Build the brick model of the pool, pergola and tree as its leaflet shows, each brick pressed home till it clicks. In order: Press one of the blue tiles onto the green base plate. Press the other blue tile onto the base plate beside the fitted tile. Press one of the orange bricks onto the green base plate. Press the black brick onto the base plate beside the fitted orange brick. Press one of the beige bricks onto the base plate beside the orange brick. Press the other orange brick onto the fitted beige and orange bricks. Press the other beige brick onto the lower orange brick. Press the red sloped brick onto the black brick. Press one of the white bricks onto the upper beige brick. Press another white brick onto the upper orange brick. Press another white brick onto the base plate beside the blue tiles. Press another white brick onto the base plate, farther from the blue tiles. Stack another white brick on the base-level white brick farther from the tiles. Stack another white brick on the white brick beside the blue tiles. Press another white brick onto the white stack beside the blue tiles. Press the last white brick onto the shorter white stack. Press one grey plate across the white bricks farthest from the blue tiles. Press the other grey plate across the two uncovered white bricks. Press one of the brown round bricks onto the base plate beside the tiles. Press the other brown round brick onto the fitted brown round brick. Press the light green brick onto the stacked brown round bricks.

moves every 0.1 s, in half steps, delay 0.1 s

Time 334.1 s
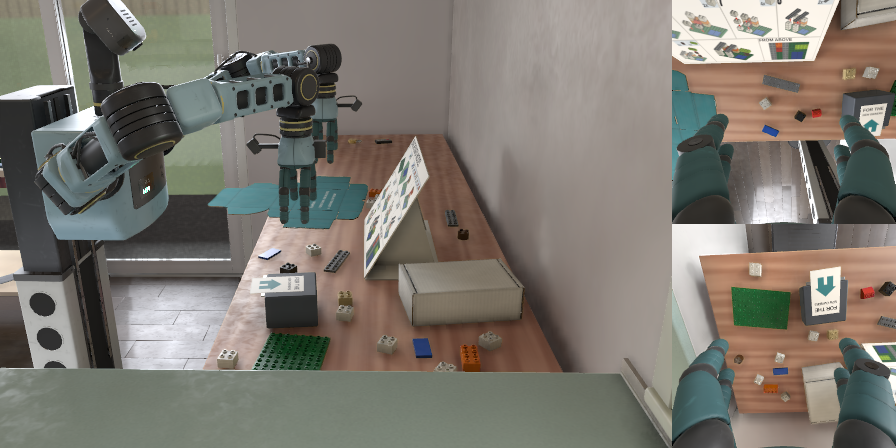C521 R481600530500600500508500600112t519434631i519566631m481566631r481434631e429548474 L492599627500600500492500400112t519566631i519434631m481434631r481566631e436557678

R498500499 L498498499
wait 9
B500499504
B501495514
B503490529
B505485542
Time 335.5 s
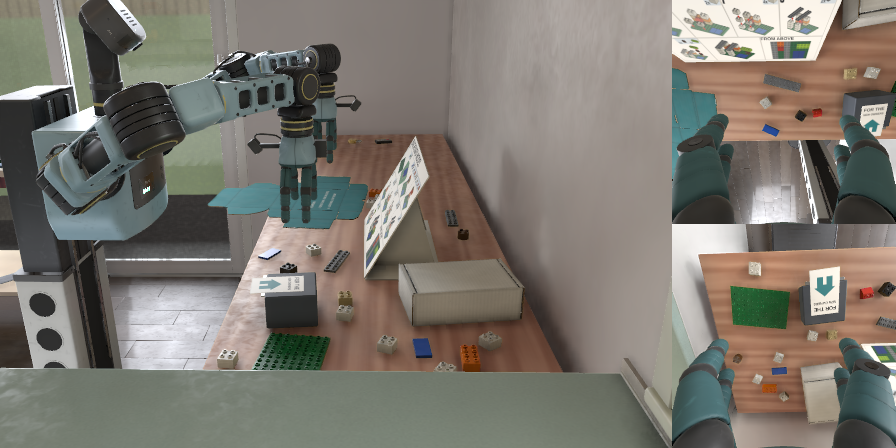C521 R482600531500600500506500600112t519434631i519566631m481566631r481434631e431548474 L491599629500600500494500400112t519566631i519434631m481434631r481566631e434557678

B507482553
B508479562
B508477569
B508475573
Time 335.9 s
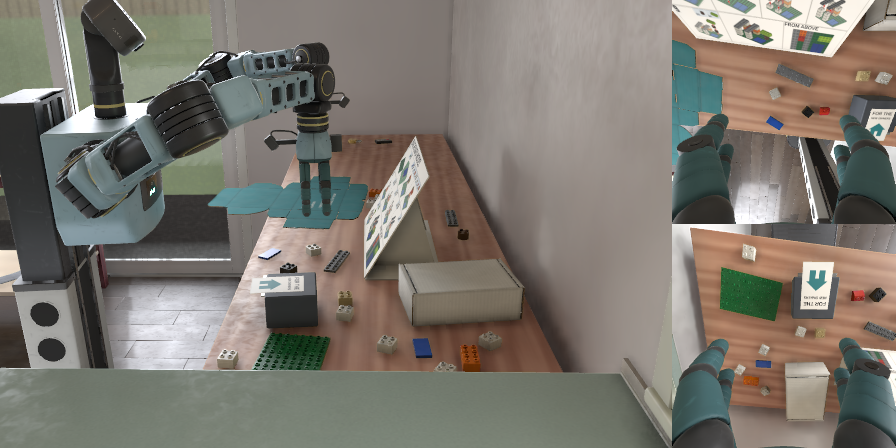C521 R490600541500600500490500600112t519434631i519566631m481566631r481434631e448548477 L483599639500600500510500400112t519566631i519434631m481434631r481566631e419557679

B509475573
R496498498 B509476570
B508479564
B506482556
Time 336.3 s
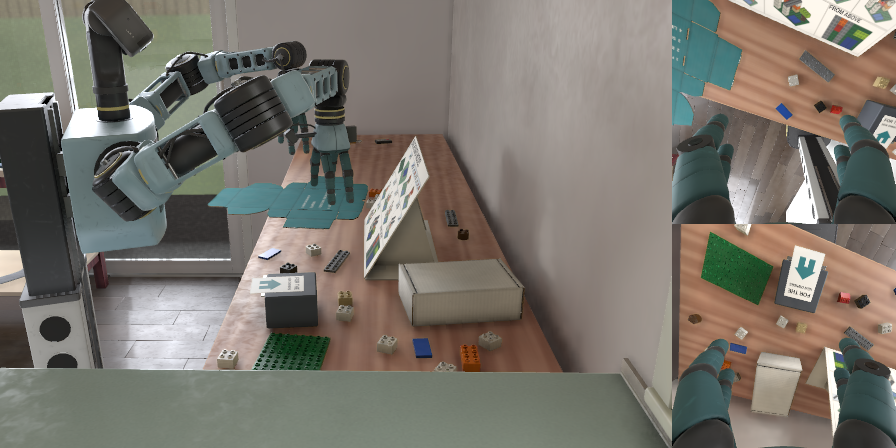C521 R497600557500600500469500595112t519434631i519566631m481566631r481434631e471548485 L469598651500600500531500405112t519566631i519434631m481434631r481566631e398557676

L496500500 B505485545
B503489533
B502493519
hold
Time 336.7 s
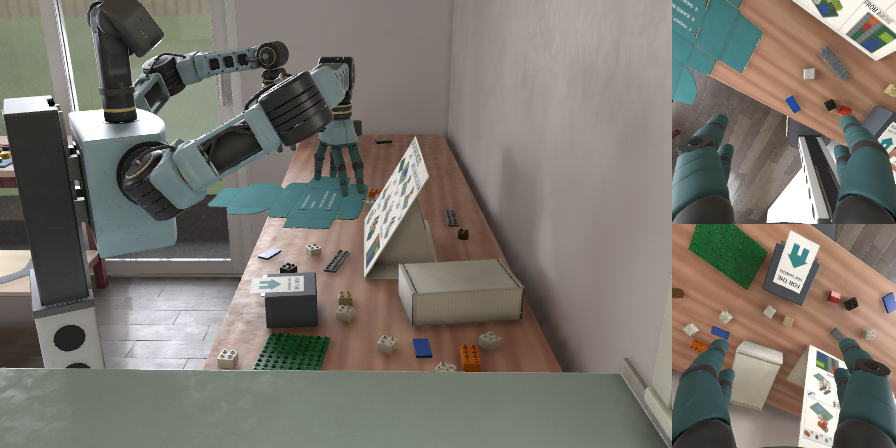C521 R500600568500600500455500590112t519434631i519566631m481566631r481434631e484548493 L459599657500600500544500410112t519566631i519434631m481434631r481566631e385557672

hold
hold
hold
hold
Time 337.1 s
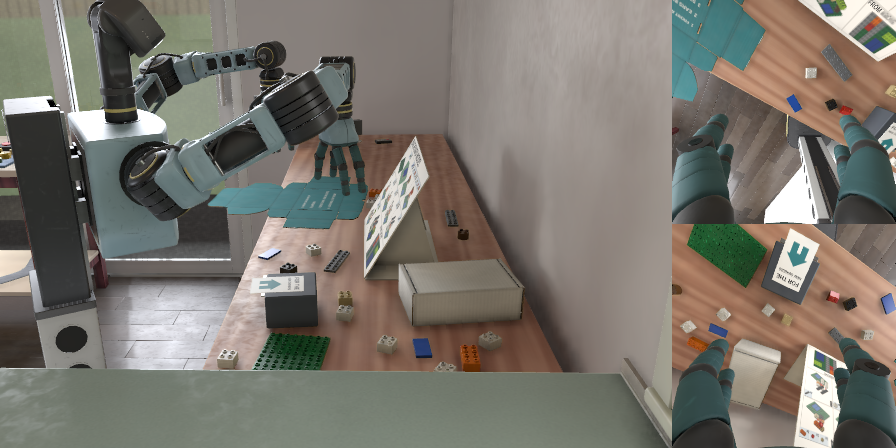C521 R500600569500600500455500589112t519434631i519566631m481566631r481434631e485548494 L458599658500600500545500411112t519566631i519434631m481434631r481566631e384557672

hold
R513514484500488500500t500509500i500491500m500491500r500509500
R529528468500478500500t500512500i500488500m500488500r500512500
R550548445500468500500t500511500
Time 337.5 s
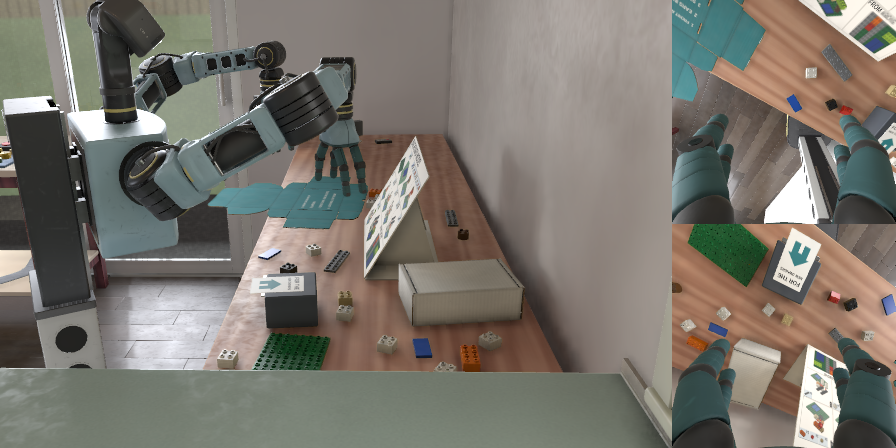C521 R501600568500600500452500588107t519438632i519562632m481562632r481438632e485548494 L458599658500600500545500411112t519566631i519434631m481434631r481566631e384557672

R567564429501464498500t500511499i500490499m500490499r500510499
R577574419501464498500t500511500i500489500m500489500r500511500
R582580415500464500500t500511500i500489500m500489500r500511500
R584582411500464500500t500512500i500488500m500488500r500512500
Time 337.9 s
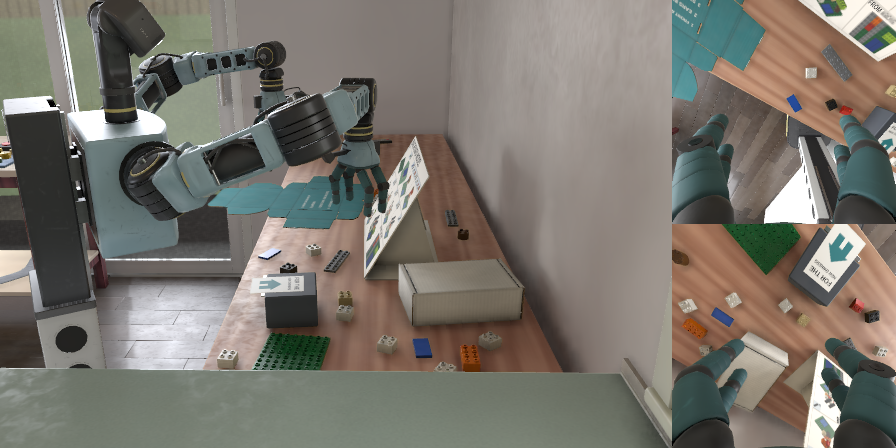C521 R512610558500600501436499577080t519453631i519549631m481549631r481451631e487555486 L458599658500600500545500411112t519566631i519434631m481434631r481566631e384557672

R584584411498462499500t500512500i500489500m500489500r500511500
R587584410499462497500t500512500i500489500m500489500r500511500
R587582410499462497500t500505500i500488500m500488500r500512500e499536472
R587582410499464497500t500505500i500495500m500495500r500505500
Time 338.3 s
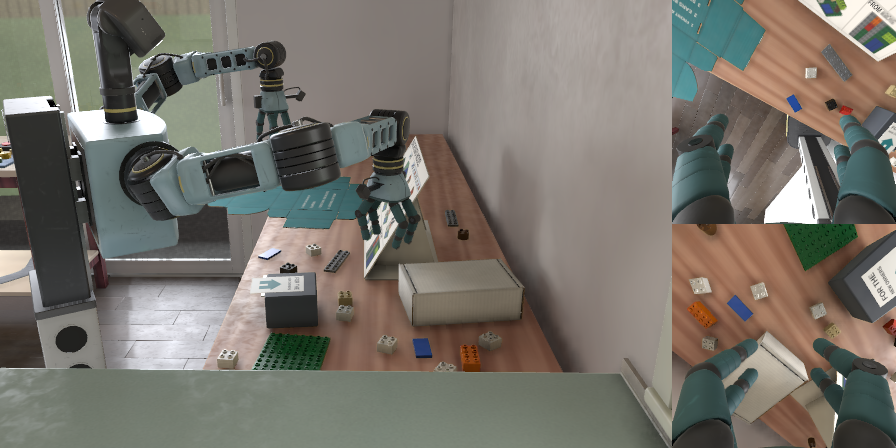C521 R526624544499600500422499562054t519467631i519537631m481537631r481463631e487563478 L458599658500600500545500411112t519566631i519434631m481434631r481566631e384557672

R587582410499464497500t500503500i500495500m500495500r500505500
R587582410499464497500i500497499m500497499r500503499
R587584410499462497500t500507499i500489498m500489498r500511498
R587584410499462497500t500503499i500496499m500496499r500504499
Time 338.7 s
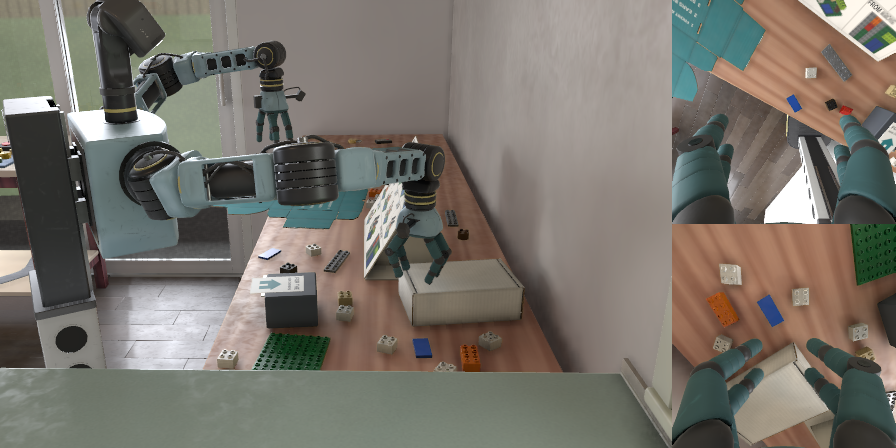C521 R538635532499600500412499547045t519470631i519531631m481531631r481469631e487569475 L458599658500600500545500411112t519566631i519434631m481434631r481566631e384557672

R586582412499462497500t500500499i500500501m500500501r500500501
R582578415499464497500t500497501i500503501m500503501r500497501
R575574422499464497500t500498501
R562564435499466497500
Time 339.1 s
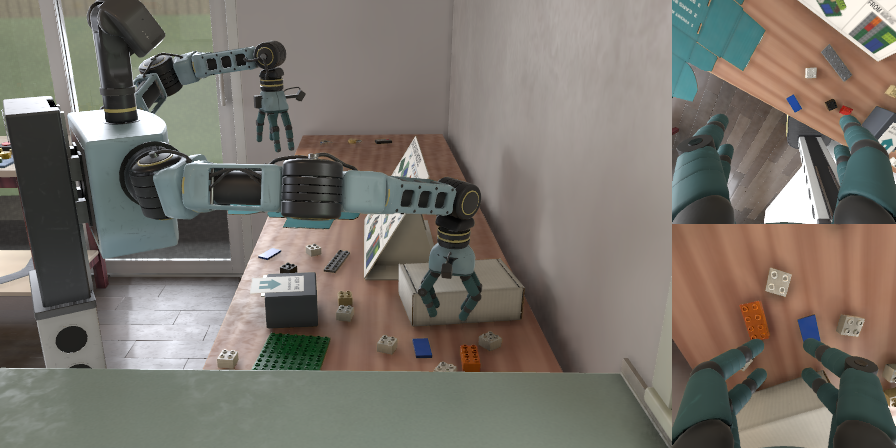C521 R553650516499600500403499526041t519471631i519528631m481528631r481472631e489576477 L458599658500600500545500411112t519566631i519434631m481434631r481566631e384557672

R546554452499470497500
R528536472499480497500
hold
hold
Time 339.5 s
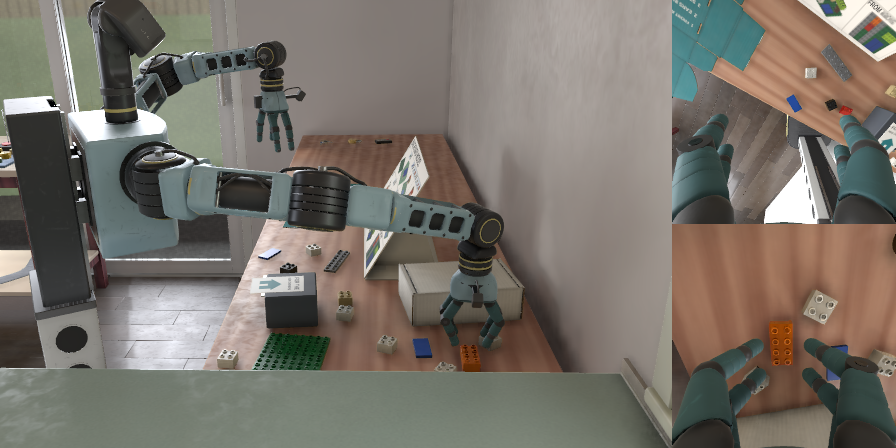C521 R561659508499600500401499511041t519471631i519529631m481529631r481471631e491582483 L458599657500600500545500411112t519566631i519434631m481434631r481566631e384557672

R500500500501498498500
hold
hold
hold
hold
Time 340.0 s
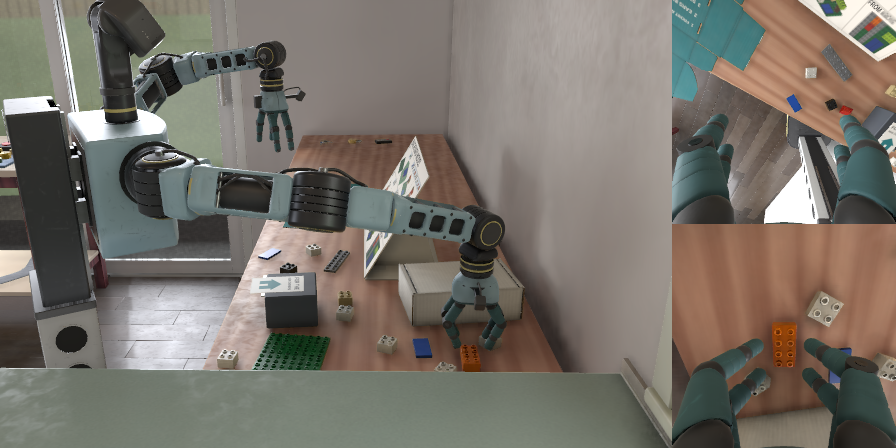C521 R561659508500600500400500510041t519471631i519529631m481529631r481471631e492583484 L458599658500600500545500411112t519566631i519434631m481434631r481566631e384557672

hold
R496496500
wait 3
R496512500 L496522495500490500500t500494500i500506500m500506500r500494500
R494526499 L492548489500482500500t500488500i500512500m500512500r500488500
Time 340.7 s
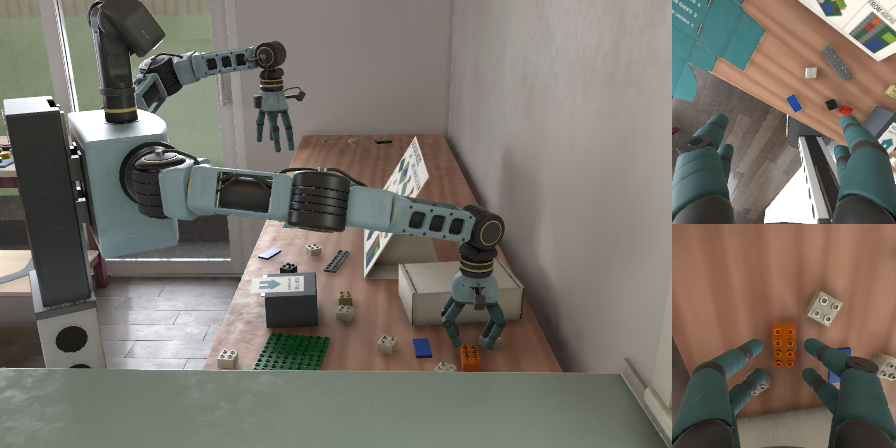C521 R561659508500600500400500510041t519471631i519529631m481529631r481471631e492583483 L458599658500600500545500411112t519566631i519434631m481434631r481566631e384557672

R496538500 L491582484500474500500t500488500i500512500m500512500r500488500
R496538500 L487608477500472500500t500489500i500511500m500511500r500489500
R497534501 L485628474500472500500t500489500i500511500m500511500r500489500
R497526501t500506500i500494500m500494500r500506500 L484636471500472500500t500489496i500511498m500511498r500489498e499536511
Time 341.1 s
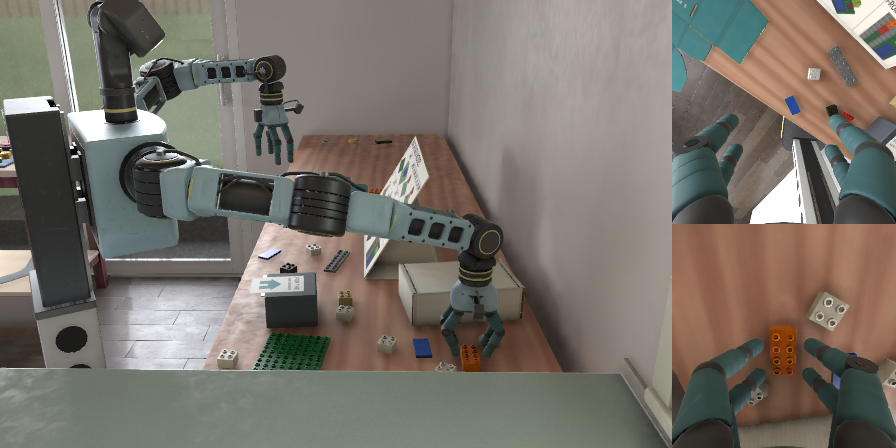C521 R561664508500600500400499510041t519471631i519529631m481529631r481471631e492585484 L457609655500600500556500417091t519553631i519446631m481446631r481554631e383560673

R496518500t500502499i500497499m500497499r500503499 L485640469499470497500t500489490i500511493m500511493r500489493e505534507
R496510498t500507498i500490498m500490498r500510498 L485640469499470497500t500485484i500512487m500512487r500488487
R498506499t500505500i500495500m500495500r500505500 L485640469499470497500t500485484i500516483m500516483r500484483
R498502499 L484640471500472500500t500489488i500514485m500514485r500486485
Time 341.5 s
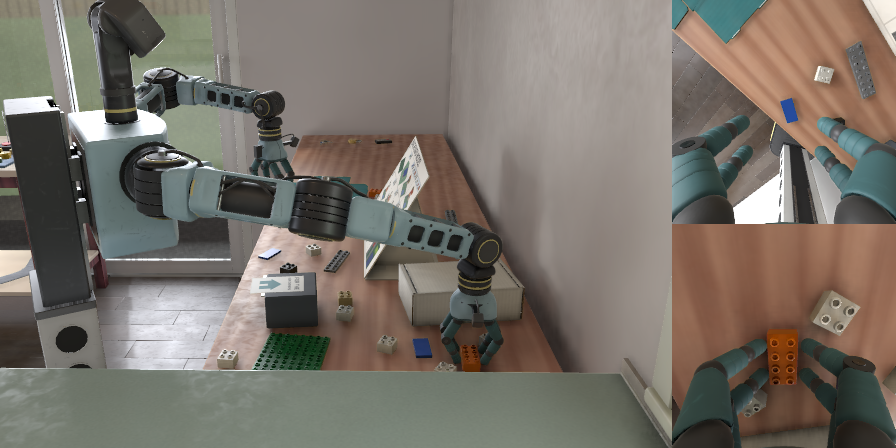C521 R561668508500600500400500510033t519475631i519524631m481524631r481476631e492587485 L456632651500600500568500427063t519538623i519459626m481459626r481541626e383566675

R497500501t500499500i500499500m500499500r500501500 L484634471500472500500t500501500i500502498m500502498r500498498
Rt500504498i500491497m500490497r500509497 L487624473500472500500t500496499i500506498m500506498r500494498
Rt500509496i500483494m500483494r500516494 L487606477499472497500t500498499i500501499m500501499r500499499
Rt500512496i500482493m500481493r500519493 L491582484499474497500t500493496i500508496m500508496r500492496e522526498
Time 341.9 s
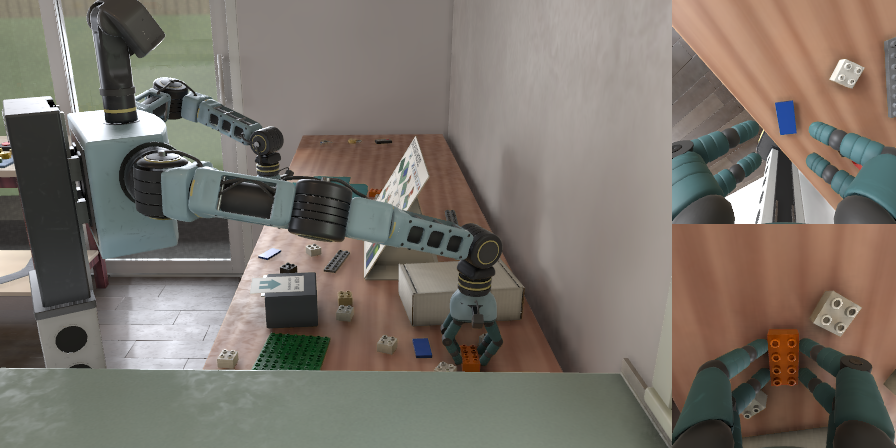C521 R561668508500600500400500510029t519477631i519522631m481522631r481478631e492587486 L454653646499600500579501439045t519530615i519469616m481469616r481531616e388573675

R496494500i500483494 L492552489t500493495i500510494m500510494r500489494
R496486500t500510497 L496526495t500501499i500500497m500500497r500500497
R498472499 L496510498500496500500t500500499i500501498m500501498r500499498
R498458499 Lt500504502i500495500m500495500r500505500
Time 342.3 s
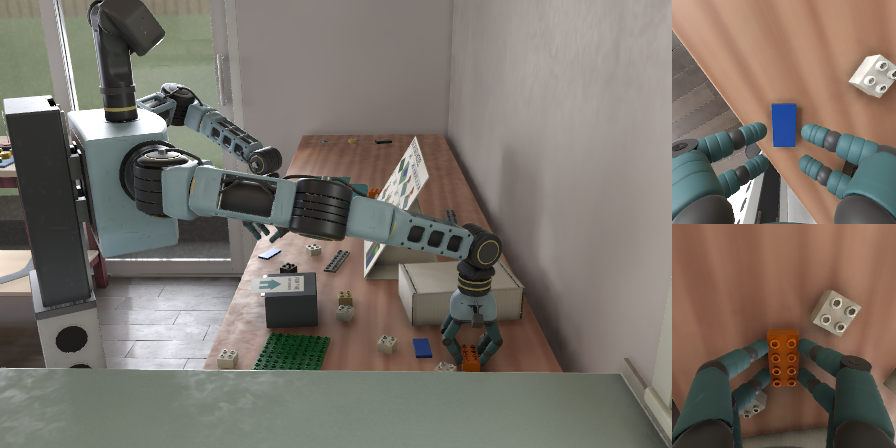C521 R561668508500600500400500510026t519478630i519521630m481521630r481479630e492587485 L453664644500600500585500448029t519523610i519478611m481478611r481522611e390576675

R498452499
R495452502 Lt500502501
R479476514
R464500529
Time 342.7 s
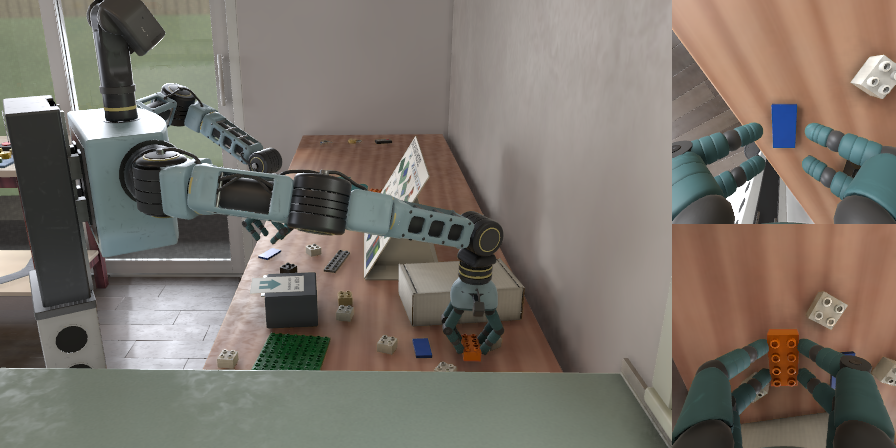C521 R561661508500600500400500510026t519478630i519521630m481521630r481479630e492583483 L453664644500600500586500449036t519526611i519474611m481474611r481526611e390576675

R453518536
R452524538
R463518528
R478510516500500500500
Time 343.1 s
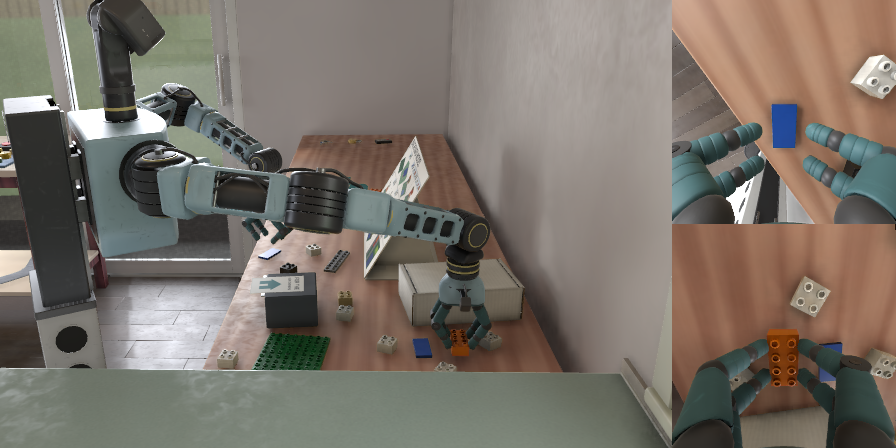C521 R555663513500600500400500510026t519478630i519521630m481521630r481479630e490582480 L453664644500600500586500449037t519527611i519473611m481473611r481527611e390576675

hold
hold
hold
hold
hold
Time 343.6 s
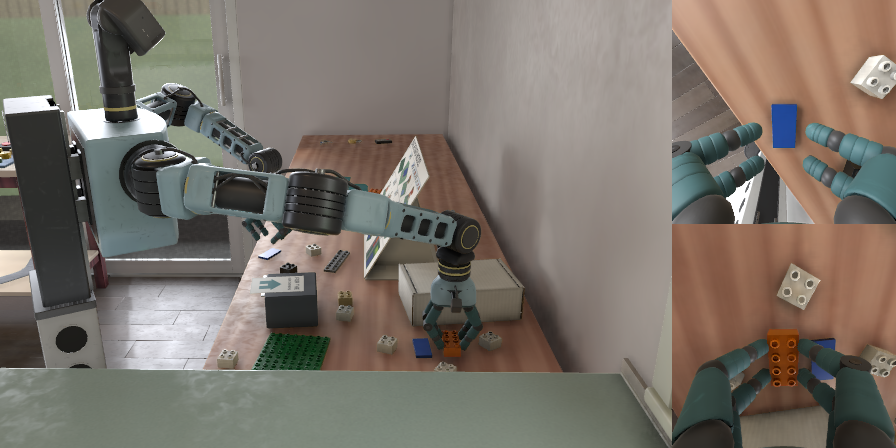C521 R553664515500600500400500510026t519478630i519521630m481521630r481479630e490582479 L453664644500600500586500449037t519527611i519473611m481473611r481527611e390576675

hold
hold
L496498500
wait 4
L498520499
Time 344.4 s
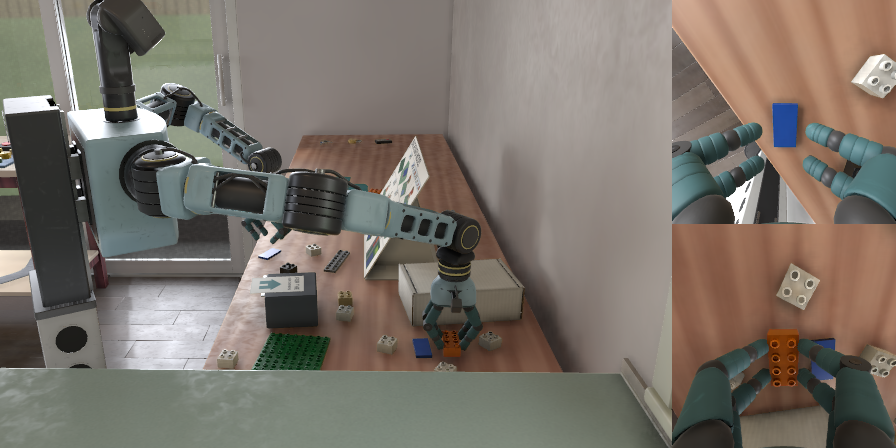C521 R553664515500600500400500510026t519478630i519521630m481521630r481479630e490582479 L452664644500600500586500449037t519527611i519473611m481473611r481527611e390576675

L497540496
L497548496
L497544496
L498536499
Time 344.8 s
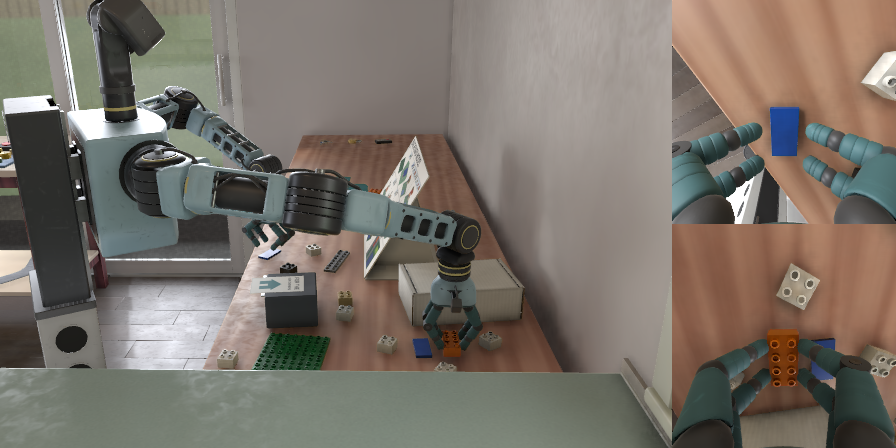C521 R553664515500600500400500510026t519478630i519521630m481521630r481479630e490582479 L452670644499600500586500449037t519527611i519473611m481473611r481527611e392578674

L497528501
L498520499
L497514501501500498500
hold
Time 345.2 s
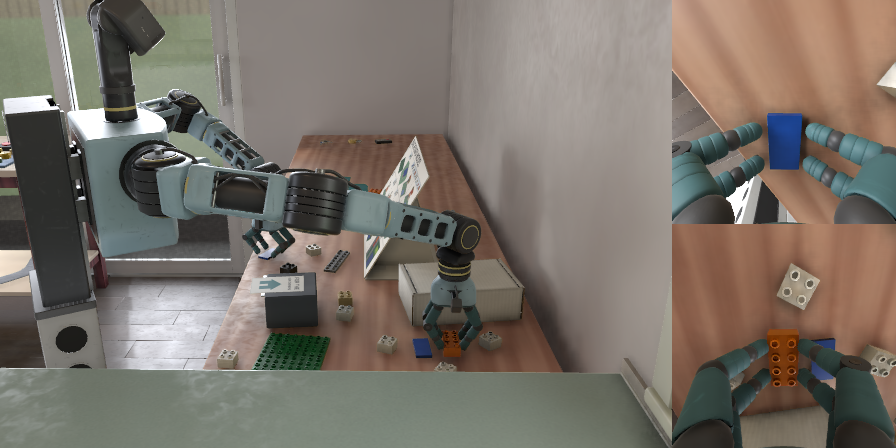C521 R553664515500600500400500510026t519478630i519521630m481521630r481479630e490582479 L452674644499600500586500449037t519527611i519473611m481473611r481527611e393580674

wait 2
Lt500498498i500503498m500503498r500497498
hold
Lt500497498
Lt500496499i500504499m500504499r500497499
Lt500495500i500505500m500505500r500496500
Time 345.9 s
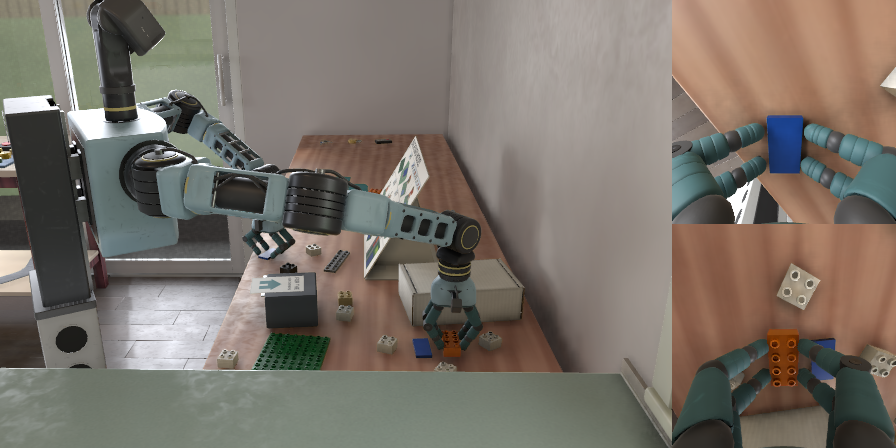C521 R553664515500600500400500510026t519478630i519521630m481521630r481479630e490582479 L452675644500600500586500449034t519525610i519475610m481475610r481525610e393581674

Lt500495500i500505500m500505500r500495500
Lt500495500i500505500m500505500r500495500
Lt500499499i500501499m500501499r500499499
Lt500499499i500503498m500503498r500497498
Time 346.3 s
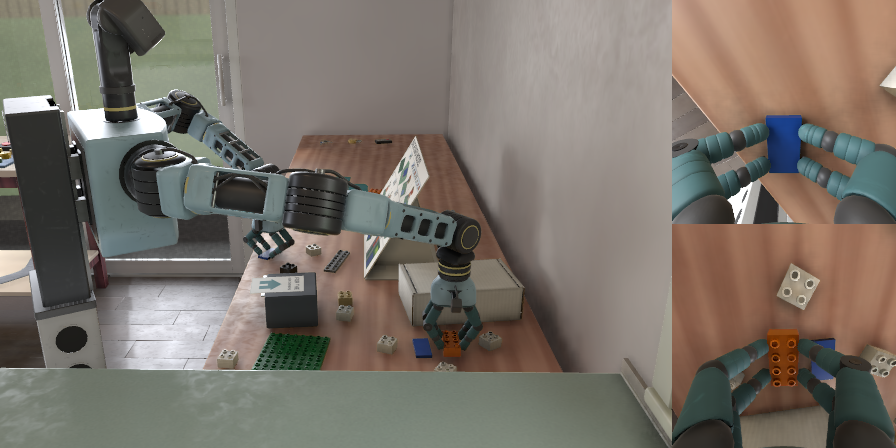C521 R553664515500600500400500510026t519478630i519521630m481521630r481479630e490582479 L452675644500600500586500449024t519520609i519480610m481480610r481521610e393581674

Lt500498498i500504497m500504497r500496497
Li500505498m500505498
L498498499
Lt500498500r500497499
L498496499
L498494499
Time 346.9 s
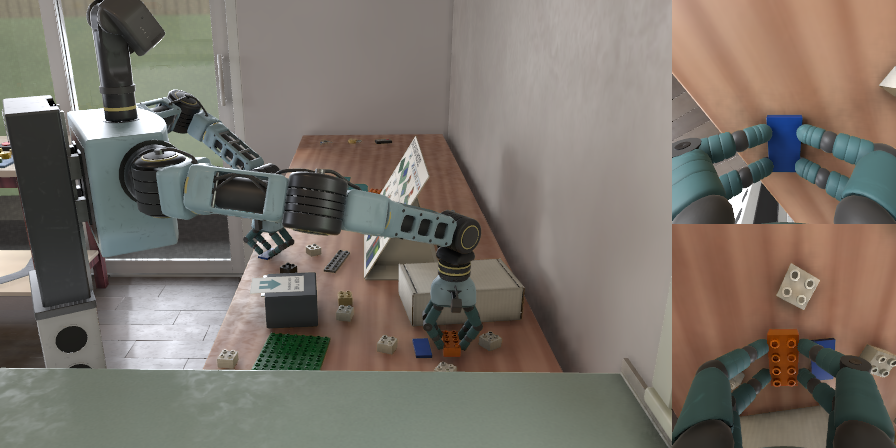C521 R553664515500600500400500510026t519478630i519521630m481521630r481479630e490582479 L452675644500600500586500449020t519518608i519482608m481482608r481519608e393581674

L498492499t500498499
L498490499
L498486499
L497482501
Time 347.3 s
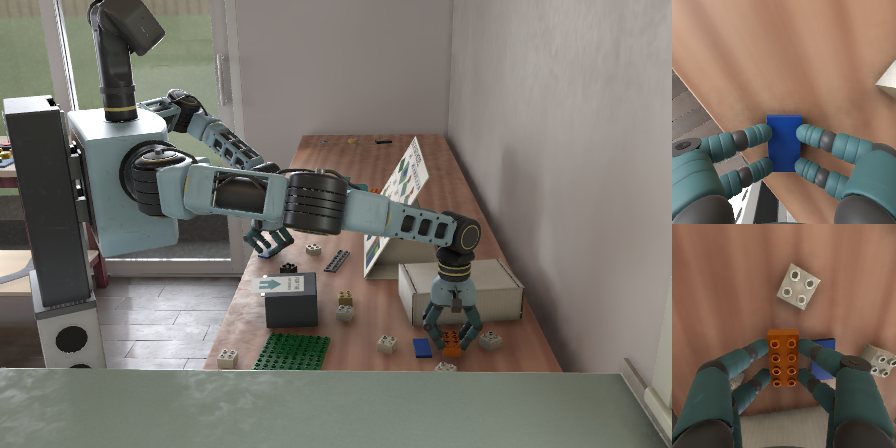C521 R553664515500600500400500510026t519478630i519521630m481521630r481479630e490582479 L452674644500600500586500449020t519518609i519482609m481482608r481518608e393580674

L497474501
L497470501
L498464499
L500464500
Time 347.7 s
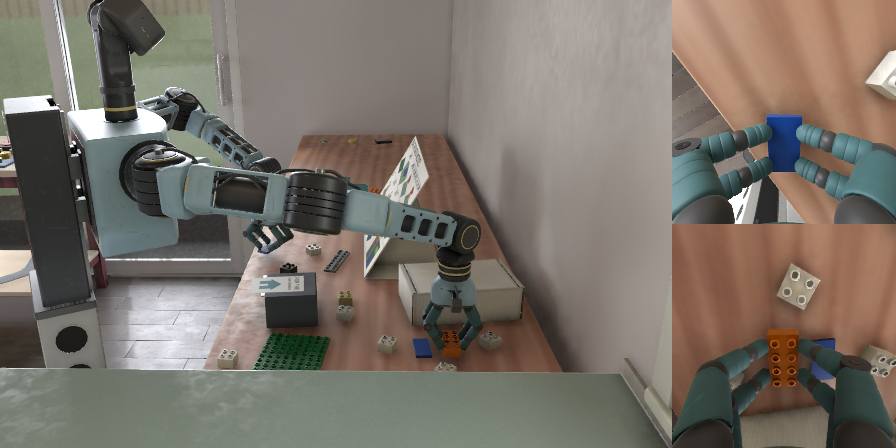C521 R553664515500600500400500510026t519478630i519521630m481521630r481479630e490582479 L452670644500600500586500449020t519518609i519482609m481482608r481518608e392579674

L498472499
hold
hold
hold
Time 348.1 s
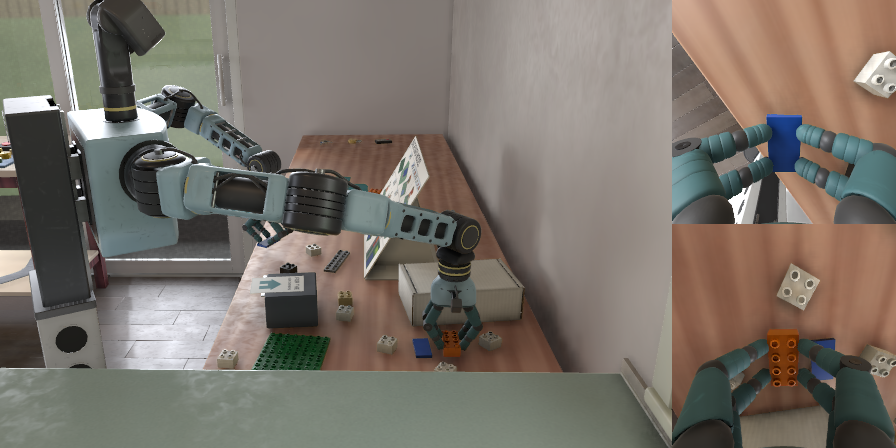C521 R553664515500600500400500510026t519478630i519521630m481521630r481479630e490582479 L452666644500600500586500449020t519518609i519482609m481482608r481518608e390577675

hold
R491478504500496500500 L508484498
R483454511500490500500 L517466493e514482494
R474424520500486500500e492462482 L531446489e520476492
R465402527500484500500 L539432487e524470490
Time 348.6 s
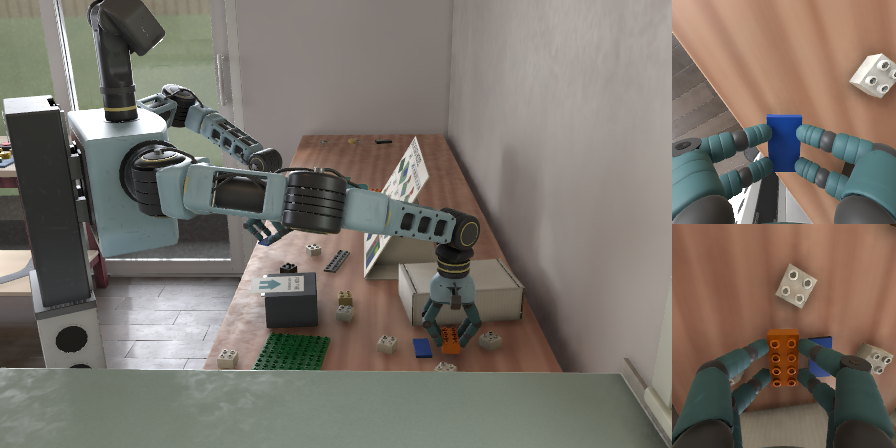C521 R552662516500600500400500508026t519478630i519521630m481521630r481479630e490581478 L453664644500600500586500449020t519518609i519482609m481482608r481518608e391576674

R460384533500484500500 L542424486e527470487
R456376536500482500500 L542424484498502499500e531470485
R456372536500482500500 L536434488
R456370536499482502500 L529448488
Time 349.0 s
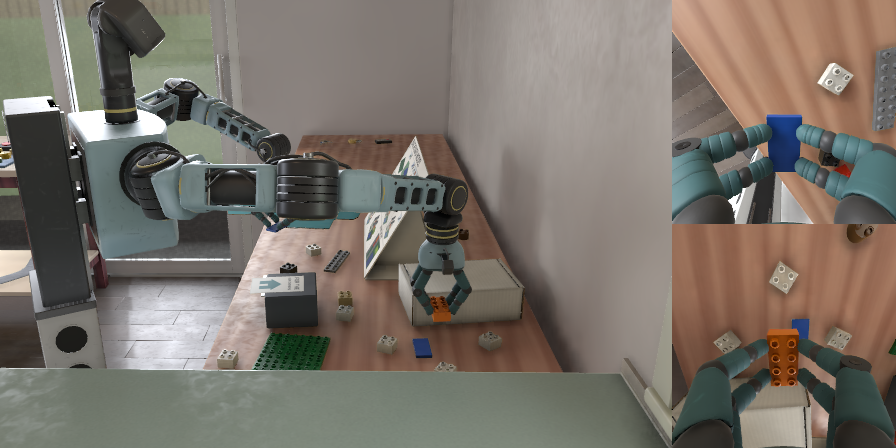C521 R547645520501600500400501499026t519478630i519521630m481521630r481479630e487574473 L460653641500600500586500448020t519518609i519482609m481482608r481518608e395572673

R457376534499484502500 L519466494
R458384532499484502500 L509482496
R465404527499482502500
R471424521499484502500
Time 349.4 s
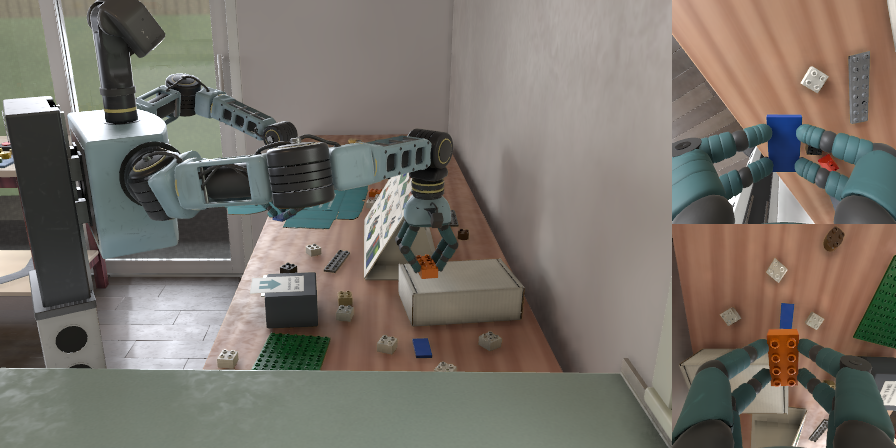C521 R540626526501600500401501490026t519478630i519521630m481521630r481479630e485568472 L464646640500600500585500448020t519518609i519482609m481482608r481518608e397569671

R482450513499488502500
hold
hold
hold
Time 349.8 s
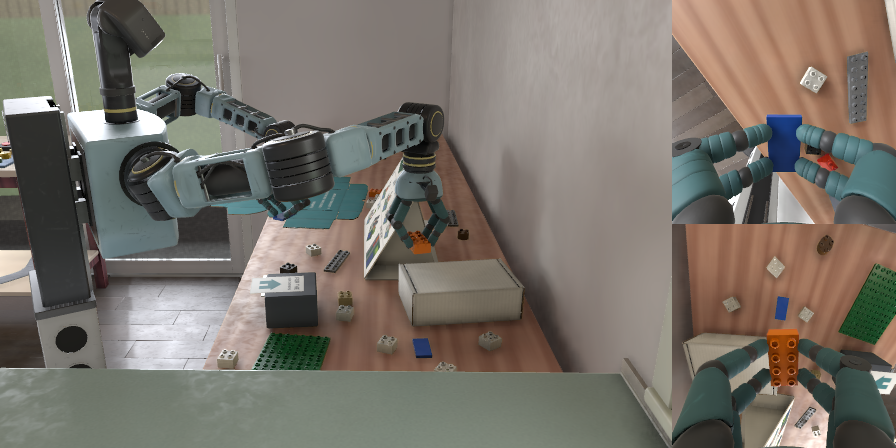C521 R537616528500600500402500483026t519478630i519521630m481521630r481479630e485565472 L464646640500600500585499448020t519518609i519482609m481482608r481518608e397569671

hold
hold
B500500495
B500500487
B500500477
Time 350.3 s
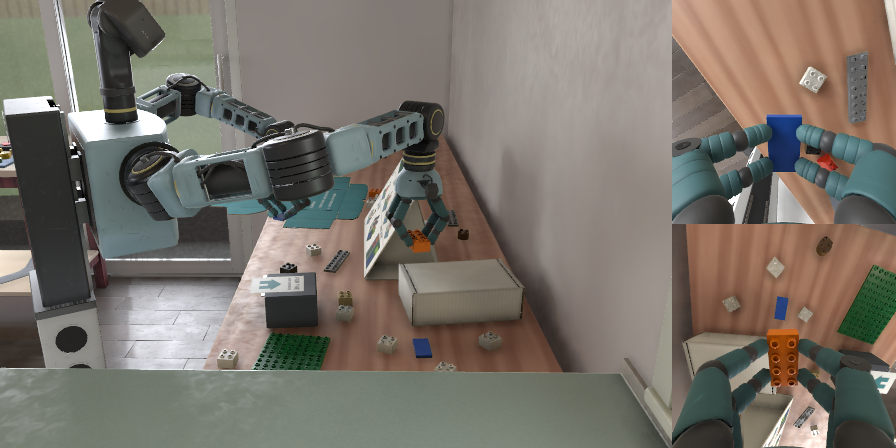C521 R537616528500600499402500483026t519478630i519521630m481521630r481479630e485565472 L465646640501600500585499447020t519518609i519482609m481482608r481518608e398569671

B500500468
B500500459
B500500451
B500500444
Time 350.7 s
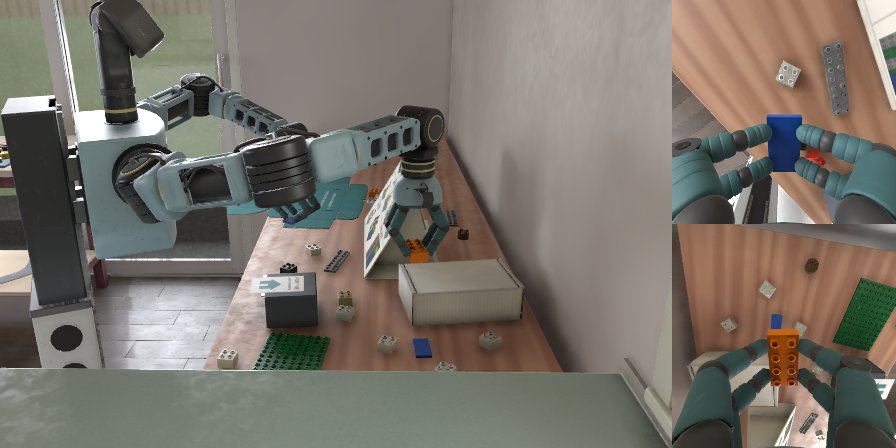C521 R534616514500600499400500492026t519478630i519521630m481521630r481479630e477565463 L473646632501600500580499440020t519518609i519482609m481482608r481518608e409569669

B500500438
B500501433
B500501428
B500500424
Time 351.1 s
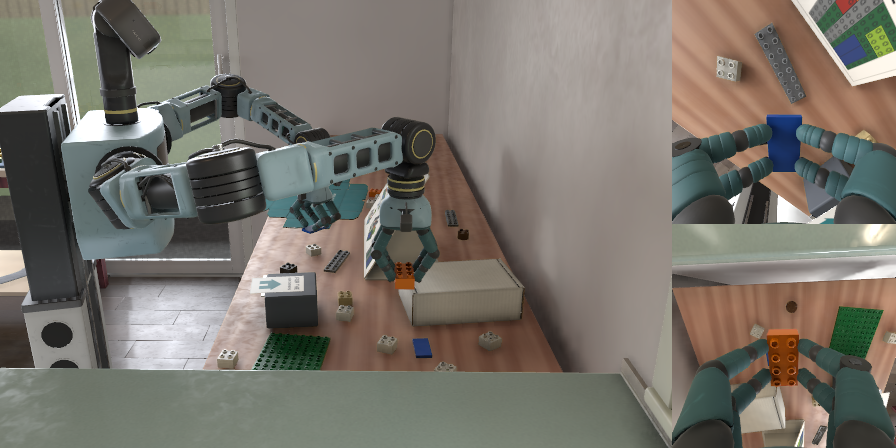C521 R525616486500600500401500511026t519478630i519521630m481521630r481479630e459565447 L487646614500600500567499426020t519518609i519482609m481482608r481518608e431569663

B500500421
B500500420
B500500420
R496498503t500509498 B500500421
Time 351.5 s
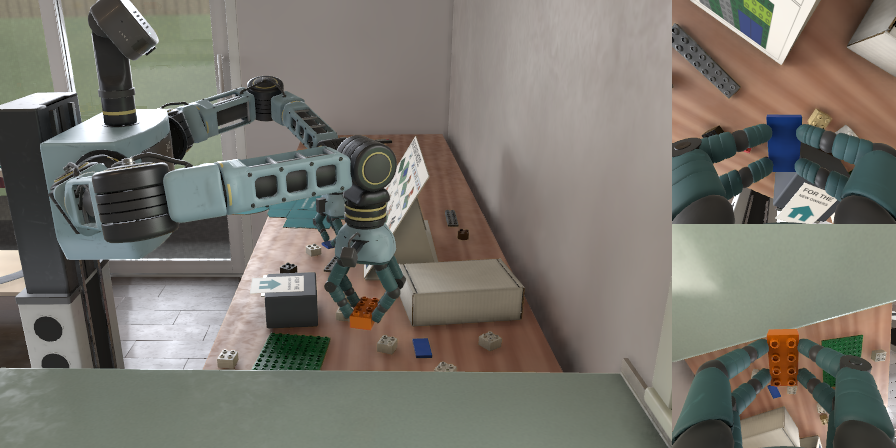C521 R506616454500600500406500534026t519478630i519521630m481521630r481479630e433565432 L500646587500600500548499412020t519518609i519482609m481482608r481518608e457569648

B499500423
B499500426
B500501430
B500501435
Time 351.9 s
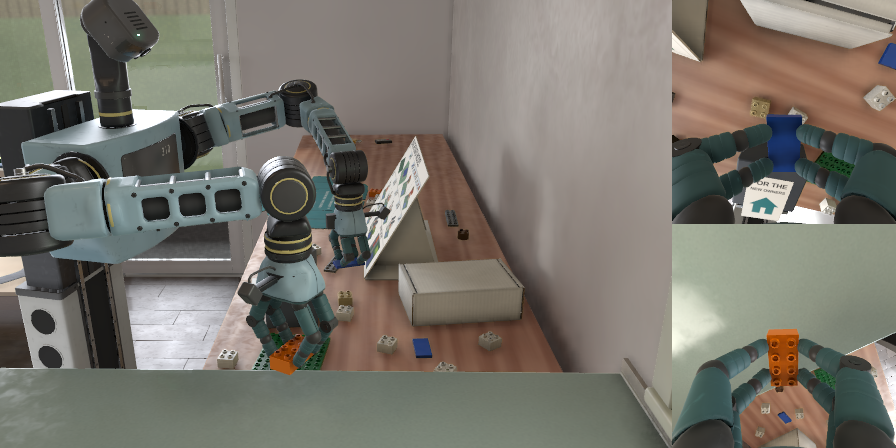C521 R481616428500600500417500555026t519478630i519520630m481521630r481479630e404565423 L505646559500600500526500403020t519518609i519482609m481482608r481518608e478569628

B500500442
B500500449
B500500456
B500500465
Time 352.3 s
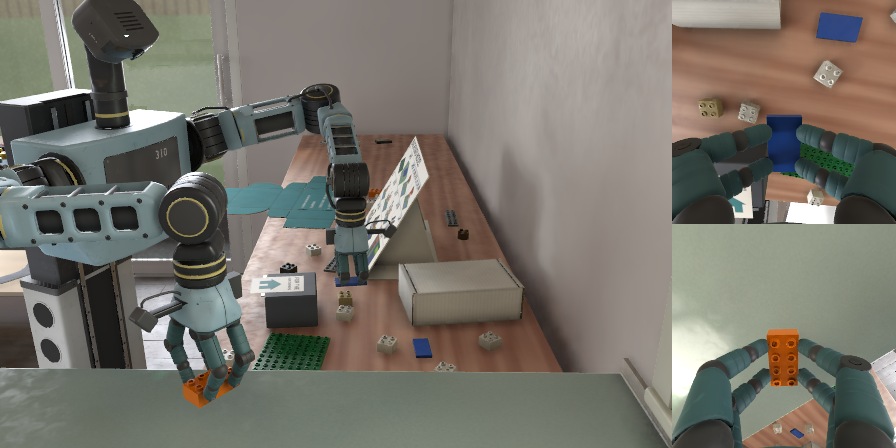C521 R457616413500600500428500569026t519478630i519520630m481521630r481479630e381565422 L505646537500600500508500400020t519518609i519482609m481482608r481518608e491569609

B500500474
B500500483
B500500492
hold
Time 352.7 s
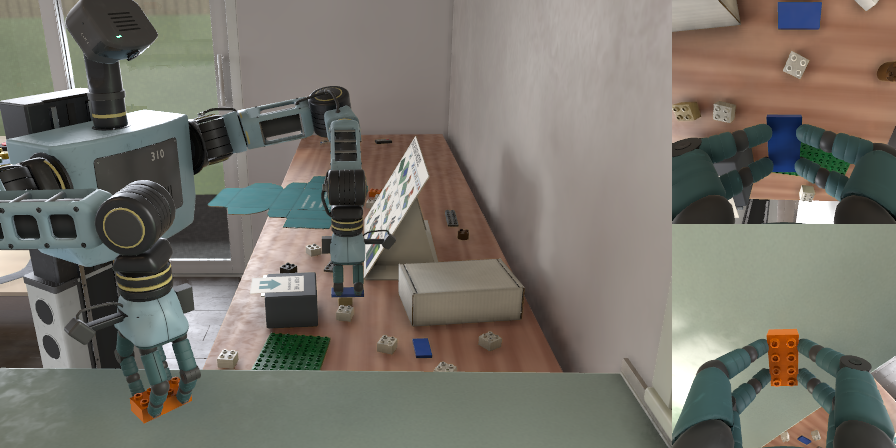C521 R445616407500600500434500575026t519478630i519520630m481521630r481479630e370565422 L504646526500600500499500400020t519518609i519482609m481482608r481518608e496569600

hold
L482516495500504500500
L465534486500510500500
L442560476500514500500
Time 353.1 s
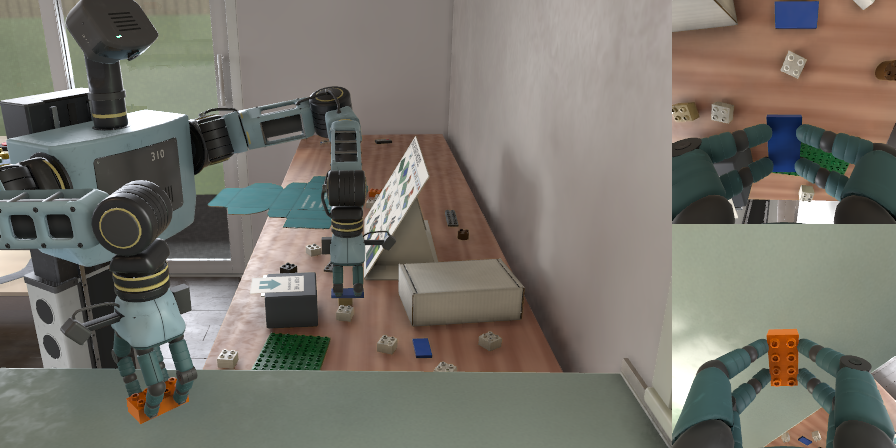C521 R445616407499600500434500575026t519478630i519520630m481521630r481479630e370565422 L503646526500600499498499400020t519518609i519482609m481482608r481518608e496569599

L427576468500516500500
L419586466500516500500
L419588466500516500500
L434580474500514500500
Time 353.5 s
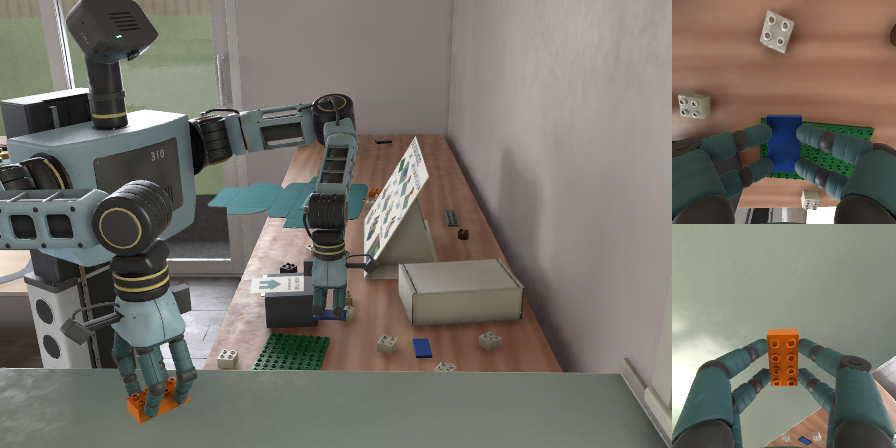C521 R445616407499600500434500575026t519478630i519520630m481521630r481479630e370565423 L493657521500600500491500400020t519518609i519482609m481482608r481518608e498573592

L455568483498512499500
L475546491
hold
hold
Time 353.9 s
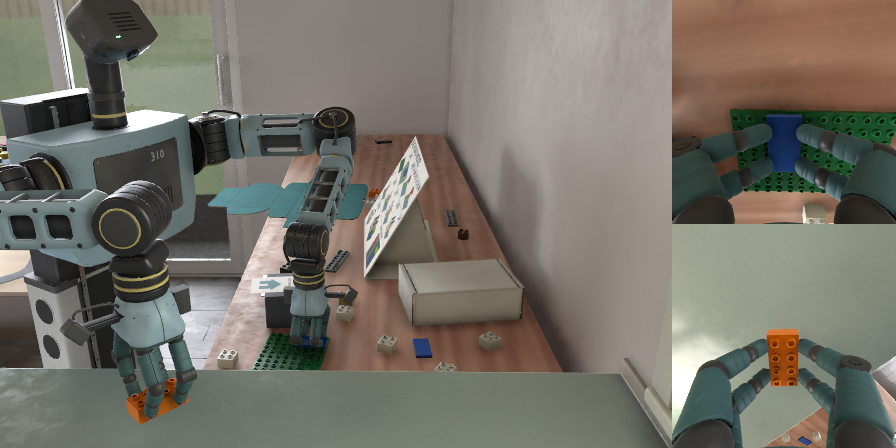C521 R445616407499600500434500575026t519478630i519520630m481521630r481479630e370565423 L485669517500600500484500401020t519518609i519482609m481482608r481518608e498579584

hold
hold
L499502502500502500500
L496504503
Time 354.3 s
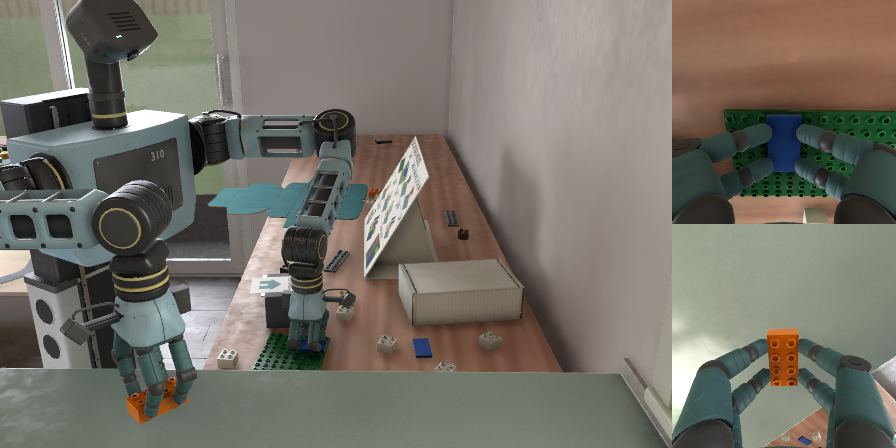C521 R445616407499600500434500575026t519478630i519520630m481521630r481479630e370565423 L484670517500600500483500401020t519518609i519482609m481482608r481518608e498579584

L496506503
L496506503500502500500
L499506502
L499506502
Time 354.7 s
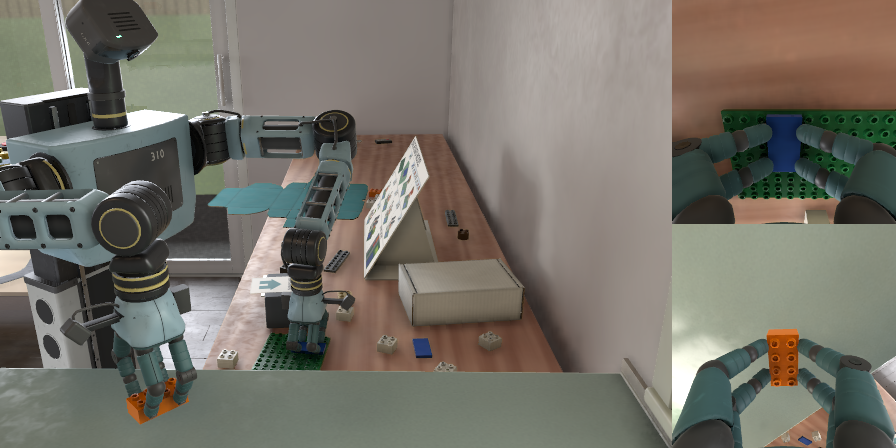C521 R445616407499600500434500575026t519478630i519520630m481521630r481479630e370565423 L484671517500600500482500402020t519518609i519482609m481482608r481518608e498580583

L501504503
L501504503
L499502502
L497502501
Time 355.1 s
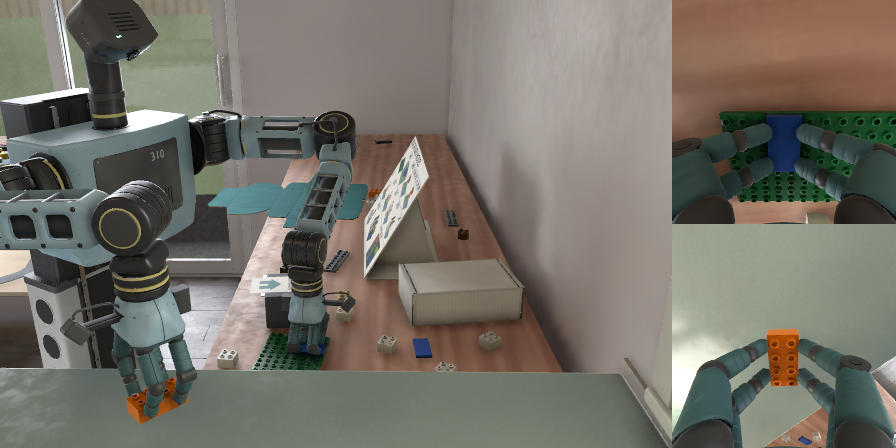C521 R445616407499600500434500575026t519478630i519520630m481521630r481479630e370565423 L484672517500600500482500402020t519518609i519482609m481482608r481518608e498580583

hold
L498502504
L498504504
L499504502
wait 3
L499500502
L499498502500498500500e499496493
Li500503498m500504498r500498500
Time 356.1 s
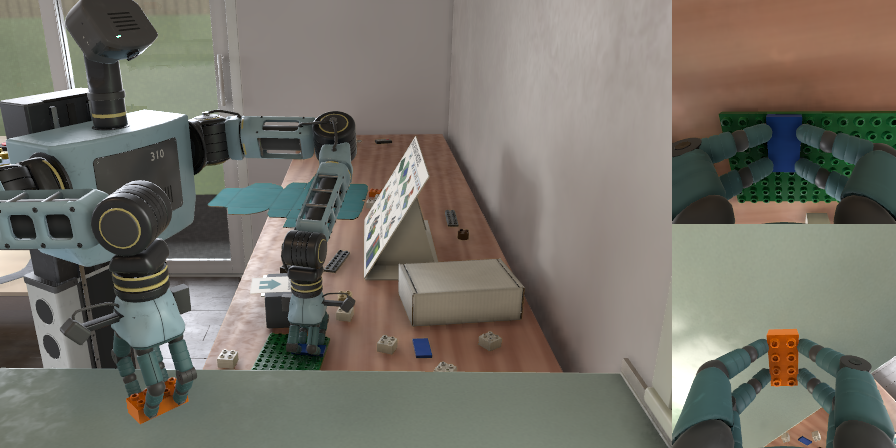C521 R445616407499600500434500575026t519478630i519520630m481521630r481479630e370565423 L484672517500600500482500402020t519518608i519482609m481482608r481518608e498581583

hold
L499502502
L499504502
L499504502
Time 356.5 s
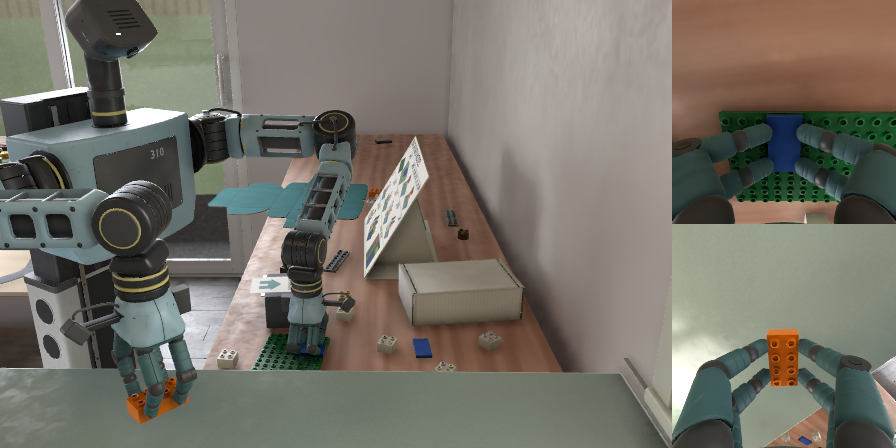C521 R445616407499600500434500575026t519478630i519520630m481521630r481479630e370564422 L484672517500600500483500402020t519518609i519482608m481482608r481519609e498580583

L499504502
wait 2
L499500502t500499499i500502499m500502499r500499499
L499498502t500500501i500501500m500500501r500500501
L499496502t500502500i500498500m500498500r500502500
L499494502t500505500i500495500m500495500r500505500
L499492502t500505500m500495500r500505500
L499490502t500495501i500504501m500504501r500495501
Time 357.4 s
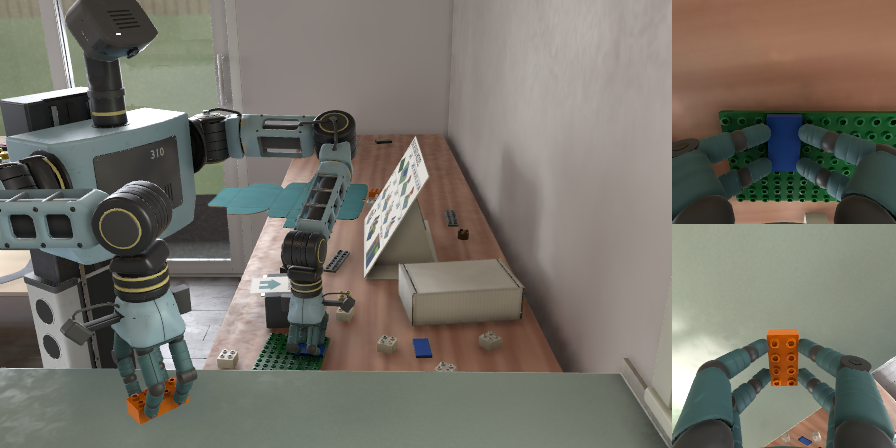C521 R445616407499600500434500575026t519478630i519520630m481521630r481479630e370564422 L484672517500600500483500402025t519521609i519480608m481480608r481521609e498580583

L499490502t500489501i500510501m500510501r500489501
Lt500497498i500505498m500505498r500495498
L499494502t500496500i500503500m500504500r500496500
Lt500497498i500504498m500504498r500496498
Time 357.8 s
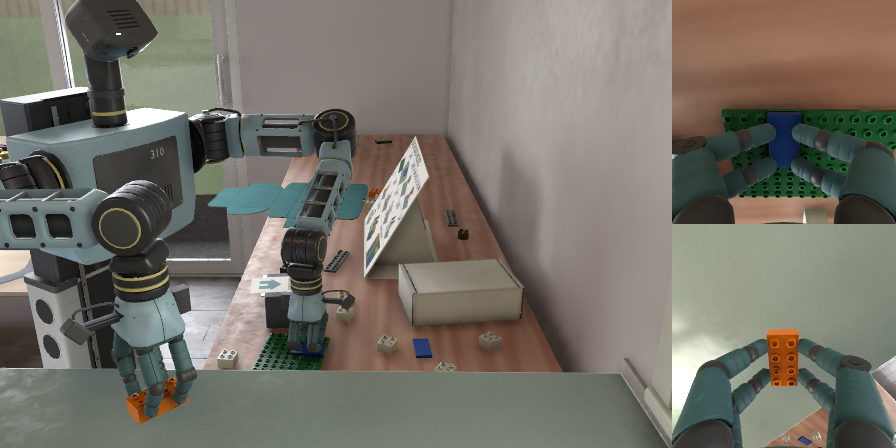C521 R445616407499600500434500575026t519478630i519520630m481521630r481479630e370564422 L484671517500600500483500402014t519515609i519485608m481485609r481515609e498579583

L499498502t500490495i500512493m500512493r500488493
L499502502t500499499i500502499m500502499r500498499
L499506502t500495497i500508495m500508495r500492495
L498510504t500502503i500497504m500497503r500502503
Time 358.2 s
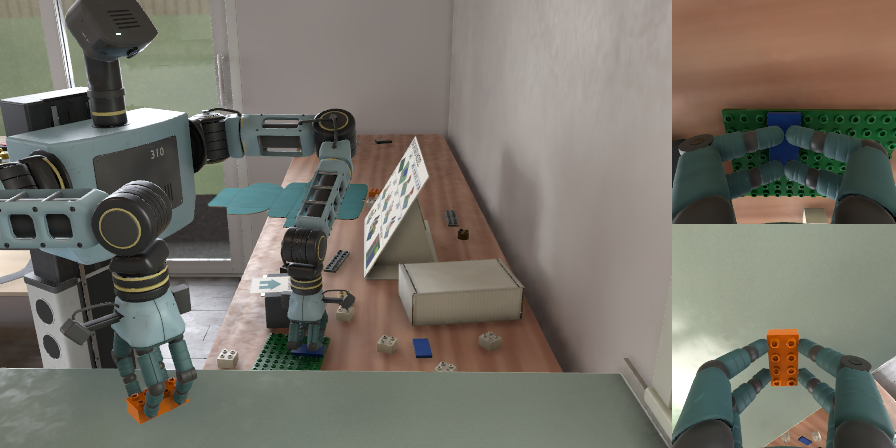C521 R445616407499600500434500575026t519478630i519520630m481521630r481479630e370564422 L484670517500600500483500402002t519510606i519491605m481492605r481509605e498579583

L498514504t500497500i500504500m500504500r500496500
L500518504t500502503i500496504m500496504r500504504
L501522503i500497503m500497503
L501524503
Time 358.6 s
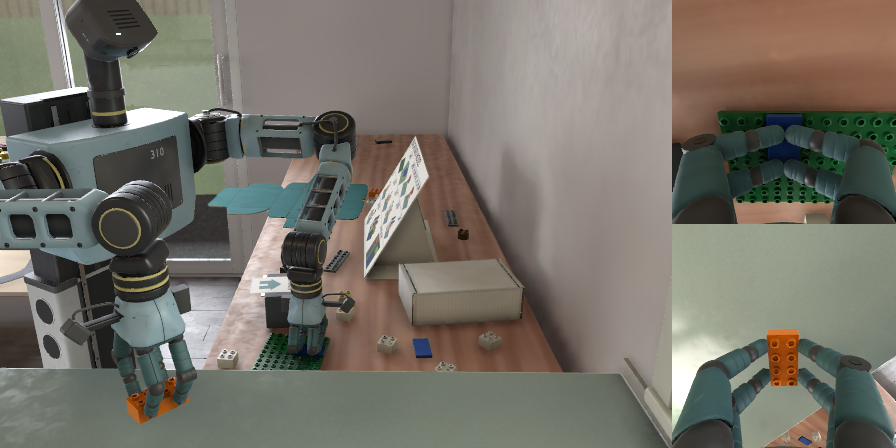C521 R445616407500600500434500575026t519478630i519520630m481521630r481479630e370564422 L484672517500600500483500402000t519509607i519492607m481492606r481507606e498580583

L501530503t500503503m500496503r500504503
L501530503t500504503i500496504m500495504r500504504
L500528504t500504505i500496505m500495505r500505505
Lt500505506i500495506m500494506r500506506
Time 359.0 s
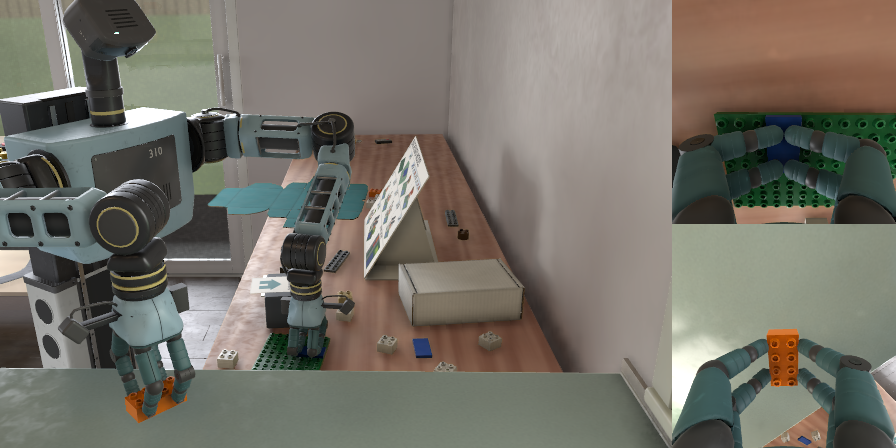C521 R444616407500600500434500575026t519478630i519520630m481521630r481479630e370564422 L484673517501600499483499402001t519508606i519491606m481492605r481508606e498581582

Lt500506506r500507507
Li500494506m500493507r500508507
Lt500507507i500494507m500492508r500508508
Lt500508507i500493507r500509508
L500526504t500508508i500492508m500491509r500510509
L500514504t500509508i500492508r500511509
L500500504t500510509i500491509m500490510r500511510
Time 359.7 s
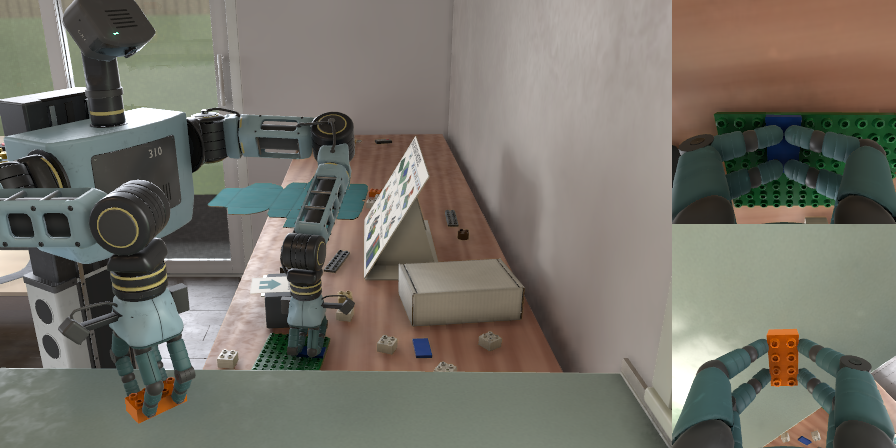C521 R444616407500600500434500575026t519478630i519520630m481521630r481479630e371564422 L484673517501600499483499402001t519509606i519491606m481491606r481508606e498581582

L500490504m500490509r500511509
L502482505502502501500t500509507i500492507m500490508r500510508
L513474505502508501500r500508505
L527468505500518500500t500503502i500497502m500496503r500504503
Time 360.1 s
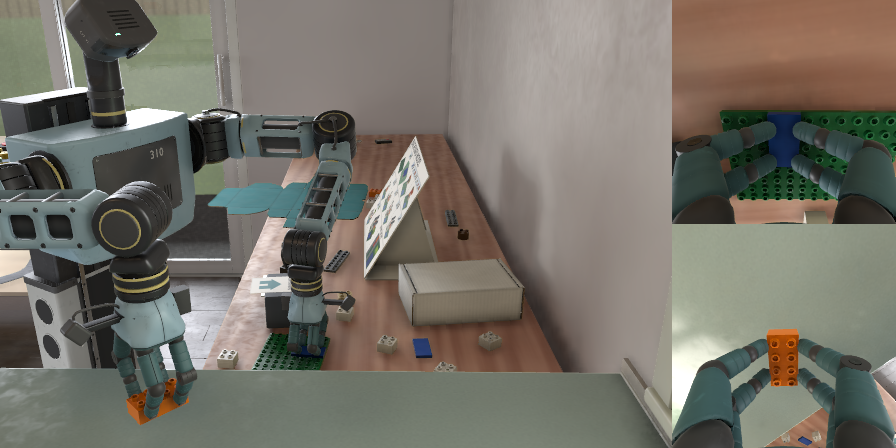C521 R445616407499600500434500575026t519478630i519520630m481521630r481479630e370564422 L484671517500600500482500402017t519517614i519484614m481484614r481517614e498580583

L543470505500532500500t500496497i500504496m500503497r500497497
L557478508500542500500t500499494i500500494m500501494r500498494
L568486509500548500500t500509497i500490497m500491496r500508496
L575492508500552500500t500511499
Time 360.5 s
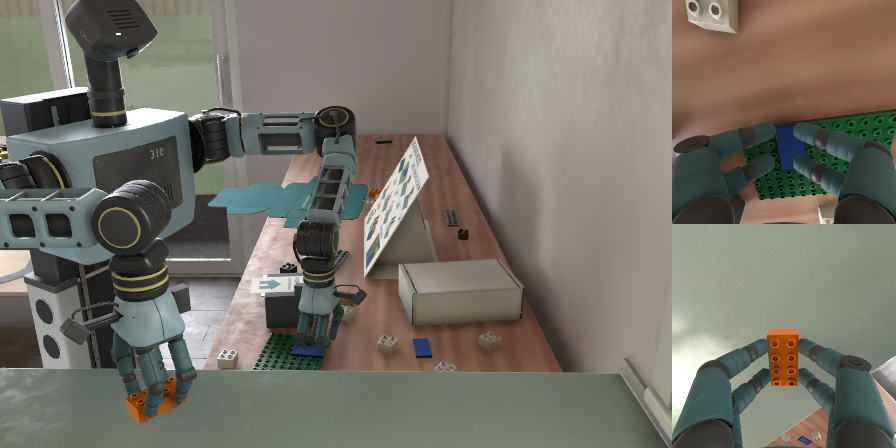C521 R445616407500600500434500575026t519478630i519520630m481521630r481479630e370564422 L491667518500600500466500406016t519516611i519484611m481483612r481517612e498578586

L577494509500552500500
L577494509500554500500
L577492509500554500500i500498500
L579492508498554499500
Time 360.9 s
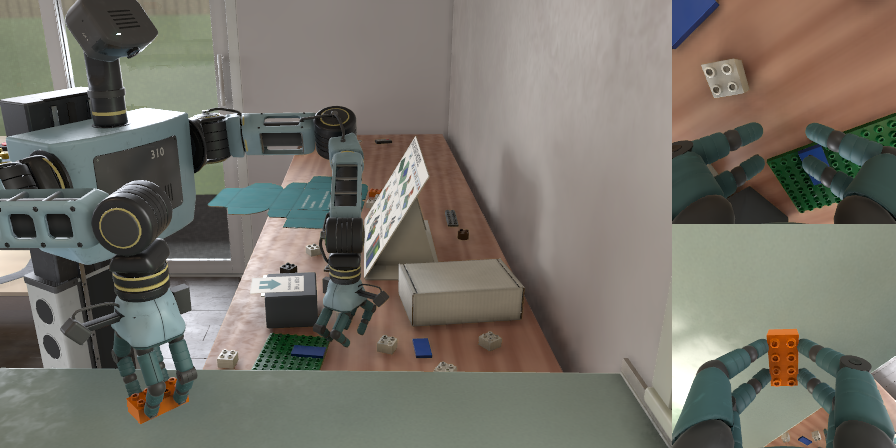C521 R445616407499600500434500575026t519478630i519520630m481521630r481479630e370564422 L504666519499600501440500420037t519527612i519474612m481473612r481527612e498578588

L579492508498554499500
L579494508498554499500
L579494508500554500500
L577494509501554498500
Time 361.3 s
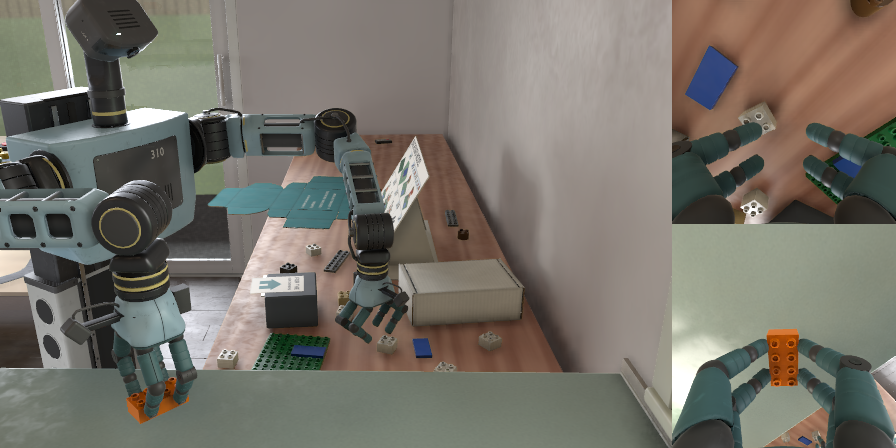C521 R445616407500600500434500575026t519478630i519520630m481521630r481479630e370564422 L516665520499600500419499441038t519527612i519473612m481473612r481527612e498579588

L577492509499552497500
L575492508499552497500
L572494509498554499500
L568496509500554500500
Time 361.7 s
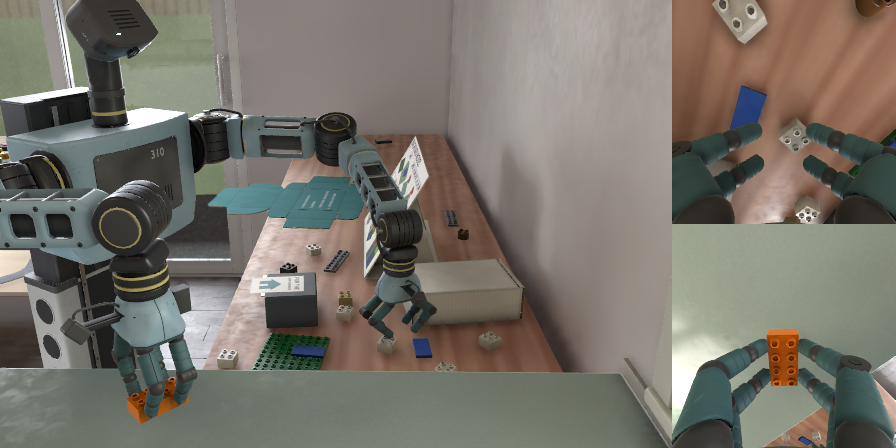C521 R445616407499600500434500575026t519478630i519520630m481521630r481479630e370564422 L529664521500600500406500467038t519527612i519473612m481473612r481527612e498581586

L560500507500550500500
L549506506501544498500
L532506504499532497500
hold
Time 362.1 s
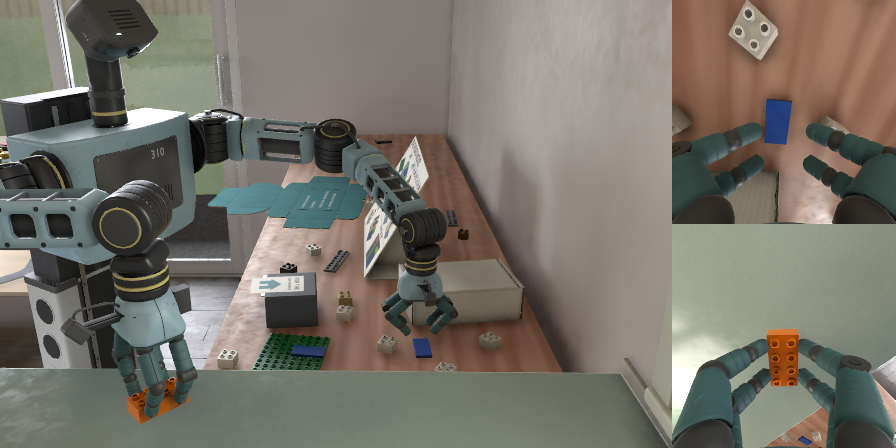C521 R445616407499600500434500575026t519478630i519520630m481521630r481479630e370564422 L538664521499600501400499493038t519527612i519473612m481473612r481527612e498584582

hold
hold
hold
hold
L499518502500502500500
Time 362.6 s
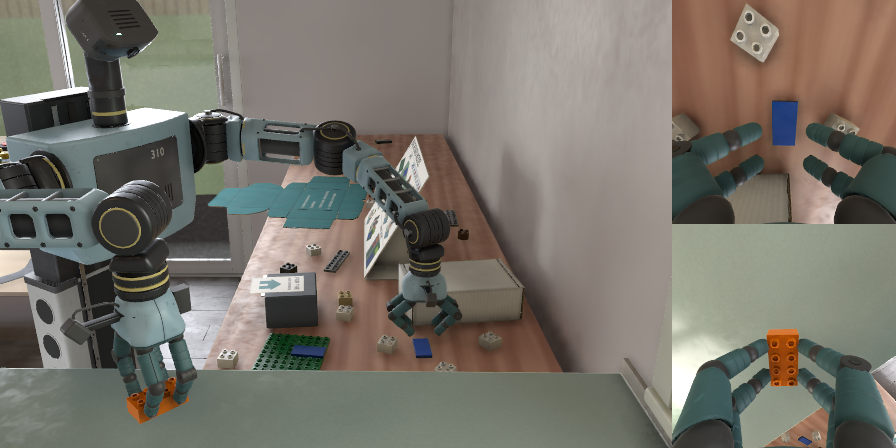C521 R445616407499600500434500575026t519478630i519520630m481521630r481479630e370564422 L540664522500600500400500498038t519527612i519473612m481473612r481527612e498585581

L499536502
L496546503500504500500
L496544503500502500500
L499536502
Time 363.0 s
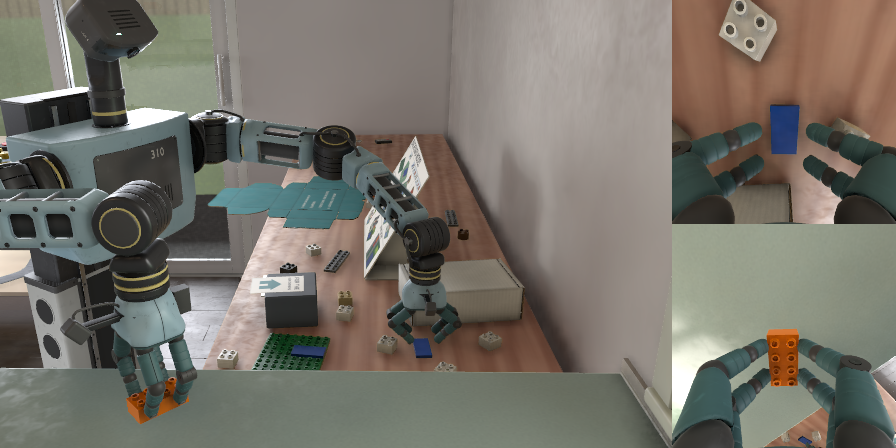C521 R445616407499600500434500575026t519478630i519520630m481521630r481479630e370564422 L540670522500600500400500500038t519527612i519473612m481473612r481527612e497587580

L499528502
L499520502
L499512502
hold
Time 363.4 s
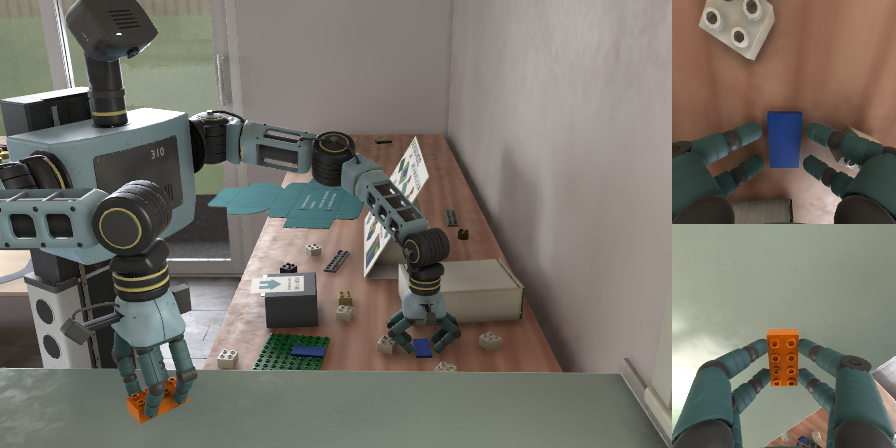C521 R445616407499600500434500575026t519478630i519520630m481521630r481479630e370564422 L540674521500600500400500500038t519527612i519473612m481473612r481527612e497590578

L496502503
hold
Lt500498498i500503498m500503498r500498498
hold
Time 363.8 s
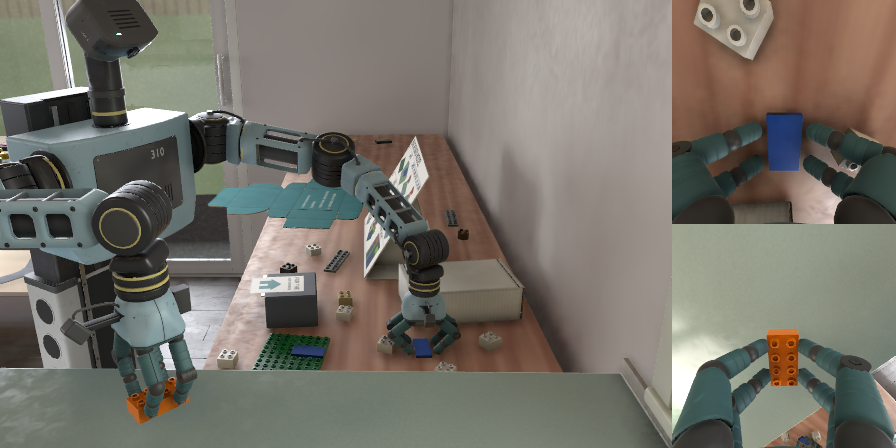C521 R445616407499600500434500575026t519478630i519520630m481521630r481479630e370564422 L540675521500600500400500500037t519527611i519473611m481473611r481527611e496590578

L499500502t500498498m500503498r500497498
Lt500497499i500503499m500503499r500497499
Lt500496499i500503499m500503499r500496499
Lt500495499i500504499m500504499r500496499
Lt500495500i500505500m500506500r500495500
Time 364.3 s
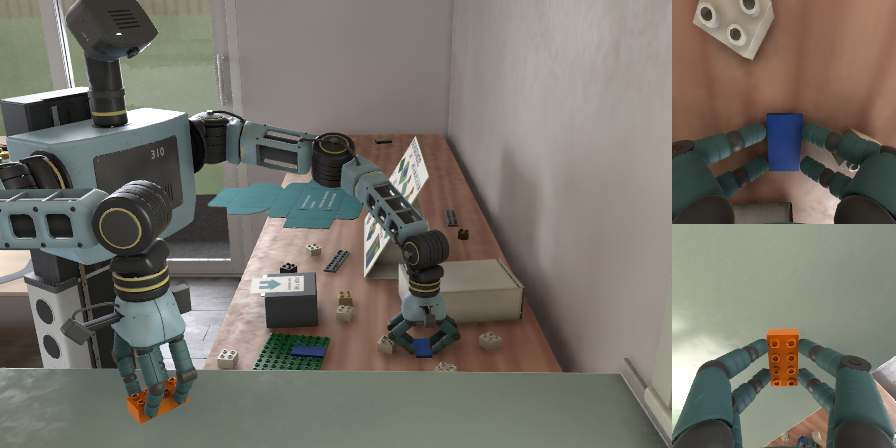C521 R445616407499600500434500575026t519478630i519520630m481521630r481479630e370564422 L540675521500600500400500500029t519522609i519477609m481477609r481523609e496591578

Lt500495500i500505500m500505500r500495500
Lt500501500i500500499m500503500r500495500
Lt500499499i500502498m500502498r500498498
Lt500498498i500504497m500503497r500497497
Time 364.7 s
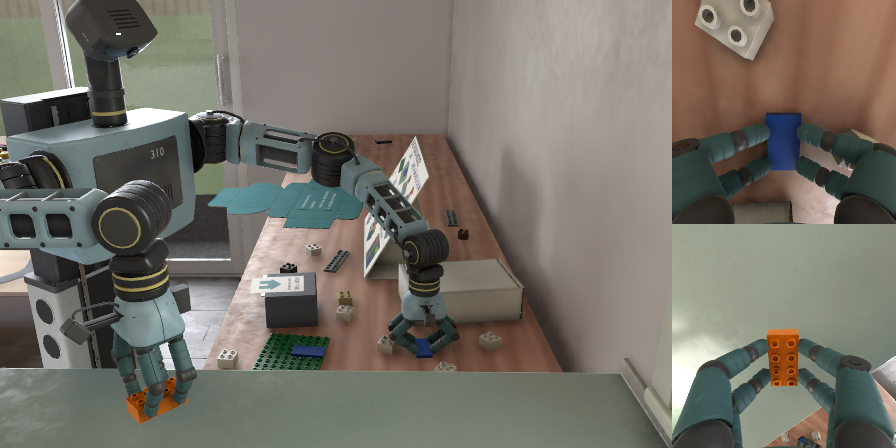C521 R445616407500600500434500575026t519478630i519520630m481521630r481479630e370564422 L540675521500600500400500500023t519519609i519480609m481481610r481519609e496590578

Li500505498m500504497r500497497
Lt500497499r500497499
L498498504m500503499
L498496504
hold
L499494502
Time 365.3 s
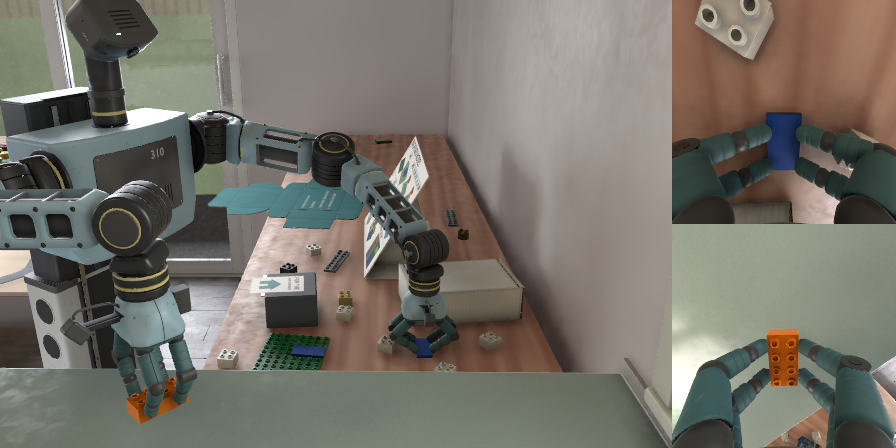C521 R445616407499600500434500575026t519478630i519520630m481521630r481479630e370564422 L540675522500600500400500500020t519518608i519482608m481482608r481518608e497590578

L499490502
L499486502e500490496
L499482502e500488500
L499478502e501484498
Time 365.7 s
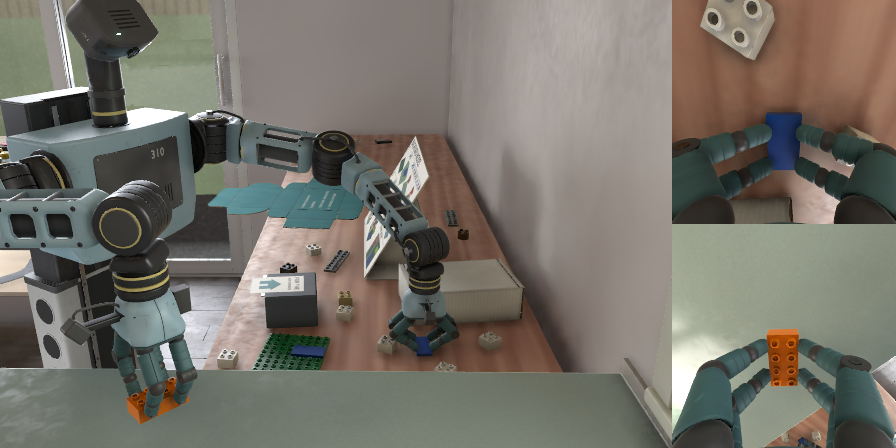C521 R445616407499600500434500575026t519478630i519520630m481521630r481479630e370564422 L540673522500600500400500500020t519518608i519482608m481482608r481518608e497590578

L498472504
L496466503
L497462501
L497466501
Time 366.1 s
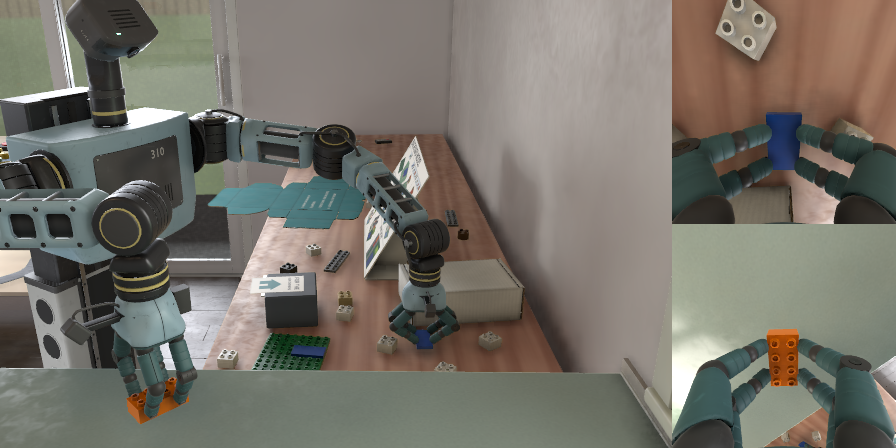C521 R445616407499600500434500575026t519478630i519520630m481521630r481479630e370564422 L540669522500600500400500500020t519518608i519482608m481482608r481518608e497587579

hold
hold
hold
hold
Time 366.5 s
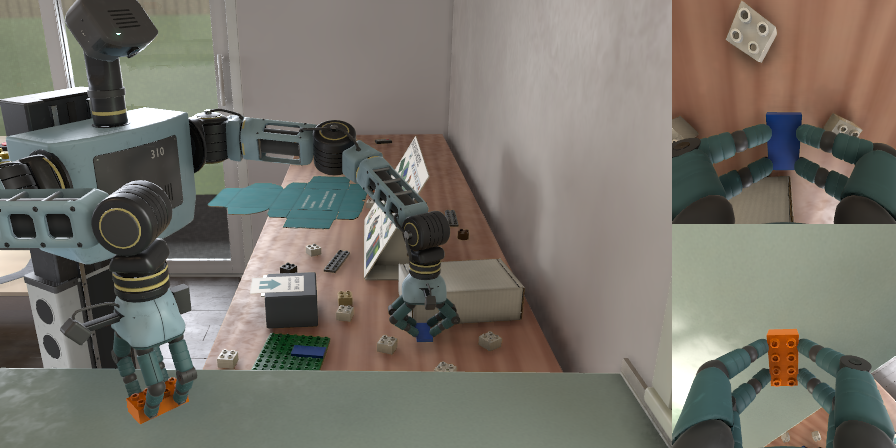C521 R445616407499600500434500575026t519478630i519520630m481521630r481479630e370564422 L540666521500600500400500500020t519518608i519482608m481482608r481518608e497584580

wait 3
L497498501
hold
hold
L482496504500484500500
L466494504500468500500
L450492505500454500500
L438492505500450500500
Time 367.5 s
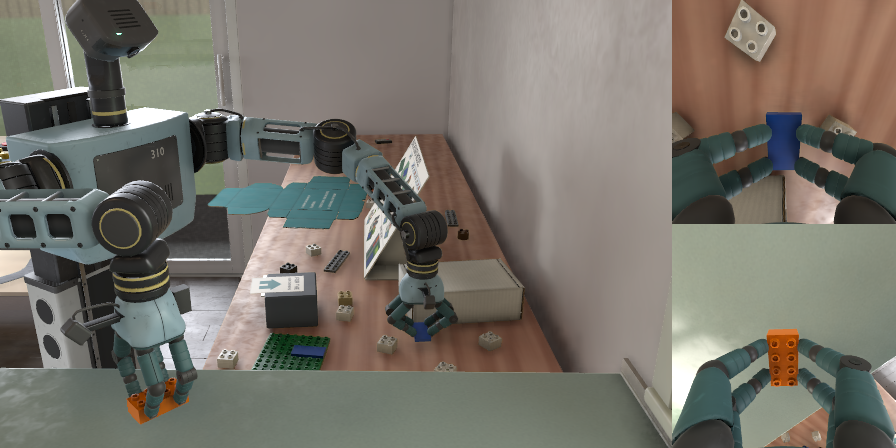C521 R445616407499600500434500575026t519478630i519520630m481521630r481479630e370564422 L538665521500600500400500493020t519518608i519482608m481482608r481518608e498584581

L430492508500448500500
L424492507499448502500
L421492508499448502500
L419494507499446502500
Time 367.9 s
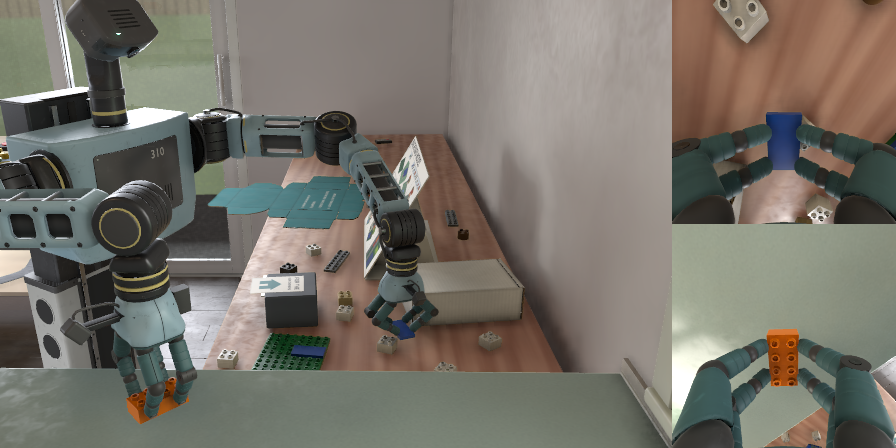C521 R445616407499600500434500575026t519478630i519520630m481521630r481479630e370564422 L528664522500600500406500466020t519518608i519482608m481482608r481518608e498580587

L419496507500446500500
L418498506500446500500
L418500506500448500500
L417500508499448502500
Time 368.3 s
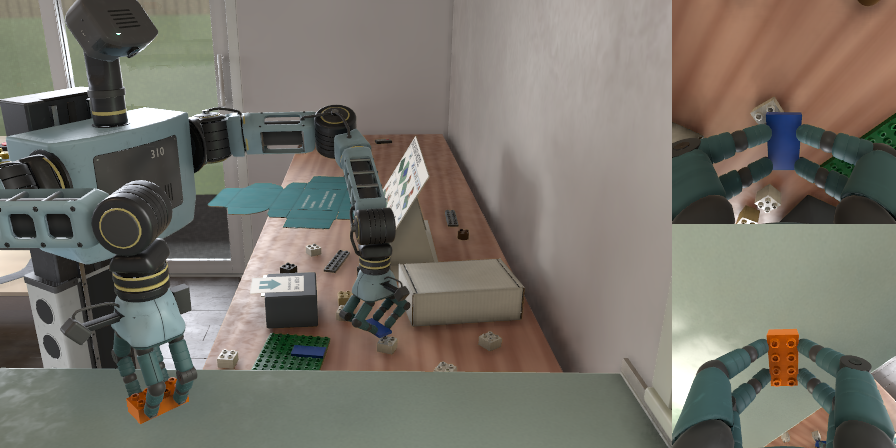C521 R445616407499600500434500575026t519478630i519520630m481521630r481479630e370564422 L515664523501600500420500440020t519518608i519482608m481482608r481518608e498578592

L417502508499448502500e499488506
L419504507499446502500
L419506507501446503500
L421510508501446503500
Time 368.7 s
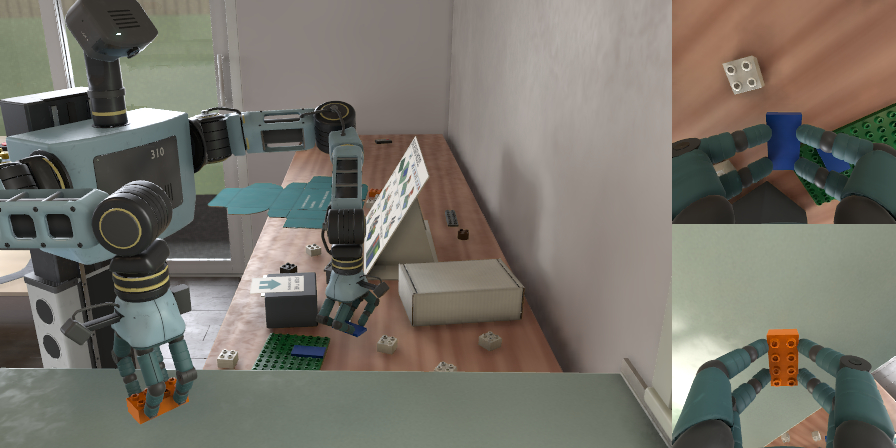C521 R445616407499600500434500575026t519478630i519520630m481521630r481479630e370564422 L502664524501600499440500420020t519518608i519482608m481482608r481518608e498576593

L426512506502446501500
L431516506500448500500
L445524505500454500500
Ri500484495m500481493 L459530505499462502500
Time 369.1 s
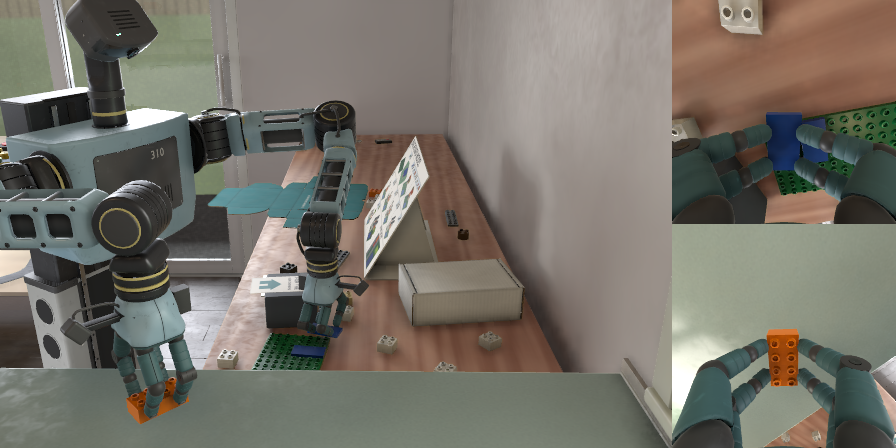C521 R445616407499600500434500575026t519478630i519520630m481521630r481479630e370564422 L490666524500600500466500406020t519518608i519482608m481482608r481518608e498576592

L474524502499476502500
hold
hold
hold
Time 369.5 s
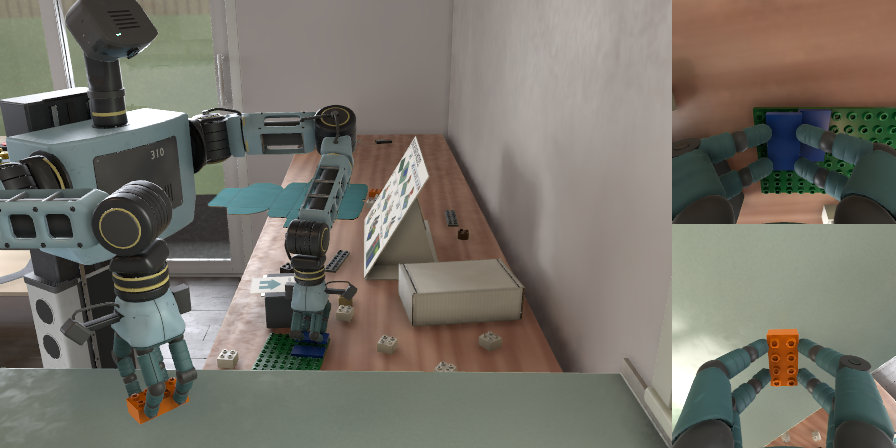C521 R445616407499600500434500575026t519478630i519520630m481521630r481479630e370564422 L485670525500600500482500402020t519518608i519482608m481482608r481518608e498579591

hold
hold
L500504504
L501508507
L500508504
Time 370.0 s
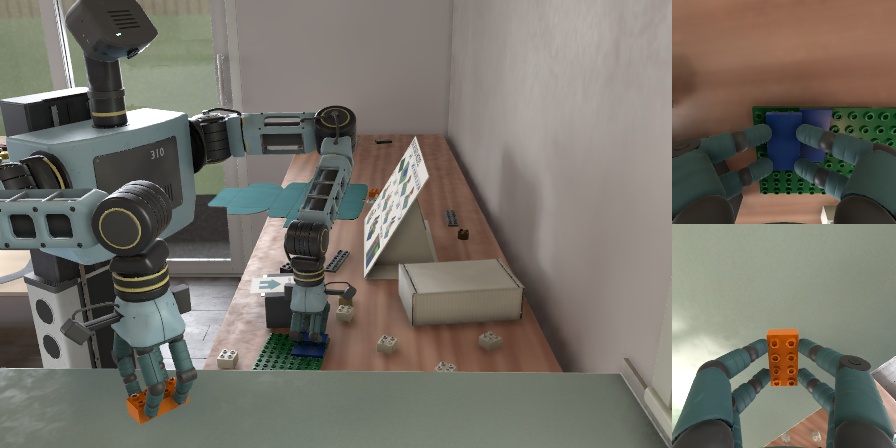C521 R445616407499600500434500575026t519478630i519520630m481521630r481479630e370564422 L485670525500600500483500401020t519518608i519482608m481482608r481518608e498579591

L501508503
L499506502
L497504501
L498504499
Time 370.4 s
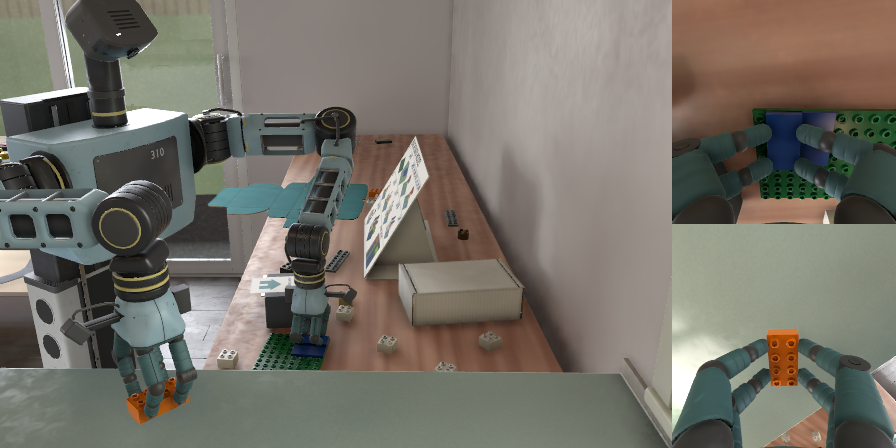C521 R445616407499600500434500575026t519478630i519520630m481521630r481479630e370564422 L485672525500600500483500402020t519518608i519482608m481482608r481518608e498580591

hold
L500502500
L498502499
L497502501
L498502504
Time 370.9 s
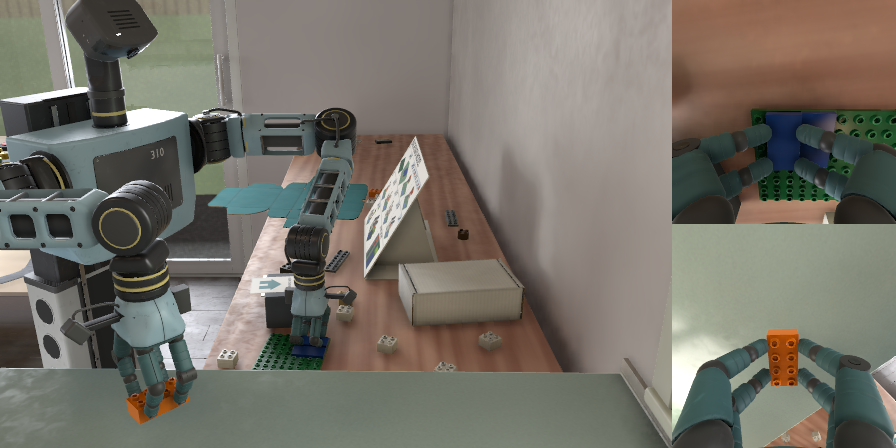C521 R445616407499600500434500575026t519478630i519520630m481521630r481479630e370564422 L485672525500600500483500402020t519518608i519482608m481482608r481518608e498580591

hold
L499504502
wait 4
L499502502t500499499i500502499m500502499r500499499
L499498502t500500501i500501500m500501500r500500501
L499496502t500502500i500498500m500498500r500502500
L499494502t500505500i500495500m500495500r500505500
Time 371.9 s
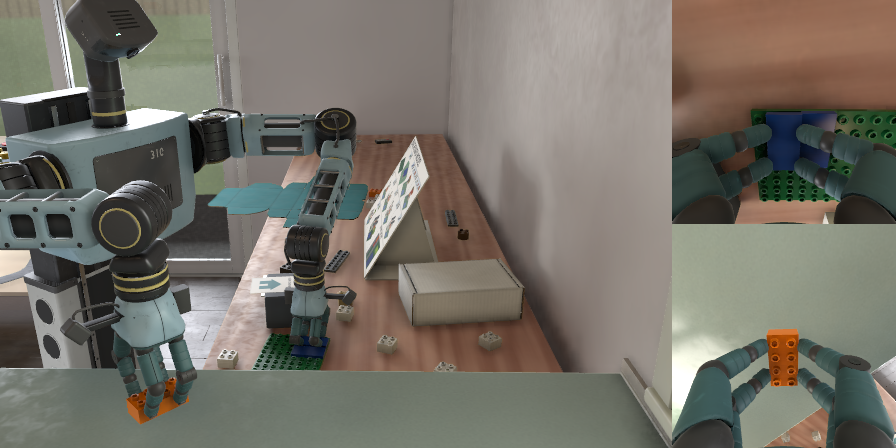C521 R445616407499600500434500575026t519478630i519520630m481521630r481479630e370564422 L485672525500600500483500402020t519518608i519482608m481482608r481518609e498580590

L499492502t500505500
L498490504t500496501i500504501m500504501r500495501
L500490504t500489501i500511501m500511501r500490501
L501492507t500499499i500503499m500503499r500497499
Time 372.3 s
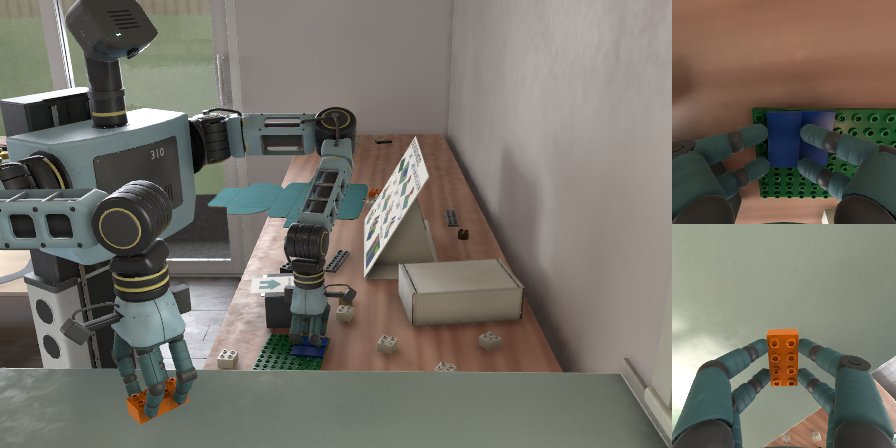C521 R445616407499600500434500575026t519478630i519520630m481521630r481479630e370564422 L485671525500600500483500402024t519520609i519480609m481480609r481520609e498580591

Lt500494496i500510494m500511494r500490494
Lt500499499i500502499m500502499r500498499
L499498502501500498500t500491497i500510495m500510495r500490495
L499502502t500490495i500513492m500513492r500487492
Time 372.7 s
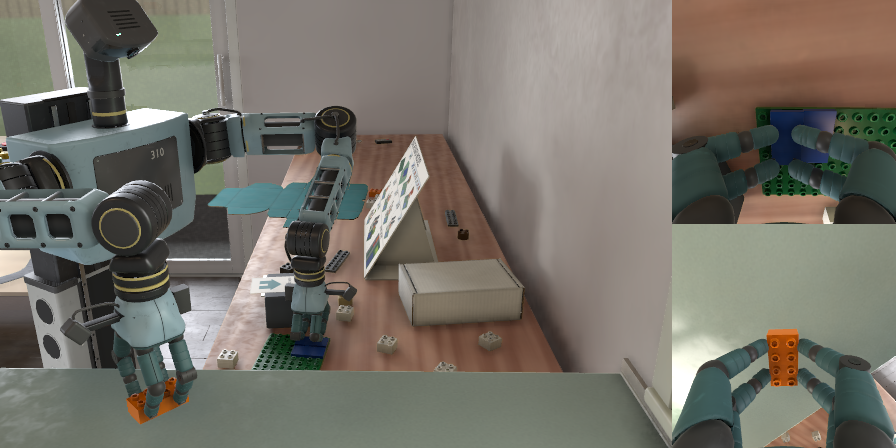C521 R445616407499600500434500575026t519478630i519520630m481521630r481479630e370564422 L485670525500600500483500401009t519514607i519488606m481488606r481512607e498579592

L499504502t500500501i500501501m500501501r500499501
L499510502t500497499i500505499m500506498r500494498
L499514502t500503504i500494506m500495505r500505505
L499520502
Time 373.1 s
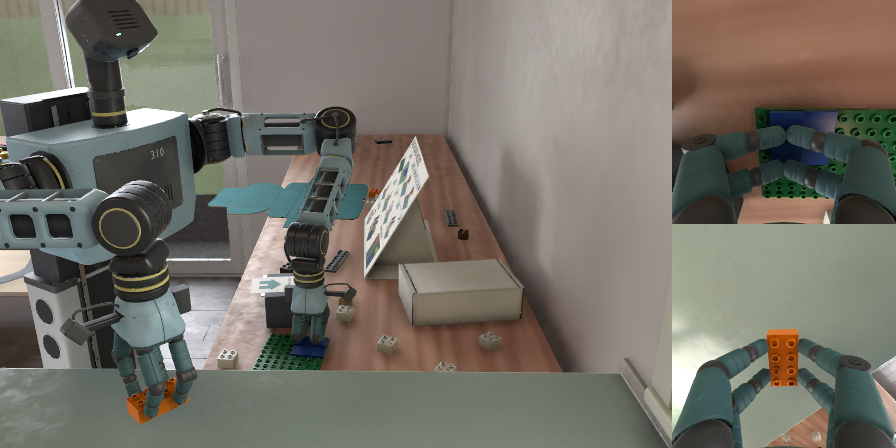C521 R445616407499600500434500575026t519478630i519520630m481521630r481479630e370564422 L485671525500600500483500402000t519509606i519494604m481494605r481506605e498579591

L499522502
L498524504t500502502
L498530504t500503503i500497503m500496503r500504503
L498530504i500497503r500505504
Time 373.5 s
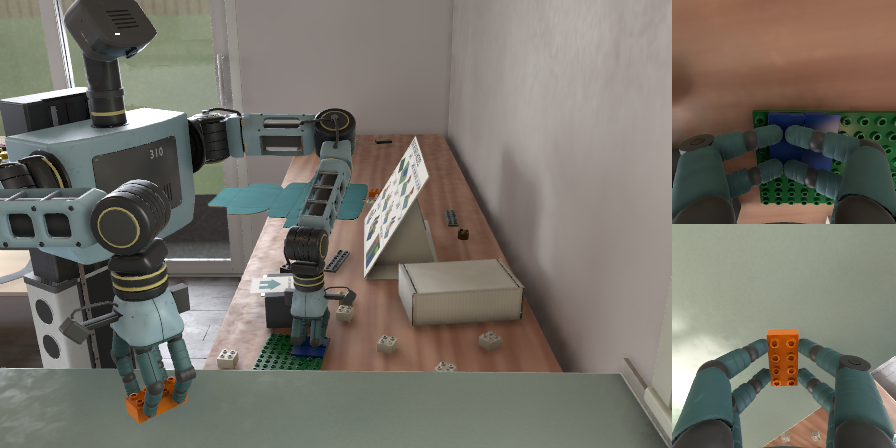C521 R445616407500600500434500575026t519478630i519520630m481521630r481479630e370564422 L485673525501600500483500401001t519509606i519491607m481491607r481508606e498581591

L500528504t500504505m500496505r500505505
L500528504t500505505i500496505m500495506r500506506
Lt500505506i500496506r500507507
Lt500506506i500495506m500494507r500508507
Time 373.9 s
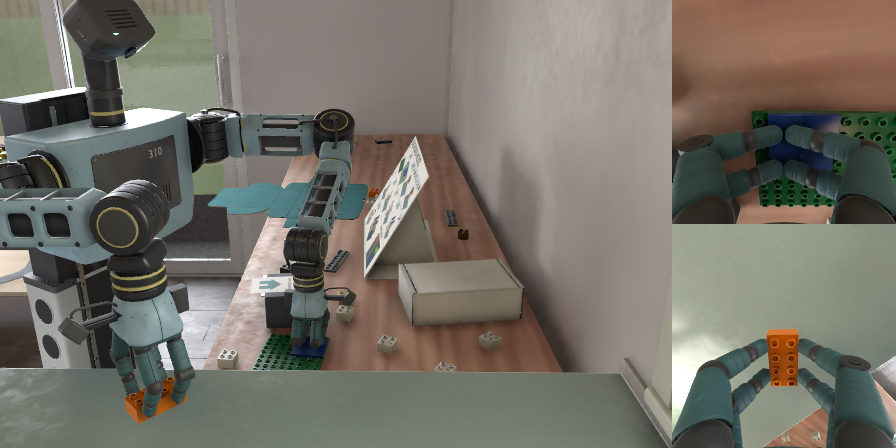C521 R444616407500600500434500575026t519478630i519520630m481521630r481479630e370564422 L485673525501600499483500402001t519509606i519491606m481491606r481508606e498581590

Lt500506507i500495507m500493508r500508508
Lt500507507i500494507r500509508
R504498505 L500526504t500508508i500494508m500492509r500510509
R506498526500494500500 L500514504i500493508r500510509
R512500554500488500500 L500500504t502509509m500491509r500511509e501494498
R518500589500482500500 L500490504t501510509i500492508e500488500
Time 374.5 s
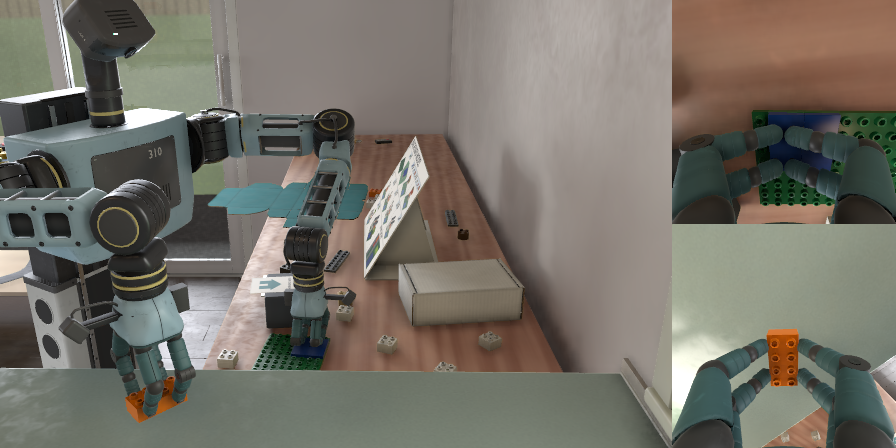C521 R445616408500600500434500575026t519478630i519520630m481521630r481479630e370564422 L485673525501600499483500401001t518509607i519491607m481491607r481509607e498581591

R521498618500480500500 L500480504m500491507r500510507
R521496638500480500500 L498466504502502501500
R520496649501480498500 L498444504500506500500t500503501i500499500m500497502r500503502
R519498655501478498500 L496416503500512500500t500496496i500504496m500504496r500495496
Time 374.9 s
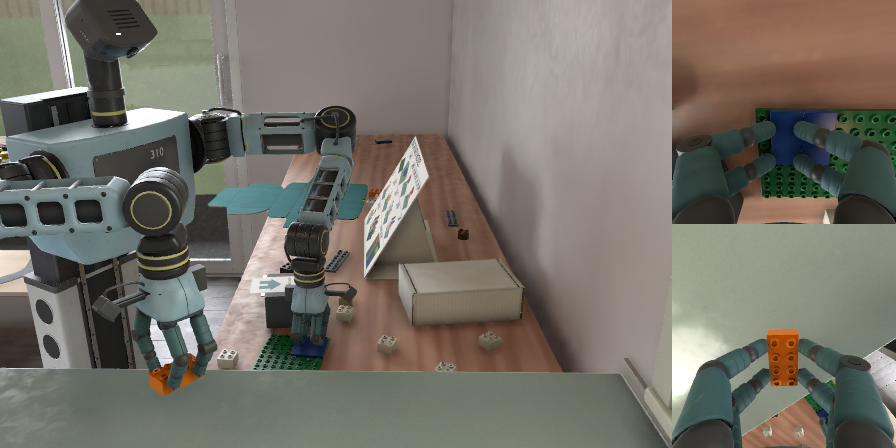C521 R448616423500600499427500568026t519478630i519520630m481521630r481479630e372563423 L485670525500600500483500402017t519517615i519484615m481483615r481518615e498579591

R521498656503478499500e553476515 L499396506500516500500t500499494i500500494m500501494r500497494
R521500656502478501500 L512392524500518500500t500509496i500489497m500491496r500508496
R522500654502480501500 L527400546502520501500t500512499i500487499m500488499
R523502657502480501500 L545426576502520501500
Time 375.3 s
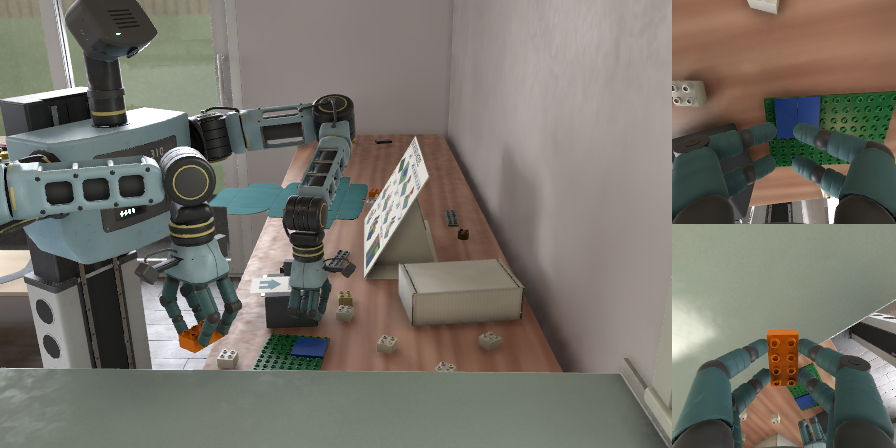C521 R452616447500600499419501559026t519478630i519520630m481521630r481479630e379559425 L485656526501600500476500403017t519518611i519484611m481483611r481517611e497572596

R523502657503480499500 L559456597502520501500m500495500r500505500e470490607
R523504657503480499500 L567478613502520501500
R522510654503480499500e593480554 L571492617500520500500
R519532646503480499500 L572496620500520500500
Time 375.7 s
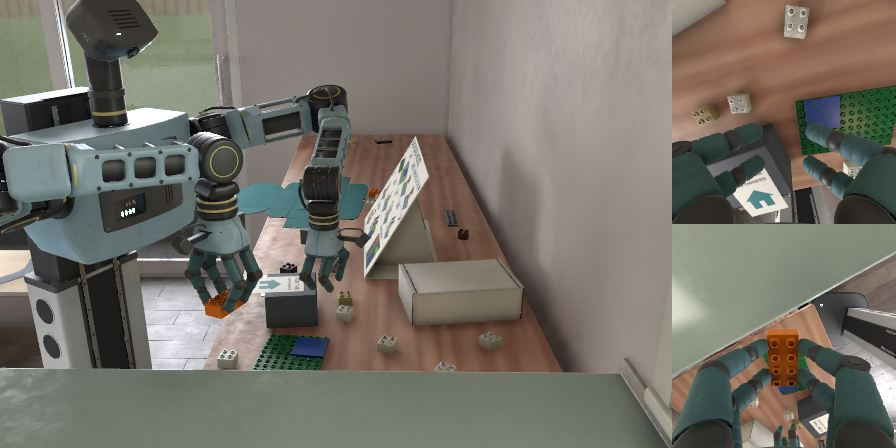C521 R456616472500600499413501550026t519478630i519520630m481521630r481479630e392556430 L494646539500600500465500406037t519527611i519473611m481473611r481526611e493570613

R518558632503478499500 L572500620500518500500
R513592598503478499500 L571500622503518499500
R507620563503478499500 L572500620503518499500
R501640532503480499500 L569500614503520499500
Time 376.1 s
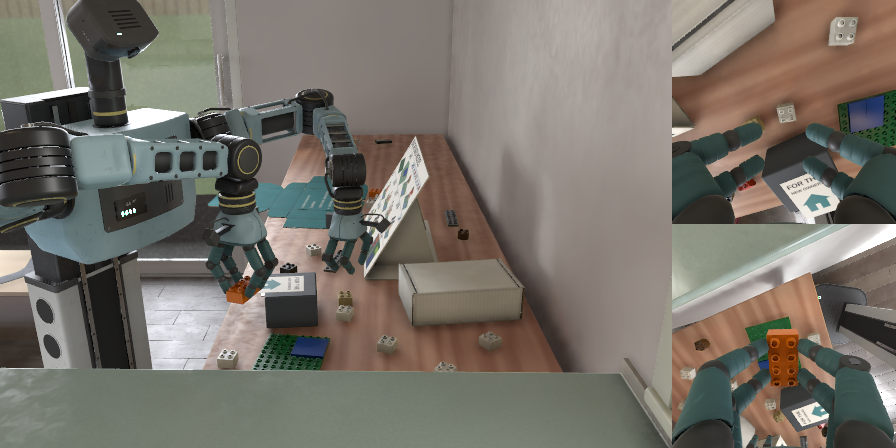C521 R459623493500600499408500540026t519478630i519520630m481521630r481479630e407555439 L506646558500600499455499411037t519527611i519473611m481473611r481527611e484575630

R497648514503480499500 L562500605503520499500
R497648505501480498500 L550502588503520499500
R496640503501480498500e530564512 L539502571503518499500
R497618501501482498500 L526500545503514499500
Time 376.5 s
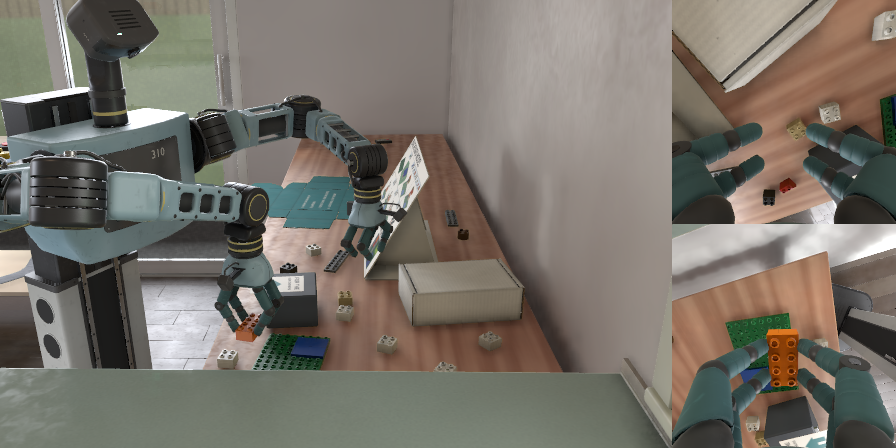C521 R460646497499600500404500529026t519478630i519520630m481521630r481479630e414566441 L516646575500600499446499416037t519527611i519473611m481473611r481527611e476579639

R496594500501484498500
R496560498
hold
hold
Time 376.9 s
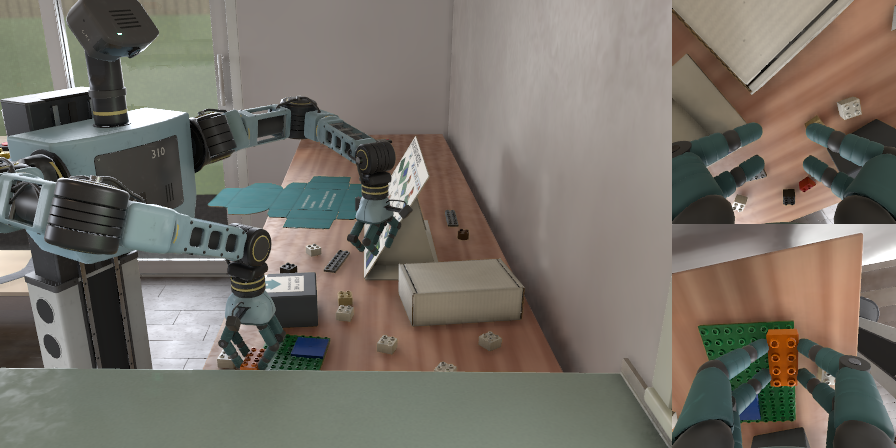C521 R460662497500600500402500521026t519478630i519520630m481521630r481479630e417573443 L520646580500600500441500419037t519527611i519473611m481473611r481527611e474580641

R498502499500498500500 L497500501
hold
R498500499
L497498501
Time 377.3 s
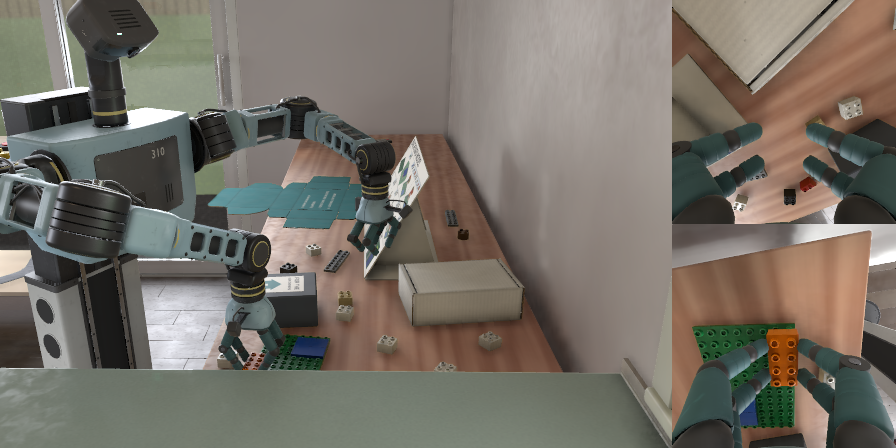C521 R460664497500600500402500519026t519478630i519520630m481521630r481479630e417574443 L520646580500600500441500419037t519527611i519473611m481473611r481527611e474580641

hold
hold
R496500498
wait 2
R496506495t500517494i500474488m500472487r500528487
R497510494t500524489i500464480m500463478r500538478
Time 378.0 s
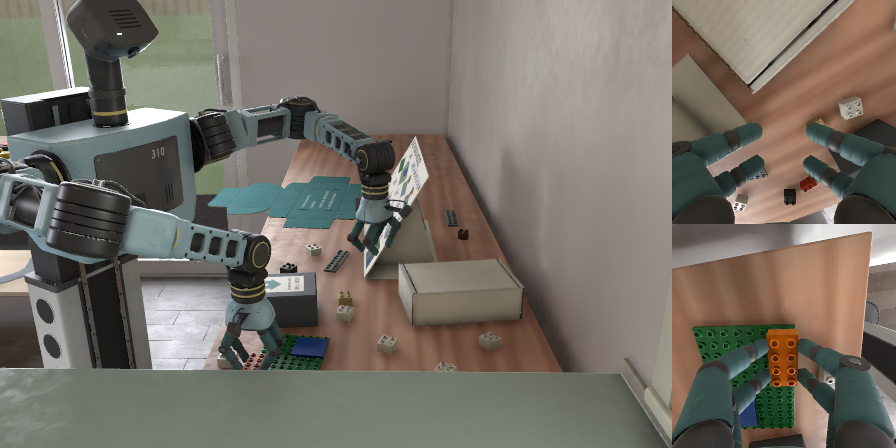C521 R460664497500600500402500519026t519478630i519520630m481521630r481479630e417574443 L520646581500600500441500419037t519527611i519473611m481473611r481527611e474580641

R497514494t500525489i500463479m500462477
R497512496
Rr500538478
R498504499
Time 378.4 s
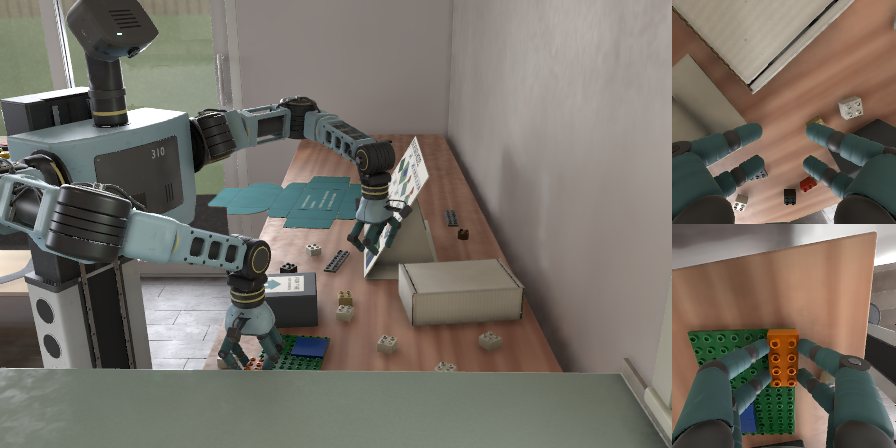C521 R460666496500600500402500519025t519479630i519520630m481520630r481479630e417575443 L520646581500600500441500419037t519527611i519473611m481473611r481527611e474580641

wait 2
R500502500
R499500502
hold
R499500502
hold
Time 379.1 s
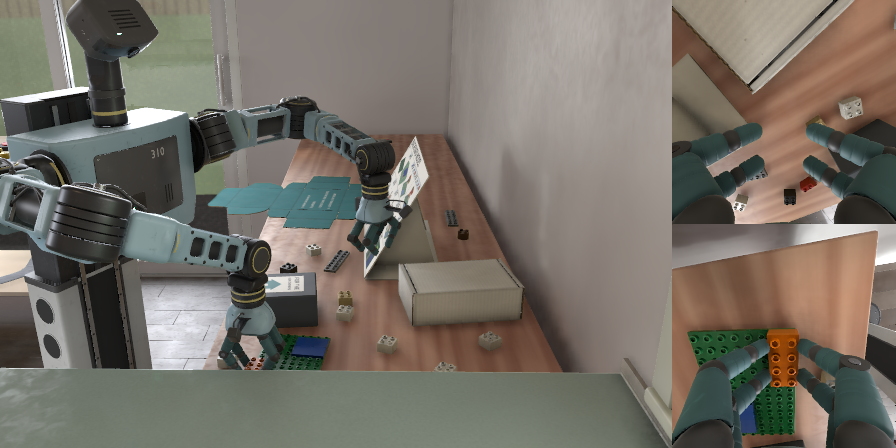C521 R460666496500600500402500519025t519479630i519520630m481520630r481479630e417575443 L520646581500600500441500419037t519527611i519473611m481473611r481527611e474580641

R498504499
R498504499
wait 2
R500500500
R499500502
hold
R499500502
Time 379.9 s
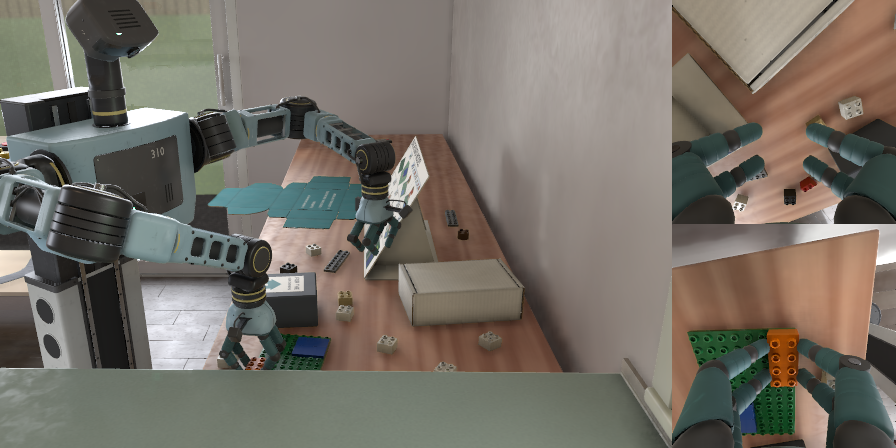C521 R460666496500600500402500519025t519479630i519520630m481520630r481479630e417576443 L520646581500600500441500419037t519527611i519473611m481473611r481527611e474580641

R499502502
hold
R498504499
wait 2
R498502499500498500500
R499500502
R499504502
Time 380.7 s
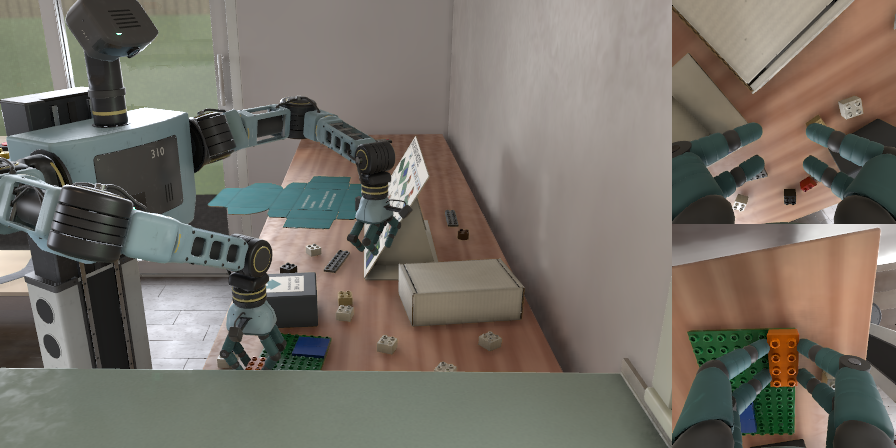C521 R460666497500600500402500519025t519479630i519520630m481520630r481479630e418576443 L520646581500600500441500419037t519527611i519473611m481473611r481527611e474580641

R499508502
R499516502
R497524501
R498530499
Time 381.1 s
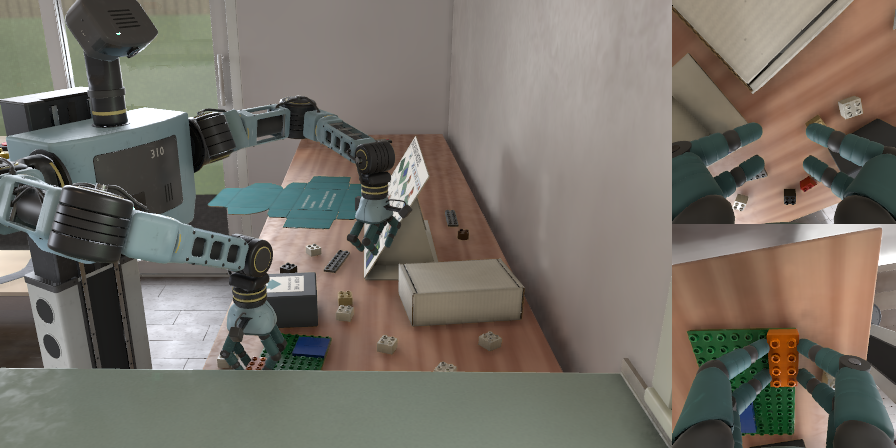C521 R460666497500600500402500518024t519479630i519520630m481520630r481479630e418576444 L519646581500600500441500419037t519527611i519473611m481473611r481527611e474580641

R498536499t500524489i500463479m500463479
R498536499500500500500
R498536499
hold
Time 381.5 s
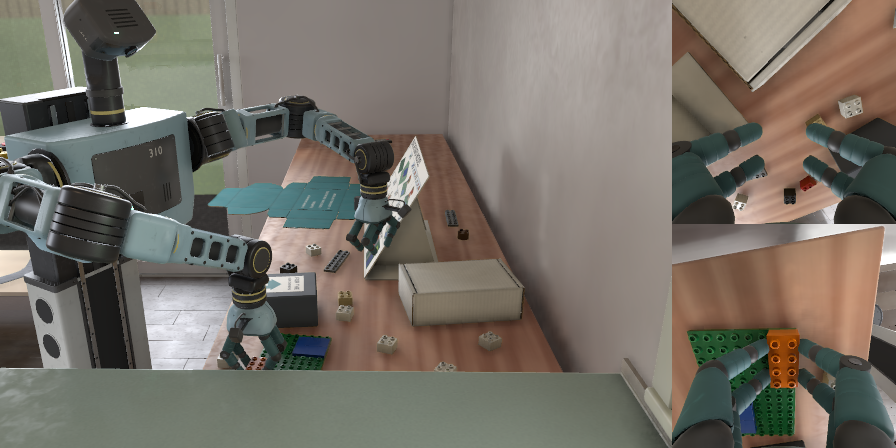C521 R460666497501600500402501518024t519479629i519520630m481520630r481480630e418576444 L519646581500600500441500419037t519527611i519473611m481473611r481527611e475580641

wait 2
R497518501
R497502501
R497496501
R497492501
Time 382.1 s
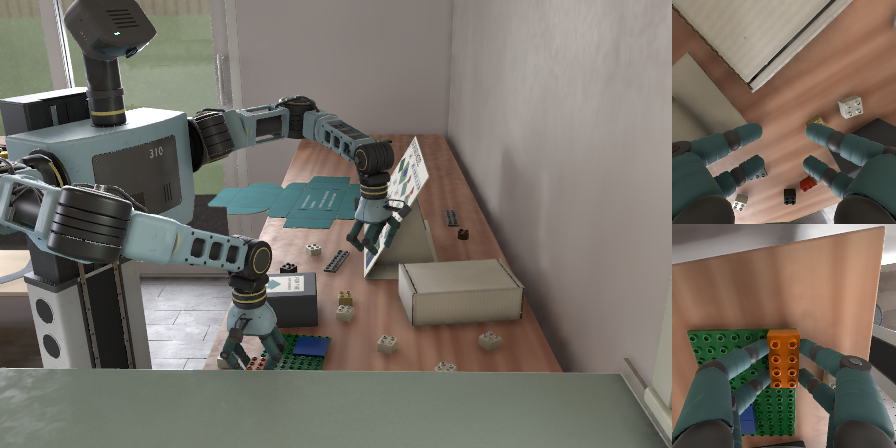C521 R460666497500600500402500518024t519480629i519520630m481521630r481480629e418576444 L519646581500600500441500419037t519527611i519473611m481473611r481527611e475580641

R497490501
hold
hold
hold
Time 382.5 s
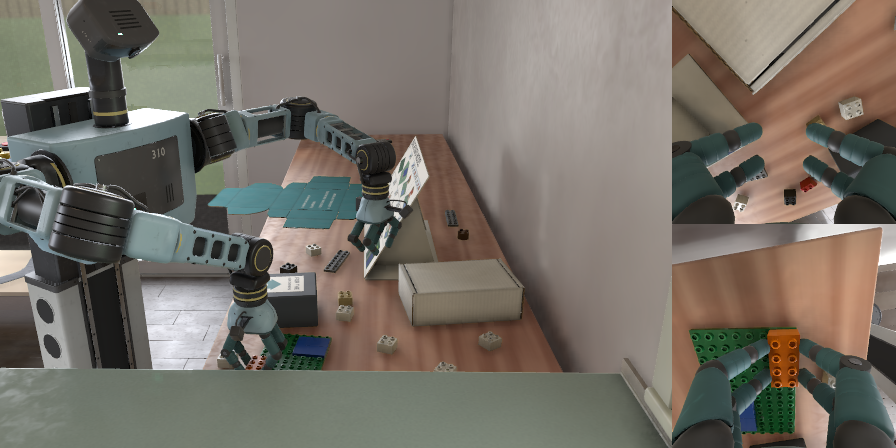C521 R461665497500600500402500518024t519480629i519521630m481521630r481480629e418576443 L520646581500600500441500419037t519527611i519473611m481473611r481527611e474580641

hold
hold
R498502499
R497504496500502500500
R496506498
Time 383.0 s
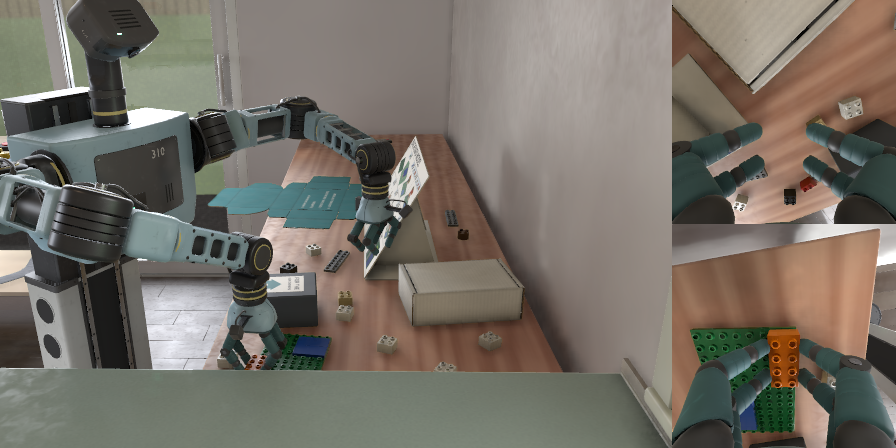C521 R460665497500600500402500518024t519480629i519521630m481521630r481480630e418575443 L520646581500600500441500419037t519527611i519473611m481473611r481527611e474580641

R496508498
R497506501
R500504500
R500504500
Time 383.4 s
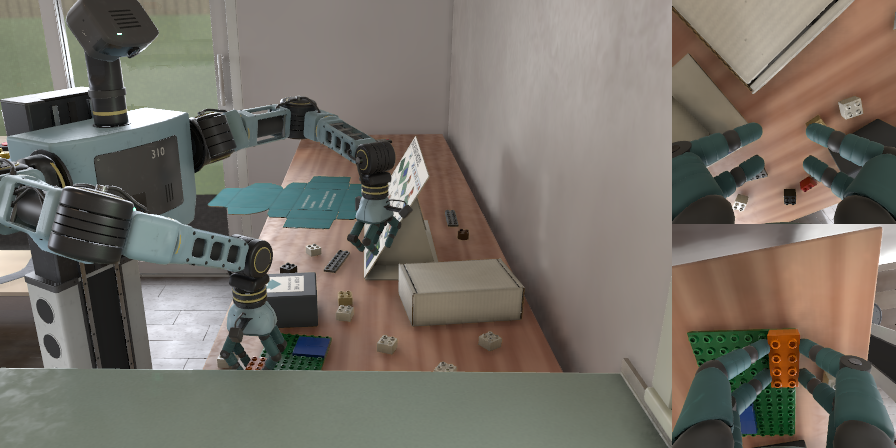C521 R460666497500600500402500519024t519480629i519521630m481521630r481480629e418576443 L520646581500600500441500419037t519527611i519473611m481473611r481527611e474580641

R499504497
hold
R496506498
hold
R498506499
hold
Ri500462478m500462478r500536480
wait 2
R500502500
R500500500
hold
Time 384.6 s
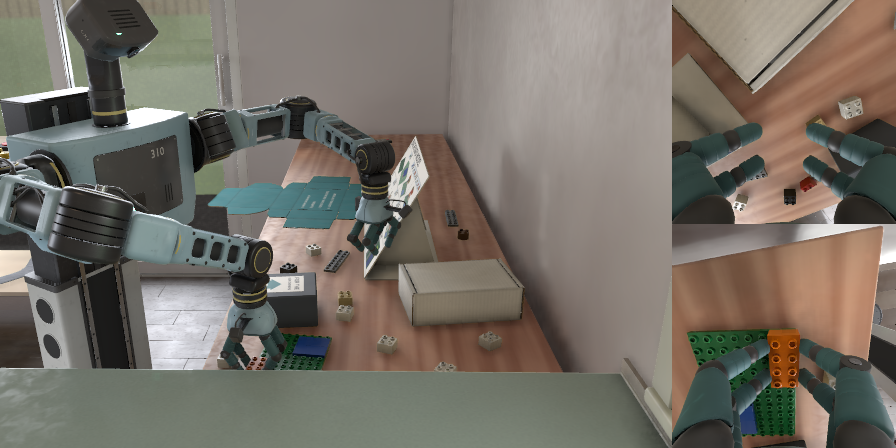C521 R460666497500600500402500519024t519480629i519521630m481521630r481480629e418576443 L520646581500600500441500419037t519527611i519473611m481473611r481527611e474580641

R499500502
R499502502
R499504502
hold
hold
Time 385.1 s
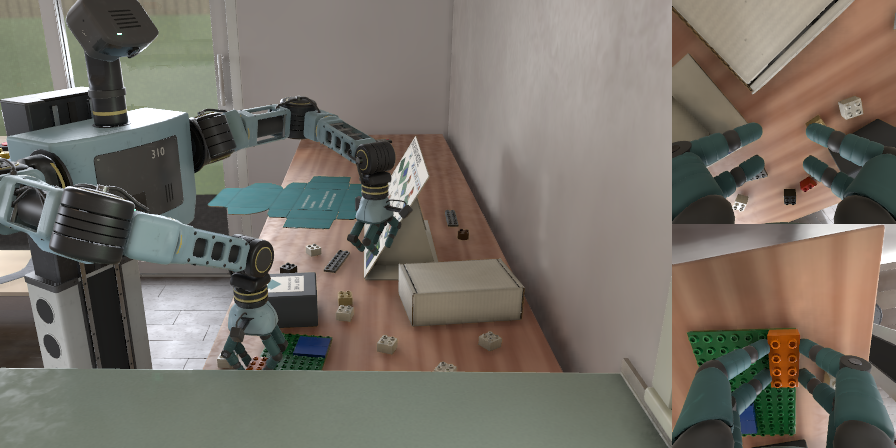C521 R461666497500600500402500519024t519480629i519521630m481521630r481480630e418576444 L520646581500600500441500419037t519527611i519473611m481473611r481527611e474580641

hold
R499502502500498500500
R499504502
R499508502
R499516502
R498524499
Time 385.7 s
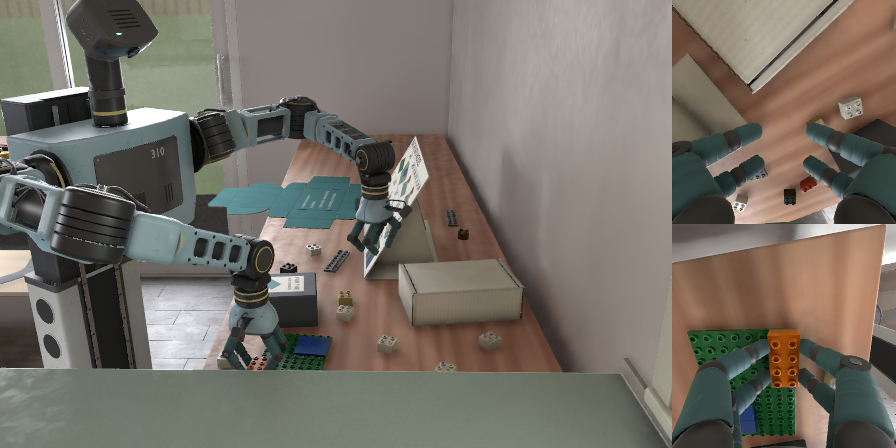C521 R461666497500600500402500518024t519480629i519521630m481521630r481480630e418576444 L520646581500600500441500419037t519527611i519473611m481473611r481527611e474580641

R498532499
R498538499500500500500
hold
hold
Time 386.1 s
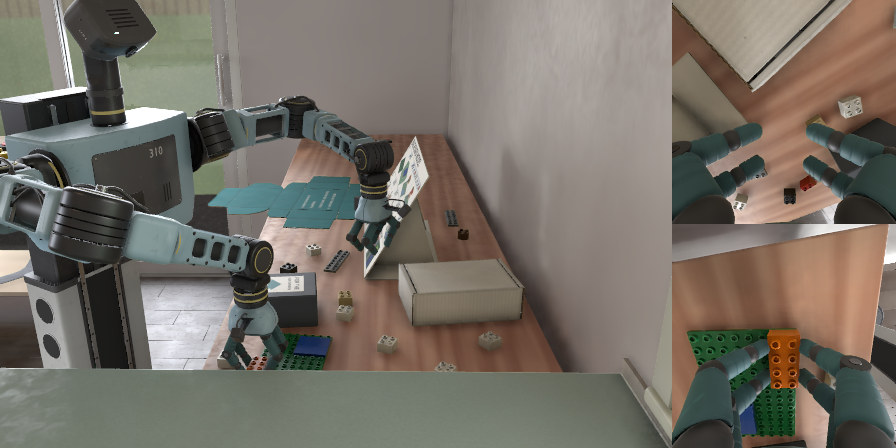C521 R461667497501600500402501518024t519480629i519521630m481521630r481480629e418577444 L519646581500600500441500419037t519527611i519473611m481473611r481527611e475580641

hold
hold
R498518499
R498504499e503492504
R498496499e503492504
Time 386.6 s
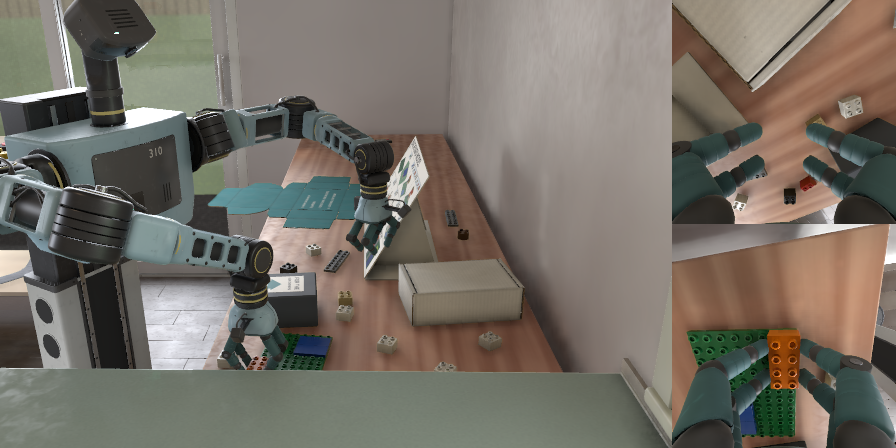C521 R461667497501600500402501518024t519480629i519521630m481521630r481480629e418577444 L519646581500600500441500419037t519527611i519473611m481473611r481527611e475580641

R498490499
hold
hold
hold
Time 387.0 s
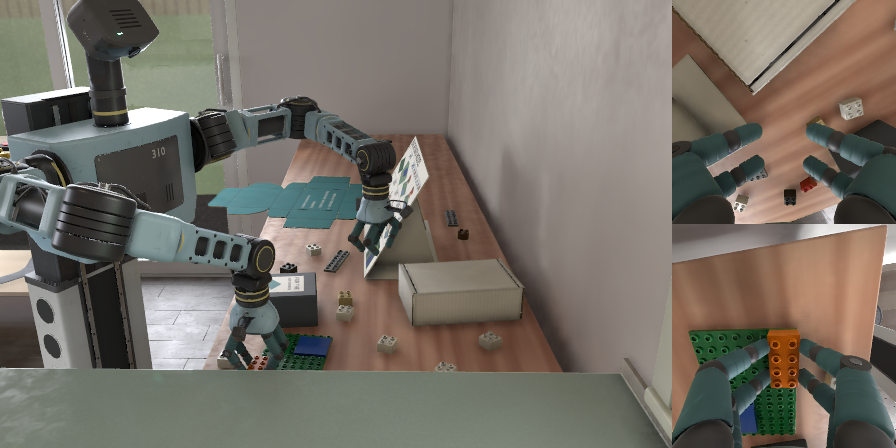C521 R461666497500600500402500518024t519480629i519521630m481521630r481480630e418576444 L520646581500600500441500419037t519527611i519473611m481473611r481527611e474580641

hold
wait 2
R498502499
R498504499
R498506499
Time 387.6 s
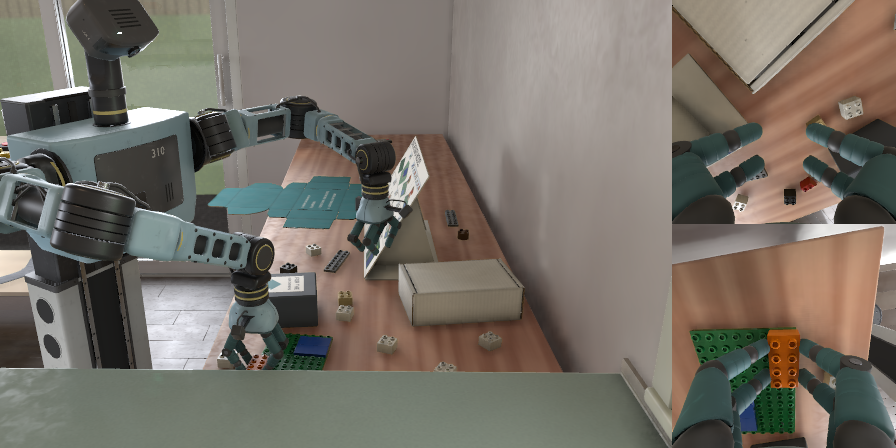C521 R461665497500600500402500518024t519480629i519521630m481521630r481480630e418575444 L520646581500600500441500419037t519527611i519473611m481473611r481527611e474580641

R497506501
R500506500
hold
R497504496
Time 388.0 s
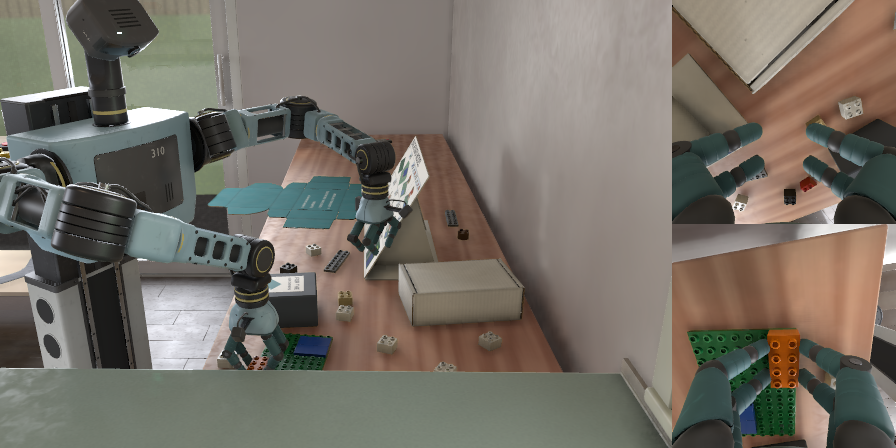C521 R461666497500600500402500518024t519480629i519521630m481521630r481480630e418576444 L520646581500600500441500419037t519527611i519473611m481473611r481527611e474580641

hold
R495504497
R496504500
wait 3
R497502501
hold
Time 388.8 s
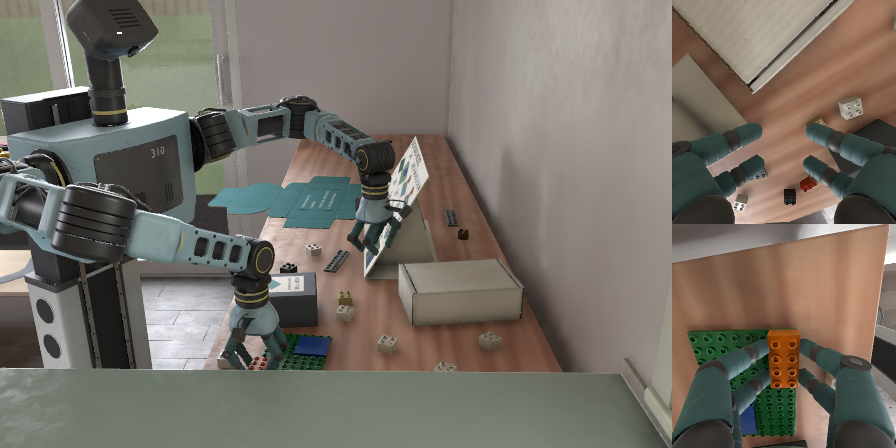C521 R461666497500600500402500518024t519480629i519521630m481521630r481480630e418576444 L520646581500600500441500419037t519527611i519473611m481473611r481527611e474580641

R497504501
R497508501
R497516501
R497524501500498500500
R497530501
R497536501
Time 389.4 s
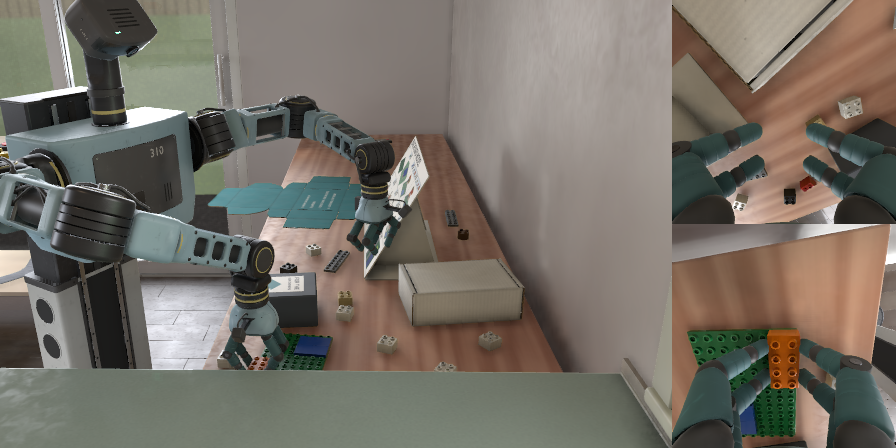C521 R461667497501600500402501518024t519480629i519521630m481521630r481480630e419576444 L519646581500600500441500419037t519527611i519473611m481473611r481527611e474580641

R497538501
hold
hold
hold
R497518501
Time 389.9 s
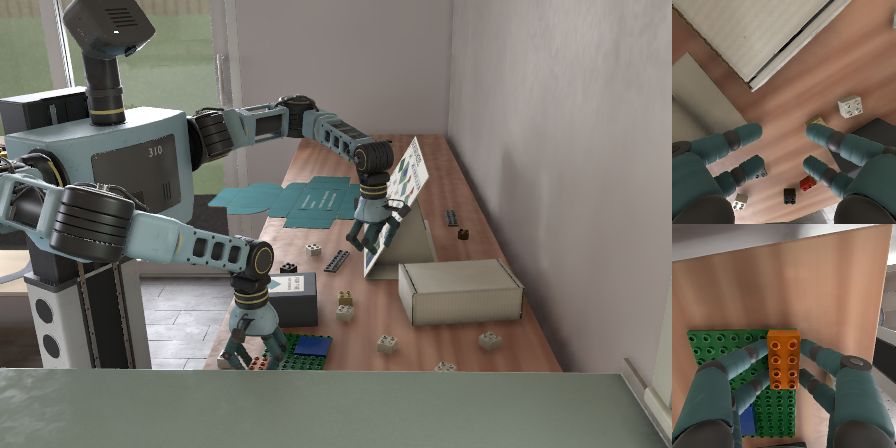C521 R461667497501600500402501518024t519480629i519520630m481520629r481480630e419577445 L519646581500600500441500419037t519527611i519473611m481473611r481527611e475579641

R497502501
R497496501
R497490501
hold
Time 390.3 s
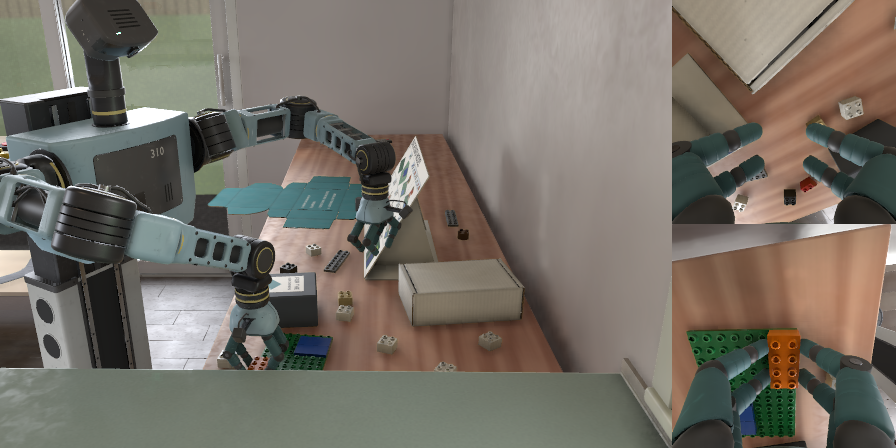C521 R462667497500600500402500518024t519480629i519521630m481521629r481480630e419576444 L520646581500600500441500419037t519527611i519473611m481473611r481527611e475580641

hold
hold
hold
hold
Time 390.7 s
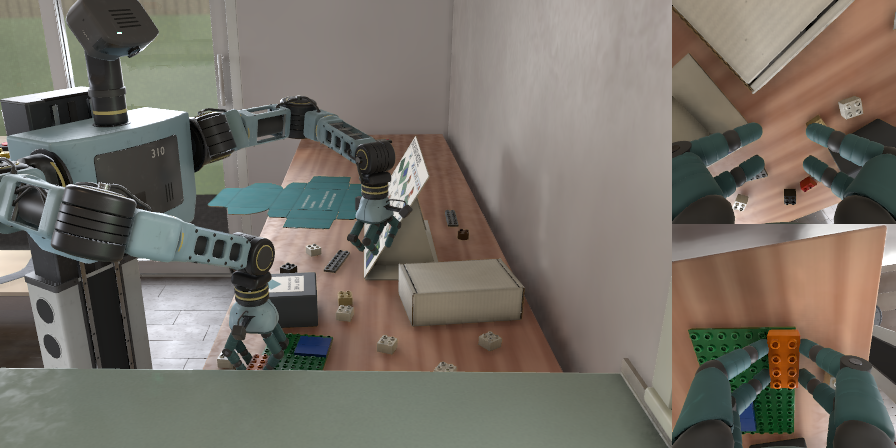C521 R461666497500600500402500517024t519480629i519520630m481521629r481480630e418576444 L520646581500600500441500419037t519527611i519473611m481473611r481527611e474580641

R499502497
R499504497
R498506499
R499506502
R498506499
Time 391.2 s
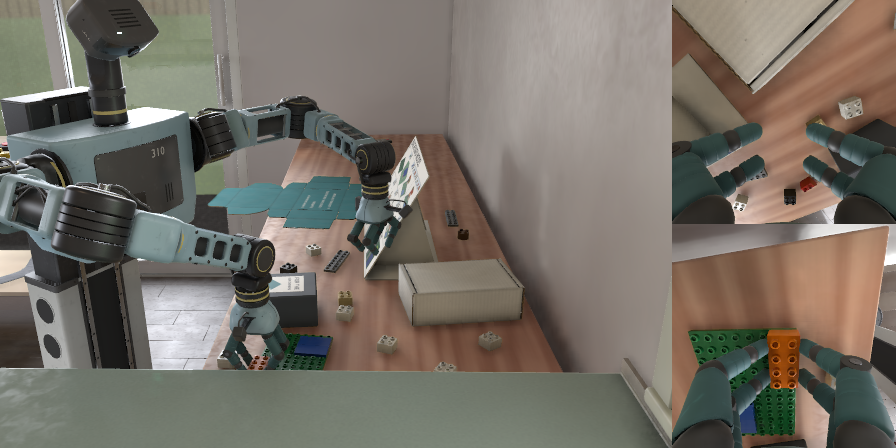C521 R461666497500600500402500518024t519480629i519520630m481521629r481480630e418576444 L520646581500600500441500419037t519527611i519473611m481473611r481527611e474580641

R499504497
R496504495
R494504499
hold
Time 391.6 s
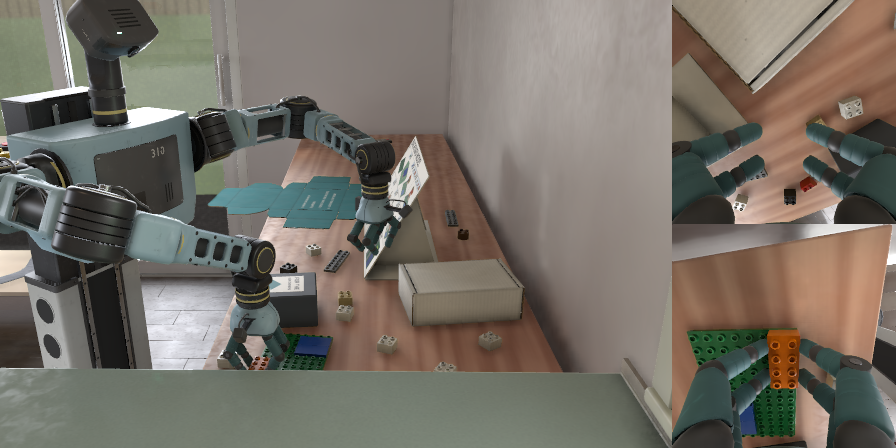C521 R462667497500600500402500517024t519480629i519520630m481521629r481480630e418576444 L520646581500600500441500419037t519527611i519473611m481473611r481527611e474580641

R496504503
R497504501
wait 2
R497502501
hold
R497504501
R497508501
R497516501
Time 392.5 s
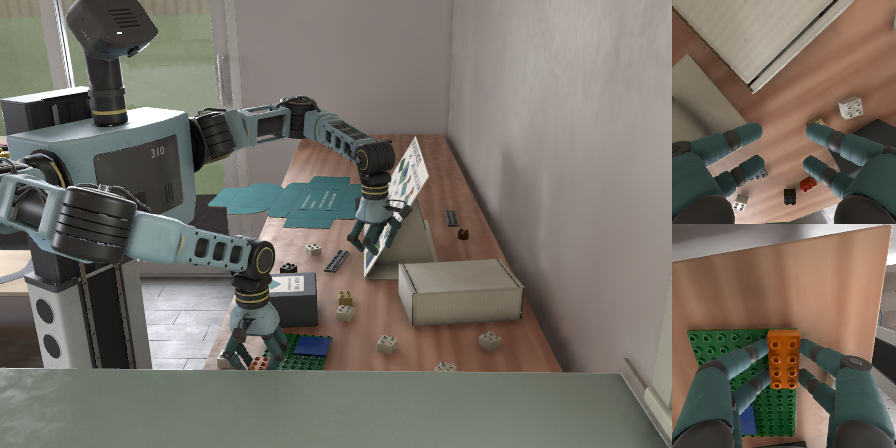C521 R462667497500600500402500518024t519480629i519520630m481521629r481480630e418576444 L520646581500600500441500419037t519527611i519473611m481473611r481527611e474580641

R497524501
R497532501
R497536501
R497538501
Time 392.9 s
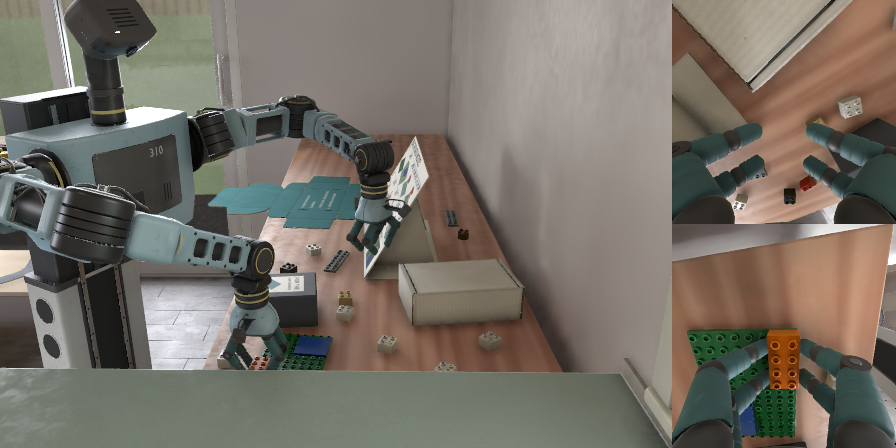C521 R462667497501600500402501518024t519480629i519520630m481521629r481480630e419577444 L519646581500600500441500419037t519527611i519473611m481473611r481527611e474579641

hold
hold
R503502499500500500500
hold
hold
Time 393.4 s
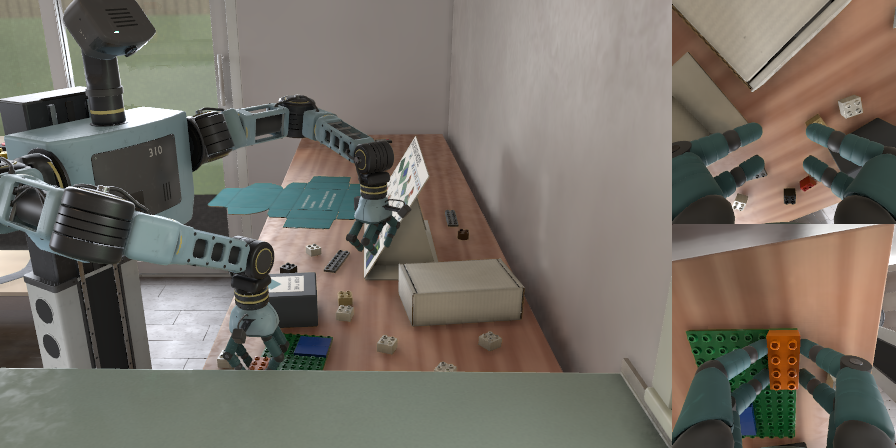C521 R461667497501600500402501517024t519480629i519520630m481520629r481480630e419577444 L519646581500600500441500419037t519527611i519473611m481473611r481527611e475580641

hold
hold
R494502499502500501500
R493502501
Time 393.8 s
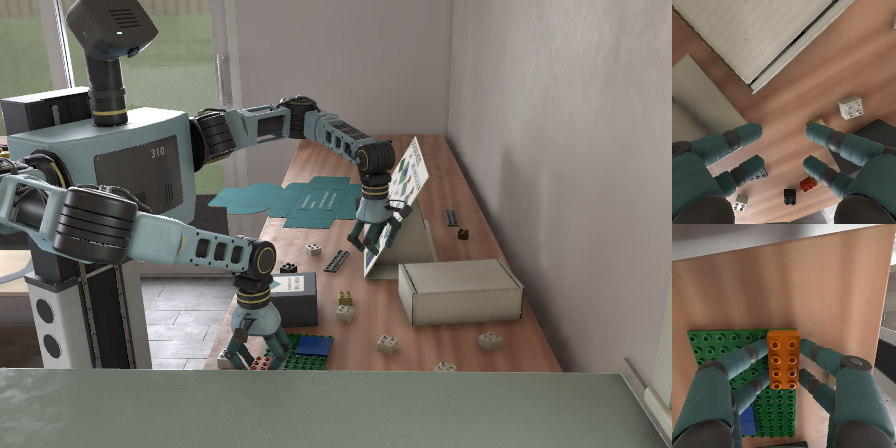C521 R462667497501600500402501517024t519480629i519520630m481521629r481480630e419577444 L520646581500600500441500419037t519527611i519473611m481473611r481527611e474580641

R492498502
R492492502
R495490502500498500500
hold
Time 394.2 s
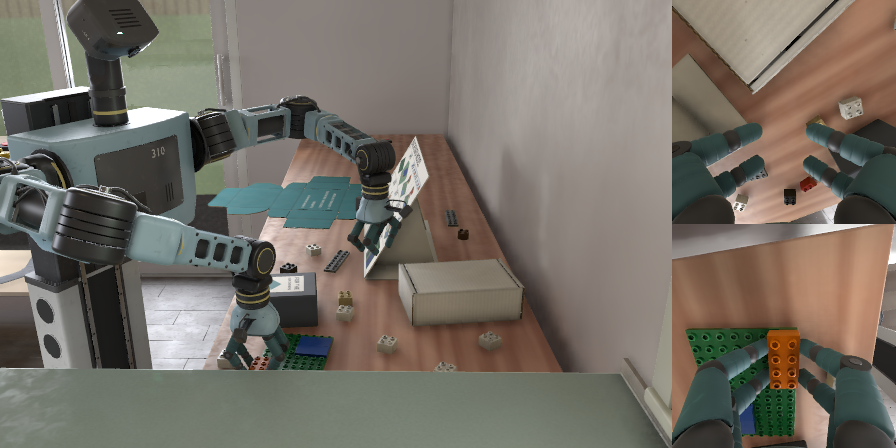C521 R462667497500600500402500517024t519479629i519520630m481521629r481480630e418577444 L520646581500600500441500419037t519527611i519473611m481473611r481527611e474580641

L497500501
hold
hold
hold
R496502498500502500500
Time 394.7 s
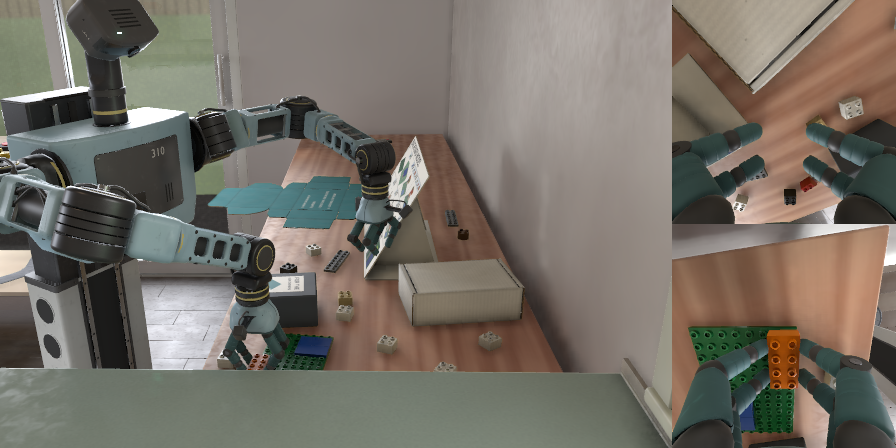C521 R461666497500600500401500517024t519479629i519520630m481521629r481480630e418576444 L520646581500600500441500419037t519527611i519473611m481473611r481527611e474580641

R497506496
R499508497
R501508498
R497506496
R495504497
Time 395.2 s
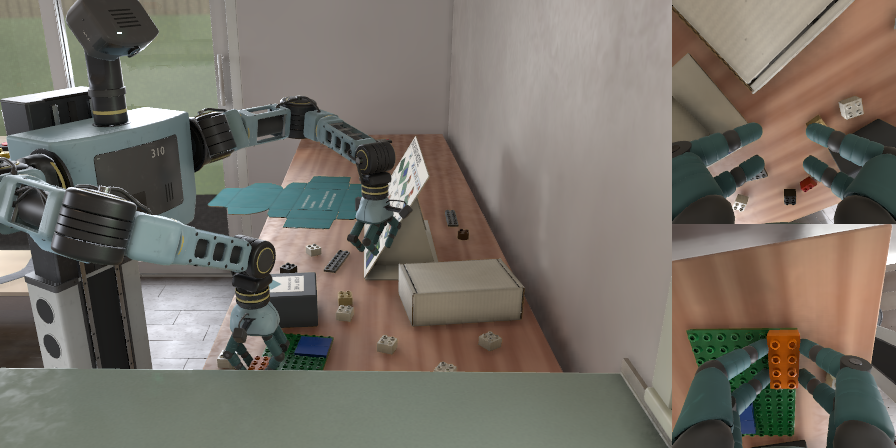C521 R462667497500600500402500517024t519480629i519520630m481521629r481480630e418577444 L520646581500600500441500419037t519527611i519473611m481473611r481527611e474580641

R494506499
R494506503
R496506503
R499506502
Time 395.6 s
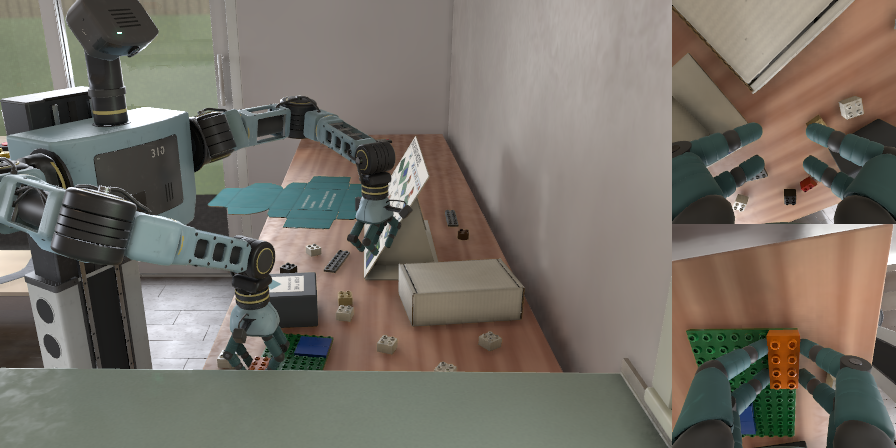C521 R462667497500600500402500517024t519479629i519520630m481520629r481480630e418577444 L520646581500600500441500419037t519527611i519473611m481473611r481527611e474580641

R498506499
hold
R496506498
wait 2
R496504500500502500500
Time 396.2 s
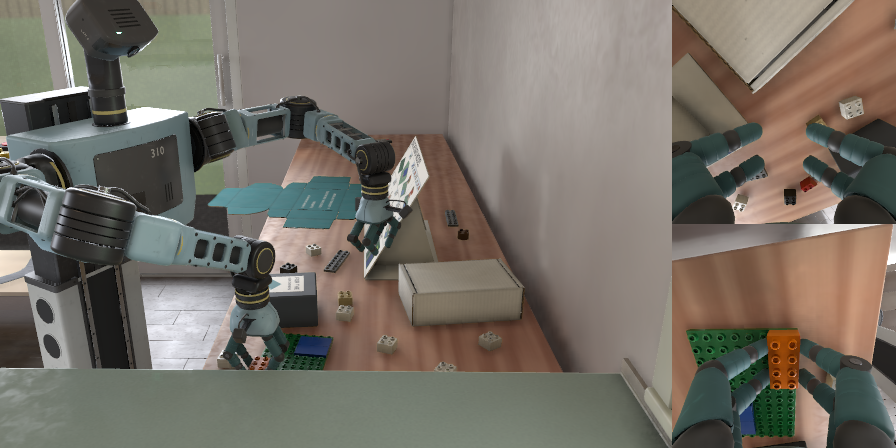C521 R462667497500600500402500517024t519480629i519520630m481521629r481480630e418577444 L520646581500600500441500419037t519527611i519473611m481473611r481527611e474580641

hold
R497506501
R497510501
R497518501
R496526500
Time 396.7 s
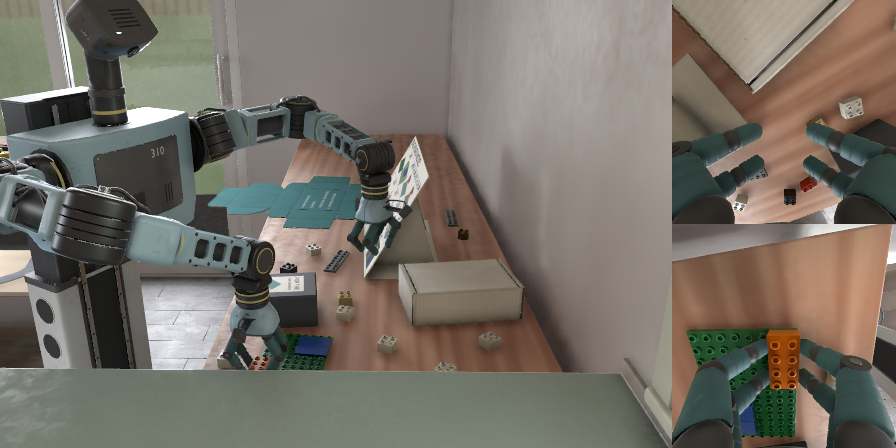C521 R462667497500600500402500518024t519479629i519520630m481521629r481480630e418577444 L520646581500600500441500419037t519527611i519473611m481473611r481527611e474580641

R496532500
R496538500
R496540500
hold
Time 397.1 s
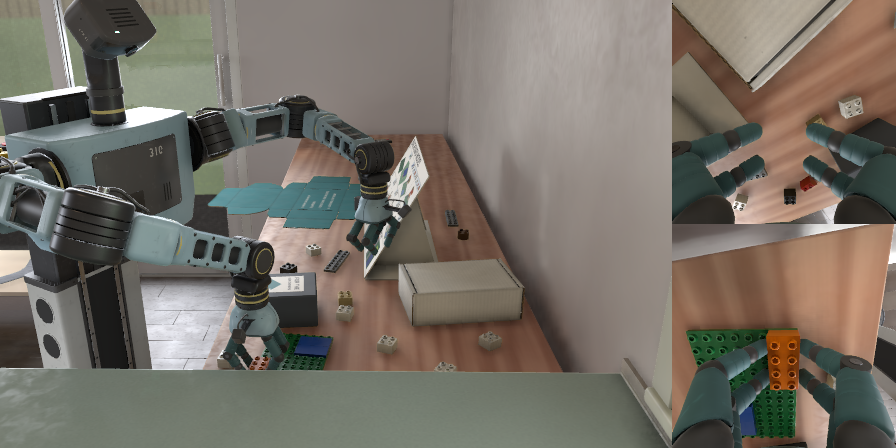C521 R461667497501600500402501518024t519479629i519520630m481520629r481480630e419577444 L519646581500600500441500419037t519527611i519473611m481473611r481527611e475579641

hold
R501502498500500500500
hold
L501500498
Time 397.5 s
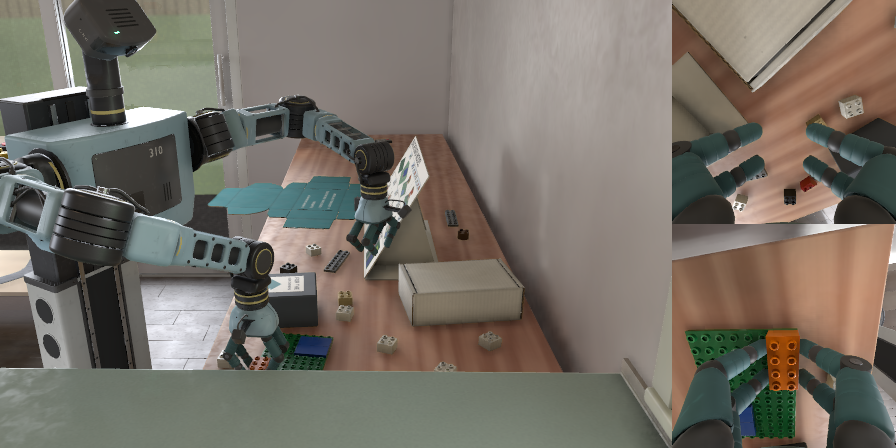C521 R461667497501600500402501518024t519479629i519520629m481520629r481479630e418577444 L519646581500600500441500419037t519527611i519473611m481473611r481527611e475580641

R501502498
hold
hold
R497502501
R497500501
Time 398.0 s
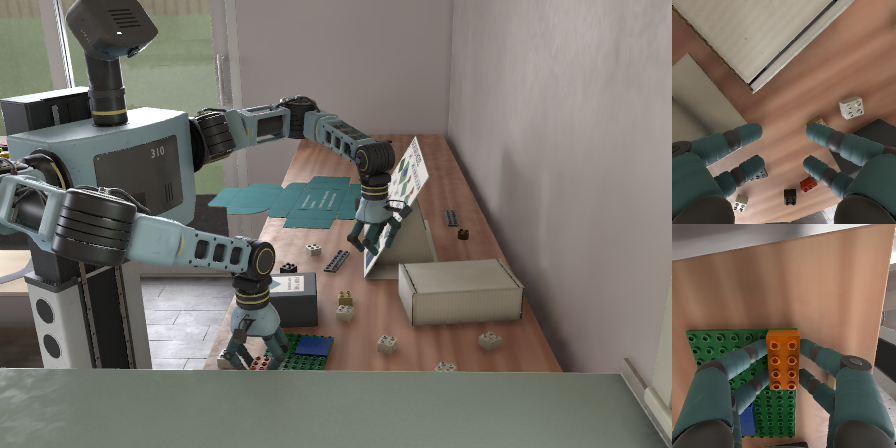C521 R462667497501600500402501518024t519479629i519520630m481520629r481479630e418577444 L520646581500600500441500419037t519527611i519473611m481473611r481527611e474580641

R496494500502500501500
R496492500
hold
hold
R497498501
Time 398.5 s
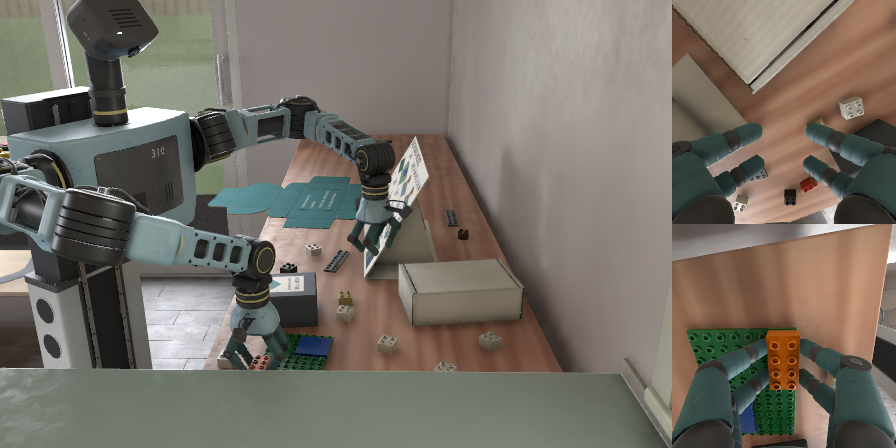C521 R462666497500600501402500518025t519479629i519520630m481520629r481479630e418577444 L520646581500600500441500419037t519527611i519473611m481473611r481527611e474580641

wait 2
R498502499
R501506498
R501508498
R502508496
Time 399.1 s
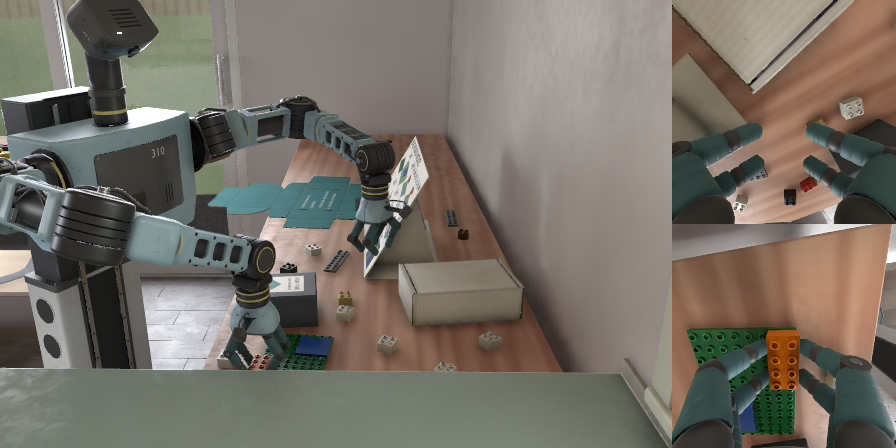C521 R462666497500600501402500518025t519479629i519520630m481520629r481479630e418577444 L520646581500600500441500419037t519527611i519473611m481473611r481527611e474580641

R496506498
R494504499
R495506502
R498506504
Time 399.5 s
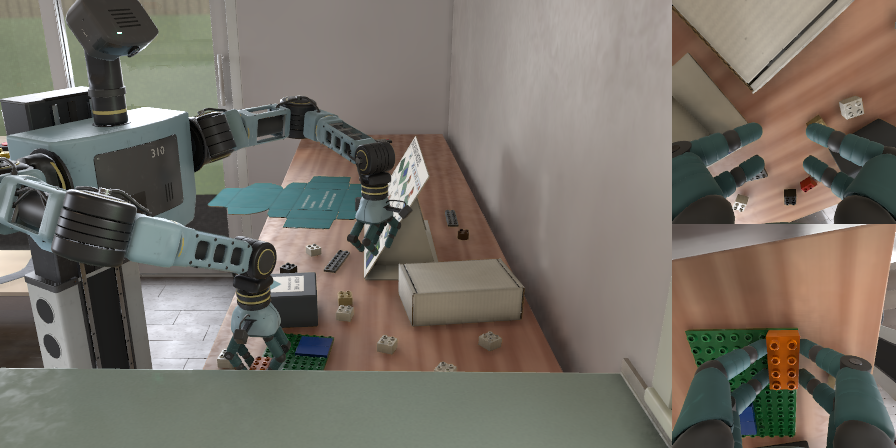C521 R462667497500600501402500518024t519479629i519520630m481520629r481479630e418577444 L520646581500600500441500419037t519527611i519473611m481473611r481527611e474580641

R500506500
R499508497500500500500
hold
R498508499
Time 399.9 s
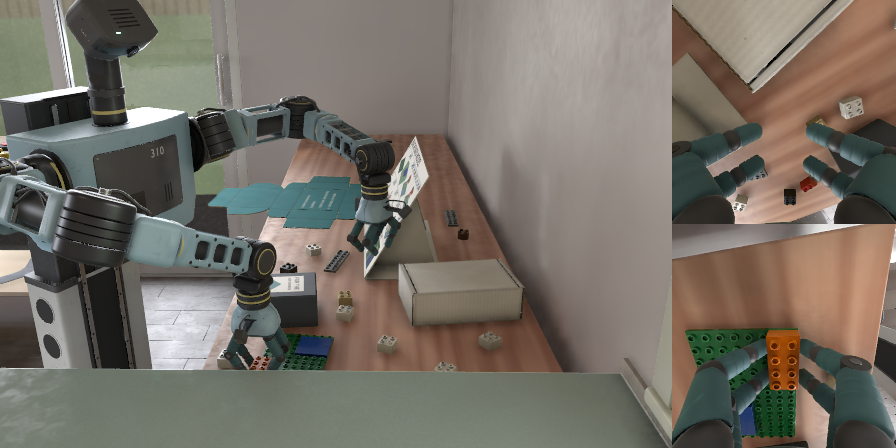C521 R462667497500600500402500518024t519479629i519520630m481520629r481479630e419578444 L520646581500600500441500419037t519527611i519473611m481473611r481527611e474580641

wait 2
R496504500
hold
R496506500
R496510500
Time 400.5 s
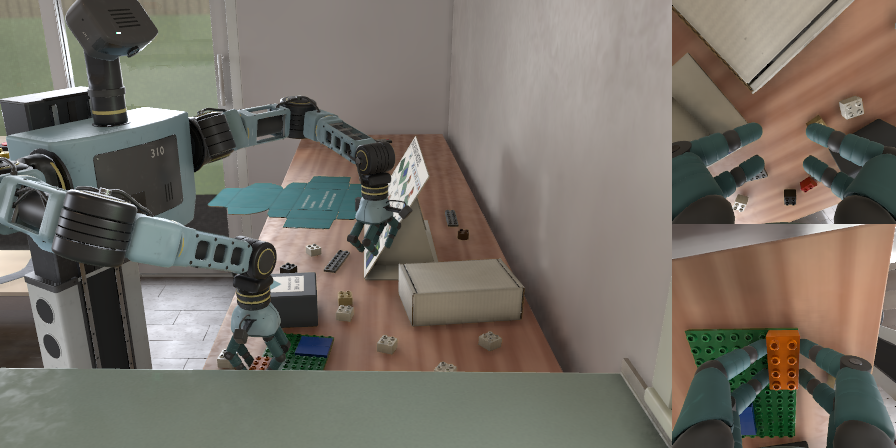C521 R462667497500600500402500518024t519479629i519520630m481520629r481479630e419578444 L520646581500600500441500419037t519527611i519473611m481473611r481527611e474580641

R496518500
R496526500
R496534500
R496540500
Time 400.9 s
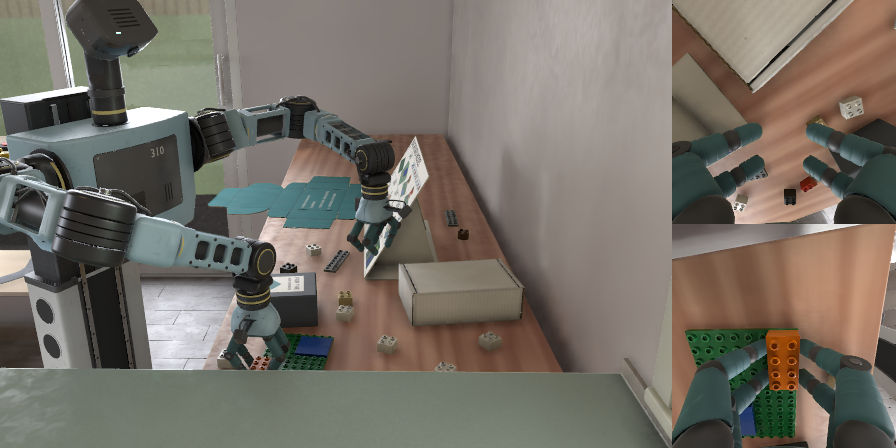C521 R462667497500600500402500518024t519479629i519520630m481520629r481479630e419578444 L519646581500600500441500419037t519527611i519473611m481473611r481527611e474580641

hold
hold
hold
R501502498500500500500
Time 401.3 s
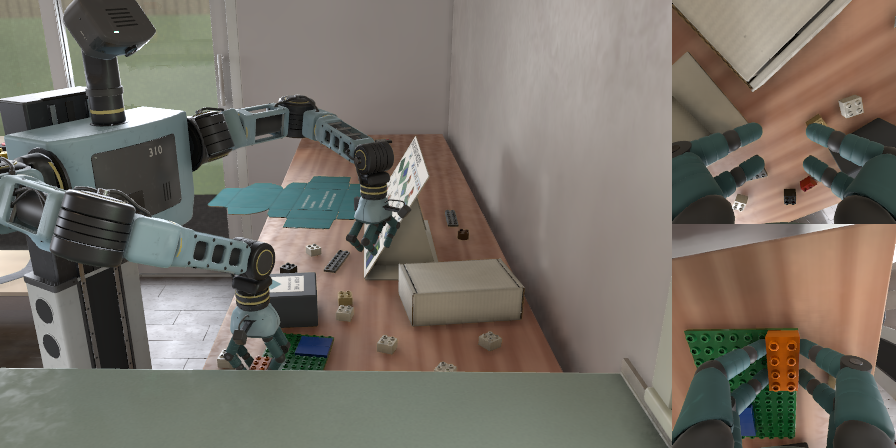C521 R462668497501600500402501518024t519479629i519520629m481520629r481479630e419578444 L519646581500600500441500419037t519527611i519473611m481473611r481527611e475579641

hold
L501500498
hold
hold
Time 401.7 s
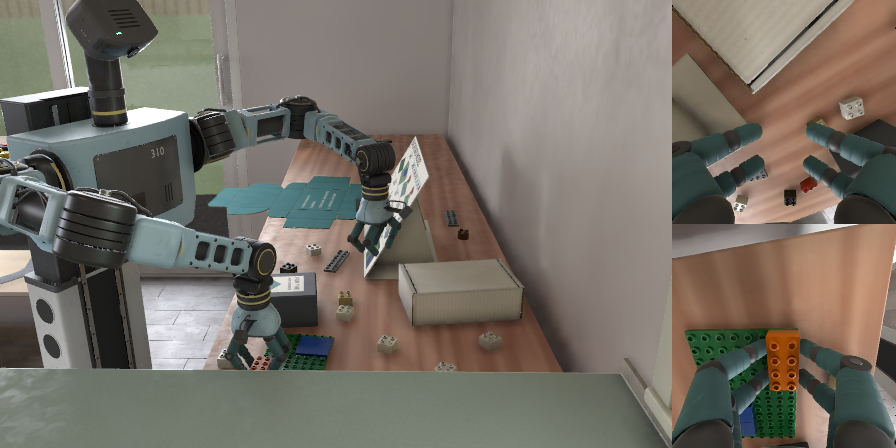C521 R462667497501600500402501518024t519479629i519520629m481520629r481479630e419578444 L520646581500600500441500419037t519527611i519473611m481473611r481527611e474580641

R496504498500500500500
R496502500
R494498499
R494494499
R496492500500500500500
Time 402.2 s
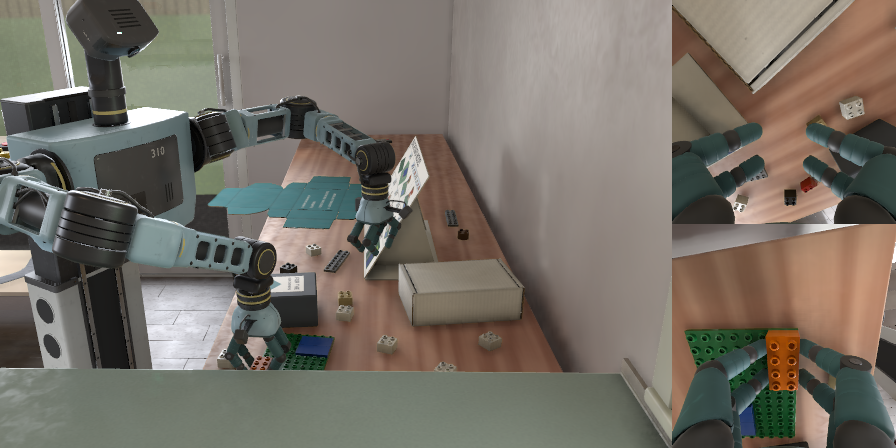C521 R462667497500600500402500518024t519479629i519520630m481520629r481479630e418578444 L520646581500600500441500419037t519527611i519473611m481473611r481527611e474580641

hold
hold
hold
hold
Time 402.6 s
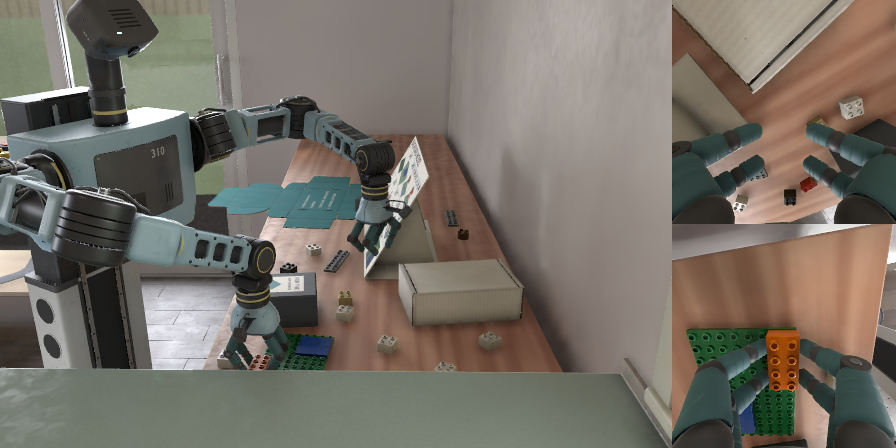C521 R462666497500600500402500518025t519479629i519520630m481520629r481479630e418577444 L520646581500600500441500419037t519527611i519473611m481473611r481527611e474580641

R498500499500498500500
R498502499
R498504499
R497506501t500518493i500471486m500471486r500530486
Rt500506498i500489497m500490497r500511497
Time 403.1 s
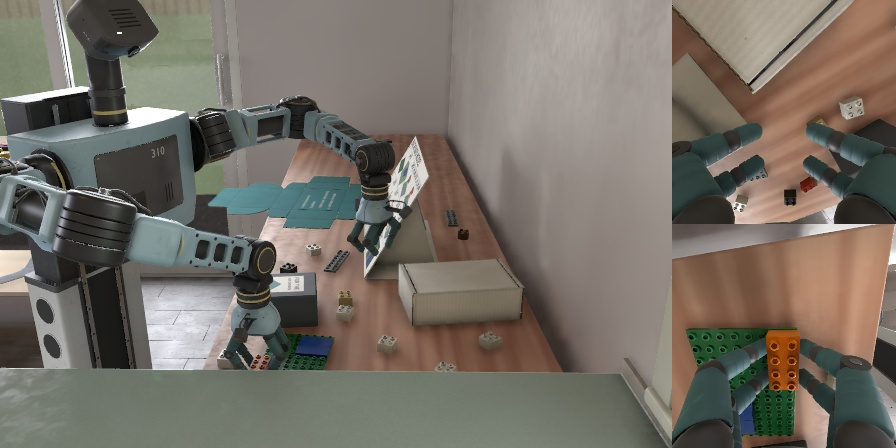C521 R462667497500600500401500517025t519479629i519520630m481520629r481479630e418577444 L520646581500600500441500419037t519527611i519473611m481473611r481527611e474580641

Rt500499500i500501500m500501500r500499500
R498500499t500497500i500503500m500503500r500497500
Rt500497500i500503500m500503500r500497500
hold
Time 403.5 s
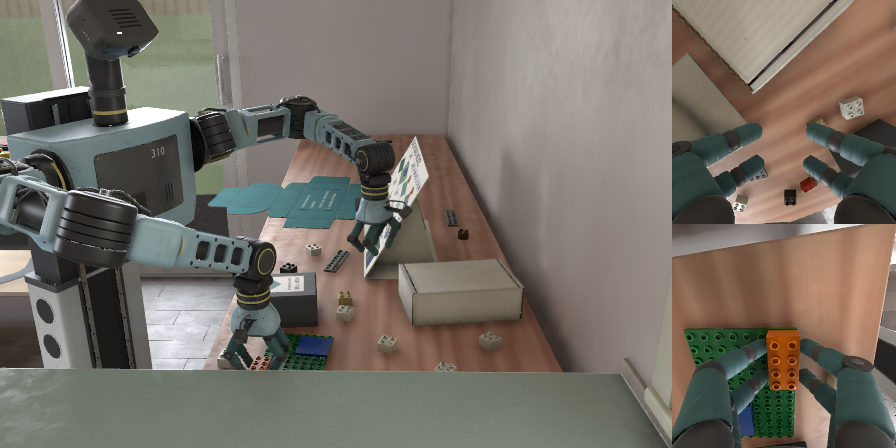C521 R462667497500600500401500517030t519476629i519523630m481523630r481476630e419578444 L520646581500600500441500419037t519527611i519473611m481473611r481527611e474580641

hold
Rt500499501i500503500m500503500r500497500
Rt500497502i500504501m500504501r500496501
R498498499i500504501
R498496499t500497501i500503501m500503501
R498492499
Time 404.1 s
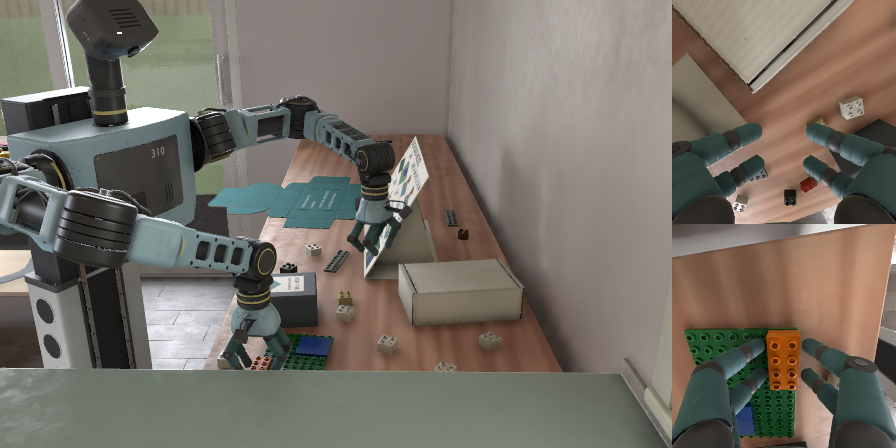C521 R462667497500600500401500517038t519472631i519527631m481527630r481472631e419578444 L520646581500600500441500419037t519527611i519473611m481473611r481527611e474580641

R496490498r500499500
Ri500501500
hold
R497498501
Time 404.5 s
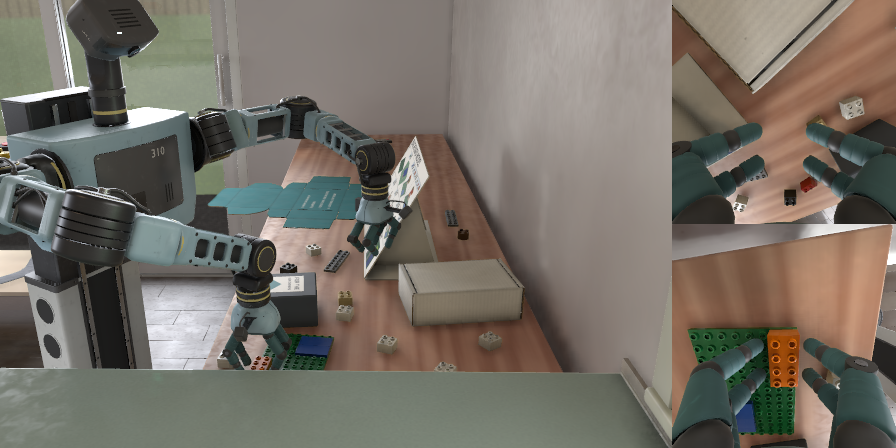C521 R462666497500600500401500517041t519471631i519528631m481528631r481471631e418577444 L520646581500600500441500419037t519527611i519473611m481473611r481527611e474580641

Rt500505500i500494500m500495500r500506500
Rt500503500i500496499m500497500r500504499
Rt500511497i500482495m500483496r500518495
Rt500504500i500495500m500496500r500505500
Rt500503501i500500501m500497501r500500501
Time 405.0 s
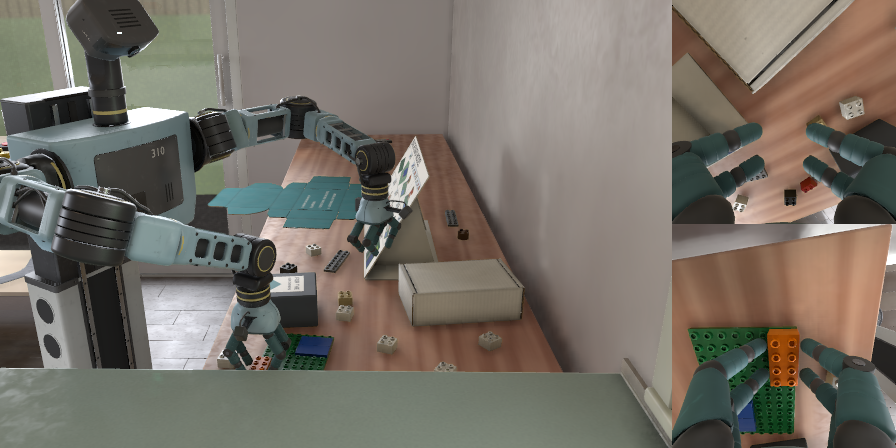C521 R462666497500600500401500517031t519476630i519523630m481524630r481477630e418577444 L520646581500600500441500419037t519527611i519473611m481473611r481527611e474580641

Rt500506499i500490497m500489497r500511497
Rt500517493i500473488m500473488r500528488
Rt500526487i500460477m500461477r500540477
hold
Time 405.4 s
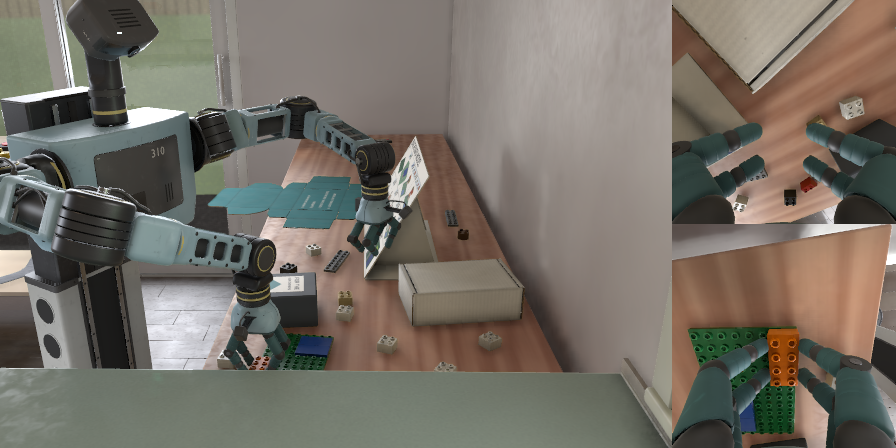C521 R462666497500600500401500517026t519478630i519521630m481521630r481479630e418577444 L520646581500600500441500419037t519527611i519473611m481473611r481527611e474580641

R498494499t500524489
R498488499m500462478
hold
hold
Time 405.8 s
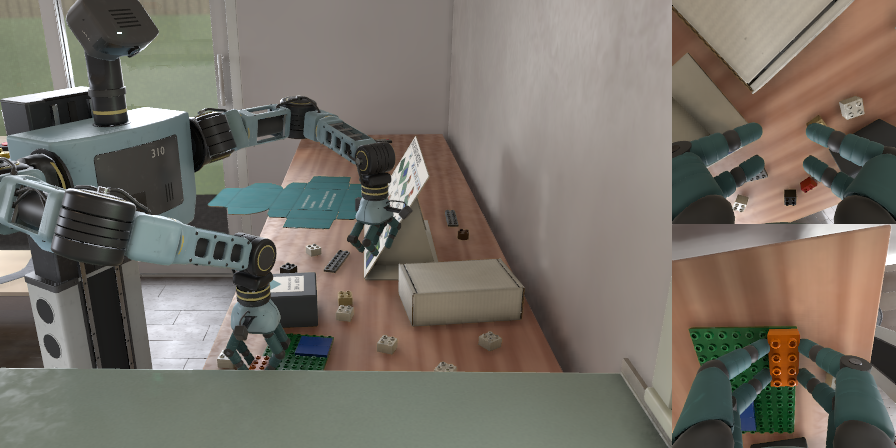C521 R462665497500600500401500517025t519480629i519521630m481521630r481480630e418577444 L520646581500600500441500419037t519527611i519473611m481473611r481527611e474580641

hold
hold
R496502498
R496504498
R497508501
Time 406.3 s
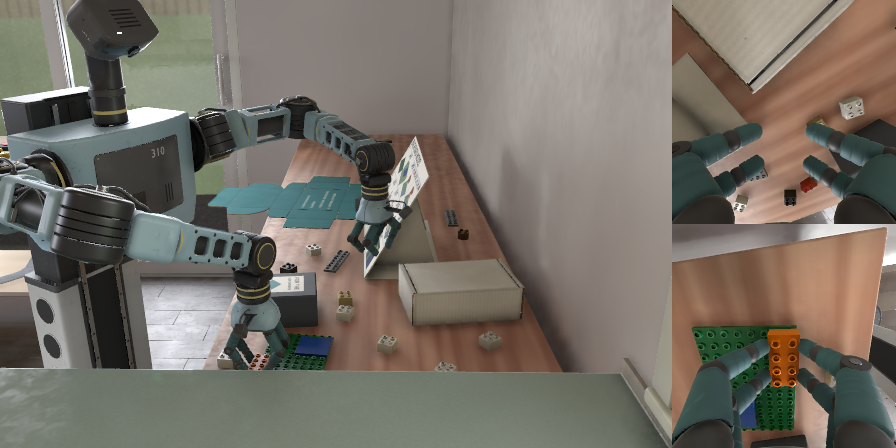C521 R462665497500600500401500517025t519480629i519521630m481521630r481480630e418576444 L520646581500600500441500419037t519527611i519473611m481473611r481527611e474580641

R497510501
hold
hold
hold
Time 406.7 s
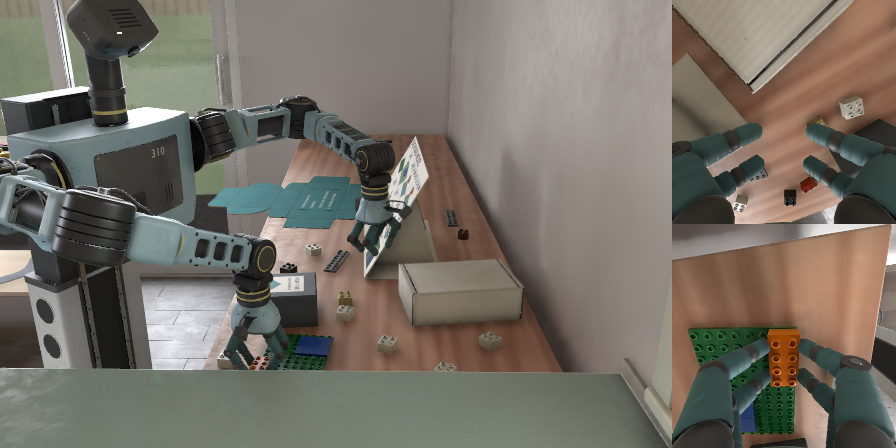C521 R462666497500600500401500517025t519480629i519521630m481521630r481480630e418577444 L520646581500600500441500419037t519527611i519473611m481473611r481527611e474580641

R498502499
R498506499
R498512499
R498520499
R498528499499500502500
R498532499
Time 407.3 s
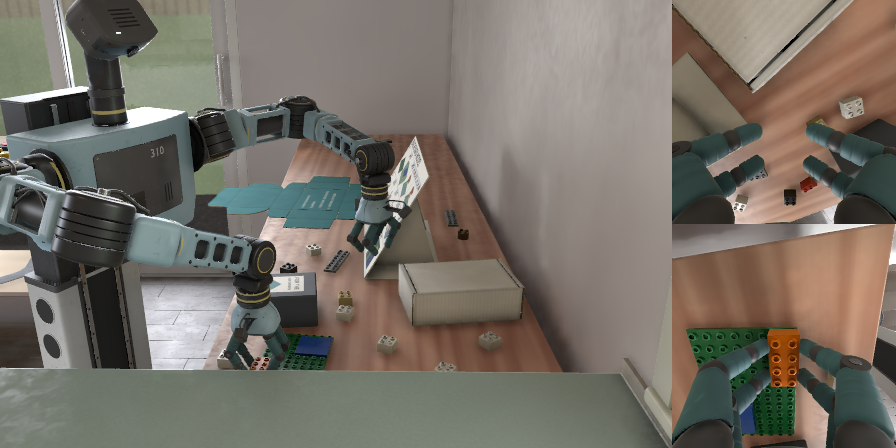C521 R462667497500600500401500517024t519480629i519521630m481521630r481480630e418578444 L519646581500600500441500419037t519527611i519473611m481473611r481527611e474580641

R496528498
hold
hold
R496514498t500521491i500465482m500465482r500535482 L494478486500510500500
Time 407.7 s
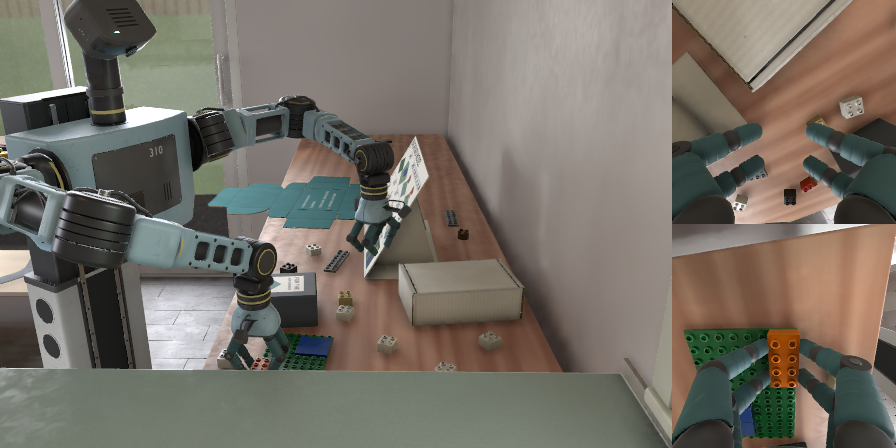C521 R462667497500600500401500517024t519480629i519520630m481520630r481480630e419578444 L519646581500600500441500419037t519527611i519473611m481473611r481527611e474580641

R496504498t500515494i500475489m500475489r500525489 L486456472500518500500
R498500499t500505498i500491497m500491497r500509497 L475430457500526500500
R498498499t500499500i500501500m500501500r500499500 L466414450500530500500
R498496499t500497500i500503500m500503500r500497500 L465416452500530500500
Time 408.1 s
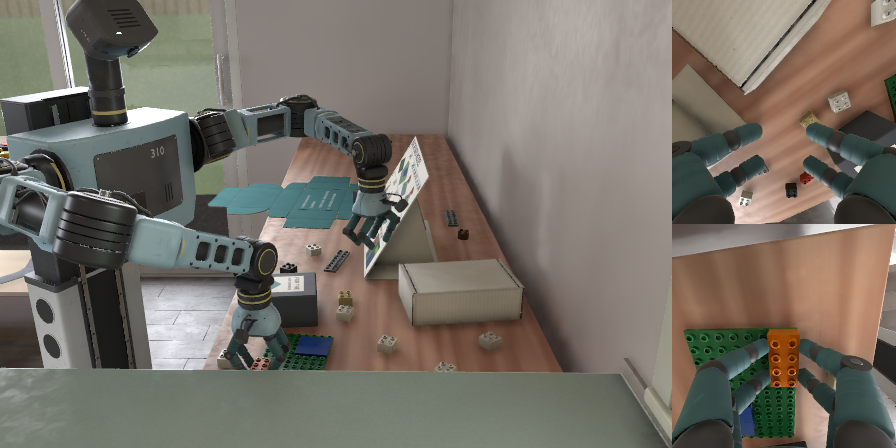C521 R462667497499600500401499517026t519479629i519521630m481521630r481479630e419578444 L517640577500600500433500425037t519527611i519473611m481473611r481527611e475579640

R496492498t500496500i500504500m500504500r500496500 L470428459500530500500
R496474500 L480452474
R496454500501502498500 L487474486499512502500
R493440501501516498500t500498501i500503501m500503501r500497501
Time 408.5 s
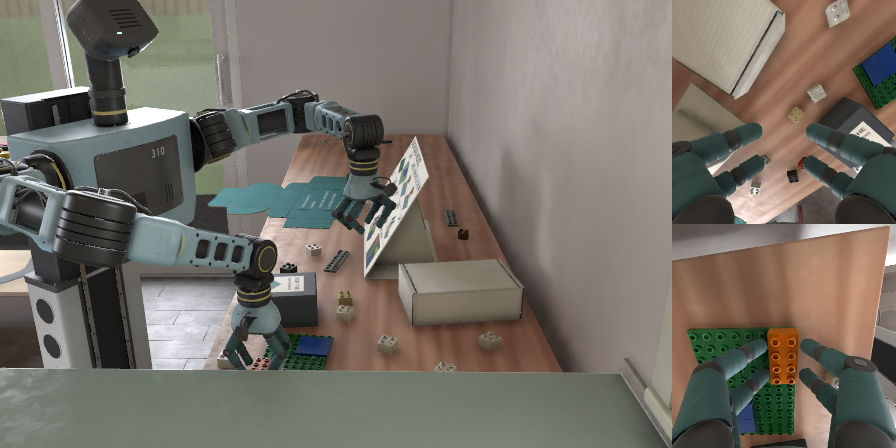C521 R462665497499600500401499517034t519475629i519525630m481525630r481475630e418577444 L513629571501600500423501436037t519527611i519473611m481473611r481527611e477576638

R488434501500530500500t500498502i500503501r500497501
R482434500500540500500t500497502i500503501m500503501r500497501
R477434501500546500500e484458492
R475436500500548500500r500498500
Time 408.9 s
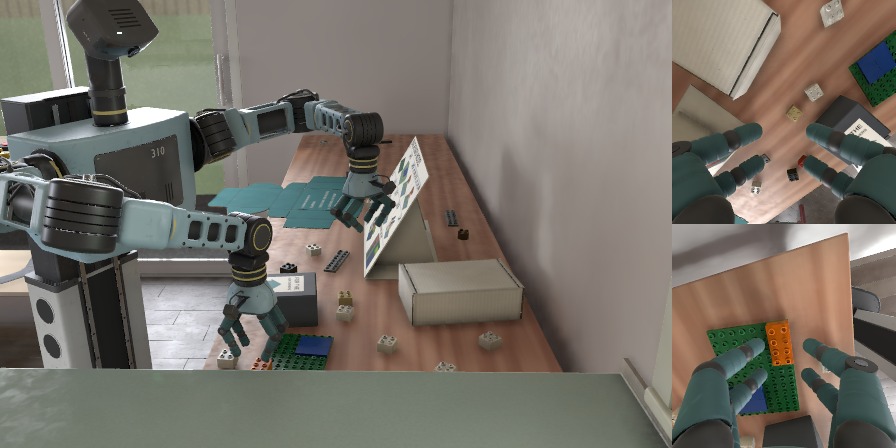C521 R460655497500600500405500532039t519472631i519528631m481528631r481472631e416572442 L513628570500600500422500437037t519527611i519473611m481473611r481527611e477576638

R474436502500548500500i500501500
R475440500499548502500
R477444501499548502500
R479452500499548502500
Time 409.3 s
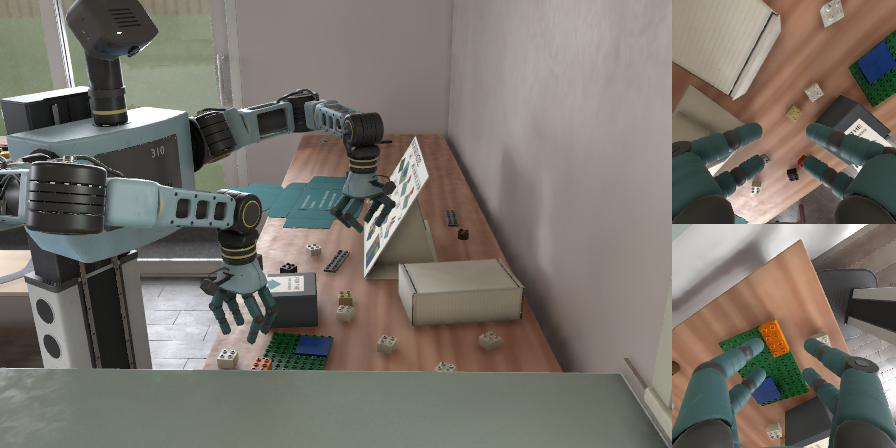C521 R457645497500600500417500556041t519471631i519529631m481528631r481471631e413566440 L513628570500600500422500437037t519527611i519473611m481473611r481527611e477576638

R482460500502546501500
R487472500502532501500
hold
hold
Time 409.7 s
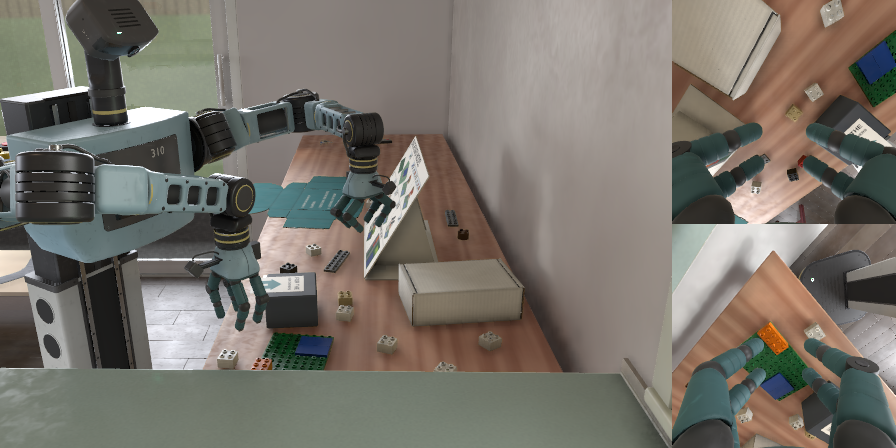C521 R454639498500600500432500573041t519471631i519529631m481528631r481471631e410562439 L513628570500600500423500437037t519527611i519473611m481473611r481527611e477576638

R497498501500502500500
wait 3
R496500498
L496498498
L497498496
hold
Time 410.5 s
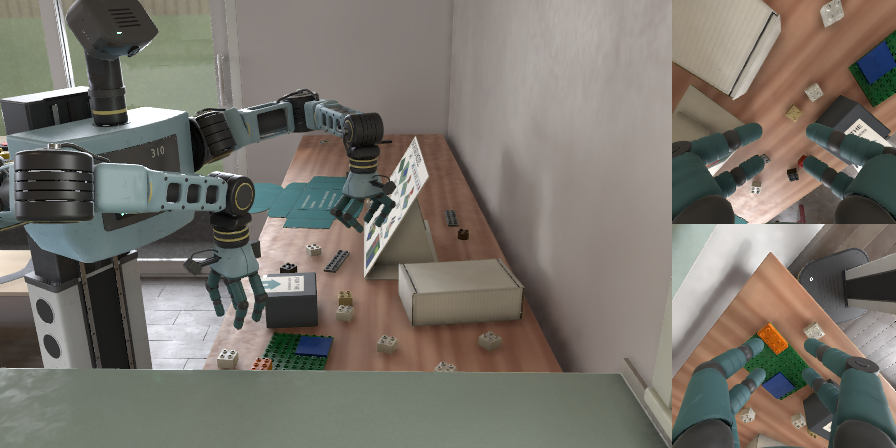C521 R454638498500600500433500574041t519471631i519529631m481528631r481471631e410561439 L513628570500600500423500437037t519527611i519473611m481473611r481527611e477576638

hold
hold
hold
B499502501
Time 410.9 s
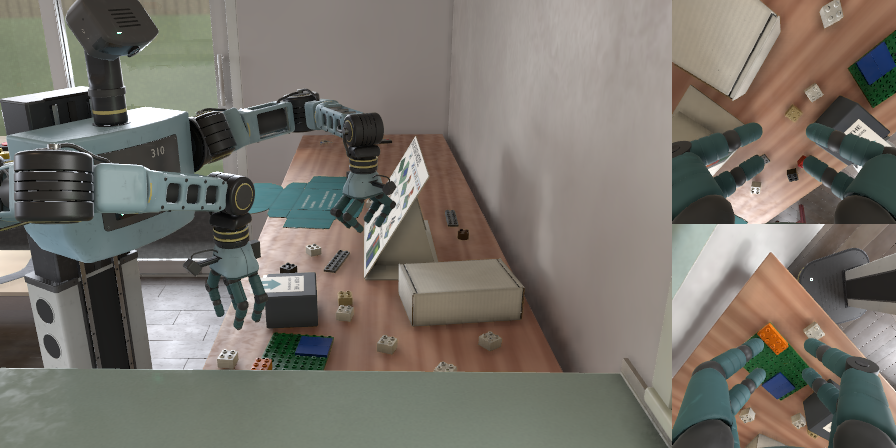C521 R454638498500600500433500574041t519471631i519529631m481528631r481471631e410561439 L513628570500600500423500437037t519527611i519473611m481473611r481527611e478576638

B497508503
B494516506
B490525510
B486533514
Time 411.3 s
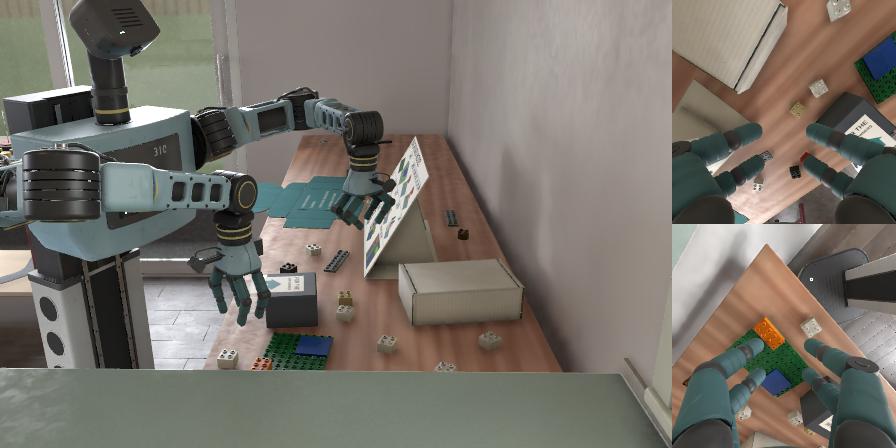C521 R456638503500600501432499573041t519471631i519529631m481528631r481471631e412561443 L513628576500600500423500436037t519527611i519473611m481473611r481527611e477576642

B483541517
B481547519
B479552521
L499500502 B477555523
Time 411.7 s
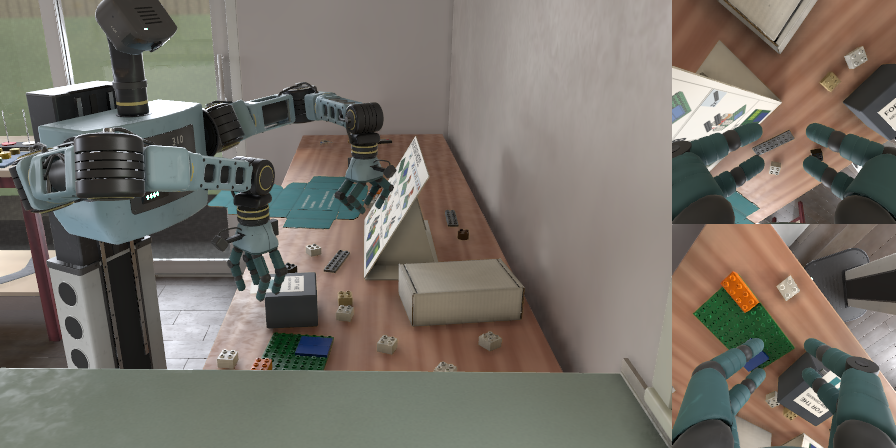C521 R461638527500600500428499570041t519471631i519529631m481528631r481471631e420561463 L515628603500600500427500432037t519527611i519473611m481473611r481527611e476576665

B475558525
B474560526
B474562525
B475561525
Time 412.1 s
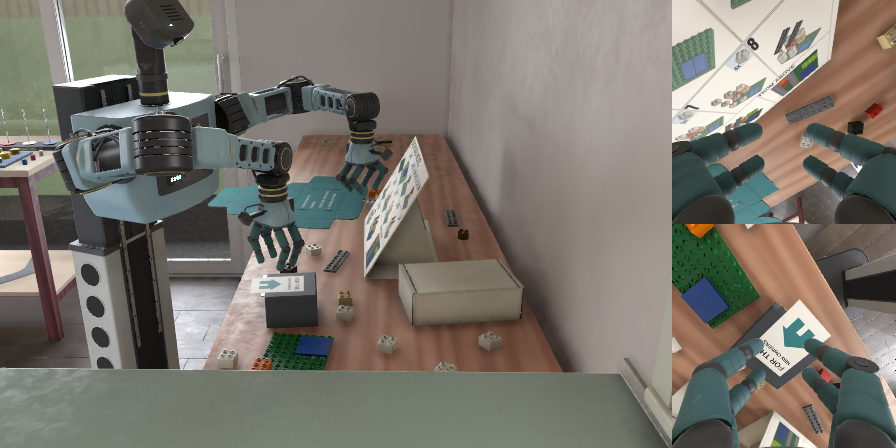C521 R467638561500600500423499564041t519471631i519529631m481528631r481471631e430561493 L515628641500600500432500426037t519527611i519473611m481473611r481527611e471576699

B476559524
B477555523
B478551521
B481546519
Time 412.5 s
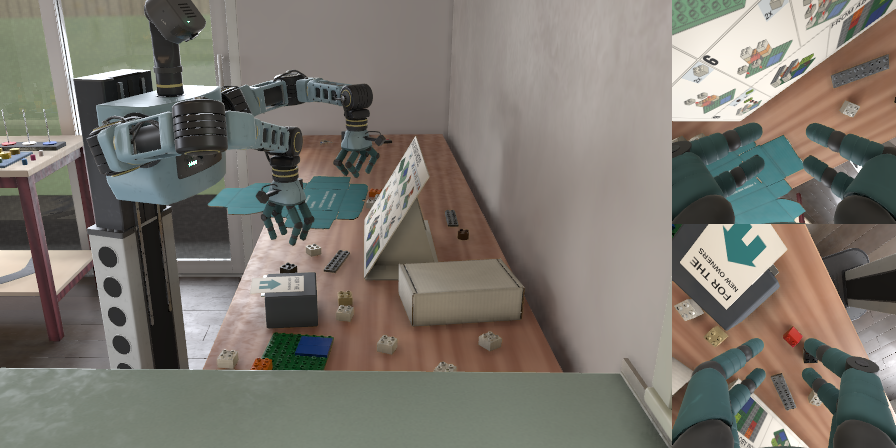C521 R470638595499600500419500558041t519471631i519529631m481528631r481471631e438561524 L512629678500600499438499422037t519527611i519473611m481473611r481527611e464576733

B484540517
B487532514
B490525510
B493517507
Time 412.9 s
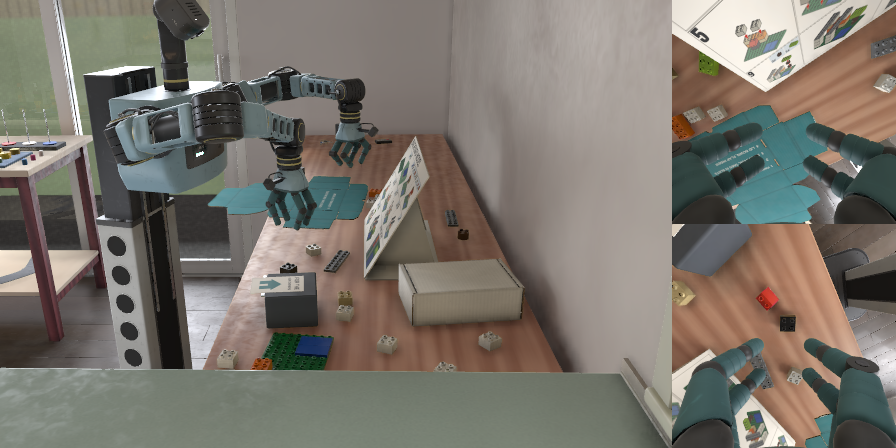C521 R471638617500600500416500554041t519471631i519529631m481528631r481471631e443561546 L508628702500600499442499419037t519527611i519473611m481473611r481527611e457575756

B497508503
hold
hold
hold
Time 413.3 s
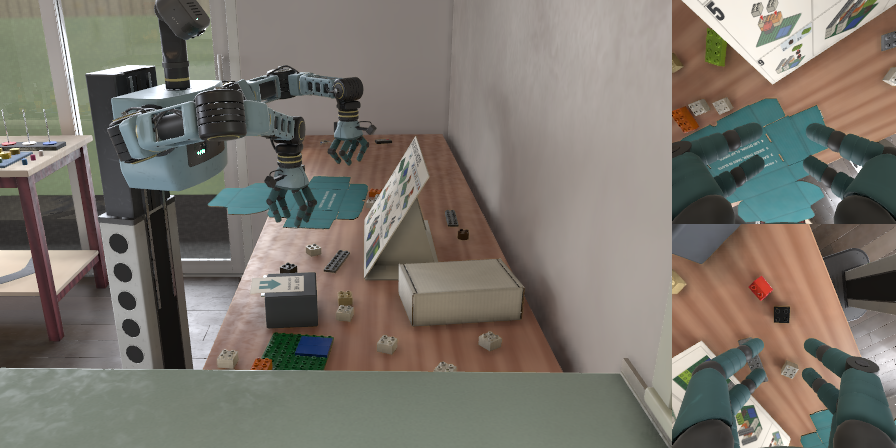C521 R471638620500600500416500554041t519471631i519529631m481528631r481471631e443561552 L508628706500600500442500418037t519527611i519473611m481473611r481527611e456575762

hold
hold
hold
hold
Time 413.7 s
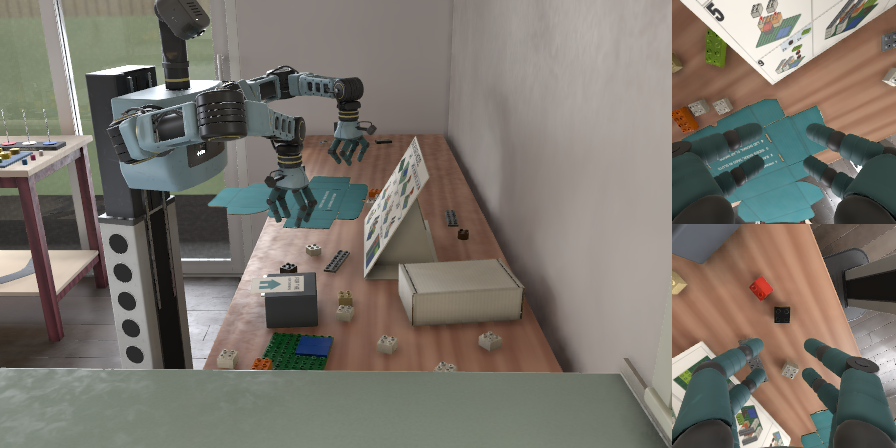C521 R471638620500600500416500554041t519471631i519529631m481528631r481471631e444561552 L508628706500600499442500418037t519527611i519473611m481473611r481527611e455576762

hold
hold
hold
R497522496500502500500
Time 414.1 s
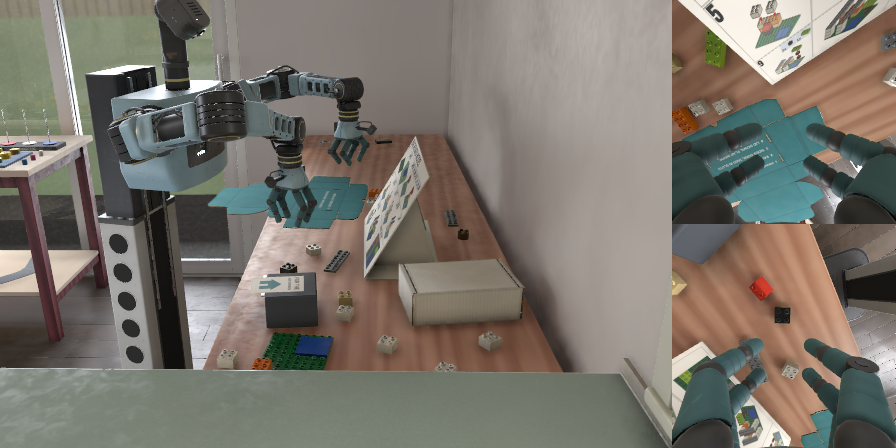C521 R471638620500600500416499554041t519471631i519529631m481528631r481471631e444561552 L508628706500600500442500418037t519527611i519473611m481473611r481527611e455576762

R495546493
R495576488500504500500
R493592487501504498500
R493590487501504498500
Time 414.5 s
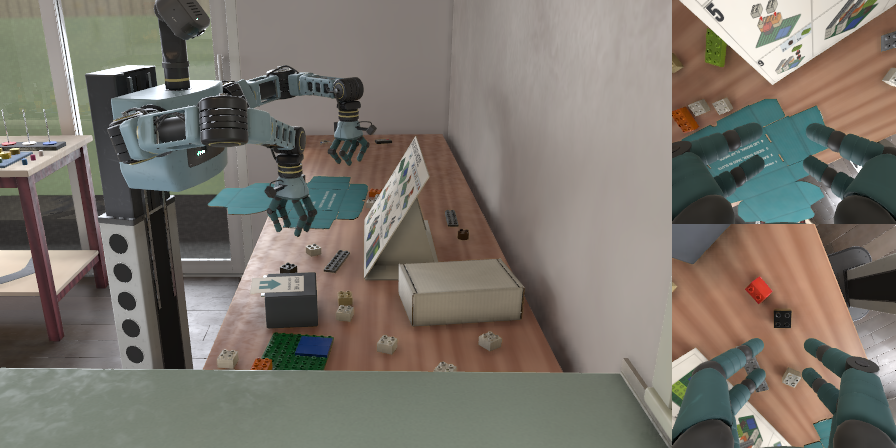C521 R470646619499600500416499555041t519471631i519529631m481528631r481471631e444564552 L508628706500600500442500418037t519527611i519473611m481473611r481527611e455576762

R494576490499504497500
R495550493
hold
hold
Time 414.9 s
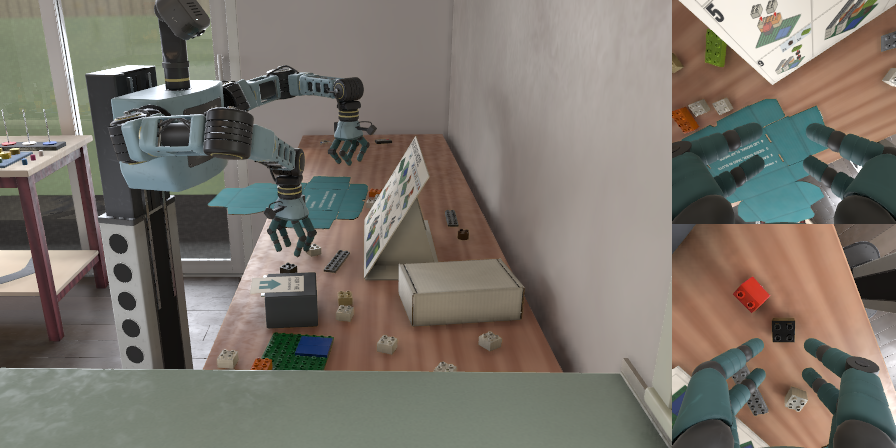C521 R470658618500600500417500556041t519471631i519529631m481528631r481471631e446570552 L508628706500600500442500418037t519527611i519473611m481473611r481527611e455576762

hold
hold
hold
R498516499502500501500
R498534499
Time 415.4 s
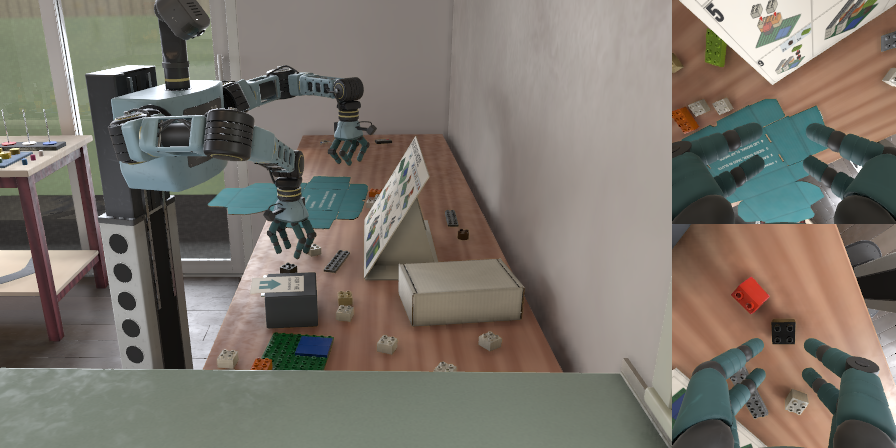C521 R470659618500600500418500557041t519471631i519529631m481528631r481471631e446571552 L508628706500600500442500418037t519527611i519473611m481473611r481527611e455576762

R498544499
R498544499
R498536499
R497528501t500507500i500494500m500494500r500506500
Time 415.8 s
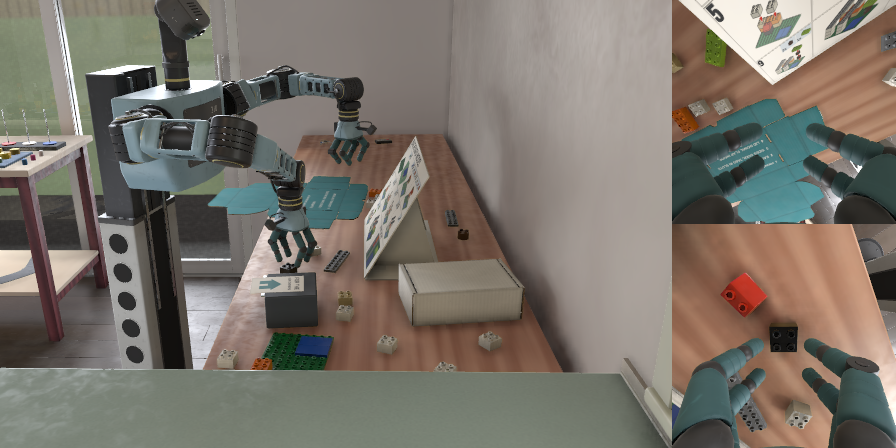C521 R470665618500600501418499557041t519471631i519529631m481528631r481471631e447574553 L508628706500600500442500418037t519527611i519473611m481473611r481527611e455576762

R496518498t500502500i500498500m500498500r500502500
R498512499t500506498i500491498m500491498r500509498
Rt500506500i500495500m500495500r500505500
Rt500505500
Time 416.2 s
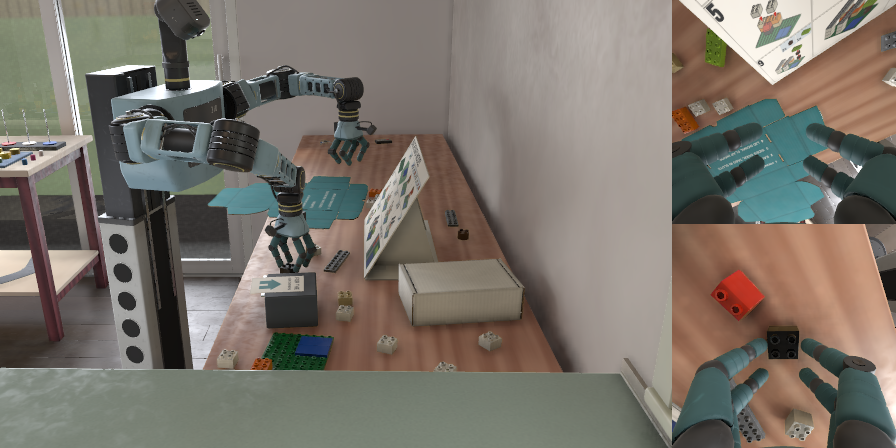C521 R470668618500600500418500557031t519476631i519524630m481523631r481476630e448577554 L508628706500600500442500418037t519527611i519473611m481473611r481527611e455576762

Rt500499501i500502501m500497501r500503501
Rm500496501r500504501
Rt500503499i500497499m500498499r500502499
Rt500509497i500488497m500491497r500509497
R496494498t500514496i500481494m500485494r500515494
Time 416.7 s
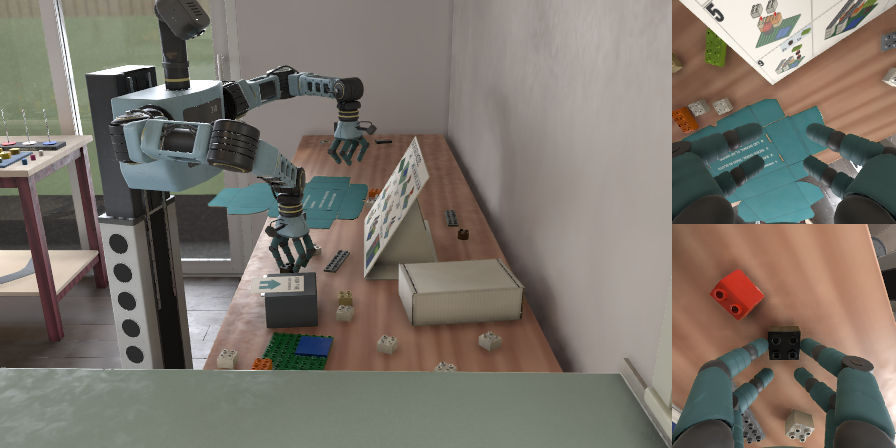C521 R470669618500600500418500557031t519477631i519524631m481519631r481481631e448577554 L508628706500600500442500418037t519527611i519473611m481473611r481527611e455576762

R496486498t500514495i500479492m500483493r500517493
R498472499i500479493r500512495e499480502
R498460499i500478492
R498454499t500513496m500495498
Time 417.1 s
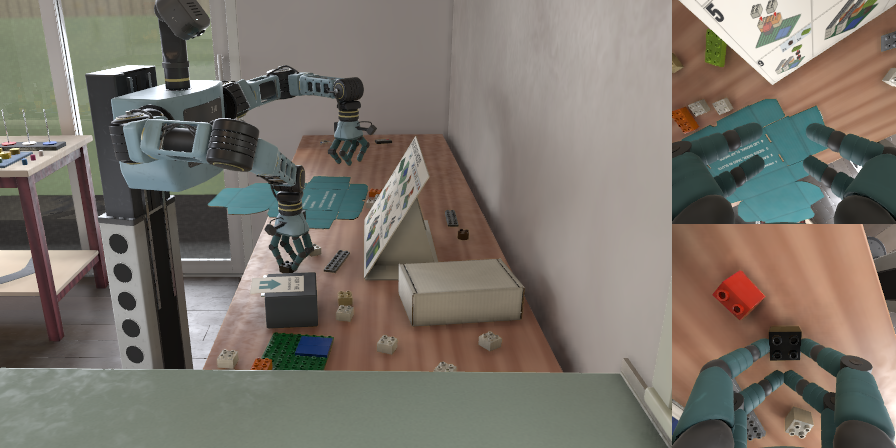C521 R470667618500600501418500557026t519480630i519522631m481506626r481493626e448576554 L508628706500600500442500418037t519527611i519473611m481473611r481527611e455576762

R496454498
R496466498
hold
hold
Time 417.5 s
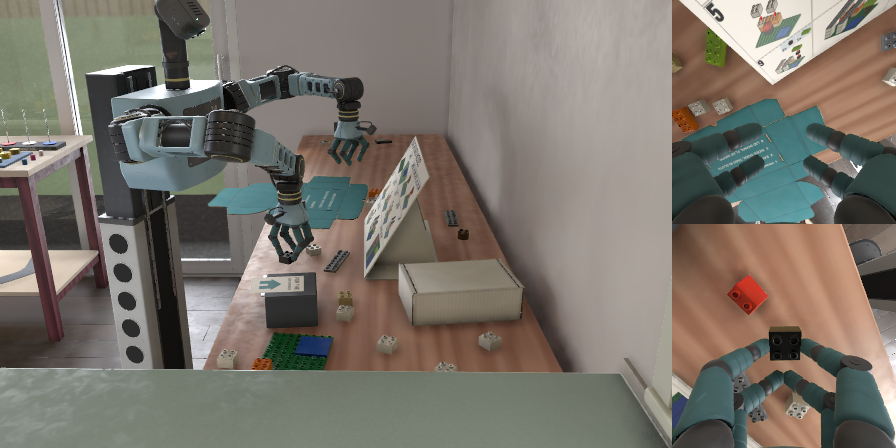C521 R470660618500600501418500557026t519480630i519522631m481506626r481493626e446571553 L508628706500600500442500418037t519527611i519473611m481473611r481527611e455575762

hold
hold
Li500500501r500500501
Lt500505506i500495506m500495506r500505506
Lt500517516i500483516m500483516r500517516
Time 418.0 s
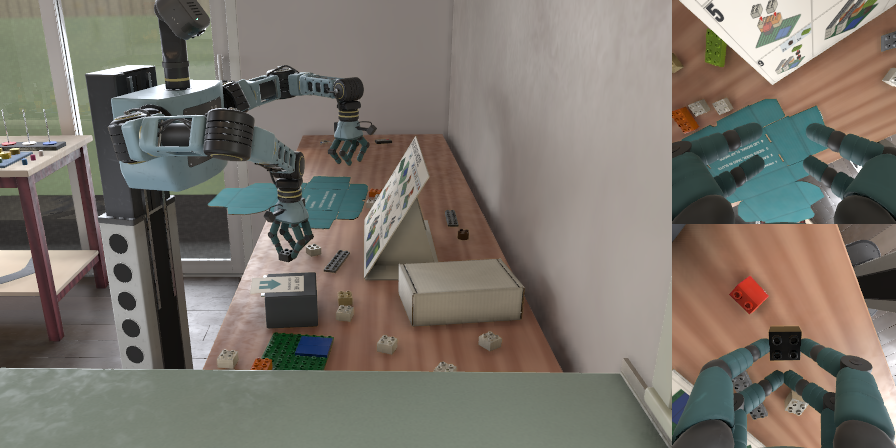C521 R470659618500600501418500557026t519480631i519522631m481506626r481493626e446571552 L508628706500600500442500418038t519527611i519473611m481473611r481527611e455575762

Lt500530519i500469519m500469519r500531519
Lt500533513i500469515m500470515r500531515
Lt500523506i500479508r500521508
Li500486501m500486501r500514501
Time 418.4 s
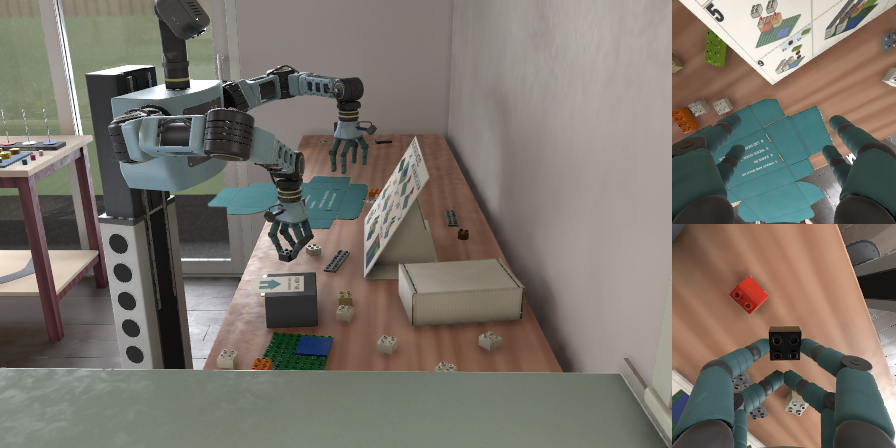C521 R470659618500600501418500557026t519480631i519522631m481506626r481493626e446571552 L508628706500600500442500418099t519559631i519444631m481444631r481556631e455575762

Lt500503500m500492500
Lt500501500
R497496496500502500500 Lm500498500
R499486481500510500500
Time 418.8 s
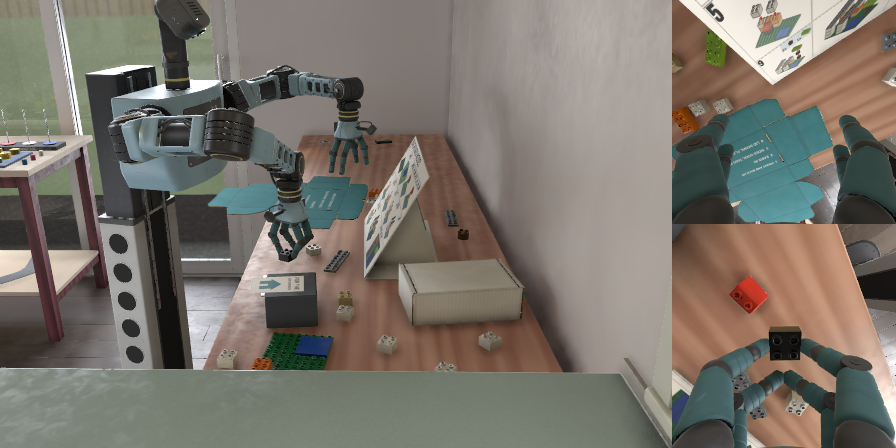C521 R470659618500600501418500557026t519480631i519522631m481506626r481493626e446571552 L508628706500600500442500418112t519566631i519435631m481434631r481565631e455575762

R501470460498520499500
R503452431498528499500
R502436411500530500500
R502426394500532500500
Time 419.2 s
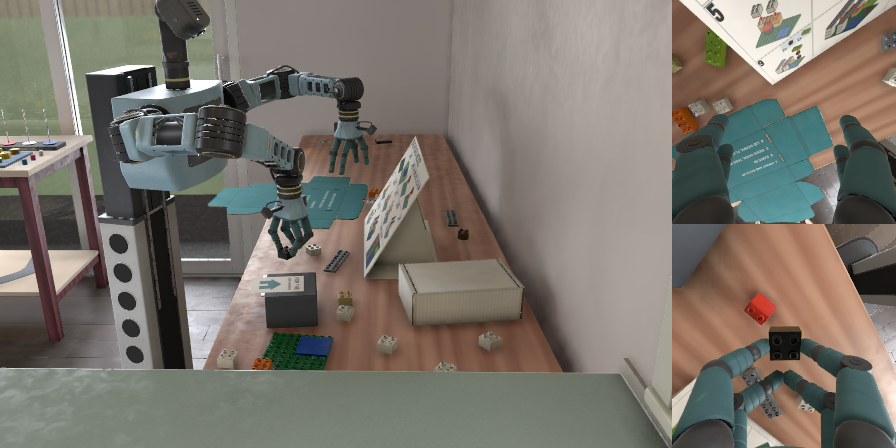C521 R470654611500600500424500565026t519480631i519522631m481506626r481493626e443569548 L508628706500600499442500418112t519566631i519434631m481434631r481566631e455575762

R502422386499532502500
R502422381499532502500
R502426377499532502500
R503438370500532500500e403488444
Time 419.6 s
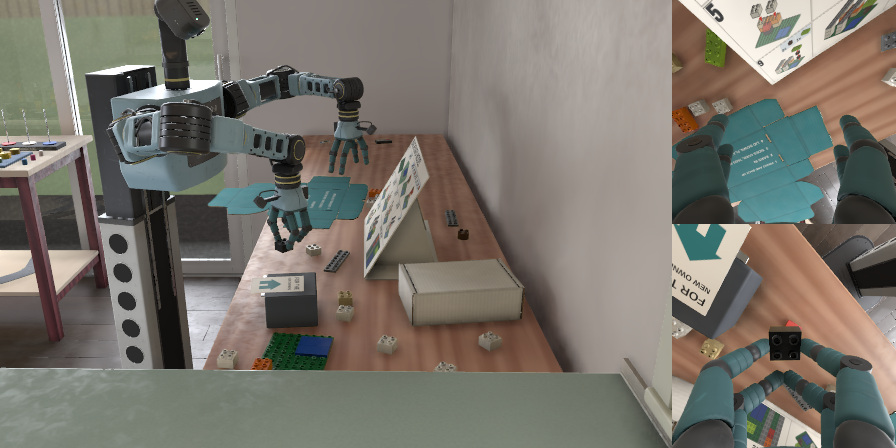C521 R471642593500600500437500577026t519480631i519522631m481506626r481493626e430564536 L508628706500600499442500418112t519566631i519434631m481434631r481566631e455576762

R504452366500534500500
R504468361499534502500
R504480357497534501500
R503488354497532501500
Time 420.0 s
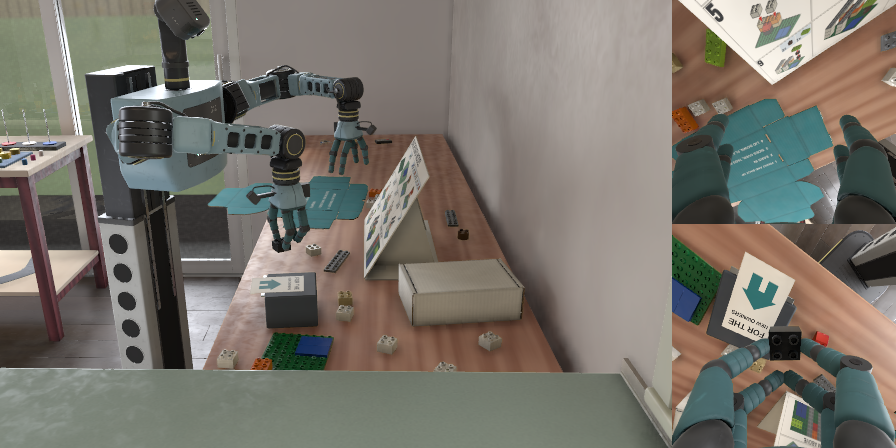C521 R472635572500600501452499588026t519480631i519522631m481506626r481493626e414563527 L508628706500600499442500418112t519566631i519434631m481434631r481566631e455576762

R504496352497532501500
R503502354497532501500
R503510354498534499500
R503520354498534499500e472516492
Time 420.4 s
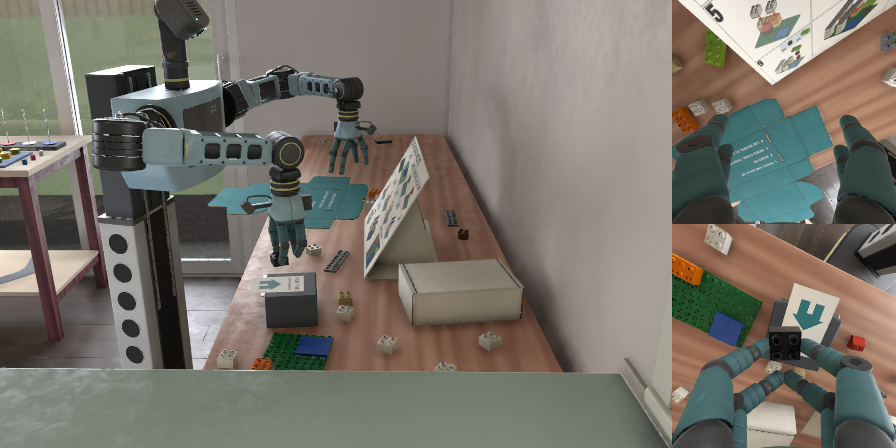C521 R473634549500600501468499595026t519480631i519522631m481506626r481493626e403567523 L508628706500600500442500418112t519566631i519434631m481434631r481566631e455576762

R504532357497534501500
R504546361497532501500
R504558366497532501500
R503568370498532499500
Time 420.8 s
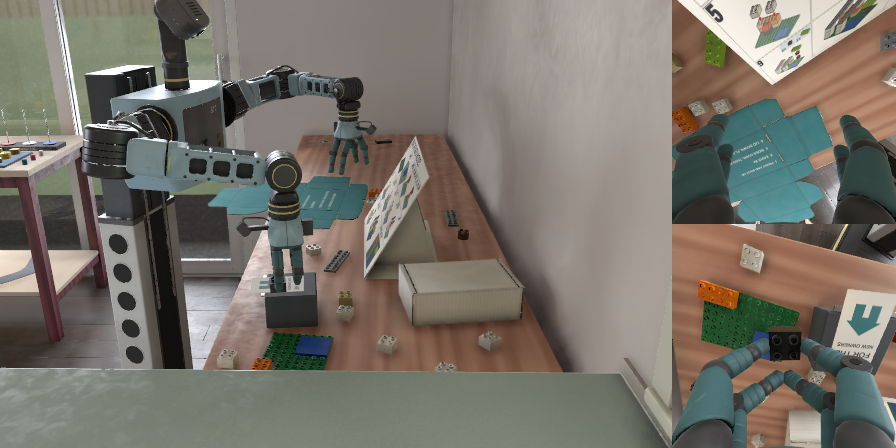C521 R474639527499600501486499599026t519480631i519522631m481506626r481493626e399570521 L508628706500600500442500418112t519566631i519434631m481434631r481566631e455576762

R503572375498532499500
R502572381496534498500
R503570393496532500500
R501566417496528500500
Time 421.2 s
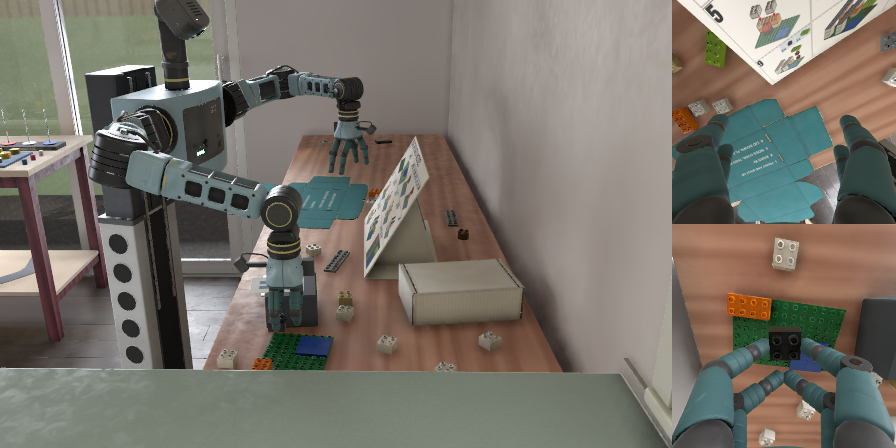C521 R475650507500600501504499600026t519480631i519522631m481506626r481493626e402574521 L508628705500600500442500418112t519566631i519434631m481434631r481566631e455576762

R501560444496522498500
R499542468498514499500
R499522486498508499500
hold
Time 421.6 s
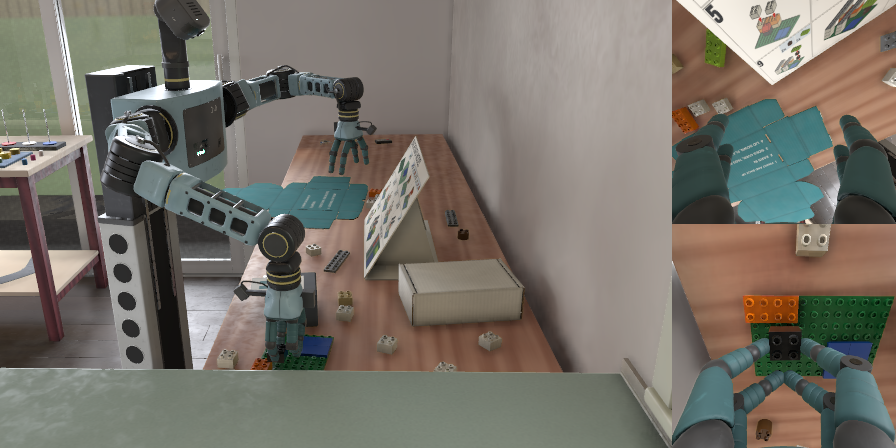C521 R475659498500600501515499599026t519480631i519522631m481506626r481493626e407578523 L508628705500600500442500418112t519566631i519434631m481434631r481566631e455576762

hold
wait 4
R498498504
hold
hold
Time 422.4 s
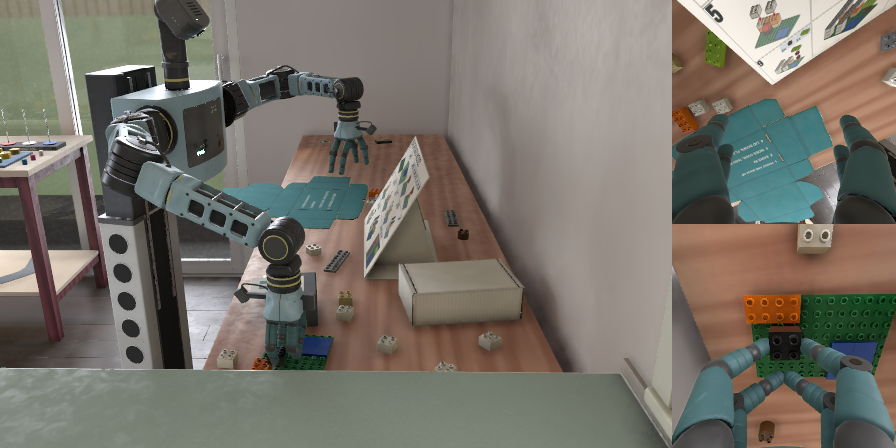C521 R475660498500600500516500599026t519480631i519522631m481506626r481493626e408578523 L508628705500600500442500418112t519566631i519434631m481434631r481566631e455576762

hold
R501504503498498499500t500516495i500474489m500491496r500508496
R502510505498496499500t499524490i500462480m500480488r500520489
R500518504t499527487i500458475m500477484r500523485
R498526504t500528486i500457474m500476483r500524484
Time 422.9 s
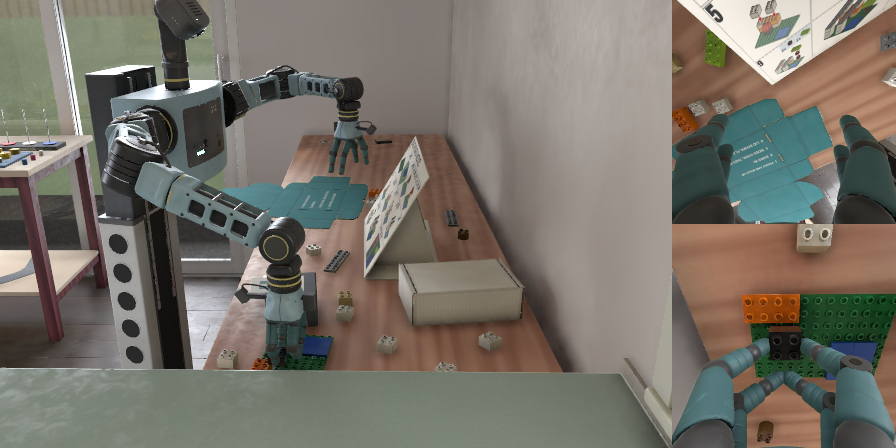C521 R476660499500600500516500599025t519481631i519522631m481505626r481494626e408578523 L508628706500600500442500418112t519566631i519434631m481434631r481566631e455576762

R496526503
R496522503
R497516501
R497514501
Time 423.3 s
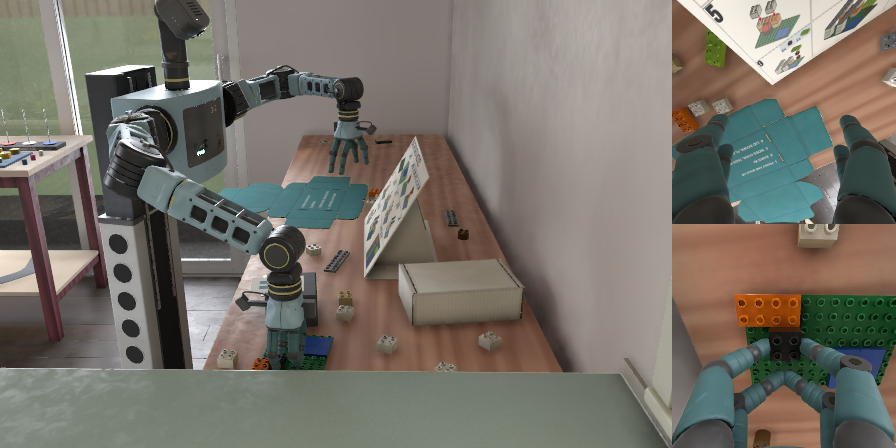C521 R476664499500600500515500599024t519481630i519522631m481504626r481494626e409580523 L508628705500600500442500418112t519566631i519434631m481434631r481566631e455576762

hold
R497504501
hold
hold
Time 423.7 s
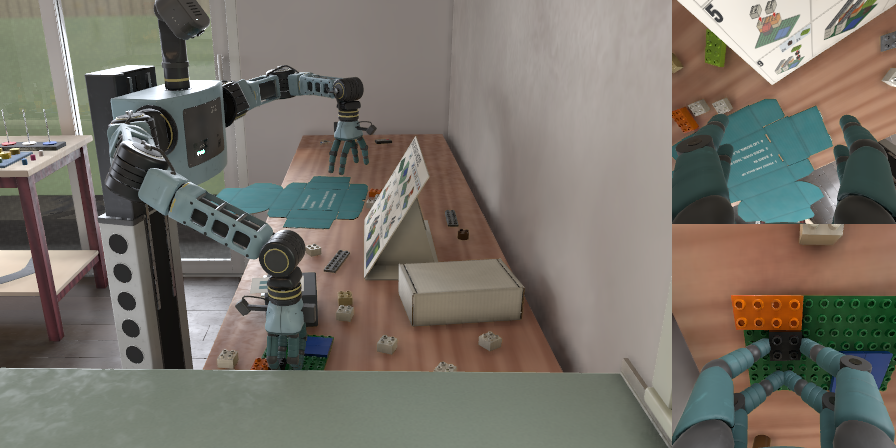C521 R475666499500600500515500599024t519481630i519522631m481504626r481494626e409580523 L508628706500600500442500418112t519566631i519434631m481434631r481566631e455576762

R497502501
R497504501
R497512501
R497518501
R497524501
R498524499
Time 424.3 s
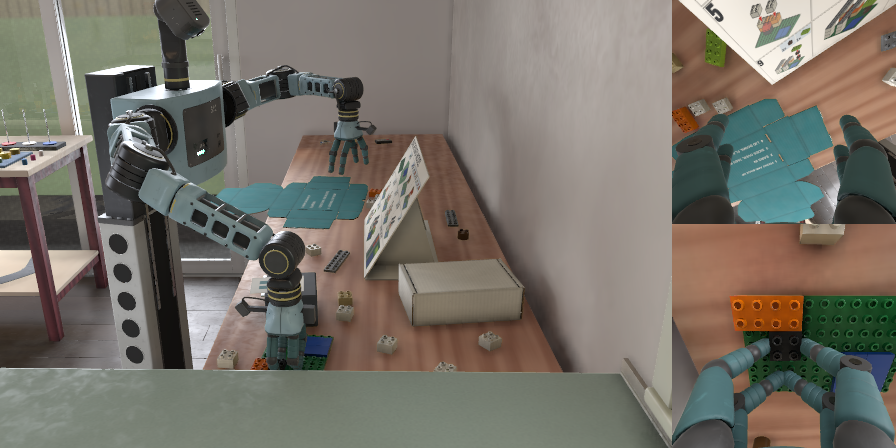C521 R475667499500600499515501599024t519481630i519522631m481504626r481494626e410581523 L508628706500600500442500418112t519566631i519434631m481434631r481566631e455576762

hold
R498522499t499529486i500459476
hold
hold
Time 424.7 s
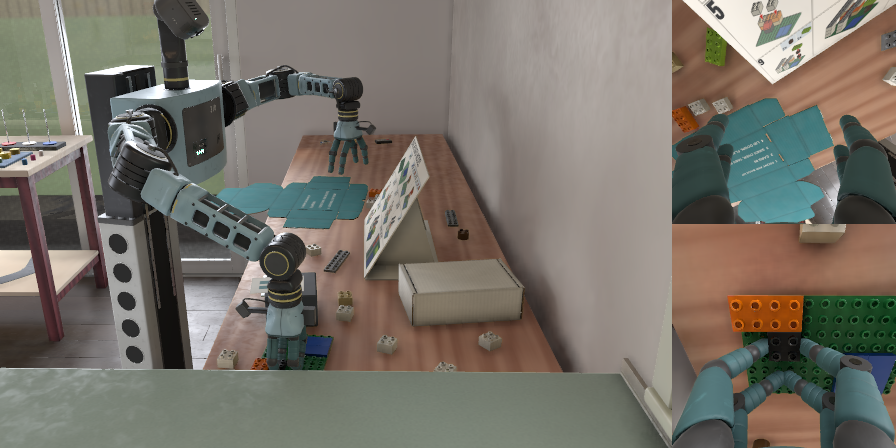C521 R475668499500600499515501599024t519480630i519521630m481504626r481494626e411581524 L507628706500600499442500418112t519566631i519434631m481434631r481566631e456575762

R498512499t500527488i500462480m500479486r500521487 L507506513500496500500t500494500i500506500m500506500r500494500
R498504499t500520493i500472488m500486492r500515492 L517516536502490501500t500488500i500512500m500512500r500488500
R498500499t500507498i500490497m500495497r500505497 L528530562502486501500i500512500m500512500r500488500
R498498499t500499500i500501500m500501500r500499500 L536538585501484498500t500490500i500511500m500511500r500489500
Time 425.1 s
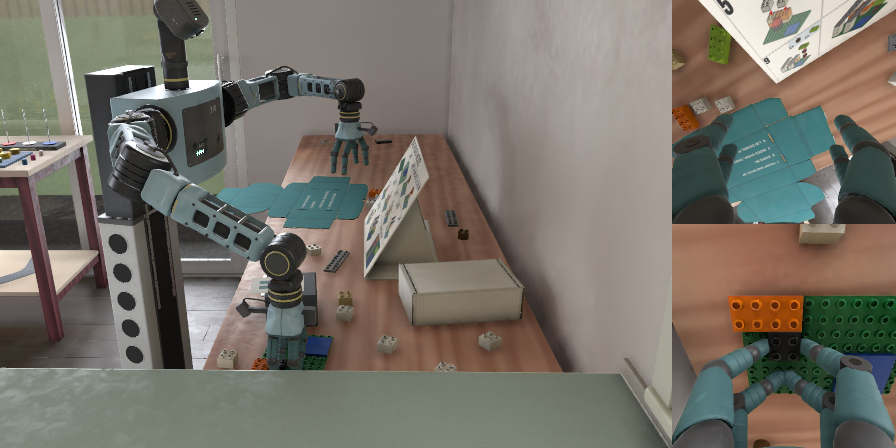C521 R475668499499600500515500599025t519480630i519521630m481505626r481494626e411581524 L509630709500600500445500417100t519558632i519442631m481441631r481559631e455576762

R497496501t500497500i500503500m500503500r500497500 L541546601501484498500t500489500i500511500m500511500r500489500
R497490501t500495500i500504500m500504500r500495500 L542550613501484498500t500489500i500511500m500511500r500489500
R501470503t500490500i500509500m500517503r500485503 L544552617501484498500t500490500i500511500m500511500r500489500
R509452509t500492500i500509500m500518504r500483504 L545552619501484498500t500490500i500511500m500511500r500489500
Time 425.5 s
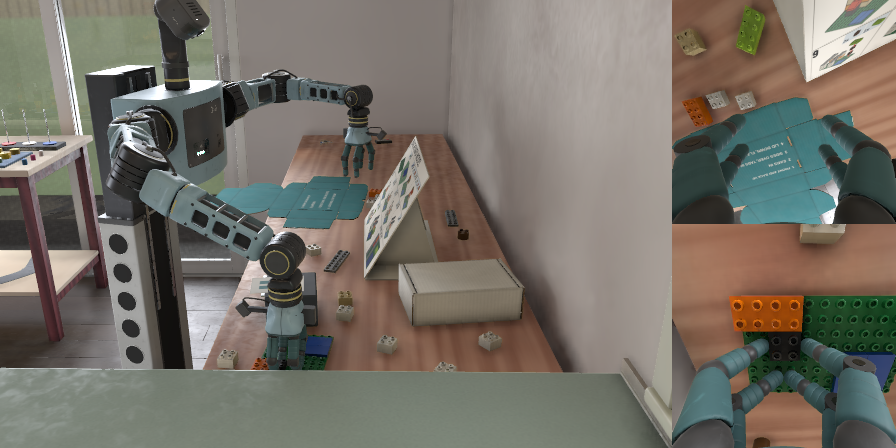C521 R475667499500600500515500599033t519476631i519525630m481508626r481490626e410581523 L516637725500600499452499412075t519545632i519454631m481453631r481546631e451579764

R541450529500496500500t500496501i500504501m500517504r500484504 L545554619501484498500t500489500i500511500m500511500r500489500
R572462552500492500500i500499500m500511502r500490502 L547554620501484498500t500489500i500511500m500511500r500489500
R599478573500490500500t500501500r500494501 L547554620503484499500t500499500i500501500m500501500r500499500
R609490590500488500500t500501500i500498500 L548554619503486499500t500495499i500508499m500508499r500492499
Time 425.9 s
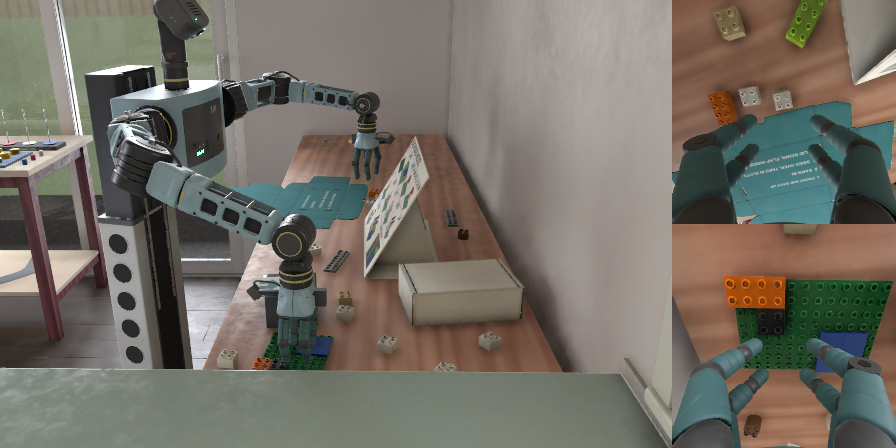C521 R483660504500600500512500599044t519470631i519530631m481526631r481474630e412579524 L523646743499600499460499408051t519533632i519466631m481465631r481534631e450580764

R608494603500488500500 L544552612503486499500i500505500m500505500r500495500
R599496612501488498500m500501500 L540546603502486496500
R587496621501490498500r500499500e555504536 L533542583502486496500t500497499i500504499m500504499r500496499e544498473
R573498630501490498500e567502554 L525536563502486496500t500492498i500512497m500512497r500488497
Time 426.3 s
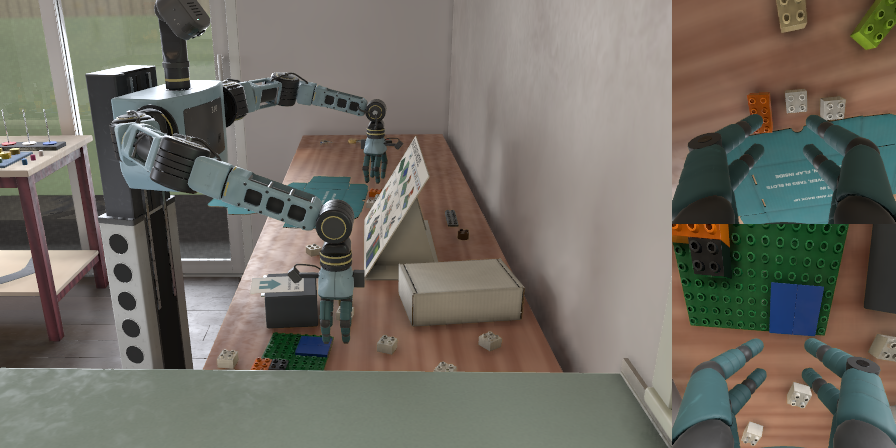C521 R500659520500600499506501600042t519471631i519529631m481528631r481472631e426579531 L531654761499600499468499405043t519530631i519470631m481470631r481530631e456580762

R558498638500488500500e559498550 L516522538t500499501i500501500m500501500r500499500
R544498643502488501500e553492549 L508510520t500501501i500498501r500502501
R523498648502488501500e540488540
R507498649501488498500
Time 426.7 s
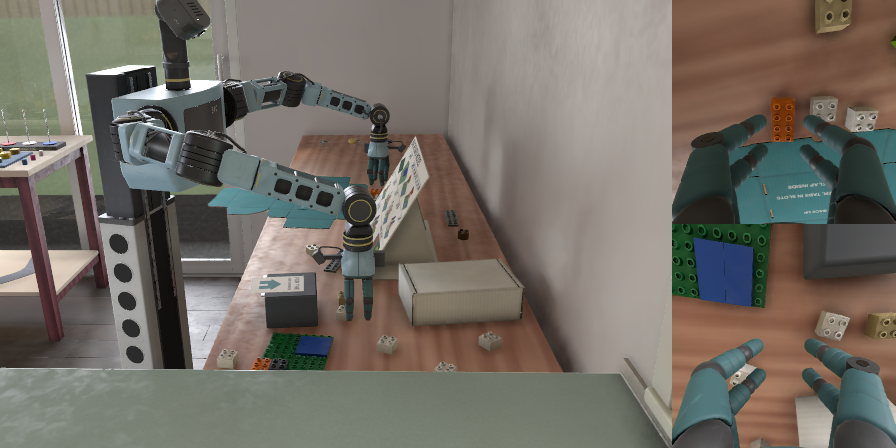C521 R510659542500600499500501600042t519471631i519529631m481528631r481471631e436579539 L534659767500600500473499404039t519528631i519473631m481473631r481527631e461580759

R492498643501488498500
R485498635501488498500
R481498612502488501500
R482498588502490501500
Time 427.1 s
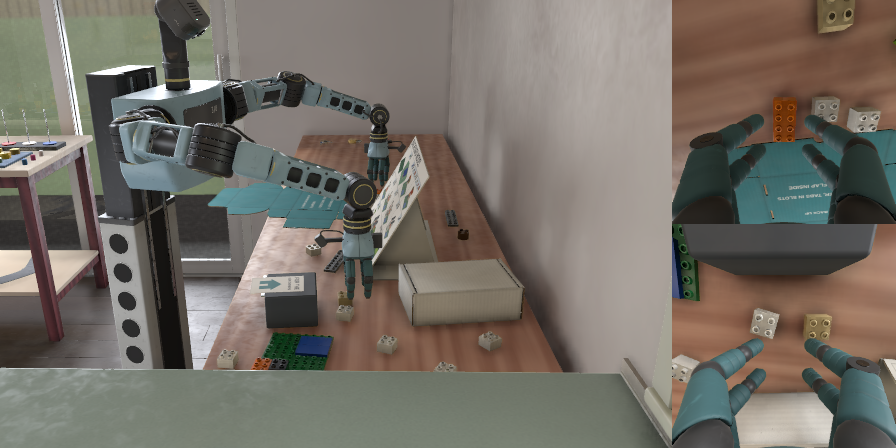C521 R509659564500600499493501600042t519471631i519529631m481528631r481471631e440576543 L534659767500600500473500404041t519529631i519471631m481472631r481529631e461580759

R487498554502492501500
R491498529
hold
hold
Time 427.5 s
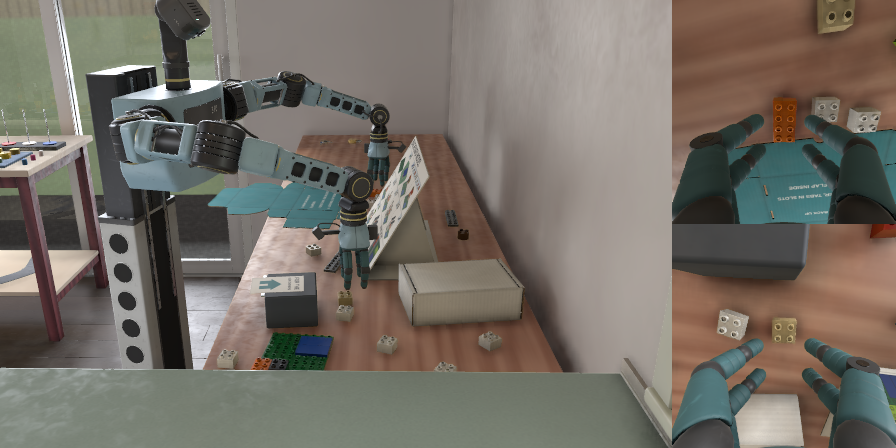C521 R508658574500600499489501599042t519471631i519529631m481528631r481471631e442575545 L534659767500600500473500404041t519529631i519471631m481472631r481529631e461580759

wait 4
R497500496
hold
R497500496
hold
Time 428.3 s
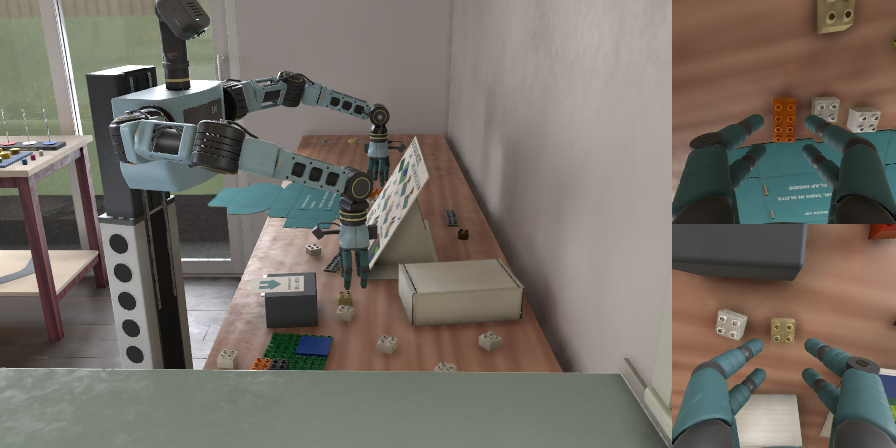C521 R507658574500600500489500599042t519471631i519529631m481528631r481471631e442575545 L534659767500600500473500404041t519529631i519471631m481472631r481529631e461580759

hold
L496514498
L496532500500502500500
L496542500
L496542498
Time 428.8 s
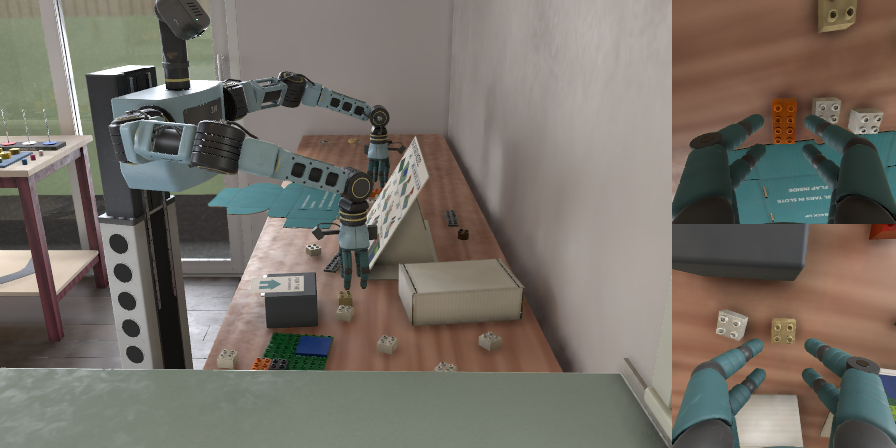C521 R507658573500600500489500599042t519471631i519529631m481528631r481471631e442575545 L534660767500600500473500404041t519529631i519471631m481472631r481529631e461580758

L496534498
L496526498t500494500i500507500m500506500r500493500
L496516498t500498500i500503500m500502500r500497500
L498510499t500494499i500509498m500509498r500491498
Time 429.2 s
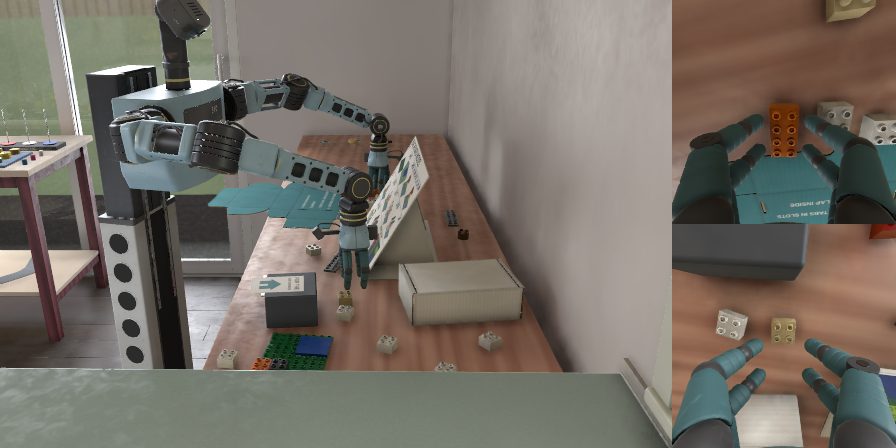C521 R507658574500600500489500599042t519471631i519529631m481528631r481471631e442575545 L533667767500600500472500404040t519528631i519472631m481472631r481528631e463582757

L498504499t500495500i500506500m500505500r500494500
hold
Lt500501500i500501500m500500501r500499500
Lt500496498i500508497m500508497r500492497
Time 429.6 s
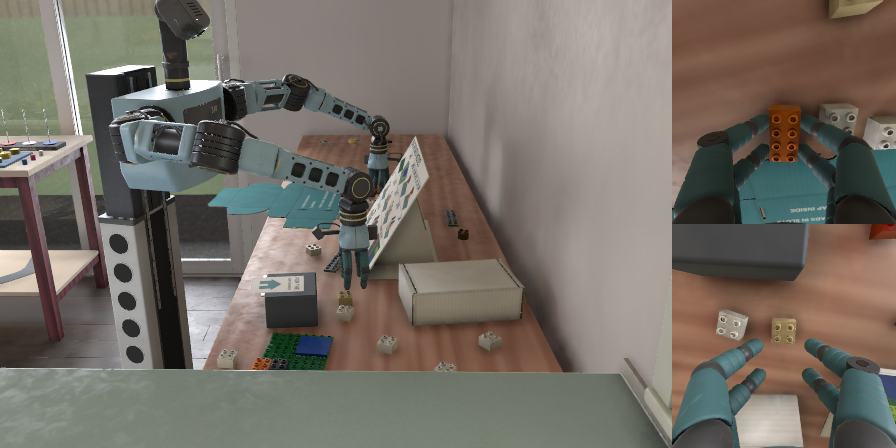C521 R507658573500600500489500599042t519471631i519529631m481528631r481471631e442575545 L533668767500600500472500404029t519523631i519478632m481477631r481522632e464582756

Lt500491496i500516494m500516494r500484494
Lt500487496i500519493m500520493r500480493
L496492498r500481493
L496484498t500489497
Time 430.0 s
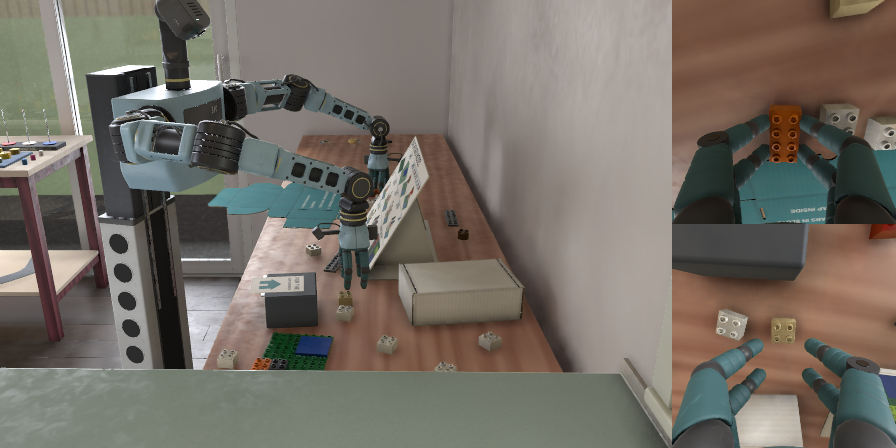C521 R507659574500600500489500599042t519471631i519529631m481528631r481471631e442575545 L533669767500600500472500404026t519522630i519479630m481479630r481521631e464582756

L496470498
L496458498
L498452499
L496452495
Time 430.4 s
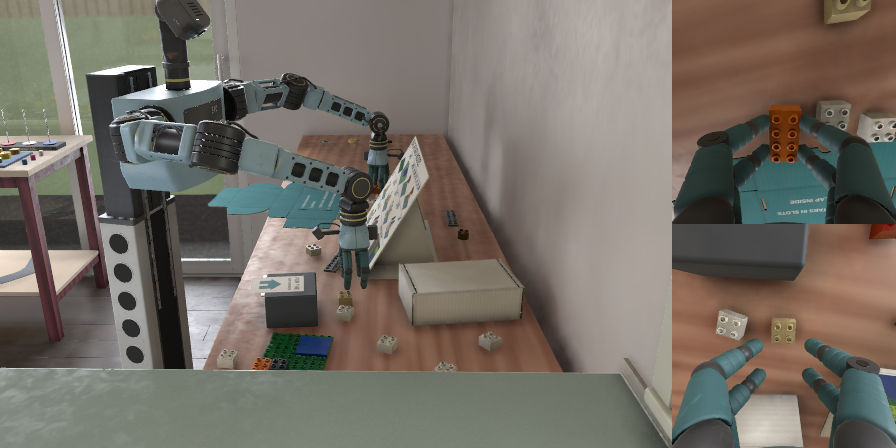C521 R507658574500600500489500599042t519471631i519529631m481528631r481471631e442575545 L533664767500600500472500404026t519522630i519479630m481479630r481521631e462581757

L492462477
L487474457
L485484444
L485490442
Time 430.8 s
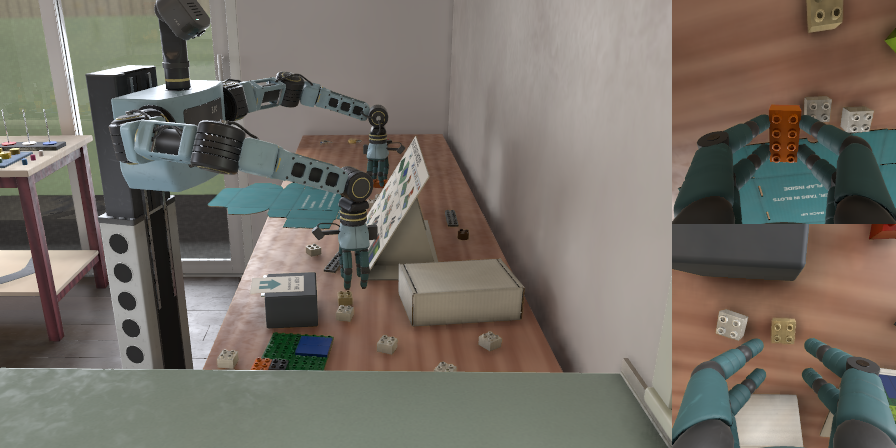C521 R507658573500600500489500599042t519471631i519529631m481528631r481471631e442575545 L532659764500600500472500404026t519522630i519479630m481479630r481521631e460580759

L489494458
hold
L495496488
hold
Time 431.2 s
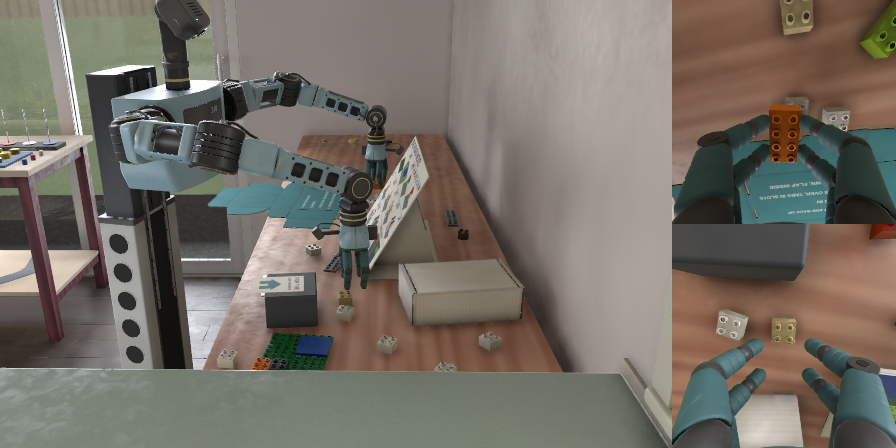C521 R507659573500600500489500599042t519471631i519529631m481528631r481471631e442575545 L531658758500600500472500404026t519522630i519479630m481479630r481521631e458580761

hold
L496498498
R496502498
R495516497501506498500
R496532495501512498500
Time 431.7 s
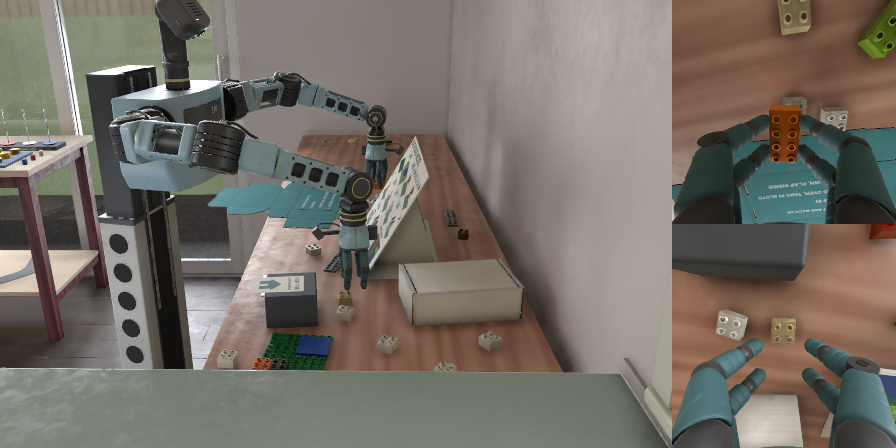C521 R507659573500600500489500599042t519471631i519529631m481528631r481471631e442575545 L531658757500600500472500404026t519522630i519479630m481479630r481521631e458580761

R496542495
R497542496
R496536498
R498526499500502500500t500506500i500494500m500495500r500505500
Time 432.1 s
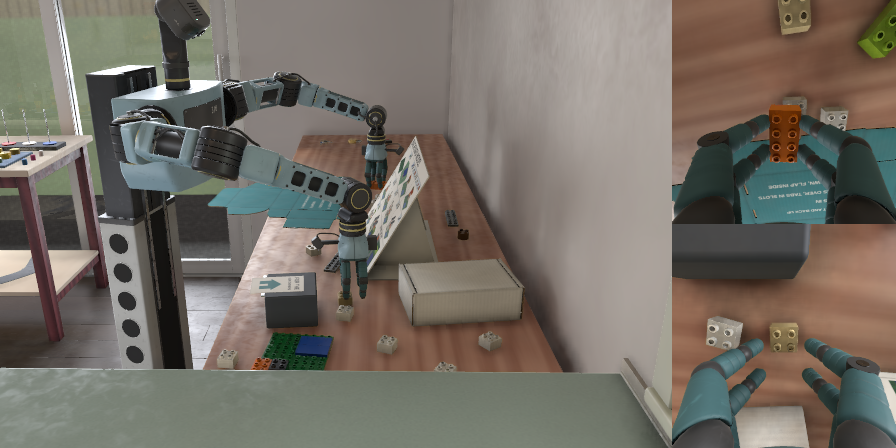C521 R507665573500600500494500600042t519471631i519529631m481528631r481471631e442578546 L531658757500600500472500404026t519522630i519479630m481479630r481521631e458580761

R496518500t500502500i500498500m500499500r500501500
R496512498t500506499i500492499m500492499r500508499
Rt500505500i500495500m500496500r500504500
R498504499
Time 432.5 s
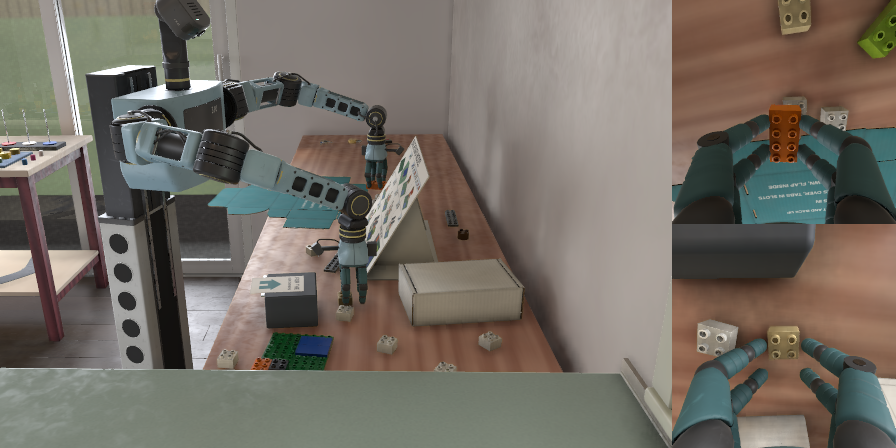C521 R507668573500600500495500600033t519476631i519524631m481524630r481475630e443580546 L531658757500600500472500404026t519522630i519479630m481479630r481521631e457580761

Rt500504501i500500501m500497501r500503501
Rt500499500i500501500m500497501r500504501
Rm500496501
R498498499t500504499i500495499m500497499r500503499
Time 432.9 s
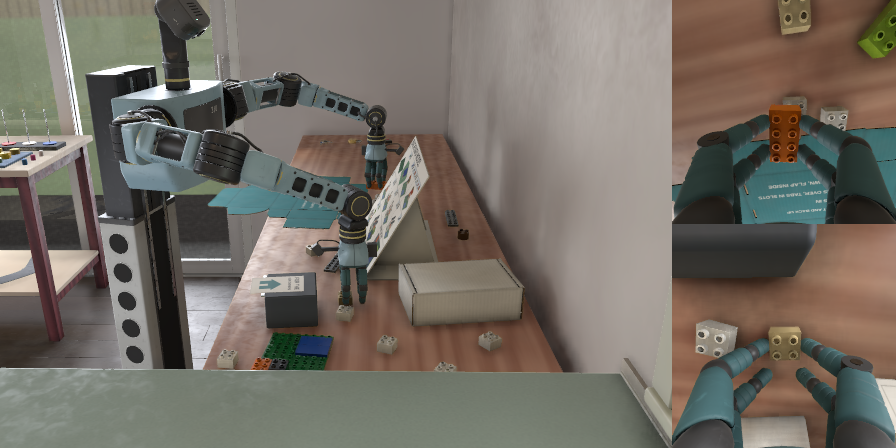C521 R507668573500600500495500600030t519478632i519524631m481521631r481479631e443581546 L531658757500600500472500404026t519522630i519479630m481479630r481521631e458580761

R496492498t500510497i500487496m500491496r500509496
R496484498t500515495i500480493m500484493r500516493
R496472498t500514495i500479492m500484493r500516493
R498460499i500479493r500511496
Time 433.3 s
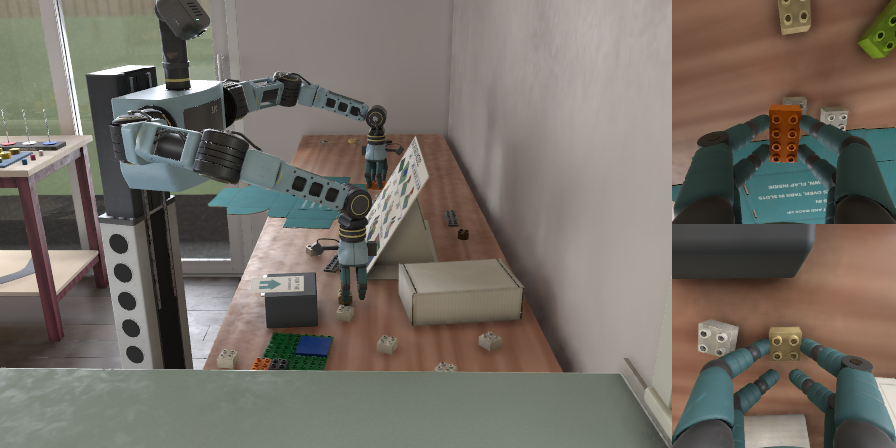C521 R507667573500600500495500600026t519480631i519523631m481510627r481490627e443580546 L531658757500600500472500404026t519522630i519479630m481479630r481521631e458580761

R498454499m500495498
R497454501t500513496r500504499
R498466499
hold
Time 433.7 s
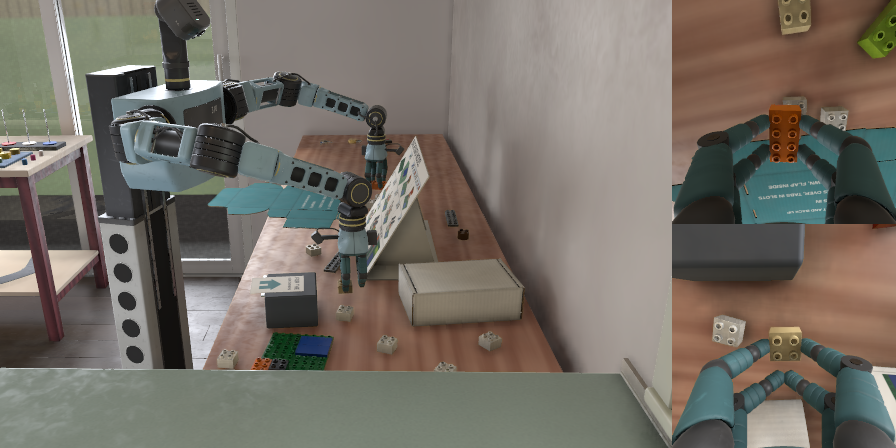C521 R507660573500600500495500600026t519480631i519523631m481507626r481494626e442577545 L531658757500600500472500404026t519522630i519479630m481479630r481521631e458580761

hold
R498496499
hold
hold
R497492505500484500500 L493482483500484500500
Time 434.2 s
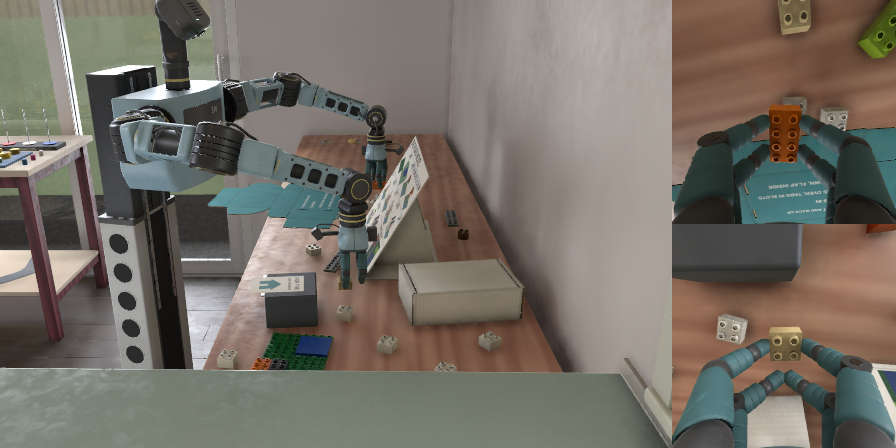C521 R507659573500600500495500600026t519481631i519523631m481507626r481494626e441576545 L531658757500600500472500404026t519522630i519479630m481479630r481521631e458580761

R499488511500470500500 L491466466500470500500
R498482517500458500500 L485446444500458500500
R499480520500454500500 L481432429500454500500
R499476520500452500500 L477420415500452500500
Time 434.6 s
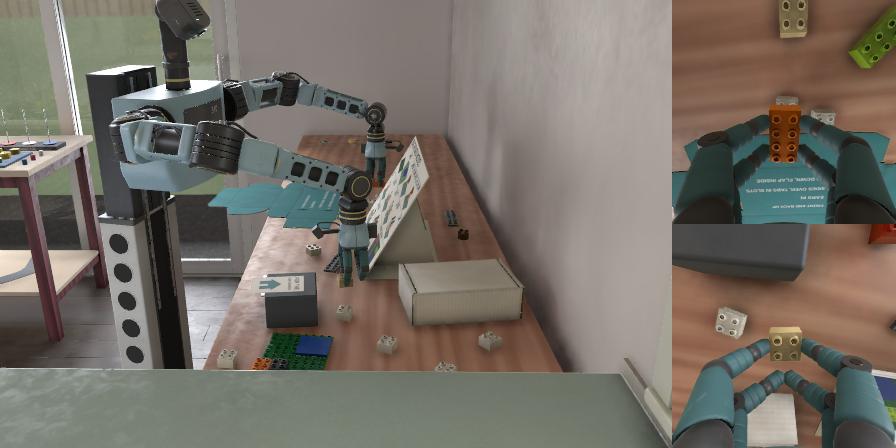C521 R507658575500600500483500598026t519481631i519523631m481507626r481494626e441575545 L530654753500600500484500401026t519522630i519479630m481479630r481521631e456579762

R499476522501452498500 L477414408500452500500
R501474523501452498500 L475412403500452500500
R500474525500450500500e507484513 L475416398499450502500
R500474525500450500500 L473426393499450502500
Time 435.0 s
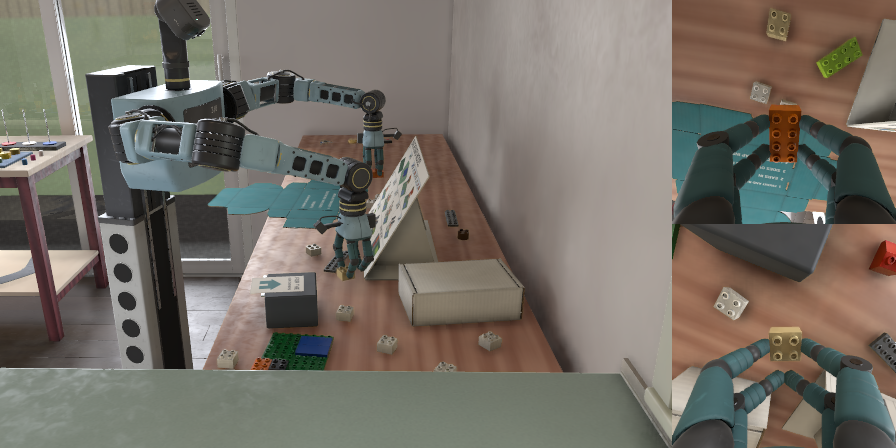C521 R508654578500600500457500590026t519481631i519523631m481507626r481494626e442574546 L527641739501600500510500401026t519522630i519479630m481479630r481521631e454578763

R500472525500450500500 L473438386499450502500t500490498m500519493
R500474525500452500500 L471452380499452502500
R500472525500452500500 L469464375499452502500e543472471
R500472525500452500500 L469478372499452502500e545466467
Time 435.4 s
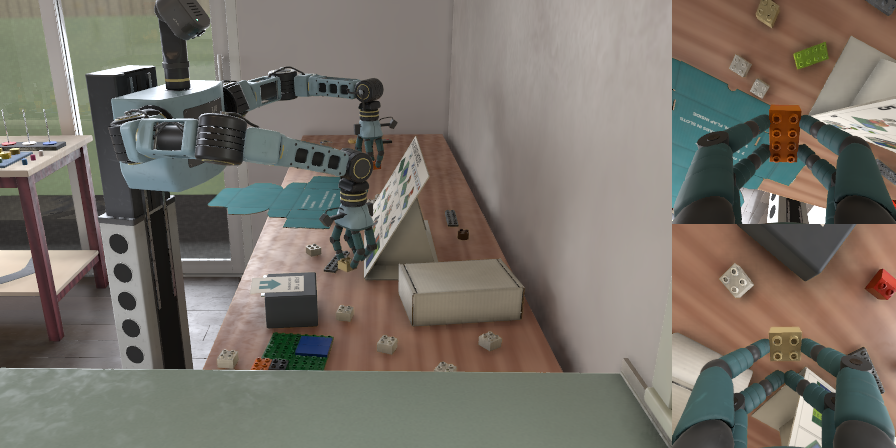C521 R508650582500600500434500575026t519481631i519523631m481507626r481494626e443572548 L523631722501600500537500407026t519522630i519480630m481479630r481521631e457576761

R500472525500452500500 L467488371499450502500e550468461
R498474524500452500500 L467494371500450500500e554470454
R498474524500452500500 L467498371500450500500
R498474524500452500500 L468498377500452500500
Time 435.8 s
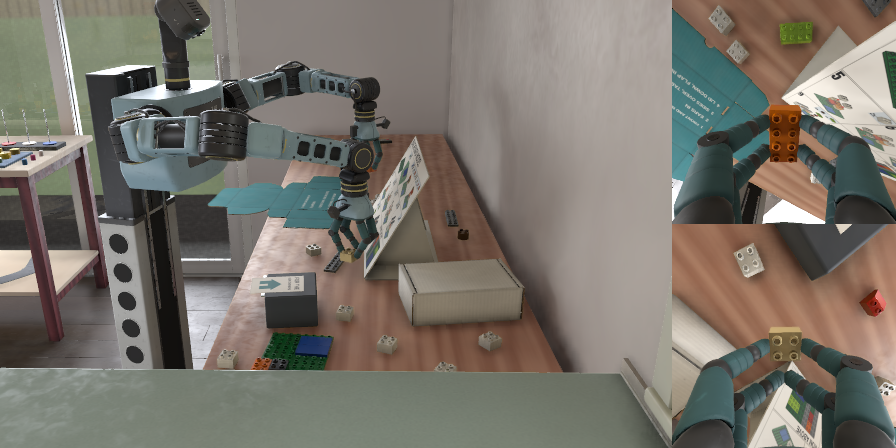C521 R508646586500600500417500555026t519481631i519523631m481507626r481494626e444570549 L519628702500600501560500420026t519522631i519480630m481479630r481521631e464571755

R499476522501452498500i500478492 L471500385497452501500
R499476522502450501500 L475500403497452501500
R499478522500450500500 L480500423497454501500
R500478521500452500500 L486498450498466499500
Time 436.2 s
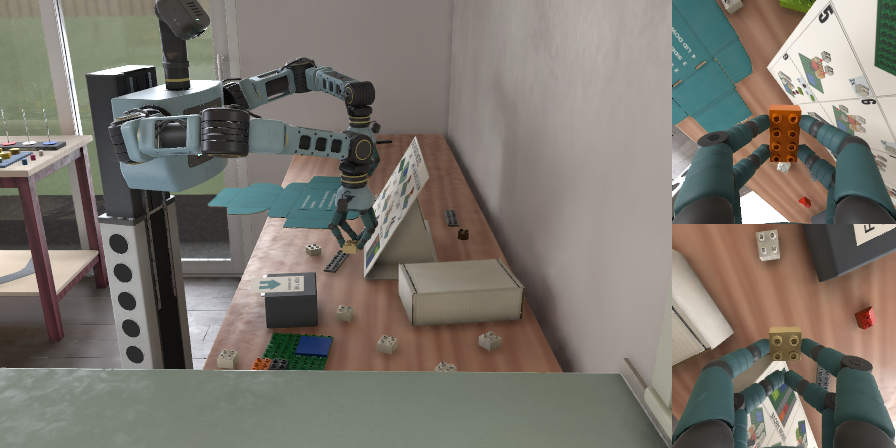C521 R509642590500600500405500531026t519480631i519523631m481507626r481494626e445569551 L514628683500600501579501439026t519522631i519480630m481479630r481521631e472568747

R500480518500454500500
R498486512500466500500
hold
hold
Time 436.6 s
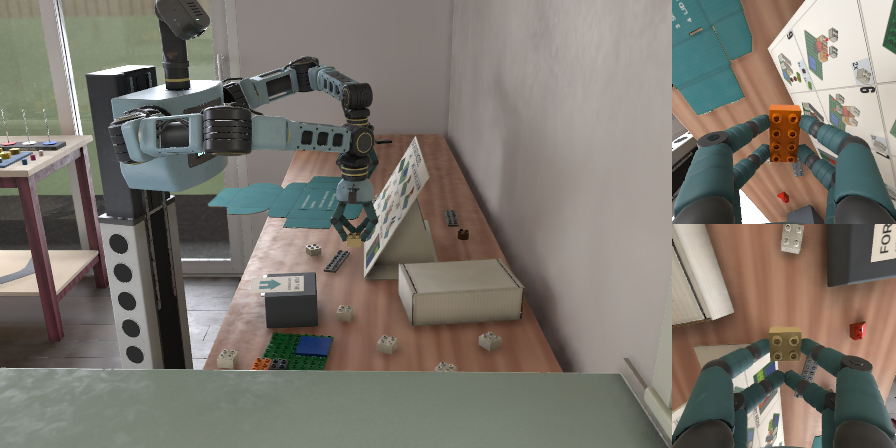C521 R509639593500600500400500507026t519480631i519523631m481507626r481494626e446569552 L513628677500600500587500451026t519522631i519480630m481479630r481521631e475566743

hold
hold
hold
B501497499
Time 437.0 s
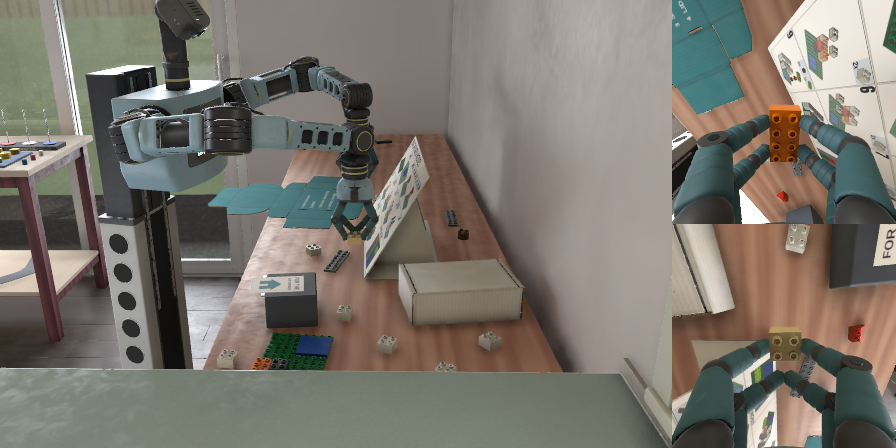C521 R509638594500600500400500503026t519480631i519523631m481507626r481494626e446569552 L513628677500600500587500451026t519522631i519480630m481479630r481521631e475566743

B502490495
B504479489
B506467483
B507456478
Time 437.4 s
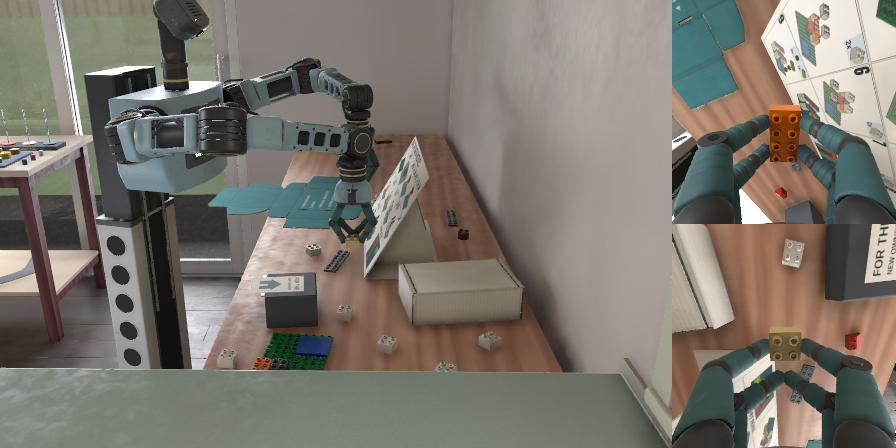C521 R507638586500600499400500505026t519480631i519522631m481507626r481494626e444569547 L513629669500600499586500449026t519522631i519480630m481479630r481521631e476566737

B508448473
R496498498 L495498497 B510443470
B511439468
B510437467
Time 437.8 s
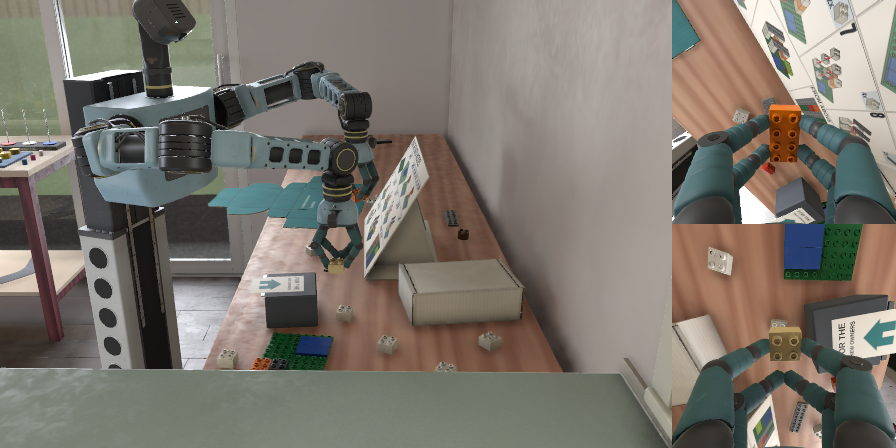C521 R498638551500600500401500514026t519480631i519522631m481507626r481494626e432569521 L511628634500600500582500442026t519522631i519480630m481479630r481521631e480566708

B510436467
B510438468
B510443470
B509449474
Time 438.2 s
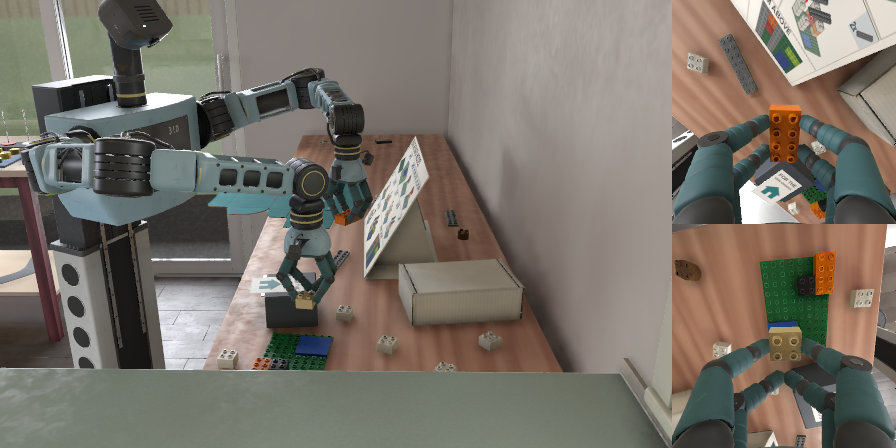C521 R483638513500600500403500524026t519480631i519522631m481507626r481494626e415569489 L504628594500600500575500434026t519522631i519480630m481479630r481521631e481566671

B507457478
B506467483
B504477488
B502488494
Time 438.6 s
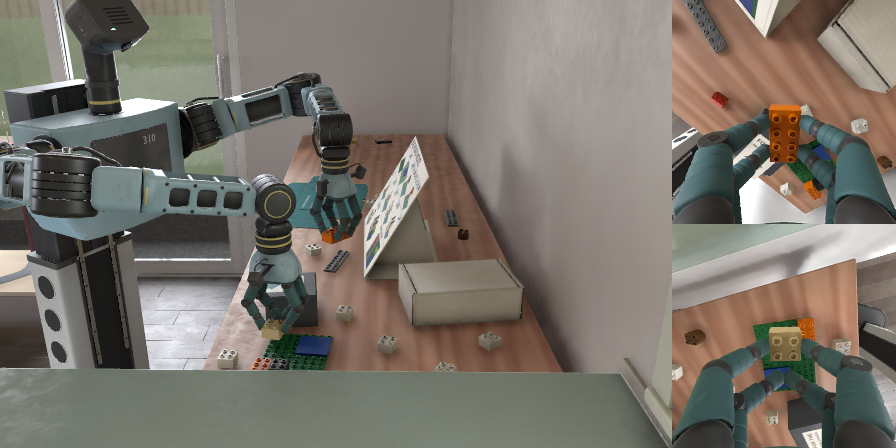C521 R472638489500600500404500530026t519480631i519522631m481507626r481494626e401569468 L498628569500600500571500430026t519522631i519480630m481479630r481521631e480566645

hold
hold
hold
hold
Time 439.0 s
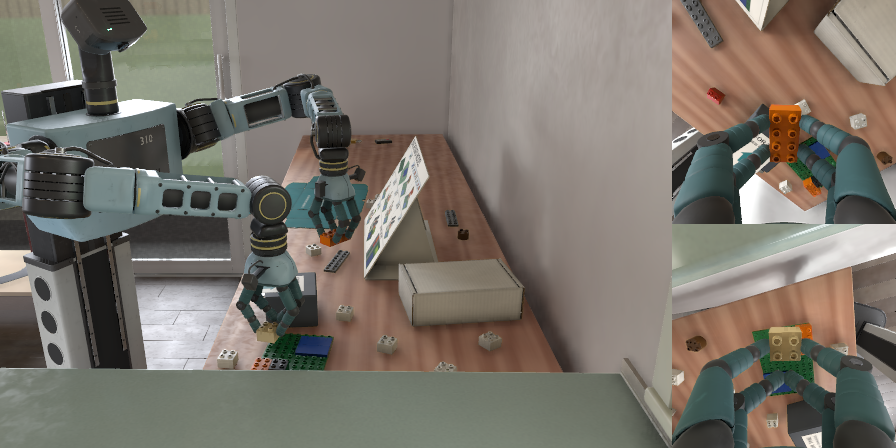C521 R471638488500600500405500530026t519480631i519522631m481507626r481494626e399569465 L498628568500600500571500429026t519522631i519480630m481479630r481521631e479567641

hold
hold
hold
hold
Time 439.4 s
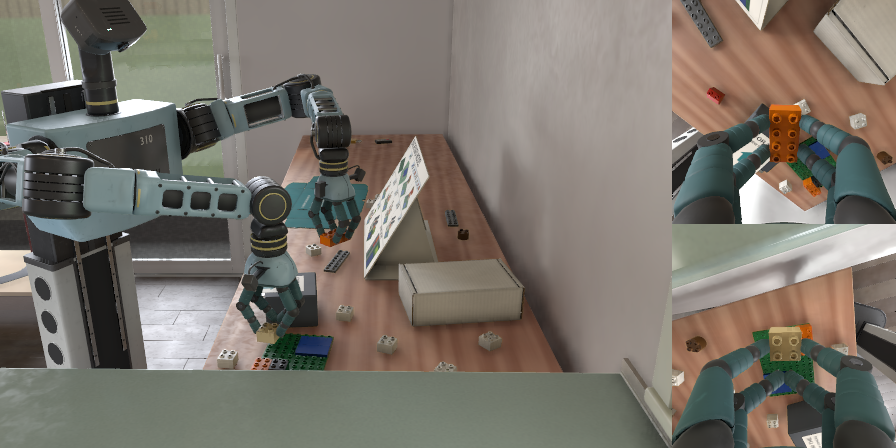C521 R471638488500600500405500530026t519480631i519522631m481507626r481494626e399569465 L497628567500600500571500429026t519522631i519480630m481479630r481521631e479566641

R494510515500496500500
R490522531500492500500
R484538555500490500500
R480548571500490500500
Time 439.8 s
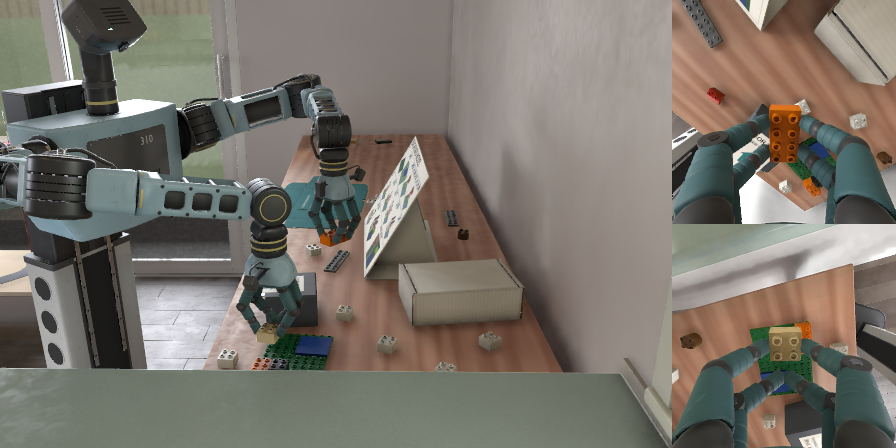C521 R471640491500600500404500528026t519480631i519522631m481507626r481494626e400569466 L498628567500600500571500429026t519522631i519480630m481479630r481521631e479566641

R477558585501488498500
R476562592501488498500
R475562589501488498500
R476560578500488500500
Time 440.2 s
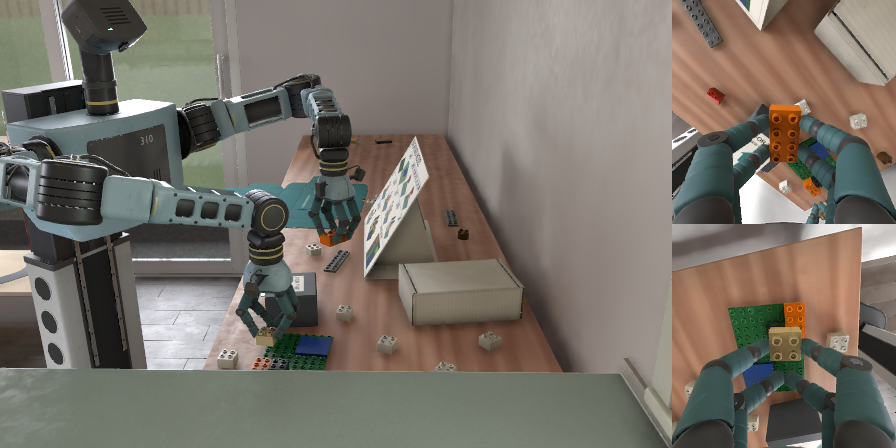C521 R468650504500600500402500522026t519480631i519522631m481507626r481494626e402572468 L498628567500600500571500429026t519522631i519480630m481479630r481521631e479566641

R482554559500490500500
R486548538
R491532520
R495518509
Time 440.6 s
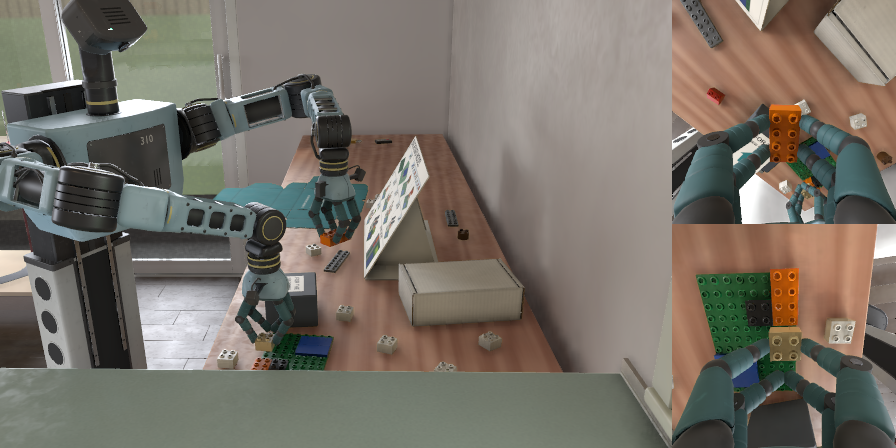C521 R465658513500600499401500517026t519480631i519522631m481507626r481494626e406576472 L498628567500600500571500429026t519522631i519480630m481479630r481521631e479566641

R496506503501498498500
hold
hold
hold
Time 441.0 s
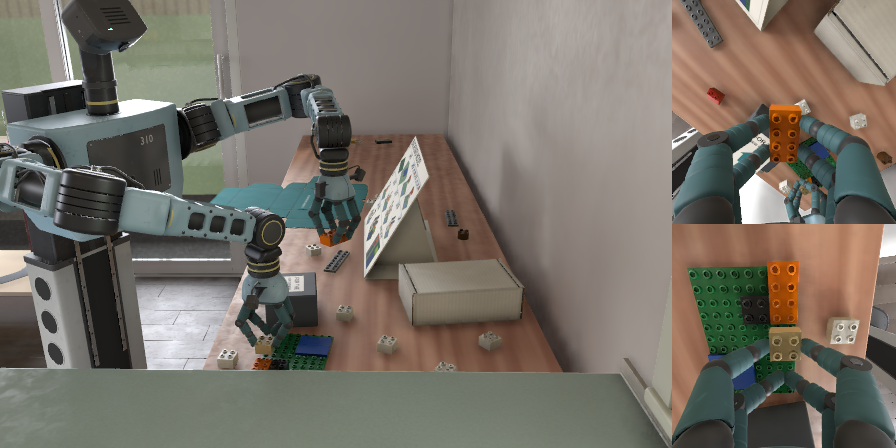C521 R465660514500600500401500516026t519480631i519522631m481507626r481494626e407577472 L498628567500600500571500429026t519522631i519480630m481479630r481521631e479566641

R497504501t500515495i500473489m500492496r500508496
R496510503501498503500t500524489i500462479m500481488r500519488
R496518503t500527487i500458475m500477485r500523485
R497524501t500528486i500458474m500476484r500523484
R498524499500500500500t500528487
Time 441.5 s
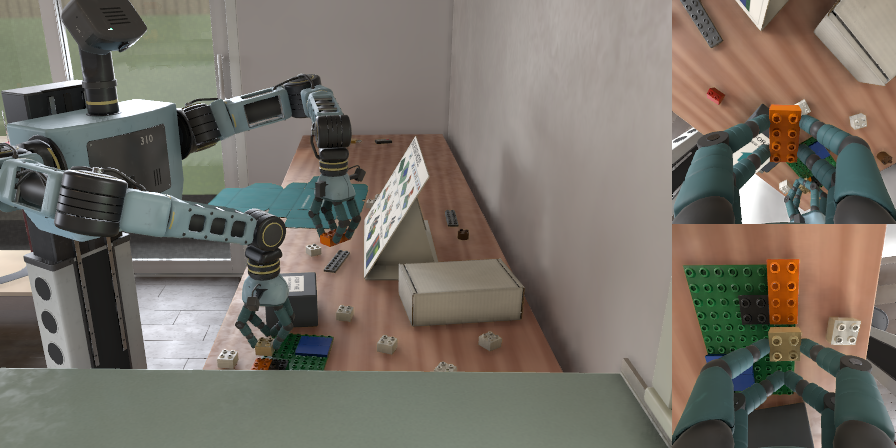C521 R465661514499600500401499515025t519481630i519522631m481505625r481495626e407578472 L498628567500600500571500429026t519522631i519480630m481479630r481521631e479566641

R499522497
R499518497
R499514497
hold
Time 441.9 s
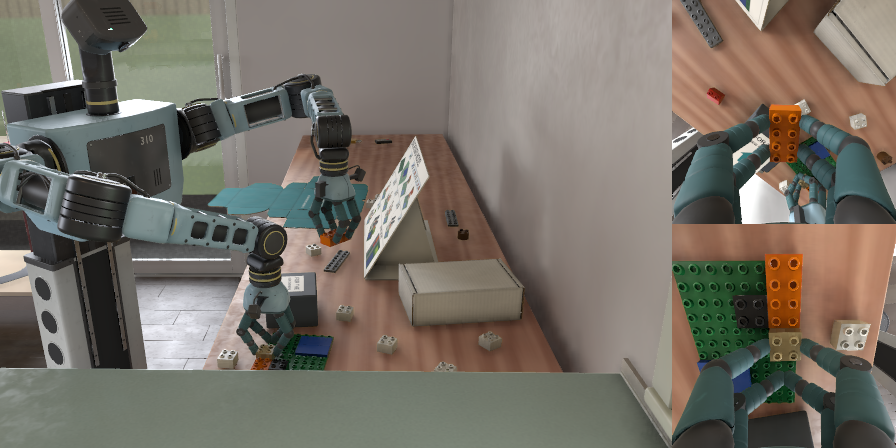C521 R465665514499600500401499515024t519481630i519522631m481505625r481495626e408580473 L498628567500600500571500429026t519522631i519480630m481479630r481521631e479566641

hold
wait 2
R498502499
R498504499
R498512499
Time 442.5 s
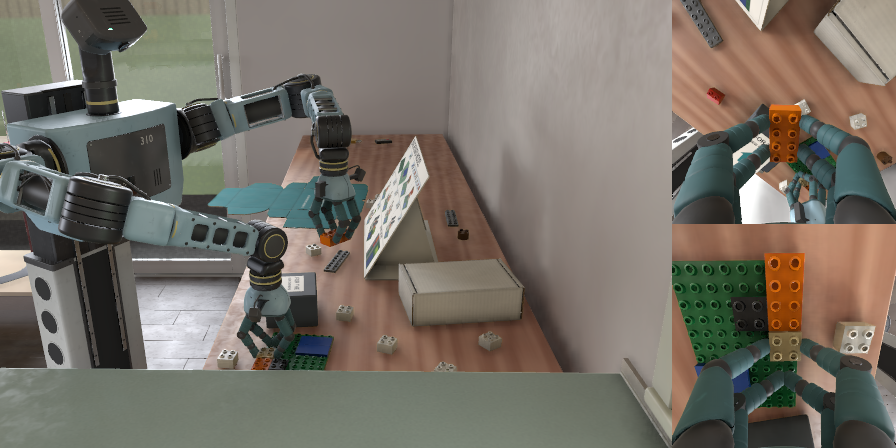C521 R465666514499600500401499515024t519481630i519522631m481505625r481495626e408581473 L498628567500600500571500429026t519522631i519480630m481479630r481521631e479566641

R496520498
R496524498
R498524499
hold
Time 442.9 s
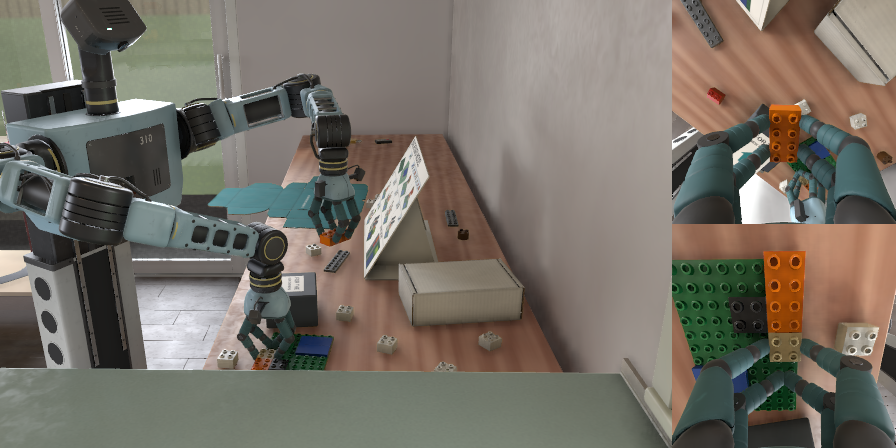C521 R465668514499600499401500515024t519481630i519521630m481505625r481495626e408582474 L497628567500600500571500429026t519522631i519480630m481479630r481521631e479566641

Rt500529486i500459477m500477485
hold
hold
R496520500
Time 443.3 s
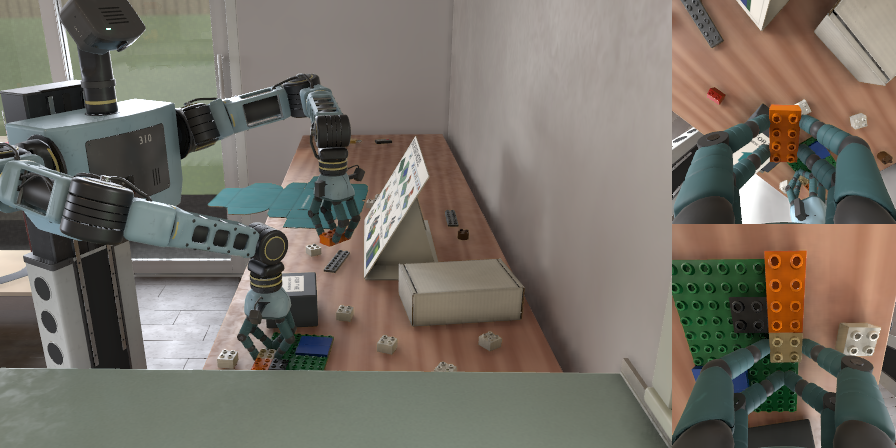C521 R465668514500600499401500515024t519482630i519522630m481505626r481495626e408582474 L497628567500600500571500429026t519522631i519480630m481479630r481521631e479566641

hold
Rt500525488i500461479m500480487r500520487
R496510500t500522491i500465484m500484491r500516491
R496502500t500516494i500474490m500489494r500511494
R496500500t500506499i500491498m500496498r500504498
R496498500t500499500i500501500m500501500r500499500 L496498495500498500500
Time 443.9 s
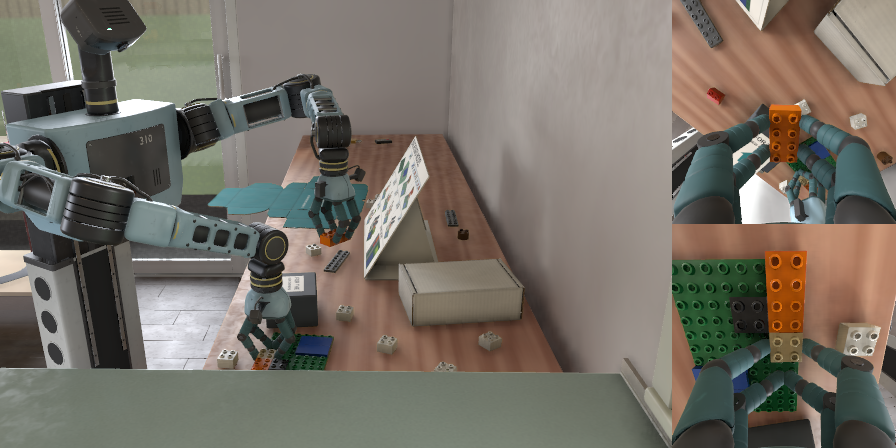C521 R465668514499600499401499515025t519482630i519523631m481505626r481495626e408582474 L498629567500600500571500429026t519522631i519480630m481479630r481521631e479567641

R496496500t500497500i500503500m500503500r500497500 L484498478500490500500
R496492500t500495500i500504500m500504500r500496500 L471498453500482500500
R494476499t500490500i500509500m500516503r500484503 L454498421500474500500
R489458499501498498500t500491501i500507500m500518504r500482504 L440498395500470500500
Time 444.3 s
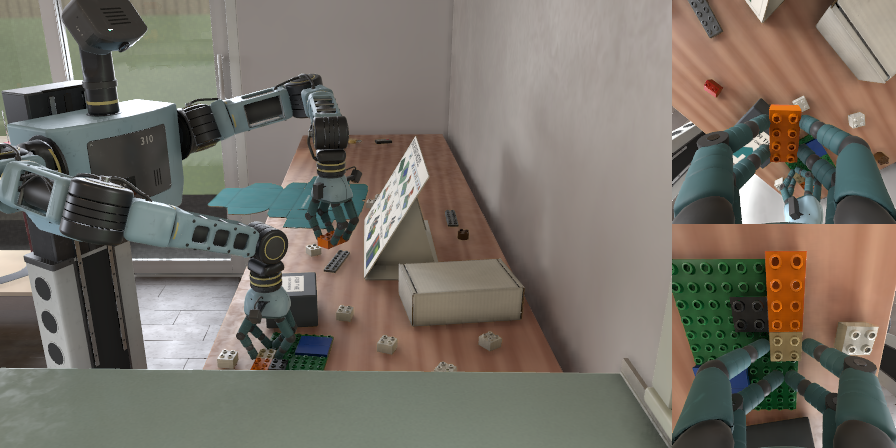C521 R465667514499600500401499515033t519477630i519527631m481509626r481491626e408582474 L495628563500600500575500434026t519522631i519480630m481479630r481521631e480566639

R464448499501490498500t500495501i500502500m500517504r500483504 L429498378500470500500
R432448500500478500500i500498500 L424502371500470500500e511480372
R402456502500470500500m500506501r500494501e450456453 L423512368498470499500e504486366
R383466503500464500500e441456448 L422526370498468499500
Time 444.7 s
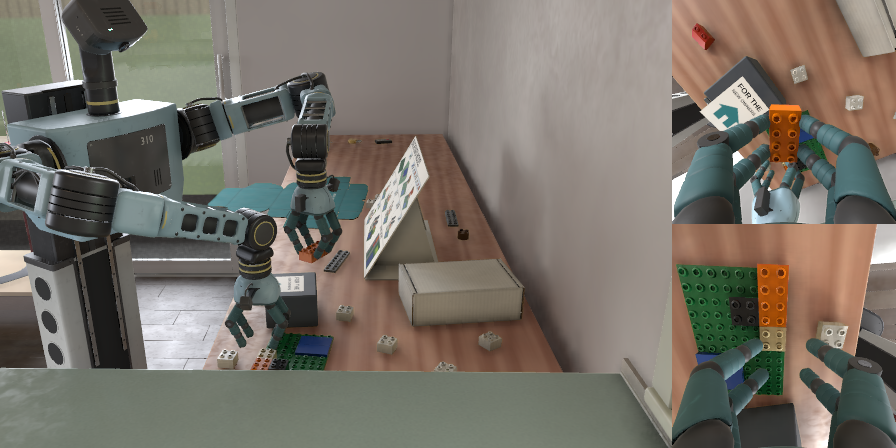C521 R459659514500600500400500509043t519471631i519530631m481526630r481474631e405577470 L485629544500600501585500447026t519522631i519480630m481479630r481521631e483563622

R374472503500462500500 L425546376498468499500
R371476504501462503500 L432564382497468501500
R376478502501462503500 L436582391497468501500
R385482502501462503500 L441594398497470501500
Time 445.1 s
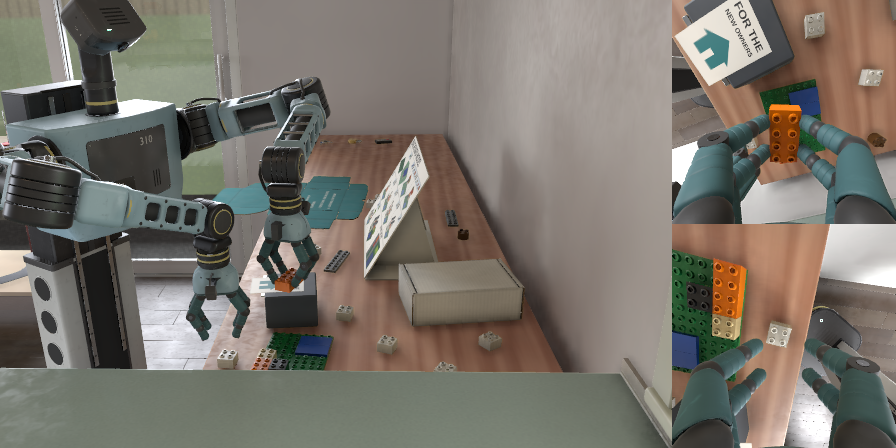C521 R440655514501600500401501489042t519471631i519529631m481528631r481472631e395570462 L474636524500600501593500463026t519522631i519480630m481479630r481521631e482564601

R405484504499460502500 L444598405498470499500
R425488505499462502500 L450596415498470499500
R452492504499472502500 L461586436496474498500
R474496502 L475574457496478498500
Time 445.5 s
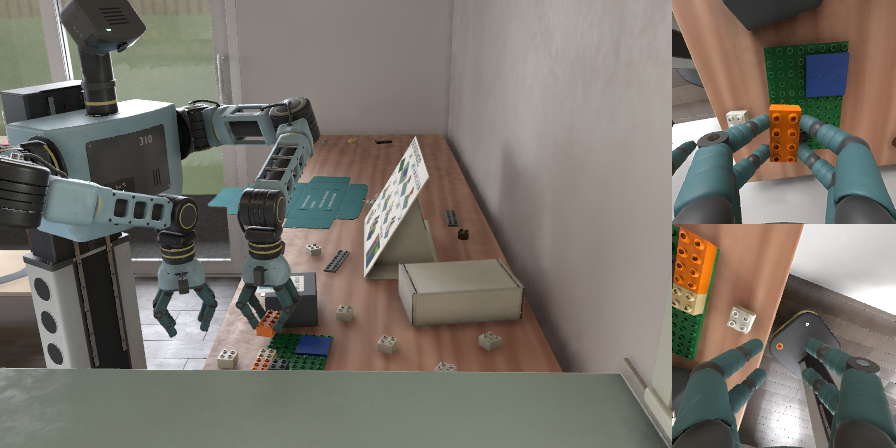C521 R426652514501600500405501468042t519471631i519529631m481528631r481472631e386568456 L466651509500600501598501479026t519522631i519480630m481479630r481521631e477572583

L486550479
L493528492498492499500
hold
hold
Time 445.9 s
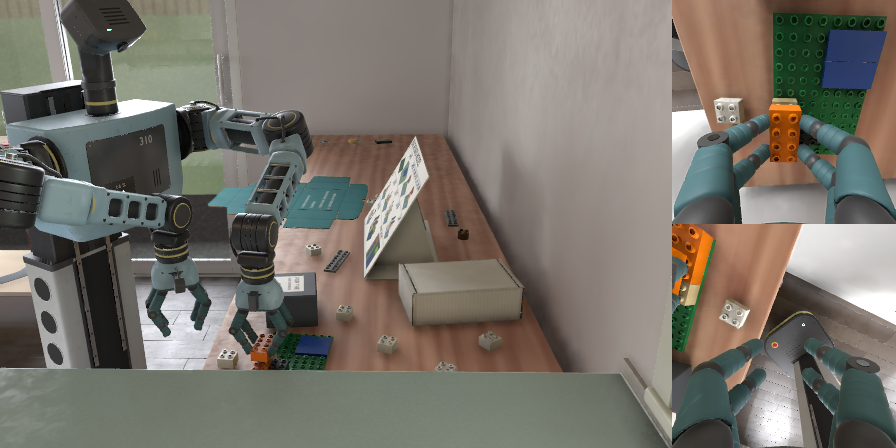C521 R424652514500600500407500464042t519471631i519529631m481528631r481472631e385567456 L463659505500600501599500486026t519522631i519480630m481479630r481521631e473578576

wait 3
L501498503
R500500504 L502498505
L502500505
hold
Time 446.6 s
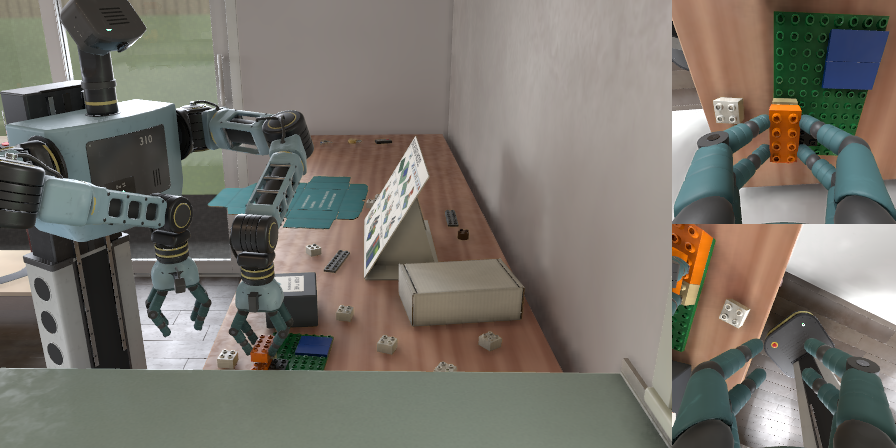C521 R424652514500600500407500464042t519471631i519529631m481528631r481472631e385568456 L463659505500600500599500487026t519522631i519480630m481479630r481521631e473578576

hold
hold
L499504502
L497508501t500482493i500527488m500529486r500471487
L497512501t500475489i500537480m500538477r500462478
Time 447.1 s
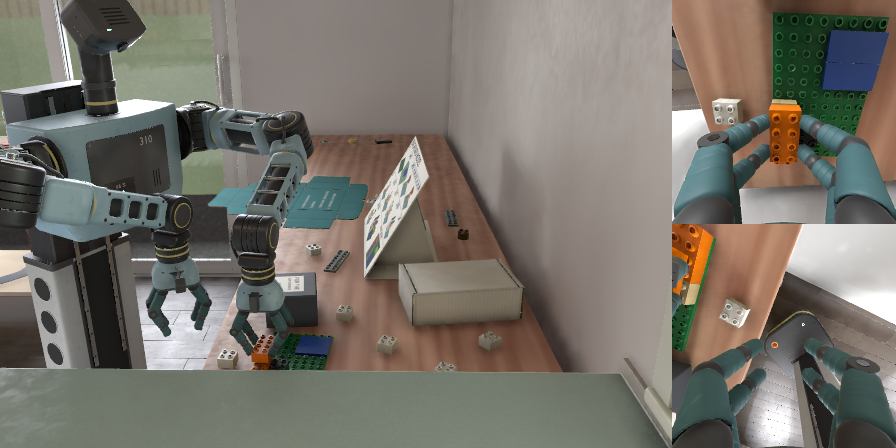C521 R424652514500600500407500464042t519471631i519529631m481528631r481472631e385568456 L464660505500600500599500487026t519522631i519480630m481479630r481521631e474578577

L499512502498500499500t500475488i500537479m500539476r500461477
hold
Li500537478
Lt500476489i500538478
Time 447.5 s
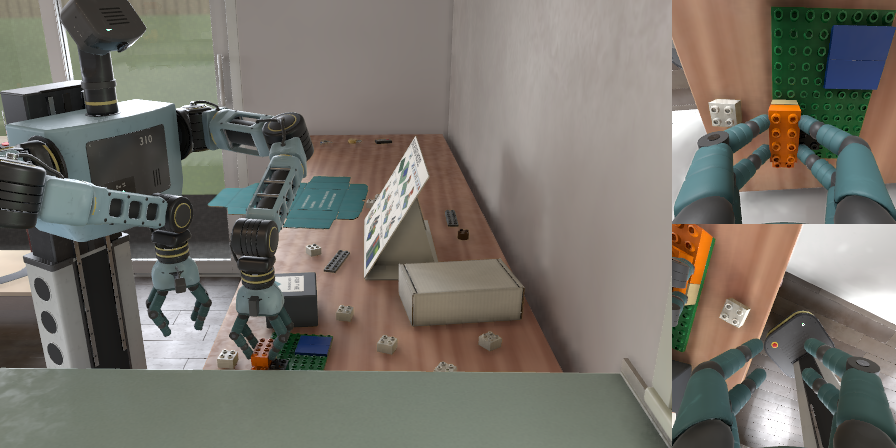C521 R424652514500600500407500464042t519471631i519529631m481528631r481472631e385568456 L463661505500600500599500487025t519521630i519480630m481479630r481520630e473579576

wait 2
L499502502
L499506502
L499512502
L499522502
L499528502
L499534502
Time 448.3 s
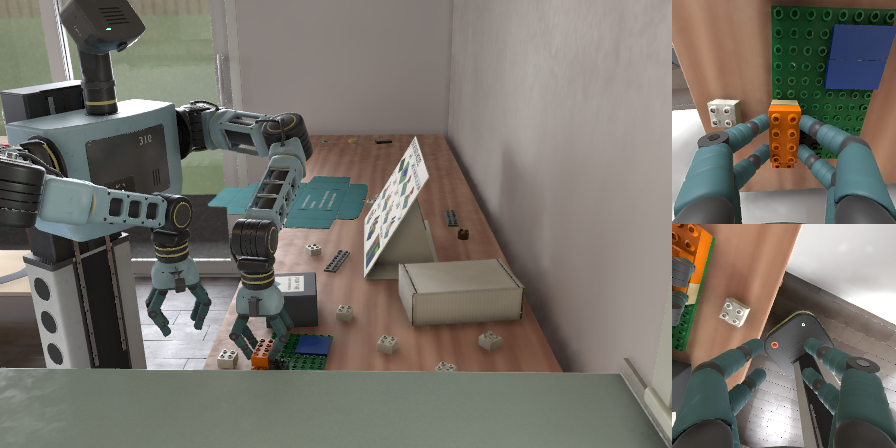C521 R424652515500600500407500464042t519471631i519529631m481528631r481472631e385568456 L463662505501600499599499487025t519521630i519480630m481480630r481520630e473579576

Lt500475489m500538479
R502500501
hold
R503500499 L503502499500500500500
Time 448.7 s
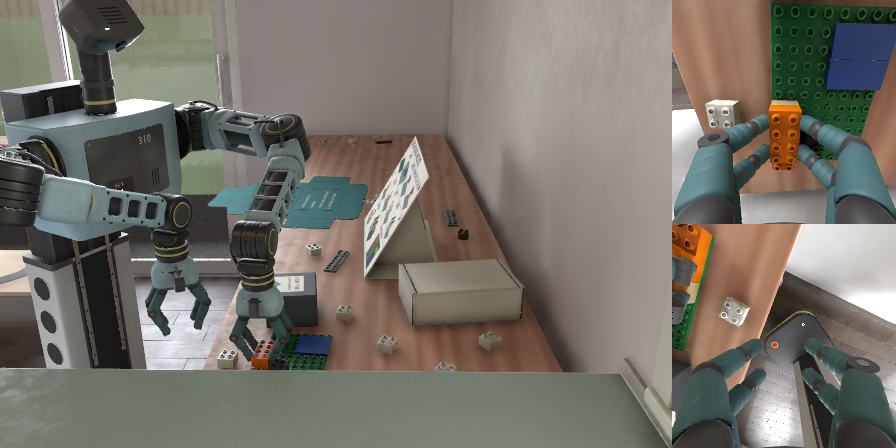C521 R423652515500600500407500464042t519471631i519529631m481528631r481472631e385568456 L463663505501600499599499487024t519521630i519480630m481480630r481520630e473580576

R501500498
hold
hold
hold
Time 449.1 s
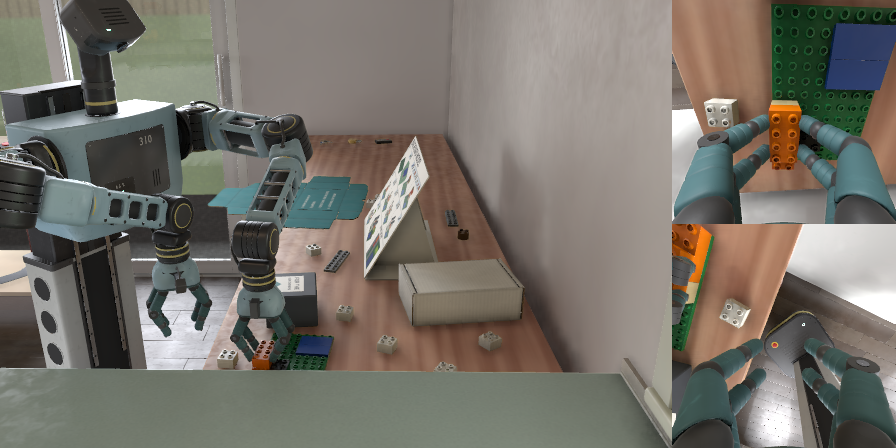C521 R424652514500600500407500464042t519471631i519529631m481528631r481472631e385568456 L464662505501600499599499487025t519521630i519480630m481479630r481520630e473580576

L498502504
L498500504
R502498501500494500500 Lt500479491i500533483m500533483r500467482
R505494498500478500500 L498502504t500482493i500529486m500529486r500471486
R509488496500464500500 Lt500490497i500517494m500517494r500483494
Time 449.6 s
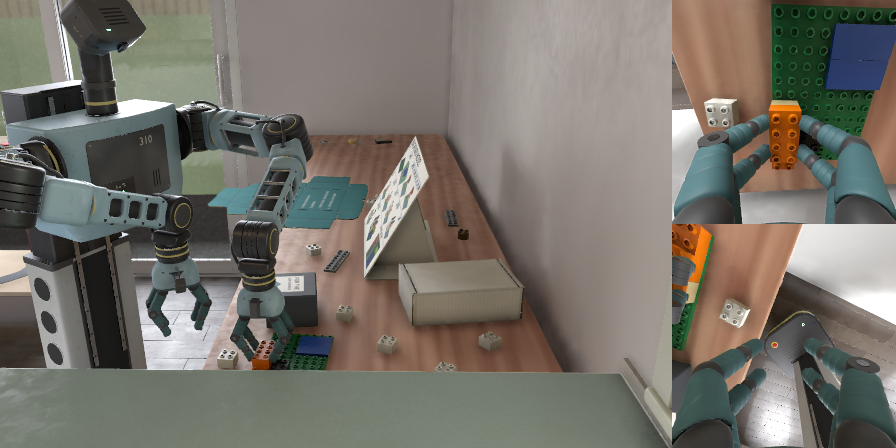C521 R424652514500600500407500464042t519471631i519529631m481528631r481472631e385568456 L464662505501600499599499487025t519521630i519480630m481479630r481520630e473580576

R511486492500456500500 L499500502t500499500i500502500m500502500r500498500
R514484491500452500500 L499498502t500502500i500498500m500498500r500502500
R516482491500450500500 L499496502t500503500i500496500m500496500r500503500
R516482491500450500500 L499486502t500504500i500496500m500496500r500504500
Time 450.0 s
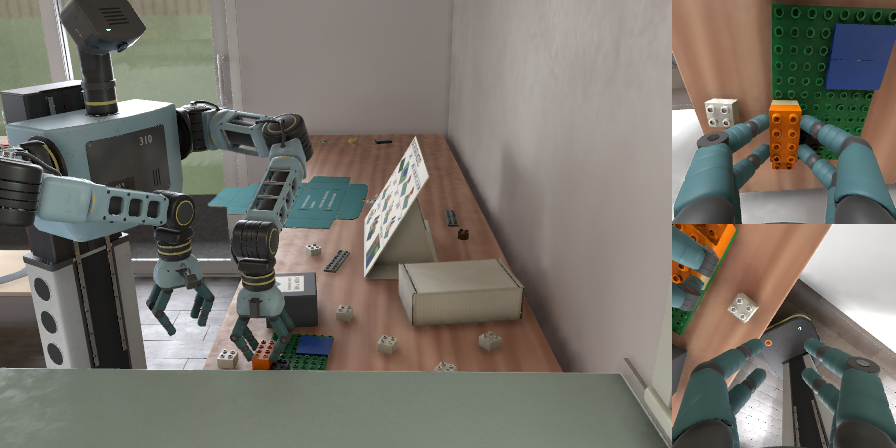C521 R425650513500600500417500445042t519471631i519529631m481528631r481472631e384567456 L464662505501600499599499487028t519523630i519479631m481478631r481522631e473579576

R516480491500450500500 L500464504502500501500
R516480491500450500500 L508446518501502503500i500496500m500497500r500504500
R516480491500450500500e499488502 L527436546501506503500t500502500i500496500m500497500
R516480491498450499500 L544438575502508501500t500502501r500503500
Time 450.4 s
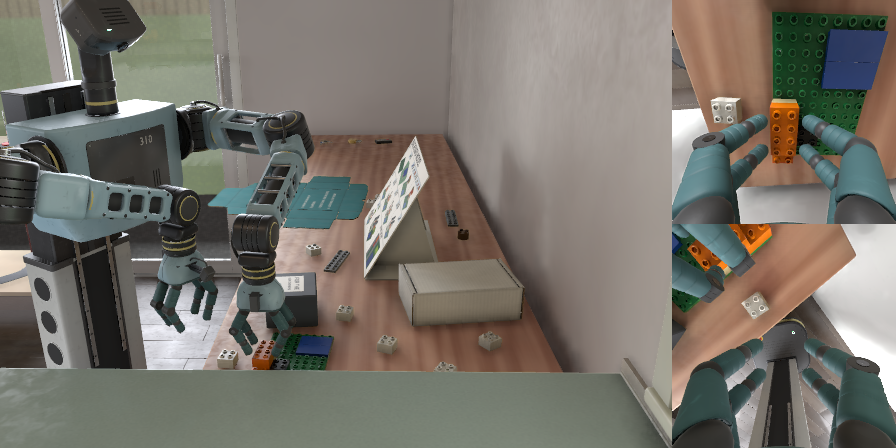C521 R428647511500600500435500424042t519471631i519529631m481528631r481472631e384566455 L464658505500600500599500487035t519527630i519475631m481474631r481526631e474577577

R516480491498450499500 L558442599502510501500m500498500
R516480491498450499500 L566448610500512500500
R516480491500450500500 L570450615500512500500
R516482491500450500500 L569452614502512501500
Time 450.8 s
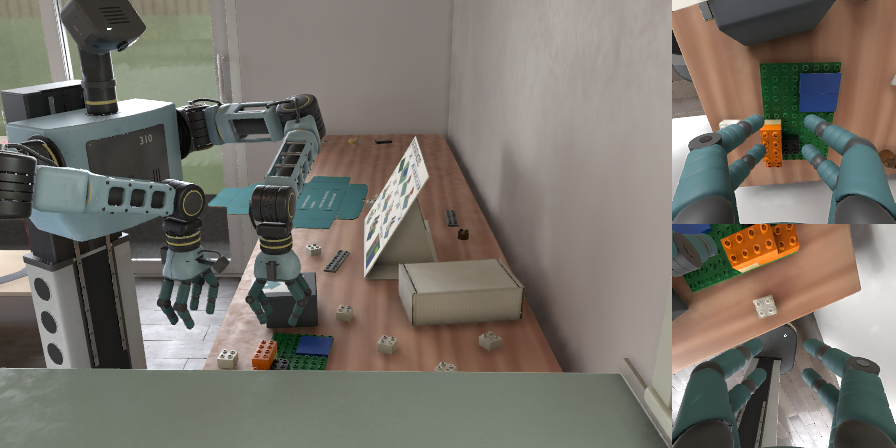C521 R431644509500600500459500409042t519471631i519529631m481528631r481472631e383564456 L472649518500600500598500482041t519529631i519472631m481472631r481529631e481571591

R516482491500450500500 L566456610502512501500
R515482490500450500500 L556460598502512501500
R515482490500450500500 L547468582502512501500
R514484491500450500500 L534476559503510499500
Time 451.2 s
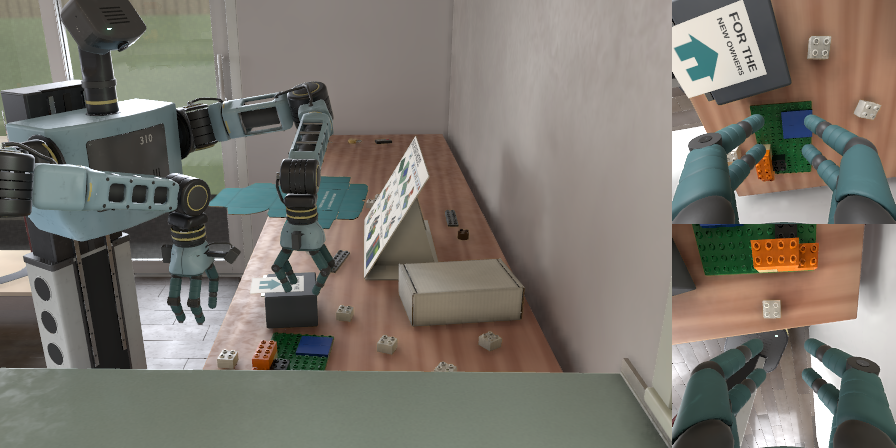C521 R434641508500600500485500401042t519471631i519529631m481528631r481472631e383564455 L483641535500600499597500475041t519529631i519472631m481472631r481529631e484567610

R512484490500450500500 L520486535
R509488491500458500500
R506492494500472500500
hold
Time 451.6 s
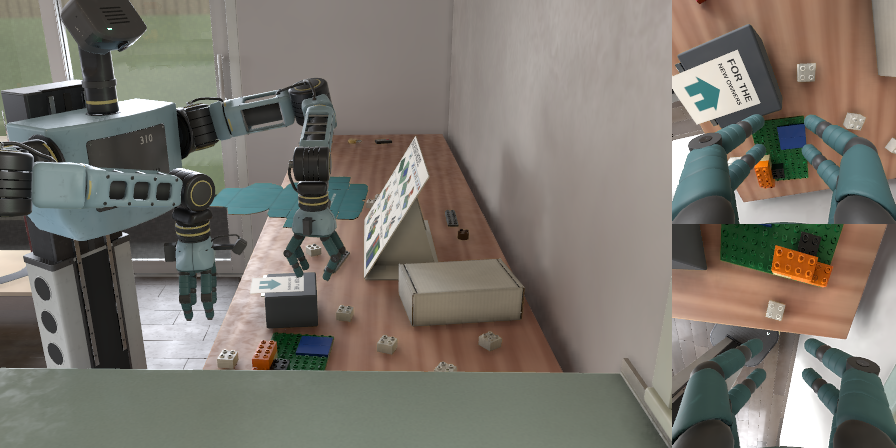C521 R436639506500600500512500401042t519471631i519529631m481528631r481472631e383564455 L488639543500600500596500471041t519529631i519472631m481472631r481529631e484566617

hold
hold
hold
hold
hold
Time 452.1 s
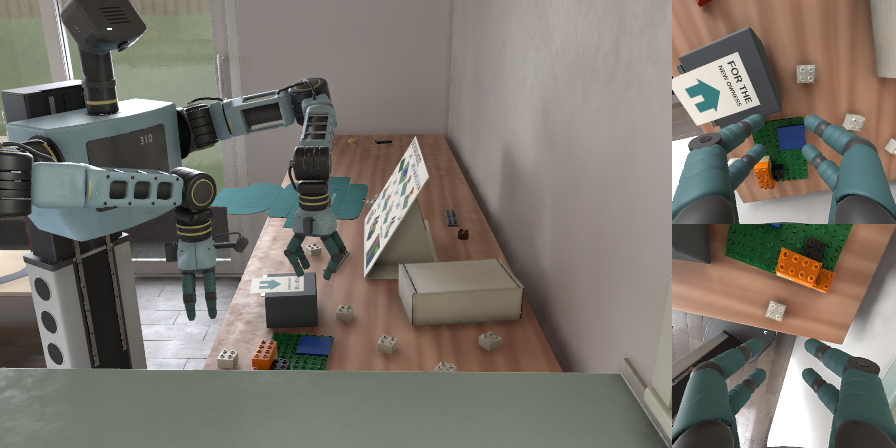C521 R437639506500600500518500402042t519471631i519529631m481528631r481472631e383564455 L488639543500600500596500471041t519529631i519472631m481472631r481529631e484566617

hold
hold
L497500501
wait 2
B499502500
B497508500
B493516500
B490526500
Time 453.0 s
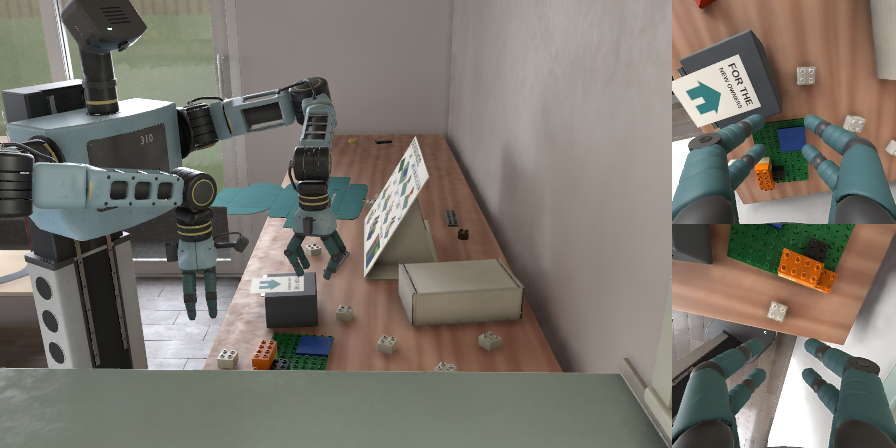C521 R437639507500600500518501402042t519471631i519529631m481528631r481472631e383564457 L488639545500600501596500471041t519529631i519472631m481472631r481529631e485566619

R500496509498500499500 B486535500
B483542500
B480549500
B478554499
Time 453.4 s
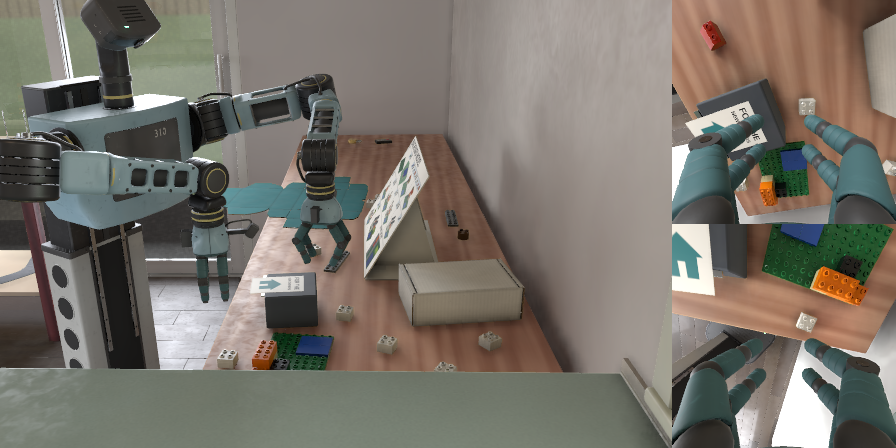C521 R440638525500600500518500402042t519471631i519529631m481528631r481472631e386564472 L491639562500600500596500471041t519529631i519472631m481472631r481529631e487566634

B477558499
B476561500
B475563500
B475563499
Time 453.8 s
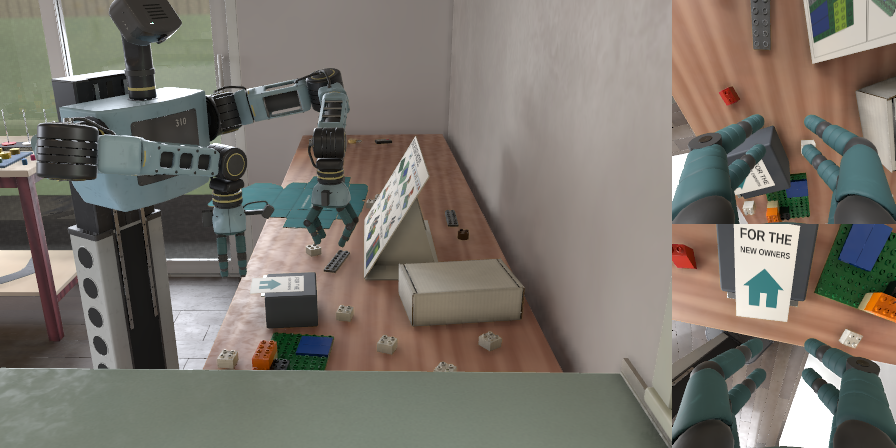C521 R445638552500600500518500402042t519471631i519529631m481528631r481472631e390564499 L496639590500600500596500471041t519529631i519472631m481472631r481529631e492566661

B475561499
B476558500
B478554500
B481549500
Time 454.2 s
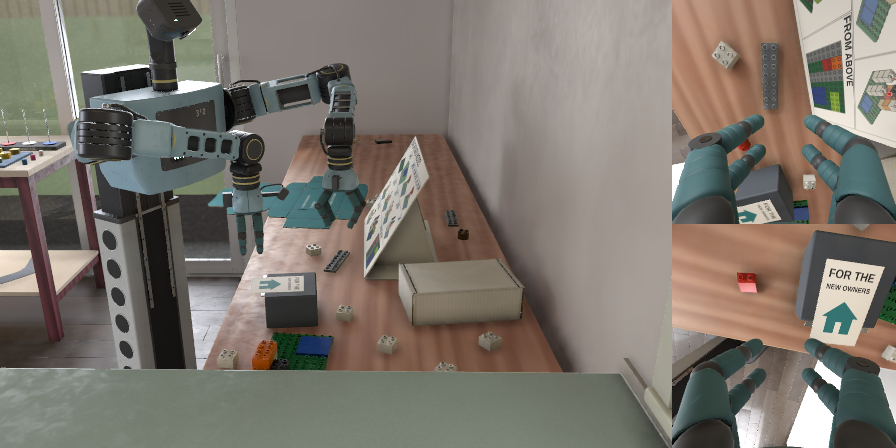C521 R450638581500600500518500402042t519471631i519529631m481528631r481472631e395564527 L501639618500600500596500471041t519529631i519472631m481472631r481529631e498566689

B483542500
B486535500
L496498495 B489526499
B493517499
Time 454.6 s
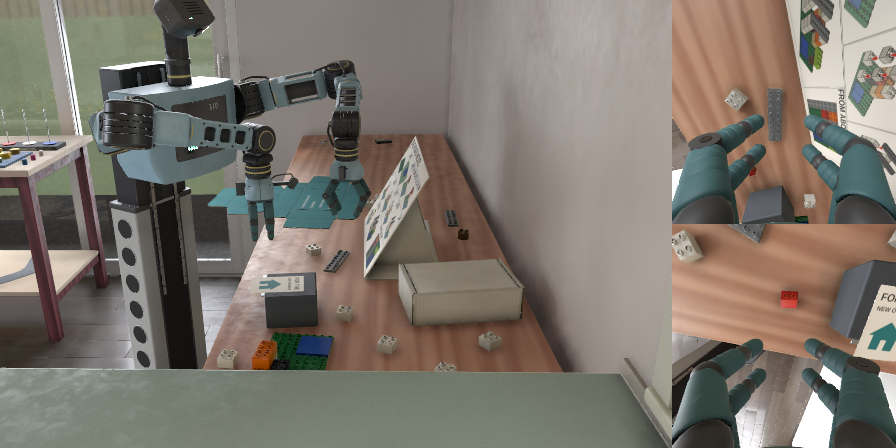C521 R454638600500600500518500402042t519471631i519529631m481528631r481472631e399564547 L505639637500600500596500471041t519529631i519472631m481472631r481529631e502566709

B497508500
hold
hold
hold
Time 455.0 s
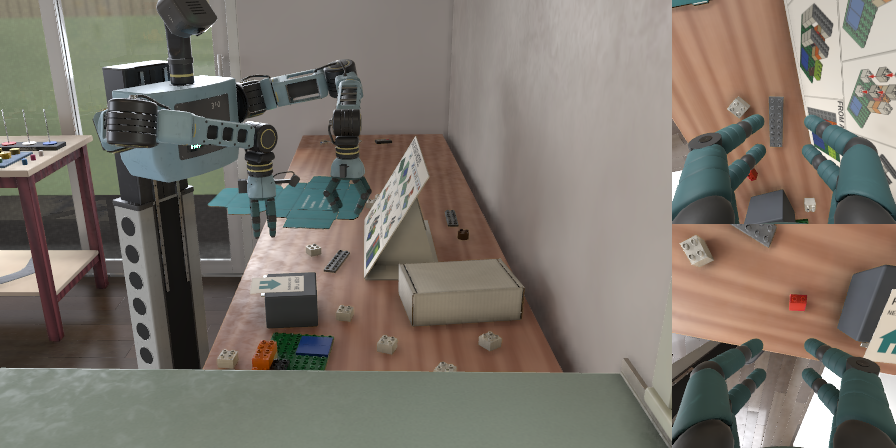C521 R455639602500600500518500402042t519471631i519529631m481528631r481472631e400564552 L506639639500600500596500471041t519529631i519472631m481472631r481529631e503566714

hold
R506512501
R516530495500502500500
R529552488500504500500
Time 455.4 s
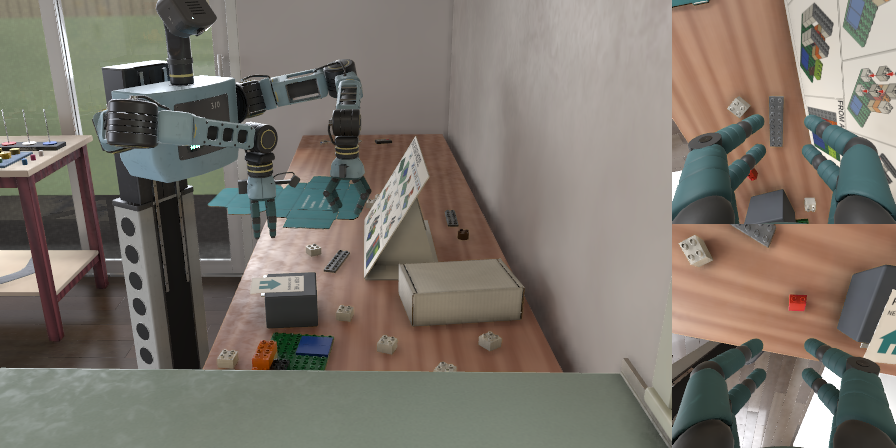C521 R455639602500600500518500402042t519471631i519529631m481528631r481472631e400564552 L505639640500600500596500471041t519529631i519472631m481472631r481529631e503566714

R536568483500504500500
R541574483500504500500
R538574484499504497500
R532564487499504497500
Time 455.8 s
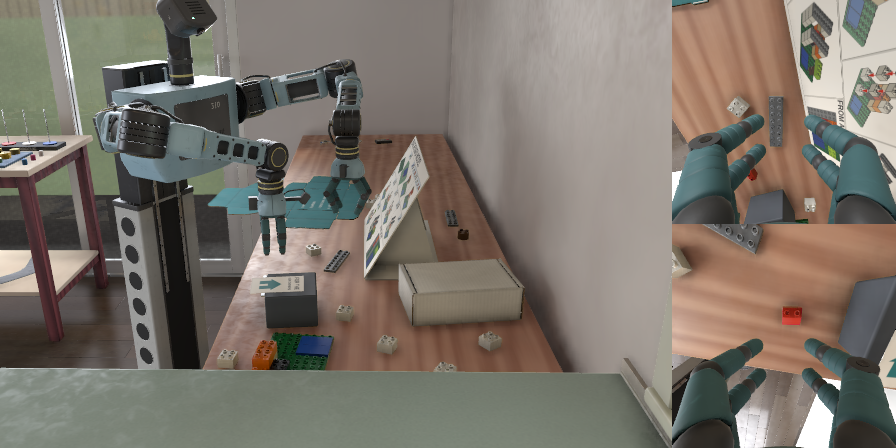C521 R461650600499600500515500401042t519471631i519529631m481528631r481472631e405569554 L506639639500600500596500471041t519529631i519472631m481472631r481529631e503566714

R524552490499504497500
R513534493
hold
hold
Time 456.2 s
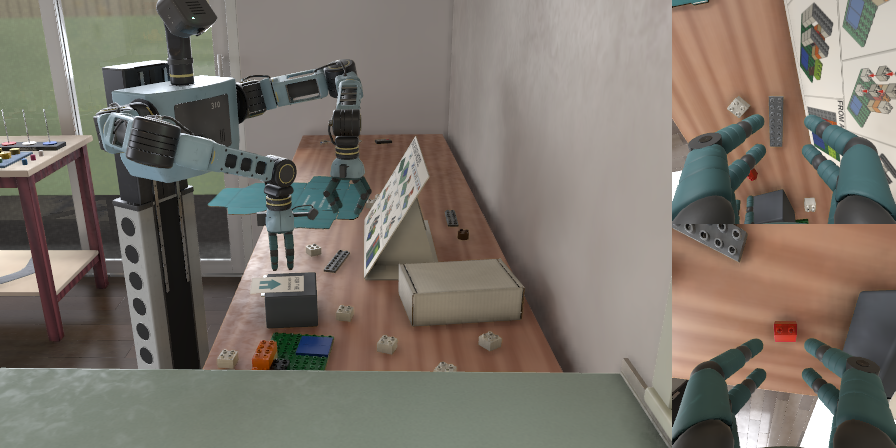C521 R465658598500600500513500401042t519471631i519529631m481528631r481472631e408574555 L506639639500600500596500471041t519529631i519472631m481472631r481529631e503566714

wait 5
R498498499
hold
hold
R498518499 L500482518
R498536499 L500462538
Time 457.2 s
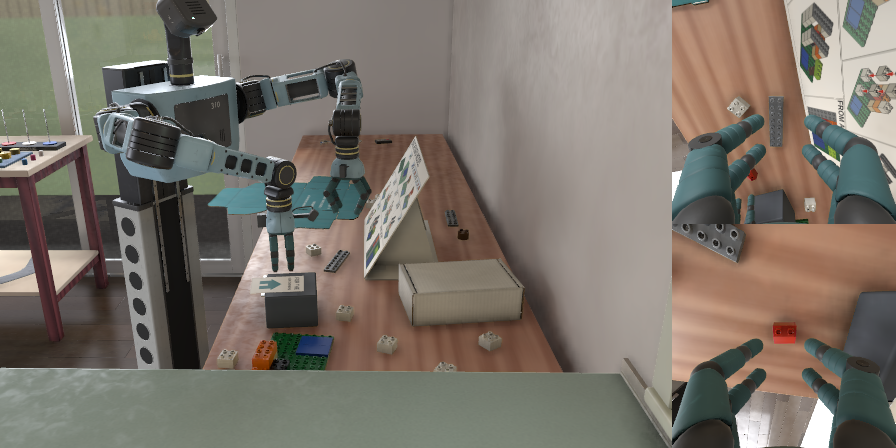C521 R465658598500600500513500401042t519471631i519529631m481528631r481472631e408574555 L506639639500600500596500471041t519529631i519472631m481472631r481529631e503566714

R498546499 L501438562
R497544501500500500500 L501420582500498500500
R497536501 L504406595
R497528501t500506500i500494500m500495500r500505500 L504398602
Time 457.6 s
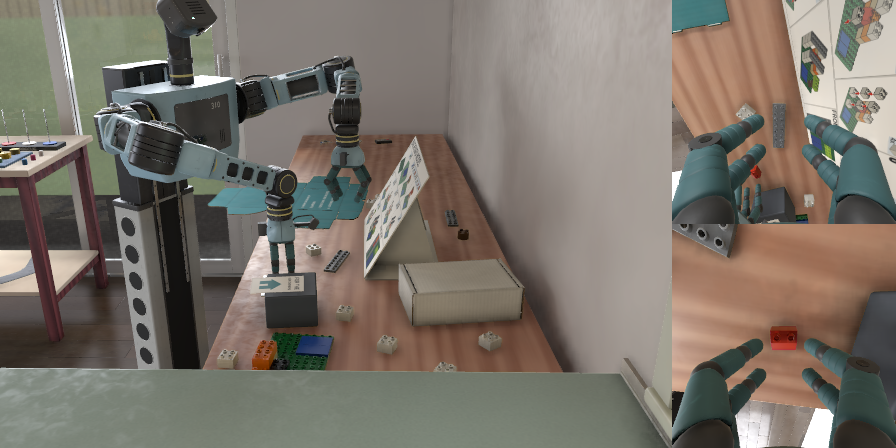C521 R465663598500600500513500401042t519471631i519529631m481528631r481472631e409578556 L506632645500600500596500471041t519529631i519472631m481472631r481529631e501564723

R497518501t500502500i500498500m500499500r500502500 L507396606
R497512501t500506499i500492499m500492499r500509499 L509396607
Rt500505500i500495500m500496500r500504500 L515404612
Rr500504500 L520414620502498501500
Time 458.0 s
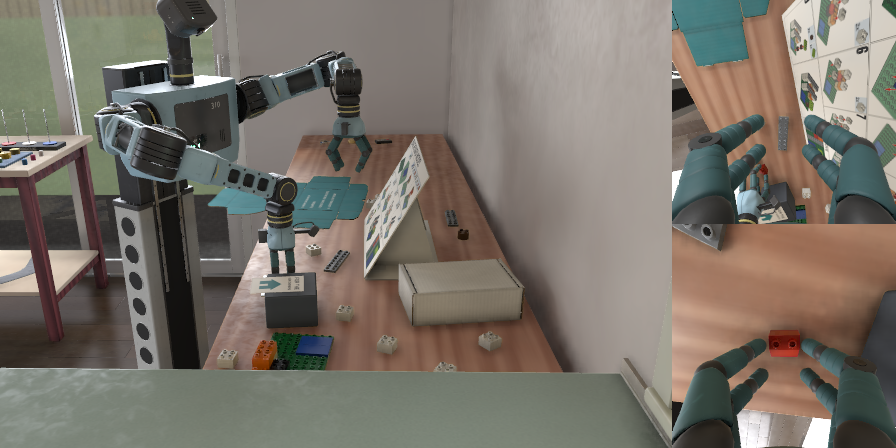C521 R465668598500600500513500401035t519474631i519526631m481526631r481475631e410580556 L507615663500600499596499472041t519529631i519472631m481472631r481529631e496562740

Rt500504501i500496501m500497501r500504501 L527434628
Rt500499500i500501500m500497500 L535452634
Rm500496500r500504500 L546470635
Rt500505498i500494498m500496499r500504498 L553482635
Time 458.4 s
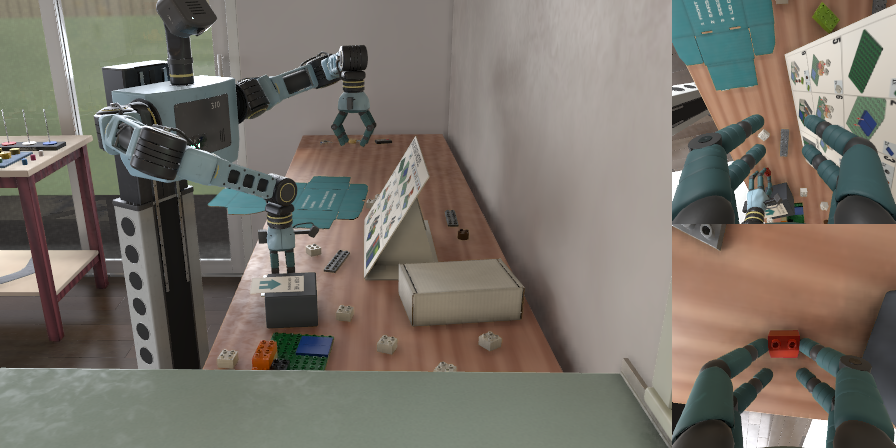C521 R465668598500600500513500401029t519478632i519523631m481521631r481480631e410580556 L512603683500600499596500473041t519529631i519472631m481472631r481529631e488566754

R498494499t500511497i500486496m500489497r500511496 L563496633
R498486499t500515495i500479493m500483493r500517493 L569506630503498499500
R498472499i500479493e498482499 L575524622
R498462499t500514495i500478492e495472497 L578544612
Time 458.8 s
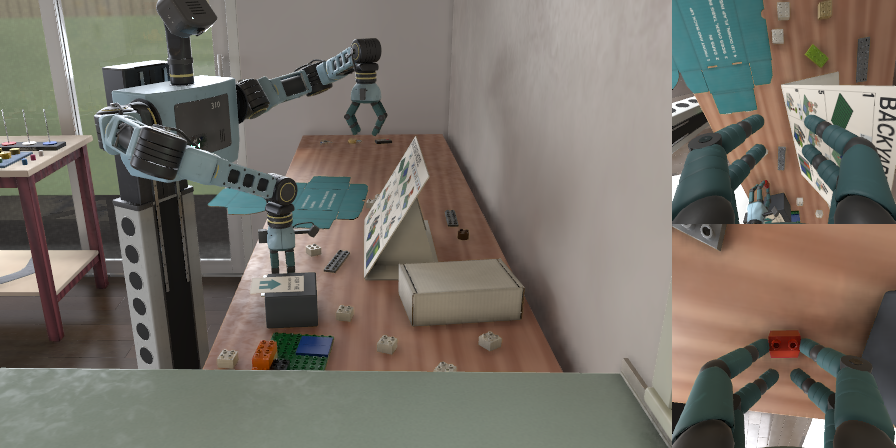C521 R465668598500600500513500401026t519479631i519522631m481512629r481489628e410580556 L522602704500600499596500473041t519529631i519472631m481472631r481529631e481574763

R497454501t500513496m500495498e493474496 L576568600503498499500
R502454501500502500500e495480497 L572590586
R519462508500512500500e510486507 L567604574
R539472516500522500500e532490524 L564614566
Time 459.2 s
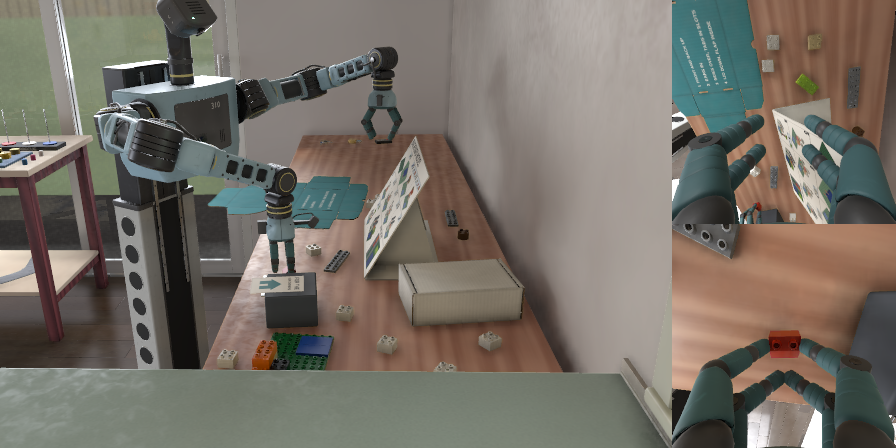C521 R465662598500600500513500401026t519480630i519522631m481507626r481494626e409576555 L533609718499600499597500474041t519529631i519472631m481472631r481529631e477578767

R569478528500532500500e554502540 L562620563
R593478538500536500500e571504558 L564624559502498496500
R604476544500538500500 L563624556
R603478546501538498500 L562622554
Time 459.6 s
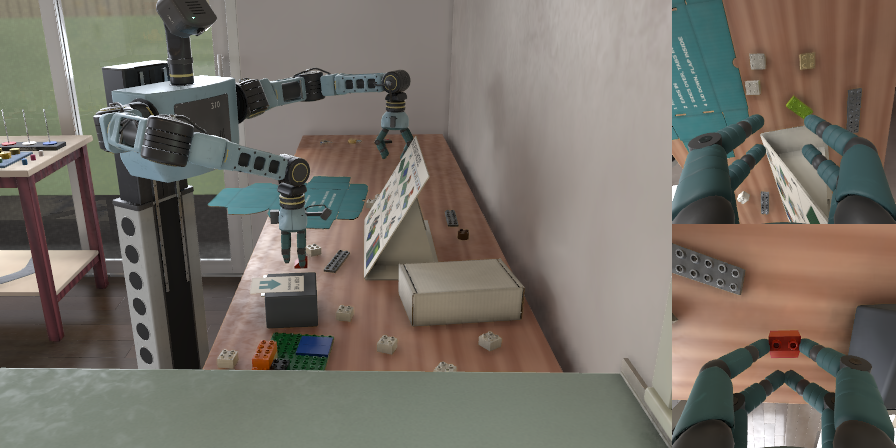C521 R474657601500600499499499400026t519480630i519522631m481507626r481494626e416575561 L545629730499600499597501474041t519529631i519472631m481472631r481529631e478579766

R588480540501538498500 L560616553
R569484532501536498500 L556608548502498496500
R544488519501526498500 L546592538
L532574529
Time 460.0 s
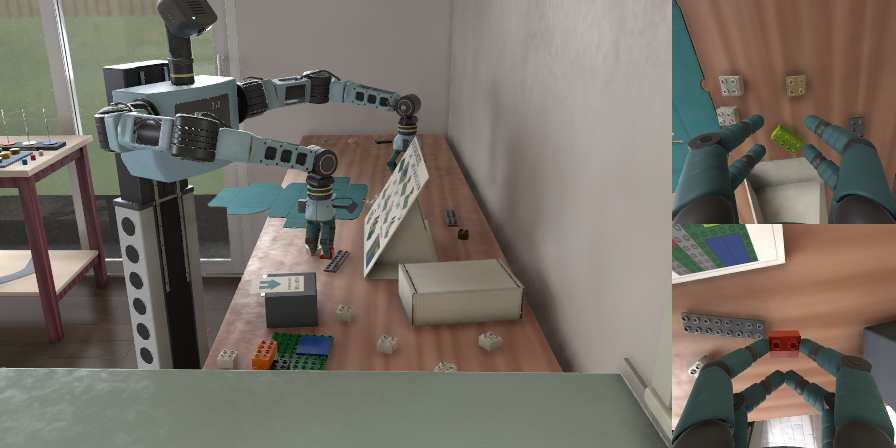C521 R490654608499600500478500402026t519480630i519522631m481507626r481494626e426576571 L555648738499600499597501475041t519529631i519472631m481472631r481529631e483579762

L520546518
L509524509
hold
hold
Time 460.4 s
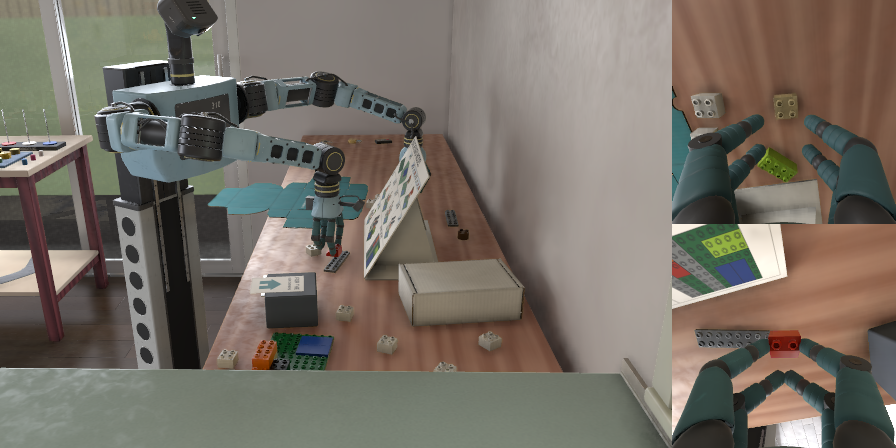C521 R493653609500600500472500404026t519480630i519522631m481507626r481494626e428577574 L559658741500600500597500476041t519529631i519472631m481472631r481529631e487580757

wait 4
R496500498 L496496498
hold
hold
hold
L498516499500490500500
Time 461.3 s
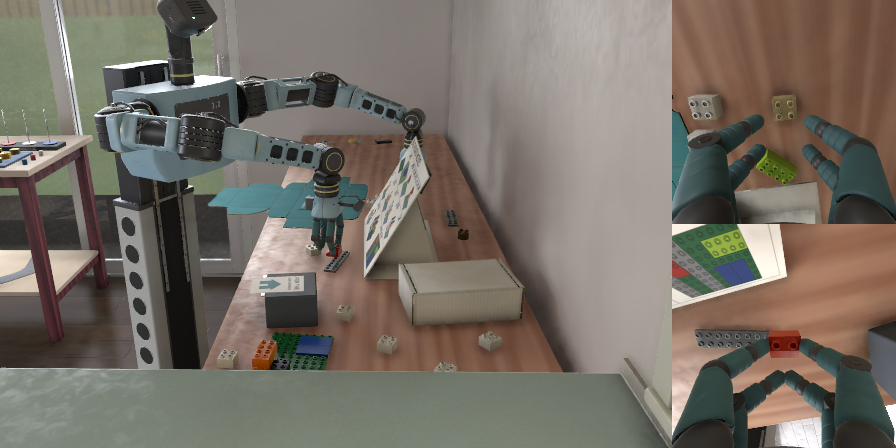C521 R493654609500600500472500404026t519480630i519522631m481507626r481494626e428577574 L559658741500600500597500476041t519529631i519472631m481472631r481529631e487580757

L501532498500482500500
L501542498500482500500
L499542497500488500500
L498534499
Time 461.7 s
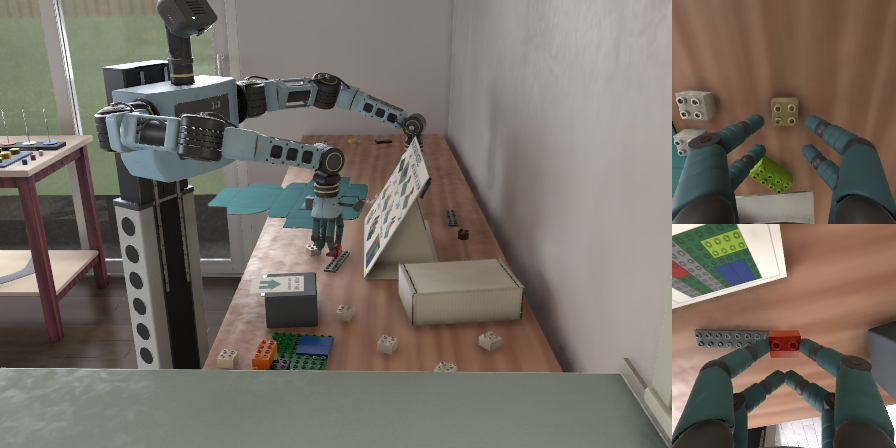C521 R493654609500600500472500404026t519480630i519522631m481507626r481494626e428577574 L560663741500600500599500483041t519529631i519472631m481472631r481529631e489581756

L496526500t500494500i500505500m500505500r500494500
L497516501t500498500i500501500m500501500r500498500
L496510498t500495499i500508499m500508499r500492499
Lt500495500i500504500m500504500r500495500
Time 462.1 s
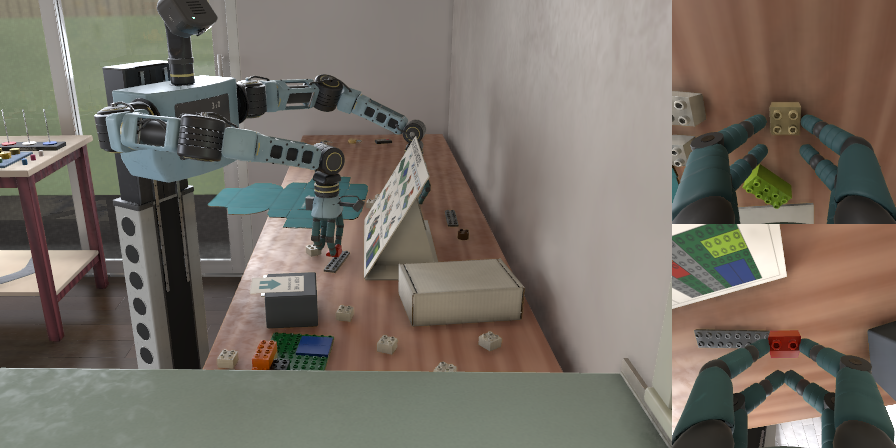C521 R493654609500600500472500404026t519480630i519522631m481507626r481494626e428577574 L560668741500600500599500485035t519525631i519474631m481474631r481526631e490582754

hold
Li500503501m500503501r500496501
L497498501t500502500i500499501m500503501r500496501
Lm500504501
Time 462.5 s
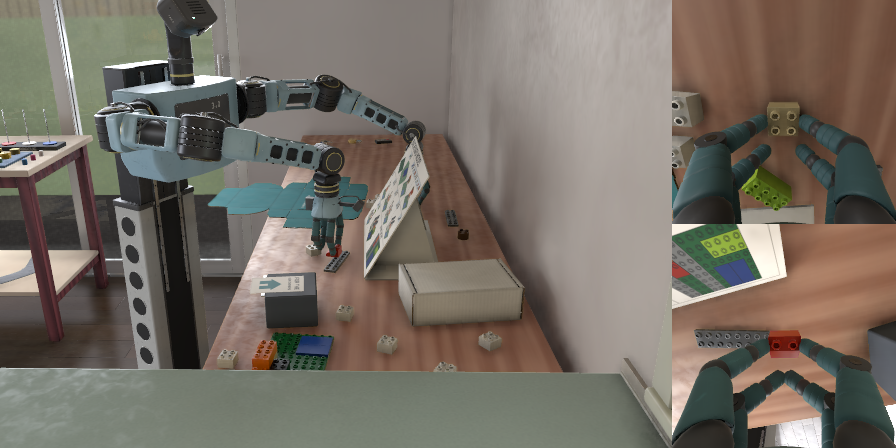C521 R493654609500600500472500404026t519480630i519522631m481507626r481494626e428577574 L560668741500600500599500485029t519522631i519477631m481478631r481521631e490583754

Lt500497499i500504499m500503499r500497499
L498492499t500490498i500512497m500509497r500490496
L496484498t500486496i500519494m500515494r500484493
L496470500t500486496i500521493m500516494r500484493
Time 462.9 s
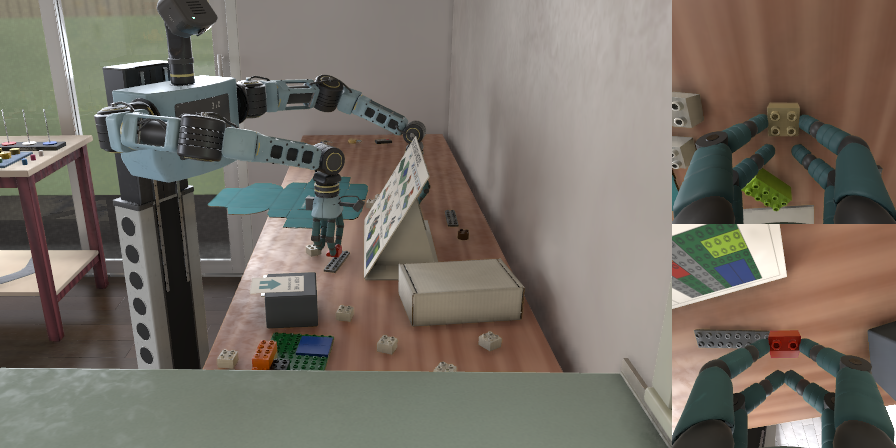C521 R493654609500600500472500404026t519480630i519522631m481507626r481494626e428577574 L560668741500600500599500485027t519521631i519477631m481484630r481514630e490583754

L496458500t500486496i500522492m500512495r500488495
L496452500
L498452499
L498464499
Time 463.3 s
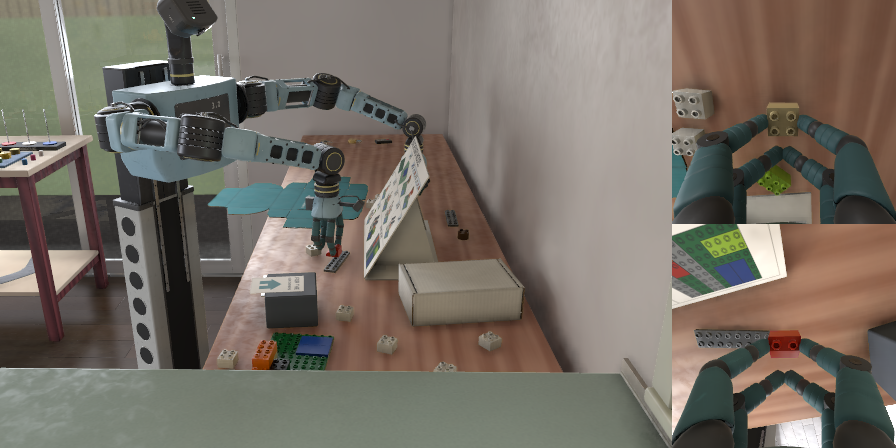C521 R493654609500600500472500404026t519480630i519522631m481507626r481494626e428577574 L560662741500600500599500485026t519520631i519478631m481493627r481505626e489581755

hold
hold
hold
hold
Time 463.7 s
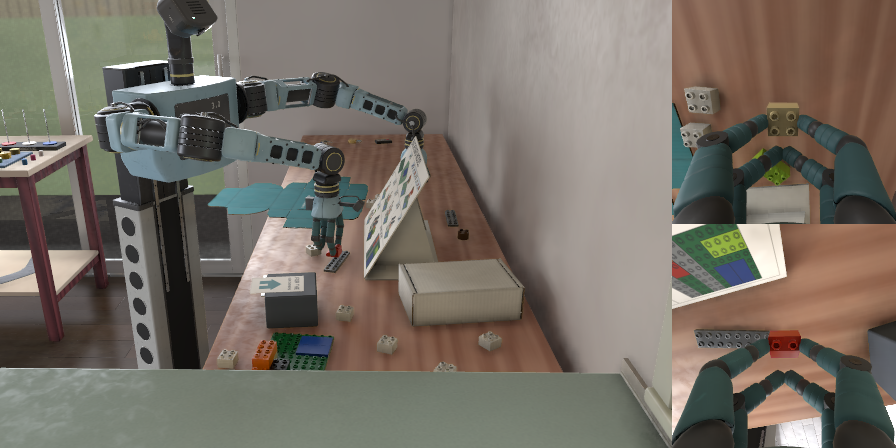C521 R493654609500600500472500404026t519480630i519522631m481507626r481494626e428577574 L560659741500600500599500485026t519520631i519478631m481493627r481505626e488581756

R487486486500514500500 L496474500
R478470470498530499500 L496446500
R467450451498542499500 L496412500
R457436436500546500500 L496386500500498500500
R451426426500546500500 L496368498e492474507
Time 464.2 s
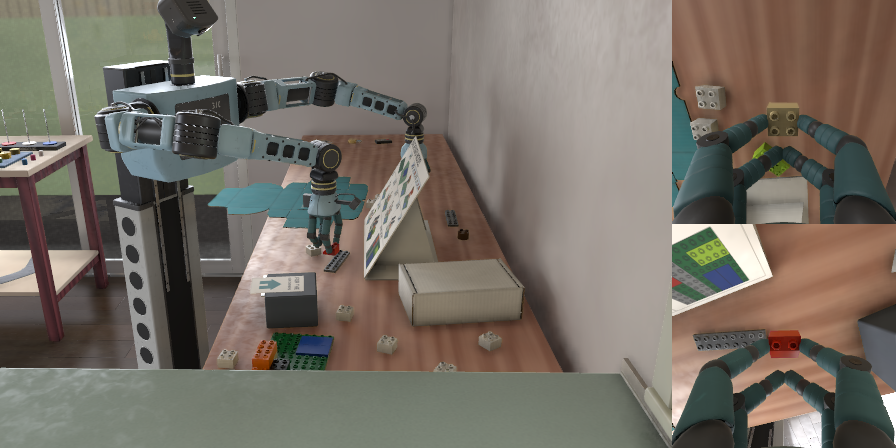C521 R490650605500600500461500408026t519480630i519522631m481507626r481494626e425574570 L560652741500600500599500485026t519520631i519478631m481493627r481505626e487579758

R447420422500546500500 L495358497e495472502
R444418418500548500500 L489356492e497474501
R443418415499548502500 L475362482e494478503
R443416415501548503500 L451382460
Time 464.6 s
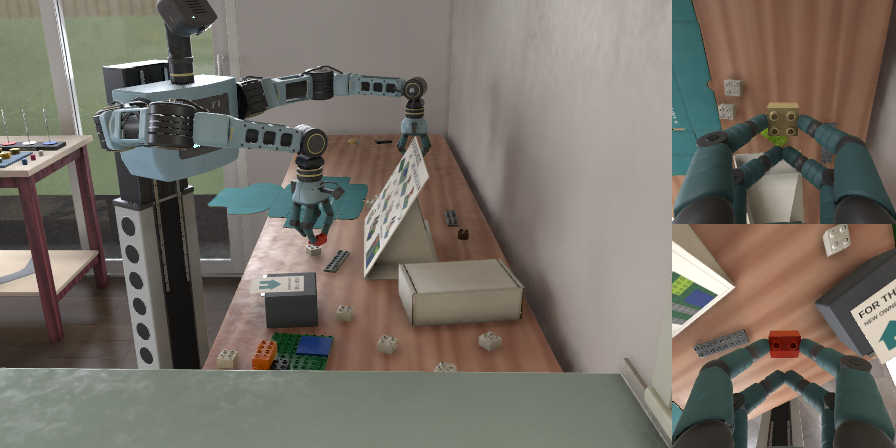C521 R483638593501600500439500421026t519480630i519522631m481507626r481494626e415567561 L560631741500600500599500486026t519520631i519478631m481493627r481505626e485576760

R445416416501548503500 L427408438502498501500
R447420422501548503500 L407440419t500487496i500521493m500505498r500496498
R450426428499548502500 L397466409
R458438439499546502500 L392484401
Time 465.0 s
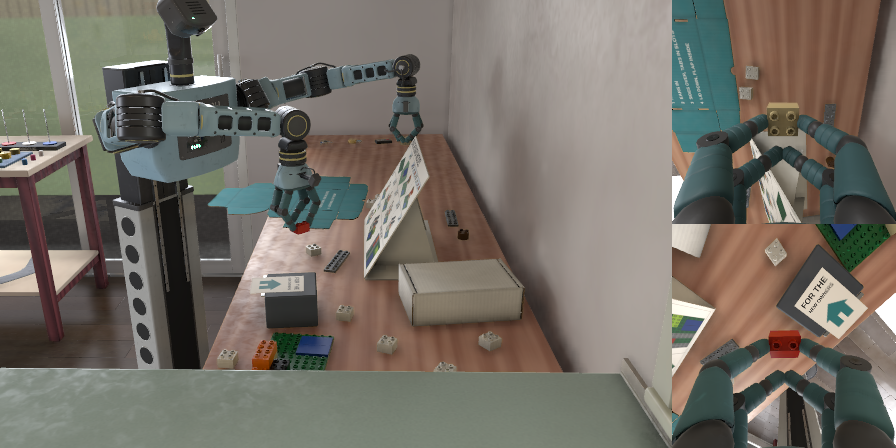C521 R475625580500600500420500440026t519480630i519522631m481507626r481494626e402562554 L551615733501600500599499486026t519520631i519478631m481493627r481505626e481575763

R467452451500552500500 L391492399
R478468468500576500500e477480497 L393498395498498504500
R487484482500606500500e489478503 L395500392
R492494494499626502500 L398500389t500488496i500520493m500504498
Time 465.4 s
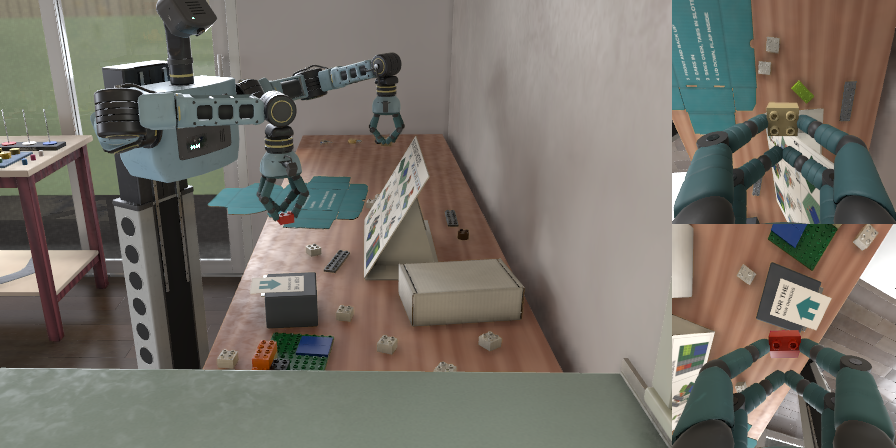C521 R469617572500600500406500467026t519480630i519522631m481507626r481494626e395559552 L534613717501600501599499487026t519520631i519478631m481493627r481505626e478577766

R496498498499638502500 L400500385
R498498499499642502500 L404500383r500497499
R498498499500644500500 L408502379499498502500e541462456
R497498501500644500500 L413502374e549450442
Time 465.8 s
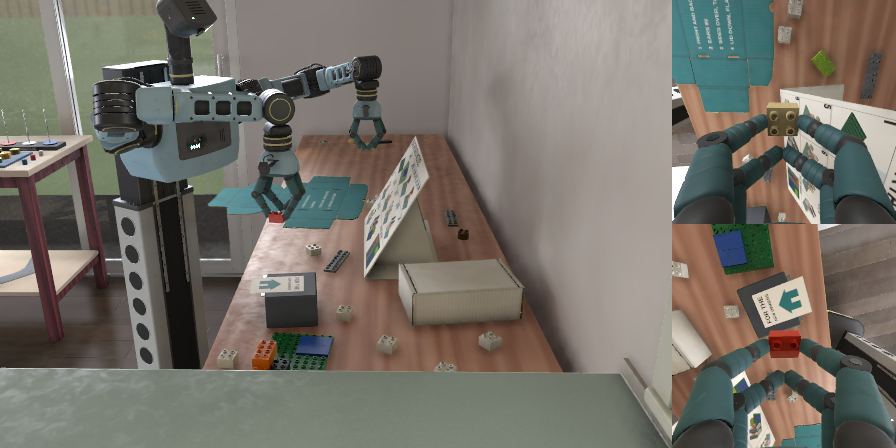C521 R469616571499600500407500537026t519480630i519522631m481507626r481494626e394556553 L519613699501600501599499488026t519520631i519477631m481493627r481505626e481575763

R497500501500636500500 L418502373r500496498
R497498501500600500500 L425506369
L428512367
L436518366
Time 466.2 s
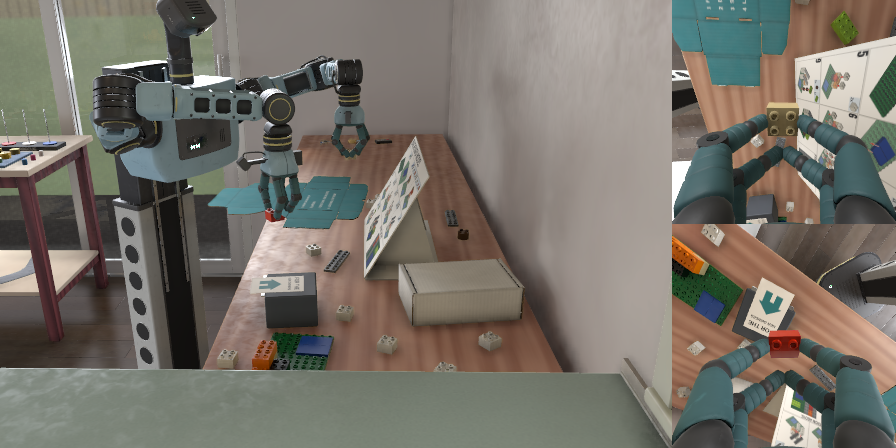C521 R469616571499600500455500589026t519480630i519522631m481507626r481494626e394554553 L507613679501600501599499488026t519520631i519477631m481493627r481506626e489567753

L439522363e547456378
L445528362496498503500e539462367
L449530362
L455534360
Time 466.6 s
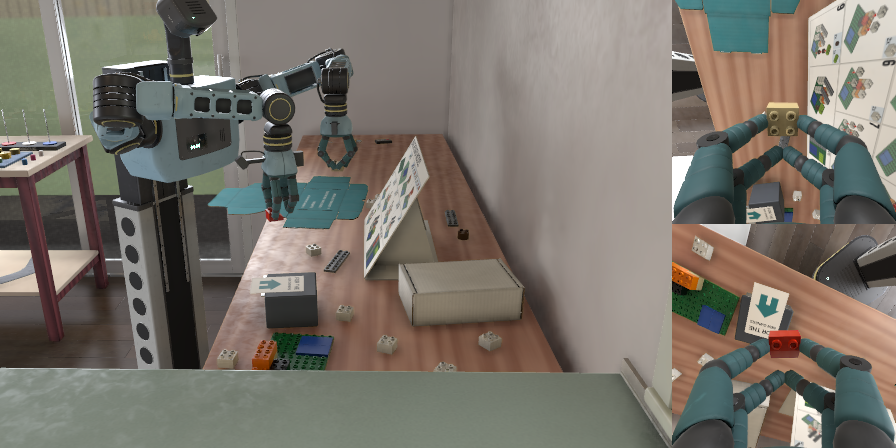C521 R469616571499600500465500594026t519480630i519522631m481507626r481494626e394553553 L498616658501600501599500489026t519520631i519477631m481493627r481505626e497559734

L457534359
R497500501 L460536358
L464536359
L468534365497498501500
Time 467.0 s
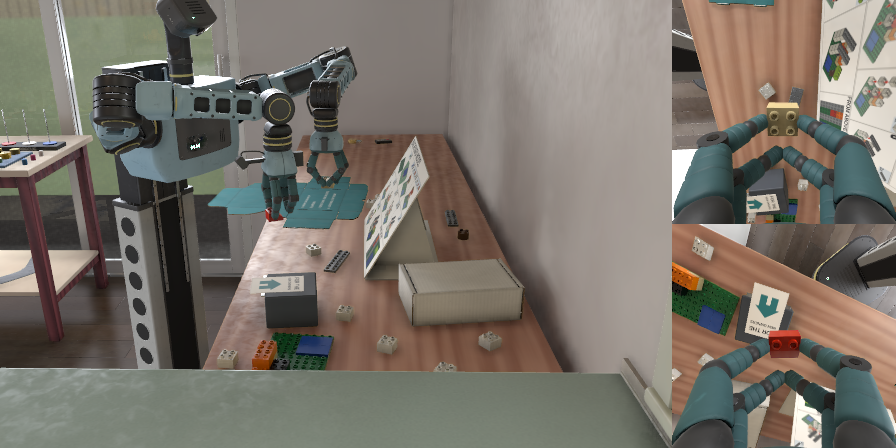C521 R469616571499600500465500594026t519480630i519522631m481507626r481494626e394553553 L492621636500600501599500489026t519520631i519477631m481493627r481505626e500557711

L472532374
L475526394
L479522416
L485514447
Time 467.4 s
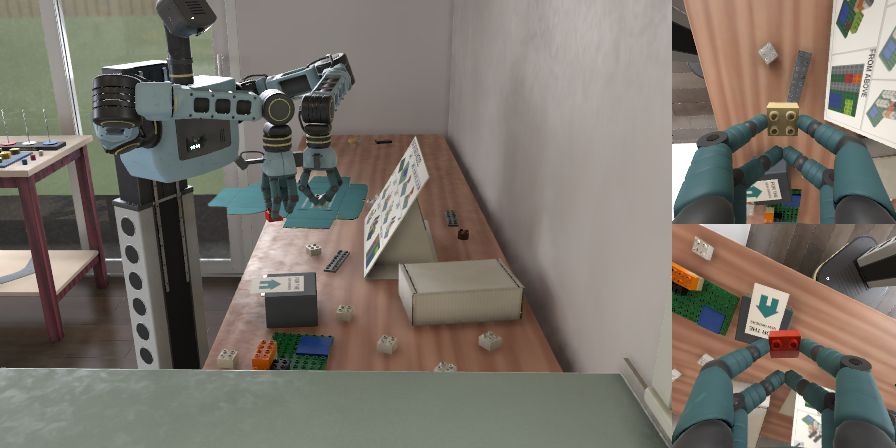C521 R468616571499600500465500594026t519480630i519522631m481507626r481494626e394553553 L488626616499600501600501490026t519520631i519477631m481493627r481505626e498560691

hold
hold
hold
Rt500512497i500477491 L500500500498500499500
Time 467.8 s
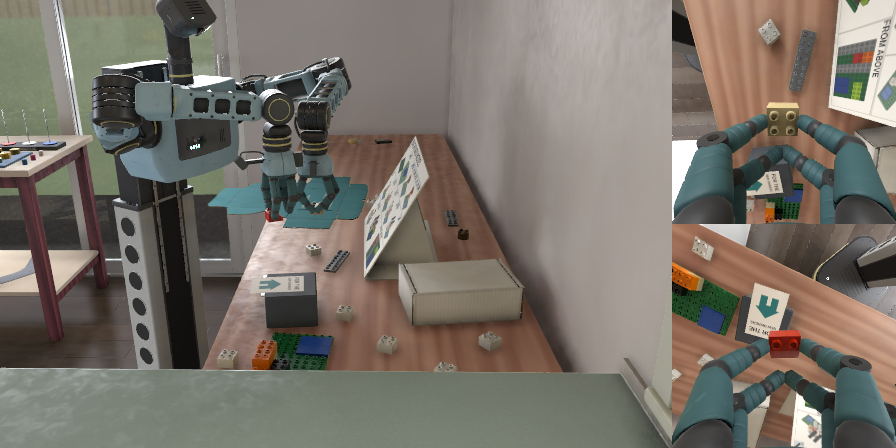C521 R468616571499600500465499594026t519480630i519522631m481507626r481494626e394553553 L486628609500600501600501490026t519520631i519477631m481493627r481505626e495562684

hold
hold
hold
R500498504 L500500504
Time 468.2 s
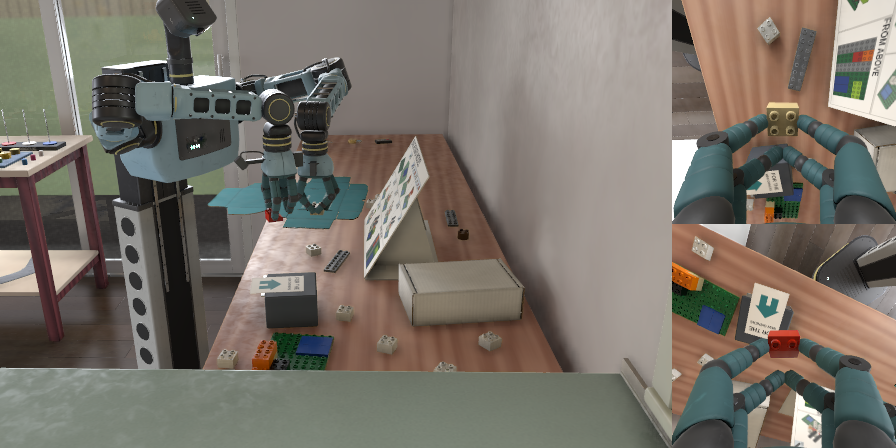C521 R468616571499600500465499594026t519479631i519521631m481507626r481494626e394553553 L486628609500600500600500490026t519520631i519477631m481493627r481505626e495562684

hold
hold
R500498504 L500500504
hold
hold
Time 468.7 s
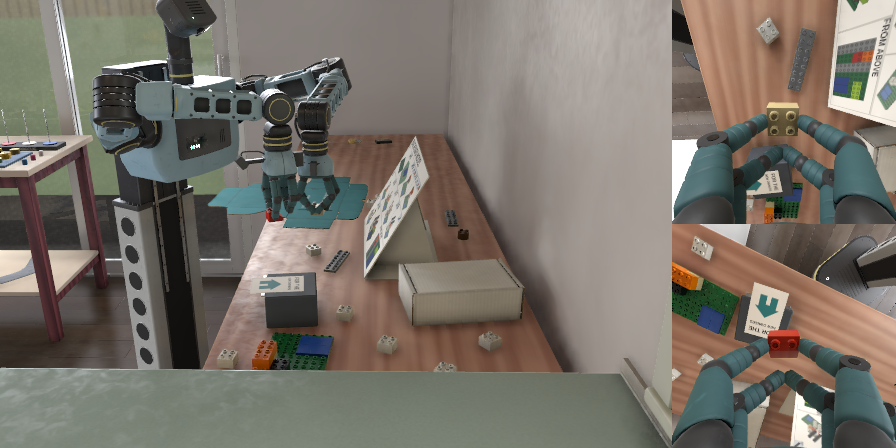C521 R469616571499600500465499594026t519479631i519521631m481507626r481494626e394553553 L487628609500600500600500490026t519520631i519477631m481493627r481505626e496562685

B501498500
B503492500
B506484500
B510476500
B513468500
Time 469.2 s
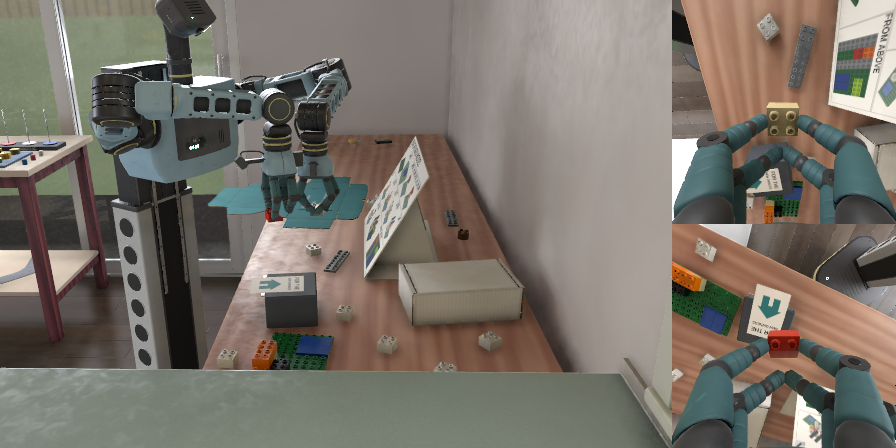C521 R468615569499600500465500594026t519479631i519521631m481507626r481494626e394553550 L486628607500600499600500490026t519520631i519477631m481493627r481505626e495562681

B516461501
B519454501
B521449500
Rt500514496i500479492 B523444500
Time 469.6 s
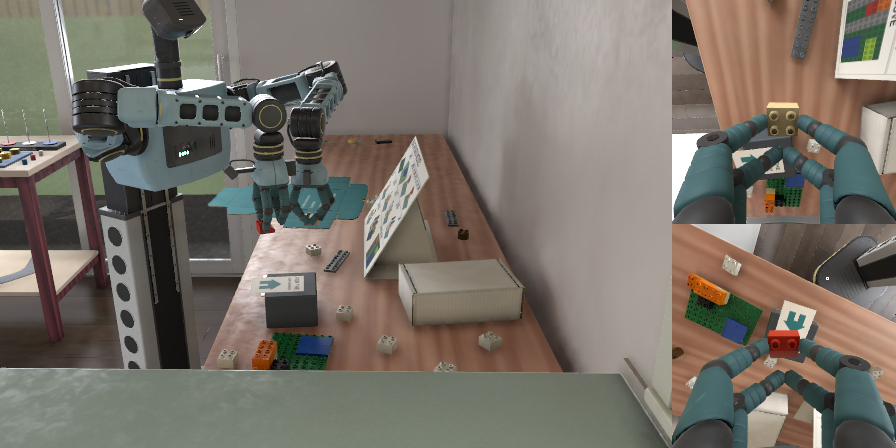C521 R465616550499600500465500594026t519479631i519521631m481507626r481494626e391553532 L483628589500600500600500490026t519520631i519477631m481493627r481505626e492562664

B524441501
B525438501
B526437501
B526436501
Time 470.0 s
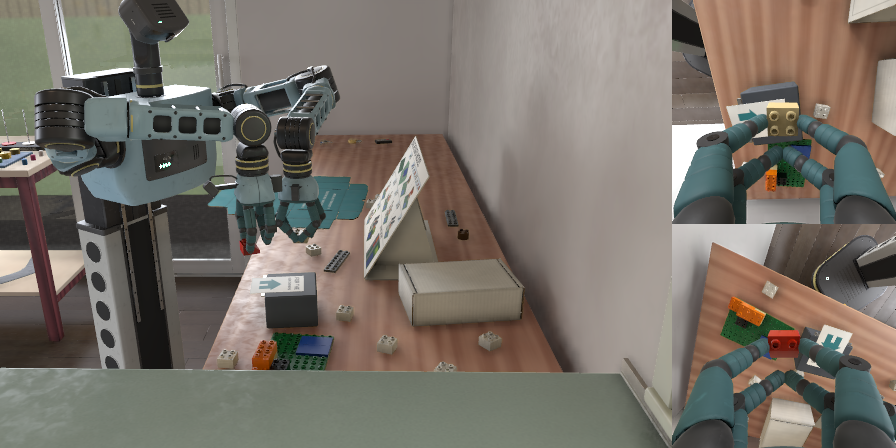C521 R460616523499600500464499593026t519479631i519521631m481507626r481494626e386553505 L478628561500600500600500491026t519520631i519477631m481493627r481505626e487562636

B526437500
B525439500
B524442501
B522446501
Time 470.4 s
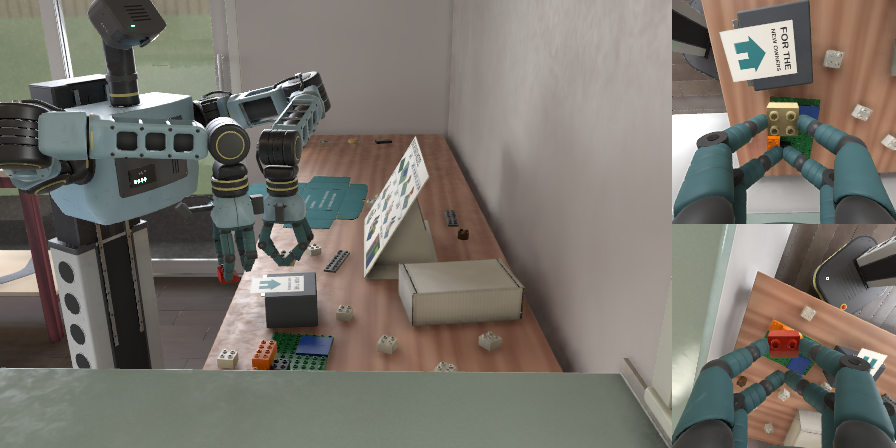C521 R455616493500600501464499593026t519479631i519521631m481507626r481494626e381553475 L473628531500600500600500491026t519520631i519477631m481493627r481505626e481562607

B520451500
B517457500
B515464501
R499498506498502499500 B512471501
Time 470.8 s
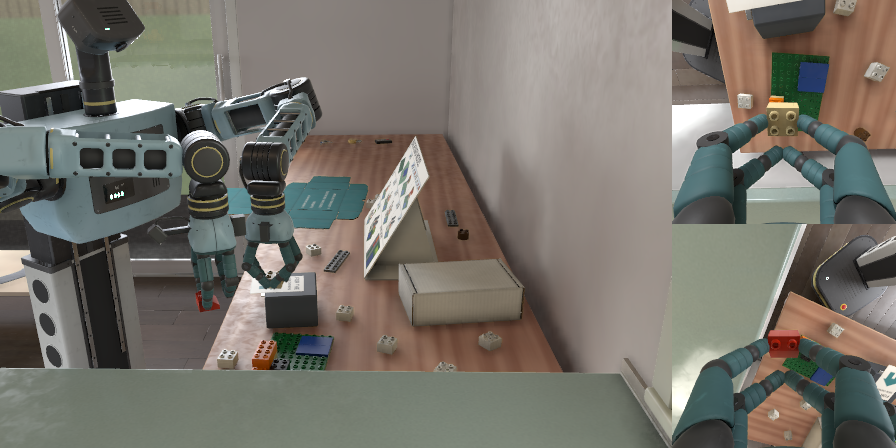C521 R451616470500600501464499593026t519479631i519521631m481507626r481494626e377553452 L469628508500600500600500491026t519520631i519477631m481493627r481505626e477562584

B509478500
R500498504 B505486500
R498498504500500500500
hold
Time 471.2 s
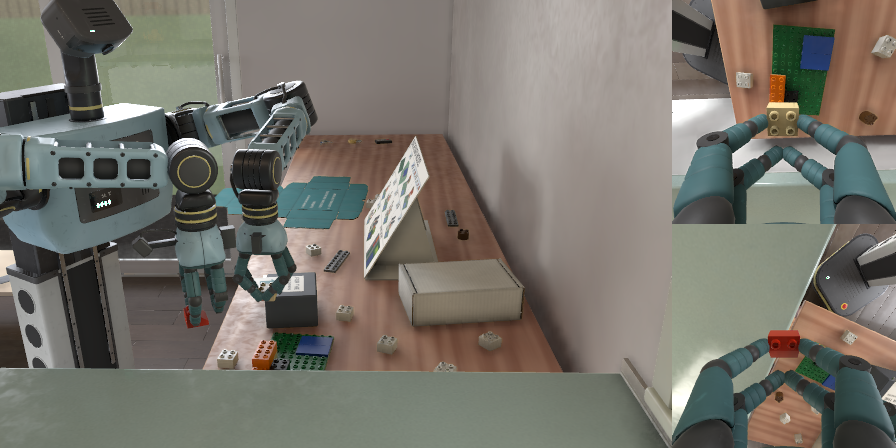C521 R449616459500600500465500594026t519479631i519521631m481507626r481494626e375553441 L467628497500600500600500491026t519520631i519477631m481493627r481505626e475562574

hold
hold
hold
hold
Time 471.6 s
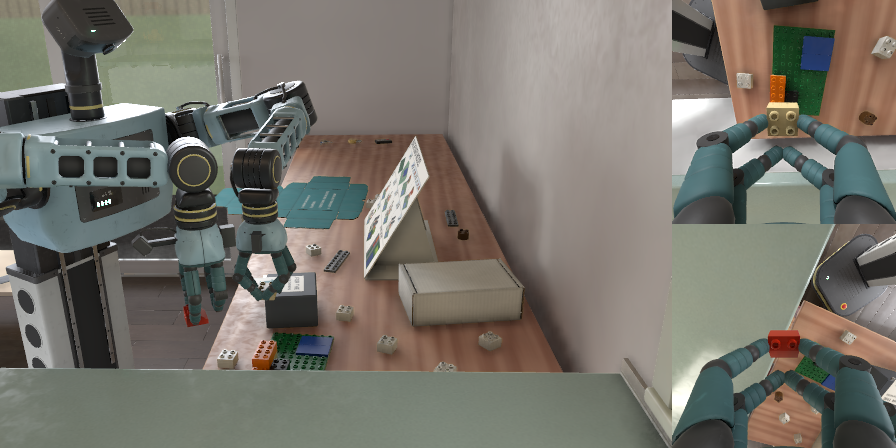C521 R449616460500600500465500593026t519479631i519521631m481507626r481494626e375553441 L467628498500600500600500491026t519520631i519477631m481493627r481505626e475562573

hold
hold
hold
R502498492500512500500 L494518494500502500500
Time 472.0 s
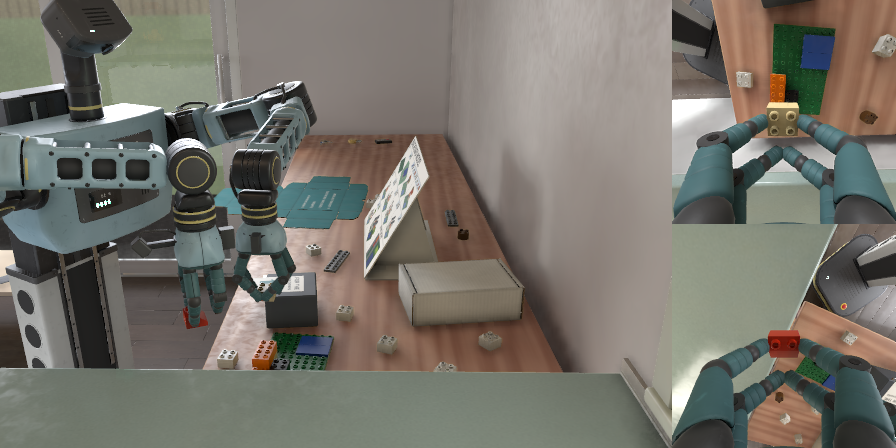C521 R449616459500600500465500594026t519479631i519521631m481507626r481494626e375553441 L467628498500600500600500491026t519520631i519477631m481493627r481505626e475562573

R504500480498524499500 L490540485500504500500
R505500469498534499500 L483570473
R506500463498538499500 L479588466500506500500
R508498459500540500500 L476600464498506499500
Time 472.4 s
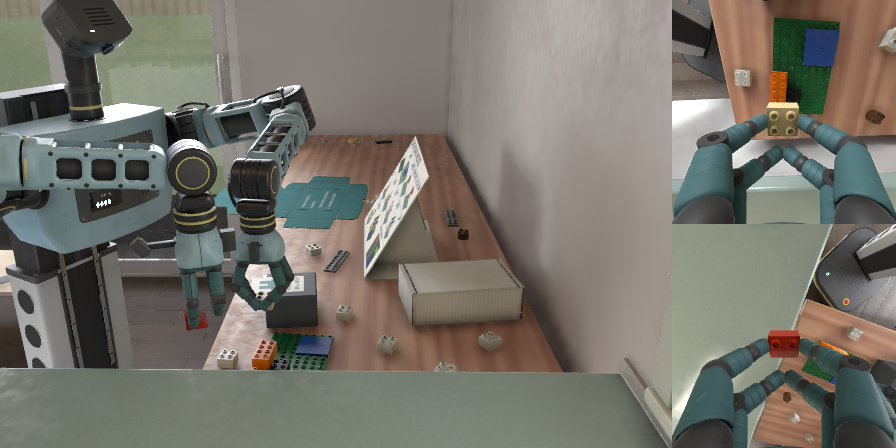C521 R450616457500600500474500597026t519479631i519521631m481507626r481494626e375554441 L466634496500600500599500490026t519520631i519477631m481493627r481505626e475565570

R508498459500540500500 L477598467498506499500
R508498464500540500500 L482588474
R507498470498538499500 L489570483498504499500
R503498481498528499500 L493546492
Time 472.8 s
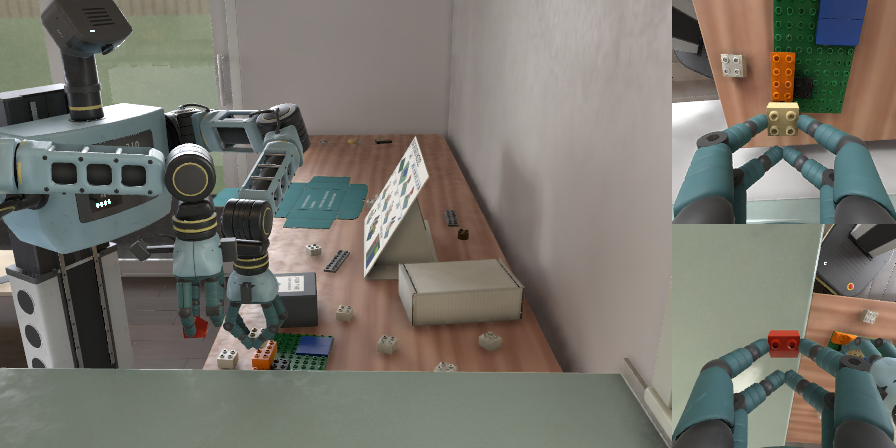C521 R451616450500600500496500600026t519479631i519521631m481507626r481494626e375554441 L462649490500600500599500487026t519520631i519477631m481493627r481505626e472573563

hold
hold
hold
R499500502
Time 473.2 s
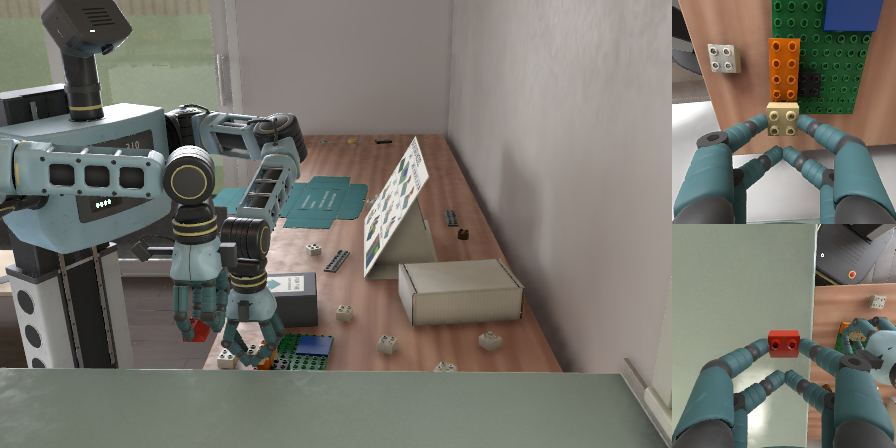C521 R452616447500600500508500600026t519479631i519521631m481507626r481494626e375554441 L462655489500600500599500485026t519520631i519477631m481493627r481505626e471576561

hold
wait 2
L499504502t500481492i500531486m500513493r500487493
L500510500t500473487i500542476m500524484r500476484
L500518500t500473486i500542475m500525483r500476483
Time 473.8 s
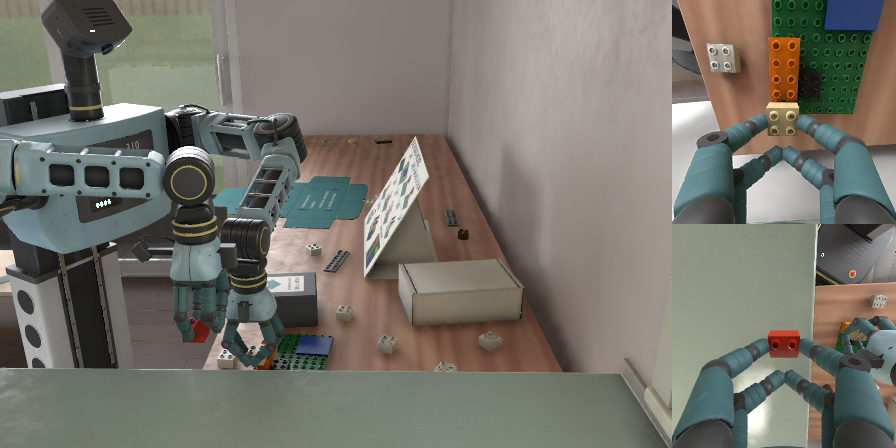C521 R452616447500600500508500600026t519479631i519521631m481507626r481494626e375554441 L462655488500600500599500486025t519519631i519478631m481493627r481505626e471576561

L500524500t500472486i500543474m500525483r500476483
L498524504
L500522504t500473487
L499518506
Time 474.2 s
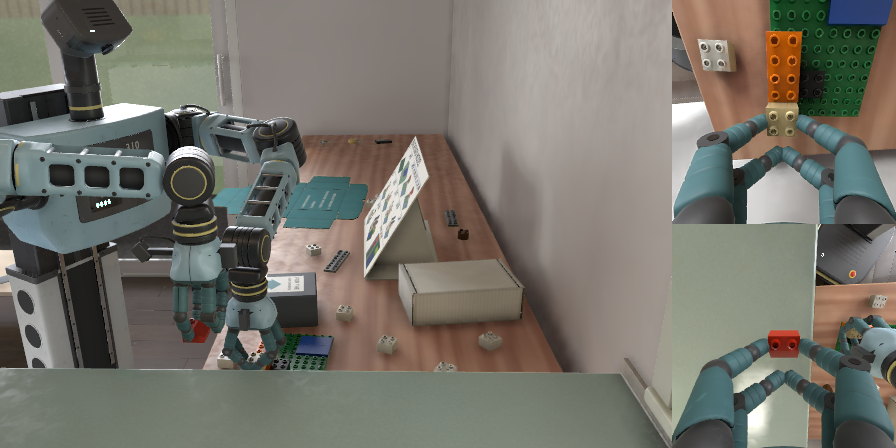C521 R452616447500600500508500600026t519479631i519521631m481507626r481494626e375554441 L462659488500600500599500486024t519518630i519478631m481494626r481504626e470578560

L500514504
hold
hold
hold
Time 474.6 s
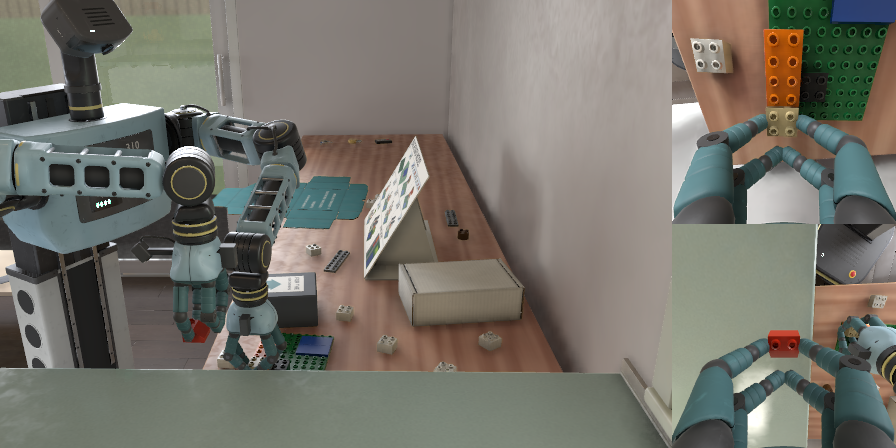C521 R452616447500600500508500600026t519479631i519521631m481507626r481494626e375554441 L462661488500600500599500486024t519518630i519478631m481494626r481504626e470580560

hold
hold
L498500504
hold
L500502504
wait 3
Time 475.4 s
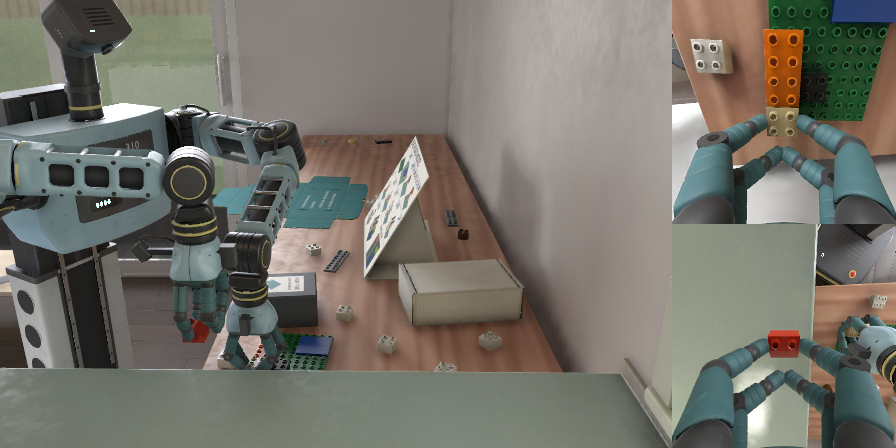C521 R452616447500600500508500600026t519479631i519521631m481507626r481494626e375554441 L462661489500600500599500485024t519518630i519478631m481494626r481504626e470580560

L501506503
L501512503
L501520503
L501524503
L501526503
hold
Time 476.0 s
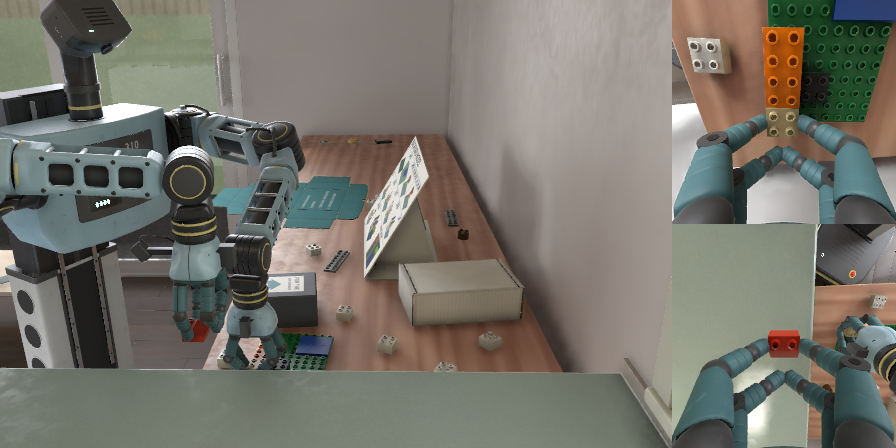C521 R451616447500600500508500600026t519479631i519521631m481507626r481494626e375554441 L462662489500600500599500485024t519519630i519478631m481494626r481504626e470581560

hold
hold
hold
hold
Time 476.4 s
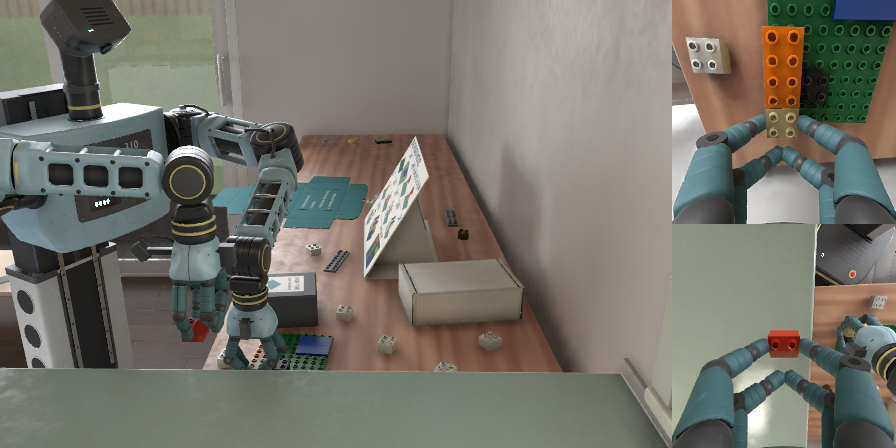C521 R451616447500600500508500600026t519479631i519521631m481507626r481494626e376554441 L462663488500600501599500485024t519518630i519478631m481494626r481504626e470581559

R502498501
Lt500474488i500540478m500522485r500479485
L500510504t500478490i500536482m500518489r500483489
L500504504t500484494i500526489m500513493r500488493
L498500504t500494499i500509498m500504498r500496498
L500498504t500501500i500499500m500499500r500501500
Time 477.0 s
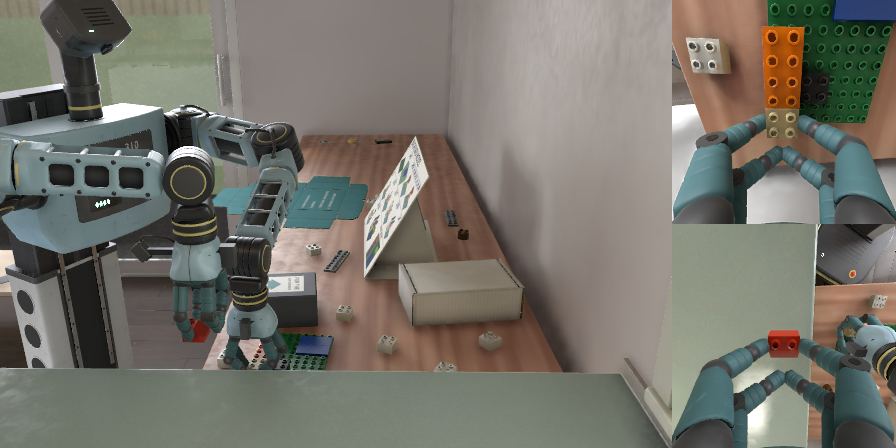C521 R452616447500600500508500600026t519479631i519521631m481507626r481494626e376554441 L462663489500600501599500485025t518519630i519477631m481494627r481504626e470581559

L498496504t500503500i500497500m500497500r500503500
R501498507 L500492504t500505500i500496500m500496500r500504500
R509498525502502501500 L503470504t500510501i500491500m500485503r500517503
R520498547 L513450509500502500500m500483504r500519504
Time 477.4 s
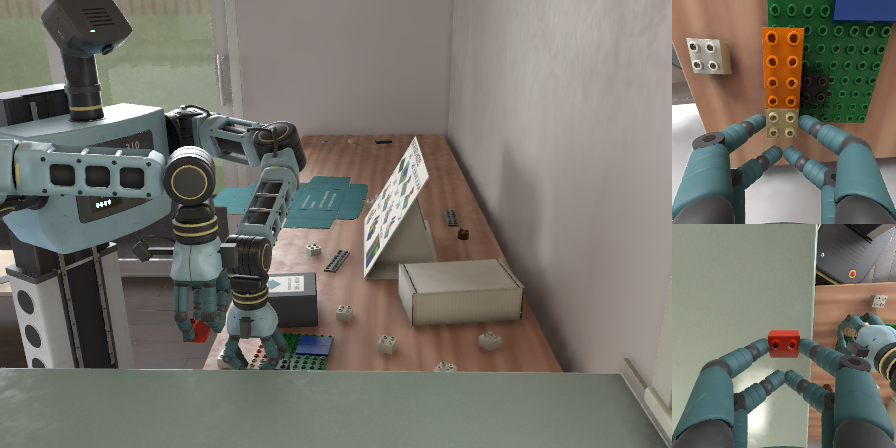C521 R452616447500600500508500600026t519479631i519521631m481507626r481494626e375554441 L462663489500600500599500485031t518522630i519474631m481491627r481507626e470580560

R536498576 L546450525500506500500t500505501i500498500m500484504r500518504
R548500601500504500500 L585464545500510500500m500490502r500511502
R557502619 L613480560500512500500r500506501
R557508626e579492556 L629492569500514500500m500497500
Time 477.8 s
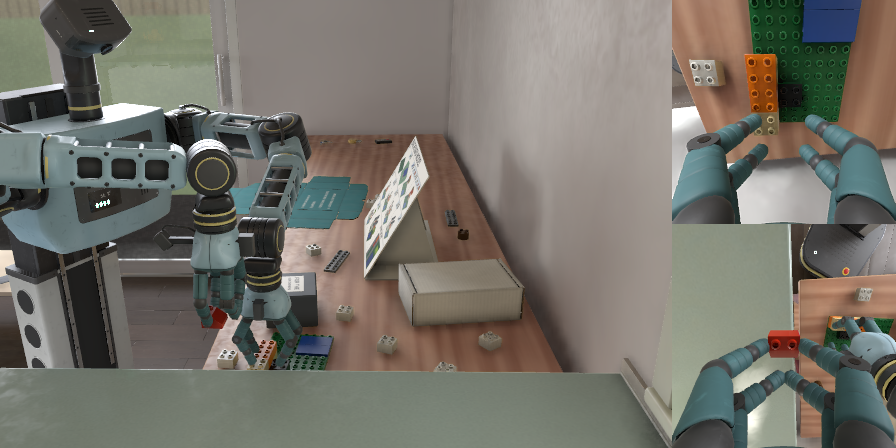C521 R458616459500600500510500600026t519479631i519521631m481507626r481494626e382553444 L470655492500600500598500482044t518530631i519470631m481474631r481526630e473577564

R554528624500502500500 L635498570500514500500r500502501
R548552619501504498500 L637500571500514500500
R541578606 L637504571501514498500m500499500r500501500
R536596594501504498500 L634510572501514498500
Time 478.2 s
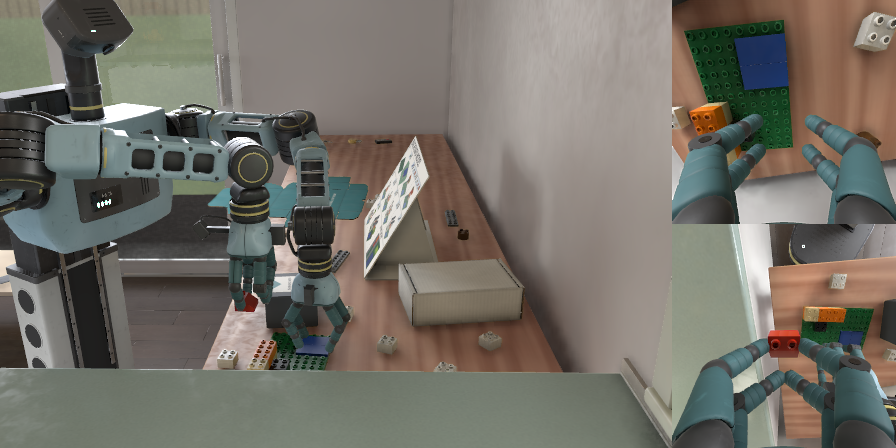C521 R467621478499600500511500599026t519479631i519521631m481507626r481494626e394553453 L492655503499600500597501475043t518529631i519470631m481472631r481529631e478577575

R529610586 L629514569501514498500
R526616579 L623516563501514498500
R522614573501502498500 L602516555501514498500
R518608564501504498500 L579512542499512497500
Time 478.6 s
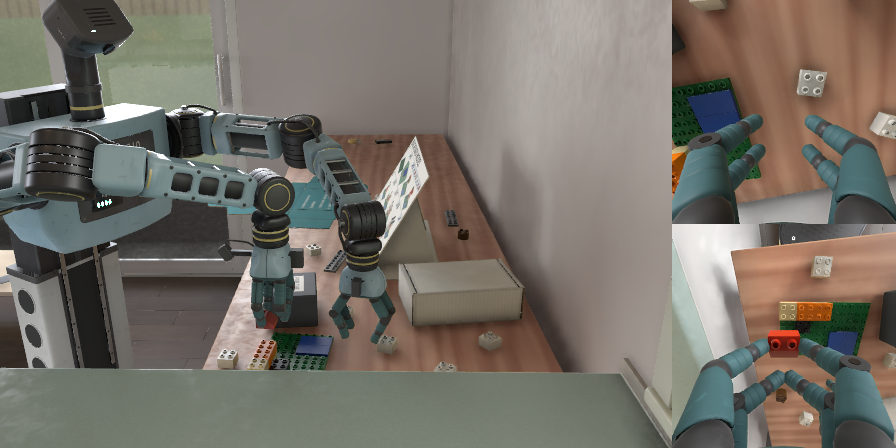C521 R472638492499600500513500599026t519479631i519521631m481507626r481494626e404560461 L512657514499600500594501467043t518529631i519470631m481471631r481529631e480580580

R513592548 L548508528
R506576531
R502548517 L508500506501502498500
R499526506
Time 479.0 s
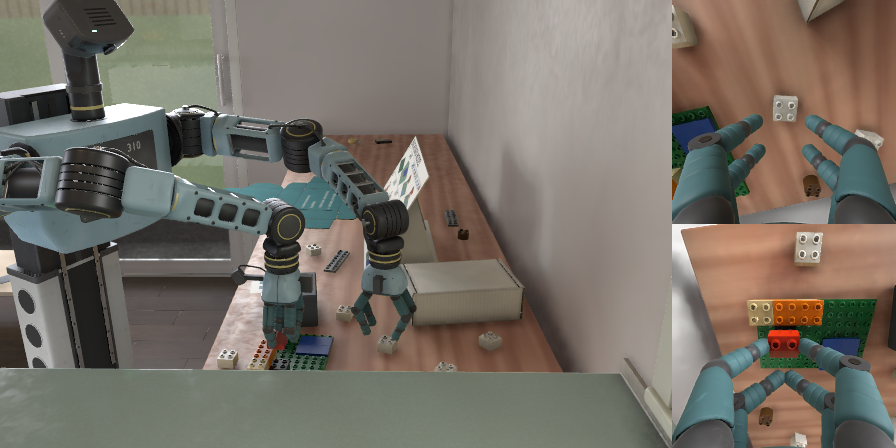C521 R475653499499600500514500599026t519479631i519521631m481507626r481494626e411569467 L521659518500600500593500463043t518529631i519470631m481471631r481529631e480583580

Rt500514495
L496498500
R497500501
hold
hold
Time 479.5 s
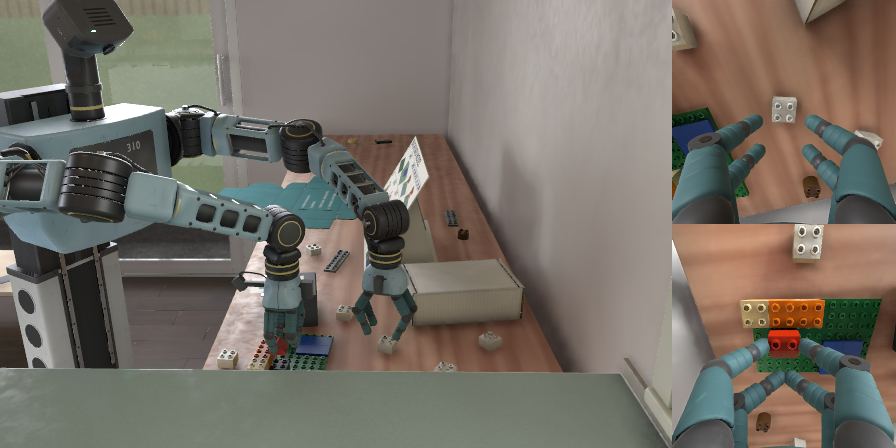C521 R475655500500600500515500599025t519479631i519521631m481507626r481494626e411570468 L521659518500600500593500463043t518529631i519470631m481471631r481529631e480583580

hold
L496498498
R496498498 L495496497
hold
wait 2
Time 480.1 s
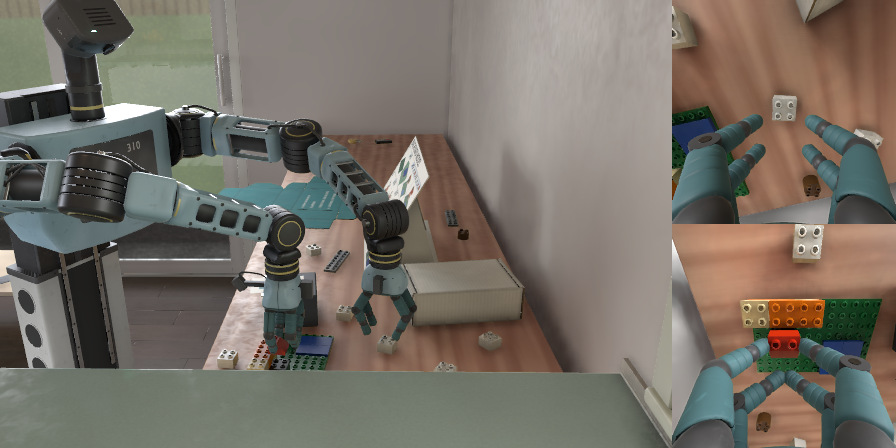C521 R475655500500600500515500599025t519479631i519521631m481507626r481494626e411570467 L521658518500600500593500463043t518529631i519470631m481471631r481529631e480583580

hold
R500504500t500521491i500469485m500486492r500514492
R502510501t500528486i500460477m500477485r500523485
R502520501t500528486i500459476m500477484r500523484
R500526500t500529486i500458475m500476484r500524484
R496526500
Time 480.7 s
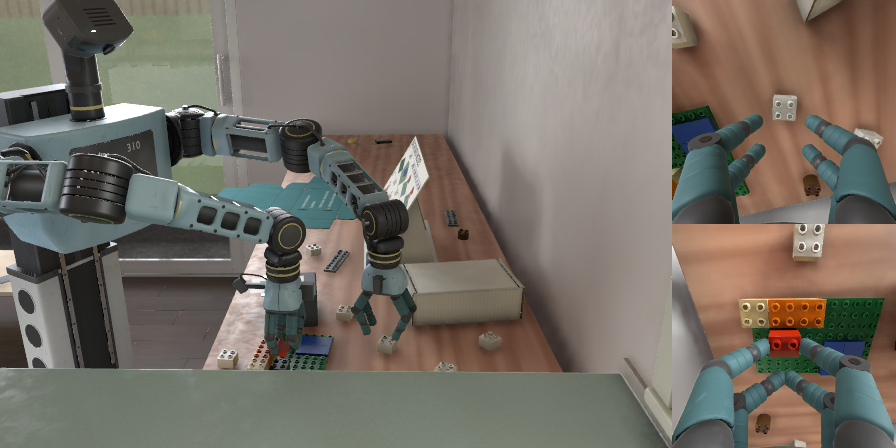C521 R475656500500600500515500599024t519480630i519521631m481506626r481496626e412571468 L521658518500600500593500463043t518529631i519470631m481471631r481529631e480583580

R494524499
R495518497
R495514497
hold
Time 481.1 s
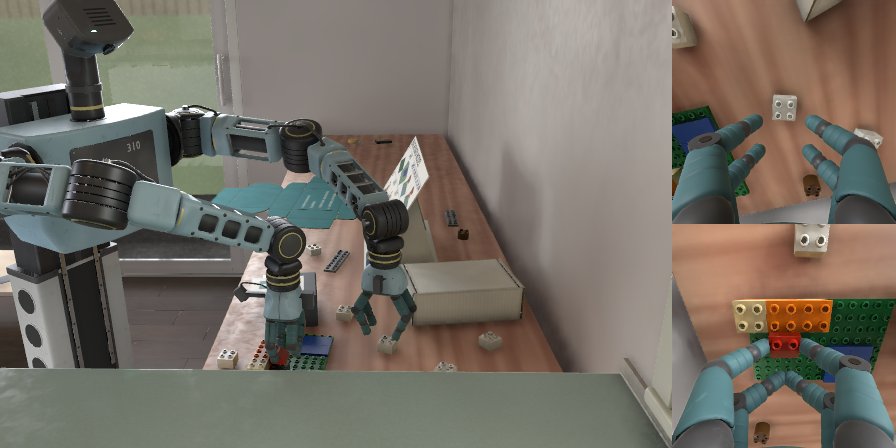C521 R475660500500600500515500599024t519481630i519521631m481506626r481496626e412574468 L521658518500600500593500463043t518529631i519470631m481471631r481529631e480583580

hold
R497502501
hold
R497500501
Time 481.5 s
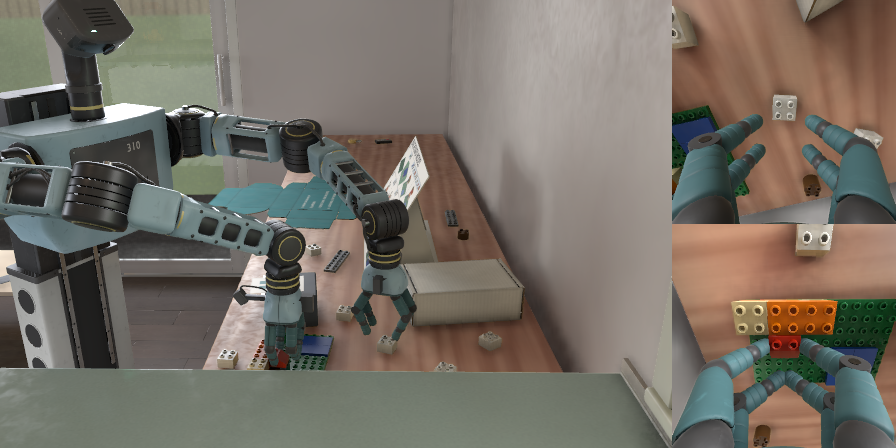C521 R475661499500600500515500599024t519481630i519521631m481506626r481496626e412574468 L521658518500600500593500463043t518529631i519470631m481471631r481529631e480583580

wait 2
R497502501
R498504499
R498512499
R497520501
R497524501
R497524501
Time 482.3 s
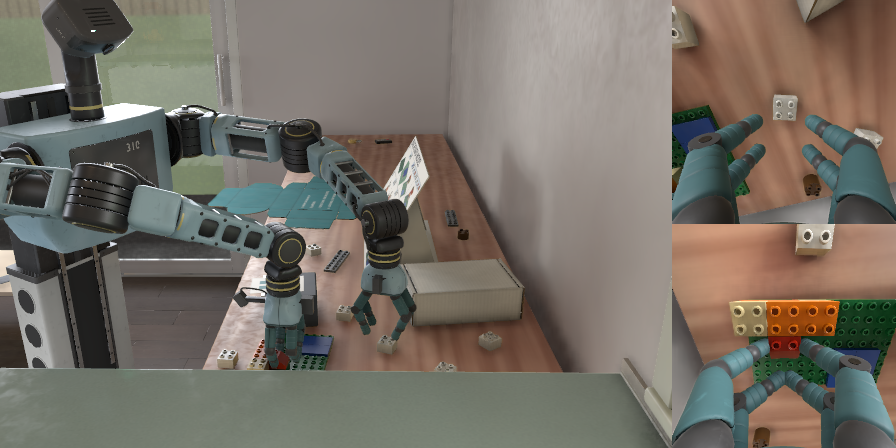C521 R475662499500600500515500599024t519480630i519521631m481506626r481496626e412575469 L521658518500600500593500463043t518529631i519470631m481471631r481529631e480583580

hold
hold
hold
R496512500t500527488i500461479m500479487r500521487 L500520500500506500500
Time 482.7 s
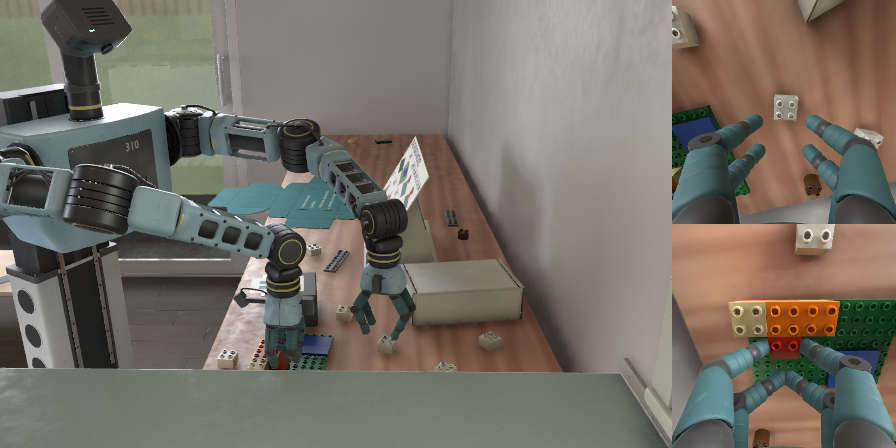C521 R475663499499600500515500599024t519480630i519521630m481506626r481496626e413576469 L520658518500600500593500463043t518529631i519470631m481471631r481529631e480583580

R496504500499500497500t500519493i500471488m500485492r500514492 L497536501500510500500
R497500501t500507498i500490497m500495497r500505497 L497546501
R497498501t500499500i500501500m500501500r500499500 L497542501
R497496501t500497500i500503500m500503500r500497500 L497534501
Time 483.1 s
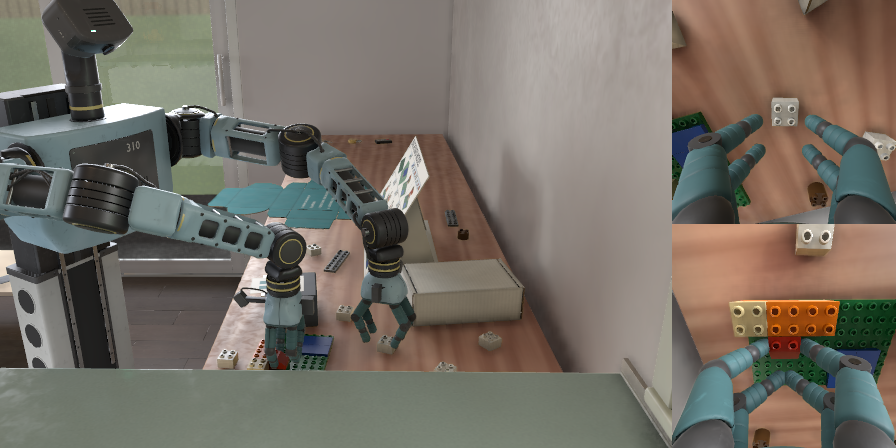C521 R475662499499600500515500599026t519480630i519522631m481506626r481495626e412575469 L521664518500600500591500459043t518529631i519470631m481471631r481529631e479585579

R496490500t500495500i500504500m500504500r500496500 L497526501t500494500i500506500m500506500r500494500
R493470501t500490500i500509500m500515503r500483503 L497518501t500498500i500502500m500502500r500498500
R484452505m500517504r500482504 L497512501t500494498i500509498m500509498r500491498
R451452519500504500500t500496501i500503500m500516504r500483504 Lt500494500i500505500m500505500r500495500
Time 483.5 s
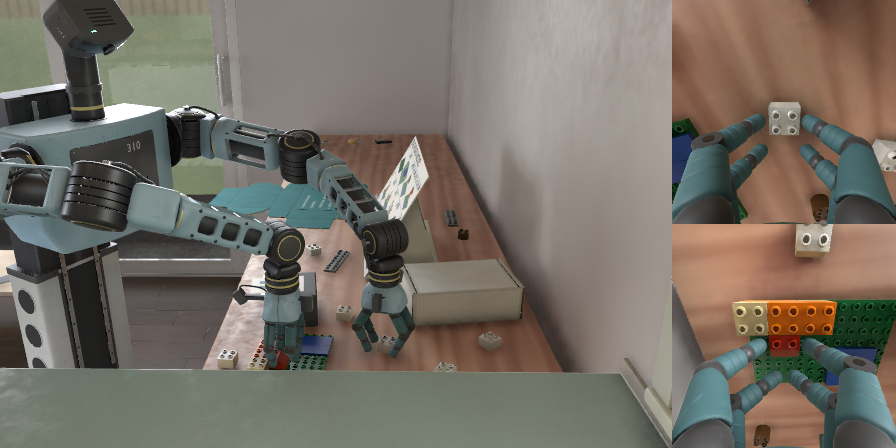C521 R474660499500600500515500599039t519472631i519528631m481514628r481486628e412574468 L521668518500600500591500459037t518526631i519473631m481474631r481526631e479588578

R417464537500506500500m500511502r500489502e475442475 Lt500495500i500505500
R390484548500508500500t500502500 Lt500497501i500503501m500503501r500497501
R382500551499508502500t500501500r500496501 Lt500502500i500499500m500504500r500497500
R395516544501506503500 Lt500496499i500505499m500504499r500496499
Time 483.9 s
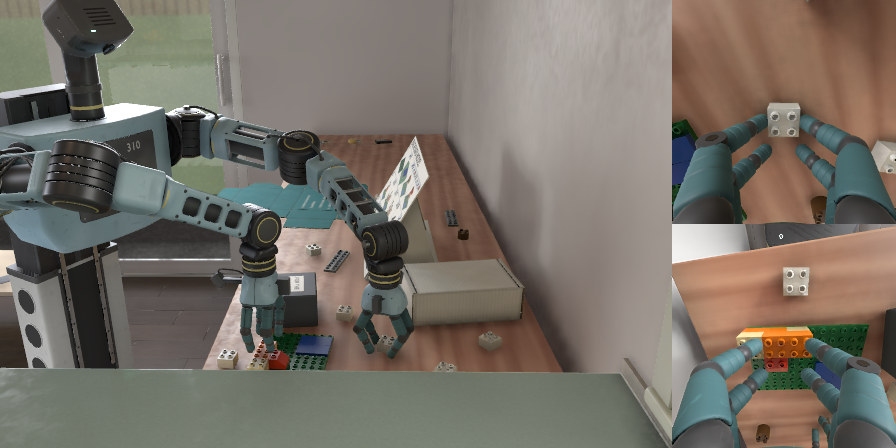C521 R462655505501600500518500598043t519471631i519529631m481527631r481473631e408565464 L521669518500600500591500459029t518522631i519477631m481479631r481521631e479589577

R419522534501506503500 L497498501t500491497i500513496m500511496r500490496
R448520520 L497494501t500486495i500520493m500516493r500483493
R471512512 L497486501i500520493m500515494
L497472501t500487496i500521492m500511496r500489496
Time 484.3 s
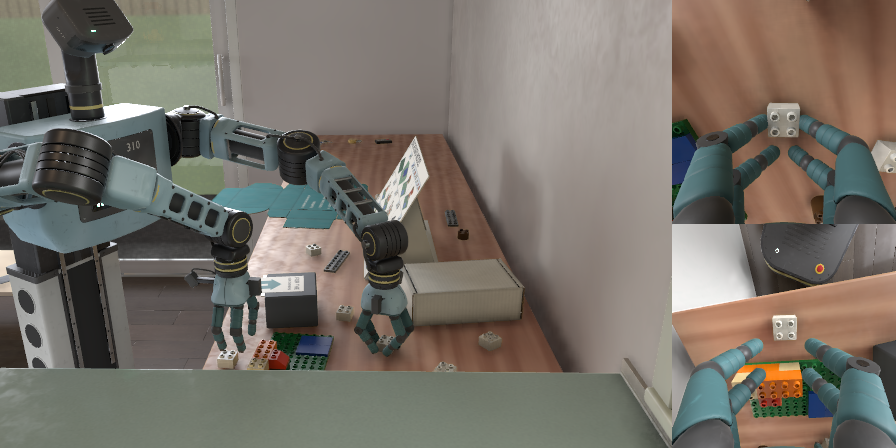C521 R450658510500600500521500598042t519471631i519529631m481528631r481471631e406561463 L521668518500600500591500459026t518520630i519478631m481491627r481509627e479589577

L497458501m500505498
L497452501r500496499
L493452501
L477456492
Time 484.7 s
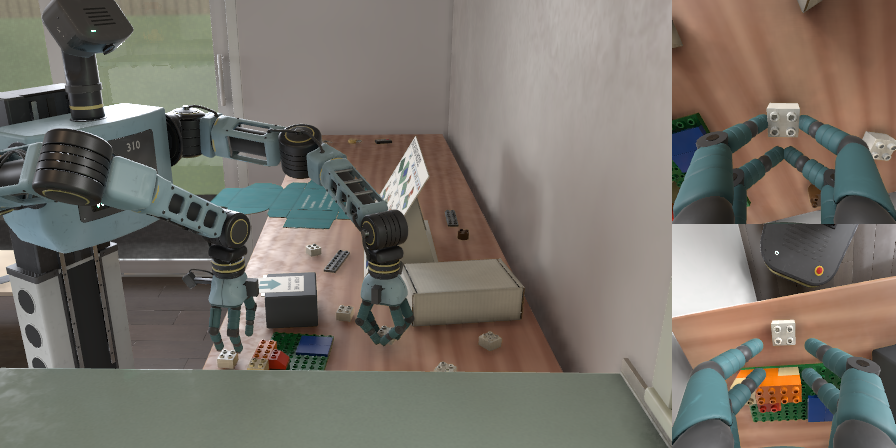C521 R449658510500600500521500598042t519471631i519529631m481528631r481471631e406561463 L521662518500600500591500459026t518520630i519478631m481494626r481506626e479586579

L459462483
L447466476e502472501
L445472475
L459480483
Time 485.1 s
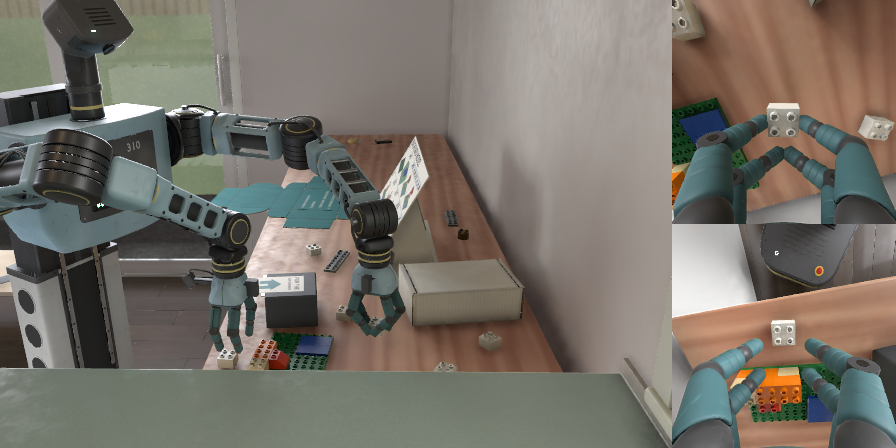C521 R449658510500600500521500598042t519471631i519529631m481528631r481471631e406562463 L515657515501600500591499459026t518520630i519478631m481494626r481506626e480581581

L475488491
hold
hold
L497498501
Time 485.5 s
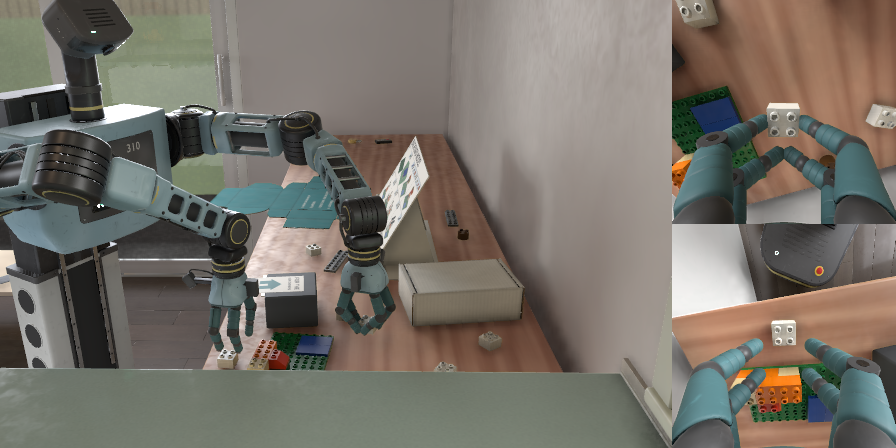C521 R449658510500600500521500598042t519471631i519529631m481528631r481471631e406562463 L511655513500600500591500459026t518520630i519478631m481494626r481506626e480579581

hold
R498502499
R500516500500496500500
R499532502500494500500
R499542502
R499542502
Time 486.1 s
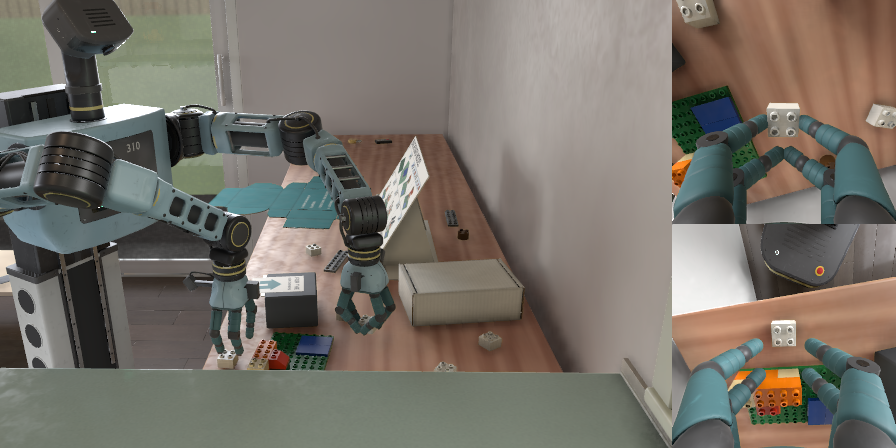C521 R450661510500600500519500598042t519471631i519529631m481528631r481471631e407563463 L511655513500600500591500459026t518520630i519478631m481494626r481506626e480579581

R498534499501498498500
R497526501t500506500i500494500m500495500r500506500
R497518501t500502500i500498500m500499500r500503499
R497512501t500506499i500491499m500492499r500509498
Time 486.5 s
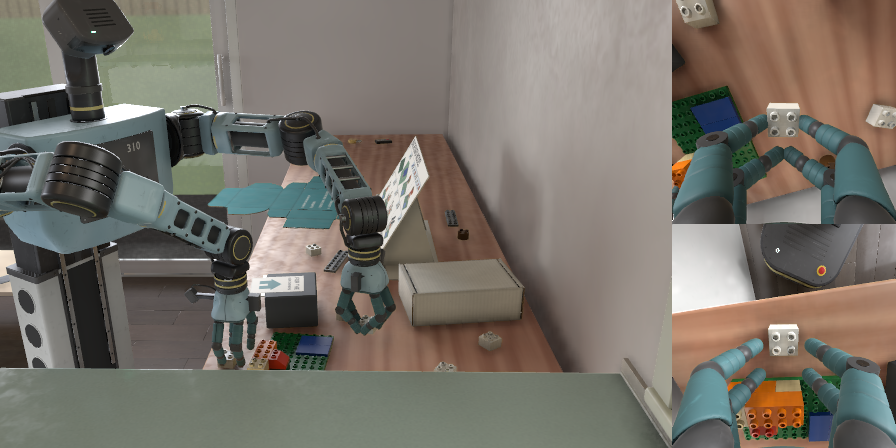C521 R450667510500600500518500598041t519472631i519529631m481528631r481472631e408567464 L511655513500600500591500459026t518520630i519478631m481494626r481506626e480579581

Rt500505500i500495500m500496500r500506500
Rr500504500
Rt500504501i500496501m500497501r500503501
Rt500499500i500501500m500497500r500503500
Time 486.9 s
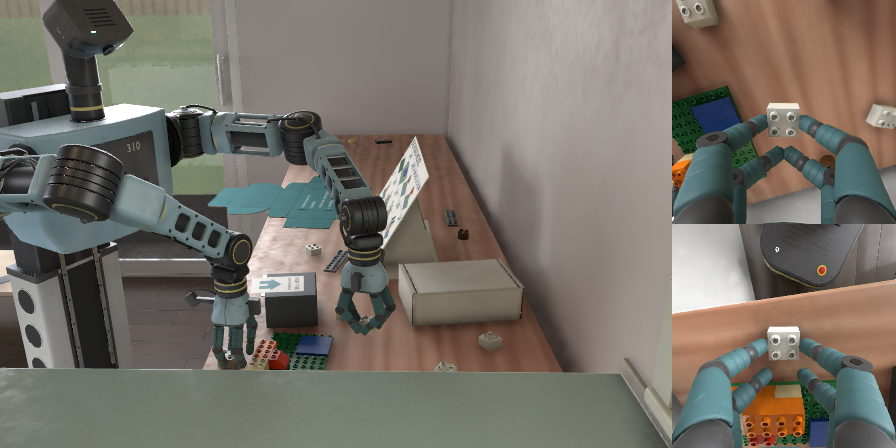C521 R450668511500600500518500598029t519477631i519523631m481522631r481479631e409568464 L511655513500600500591500459026t518520630i519478631m481494626r481506626e480579581

Rm500496501
Rt500505498i500494498m500496499r500504499
R498494499t500511497i500485496m500489496r500511496
R497486501t500515495i500479493m500484493r500517493
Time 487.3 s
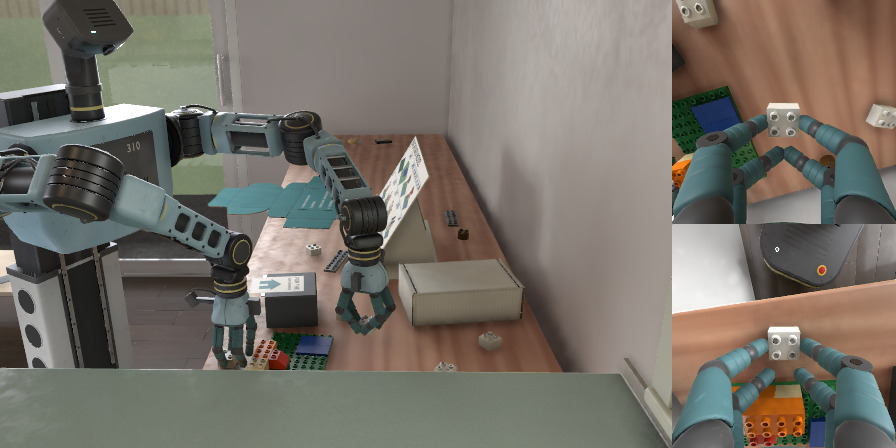C521 R450668511500600500518500598028t519478631i519523631m481518631r481482631e409568464 L511655513500600500591500459026t518520630i519478631m481494626r481506626e480579581

R497472501i500479492m500485493r500516493
R497462501t500514496i500478492m500490496
R497454501r500505498
R499452497
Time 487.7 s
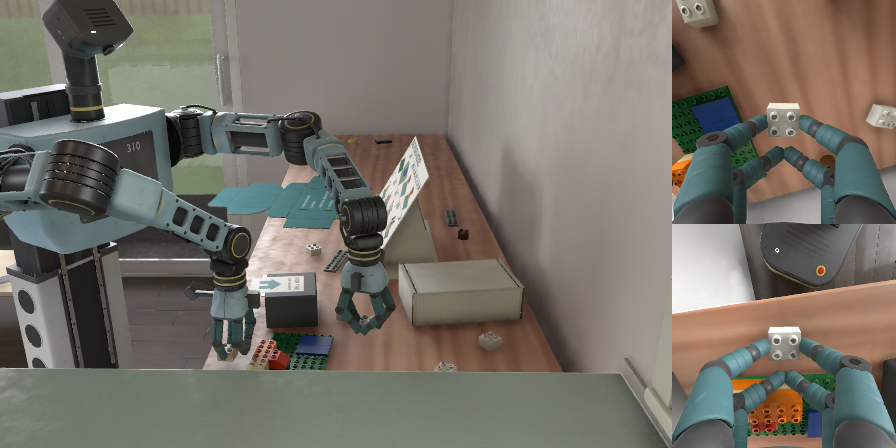C521 R450664511500600500518500598026t519480630i519522631m481507626r481494626e408566464 L511655513500600500591500459026t518520630i519478631m481494626r481506626e480579581

R501446489500504500500
R503440477500508500500
R508424459500510500500
R510408447500512500500
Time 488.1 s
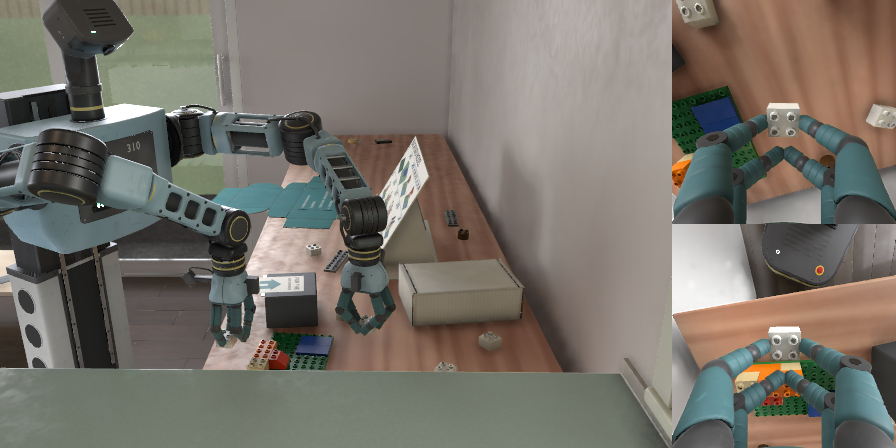C521 R450655508500600500520500598026t519480631i519522631m481507626r481494626e405561462 L511655513500600500591500459026t518520630i519478631m481494626r481506626e480579581

R511394438499512502500
R513386432499512502500 L494498499
R514382428499512502500 L476496490500496500500
R515382426500512500500 L450496478500490500500
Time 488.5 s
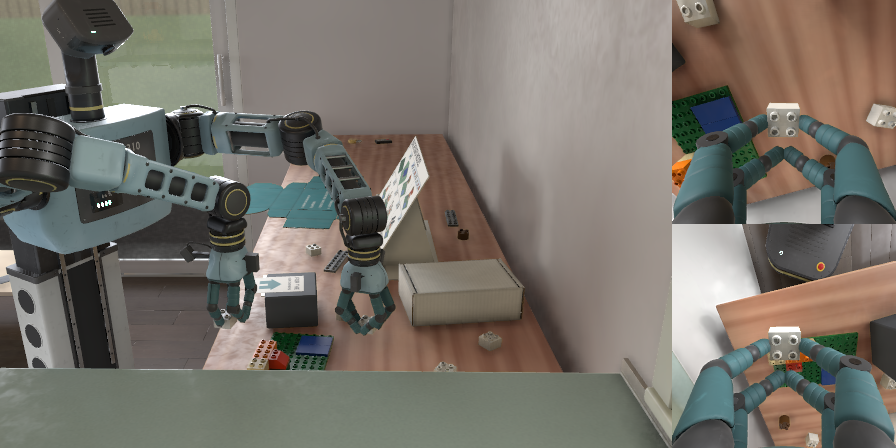C521 R453639499500600500527500596026t519480631i519522631m481507626r481494626e398554456 L511655513500600500591500459026t518520630i519478631m481494626r481506626e480579581

R517388418500512500500 L420492462500486500500
R518400407500512500500 L395492451500482500500
R521422393500514500500e468486483 L377490441500482500500
R525444382500514500500 L367490438499482502500
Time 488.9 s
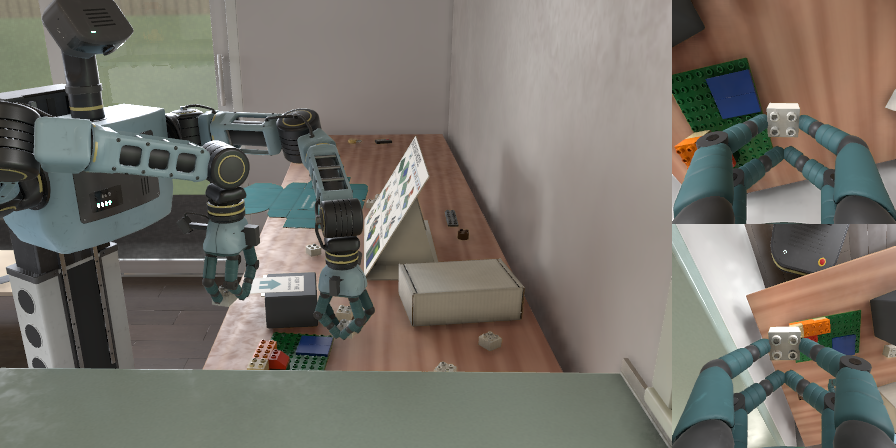C521 R456621485500600501533499594026t519480631i519522631m481507626r481494626e389549452 L499654507500600500594500466026t518520630i519478631m481494626r481506626e480577579

R528466372499512502500 L364490436499482502500
R529484368497512501500 L366490437499482502500
R528494372498512499500 L371490440500482500500
R525500382498512499500 L380494445500484500500
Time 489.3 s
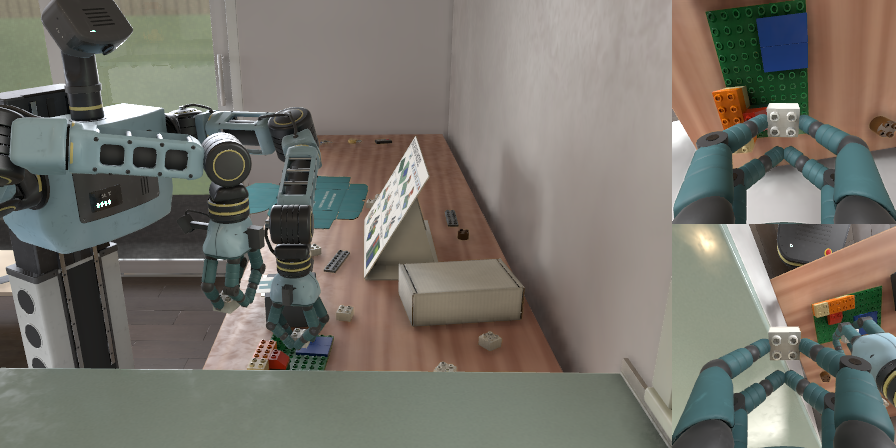C521 R460616465500600501539499592026t519480631i519522631m481507626r481494626e386550449 L478652497500600500597500475026t518520630i519478631m481494626r481506626e477575571

R520500399498512499500 L401506456500486500500
R515500422498512499500 L427518470499488502500
R510500451 L457518484
R506500476497506501500
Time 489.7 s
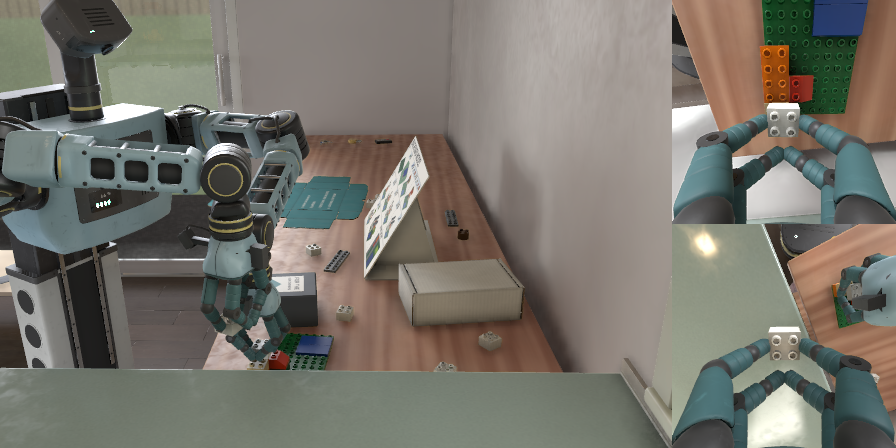C521 R464616449500600501545499589026t519480631i519522631m481507626r481494626e387553447 L463654489501600500599499483026t518520630i519478631m481494626r481506626e472575563

Li500522491
hold
R498498504498500499500
hold
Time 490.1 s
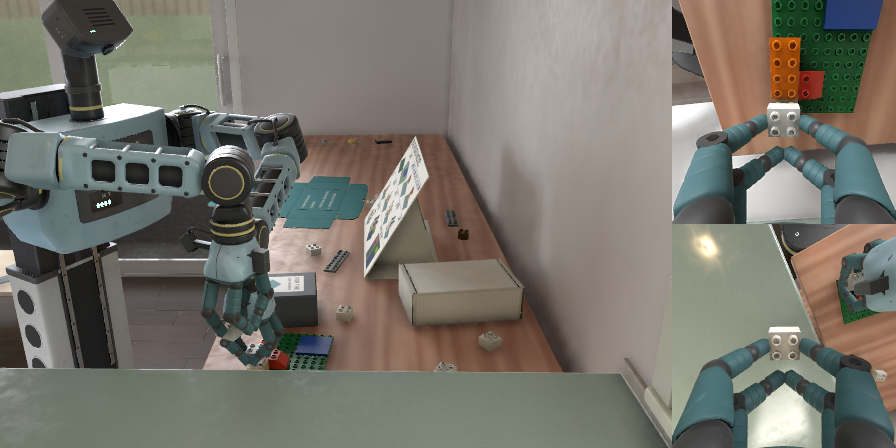C521 R464616447499600501547500588026t519480631i519522631m481507626r481494626e388554448 L461655489500600500599500484026t518520630i519478631m481494626r481506626e471576561

hold
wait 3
R500500504 L502500505
hold
L502500505
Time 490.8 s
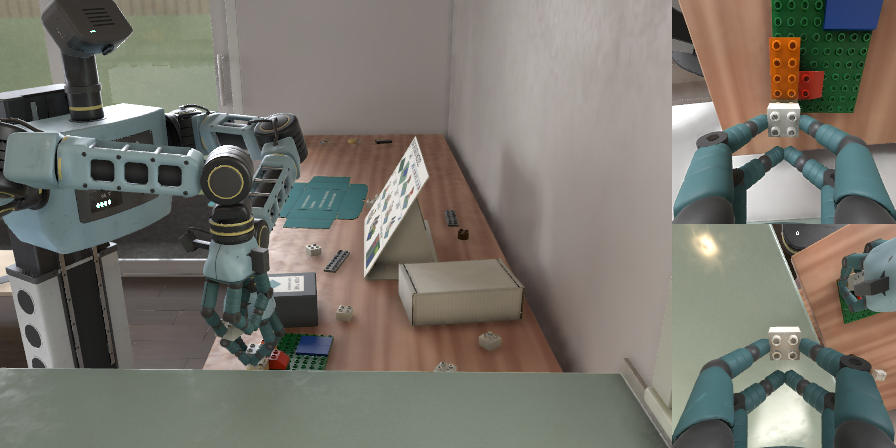C521 R464616447500600500547500588026t519480631i519522631m481507626r481494626e387554448 L461655489500600500599500484026t518520631i519478631m481494626r481506626e471576561

R500498504
hold
hold
L499502502500498500500t500480493i500531485m500514493r500486493
L498508499t500473488i500540476m500523485r500477485
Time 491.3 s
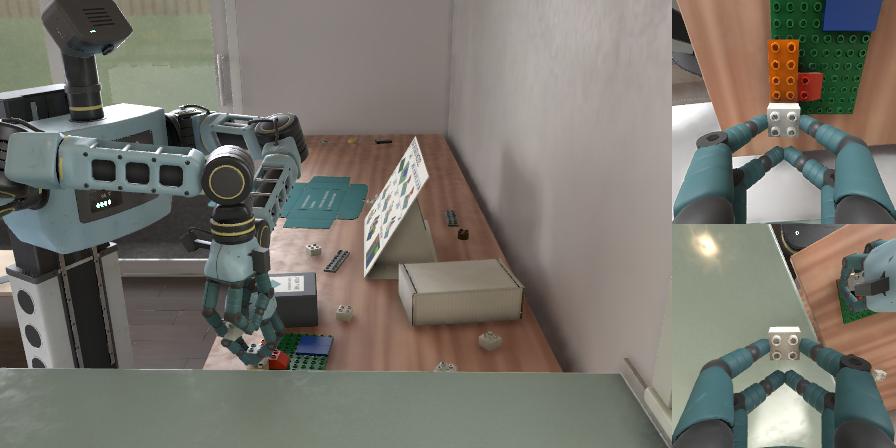C521 R464616447500600500547500588026t519480631i519522631m481507626r481494626e388554448 L461655489500600500599500484026t518520631i519478631m481494626r481506626e471576562

L498512499i500541475m500523484r500477484
L499512502t500472487i500542474m500524484r500476484
hold
hold
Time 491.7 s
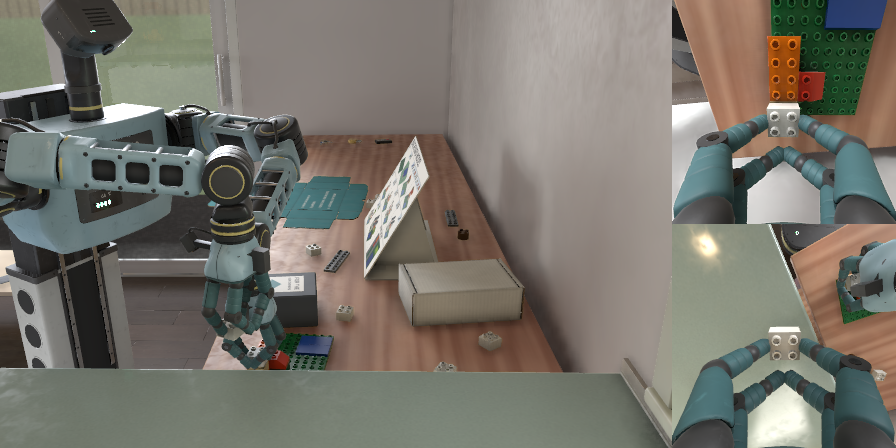C521 R464616447500600500547500588026t519480631i519522631m481507626r481494626e388554448 L461657489500600500599500485025t518520630i519479631m481495626r481505626e471577561

hold
L499502502
L499506502
L499512502
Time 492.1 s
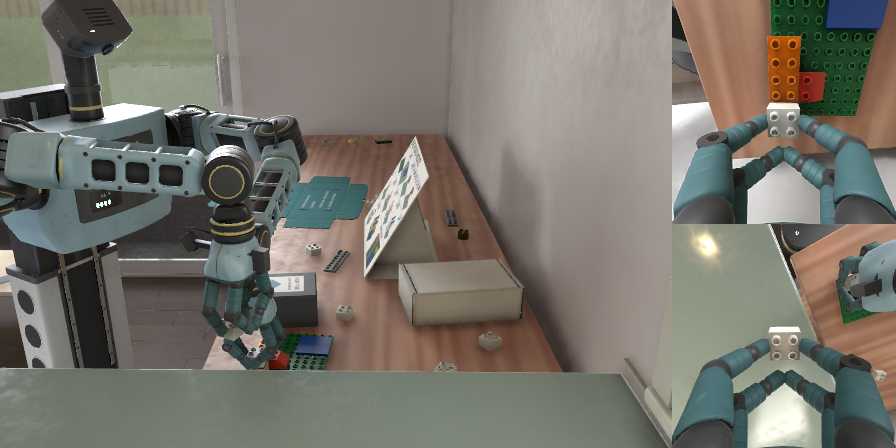C521 R464616447500600500547500588026t519480631i519522631m481507626r481494626e388554448 L461657489500600500599500485025t518519630i519479631m481495626r481505626e471577561

L499520502
L499524502
L499524502
L499524502
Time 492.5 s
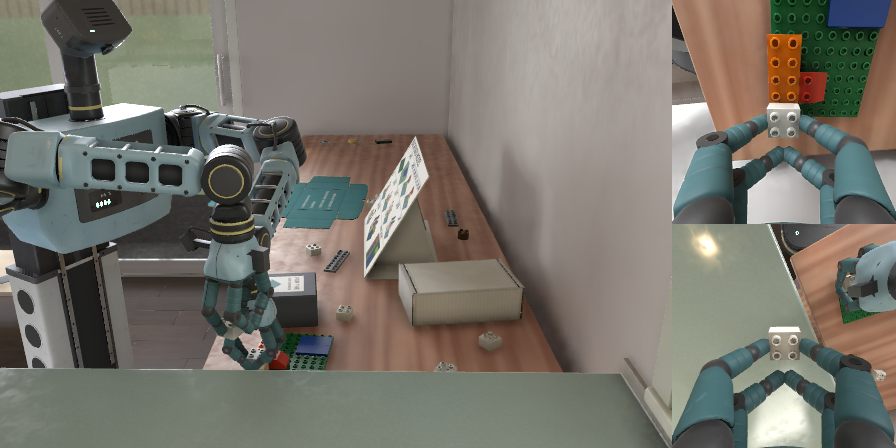C521 R464616448500600500547500588026t519480631i519522631m481507626r481494626e388554448 L461658489500600500599500485024t518520630i519479630m481495626r481505626e470578561

Lt500472486i500541476
hold
hold
hold
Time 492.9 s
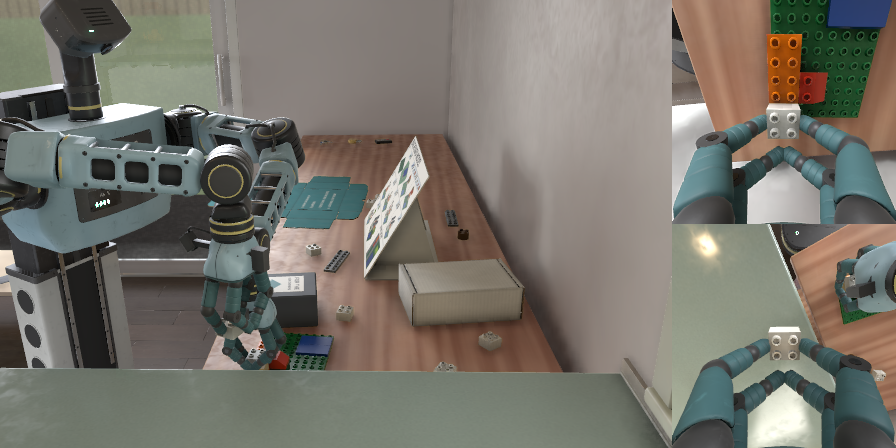C521 R464616448500600500547500588026t519480631i519522631m481507626r481494626e388554448 L461658489500600501599500485024t518519630i519479630m481495626r481505626e470579560

hold
R489500483500492500500 L498510504t500474488i500539479m500521486r500479486
R477500463500482500500 L498502504t500482493i500528488m500514492r500486492
R461500438500476500500 L498500504t500494498i500510497m500505497r500495497
R449498421500472500500 L498498504t500501500i500499500m500499500r500501500
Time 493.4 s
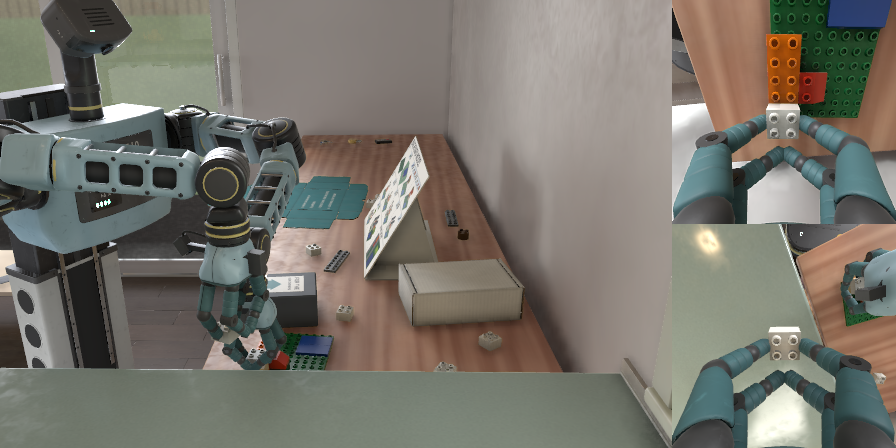C521 R463616445500600500543500590026t519480631i519522631m481507626r481494626e387555447 L462658489500600501599500485025t518519630i519478630m481495626r481505626e470579560

R441498414500472500500 L498496504t500503500i500497500m500497500r500503500
R441498414498472499500 L499492502t500504500i500495500m500496500r500504500
R448498427498472499500 L499478502t500509501i500491500m500484503r500516503
R459498442497472501500 L500460504t500509501i500493500m500482504r500518504
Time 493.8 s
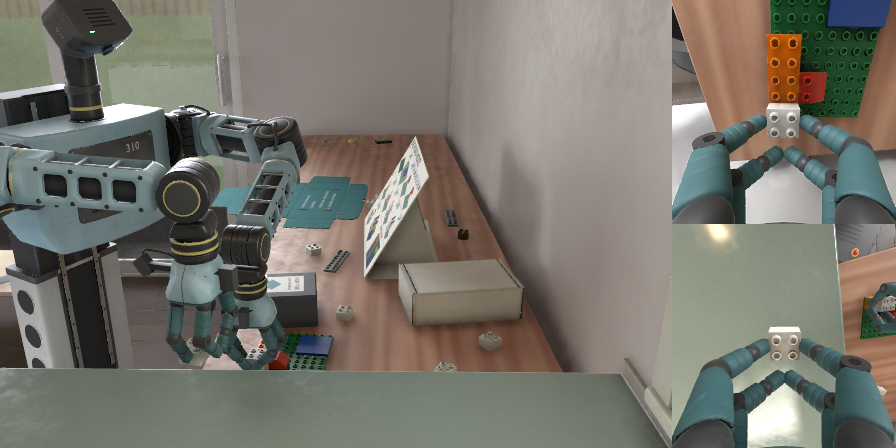C521 R454616430500600501527499596026t519480631i519522631m481507626r481494626e378556442 L461658489500600500599500485033t518523630i519474630m481491626r481509626e471578561

R473498465499480502500 L506440514t500504501i500498501m500483504r500517504
L515428526m500489502
L523426537m500494501r500506501
L528430542i500501500e519456542
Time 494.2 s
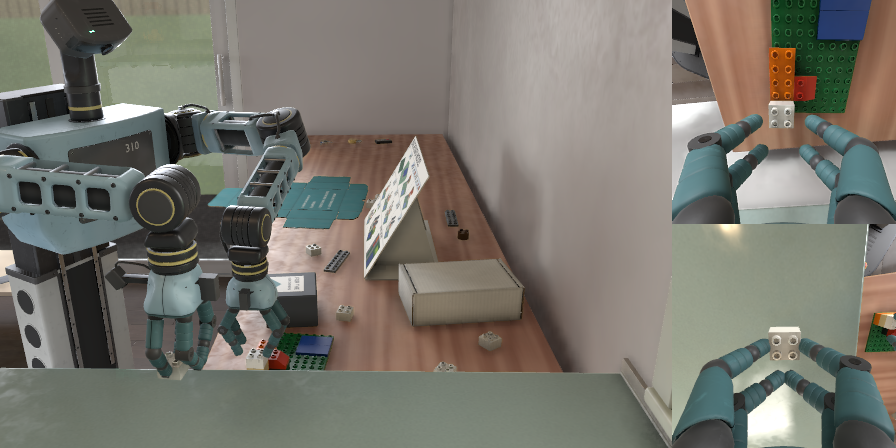C521 R450616424500600500517500599026t519480631i519522631m481507626r481494626e374557440 L463649491500600500599500485042t518529631i519470631m481474630r481526631e472574564

R499498502 L526442541
L521454534
L513470523
Lm500499500
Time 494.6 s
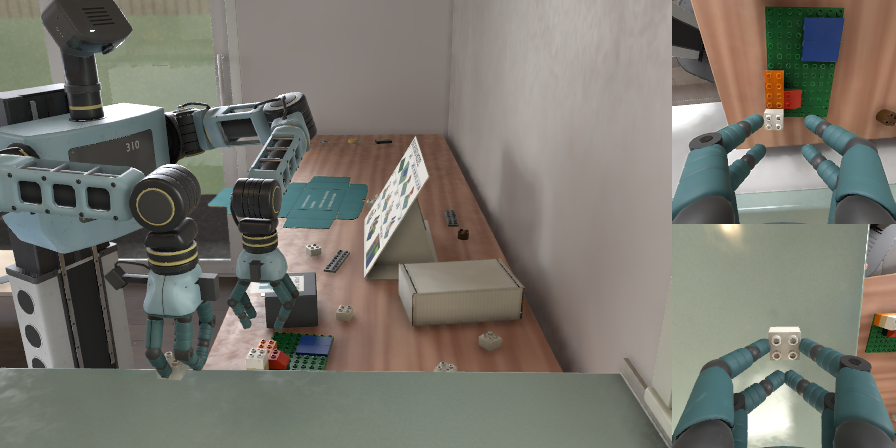C521 R450616424500600500517500599026t519480631i519522631m481507626r481494626e374557439 L467640497500600500599500485041t518529631i519471631m481472631r481528631e475567570

hold
hold
hold
hold
B498505502
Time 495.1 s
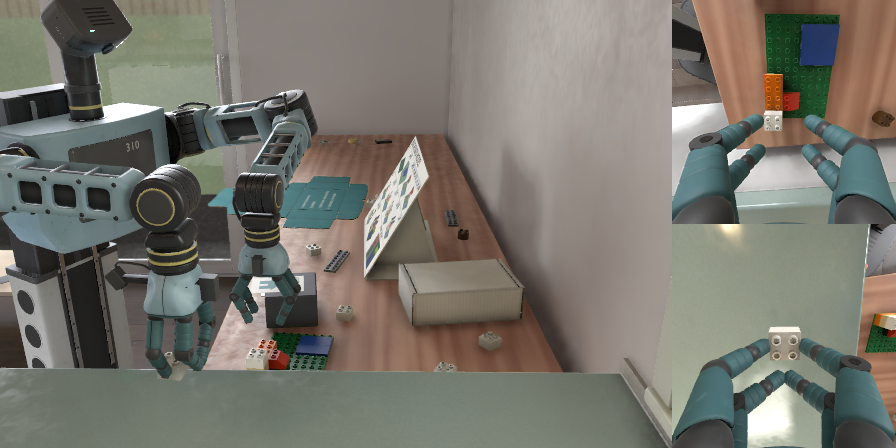C521 R450616424500600500517500599026t519480631i519522631m481507626r481494626e374557439 L467638497500600500599500485041t518529631i519471631m481471631r481528631e476566572

B495513505
B491522508
B488530512
B484539515
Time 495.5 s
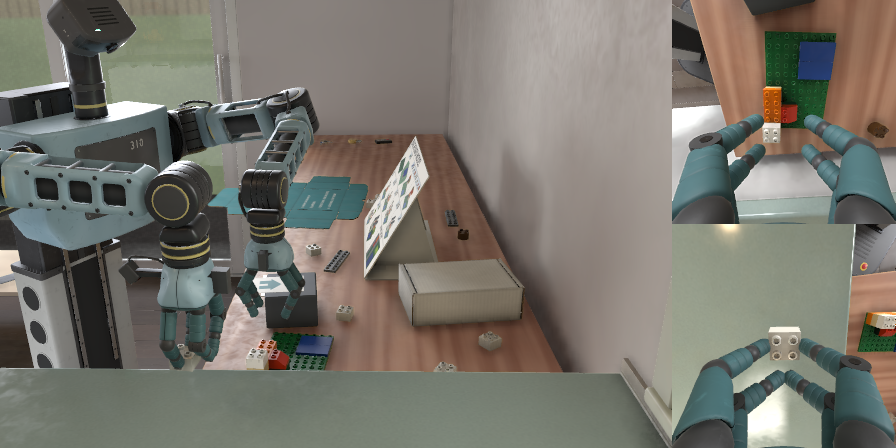C521 R453616432500600501515499599026t519480631i519522631m481507626r481494626e377557445 L470639506500600500599500487041t518529631i519471631m481471631r481528631e477566579

B481546517
B479551519
B477555522
B475559523
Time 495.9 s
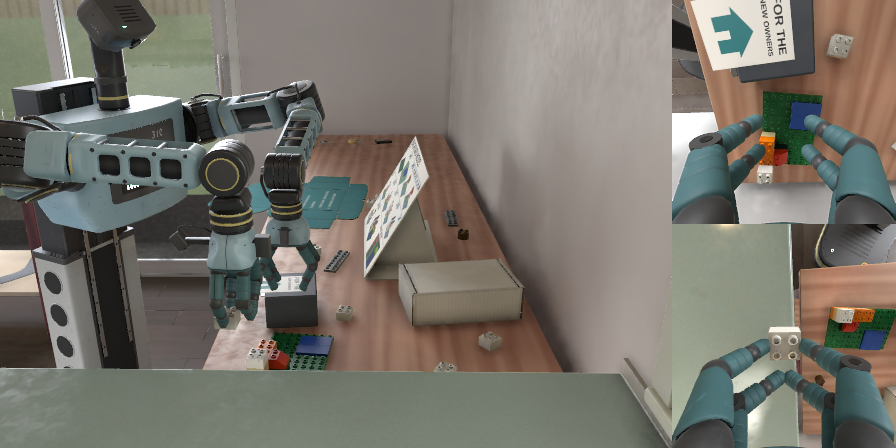C521 R464616460500600500510500600026t519480631i519522631m481507626r481494626e386557466 L476638534500600500600500492041t518529631i519471631m481471631r481528631e479566605

B474562524
B474563524
B474562524
B474560523
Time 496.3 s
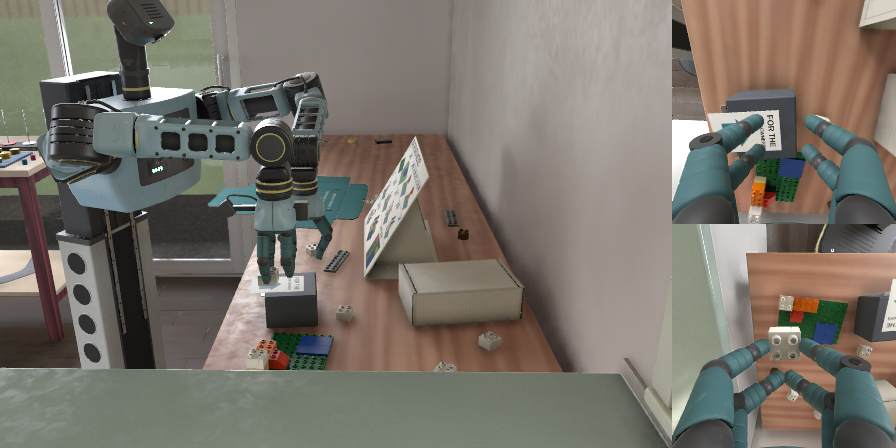C521 R476616496500600500502500600026t519480631i519522631m481507626r481494626e397557497 L482638572500600500600500500041t518529631i519471631m481471631r481528631e480566642

B476557522
L497498501 B478553521
B480548519
B483541516
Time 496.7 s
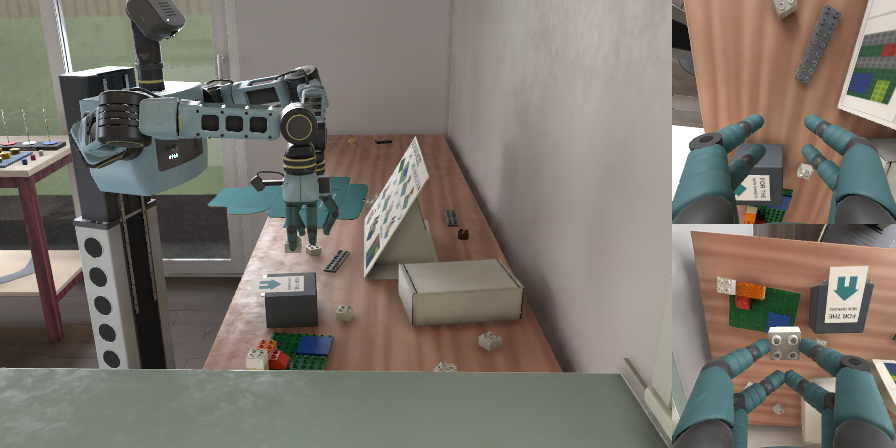C521 R483616530500600500496500600026t519480631i519522631m481507626r481494626e406557526 L485638606500600500600500506041t518529631i519471631m481471631r481528631e478566676

B486534513
B490526510
B493517507
B497508503
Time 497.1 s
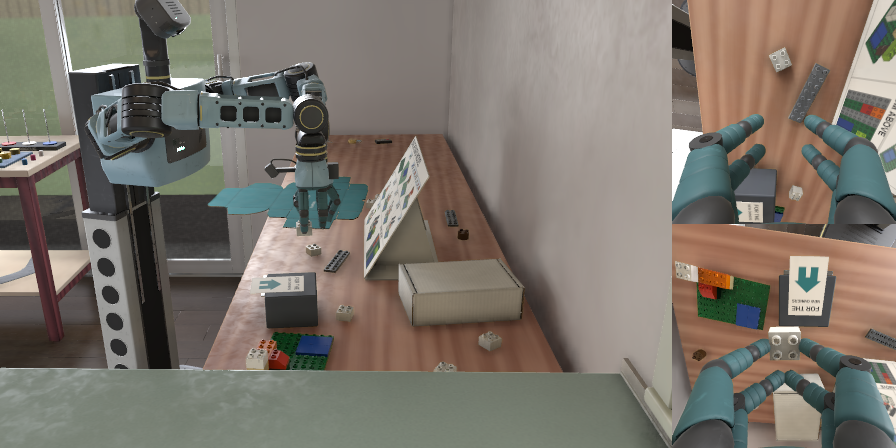C521 R487616550500600500492500600026t519480631i519522631m481507626r481494626e410557544 L486638625500600499599500510041t518529631i519471631m481471631r481528631e476566697

hold
hold
hold
hold
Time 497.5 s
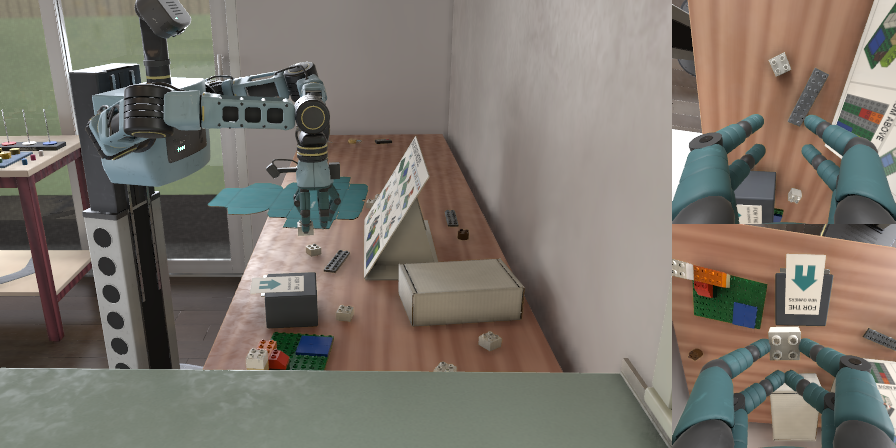C521 R487616550500600500492500600026t519480631i519522631m481507626r481494626e411557547 L486639626500600500599500510041t518529631i519471631m481471631r481528631e475566700

hold
hold
hold
hold
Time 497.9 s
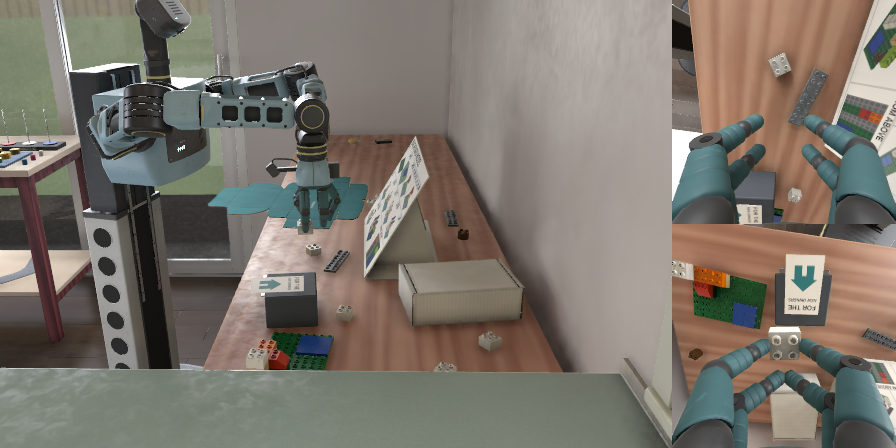C521 R487616550500600500492500600026t519480631i519522631m481507626r481494626e410557546 L486638626500600500599500510041t518529631i519471631m481471631r481528631e475566700

R491512486500504500500
R484524471500508500500
R474544447498510499500
R467558430498512499500
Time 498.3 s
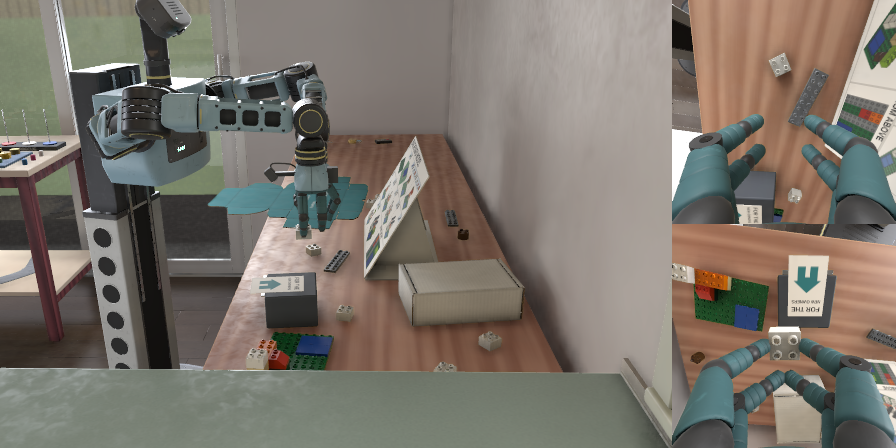C521 R486618547500600500494500600026t519480631i519522631m481507626r481494626e410558546 L486638626500600500599500510041t518529631i519471631m481471631r481528631e475566700

R460570418500512500500
R458576409500514500500
R455578406500512500500
R455578406498512499500
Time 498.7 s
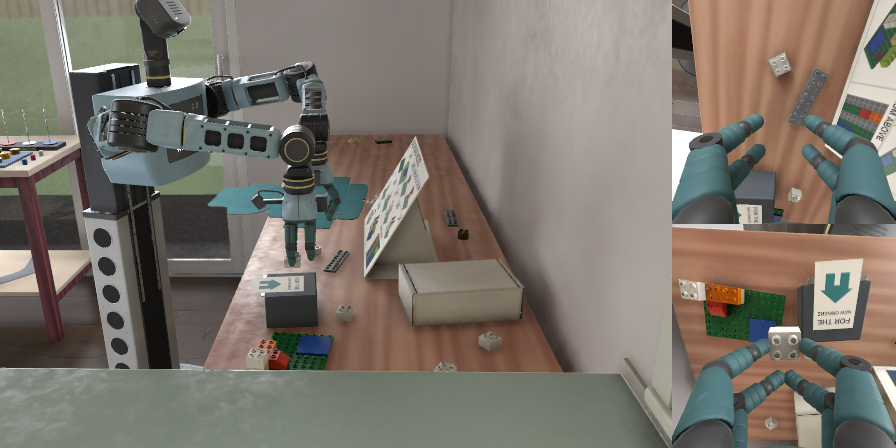C521 R480630534500600501501499600026t519480631i519522631m481507626r481494626e405563541 L486638626500600500599500510041t518529631i519471631m481471631r481528631e475566700

R455578406498512499500
R455578406498514499500
R459576412498514499500
R463570421498512499500
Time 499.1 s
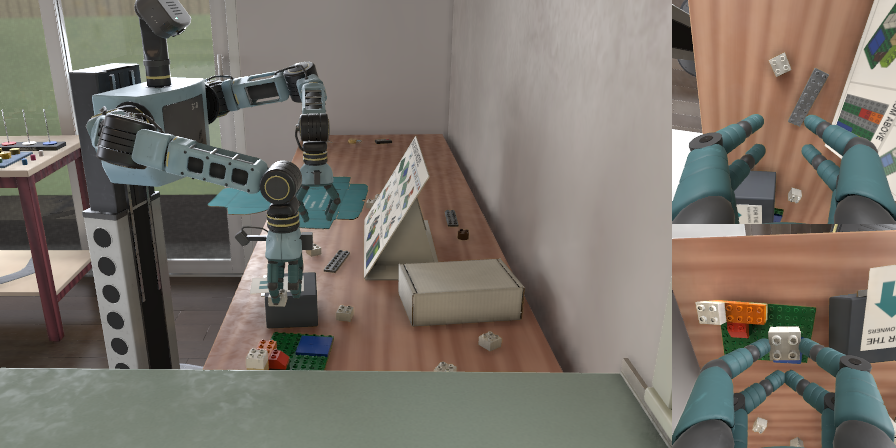C521 R474642519500600501508499600026t519480631i519522631m481507626r481494626e401569538 L486638626500600500599500510041t518529631i519471631m481471631r481528631e475566700

R470564441498510499500
R480554462498508499500
R488536480
hold
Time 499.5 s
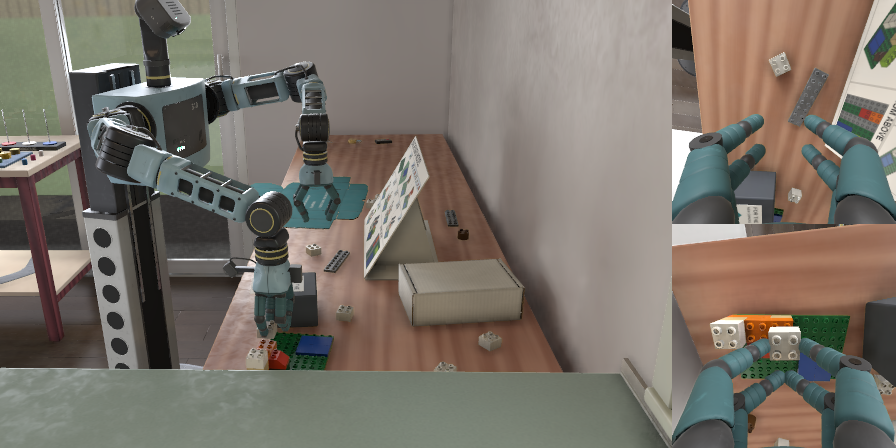C521 R469653509500600500513500599026t519480631i519522631m481507626r481494626e401575537 L486638626500600500599500510041t518529631i519471631m481471631r481528631e475566700

hold
hold
hold
R498504504499500502500t500516494i500473489m500492496r500509496
R497508505t500524489i500462479m500480488r500520488
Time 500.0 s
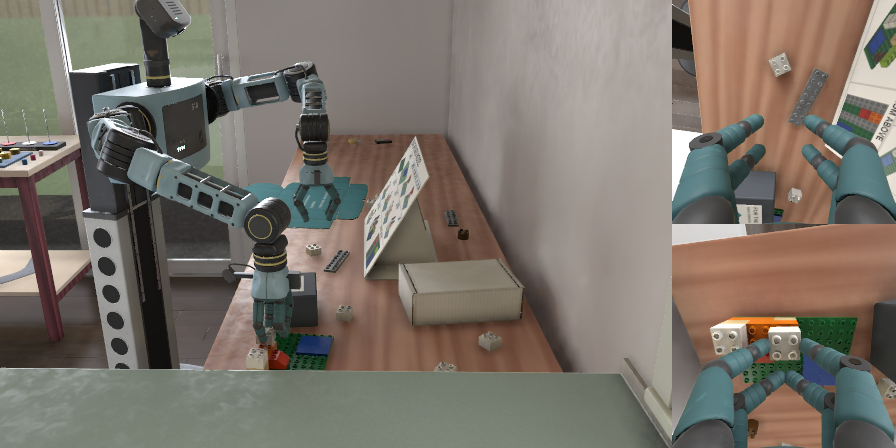C521 R469654508500600500514500599026t519480631i519522631m481507626r481494626e401576537 L486638626500600500599500510041t518529631i519471631m481471631r481528631e475566700

R497510505t500527487i500458475m500477484r500523484
R498510504t500528486i500457474m500476483r500524483
Rt500528487m500476484
Rr500523484
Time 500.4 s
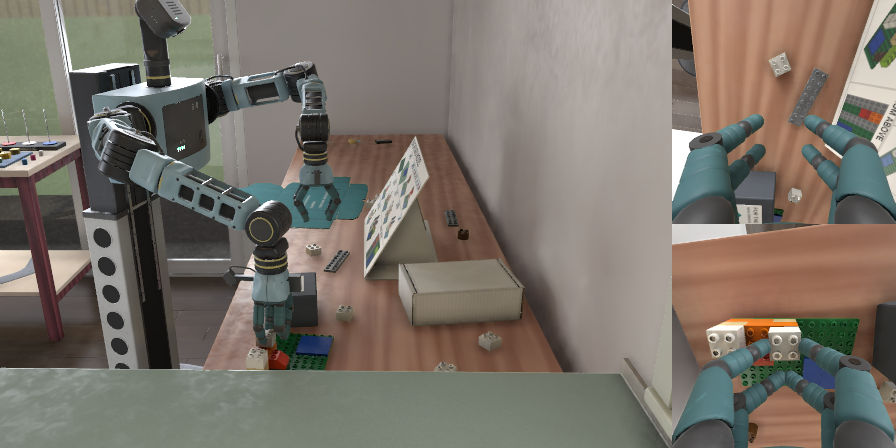C521 R469656508500600500514500599024t519481630i519521631m481506626r481496626e402577537 L486638626500600500599500510041t518529631i519471631m481471631r481528631e475566700

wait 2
R498502504
R498506504
R498512504
R498520504
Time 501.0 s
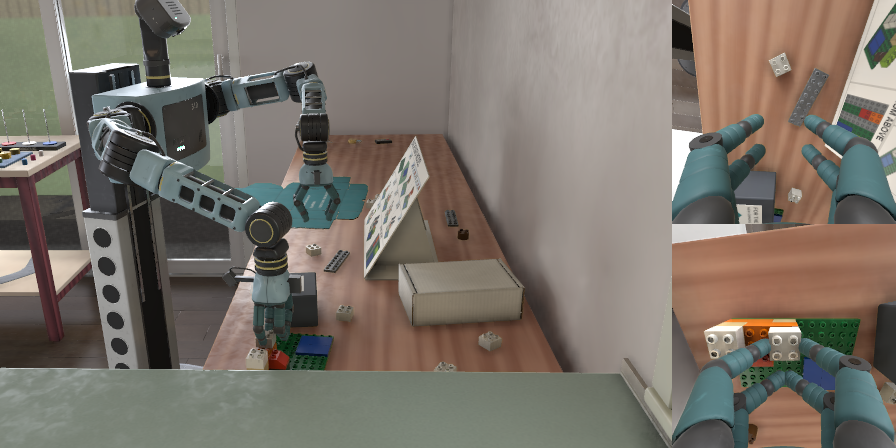C521 R469657508500600500514500599024t519481630i519521631m481506626r481496626e402577537 L486638626500600500599500510041t518529631i519471631m481471631r481528631e475566700

R498526504
R498526504
Rt500529486i500458476
hold
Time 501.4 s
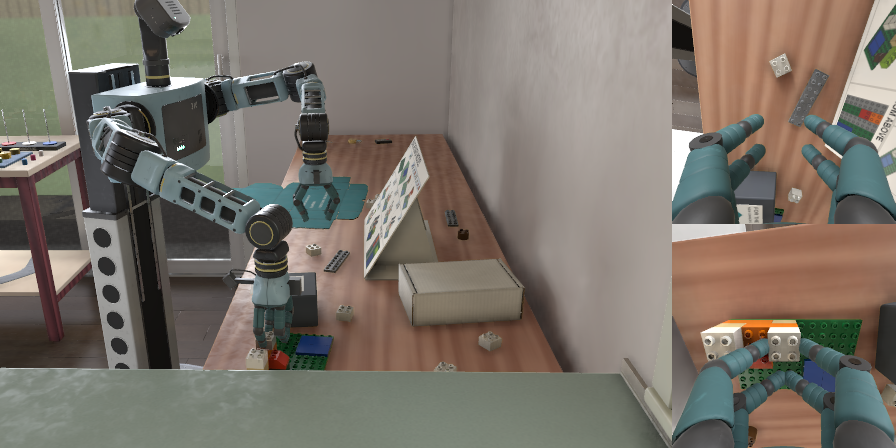C521 R469658509499600500514501599024t519480630i519520630m481506626r481496626e403578538 L485638626500600500599500510041t518529631i519471631m481471631r481528631e475566700

hold
R497512501t500527488i500462479m500479487r500521487 L498504521500504500500
R497504501t500520493i500472488m500485492r500514492 L497506548500508500500
R497500501t500507498i500490497m500495497r500505497 L494510583500510500500
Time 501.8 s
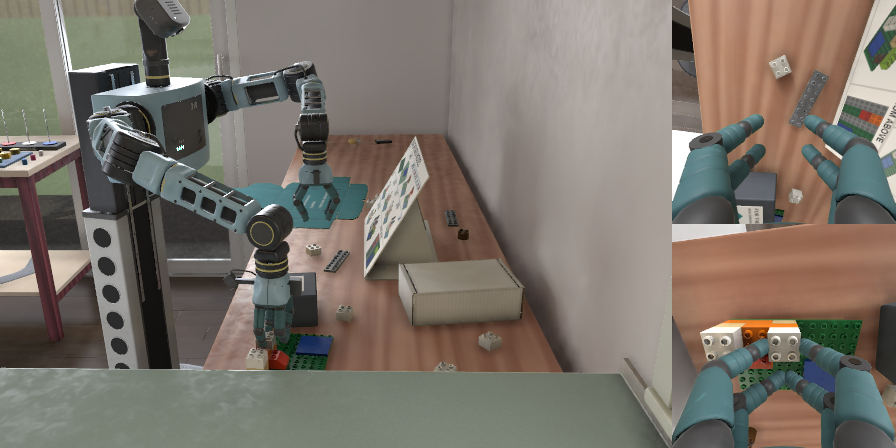C521 R469658509499600500514501599024t519480630i519521630m481506626r481496626e403578538 L485639628500600500600500509041t518529631i519471631m481471631r481528631e475566701

R497498501499502497500t500499500i500501500m500501500r500499500 L492514609500512500500
R498496504t500497500i500502500m500503500r500497500 L490516629500512500500
R498490504t500495500i500504500m500504500r500496500 L492518638502512501500
R497470505t500490500i500509500m500515503r500483503 L496520643502512501500
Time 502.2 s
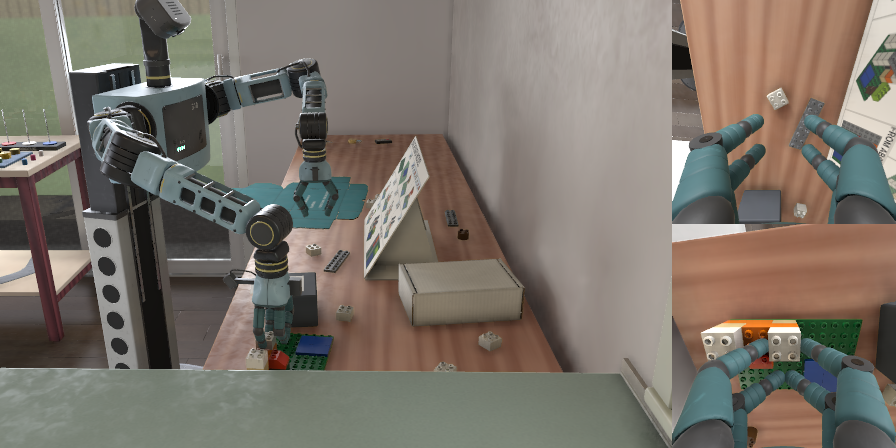C521 R469658508499600500515500599030t519477631i519524631m481508627r481493626e402578538 L485641644501600499600499503041t518529631i519471631m481471631r481528631e476566716

R498448512500498500500t500491500m500517504r500482504 L500522645502512501500
R499430540500494500500t500496501i500503501m500516504r500483504 L509522645502512501500e460510626
R501422571500490500500m500511502r500489502 L516522644502514501500e451514621
R501422600500488500500t500502500 L526522643502514501500e444518613
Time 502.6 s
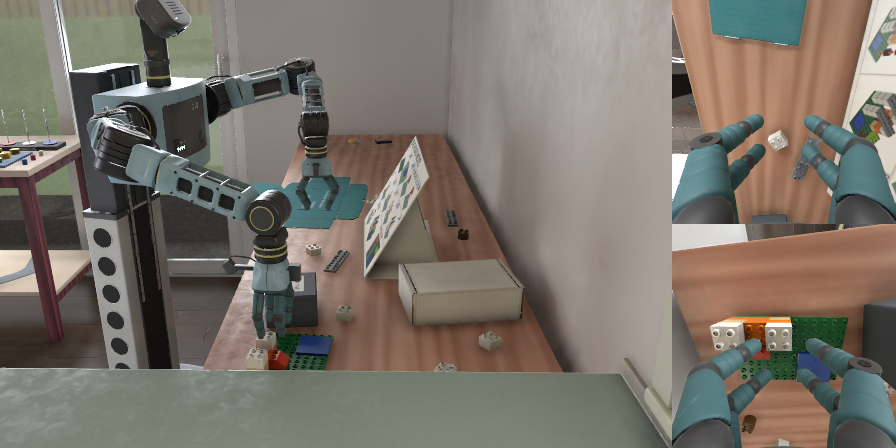C521 R469650512500600500513500599045t519469631i519530631m481524630r481476630e400575537 L486644667500600500600500496041t518529631i519471631m481471631r481528631e472567737

R500426618500486500500i500499500r500496501 L531522641502512501500e440526604
R501434630502486501500t500501500 L541522640500512500500e437528593
R502442637502486501500 L549524637500512500500e437524580
R503458642502486501500 L558524633501512498500
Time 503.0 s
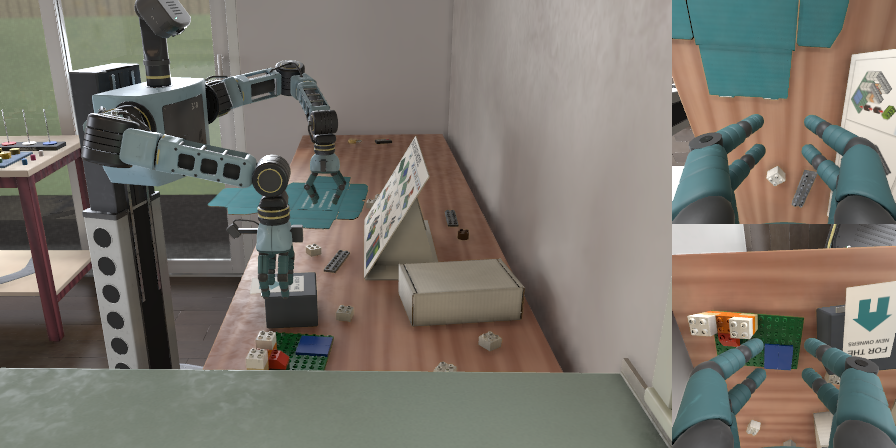C521 R470639530500600499506501600041t519471631i519529631m481528631r481471631e395568535 L491648689500600499599500489041t518529631i519471631m481471631r481528631e462570754

R502470644502484501500 L565524628503512499500
R503484647502484501500 L573522623503512499500
R503494647502484501500 L578522621503512499500
R502504649502486501500 L585522618503512499500
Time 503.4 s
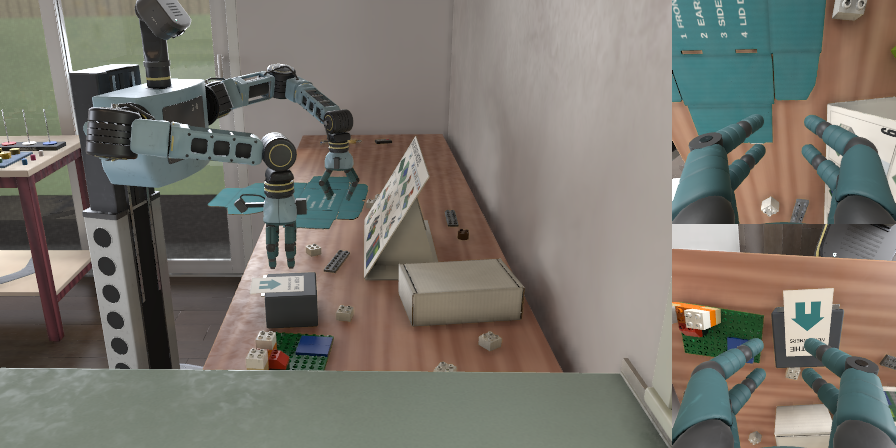C521 R470634552500600499498501600041t519471631i519529631m481528631r481471631e396566537 L502652708500600499598500483041t518529631i519471631m481471631r481528631e454574764

R501514646502486501500e556484527 L589520613501514498500
R501530643503486499500 L590518607501514498500
R502548637503484499500 L585518595501512498500
R501568630503484499500 L571520579501512498500
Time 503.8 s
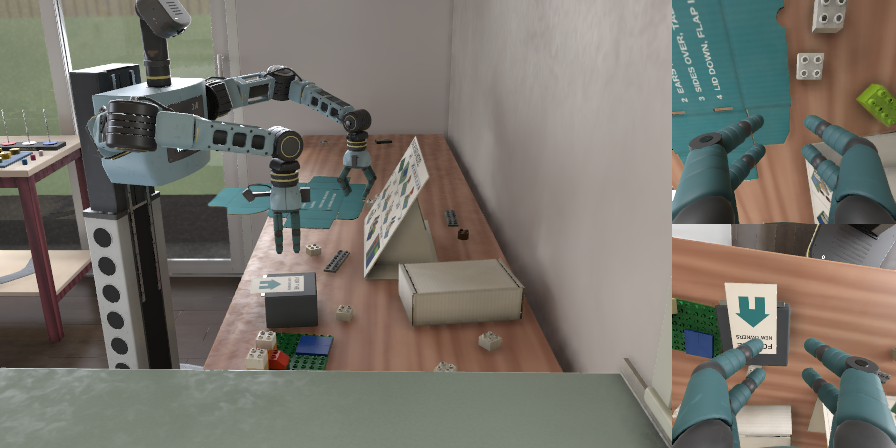C521 R471637575500600499490501599041t519471631i519529631m481528631r481471631e404563541 L516655726499600499597501476041t518529631i519471631m481471631r481528631e453576765

R500582623502484501500 L557520560502510496500
R501586614502484501500 L535514537
R499582604503486499500 L517508518
R499570586503486499500
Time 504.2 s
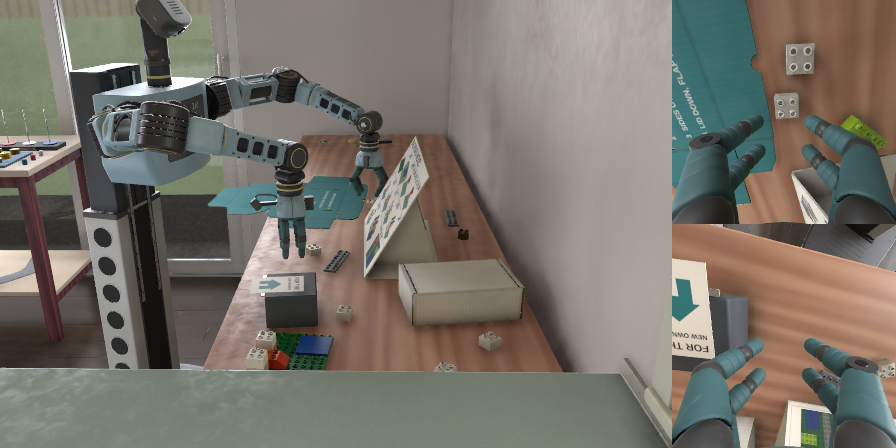C521 R472649594499600498481501598041t519471631i519529631m481528631r481471631e416566548 L524658735500600499596500471041t518529631i519471631m481471631r481528631e457577762

R497556569503486499500
R498538542
R498520521503494499500
hold
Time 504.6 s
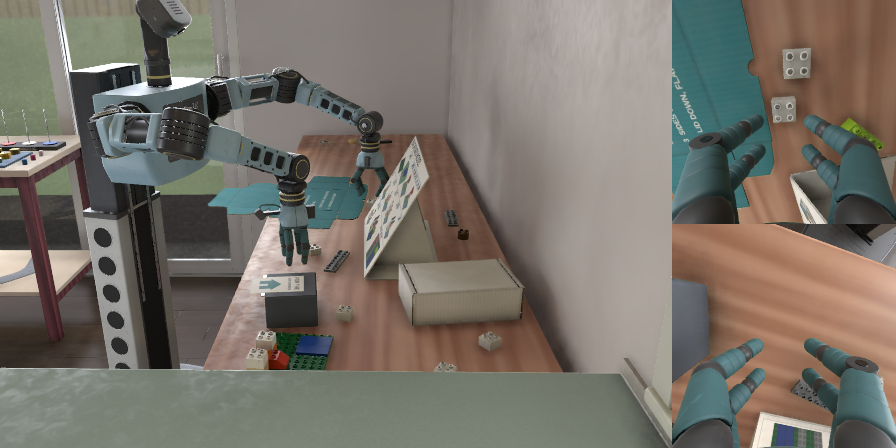C521 R472657604499600499475501597041t519471631i519529631m481528631r481471631e424570554 L525659736500600500596500471041t518529631i519471631m481471631r481528631e457577761

hold
R497500501
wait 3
R497500496 L496496498
R498500495 L496496495
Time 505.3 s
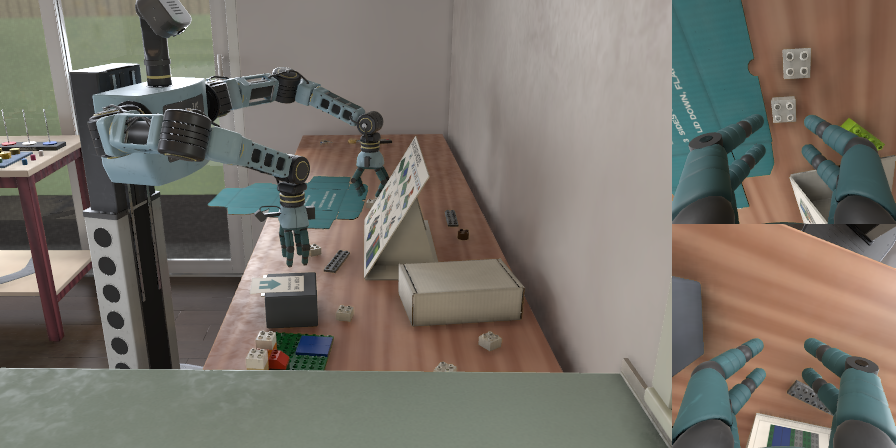C521 R472658605500600500474500597041t519471631i519529631m481528631r481471631e424571554 L525659736500600500596500471041t518529631i519471631m481471631r481528631e457577761

hold
hold
hold
hold
R504498522500494500500e516496520 L499516497500492500500
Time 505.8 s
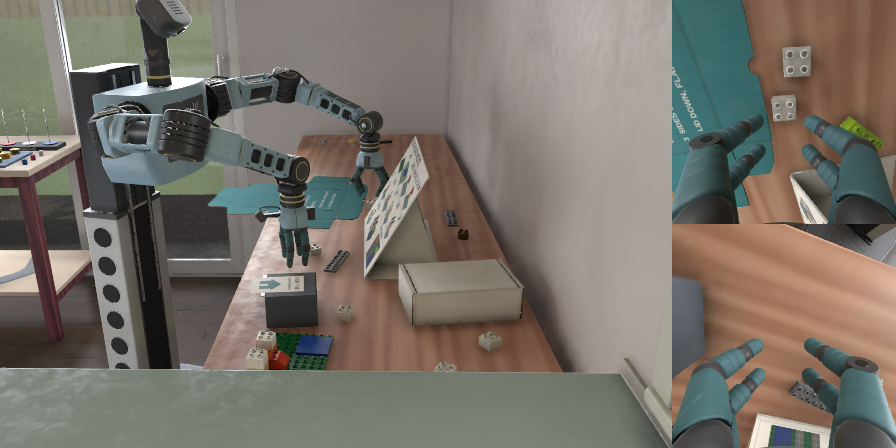C521 R472658604500600500474500597041t519471631i519529631m481528631r481471631e424571554 L525659735500600500596500471041t518529631i519471631m481471631r481528631e457577761

R513498548500488500500 L499532497500486500500
R524496583500484500500 L499542497500486500500
R533496608500482500500 L500542500
R538496629501482498500 L498534499500496500500
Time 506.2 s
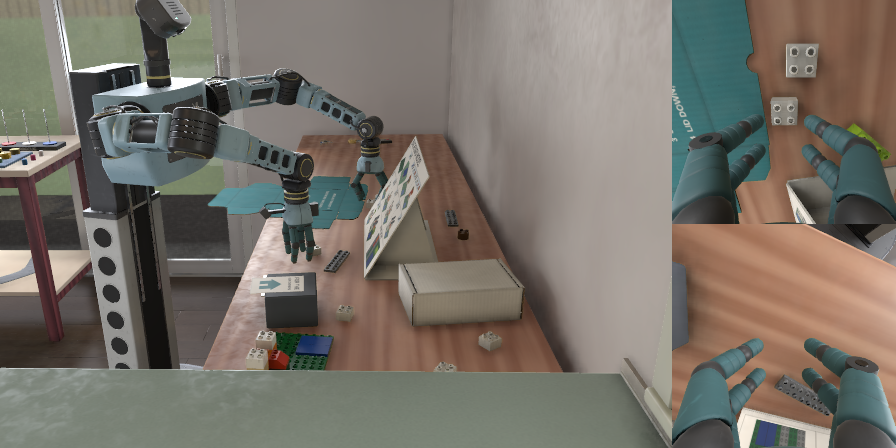C521 R475658613499600500468500595041t519471631i519529631m481528631r481471631e428571559 L525663735500600500597500476041t518529631i519471631m481471631r481528631e458578760

R540496637501482498500 L496526498t500495500i500506500m500505500r500495500
R538496636501482498500 L496518498t500498500i500502500m500501500r500498500
R536496628501482498500 Lt500495499i500509498m500508499r500492499
R529502606501482498500 L498504499t500495500i500505500m500504500r500496500
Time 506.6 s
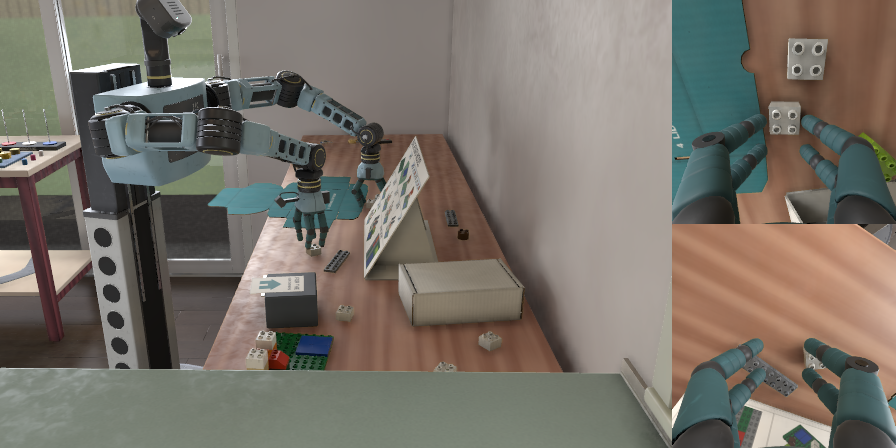C521 R482657634499600499459500591041t519471631i519529631m481528631r481471631e437574575 L525668735500600500597500477035t518526631i519474631m481473631r481526631e459580759

R521506584501484498500 Lr500496500
R513506552 Lt500499501i500500501m500503501r500496501
R506504526501494498500 Lt500502500i500499500m500504500
Lm500504500r500496500
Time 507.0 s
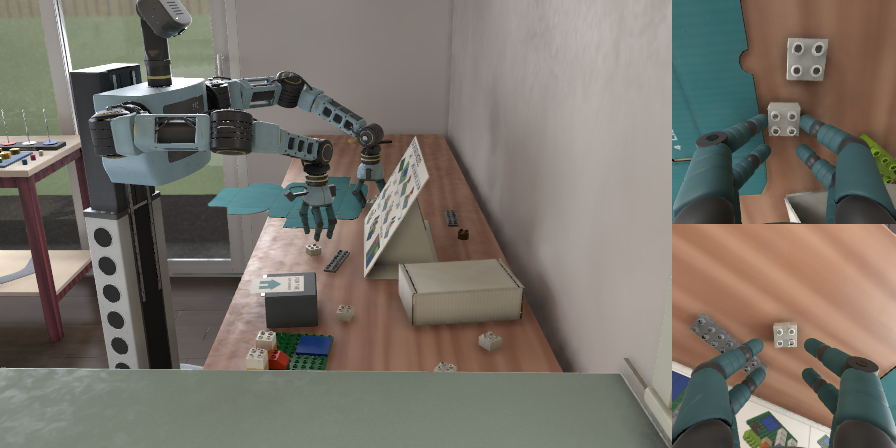C521 R485658647499600499452500588041t519471631i519529631m481528631r481471631e441578589 L525668735500600500597500477030t518523631i519477631m481478631r481521631e460580759

Lt500497499i500504499m500502499
L496492498t500491498i500512497m500508497r500491497
L496486498t500487497i500519494m500515495r500485494
L496472498t500487496i500520493m500517494r500483493
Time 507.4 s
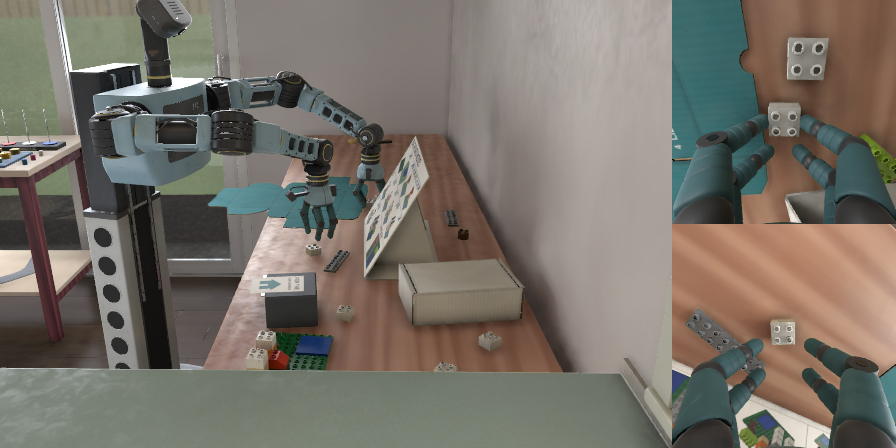C521 R486658647500600499451500587041t519471631i519529631m481528631r481471631e441578590 L525668735500600500597500477027t518522631i519478631m481483629r481515630e460580759

L498460499t500486496i500521492
L498452499
L495452497r500495498
L481470485
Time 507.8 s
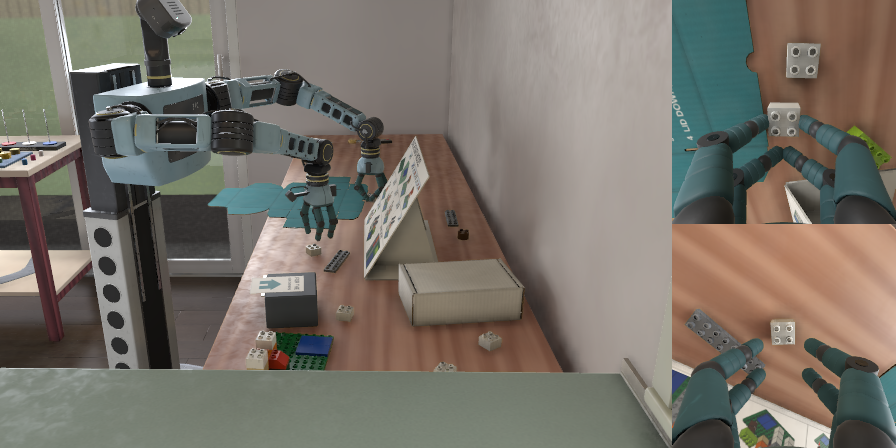C521 R486658647500600500451500587041t519471631i519529631m481528631r481471631e441578590 L525662735500600500597500477026t518521631i519479631m481493626r481506626e458578760

L466492470
L455508460
L454512459
L466510470
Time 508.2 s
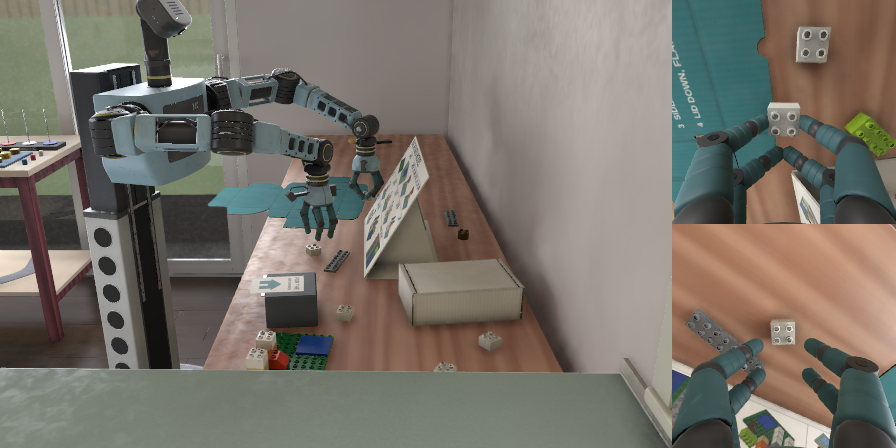C521 R486658647500600500451500587041t519471631i519529631m481528631r481471631e441578590 L521661731500600500597500477026t518521631i519479631m481493626r481506626e456578762

hold
L490502493
hold
hold
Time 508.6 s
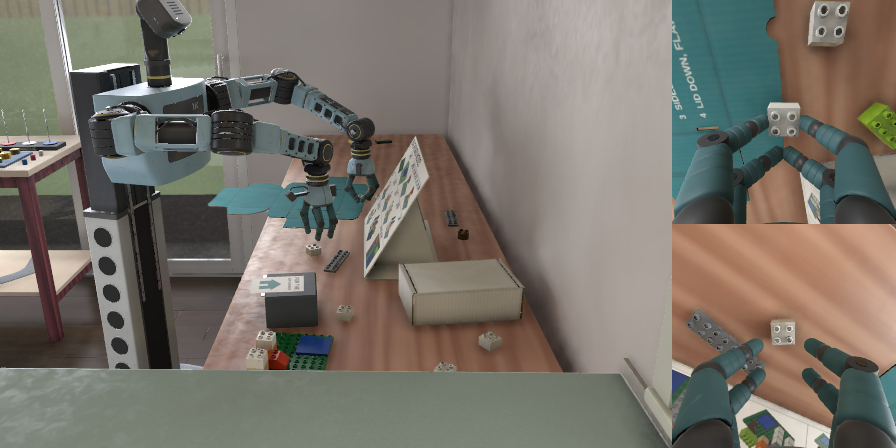C521 R486658647500600500451500587041t519471631i519529631m481528631r481471631e441578590 L517662728500600500597500477026t518521631i519479631m481493626r481506626e455578763

hold
R496516498501496498500
R496534498
R496544498500496500500
R498544499
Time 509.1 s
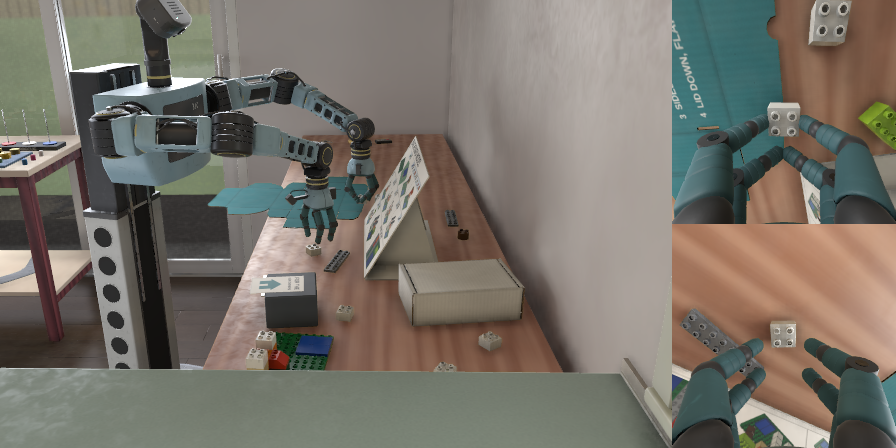C521 R486662647500600500450500587041t519471631i519529631m481528631r481471631e441579590 L517662728500600500597500477026t518521631i519479631m481493626r481506626e455578763

R498536499
R498528499t500506500i500494500m500495501r500506500
R496518498t500502499i500498499m500499500r500503499
R496512498t500506499i500491498m500492499r500509498
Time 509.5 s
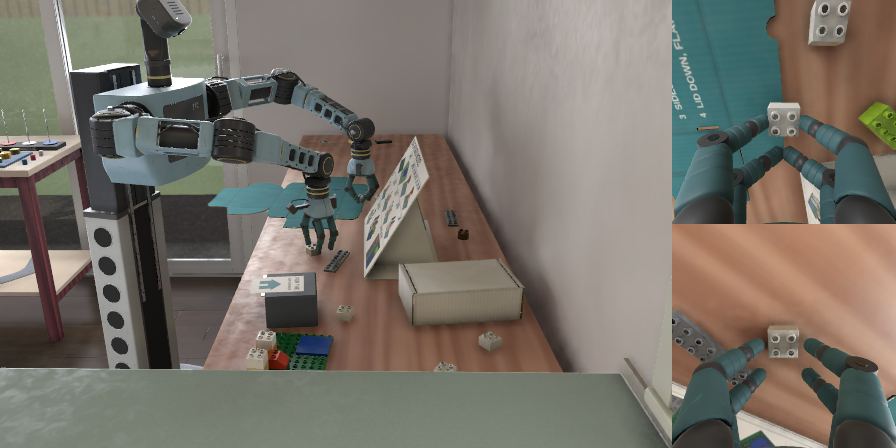C521 R486667647500600499449500586037t519474631i519527631m481527631r481473631e441583592 L517662728500600500597500477026t518521631i519479631m481493626r481506626e455578763

Rt500505500i500495500m500495500r500505500
Rt500504500
R498500499t500499501i500502501m500496501r500503501
Rt500501500i500499500m500498500
Rt500506499i500492498m500493498r500507498
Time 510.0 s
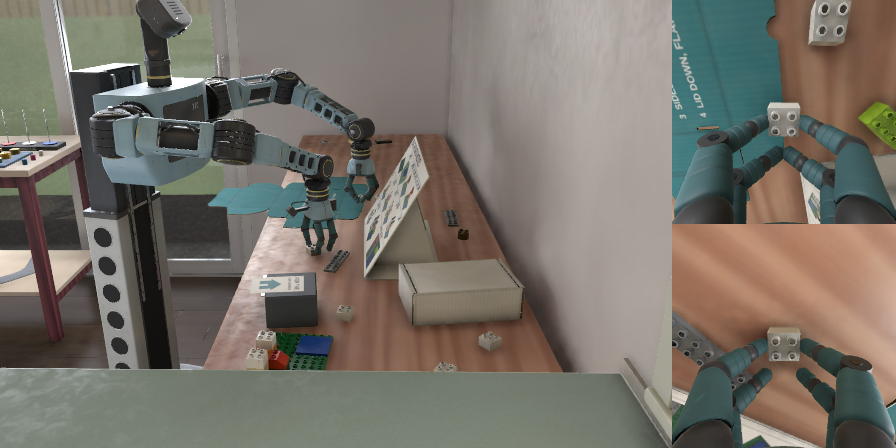C521 R486669647500600499449500586030t519477631i519523631m481521631r481479631e441584592 L517662728500600500597500477026t518521631i519479631m481493626r481506626e455578763

Rt500512497i500483495m500486495r500514495
R496492498t500514495i500479492m500482492r500518492
R496486498m500486494r500514494
R498472499t500514495i500478492m500491496r500509496
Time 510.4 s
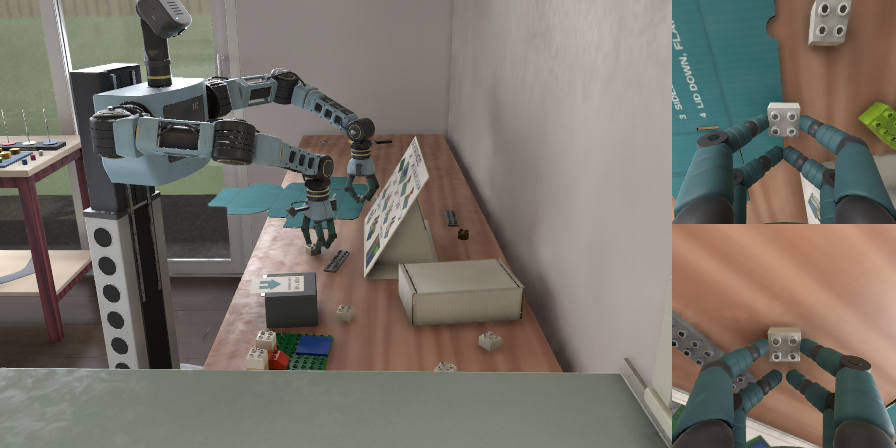C521 R486668647500600500449500586026t519480631i519522631m481507626r481493626e441584592 L517662728500600500597500477026t518521631i519479631m481493626r481506626e455578763

R498460499r500505498
R498452499m500495498
R496454498
R496466498
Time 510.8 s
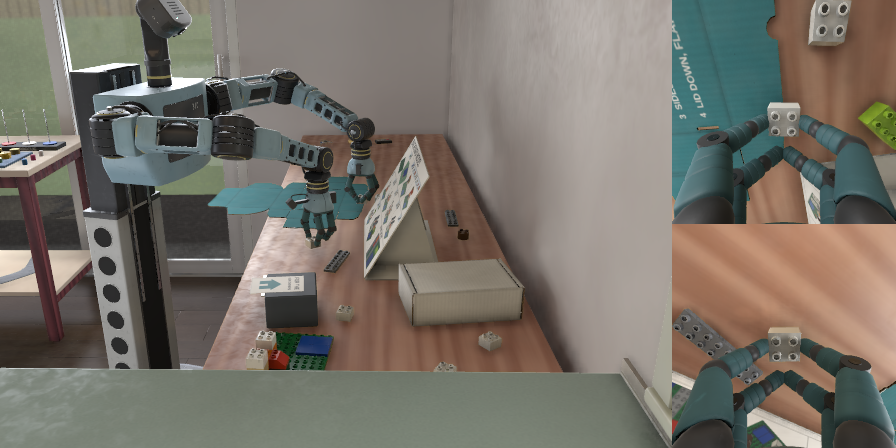C521 R486662647500600500449500586026t519480630i519522631m481506626r481494626e441581591 L517662728500600500597500477026t518521631i519479631m481493626r481506626e455578763

R498480499
hold
hold
hold
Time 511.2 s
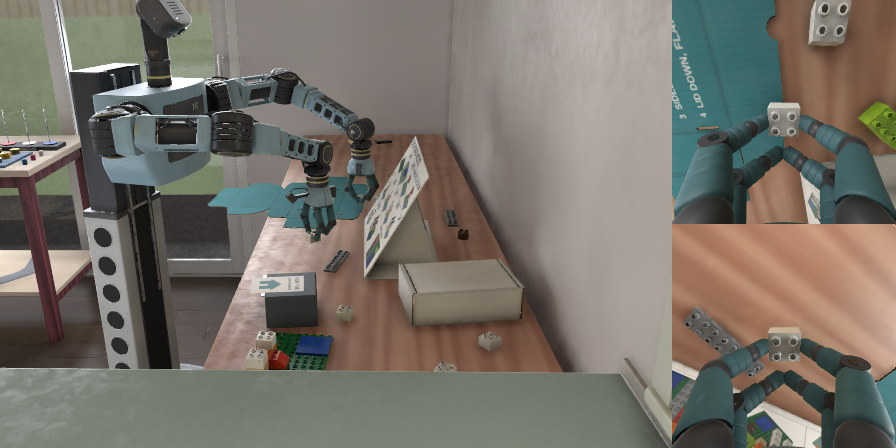C521 R486659647500600500449500586026t519480630i519522631m481506626r481494626e441579590 L517662728500600500597500477026t518521631i519479631m481493626r481506626e455578763

R502480488502506501500 L483484484500516500500
R509460475503514499500 L470470468500532500500
R516432461501520498500 L451450447500544500500
R522412450500524500500 L436438434500548500500
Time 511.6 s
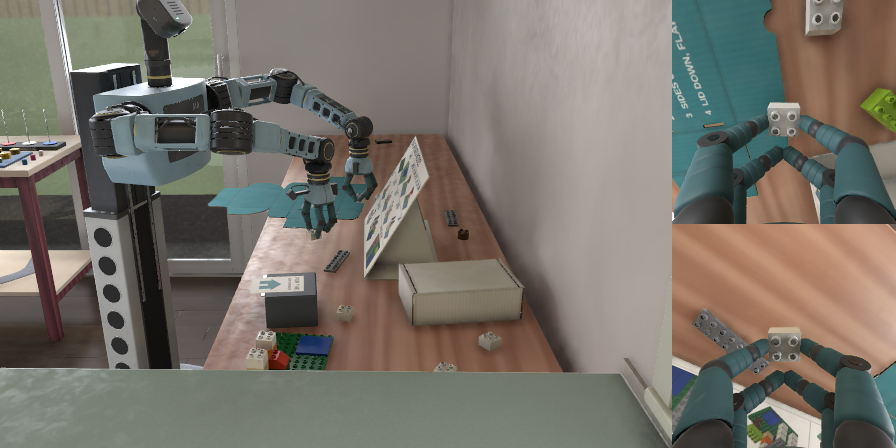C521 R487656645500600500453500588026t519480630i519522631m481506626r481494626e441577589 L515660725500600500595500468026t518521631i519479631m481493626r481506626e454578764

R527396442500524500500 L426428422500550500500
R529390436500524500500 L421424419502552501500
R530386435500524500500 L422424417501552503500
R530386435500524500500 L425430424501552503500
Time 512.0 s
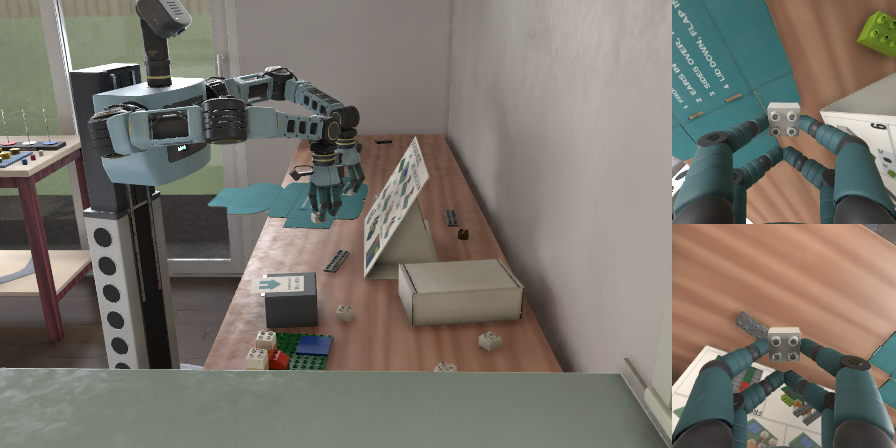C521 R492640636500600500465500594026t519480630i519522631m481506626r481494626e439570583 L504649713501600500582500443026t518521631i519479631m481493626r481506626e451576766

R529390438500524500500 L436440434499552502500
R527398442500524500500 L448452449499556502500
R521414452500524500500 L465468468499578502500
R515432463500524500500 L480484482499602502500e506490494
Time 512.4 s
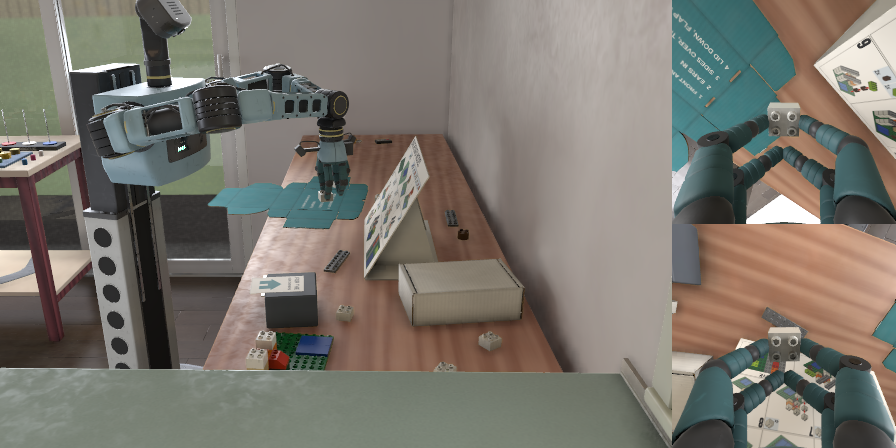C521 R497623627500600501478499598026t519480630i519522631m481506626r481494626e437563579 L494640703500600500562500421026t518521631i519479631m481493626r481506626e452574766

R509458475 L491492491500622500500
R503478486 L496496495500630500500
L496498498500634500500
R497496496500502500500 L498498499500636500500
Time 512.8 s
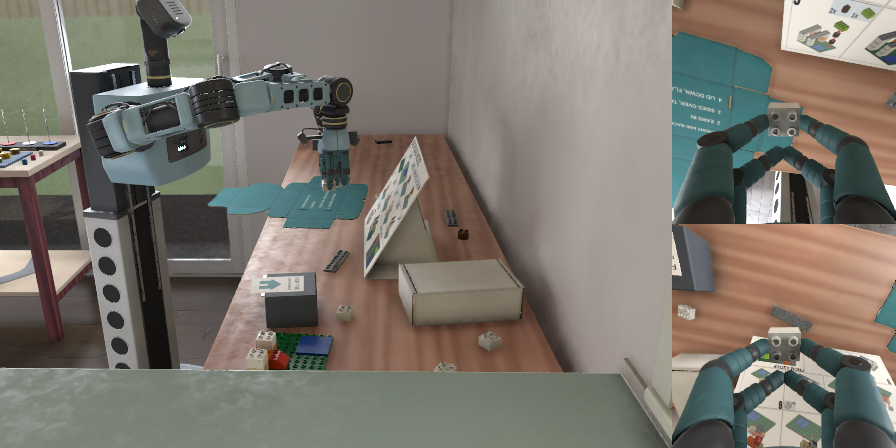C521 R498616623500600501486499599026t519480630i519522631m481506626r481494626e435560578 L493638702500600500502500400026t518521631i519479631m481493626r481506626e452573766

L497500501500636500500
L498498499500630500500e505498496
L498498499500594500500
L498498499500554500500
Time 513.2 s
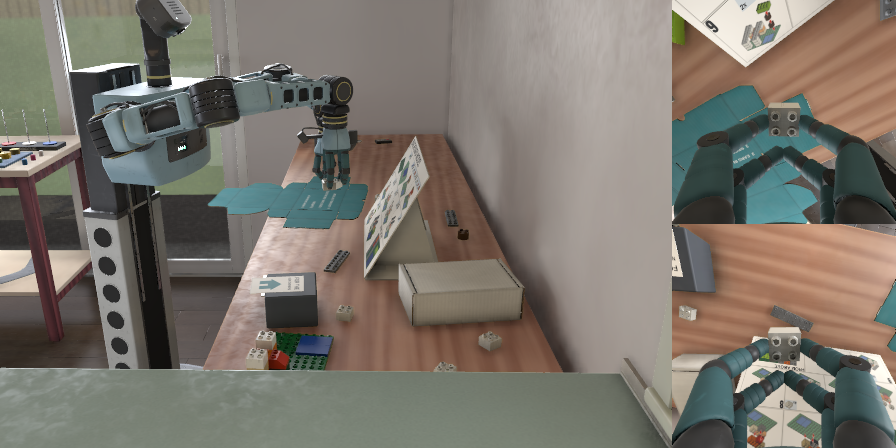C521 R498616623500600501487499599026t519480630i519522631m481506626r481494626e435560578 L493638702500600500435500424026t518521631i519479631m481493626r481506626e452574766

L498500499500524500500
hold
hold
L496498498
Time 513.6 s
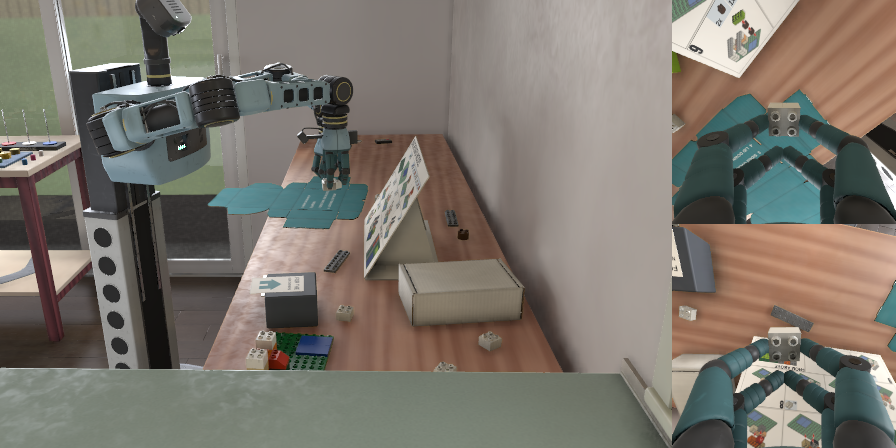C521 R498616623500600501487499599026t519480630i519522631m481506626r481494626e435559578 L493638702500600500423500436026t518521631i519479631m481493626r481506626e452573766

B501499499
B504494492
B511484479
R499500493500500500500 B519471463
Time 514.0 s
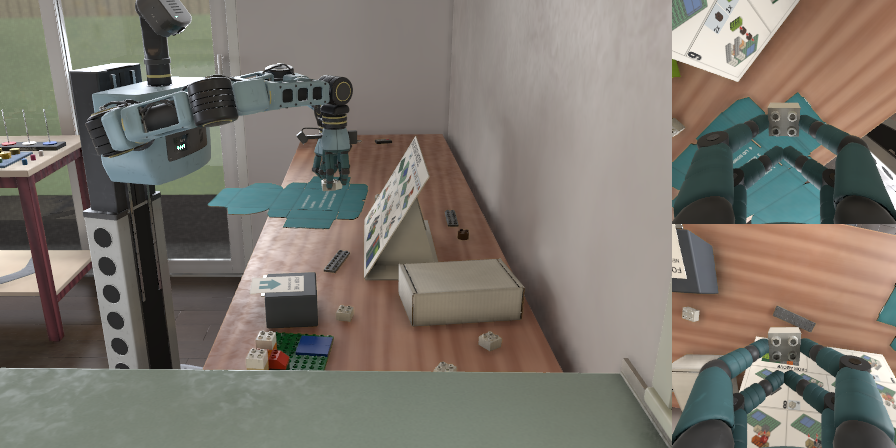C521 R498616620500600500489500599026t519480630i519522631m481506626r481494626e435559576 L494638699500600499422500437026t518521631i519479631m481493626r481506626e453573764

B526461451
L499498488 B530454442
B532450437
B532450436
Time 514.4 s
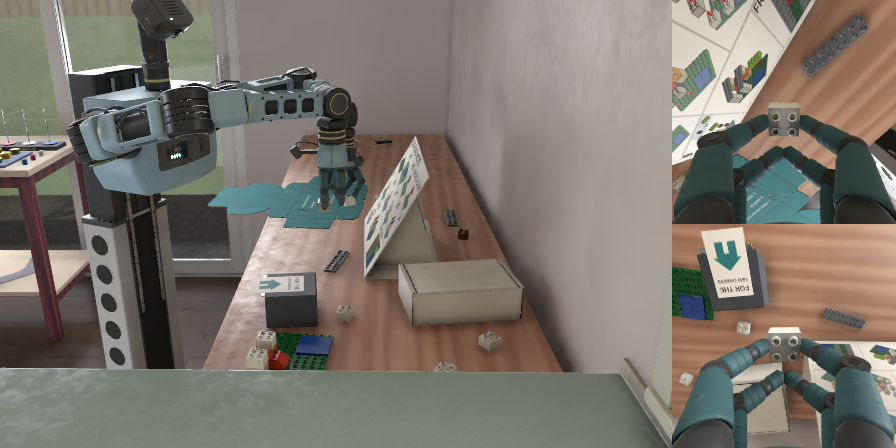C521 R496616578500600500505500600026t519480630i519522631m481506626r481494626e427559550 L504639657500600500413500450026t518521631i519479631m481493626r481506626e472573733

B530453440
B526459448
B521467458
B515478471
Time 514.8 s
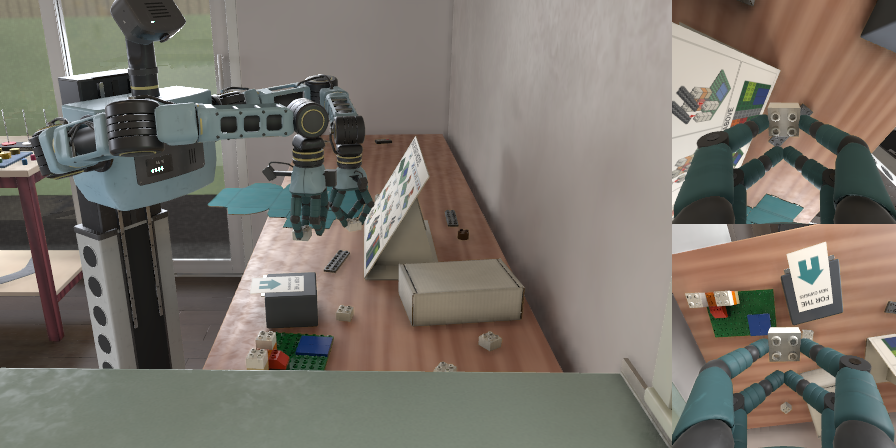C521 R485616536500600500522499598026t519480630i519522631m481506626r481494626e412559519 L506638612500600500406500466026t518521631i519479631m481493626r481506626e488573691

B507490486
B506495492
B513492484
B525484469
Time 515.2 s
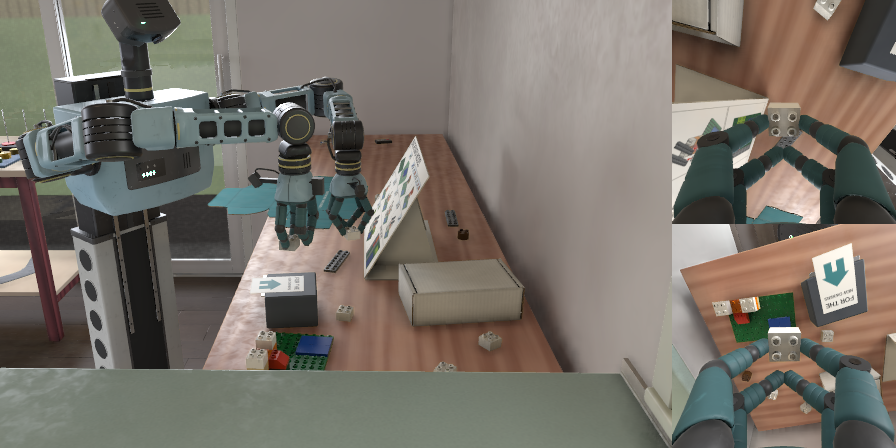C521 R480616526500600500526500597026t519480630i519522631m481506626r481494626e406559509 L505638602500600500405500470026t518521631i519479631m481493626r481506626e492573677

B535476455
B543470445
B547467439
B548466438
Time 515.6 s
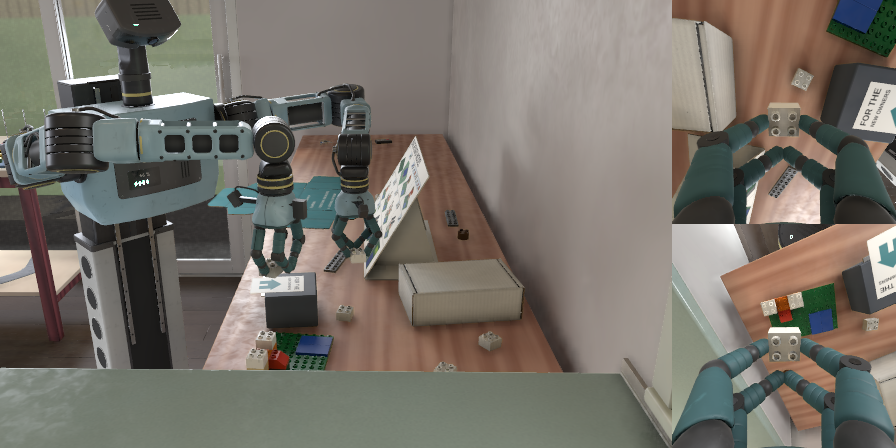C521 R472616492500600500540500592026t519480630i519522631m481506626r481494626e397559490 L508639563500600500401500485026t518521631i519479631m481493626r481506626e504573644

B545467440
B541471446
B534476455
B525483467
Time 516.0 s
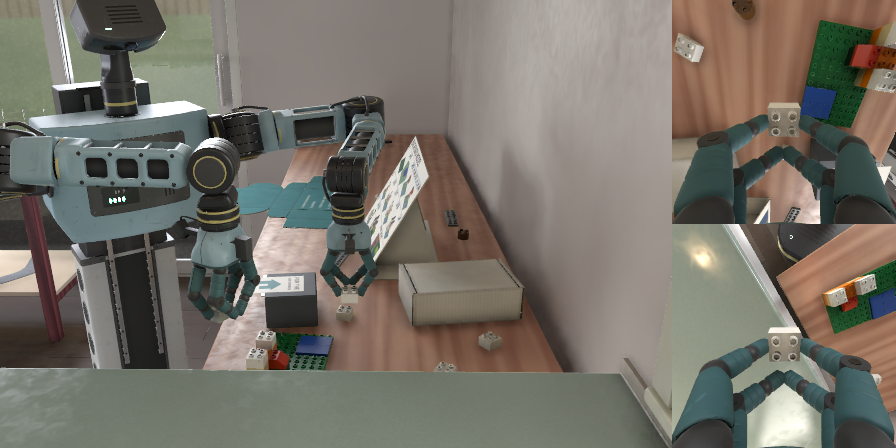C521 R456616455500600500555500583026t519480630i519522631m481506626r481494626e381559466 L503638518500600500400500502026t518521631i519479631m481493626r481506626e514573599

B514490481
hold
hold
hold
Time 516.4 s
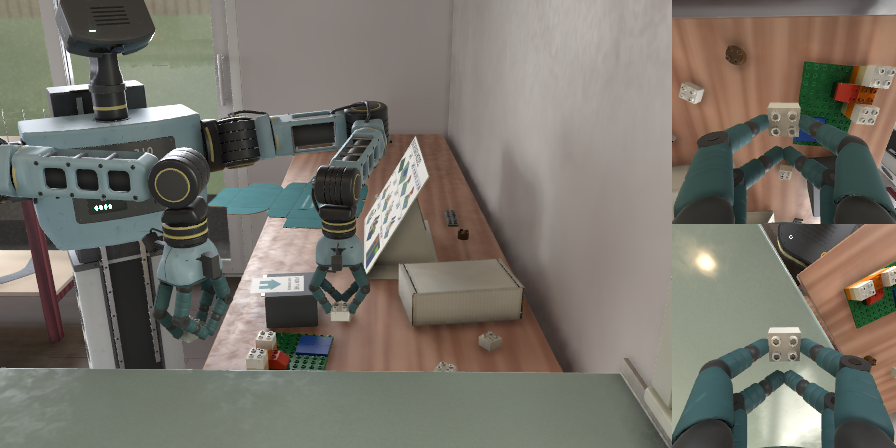C521 R449616446500600500560500580026t519480630i519522631m481506626r481494626e373559458 L500638507500600500400500507026t518521631i519479631m481493626r481506626e515573582

Rt500513496
hold
hold
hold
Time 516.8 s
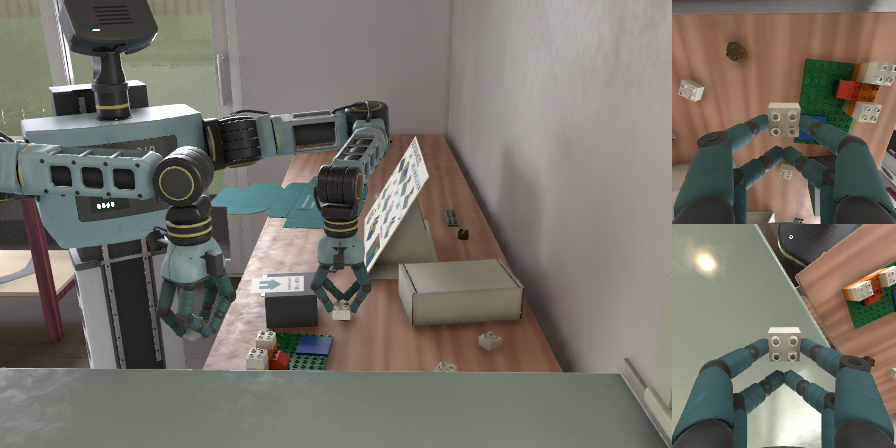C521 R450616446500600500559500580026t519480631i519522631m481506626r481494626e374559458 L501639507500600500400500507026t518521631i519479631m481493626r481506626e515573582

hold
hold
hold
hold
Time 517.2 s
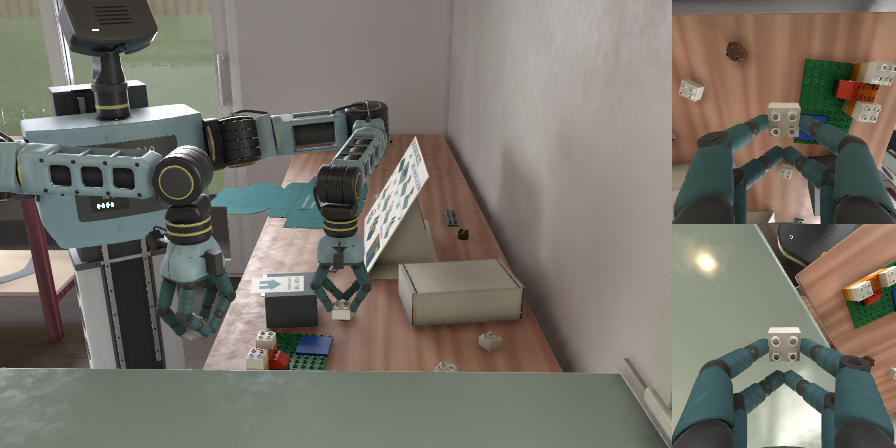C521 R450616446500600500559500580026t519480631i519522631m481506626r481494626e374559458 L501638507500600500400500507026t518521631i519479631m481493626r481506626e515573582

L487518502500502500500
L476538507500506500500
L462566512500508500500
L451584515500510500500
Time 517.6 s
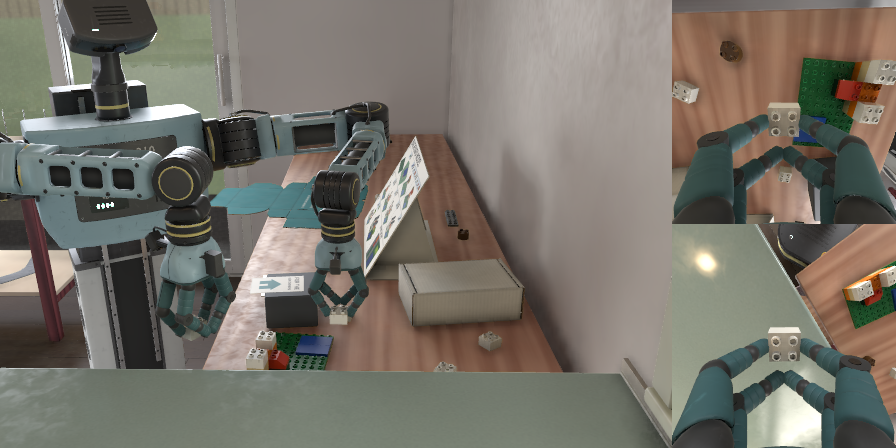C521 R450616446500600500559500580026t519480631i519522631m481506626r481494626e374559458 L499642508500600500400500508026t518521631i519479631m481493626r481506626e515574581

L447594515500510500500
L449594516498510499500
L459584512498508499500
L472568510
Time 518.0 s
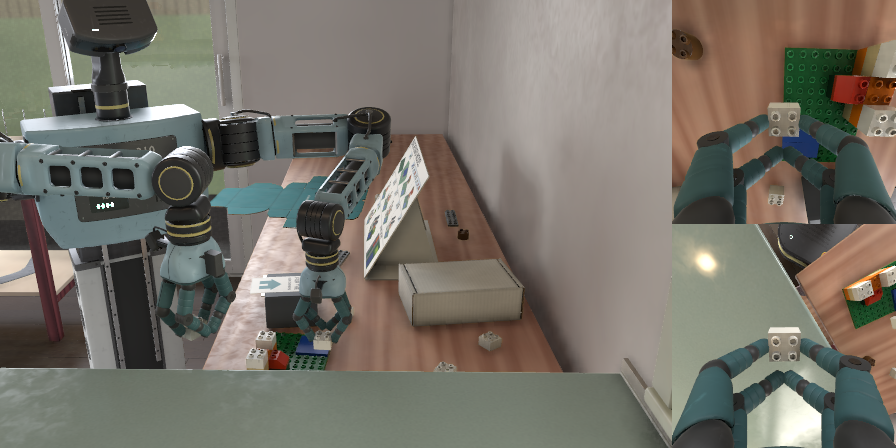C521 R450616446500600500559500580026t519480631i519522631m481506626r481494626e374559458 L491657510500600500401500514026t518521631i519479631m481493626r481506626e516577578

L484544505499504502500
hold
L495508502
hold
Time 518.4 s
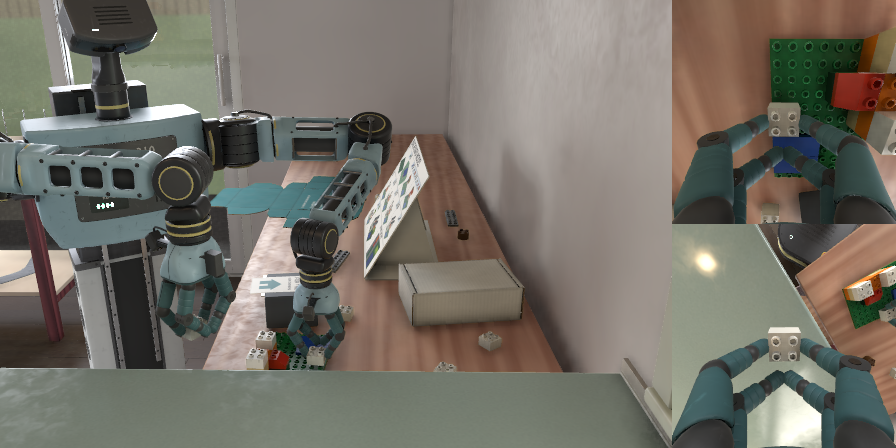C521 R450616446500600500559500580026t519480631i519522631m481506626r481494626e374559458 L489664510500600500401500516026t518521631i519479631m481493626r481506626e516580576

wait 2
L499502502498500499500t500484494i500526489m500509495r500491495
L499506502t500476489i500537480m500520487r500480487
L497510501t500473487i500541476m500524484r500476484
L497510501t500472487i500542475m500524484r500476484
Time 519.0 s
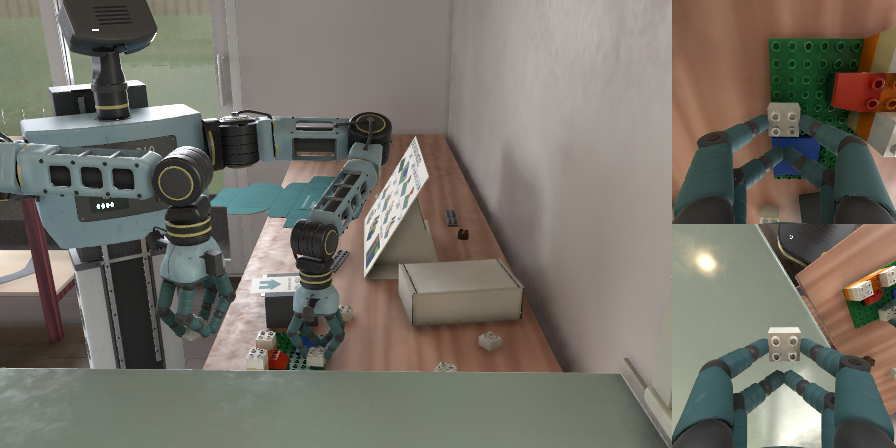C521 R450616446500600500559500580026t519480631i519522631m481506626r481494626e374559458 L489665510500600500401500516025t518520630i519479631m481494626r481505626e516580576

Lm500524484
hold
L497500501
Ri500477491
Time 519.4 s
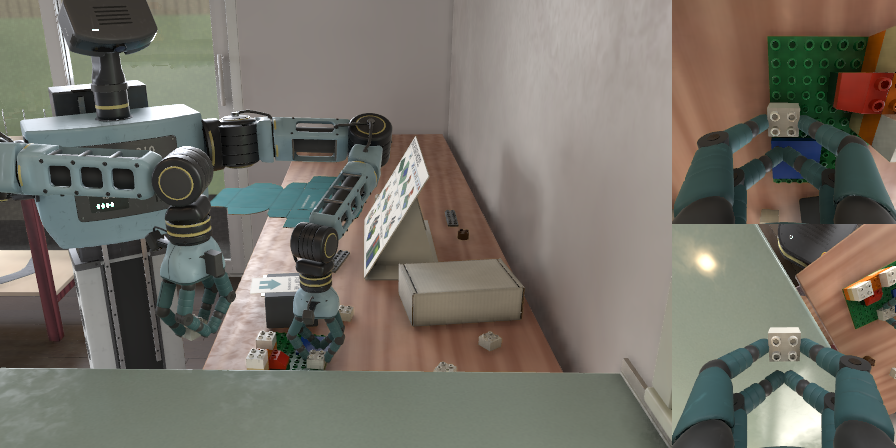C521 R450616446500600500559500580026t519480631i519522631m481506626r481494626e374559458 L489666510500600499401500516025t518520630i519479631m481494626r481504626e516580575

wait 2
L497502501501498498500
L497504501
L497512501e501498489
L497518501500500500500e501498489
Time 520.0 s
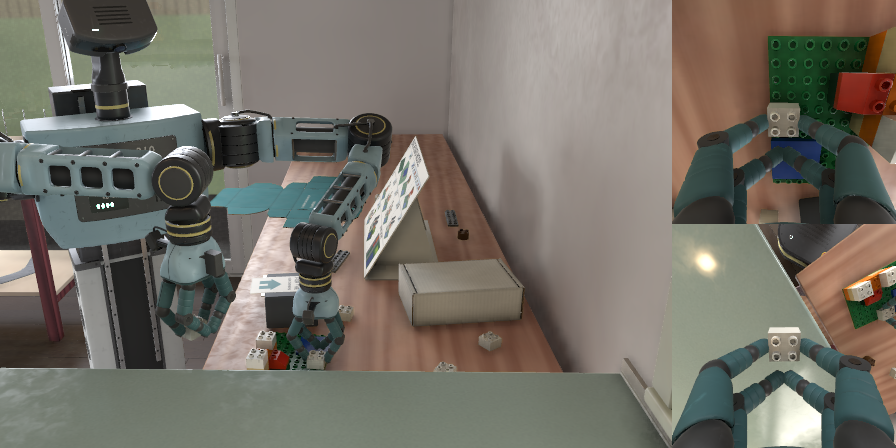C521 R450616446500600500559500580026t519480631i519522631m481506626r481494626e374559458 L489666510500600499401500515024t518520630i519479631m481494626r481504626e516580575

L497524501
L499524502
hold
hold
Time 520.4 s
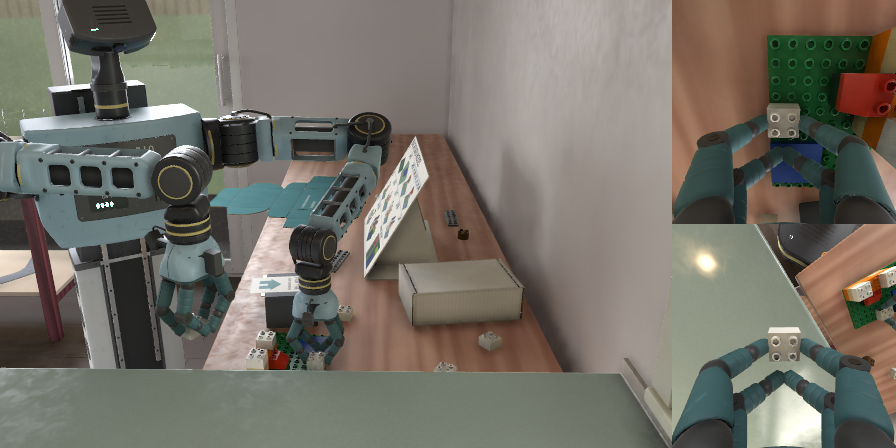C521 R450616447500600500559500580026t519480631i519522631m481506626r481494626e374559458 L488667510501600499401501515024t518520630i519479631m481494626r481504626e516580574

hold
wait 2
L499510502t500477490i500537480m500519488r500481488
L499502502t500483494i500527489m500513493r500487493
L499500502t500494498i500510497m500505498r500495498
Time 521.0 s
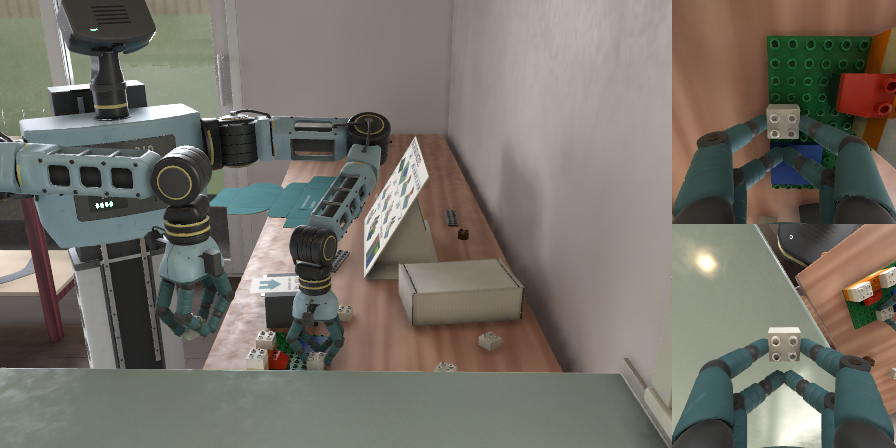C521 R449616446500600500559500580026t519480631i519522631m481506626r481494626e374560458 L488668510500600498401501515024t518519630i519479631m481494626r481504626e516580575

L499498502t500501500i500499500m500499500r500501500
L499496502t500503500i500497500m500497500r500503500
L499492502t500504500i500495500m500496500r500505500
L502472501501498498500t500509501i500491500m500485503r500517503
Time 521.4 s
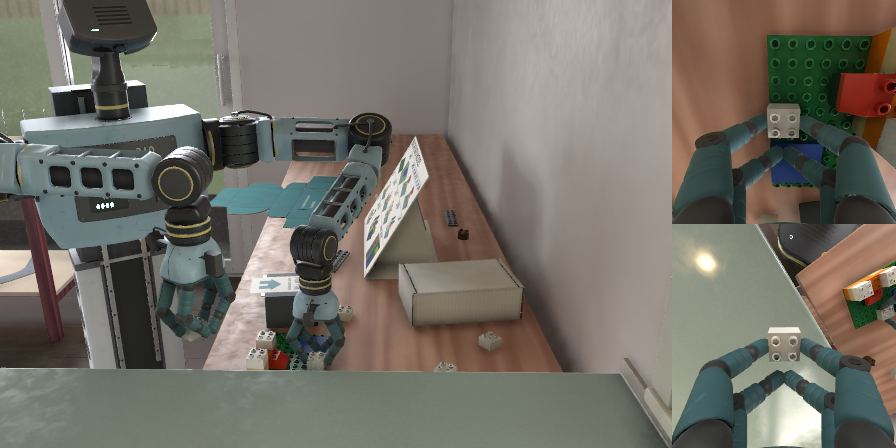C521 R450616446500600500559500580026t519480631i519522631m481506626r481494626e374559458 L489667510500600499401500515029t518522630i519477631m481492627r481506627e516580575

L507452499501494498500t500510501i500493500m500483504r500518504
L528450494502480501500t500504501i500497500m500484504r500517504
L551460489502466501500m500490502r500511502
L574474485500456500500i500501500m500494501
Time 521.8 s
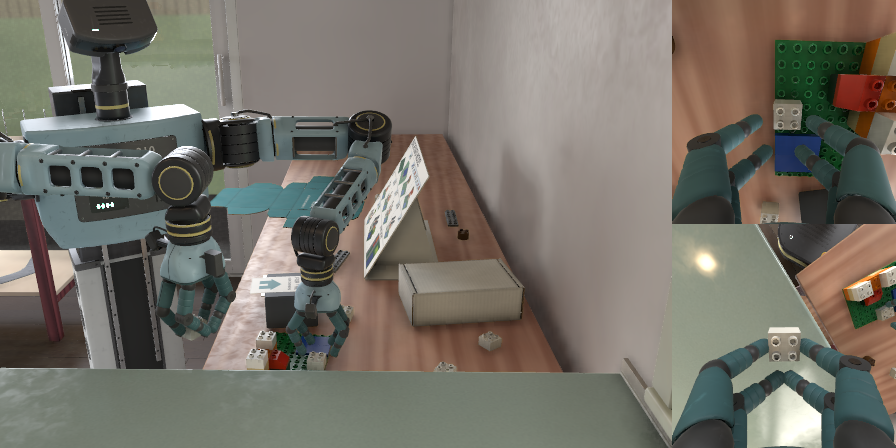C521 R450616446500600500559500580026t519480631i519522631m481506626r481494626e374559458 L490662510500600500401501512045t518531631i519470631m481477630r481522630e516579577

L584484483500450500500
L588490484500448500500r500502500
L591494483501446498500
L591494483501446498500m500499500
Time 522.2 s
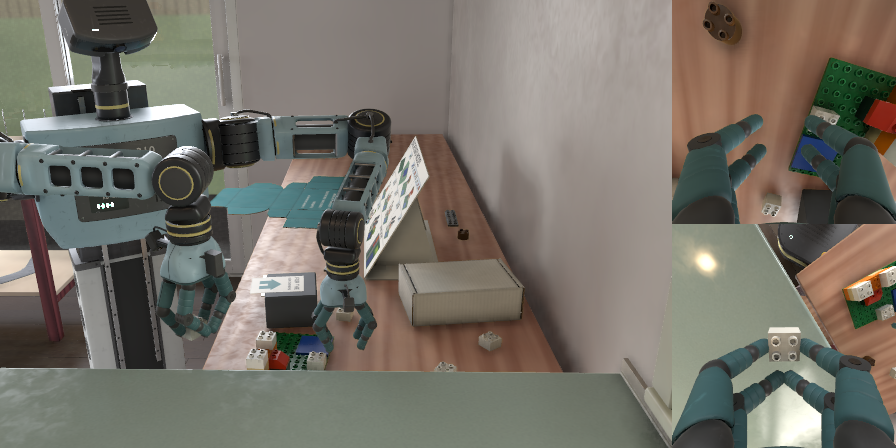C521 R450616446500600500559500580026t519480631i519522631m481506626r481494626e374559458 L503659507500600500401500486042t518529631i519470631m481472631r481528631e516578579

L591494483499448497500
L591494483499448497500e498492478
L591494483499448497500
L591494483499448497500
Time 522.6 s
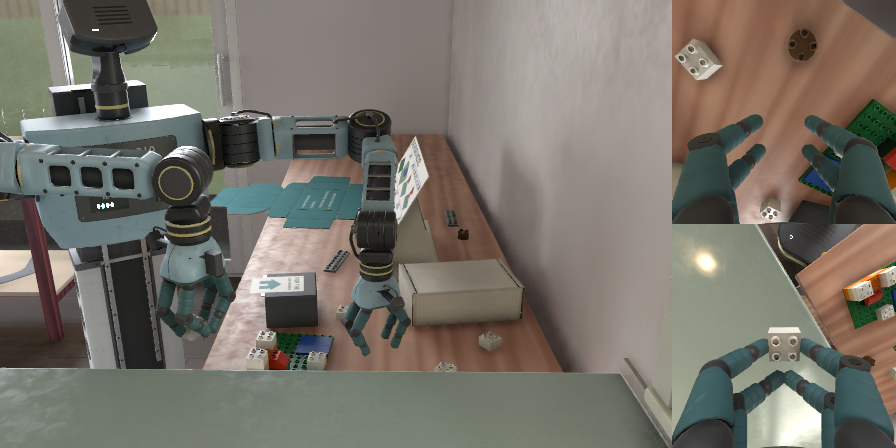C521 R450616446500600500559500580026t519480631i519522631m481506626r481494626e374559458 L518658505500600500409500458042t518529631i519470631m481471631r481529631e516578577

L591492483499446497500
L586494483500446500500
L578496485500448500500
L567500486499452497500
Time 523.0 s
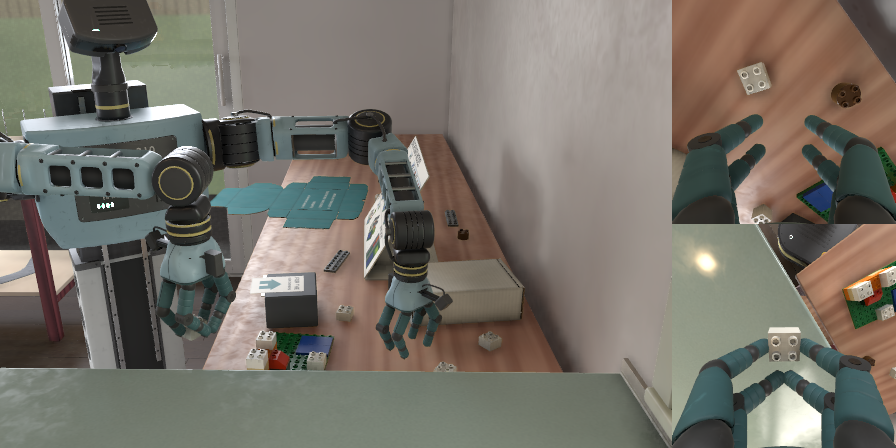C521 R450616446500600500559500580026t519480631i519522631m481506626r481494626e374559458 L533658502500600501426500433042t518529631i519470631m481471631r481529631e516577572

L554504488499456497500
L535506494499468497500
hold
hold
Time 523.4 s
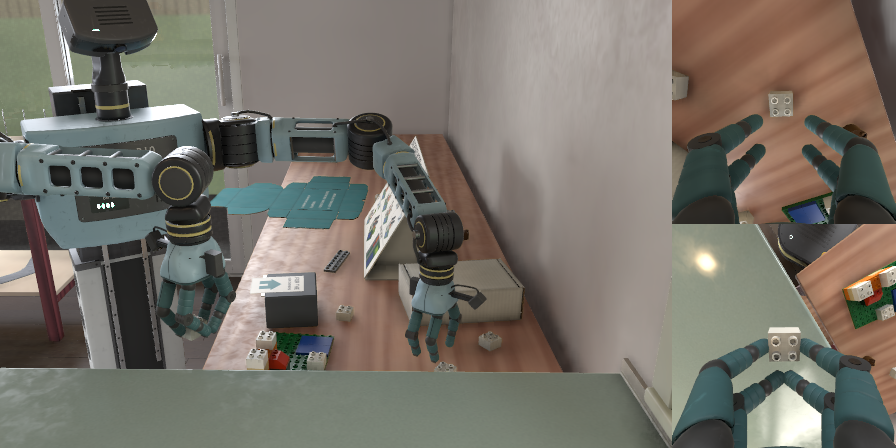C521 R450616446500600500559500580026t519480631i519522631m481506626r481494626e374559458 L542658500500600501444500417042t518529631i519470631m481471631r481529631e516578567

hold
hold
L497514501500502500500
L496530503500504500500
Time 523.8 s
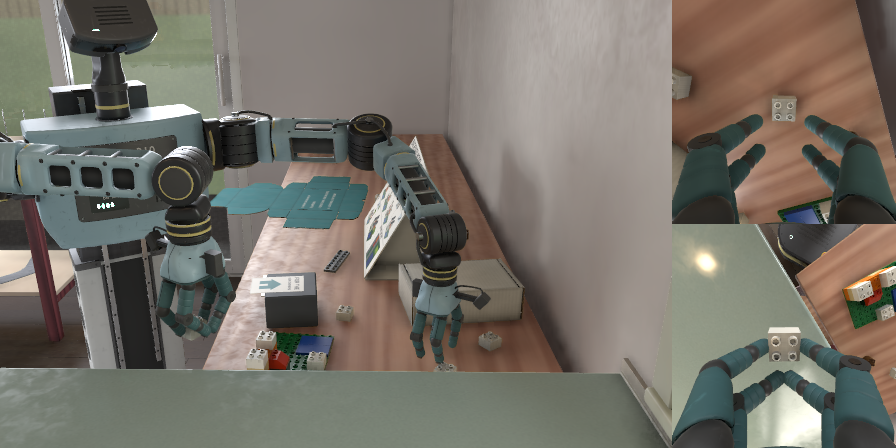C521 R450616446500600500559500580026t519480631i519522631m481506626r481494626e373559458 L543659499500600500447500415042t518529631i519470631m481471631r481529631e516578567

L496542503
L496542503
L496534503
L496526503t501494500i500506500m500506500r500495500
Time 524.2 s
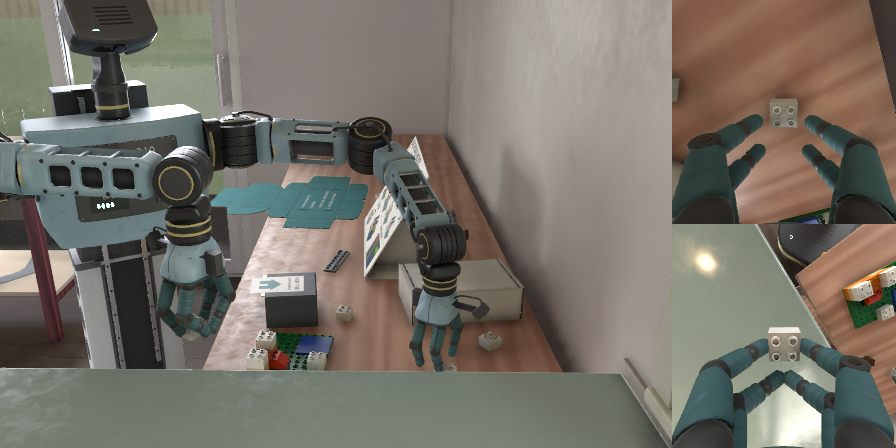C521 R450616446500600500559500580026t519480631i519522631m481506626r481494626e374559458 L543664500500600500446500416042t518529631i519470631m481471631r481529631e515580565

L497518501t501489500i500512500m500511500r500489500
L497512501t500494500i500506500m500505500r500495500
Lt500496499i500507499m500507499r500493499
Rt500512497 Lt500493497i500512496m500511496r500489496
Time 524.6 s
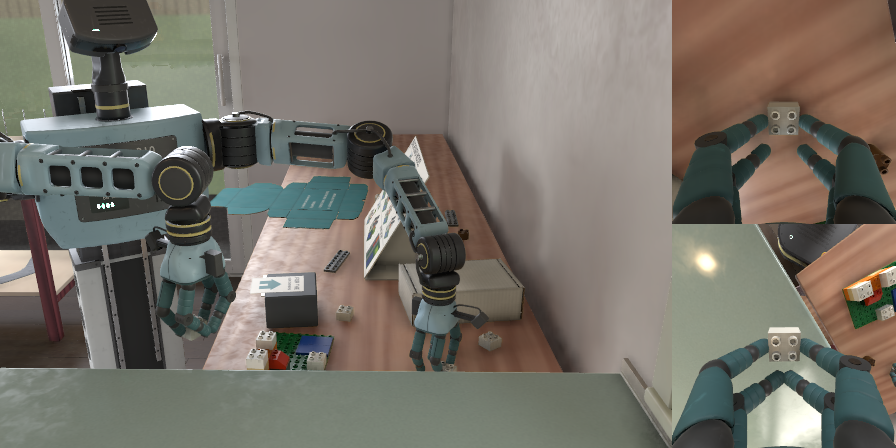C521 R450616446500600500559500580026t519480631i519522631m481506626r481494626e374559458 L543668500500600500446500416029t519522631i519477631m481478631r481522631e515582564

Lt500488495i500520493m500518493r500482493
Li500519493
Lt500488496i500520493m500511496r500489496
Lt500488497r500495499
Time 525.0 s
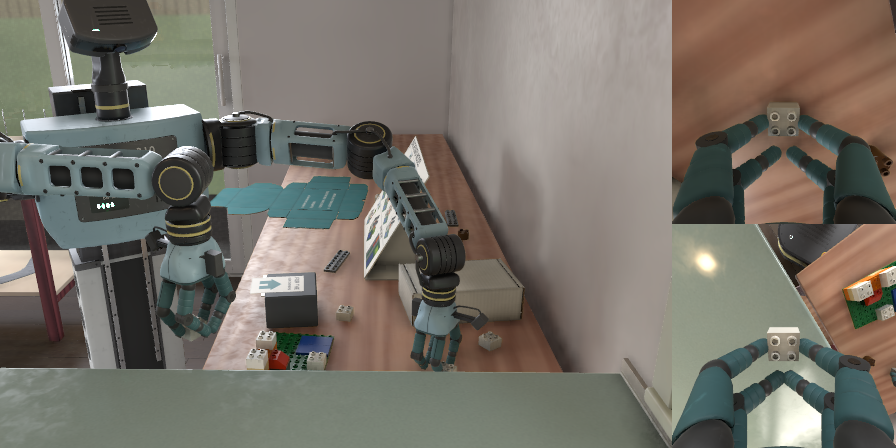C521 R450616446500600500559500580026t519479631i519521631m481506626r481494626e374559458 L543668500500600500446500416026t519520630i519478631m481492626r481508626e515582564

L497492501
L497484501
L497470501
L497458501
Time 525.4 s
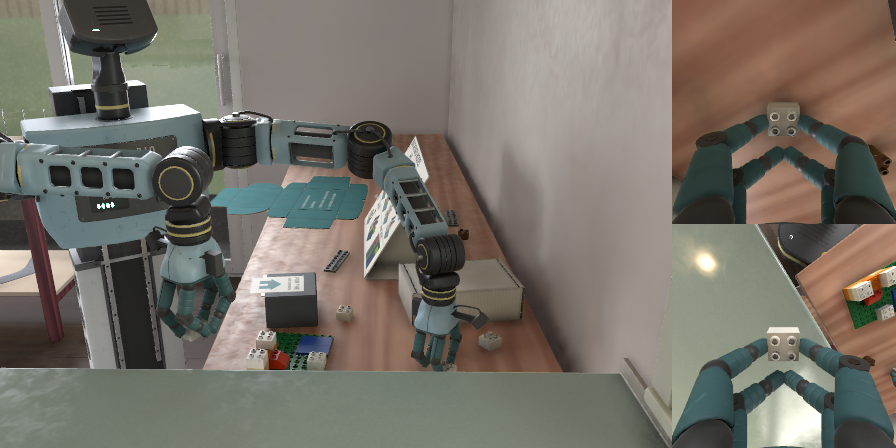C521 R450616446500600500559500580026t519479631i519521631m481506626r481494626e374559458 L543668500500600500446500416026t519520630i519478631m481494626r481506626e515582564

L498452504
L498452504
L497466501
L497480501
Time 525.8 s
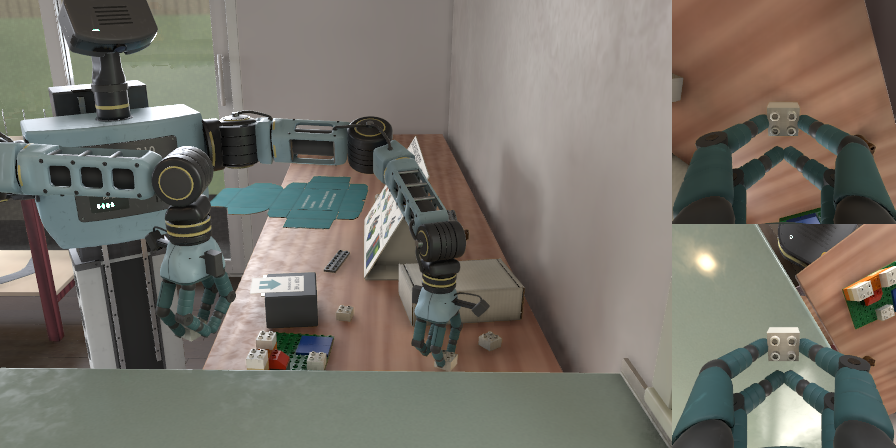C521 R450616446500600500559500580026t519479631i519521631m481506626r481494626e374559458 L543661500500600500446500416026t519520630i519478631m481494626r481506626e516580567

hold
hold
hold
L485498499500484500500
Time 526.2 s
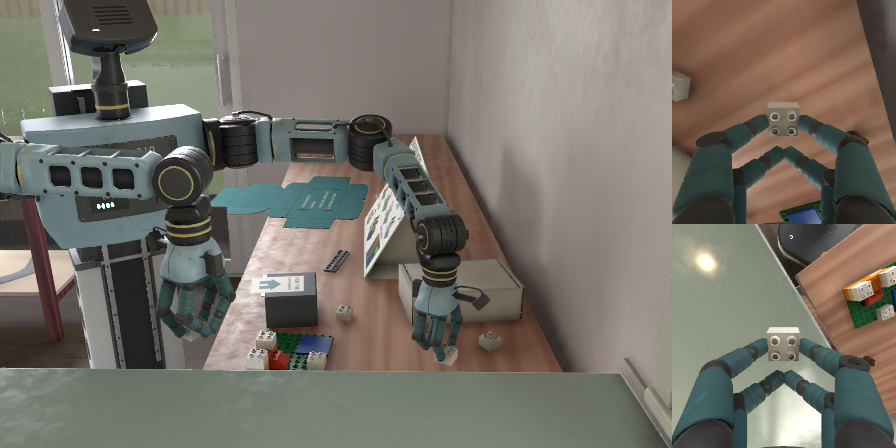C521 R450616446500600500559500580026t519479631i519521631m481506626r481494626e374559458 L543659500500600500446500416026t519520630i519478631m481494626r481506626e516579567

L473498495500468500500
L462498491500454500500e500492496
L454500489500448500500e500492496
L448500488500448500500e498492495
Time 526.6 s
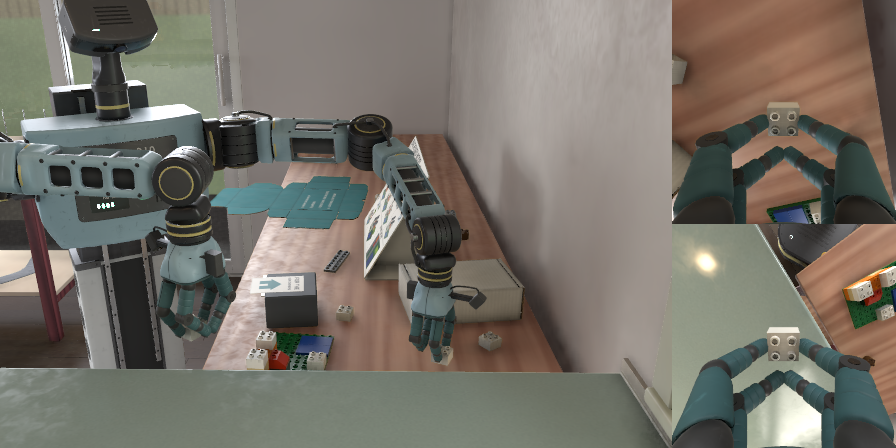C521 R450616446500600500559500580026t519479631i519521631m481506626r481494626e374559458 L540659499500600500457500410026t519520630i519478631m481494626r481506626e516579567

Re504500502 L443500488500448500500e498494495
L443500488500448500500
L440500489500448500500
Rt500514495 L440498489500446500500
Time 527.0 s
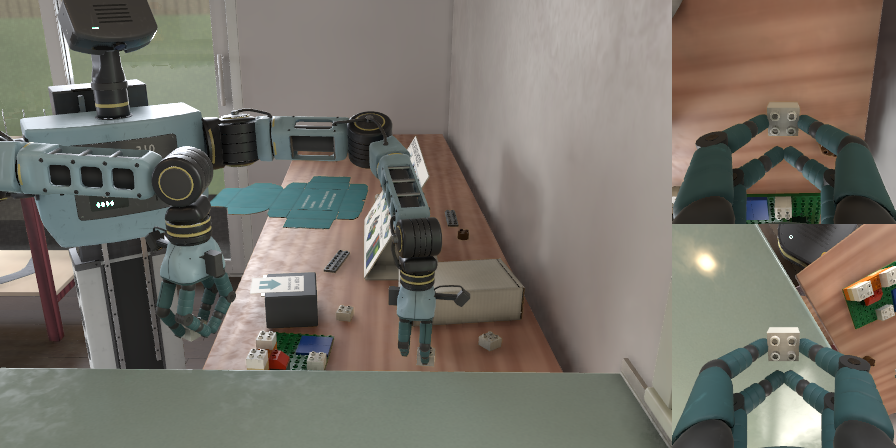C521 R450616446500600500559500580026t519479631i519521631m481506626r481494626e374559458 L532659497500600500485500401026t519520630i519478631m481494626r481506626e516577567

L439498488500446500500
L440500486500446500500
L440500486500448500500
L440500486500448500500
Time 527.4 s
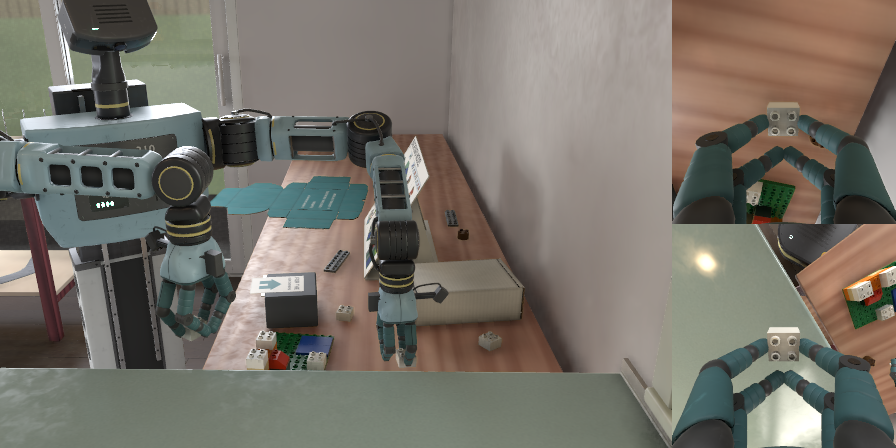C521 R450616446500600500559500580025t519479631i519521631m481506626r481494626e374559458 L523659495500600500514500401026t519520630i519478631m481494626r481506626e516577566

L440500486500448500500
L440500486500446500500
L439500488500446500500
L439500488499446502500e495494475
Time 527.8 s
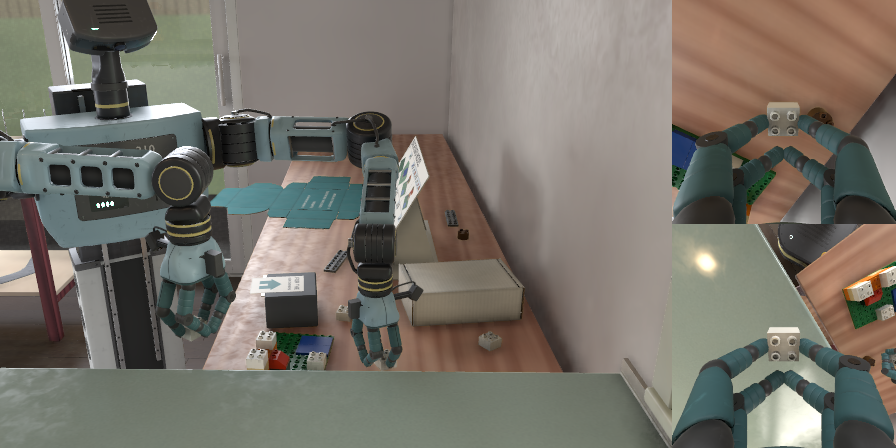C521 R450616446500600500559500580025t519479631i519521631m481506626r481494626e374559458 L514660492501600500542500409026t519520630i519478631m481494626r481506626e515577564

L440500489499448502500
L441500487500448500500
L441500487500448500500
L440498486500446500500
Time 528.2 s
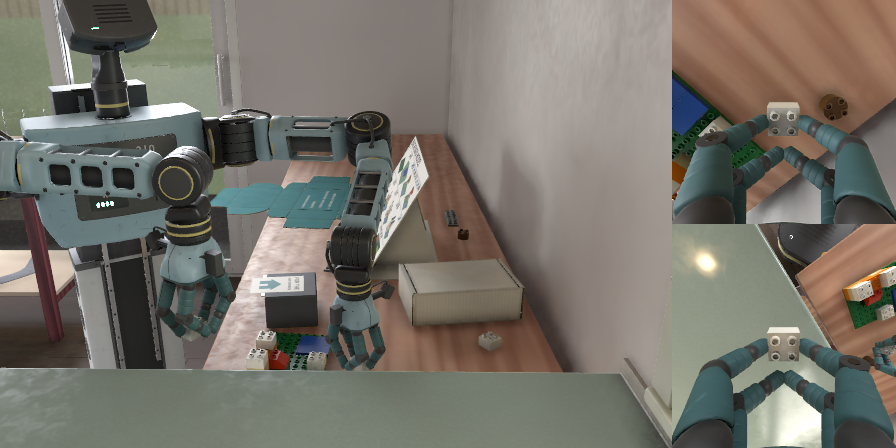C521 R450616446500600500559500580025t519479631i519521631m481506626r481494626e374558458 L505660490500600500566500425026t519520630i519478631m481494626r481506626e515576560

L440498486500446500500
L440500489500448500500
L442500489500448500500
L445502489499448502500
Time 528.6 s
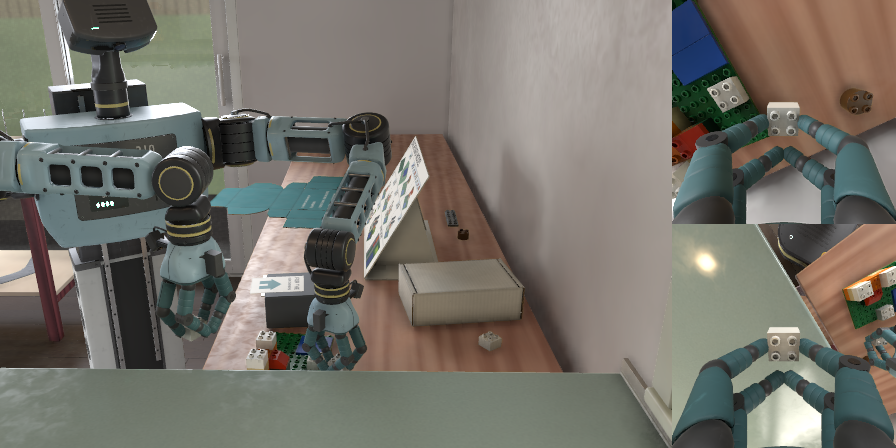C521 R450616446500600500559500580025t519479631i519521631m481506626r481494626e374558458 L495660488500600500585500448026t519520630i519478631m481494626r481506626e514576556

L449506489499448502500
Re501502503 L457516491500454500500e489502469
L465522493500462500500
L478518495500474500500
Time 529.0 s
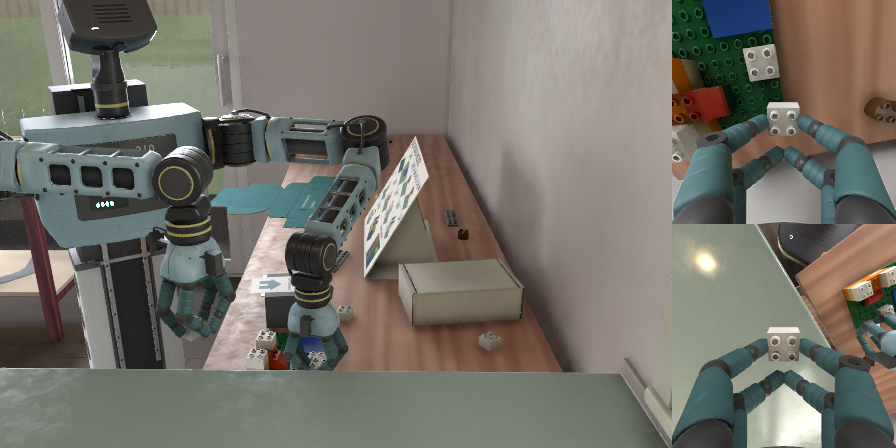C521 R450616446500600500559500580025t519479631i519521631m481506626r481494626e374558458 L488661486500600500596500473026t519520630i519478631m481494626r481506626e513577552

hold
L495504502
hold
hold
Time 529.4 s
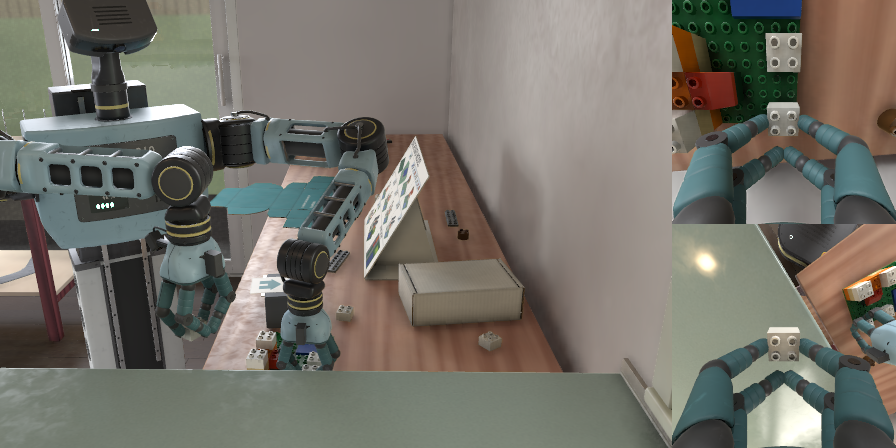C521 R450616446500600500559500580025t519479631i519521631m481506626r481494626e374558458 L485664485500600500599500485026t519520630i519478631m481494626r481506626e512577550

hold
L498504499t500485495i499525490m500508496r500492496
L499508497t500477490i499536481m500519489r500481489
L498512499t500474488i499540477m500523485r500478485
L498510499t500472487i499542475m500524484r500477484
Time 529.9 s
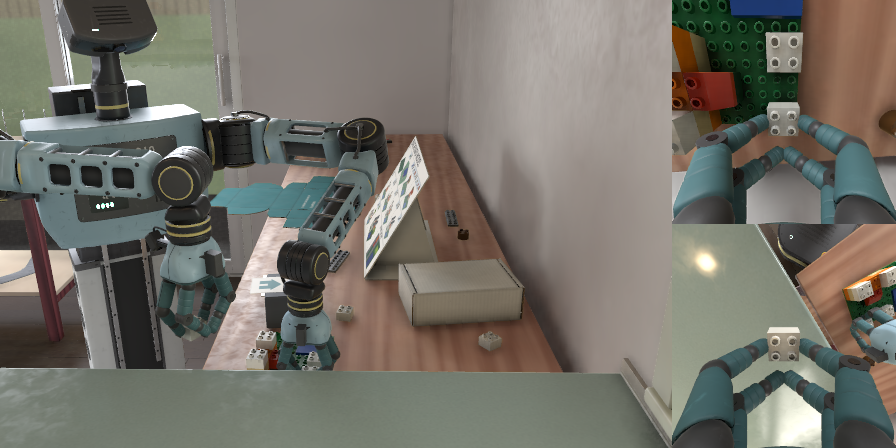C521 R450616446500600500559500580025t519479631i519521631m481506626r481494626e374558458 L485665485500600500599500485025t519520630i519478631m481494626r481506626e512577549

L497508501i499542475r500477484
Li499542475
hold
hold
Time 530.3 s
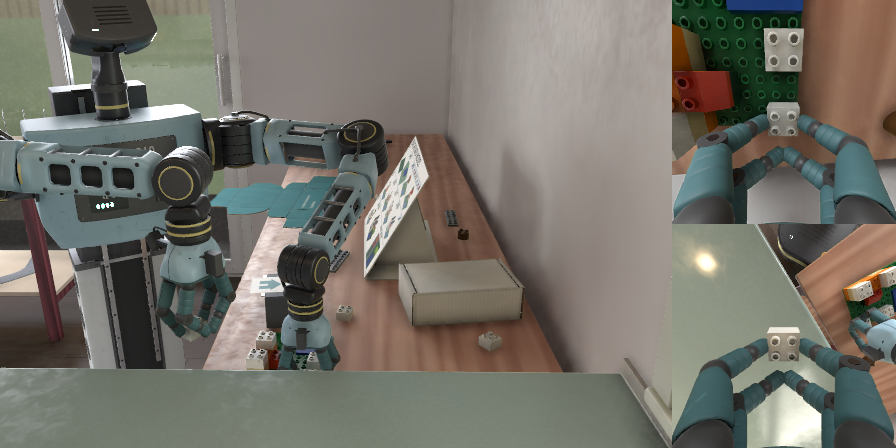C521 R450616446500600500559500580025t519479631i519521631m481506626r481494626e374558458 L485666485500600500599500485025t519519630i519479631m481495626r481505626e512578549

L497502501
L498504499
L497512501
L497520501
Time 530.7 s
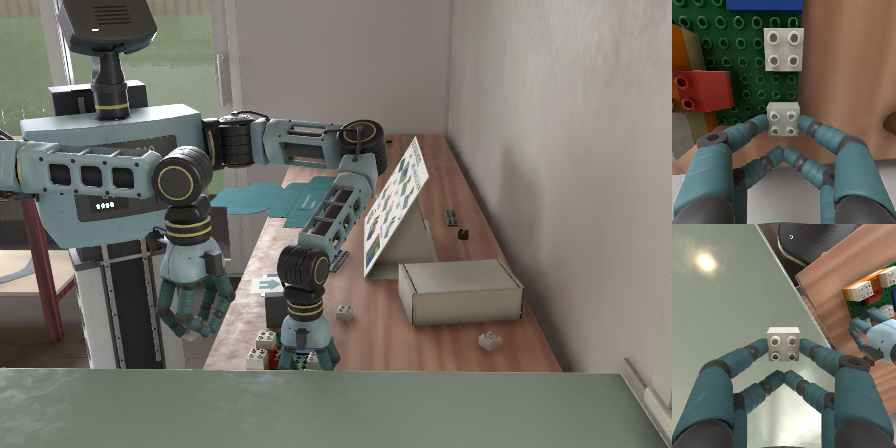C521 R450616446500600500559500580025t519479631i519521631m481506626r481494626e374558458 L485666485500600500599500485024t519519630i519479631m481495626r481505626e511578549

L499524502
L499524502
hold
Li500541476
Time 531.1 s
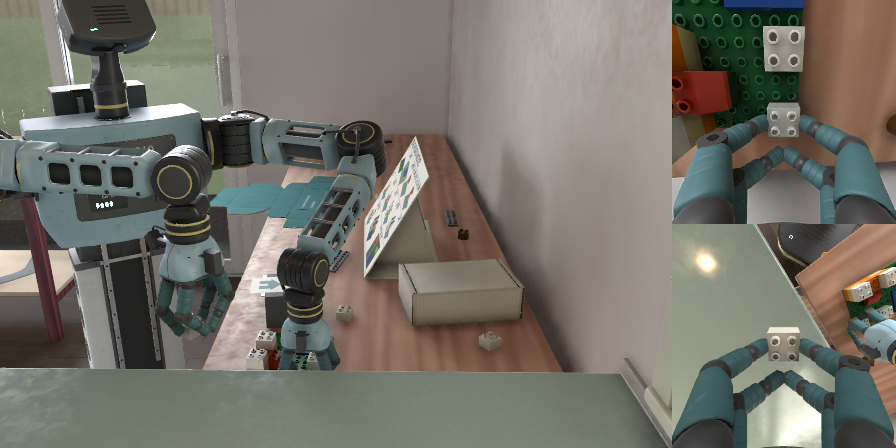C521 R449616447500600500559500580025t519479631i519521631m481506626r481494626e374558458 L485667485500600501599500484024t519520630i519479630m481495626r481505626e511579548

L499522502
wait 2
L499510502t500474488i500538479m500520487r500479487
L499502502t500482493i500528488m500514492r500486492
L499500502t500494498i500510497m500505498r500495498
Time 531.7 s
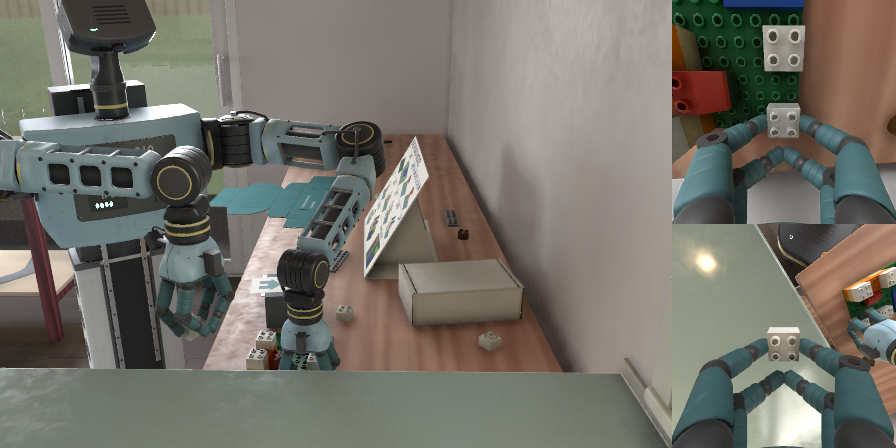C521 R449616446500600500559500580025t519479631i519521631m481506626r481494626e374559458 L485668485500600501599500484024t519520630i519479630m481495626r481505626e511579548

L499498502t500501500i500499500m500499500r500501500
L497496501t500503500i500497500m500497500r500503500
L497492501t500505500i500496500m500496500r500505500
L499472502498502499500t500510501i500492500m500484503r500516503
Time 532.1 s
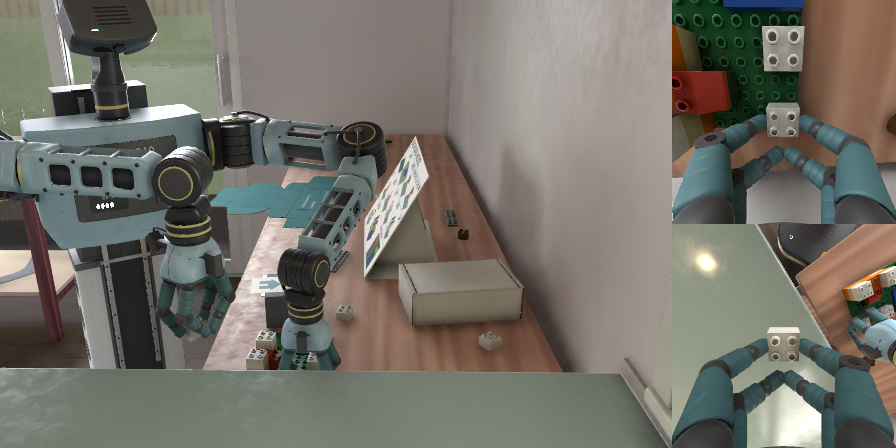C521 R450616446500600500559500580025t519479631i519521631m481506626r481494626e374559458 L485667485500600501599500484029t519522630i519476630m481493626r481507627e511579548

L508454506i500492500m500482504r500517504
L538450518500510500500t500504501i500497501m500483504r500516504
L571460533500520500500m500489502r500510502
L601474545500528500500m500494501r500506501
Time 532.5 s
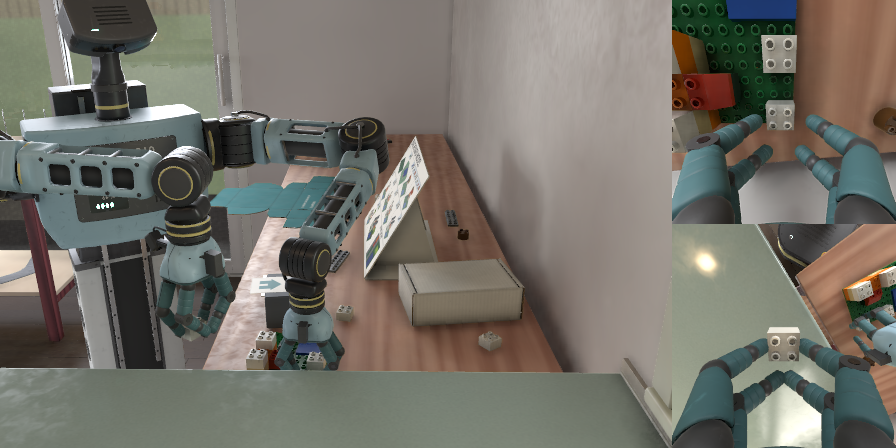C521 R450616446500600500559500580025t519479631i519521631m481506626r481494626e374558458 L486663485500600500599500484044t519530631i519470631m481480629r481520629e512577551

L618484551500530500500i500501500e515492574
L625490555500532500500
L626494556501532498500
L626494556501532498500
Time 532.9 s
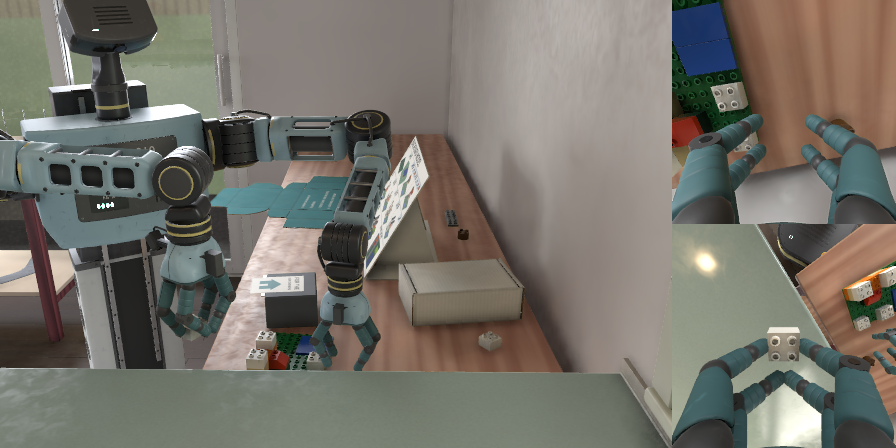C521 R450616446500600500559500580025t519479631i519521631m481506626r481494626e374558458 L504659493499600500595501468042t519529631i519471631m481472631r481528631e515576564

L626496556501532498500
L626496556501532498500m500499500r500501500
L628496557501532498500
L628494557501532498500
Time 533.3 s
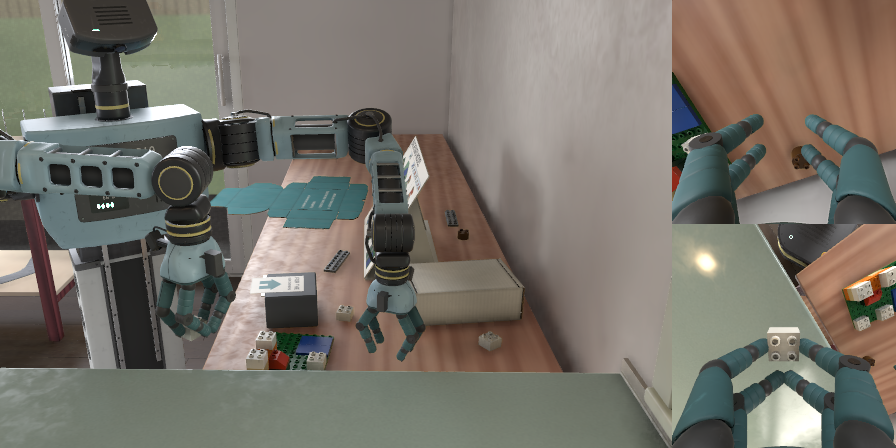C521 R450616446500600500559500580025t519479631i519521631m481506626r481494626e374558458 L525658501499600500587501451042t519529631i519471631m481472631r481528631e516577573

L628494557499532497500
L626494556499532497500
L626494556499532497500e503504490
L619494552499532497500e502504479
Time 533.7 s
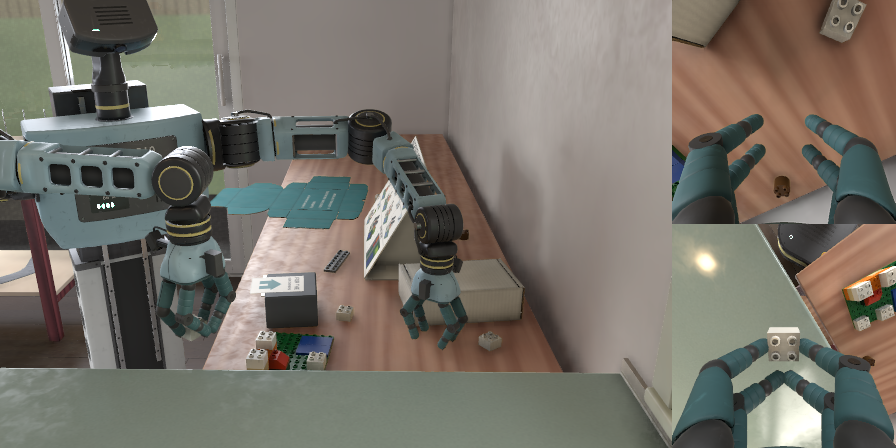C521 R450616446500600500559500580025t519479631i519521631m481506626r481494626e374559458 L546658510499600500578501437042t519529631i519471631m481471631r481529631e516578577

L611494548499532497500e503506465
L592500540499530497500
L570506531499526497500
L542506518501518498500
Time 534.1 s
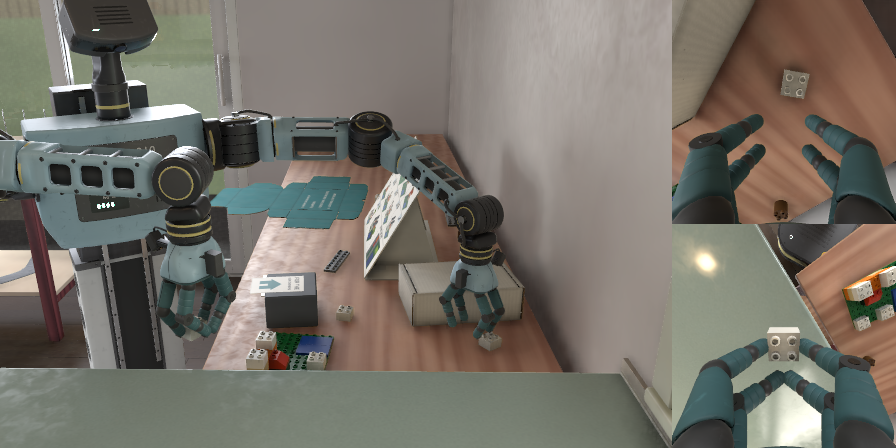C521 R450616446500600500559500580025t519479631i519521631m481506626r481494626e374558458 L564657518499600500565501424042t519529631i519471631m481471631r481529631e516579573

L520502509
hold
L499498502499502497500
hold
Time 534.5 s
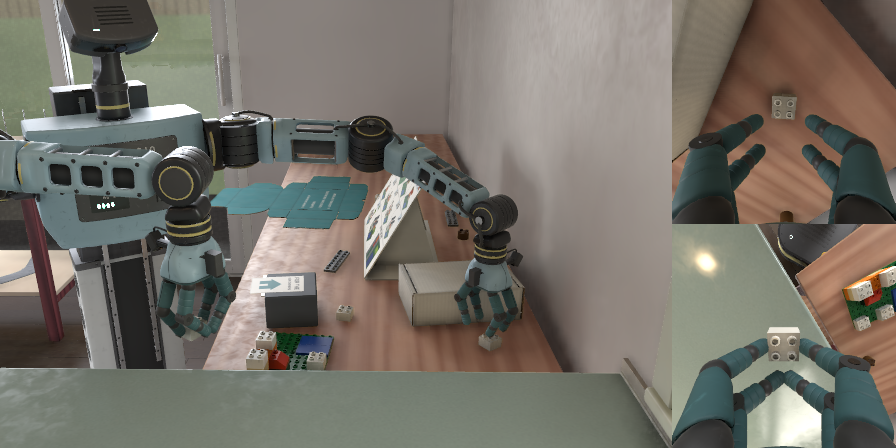C521 R450616446500600500559500580025t519479631i519521631m481506626r481494626e373558458 L570658521499600500559501420042t519529631i519471631m481471631r481529631e516580570

hold
hold
L496516503500506500500
L495534504500512500500
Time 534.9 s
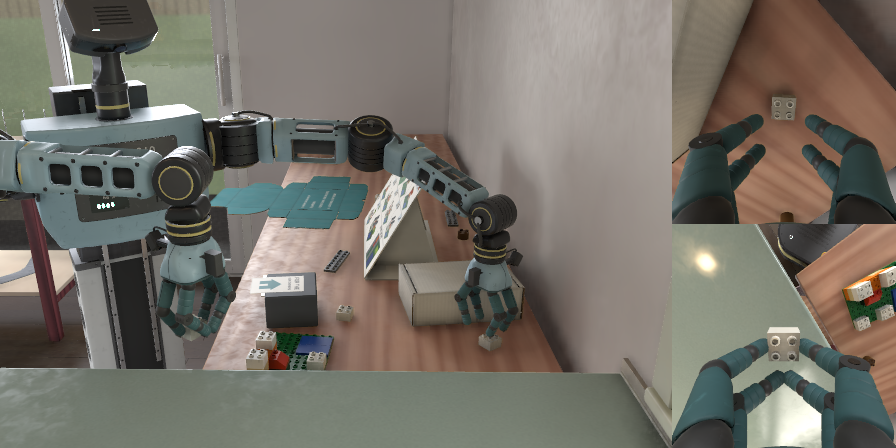C521 R450616446500600500559500580025t519479631i519521631m481506626r481494626e374558458 L570658521500600500559500419042t519529631i519471631m481471631r481529631e516580571

L495544504500512500500
L496542503
L496534503
L496526503t500494500i500506500m500505501r500495501
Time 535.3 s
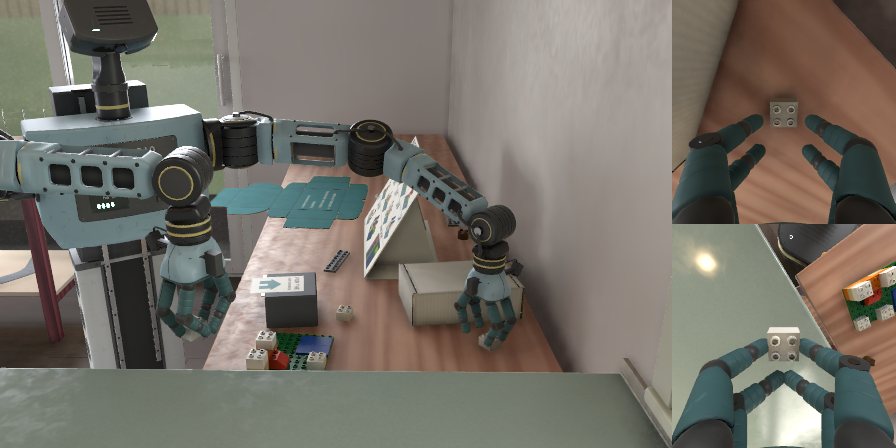C521 R450616446500600500559500580025t519479631i519521631m481506626r481494626e374558458 L570664521500600500555500416042t519529631i519471631m481471631r481529631e516583569

L497518501t500498500i500502500m500501500r500499500
Lt500494499i500509498m500508499r500492499
L497504501t500495500i500505500m500505500r500495500
Li500505500
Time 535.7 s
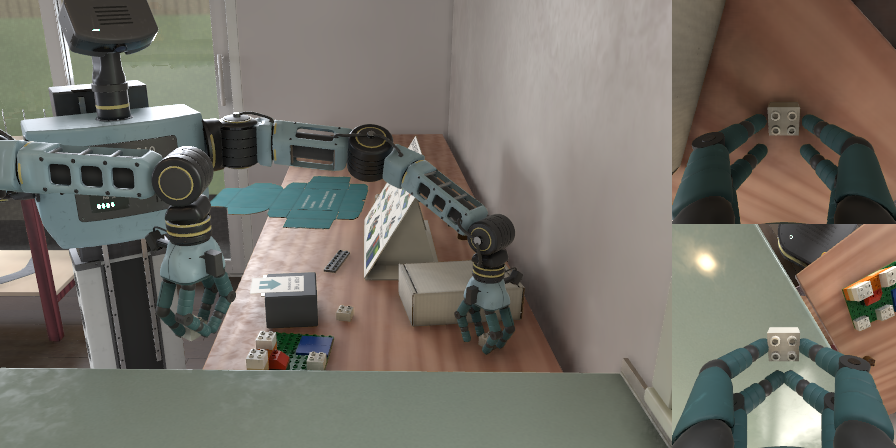C521 R450616446500600500559500580025t519479631i519521631m481506626r481494626e373558458 L570668521500600500554500416035t519526631i519474631m481474631r481526631e515585568

Lt500496501i500503501m500504501r500496501
Lt500501500i500499500m500504500r500496500
Lt500497499i500505499m500504499r500496499
Lt500492497i500512496m500510496r500490496
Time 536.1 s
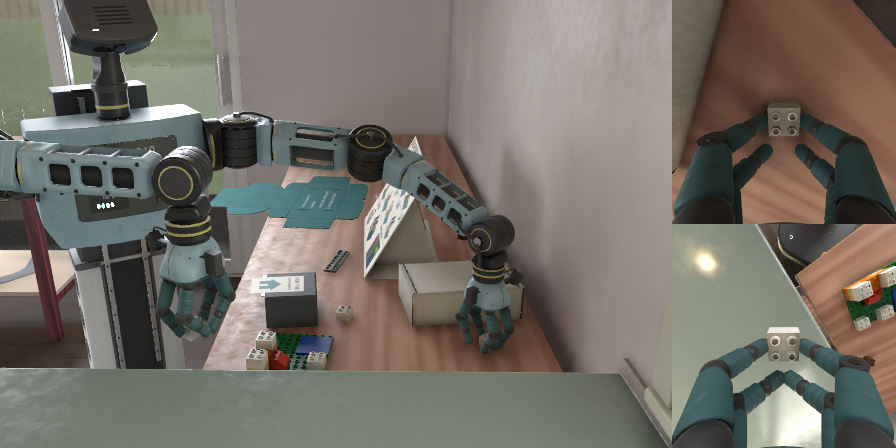C521 R450616446500600500559500580025t519479631i519521631m481506626r481494626e374558458 L570669521500600500554500416030t519523632i519477631m481480631r481520631e515585567

L497492501t500486495i500520493m500516493r500484493
L497484501i500520493m500516494r500484494
L496470503t500486496i500521493
L496458503i500521492
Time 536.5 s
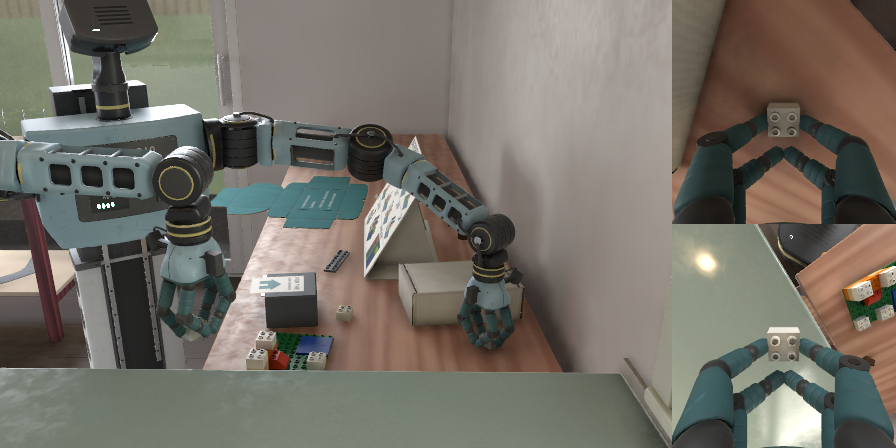C521 R450616446500600500559500580025t519479631i519521631m481506626r481494626e374558458 L570668521500600500554500416026t519521630i519478631m481493626r481506626e515584568

L496452503
L496452500m500504498
L496464500
hold
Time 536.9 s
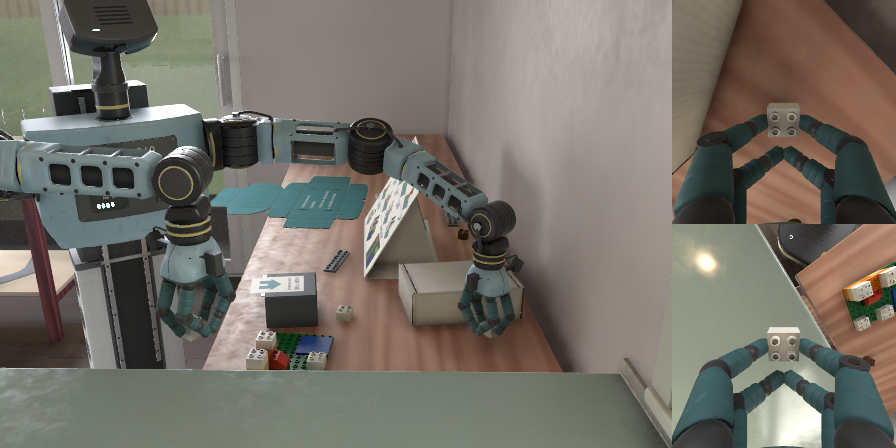C521 R450616446500600500559500580025t519479631i519521631m481506626r481494626e373558458 L570661521500600500554500416026t519520631i519478631m481494626r481506626e516582570

hold
hold
hold
L475496491500490500500
L449496482500478500500
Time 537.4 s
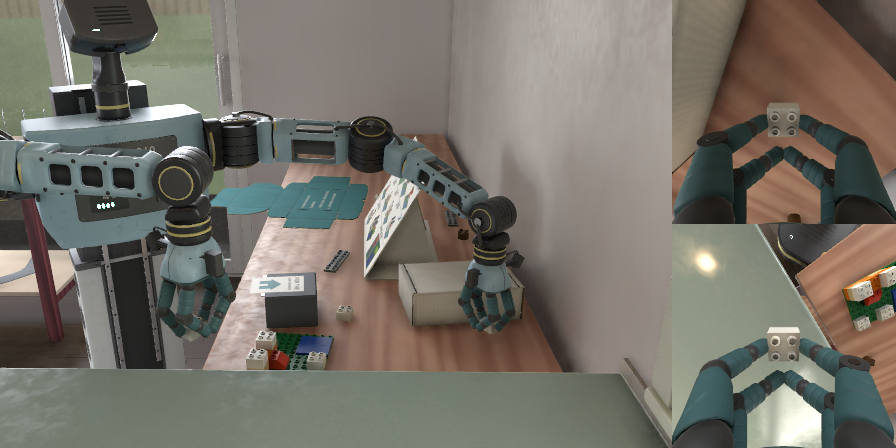C521 R450616446500600500559500580025t519479631i519521631m481506626r481494626e374558458 L570659521500600500554500416026t519520631i519478631m481494626r481506626e516581571

L415494468501470498500
L389494457502466501500
Re504502502 L371492449502466501500e500484518
L362494444500466500500e499484506
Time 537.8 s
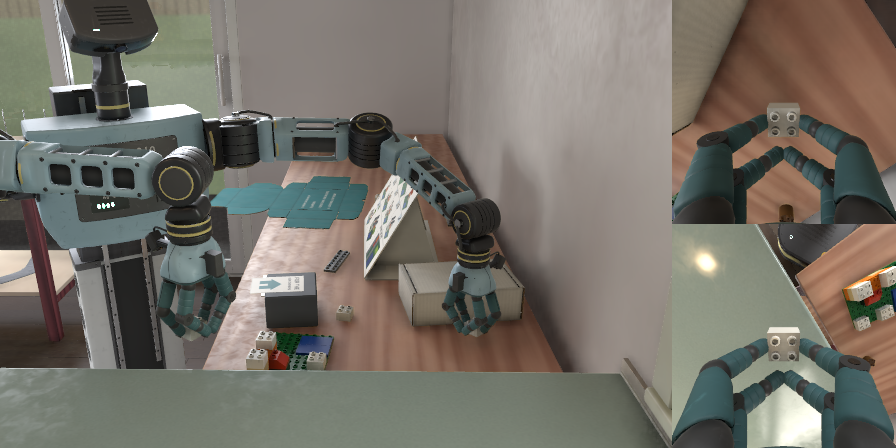C521 R450616446500600500559500580025t519479631i519521631m481506626r481494626e373558458 L560659517501600500565500424026t519520631i519478631m481494626r481506626e516579575

L358492442500466500500
L357492444499464502500
L356492443501464503500
L356494443501464503500
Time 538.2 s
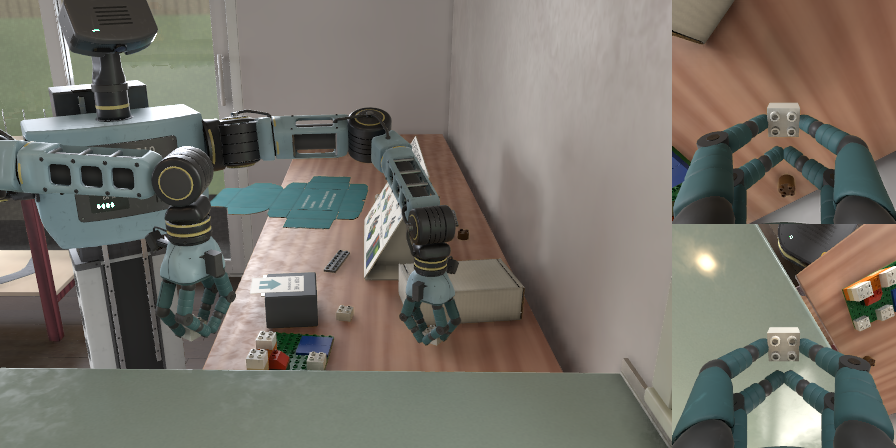C521 R450616446500600500559500580025t519479631i519521631m481506626r481494626e374558458 L538658507501600500578499438026t519520631i519478631m481494626r481506626e516577576

L357494442499464502500
L357494442499466502500
L357494442499466502500e494488426
Re501508498 L357494442499466502500
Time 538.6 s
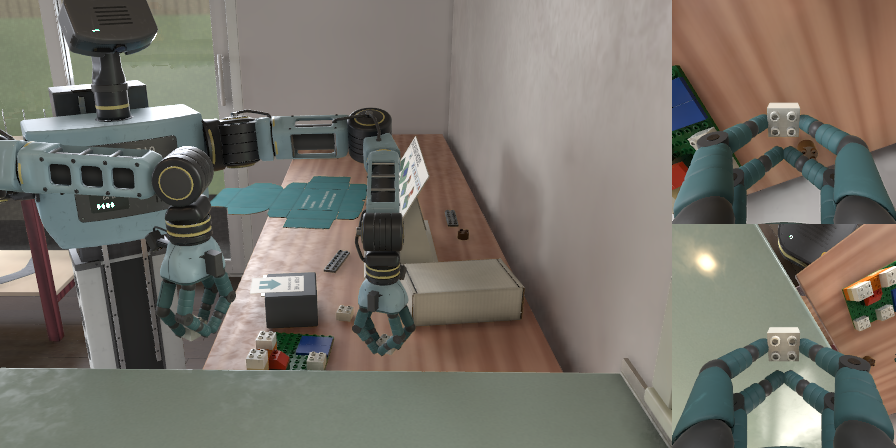C521 R450616446500600500559500580025t519479631i519521631m481506626r481494626e374558458 L516657498501600500589499454026t519520631i519478631m481494626r481506626e516576570

L362494444499464502500
L373496450499466502500
L396508461499470502500
L424520473499474502500
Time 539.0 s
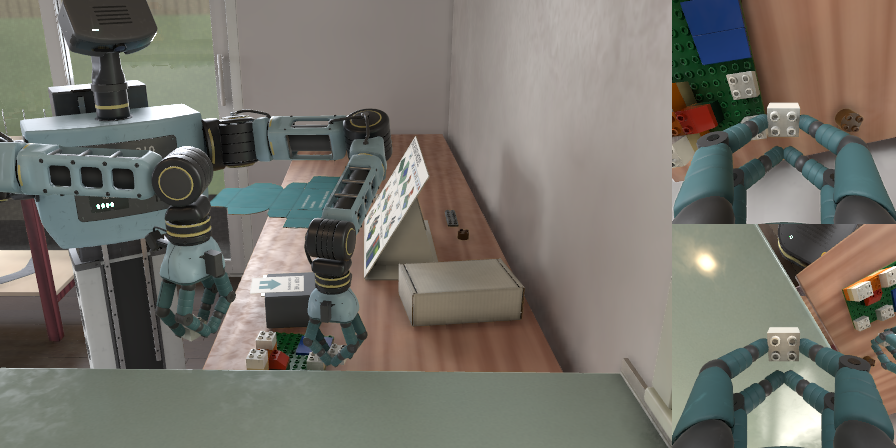C521 R450616446500600500559500580025t519479631i519521631m481506626r481494626e374559458 L494656489500600500596500472026t519520631i519478631m481494626r481506626e514574558

L454520484
hold
L490504497500496500500
hold
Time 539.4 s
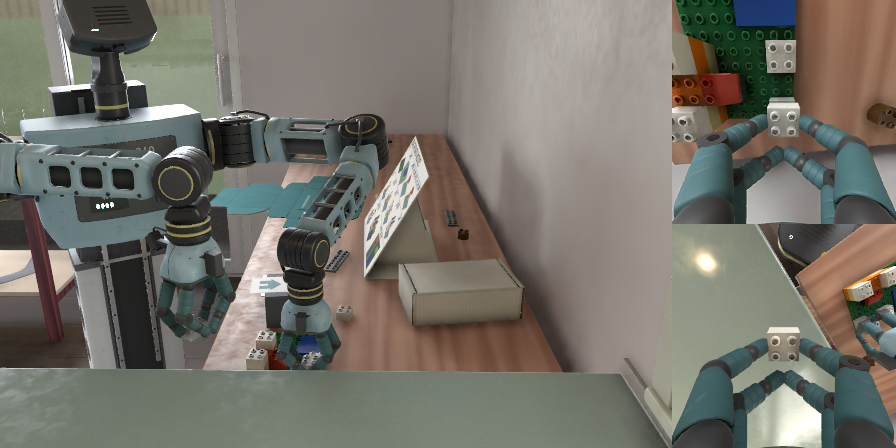C521 R450616446500600500559500580025t519479631i519521631m481506626r481494626e374559458 L485659485500600500599500483026t519520631i519478631m481494626r481506626e512576551

hold
hold
L499504502t500485495i500526489m500508496r500492496
L499508502500498500500t500476490i500537480m500520488r500480488
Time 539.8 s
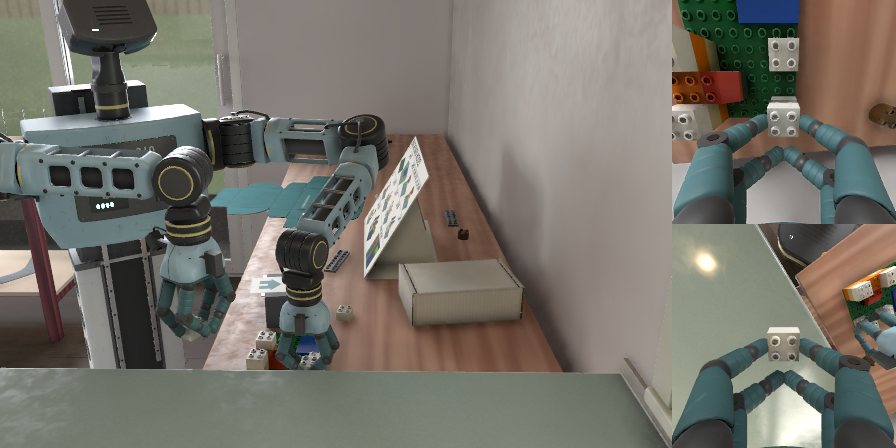C521 R450616446500600500559500580025t519479631i519521631m481506626r481494626e374559458 L485659485500600500599500484026t519520631i519478631m481494626r481506626e512576551

L499512502t500473487i500541475m500523484r500477484
L499512502t500472487i500542475m500524484r500476484
L497508501i500542474
hold
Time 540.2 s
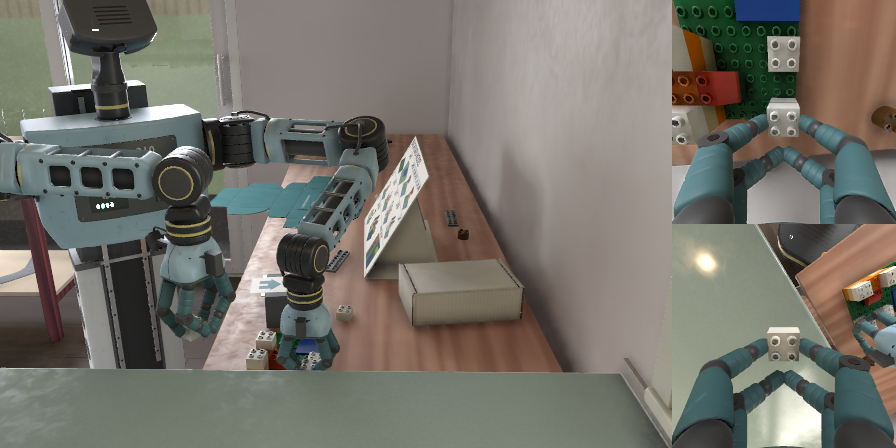C521 R450616446500600500559500580025t519479631i519521631m481506626r481494626e374559458 L485661485500600500599500485025t519520630i519479631m481495626r481505626e512576550

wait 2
L497502501
L498504499
L497512501
L499518502
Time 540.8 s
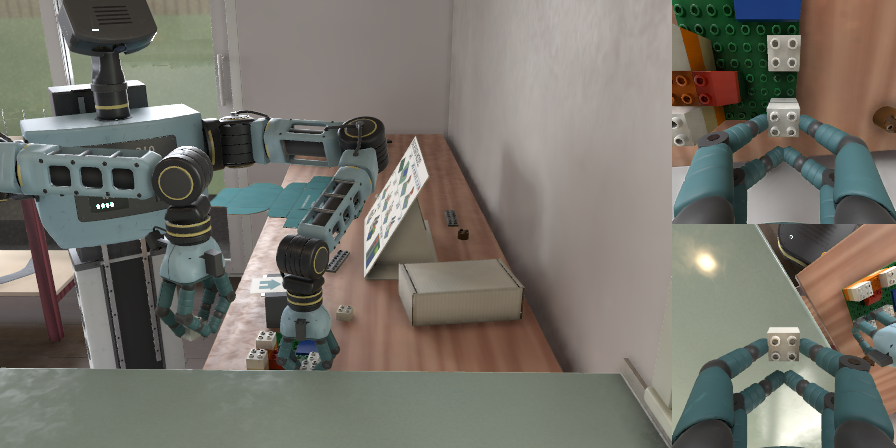C521 R450616446500600500559500580025t519479631i519521631m481506626r481494626e374559458 L485662485500600500599500485024t519520630i519479631m481495626r481505626e512577550

L499524502e495504488
L499522502
L499522502
Lt500471486i500541476
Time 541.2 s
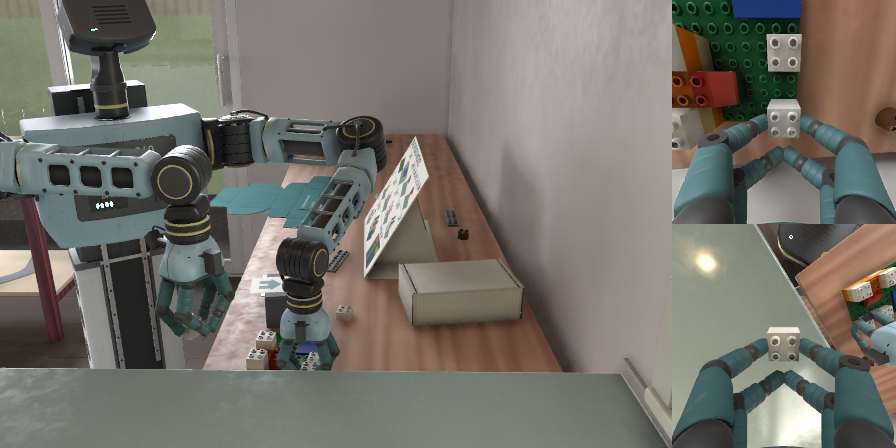C521 R449616447500600500559500580025t519479631i519521631m481506626r481494626e374559458 L485663485500600500599500484024t519520630i519480630m481495626r481505626e512577549

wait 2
L499520502
hold
R499498497 L499518502t499474488i500539479m500521487r500479486
R496500486500494500500 L499510502t499477490i500534483m500517490r500483490
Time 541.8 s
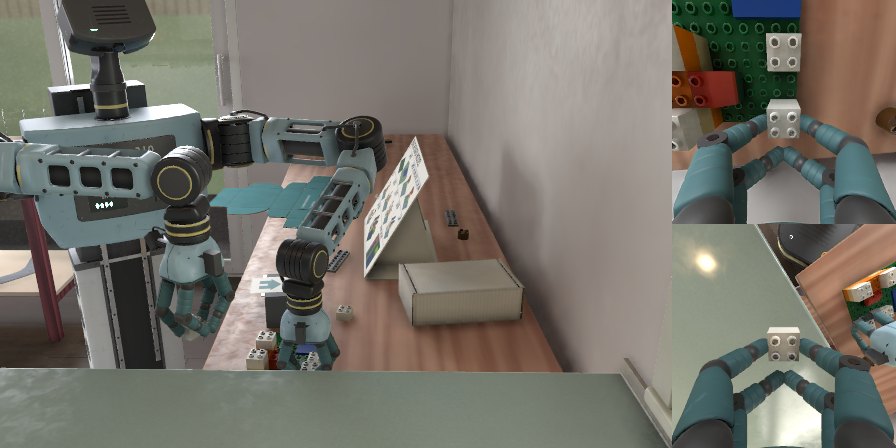C521 R449616446500600500559500580025t519479631i519521631m481506626r481494626e374559458 L485663485500600501599500484024t519520630i519479630m481495626r481505626e511577548

R491500470500486500500 L499502502t500483494i500525490m500511494r500488494
R486500454500482500500 L499498502t500494499i500509498m500504498r500496498
R482500445500480500500 L499498502t501501500i500499500m500499500r500501500
R480500448500478500500 L497496501t500503500i500497500m500497500r500503500
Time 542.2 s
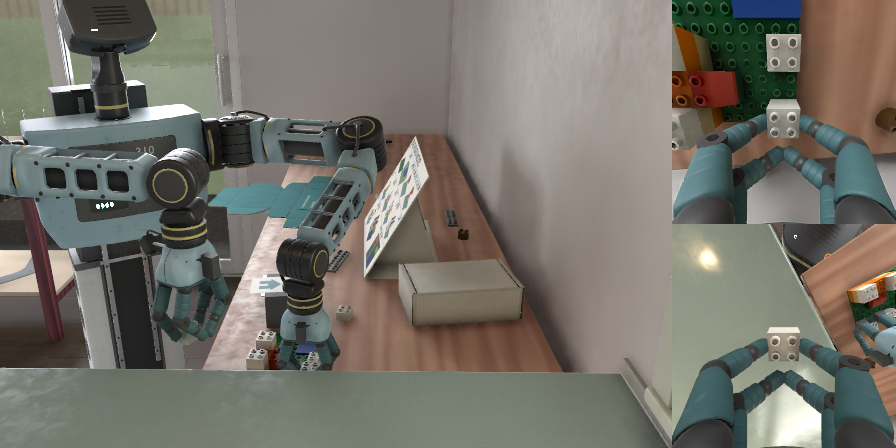C521 R449616443500600500555500584025t519479631i519521631m481506626r481494626e373560458 L485663485500600501599500484026t519520630i519478631m481494626r481505626e511577549

R482500457500480500500 L497492501t500505500i500496500m500496500r500504500
R488500471500484500500 L496474503t500510500i500492500m500485503r500516503
L497454505t500508501m500483504r500518504
R496498495 L494430515500502500500t500504501i500497500m500484504r500517504
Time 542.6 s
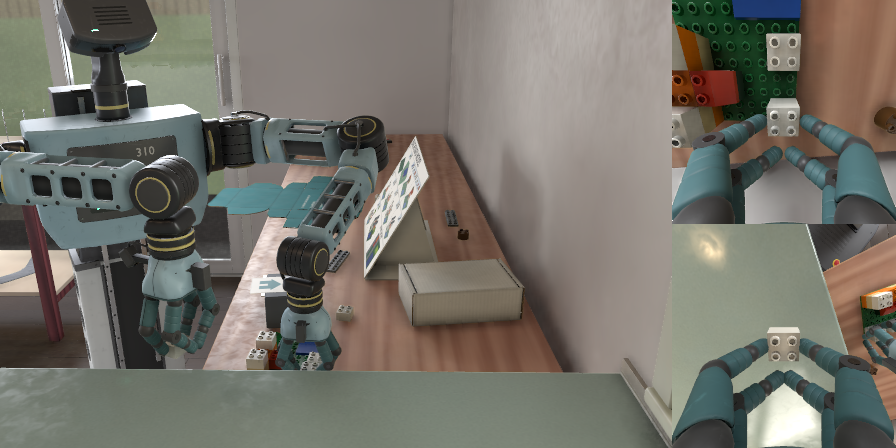C521 R446616435500600501545499589025t519479631i519521631m481506626r481494626e373561457 L485662485500600500599500485035t519525630i519474631m481489627r481511627e512576550

L490414527500504500500m500489502r500511502
L485408537500508500500
L484410543500508500500m500496501
L485424542500508500500r500502500
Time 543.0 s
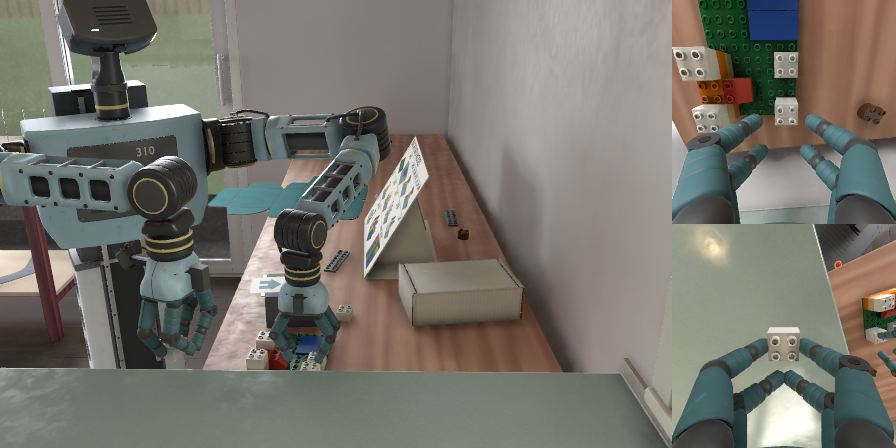C521 R446616434500600501544499590025t519479631i519521631m481506626r481494626e373561457 L484650488500600500599500483043t519530631i519470631m481473631r481527631e513572555

L487440534502508501500
L490462522
hold
hold
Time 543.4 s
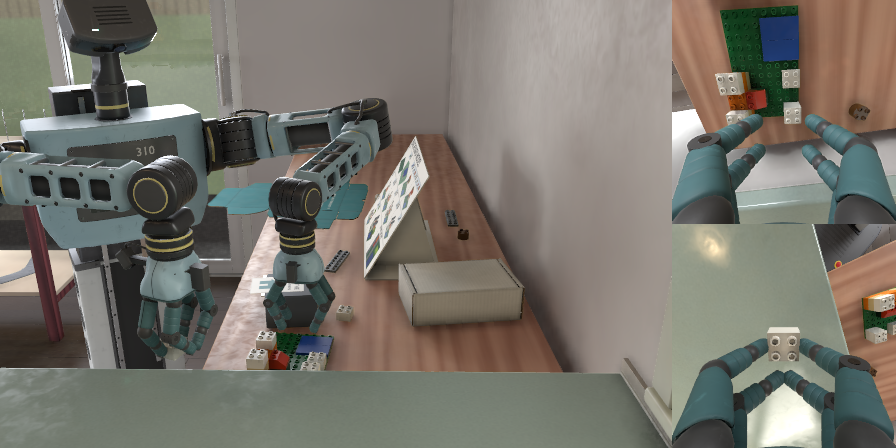C521 R446616434500600500544500590025t519479631i519521631m481506626r481494626e373562457 L482639494500600500598500479043t519529631i519471631m481471631r481529631e514569562

L496496503
hold
hold
B499500501
B495504509
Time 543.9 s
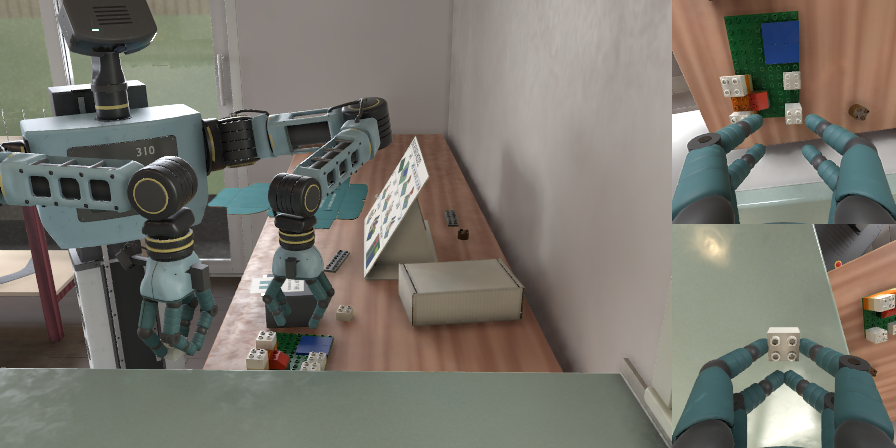C521 R446616434500600500544500590025t519479631i519521631m481506626r481494626e373562457 L482638494499600500598501478043t519529631i519471631m481471631r481529631e514569562

B487510524
B478517540
R502494513497500501500 B471523553
B465527563
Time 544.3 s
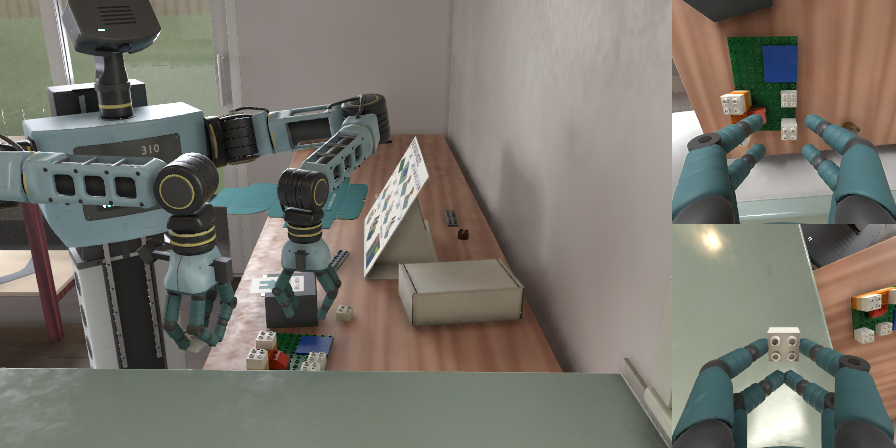C521 R455617444500600501538499593025t519479631i519521631m481506626r481494626e380561462 L487638506500600501599500485043t519529631i519471631m481471631r481529631e515568577

R499498506 B463528567
B463527566
B466524561
B472520551
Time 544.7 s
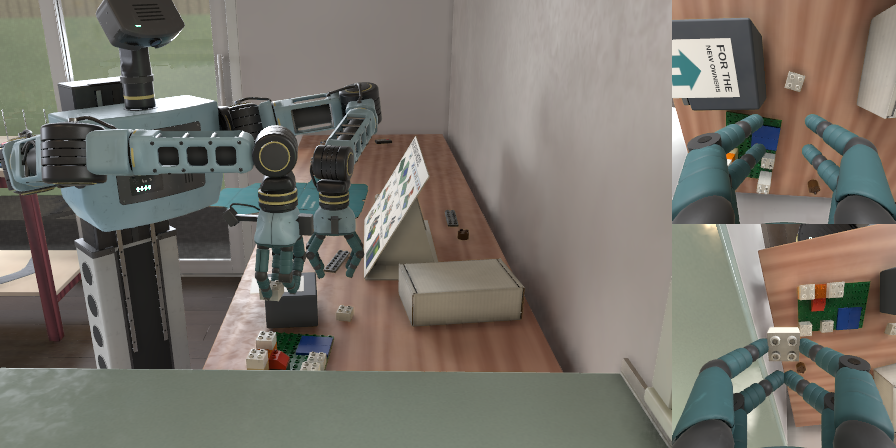C521 R479616481500600500519500598025t519479631i519521631m481506626r481494626e402561483 L498638548499600500600501505043t519529631i519471631m481471631r481529631e511568622

B480515537
L498500495 B489509521
B495505510
B496509514
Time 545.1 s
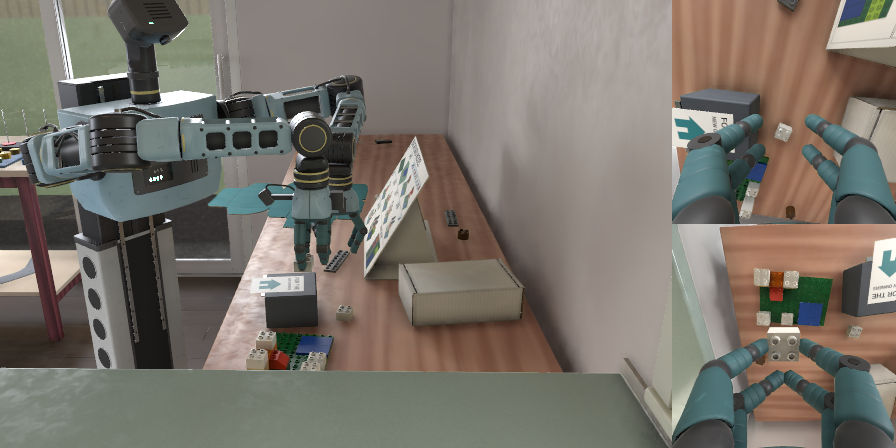C521 R489616504500600500507500600025t519479631i519521631m481506626r481494626e413562497 L500638573499600500599501516043t519529631i519471631m481471631r481529631e504568647

B491518529
B484528546
B479535558
B476540565
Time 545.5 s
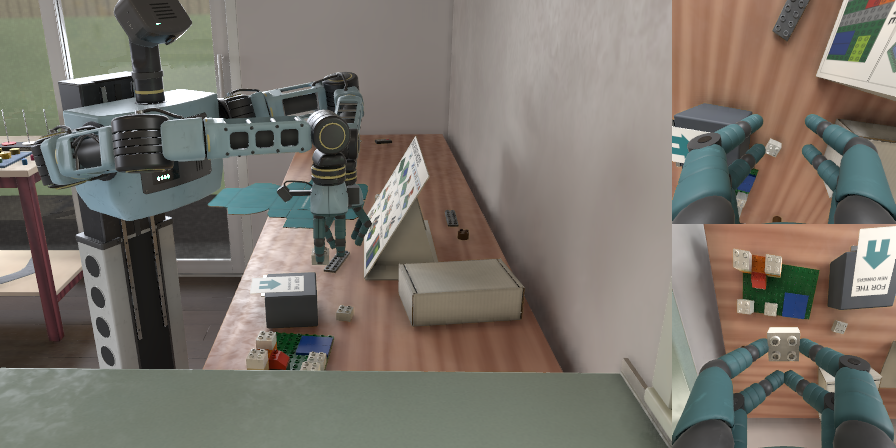C521 R498617518500600501499499600025t519479631i519521631m481506626r481494626e422561507 L503638588500600501597500525043t519529631i519471631m481471631r481529631e501569665

B475541567
B476538563
B480533556
B485527545
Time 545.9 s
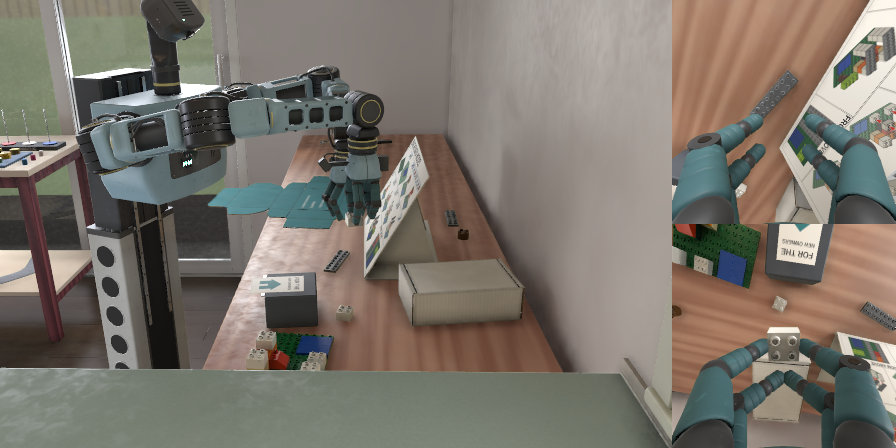C521 R514616565500600500479500598025t519479631i519521631m481506626r481494626e441561536 L505639634499600500590501543043t519529631i519471631m481471631r481529631e488569707

B490518530
B495508513
hold
hold
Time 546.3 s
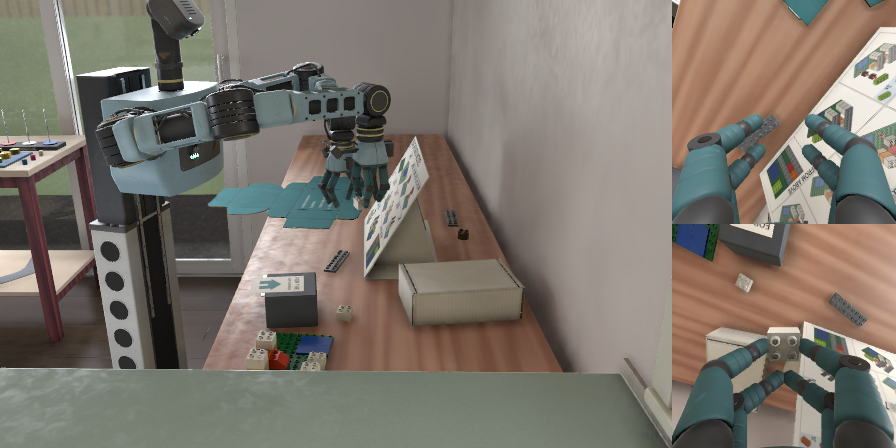C521 R518616587500600499469501595025t519479631i519521631m481506626r481494626e449562551 L502638655499600499586501552043t519529631i519471631m481471631r481529631e478568725

hold
hold
hold
hold
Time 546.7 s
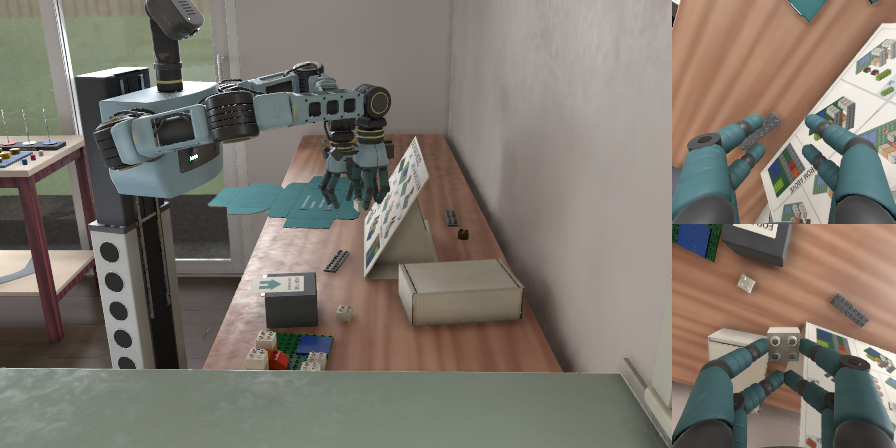C521 R517616585500600500470500595025t519479631i519521631m481506626r481494626e449561551 L502638654499600500586501552043t519529631i519471631m481471631r481529631e478569725

hold
hold
R491508479500506500500
R483518459500510500500
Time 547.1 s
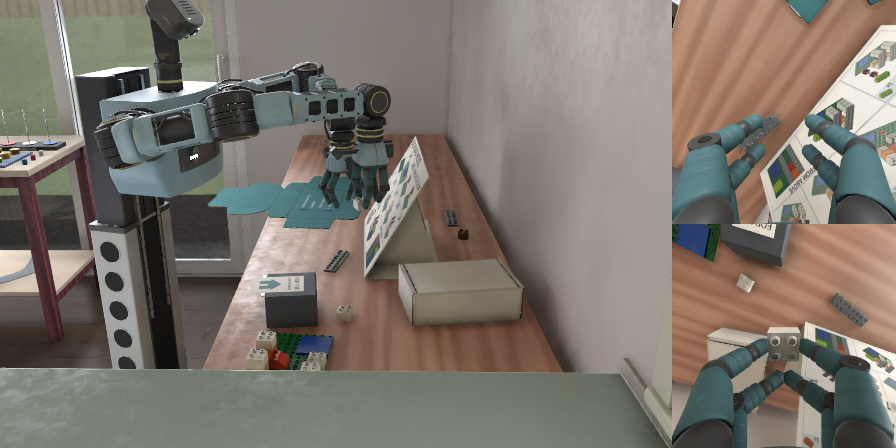C521 R517616586500600500470500595025t519479631i519521631m481506626r481494626e449561551 L502638654499600500586501552043t519529631i519471631m481471631r481529631e478569725

R476532430501514498500
R469544406500516500500
R464552390500518500500
R460556384500518500500
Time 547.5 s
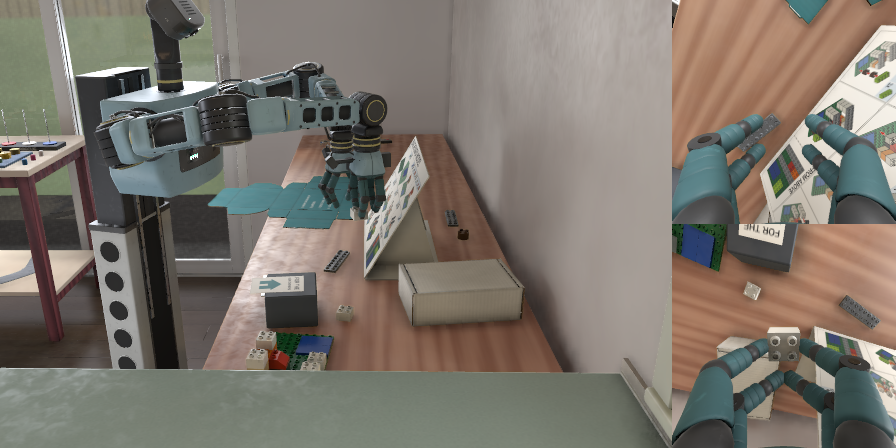C521 R515620577500600500476500597025t519479631i519521631m481506626r481494626e445562543 L502638654499600500586501552043t519529631i519471631m481471631r481529631e478569725

R459558381500518500500
R459558381500518500500
R459558381500518500500
R459558381500516500500
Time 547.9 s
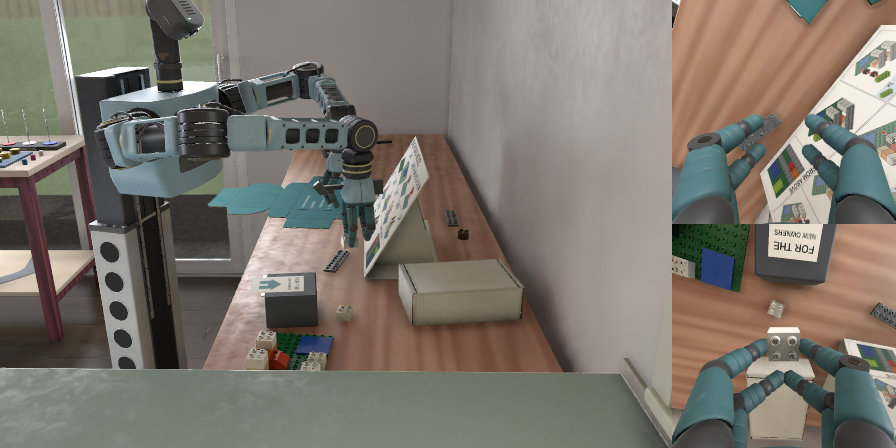C521 R509629558501600500486500599025t519479631i519521631m481506626r481494626e437566530 L502638654499600500586501552043t519529631i519471631m481471631r481529631e478569725

R460558379499516502500
R460558379499516502500
R460558379500518500500
R459558381500518500500
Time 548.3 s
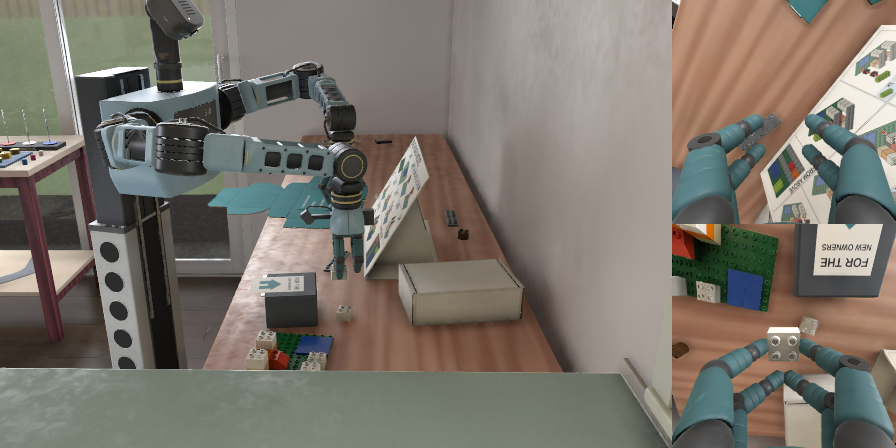C521 R503639539500600500495500600025t519479631i519521631m481506626r481494626e429570521 L502638654499600500586501552043t519529631i519471631m481471631r481529631e478569725

R459558381500518500500
R459558381497518501500e468522479
R461556386498518499500
R464552397498516499500
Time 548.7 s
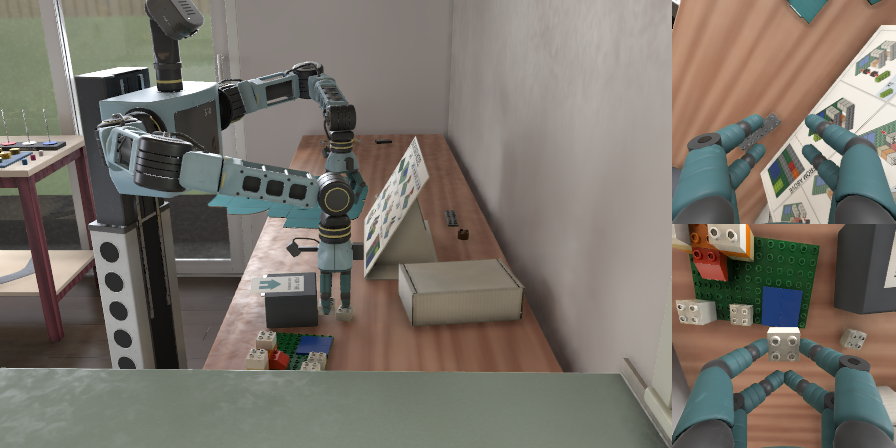C521 R497649520500600501505499600025t519479631i519521631m481506626r481494626e422575516 L502638654499600500586501552043t519529631i519471631m481471631r481529631e478569725

R474552421498514499500
R481548447498512499500
R488534471
R493518487
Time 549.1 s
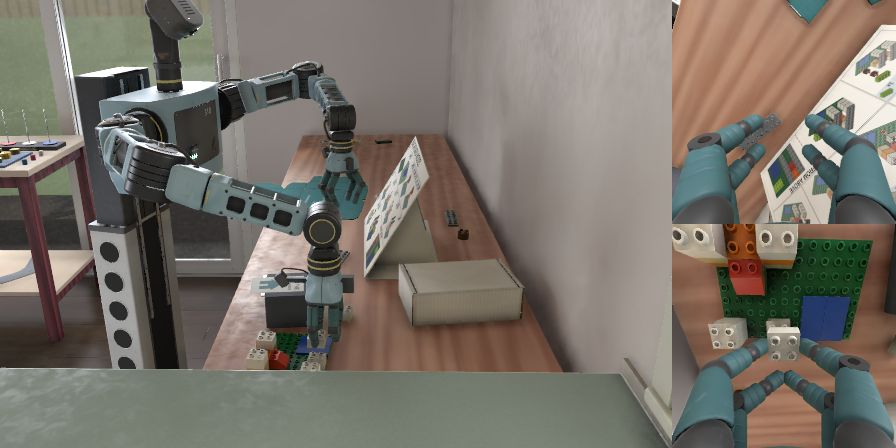C521 R493657506500600501513499599025t519479631i519521631m481506626r481494626e420579514 L502638654499600500586500552043t519529631i519471631m481471631r481529631e478568725

hold
hold
hold
hold
hold
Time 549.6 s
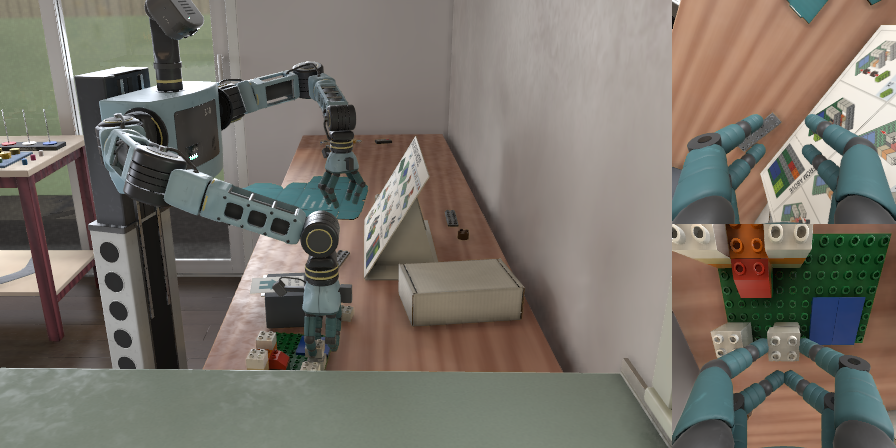C521 R492660504501600500515500599025t519479631i519521631m481506626r481494626e420580514 L502638654499600500586500552043t519529631i519471631m481471631r481529631e478568725

R498498504
R500498504
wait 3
R499502502t500517494i501474489m500491496r500509496
R500506504499498502500t500525489i501463479m500480488r500520488
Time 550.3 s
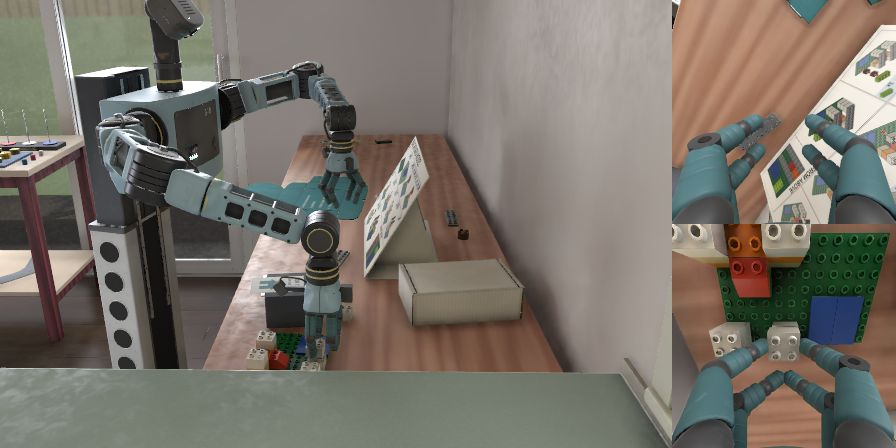C521 R492660504501600500514500599025t519479631i519521631m481506626r481494626e420580514 L502638654499600500586500552043t519529631i519471631m481471631r481529631e478568725

R500510504t500528487i501459475m500476484r500524484
R501512503t500529486i501458474m500476484r500524484
Ri501458474
Ri501458474
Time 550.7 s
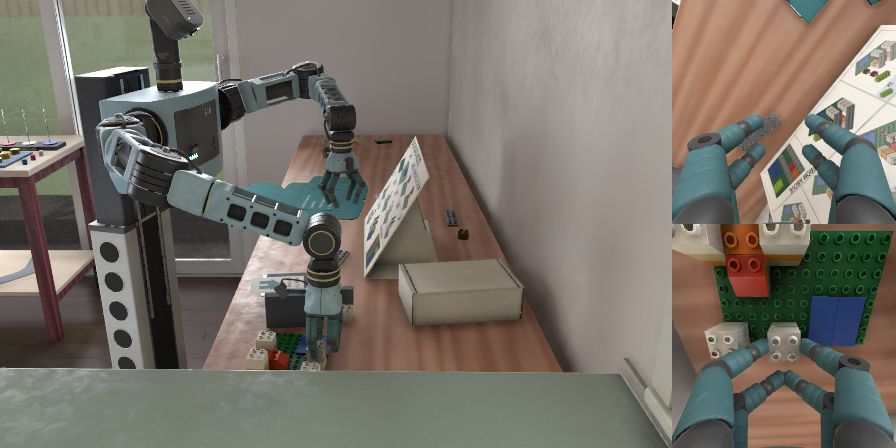C521 R493661505500600500514500599024t519480631i519521631m481505626r481495626e421580515 L502638654499600500586500552043t519529631i519471631m481471631r481529631e478568725

hold
hold
hold
R499502502
R499504502500498500500
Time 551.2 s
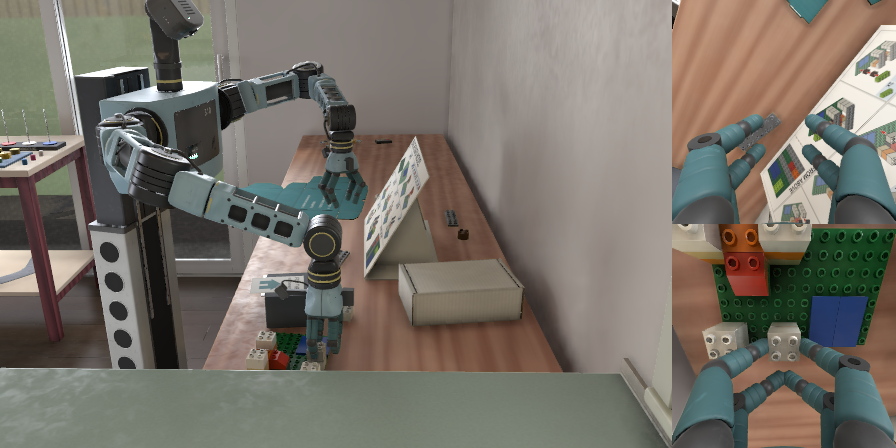C521 R493662505500600500514500599024t519480630i519521631m481505626r481495626e421581515 L502638654499600500586500552043t519529631i519471631m481471631r481529631e478568725

R499512502
R497520501
R497524501
R497524501
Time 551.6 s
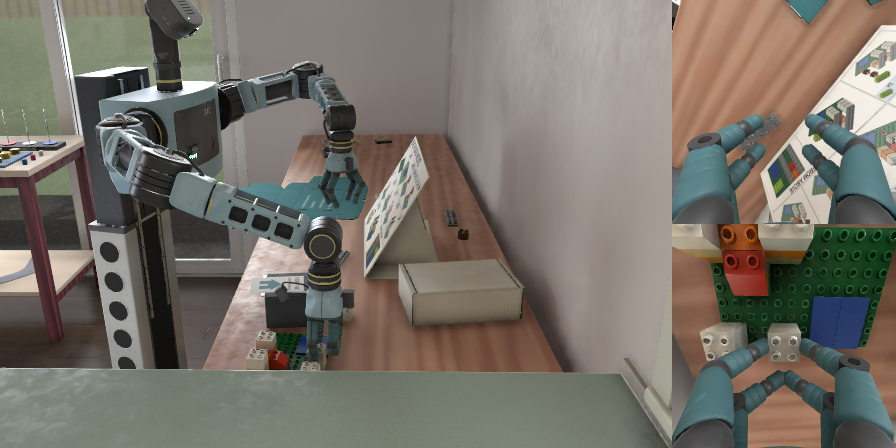C521 R493663505499600500513500599024t519480630i519521631m481505626r481495626e422581515 L502638654500600500586500552043t519529631i519471631m481471631r481529631e478568725

hold
R497522501i500459476
R497522501501500498500
hold
hold
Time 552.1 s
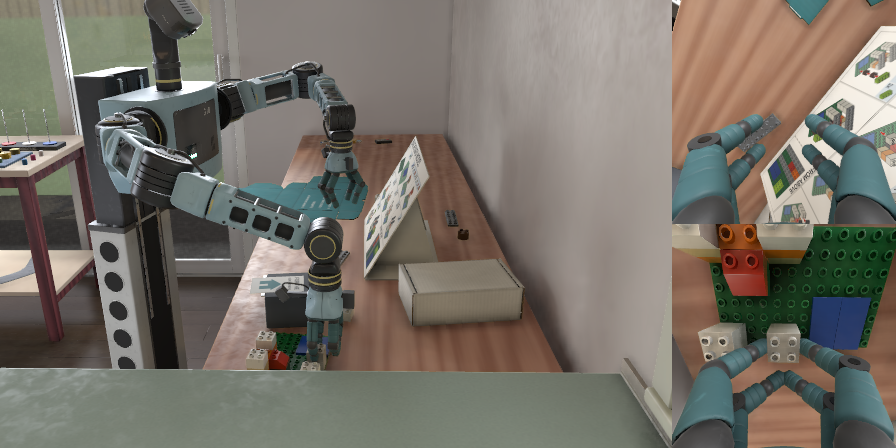C521 R493663505499600500513500599024t519479630i519520630m481505626r481495626e422582516 L502638654500600500586501552043t519529631i519471631m481471631r481529631e478568725

hold
R497512501t499525489i500465481m500481488r500519488 L495502522500508500500
R497502501t500518493i500474489m500487493r500513493 L491508550501518498500
R497498501t500506498i500491497m500495498r500505498 L485514587501524498500
R497496501t500499500i500501500m500501500r500499500 L482518615501526498500
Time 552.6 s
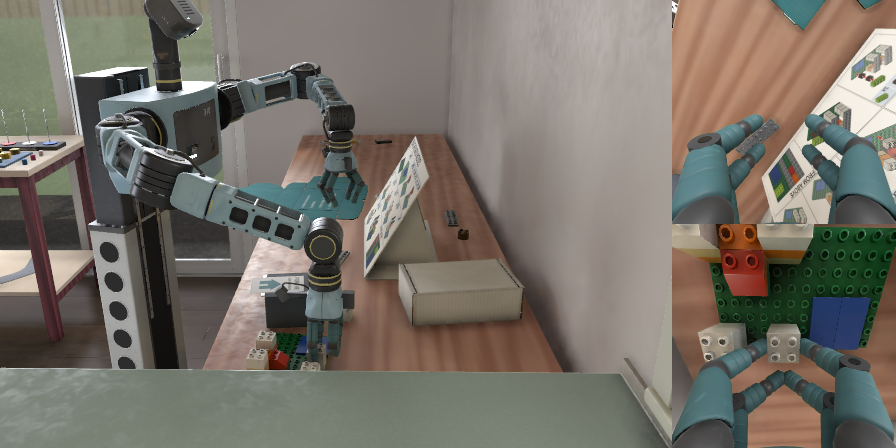C521 R493663505499600500513500599025t519479630i519520630m481505626r481495626e422582516 L501639659500600500588500547043t519529631i519471631m481471631r481529631e477569728

R497496501t500497500i500503500m500503500r500497500 L482522636500528500500
R499490502t500495500i500504500m500504500r500496500 L486524645500528500500
R500470504t500491501i500509501m500516503r500484503 L493526648502528501500
R501452514m500518504r500482504 L503526651502528501500
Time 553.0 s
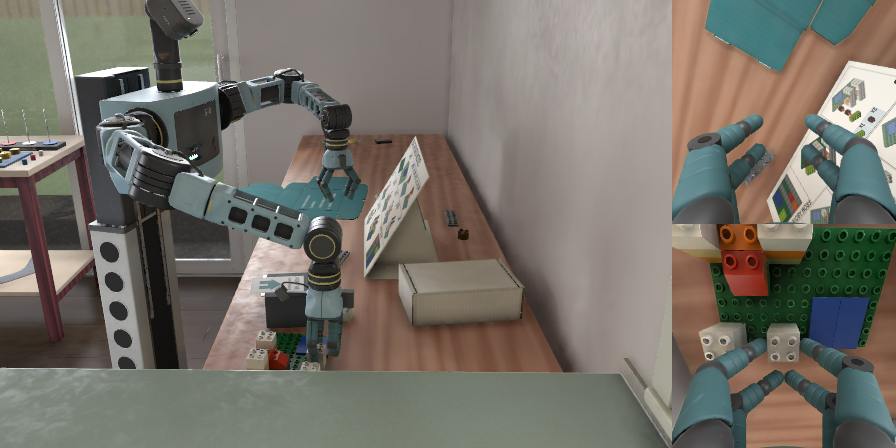C521 R493663505500600500513500599031t519476630i519523630m481508626r481492626e421581515 L499642676500600499594500535043t519529631i519471631m481471631r481529631e462575743

R511454547500502500500t500497501i500504501m500517504r500483504 L515528651503528499500
R521468584500506500500i500501500m500511502 L526528650503528499500
R531484616500508500500r500494501 L540528646503528499500e443522517
R536494632500508500500e543488530 L552528644503528499500
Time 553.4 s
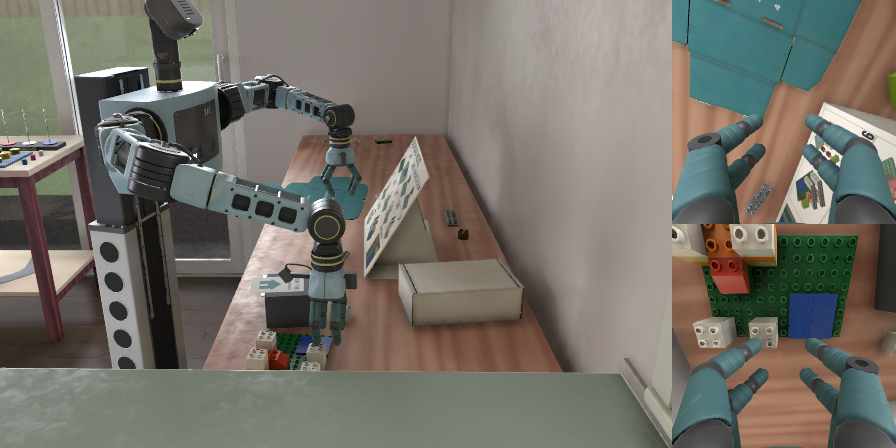C521 R495656513500600500515500599043t519470631i519529631m481526631r481474631e421578515 L502647703500600499598500518043t519529631i519471631m481471631r481529631e445581752

R536500640500508500500e554488538 L565528637503528499500
R536504641502508501500 L575526631503528499500
R534510636503508499500 L585526625503528499500
R532514626503508499500 L592524617501528498500
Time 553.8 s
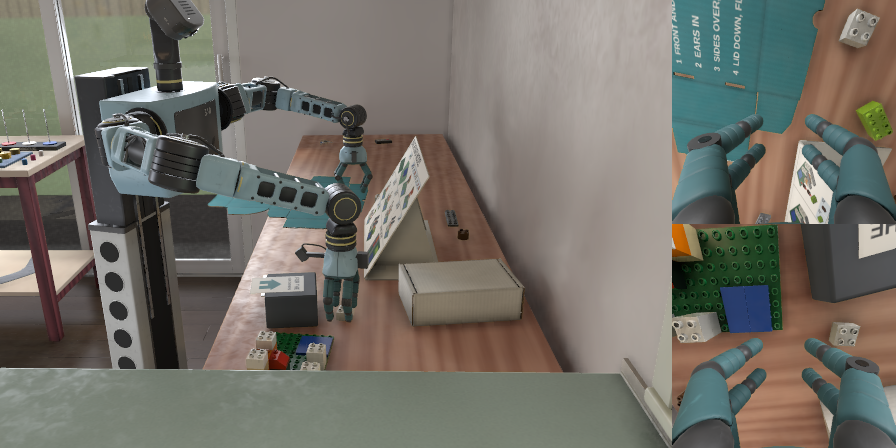C521 R501656535500600499519501598042t519470631i519529631m481528631r481472631e429576520 L512652724499600499600501503043t519529631i519471631m481471631r481529631e442582753

R528514605501508498500 L596522608501528498500
R519512583500508500500m500501501 L593520597502528496500
R511508551 L581520577502526496500
R504504527m500501500 L564520559503524495500
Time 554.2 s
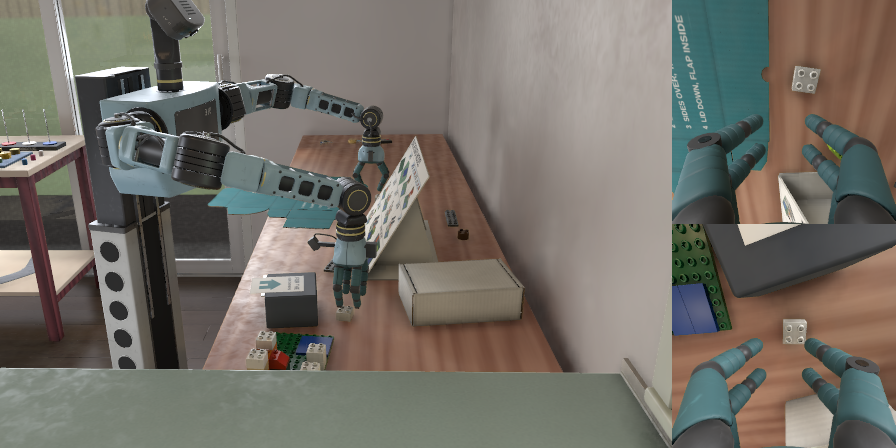C521 R506658550500600499523501597042t519470631i519529631m481528631r481472631e437577528 L525655739499600499599501489043t519529631i519471631m481471631r481529631e452580749

R500500509 L540514535
L523506517
L509500505504504497500
hold
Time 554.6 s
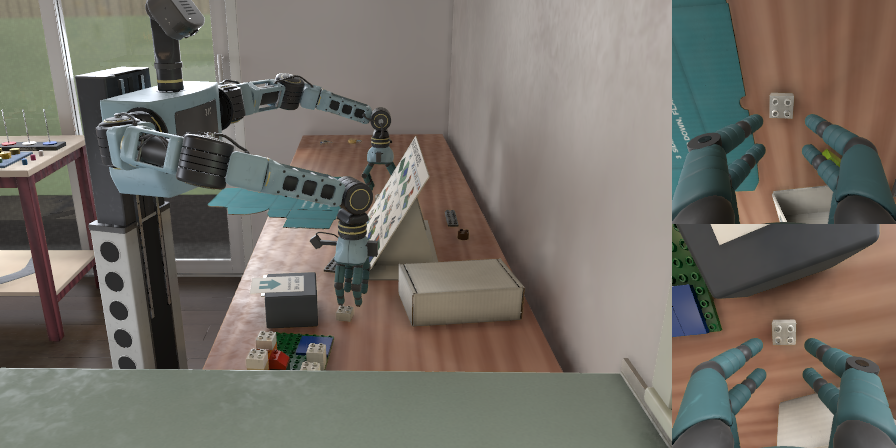C521 R506658554500600500524501597042t519470631i519529631m481529631r481472631e438578529 L534658747500600499598500479043t519529631i519471631m481471631r481529631e460579744

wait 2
L498498499500500500500
hold
R496500498
R497500496
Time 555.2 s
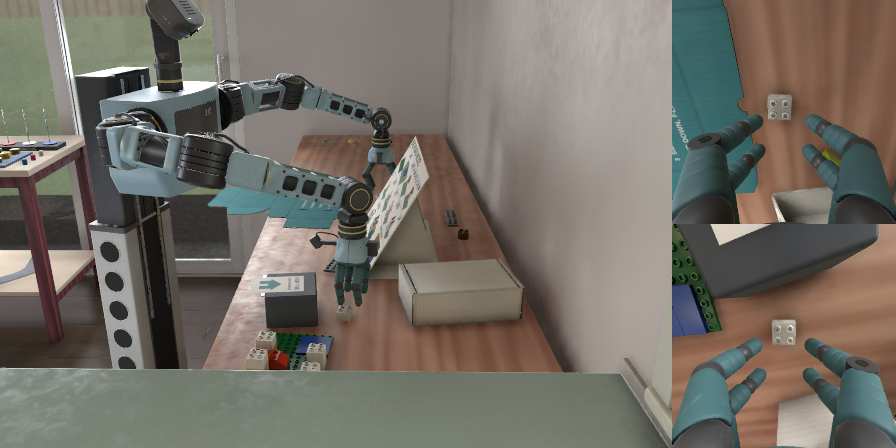C521 R506658554500600500524500597042t519470631i519529631m481529631r481472631e438578529 L534658747500600500598500478043t519529631i519471631m481471631r481529631e461579744

hold
hold
hold
L491518500500502500500
L486536501500504500500
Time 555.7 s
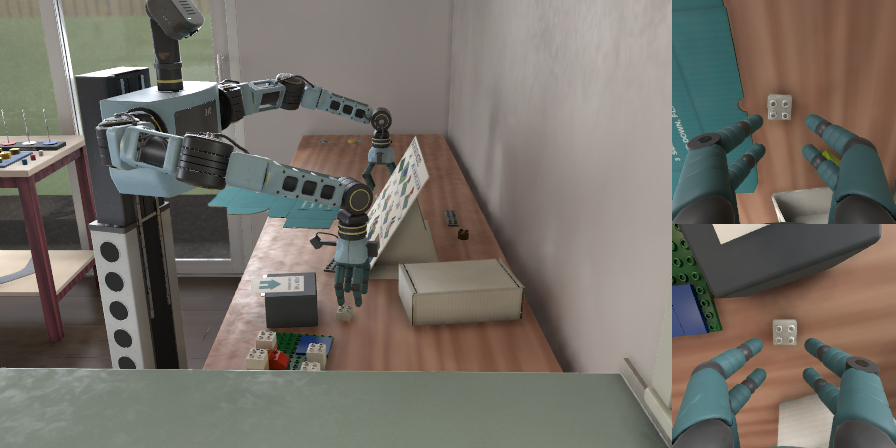C521 R506658554500600500524500597042t519470631i519529631m481529631r481472631e438578529 L534658747500600500598500478043t519529631i519471631m481471631r481529631e461579744

L486544501500506500500
L491542500
L494534499
L496526498t500494500i500505501m500506500r500495501
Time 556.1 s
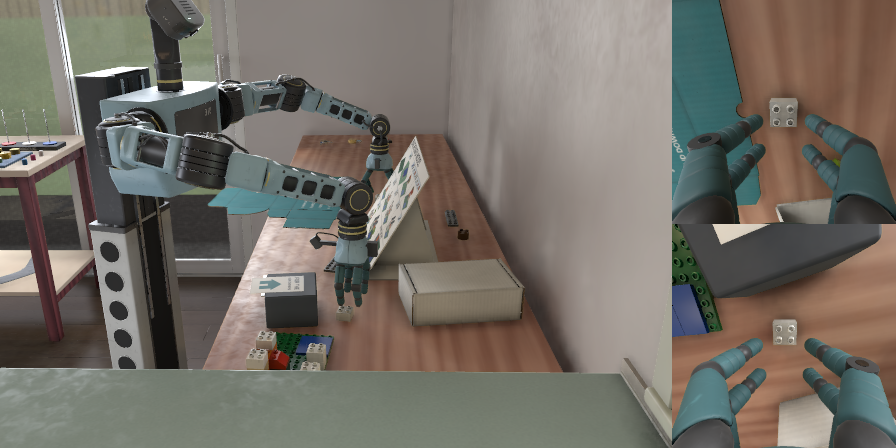C521 R506658554500600500524500597042t519470631i519529631m481529631r481472631e438578529 L533664748500600500597500476043t519529631i519471631m481471631r481529631e461581743

L496518498t500488500i500511501m500511500r500489501
L498510499t500494500i500506500m500505500r500495500
L498504499t500495499i500508498m500508498r500492498
Lt500492497i500514495m500514495r500487495
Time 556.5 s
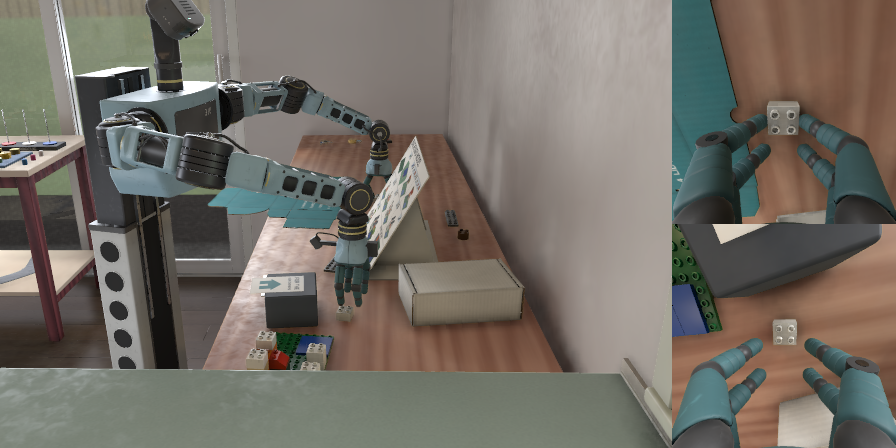C521 R506658554500600500524500597042t519470631i519529631m481529631r481472631e438578529 L533668748500600500597500475029t519522632i519477632m481478631r481522632e463582742

Lt500486495i500521493m500520493r500481493
Li500519493
Lt500486496i500520493m500511496r500489496
Lm500505498r500495498
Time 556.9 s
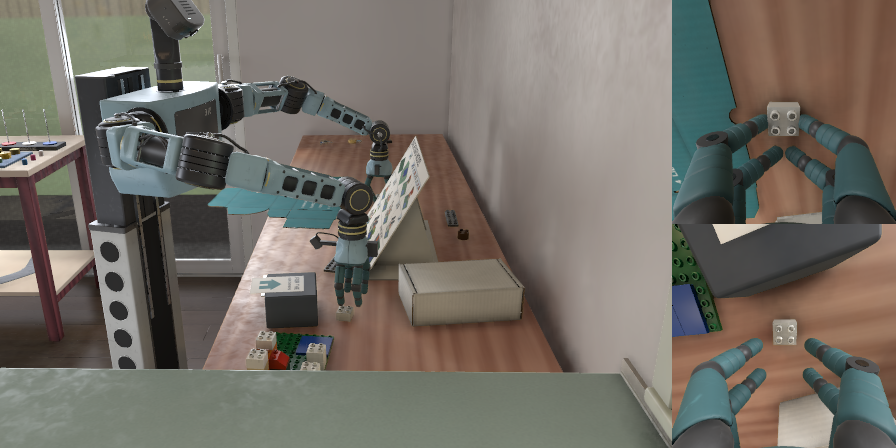C521 R507658554500600500524500597042t519470631i519529631m481529631r481472631e438578529 L533669748500600500597500476026t519521631i519478631m481494626r481507626e463582742

L496492498
L496486500
L496472500
R496498498 L498458499
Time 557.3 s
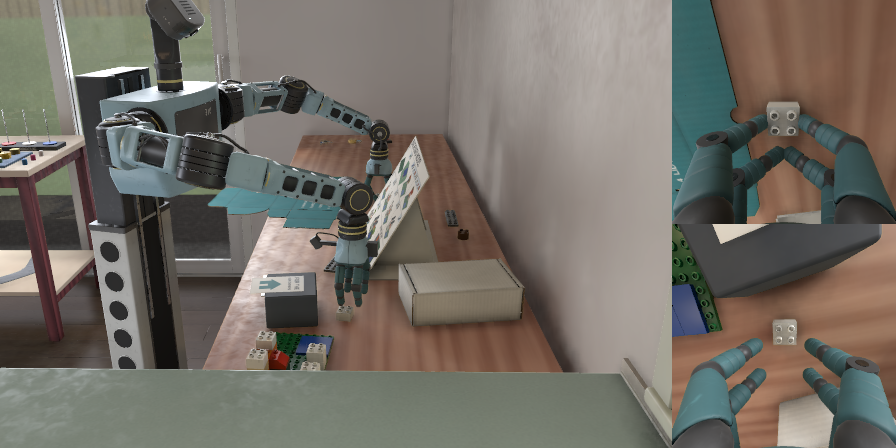C521 R507659554500600500524500597042t519470631i519529631m481529631r481472631e438578529 L533668748500600500597500476026t519520631i519478631m481494626r481507626e462582742

L498452499
L497452496
L494456486
L491462475
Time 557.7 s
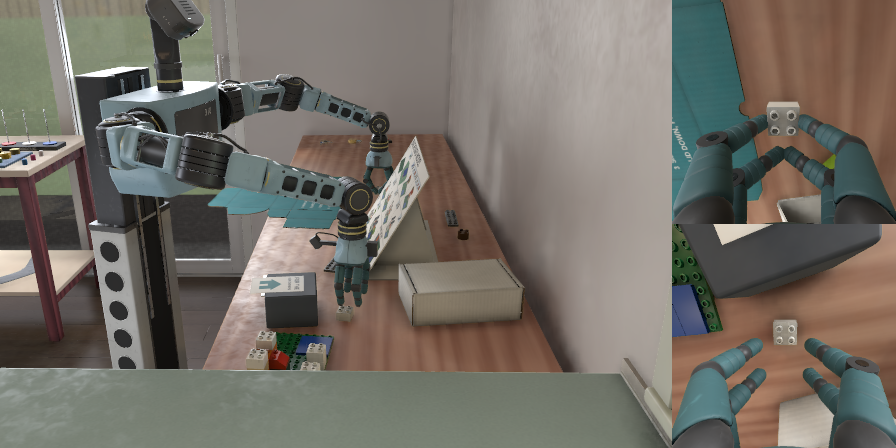C521 R506658553500600500524500597042t519470631i519529631m481529631r481472631e438578529 L533661748500600500597500476026t519520631i519478631m481494626r481507626e460580744

L487464461
L486462454
L486464454
L488470459
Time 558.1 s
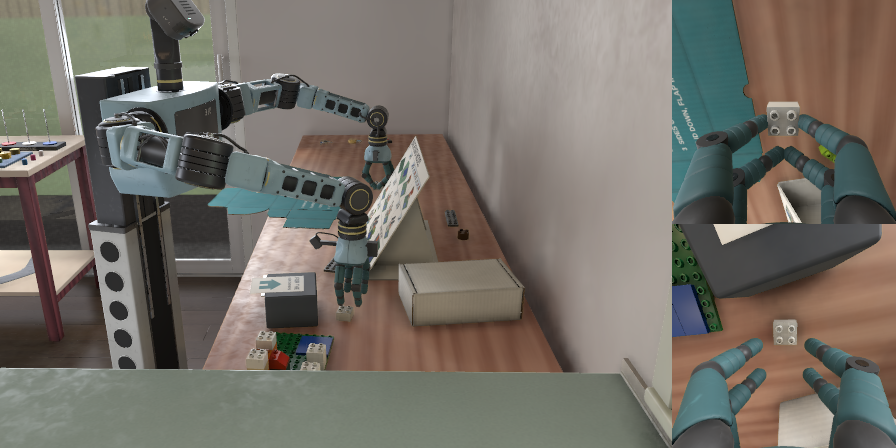C521 R506658553500600500524500597042t519470631i519529631m481529631r481472631e438578529 L531655742500600500597500476026t519520631i519478631m481494626r481507626e457579746

L490480472
hold
hold
hold
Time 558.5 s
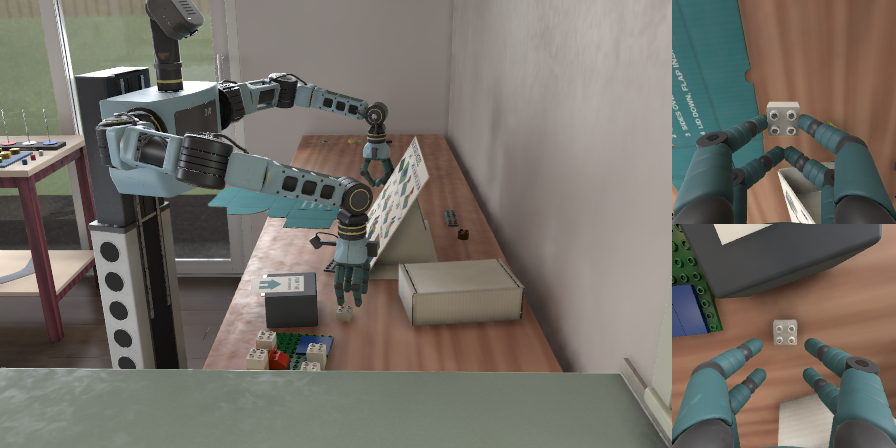C521 R506658553500600500524500597042t519470631i519529631m481529631r481472631e438578529 L530652738500600500597500476026t519520631i519478631m481494626r481507626e456579747

hold
R497518501501500498500
R497536501
R497546501
R498544499
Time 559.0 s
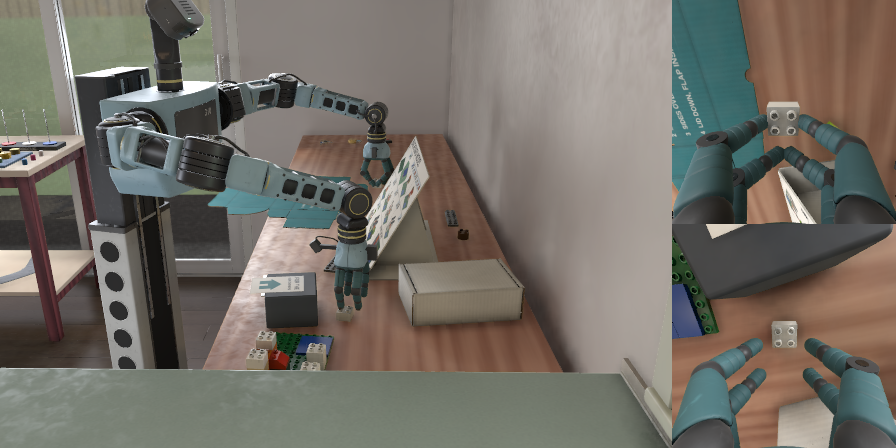C521 R506662554500600500524500597042t519470631i519529631m481529631r481472631e438579529 L530652738500600500597500476026t519520631i519478631m481494626r481507626e456579747

R498536499
R498528499t500507500i500494500m500495500r500505500
R498518499t500503500i500498500m500498500r500502500
R498512499t500506498i500491498m500491498r500509498
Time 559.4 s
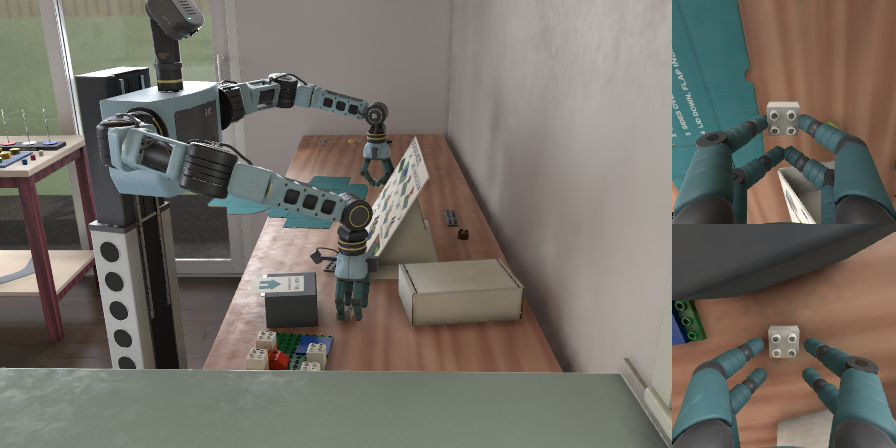C521 R507667554500600500524500597038t519473632i519527631m481528631r481473631e439582531 L530652738500600500597500476026t519520631i519478631m481494626r481507626e456579747

Rt500506500i500495500m500496500r500504500
Ri500495500m500496500r500504500
Rt500501501i500500501m500497501r500503501
Rt500498500i500501500m500497501r500503501
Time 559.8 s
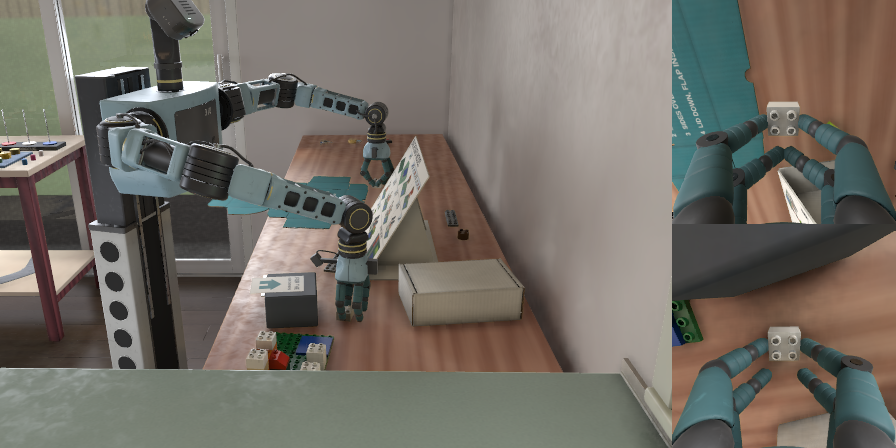C521 R507669554500600500524500597029t519478632i519523631m481523630r481478630e439583531 L530652738500600500597500476026t519520631i519478631m481494626r481507626e456579747

Rm500496501r500504501
R496498498t500504499i500496499m500498500r500502500
R496494498t500510498i500488497m500491497r500509497
R496486498t500514496i500481494m500485494r500515494
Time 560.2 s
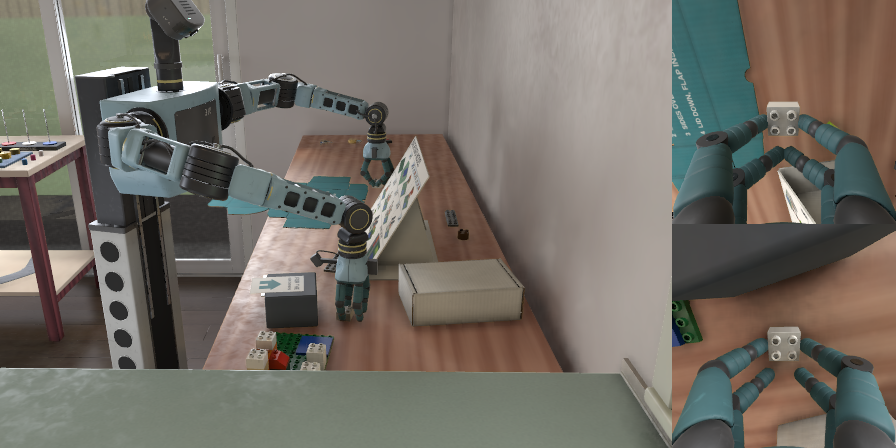C521 R507669554500600500524500597029t519478631i519523631m481519631r481482631e439583531 L530652738500600500597500476026t519520631i519478631m481494626r481507626e456579747

R498472499t500514495i500479493m500483493r500517493
R498460499t500515495i500478492
R498452499i500477492
R498454499
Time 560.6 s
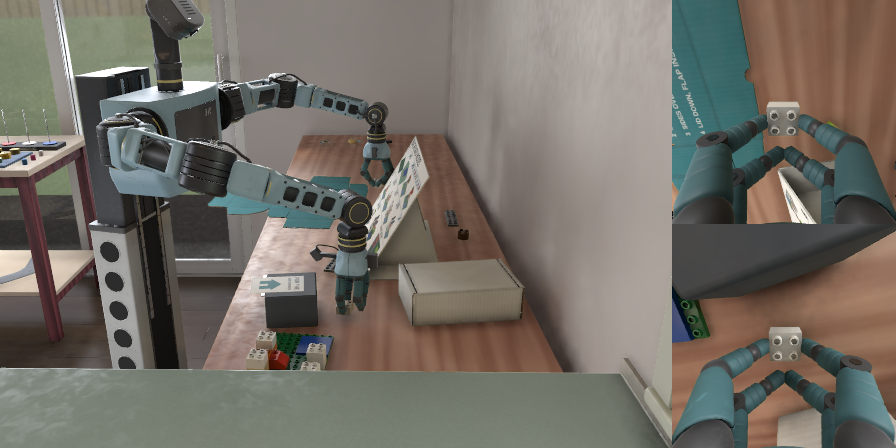C521 R507664554500600500524500597026t519480631i519522631m481507626r481494626e439582530 L530652738500600500597500476026t519520631i519478631m481494626r481507626e456579747

R496466498i500478492
hold
hold
hold
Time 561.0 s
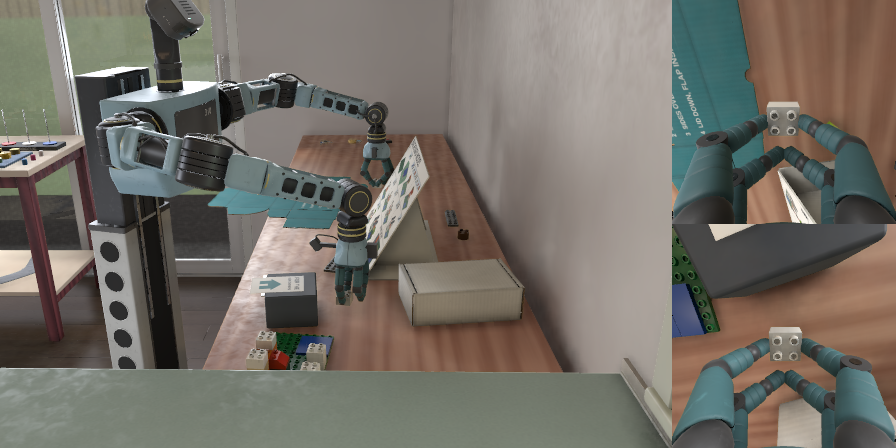C521 R507659554500600500524500597026t519481631i519522631m481507626r481494626e438579529 L530652738500600500597500476026t519520631i519478631m481494626r481507626e456579747

hold
R496478500 L486490479500498500500
R493454501502500501500 L472484455500496500500
R490424502 L454472425
R486400501 L441466403500496500500
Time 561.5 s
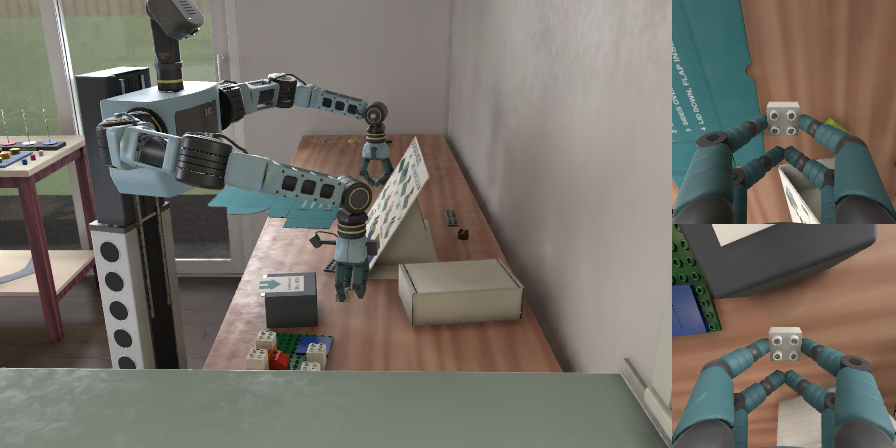C521 R506657554500600500524500597026t519481631i519522631m481507626r481494626e437577528 L529651735500600500597500476026t519520631i519478631m481494626r481507626e454579747

R485384503 L433460387500496500500
R482374504 L429458378499496502500
R482370504e482440495 L429458374499496502500
R481370506499502502500 L431460370499496502500
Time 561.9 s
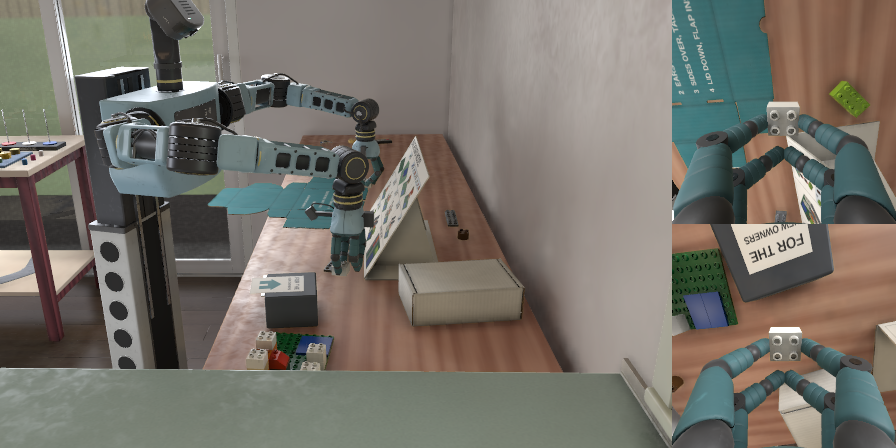C521 R504640554500600501524499597026t519481631i519522631m481507626r481494626e434570526 L519646719501600500598499478026t519520631i519478631m481494626r481507626e450579750

R474380506 L435464368499496502500
R463398510 L438472362499496502500
R453432511e484474492 L441480360497496501500e556478471
R450462512e471482482 L445486357497496501500
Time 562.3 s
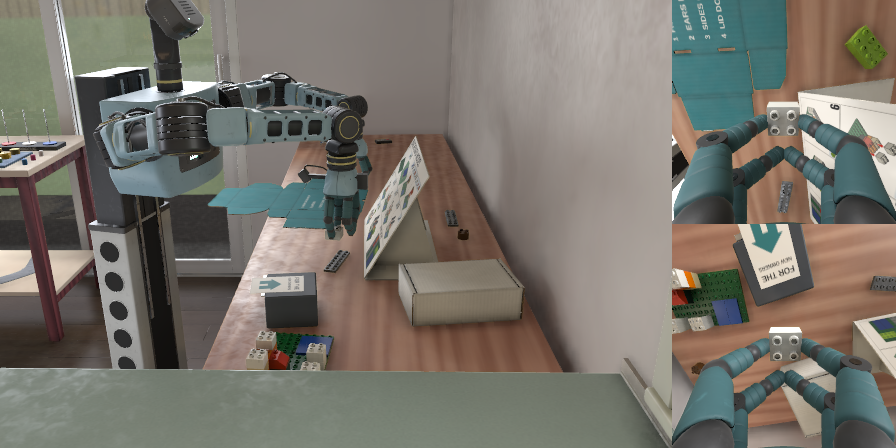C521 R501621556500600500525500597026t519481631i519522631m481507626r481494626e431561525 L510640698501600501598500481026t519520631i519478631m481494626r481507626e452579749

R461484509 L453490355497496501500
L457494355499496502500
L464498351499496502500
L469500350499496502500
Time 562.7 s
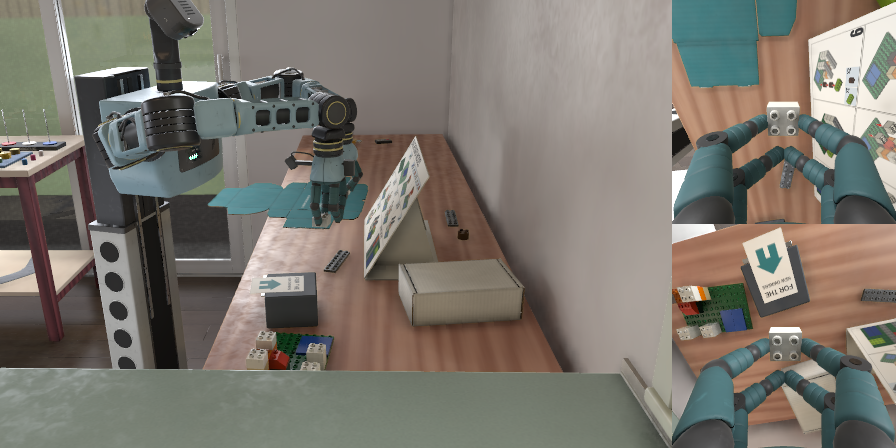C521 R495616557500600500525500597026t519481631i519522631m481507626r481494626e427559522 L502638675501600500598499483026t519520631i519478631m481494626r481507626e464574741

R497500501 L476500349499496502500e594470383
L483498346497496501500
L487500346497496501500
L493500347497496501500
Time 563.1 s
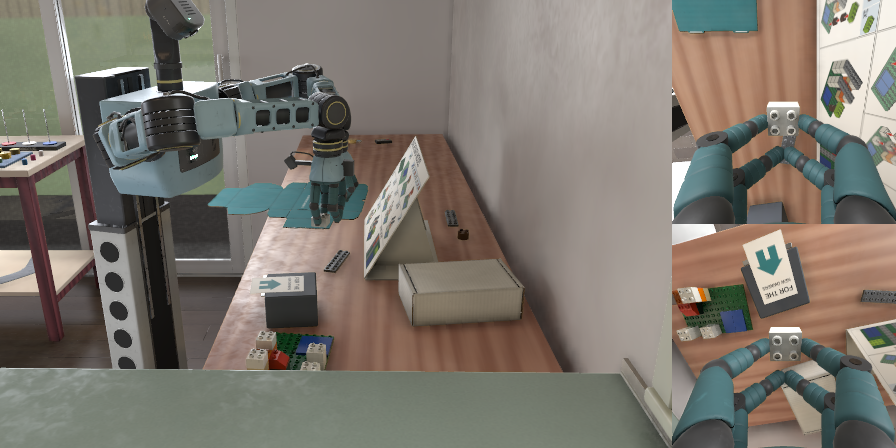C521 R495616557500600500525500597026t519481631i519522631m481507626r481494626e427559522 L499638652500600501599500485026t519520631i519478631m481494626r481507626e479569724

L499500345498496499500
L505498346498494499500
L508500345
L513500348
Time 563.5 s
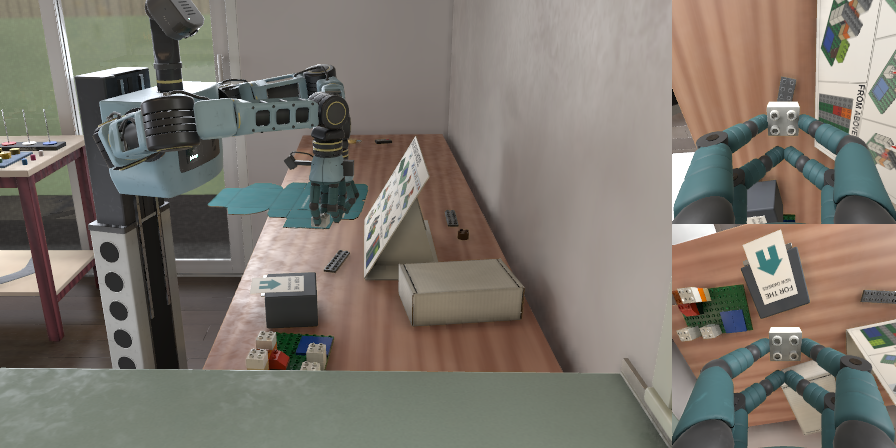C521 R495616557500600500525500597026t519481631i519522631m481507626r481494626e426559522 L499638628500600501599500487026t519520631i519478631m481494626r481507626e488568702

L514500355496496498500
L515498365496496498500
L514498385496496498500
Rt499513496i500477492 L510498410496496498500
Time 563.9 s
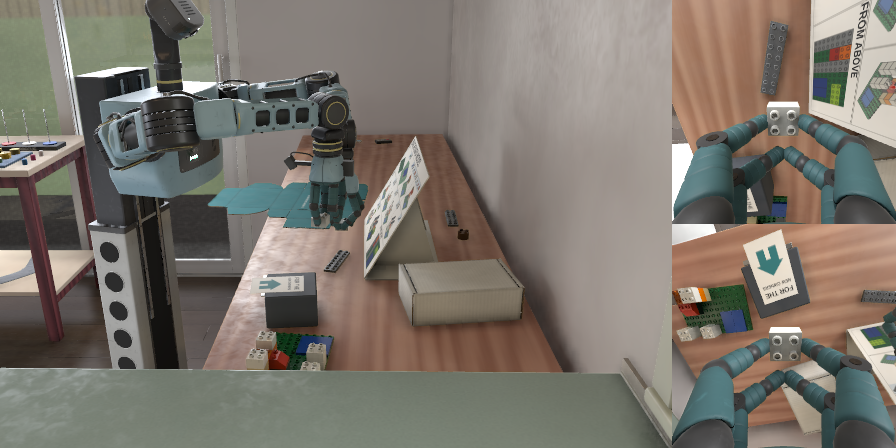C521 R495616557500600500525500597026t519481631i519522631m481507626r481494626e426559522 L501638605500600501599500490026t519520631i519478631m481494626r481507626e490570679

L505500444
L502500471498498499500
hold
hold
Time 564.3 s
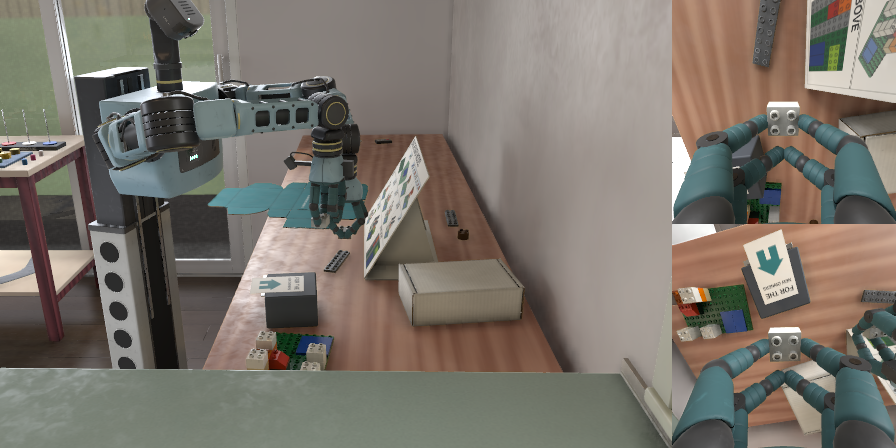C521 R495616557500600500525500597026t518480631i519522631m481507626r481494626e426559522 L503638593500600500600500491026t519520631i519478631m481494626r481507626e488572668

hold
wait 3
R498498504
R499498506 L500500504
hold
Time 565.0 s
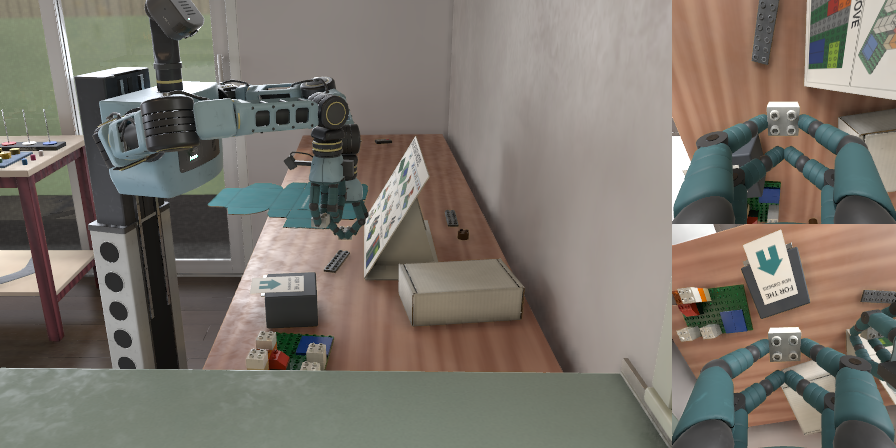C521 R495616557500600500525500597026t518480631i519522631m481507626r481494626e426559522 L503638593500600500600500491026t519520631i519478631m481494626r481507626e488572667

hold
hold
hold
hold
B501495500
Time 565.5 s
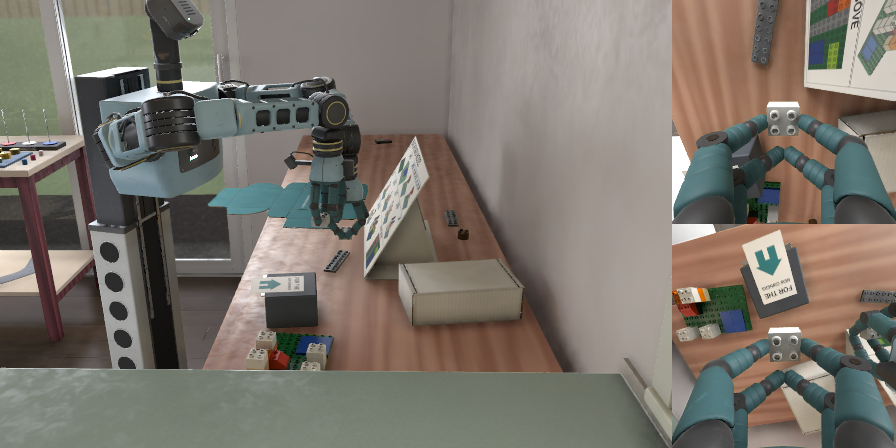C521 R495616558500600500525500597026t518480631i519522631m481507626r481494626e427559522 L503639593500600500600500491026t519520631i519478631m481494626r481507626e488572668

B504486500
Rt501513496i499478492m500495498r500505498 L498498499 B506476500
Ri499478492 B508468500
Ri499478492 B511460500
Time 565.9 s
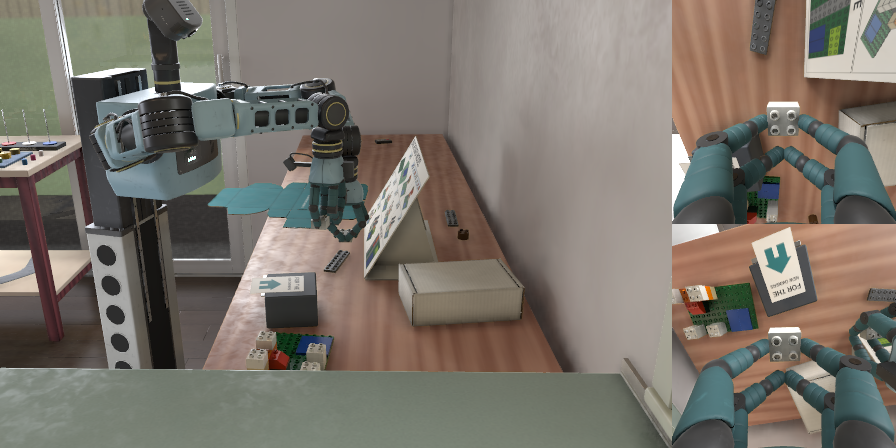C521 R494616551499600500525500597026t519480631i519522631m481507626r481494626e426559517 L503638587500600500600500491026t519520631i519478631m481494626r481507626e488572662

R496500495501500498500i499478492 B513452500
Ri499478492 B514446500
Ri499478492r500504498 B515442500
R496498498i499479492m500496498 B516440500
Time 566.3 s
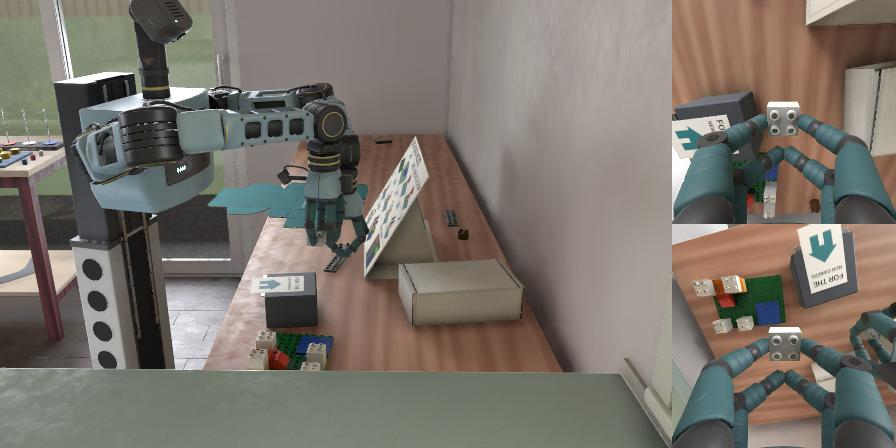C521 R493616528500600500525500597026t519480631i519522631m481507627r481494627e425559496 L502638564500600500600500491026t519520631i519478631m481494626r481507626e486572641

Ri499479492 B516439500
Ri499479492 B516439500
Ri499479492 B515440500
Ri499479492 B515443500
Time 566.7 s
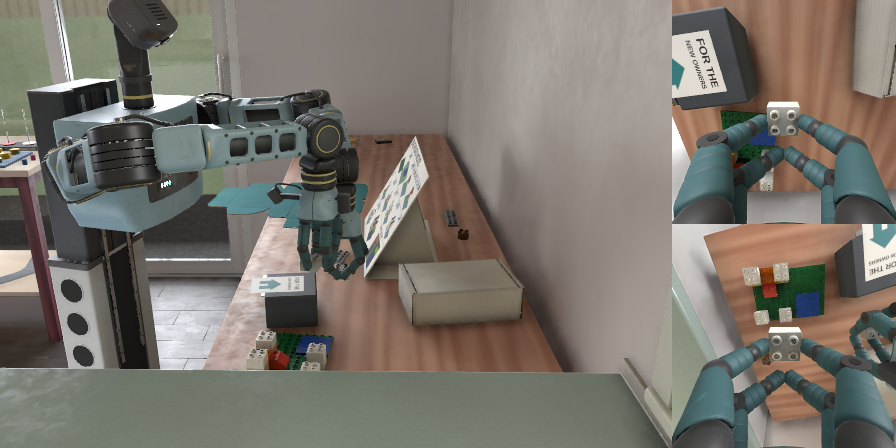C521 R492616500500600501525499597026t519480631i519522631m481507627r481494627e424559468 L500638535500600500600500491026t519520631i519478631m481494626r481507626e485572613

Ri499479492 B514448500
Ri499479492 B512454500
Ri499479492 B510462500
Ri499479492 B508470500
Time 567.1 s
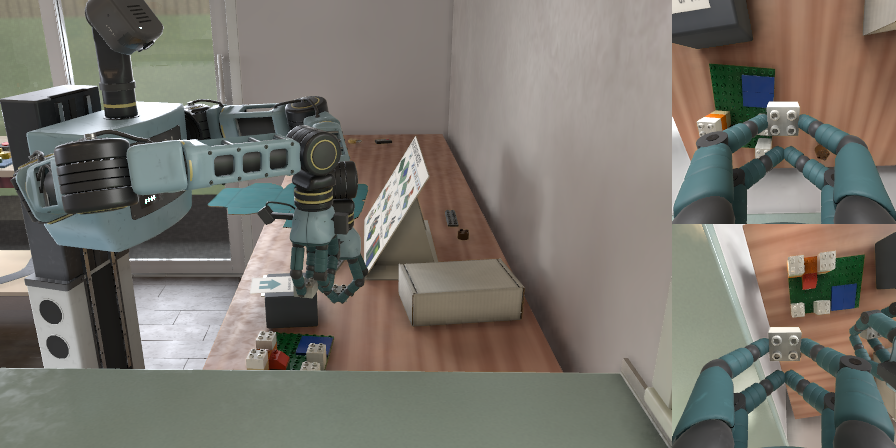C521 R490616476500600501525499597026t519480631i519522631m481507627r481494627e422559444 L499639512500600500600500491026t519520631i519478631m481494626r481507626e484572589

Ri499479492 B505479500
Ri499479492 B503488500
Ri499479492
Ri499479492
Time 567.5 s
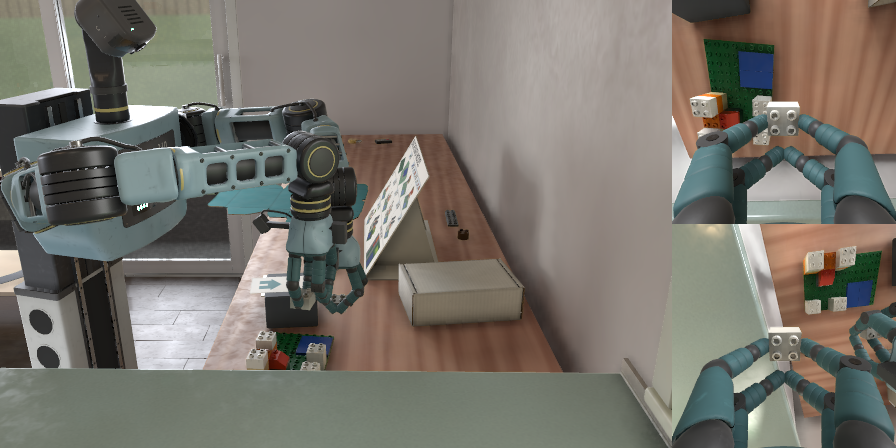C521 R490616468500600501525499597026t519480631i519522631m481507627r481494627e422558434 L499638504500600500600500491026t519520631i519478631m481494626r481507626e483572580

Ri499479492
Ri499479492
Ri499479492
Ri499479492
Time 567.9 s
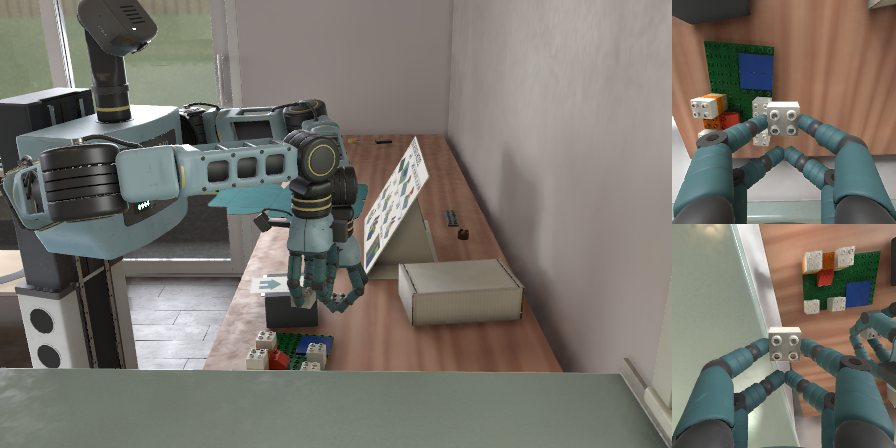C521 R490616469500600500525500597026t519480631i519522631m481507627r481494627e422559434 L499638505500600500600500491026t519520631i519478631m481494626r481507626e483572579

Ri499479492
Ri499479492
Ri499479492
Ri499479492
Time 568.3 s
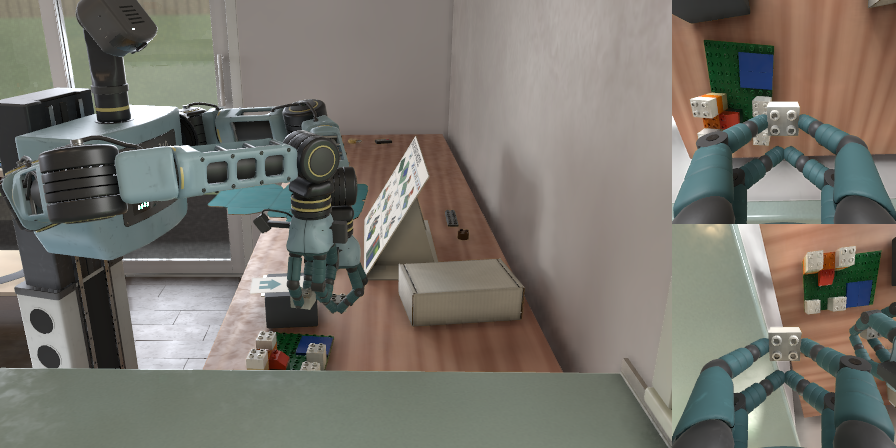C521 R490616469500600501525499597026t519480631i519522631m481507627r481494627e422559434 L499638505500600500600500491026t519520631i519478631m481494626r481507626e483572579

Ri499479492
Ri499479492
Ri499479492
R497498501i499479492 L496500503
R490498488i499479492 L485514499500504500500
R484498475498498499500i499479492 L469532490500506500500
R479500464498496499500i499479492 L452554483500510500500
R478500461500494500500i499479492 L441570480500510500500
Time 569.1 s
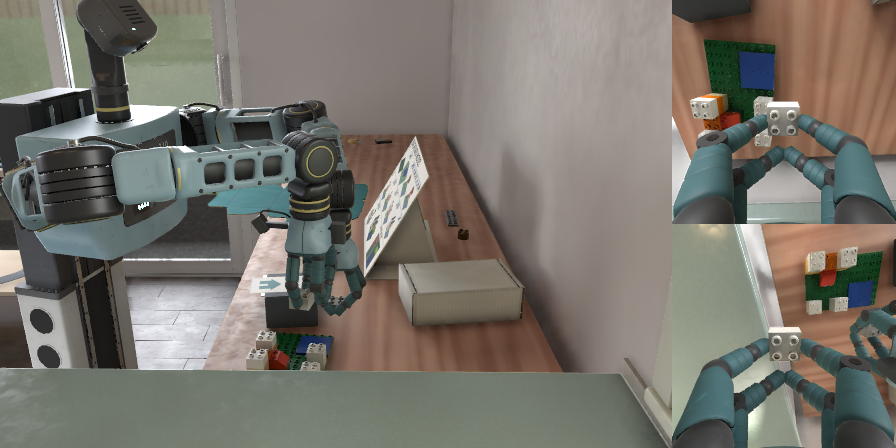C521 R489616467500600500525500597026t519480631i519522631m481507627r481494627e420559433 L497640504500600500600500490026t519520631i519478631m481494626r481507626e483573578

R481500472i499479492 L446572482500510500500
R488498484499498502500i499479492 L459566487
Ri499479492 L475546496500506500500
Ri499478492
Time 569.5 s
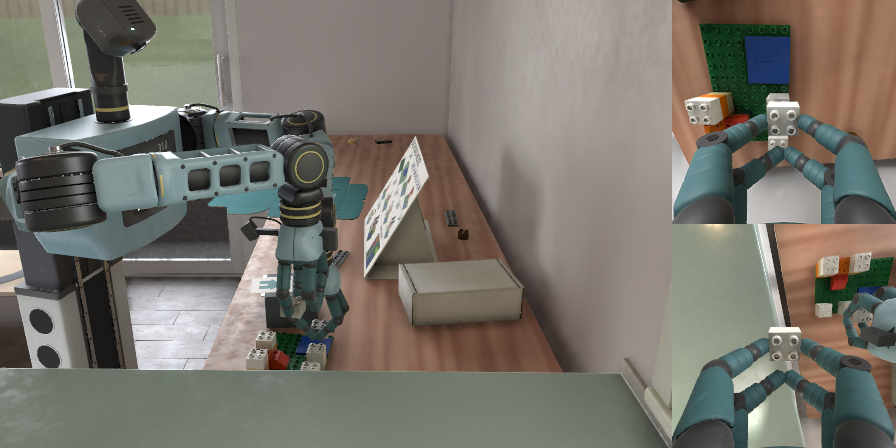C521 R486616462500600500523499597026t519480631i519522631m481507627r481494627e417560430 L489651501500600501599500485026t519520631i519478631m481494626r481507626e482578575

hold
hold
hold
L499504502
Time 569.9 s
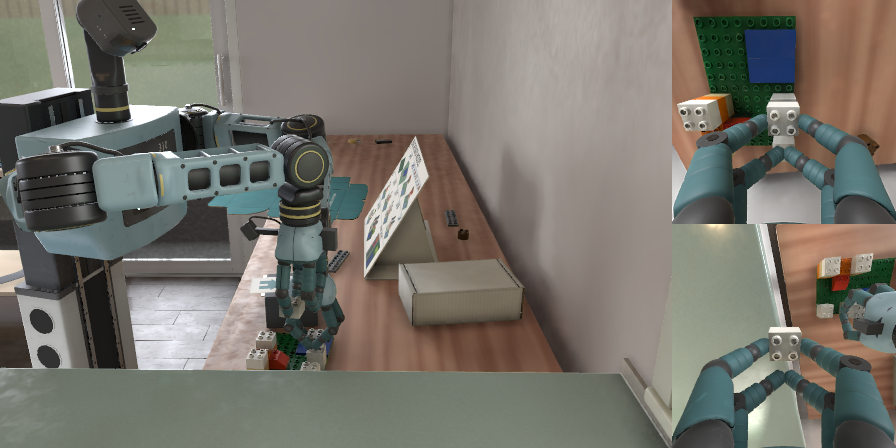C521 R486616462500600500523500597026t519480631i519522631m481507627r481494627e417559430 L487655501500600501599500483026t519520631i519478631m481494626r481507626e482579574

L499510502497500501500t500480491i500531486m500514492r500486492
L499514502t499473486i500540478m500523484r500477485
L499512502t499472486i500541477m500523484r500476484
L498508504i500542476m500524484r500476484
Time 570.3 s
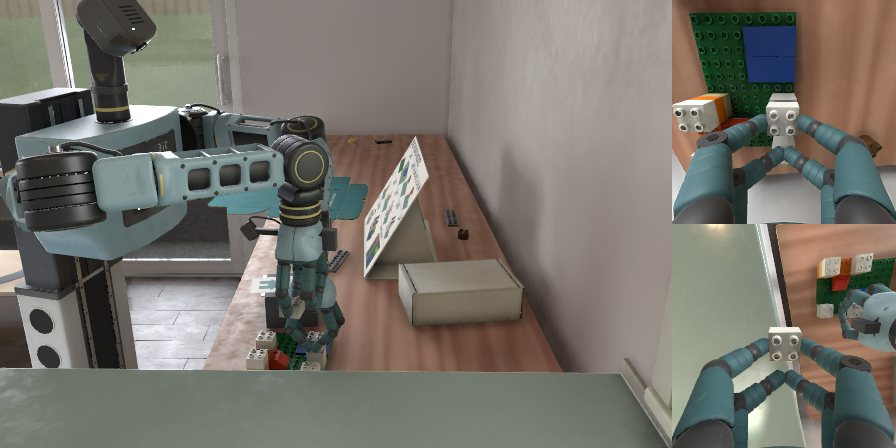C521 R486616462500600500523500597026t519480631i519522631m481507627r481494627e417559430 L487656500500600500599500483025t519519630i519478631m481495626r481506626e482580574

Lt500473487
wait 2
L498498504
L498494504
L500494504500496500500
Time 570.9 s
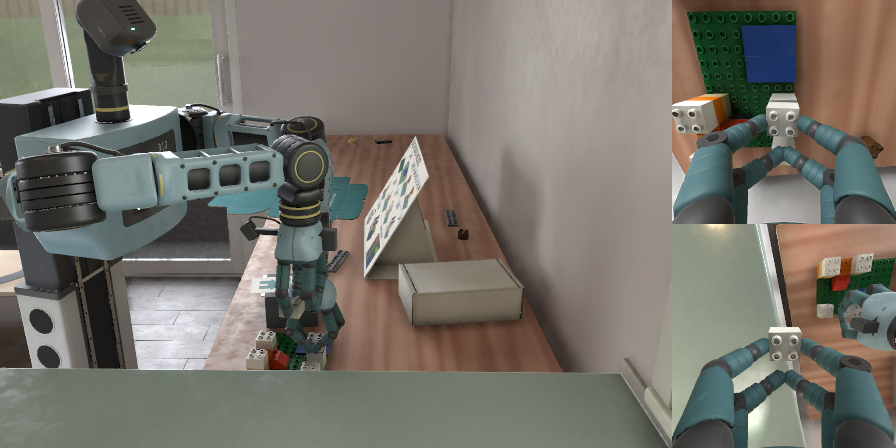C521 R486616462500600500523500597026t519480631i519522631m481507627r481494627e417559430 L487656500500600500599500483024t518519630i519478631m481496626r481505626e482580574

L500496504500494500500
L500502504
L501506503
hold
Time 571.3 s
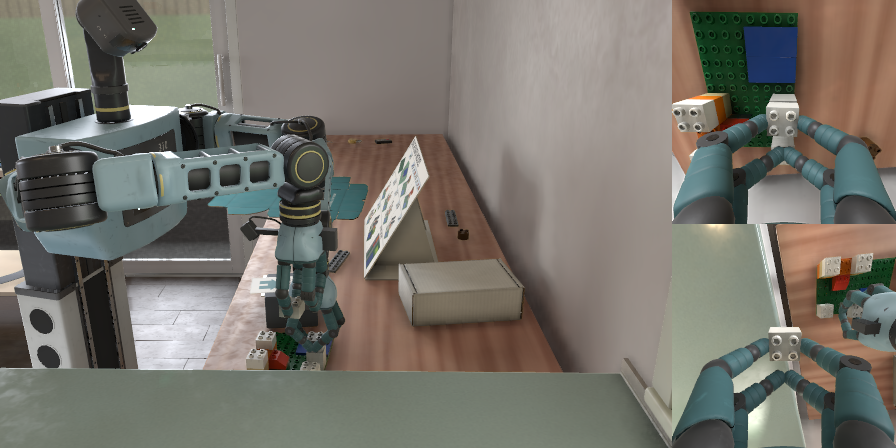C521 R486616462500600500523500597026t519480631i519522631m481507627r481494627e417559430 L488656501500600500599500485024t518519630i519478631m481496626r481505626e482580574

hold
hold
L499504502
L499506502
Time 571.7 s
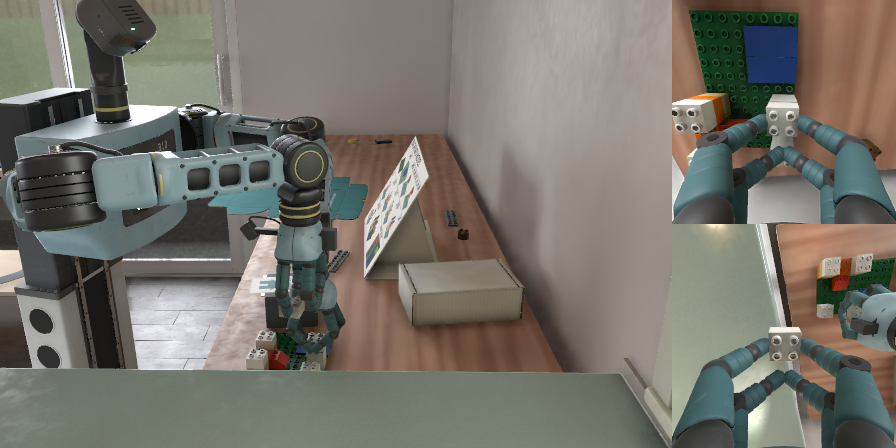C521 R486616462500600500523500597026t519480631i519522631m481507627r481494627e417559430 L488657501500600500599500486024t518519630i519478631m481496626r481505626e482581574

L499514502
L499520502
L501524503
L499524502
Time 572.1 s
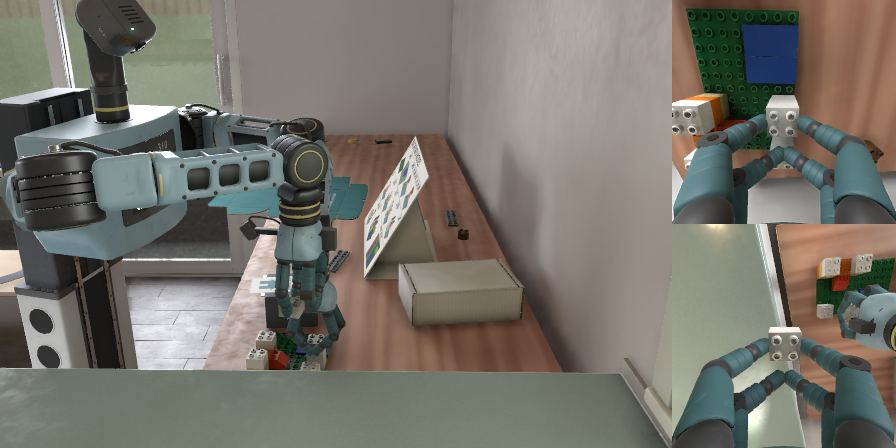C521 R486616462500600500523500597026t519480631i519522631m481507627r481494627e417559430 L488658501500600500599500486024t518519630i519478631m481496626r481505626e482581574

R502500501 L499524502
hold
hold
hold
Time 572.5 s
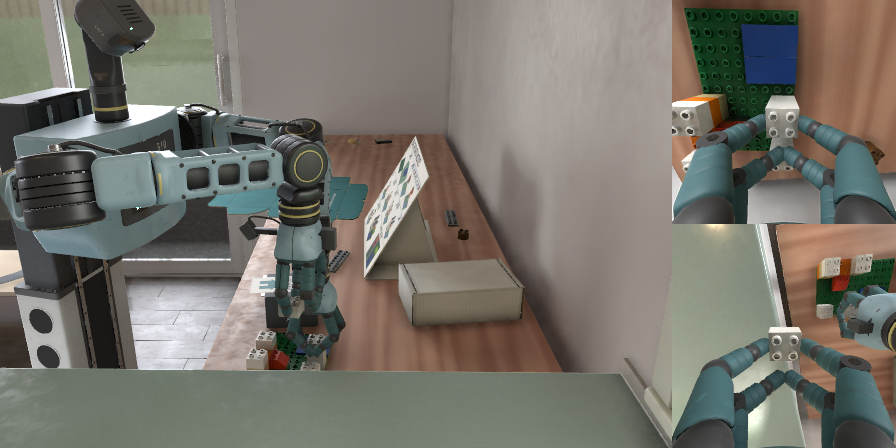C521 R486616462500600500523500597026t519480631i519522631m481507627r481494627e417560430 L488658501500600501599500486024t518518630i519478631m481496626r481505626e481582573

L498520504
hold
Lt500475489i500540478m500521486r500479487
L498510504t500479491i500536482m500517489r500483490
L498504504t500485495i500526490m500512494r500488494
L499500502t500494499i500509498m500504498r500496498
L499498502t500501500i500499500m500499500r500501500
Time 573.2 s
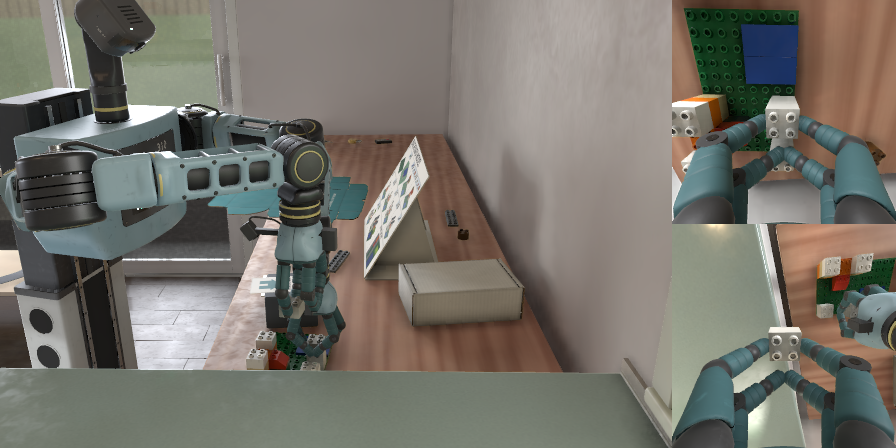C521 R486616462500600500523500597026t519480631i519522631m481507627r481494627e417560430 L488658501500600501599500486025t518519630i519478631m481495626r481506626e482582573

L498496504t500503500i500497500m500497500r500503500
R499498506 L498492504t500505500i500496500m500496500r500504500
R500498525501498498500 L498476504498498499500t500510501i500492500m500484503r500515503
R504498548 L500460509t500509501i500493500m500482504r500517504
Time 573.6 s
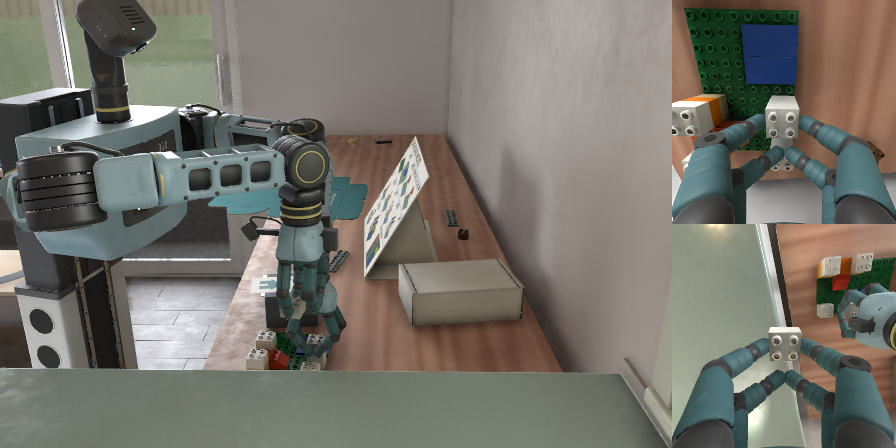C521 R486616462500600500523500597026t519480631i519522631m481507627r481494627e417560430 L488658501500600500599501486031t518522630i519474631m481492627r481509626e482581574

R508498579500496500500 L508454532500494500500t500505501i500498500m500483504r500516504
R513502602500496500500 L517460561500490500500m500489502r500511502
R517514618500494500500 L528478588500484500500
R517532618 L531498603500482500500m500496501
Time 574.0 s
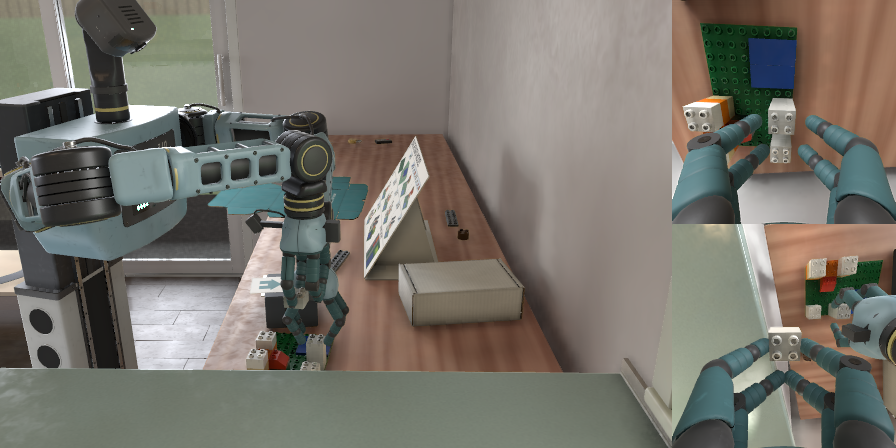C521 R488616471500600500521500598026t519480631i519522631m481507627r481494627e421559433 L489652504500600500599500489044t518530631i519470631m481475631r481525631e483578579

R512566592500496500500 L529518602500482500500m500498500
R505596562500496500500 L524532590500482500500
R501620532501496498500e530544516 L519536574502480501500m500499500
R500630513501494498500e524548510 L514532555502482501500
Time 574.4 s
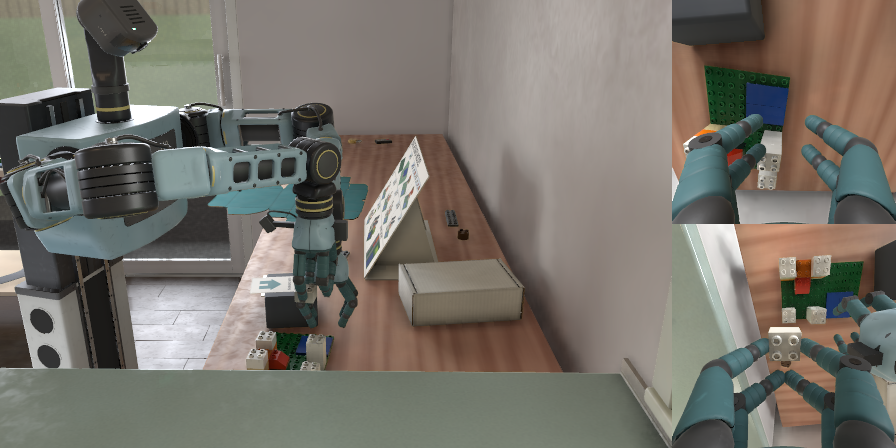C521 R490624487500600499519501598026t519480631i519522631m481507627r481494627e430561441 L494653520500600499600500498043t518529631i519470631m481472631r481528631e486577593

R498628504 L509522534502486501500
R497618501501494498500
R496598500 L501504507
R496576500
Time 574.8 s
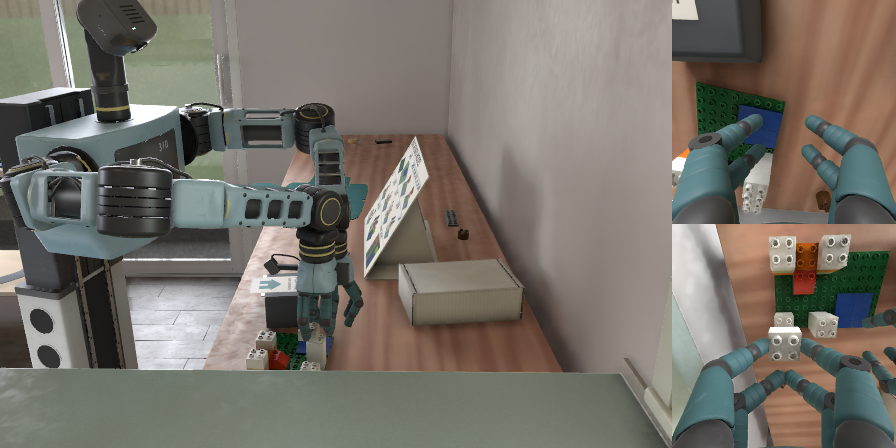C521 R491645489500600500516500599026t519480631i519522631m481507627r481494627e434568442 L496658527500600500600500507043t518529631i519470631m481471631r481528631e486578599

R496548500
hold
hold
hold
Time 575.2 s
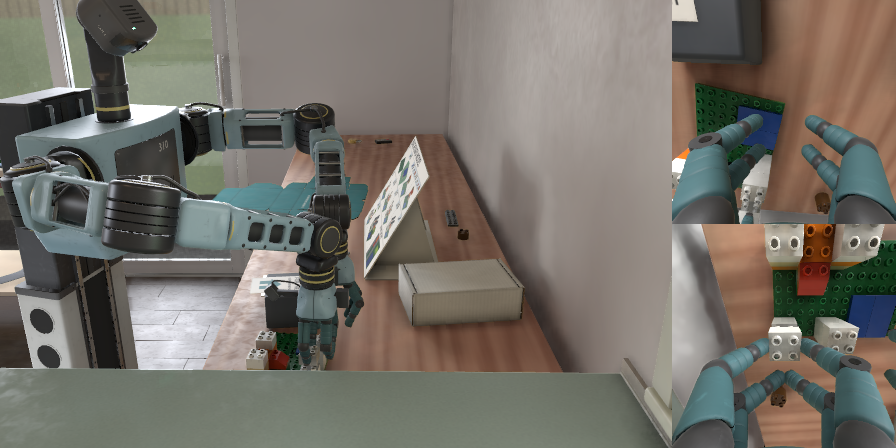C521 R490654489500600500515500599026t519480631i519522631m481507627r481494627e435573443 L496658527500600500600500507043t518529631i519470631m481471631r481528631e486578599

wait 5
L498500499
hold
hold
hold
R499504502500498500500t499515495i499474488m500492496r500508496
R499508502t499524490i500462479m500481488r500519488
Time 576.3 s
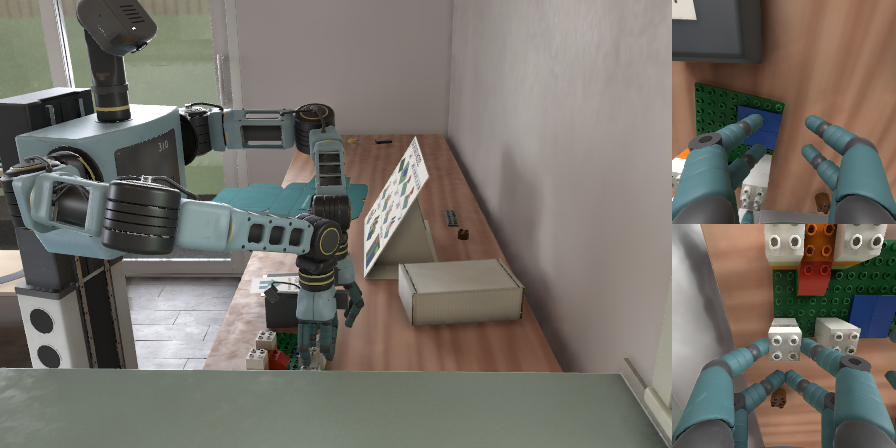C521 R490655489500600500515500599026t519480631i519522631m481507627r481494627e435573443 L496658527500600500600500507043t518529631i519470631m481471631r481528631e486578599

R499512502t500528487i500458473m500476483r500524483
R499512502i500457473m500475483r500524483
Rt500529487m500476484
R498504499
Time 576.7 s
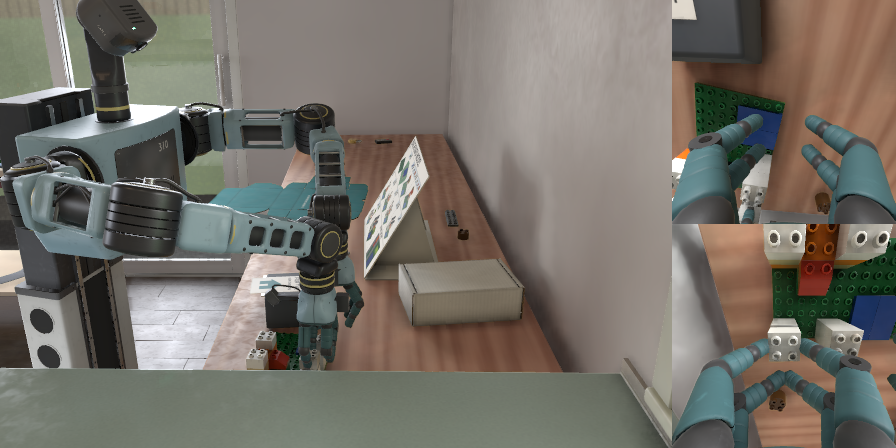C521 R490656489500600500514500599024t519480631i519521631m481506626r481496626e435574443 L496658527500600500600500507043t518529631i519470631m481471631r481528631e486578599

hold
hold
R497498501
R497494501
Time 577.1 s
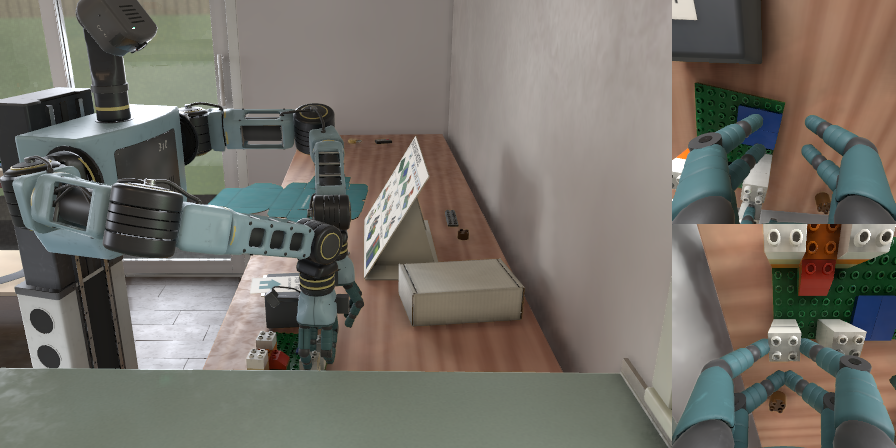C521 R490657489500600500514500599024t519480631i519521631m481505626r481495626e435574443 L496658527500600500600500507043t518529631i519470631m481471631r481528631e486578599

L497498501
hold
R498500499
R498504499
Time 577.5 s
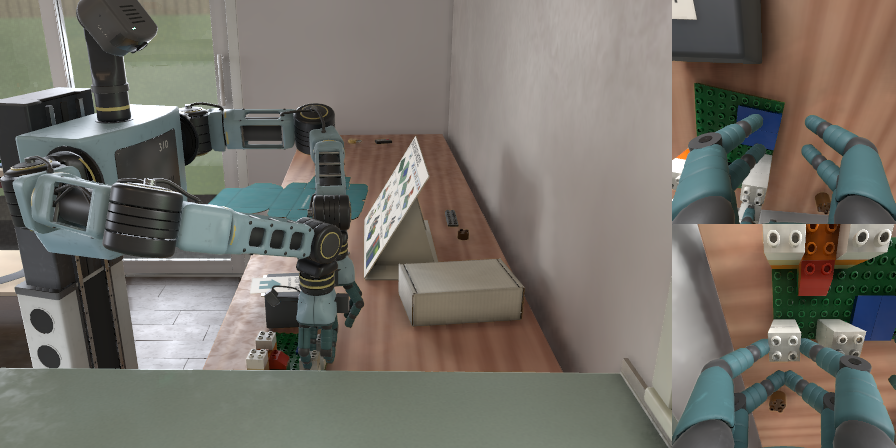C521 R490656489500600500514500599024t518480631i519521631m481505626r481495626e435574443 L496658527500600500600500507043t518529631i519470631m481471631r481528631e486578599

hold
hold
hold
R497502501
R497504501
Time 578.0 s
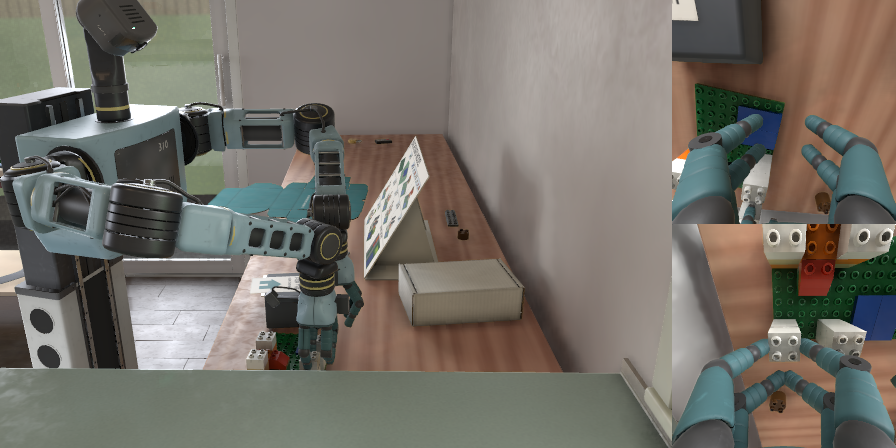C521 R490657489500600500514500599024t518480631i519521631m481505626r481495626e435574443 L496658527500600500600500507043t518529631i519470631m481471631r481528631e486578599

R497512501
R497520501i499458474
R497524501
R497524501
R497524501i499458474
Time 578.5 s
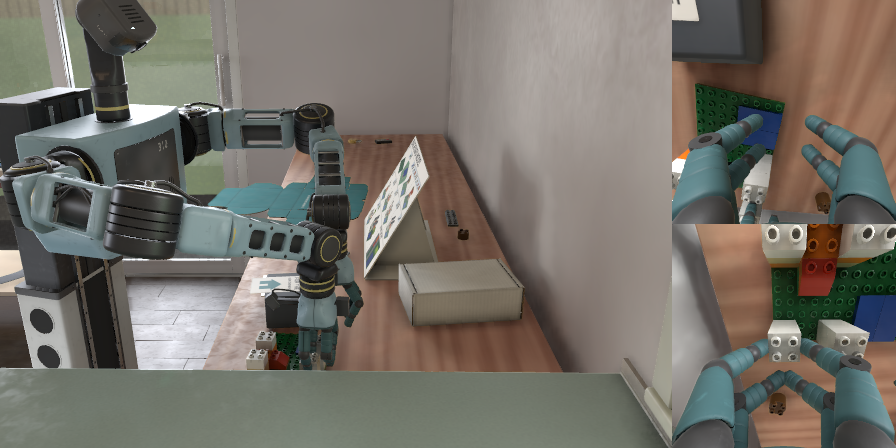C521 R490658489500600500514500599024t518480631i519521630m481505626r481495626e435575443 L496658527500600500600500507043t518529631i519470631m481471631r481528631e486578599

Rt500530485i500459476
R497522501500500500500
hold
hold
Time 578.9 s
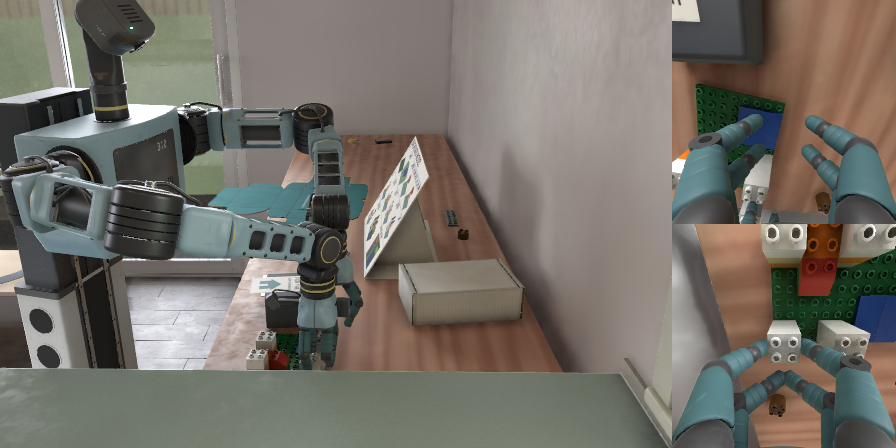C521 R490658489500600500514500599024t518480631i519521630m481505626r481495626e436575444 L496658527500600500600500507043t518529631i519470631m481471631r481528631e486578599

L500500500
Lr500501501
Lt501505501i500495501m500494501r500506502
Lt501517503i500483503m500482503r500518503
Lt500526502i500471502m500470502r500530502
Lt500531499i500468499m500469499r500532499
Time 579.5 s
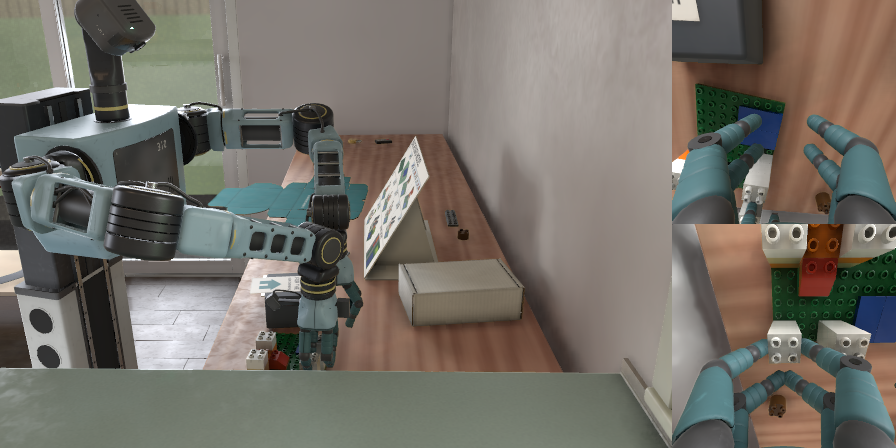C521 R490659489499600500514500599024t518480630i519521630m481505626r481495626e436576444 L496658527500600500600500507052t519535632i519466632m481466632r481533632e486578599

Lt500522497i500476497m500476497r500524497
Rm500477484r500523483 Lm500487497
Rm500478484r500522483
hold
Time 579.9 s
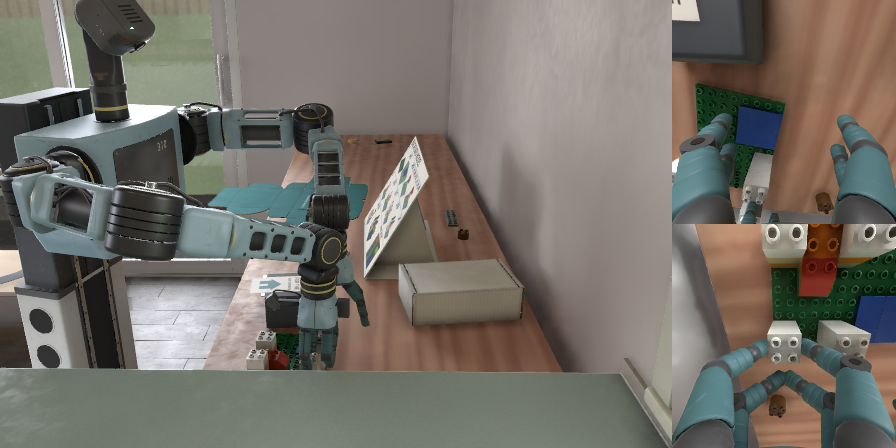C521 R490659489499600500514500599024t518480630i519521630m481505626r481495626e436576444 L496658527500600500600500507112t519565631i519436632m481436632r481564632e486578599

R497518501t500527487i500461479m500480486r500519486 L500496500t500495500i500505500m500505500r500495500
R497510501t500524489i500466483m500484490r500515490 L500478500500504500500t500488500i500512500m500512500r500488500
R497504501t500518494i500475490m500489494r500510494 L501452503500508500500t500488500
R497500501t500506498i500491497m500497498r500504498 L502422510500510500500t500489500i500511500m500511500r500489500
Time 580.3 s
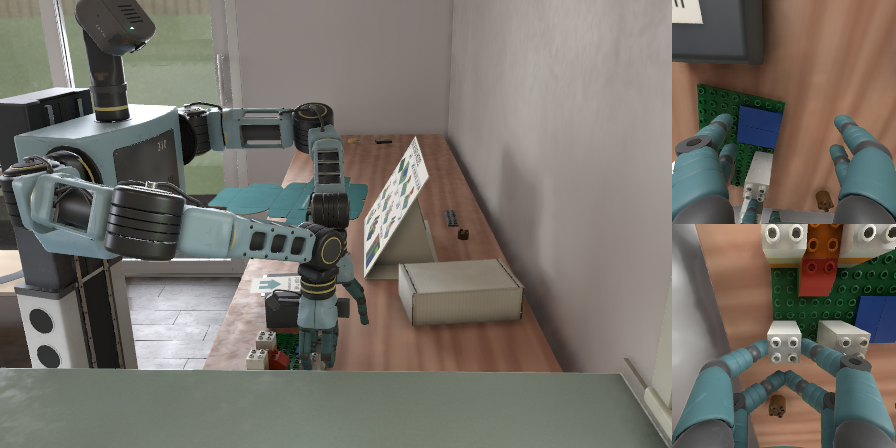C521 R490658489499600500514500599024t518480630i519521630m481505626r481495626e436576444 L496656527500600500600500506100t519558631i519441632m481441632r481559632e486578599

R497498501t500499500i500501500m500502500r500499500 L500406525500512500500t500489500i500510500m500511500r500489500
R497496501t500497500i500503500m500504500r500497500 L498420563500512500500t500489495i500511499m500511498r500489498
R497492501t500495500i500504500m500504500r500496500 L499446599500512500500t500489490i500511494m500511493r500489493e482466597
R499472502t500491500i500509500m500515503r500484503 L500472627500512500500t500484483i500511488m500512487r500488487
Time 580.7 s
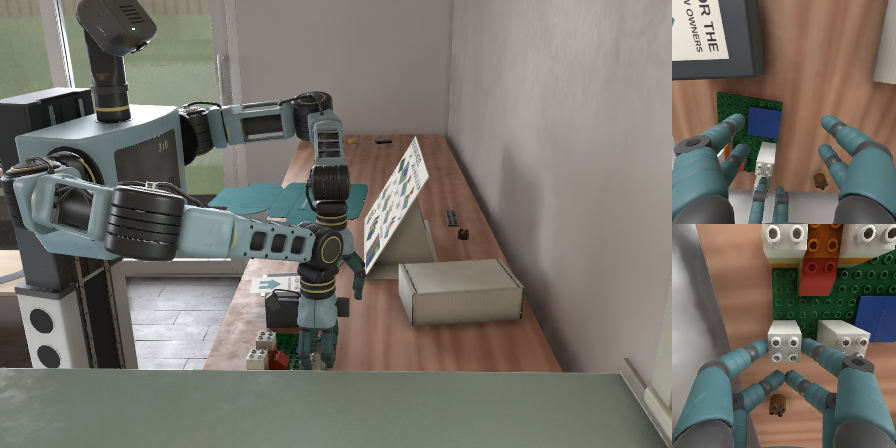C521 R490658489500600500514500599030t518478631i519524630m481508626r481493626e436575443 L496643532500600500600500500074t519544629i519453631m481454631r481546631e486572605

R509454505500496500500t500493500i500509500m500517504r500482504 L501488639500512500500t500485484i500516482m500516482r500484482
R536454513500484500500t500496500i500504500m500516504r500483504 L499496642502512501500i500514484m500514485r500486485
R568468521500470500500i500499501m500510503r500489503 L500500645502512501500m500505494r500495494
R586498526500458500500m500506502 L500502645502512501500m500504495r500496495
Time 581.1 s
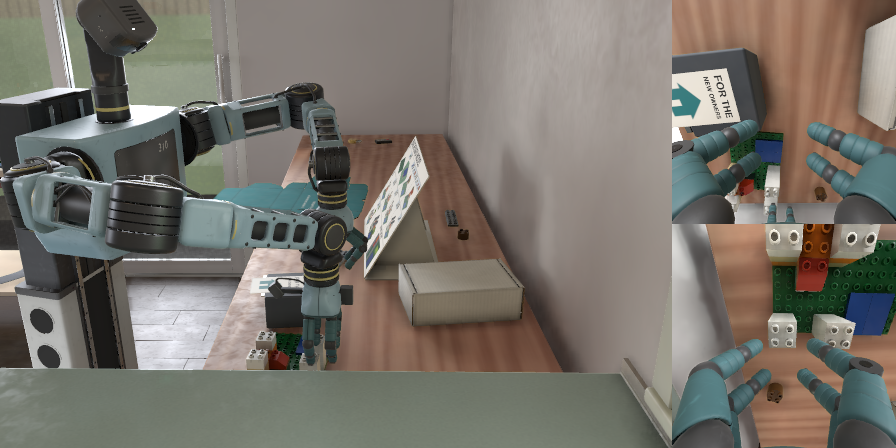C521 R494652490500600500509500600044t518470631i519531630m481524630r481476630e436573444 L497641554501600499600499493041t519528612i519470615m481471614r481529614e480570625

R586524526500452500500 L501504646502512501500t500499500i500501500m500502499r500498499
R572540523501450498500i500499500r500498500 L501510643502512501500t500496498i500505499m500507496r500493496
R554542518499446497500 L499514642502512501500t500499499i500502499m500502499r500498499
R533530511499426497500m500501500 L498524640502512501500t500497498i500507497m500505498r500495498
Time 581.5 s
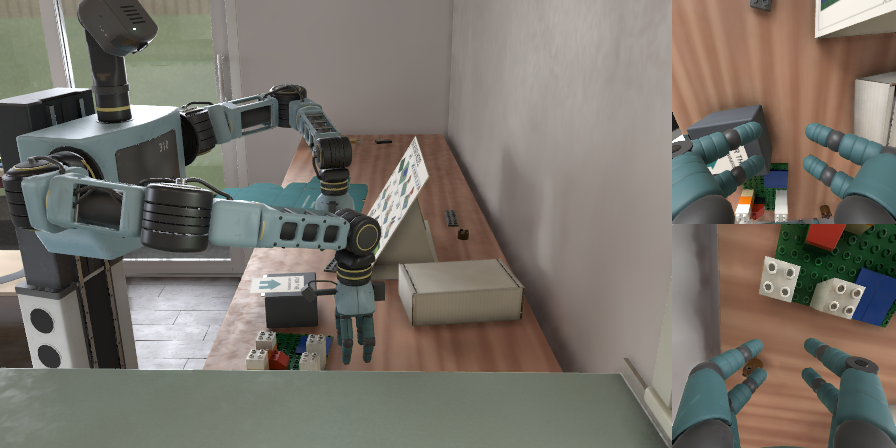C521 R507655493499600500484500599042t518471631i519529631m481528631r481472631e443578455 L498642576500600499599499487035t519525611i519474612m481474612r481526612e468573644

R516516504499402497500 L498534640502512501500t500502501i500498499m500498500r500502500
R504508500501384498500 L498546635503512499500
R500502500501376498500 L499556633503512499500i500496501
R498500499501374498500 L499562629503512499500
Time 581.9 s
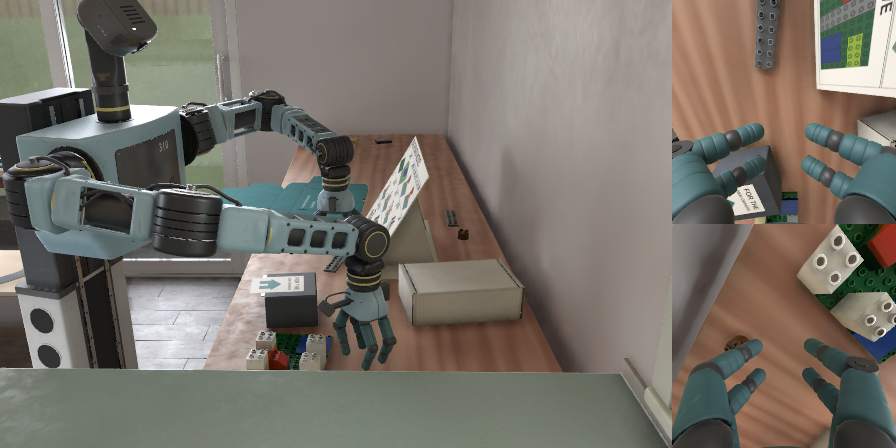C521 R510658495500600500436500577042t518471631i519529631m481529631r481471631e445582460 L498647598500600498598500480036t519526611i519474611m481474611r481526611e453578657

R498500499500372500500 L499566629503512499500
R498500499500372500500 L499564622503512499500
R498500499500370500500 L497560612503512499500
R496500498501370498500 L497554591503510499500
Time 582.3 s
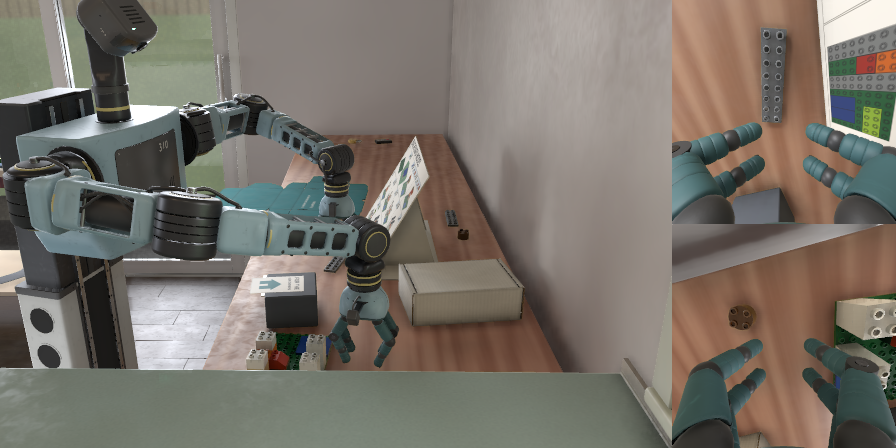C521 R510658495500600500402500518042t518471631i519529631m481529631r481471631e445583460 L498657618500600499596500473037t519527611i519473611m481473611r481527611e441581663

R496500498501372498500 L498544567503508499500e478508504
R496500498501372498500 L499530540503506499500e490508502
R498498499500372500500
R498498499500370500500
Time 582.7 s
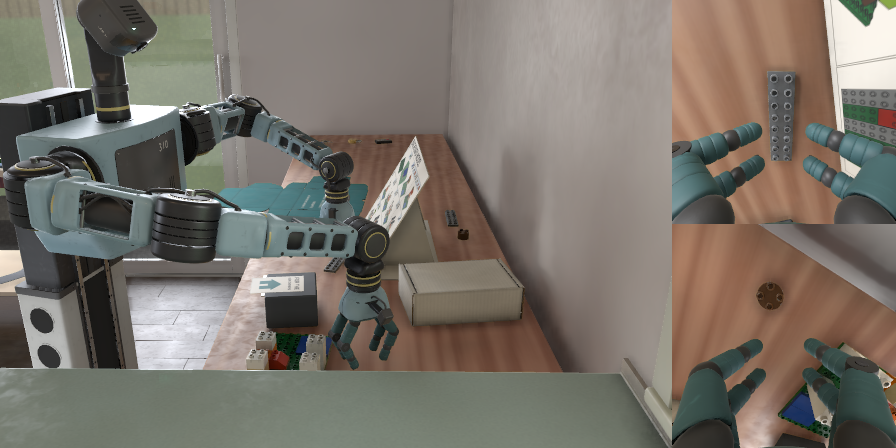C521 R510659495500600500414500449042t518471631i519529631m481529631r481471631e445583459 L498664629500600499595500469037t519527611i519473611m481473611r481527611e436582664

R498498499500376500500
R498500499500410500500 L497498501
R496500498
R496500498500478500500
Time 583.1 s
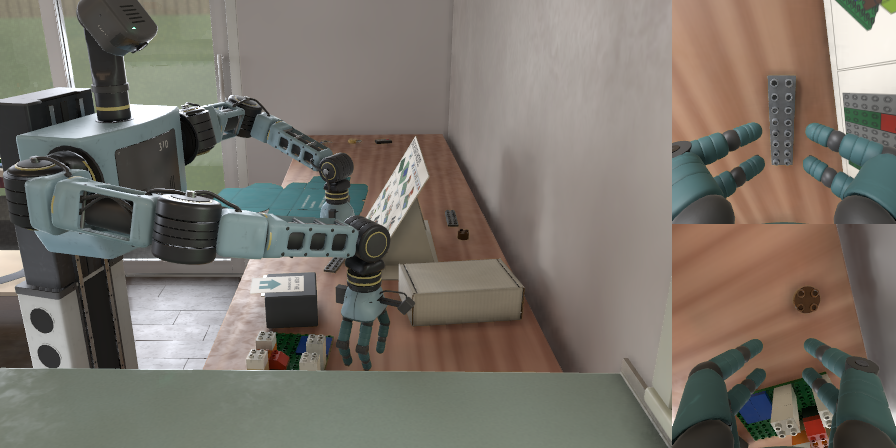C521 R510658495500600500458500409042t518471631i519529631m481529631r481471631e445584459 L498665629500600500595500469037t519527611i519473611m481473611r481527611e436583664

hold
hold
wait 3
R496498498 L497498496
R497498496
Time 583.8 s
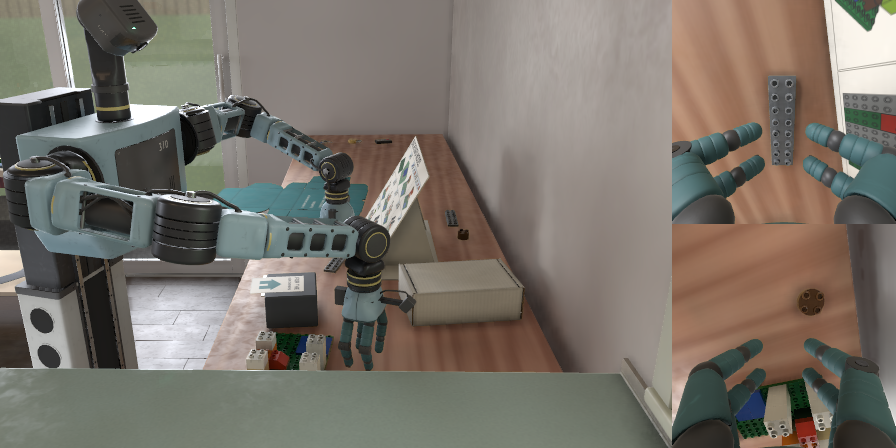C521 R510659495500600500464500407042t518471631i519529631m481529631r481471631e445584459 L498665629500600500595500469037t519527611i519473611m481473611r481527611e435583664

hold
hold
R496500498
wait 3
L496518500
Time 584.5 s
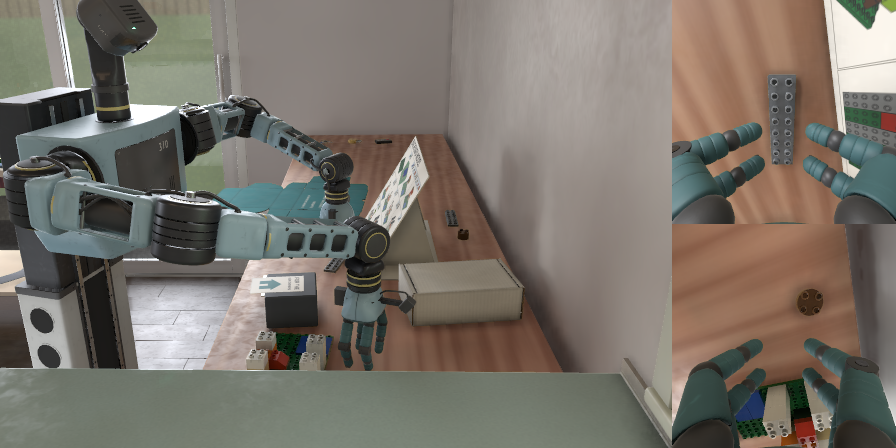C521 R510659494500600500463500407042t518471631i519529631m481529631r481471631e445584459 L498665629500600500595500469037t519527611i519473611m481473611r481527611e436583664

L493536501
L493544501
L494542499
L496534500
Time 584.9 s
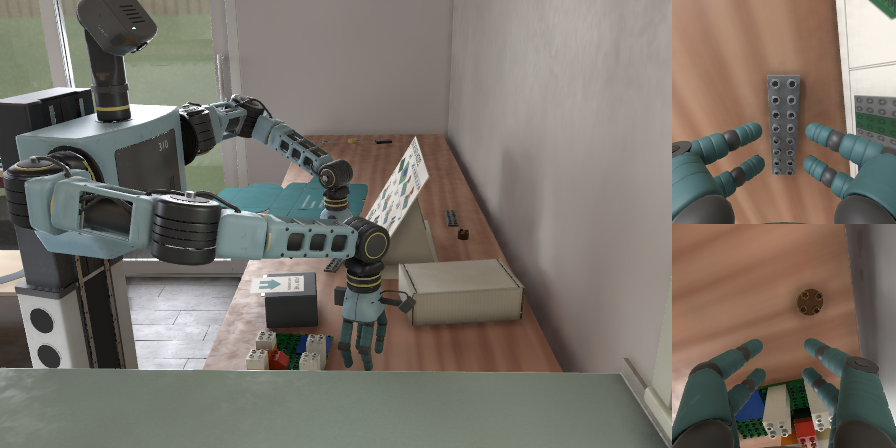C521 R510659494500600500463500407042t518471631i519529631m481529631r481471631e445584459 L498670629500600500595500469037t519527611i519473611m481473611r481527611e437583664

L496528500
L498518499
L498512499
hold
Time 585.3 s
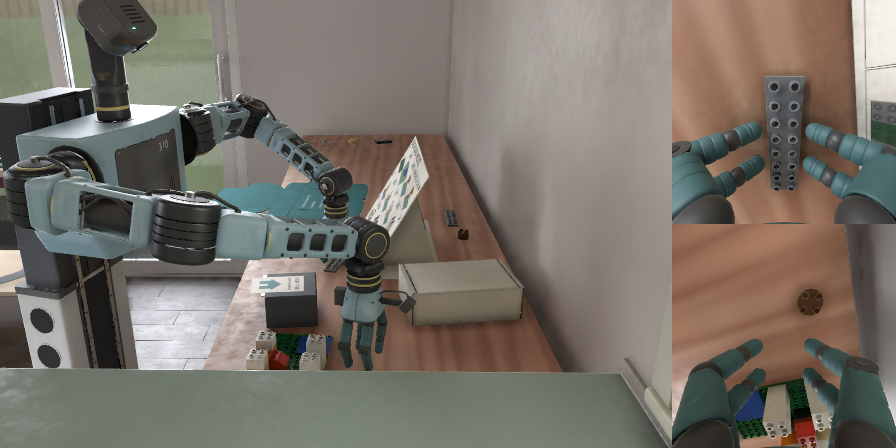C521 R510659494500600500463500407042t518471631i519529631m481529631r481471631e445584459 L498674629500600500595500469037t519527611i519473611m481473611r481527611e439582663

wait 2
Lt500498498i500503498m500503498r500497498
hold
Lt500497498
Lt500496499i500503499m500503499r500497499
Lt500495500i500504500m500504500r500495500
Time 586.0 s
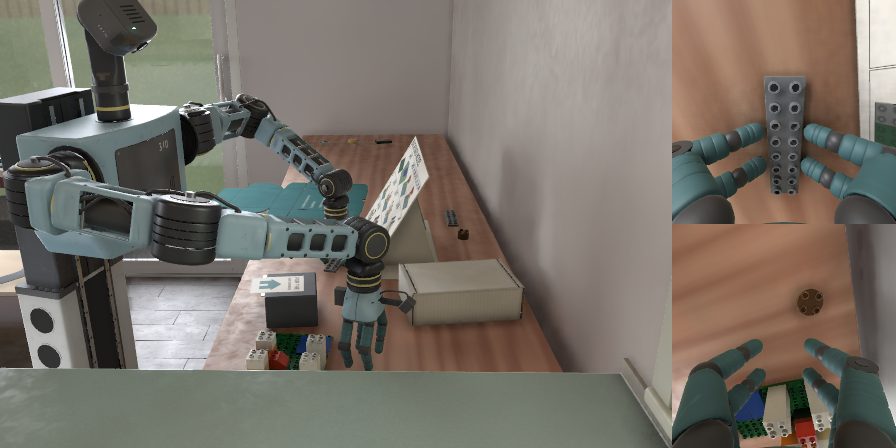C521 R510659494500600500463500407042t518471631i519529631m481529631r481471631e445584459 L498675629500600500595500469032t519524609i519476610m481476609r481524609e440582663

Lt500495500i500505500m500505500r500495500
Lt500495500i500505500m500505500r500495500
Lt500499500i500501500m500501500r500499500
Lt500499499i500503498m500502498r500497498
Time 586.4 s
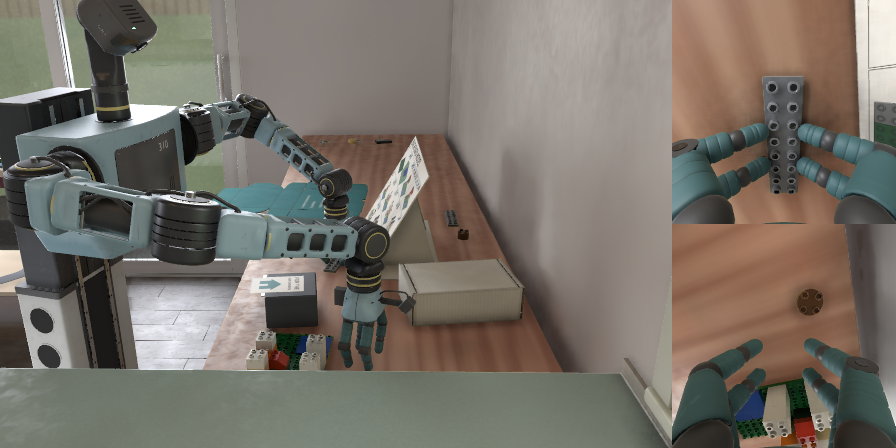C521 R510659494500600500463500407042t518471631i519529631m481529631r481471631e445584459 L498675629500600500595500469024t519519609i519479610m481480610r481520610e440582663

Lt500498498i500504497m500504497r500496497
hold
L498498499t500497499i500504498m500504498r500496498
L498498499
L498496499i500503499
L498494499
L498492499
L498488499
L496484498
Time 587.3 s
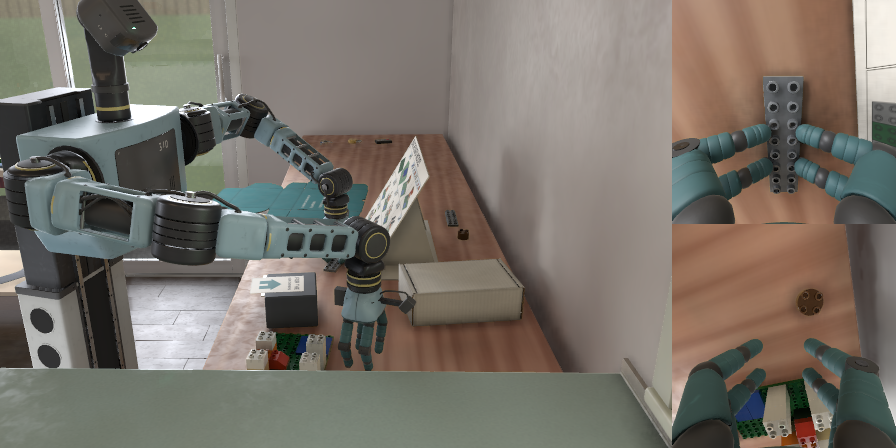C521 R510659494500600500463500407042t518471631i519529631m481529631r481471631e445584459 L498674629500600500595500469020t519518608i519481608m481482608r481518608e439582663

L496480498
L498474499
L498468499
L498464499
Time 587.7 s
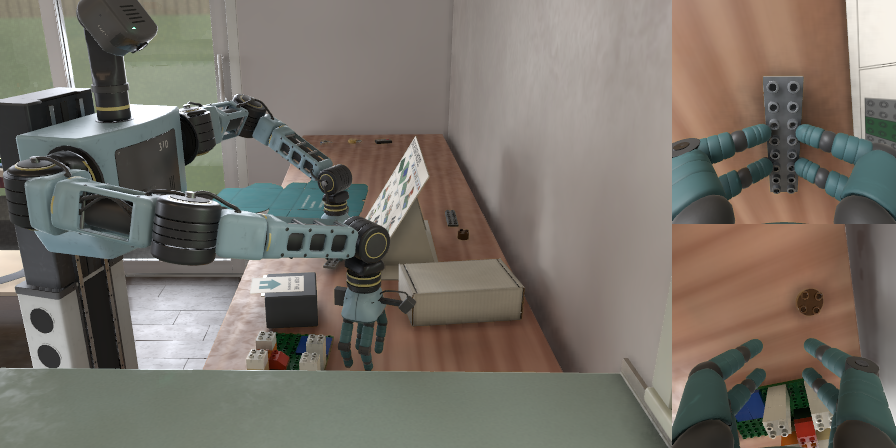C521 R510659494500600500463500407042t518471631i519529631m481529631r481471631e445584459 L498672629500600500595500469020t519518608i519481608m481482608r481518608e438582664

L498462499
L498472499
L498482499
hold
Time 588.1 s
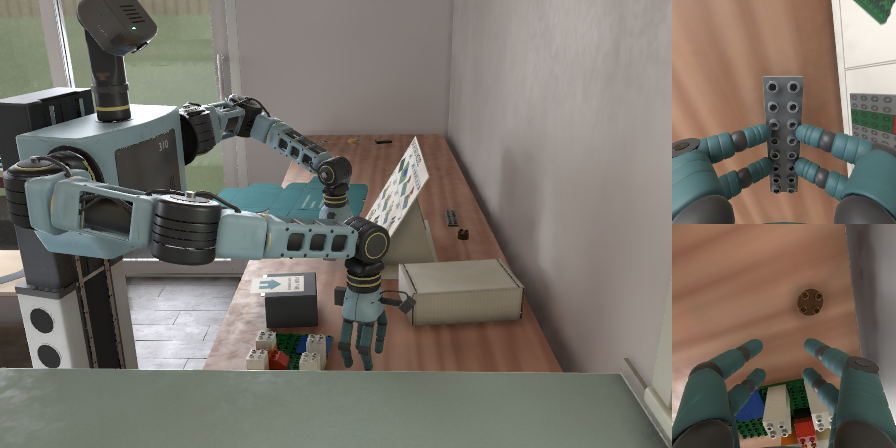C521 R510659494500600500463500407042t518471631i519529631m481529631r481471631e445584459 L498666629500600500595500469020t519518608i519481608m481482608r481518608e436583664

hold
hold
R505496487501504498500
R512494473501506498500
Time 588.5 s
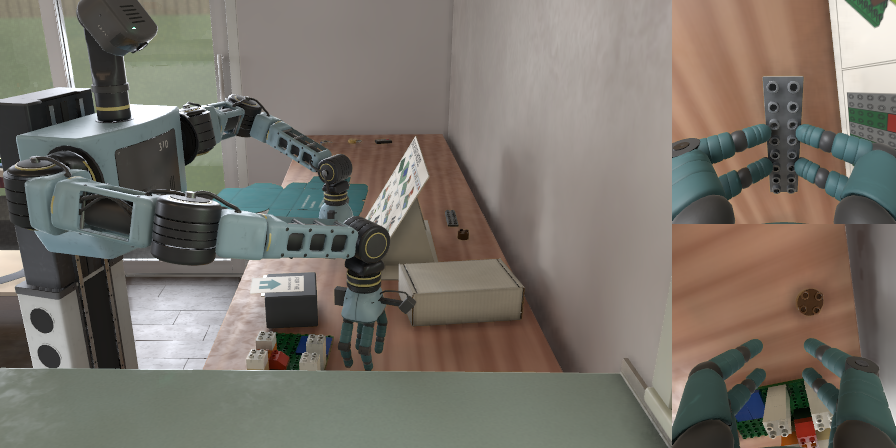C521 R510659494500600500463500407042t518471631i519529631m481529631r481471631e445584459 L498665629500600500595500469020t519518608i519481608m481482608r481518608e435582664

R521494457501510498500
R526494448500510500500
R526498448500510500500
R521502457500508500500
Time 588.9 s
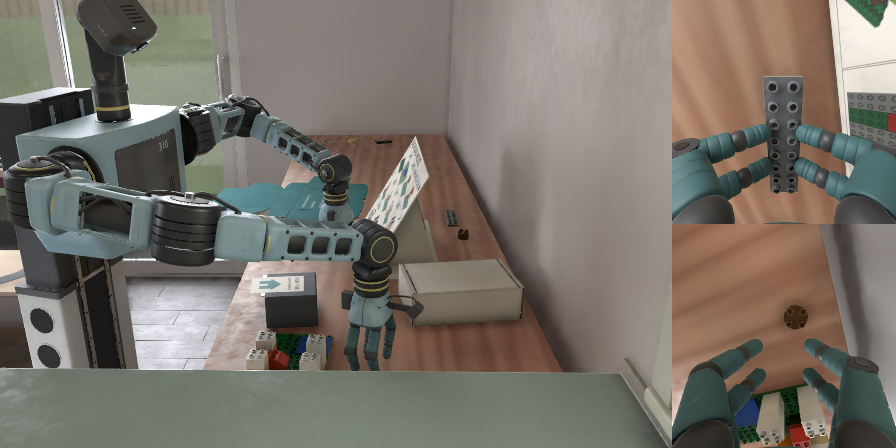C521 R514658488500600500459500409042t518471631i519529631m481529631r481471631e445584459 L498665629500600500595500469020t519518608i519481608m481482608r481518608e435582664

R512504473
R506502485
R501500494499502497500
hold
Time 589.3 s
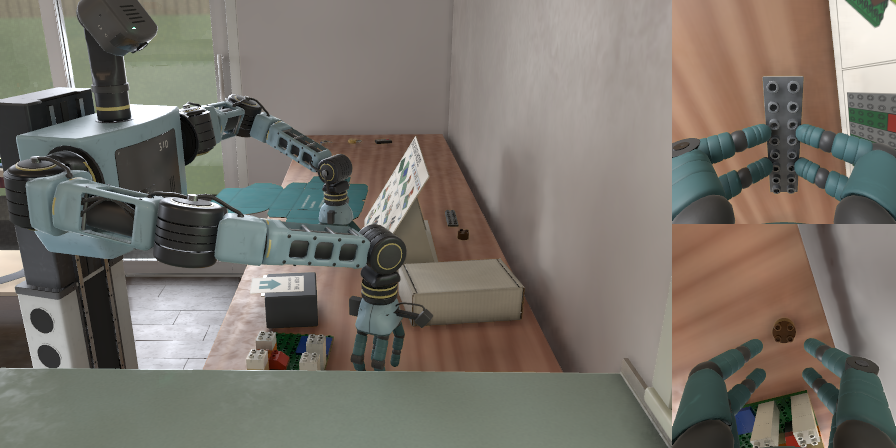C521 R516659484500600500456500410042t518471631i519529631m481529631r481471631e445585460 L498666629500600500595500469020t519518608i519481608m481482608r481518608e435582664

hold
hold
R498516499
R498532499
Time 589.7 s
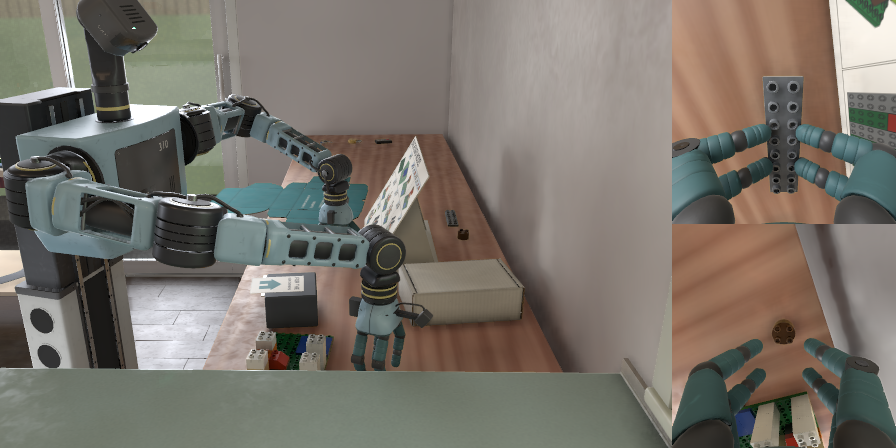C521 R516659483501600500456500410042t518471631i519529631m481529631r481471631e445585460 L498665629500600500595500469020t519518608i519481608m481482608r481518608e435582664

R496542498
R496542498
R498534499500500500500
R496528500t500505501i500494500m500494500r500505500
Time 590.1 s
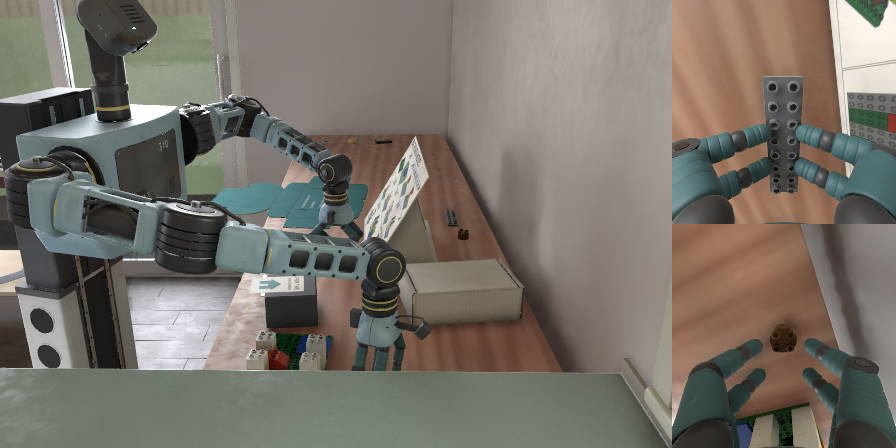C521 R516665483500600500456500410042t518471631i519529631m481529631r481471631e445588462 L498666629500600500595500469020t519518608i519481608m481482608r481518608e435582664

R496518500t500511501i500489500m500489500r500511500
R496512498t500511500
Rt500503499i500494499m500494499r500506499
Rt500506497i500488496m500489496r500510497
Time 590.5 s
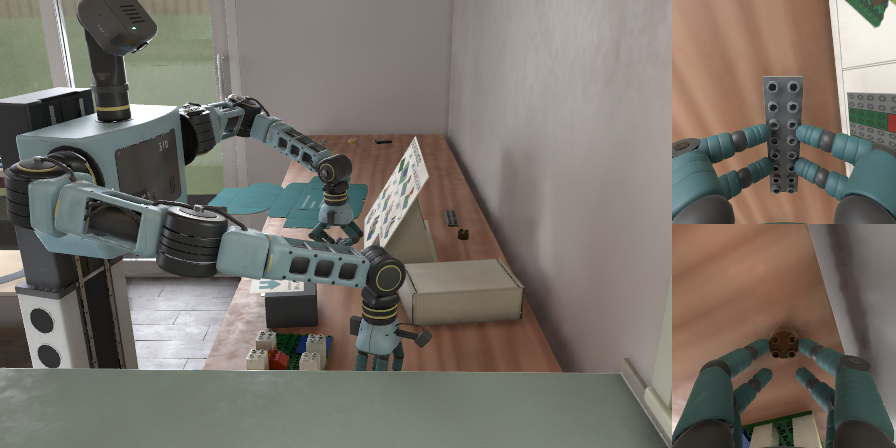C521 R516668483500600500456500410028t518478632i519522632m481520631r481480631e445590463 L498665629500600500595500469020t519518608i519481608m481482608r481518608e435582664

Rt500511496i500480492m500484493r500515494
Rt500512496m500484493r500515494
Rt500513496i500480493m500488495r500512495
Rm500494498r500506498
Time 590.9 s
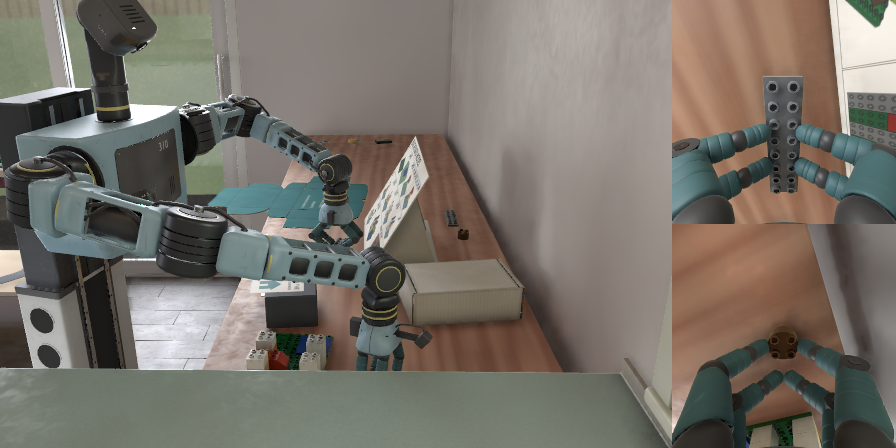C521 R516668483500600500456500410026t518478630i519520631m481506626r481493626e445591463 L498666629500600500595500469020t519518608i519481608m481482608r481518608e435582664

R497494501t500513496
R498486499
R498472499
R496460498
R496452500
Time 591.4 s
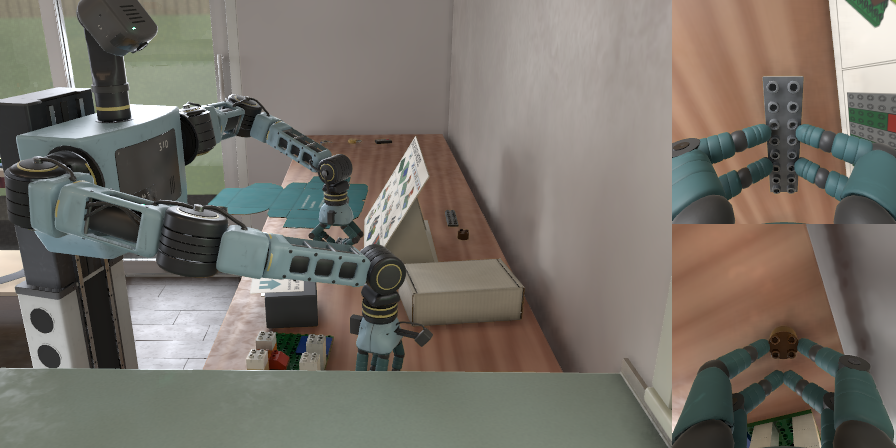C521 R516667483500600500456500410026t518479630i519521631m481506626r481493626e445590463 L498666629500600500595500469020t519518608i519481608m481482608r481518608e435583664

R496452498
R497466501
R498480499
hold
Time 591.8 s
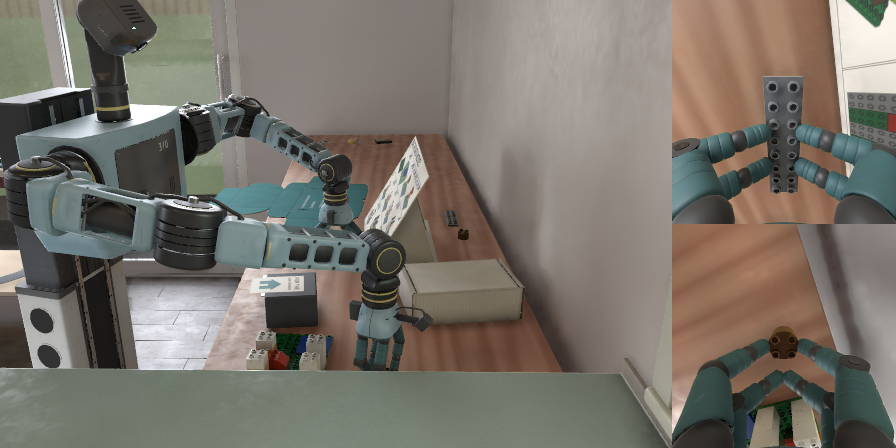C521 R516660483501600500456500410026t518479630i519521631m481506626r481493626e445586460 L498665629500600500595500469020t519518608i519481608m481482608r481518608e435582664

R496496498
hold
hold
R499488502500484500500 L493486478500510500500
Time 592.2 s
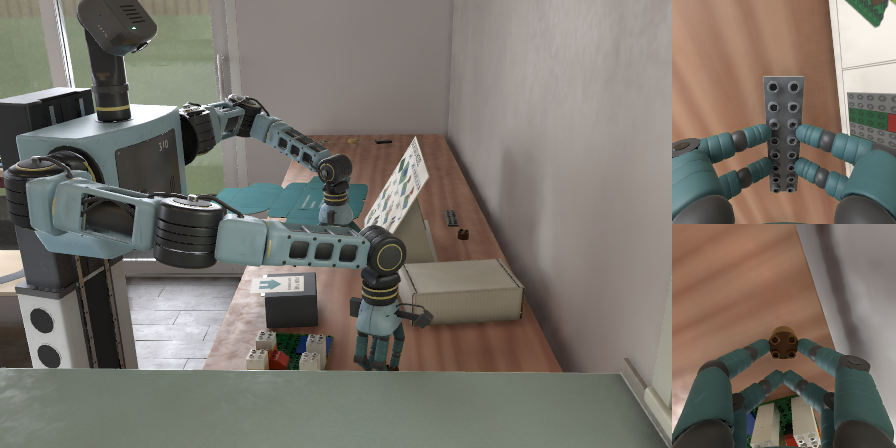C521 R516659483500600500456500410026t518479630i519521631m481506626r481493626e445586460 L498666629500600500595500469020t519518608i519481608m481482608r481518608e435582664

R499476506500470500500 L490472456500522500500
R500464509500456500500 L485454426500532500500
R502456510500452500500 L481442404500536500500
R501452512500450500500 L479434387500538500500
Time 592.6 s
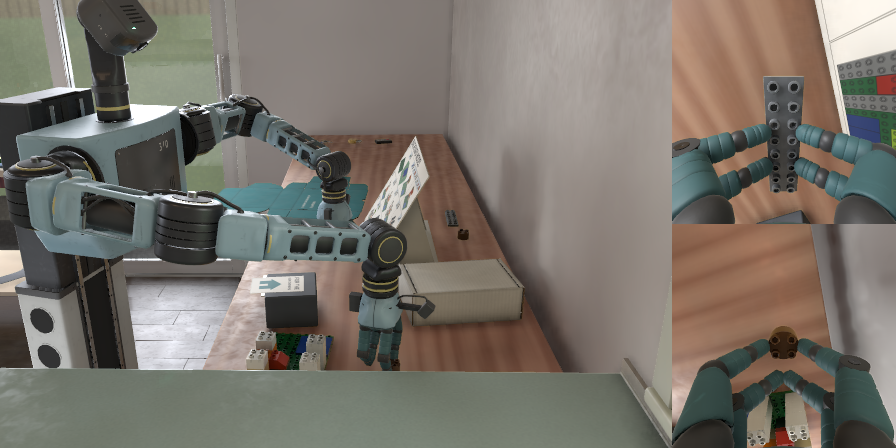C521 R517655484500600500471500404026t518479630i519521631m481506626r481493626e445584460 L496661622500600500591500458020t519518608i519481608m481482608r481518608e436582664

R501450512500450500500 L478428380499538502500
R501446514500450500500i500479492 L477428374499536502500
R501444514500450500500 L476430371499536502500
R501444514500450500500 L473438368499536502500
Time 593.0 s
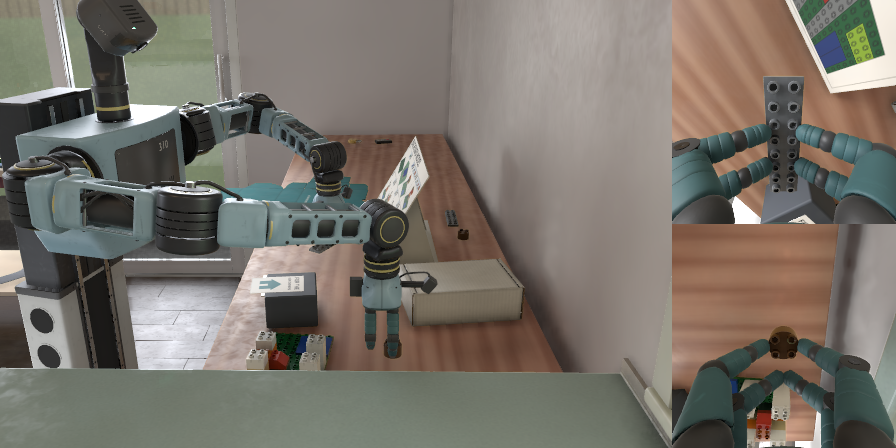C521 R517647486500600500498500400026t518479630i519521631m481506626r481493626e446581461 L493650603500600500580500440020t519518608i519481608m481482608r481518608e444580661

R501444514500450500500 L472448365498538499500
R501444514500450500500 L472462361498538499500
R501444514500450500500 L473474356497538501500e604470411
R501444514500450500500 L472484353499538502500
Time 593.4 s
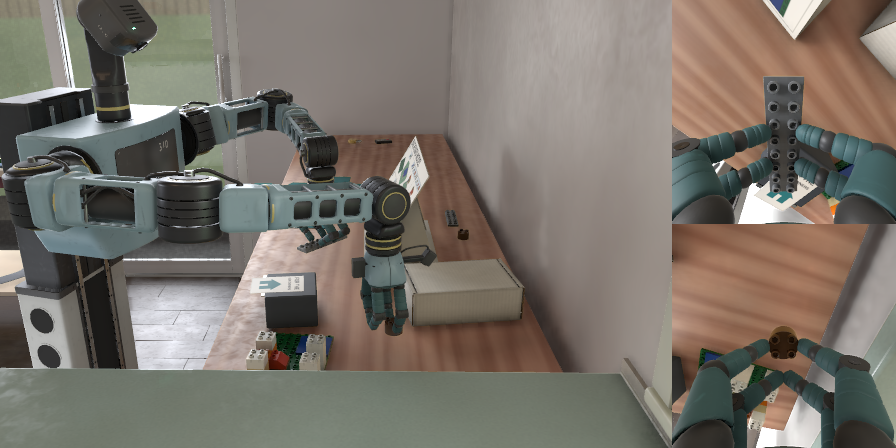C521 R518638489500600500526500403026t518479630i519521631m481506626r481493626e446577462 L490642582500600500566500425020t519518608i519481608m481482608r481518608e459577653

R501444514500450500500 L472490353499538502500
R501444514500448500500 L472496353498536499500
R501444514500448500500 L472498353498536499500
R501446514500450500500 L470502352497536501500t500498498m500503500r500497499e564490359
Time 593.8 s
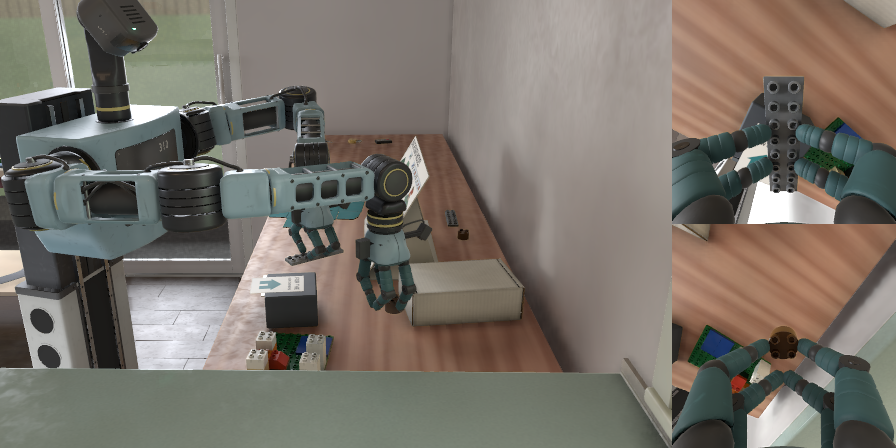C521 R519630491500600500552500414026t518479630i519521631m481506626r481493626e447573464 L486641559500600501550501413020t519518608i519481608m481482608r481518608e475573635

R500448513500450500500 L471504351497538501500
R501450512500450500500 L471510351497538501500
R501452512500450500500 L472514353497538501500
R501458512500450500500 L472522353498536499500
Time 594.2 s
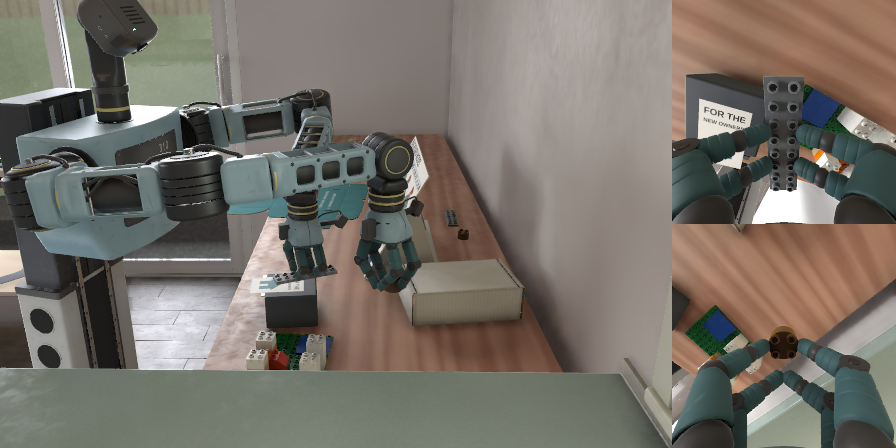C521 R520622494500600500573500432026t518479630i519521631m481506626r481493626e447570467 L482642536499600501531501405020t519518608i519481608m481481609r481518608e484572613

R499462511500452500500 L473528356496536498500
R499474506500466500500 L473532356496538498500
L473536359496538500500
R496494503500492500500 L475536364496538500500
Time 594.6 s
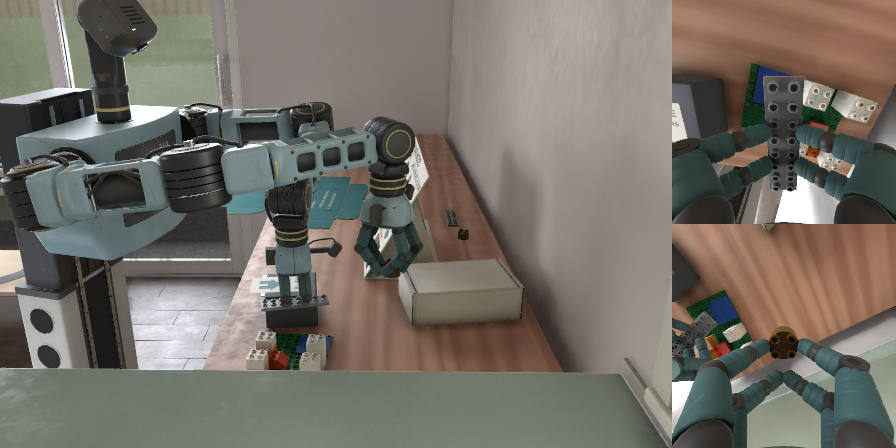C521 R520616495500600500587500451026t518479630i519521631m481506626r481493626e448568470 L478646513499600501510501401020t519518608i519481608m481481609r481518608e486575589

L477538377496536498500
L481540404496532498500t500498499m500504497r500498499
L487542432496526498500
L493532462
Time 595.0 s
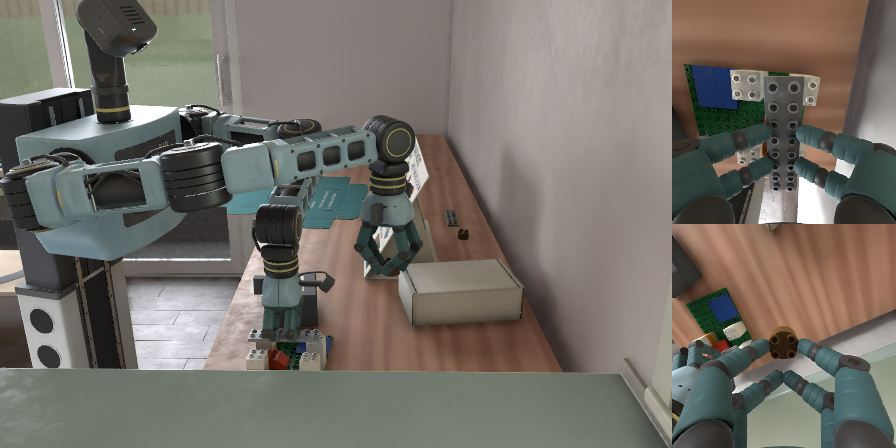C521 R520616495500600500588500453026t518479630i519521631m481506626r481493626e448568470 L474652494499600501491501400020t519518608i519481608m481482609r481518608e480580570

L498520483498508499500
hold
hold
hold
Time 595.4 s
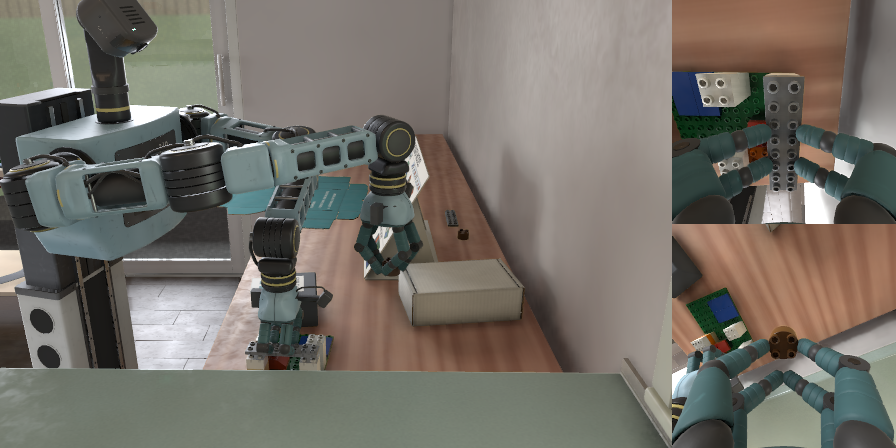C521 R520616495500600500588500453026t518479630i519521631m481506626r481493626e448568470 L474656491499600501486500401020t519518608i519481608m481482609r481518608e478583565

hold
hold
hold
L501498503
R496498503
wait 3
Rt500512497i500478491 L496504503t500497499i500505498m500506496r500496498
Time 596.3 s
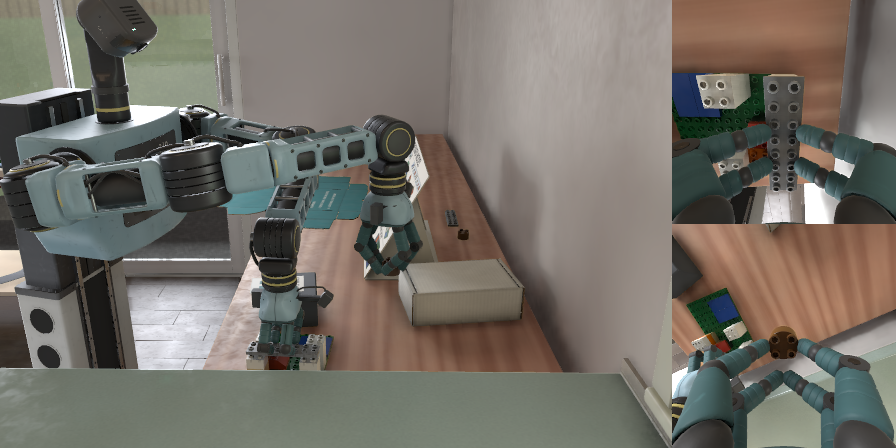C521 R520616495500600500588500453026t518479630i519521631m481506626r481493626e448568470 L474656491500600500486500401020t519518608i519481608m481482609r481518608e478583565

L495508504498502499500t500493496i500512493m500512491r500489493
L495512504t500488492i500518487m500518485r500483487
L498512504t500487490i500519485m500520483r500481485
hold
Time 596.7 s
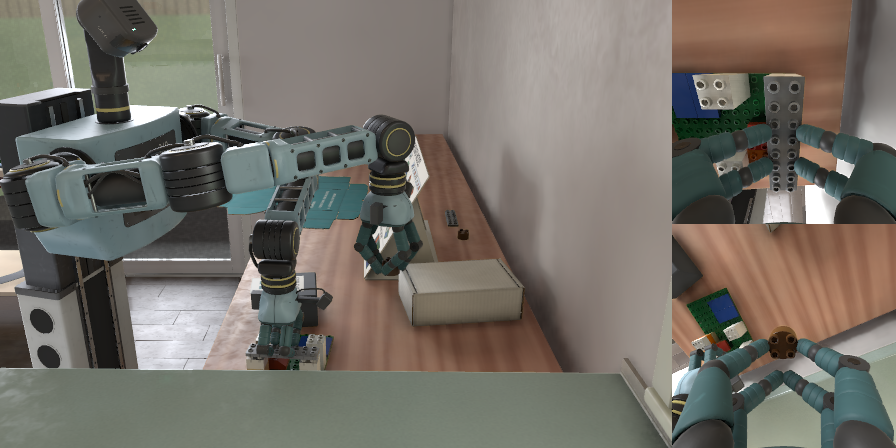C521 R520616495500600500588500453026t518478631i519520631m481506626r481493626e448567470 L474657491500600500485500401020t519518608i519482608m481482609r481518608e478584566

hold
R497500501
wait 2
L497504501
L497506501
L497514501
L497522501
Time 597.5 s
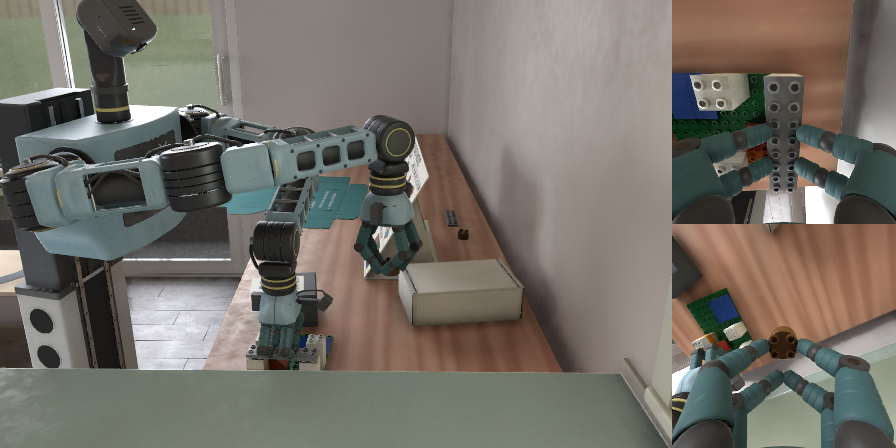C521 R520616495500600500588500453026t518478631i519520631m481506626r481493626e448568470 L474658491500600500485499401020t519518608i519482608m481482609r481518608e478584566

L499530502
L499534502
Lm500519485r500481485
L497530501
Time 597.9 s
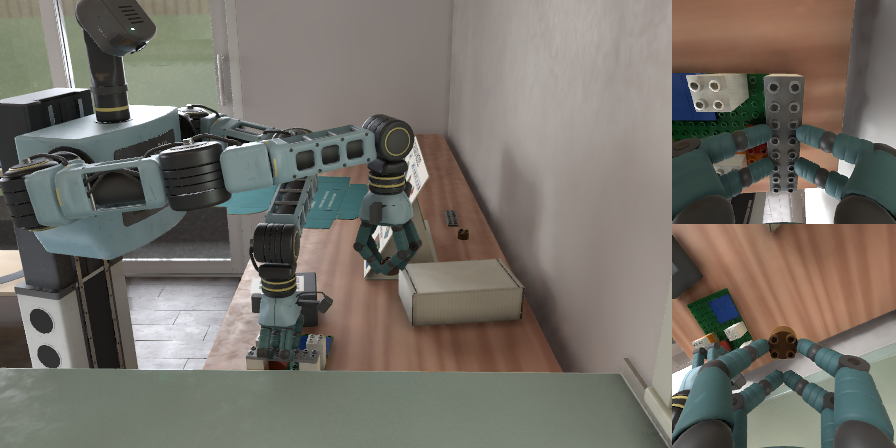C521 R520616496500600500588500453026t518478631i519520631m481506626r481493626e448568470 L474659491500600499485499401020t519518608i519482608m481482608r481518608e478585565

hold
hold
R497490514500486500500 L499516502t500489493i500516489m500517489r500484489
R491480529500470500500 L499504502t500492496i500512493m500512493r500488493
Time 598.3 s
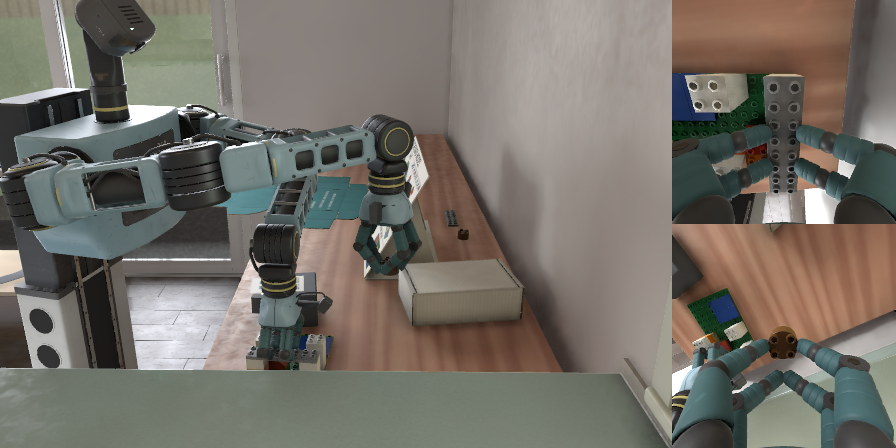C521 R520616496500600500588500453026t518478631i519520631m481506626r481493626e448568471 L474659491500600499485499401020t519518607i519482607m481482607r481518607e478585565

R489468546500458500500 L499500502t500497499i500504498m500504498r500496498
R484462555500454500500 L498498504t500501500i500499500m500499500r500501500
R483462557500452500500 L496496503t500503500i500497500m500497500r500503500
R484468551500454500500 L496490503t500505501i500495501m500495501r500505501
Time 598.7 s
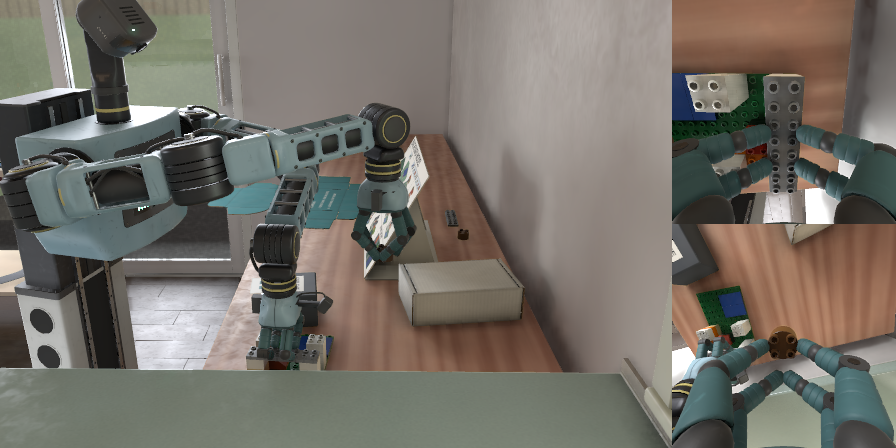C521 R518611502500600500596500473026t518478631i519520631m481506626r481493626e448566473 L474659491500600500485500401021t519518607i519481607m481481607r481518607e478585566

R488478535500468500500 L497468505500498500500t500508503i500493503m500493503r500508503
R491488520 L501448514500494500500t500506503i500494503m500494503
R495496509502492501500 L511438547500482500500i500496503m500496503r500505503
R496498503 L521440584500470500500
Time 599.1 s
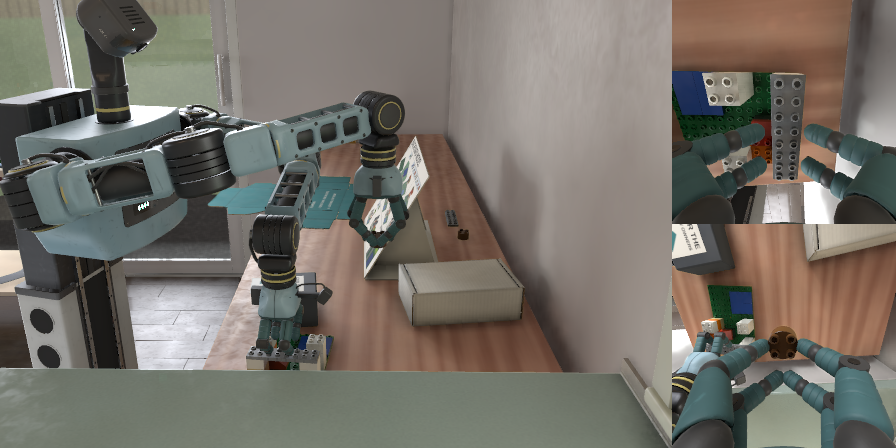C521 R517608508500600500600500490026t518478631i519520631m481506626r481493626e448564476 L474654493500600499487499401034t519526610i519475610m481475610r481525610e479583567

L528448617502462501500t500501501
L532454635502458501500e534460632
L532456644502456501500m500499500
L533458647502454501500
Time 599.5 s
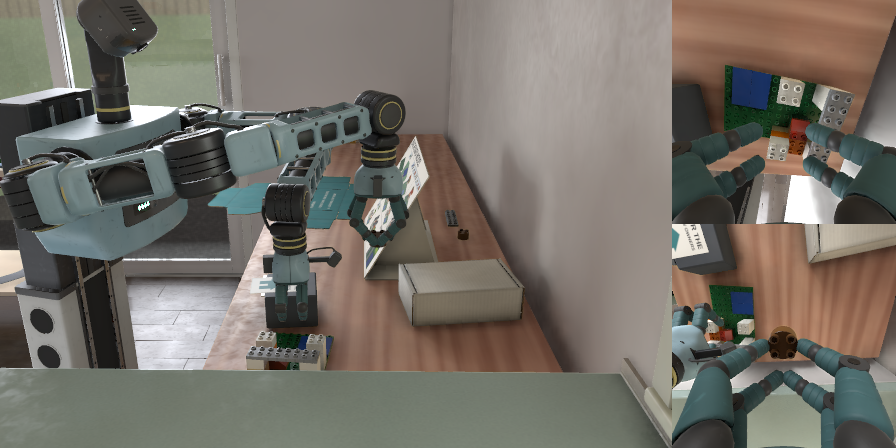C521 R517608508500600500600500491026t518478631i519520631m481506626r481493626e448564476 L479645510500600499507499400037t519527611i519474611m481474611r481527611e484576582

L531460646502454501500
L533460647502454501500
L533460647502454501500
L533460647504454502500
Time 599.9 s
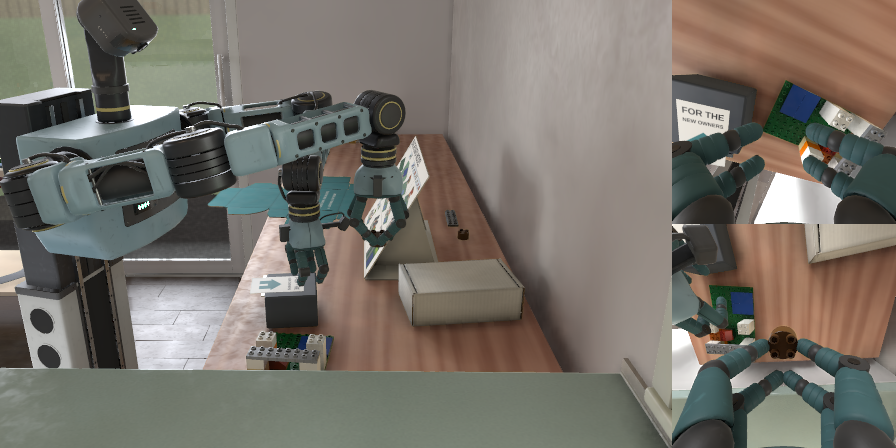C521 R517608508500600500600500491026t518478631i519520631m481506626r481493626e448564476 L484639533500600499532498405037t519527611i519474611m481473611r481527611e485572606

L534460645504454502500e451486635
L534460645504454502500
L532460644502452501500
L531460646502452501500
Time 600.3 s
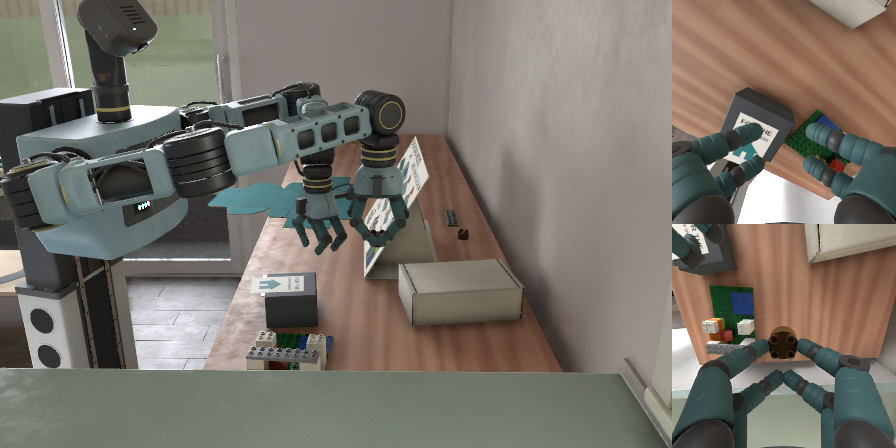C521 R517608508500600500600500491026t518478631i519520631m481506626r481493626e448564476 L490633556500600499554499416037t519527611i519474611m481473611r481527611e478570629

L531460646502454501500
L533460647504454500500
L534460645504454500500
L534460645504454500500
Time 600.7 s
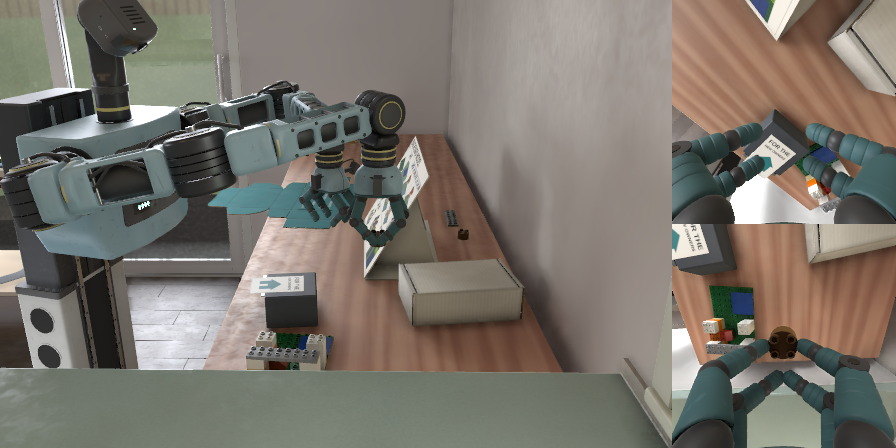C521 R517608508500600500600500491026t518478631i519520631m481506626r481493626e448564476 L496626579500600499574499432037t519527611i519474611m481473611r481527611e465571647

L534460645502454501500
L533458647502454501500
L533458647502454501500
L531460646503454499500
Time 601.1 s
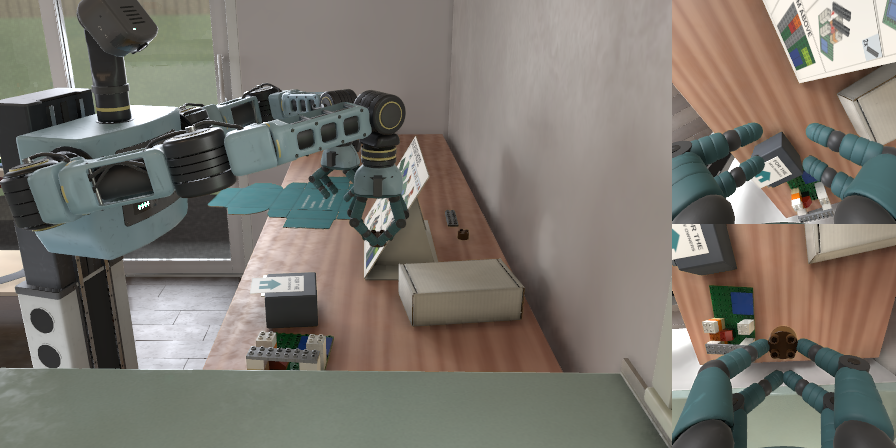C521 R517608508500600500600500491026t518478631i519520631m481506626r481493626e448564476 L501621599500600499587499450037t519527611i519474611m481473611r481527611e452575658

L531460646503454499500
L531460646503454499500
L533458647502452501500
L533458647502452501500
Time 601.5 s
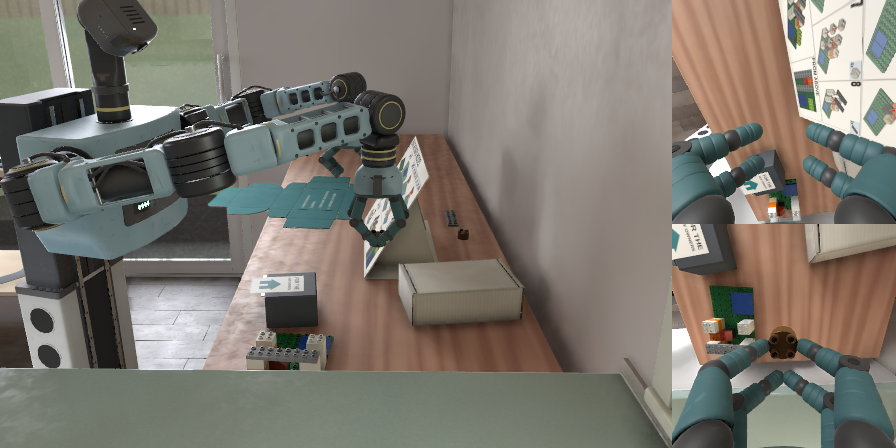C521 R517608508500600500600500491026t518478631i519520631m481506626r481493626e448564476 L507614625500600499597499476037t519527611i519474611m481473611r481527611e443578662

L533458647502454501500
L531460646503454499500
L532458644504454500500
L532460644504454500500
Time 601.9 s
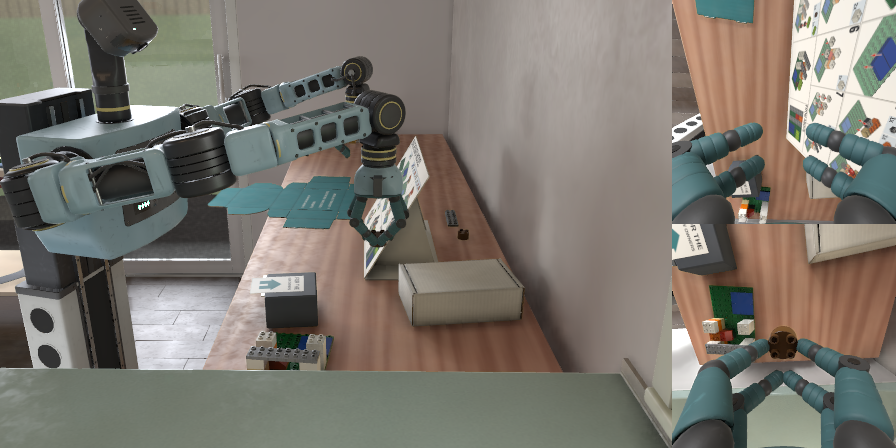C521 R517608508500600500600500491026t518478631i519520631m481506626r481493626e448564476 L513607648500600499600500502037t519527611i519474611m481473611r481527611e441578663

L530460639503454499500
L528464630503454499500
L523470610503454499500e546468473
L517476586504456500500
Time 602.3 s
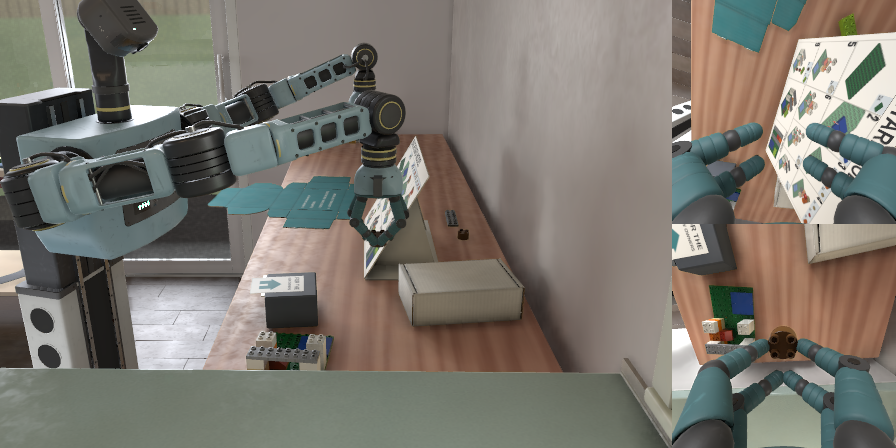C521 R517608508500600500600500491026t518478631i519520631m481506626r481493626e448564476 L519601670500600499596500527037t519527611i519474611m481473611r481527611e447575660

L509482555504466500500
hold
hold
hold
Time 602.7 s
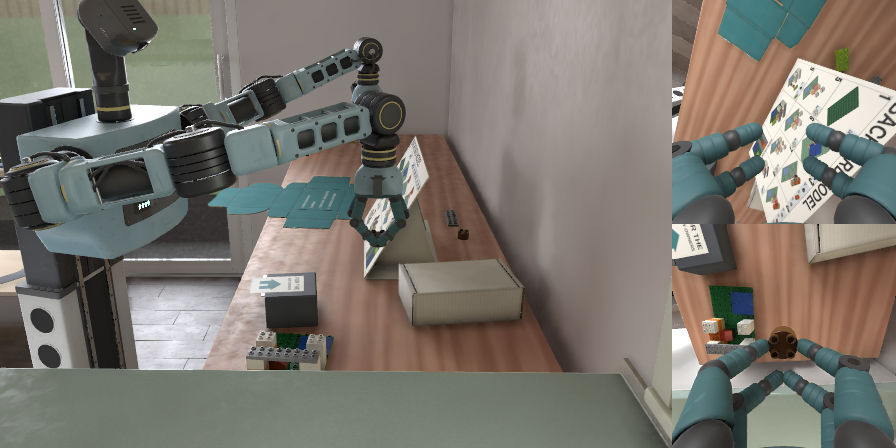C521 R517608508500600500600500491026t518478631i519520631m481506626r481493626e448564476 L520599679500600499590501543037t519527611i519474611m481473611r481527611e452571657

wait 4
L495496497
R496500495 L496496495
hold
hold
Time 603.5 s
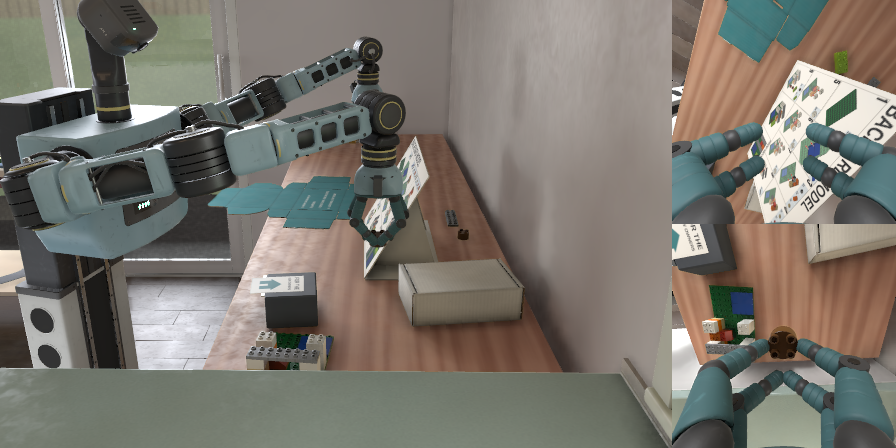C521 R517608508500600500600500491026t518478631i519520631m481506626r481493626e448564476 L520599679500600500590500543037t519527611i519474611m481473611r481527611e452571657

L495498497
hold
R496498500
hold
B499501499
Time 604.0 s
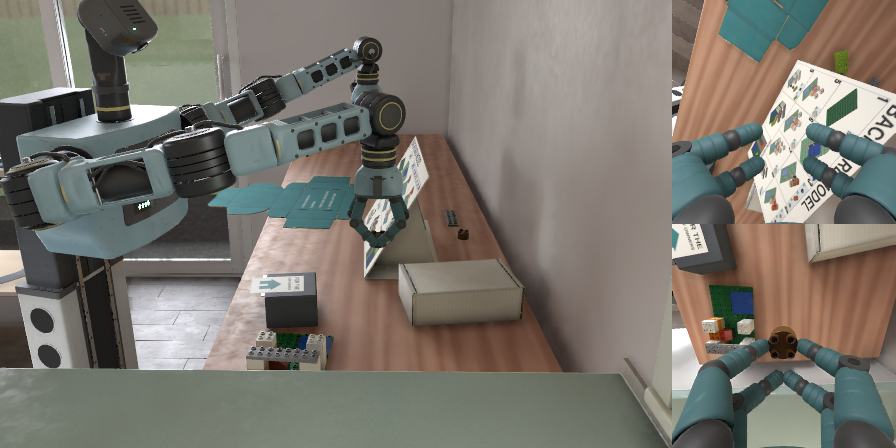C521 R517608508500600500600500491026t518478631i519520631m481506626r481493626e448564475 L520599679500600500590500543037t519527611i519474611m481473611r481527611e452571657

B497505497
B494511494
B491518490
B488524486
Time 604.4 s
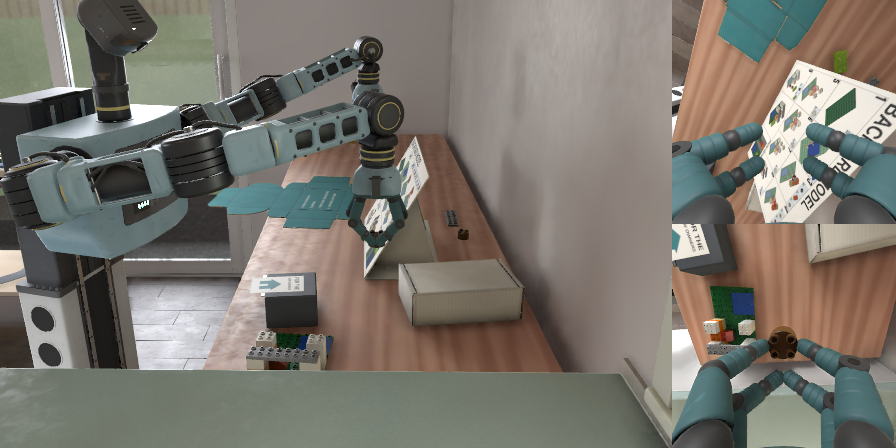C521 R516608509500600501600500490026t518478631i519520631m481506626r481493626e447564477 L521598679500600501591500542037t519527611i519474611m481473611r481527611e452571659

B486530482
B483535479
B480540477
B478544474
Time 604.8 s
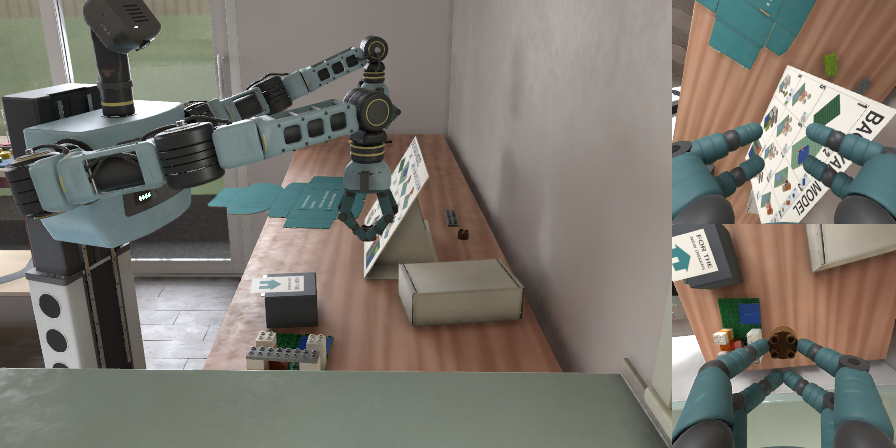C521 R512608516500600500599500485026t518478631i519520631m481506626r481493626e441564488 L526599687500600500593500538037t519527611i519474611m481473611r481527611e456571669

B476548472
B474552470
B473555468
B473558466
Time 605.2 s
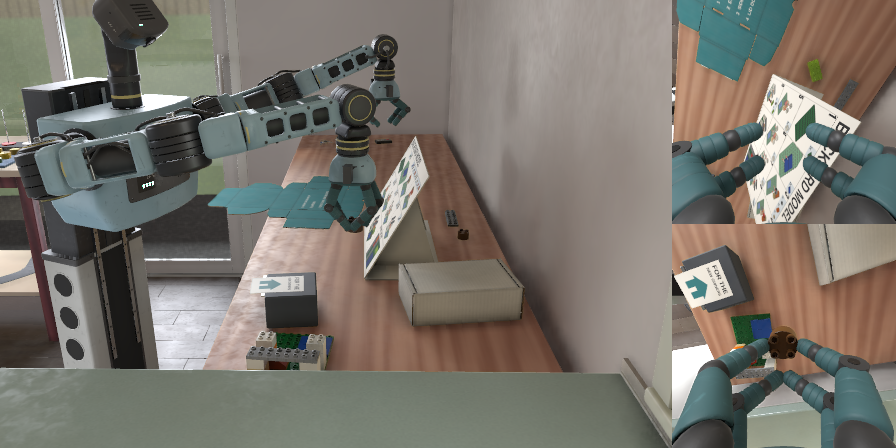C521 R506608528500600500597500477026t518478631i519520631m481506626r481493626e433564507 L534599697500600500595500530037t519527611i519474611m481473611r481527611e463571686

B472560465
B471560465
B471560465
B471560465
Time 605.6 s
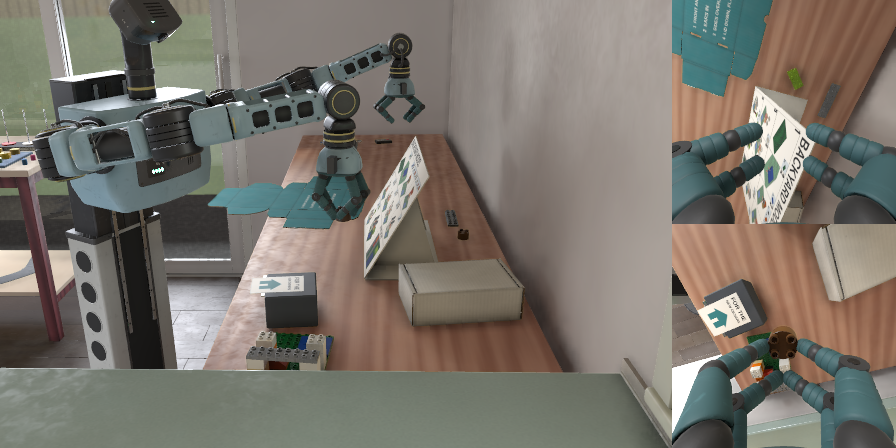C521 R500608544500600500594500466026t518478631i519520631m481506626r481493626e425564530 L546599709500600500598500519037t519527611i519474611m481473611r481527611e474571705

B471560465
B472558466
B473555468
R496500498 B474552470
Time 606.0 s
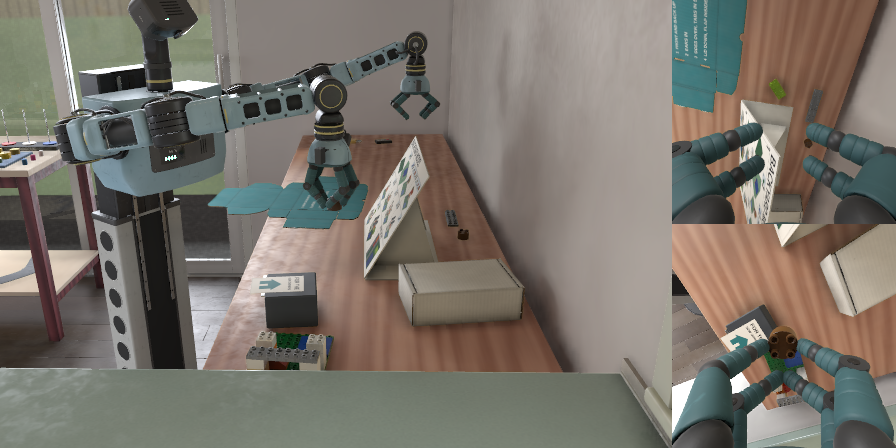C521 R495608561500600500590500457026t518478631i519520631m481506626r481493626e419564555 L559599720500600500600500509037t519527611i519474611m481473611r481527611e487571723

B476549471
B478545473
B481540477
B483535480
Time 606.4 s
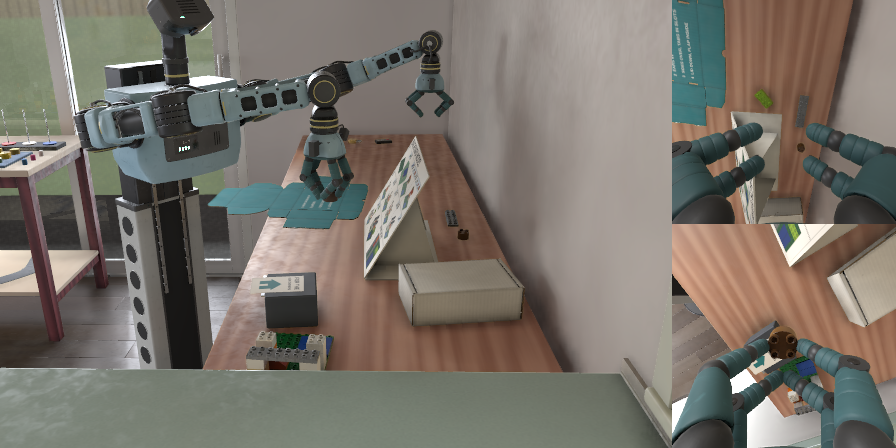C521 R493608575500600500586500449026t518478631i519520631m481506626r481493626e417564575 L570599727500600500600500500037t519527611i519474611m481473611r481527611e499571738

B485530482
B488524485
B491518490
B494511494
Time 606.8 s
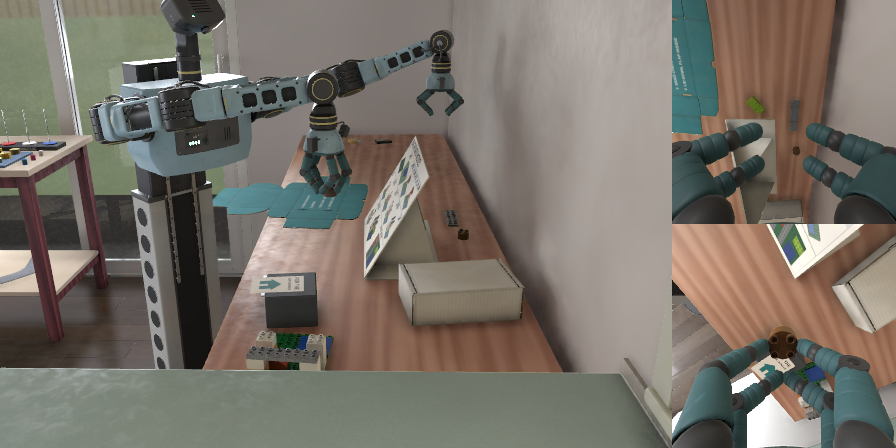C521 R492608584500600500583500444026t518478631i519520631m481506626r481493626e416564588 L578599732500600500600500494037t519527611i519474611m481473611r481527611e507571746

B497505497
hold
hold
hold
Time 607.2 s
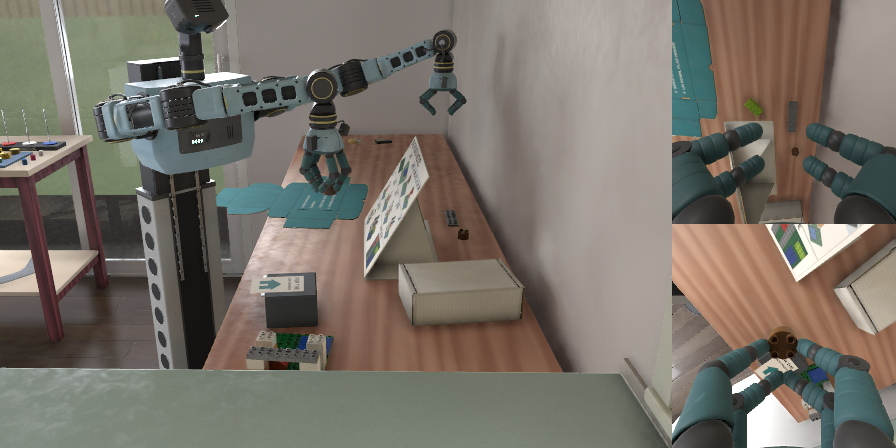C521 R492608586500600500582500443026t518478631i519520631m481506626r481493626e416564591 L579599733500600500600500493037t519527611i519474611m481473611r481527611e509571748

hold
hold
R495504502 L497502501
R496516500e504518505 L496514498e502514496
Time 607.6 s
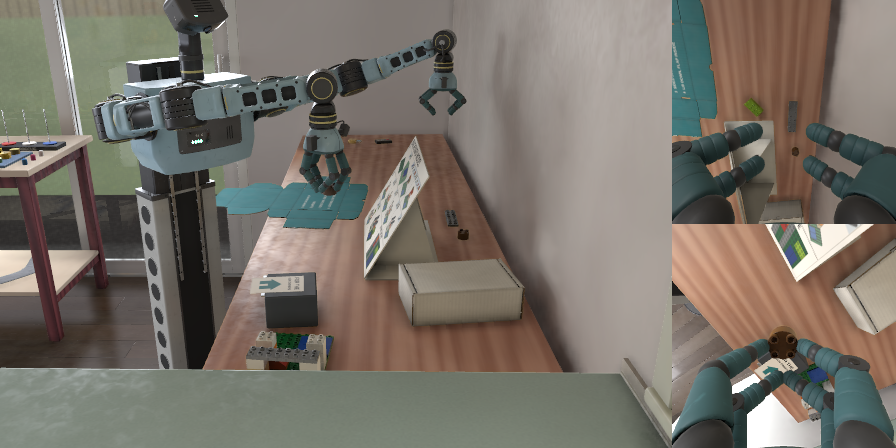C521 R492608586500600500582500443026t518478631i519520631m481506626r481493626e416564591 L579599733500600500600500493037t519527611i519474611m481473611r481527611e509571748

R496532500e504534505 L496530498e502532496
R496550500e504548505 L496548500e501546498
R497562501e504560502 L497562501e500558500
R496560500e504558502 L496560500e500556500
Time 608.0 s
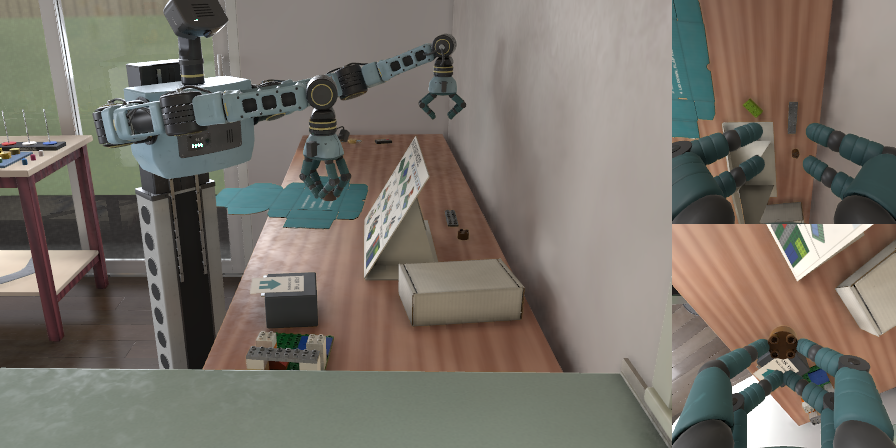C521 R492612586500600500582500443026t518478631i519520631m481506626r481493626e416568591 L579603732500600500600500493037t519527611i519474611m481473611r481527611e509575748

R496558500e504560502 L496558500e501556498
R496552500e504556505 L496550500e502552496
R496552500e504554505 L496550500e502552496
R496552500e504552505 L496550500e502550496
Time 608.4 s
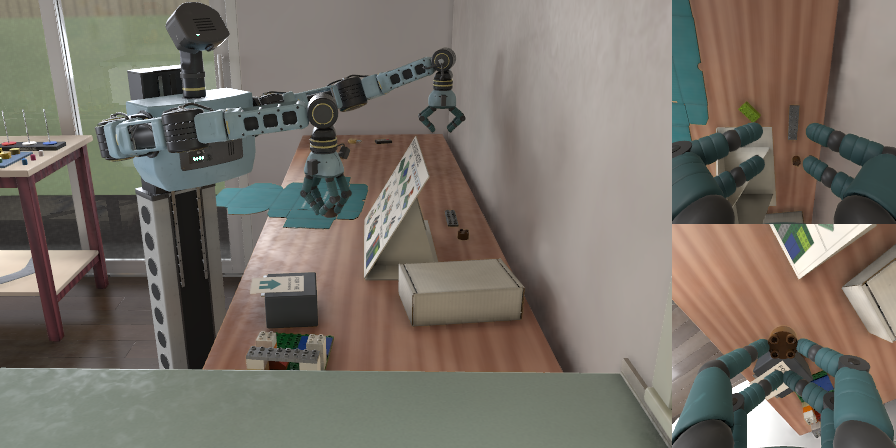C521 R492622585500600500582500443026t518478631i519520631m481506626r481493626e416577591 L579613733500600500600500493037t519527611i519474611m481473611r481527611e509584748

R496550500e504552505 L496550500e502550496
R496550500e504554505 L497550501e503552495
R496552500e504556505 L497552501e503554495
R496552503e504556505 L496550500e503554495
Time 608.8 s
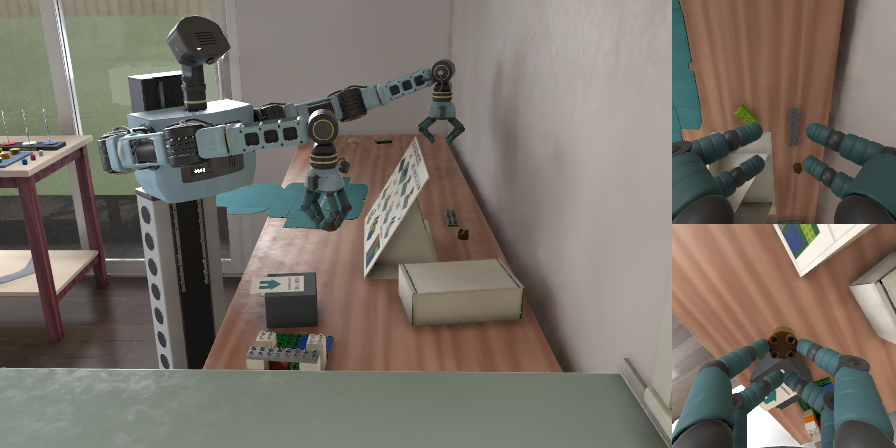C521 R492631585500600500582500443026t518478631i519520631m481506626r481493626e416585591 L579621733500600500600500493037t519527611i519474611m481473611r481527611e509592748

R496544503e505552507 L496542500e504550493
R496528503e505540507 L496528500e505536491
R496514500e505522507
hold
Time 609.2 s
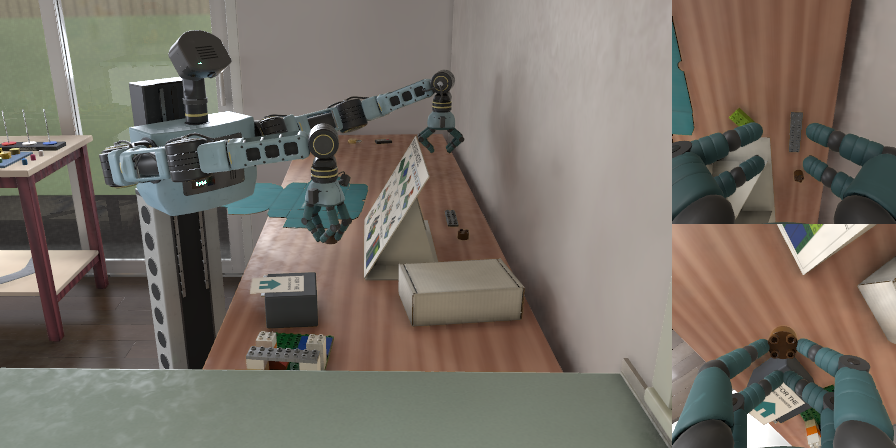C521 R492638586500600500582500443026t518478631i519520631m481506626r481493626e416593591 L579628733500600500600500493037t519527611i519474611m481473611r481527611e509601748

hold
hold
L499502497
L501518485
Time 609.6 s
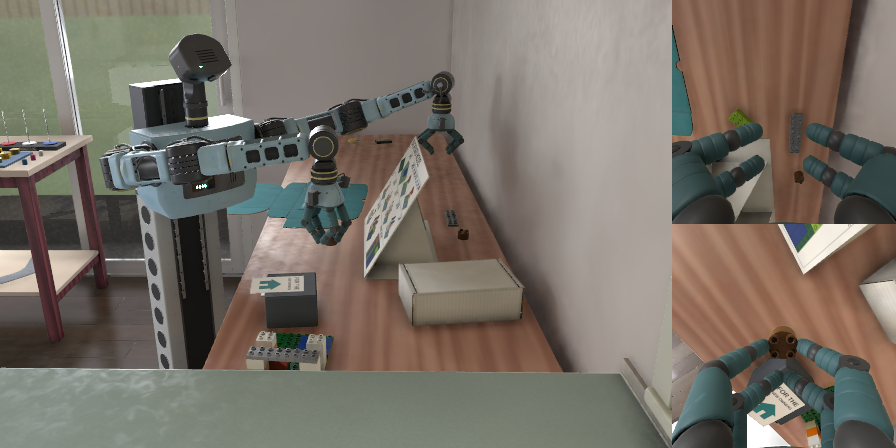C521 R492638585500600500582500443026t518478631i519520631m481506626r481493626e416594591 L579629733500600500600500493037t519527611i519474611m481473611r481527611e509602748

L504538471
L509566450500502500500
L513586434
L516602423
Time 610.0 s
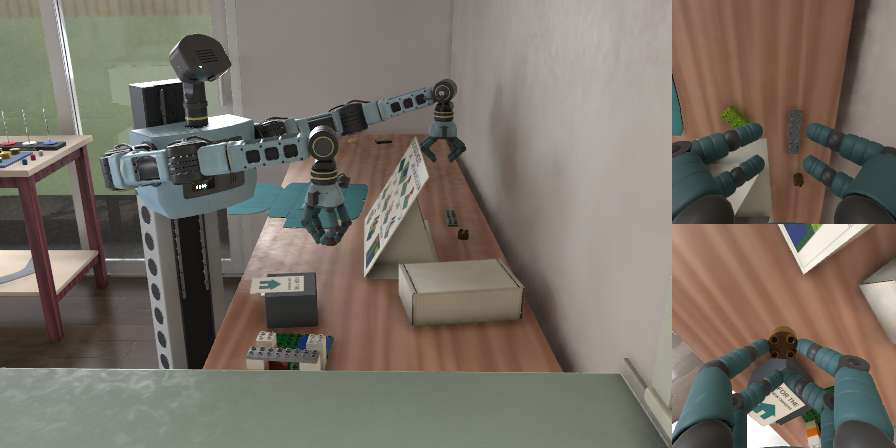C521 R492639585500600500582500443026t518478631i519520631m481506626r481493626e416594591 L581636727500600501600500493037t519527611i519474611m481473611r481527611e510603747

L517608416
L517608416498502499500
L516602423
L512588439
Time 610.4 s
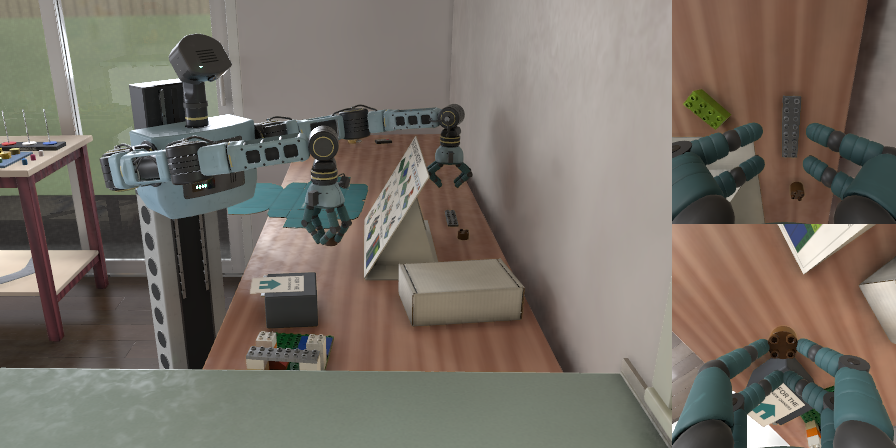C521 R492639585500600500582500443026t518478631i519520631m481506626r481493626e416594591 L584651716499600501600501492037t519527611i519474611m481473611r481527611e512605742

L507572454
L503546472
hold
hold
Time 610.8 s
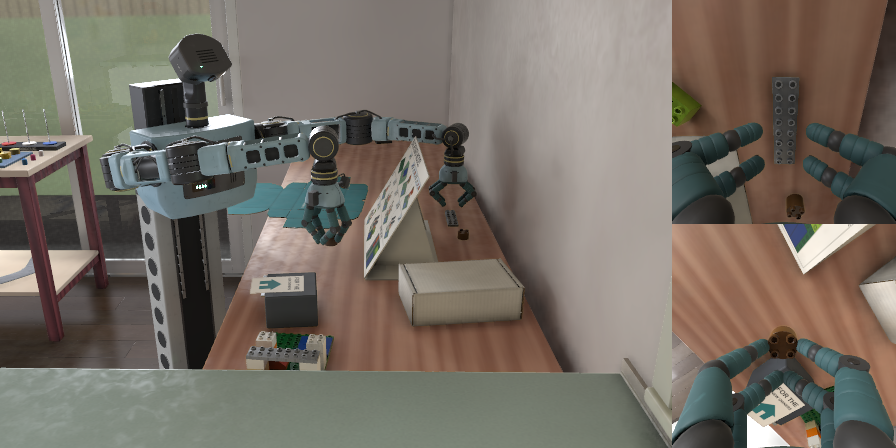C521 R492639585500600500582500443026t518478631i519520631m481506626r481493626e416594591 L586664707499600500600501491037t519527611i519474611m481473611r481527611e515607737

hold
hold
L496518498
L496536498
L497544501
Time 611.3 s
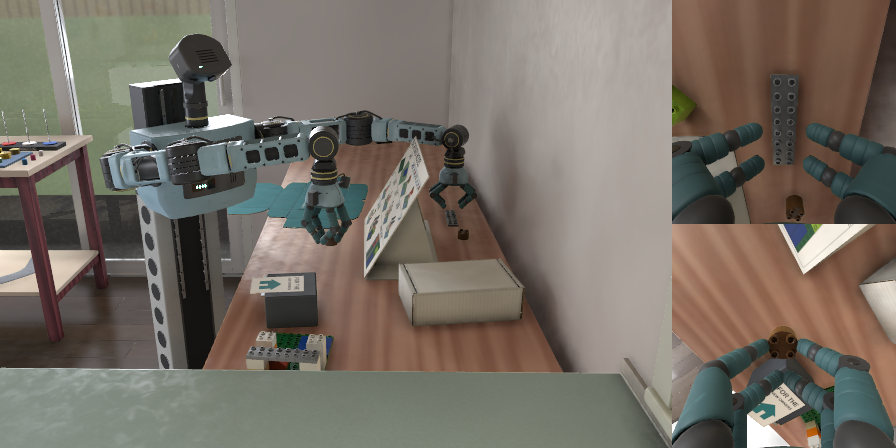C521 R492639585500600500582500443026t518478631i519520631m481506626r481493626e416594591 L586665707500600500600500491037t519527611i519474611m481473611r481527611e515608737

L497542501
L497534501
L496526500
L496518500
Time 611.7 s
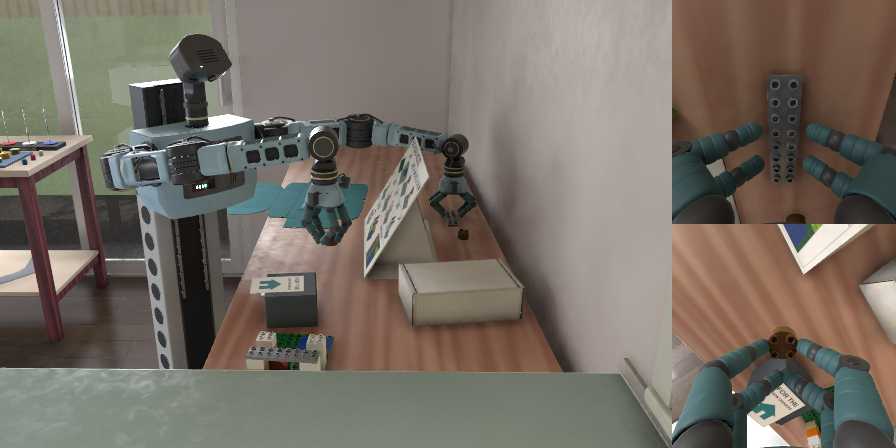C521 R492639585500600500582500443026t518478631i519520631m481506626r481493626e416594591 L586672707500600500600500491037t519527611i519474611m481473611r481527611e515610736

L497512501
L497506501
hold
hold
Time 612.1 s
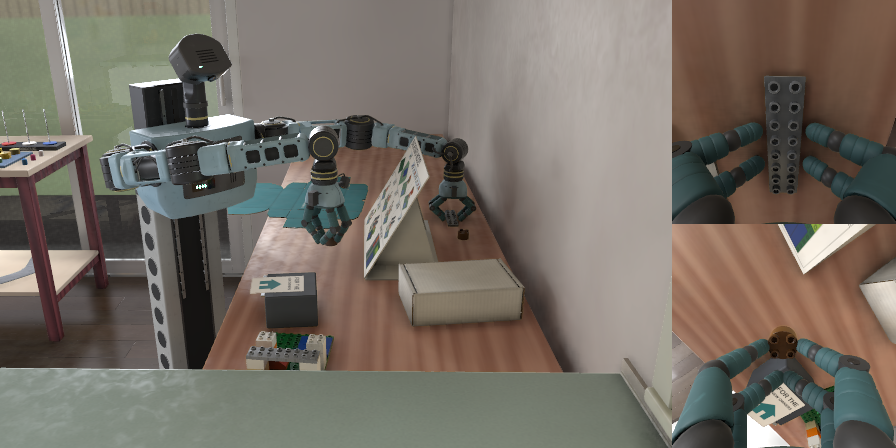C521 R492639585500600500582500443026t518478631i519520631m481506626r481493626e416594591 L586675707500600500600500491037t519527611i519474611m481473611r481527611e515610736

Lt500497498i500503498m500503498r500497498
hold
Lm500503498
Lt500497499i500503499m500504499r500497499
Lt500495500i500505500m500505500r500495500
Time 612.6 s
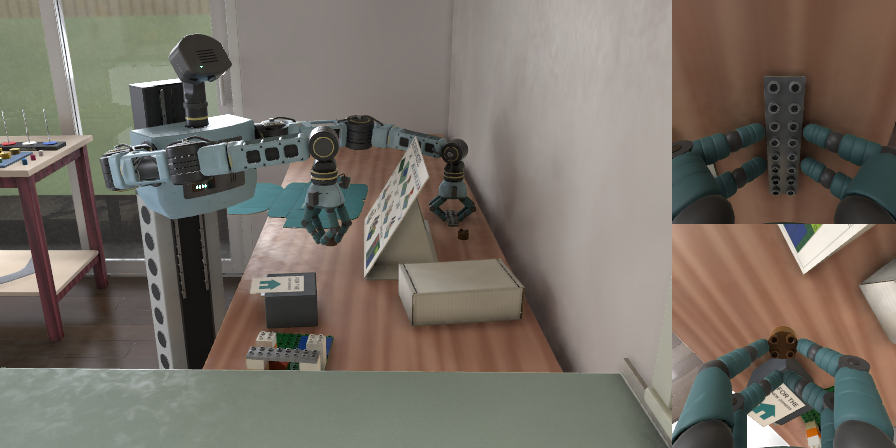C521 R492639585500600500582500443026t518478631i519520631m481506626r481493626e416594591 L586675707500600500600500491032t519524609i519476609m481476609r481524609e515610736

Lt500495500i500505500m500505500r500495500
Lt500495500i500505500m500505500r500495500
Lt500499499i500501499m500501499r500499499
Lt500498498i500503497m500503497r500497497
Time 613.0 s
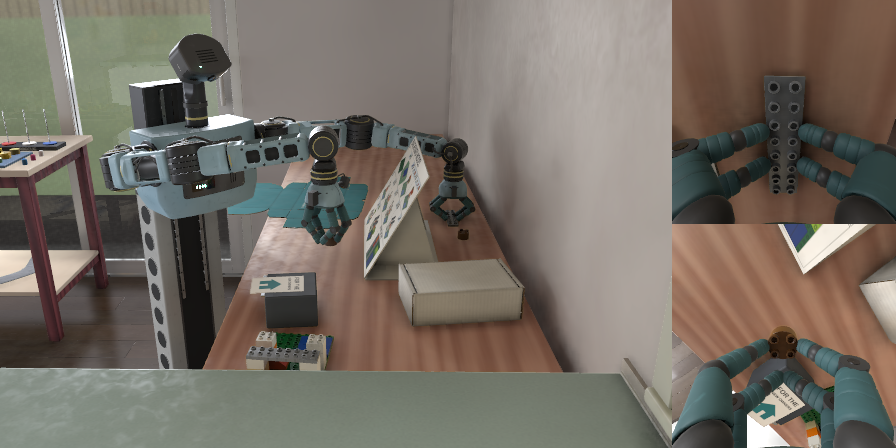C521 R492639585500600500582500443026t518478631i519520631m481506626r481493626e416594591 L586675707500600500600500491024t519520610i519480610m481480609r481521610e515610736

Li500504497m500503497r500497497
Lt500497499i500505498m500505498r500495498
L497498501i500503499m500503499r500497499
L497496501
L497496501i500503499m500503499r500497499
L497494501
L496490500
L496486498
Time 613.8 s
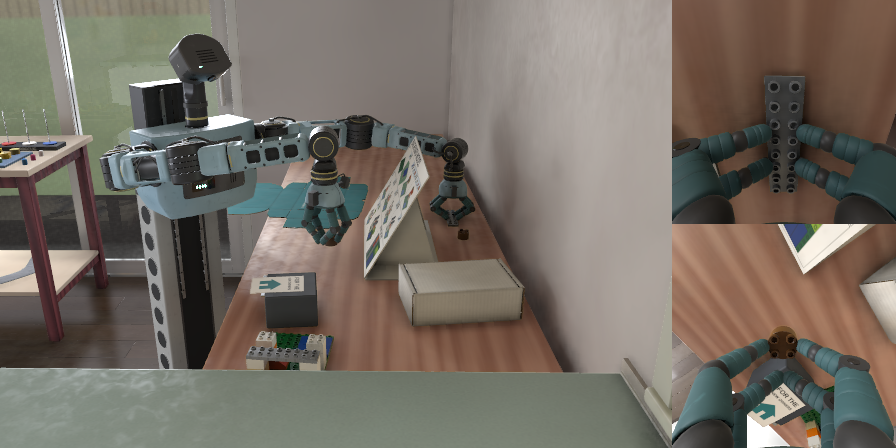C521 R492639585500600500582500443026t518478631i519520631m481506626r481493626e416594591 L586675707500600500600500491020t519518608i519482608m481482608r481518608e515610736

L496482498
L497476501
L497470501
L497464501
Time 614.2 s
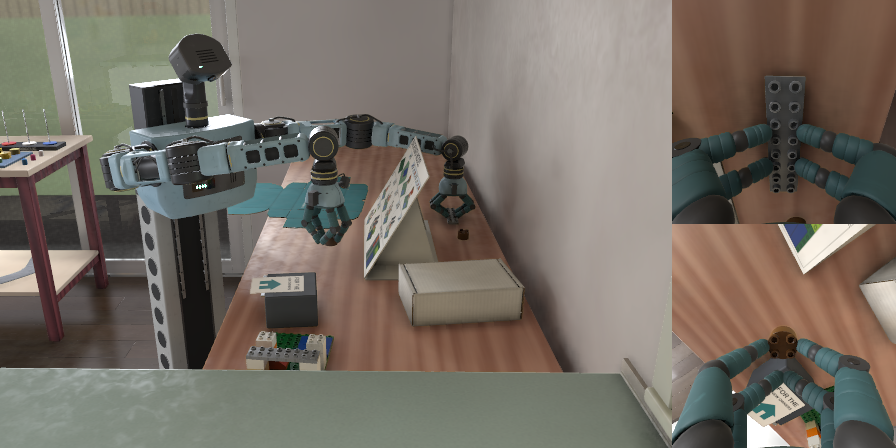C521 R492639585500600500582500443026t518478631i519520631m481506626r481493626e416594591 L586672707500600500600500491020t519518609i519482608m481482608r481518608e515610736

L497460501
L496466500
hold
hold
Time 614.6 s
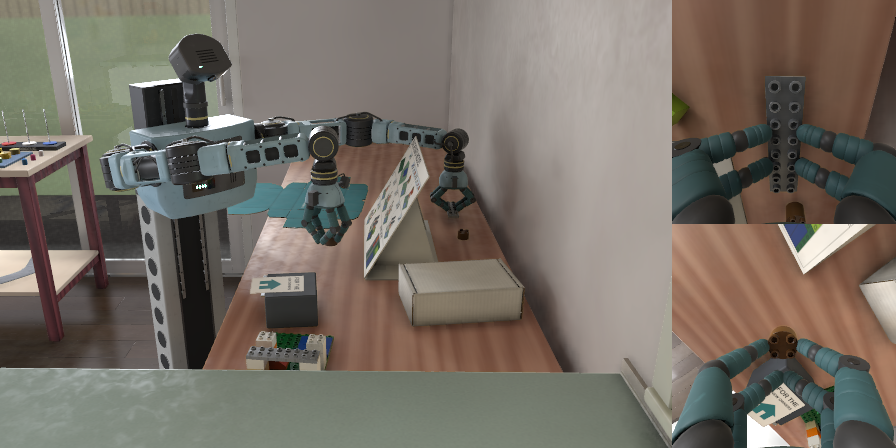C521 R492639585500600500582500443026t518478631i519520631m481506626r481493626e416594591 L586667707500600500600500491020t519518609i519482608m481482608r481518608e515608737

L497494501500502500500
hold
hold
hold
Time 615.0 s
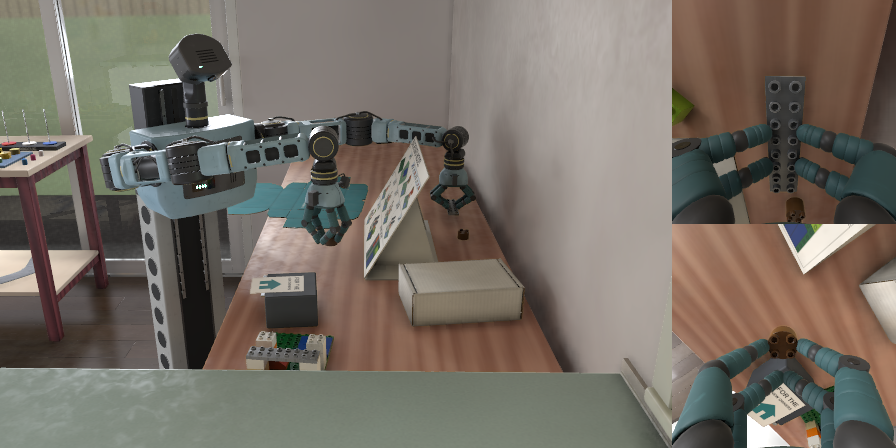C521 R492639585500600500582500443026t518478631i519520631m481506626r481493626e416594591 L586666707500600500600500491020t519518609i519482608m481482608r481518608e515608737

R494522508500494500500 L495478504501506498500
R489546517500486500500 L494456508501510498500
R486574526498480499500 L492428514500514500500
R483588532498478499500 L493408517500516500500
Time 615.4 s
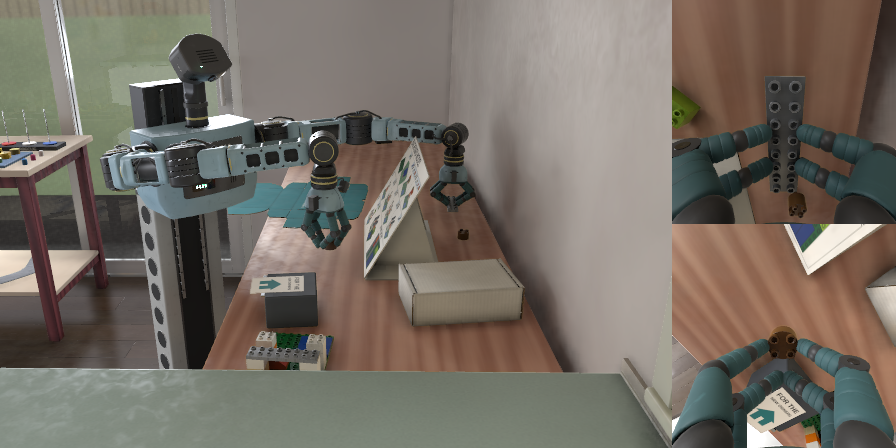C521 R492643587500600500585500447026t518478631i519520631m481506626r481493626e415596590 L586662708500600500599500487020t519518609i519482608m481482608r481518608e514608737

R482586529500478500500 L491400520500518500500e497470501
R484574526503480499500 L491400520500518500500
R489548517501484498500 L492412519500518500500
L492430514500518500500
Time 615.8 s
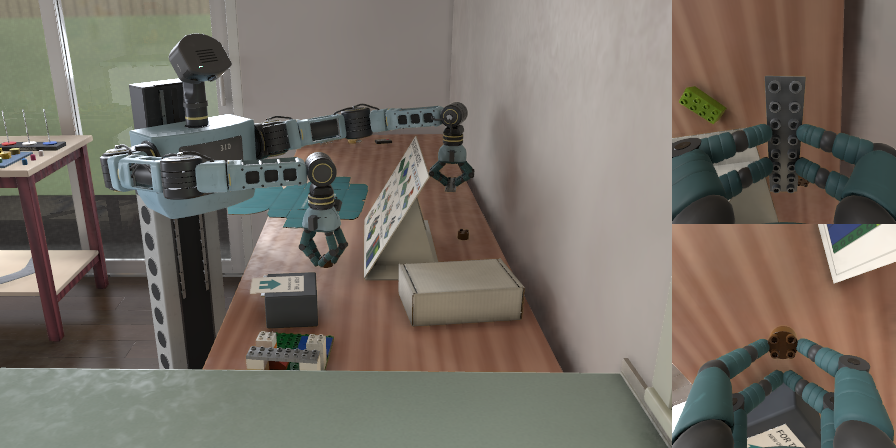C521 R490656591500600500590500457026t518478631i519520631m481506626r481493626e413601586 L585647711501600500598499478020t519518609i519482608m481482608r481518608e514604739

R495508504500496500500 L495454509
hold
hold
L496496500
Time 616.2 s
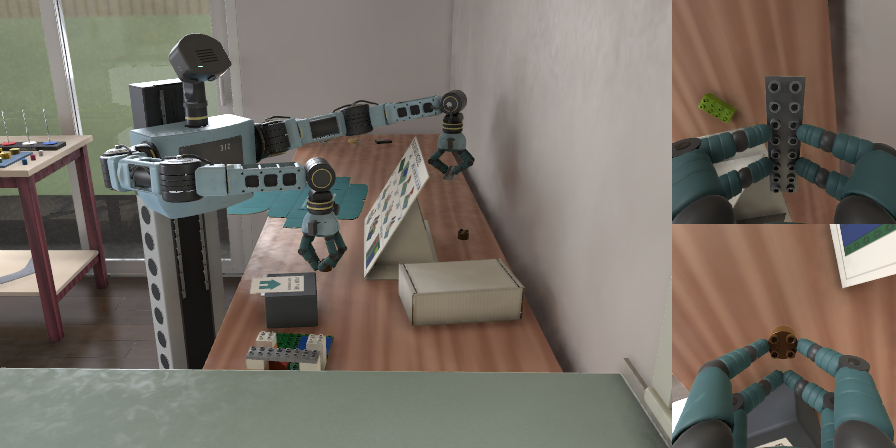C521 R489658592500600500591500459026t518478631i519520631m481506626r481493626e412603585 L585640712500600500596500472020t519518609i519482608m481482608r481518608e514601738

hold
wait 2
R496492500 L497492501
R496482500e504486502 L497480501e501482494
R496468500e504472502 L496466500e502466496
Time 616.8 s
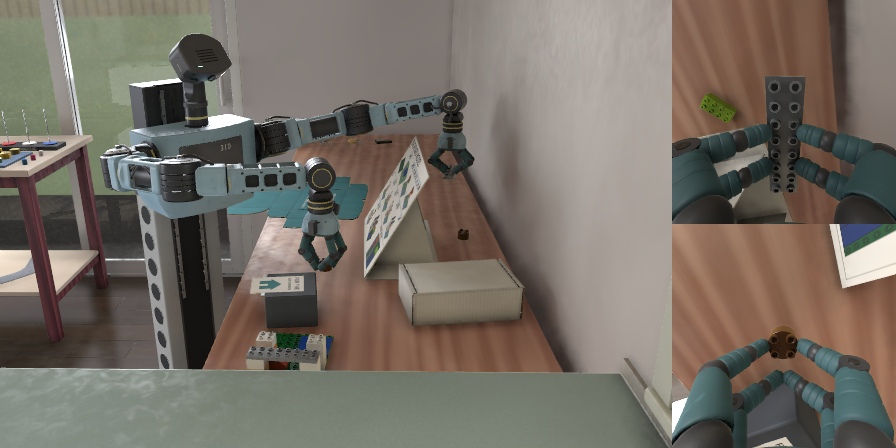C521 R489658592500600500591500459026t518478631i519520631m481506626r481493626e412602585 L585639712500600500596500472020t519518609i519482608m481482608r481518608e514601738

R497454501e503454504 L496452500e502450496
R497440501e504444505 L496440500e503442495
R497428501e504438505 L497428501e502436492
R497428501e503436504 L497426501e502436492
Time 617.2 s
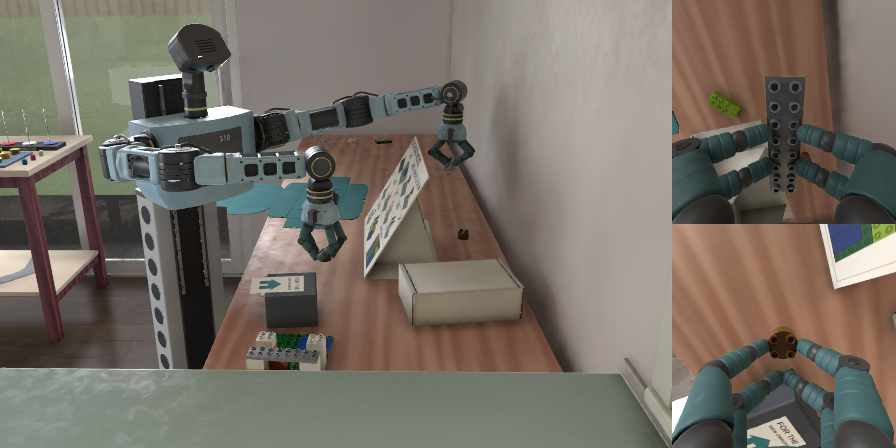C521 R489650592500600500591500459026t518478631i519520631m481506626r481493626e412596585 L585632712500600500596500472020t519518609i519482608m481482608r481518608e514595738

R496430500e503436504 L496428500e502436492
R496440500e503444504 L496440500e501444494
R496450500e503452504 L496450500e503450495
R497452501e504456505 L497452501e503454495
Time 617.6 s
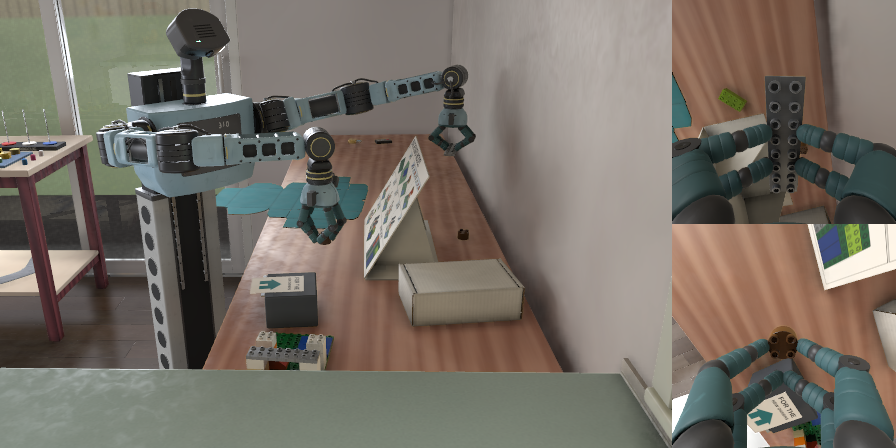C521 R489640592500600500591500459026t518478631i519520631m481506626r481493626e412586585 L585621712500600500596500472020t519518609i519482608m481482608r481518608e514585738

R497450501e504452505 L497448501e503450495
R497448501e504450505 L497448501e502448496
R496444500e503446504 L496442500e502444496
R496442500e503446504 L496442500e502442496
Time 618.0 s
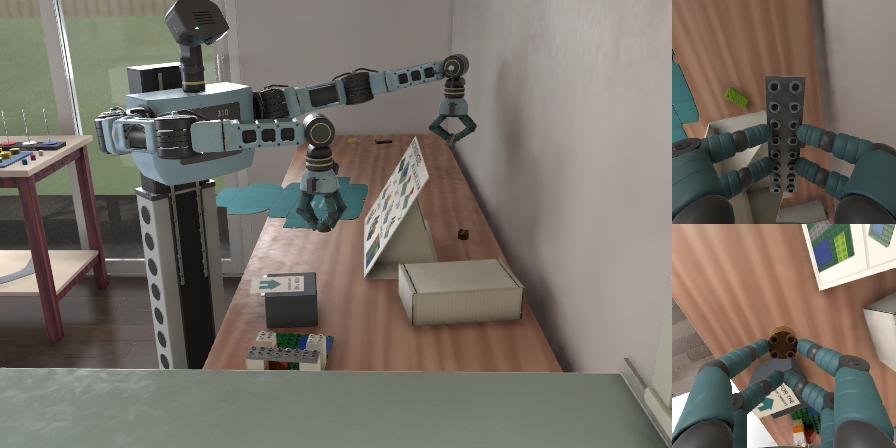C521 R489632592500600500591500459026t518478631i519520631m481506626r481493626e412578585 L585613712500600500596500472020t519518609i519482608m481482608r481518608e514577737

R496444500e503446504 L496442500e502442496
R497442501e504444505 L496440500e503442495
R497442501e504444505 L496440500e503442495
R497442501e504444505 L496440500e503442495
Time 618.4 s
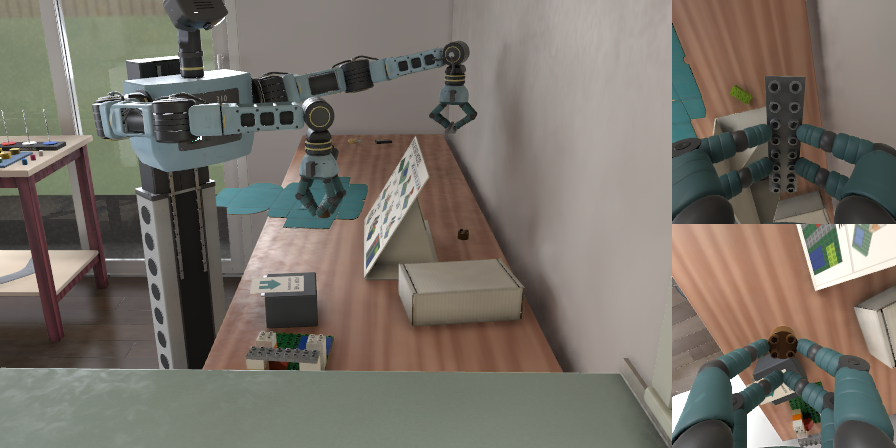C521 R489623592500600500591500459026t518478631i519520631m481506626r481493626e412569585 L585604712500600500596500472020t519518609i519482608m481482608r481518608e514568738

R497446501e503446504 L496446500e502442496
R496454500e504450502 L496454500e501446498
R496466500e504462502 L496466500e502460496
hold
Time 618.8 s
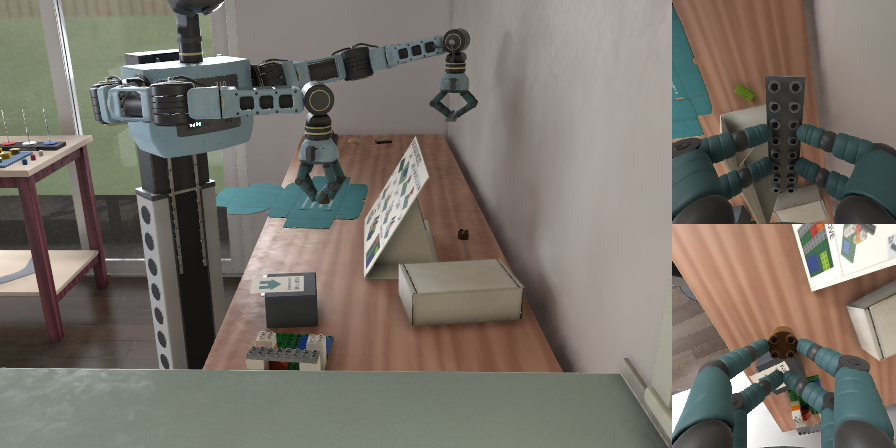C521 R489615592500600500591500459026t518478631i519520631m481506626r481493626e412560585 L585596712500600500596500472020t519518609i519482608m481482608r481518608e514559738

hold
hold
hold
hold
B501499500
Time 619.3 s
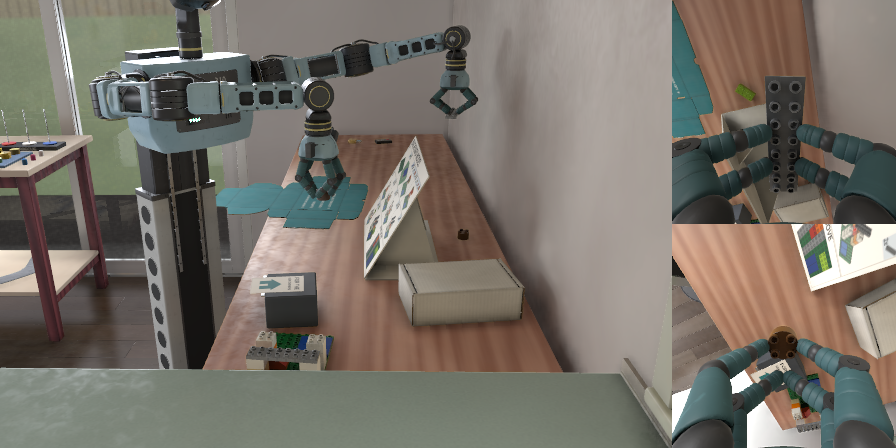C521 R489613592500600500591500459026t518478631i519520631m481506626r481493626e412558585 L585595712500600500596500472020t519518609i519482608m481482608r481518608e514556738

B505494500
B511486500
B518477500
B525470499
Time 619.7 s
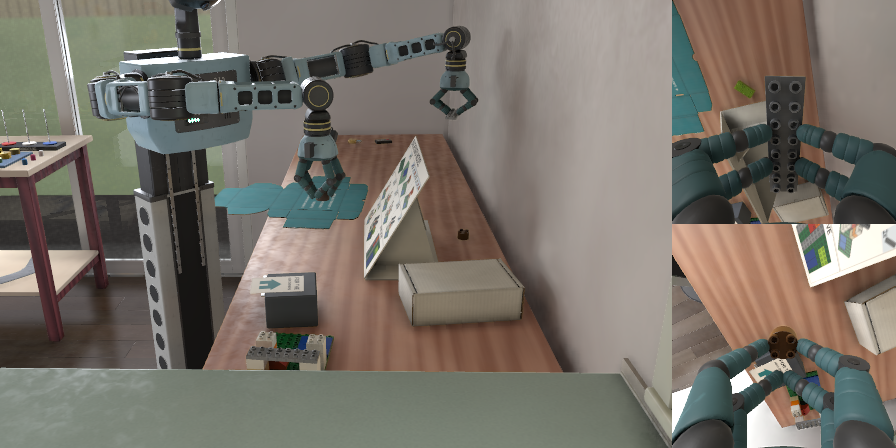C521 R489613588500600499591500459026t518478631i519520631m481506626r481493626e412558582 L584595708500600499596500472020t519518609i519482608m481482608r481518608e513556734

L495496493 B531463499
B535457499
B538453499
R496498503 B540450499
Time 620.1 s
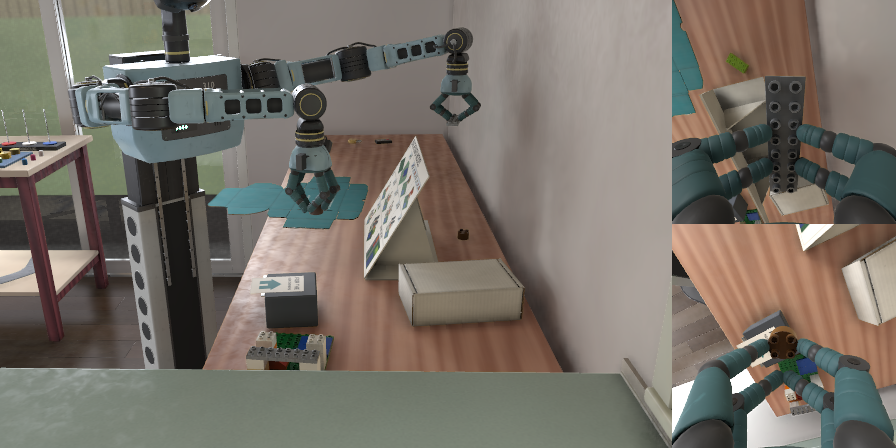C521 R485613564500600500591500459026t518478631i519520631m481506626r481493626e408558561 L581595684500600500596500471020t519518609i519482608m481482608r481518608e511556714

B541449499
B541450499
B539452499
B537455499
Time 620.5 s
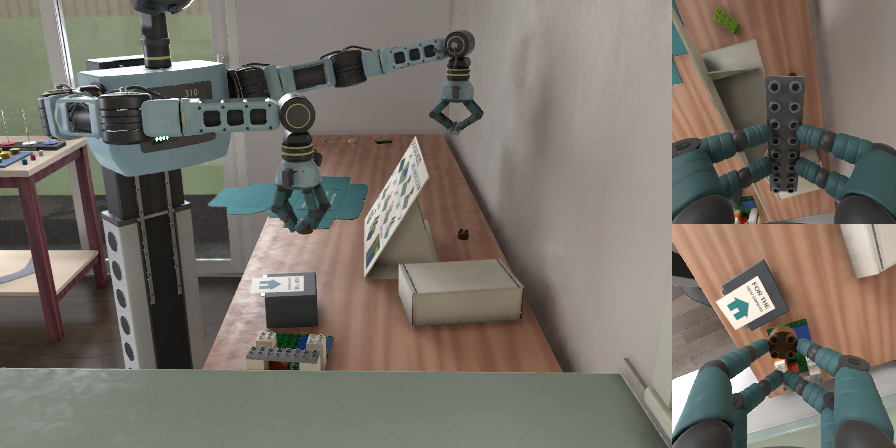C521 R480613536500600500591500459026t518478631i519520631m481506626r481493626e404558533 L577595655500600500596500471020t519518609i519482608m481482608r481518608e506556686

B533459499
B528466499
B522473499
B515481499
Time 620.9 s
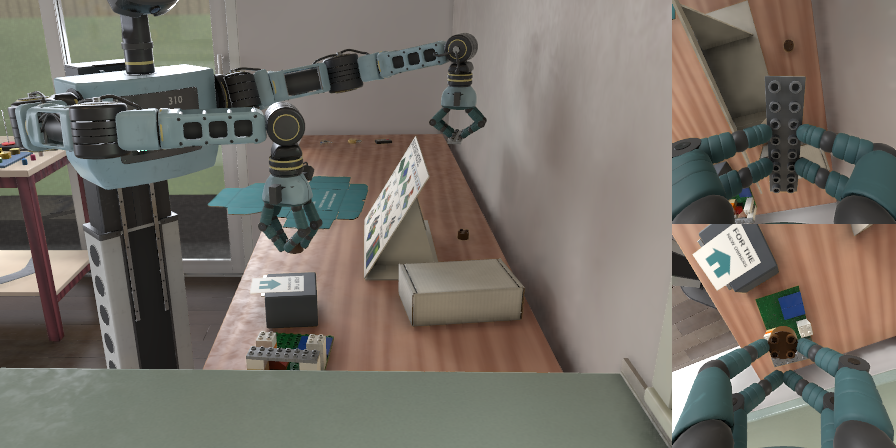C521 R477613516500600500591500459026t518478631i519520631m481506626r481493626e400558510 L574595635500600500596500471020t519518609i519482608m481482608r481518608e503556662

B508489500
hold
hold
hold
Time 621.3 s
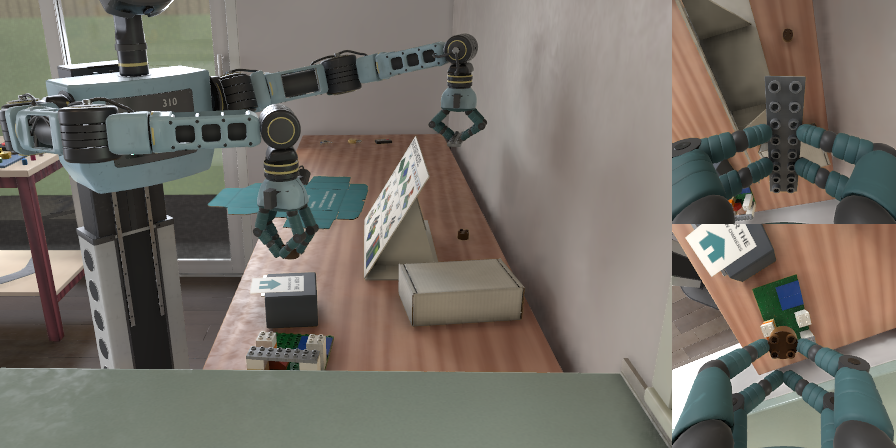C521 R476613509500600500591500458026t518478631i519520631m481506626r481493626e399558503 L573595629500600500596500471020t519518609i519482608m481482608r481518608e502556655

hold
hold
hold
hold
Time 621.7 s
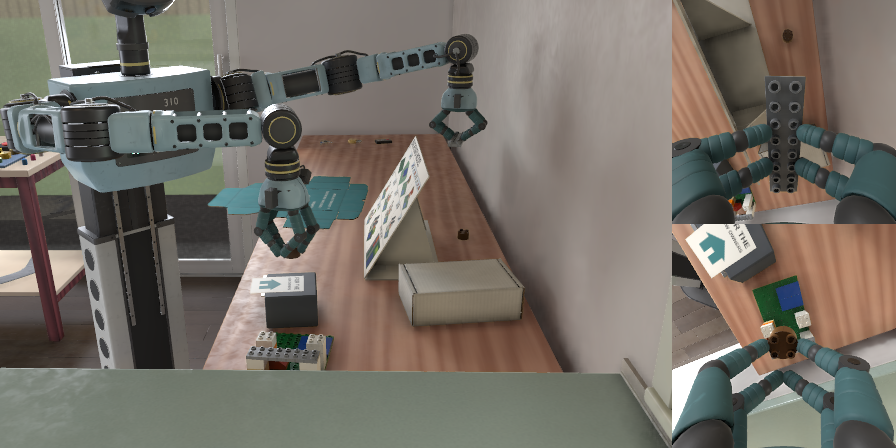C521 R476613509500600500591500458026t518478631i519520631m481506626r481493626e399558503 L573595629500600500596500471020t519518609i519482608m481482608r481518608e502556655

hold
hold
hold
hold
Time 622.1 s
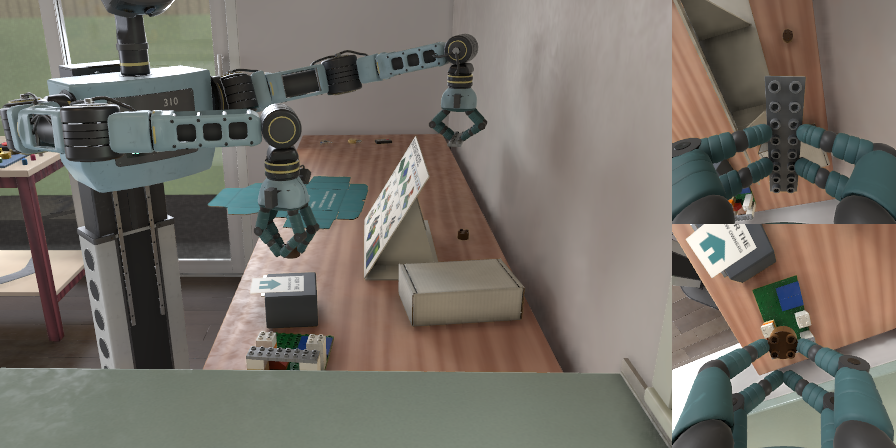C521 R476613510500600500591500458026t518478631i519520631m481506626r481493626e399558503 L573595629500600500596500471020t519518609i519482608m481482608r481518608e502556655

R483508518500492500500 L479498480500510500500
R468516539500482500500 L464498458500520500500
R449528566500476500500 L439498431500528500500
R434536585500474500500 L424496409500532500500
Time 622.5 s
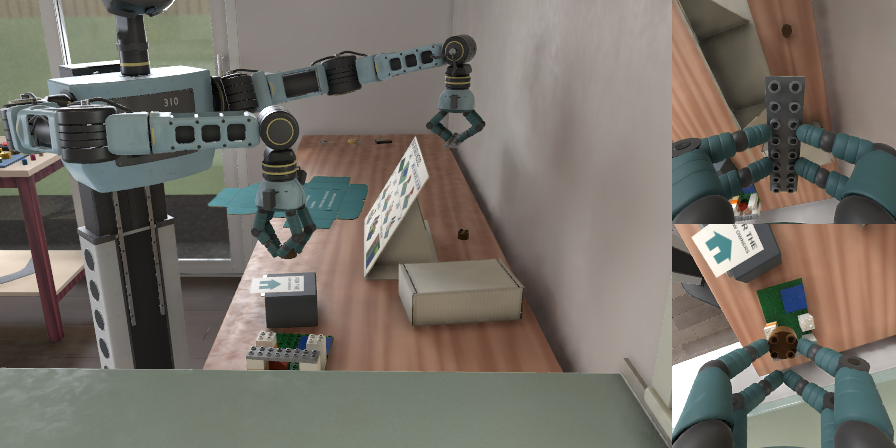C521 R474615513500600500593500463026t518478631i519520631m481506626r481493626e398558502 L570595625500600500594500465020t519518609i519482608m481482608r481518608e502556656

R424544600500472500500 L412496394500532500500
R420548607502472501500 L405496386500532500500
R422546608502472501500 L401498384499532502500
R426544601502472501500 L400498381499534502500
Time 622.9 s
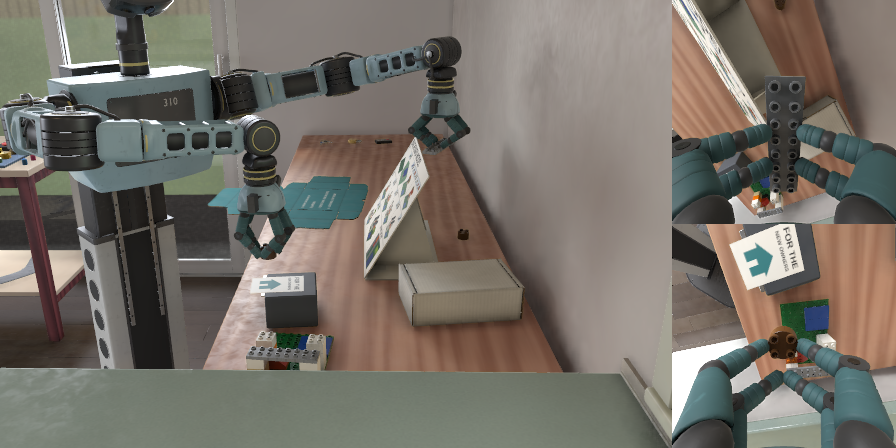C521 R463622528500600499598499478026t518478631i519520631m481506626r481493626e393560498 L557595608501600501586499449020t519518609i519482608m481482608r481518608e501558658

R436536586502472501500 L400498381499534502500
R448530567502472501500 L400498381499534502500e514484457
R466518543 L400498381499532502500
L401498379499532502500
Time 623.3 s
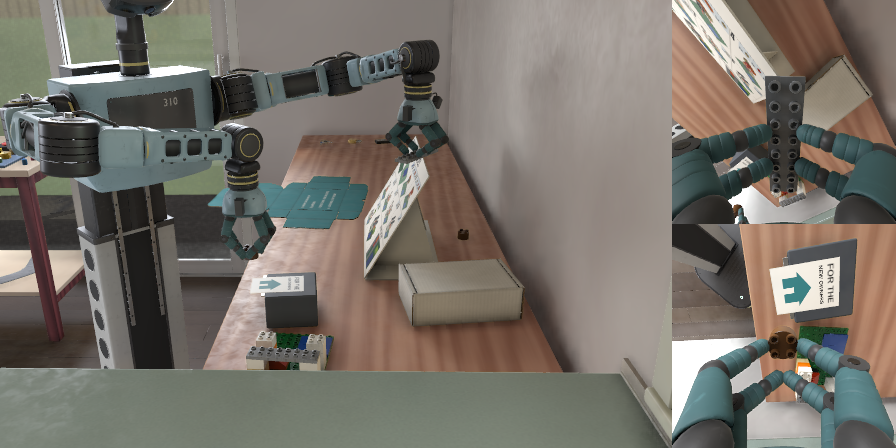C521 R454628541500600499600500493026t518478631i519520631m481506626r481493626e392562497 L542595590501600501575500434020t519518609i519482608m481482608r481518608e502557654

L401500379499534502500
L401502379497534501500
L400508381497534501500
L399518383499532502500e508488409
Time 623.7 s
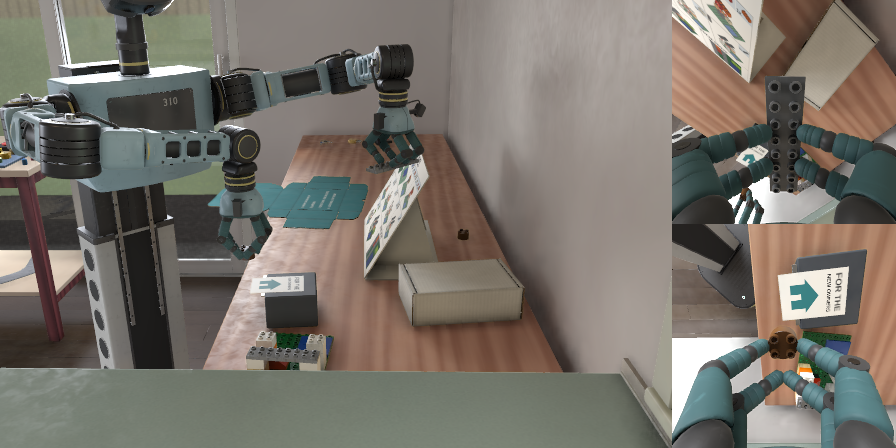C521 R452628543500600500600500496026t518478631i519520631m481506626r481493626e392562497 L527595571501600501562500422020t519518609i519482608m481482608r481518608e505554644

L405536386499532502500e504494407
L409552390499532502500e501502405
L415570396497534501500e498512410
L419584402497534501500
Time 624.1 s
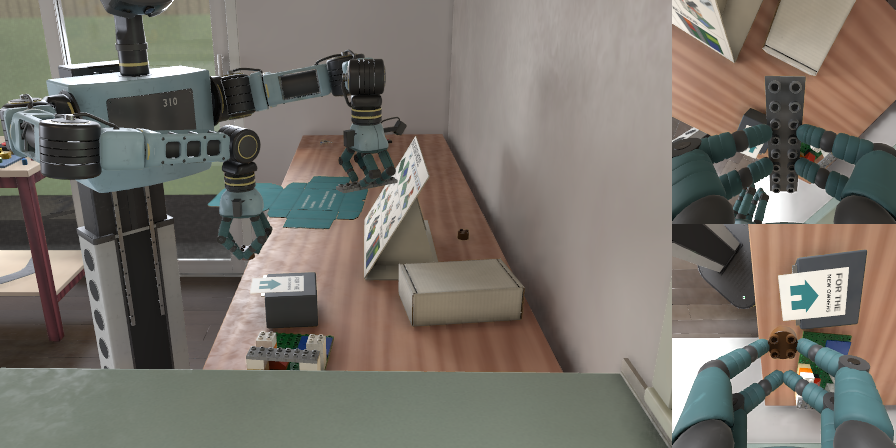C521 R452628543500600500600500496026t518478631i519520631m481506626r481493626e392563497 L513601553501600501547501412020t519518609i519482608m481482608r481518608e506553630

L421594406497534501500
L424598409497534501500
L425602410497534501500
L426602413498532499500
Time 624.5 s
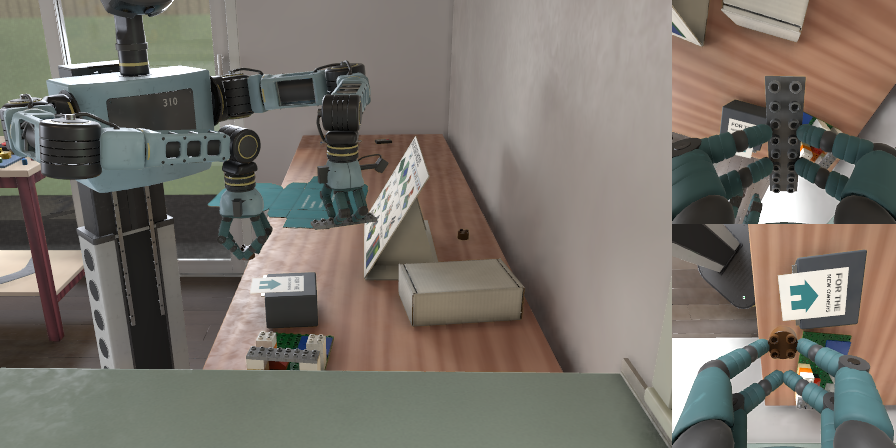C521 R452628543500600500600500496026t518478631i519520631m481506626r481493626e392563497 L501616538500600501530501405020t519518609i519482608m481482608r481518608e505557616

L425604412498532499500
L426604413498532499500
L427604411497534501500
L428602414497534501500
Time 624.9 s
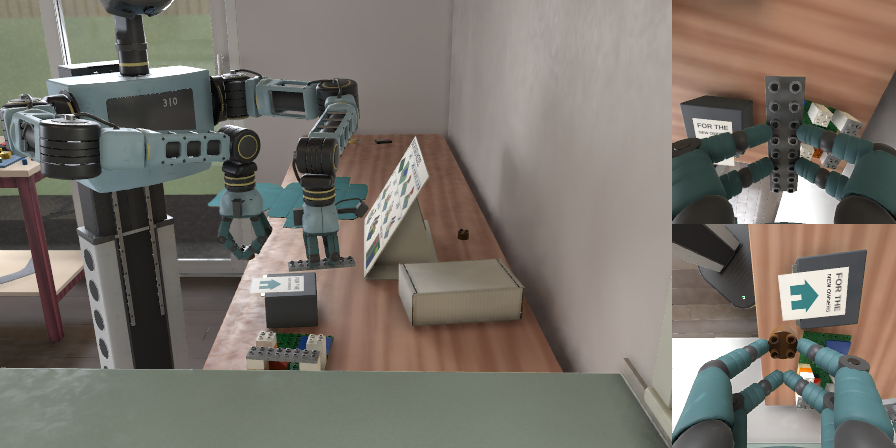C521 R452628543500600500600500496026t518478631i519520631m481506626r481493626e392563497 L490632524500600501512501401020t519518609i519482608m481482608r481518608e500564600

L429598417496534500500
L435594422496532498500
L448584440496528498500
L464572461496522498500
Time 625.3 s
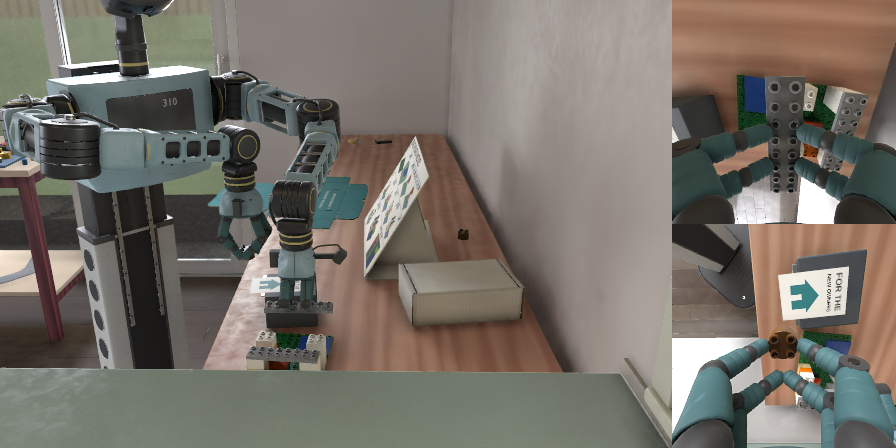C521 R452628543500600500600500496026t518478631i519520631m481506626r481493626e392563497 L479648511499600501494501400020t519518609i519482608m481482608r481518608e489573586

L482548479496514498500
L491526491
L496508498498504499500
hold
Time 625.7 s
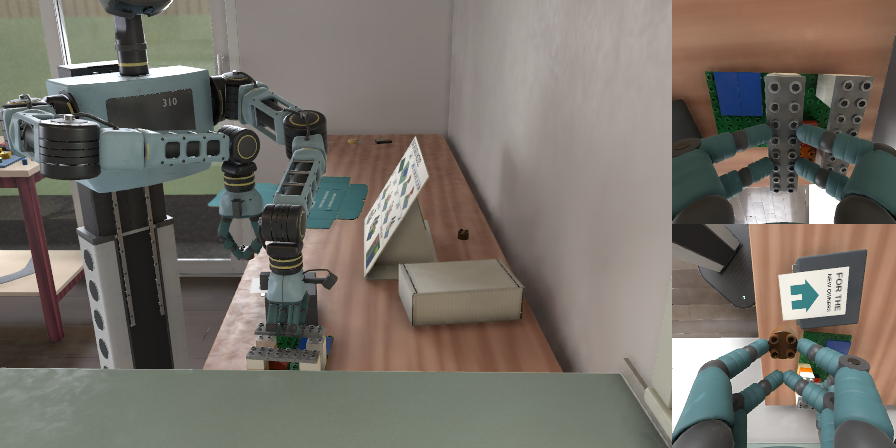C521 R452628543500600500600500496026t518478631i519520631m481506626r481493626e392563497 L476656507500600500486500401020t519518609i519482608m481482608r481518608e482578580

L499500502
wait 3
R501500503
L501500503
hold
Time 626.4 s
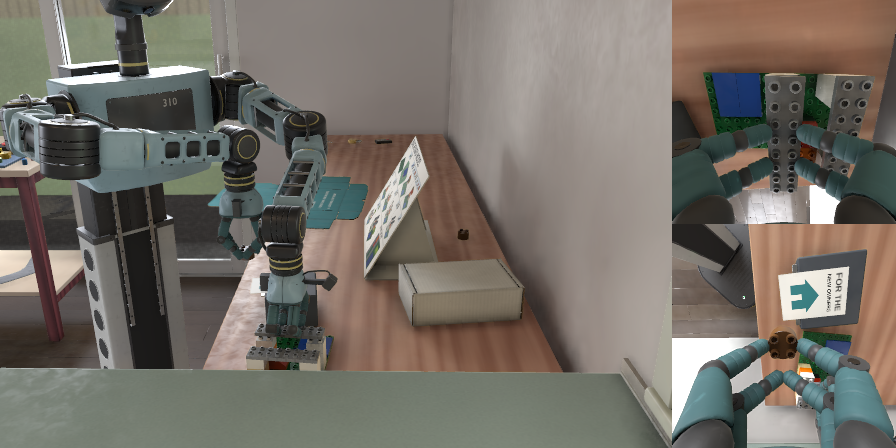C521 R452628543500600500600500496026t518478631i519520631m481506626r481493626e392563497 L476656507500600500486500401020t519518609i519482608m481482608r481518608e482578580

hold
hold
hold
L498502504t500494496i500507496m500508496r500492495
L497506505t500490492i500514491m500514490r500485489
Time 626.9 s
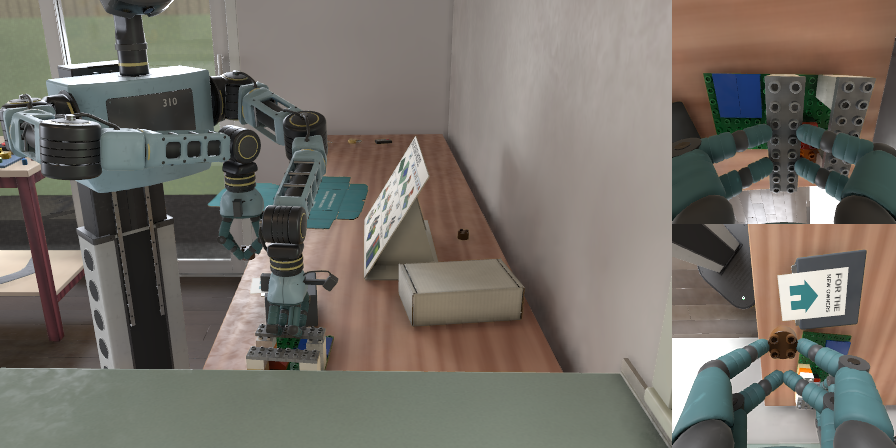C521 R452628543500600500600500496026t518478631i519520631m481506626r481493626e392563497 L476656507500600500486500401020t519518609i519482608m481482608r481518608e482579580

L497510505t500487489i500518486m500519485r500481485
L498510504
Li500519485
hold
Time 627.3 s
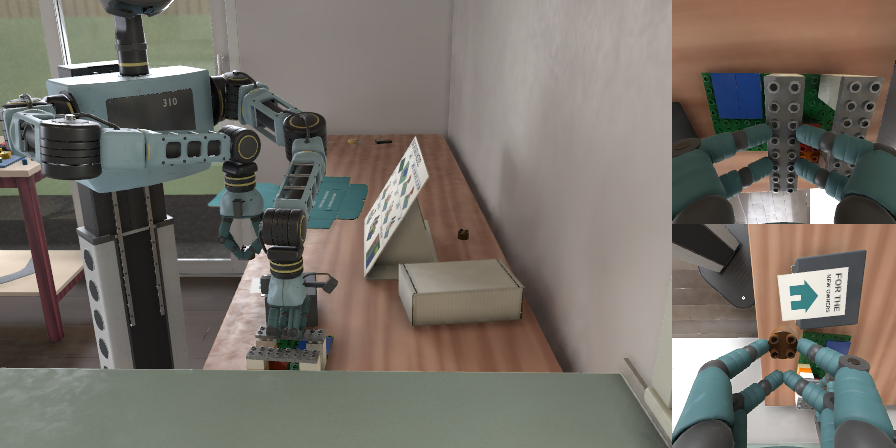C521 R452628543500600500600500496026t518478631i519520631m481506626r481493626e392563497 L476658507500600500486500401020t519518608i519482608m481482608r481518608e482579580

Lm500519484
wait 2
L499502502
L497506501
L497512501
L499520502
L499528502
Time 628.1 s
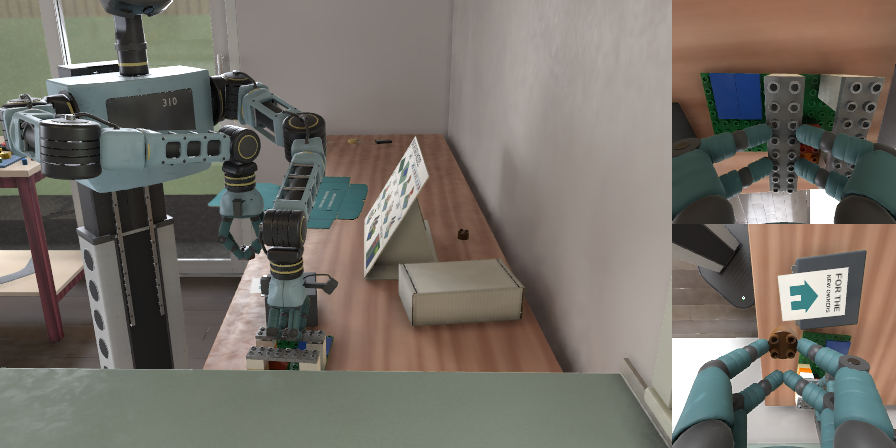C521 R452628543500600500600500496026t518478631i519520631m481506626r481493626e392563497 L476658507500600500486500401020t519518608i519482608m481482608r481518607e482580580

R500500500 L499532502
L499530502
hold
hold
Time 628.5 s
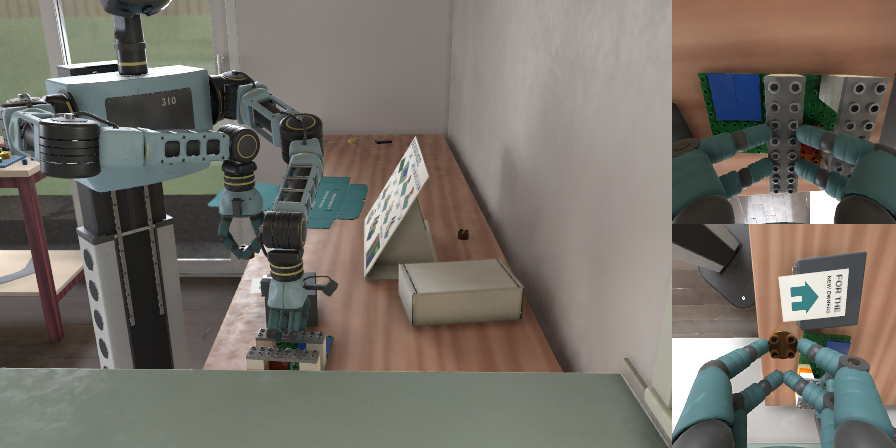C521 R452628544500600500600500496026t518478631i519520631m481506626r481493626e393563497 L476659507500600500486500401020t519518607i519482607m481482607r481518607e481580580

hold
L499514502t500489492i500517488m500517488r500483488
L499504502t500492495i500513492m500513492r500488492
L499498502t500498499i500504498m500504498r500496498
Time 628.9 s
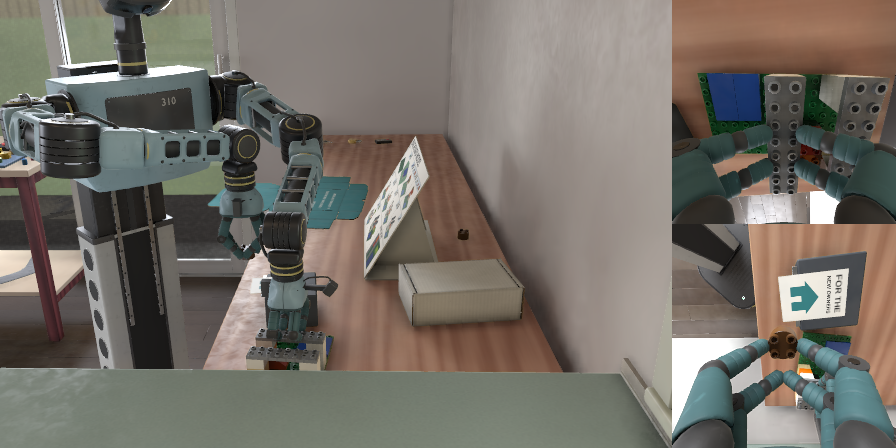C521 R452628544500600500600500496026t518478631i519520631m481506626r481493626e393563497 L476659507500600500486500401017t519517607i519483606m481483606r481517606e481581580

L498496504t500503501i500496501m500497501r500504502
L498492504t500506501i500493502m500493502r500507502
R499498502 L497488505t500507501i500492502m500492502r500508502
R513498489 L498472504t500508504i500489505m500489505r500511505
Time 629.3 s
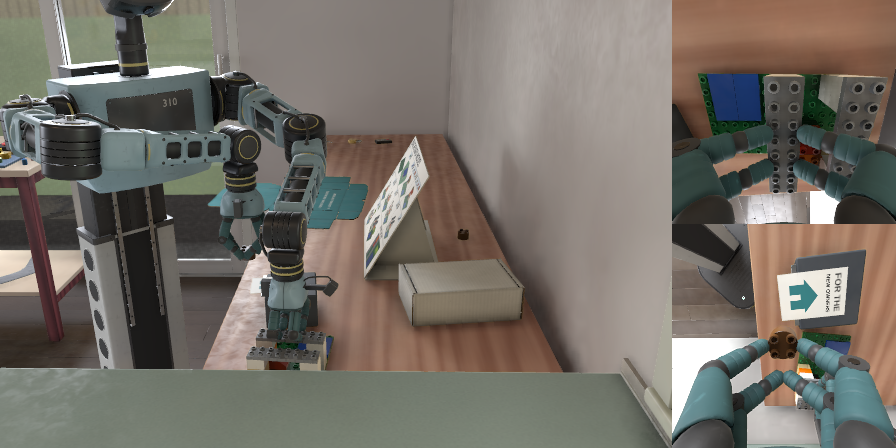C521 R453629543500600500600500496026t518478631i519520631m481506626r481493626e393563497 L476659507500600500486500401022t519520607i519482607m481481607r481518607e482580580

R531500471500504500500 L506456506500498500500i500492504m500493504r500508504
R552508449500506500500 L536454513500492500500i500495503r500505503
R565520433500506500500 L570462522500486500500
R563550434498506499500 L600480529500480500500
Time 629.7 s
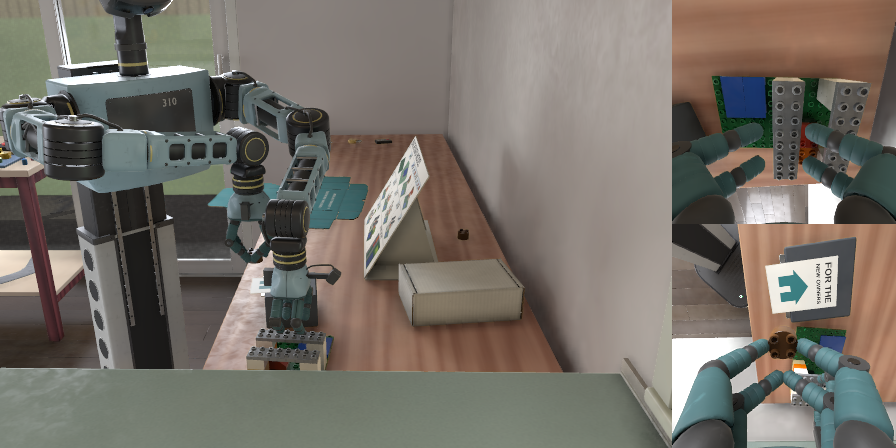C521 R458629538500600500600500494026t518478631i519520631m481506626r481493626e394563498 L479653508500600500488500401036t519526611i519474611m481474611r481526611e484577581

R553582442498506499500 L614498533500478500500t500501500
R542608452499506497500 L613520535500476500500
R532622458499508497500 L603534532500476500500
R526620464 L583538526500474500500
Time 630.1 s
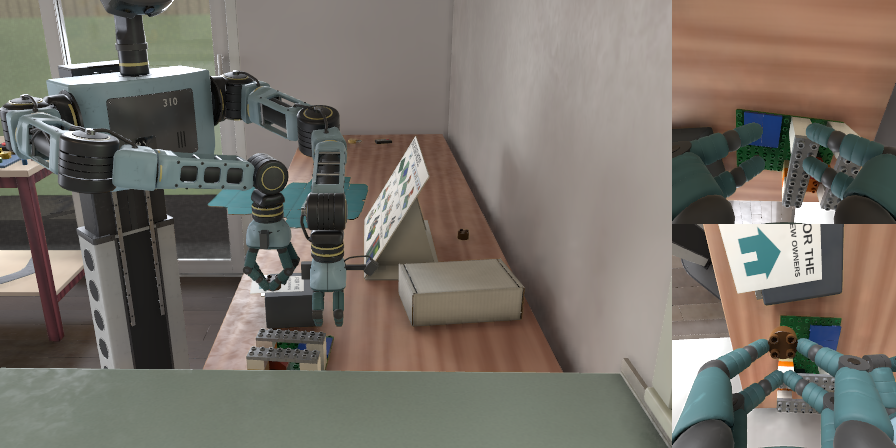C521 R467642529499600501600501490026t518478631i519520631m481506626r481493626e397569501 L497653513500600500500500400037t519527611i519474611m481474611r481526611e489577586

R520614470499506497500 L562534520501476498500
R514596478499506497500 L538522514501482498500
R508576486
R502548492
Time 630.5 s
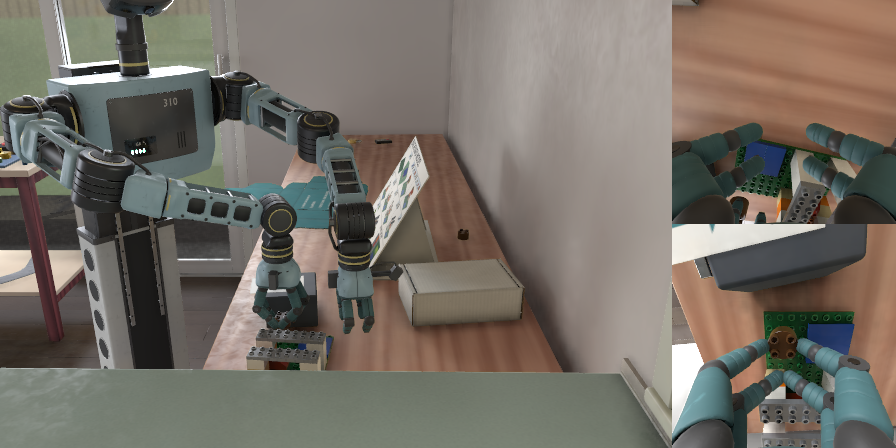C521 R470659524499600501599501487026t518478631i519520631m481506626r481493626e400579506 L507658516500600500512500401037t519527611i519474611m481474611r481526611e488580587

R499526497498502499500
hold
hold
R497500501
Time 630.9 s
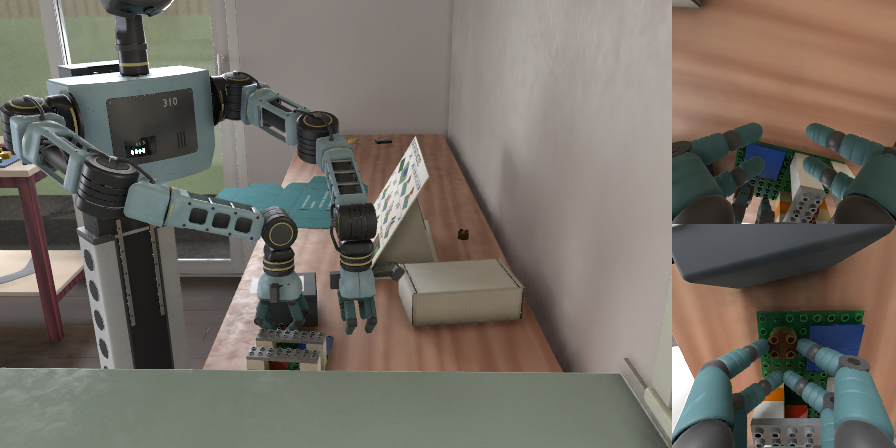C521 R471664523500600500599500485026t518478631i519520631m481506626r481493626e400582508 L507658516500600500513500401037t519527611i519474611m481474611r481526611e488580587

hold
hold
hold
L496498503
R497498501 L495498502
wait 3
R498502499500498500500t500515495i500474488m500492496r500509496
R499506497t500524490i500463479m500481488r500520488
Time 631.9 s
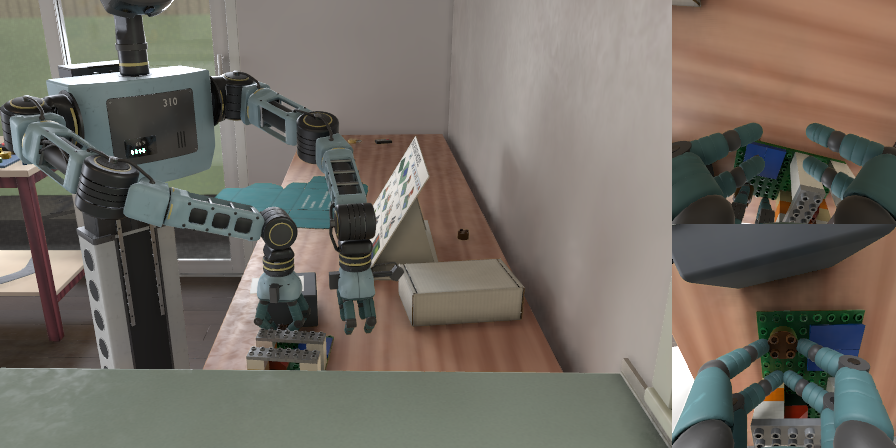C521 R471664523500600500599500485026t518478631i519520631m481506626r481493626e400582508 L507658516500600500513500401037t519527611i519474611m481474611r481526611e488580587

R499510497t500527488i500460475m500477484r500523484
R498510499t500529488i500459474m500476484r500524484
hold
R497504501
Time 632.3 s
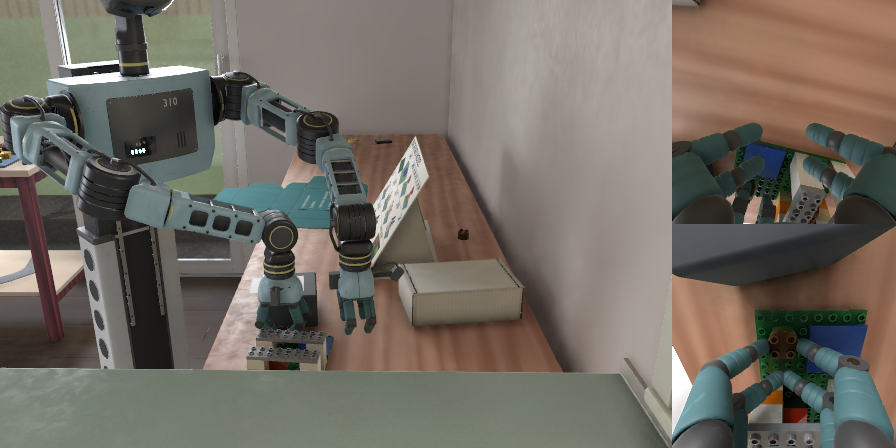C521 R471665523500600500599500486024t518479631i519519630m481504626r481495626e401583508 L507658516500600500513500401037t519527611i519474611m481474611r481526611e488580587

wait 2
R497502501
R497504501
R497512501
R497520501
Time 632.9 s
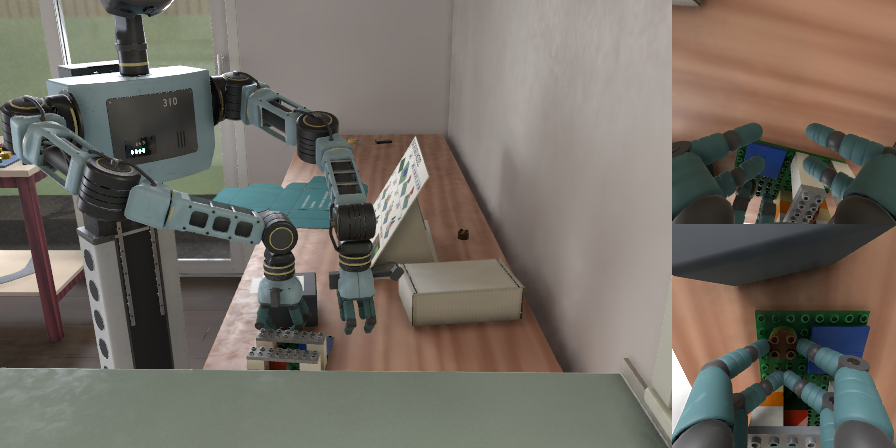C521 R471666523500600500599500486024t518479631i519520630m481504626r481495626e401583509 L507658516500600500513500401037t519527611i519474611m481474611r481526611e488580587

R497524501
R497524501
Rt500529486i500459476r500524484
hold
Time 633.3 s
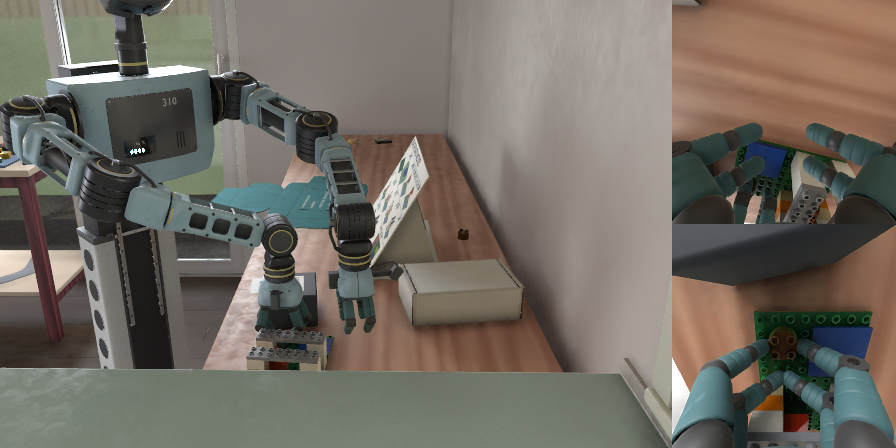C521 R471667523500600501599500486024t518479631i519520630m481504626r481495626e401584509 L507658516500600500513500401037t519527611i519474611m481474611r481526611e488580586

hold
R497520501
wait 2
Lt500502503i500498503m500498503r500502503
Lt500510512i500489512m500489512r500511512
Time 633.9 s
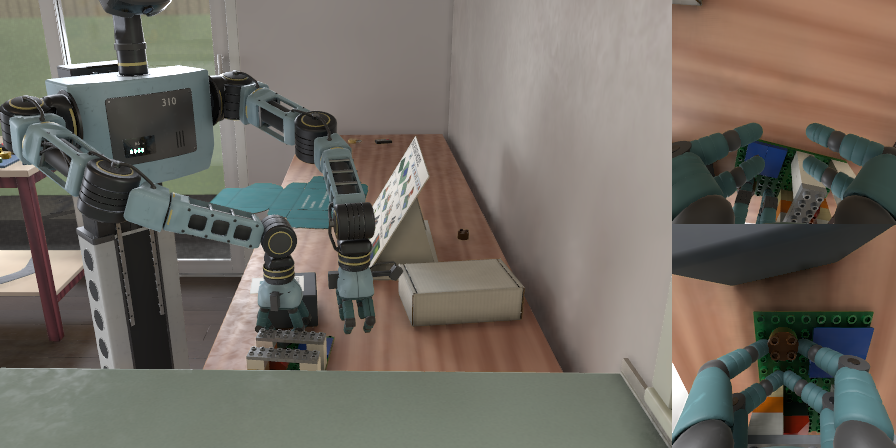C521 R471667523500600501599500486024t518479630i519520630m481504626r481495626e401584509 L507658516500600500513500401037t519527611i519474611m481473611r481526611e488580586

Lt500523518i500475519m500475519r500525519
Lt500532517i500467518m500467518r500533518
Lt500526510i500471511m500471511r500529511
Lt500515503
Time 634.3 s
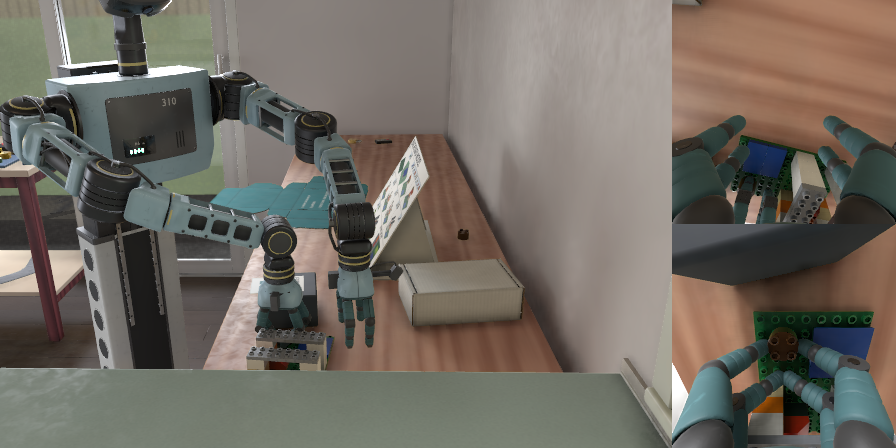C521 R471667523500600501599500486024t518479630i519520630m481504626r481495626e401585509 L507658516500600500513500401090t519554631i519448630m481448630r481552630e488580586

Rm500477484r500523484 Lt500508500i500491500m500491500r500509500
Rm500478484r500522484
hold
R497514501t500524490i500464481m500483488r500517488 L500486500t500489500i500511500m500511500r500489500
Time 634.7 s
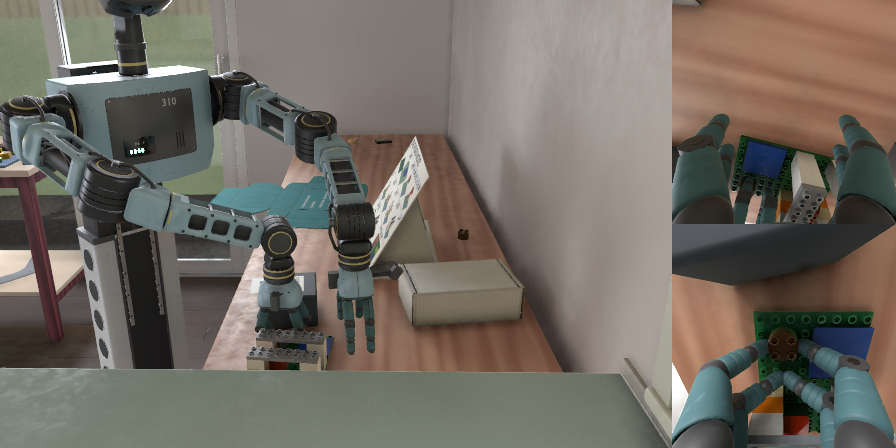C521 R471667523500600501599500486024t518479630i519520630m481504626r481495626e401585509 L507658516500600500513500401112t519566631i519435631m481435631r481565631e488580586

R497506501t500522492i500468485m500486492r500514492 L499464502
R497500501t500511497i500483494m500493496r500507496 L501438503t500490499i500511499m500511499r500489499
R497498501t500501500i500499500m500501500r500499500 L501414503t500491499i500510499m500510499r500490499
R497496501t500498500i500502500m500503500r500498500 L499406502t500490499i500510499m500510499r500490499
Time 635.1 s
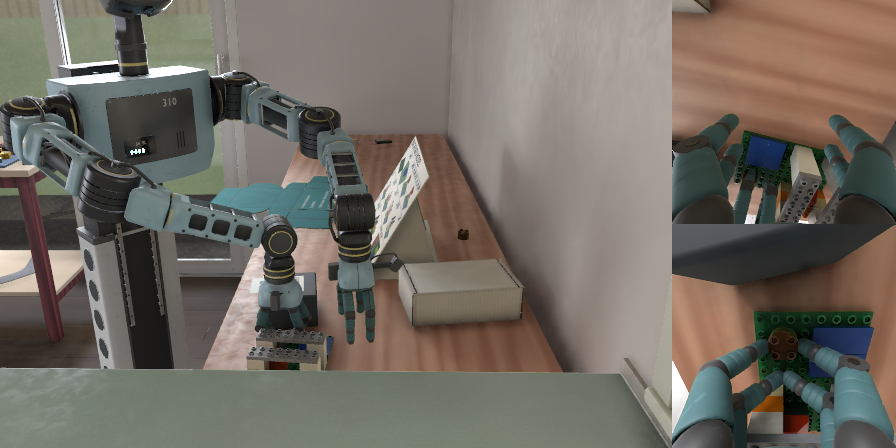C521 R471667523500600501599500486025t518479630i519520631m481505626r481494626e401584509 L507652516500600500513500401092t519554631i519446631m481446631r481554631e490578588

R497494501t500496500i500504500m500504500r500496500 L497412501t500488500i500512500m500512500r500488500
R497482501t500492500i500508500m500514502r500487502 L496434503t500488500i500512500m500512500r500488500
R497464501t500491500i500509500m500517504r500484503 L496460503t500488500i500512500m500512500r500488500
R497438501t500496500i500505500m500517504r500484504 Lt500488500i500512500m500512500r500488500
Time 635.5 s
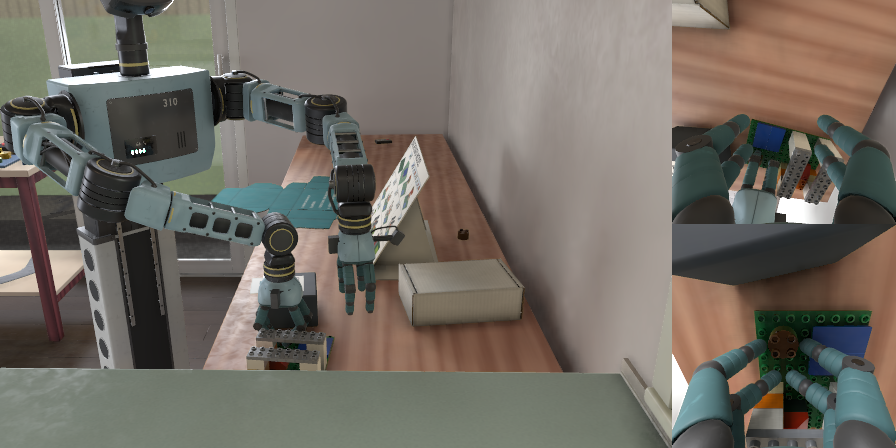C521 R471666523500600500599500486037t518473630i519526631m481513627r481487627e401584509 L507640516500600500513500401066t519541631i519458631m481458631r481542631e493571590

R497412501m500512503r500488503 Lt500497500i500503500m500503500r500497500
R497396501m500507502 Lt500496499i500507499m500507499r500493499
R496390500m500504501r500496501 L497498501t500496500i500505500m500505500r500495500
R497398501500500500500
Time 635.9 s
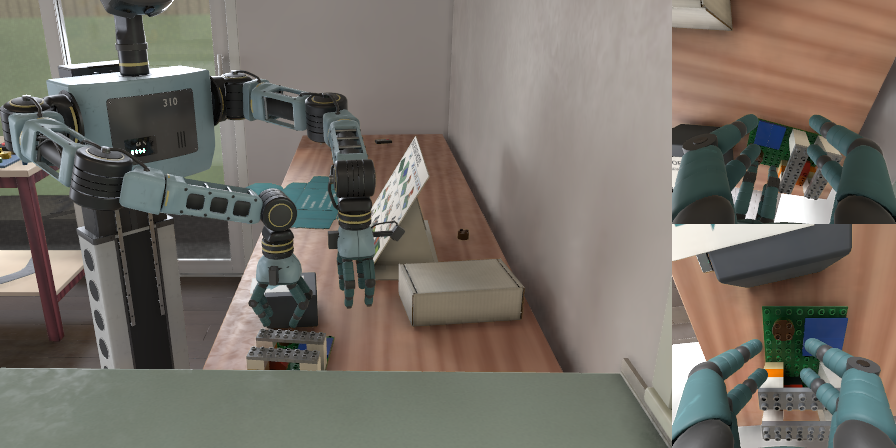C521 R471652523500600500599500486043t518470630i519529631m481527631r481473631e399577505 L507638516500600500513500401050t519533631i519466631m481466631r481534631e493570591

R497414501m500502500 Lt500497500i500504500m500504500r500496500
R497438501r500499500 Lt500492499i500512498m500512498r500488498
Lt500497500i500504500m500504500r500496500
R497484501 Lt500501500i500499500m500499500r500501500
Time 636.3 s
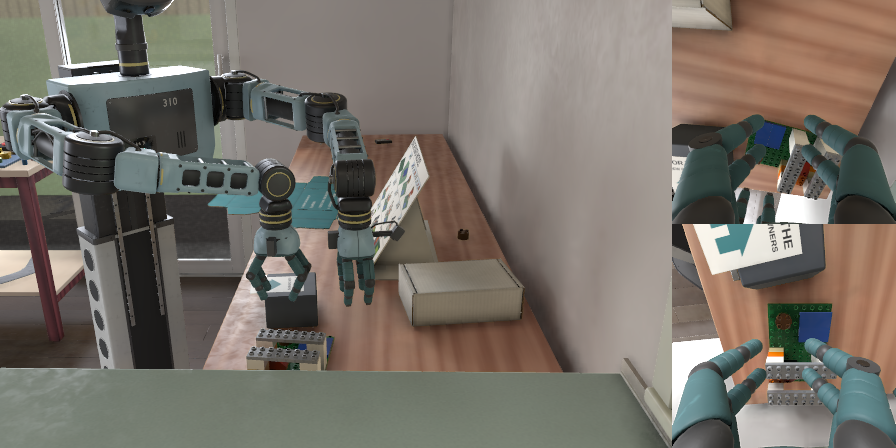C521 R471639523500600500599500486043t518470630i519529631m481529631r481472631e398570502 L507638516500600500513500401036t519526630i519474630m481474630r481526630e493570590

Lt500504501i500495501m500495501r500505501
hold
hold
hold
B498502497
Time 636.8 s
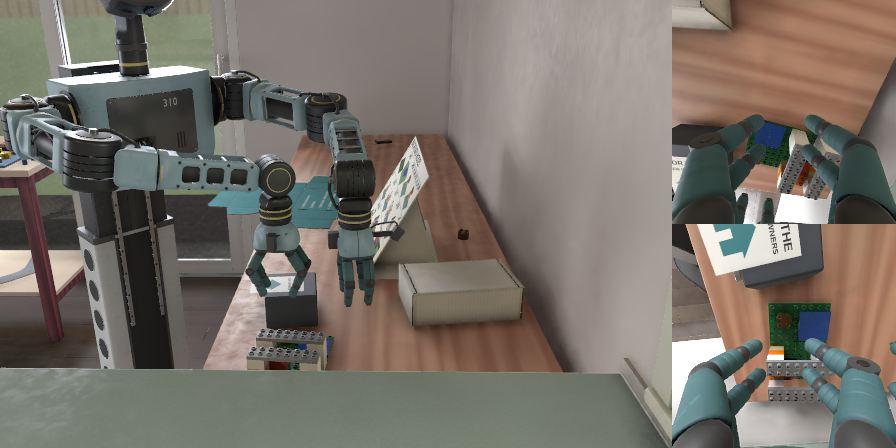C521 R471638523500600500599500486043t518470630i519529631m481529631r481471631e398569502 L507638516500600500513500401042t519529631i519471631m481471631r481529631e493570590

B492507486
B483514472
B474521458
B468527447
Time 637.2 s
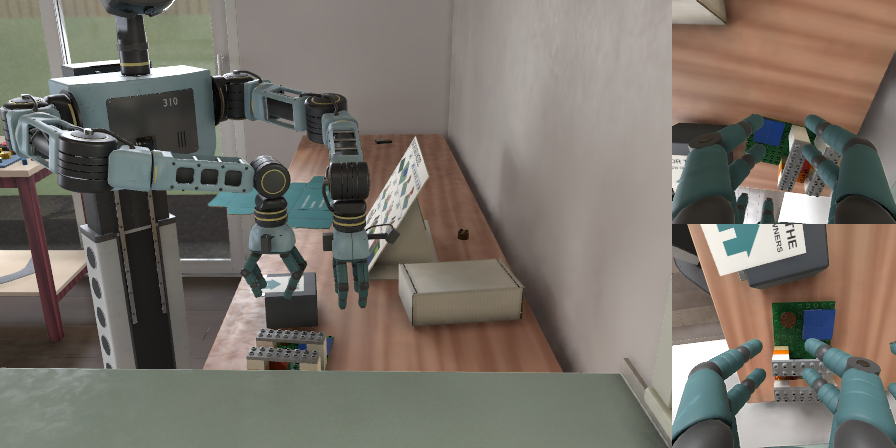C521 R467639523500600500598500482043t518470630i519529631m481529631r481471631e393569506 L503639514500600501509501400042t519529631i519471631m481471631r481529631e493570591

B463532438
B459536431
B458537428
B459537429
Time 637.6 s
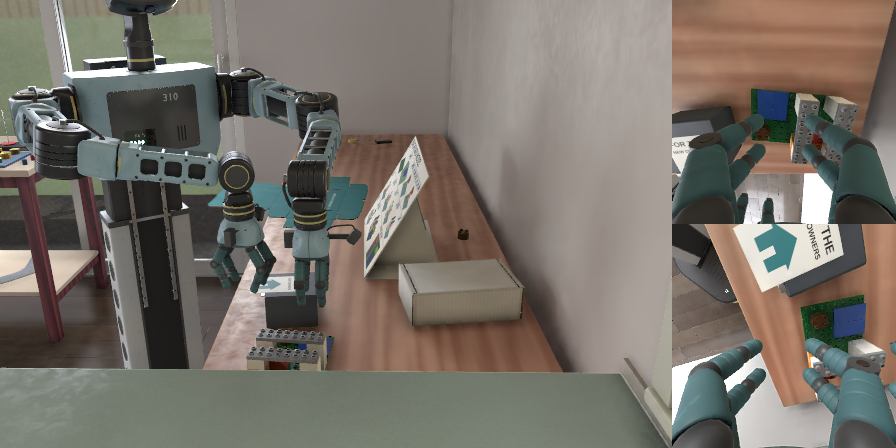C521 R451638531500600500593500464043t518470630i519529631m481529631r481471631e375569527 L484638516500600500490500400042t519529631i519471631m481471631r481529631e488570591

B461535433
B464531439
B470526449
B477520461
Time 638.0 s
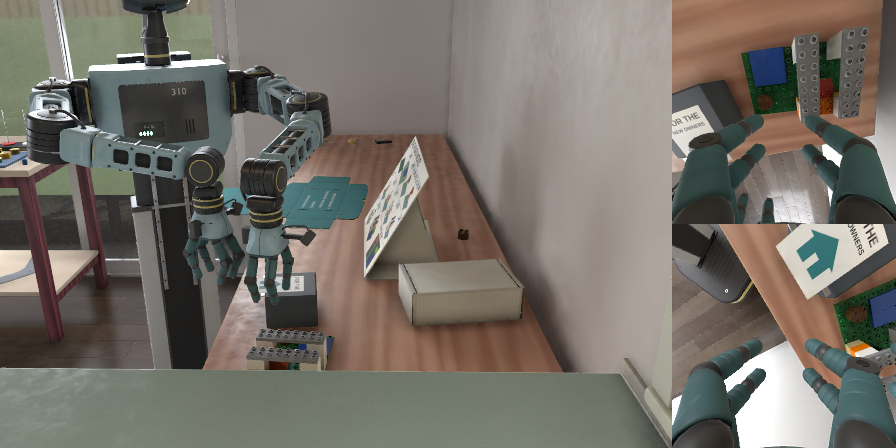C521 R435638542500600500584500446043t518470630i519529631m481529631r481471631e360569553 L465638520500600500470500405042t519529631i519471631m481471631r481529631e484570593

B485513475
B493505489
hold
hold
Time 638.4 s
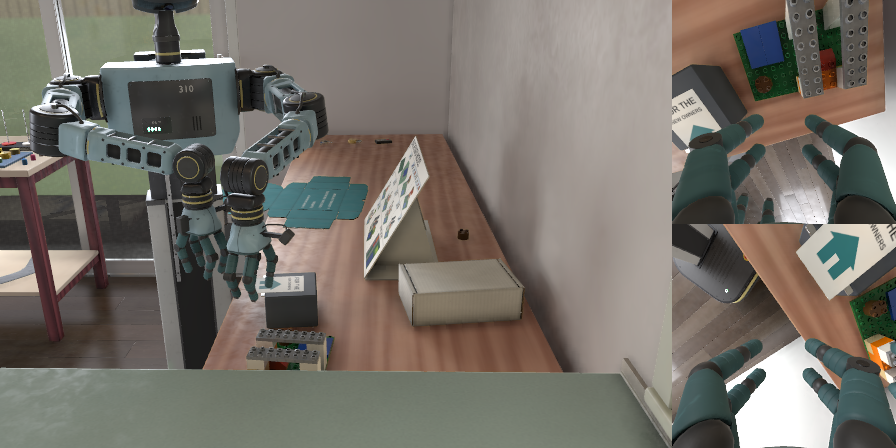C521 R430638547500600500579500439043t518470630i519529631m481529631r481471631e356569565 L458638523500600500462500407042t519529631i519471631m481471631r481529631e482570594

hold
hold
hold
hold
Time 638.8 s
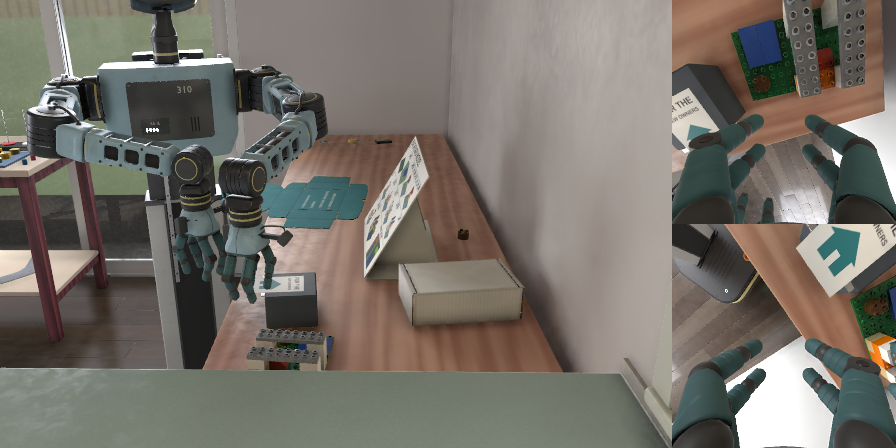C521 R429638546500600500579500439043t518470630i519529631m481529631r481471631e356569564 L457638522500600500462500407042t519529631i519471631m481471631r481529631e482570594

hold
hold
L516484508500496500500
L539466516500494500500
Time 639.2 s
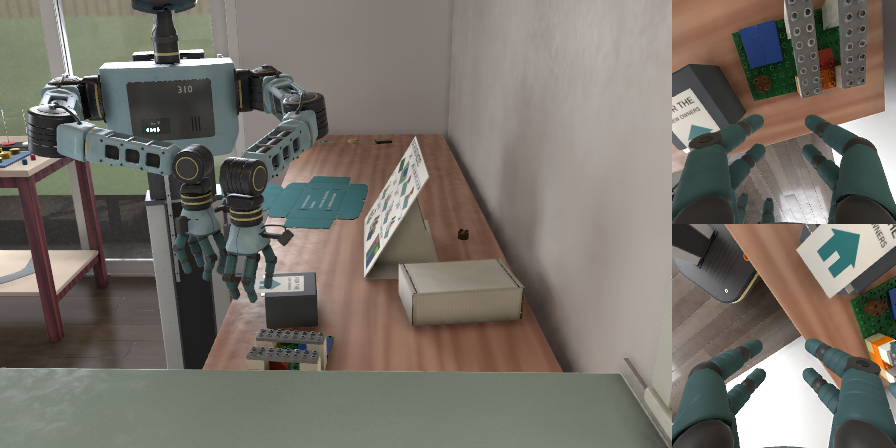C521 R429638546500600500579500439043t518470630i519529631m481529631r481471631e356569564 L458638522500600500463500407042t519529631i519471631m481471631r481529631e482570594

L566442526500492500500
L587428533500490500500
L599416539500490500500
L606412543500490500500
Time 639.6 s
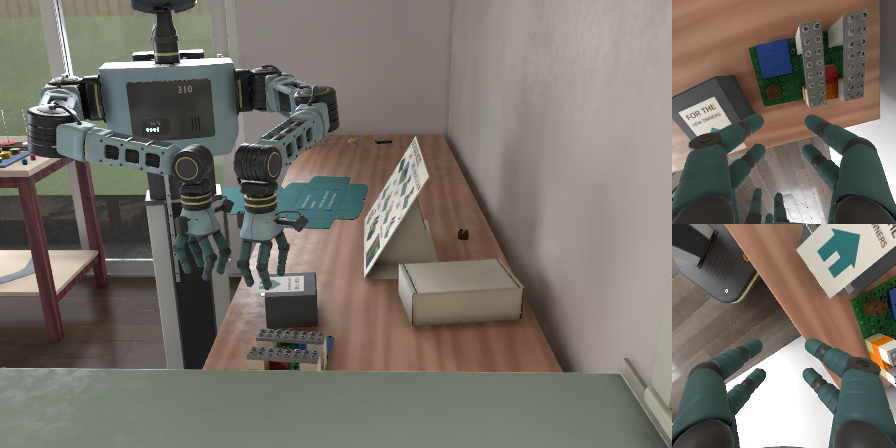C521 R429638546500600500579500439043t518470630i519529631m481529631r481471631e356569564 L466631525500600500466500406042t519529631i519471631m481471631r481529631e490566598

L608408549500490500500
L609408551502490501500
L607408555503490499500
L605408558503488499500
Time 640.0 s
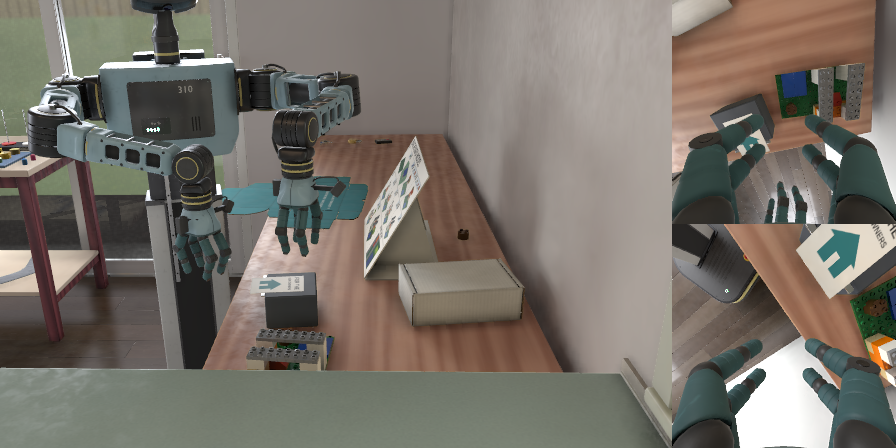C521 R430638546500600500579500439043t518470630i519529631m481529631r481471631e356569564 L483617532500600499472499404042t519529631i519471631m481471631r481529631e502560607

L603408562501488498500
L604412565501490498500
L606420573503490499500
L608432578502490501500
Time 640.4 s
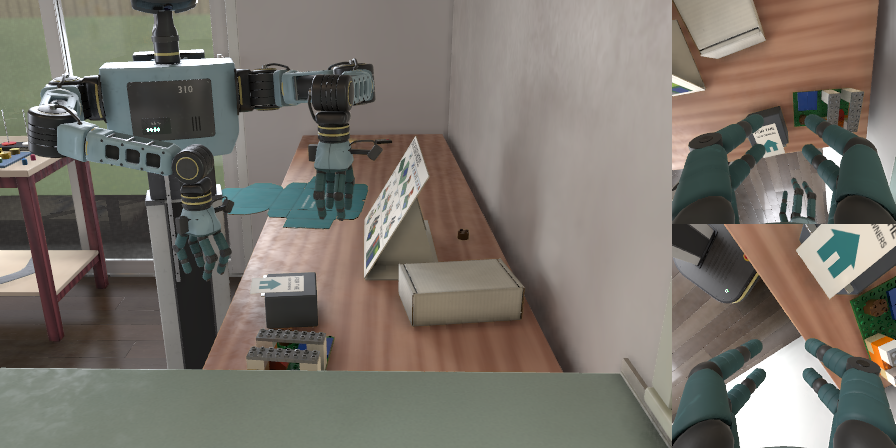C521 R430638546500600500579500439043t518470630i519529631m481529631r481471631e356569564 L500603541500600499478499403042t519529631i519471631m481471631r481529631e510556617

L611448584502490501500
L613462590501490498500
L612476596501490498500
L609486601501490498500
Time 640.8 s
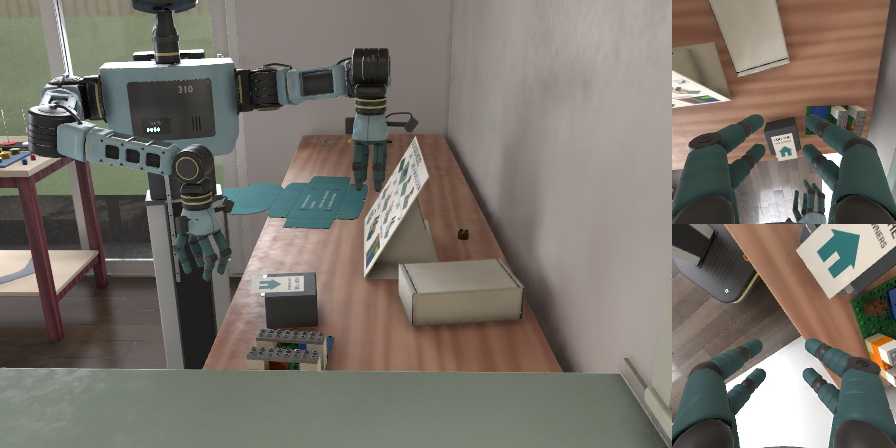C521 R430638546500600500579500439043t518470630i519529631m481529631r481471631e356569564 L518594553500600499483499401042t519529631i519471631m481471631r481529631e517554629

L605492606503488499500
L603496609503488499500
L599498612501490498500
L597498615501490498500
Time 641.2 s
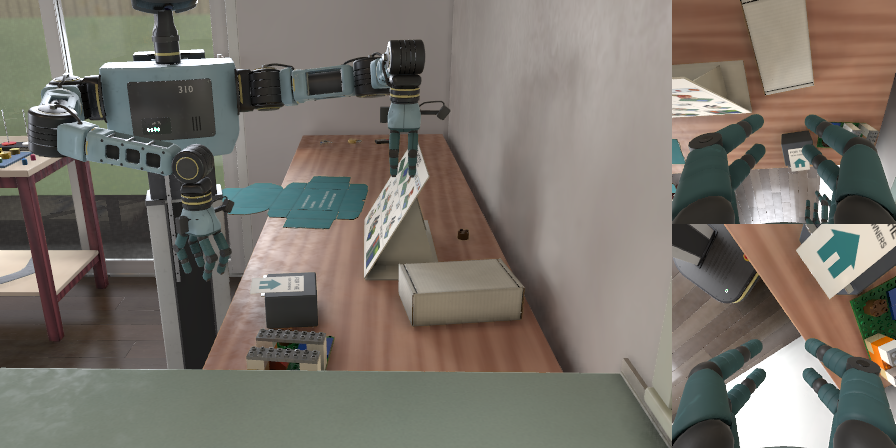C521 R430638546500600500579500439043t518470630i519529631m481529631r481471631e356569564 L536592570500600500489500401042t519529631i519471631m481471631r481529631e521556643

L593500620501490498500
L589500622500490500500
L583504626500490500500
L577510627501488498500
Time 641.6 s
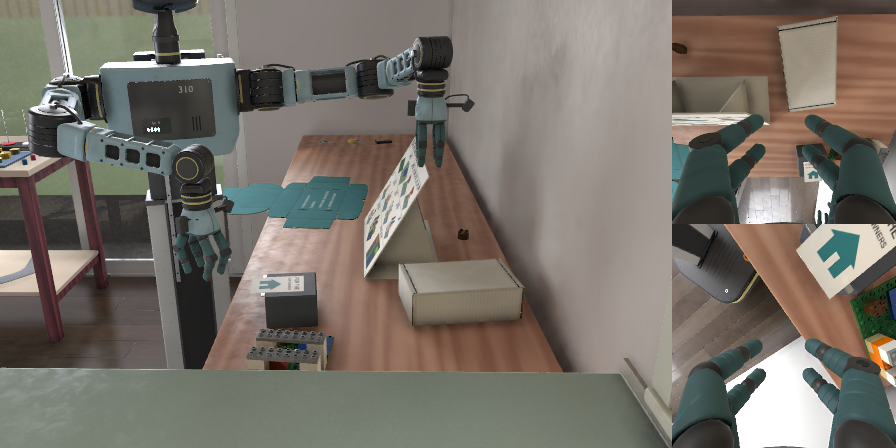C521 R430638546500600500579500439043t518470630i519529631m481529631r481471631e356569564 L551592588500600499494499400042t519529631i519471631m481471631r481529631e523560656

L573522627503488499500
L566538626503488499500
Re503502504 L560556621503490499500e487530568
L553572617501490498500
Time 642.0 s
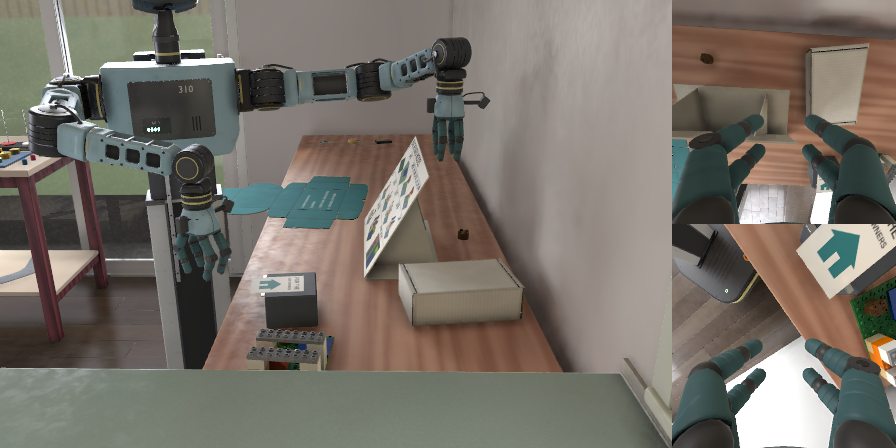C521 R430638546500600500579500439043t518470630i519529631m481529631r481471631e356569564 L564596608500600500501500400042t519529631i519471631m481471631r481529631e522563668

L547584611500490500500
L541592610500490500500
L537596608500490500500
L533598608501490498500
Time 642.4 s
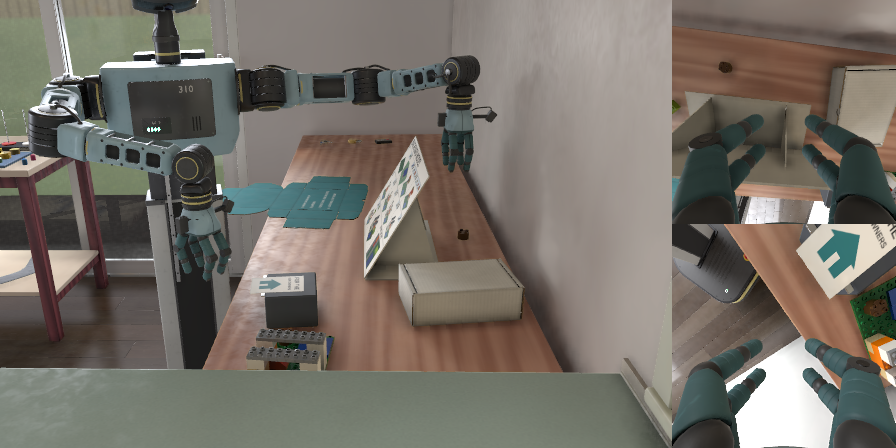C521 R430638546500600500579500439043t518470630i519529631m481529631r481471631e356569564 L573608626500600500506500400042t519529631i519471631m481471631r481529631e519568679

L531600607501490498500e479522543
L528600608501490498500
L524600608501488498500
L522598607501488498500
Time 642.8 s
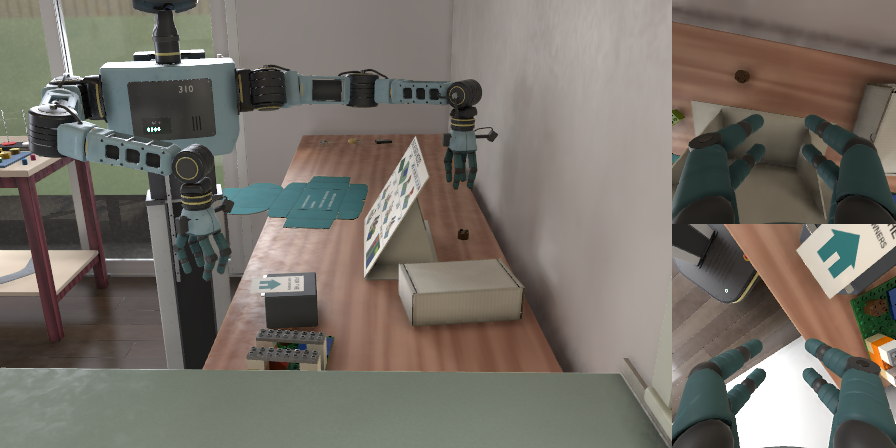C521 R430638546500600500579500439043t518470630i519529631m481529631r481471631e356570564 L578622640500600500511500401042t519529631i519471631m481471631r481529631e516571687

L518596602501490498500
L516590597501490498500e489524512
L511578581499490497500e491524509
L508562561499492497500
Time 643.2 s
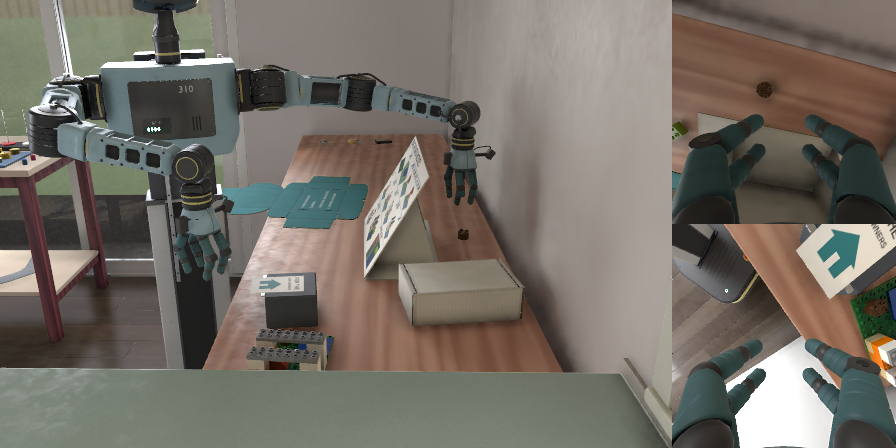C521 R430638546500600500579500439043t518470630i519529631m481529631r481471631e356570564 L582640659499600500518500402042t519529631i519471631m481471631r481529631e513574691

L503540538
hold
L498506508500498500500
hold
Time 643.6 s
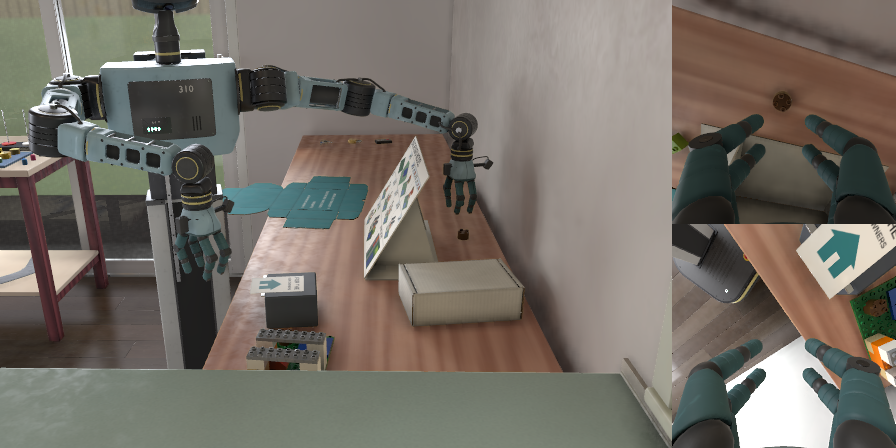C521 R430638546500600500579500439043t518470630i519529631m481529631r481471631e356570564 L583649666500600500521500402042t519529631i519471631m481471631r481529631e512576692

hold
hold
hold
Le507482495
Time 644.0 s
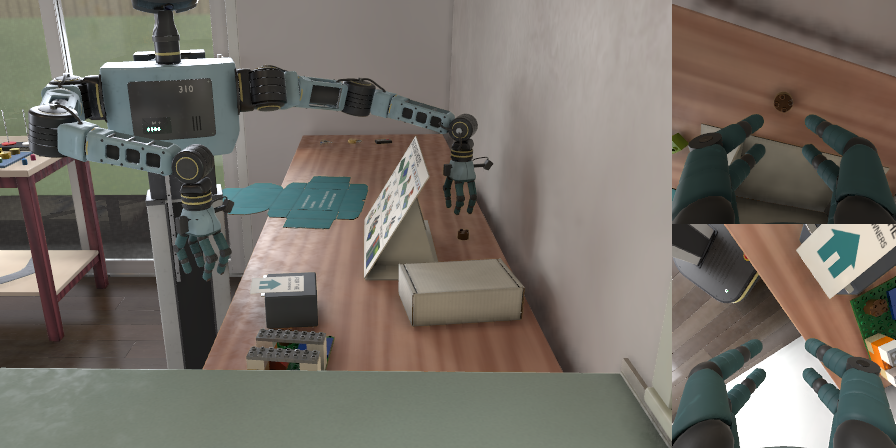C521 R430638546500600500579500439043t518470630i519529631m481529631r481471631e356570564 L583649667500600500522500402042t519529631i519471631m481471631r481529631e513576691

Le511464492
Le513452489
Le516450483
Le515450481
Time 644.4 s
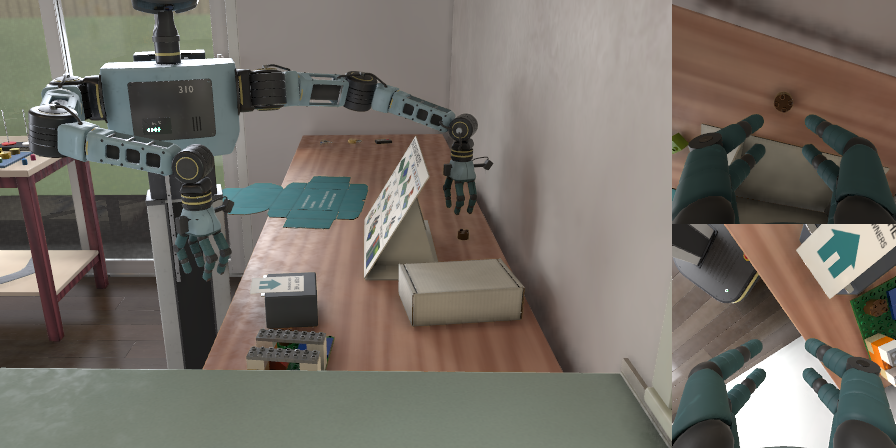C521 R430638546500600500579500439043t518470630i519529631m481529631r481471631e356570564 L583649667500600500522500402042t519529631i519471631m481471631r481529631e514572691

Le513454480
Re502498501 Le513458475
Le512462473
Le512466473
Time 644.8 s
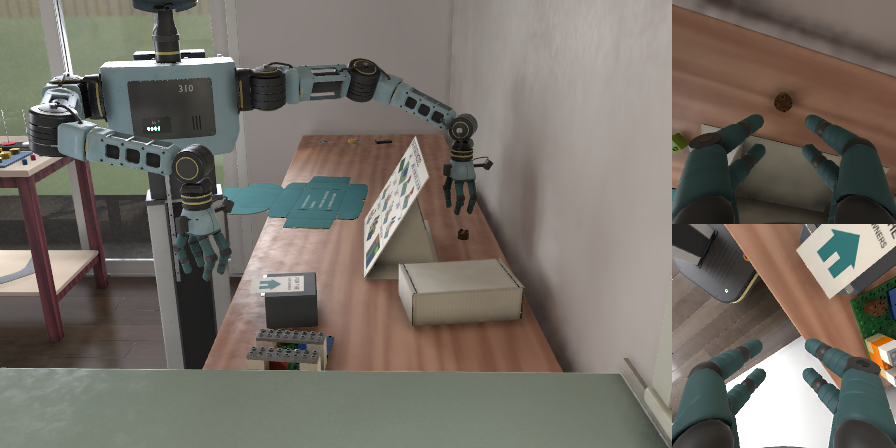C521 R430638546500600500579500439043t518470630i519529631m481529631r481471631e356569564 L583649667500600500522500402042t519529631i519471631m481471631r481529631e516564688

Le510470473
Le511472472
hold
hold
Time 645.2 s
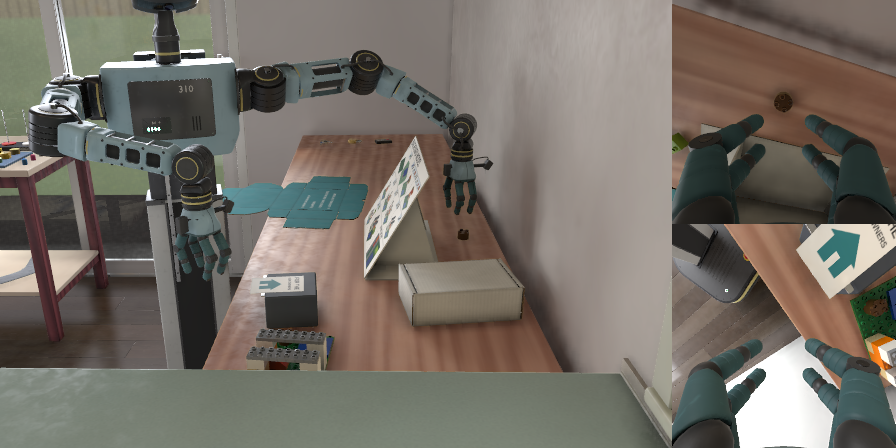C521 R430638546500600500579500439043t518470630i519529631m481529631r481471631e356569564 L583649667500600500522500402042t519529631i519471631m481471631r481529631e517559684

hold
L497498501
hold
hold
L498504499500486500500
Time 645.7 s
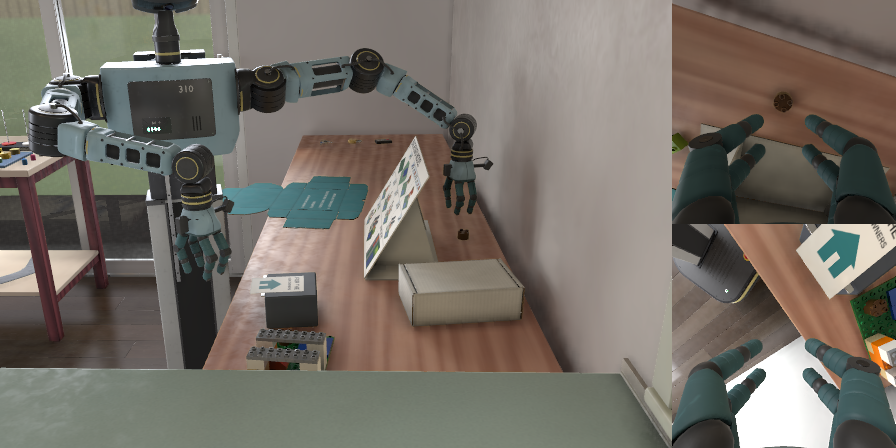C521 R430638546500600500579500439043t518470630i519529631m481529631r481471631e356569564 L583649667500600500522500402042t519529631i519471631m481471631r481529631e518557683

L499508497500470500500
L502512496500458500500
L502512496500452500500
L502514496500452500500
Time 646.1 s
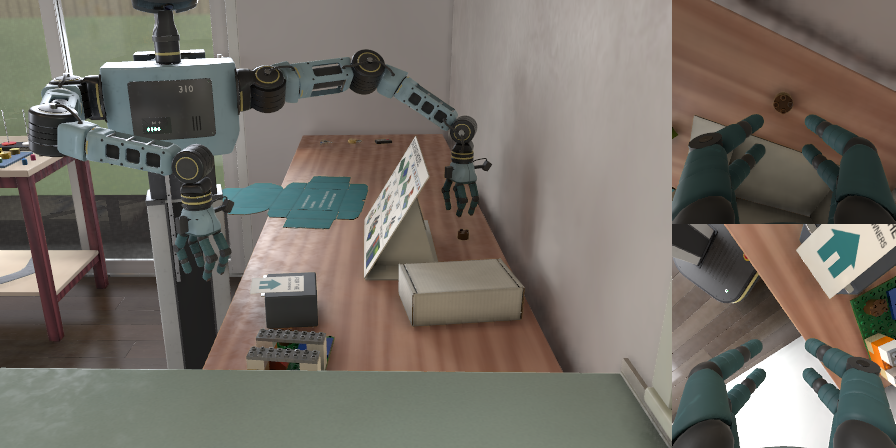C521 R430638546500600500579500439043t518470630i519529631m481529631r481471631e356569564 L584651666500600500537500407042t519529631i519471631m481471631r481529631e518558682

L500514496501450498500
L500514496501452498500
L501514494501452498500
L503514495500452500500
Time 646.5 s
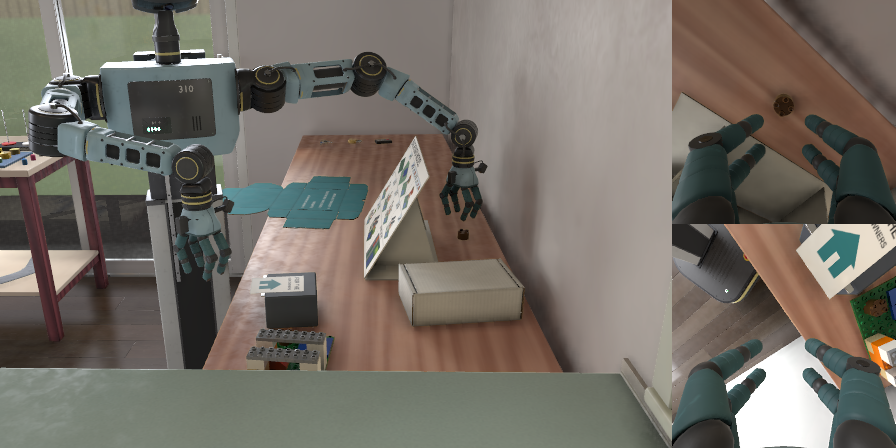C521 R430638546500600500579500439043t518470630i519529631m481529631r481471631e356569564 L584653665500600500560500420042t519529631i519471631m481471631r481529631e519559680

L502514496500450500500
L500516496500450500500
L499516497498452499500
L499516497500454500500
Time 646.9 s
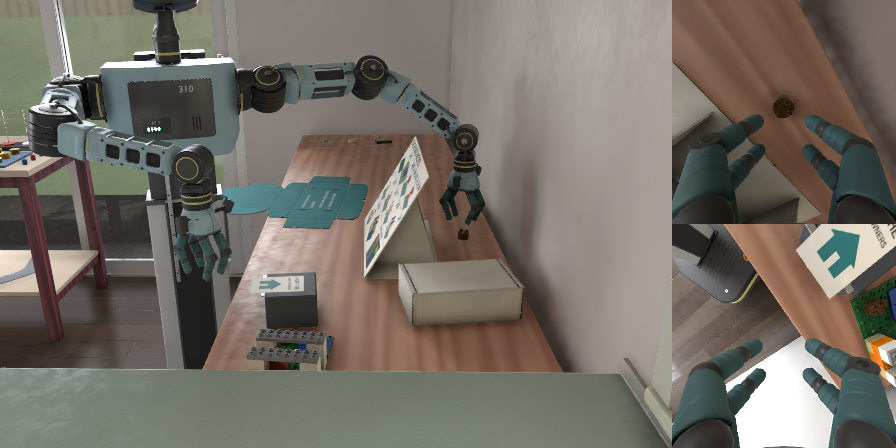C521 R430638546500600500579500439043t518470630i519529631m481529631r481471631e356569564 L585656664500600500580500439042t519529631i519471631m481471631r481529631e520561677

L499516497500458500500
L501510498501470498500
hold
hold
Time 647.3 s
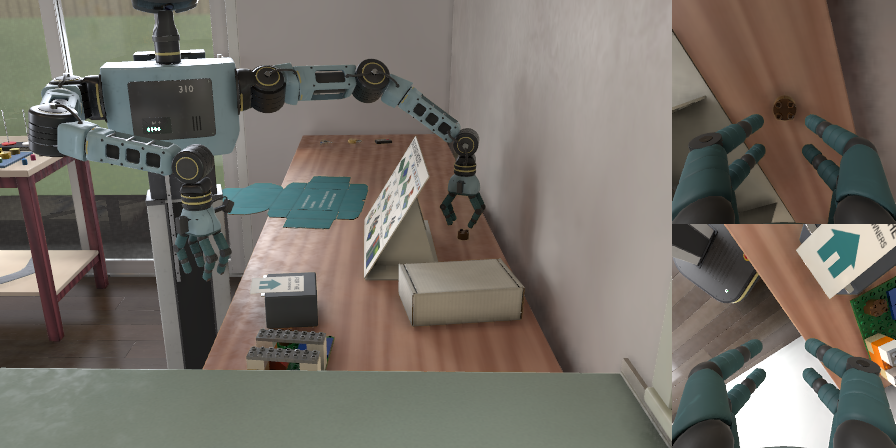C521 R430638546500600500579500439043t518470630i519529631m481529631r481471631e356569564 L585658664500600500591500458042t519529631i519471631m481471631r481529631e521563675

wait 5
L496498500
hold
hold
hold
L496514500
L496532500499502502500
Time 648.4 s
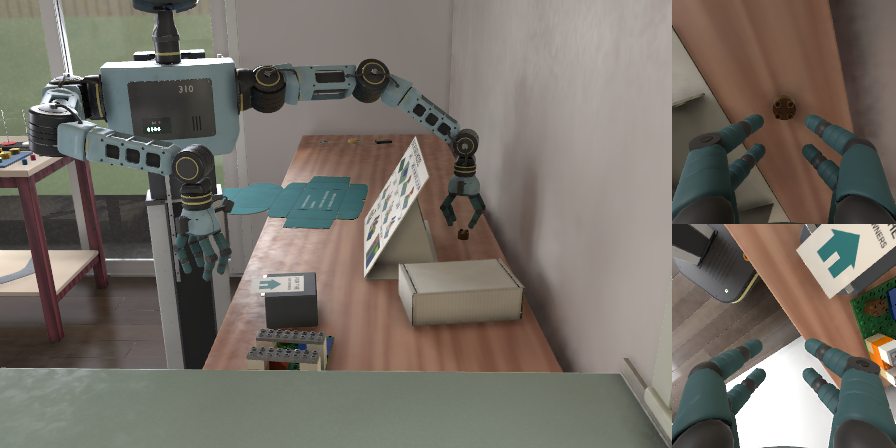C521 R430638546500600500579500439043t518470630i519529631m481529631r481471631e356569564 L585659663500600500591500459042t519529631i519471631m481471631r481529631e521563675

L497542501
L497542501
L499534502
L497526501t500494500i500506500m500506500r500494500
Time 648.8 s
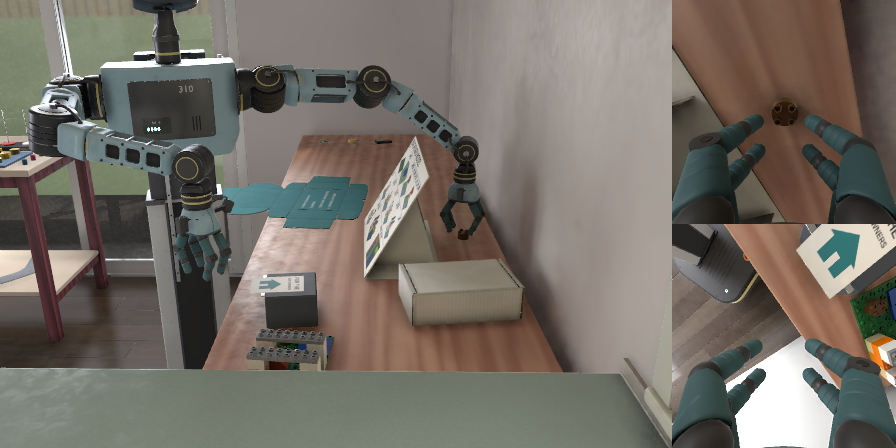C521 R430638546500600500579500439043t518470630i519529631m481529631r481471631e356569564 L585664663499600500591501458042t519529631i519471631m481471631r481529631e522567672

L496516503t500498500i500502500m500502500r500498500
L495510502t500494498i500509498m500509498r500491498
L496504503t500494500i500505500m500505500r500495500
Lt500495500
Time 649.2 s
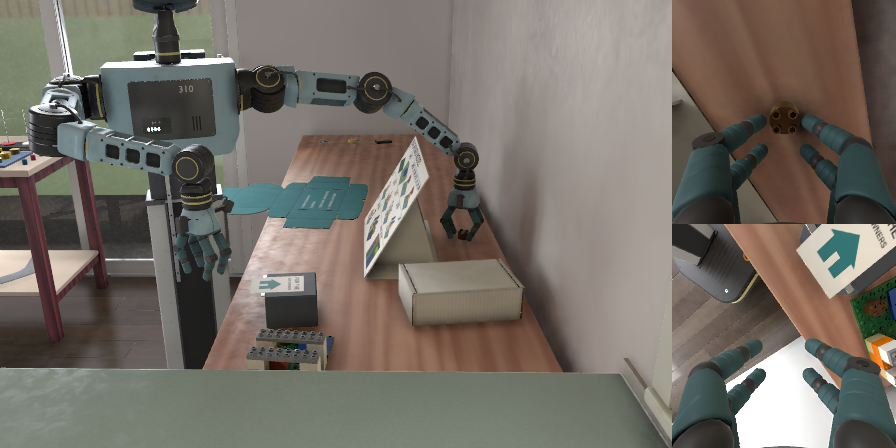C521 R430638546500600500579500439043t518470630i519529631m481529631r481471631e356569564 L585668663499600500591501458035t519526631i519475631m481475631r481525631e522570669

Lt500499501i500500501m500503501r500497501
Lt500502500i500499500m500504500r500496500
Lt500495498i500507498m500506498r500494498
Lt500490497i500515496m500512496r500488496
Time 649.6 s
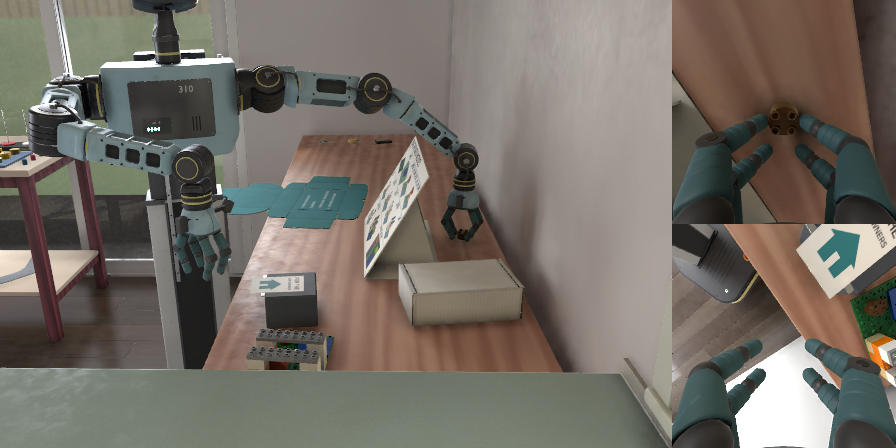C521 R430638546500600500579500439043t518470630i519529631m481529631r481471631e356569564 L585669664499600500591501458031t519523631i519477631m481480631r481519631e522570669

L497492501t500485495i500521493m500517493r500483493
L497484501
L497470501t500486496i500521493
L497458501m500505498r500495498
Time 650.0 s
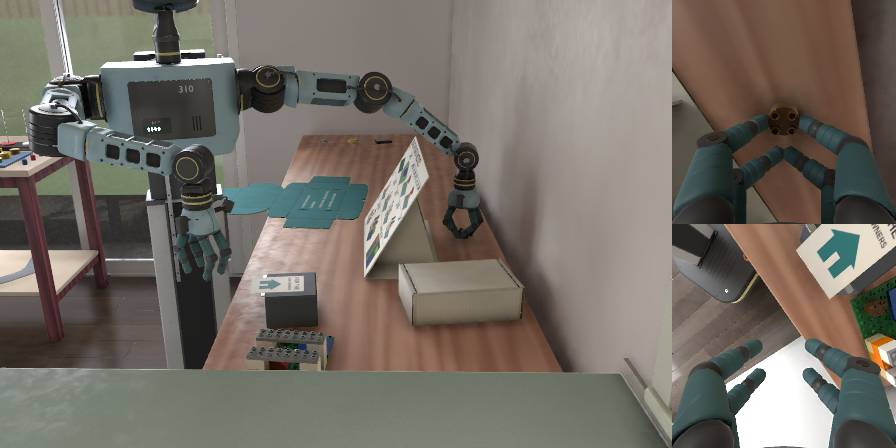C521 R430638546500600500579500439043t518470630i519529631m481529631r481471631e356569564 L585668663499600500591501458026t519520630i519479631m481494626r481506626e522570669

L497452501
L497452501
L497464501
hold
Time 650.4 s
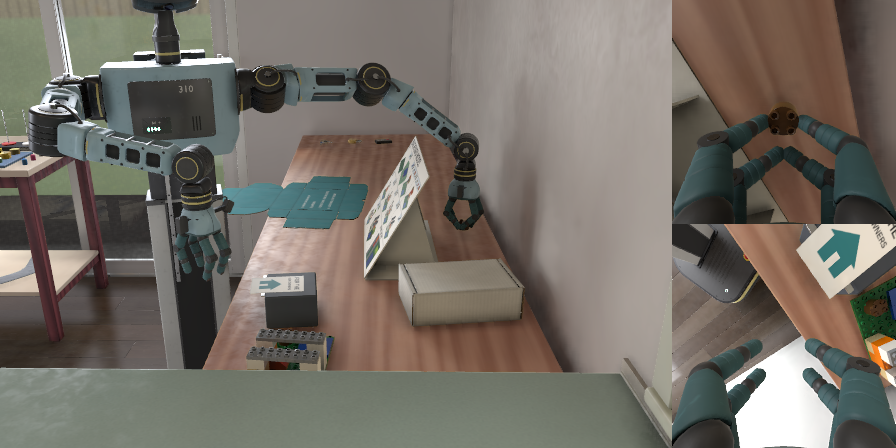C521 R430638546500600500579500439043t518470630i519529631m481529631r481471631e356569564 L585661663500600500591500458026t519520631i519478631m481494626r481506626e521565673

hold
hold
hold
L492488480498498499500
L490476456498496499500
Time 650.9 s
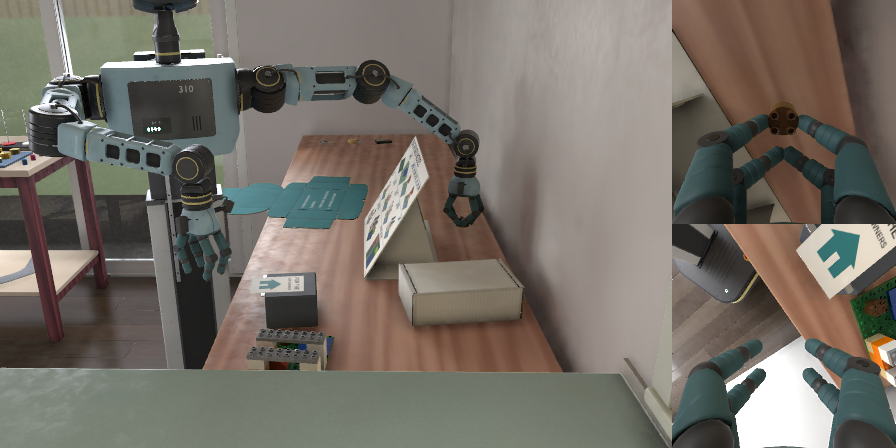C521 R430638546500600500579500439043t518470630i519529631m481529631r481471631e356569564 L585659663499600500591501458026t519520631i519478631m481494626r481506626e521564675

L487468423
L483464396500494500500
L483462375500494500500
L481462365500494500500
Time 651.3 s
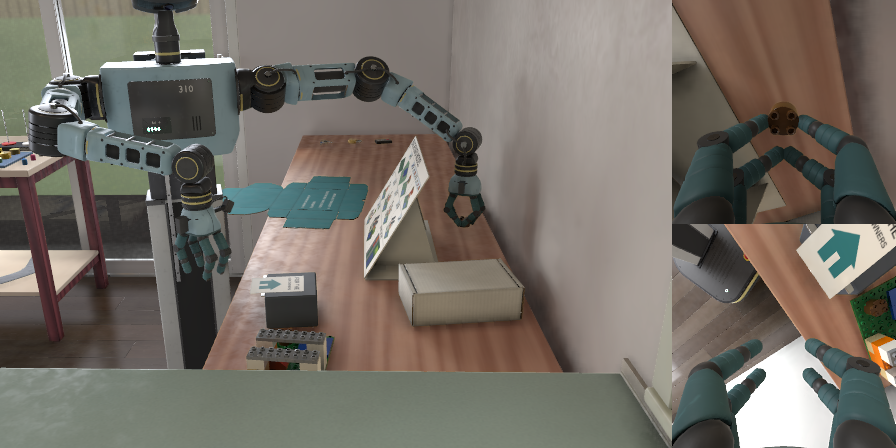C521 R430638546500600500579500439043t518470630i519529631m481529631r481471631e356569564 L584655651500600500592500460026t519520631i519478631m481494626r481506626e521562675

L479462362500494500500
L477464361
L473466359498494499500
L471468360498494499500
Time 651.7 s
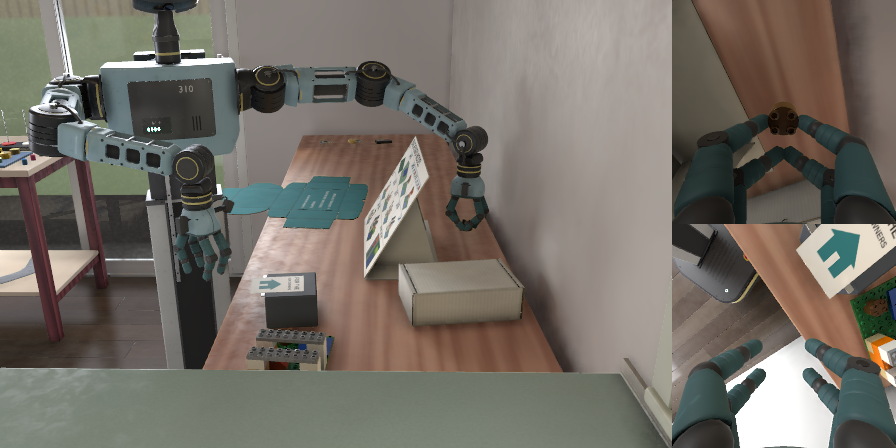C521 R430638546500600500579500439043t518470630i519529631m481529631r481471631e356569564 L581649628499600500593501463026t519520631i519478631m481494626r481506626e522564670

L469468359498494499500
L466470360498494499500
L464472360500494500500
L458474362500494500500
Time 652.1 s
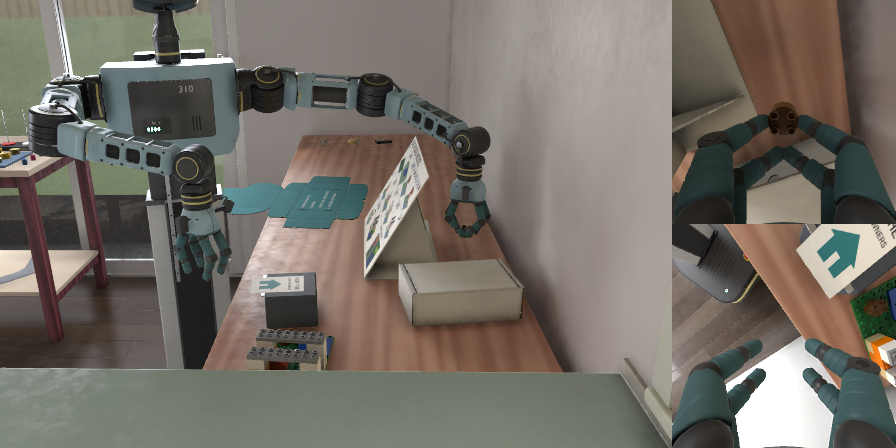C521 R430638546500600500579500439043t518470630i519529631m481529631r481471631e356569564 L576644606500600500594500466026t519520631i519478631m481494626r481506626e523570660

L449476366e487522405
L437476371499494497500e487512414
L422476379499494497500e486504429
L407480389
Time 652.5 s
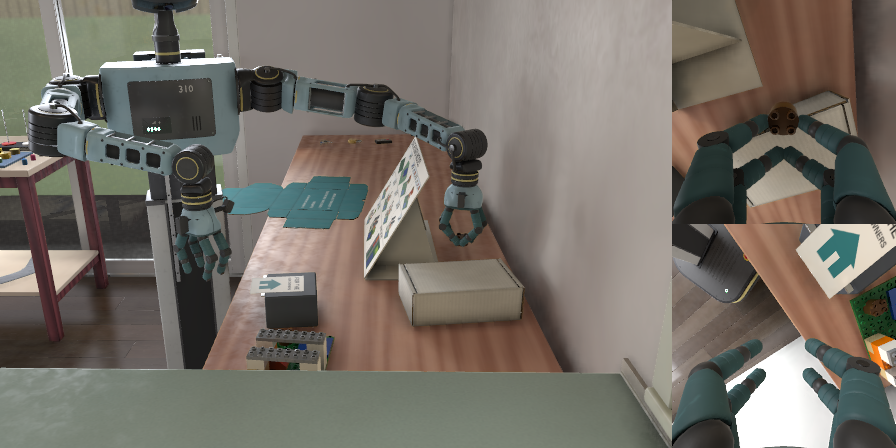C521 R430638546500600500579500439043t518470630i519529631m481529631r481471631e356569564 L568641584500600500595500469026t519520631i519478631m481494626r481506626e522574646

L395484399498494499500
L386492407
L383496410499494502500
L382502412499494502500t500488496i500522491
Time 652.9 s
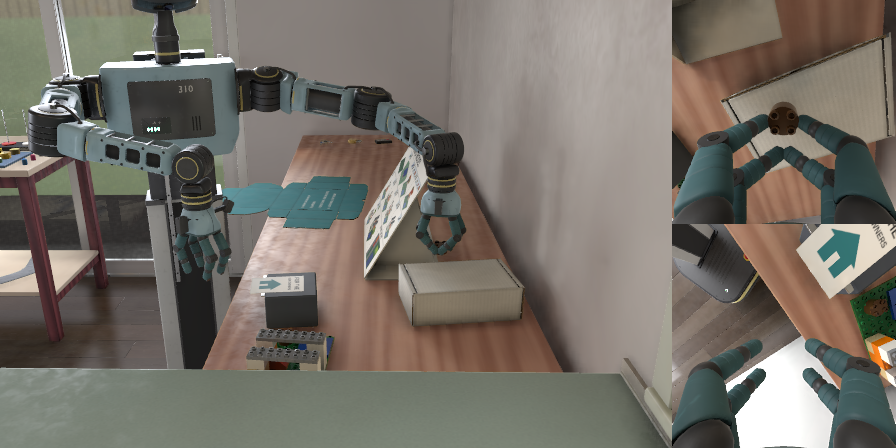C521 R430638546500600500579500439043t518470630i519529631m481529631r481471631e356569564 L552639568501600500596499472026t519520631i519478631m481494626r481506626e520574638

L380504411499494502500
L380506411500494500500
L382508412
L382508412500494500500
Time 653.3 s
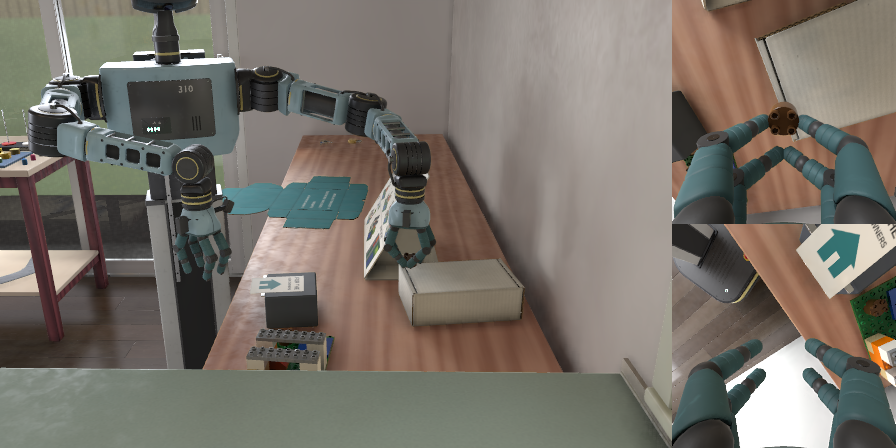C521 R430638546500600500579500439043t518470630i519529631m481529631r481471631e356569564 L534640553500600500597500475025t519520631i519479631m481494626r481506626e516576629

L381510414
L377512416498494499500
L373514423498494499500
L371518431
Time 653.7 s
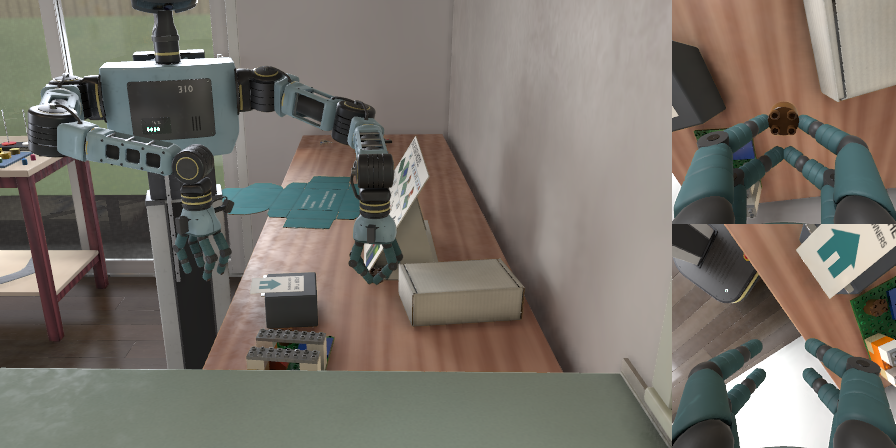C521 R430638546500600500579500439043t518470630i519529631m481529631r481471631e356569564 L515642539500600500598500478025t519520631i519479631m481494626r481506626e508579616

L367522443499494502500
L364526450
L361530460500494500500
L360532464498494499500
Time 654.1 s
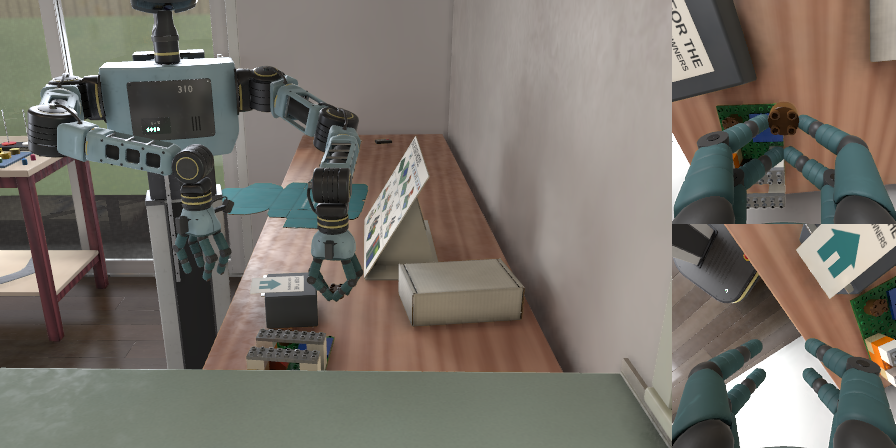C521 R430638546500600500579500439043t518470630i519529631m481529631r481471631e356569564 L494646529500600500598500481025t519520631i519479631m481494626r481506626e498581606

L371538470498494499500
L384544475
L420552484500496500500
L454554493
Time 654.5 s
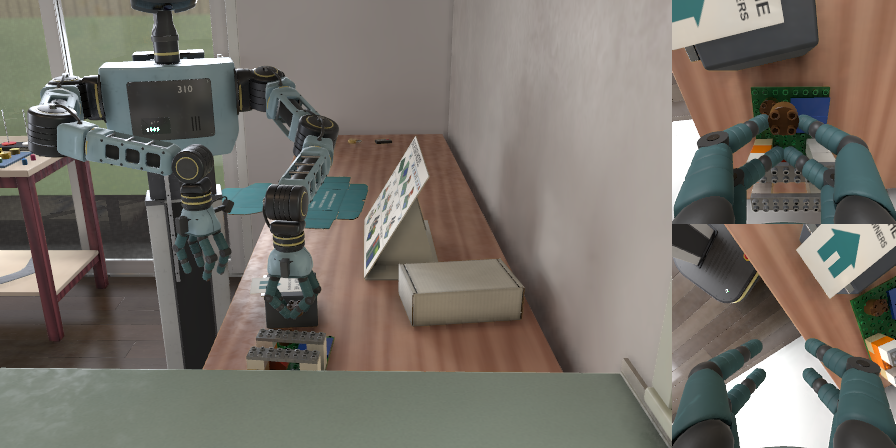C521 R430638546500600500579500439043t518470630i519529631m481529631r481471631e356569564 L476652524500600500599500484025t519520631i519479631m481494626r481506626e487584599

L480542499
hold
hold
hold
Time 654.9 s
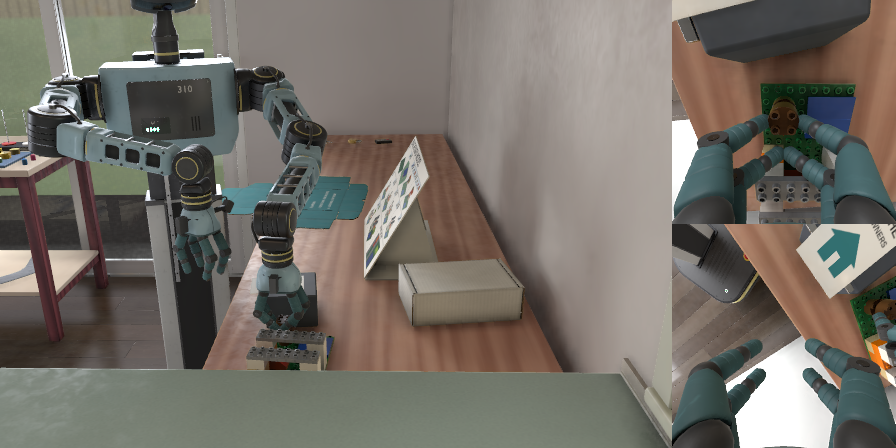C521 R430638546500600500579500439043t518470630i519529631m481529631r481471631e356569564 L471659523501600500599500485025t519520631i519479631m481494626r481506626e481587597

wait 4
L500498504
hold
hold
hold
L496502503500502504500t500481492i500532484m500514492r500486492
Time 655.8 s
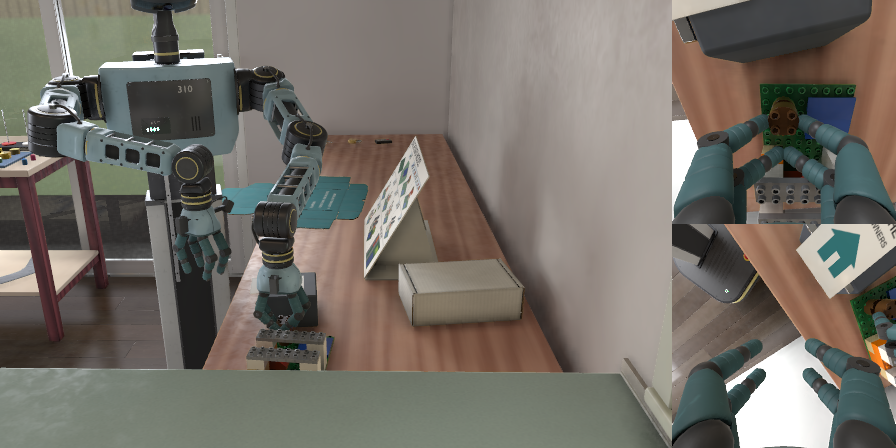C521 R430638546500600500579500439043t518470630i519529631m481529631r481471631e356569564 L471659523500600500599500485025t519520631i519479631m481494626r481506626e481587597

L496508503499504506500t500474488i500541476m500523485r500477485
L496512503t500473487i500541474m500523484r500477484
L497512501500502504500t500472487i500542474m500524484r500476484
hold
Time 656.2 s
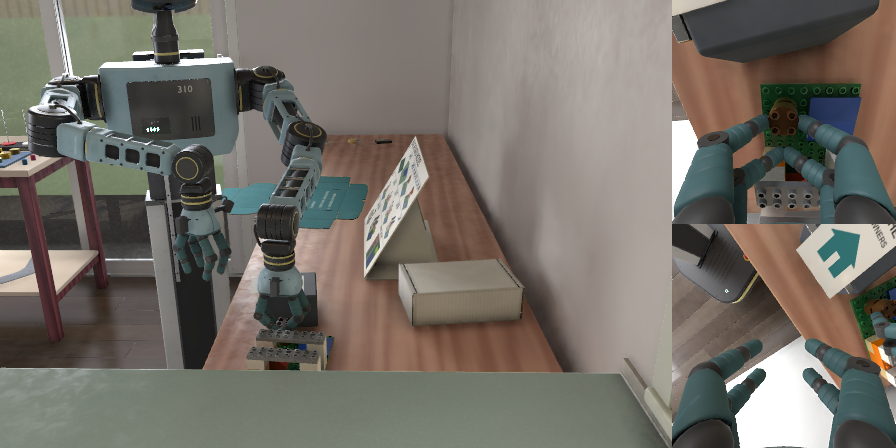C521 R430638546500600500579500439043t518470630i519529631m481529631r481471631e356569564 L471661523498600500599502484024t519520630i519479631m481495626r481505626e480587597

L498502504
hold
hold
hold
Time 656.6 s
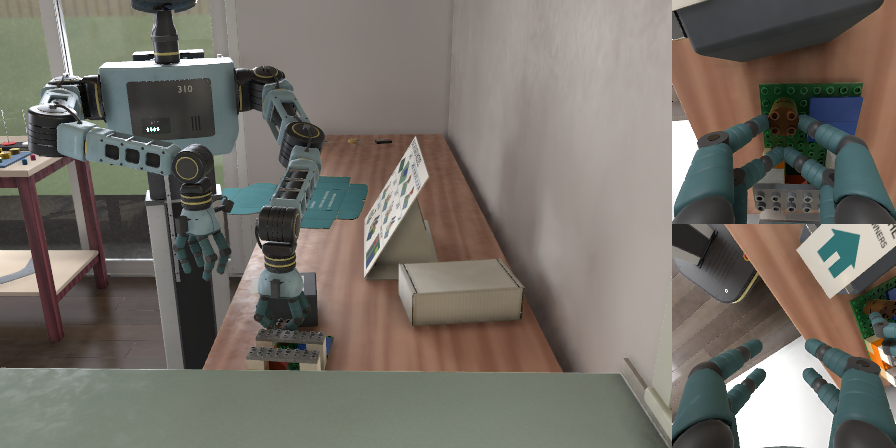C521 R430638546500600500579500439043t518470630i519529631m481529631r481471631e356569564 L471662523497600500599503483024t519520630i519479631m481495626r481505626e479588597

L498502504
L498504504
L498512504
L498520504
L498524504
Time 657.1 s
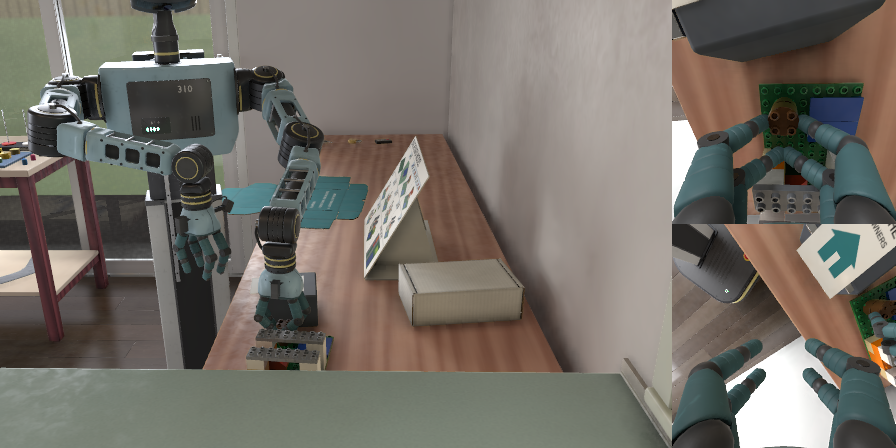C521 R429638547500600500579500439043t518470630i519529631m481529631r481471631e356569564 L471662523497600500599503483024t519520630i519479631m481495626r481505626e479588597

L498524504
hold
Lt500472487i500541476
hold
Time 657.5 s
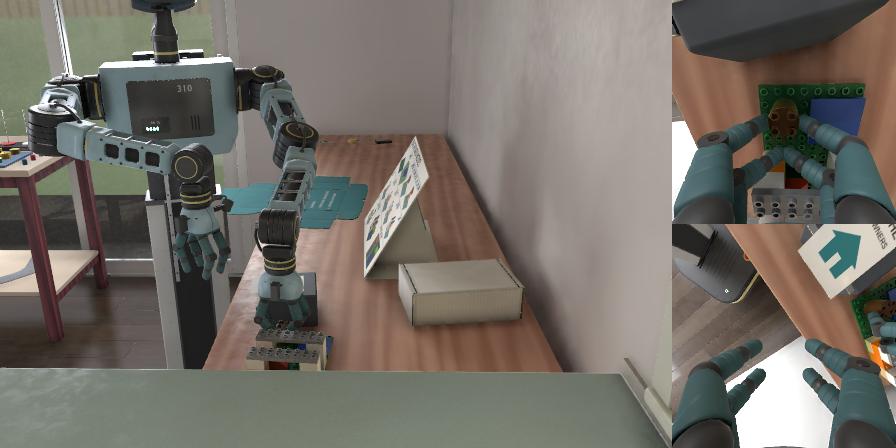C521 R429638547500600500579500439043t518470630i519529631m481529631r481471631e356569564 L471663523497600501599503483024t519520630i519479630m481495626r481505626e476588596

hold
hold
L500510504t500474488i500538479m500521487r500479487
L500502504t500481493i500528488m500514492r500486492
L500498504t500493498i500510497m500505497r500495497
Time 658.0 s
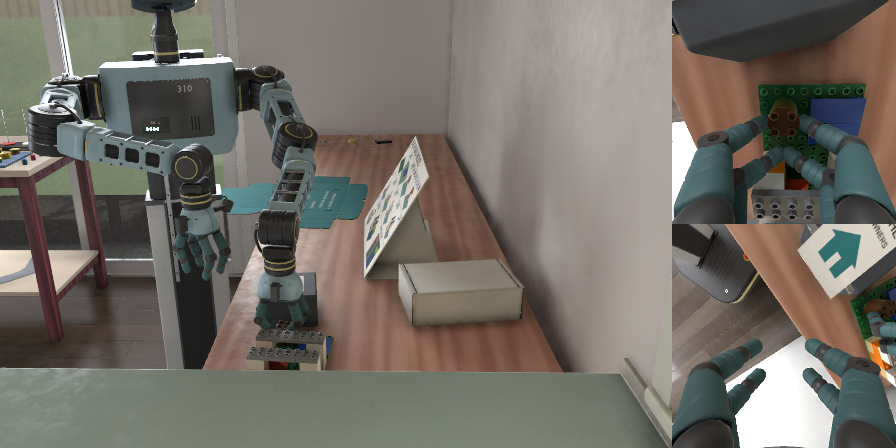C521 R429638547500600500579500439043t518470630i519529631m481529631r481471631e356569564 L471663523497600501599503483024t519520630i519479630m481495626r481505626e476588596

L498496504t500501500i500499500m500499500r500501500
L498496504t500503500i500497500m500497500r500503500
L498490504498500499500t500505500i500496500m500496500r500504500
L498470504497500496500t500510500i500492500m500484503r500516503
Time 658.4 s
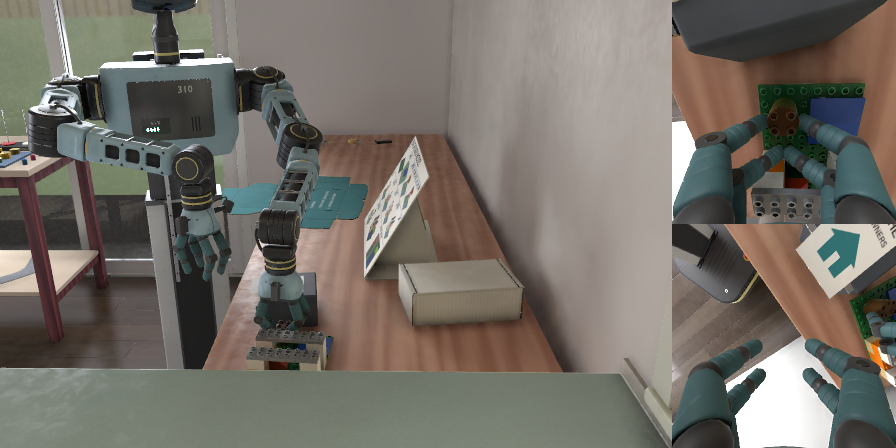C521 R430638546500600500579500439043t518470630i519529631m481529631r481471631e356569564 L471663523497600501599503483029t519522630i519477631m481493627r481507626e478588597

L498444504498502495500m500482504r500518504
L498410504498504495500t500504501i500497500m500483504r500517504
L501386507499508497500r500511502
L506374523501512498500m500494501r500506501
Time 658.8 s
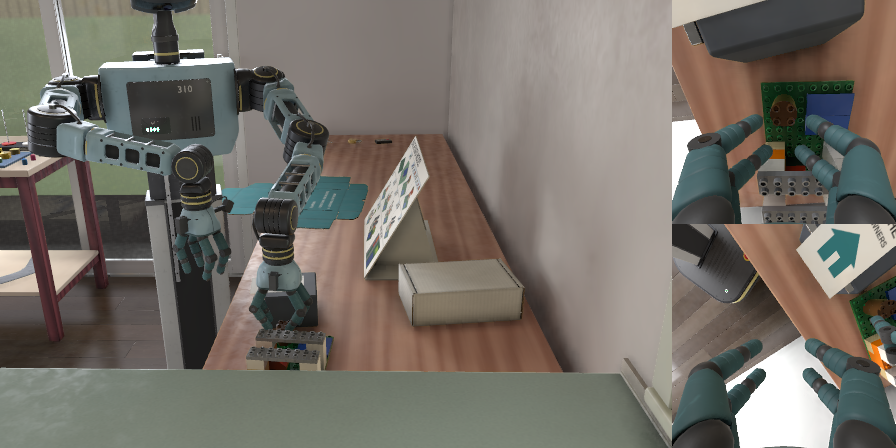C521 R429638546500600500579500439043t518470630i519529631m481529631r481471631e356569564 L471656523499600500598501482044t519530630i519470631m481477630r481522630e482586597

L514378546500514500500
L527408580500516500500
L536440610500516500500
L543468632502516501500
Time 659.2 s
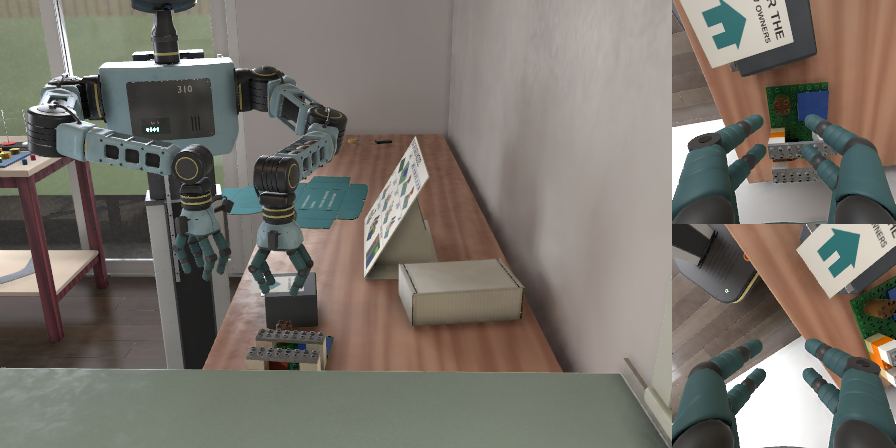C521 R429638546500600500579500439043t518470630i519529631m481529631r481471631e356569564 L472637528500600499597500476042t519529631i519471631m481472631r481528631e494579603

L544486643504514500500r500501500
L542496647504514500500
L539504648503514499500
L534510648502516501500
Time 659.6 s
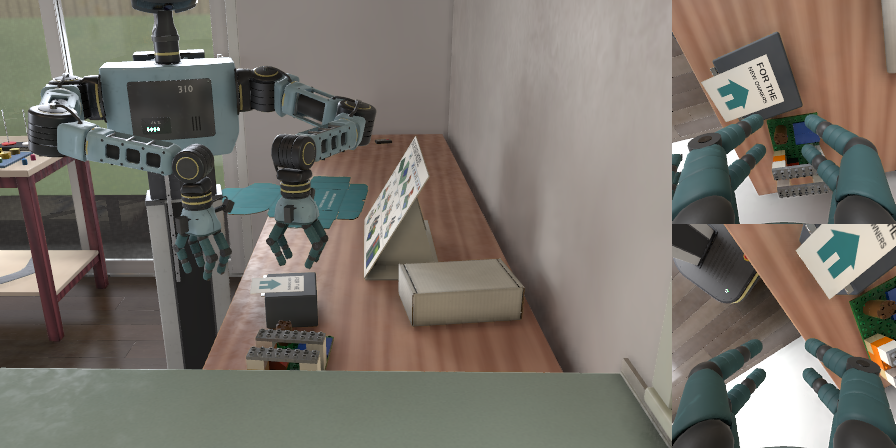C521 R430638546500600500579500439043t518470630i519529631m481529631r481471631e356569564 L480633549500600499595499468042t519529631i519471631m481472631r481529631e511578620

L530520648504516502500
L527538644504516502500
L524554638504514500500
L521570631503514499500
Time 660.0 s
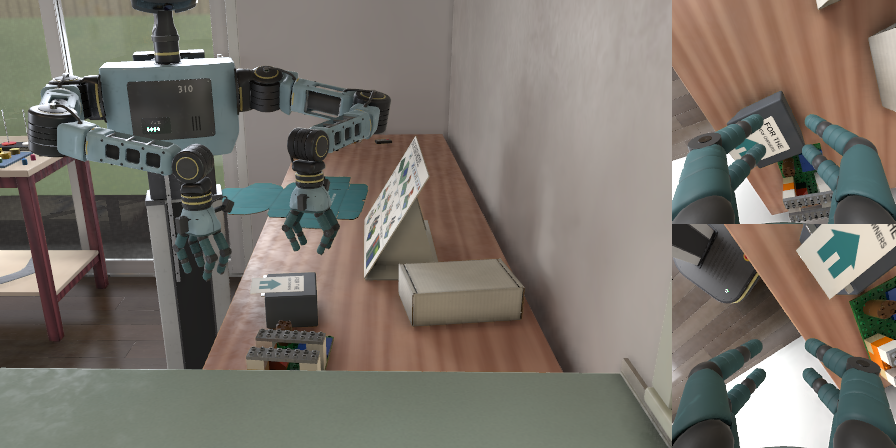C521 R430638546500600500579500439043t518470630i519529631m481529631r481471631e356569564 L485636572500600498592499460042t519529631i519471631m481472631r481529631e520576640

L516578627502514501500
L512580618502516501500
L510576609502516501500
L506566591502516501500
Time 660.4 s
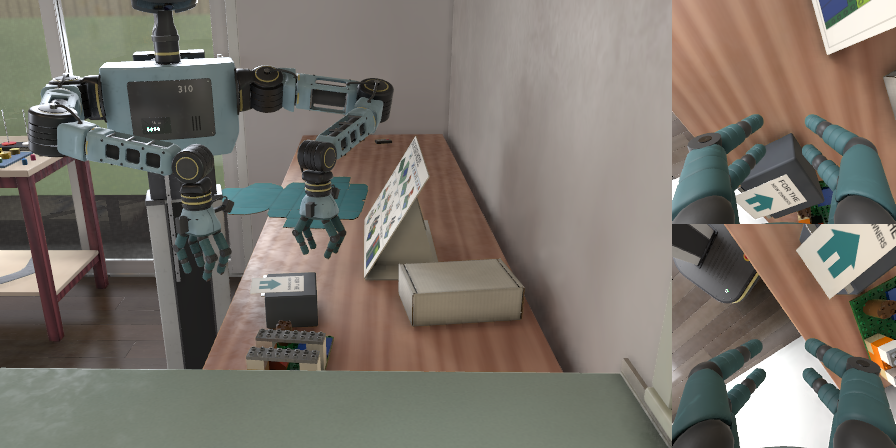C521 R430638546500600500579500439043t518470630i519529631m481529631r481471631e356569564 L489648591500600499588500453042t519529631i519471631m481472631r481529631e523572657

L503552574502514501500
L501532548
hold
hold
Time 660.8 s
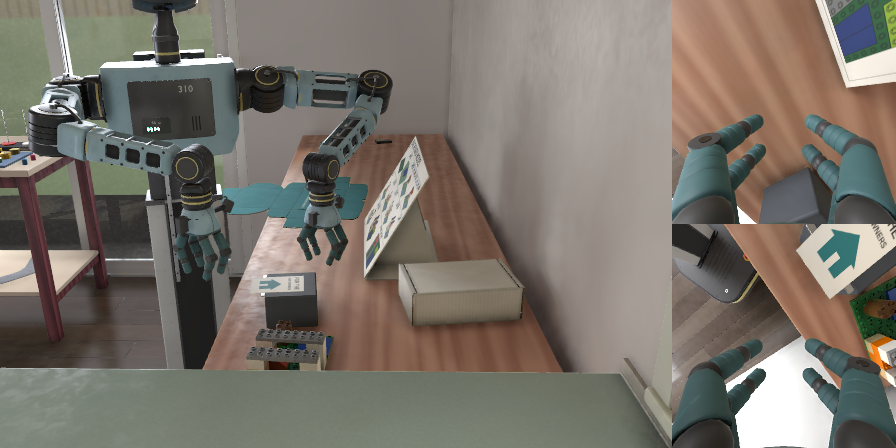C521 R430638546500600500579500439043t518470630i519529631m481529631r481471631e356569564 L490658604499600500584500446042t519529631i519471631m481472631r481529631e523569665

hold
hold
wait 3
L498500499
hold
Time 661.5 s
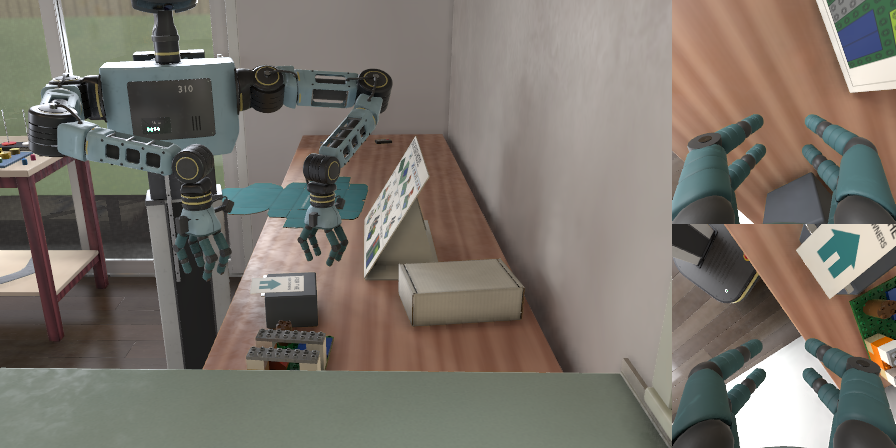C521 R430638546500600500579500439043t518470630i519529631m481529631r481471631e356569564 L490658605499600500584501446042t519529631i519471631m481472631r481529631e523569665

hold
hold
hold
B501499503
B504497512
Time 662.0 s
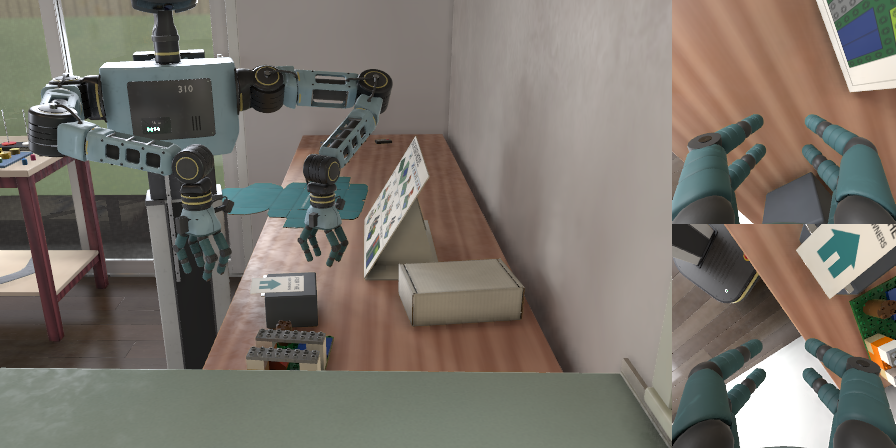C521 R430638546500600500579500439043t518470630i519529631m481529631r481471631e356569564 L490659605499600500584501446042t519529631i519471631m481472631r481529631e523569665

B509494524
B514490536
B518487547
B522486557
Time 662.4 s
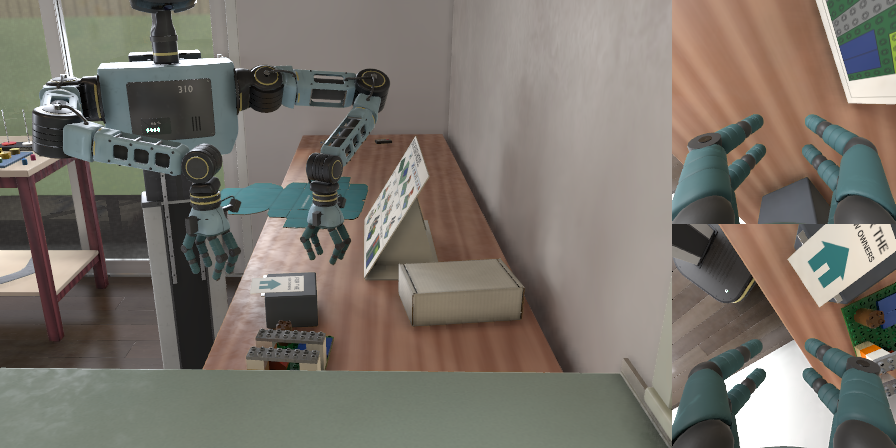C521 R436638545500600500583500445043t518470630i519529631m481529631r481471631e361569558 L492658608499600500587501451042t519529631i519471631m481472631r481529631e520569669

B525484565
L499500502 B527483571
B528482574
B528482575
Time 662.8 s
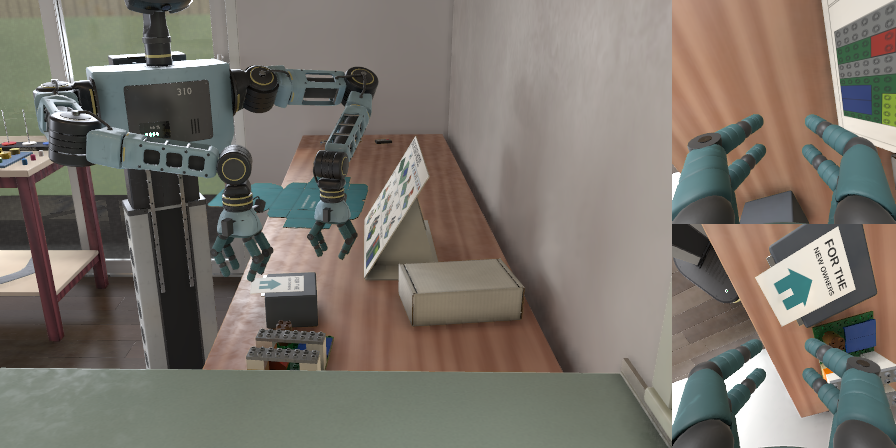C521 R453638543500600500592500462043t518470630i519529631m481529631r481471631e377569542 L496659616499600500595501469042t519529631i519471631m481472631r481529631e512569682

B528482574
B527482571
B525483566
B522485558
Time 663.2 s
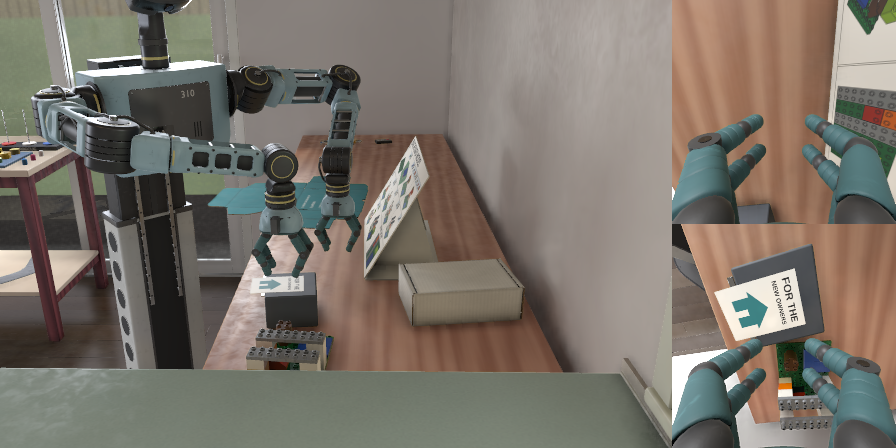C521 R473638546500600500599500483043t518470630i519529631m481529631r481471631e400569527 L499659626499600500600501491042t519529631i519471631m481472631r481529631e500569694

B519488549
B515491539
B510493527
B505496514
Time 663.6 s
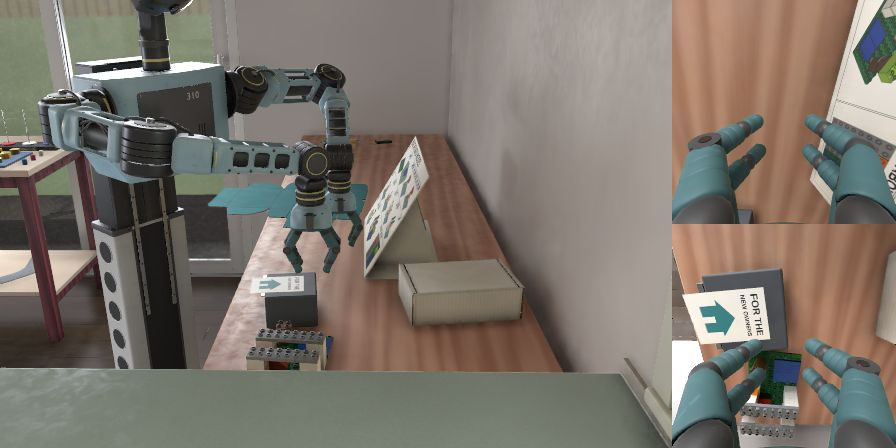C521 R487638550500600500600500499043t518470630i519529631m481529631r481471631e417569521 L500659633499600500600501507042t519529631i519471631m481472631r481529631e490569701

hold
hold
hold
hold
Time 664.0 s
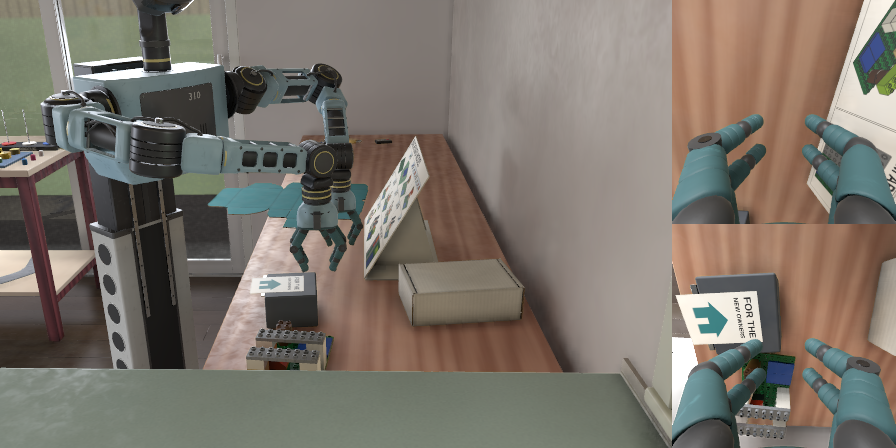C521 R489638551500600500600500501043t518470630i519529631m481529631r481471631e420569520 L500659634499600500600501509042t519529631i519471631m481472631r481529631e489569702

hold
hold
hold
hold
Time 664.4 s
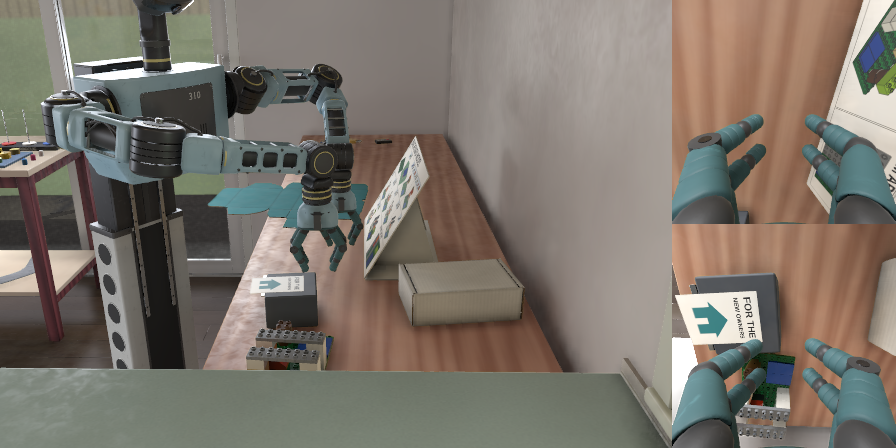C521 R489638551500600500600500501043t518470630i519529631m481529631r481471631e420569520 L500659634499600500600501509042t519529631i519471631m481472631r481529631e489569702

L508476502501496498500
L520452501501490498500
L537420504501486498500
L547396505500486500500
L555382516500486500500
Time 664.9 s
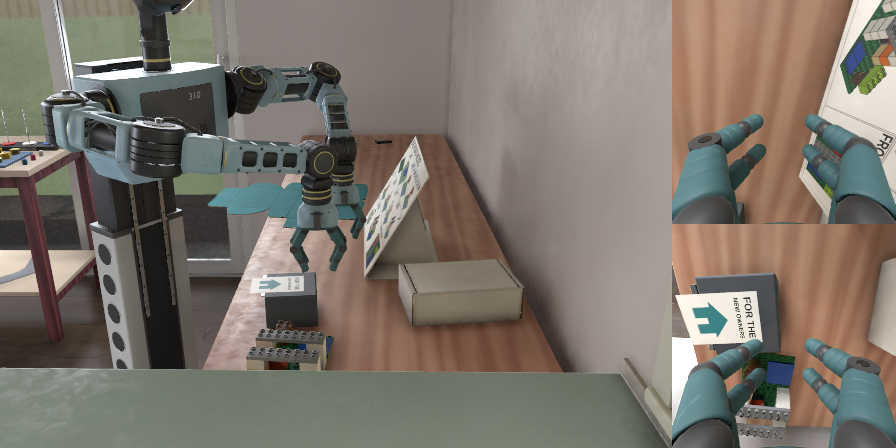C521 R489638551500600500600500501043t518470630i519529631m481529631r481471631e420569520 L503653635500600500599500513042t519529631i519471631m481472631r481529631e488567703

L554380531500486500500
L544402566500484500500
L531430603500484500500
L519458630500484500500e405442551
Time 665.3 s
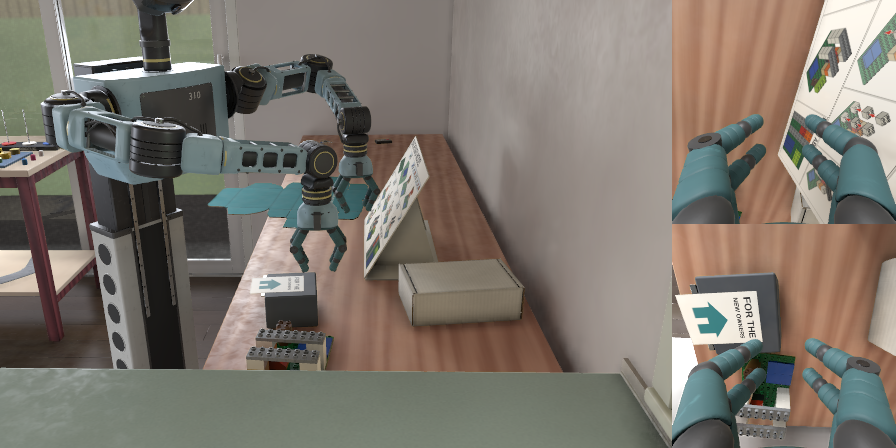C521 R489638551500600500600500501043t518470630i519529631m481529631r481471631e420569520 L512635639500600500598500521042t519529631i519471631m481472631r481529631e482560707

L510474643500484500500e396446546
L503486647500484500500
L500492648500484500500
L500494648503486499500
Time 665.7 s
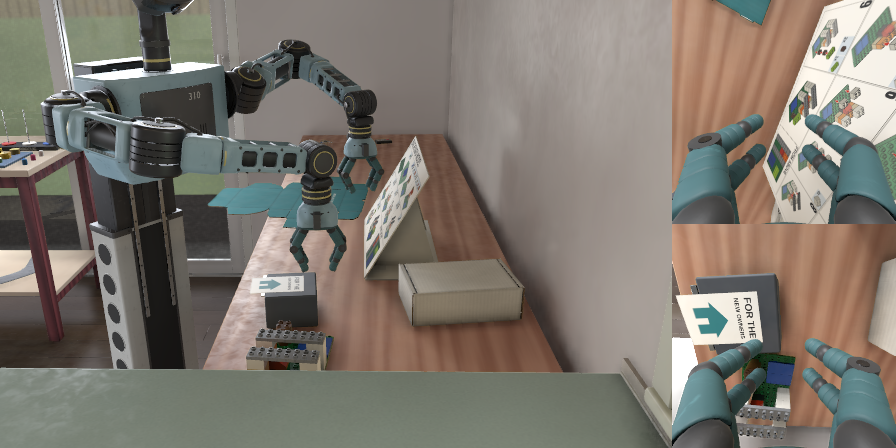C521 R489638551500600500600500501043t518470630i519529631m481529631r481471631e420569520 L514630661500600499595500530042t519529631i519471631m481472631r481529631e466551715

L502496649503486499500
L504496650503484499500e434482510
L506498650503484499500e446492507
L513502650502484501500e465502506
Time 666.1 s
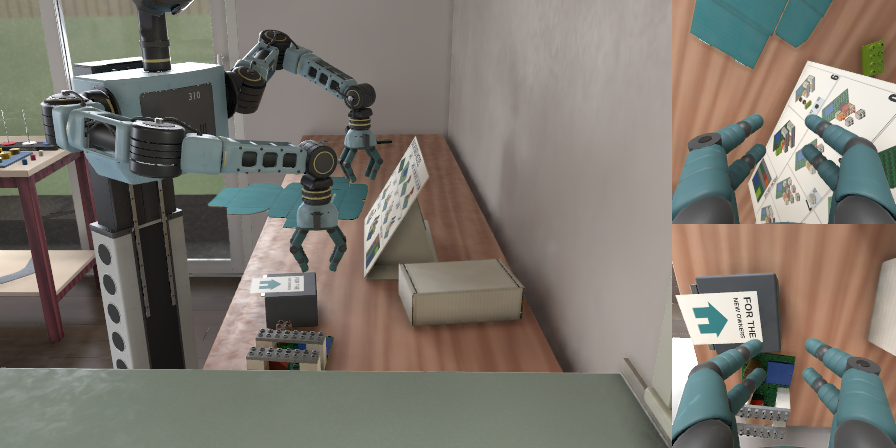C521 R489638551500600500600500501043t518470630i519529631m481529631r481471631e420569520 L515629684500600499593500538042t519529631i519471631m481472631r481529631e453545718

L522508646502484501500e486506504
L536518640500484500500e514518503
L552528632503486499500e540528501
L567542617503486499500e565538496
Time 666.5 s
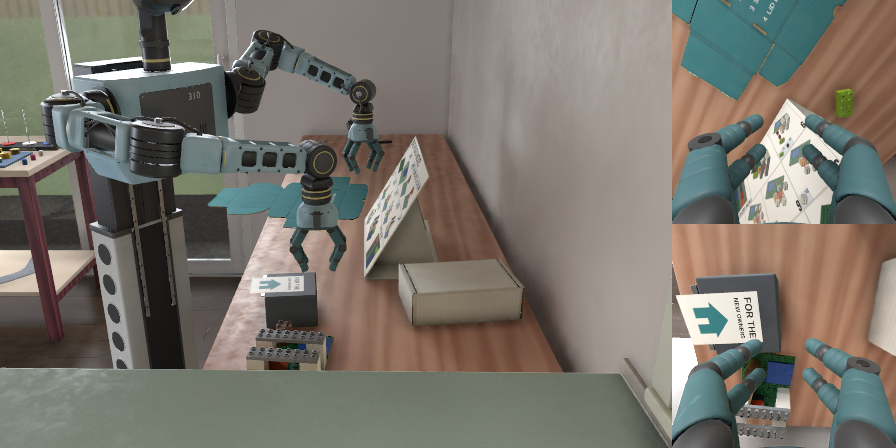C521 R489638551500600500600500501043t518470630i519529631m481529631r481471631e420569520 L519631707500600499589501546042t519529631i519471631m481472631r481529631e449546719

L579558599503486499500e587550490
L588576569503484499500e602560479
L592592540504484497500
L591600517504484497500
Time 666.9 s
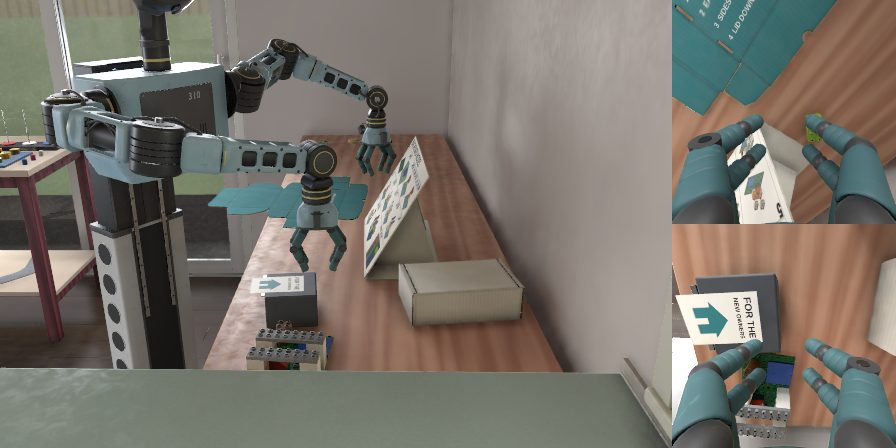C521 R489638551500600500600500501043t518470630i519529631m481529631r481471631e420569520 L530639725499600499585502553042t519529631i519471631m481472631r481529631e461554718

L584598500504484497500
L572578484504486497500
L555554473504488497500
L535530473
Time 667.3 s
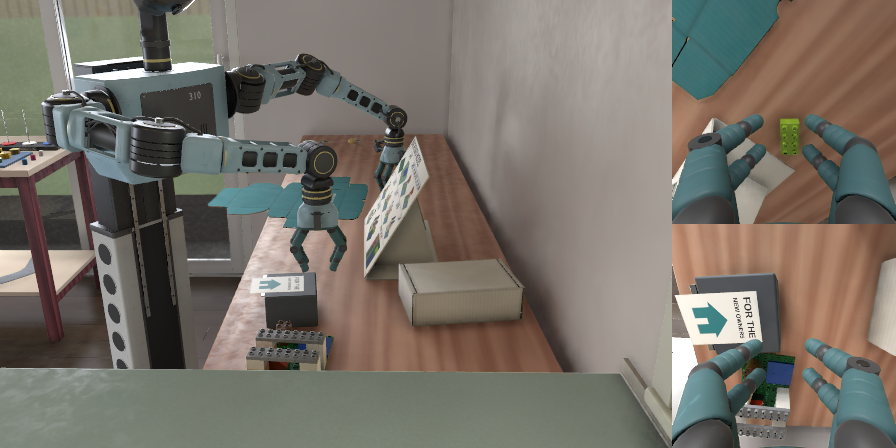C521 R489638551500600500600500501043t518470630i519529631m481529631r481471631e420569519 L544655727499600499580501560042t519529631i519471631m481472631r481529631e478563710

L517514482501494498500
hold
hold
hold
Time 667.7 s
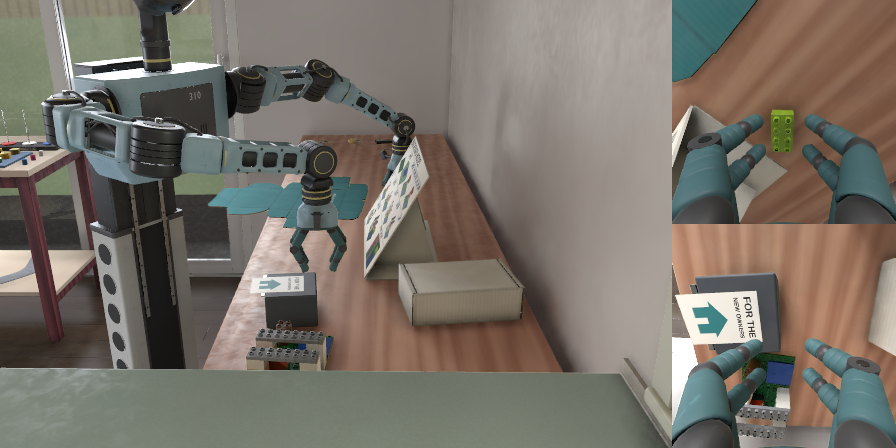C521 R489638551500600500600500501043t518470630i519529631m481529631r481471631e420569519 L548658724500600500577500563042t519529631i519471631m481472631r481529631e483566707

hold
L503516486500502500500
L509532475
L508542477
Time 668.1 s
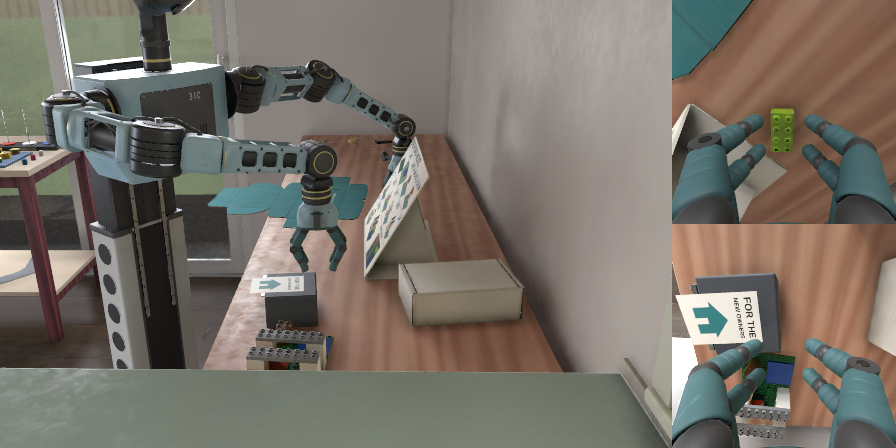C521 R489638551500600500600500501043t518470631i519529631m481529631r481471631e420569519 L549660723500600500578500563042t519529631i519471631m481472631r481529631e484567706

L506542485501502498500
L501534494
L498526499t500494500i500505500m500505500r500495500
L496516498t500498500i500502500m500502500r500499500
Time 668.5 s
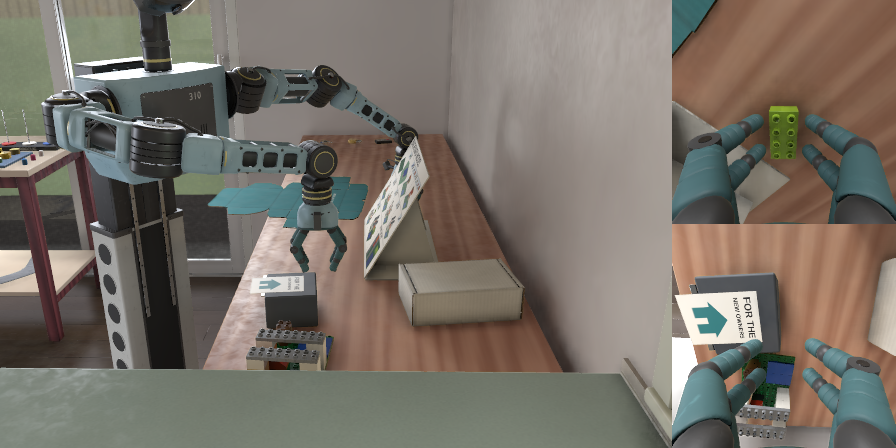C521 R489638551500600500600500501043t518470630i519529631m481529631r481471631e420569519 L551667720500600500578500563042t519529631i519471631m481472631r481529631e488570703

L496510500t500494499i500508499m500508499r500492499
Lt500494500i500504500m500504500r500496500
Lt500495500i500504500m500504500
Lt500496501i500504501m500504501r500497501
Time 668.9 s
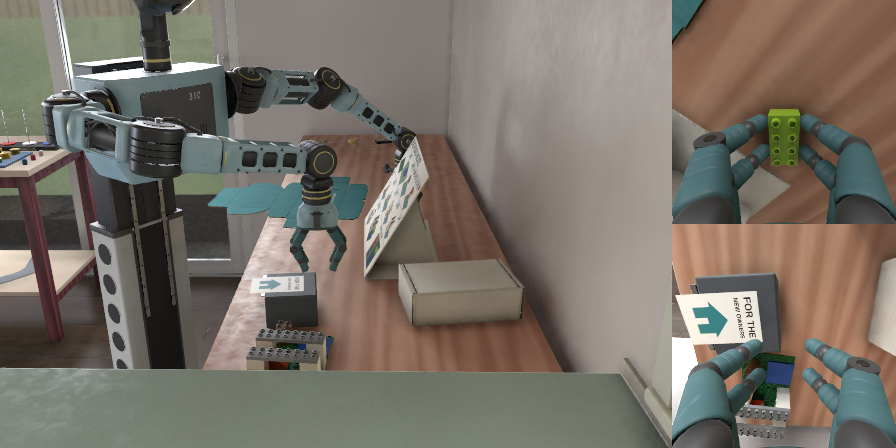C521 R489638551500600500600500501043t518470630i519529631m481529631r481471631e420569519 L550669721500600500578500562030t519523631i519477631m481477630r481523630e489571701

Lt500498499i500504499m500504499r500497499
Lt500493497i500511497m500511497r500489497
Lt500488495i500518493m500518493r500482493
L496492498t500487495i500519493m500519493r500481493
L496484498t500488496r500482494
L496470498
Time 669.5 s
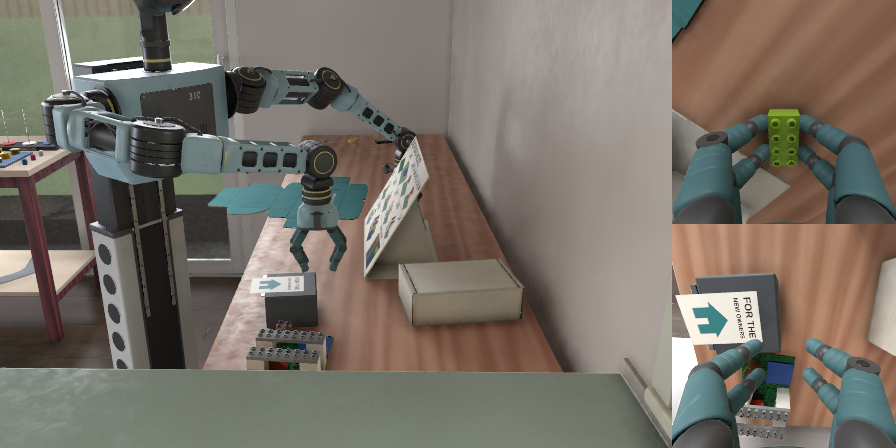C521 R489638551500600500600500501043t518470630i519529631m481529631r481471631e420569519 L550669721500600500578500562026t519521630i519478631m481479631r481521630e489571702

L497458501
L497452501
L496452500
L496464498
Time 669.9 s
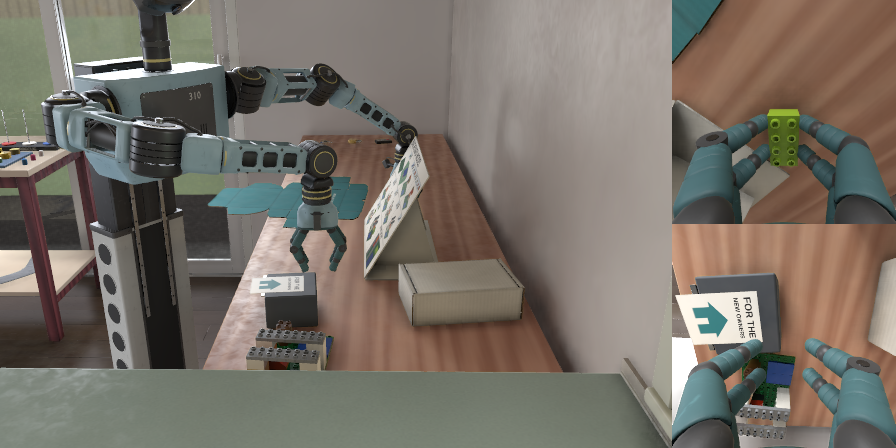C521 R489638551500600500600500501043t518470630i519529631m481529631r481471631e420569519 L550663721501600500578499562026t519521630i519478631m481479631r481521630e486568704

hold
hold
hold
hold
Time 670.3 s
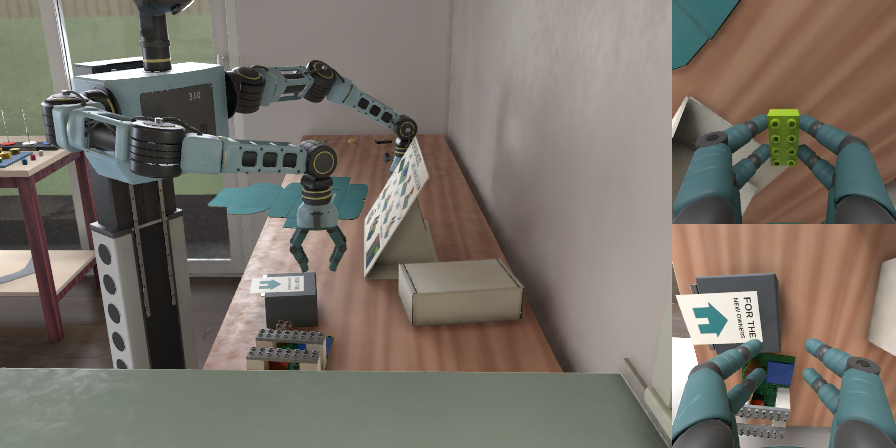C521 R489638551500600500600500501043t518470630i519529631m481529631r481471631e420569519 L550659720501600500578499562026t519521630i519478631m481479631r481521630e484567706

hold
hold
hold
L496496500
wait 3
R476498503 L479496518500504500500
R452498509 L463488535499508502500
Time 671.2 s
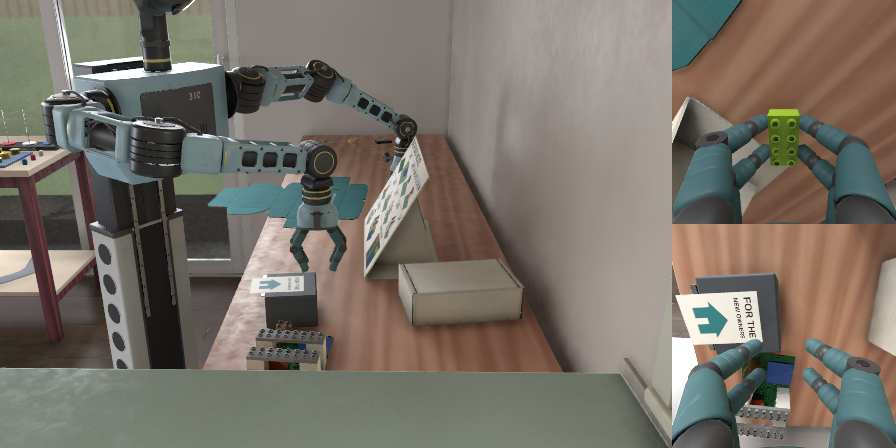C521 R489638551500600500600500501043t518470630i519529631m481529631r481471631e420569519 L550659721501600500578500562026t519521630i519478631m481479631r481521630e484567706

R420498514 L441460539499512502500
R395498519500498500500 L426426528500514500500e417458553
R378498521 L417396510500514500500e395448557
R368498522 L415382493500514500500
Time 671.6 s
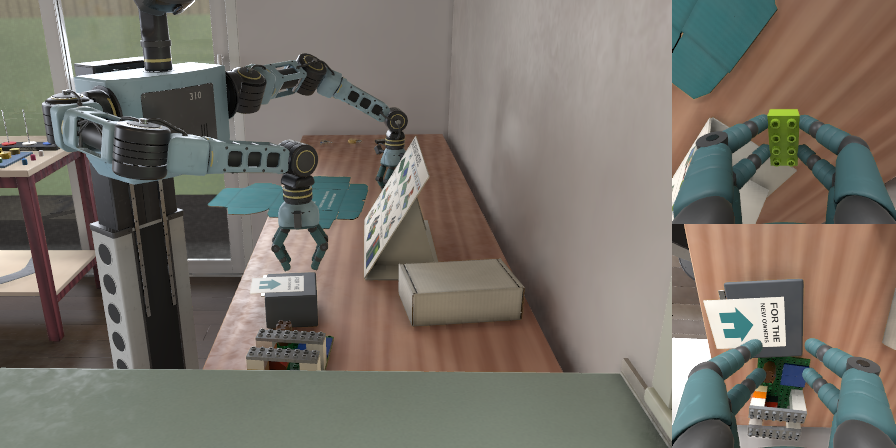C521 R477638553501600500600499502043t518470630i519529631m481529631r481471631e415568513 L542652726500600500582500557026t519521630i519478631m481479631r481521630e477562711

R364500525 L411384471500514500500
R364500525 L410396447500514500500
R371500524 L412420419501514503500e404448514
R380500522 L419442393499514502500e424460507
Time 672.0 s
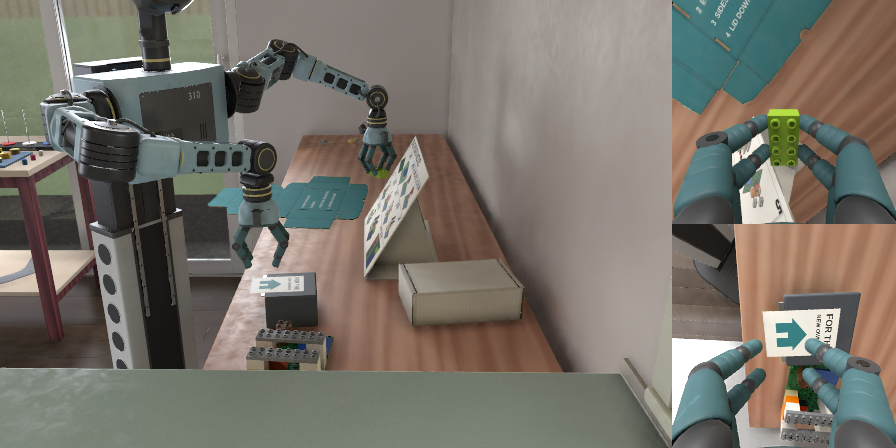C521 R456638557501600500600499502043t518470630i519529631m481529631r481471631e404567505 L528635721501600500586499551026t519521630i519478631m481479631r481521630e458553718

R399500519501498503500 L435464372499514502500e452470501
R420500514 L450480360499514502500e483482498
R448500508 L466490351499514502500e511494497
L478494346499514502500t500490497
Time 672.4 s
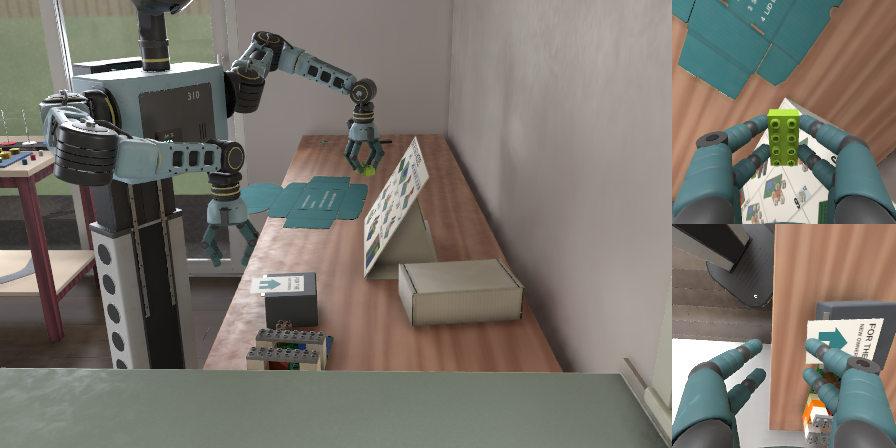C521 R441638560501600500600499503043t518470630i519529631m481529631r481471631e397566500 L518629702501600501590499544026t519521630i519478631m481479631r481521630e449547719

L484496344497516501500
L486496343497516501500
L489496342497514501500
R497498501 L488496344497514501500
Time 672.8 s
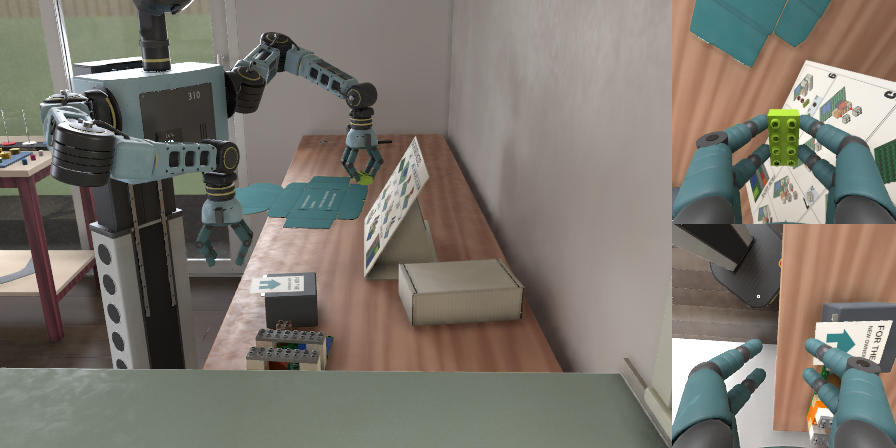C521 R439638560500600500600500503043t518470630i519529631m481529631r481471631e396566500 L516629677500600501593499537026t519521630i519478631m481479631r481521630e455547718

L488496344497514501500
L488496344497514501500
L488496344497514501500
L485496345498514499500
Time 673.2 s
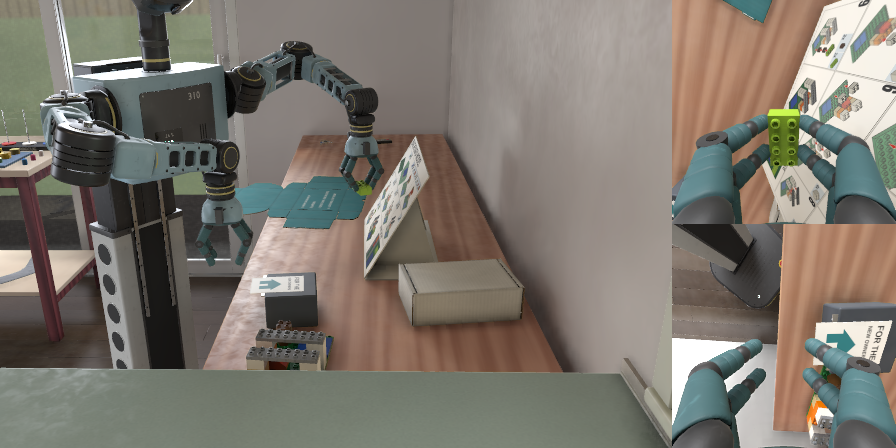C521 R439638560500600500600500503043t518470630i519529631m481529631r481471631e396566500 L515628653500600501596500529026t519521630i519478631m481479631r481521630e470553714

L481498345498514499500
L476500346498514499500
L467504349498514499500
L459506351498514499500e585568387
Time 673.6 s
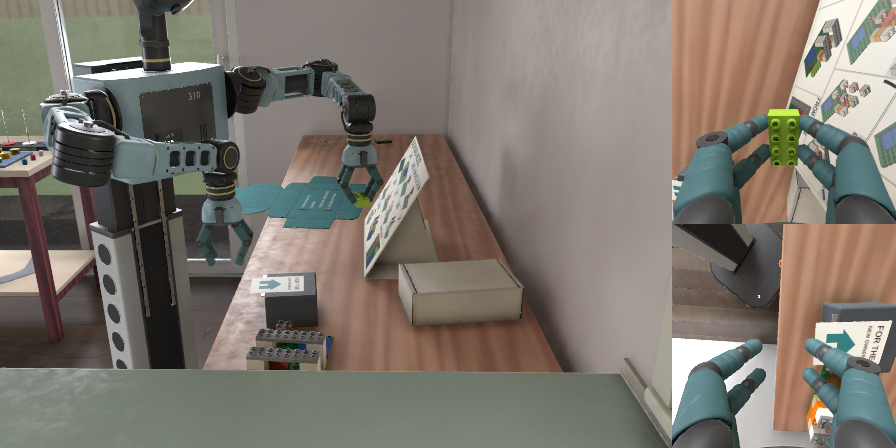C521 R439638560500600500600500503043t518470630i519529631m481529631r481471631e396566500 L512628628500600501598500522026t519521630i519478631m481479631r481521630e488564702

L449510353498514499500
L444512354498514499500
L440514357498514499500
L438516358498514499500
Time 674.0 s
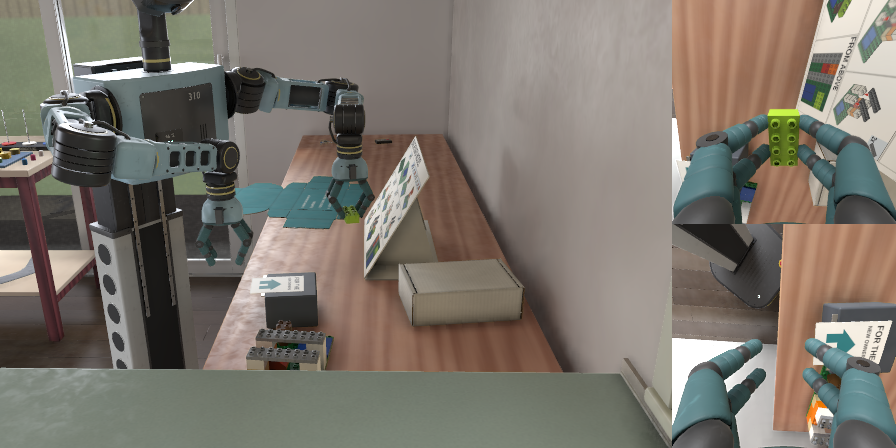C521 R439638560500600500600500503043t518470630i519529631m481529631r481471631e396566500 L506630608500600501599500515026t519521630i519478631m481479631r481521630e501575683

L437516360498514499500
L437516360498514499500
L437516360498514499500
L437518360498514499500
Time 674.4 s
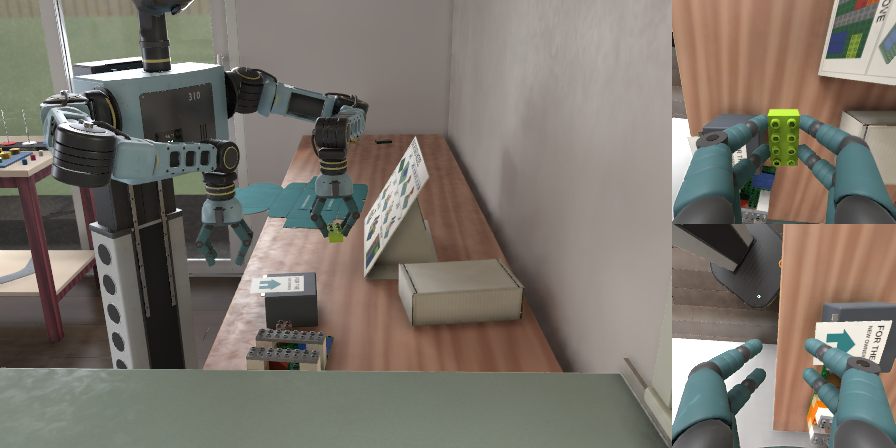C521 R439638560500600500600500503043t518470630i519529631m481529631r481471631e396566500 L496633582500600501600500507026t519521630i519478631m481479631r481521630e506583660

L437518360498514499500
R497500501 L436518361498514499500
L438518362497514501500
L438518362497514501500
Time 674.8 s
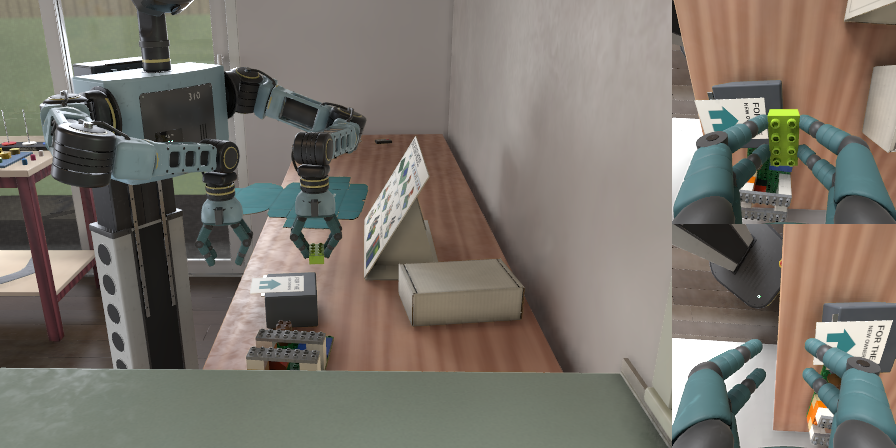C521 R439638560500600500600500503043t518470630i519529631m481529631r481471631e396566500 L486636560500600501600500499026t519521630i519478631m481479631r481521630e503586636

L438522362497514501500
L439530368498514499500
L444552388496514498500
L452574415496514498500
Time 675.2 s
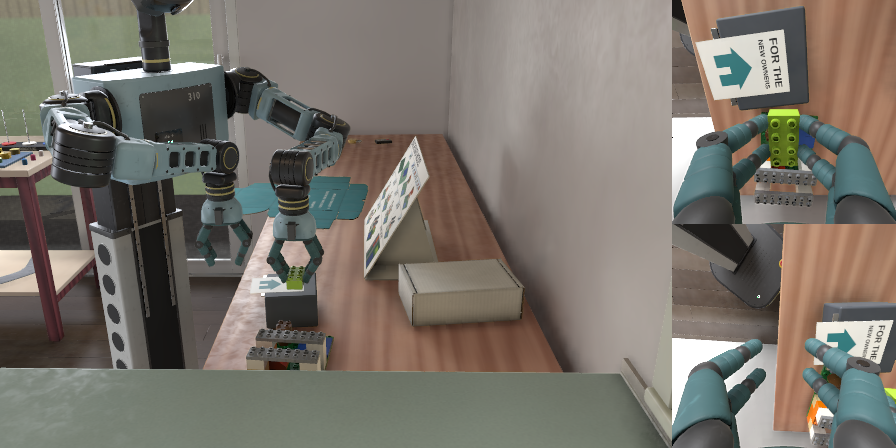C521 R439638560500600500600500503043t518470630i519529631m481529631r481471631e396566500 L477640538499600502600501491026t519521630i519478631m481479631r481521630e493586614

L467582448496512498500
L482576474
L493554492496506500500
hold
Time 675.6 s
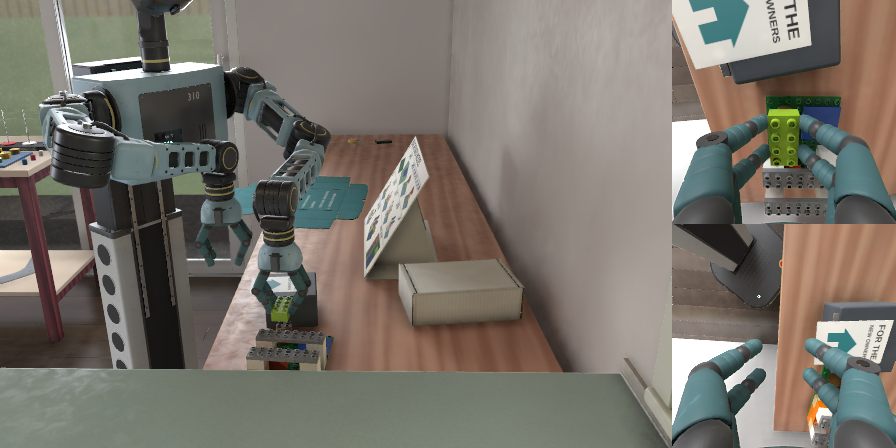C521 R439638560500600500600500503043t518470630i519529631m481529631r481471631e396566500 L471652528500600501599500485026t519521630i519478631m481479631r481521630e482588604

hold
hold
L501500503500500500500
hold
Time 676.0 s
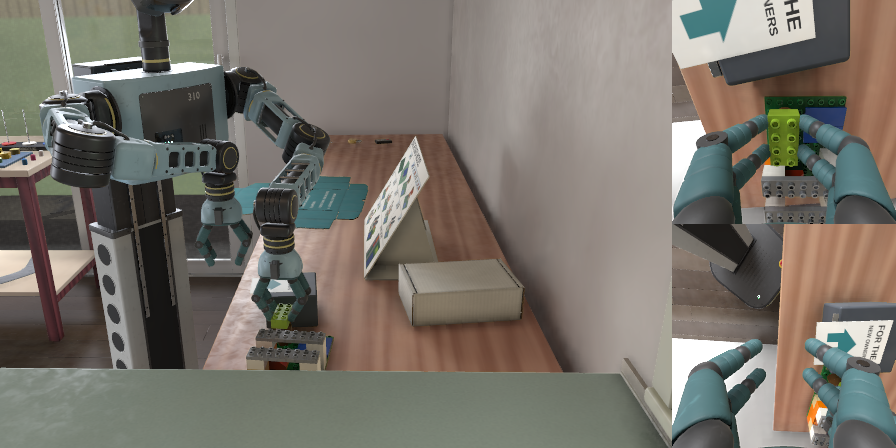C521 R439638560500600500600500503043t518470630i519529631m481529631r481471631e396566500 L471655528500600500599500484026t519521630i519478631m481479631r481521630e481590604

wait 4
L501500503
R500500504 L502500505
hold
Lm500519492
R501500503
hold
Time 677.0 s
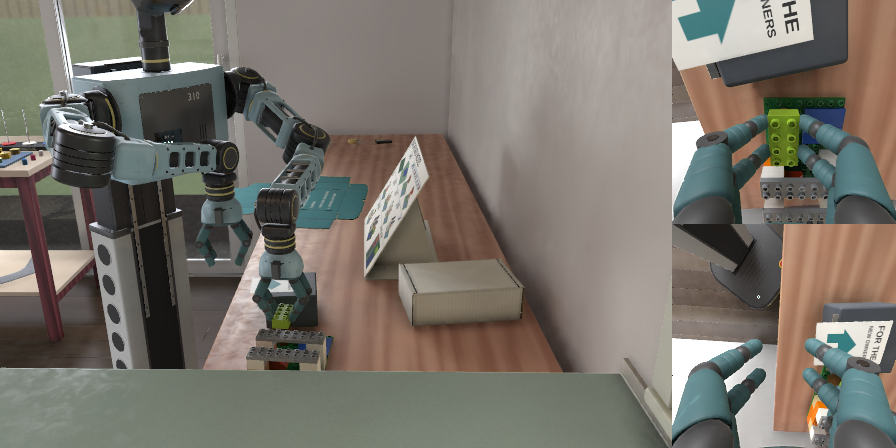C521 R439638560500600500600500503043t518470630i519529631m481529631r481471631e396566500 L472655529500600500599500484026t519521630i519478631m481479630r481521630e481590604

hold
L500502504
L500508504500502500500t500483494i500529486m500529486r500472487
L498510504t500476490i500538478m500538478r500463480
L498512504t500475489i500539477m500538477r500462478
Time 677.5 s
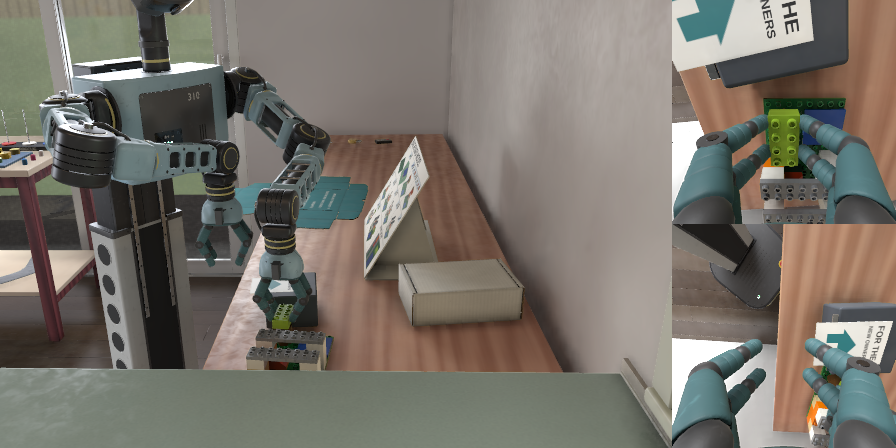C521 R439639560500600500600500503043t518470630i519529631m481529631r481471631e396566500 L472655529500600500599500484026t519521630i519479630m481480630r481521630e481590604

hold
L501504503498500499500
hold
hold
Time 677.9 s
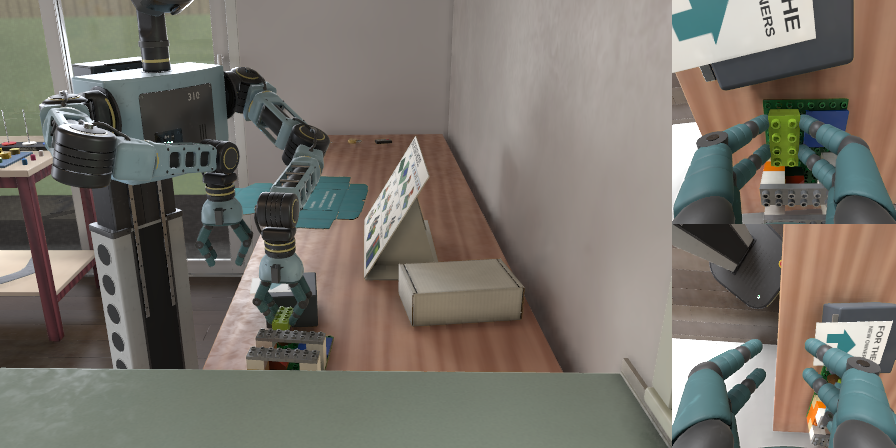C521 R439639560500600500600500503043t518470630i519529631m481529631r481471631e396566500 L471657529500600500599500483025t519521630i519480630m481480630r481521630e481591604

hold
L499502502
L499504502
L499512502
L499520502
L499526502
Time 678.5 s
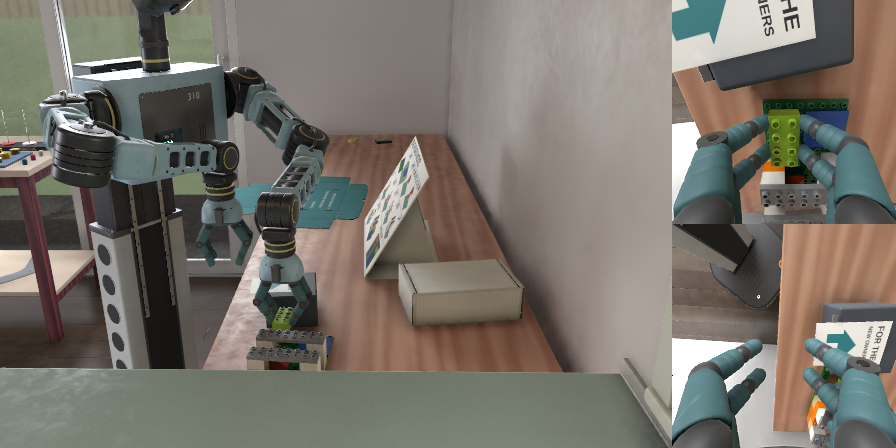C521 R439638561500600500600500503043t518470630i519529631m481529631r481471631e396566500 L471657529500600500599500483025t519520630i519480630m481480630r481521630e481591604

L499530502
Lt500474488i500537479m500537479
hold
hold
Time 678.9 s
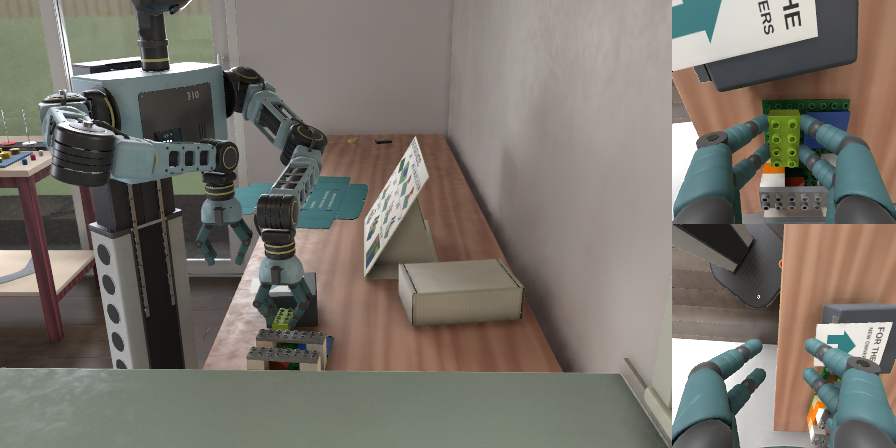C521 R439638561500600500600500503043t518470630i519529631m481529631r481471631e396566500 L471658529501600499599499483024t519520630i519480630m481480630r481521630e480591604

hold
L499514502t500478491i500532484m500532484r500467484
L499504502t500484494i500523490m500523490r500476490
L499500502t500495499i500508498m500508498r500492498
R500498500 L499498502t500501500i500499500m500499500r500501500
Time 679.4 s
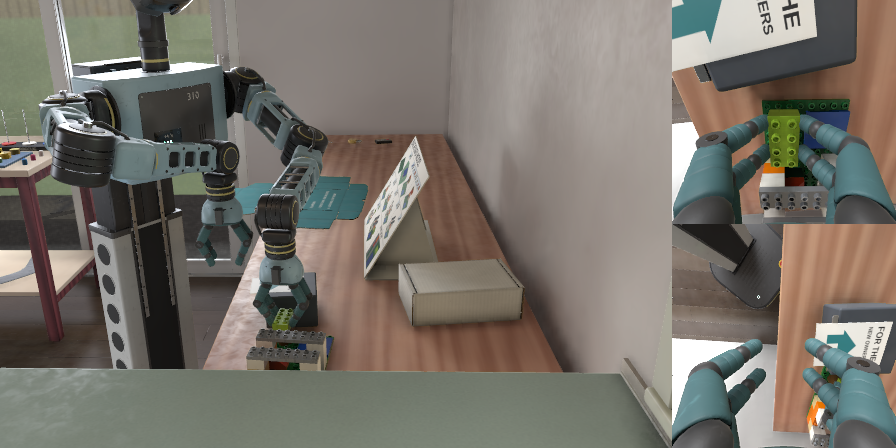C521 R439639561500600500600500503043t518470630i519529631m481529631r481471631e396566500 L472658529500600499599500483025t519520630i519479630m481479630r481521630e480591604

L498496504t500503500i500498500m500498500r500503500
L498492504t500505500i500496500m500496500r500505500
L499472502t500506500i500495500m500494500r500506500
L500448500t500506501i500495501m500494501r500506501
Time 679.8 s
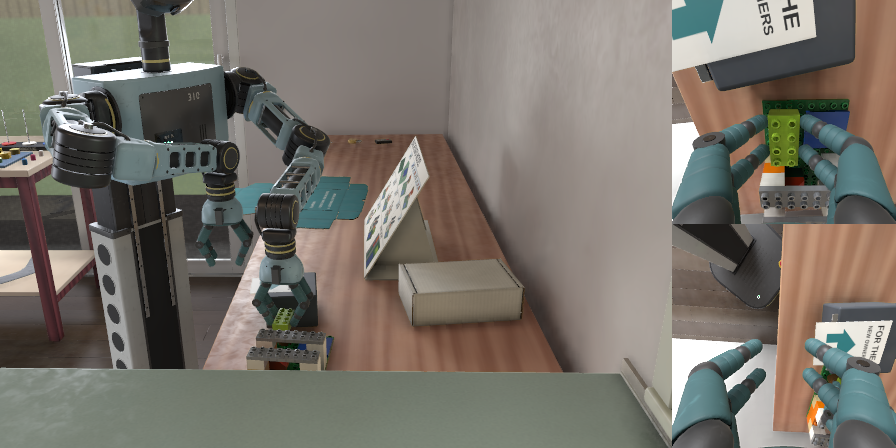C521 R439638560500600500600500503043t518470630i519529631m481529631r481471631e396566500 L472657529500600500599500483033t519524630i519476630m481476630r481525630e481591604

L504420488500498500500t500503501r500503501
L510400478
L513390466
L515390463
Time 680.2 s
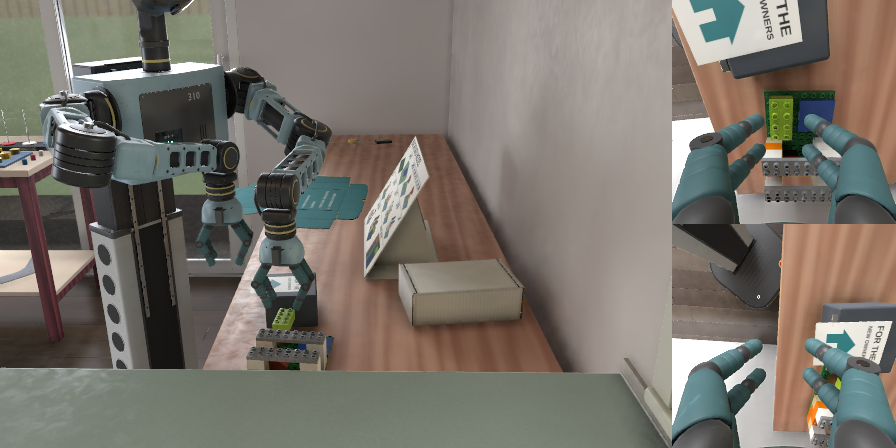C521 R439638560500600500600500503043t518470630i519529631m481529631r481471631e396566500 L473645527500600500599500484041t519529631i519472631m481471631r481529631e482587603

L513406466
L511424474
L506452485
L504474493
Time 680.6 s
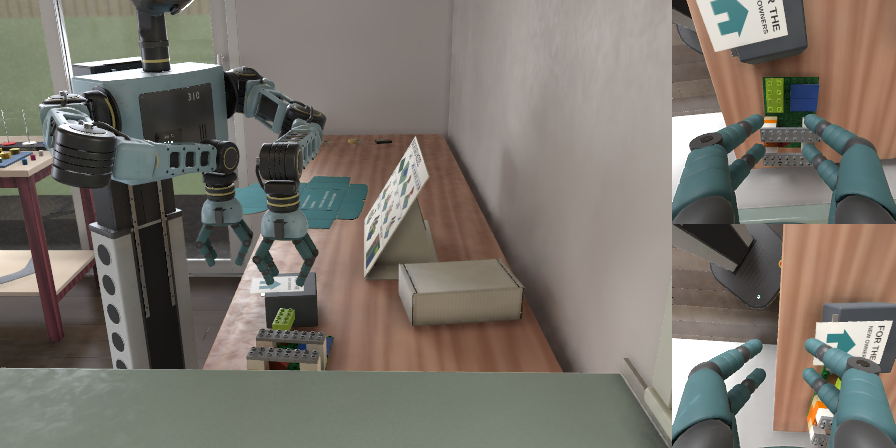C521 R439638560500600500600500503043t518470630i519529631m481529631r481471631e396566500 L475630521500600500599500484041t519529631i519471631m481471631r481529631e480578598

hold
hold
hold
hold
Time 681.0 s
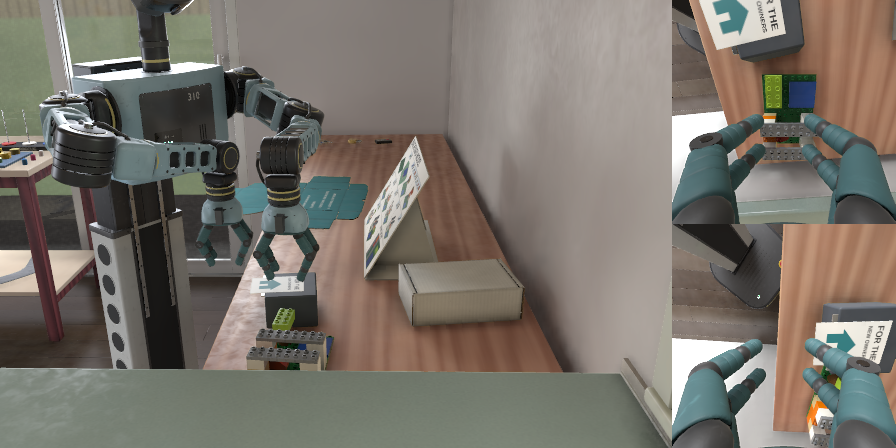C521 R439638560500600500600500503043t518470630i519529631m481529631r481471631e396566500 L475628520500600500599500484041t519529631i519471631m481471631r481529631e479576597

L498498504
hold
hold
hold
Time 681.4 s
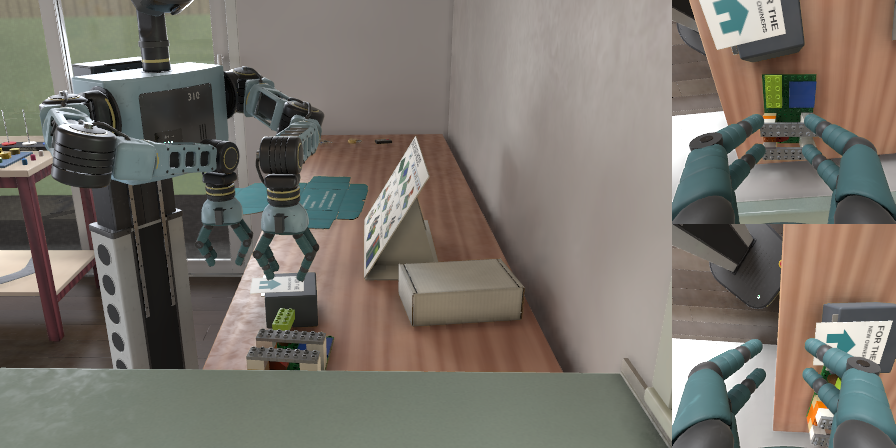C521 R439638560500600500600500503043t518470630i519529631m481529631r481471631e396566500 L475628520500600500599500484041t519529631i519471631m481471631r481529631e479576597

hold
hold
hold
hold
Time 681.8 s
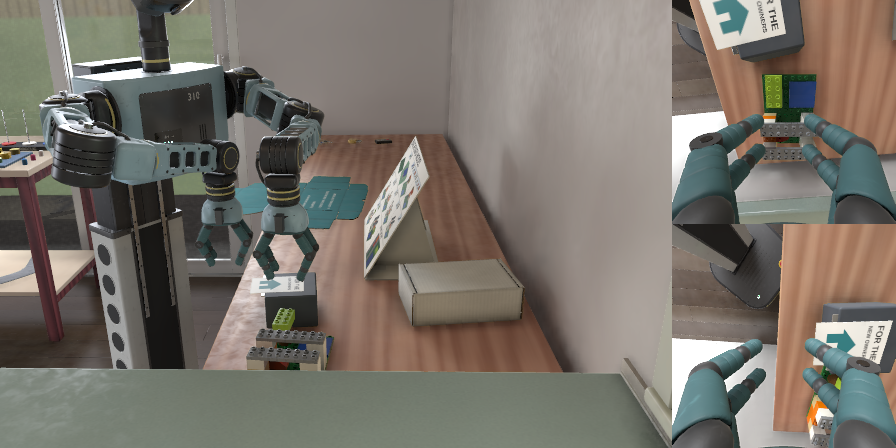C521 R439638560500600500600500503043t518470630i519529631m481529631r481471631e396566500 L475628520500600500599500484041t519529631i519471631m481471631r481529631e479576597

done
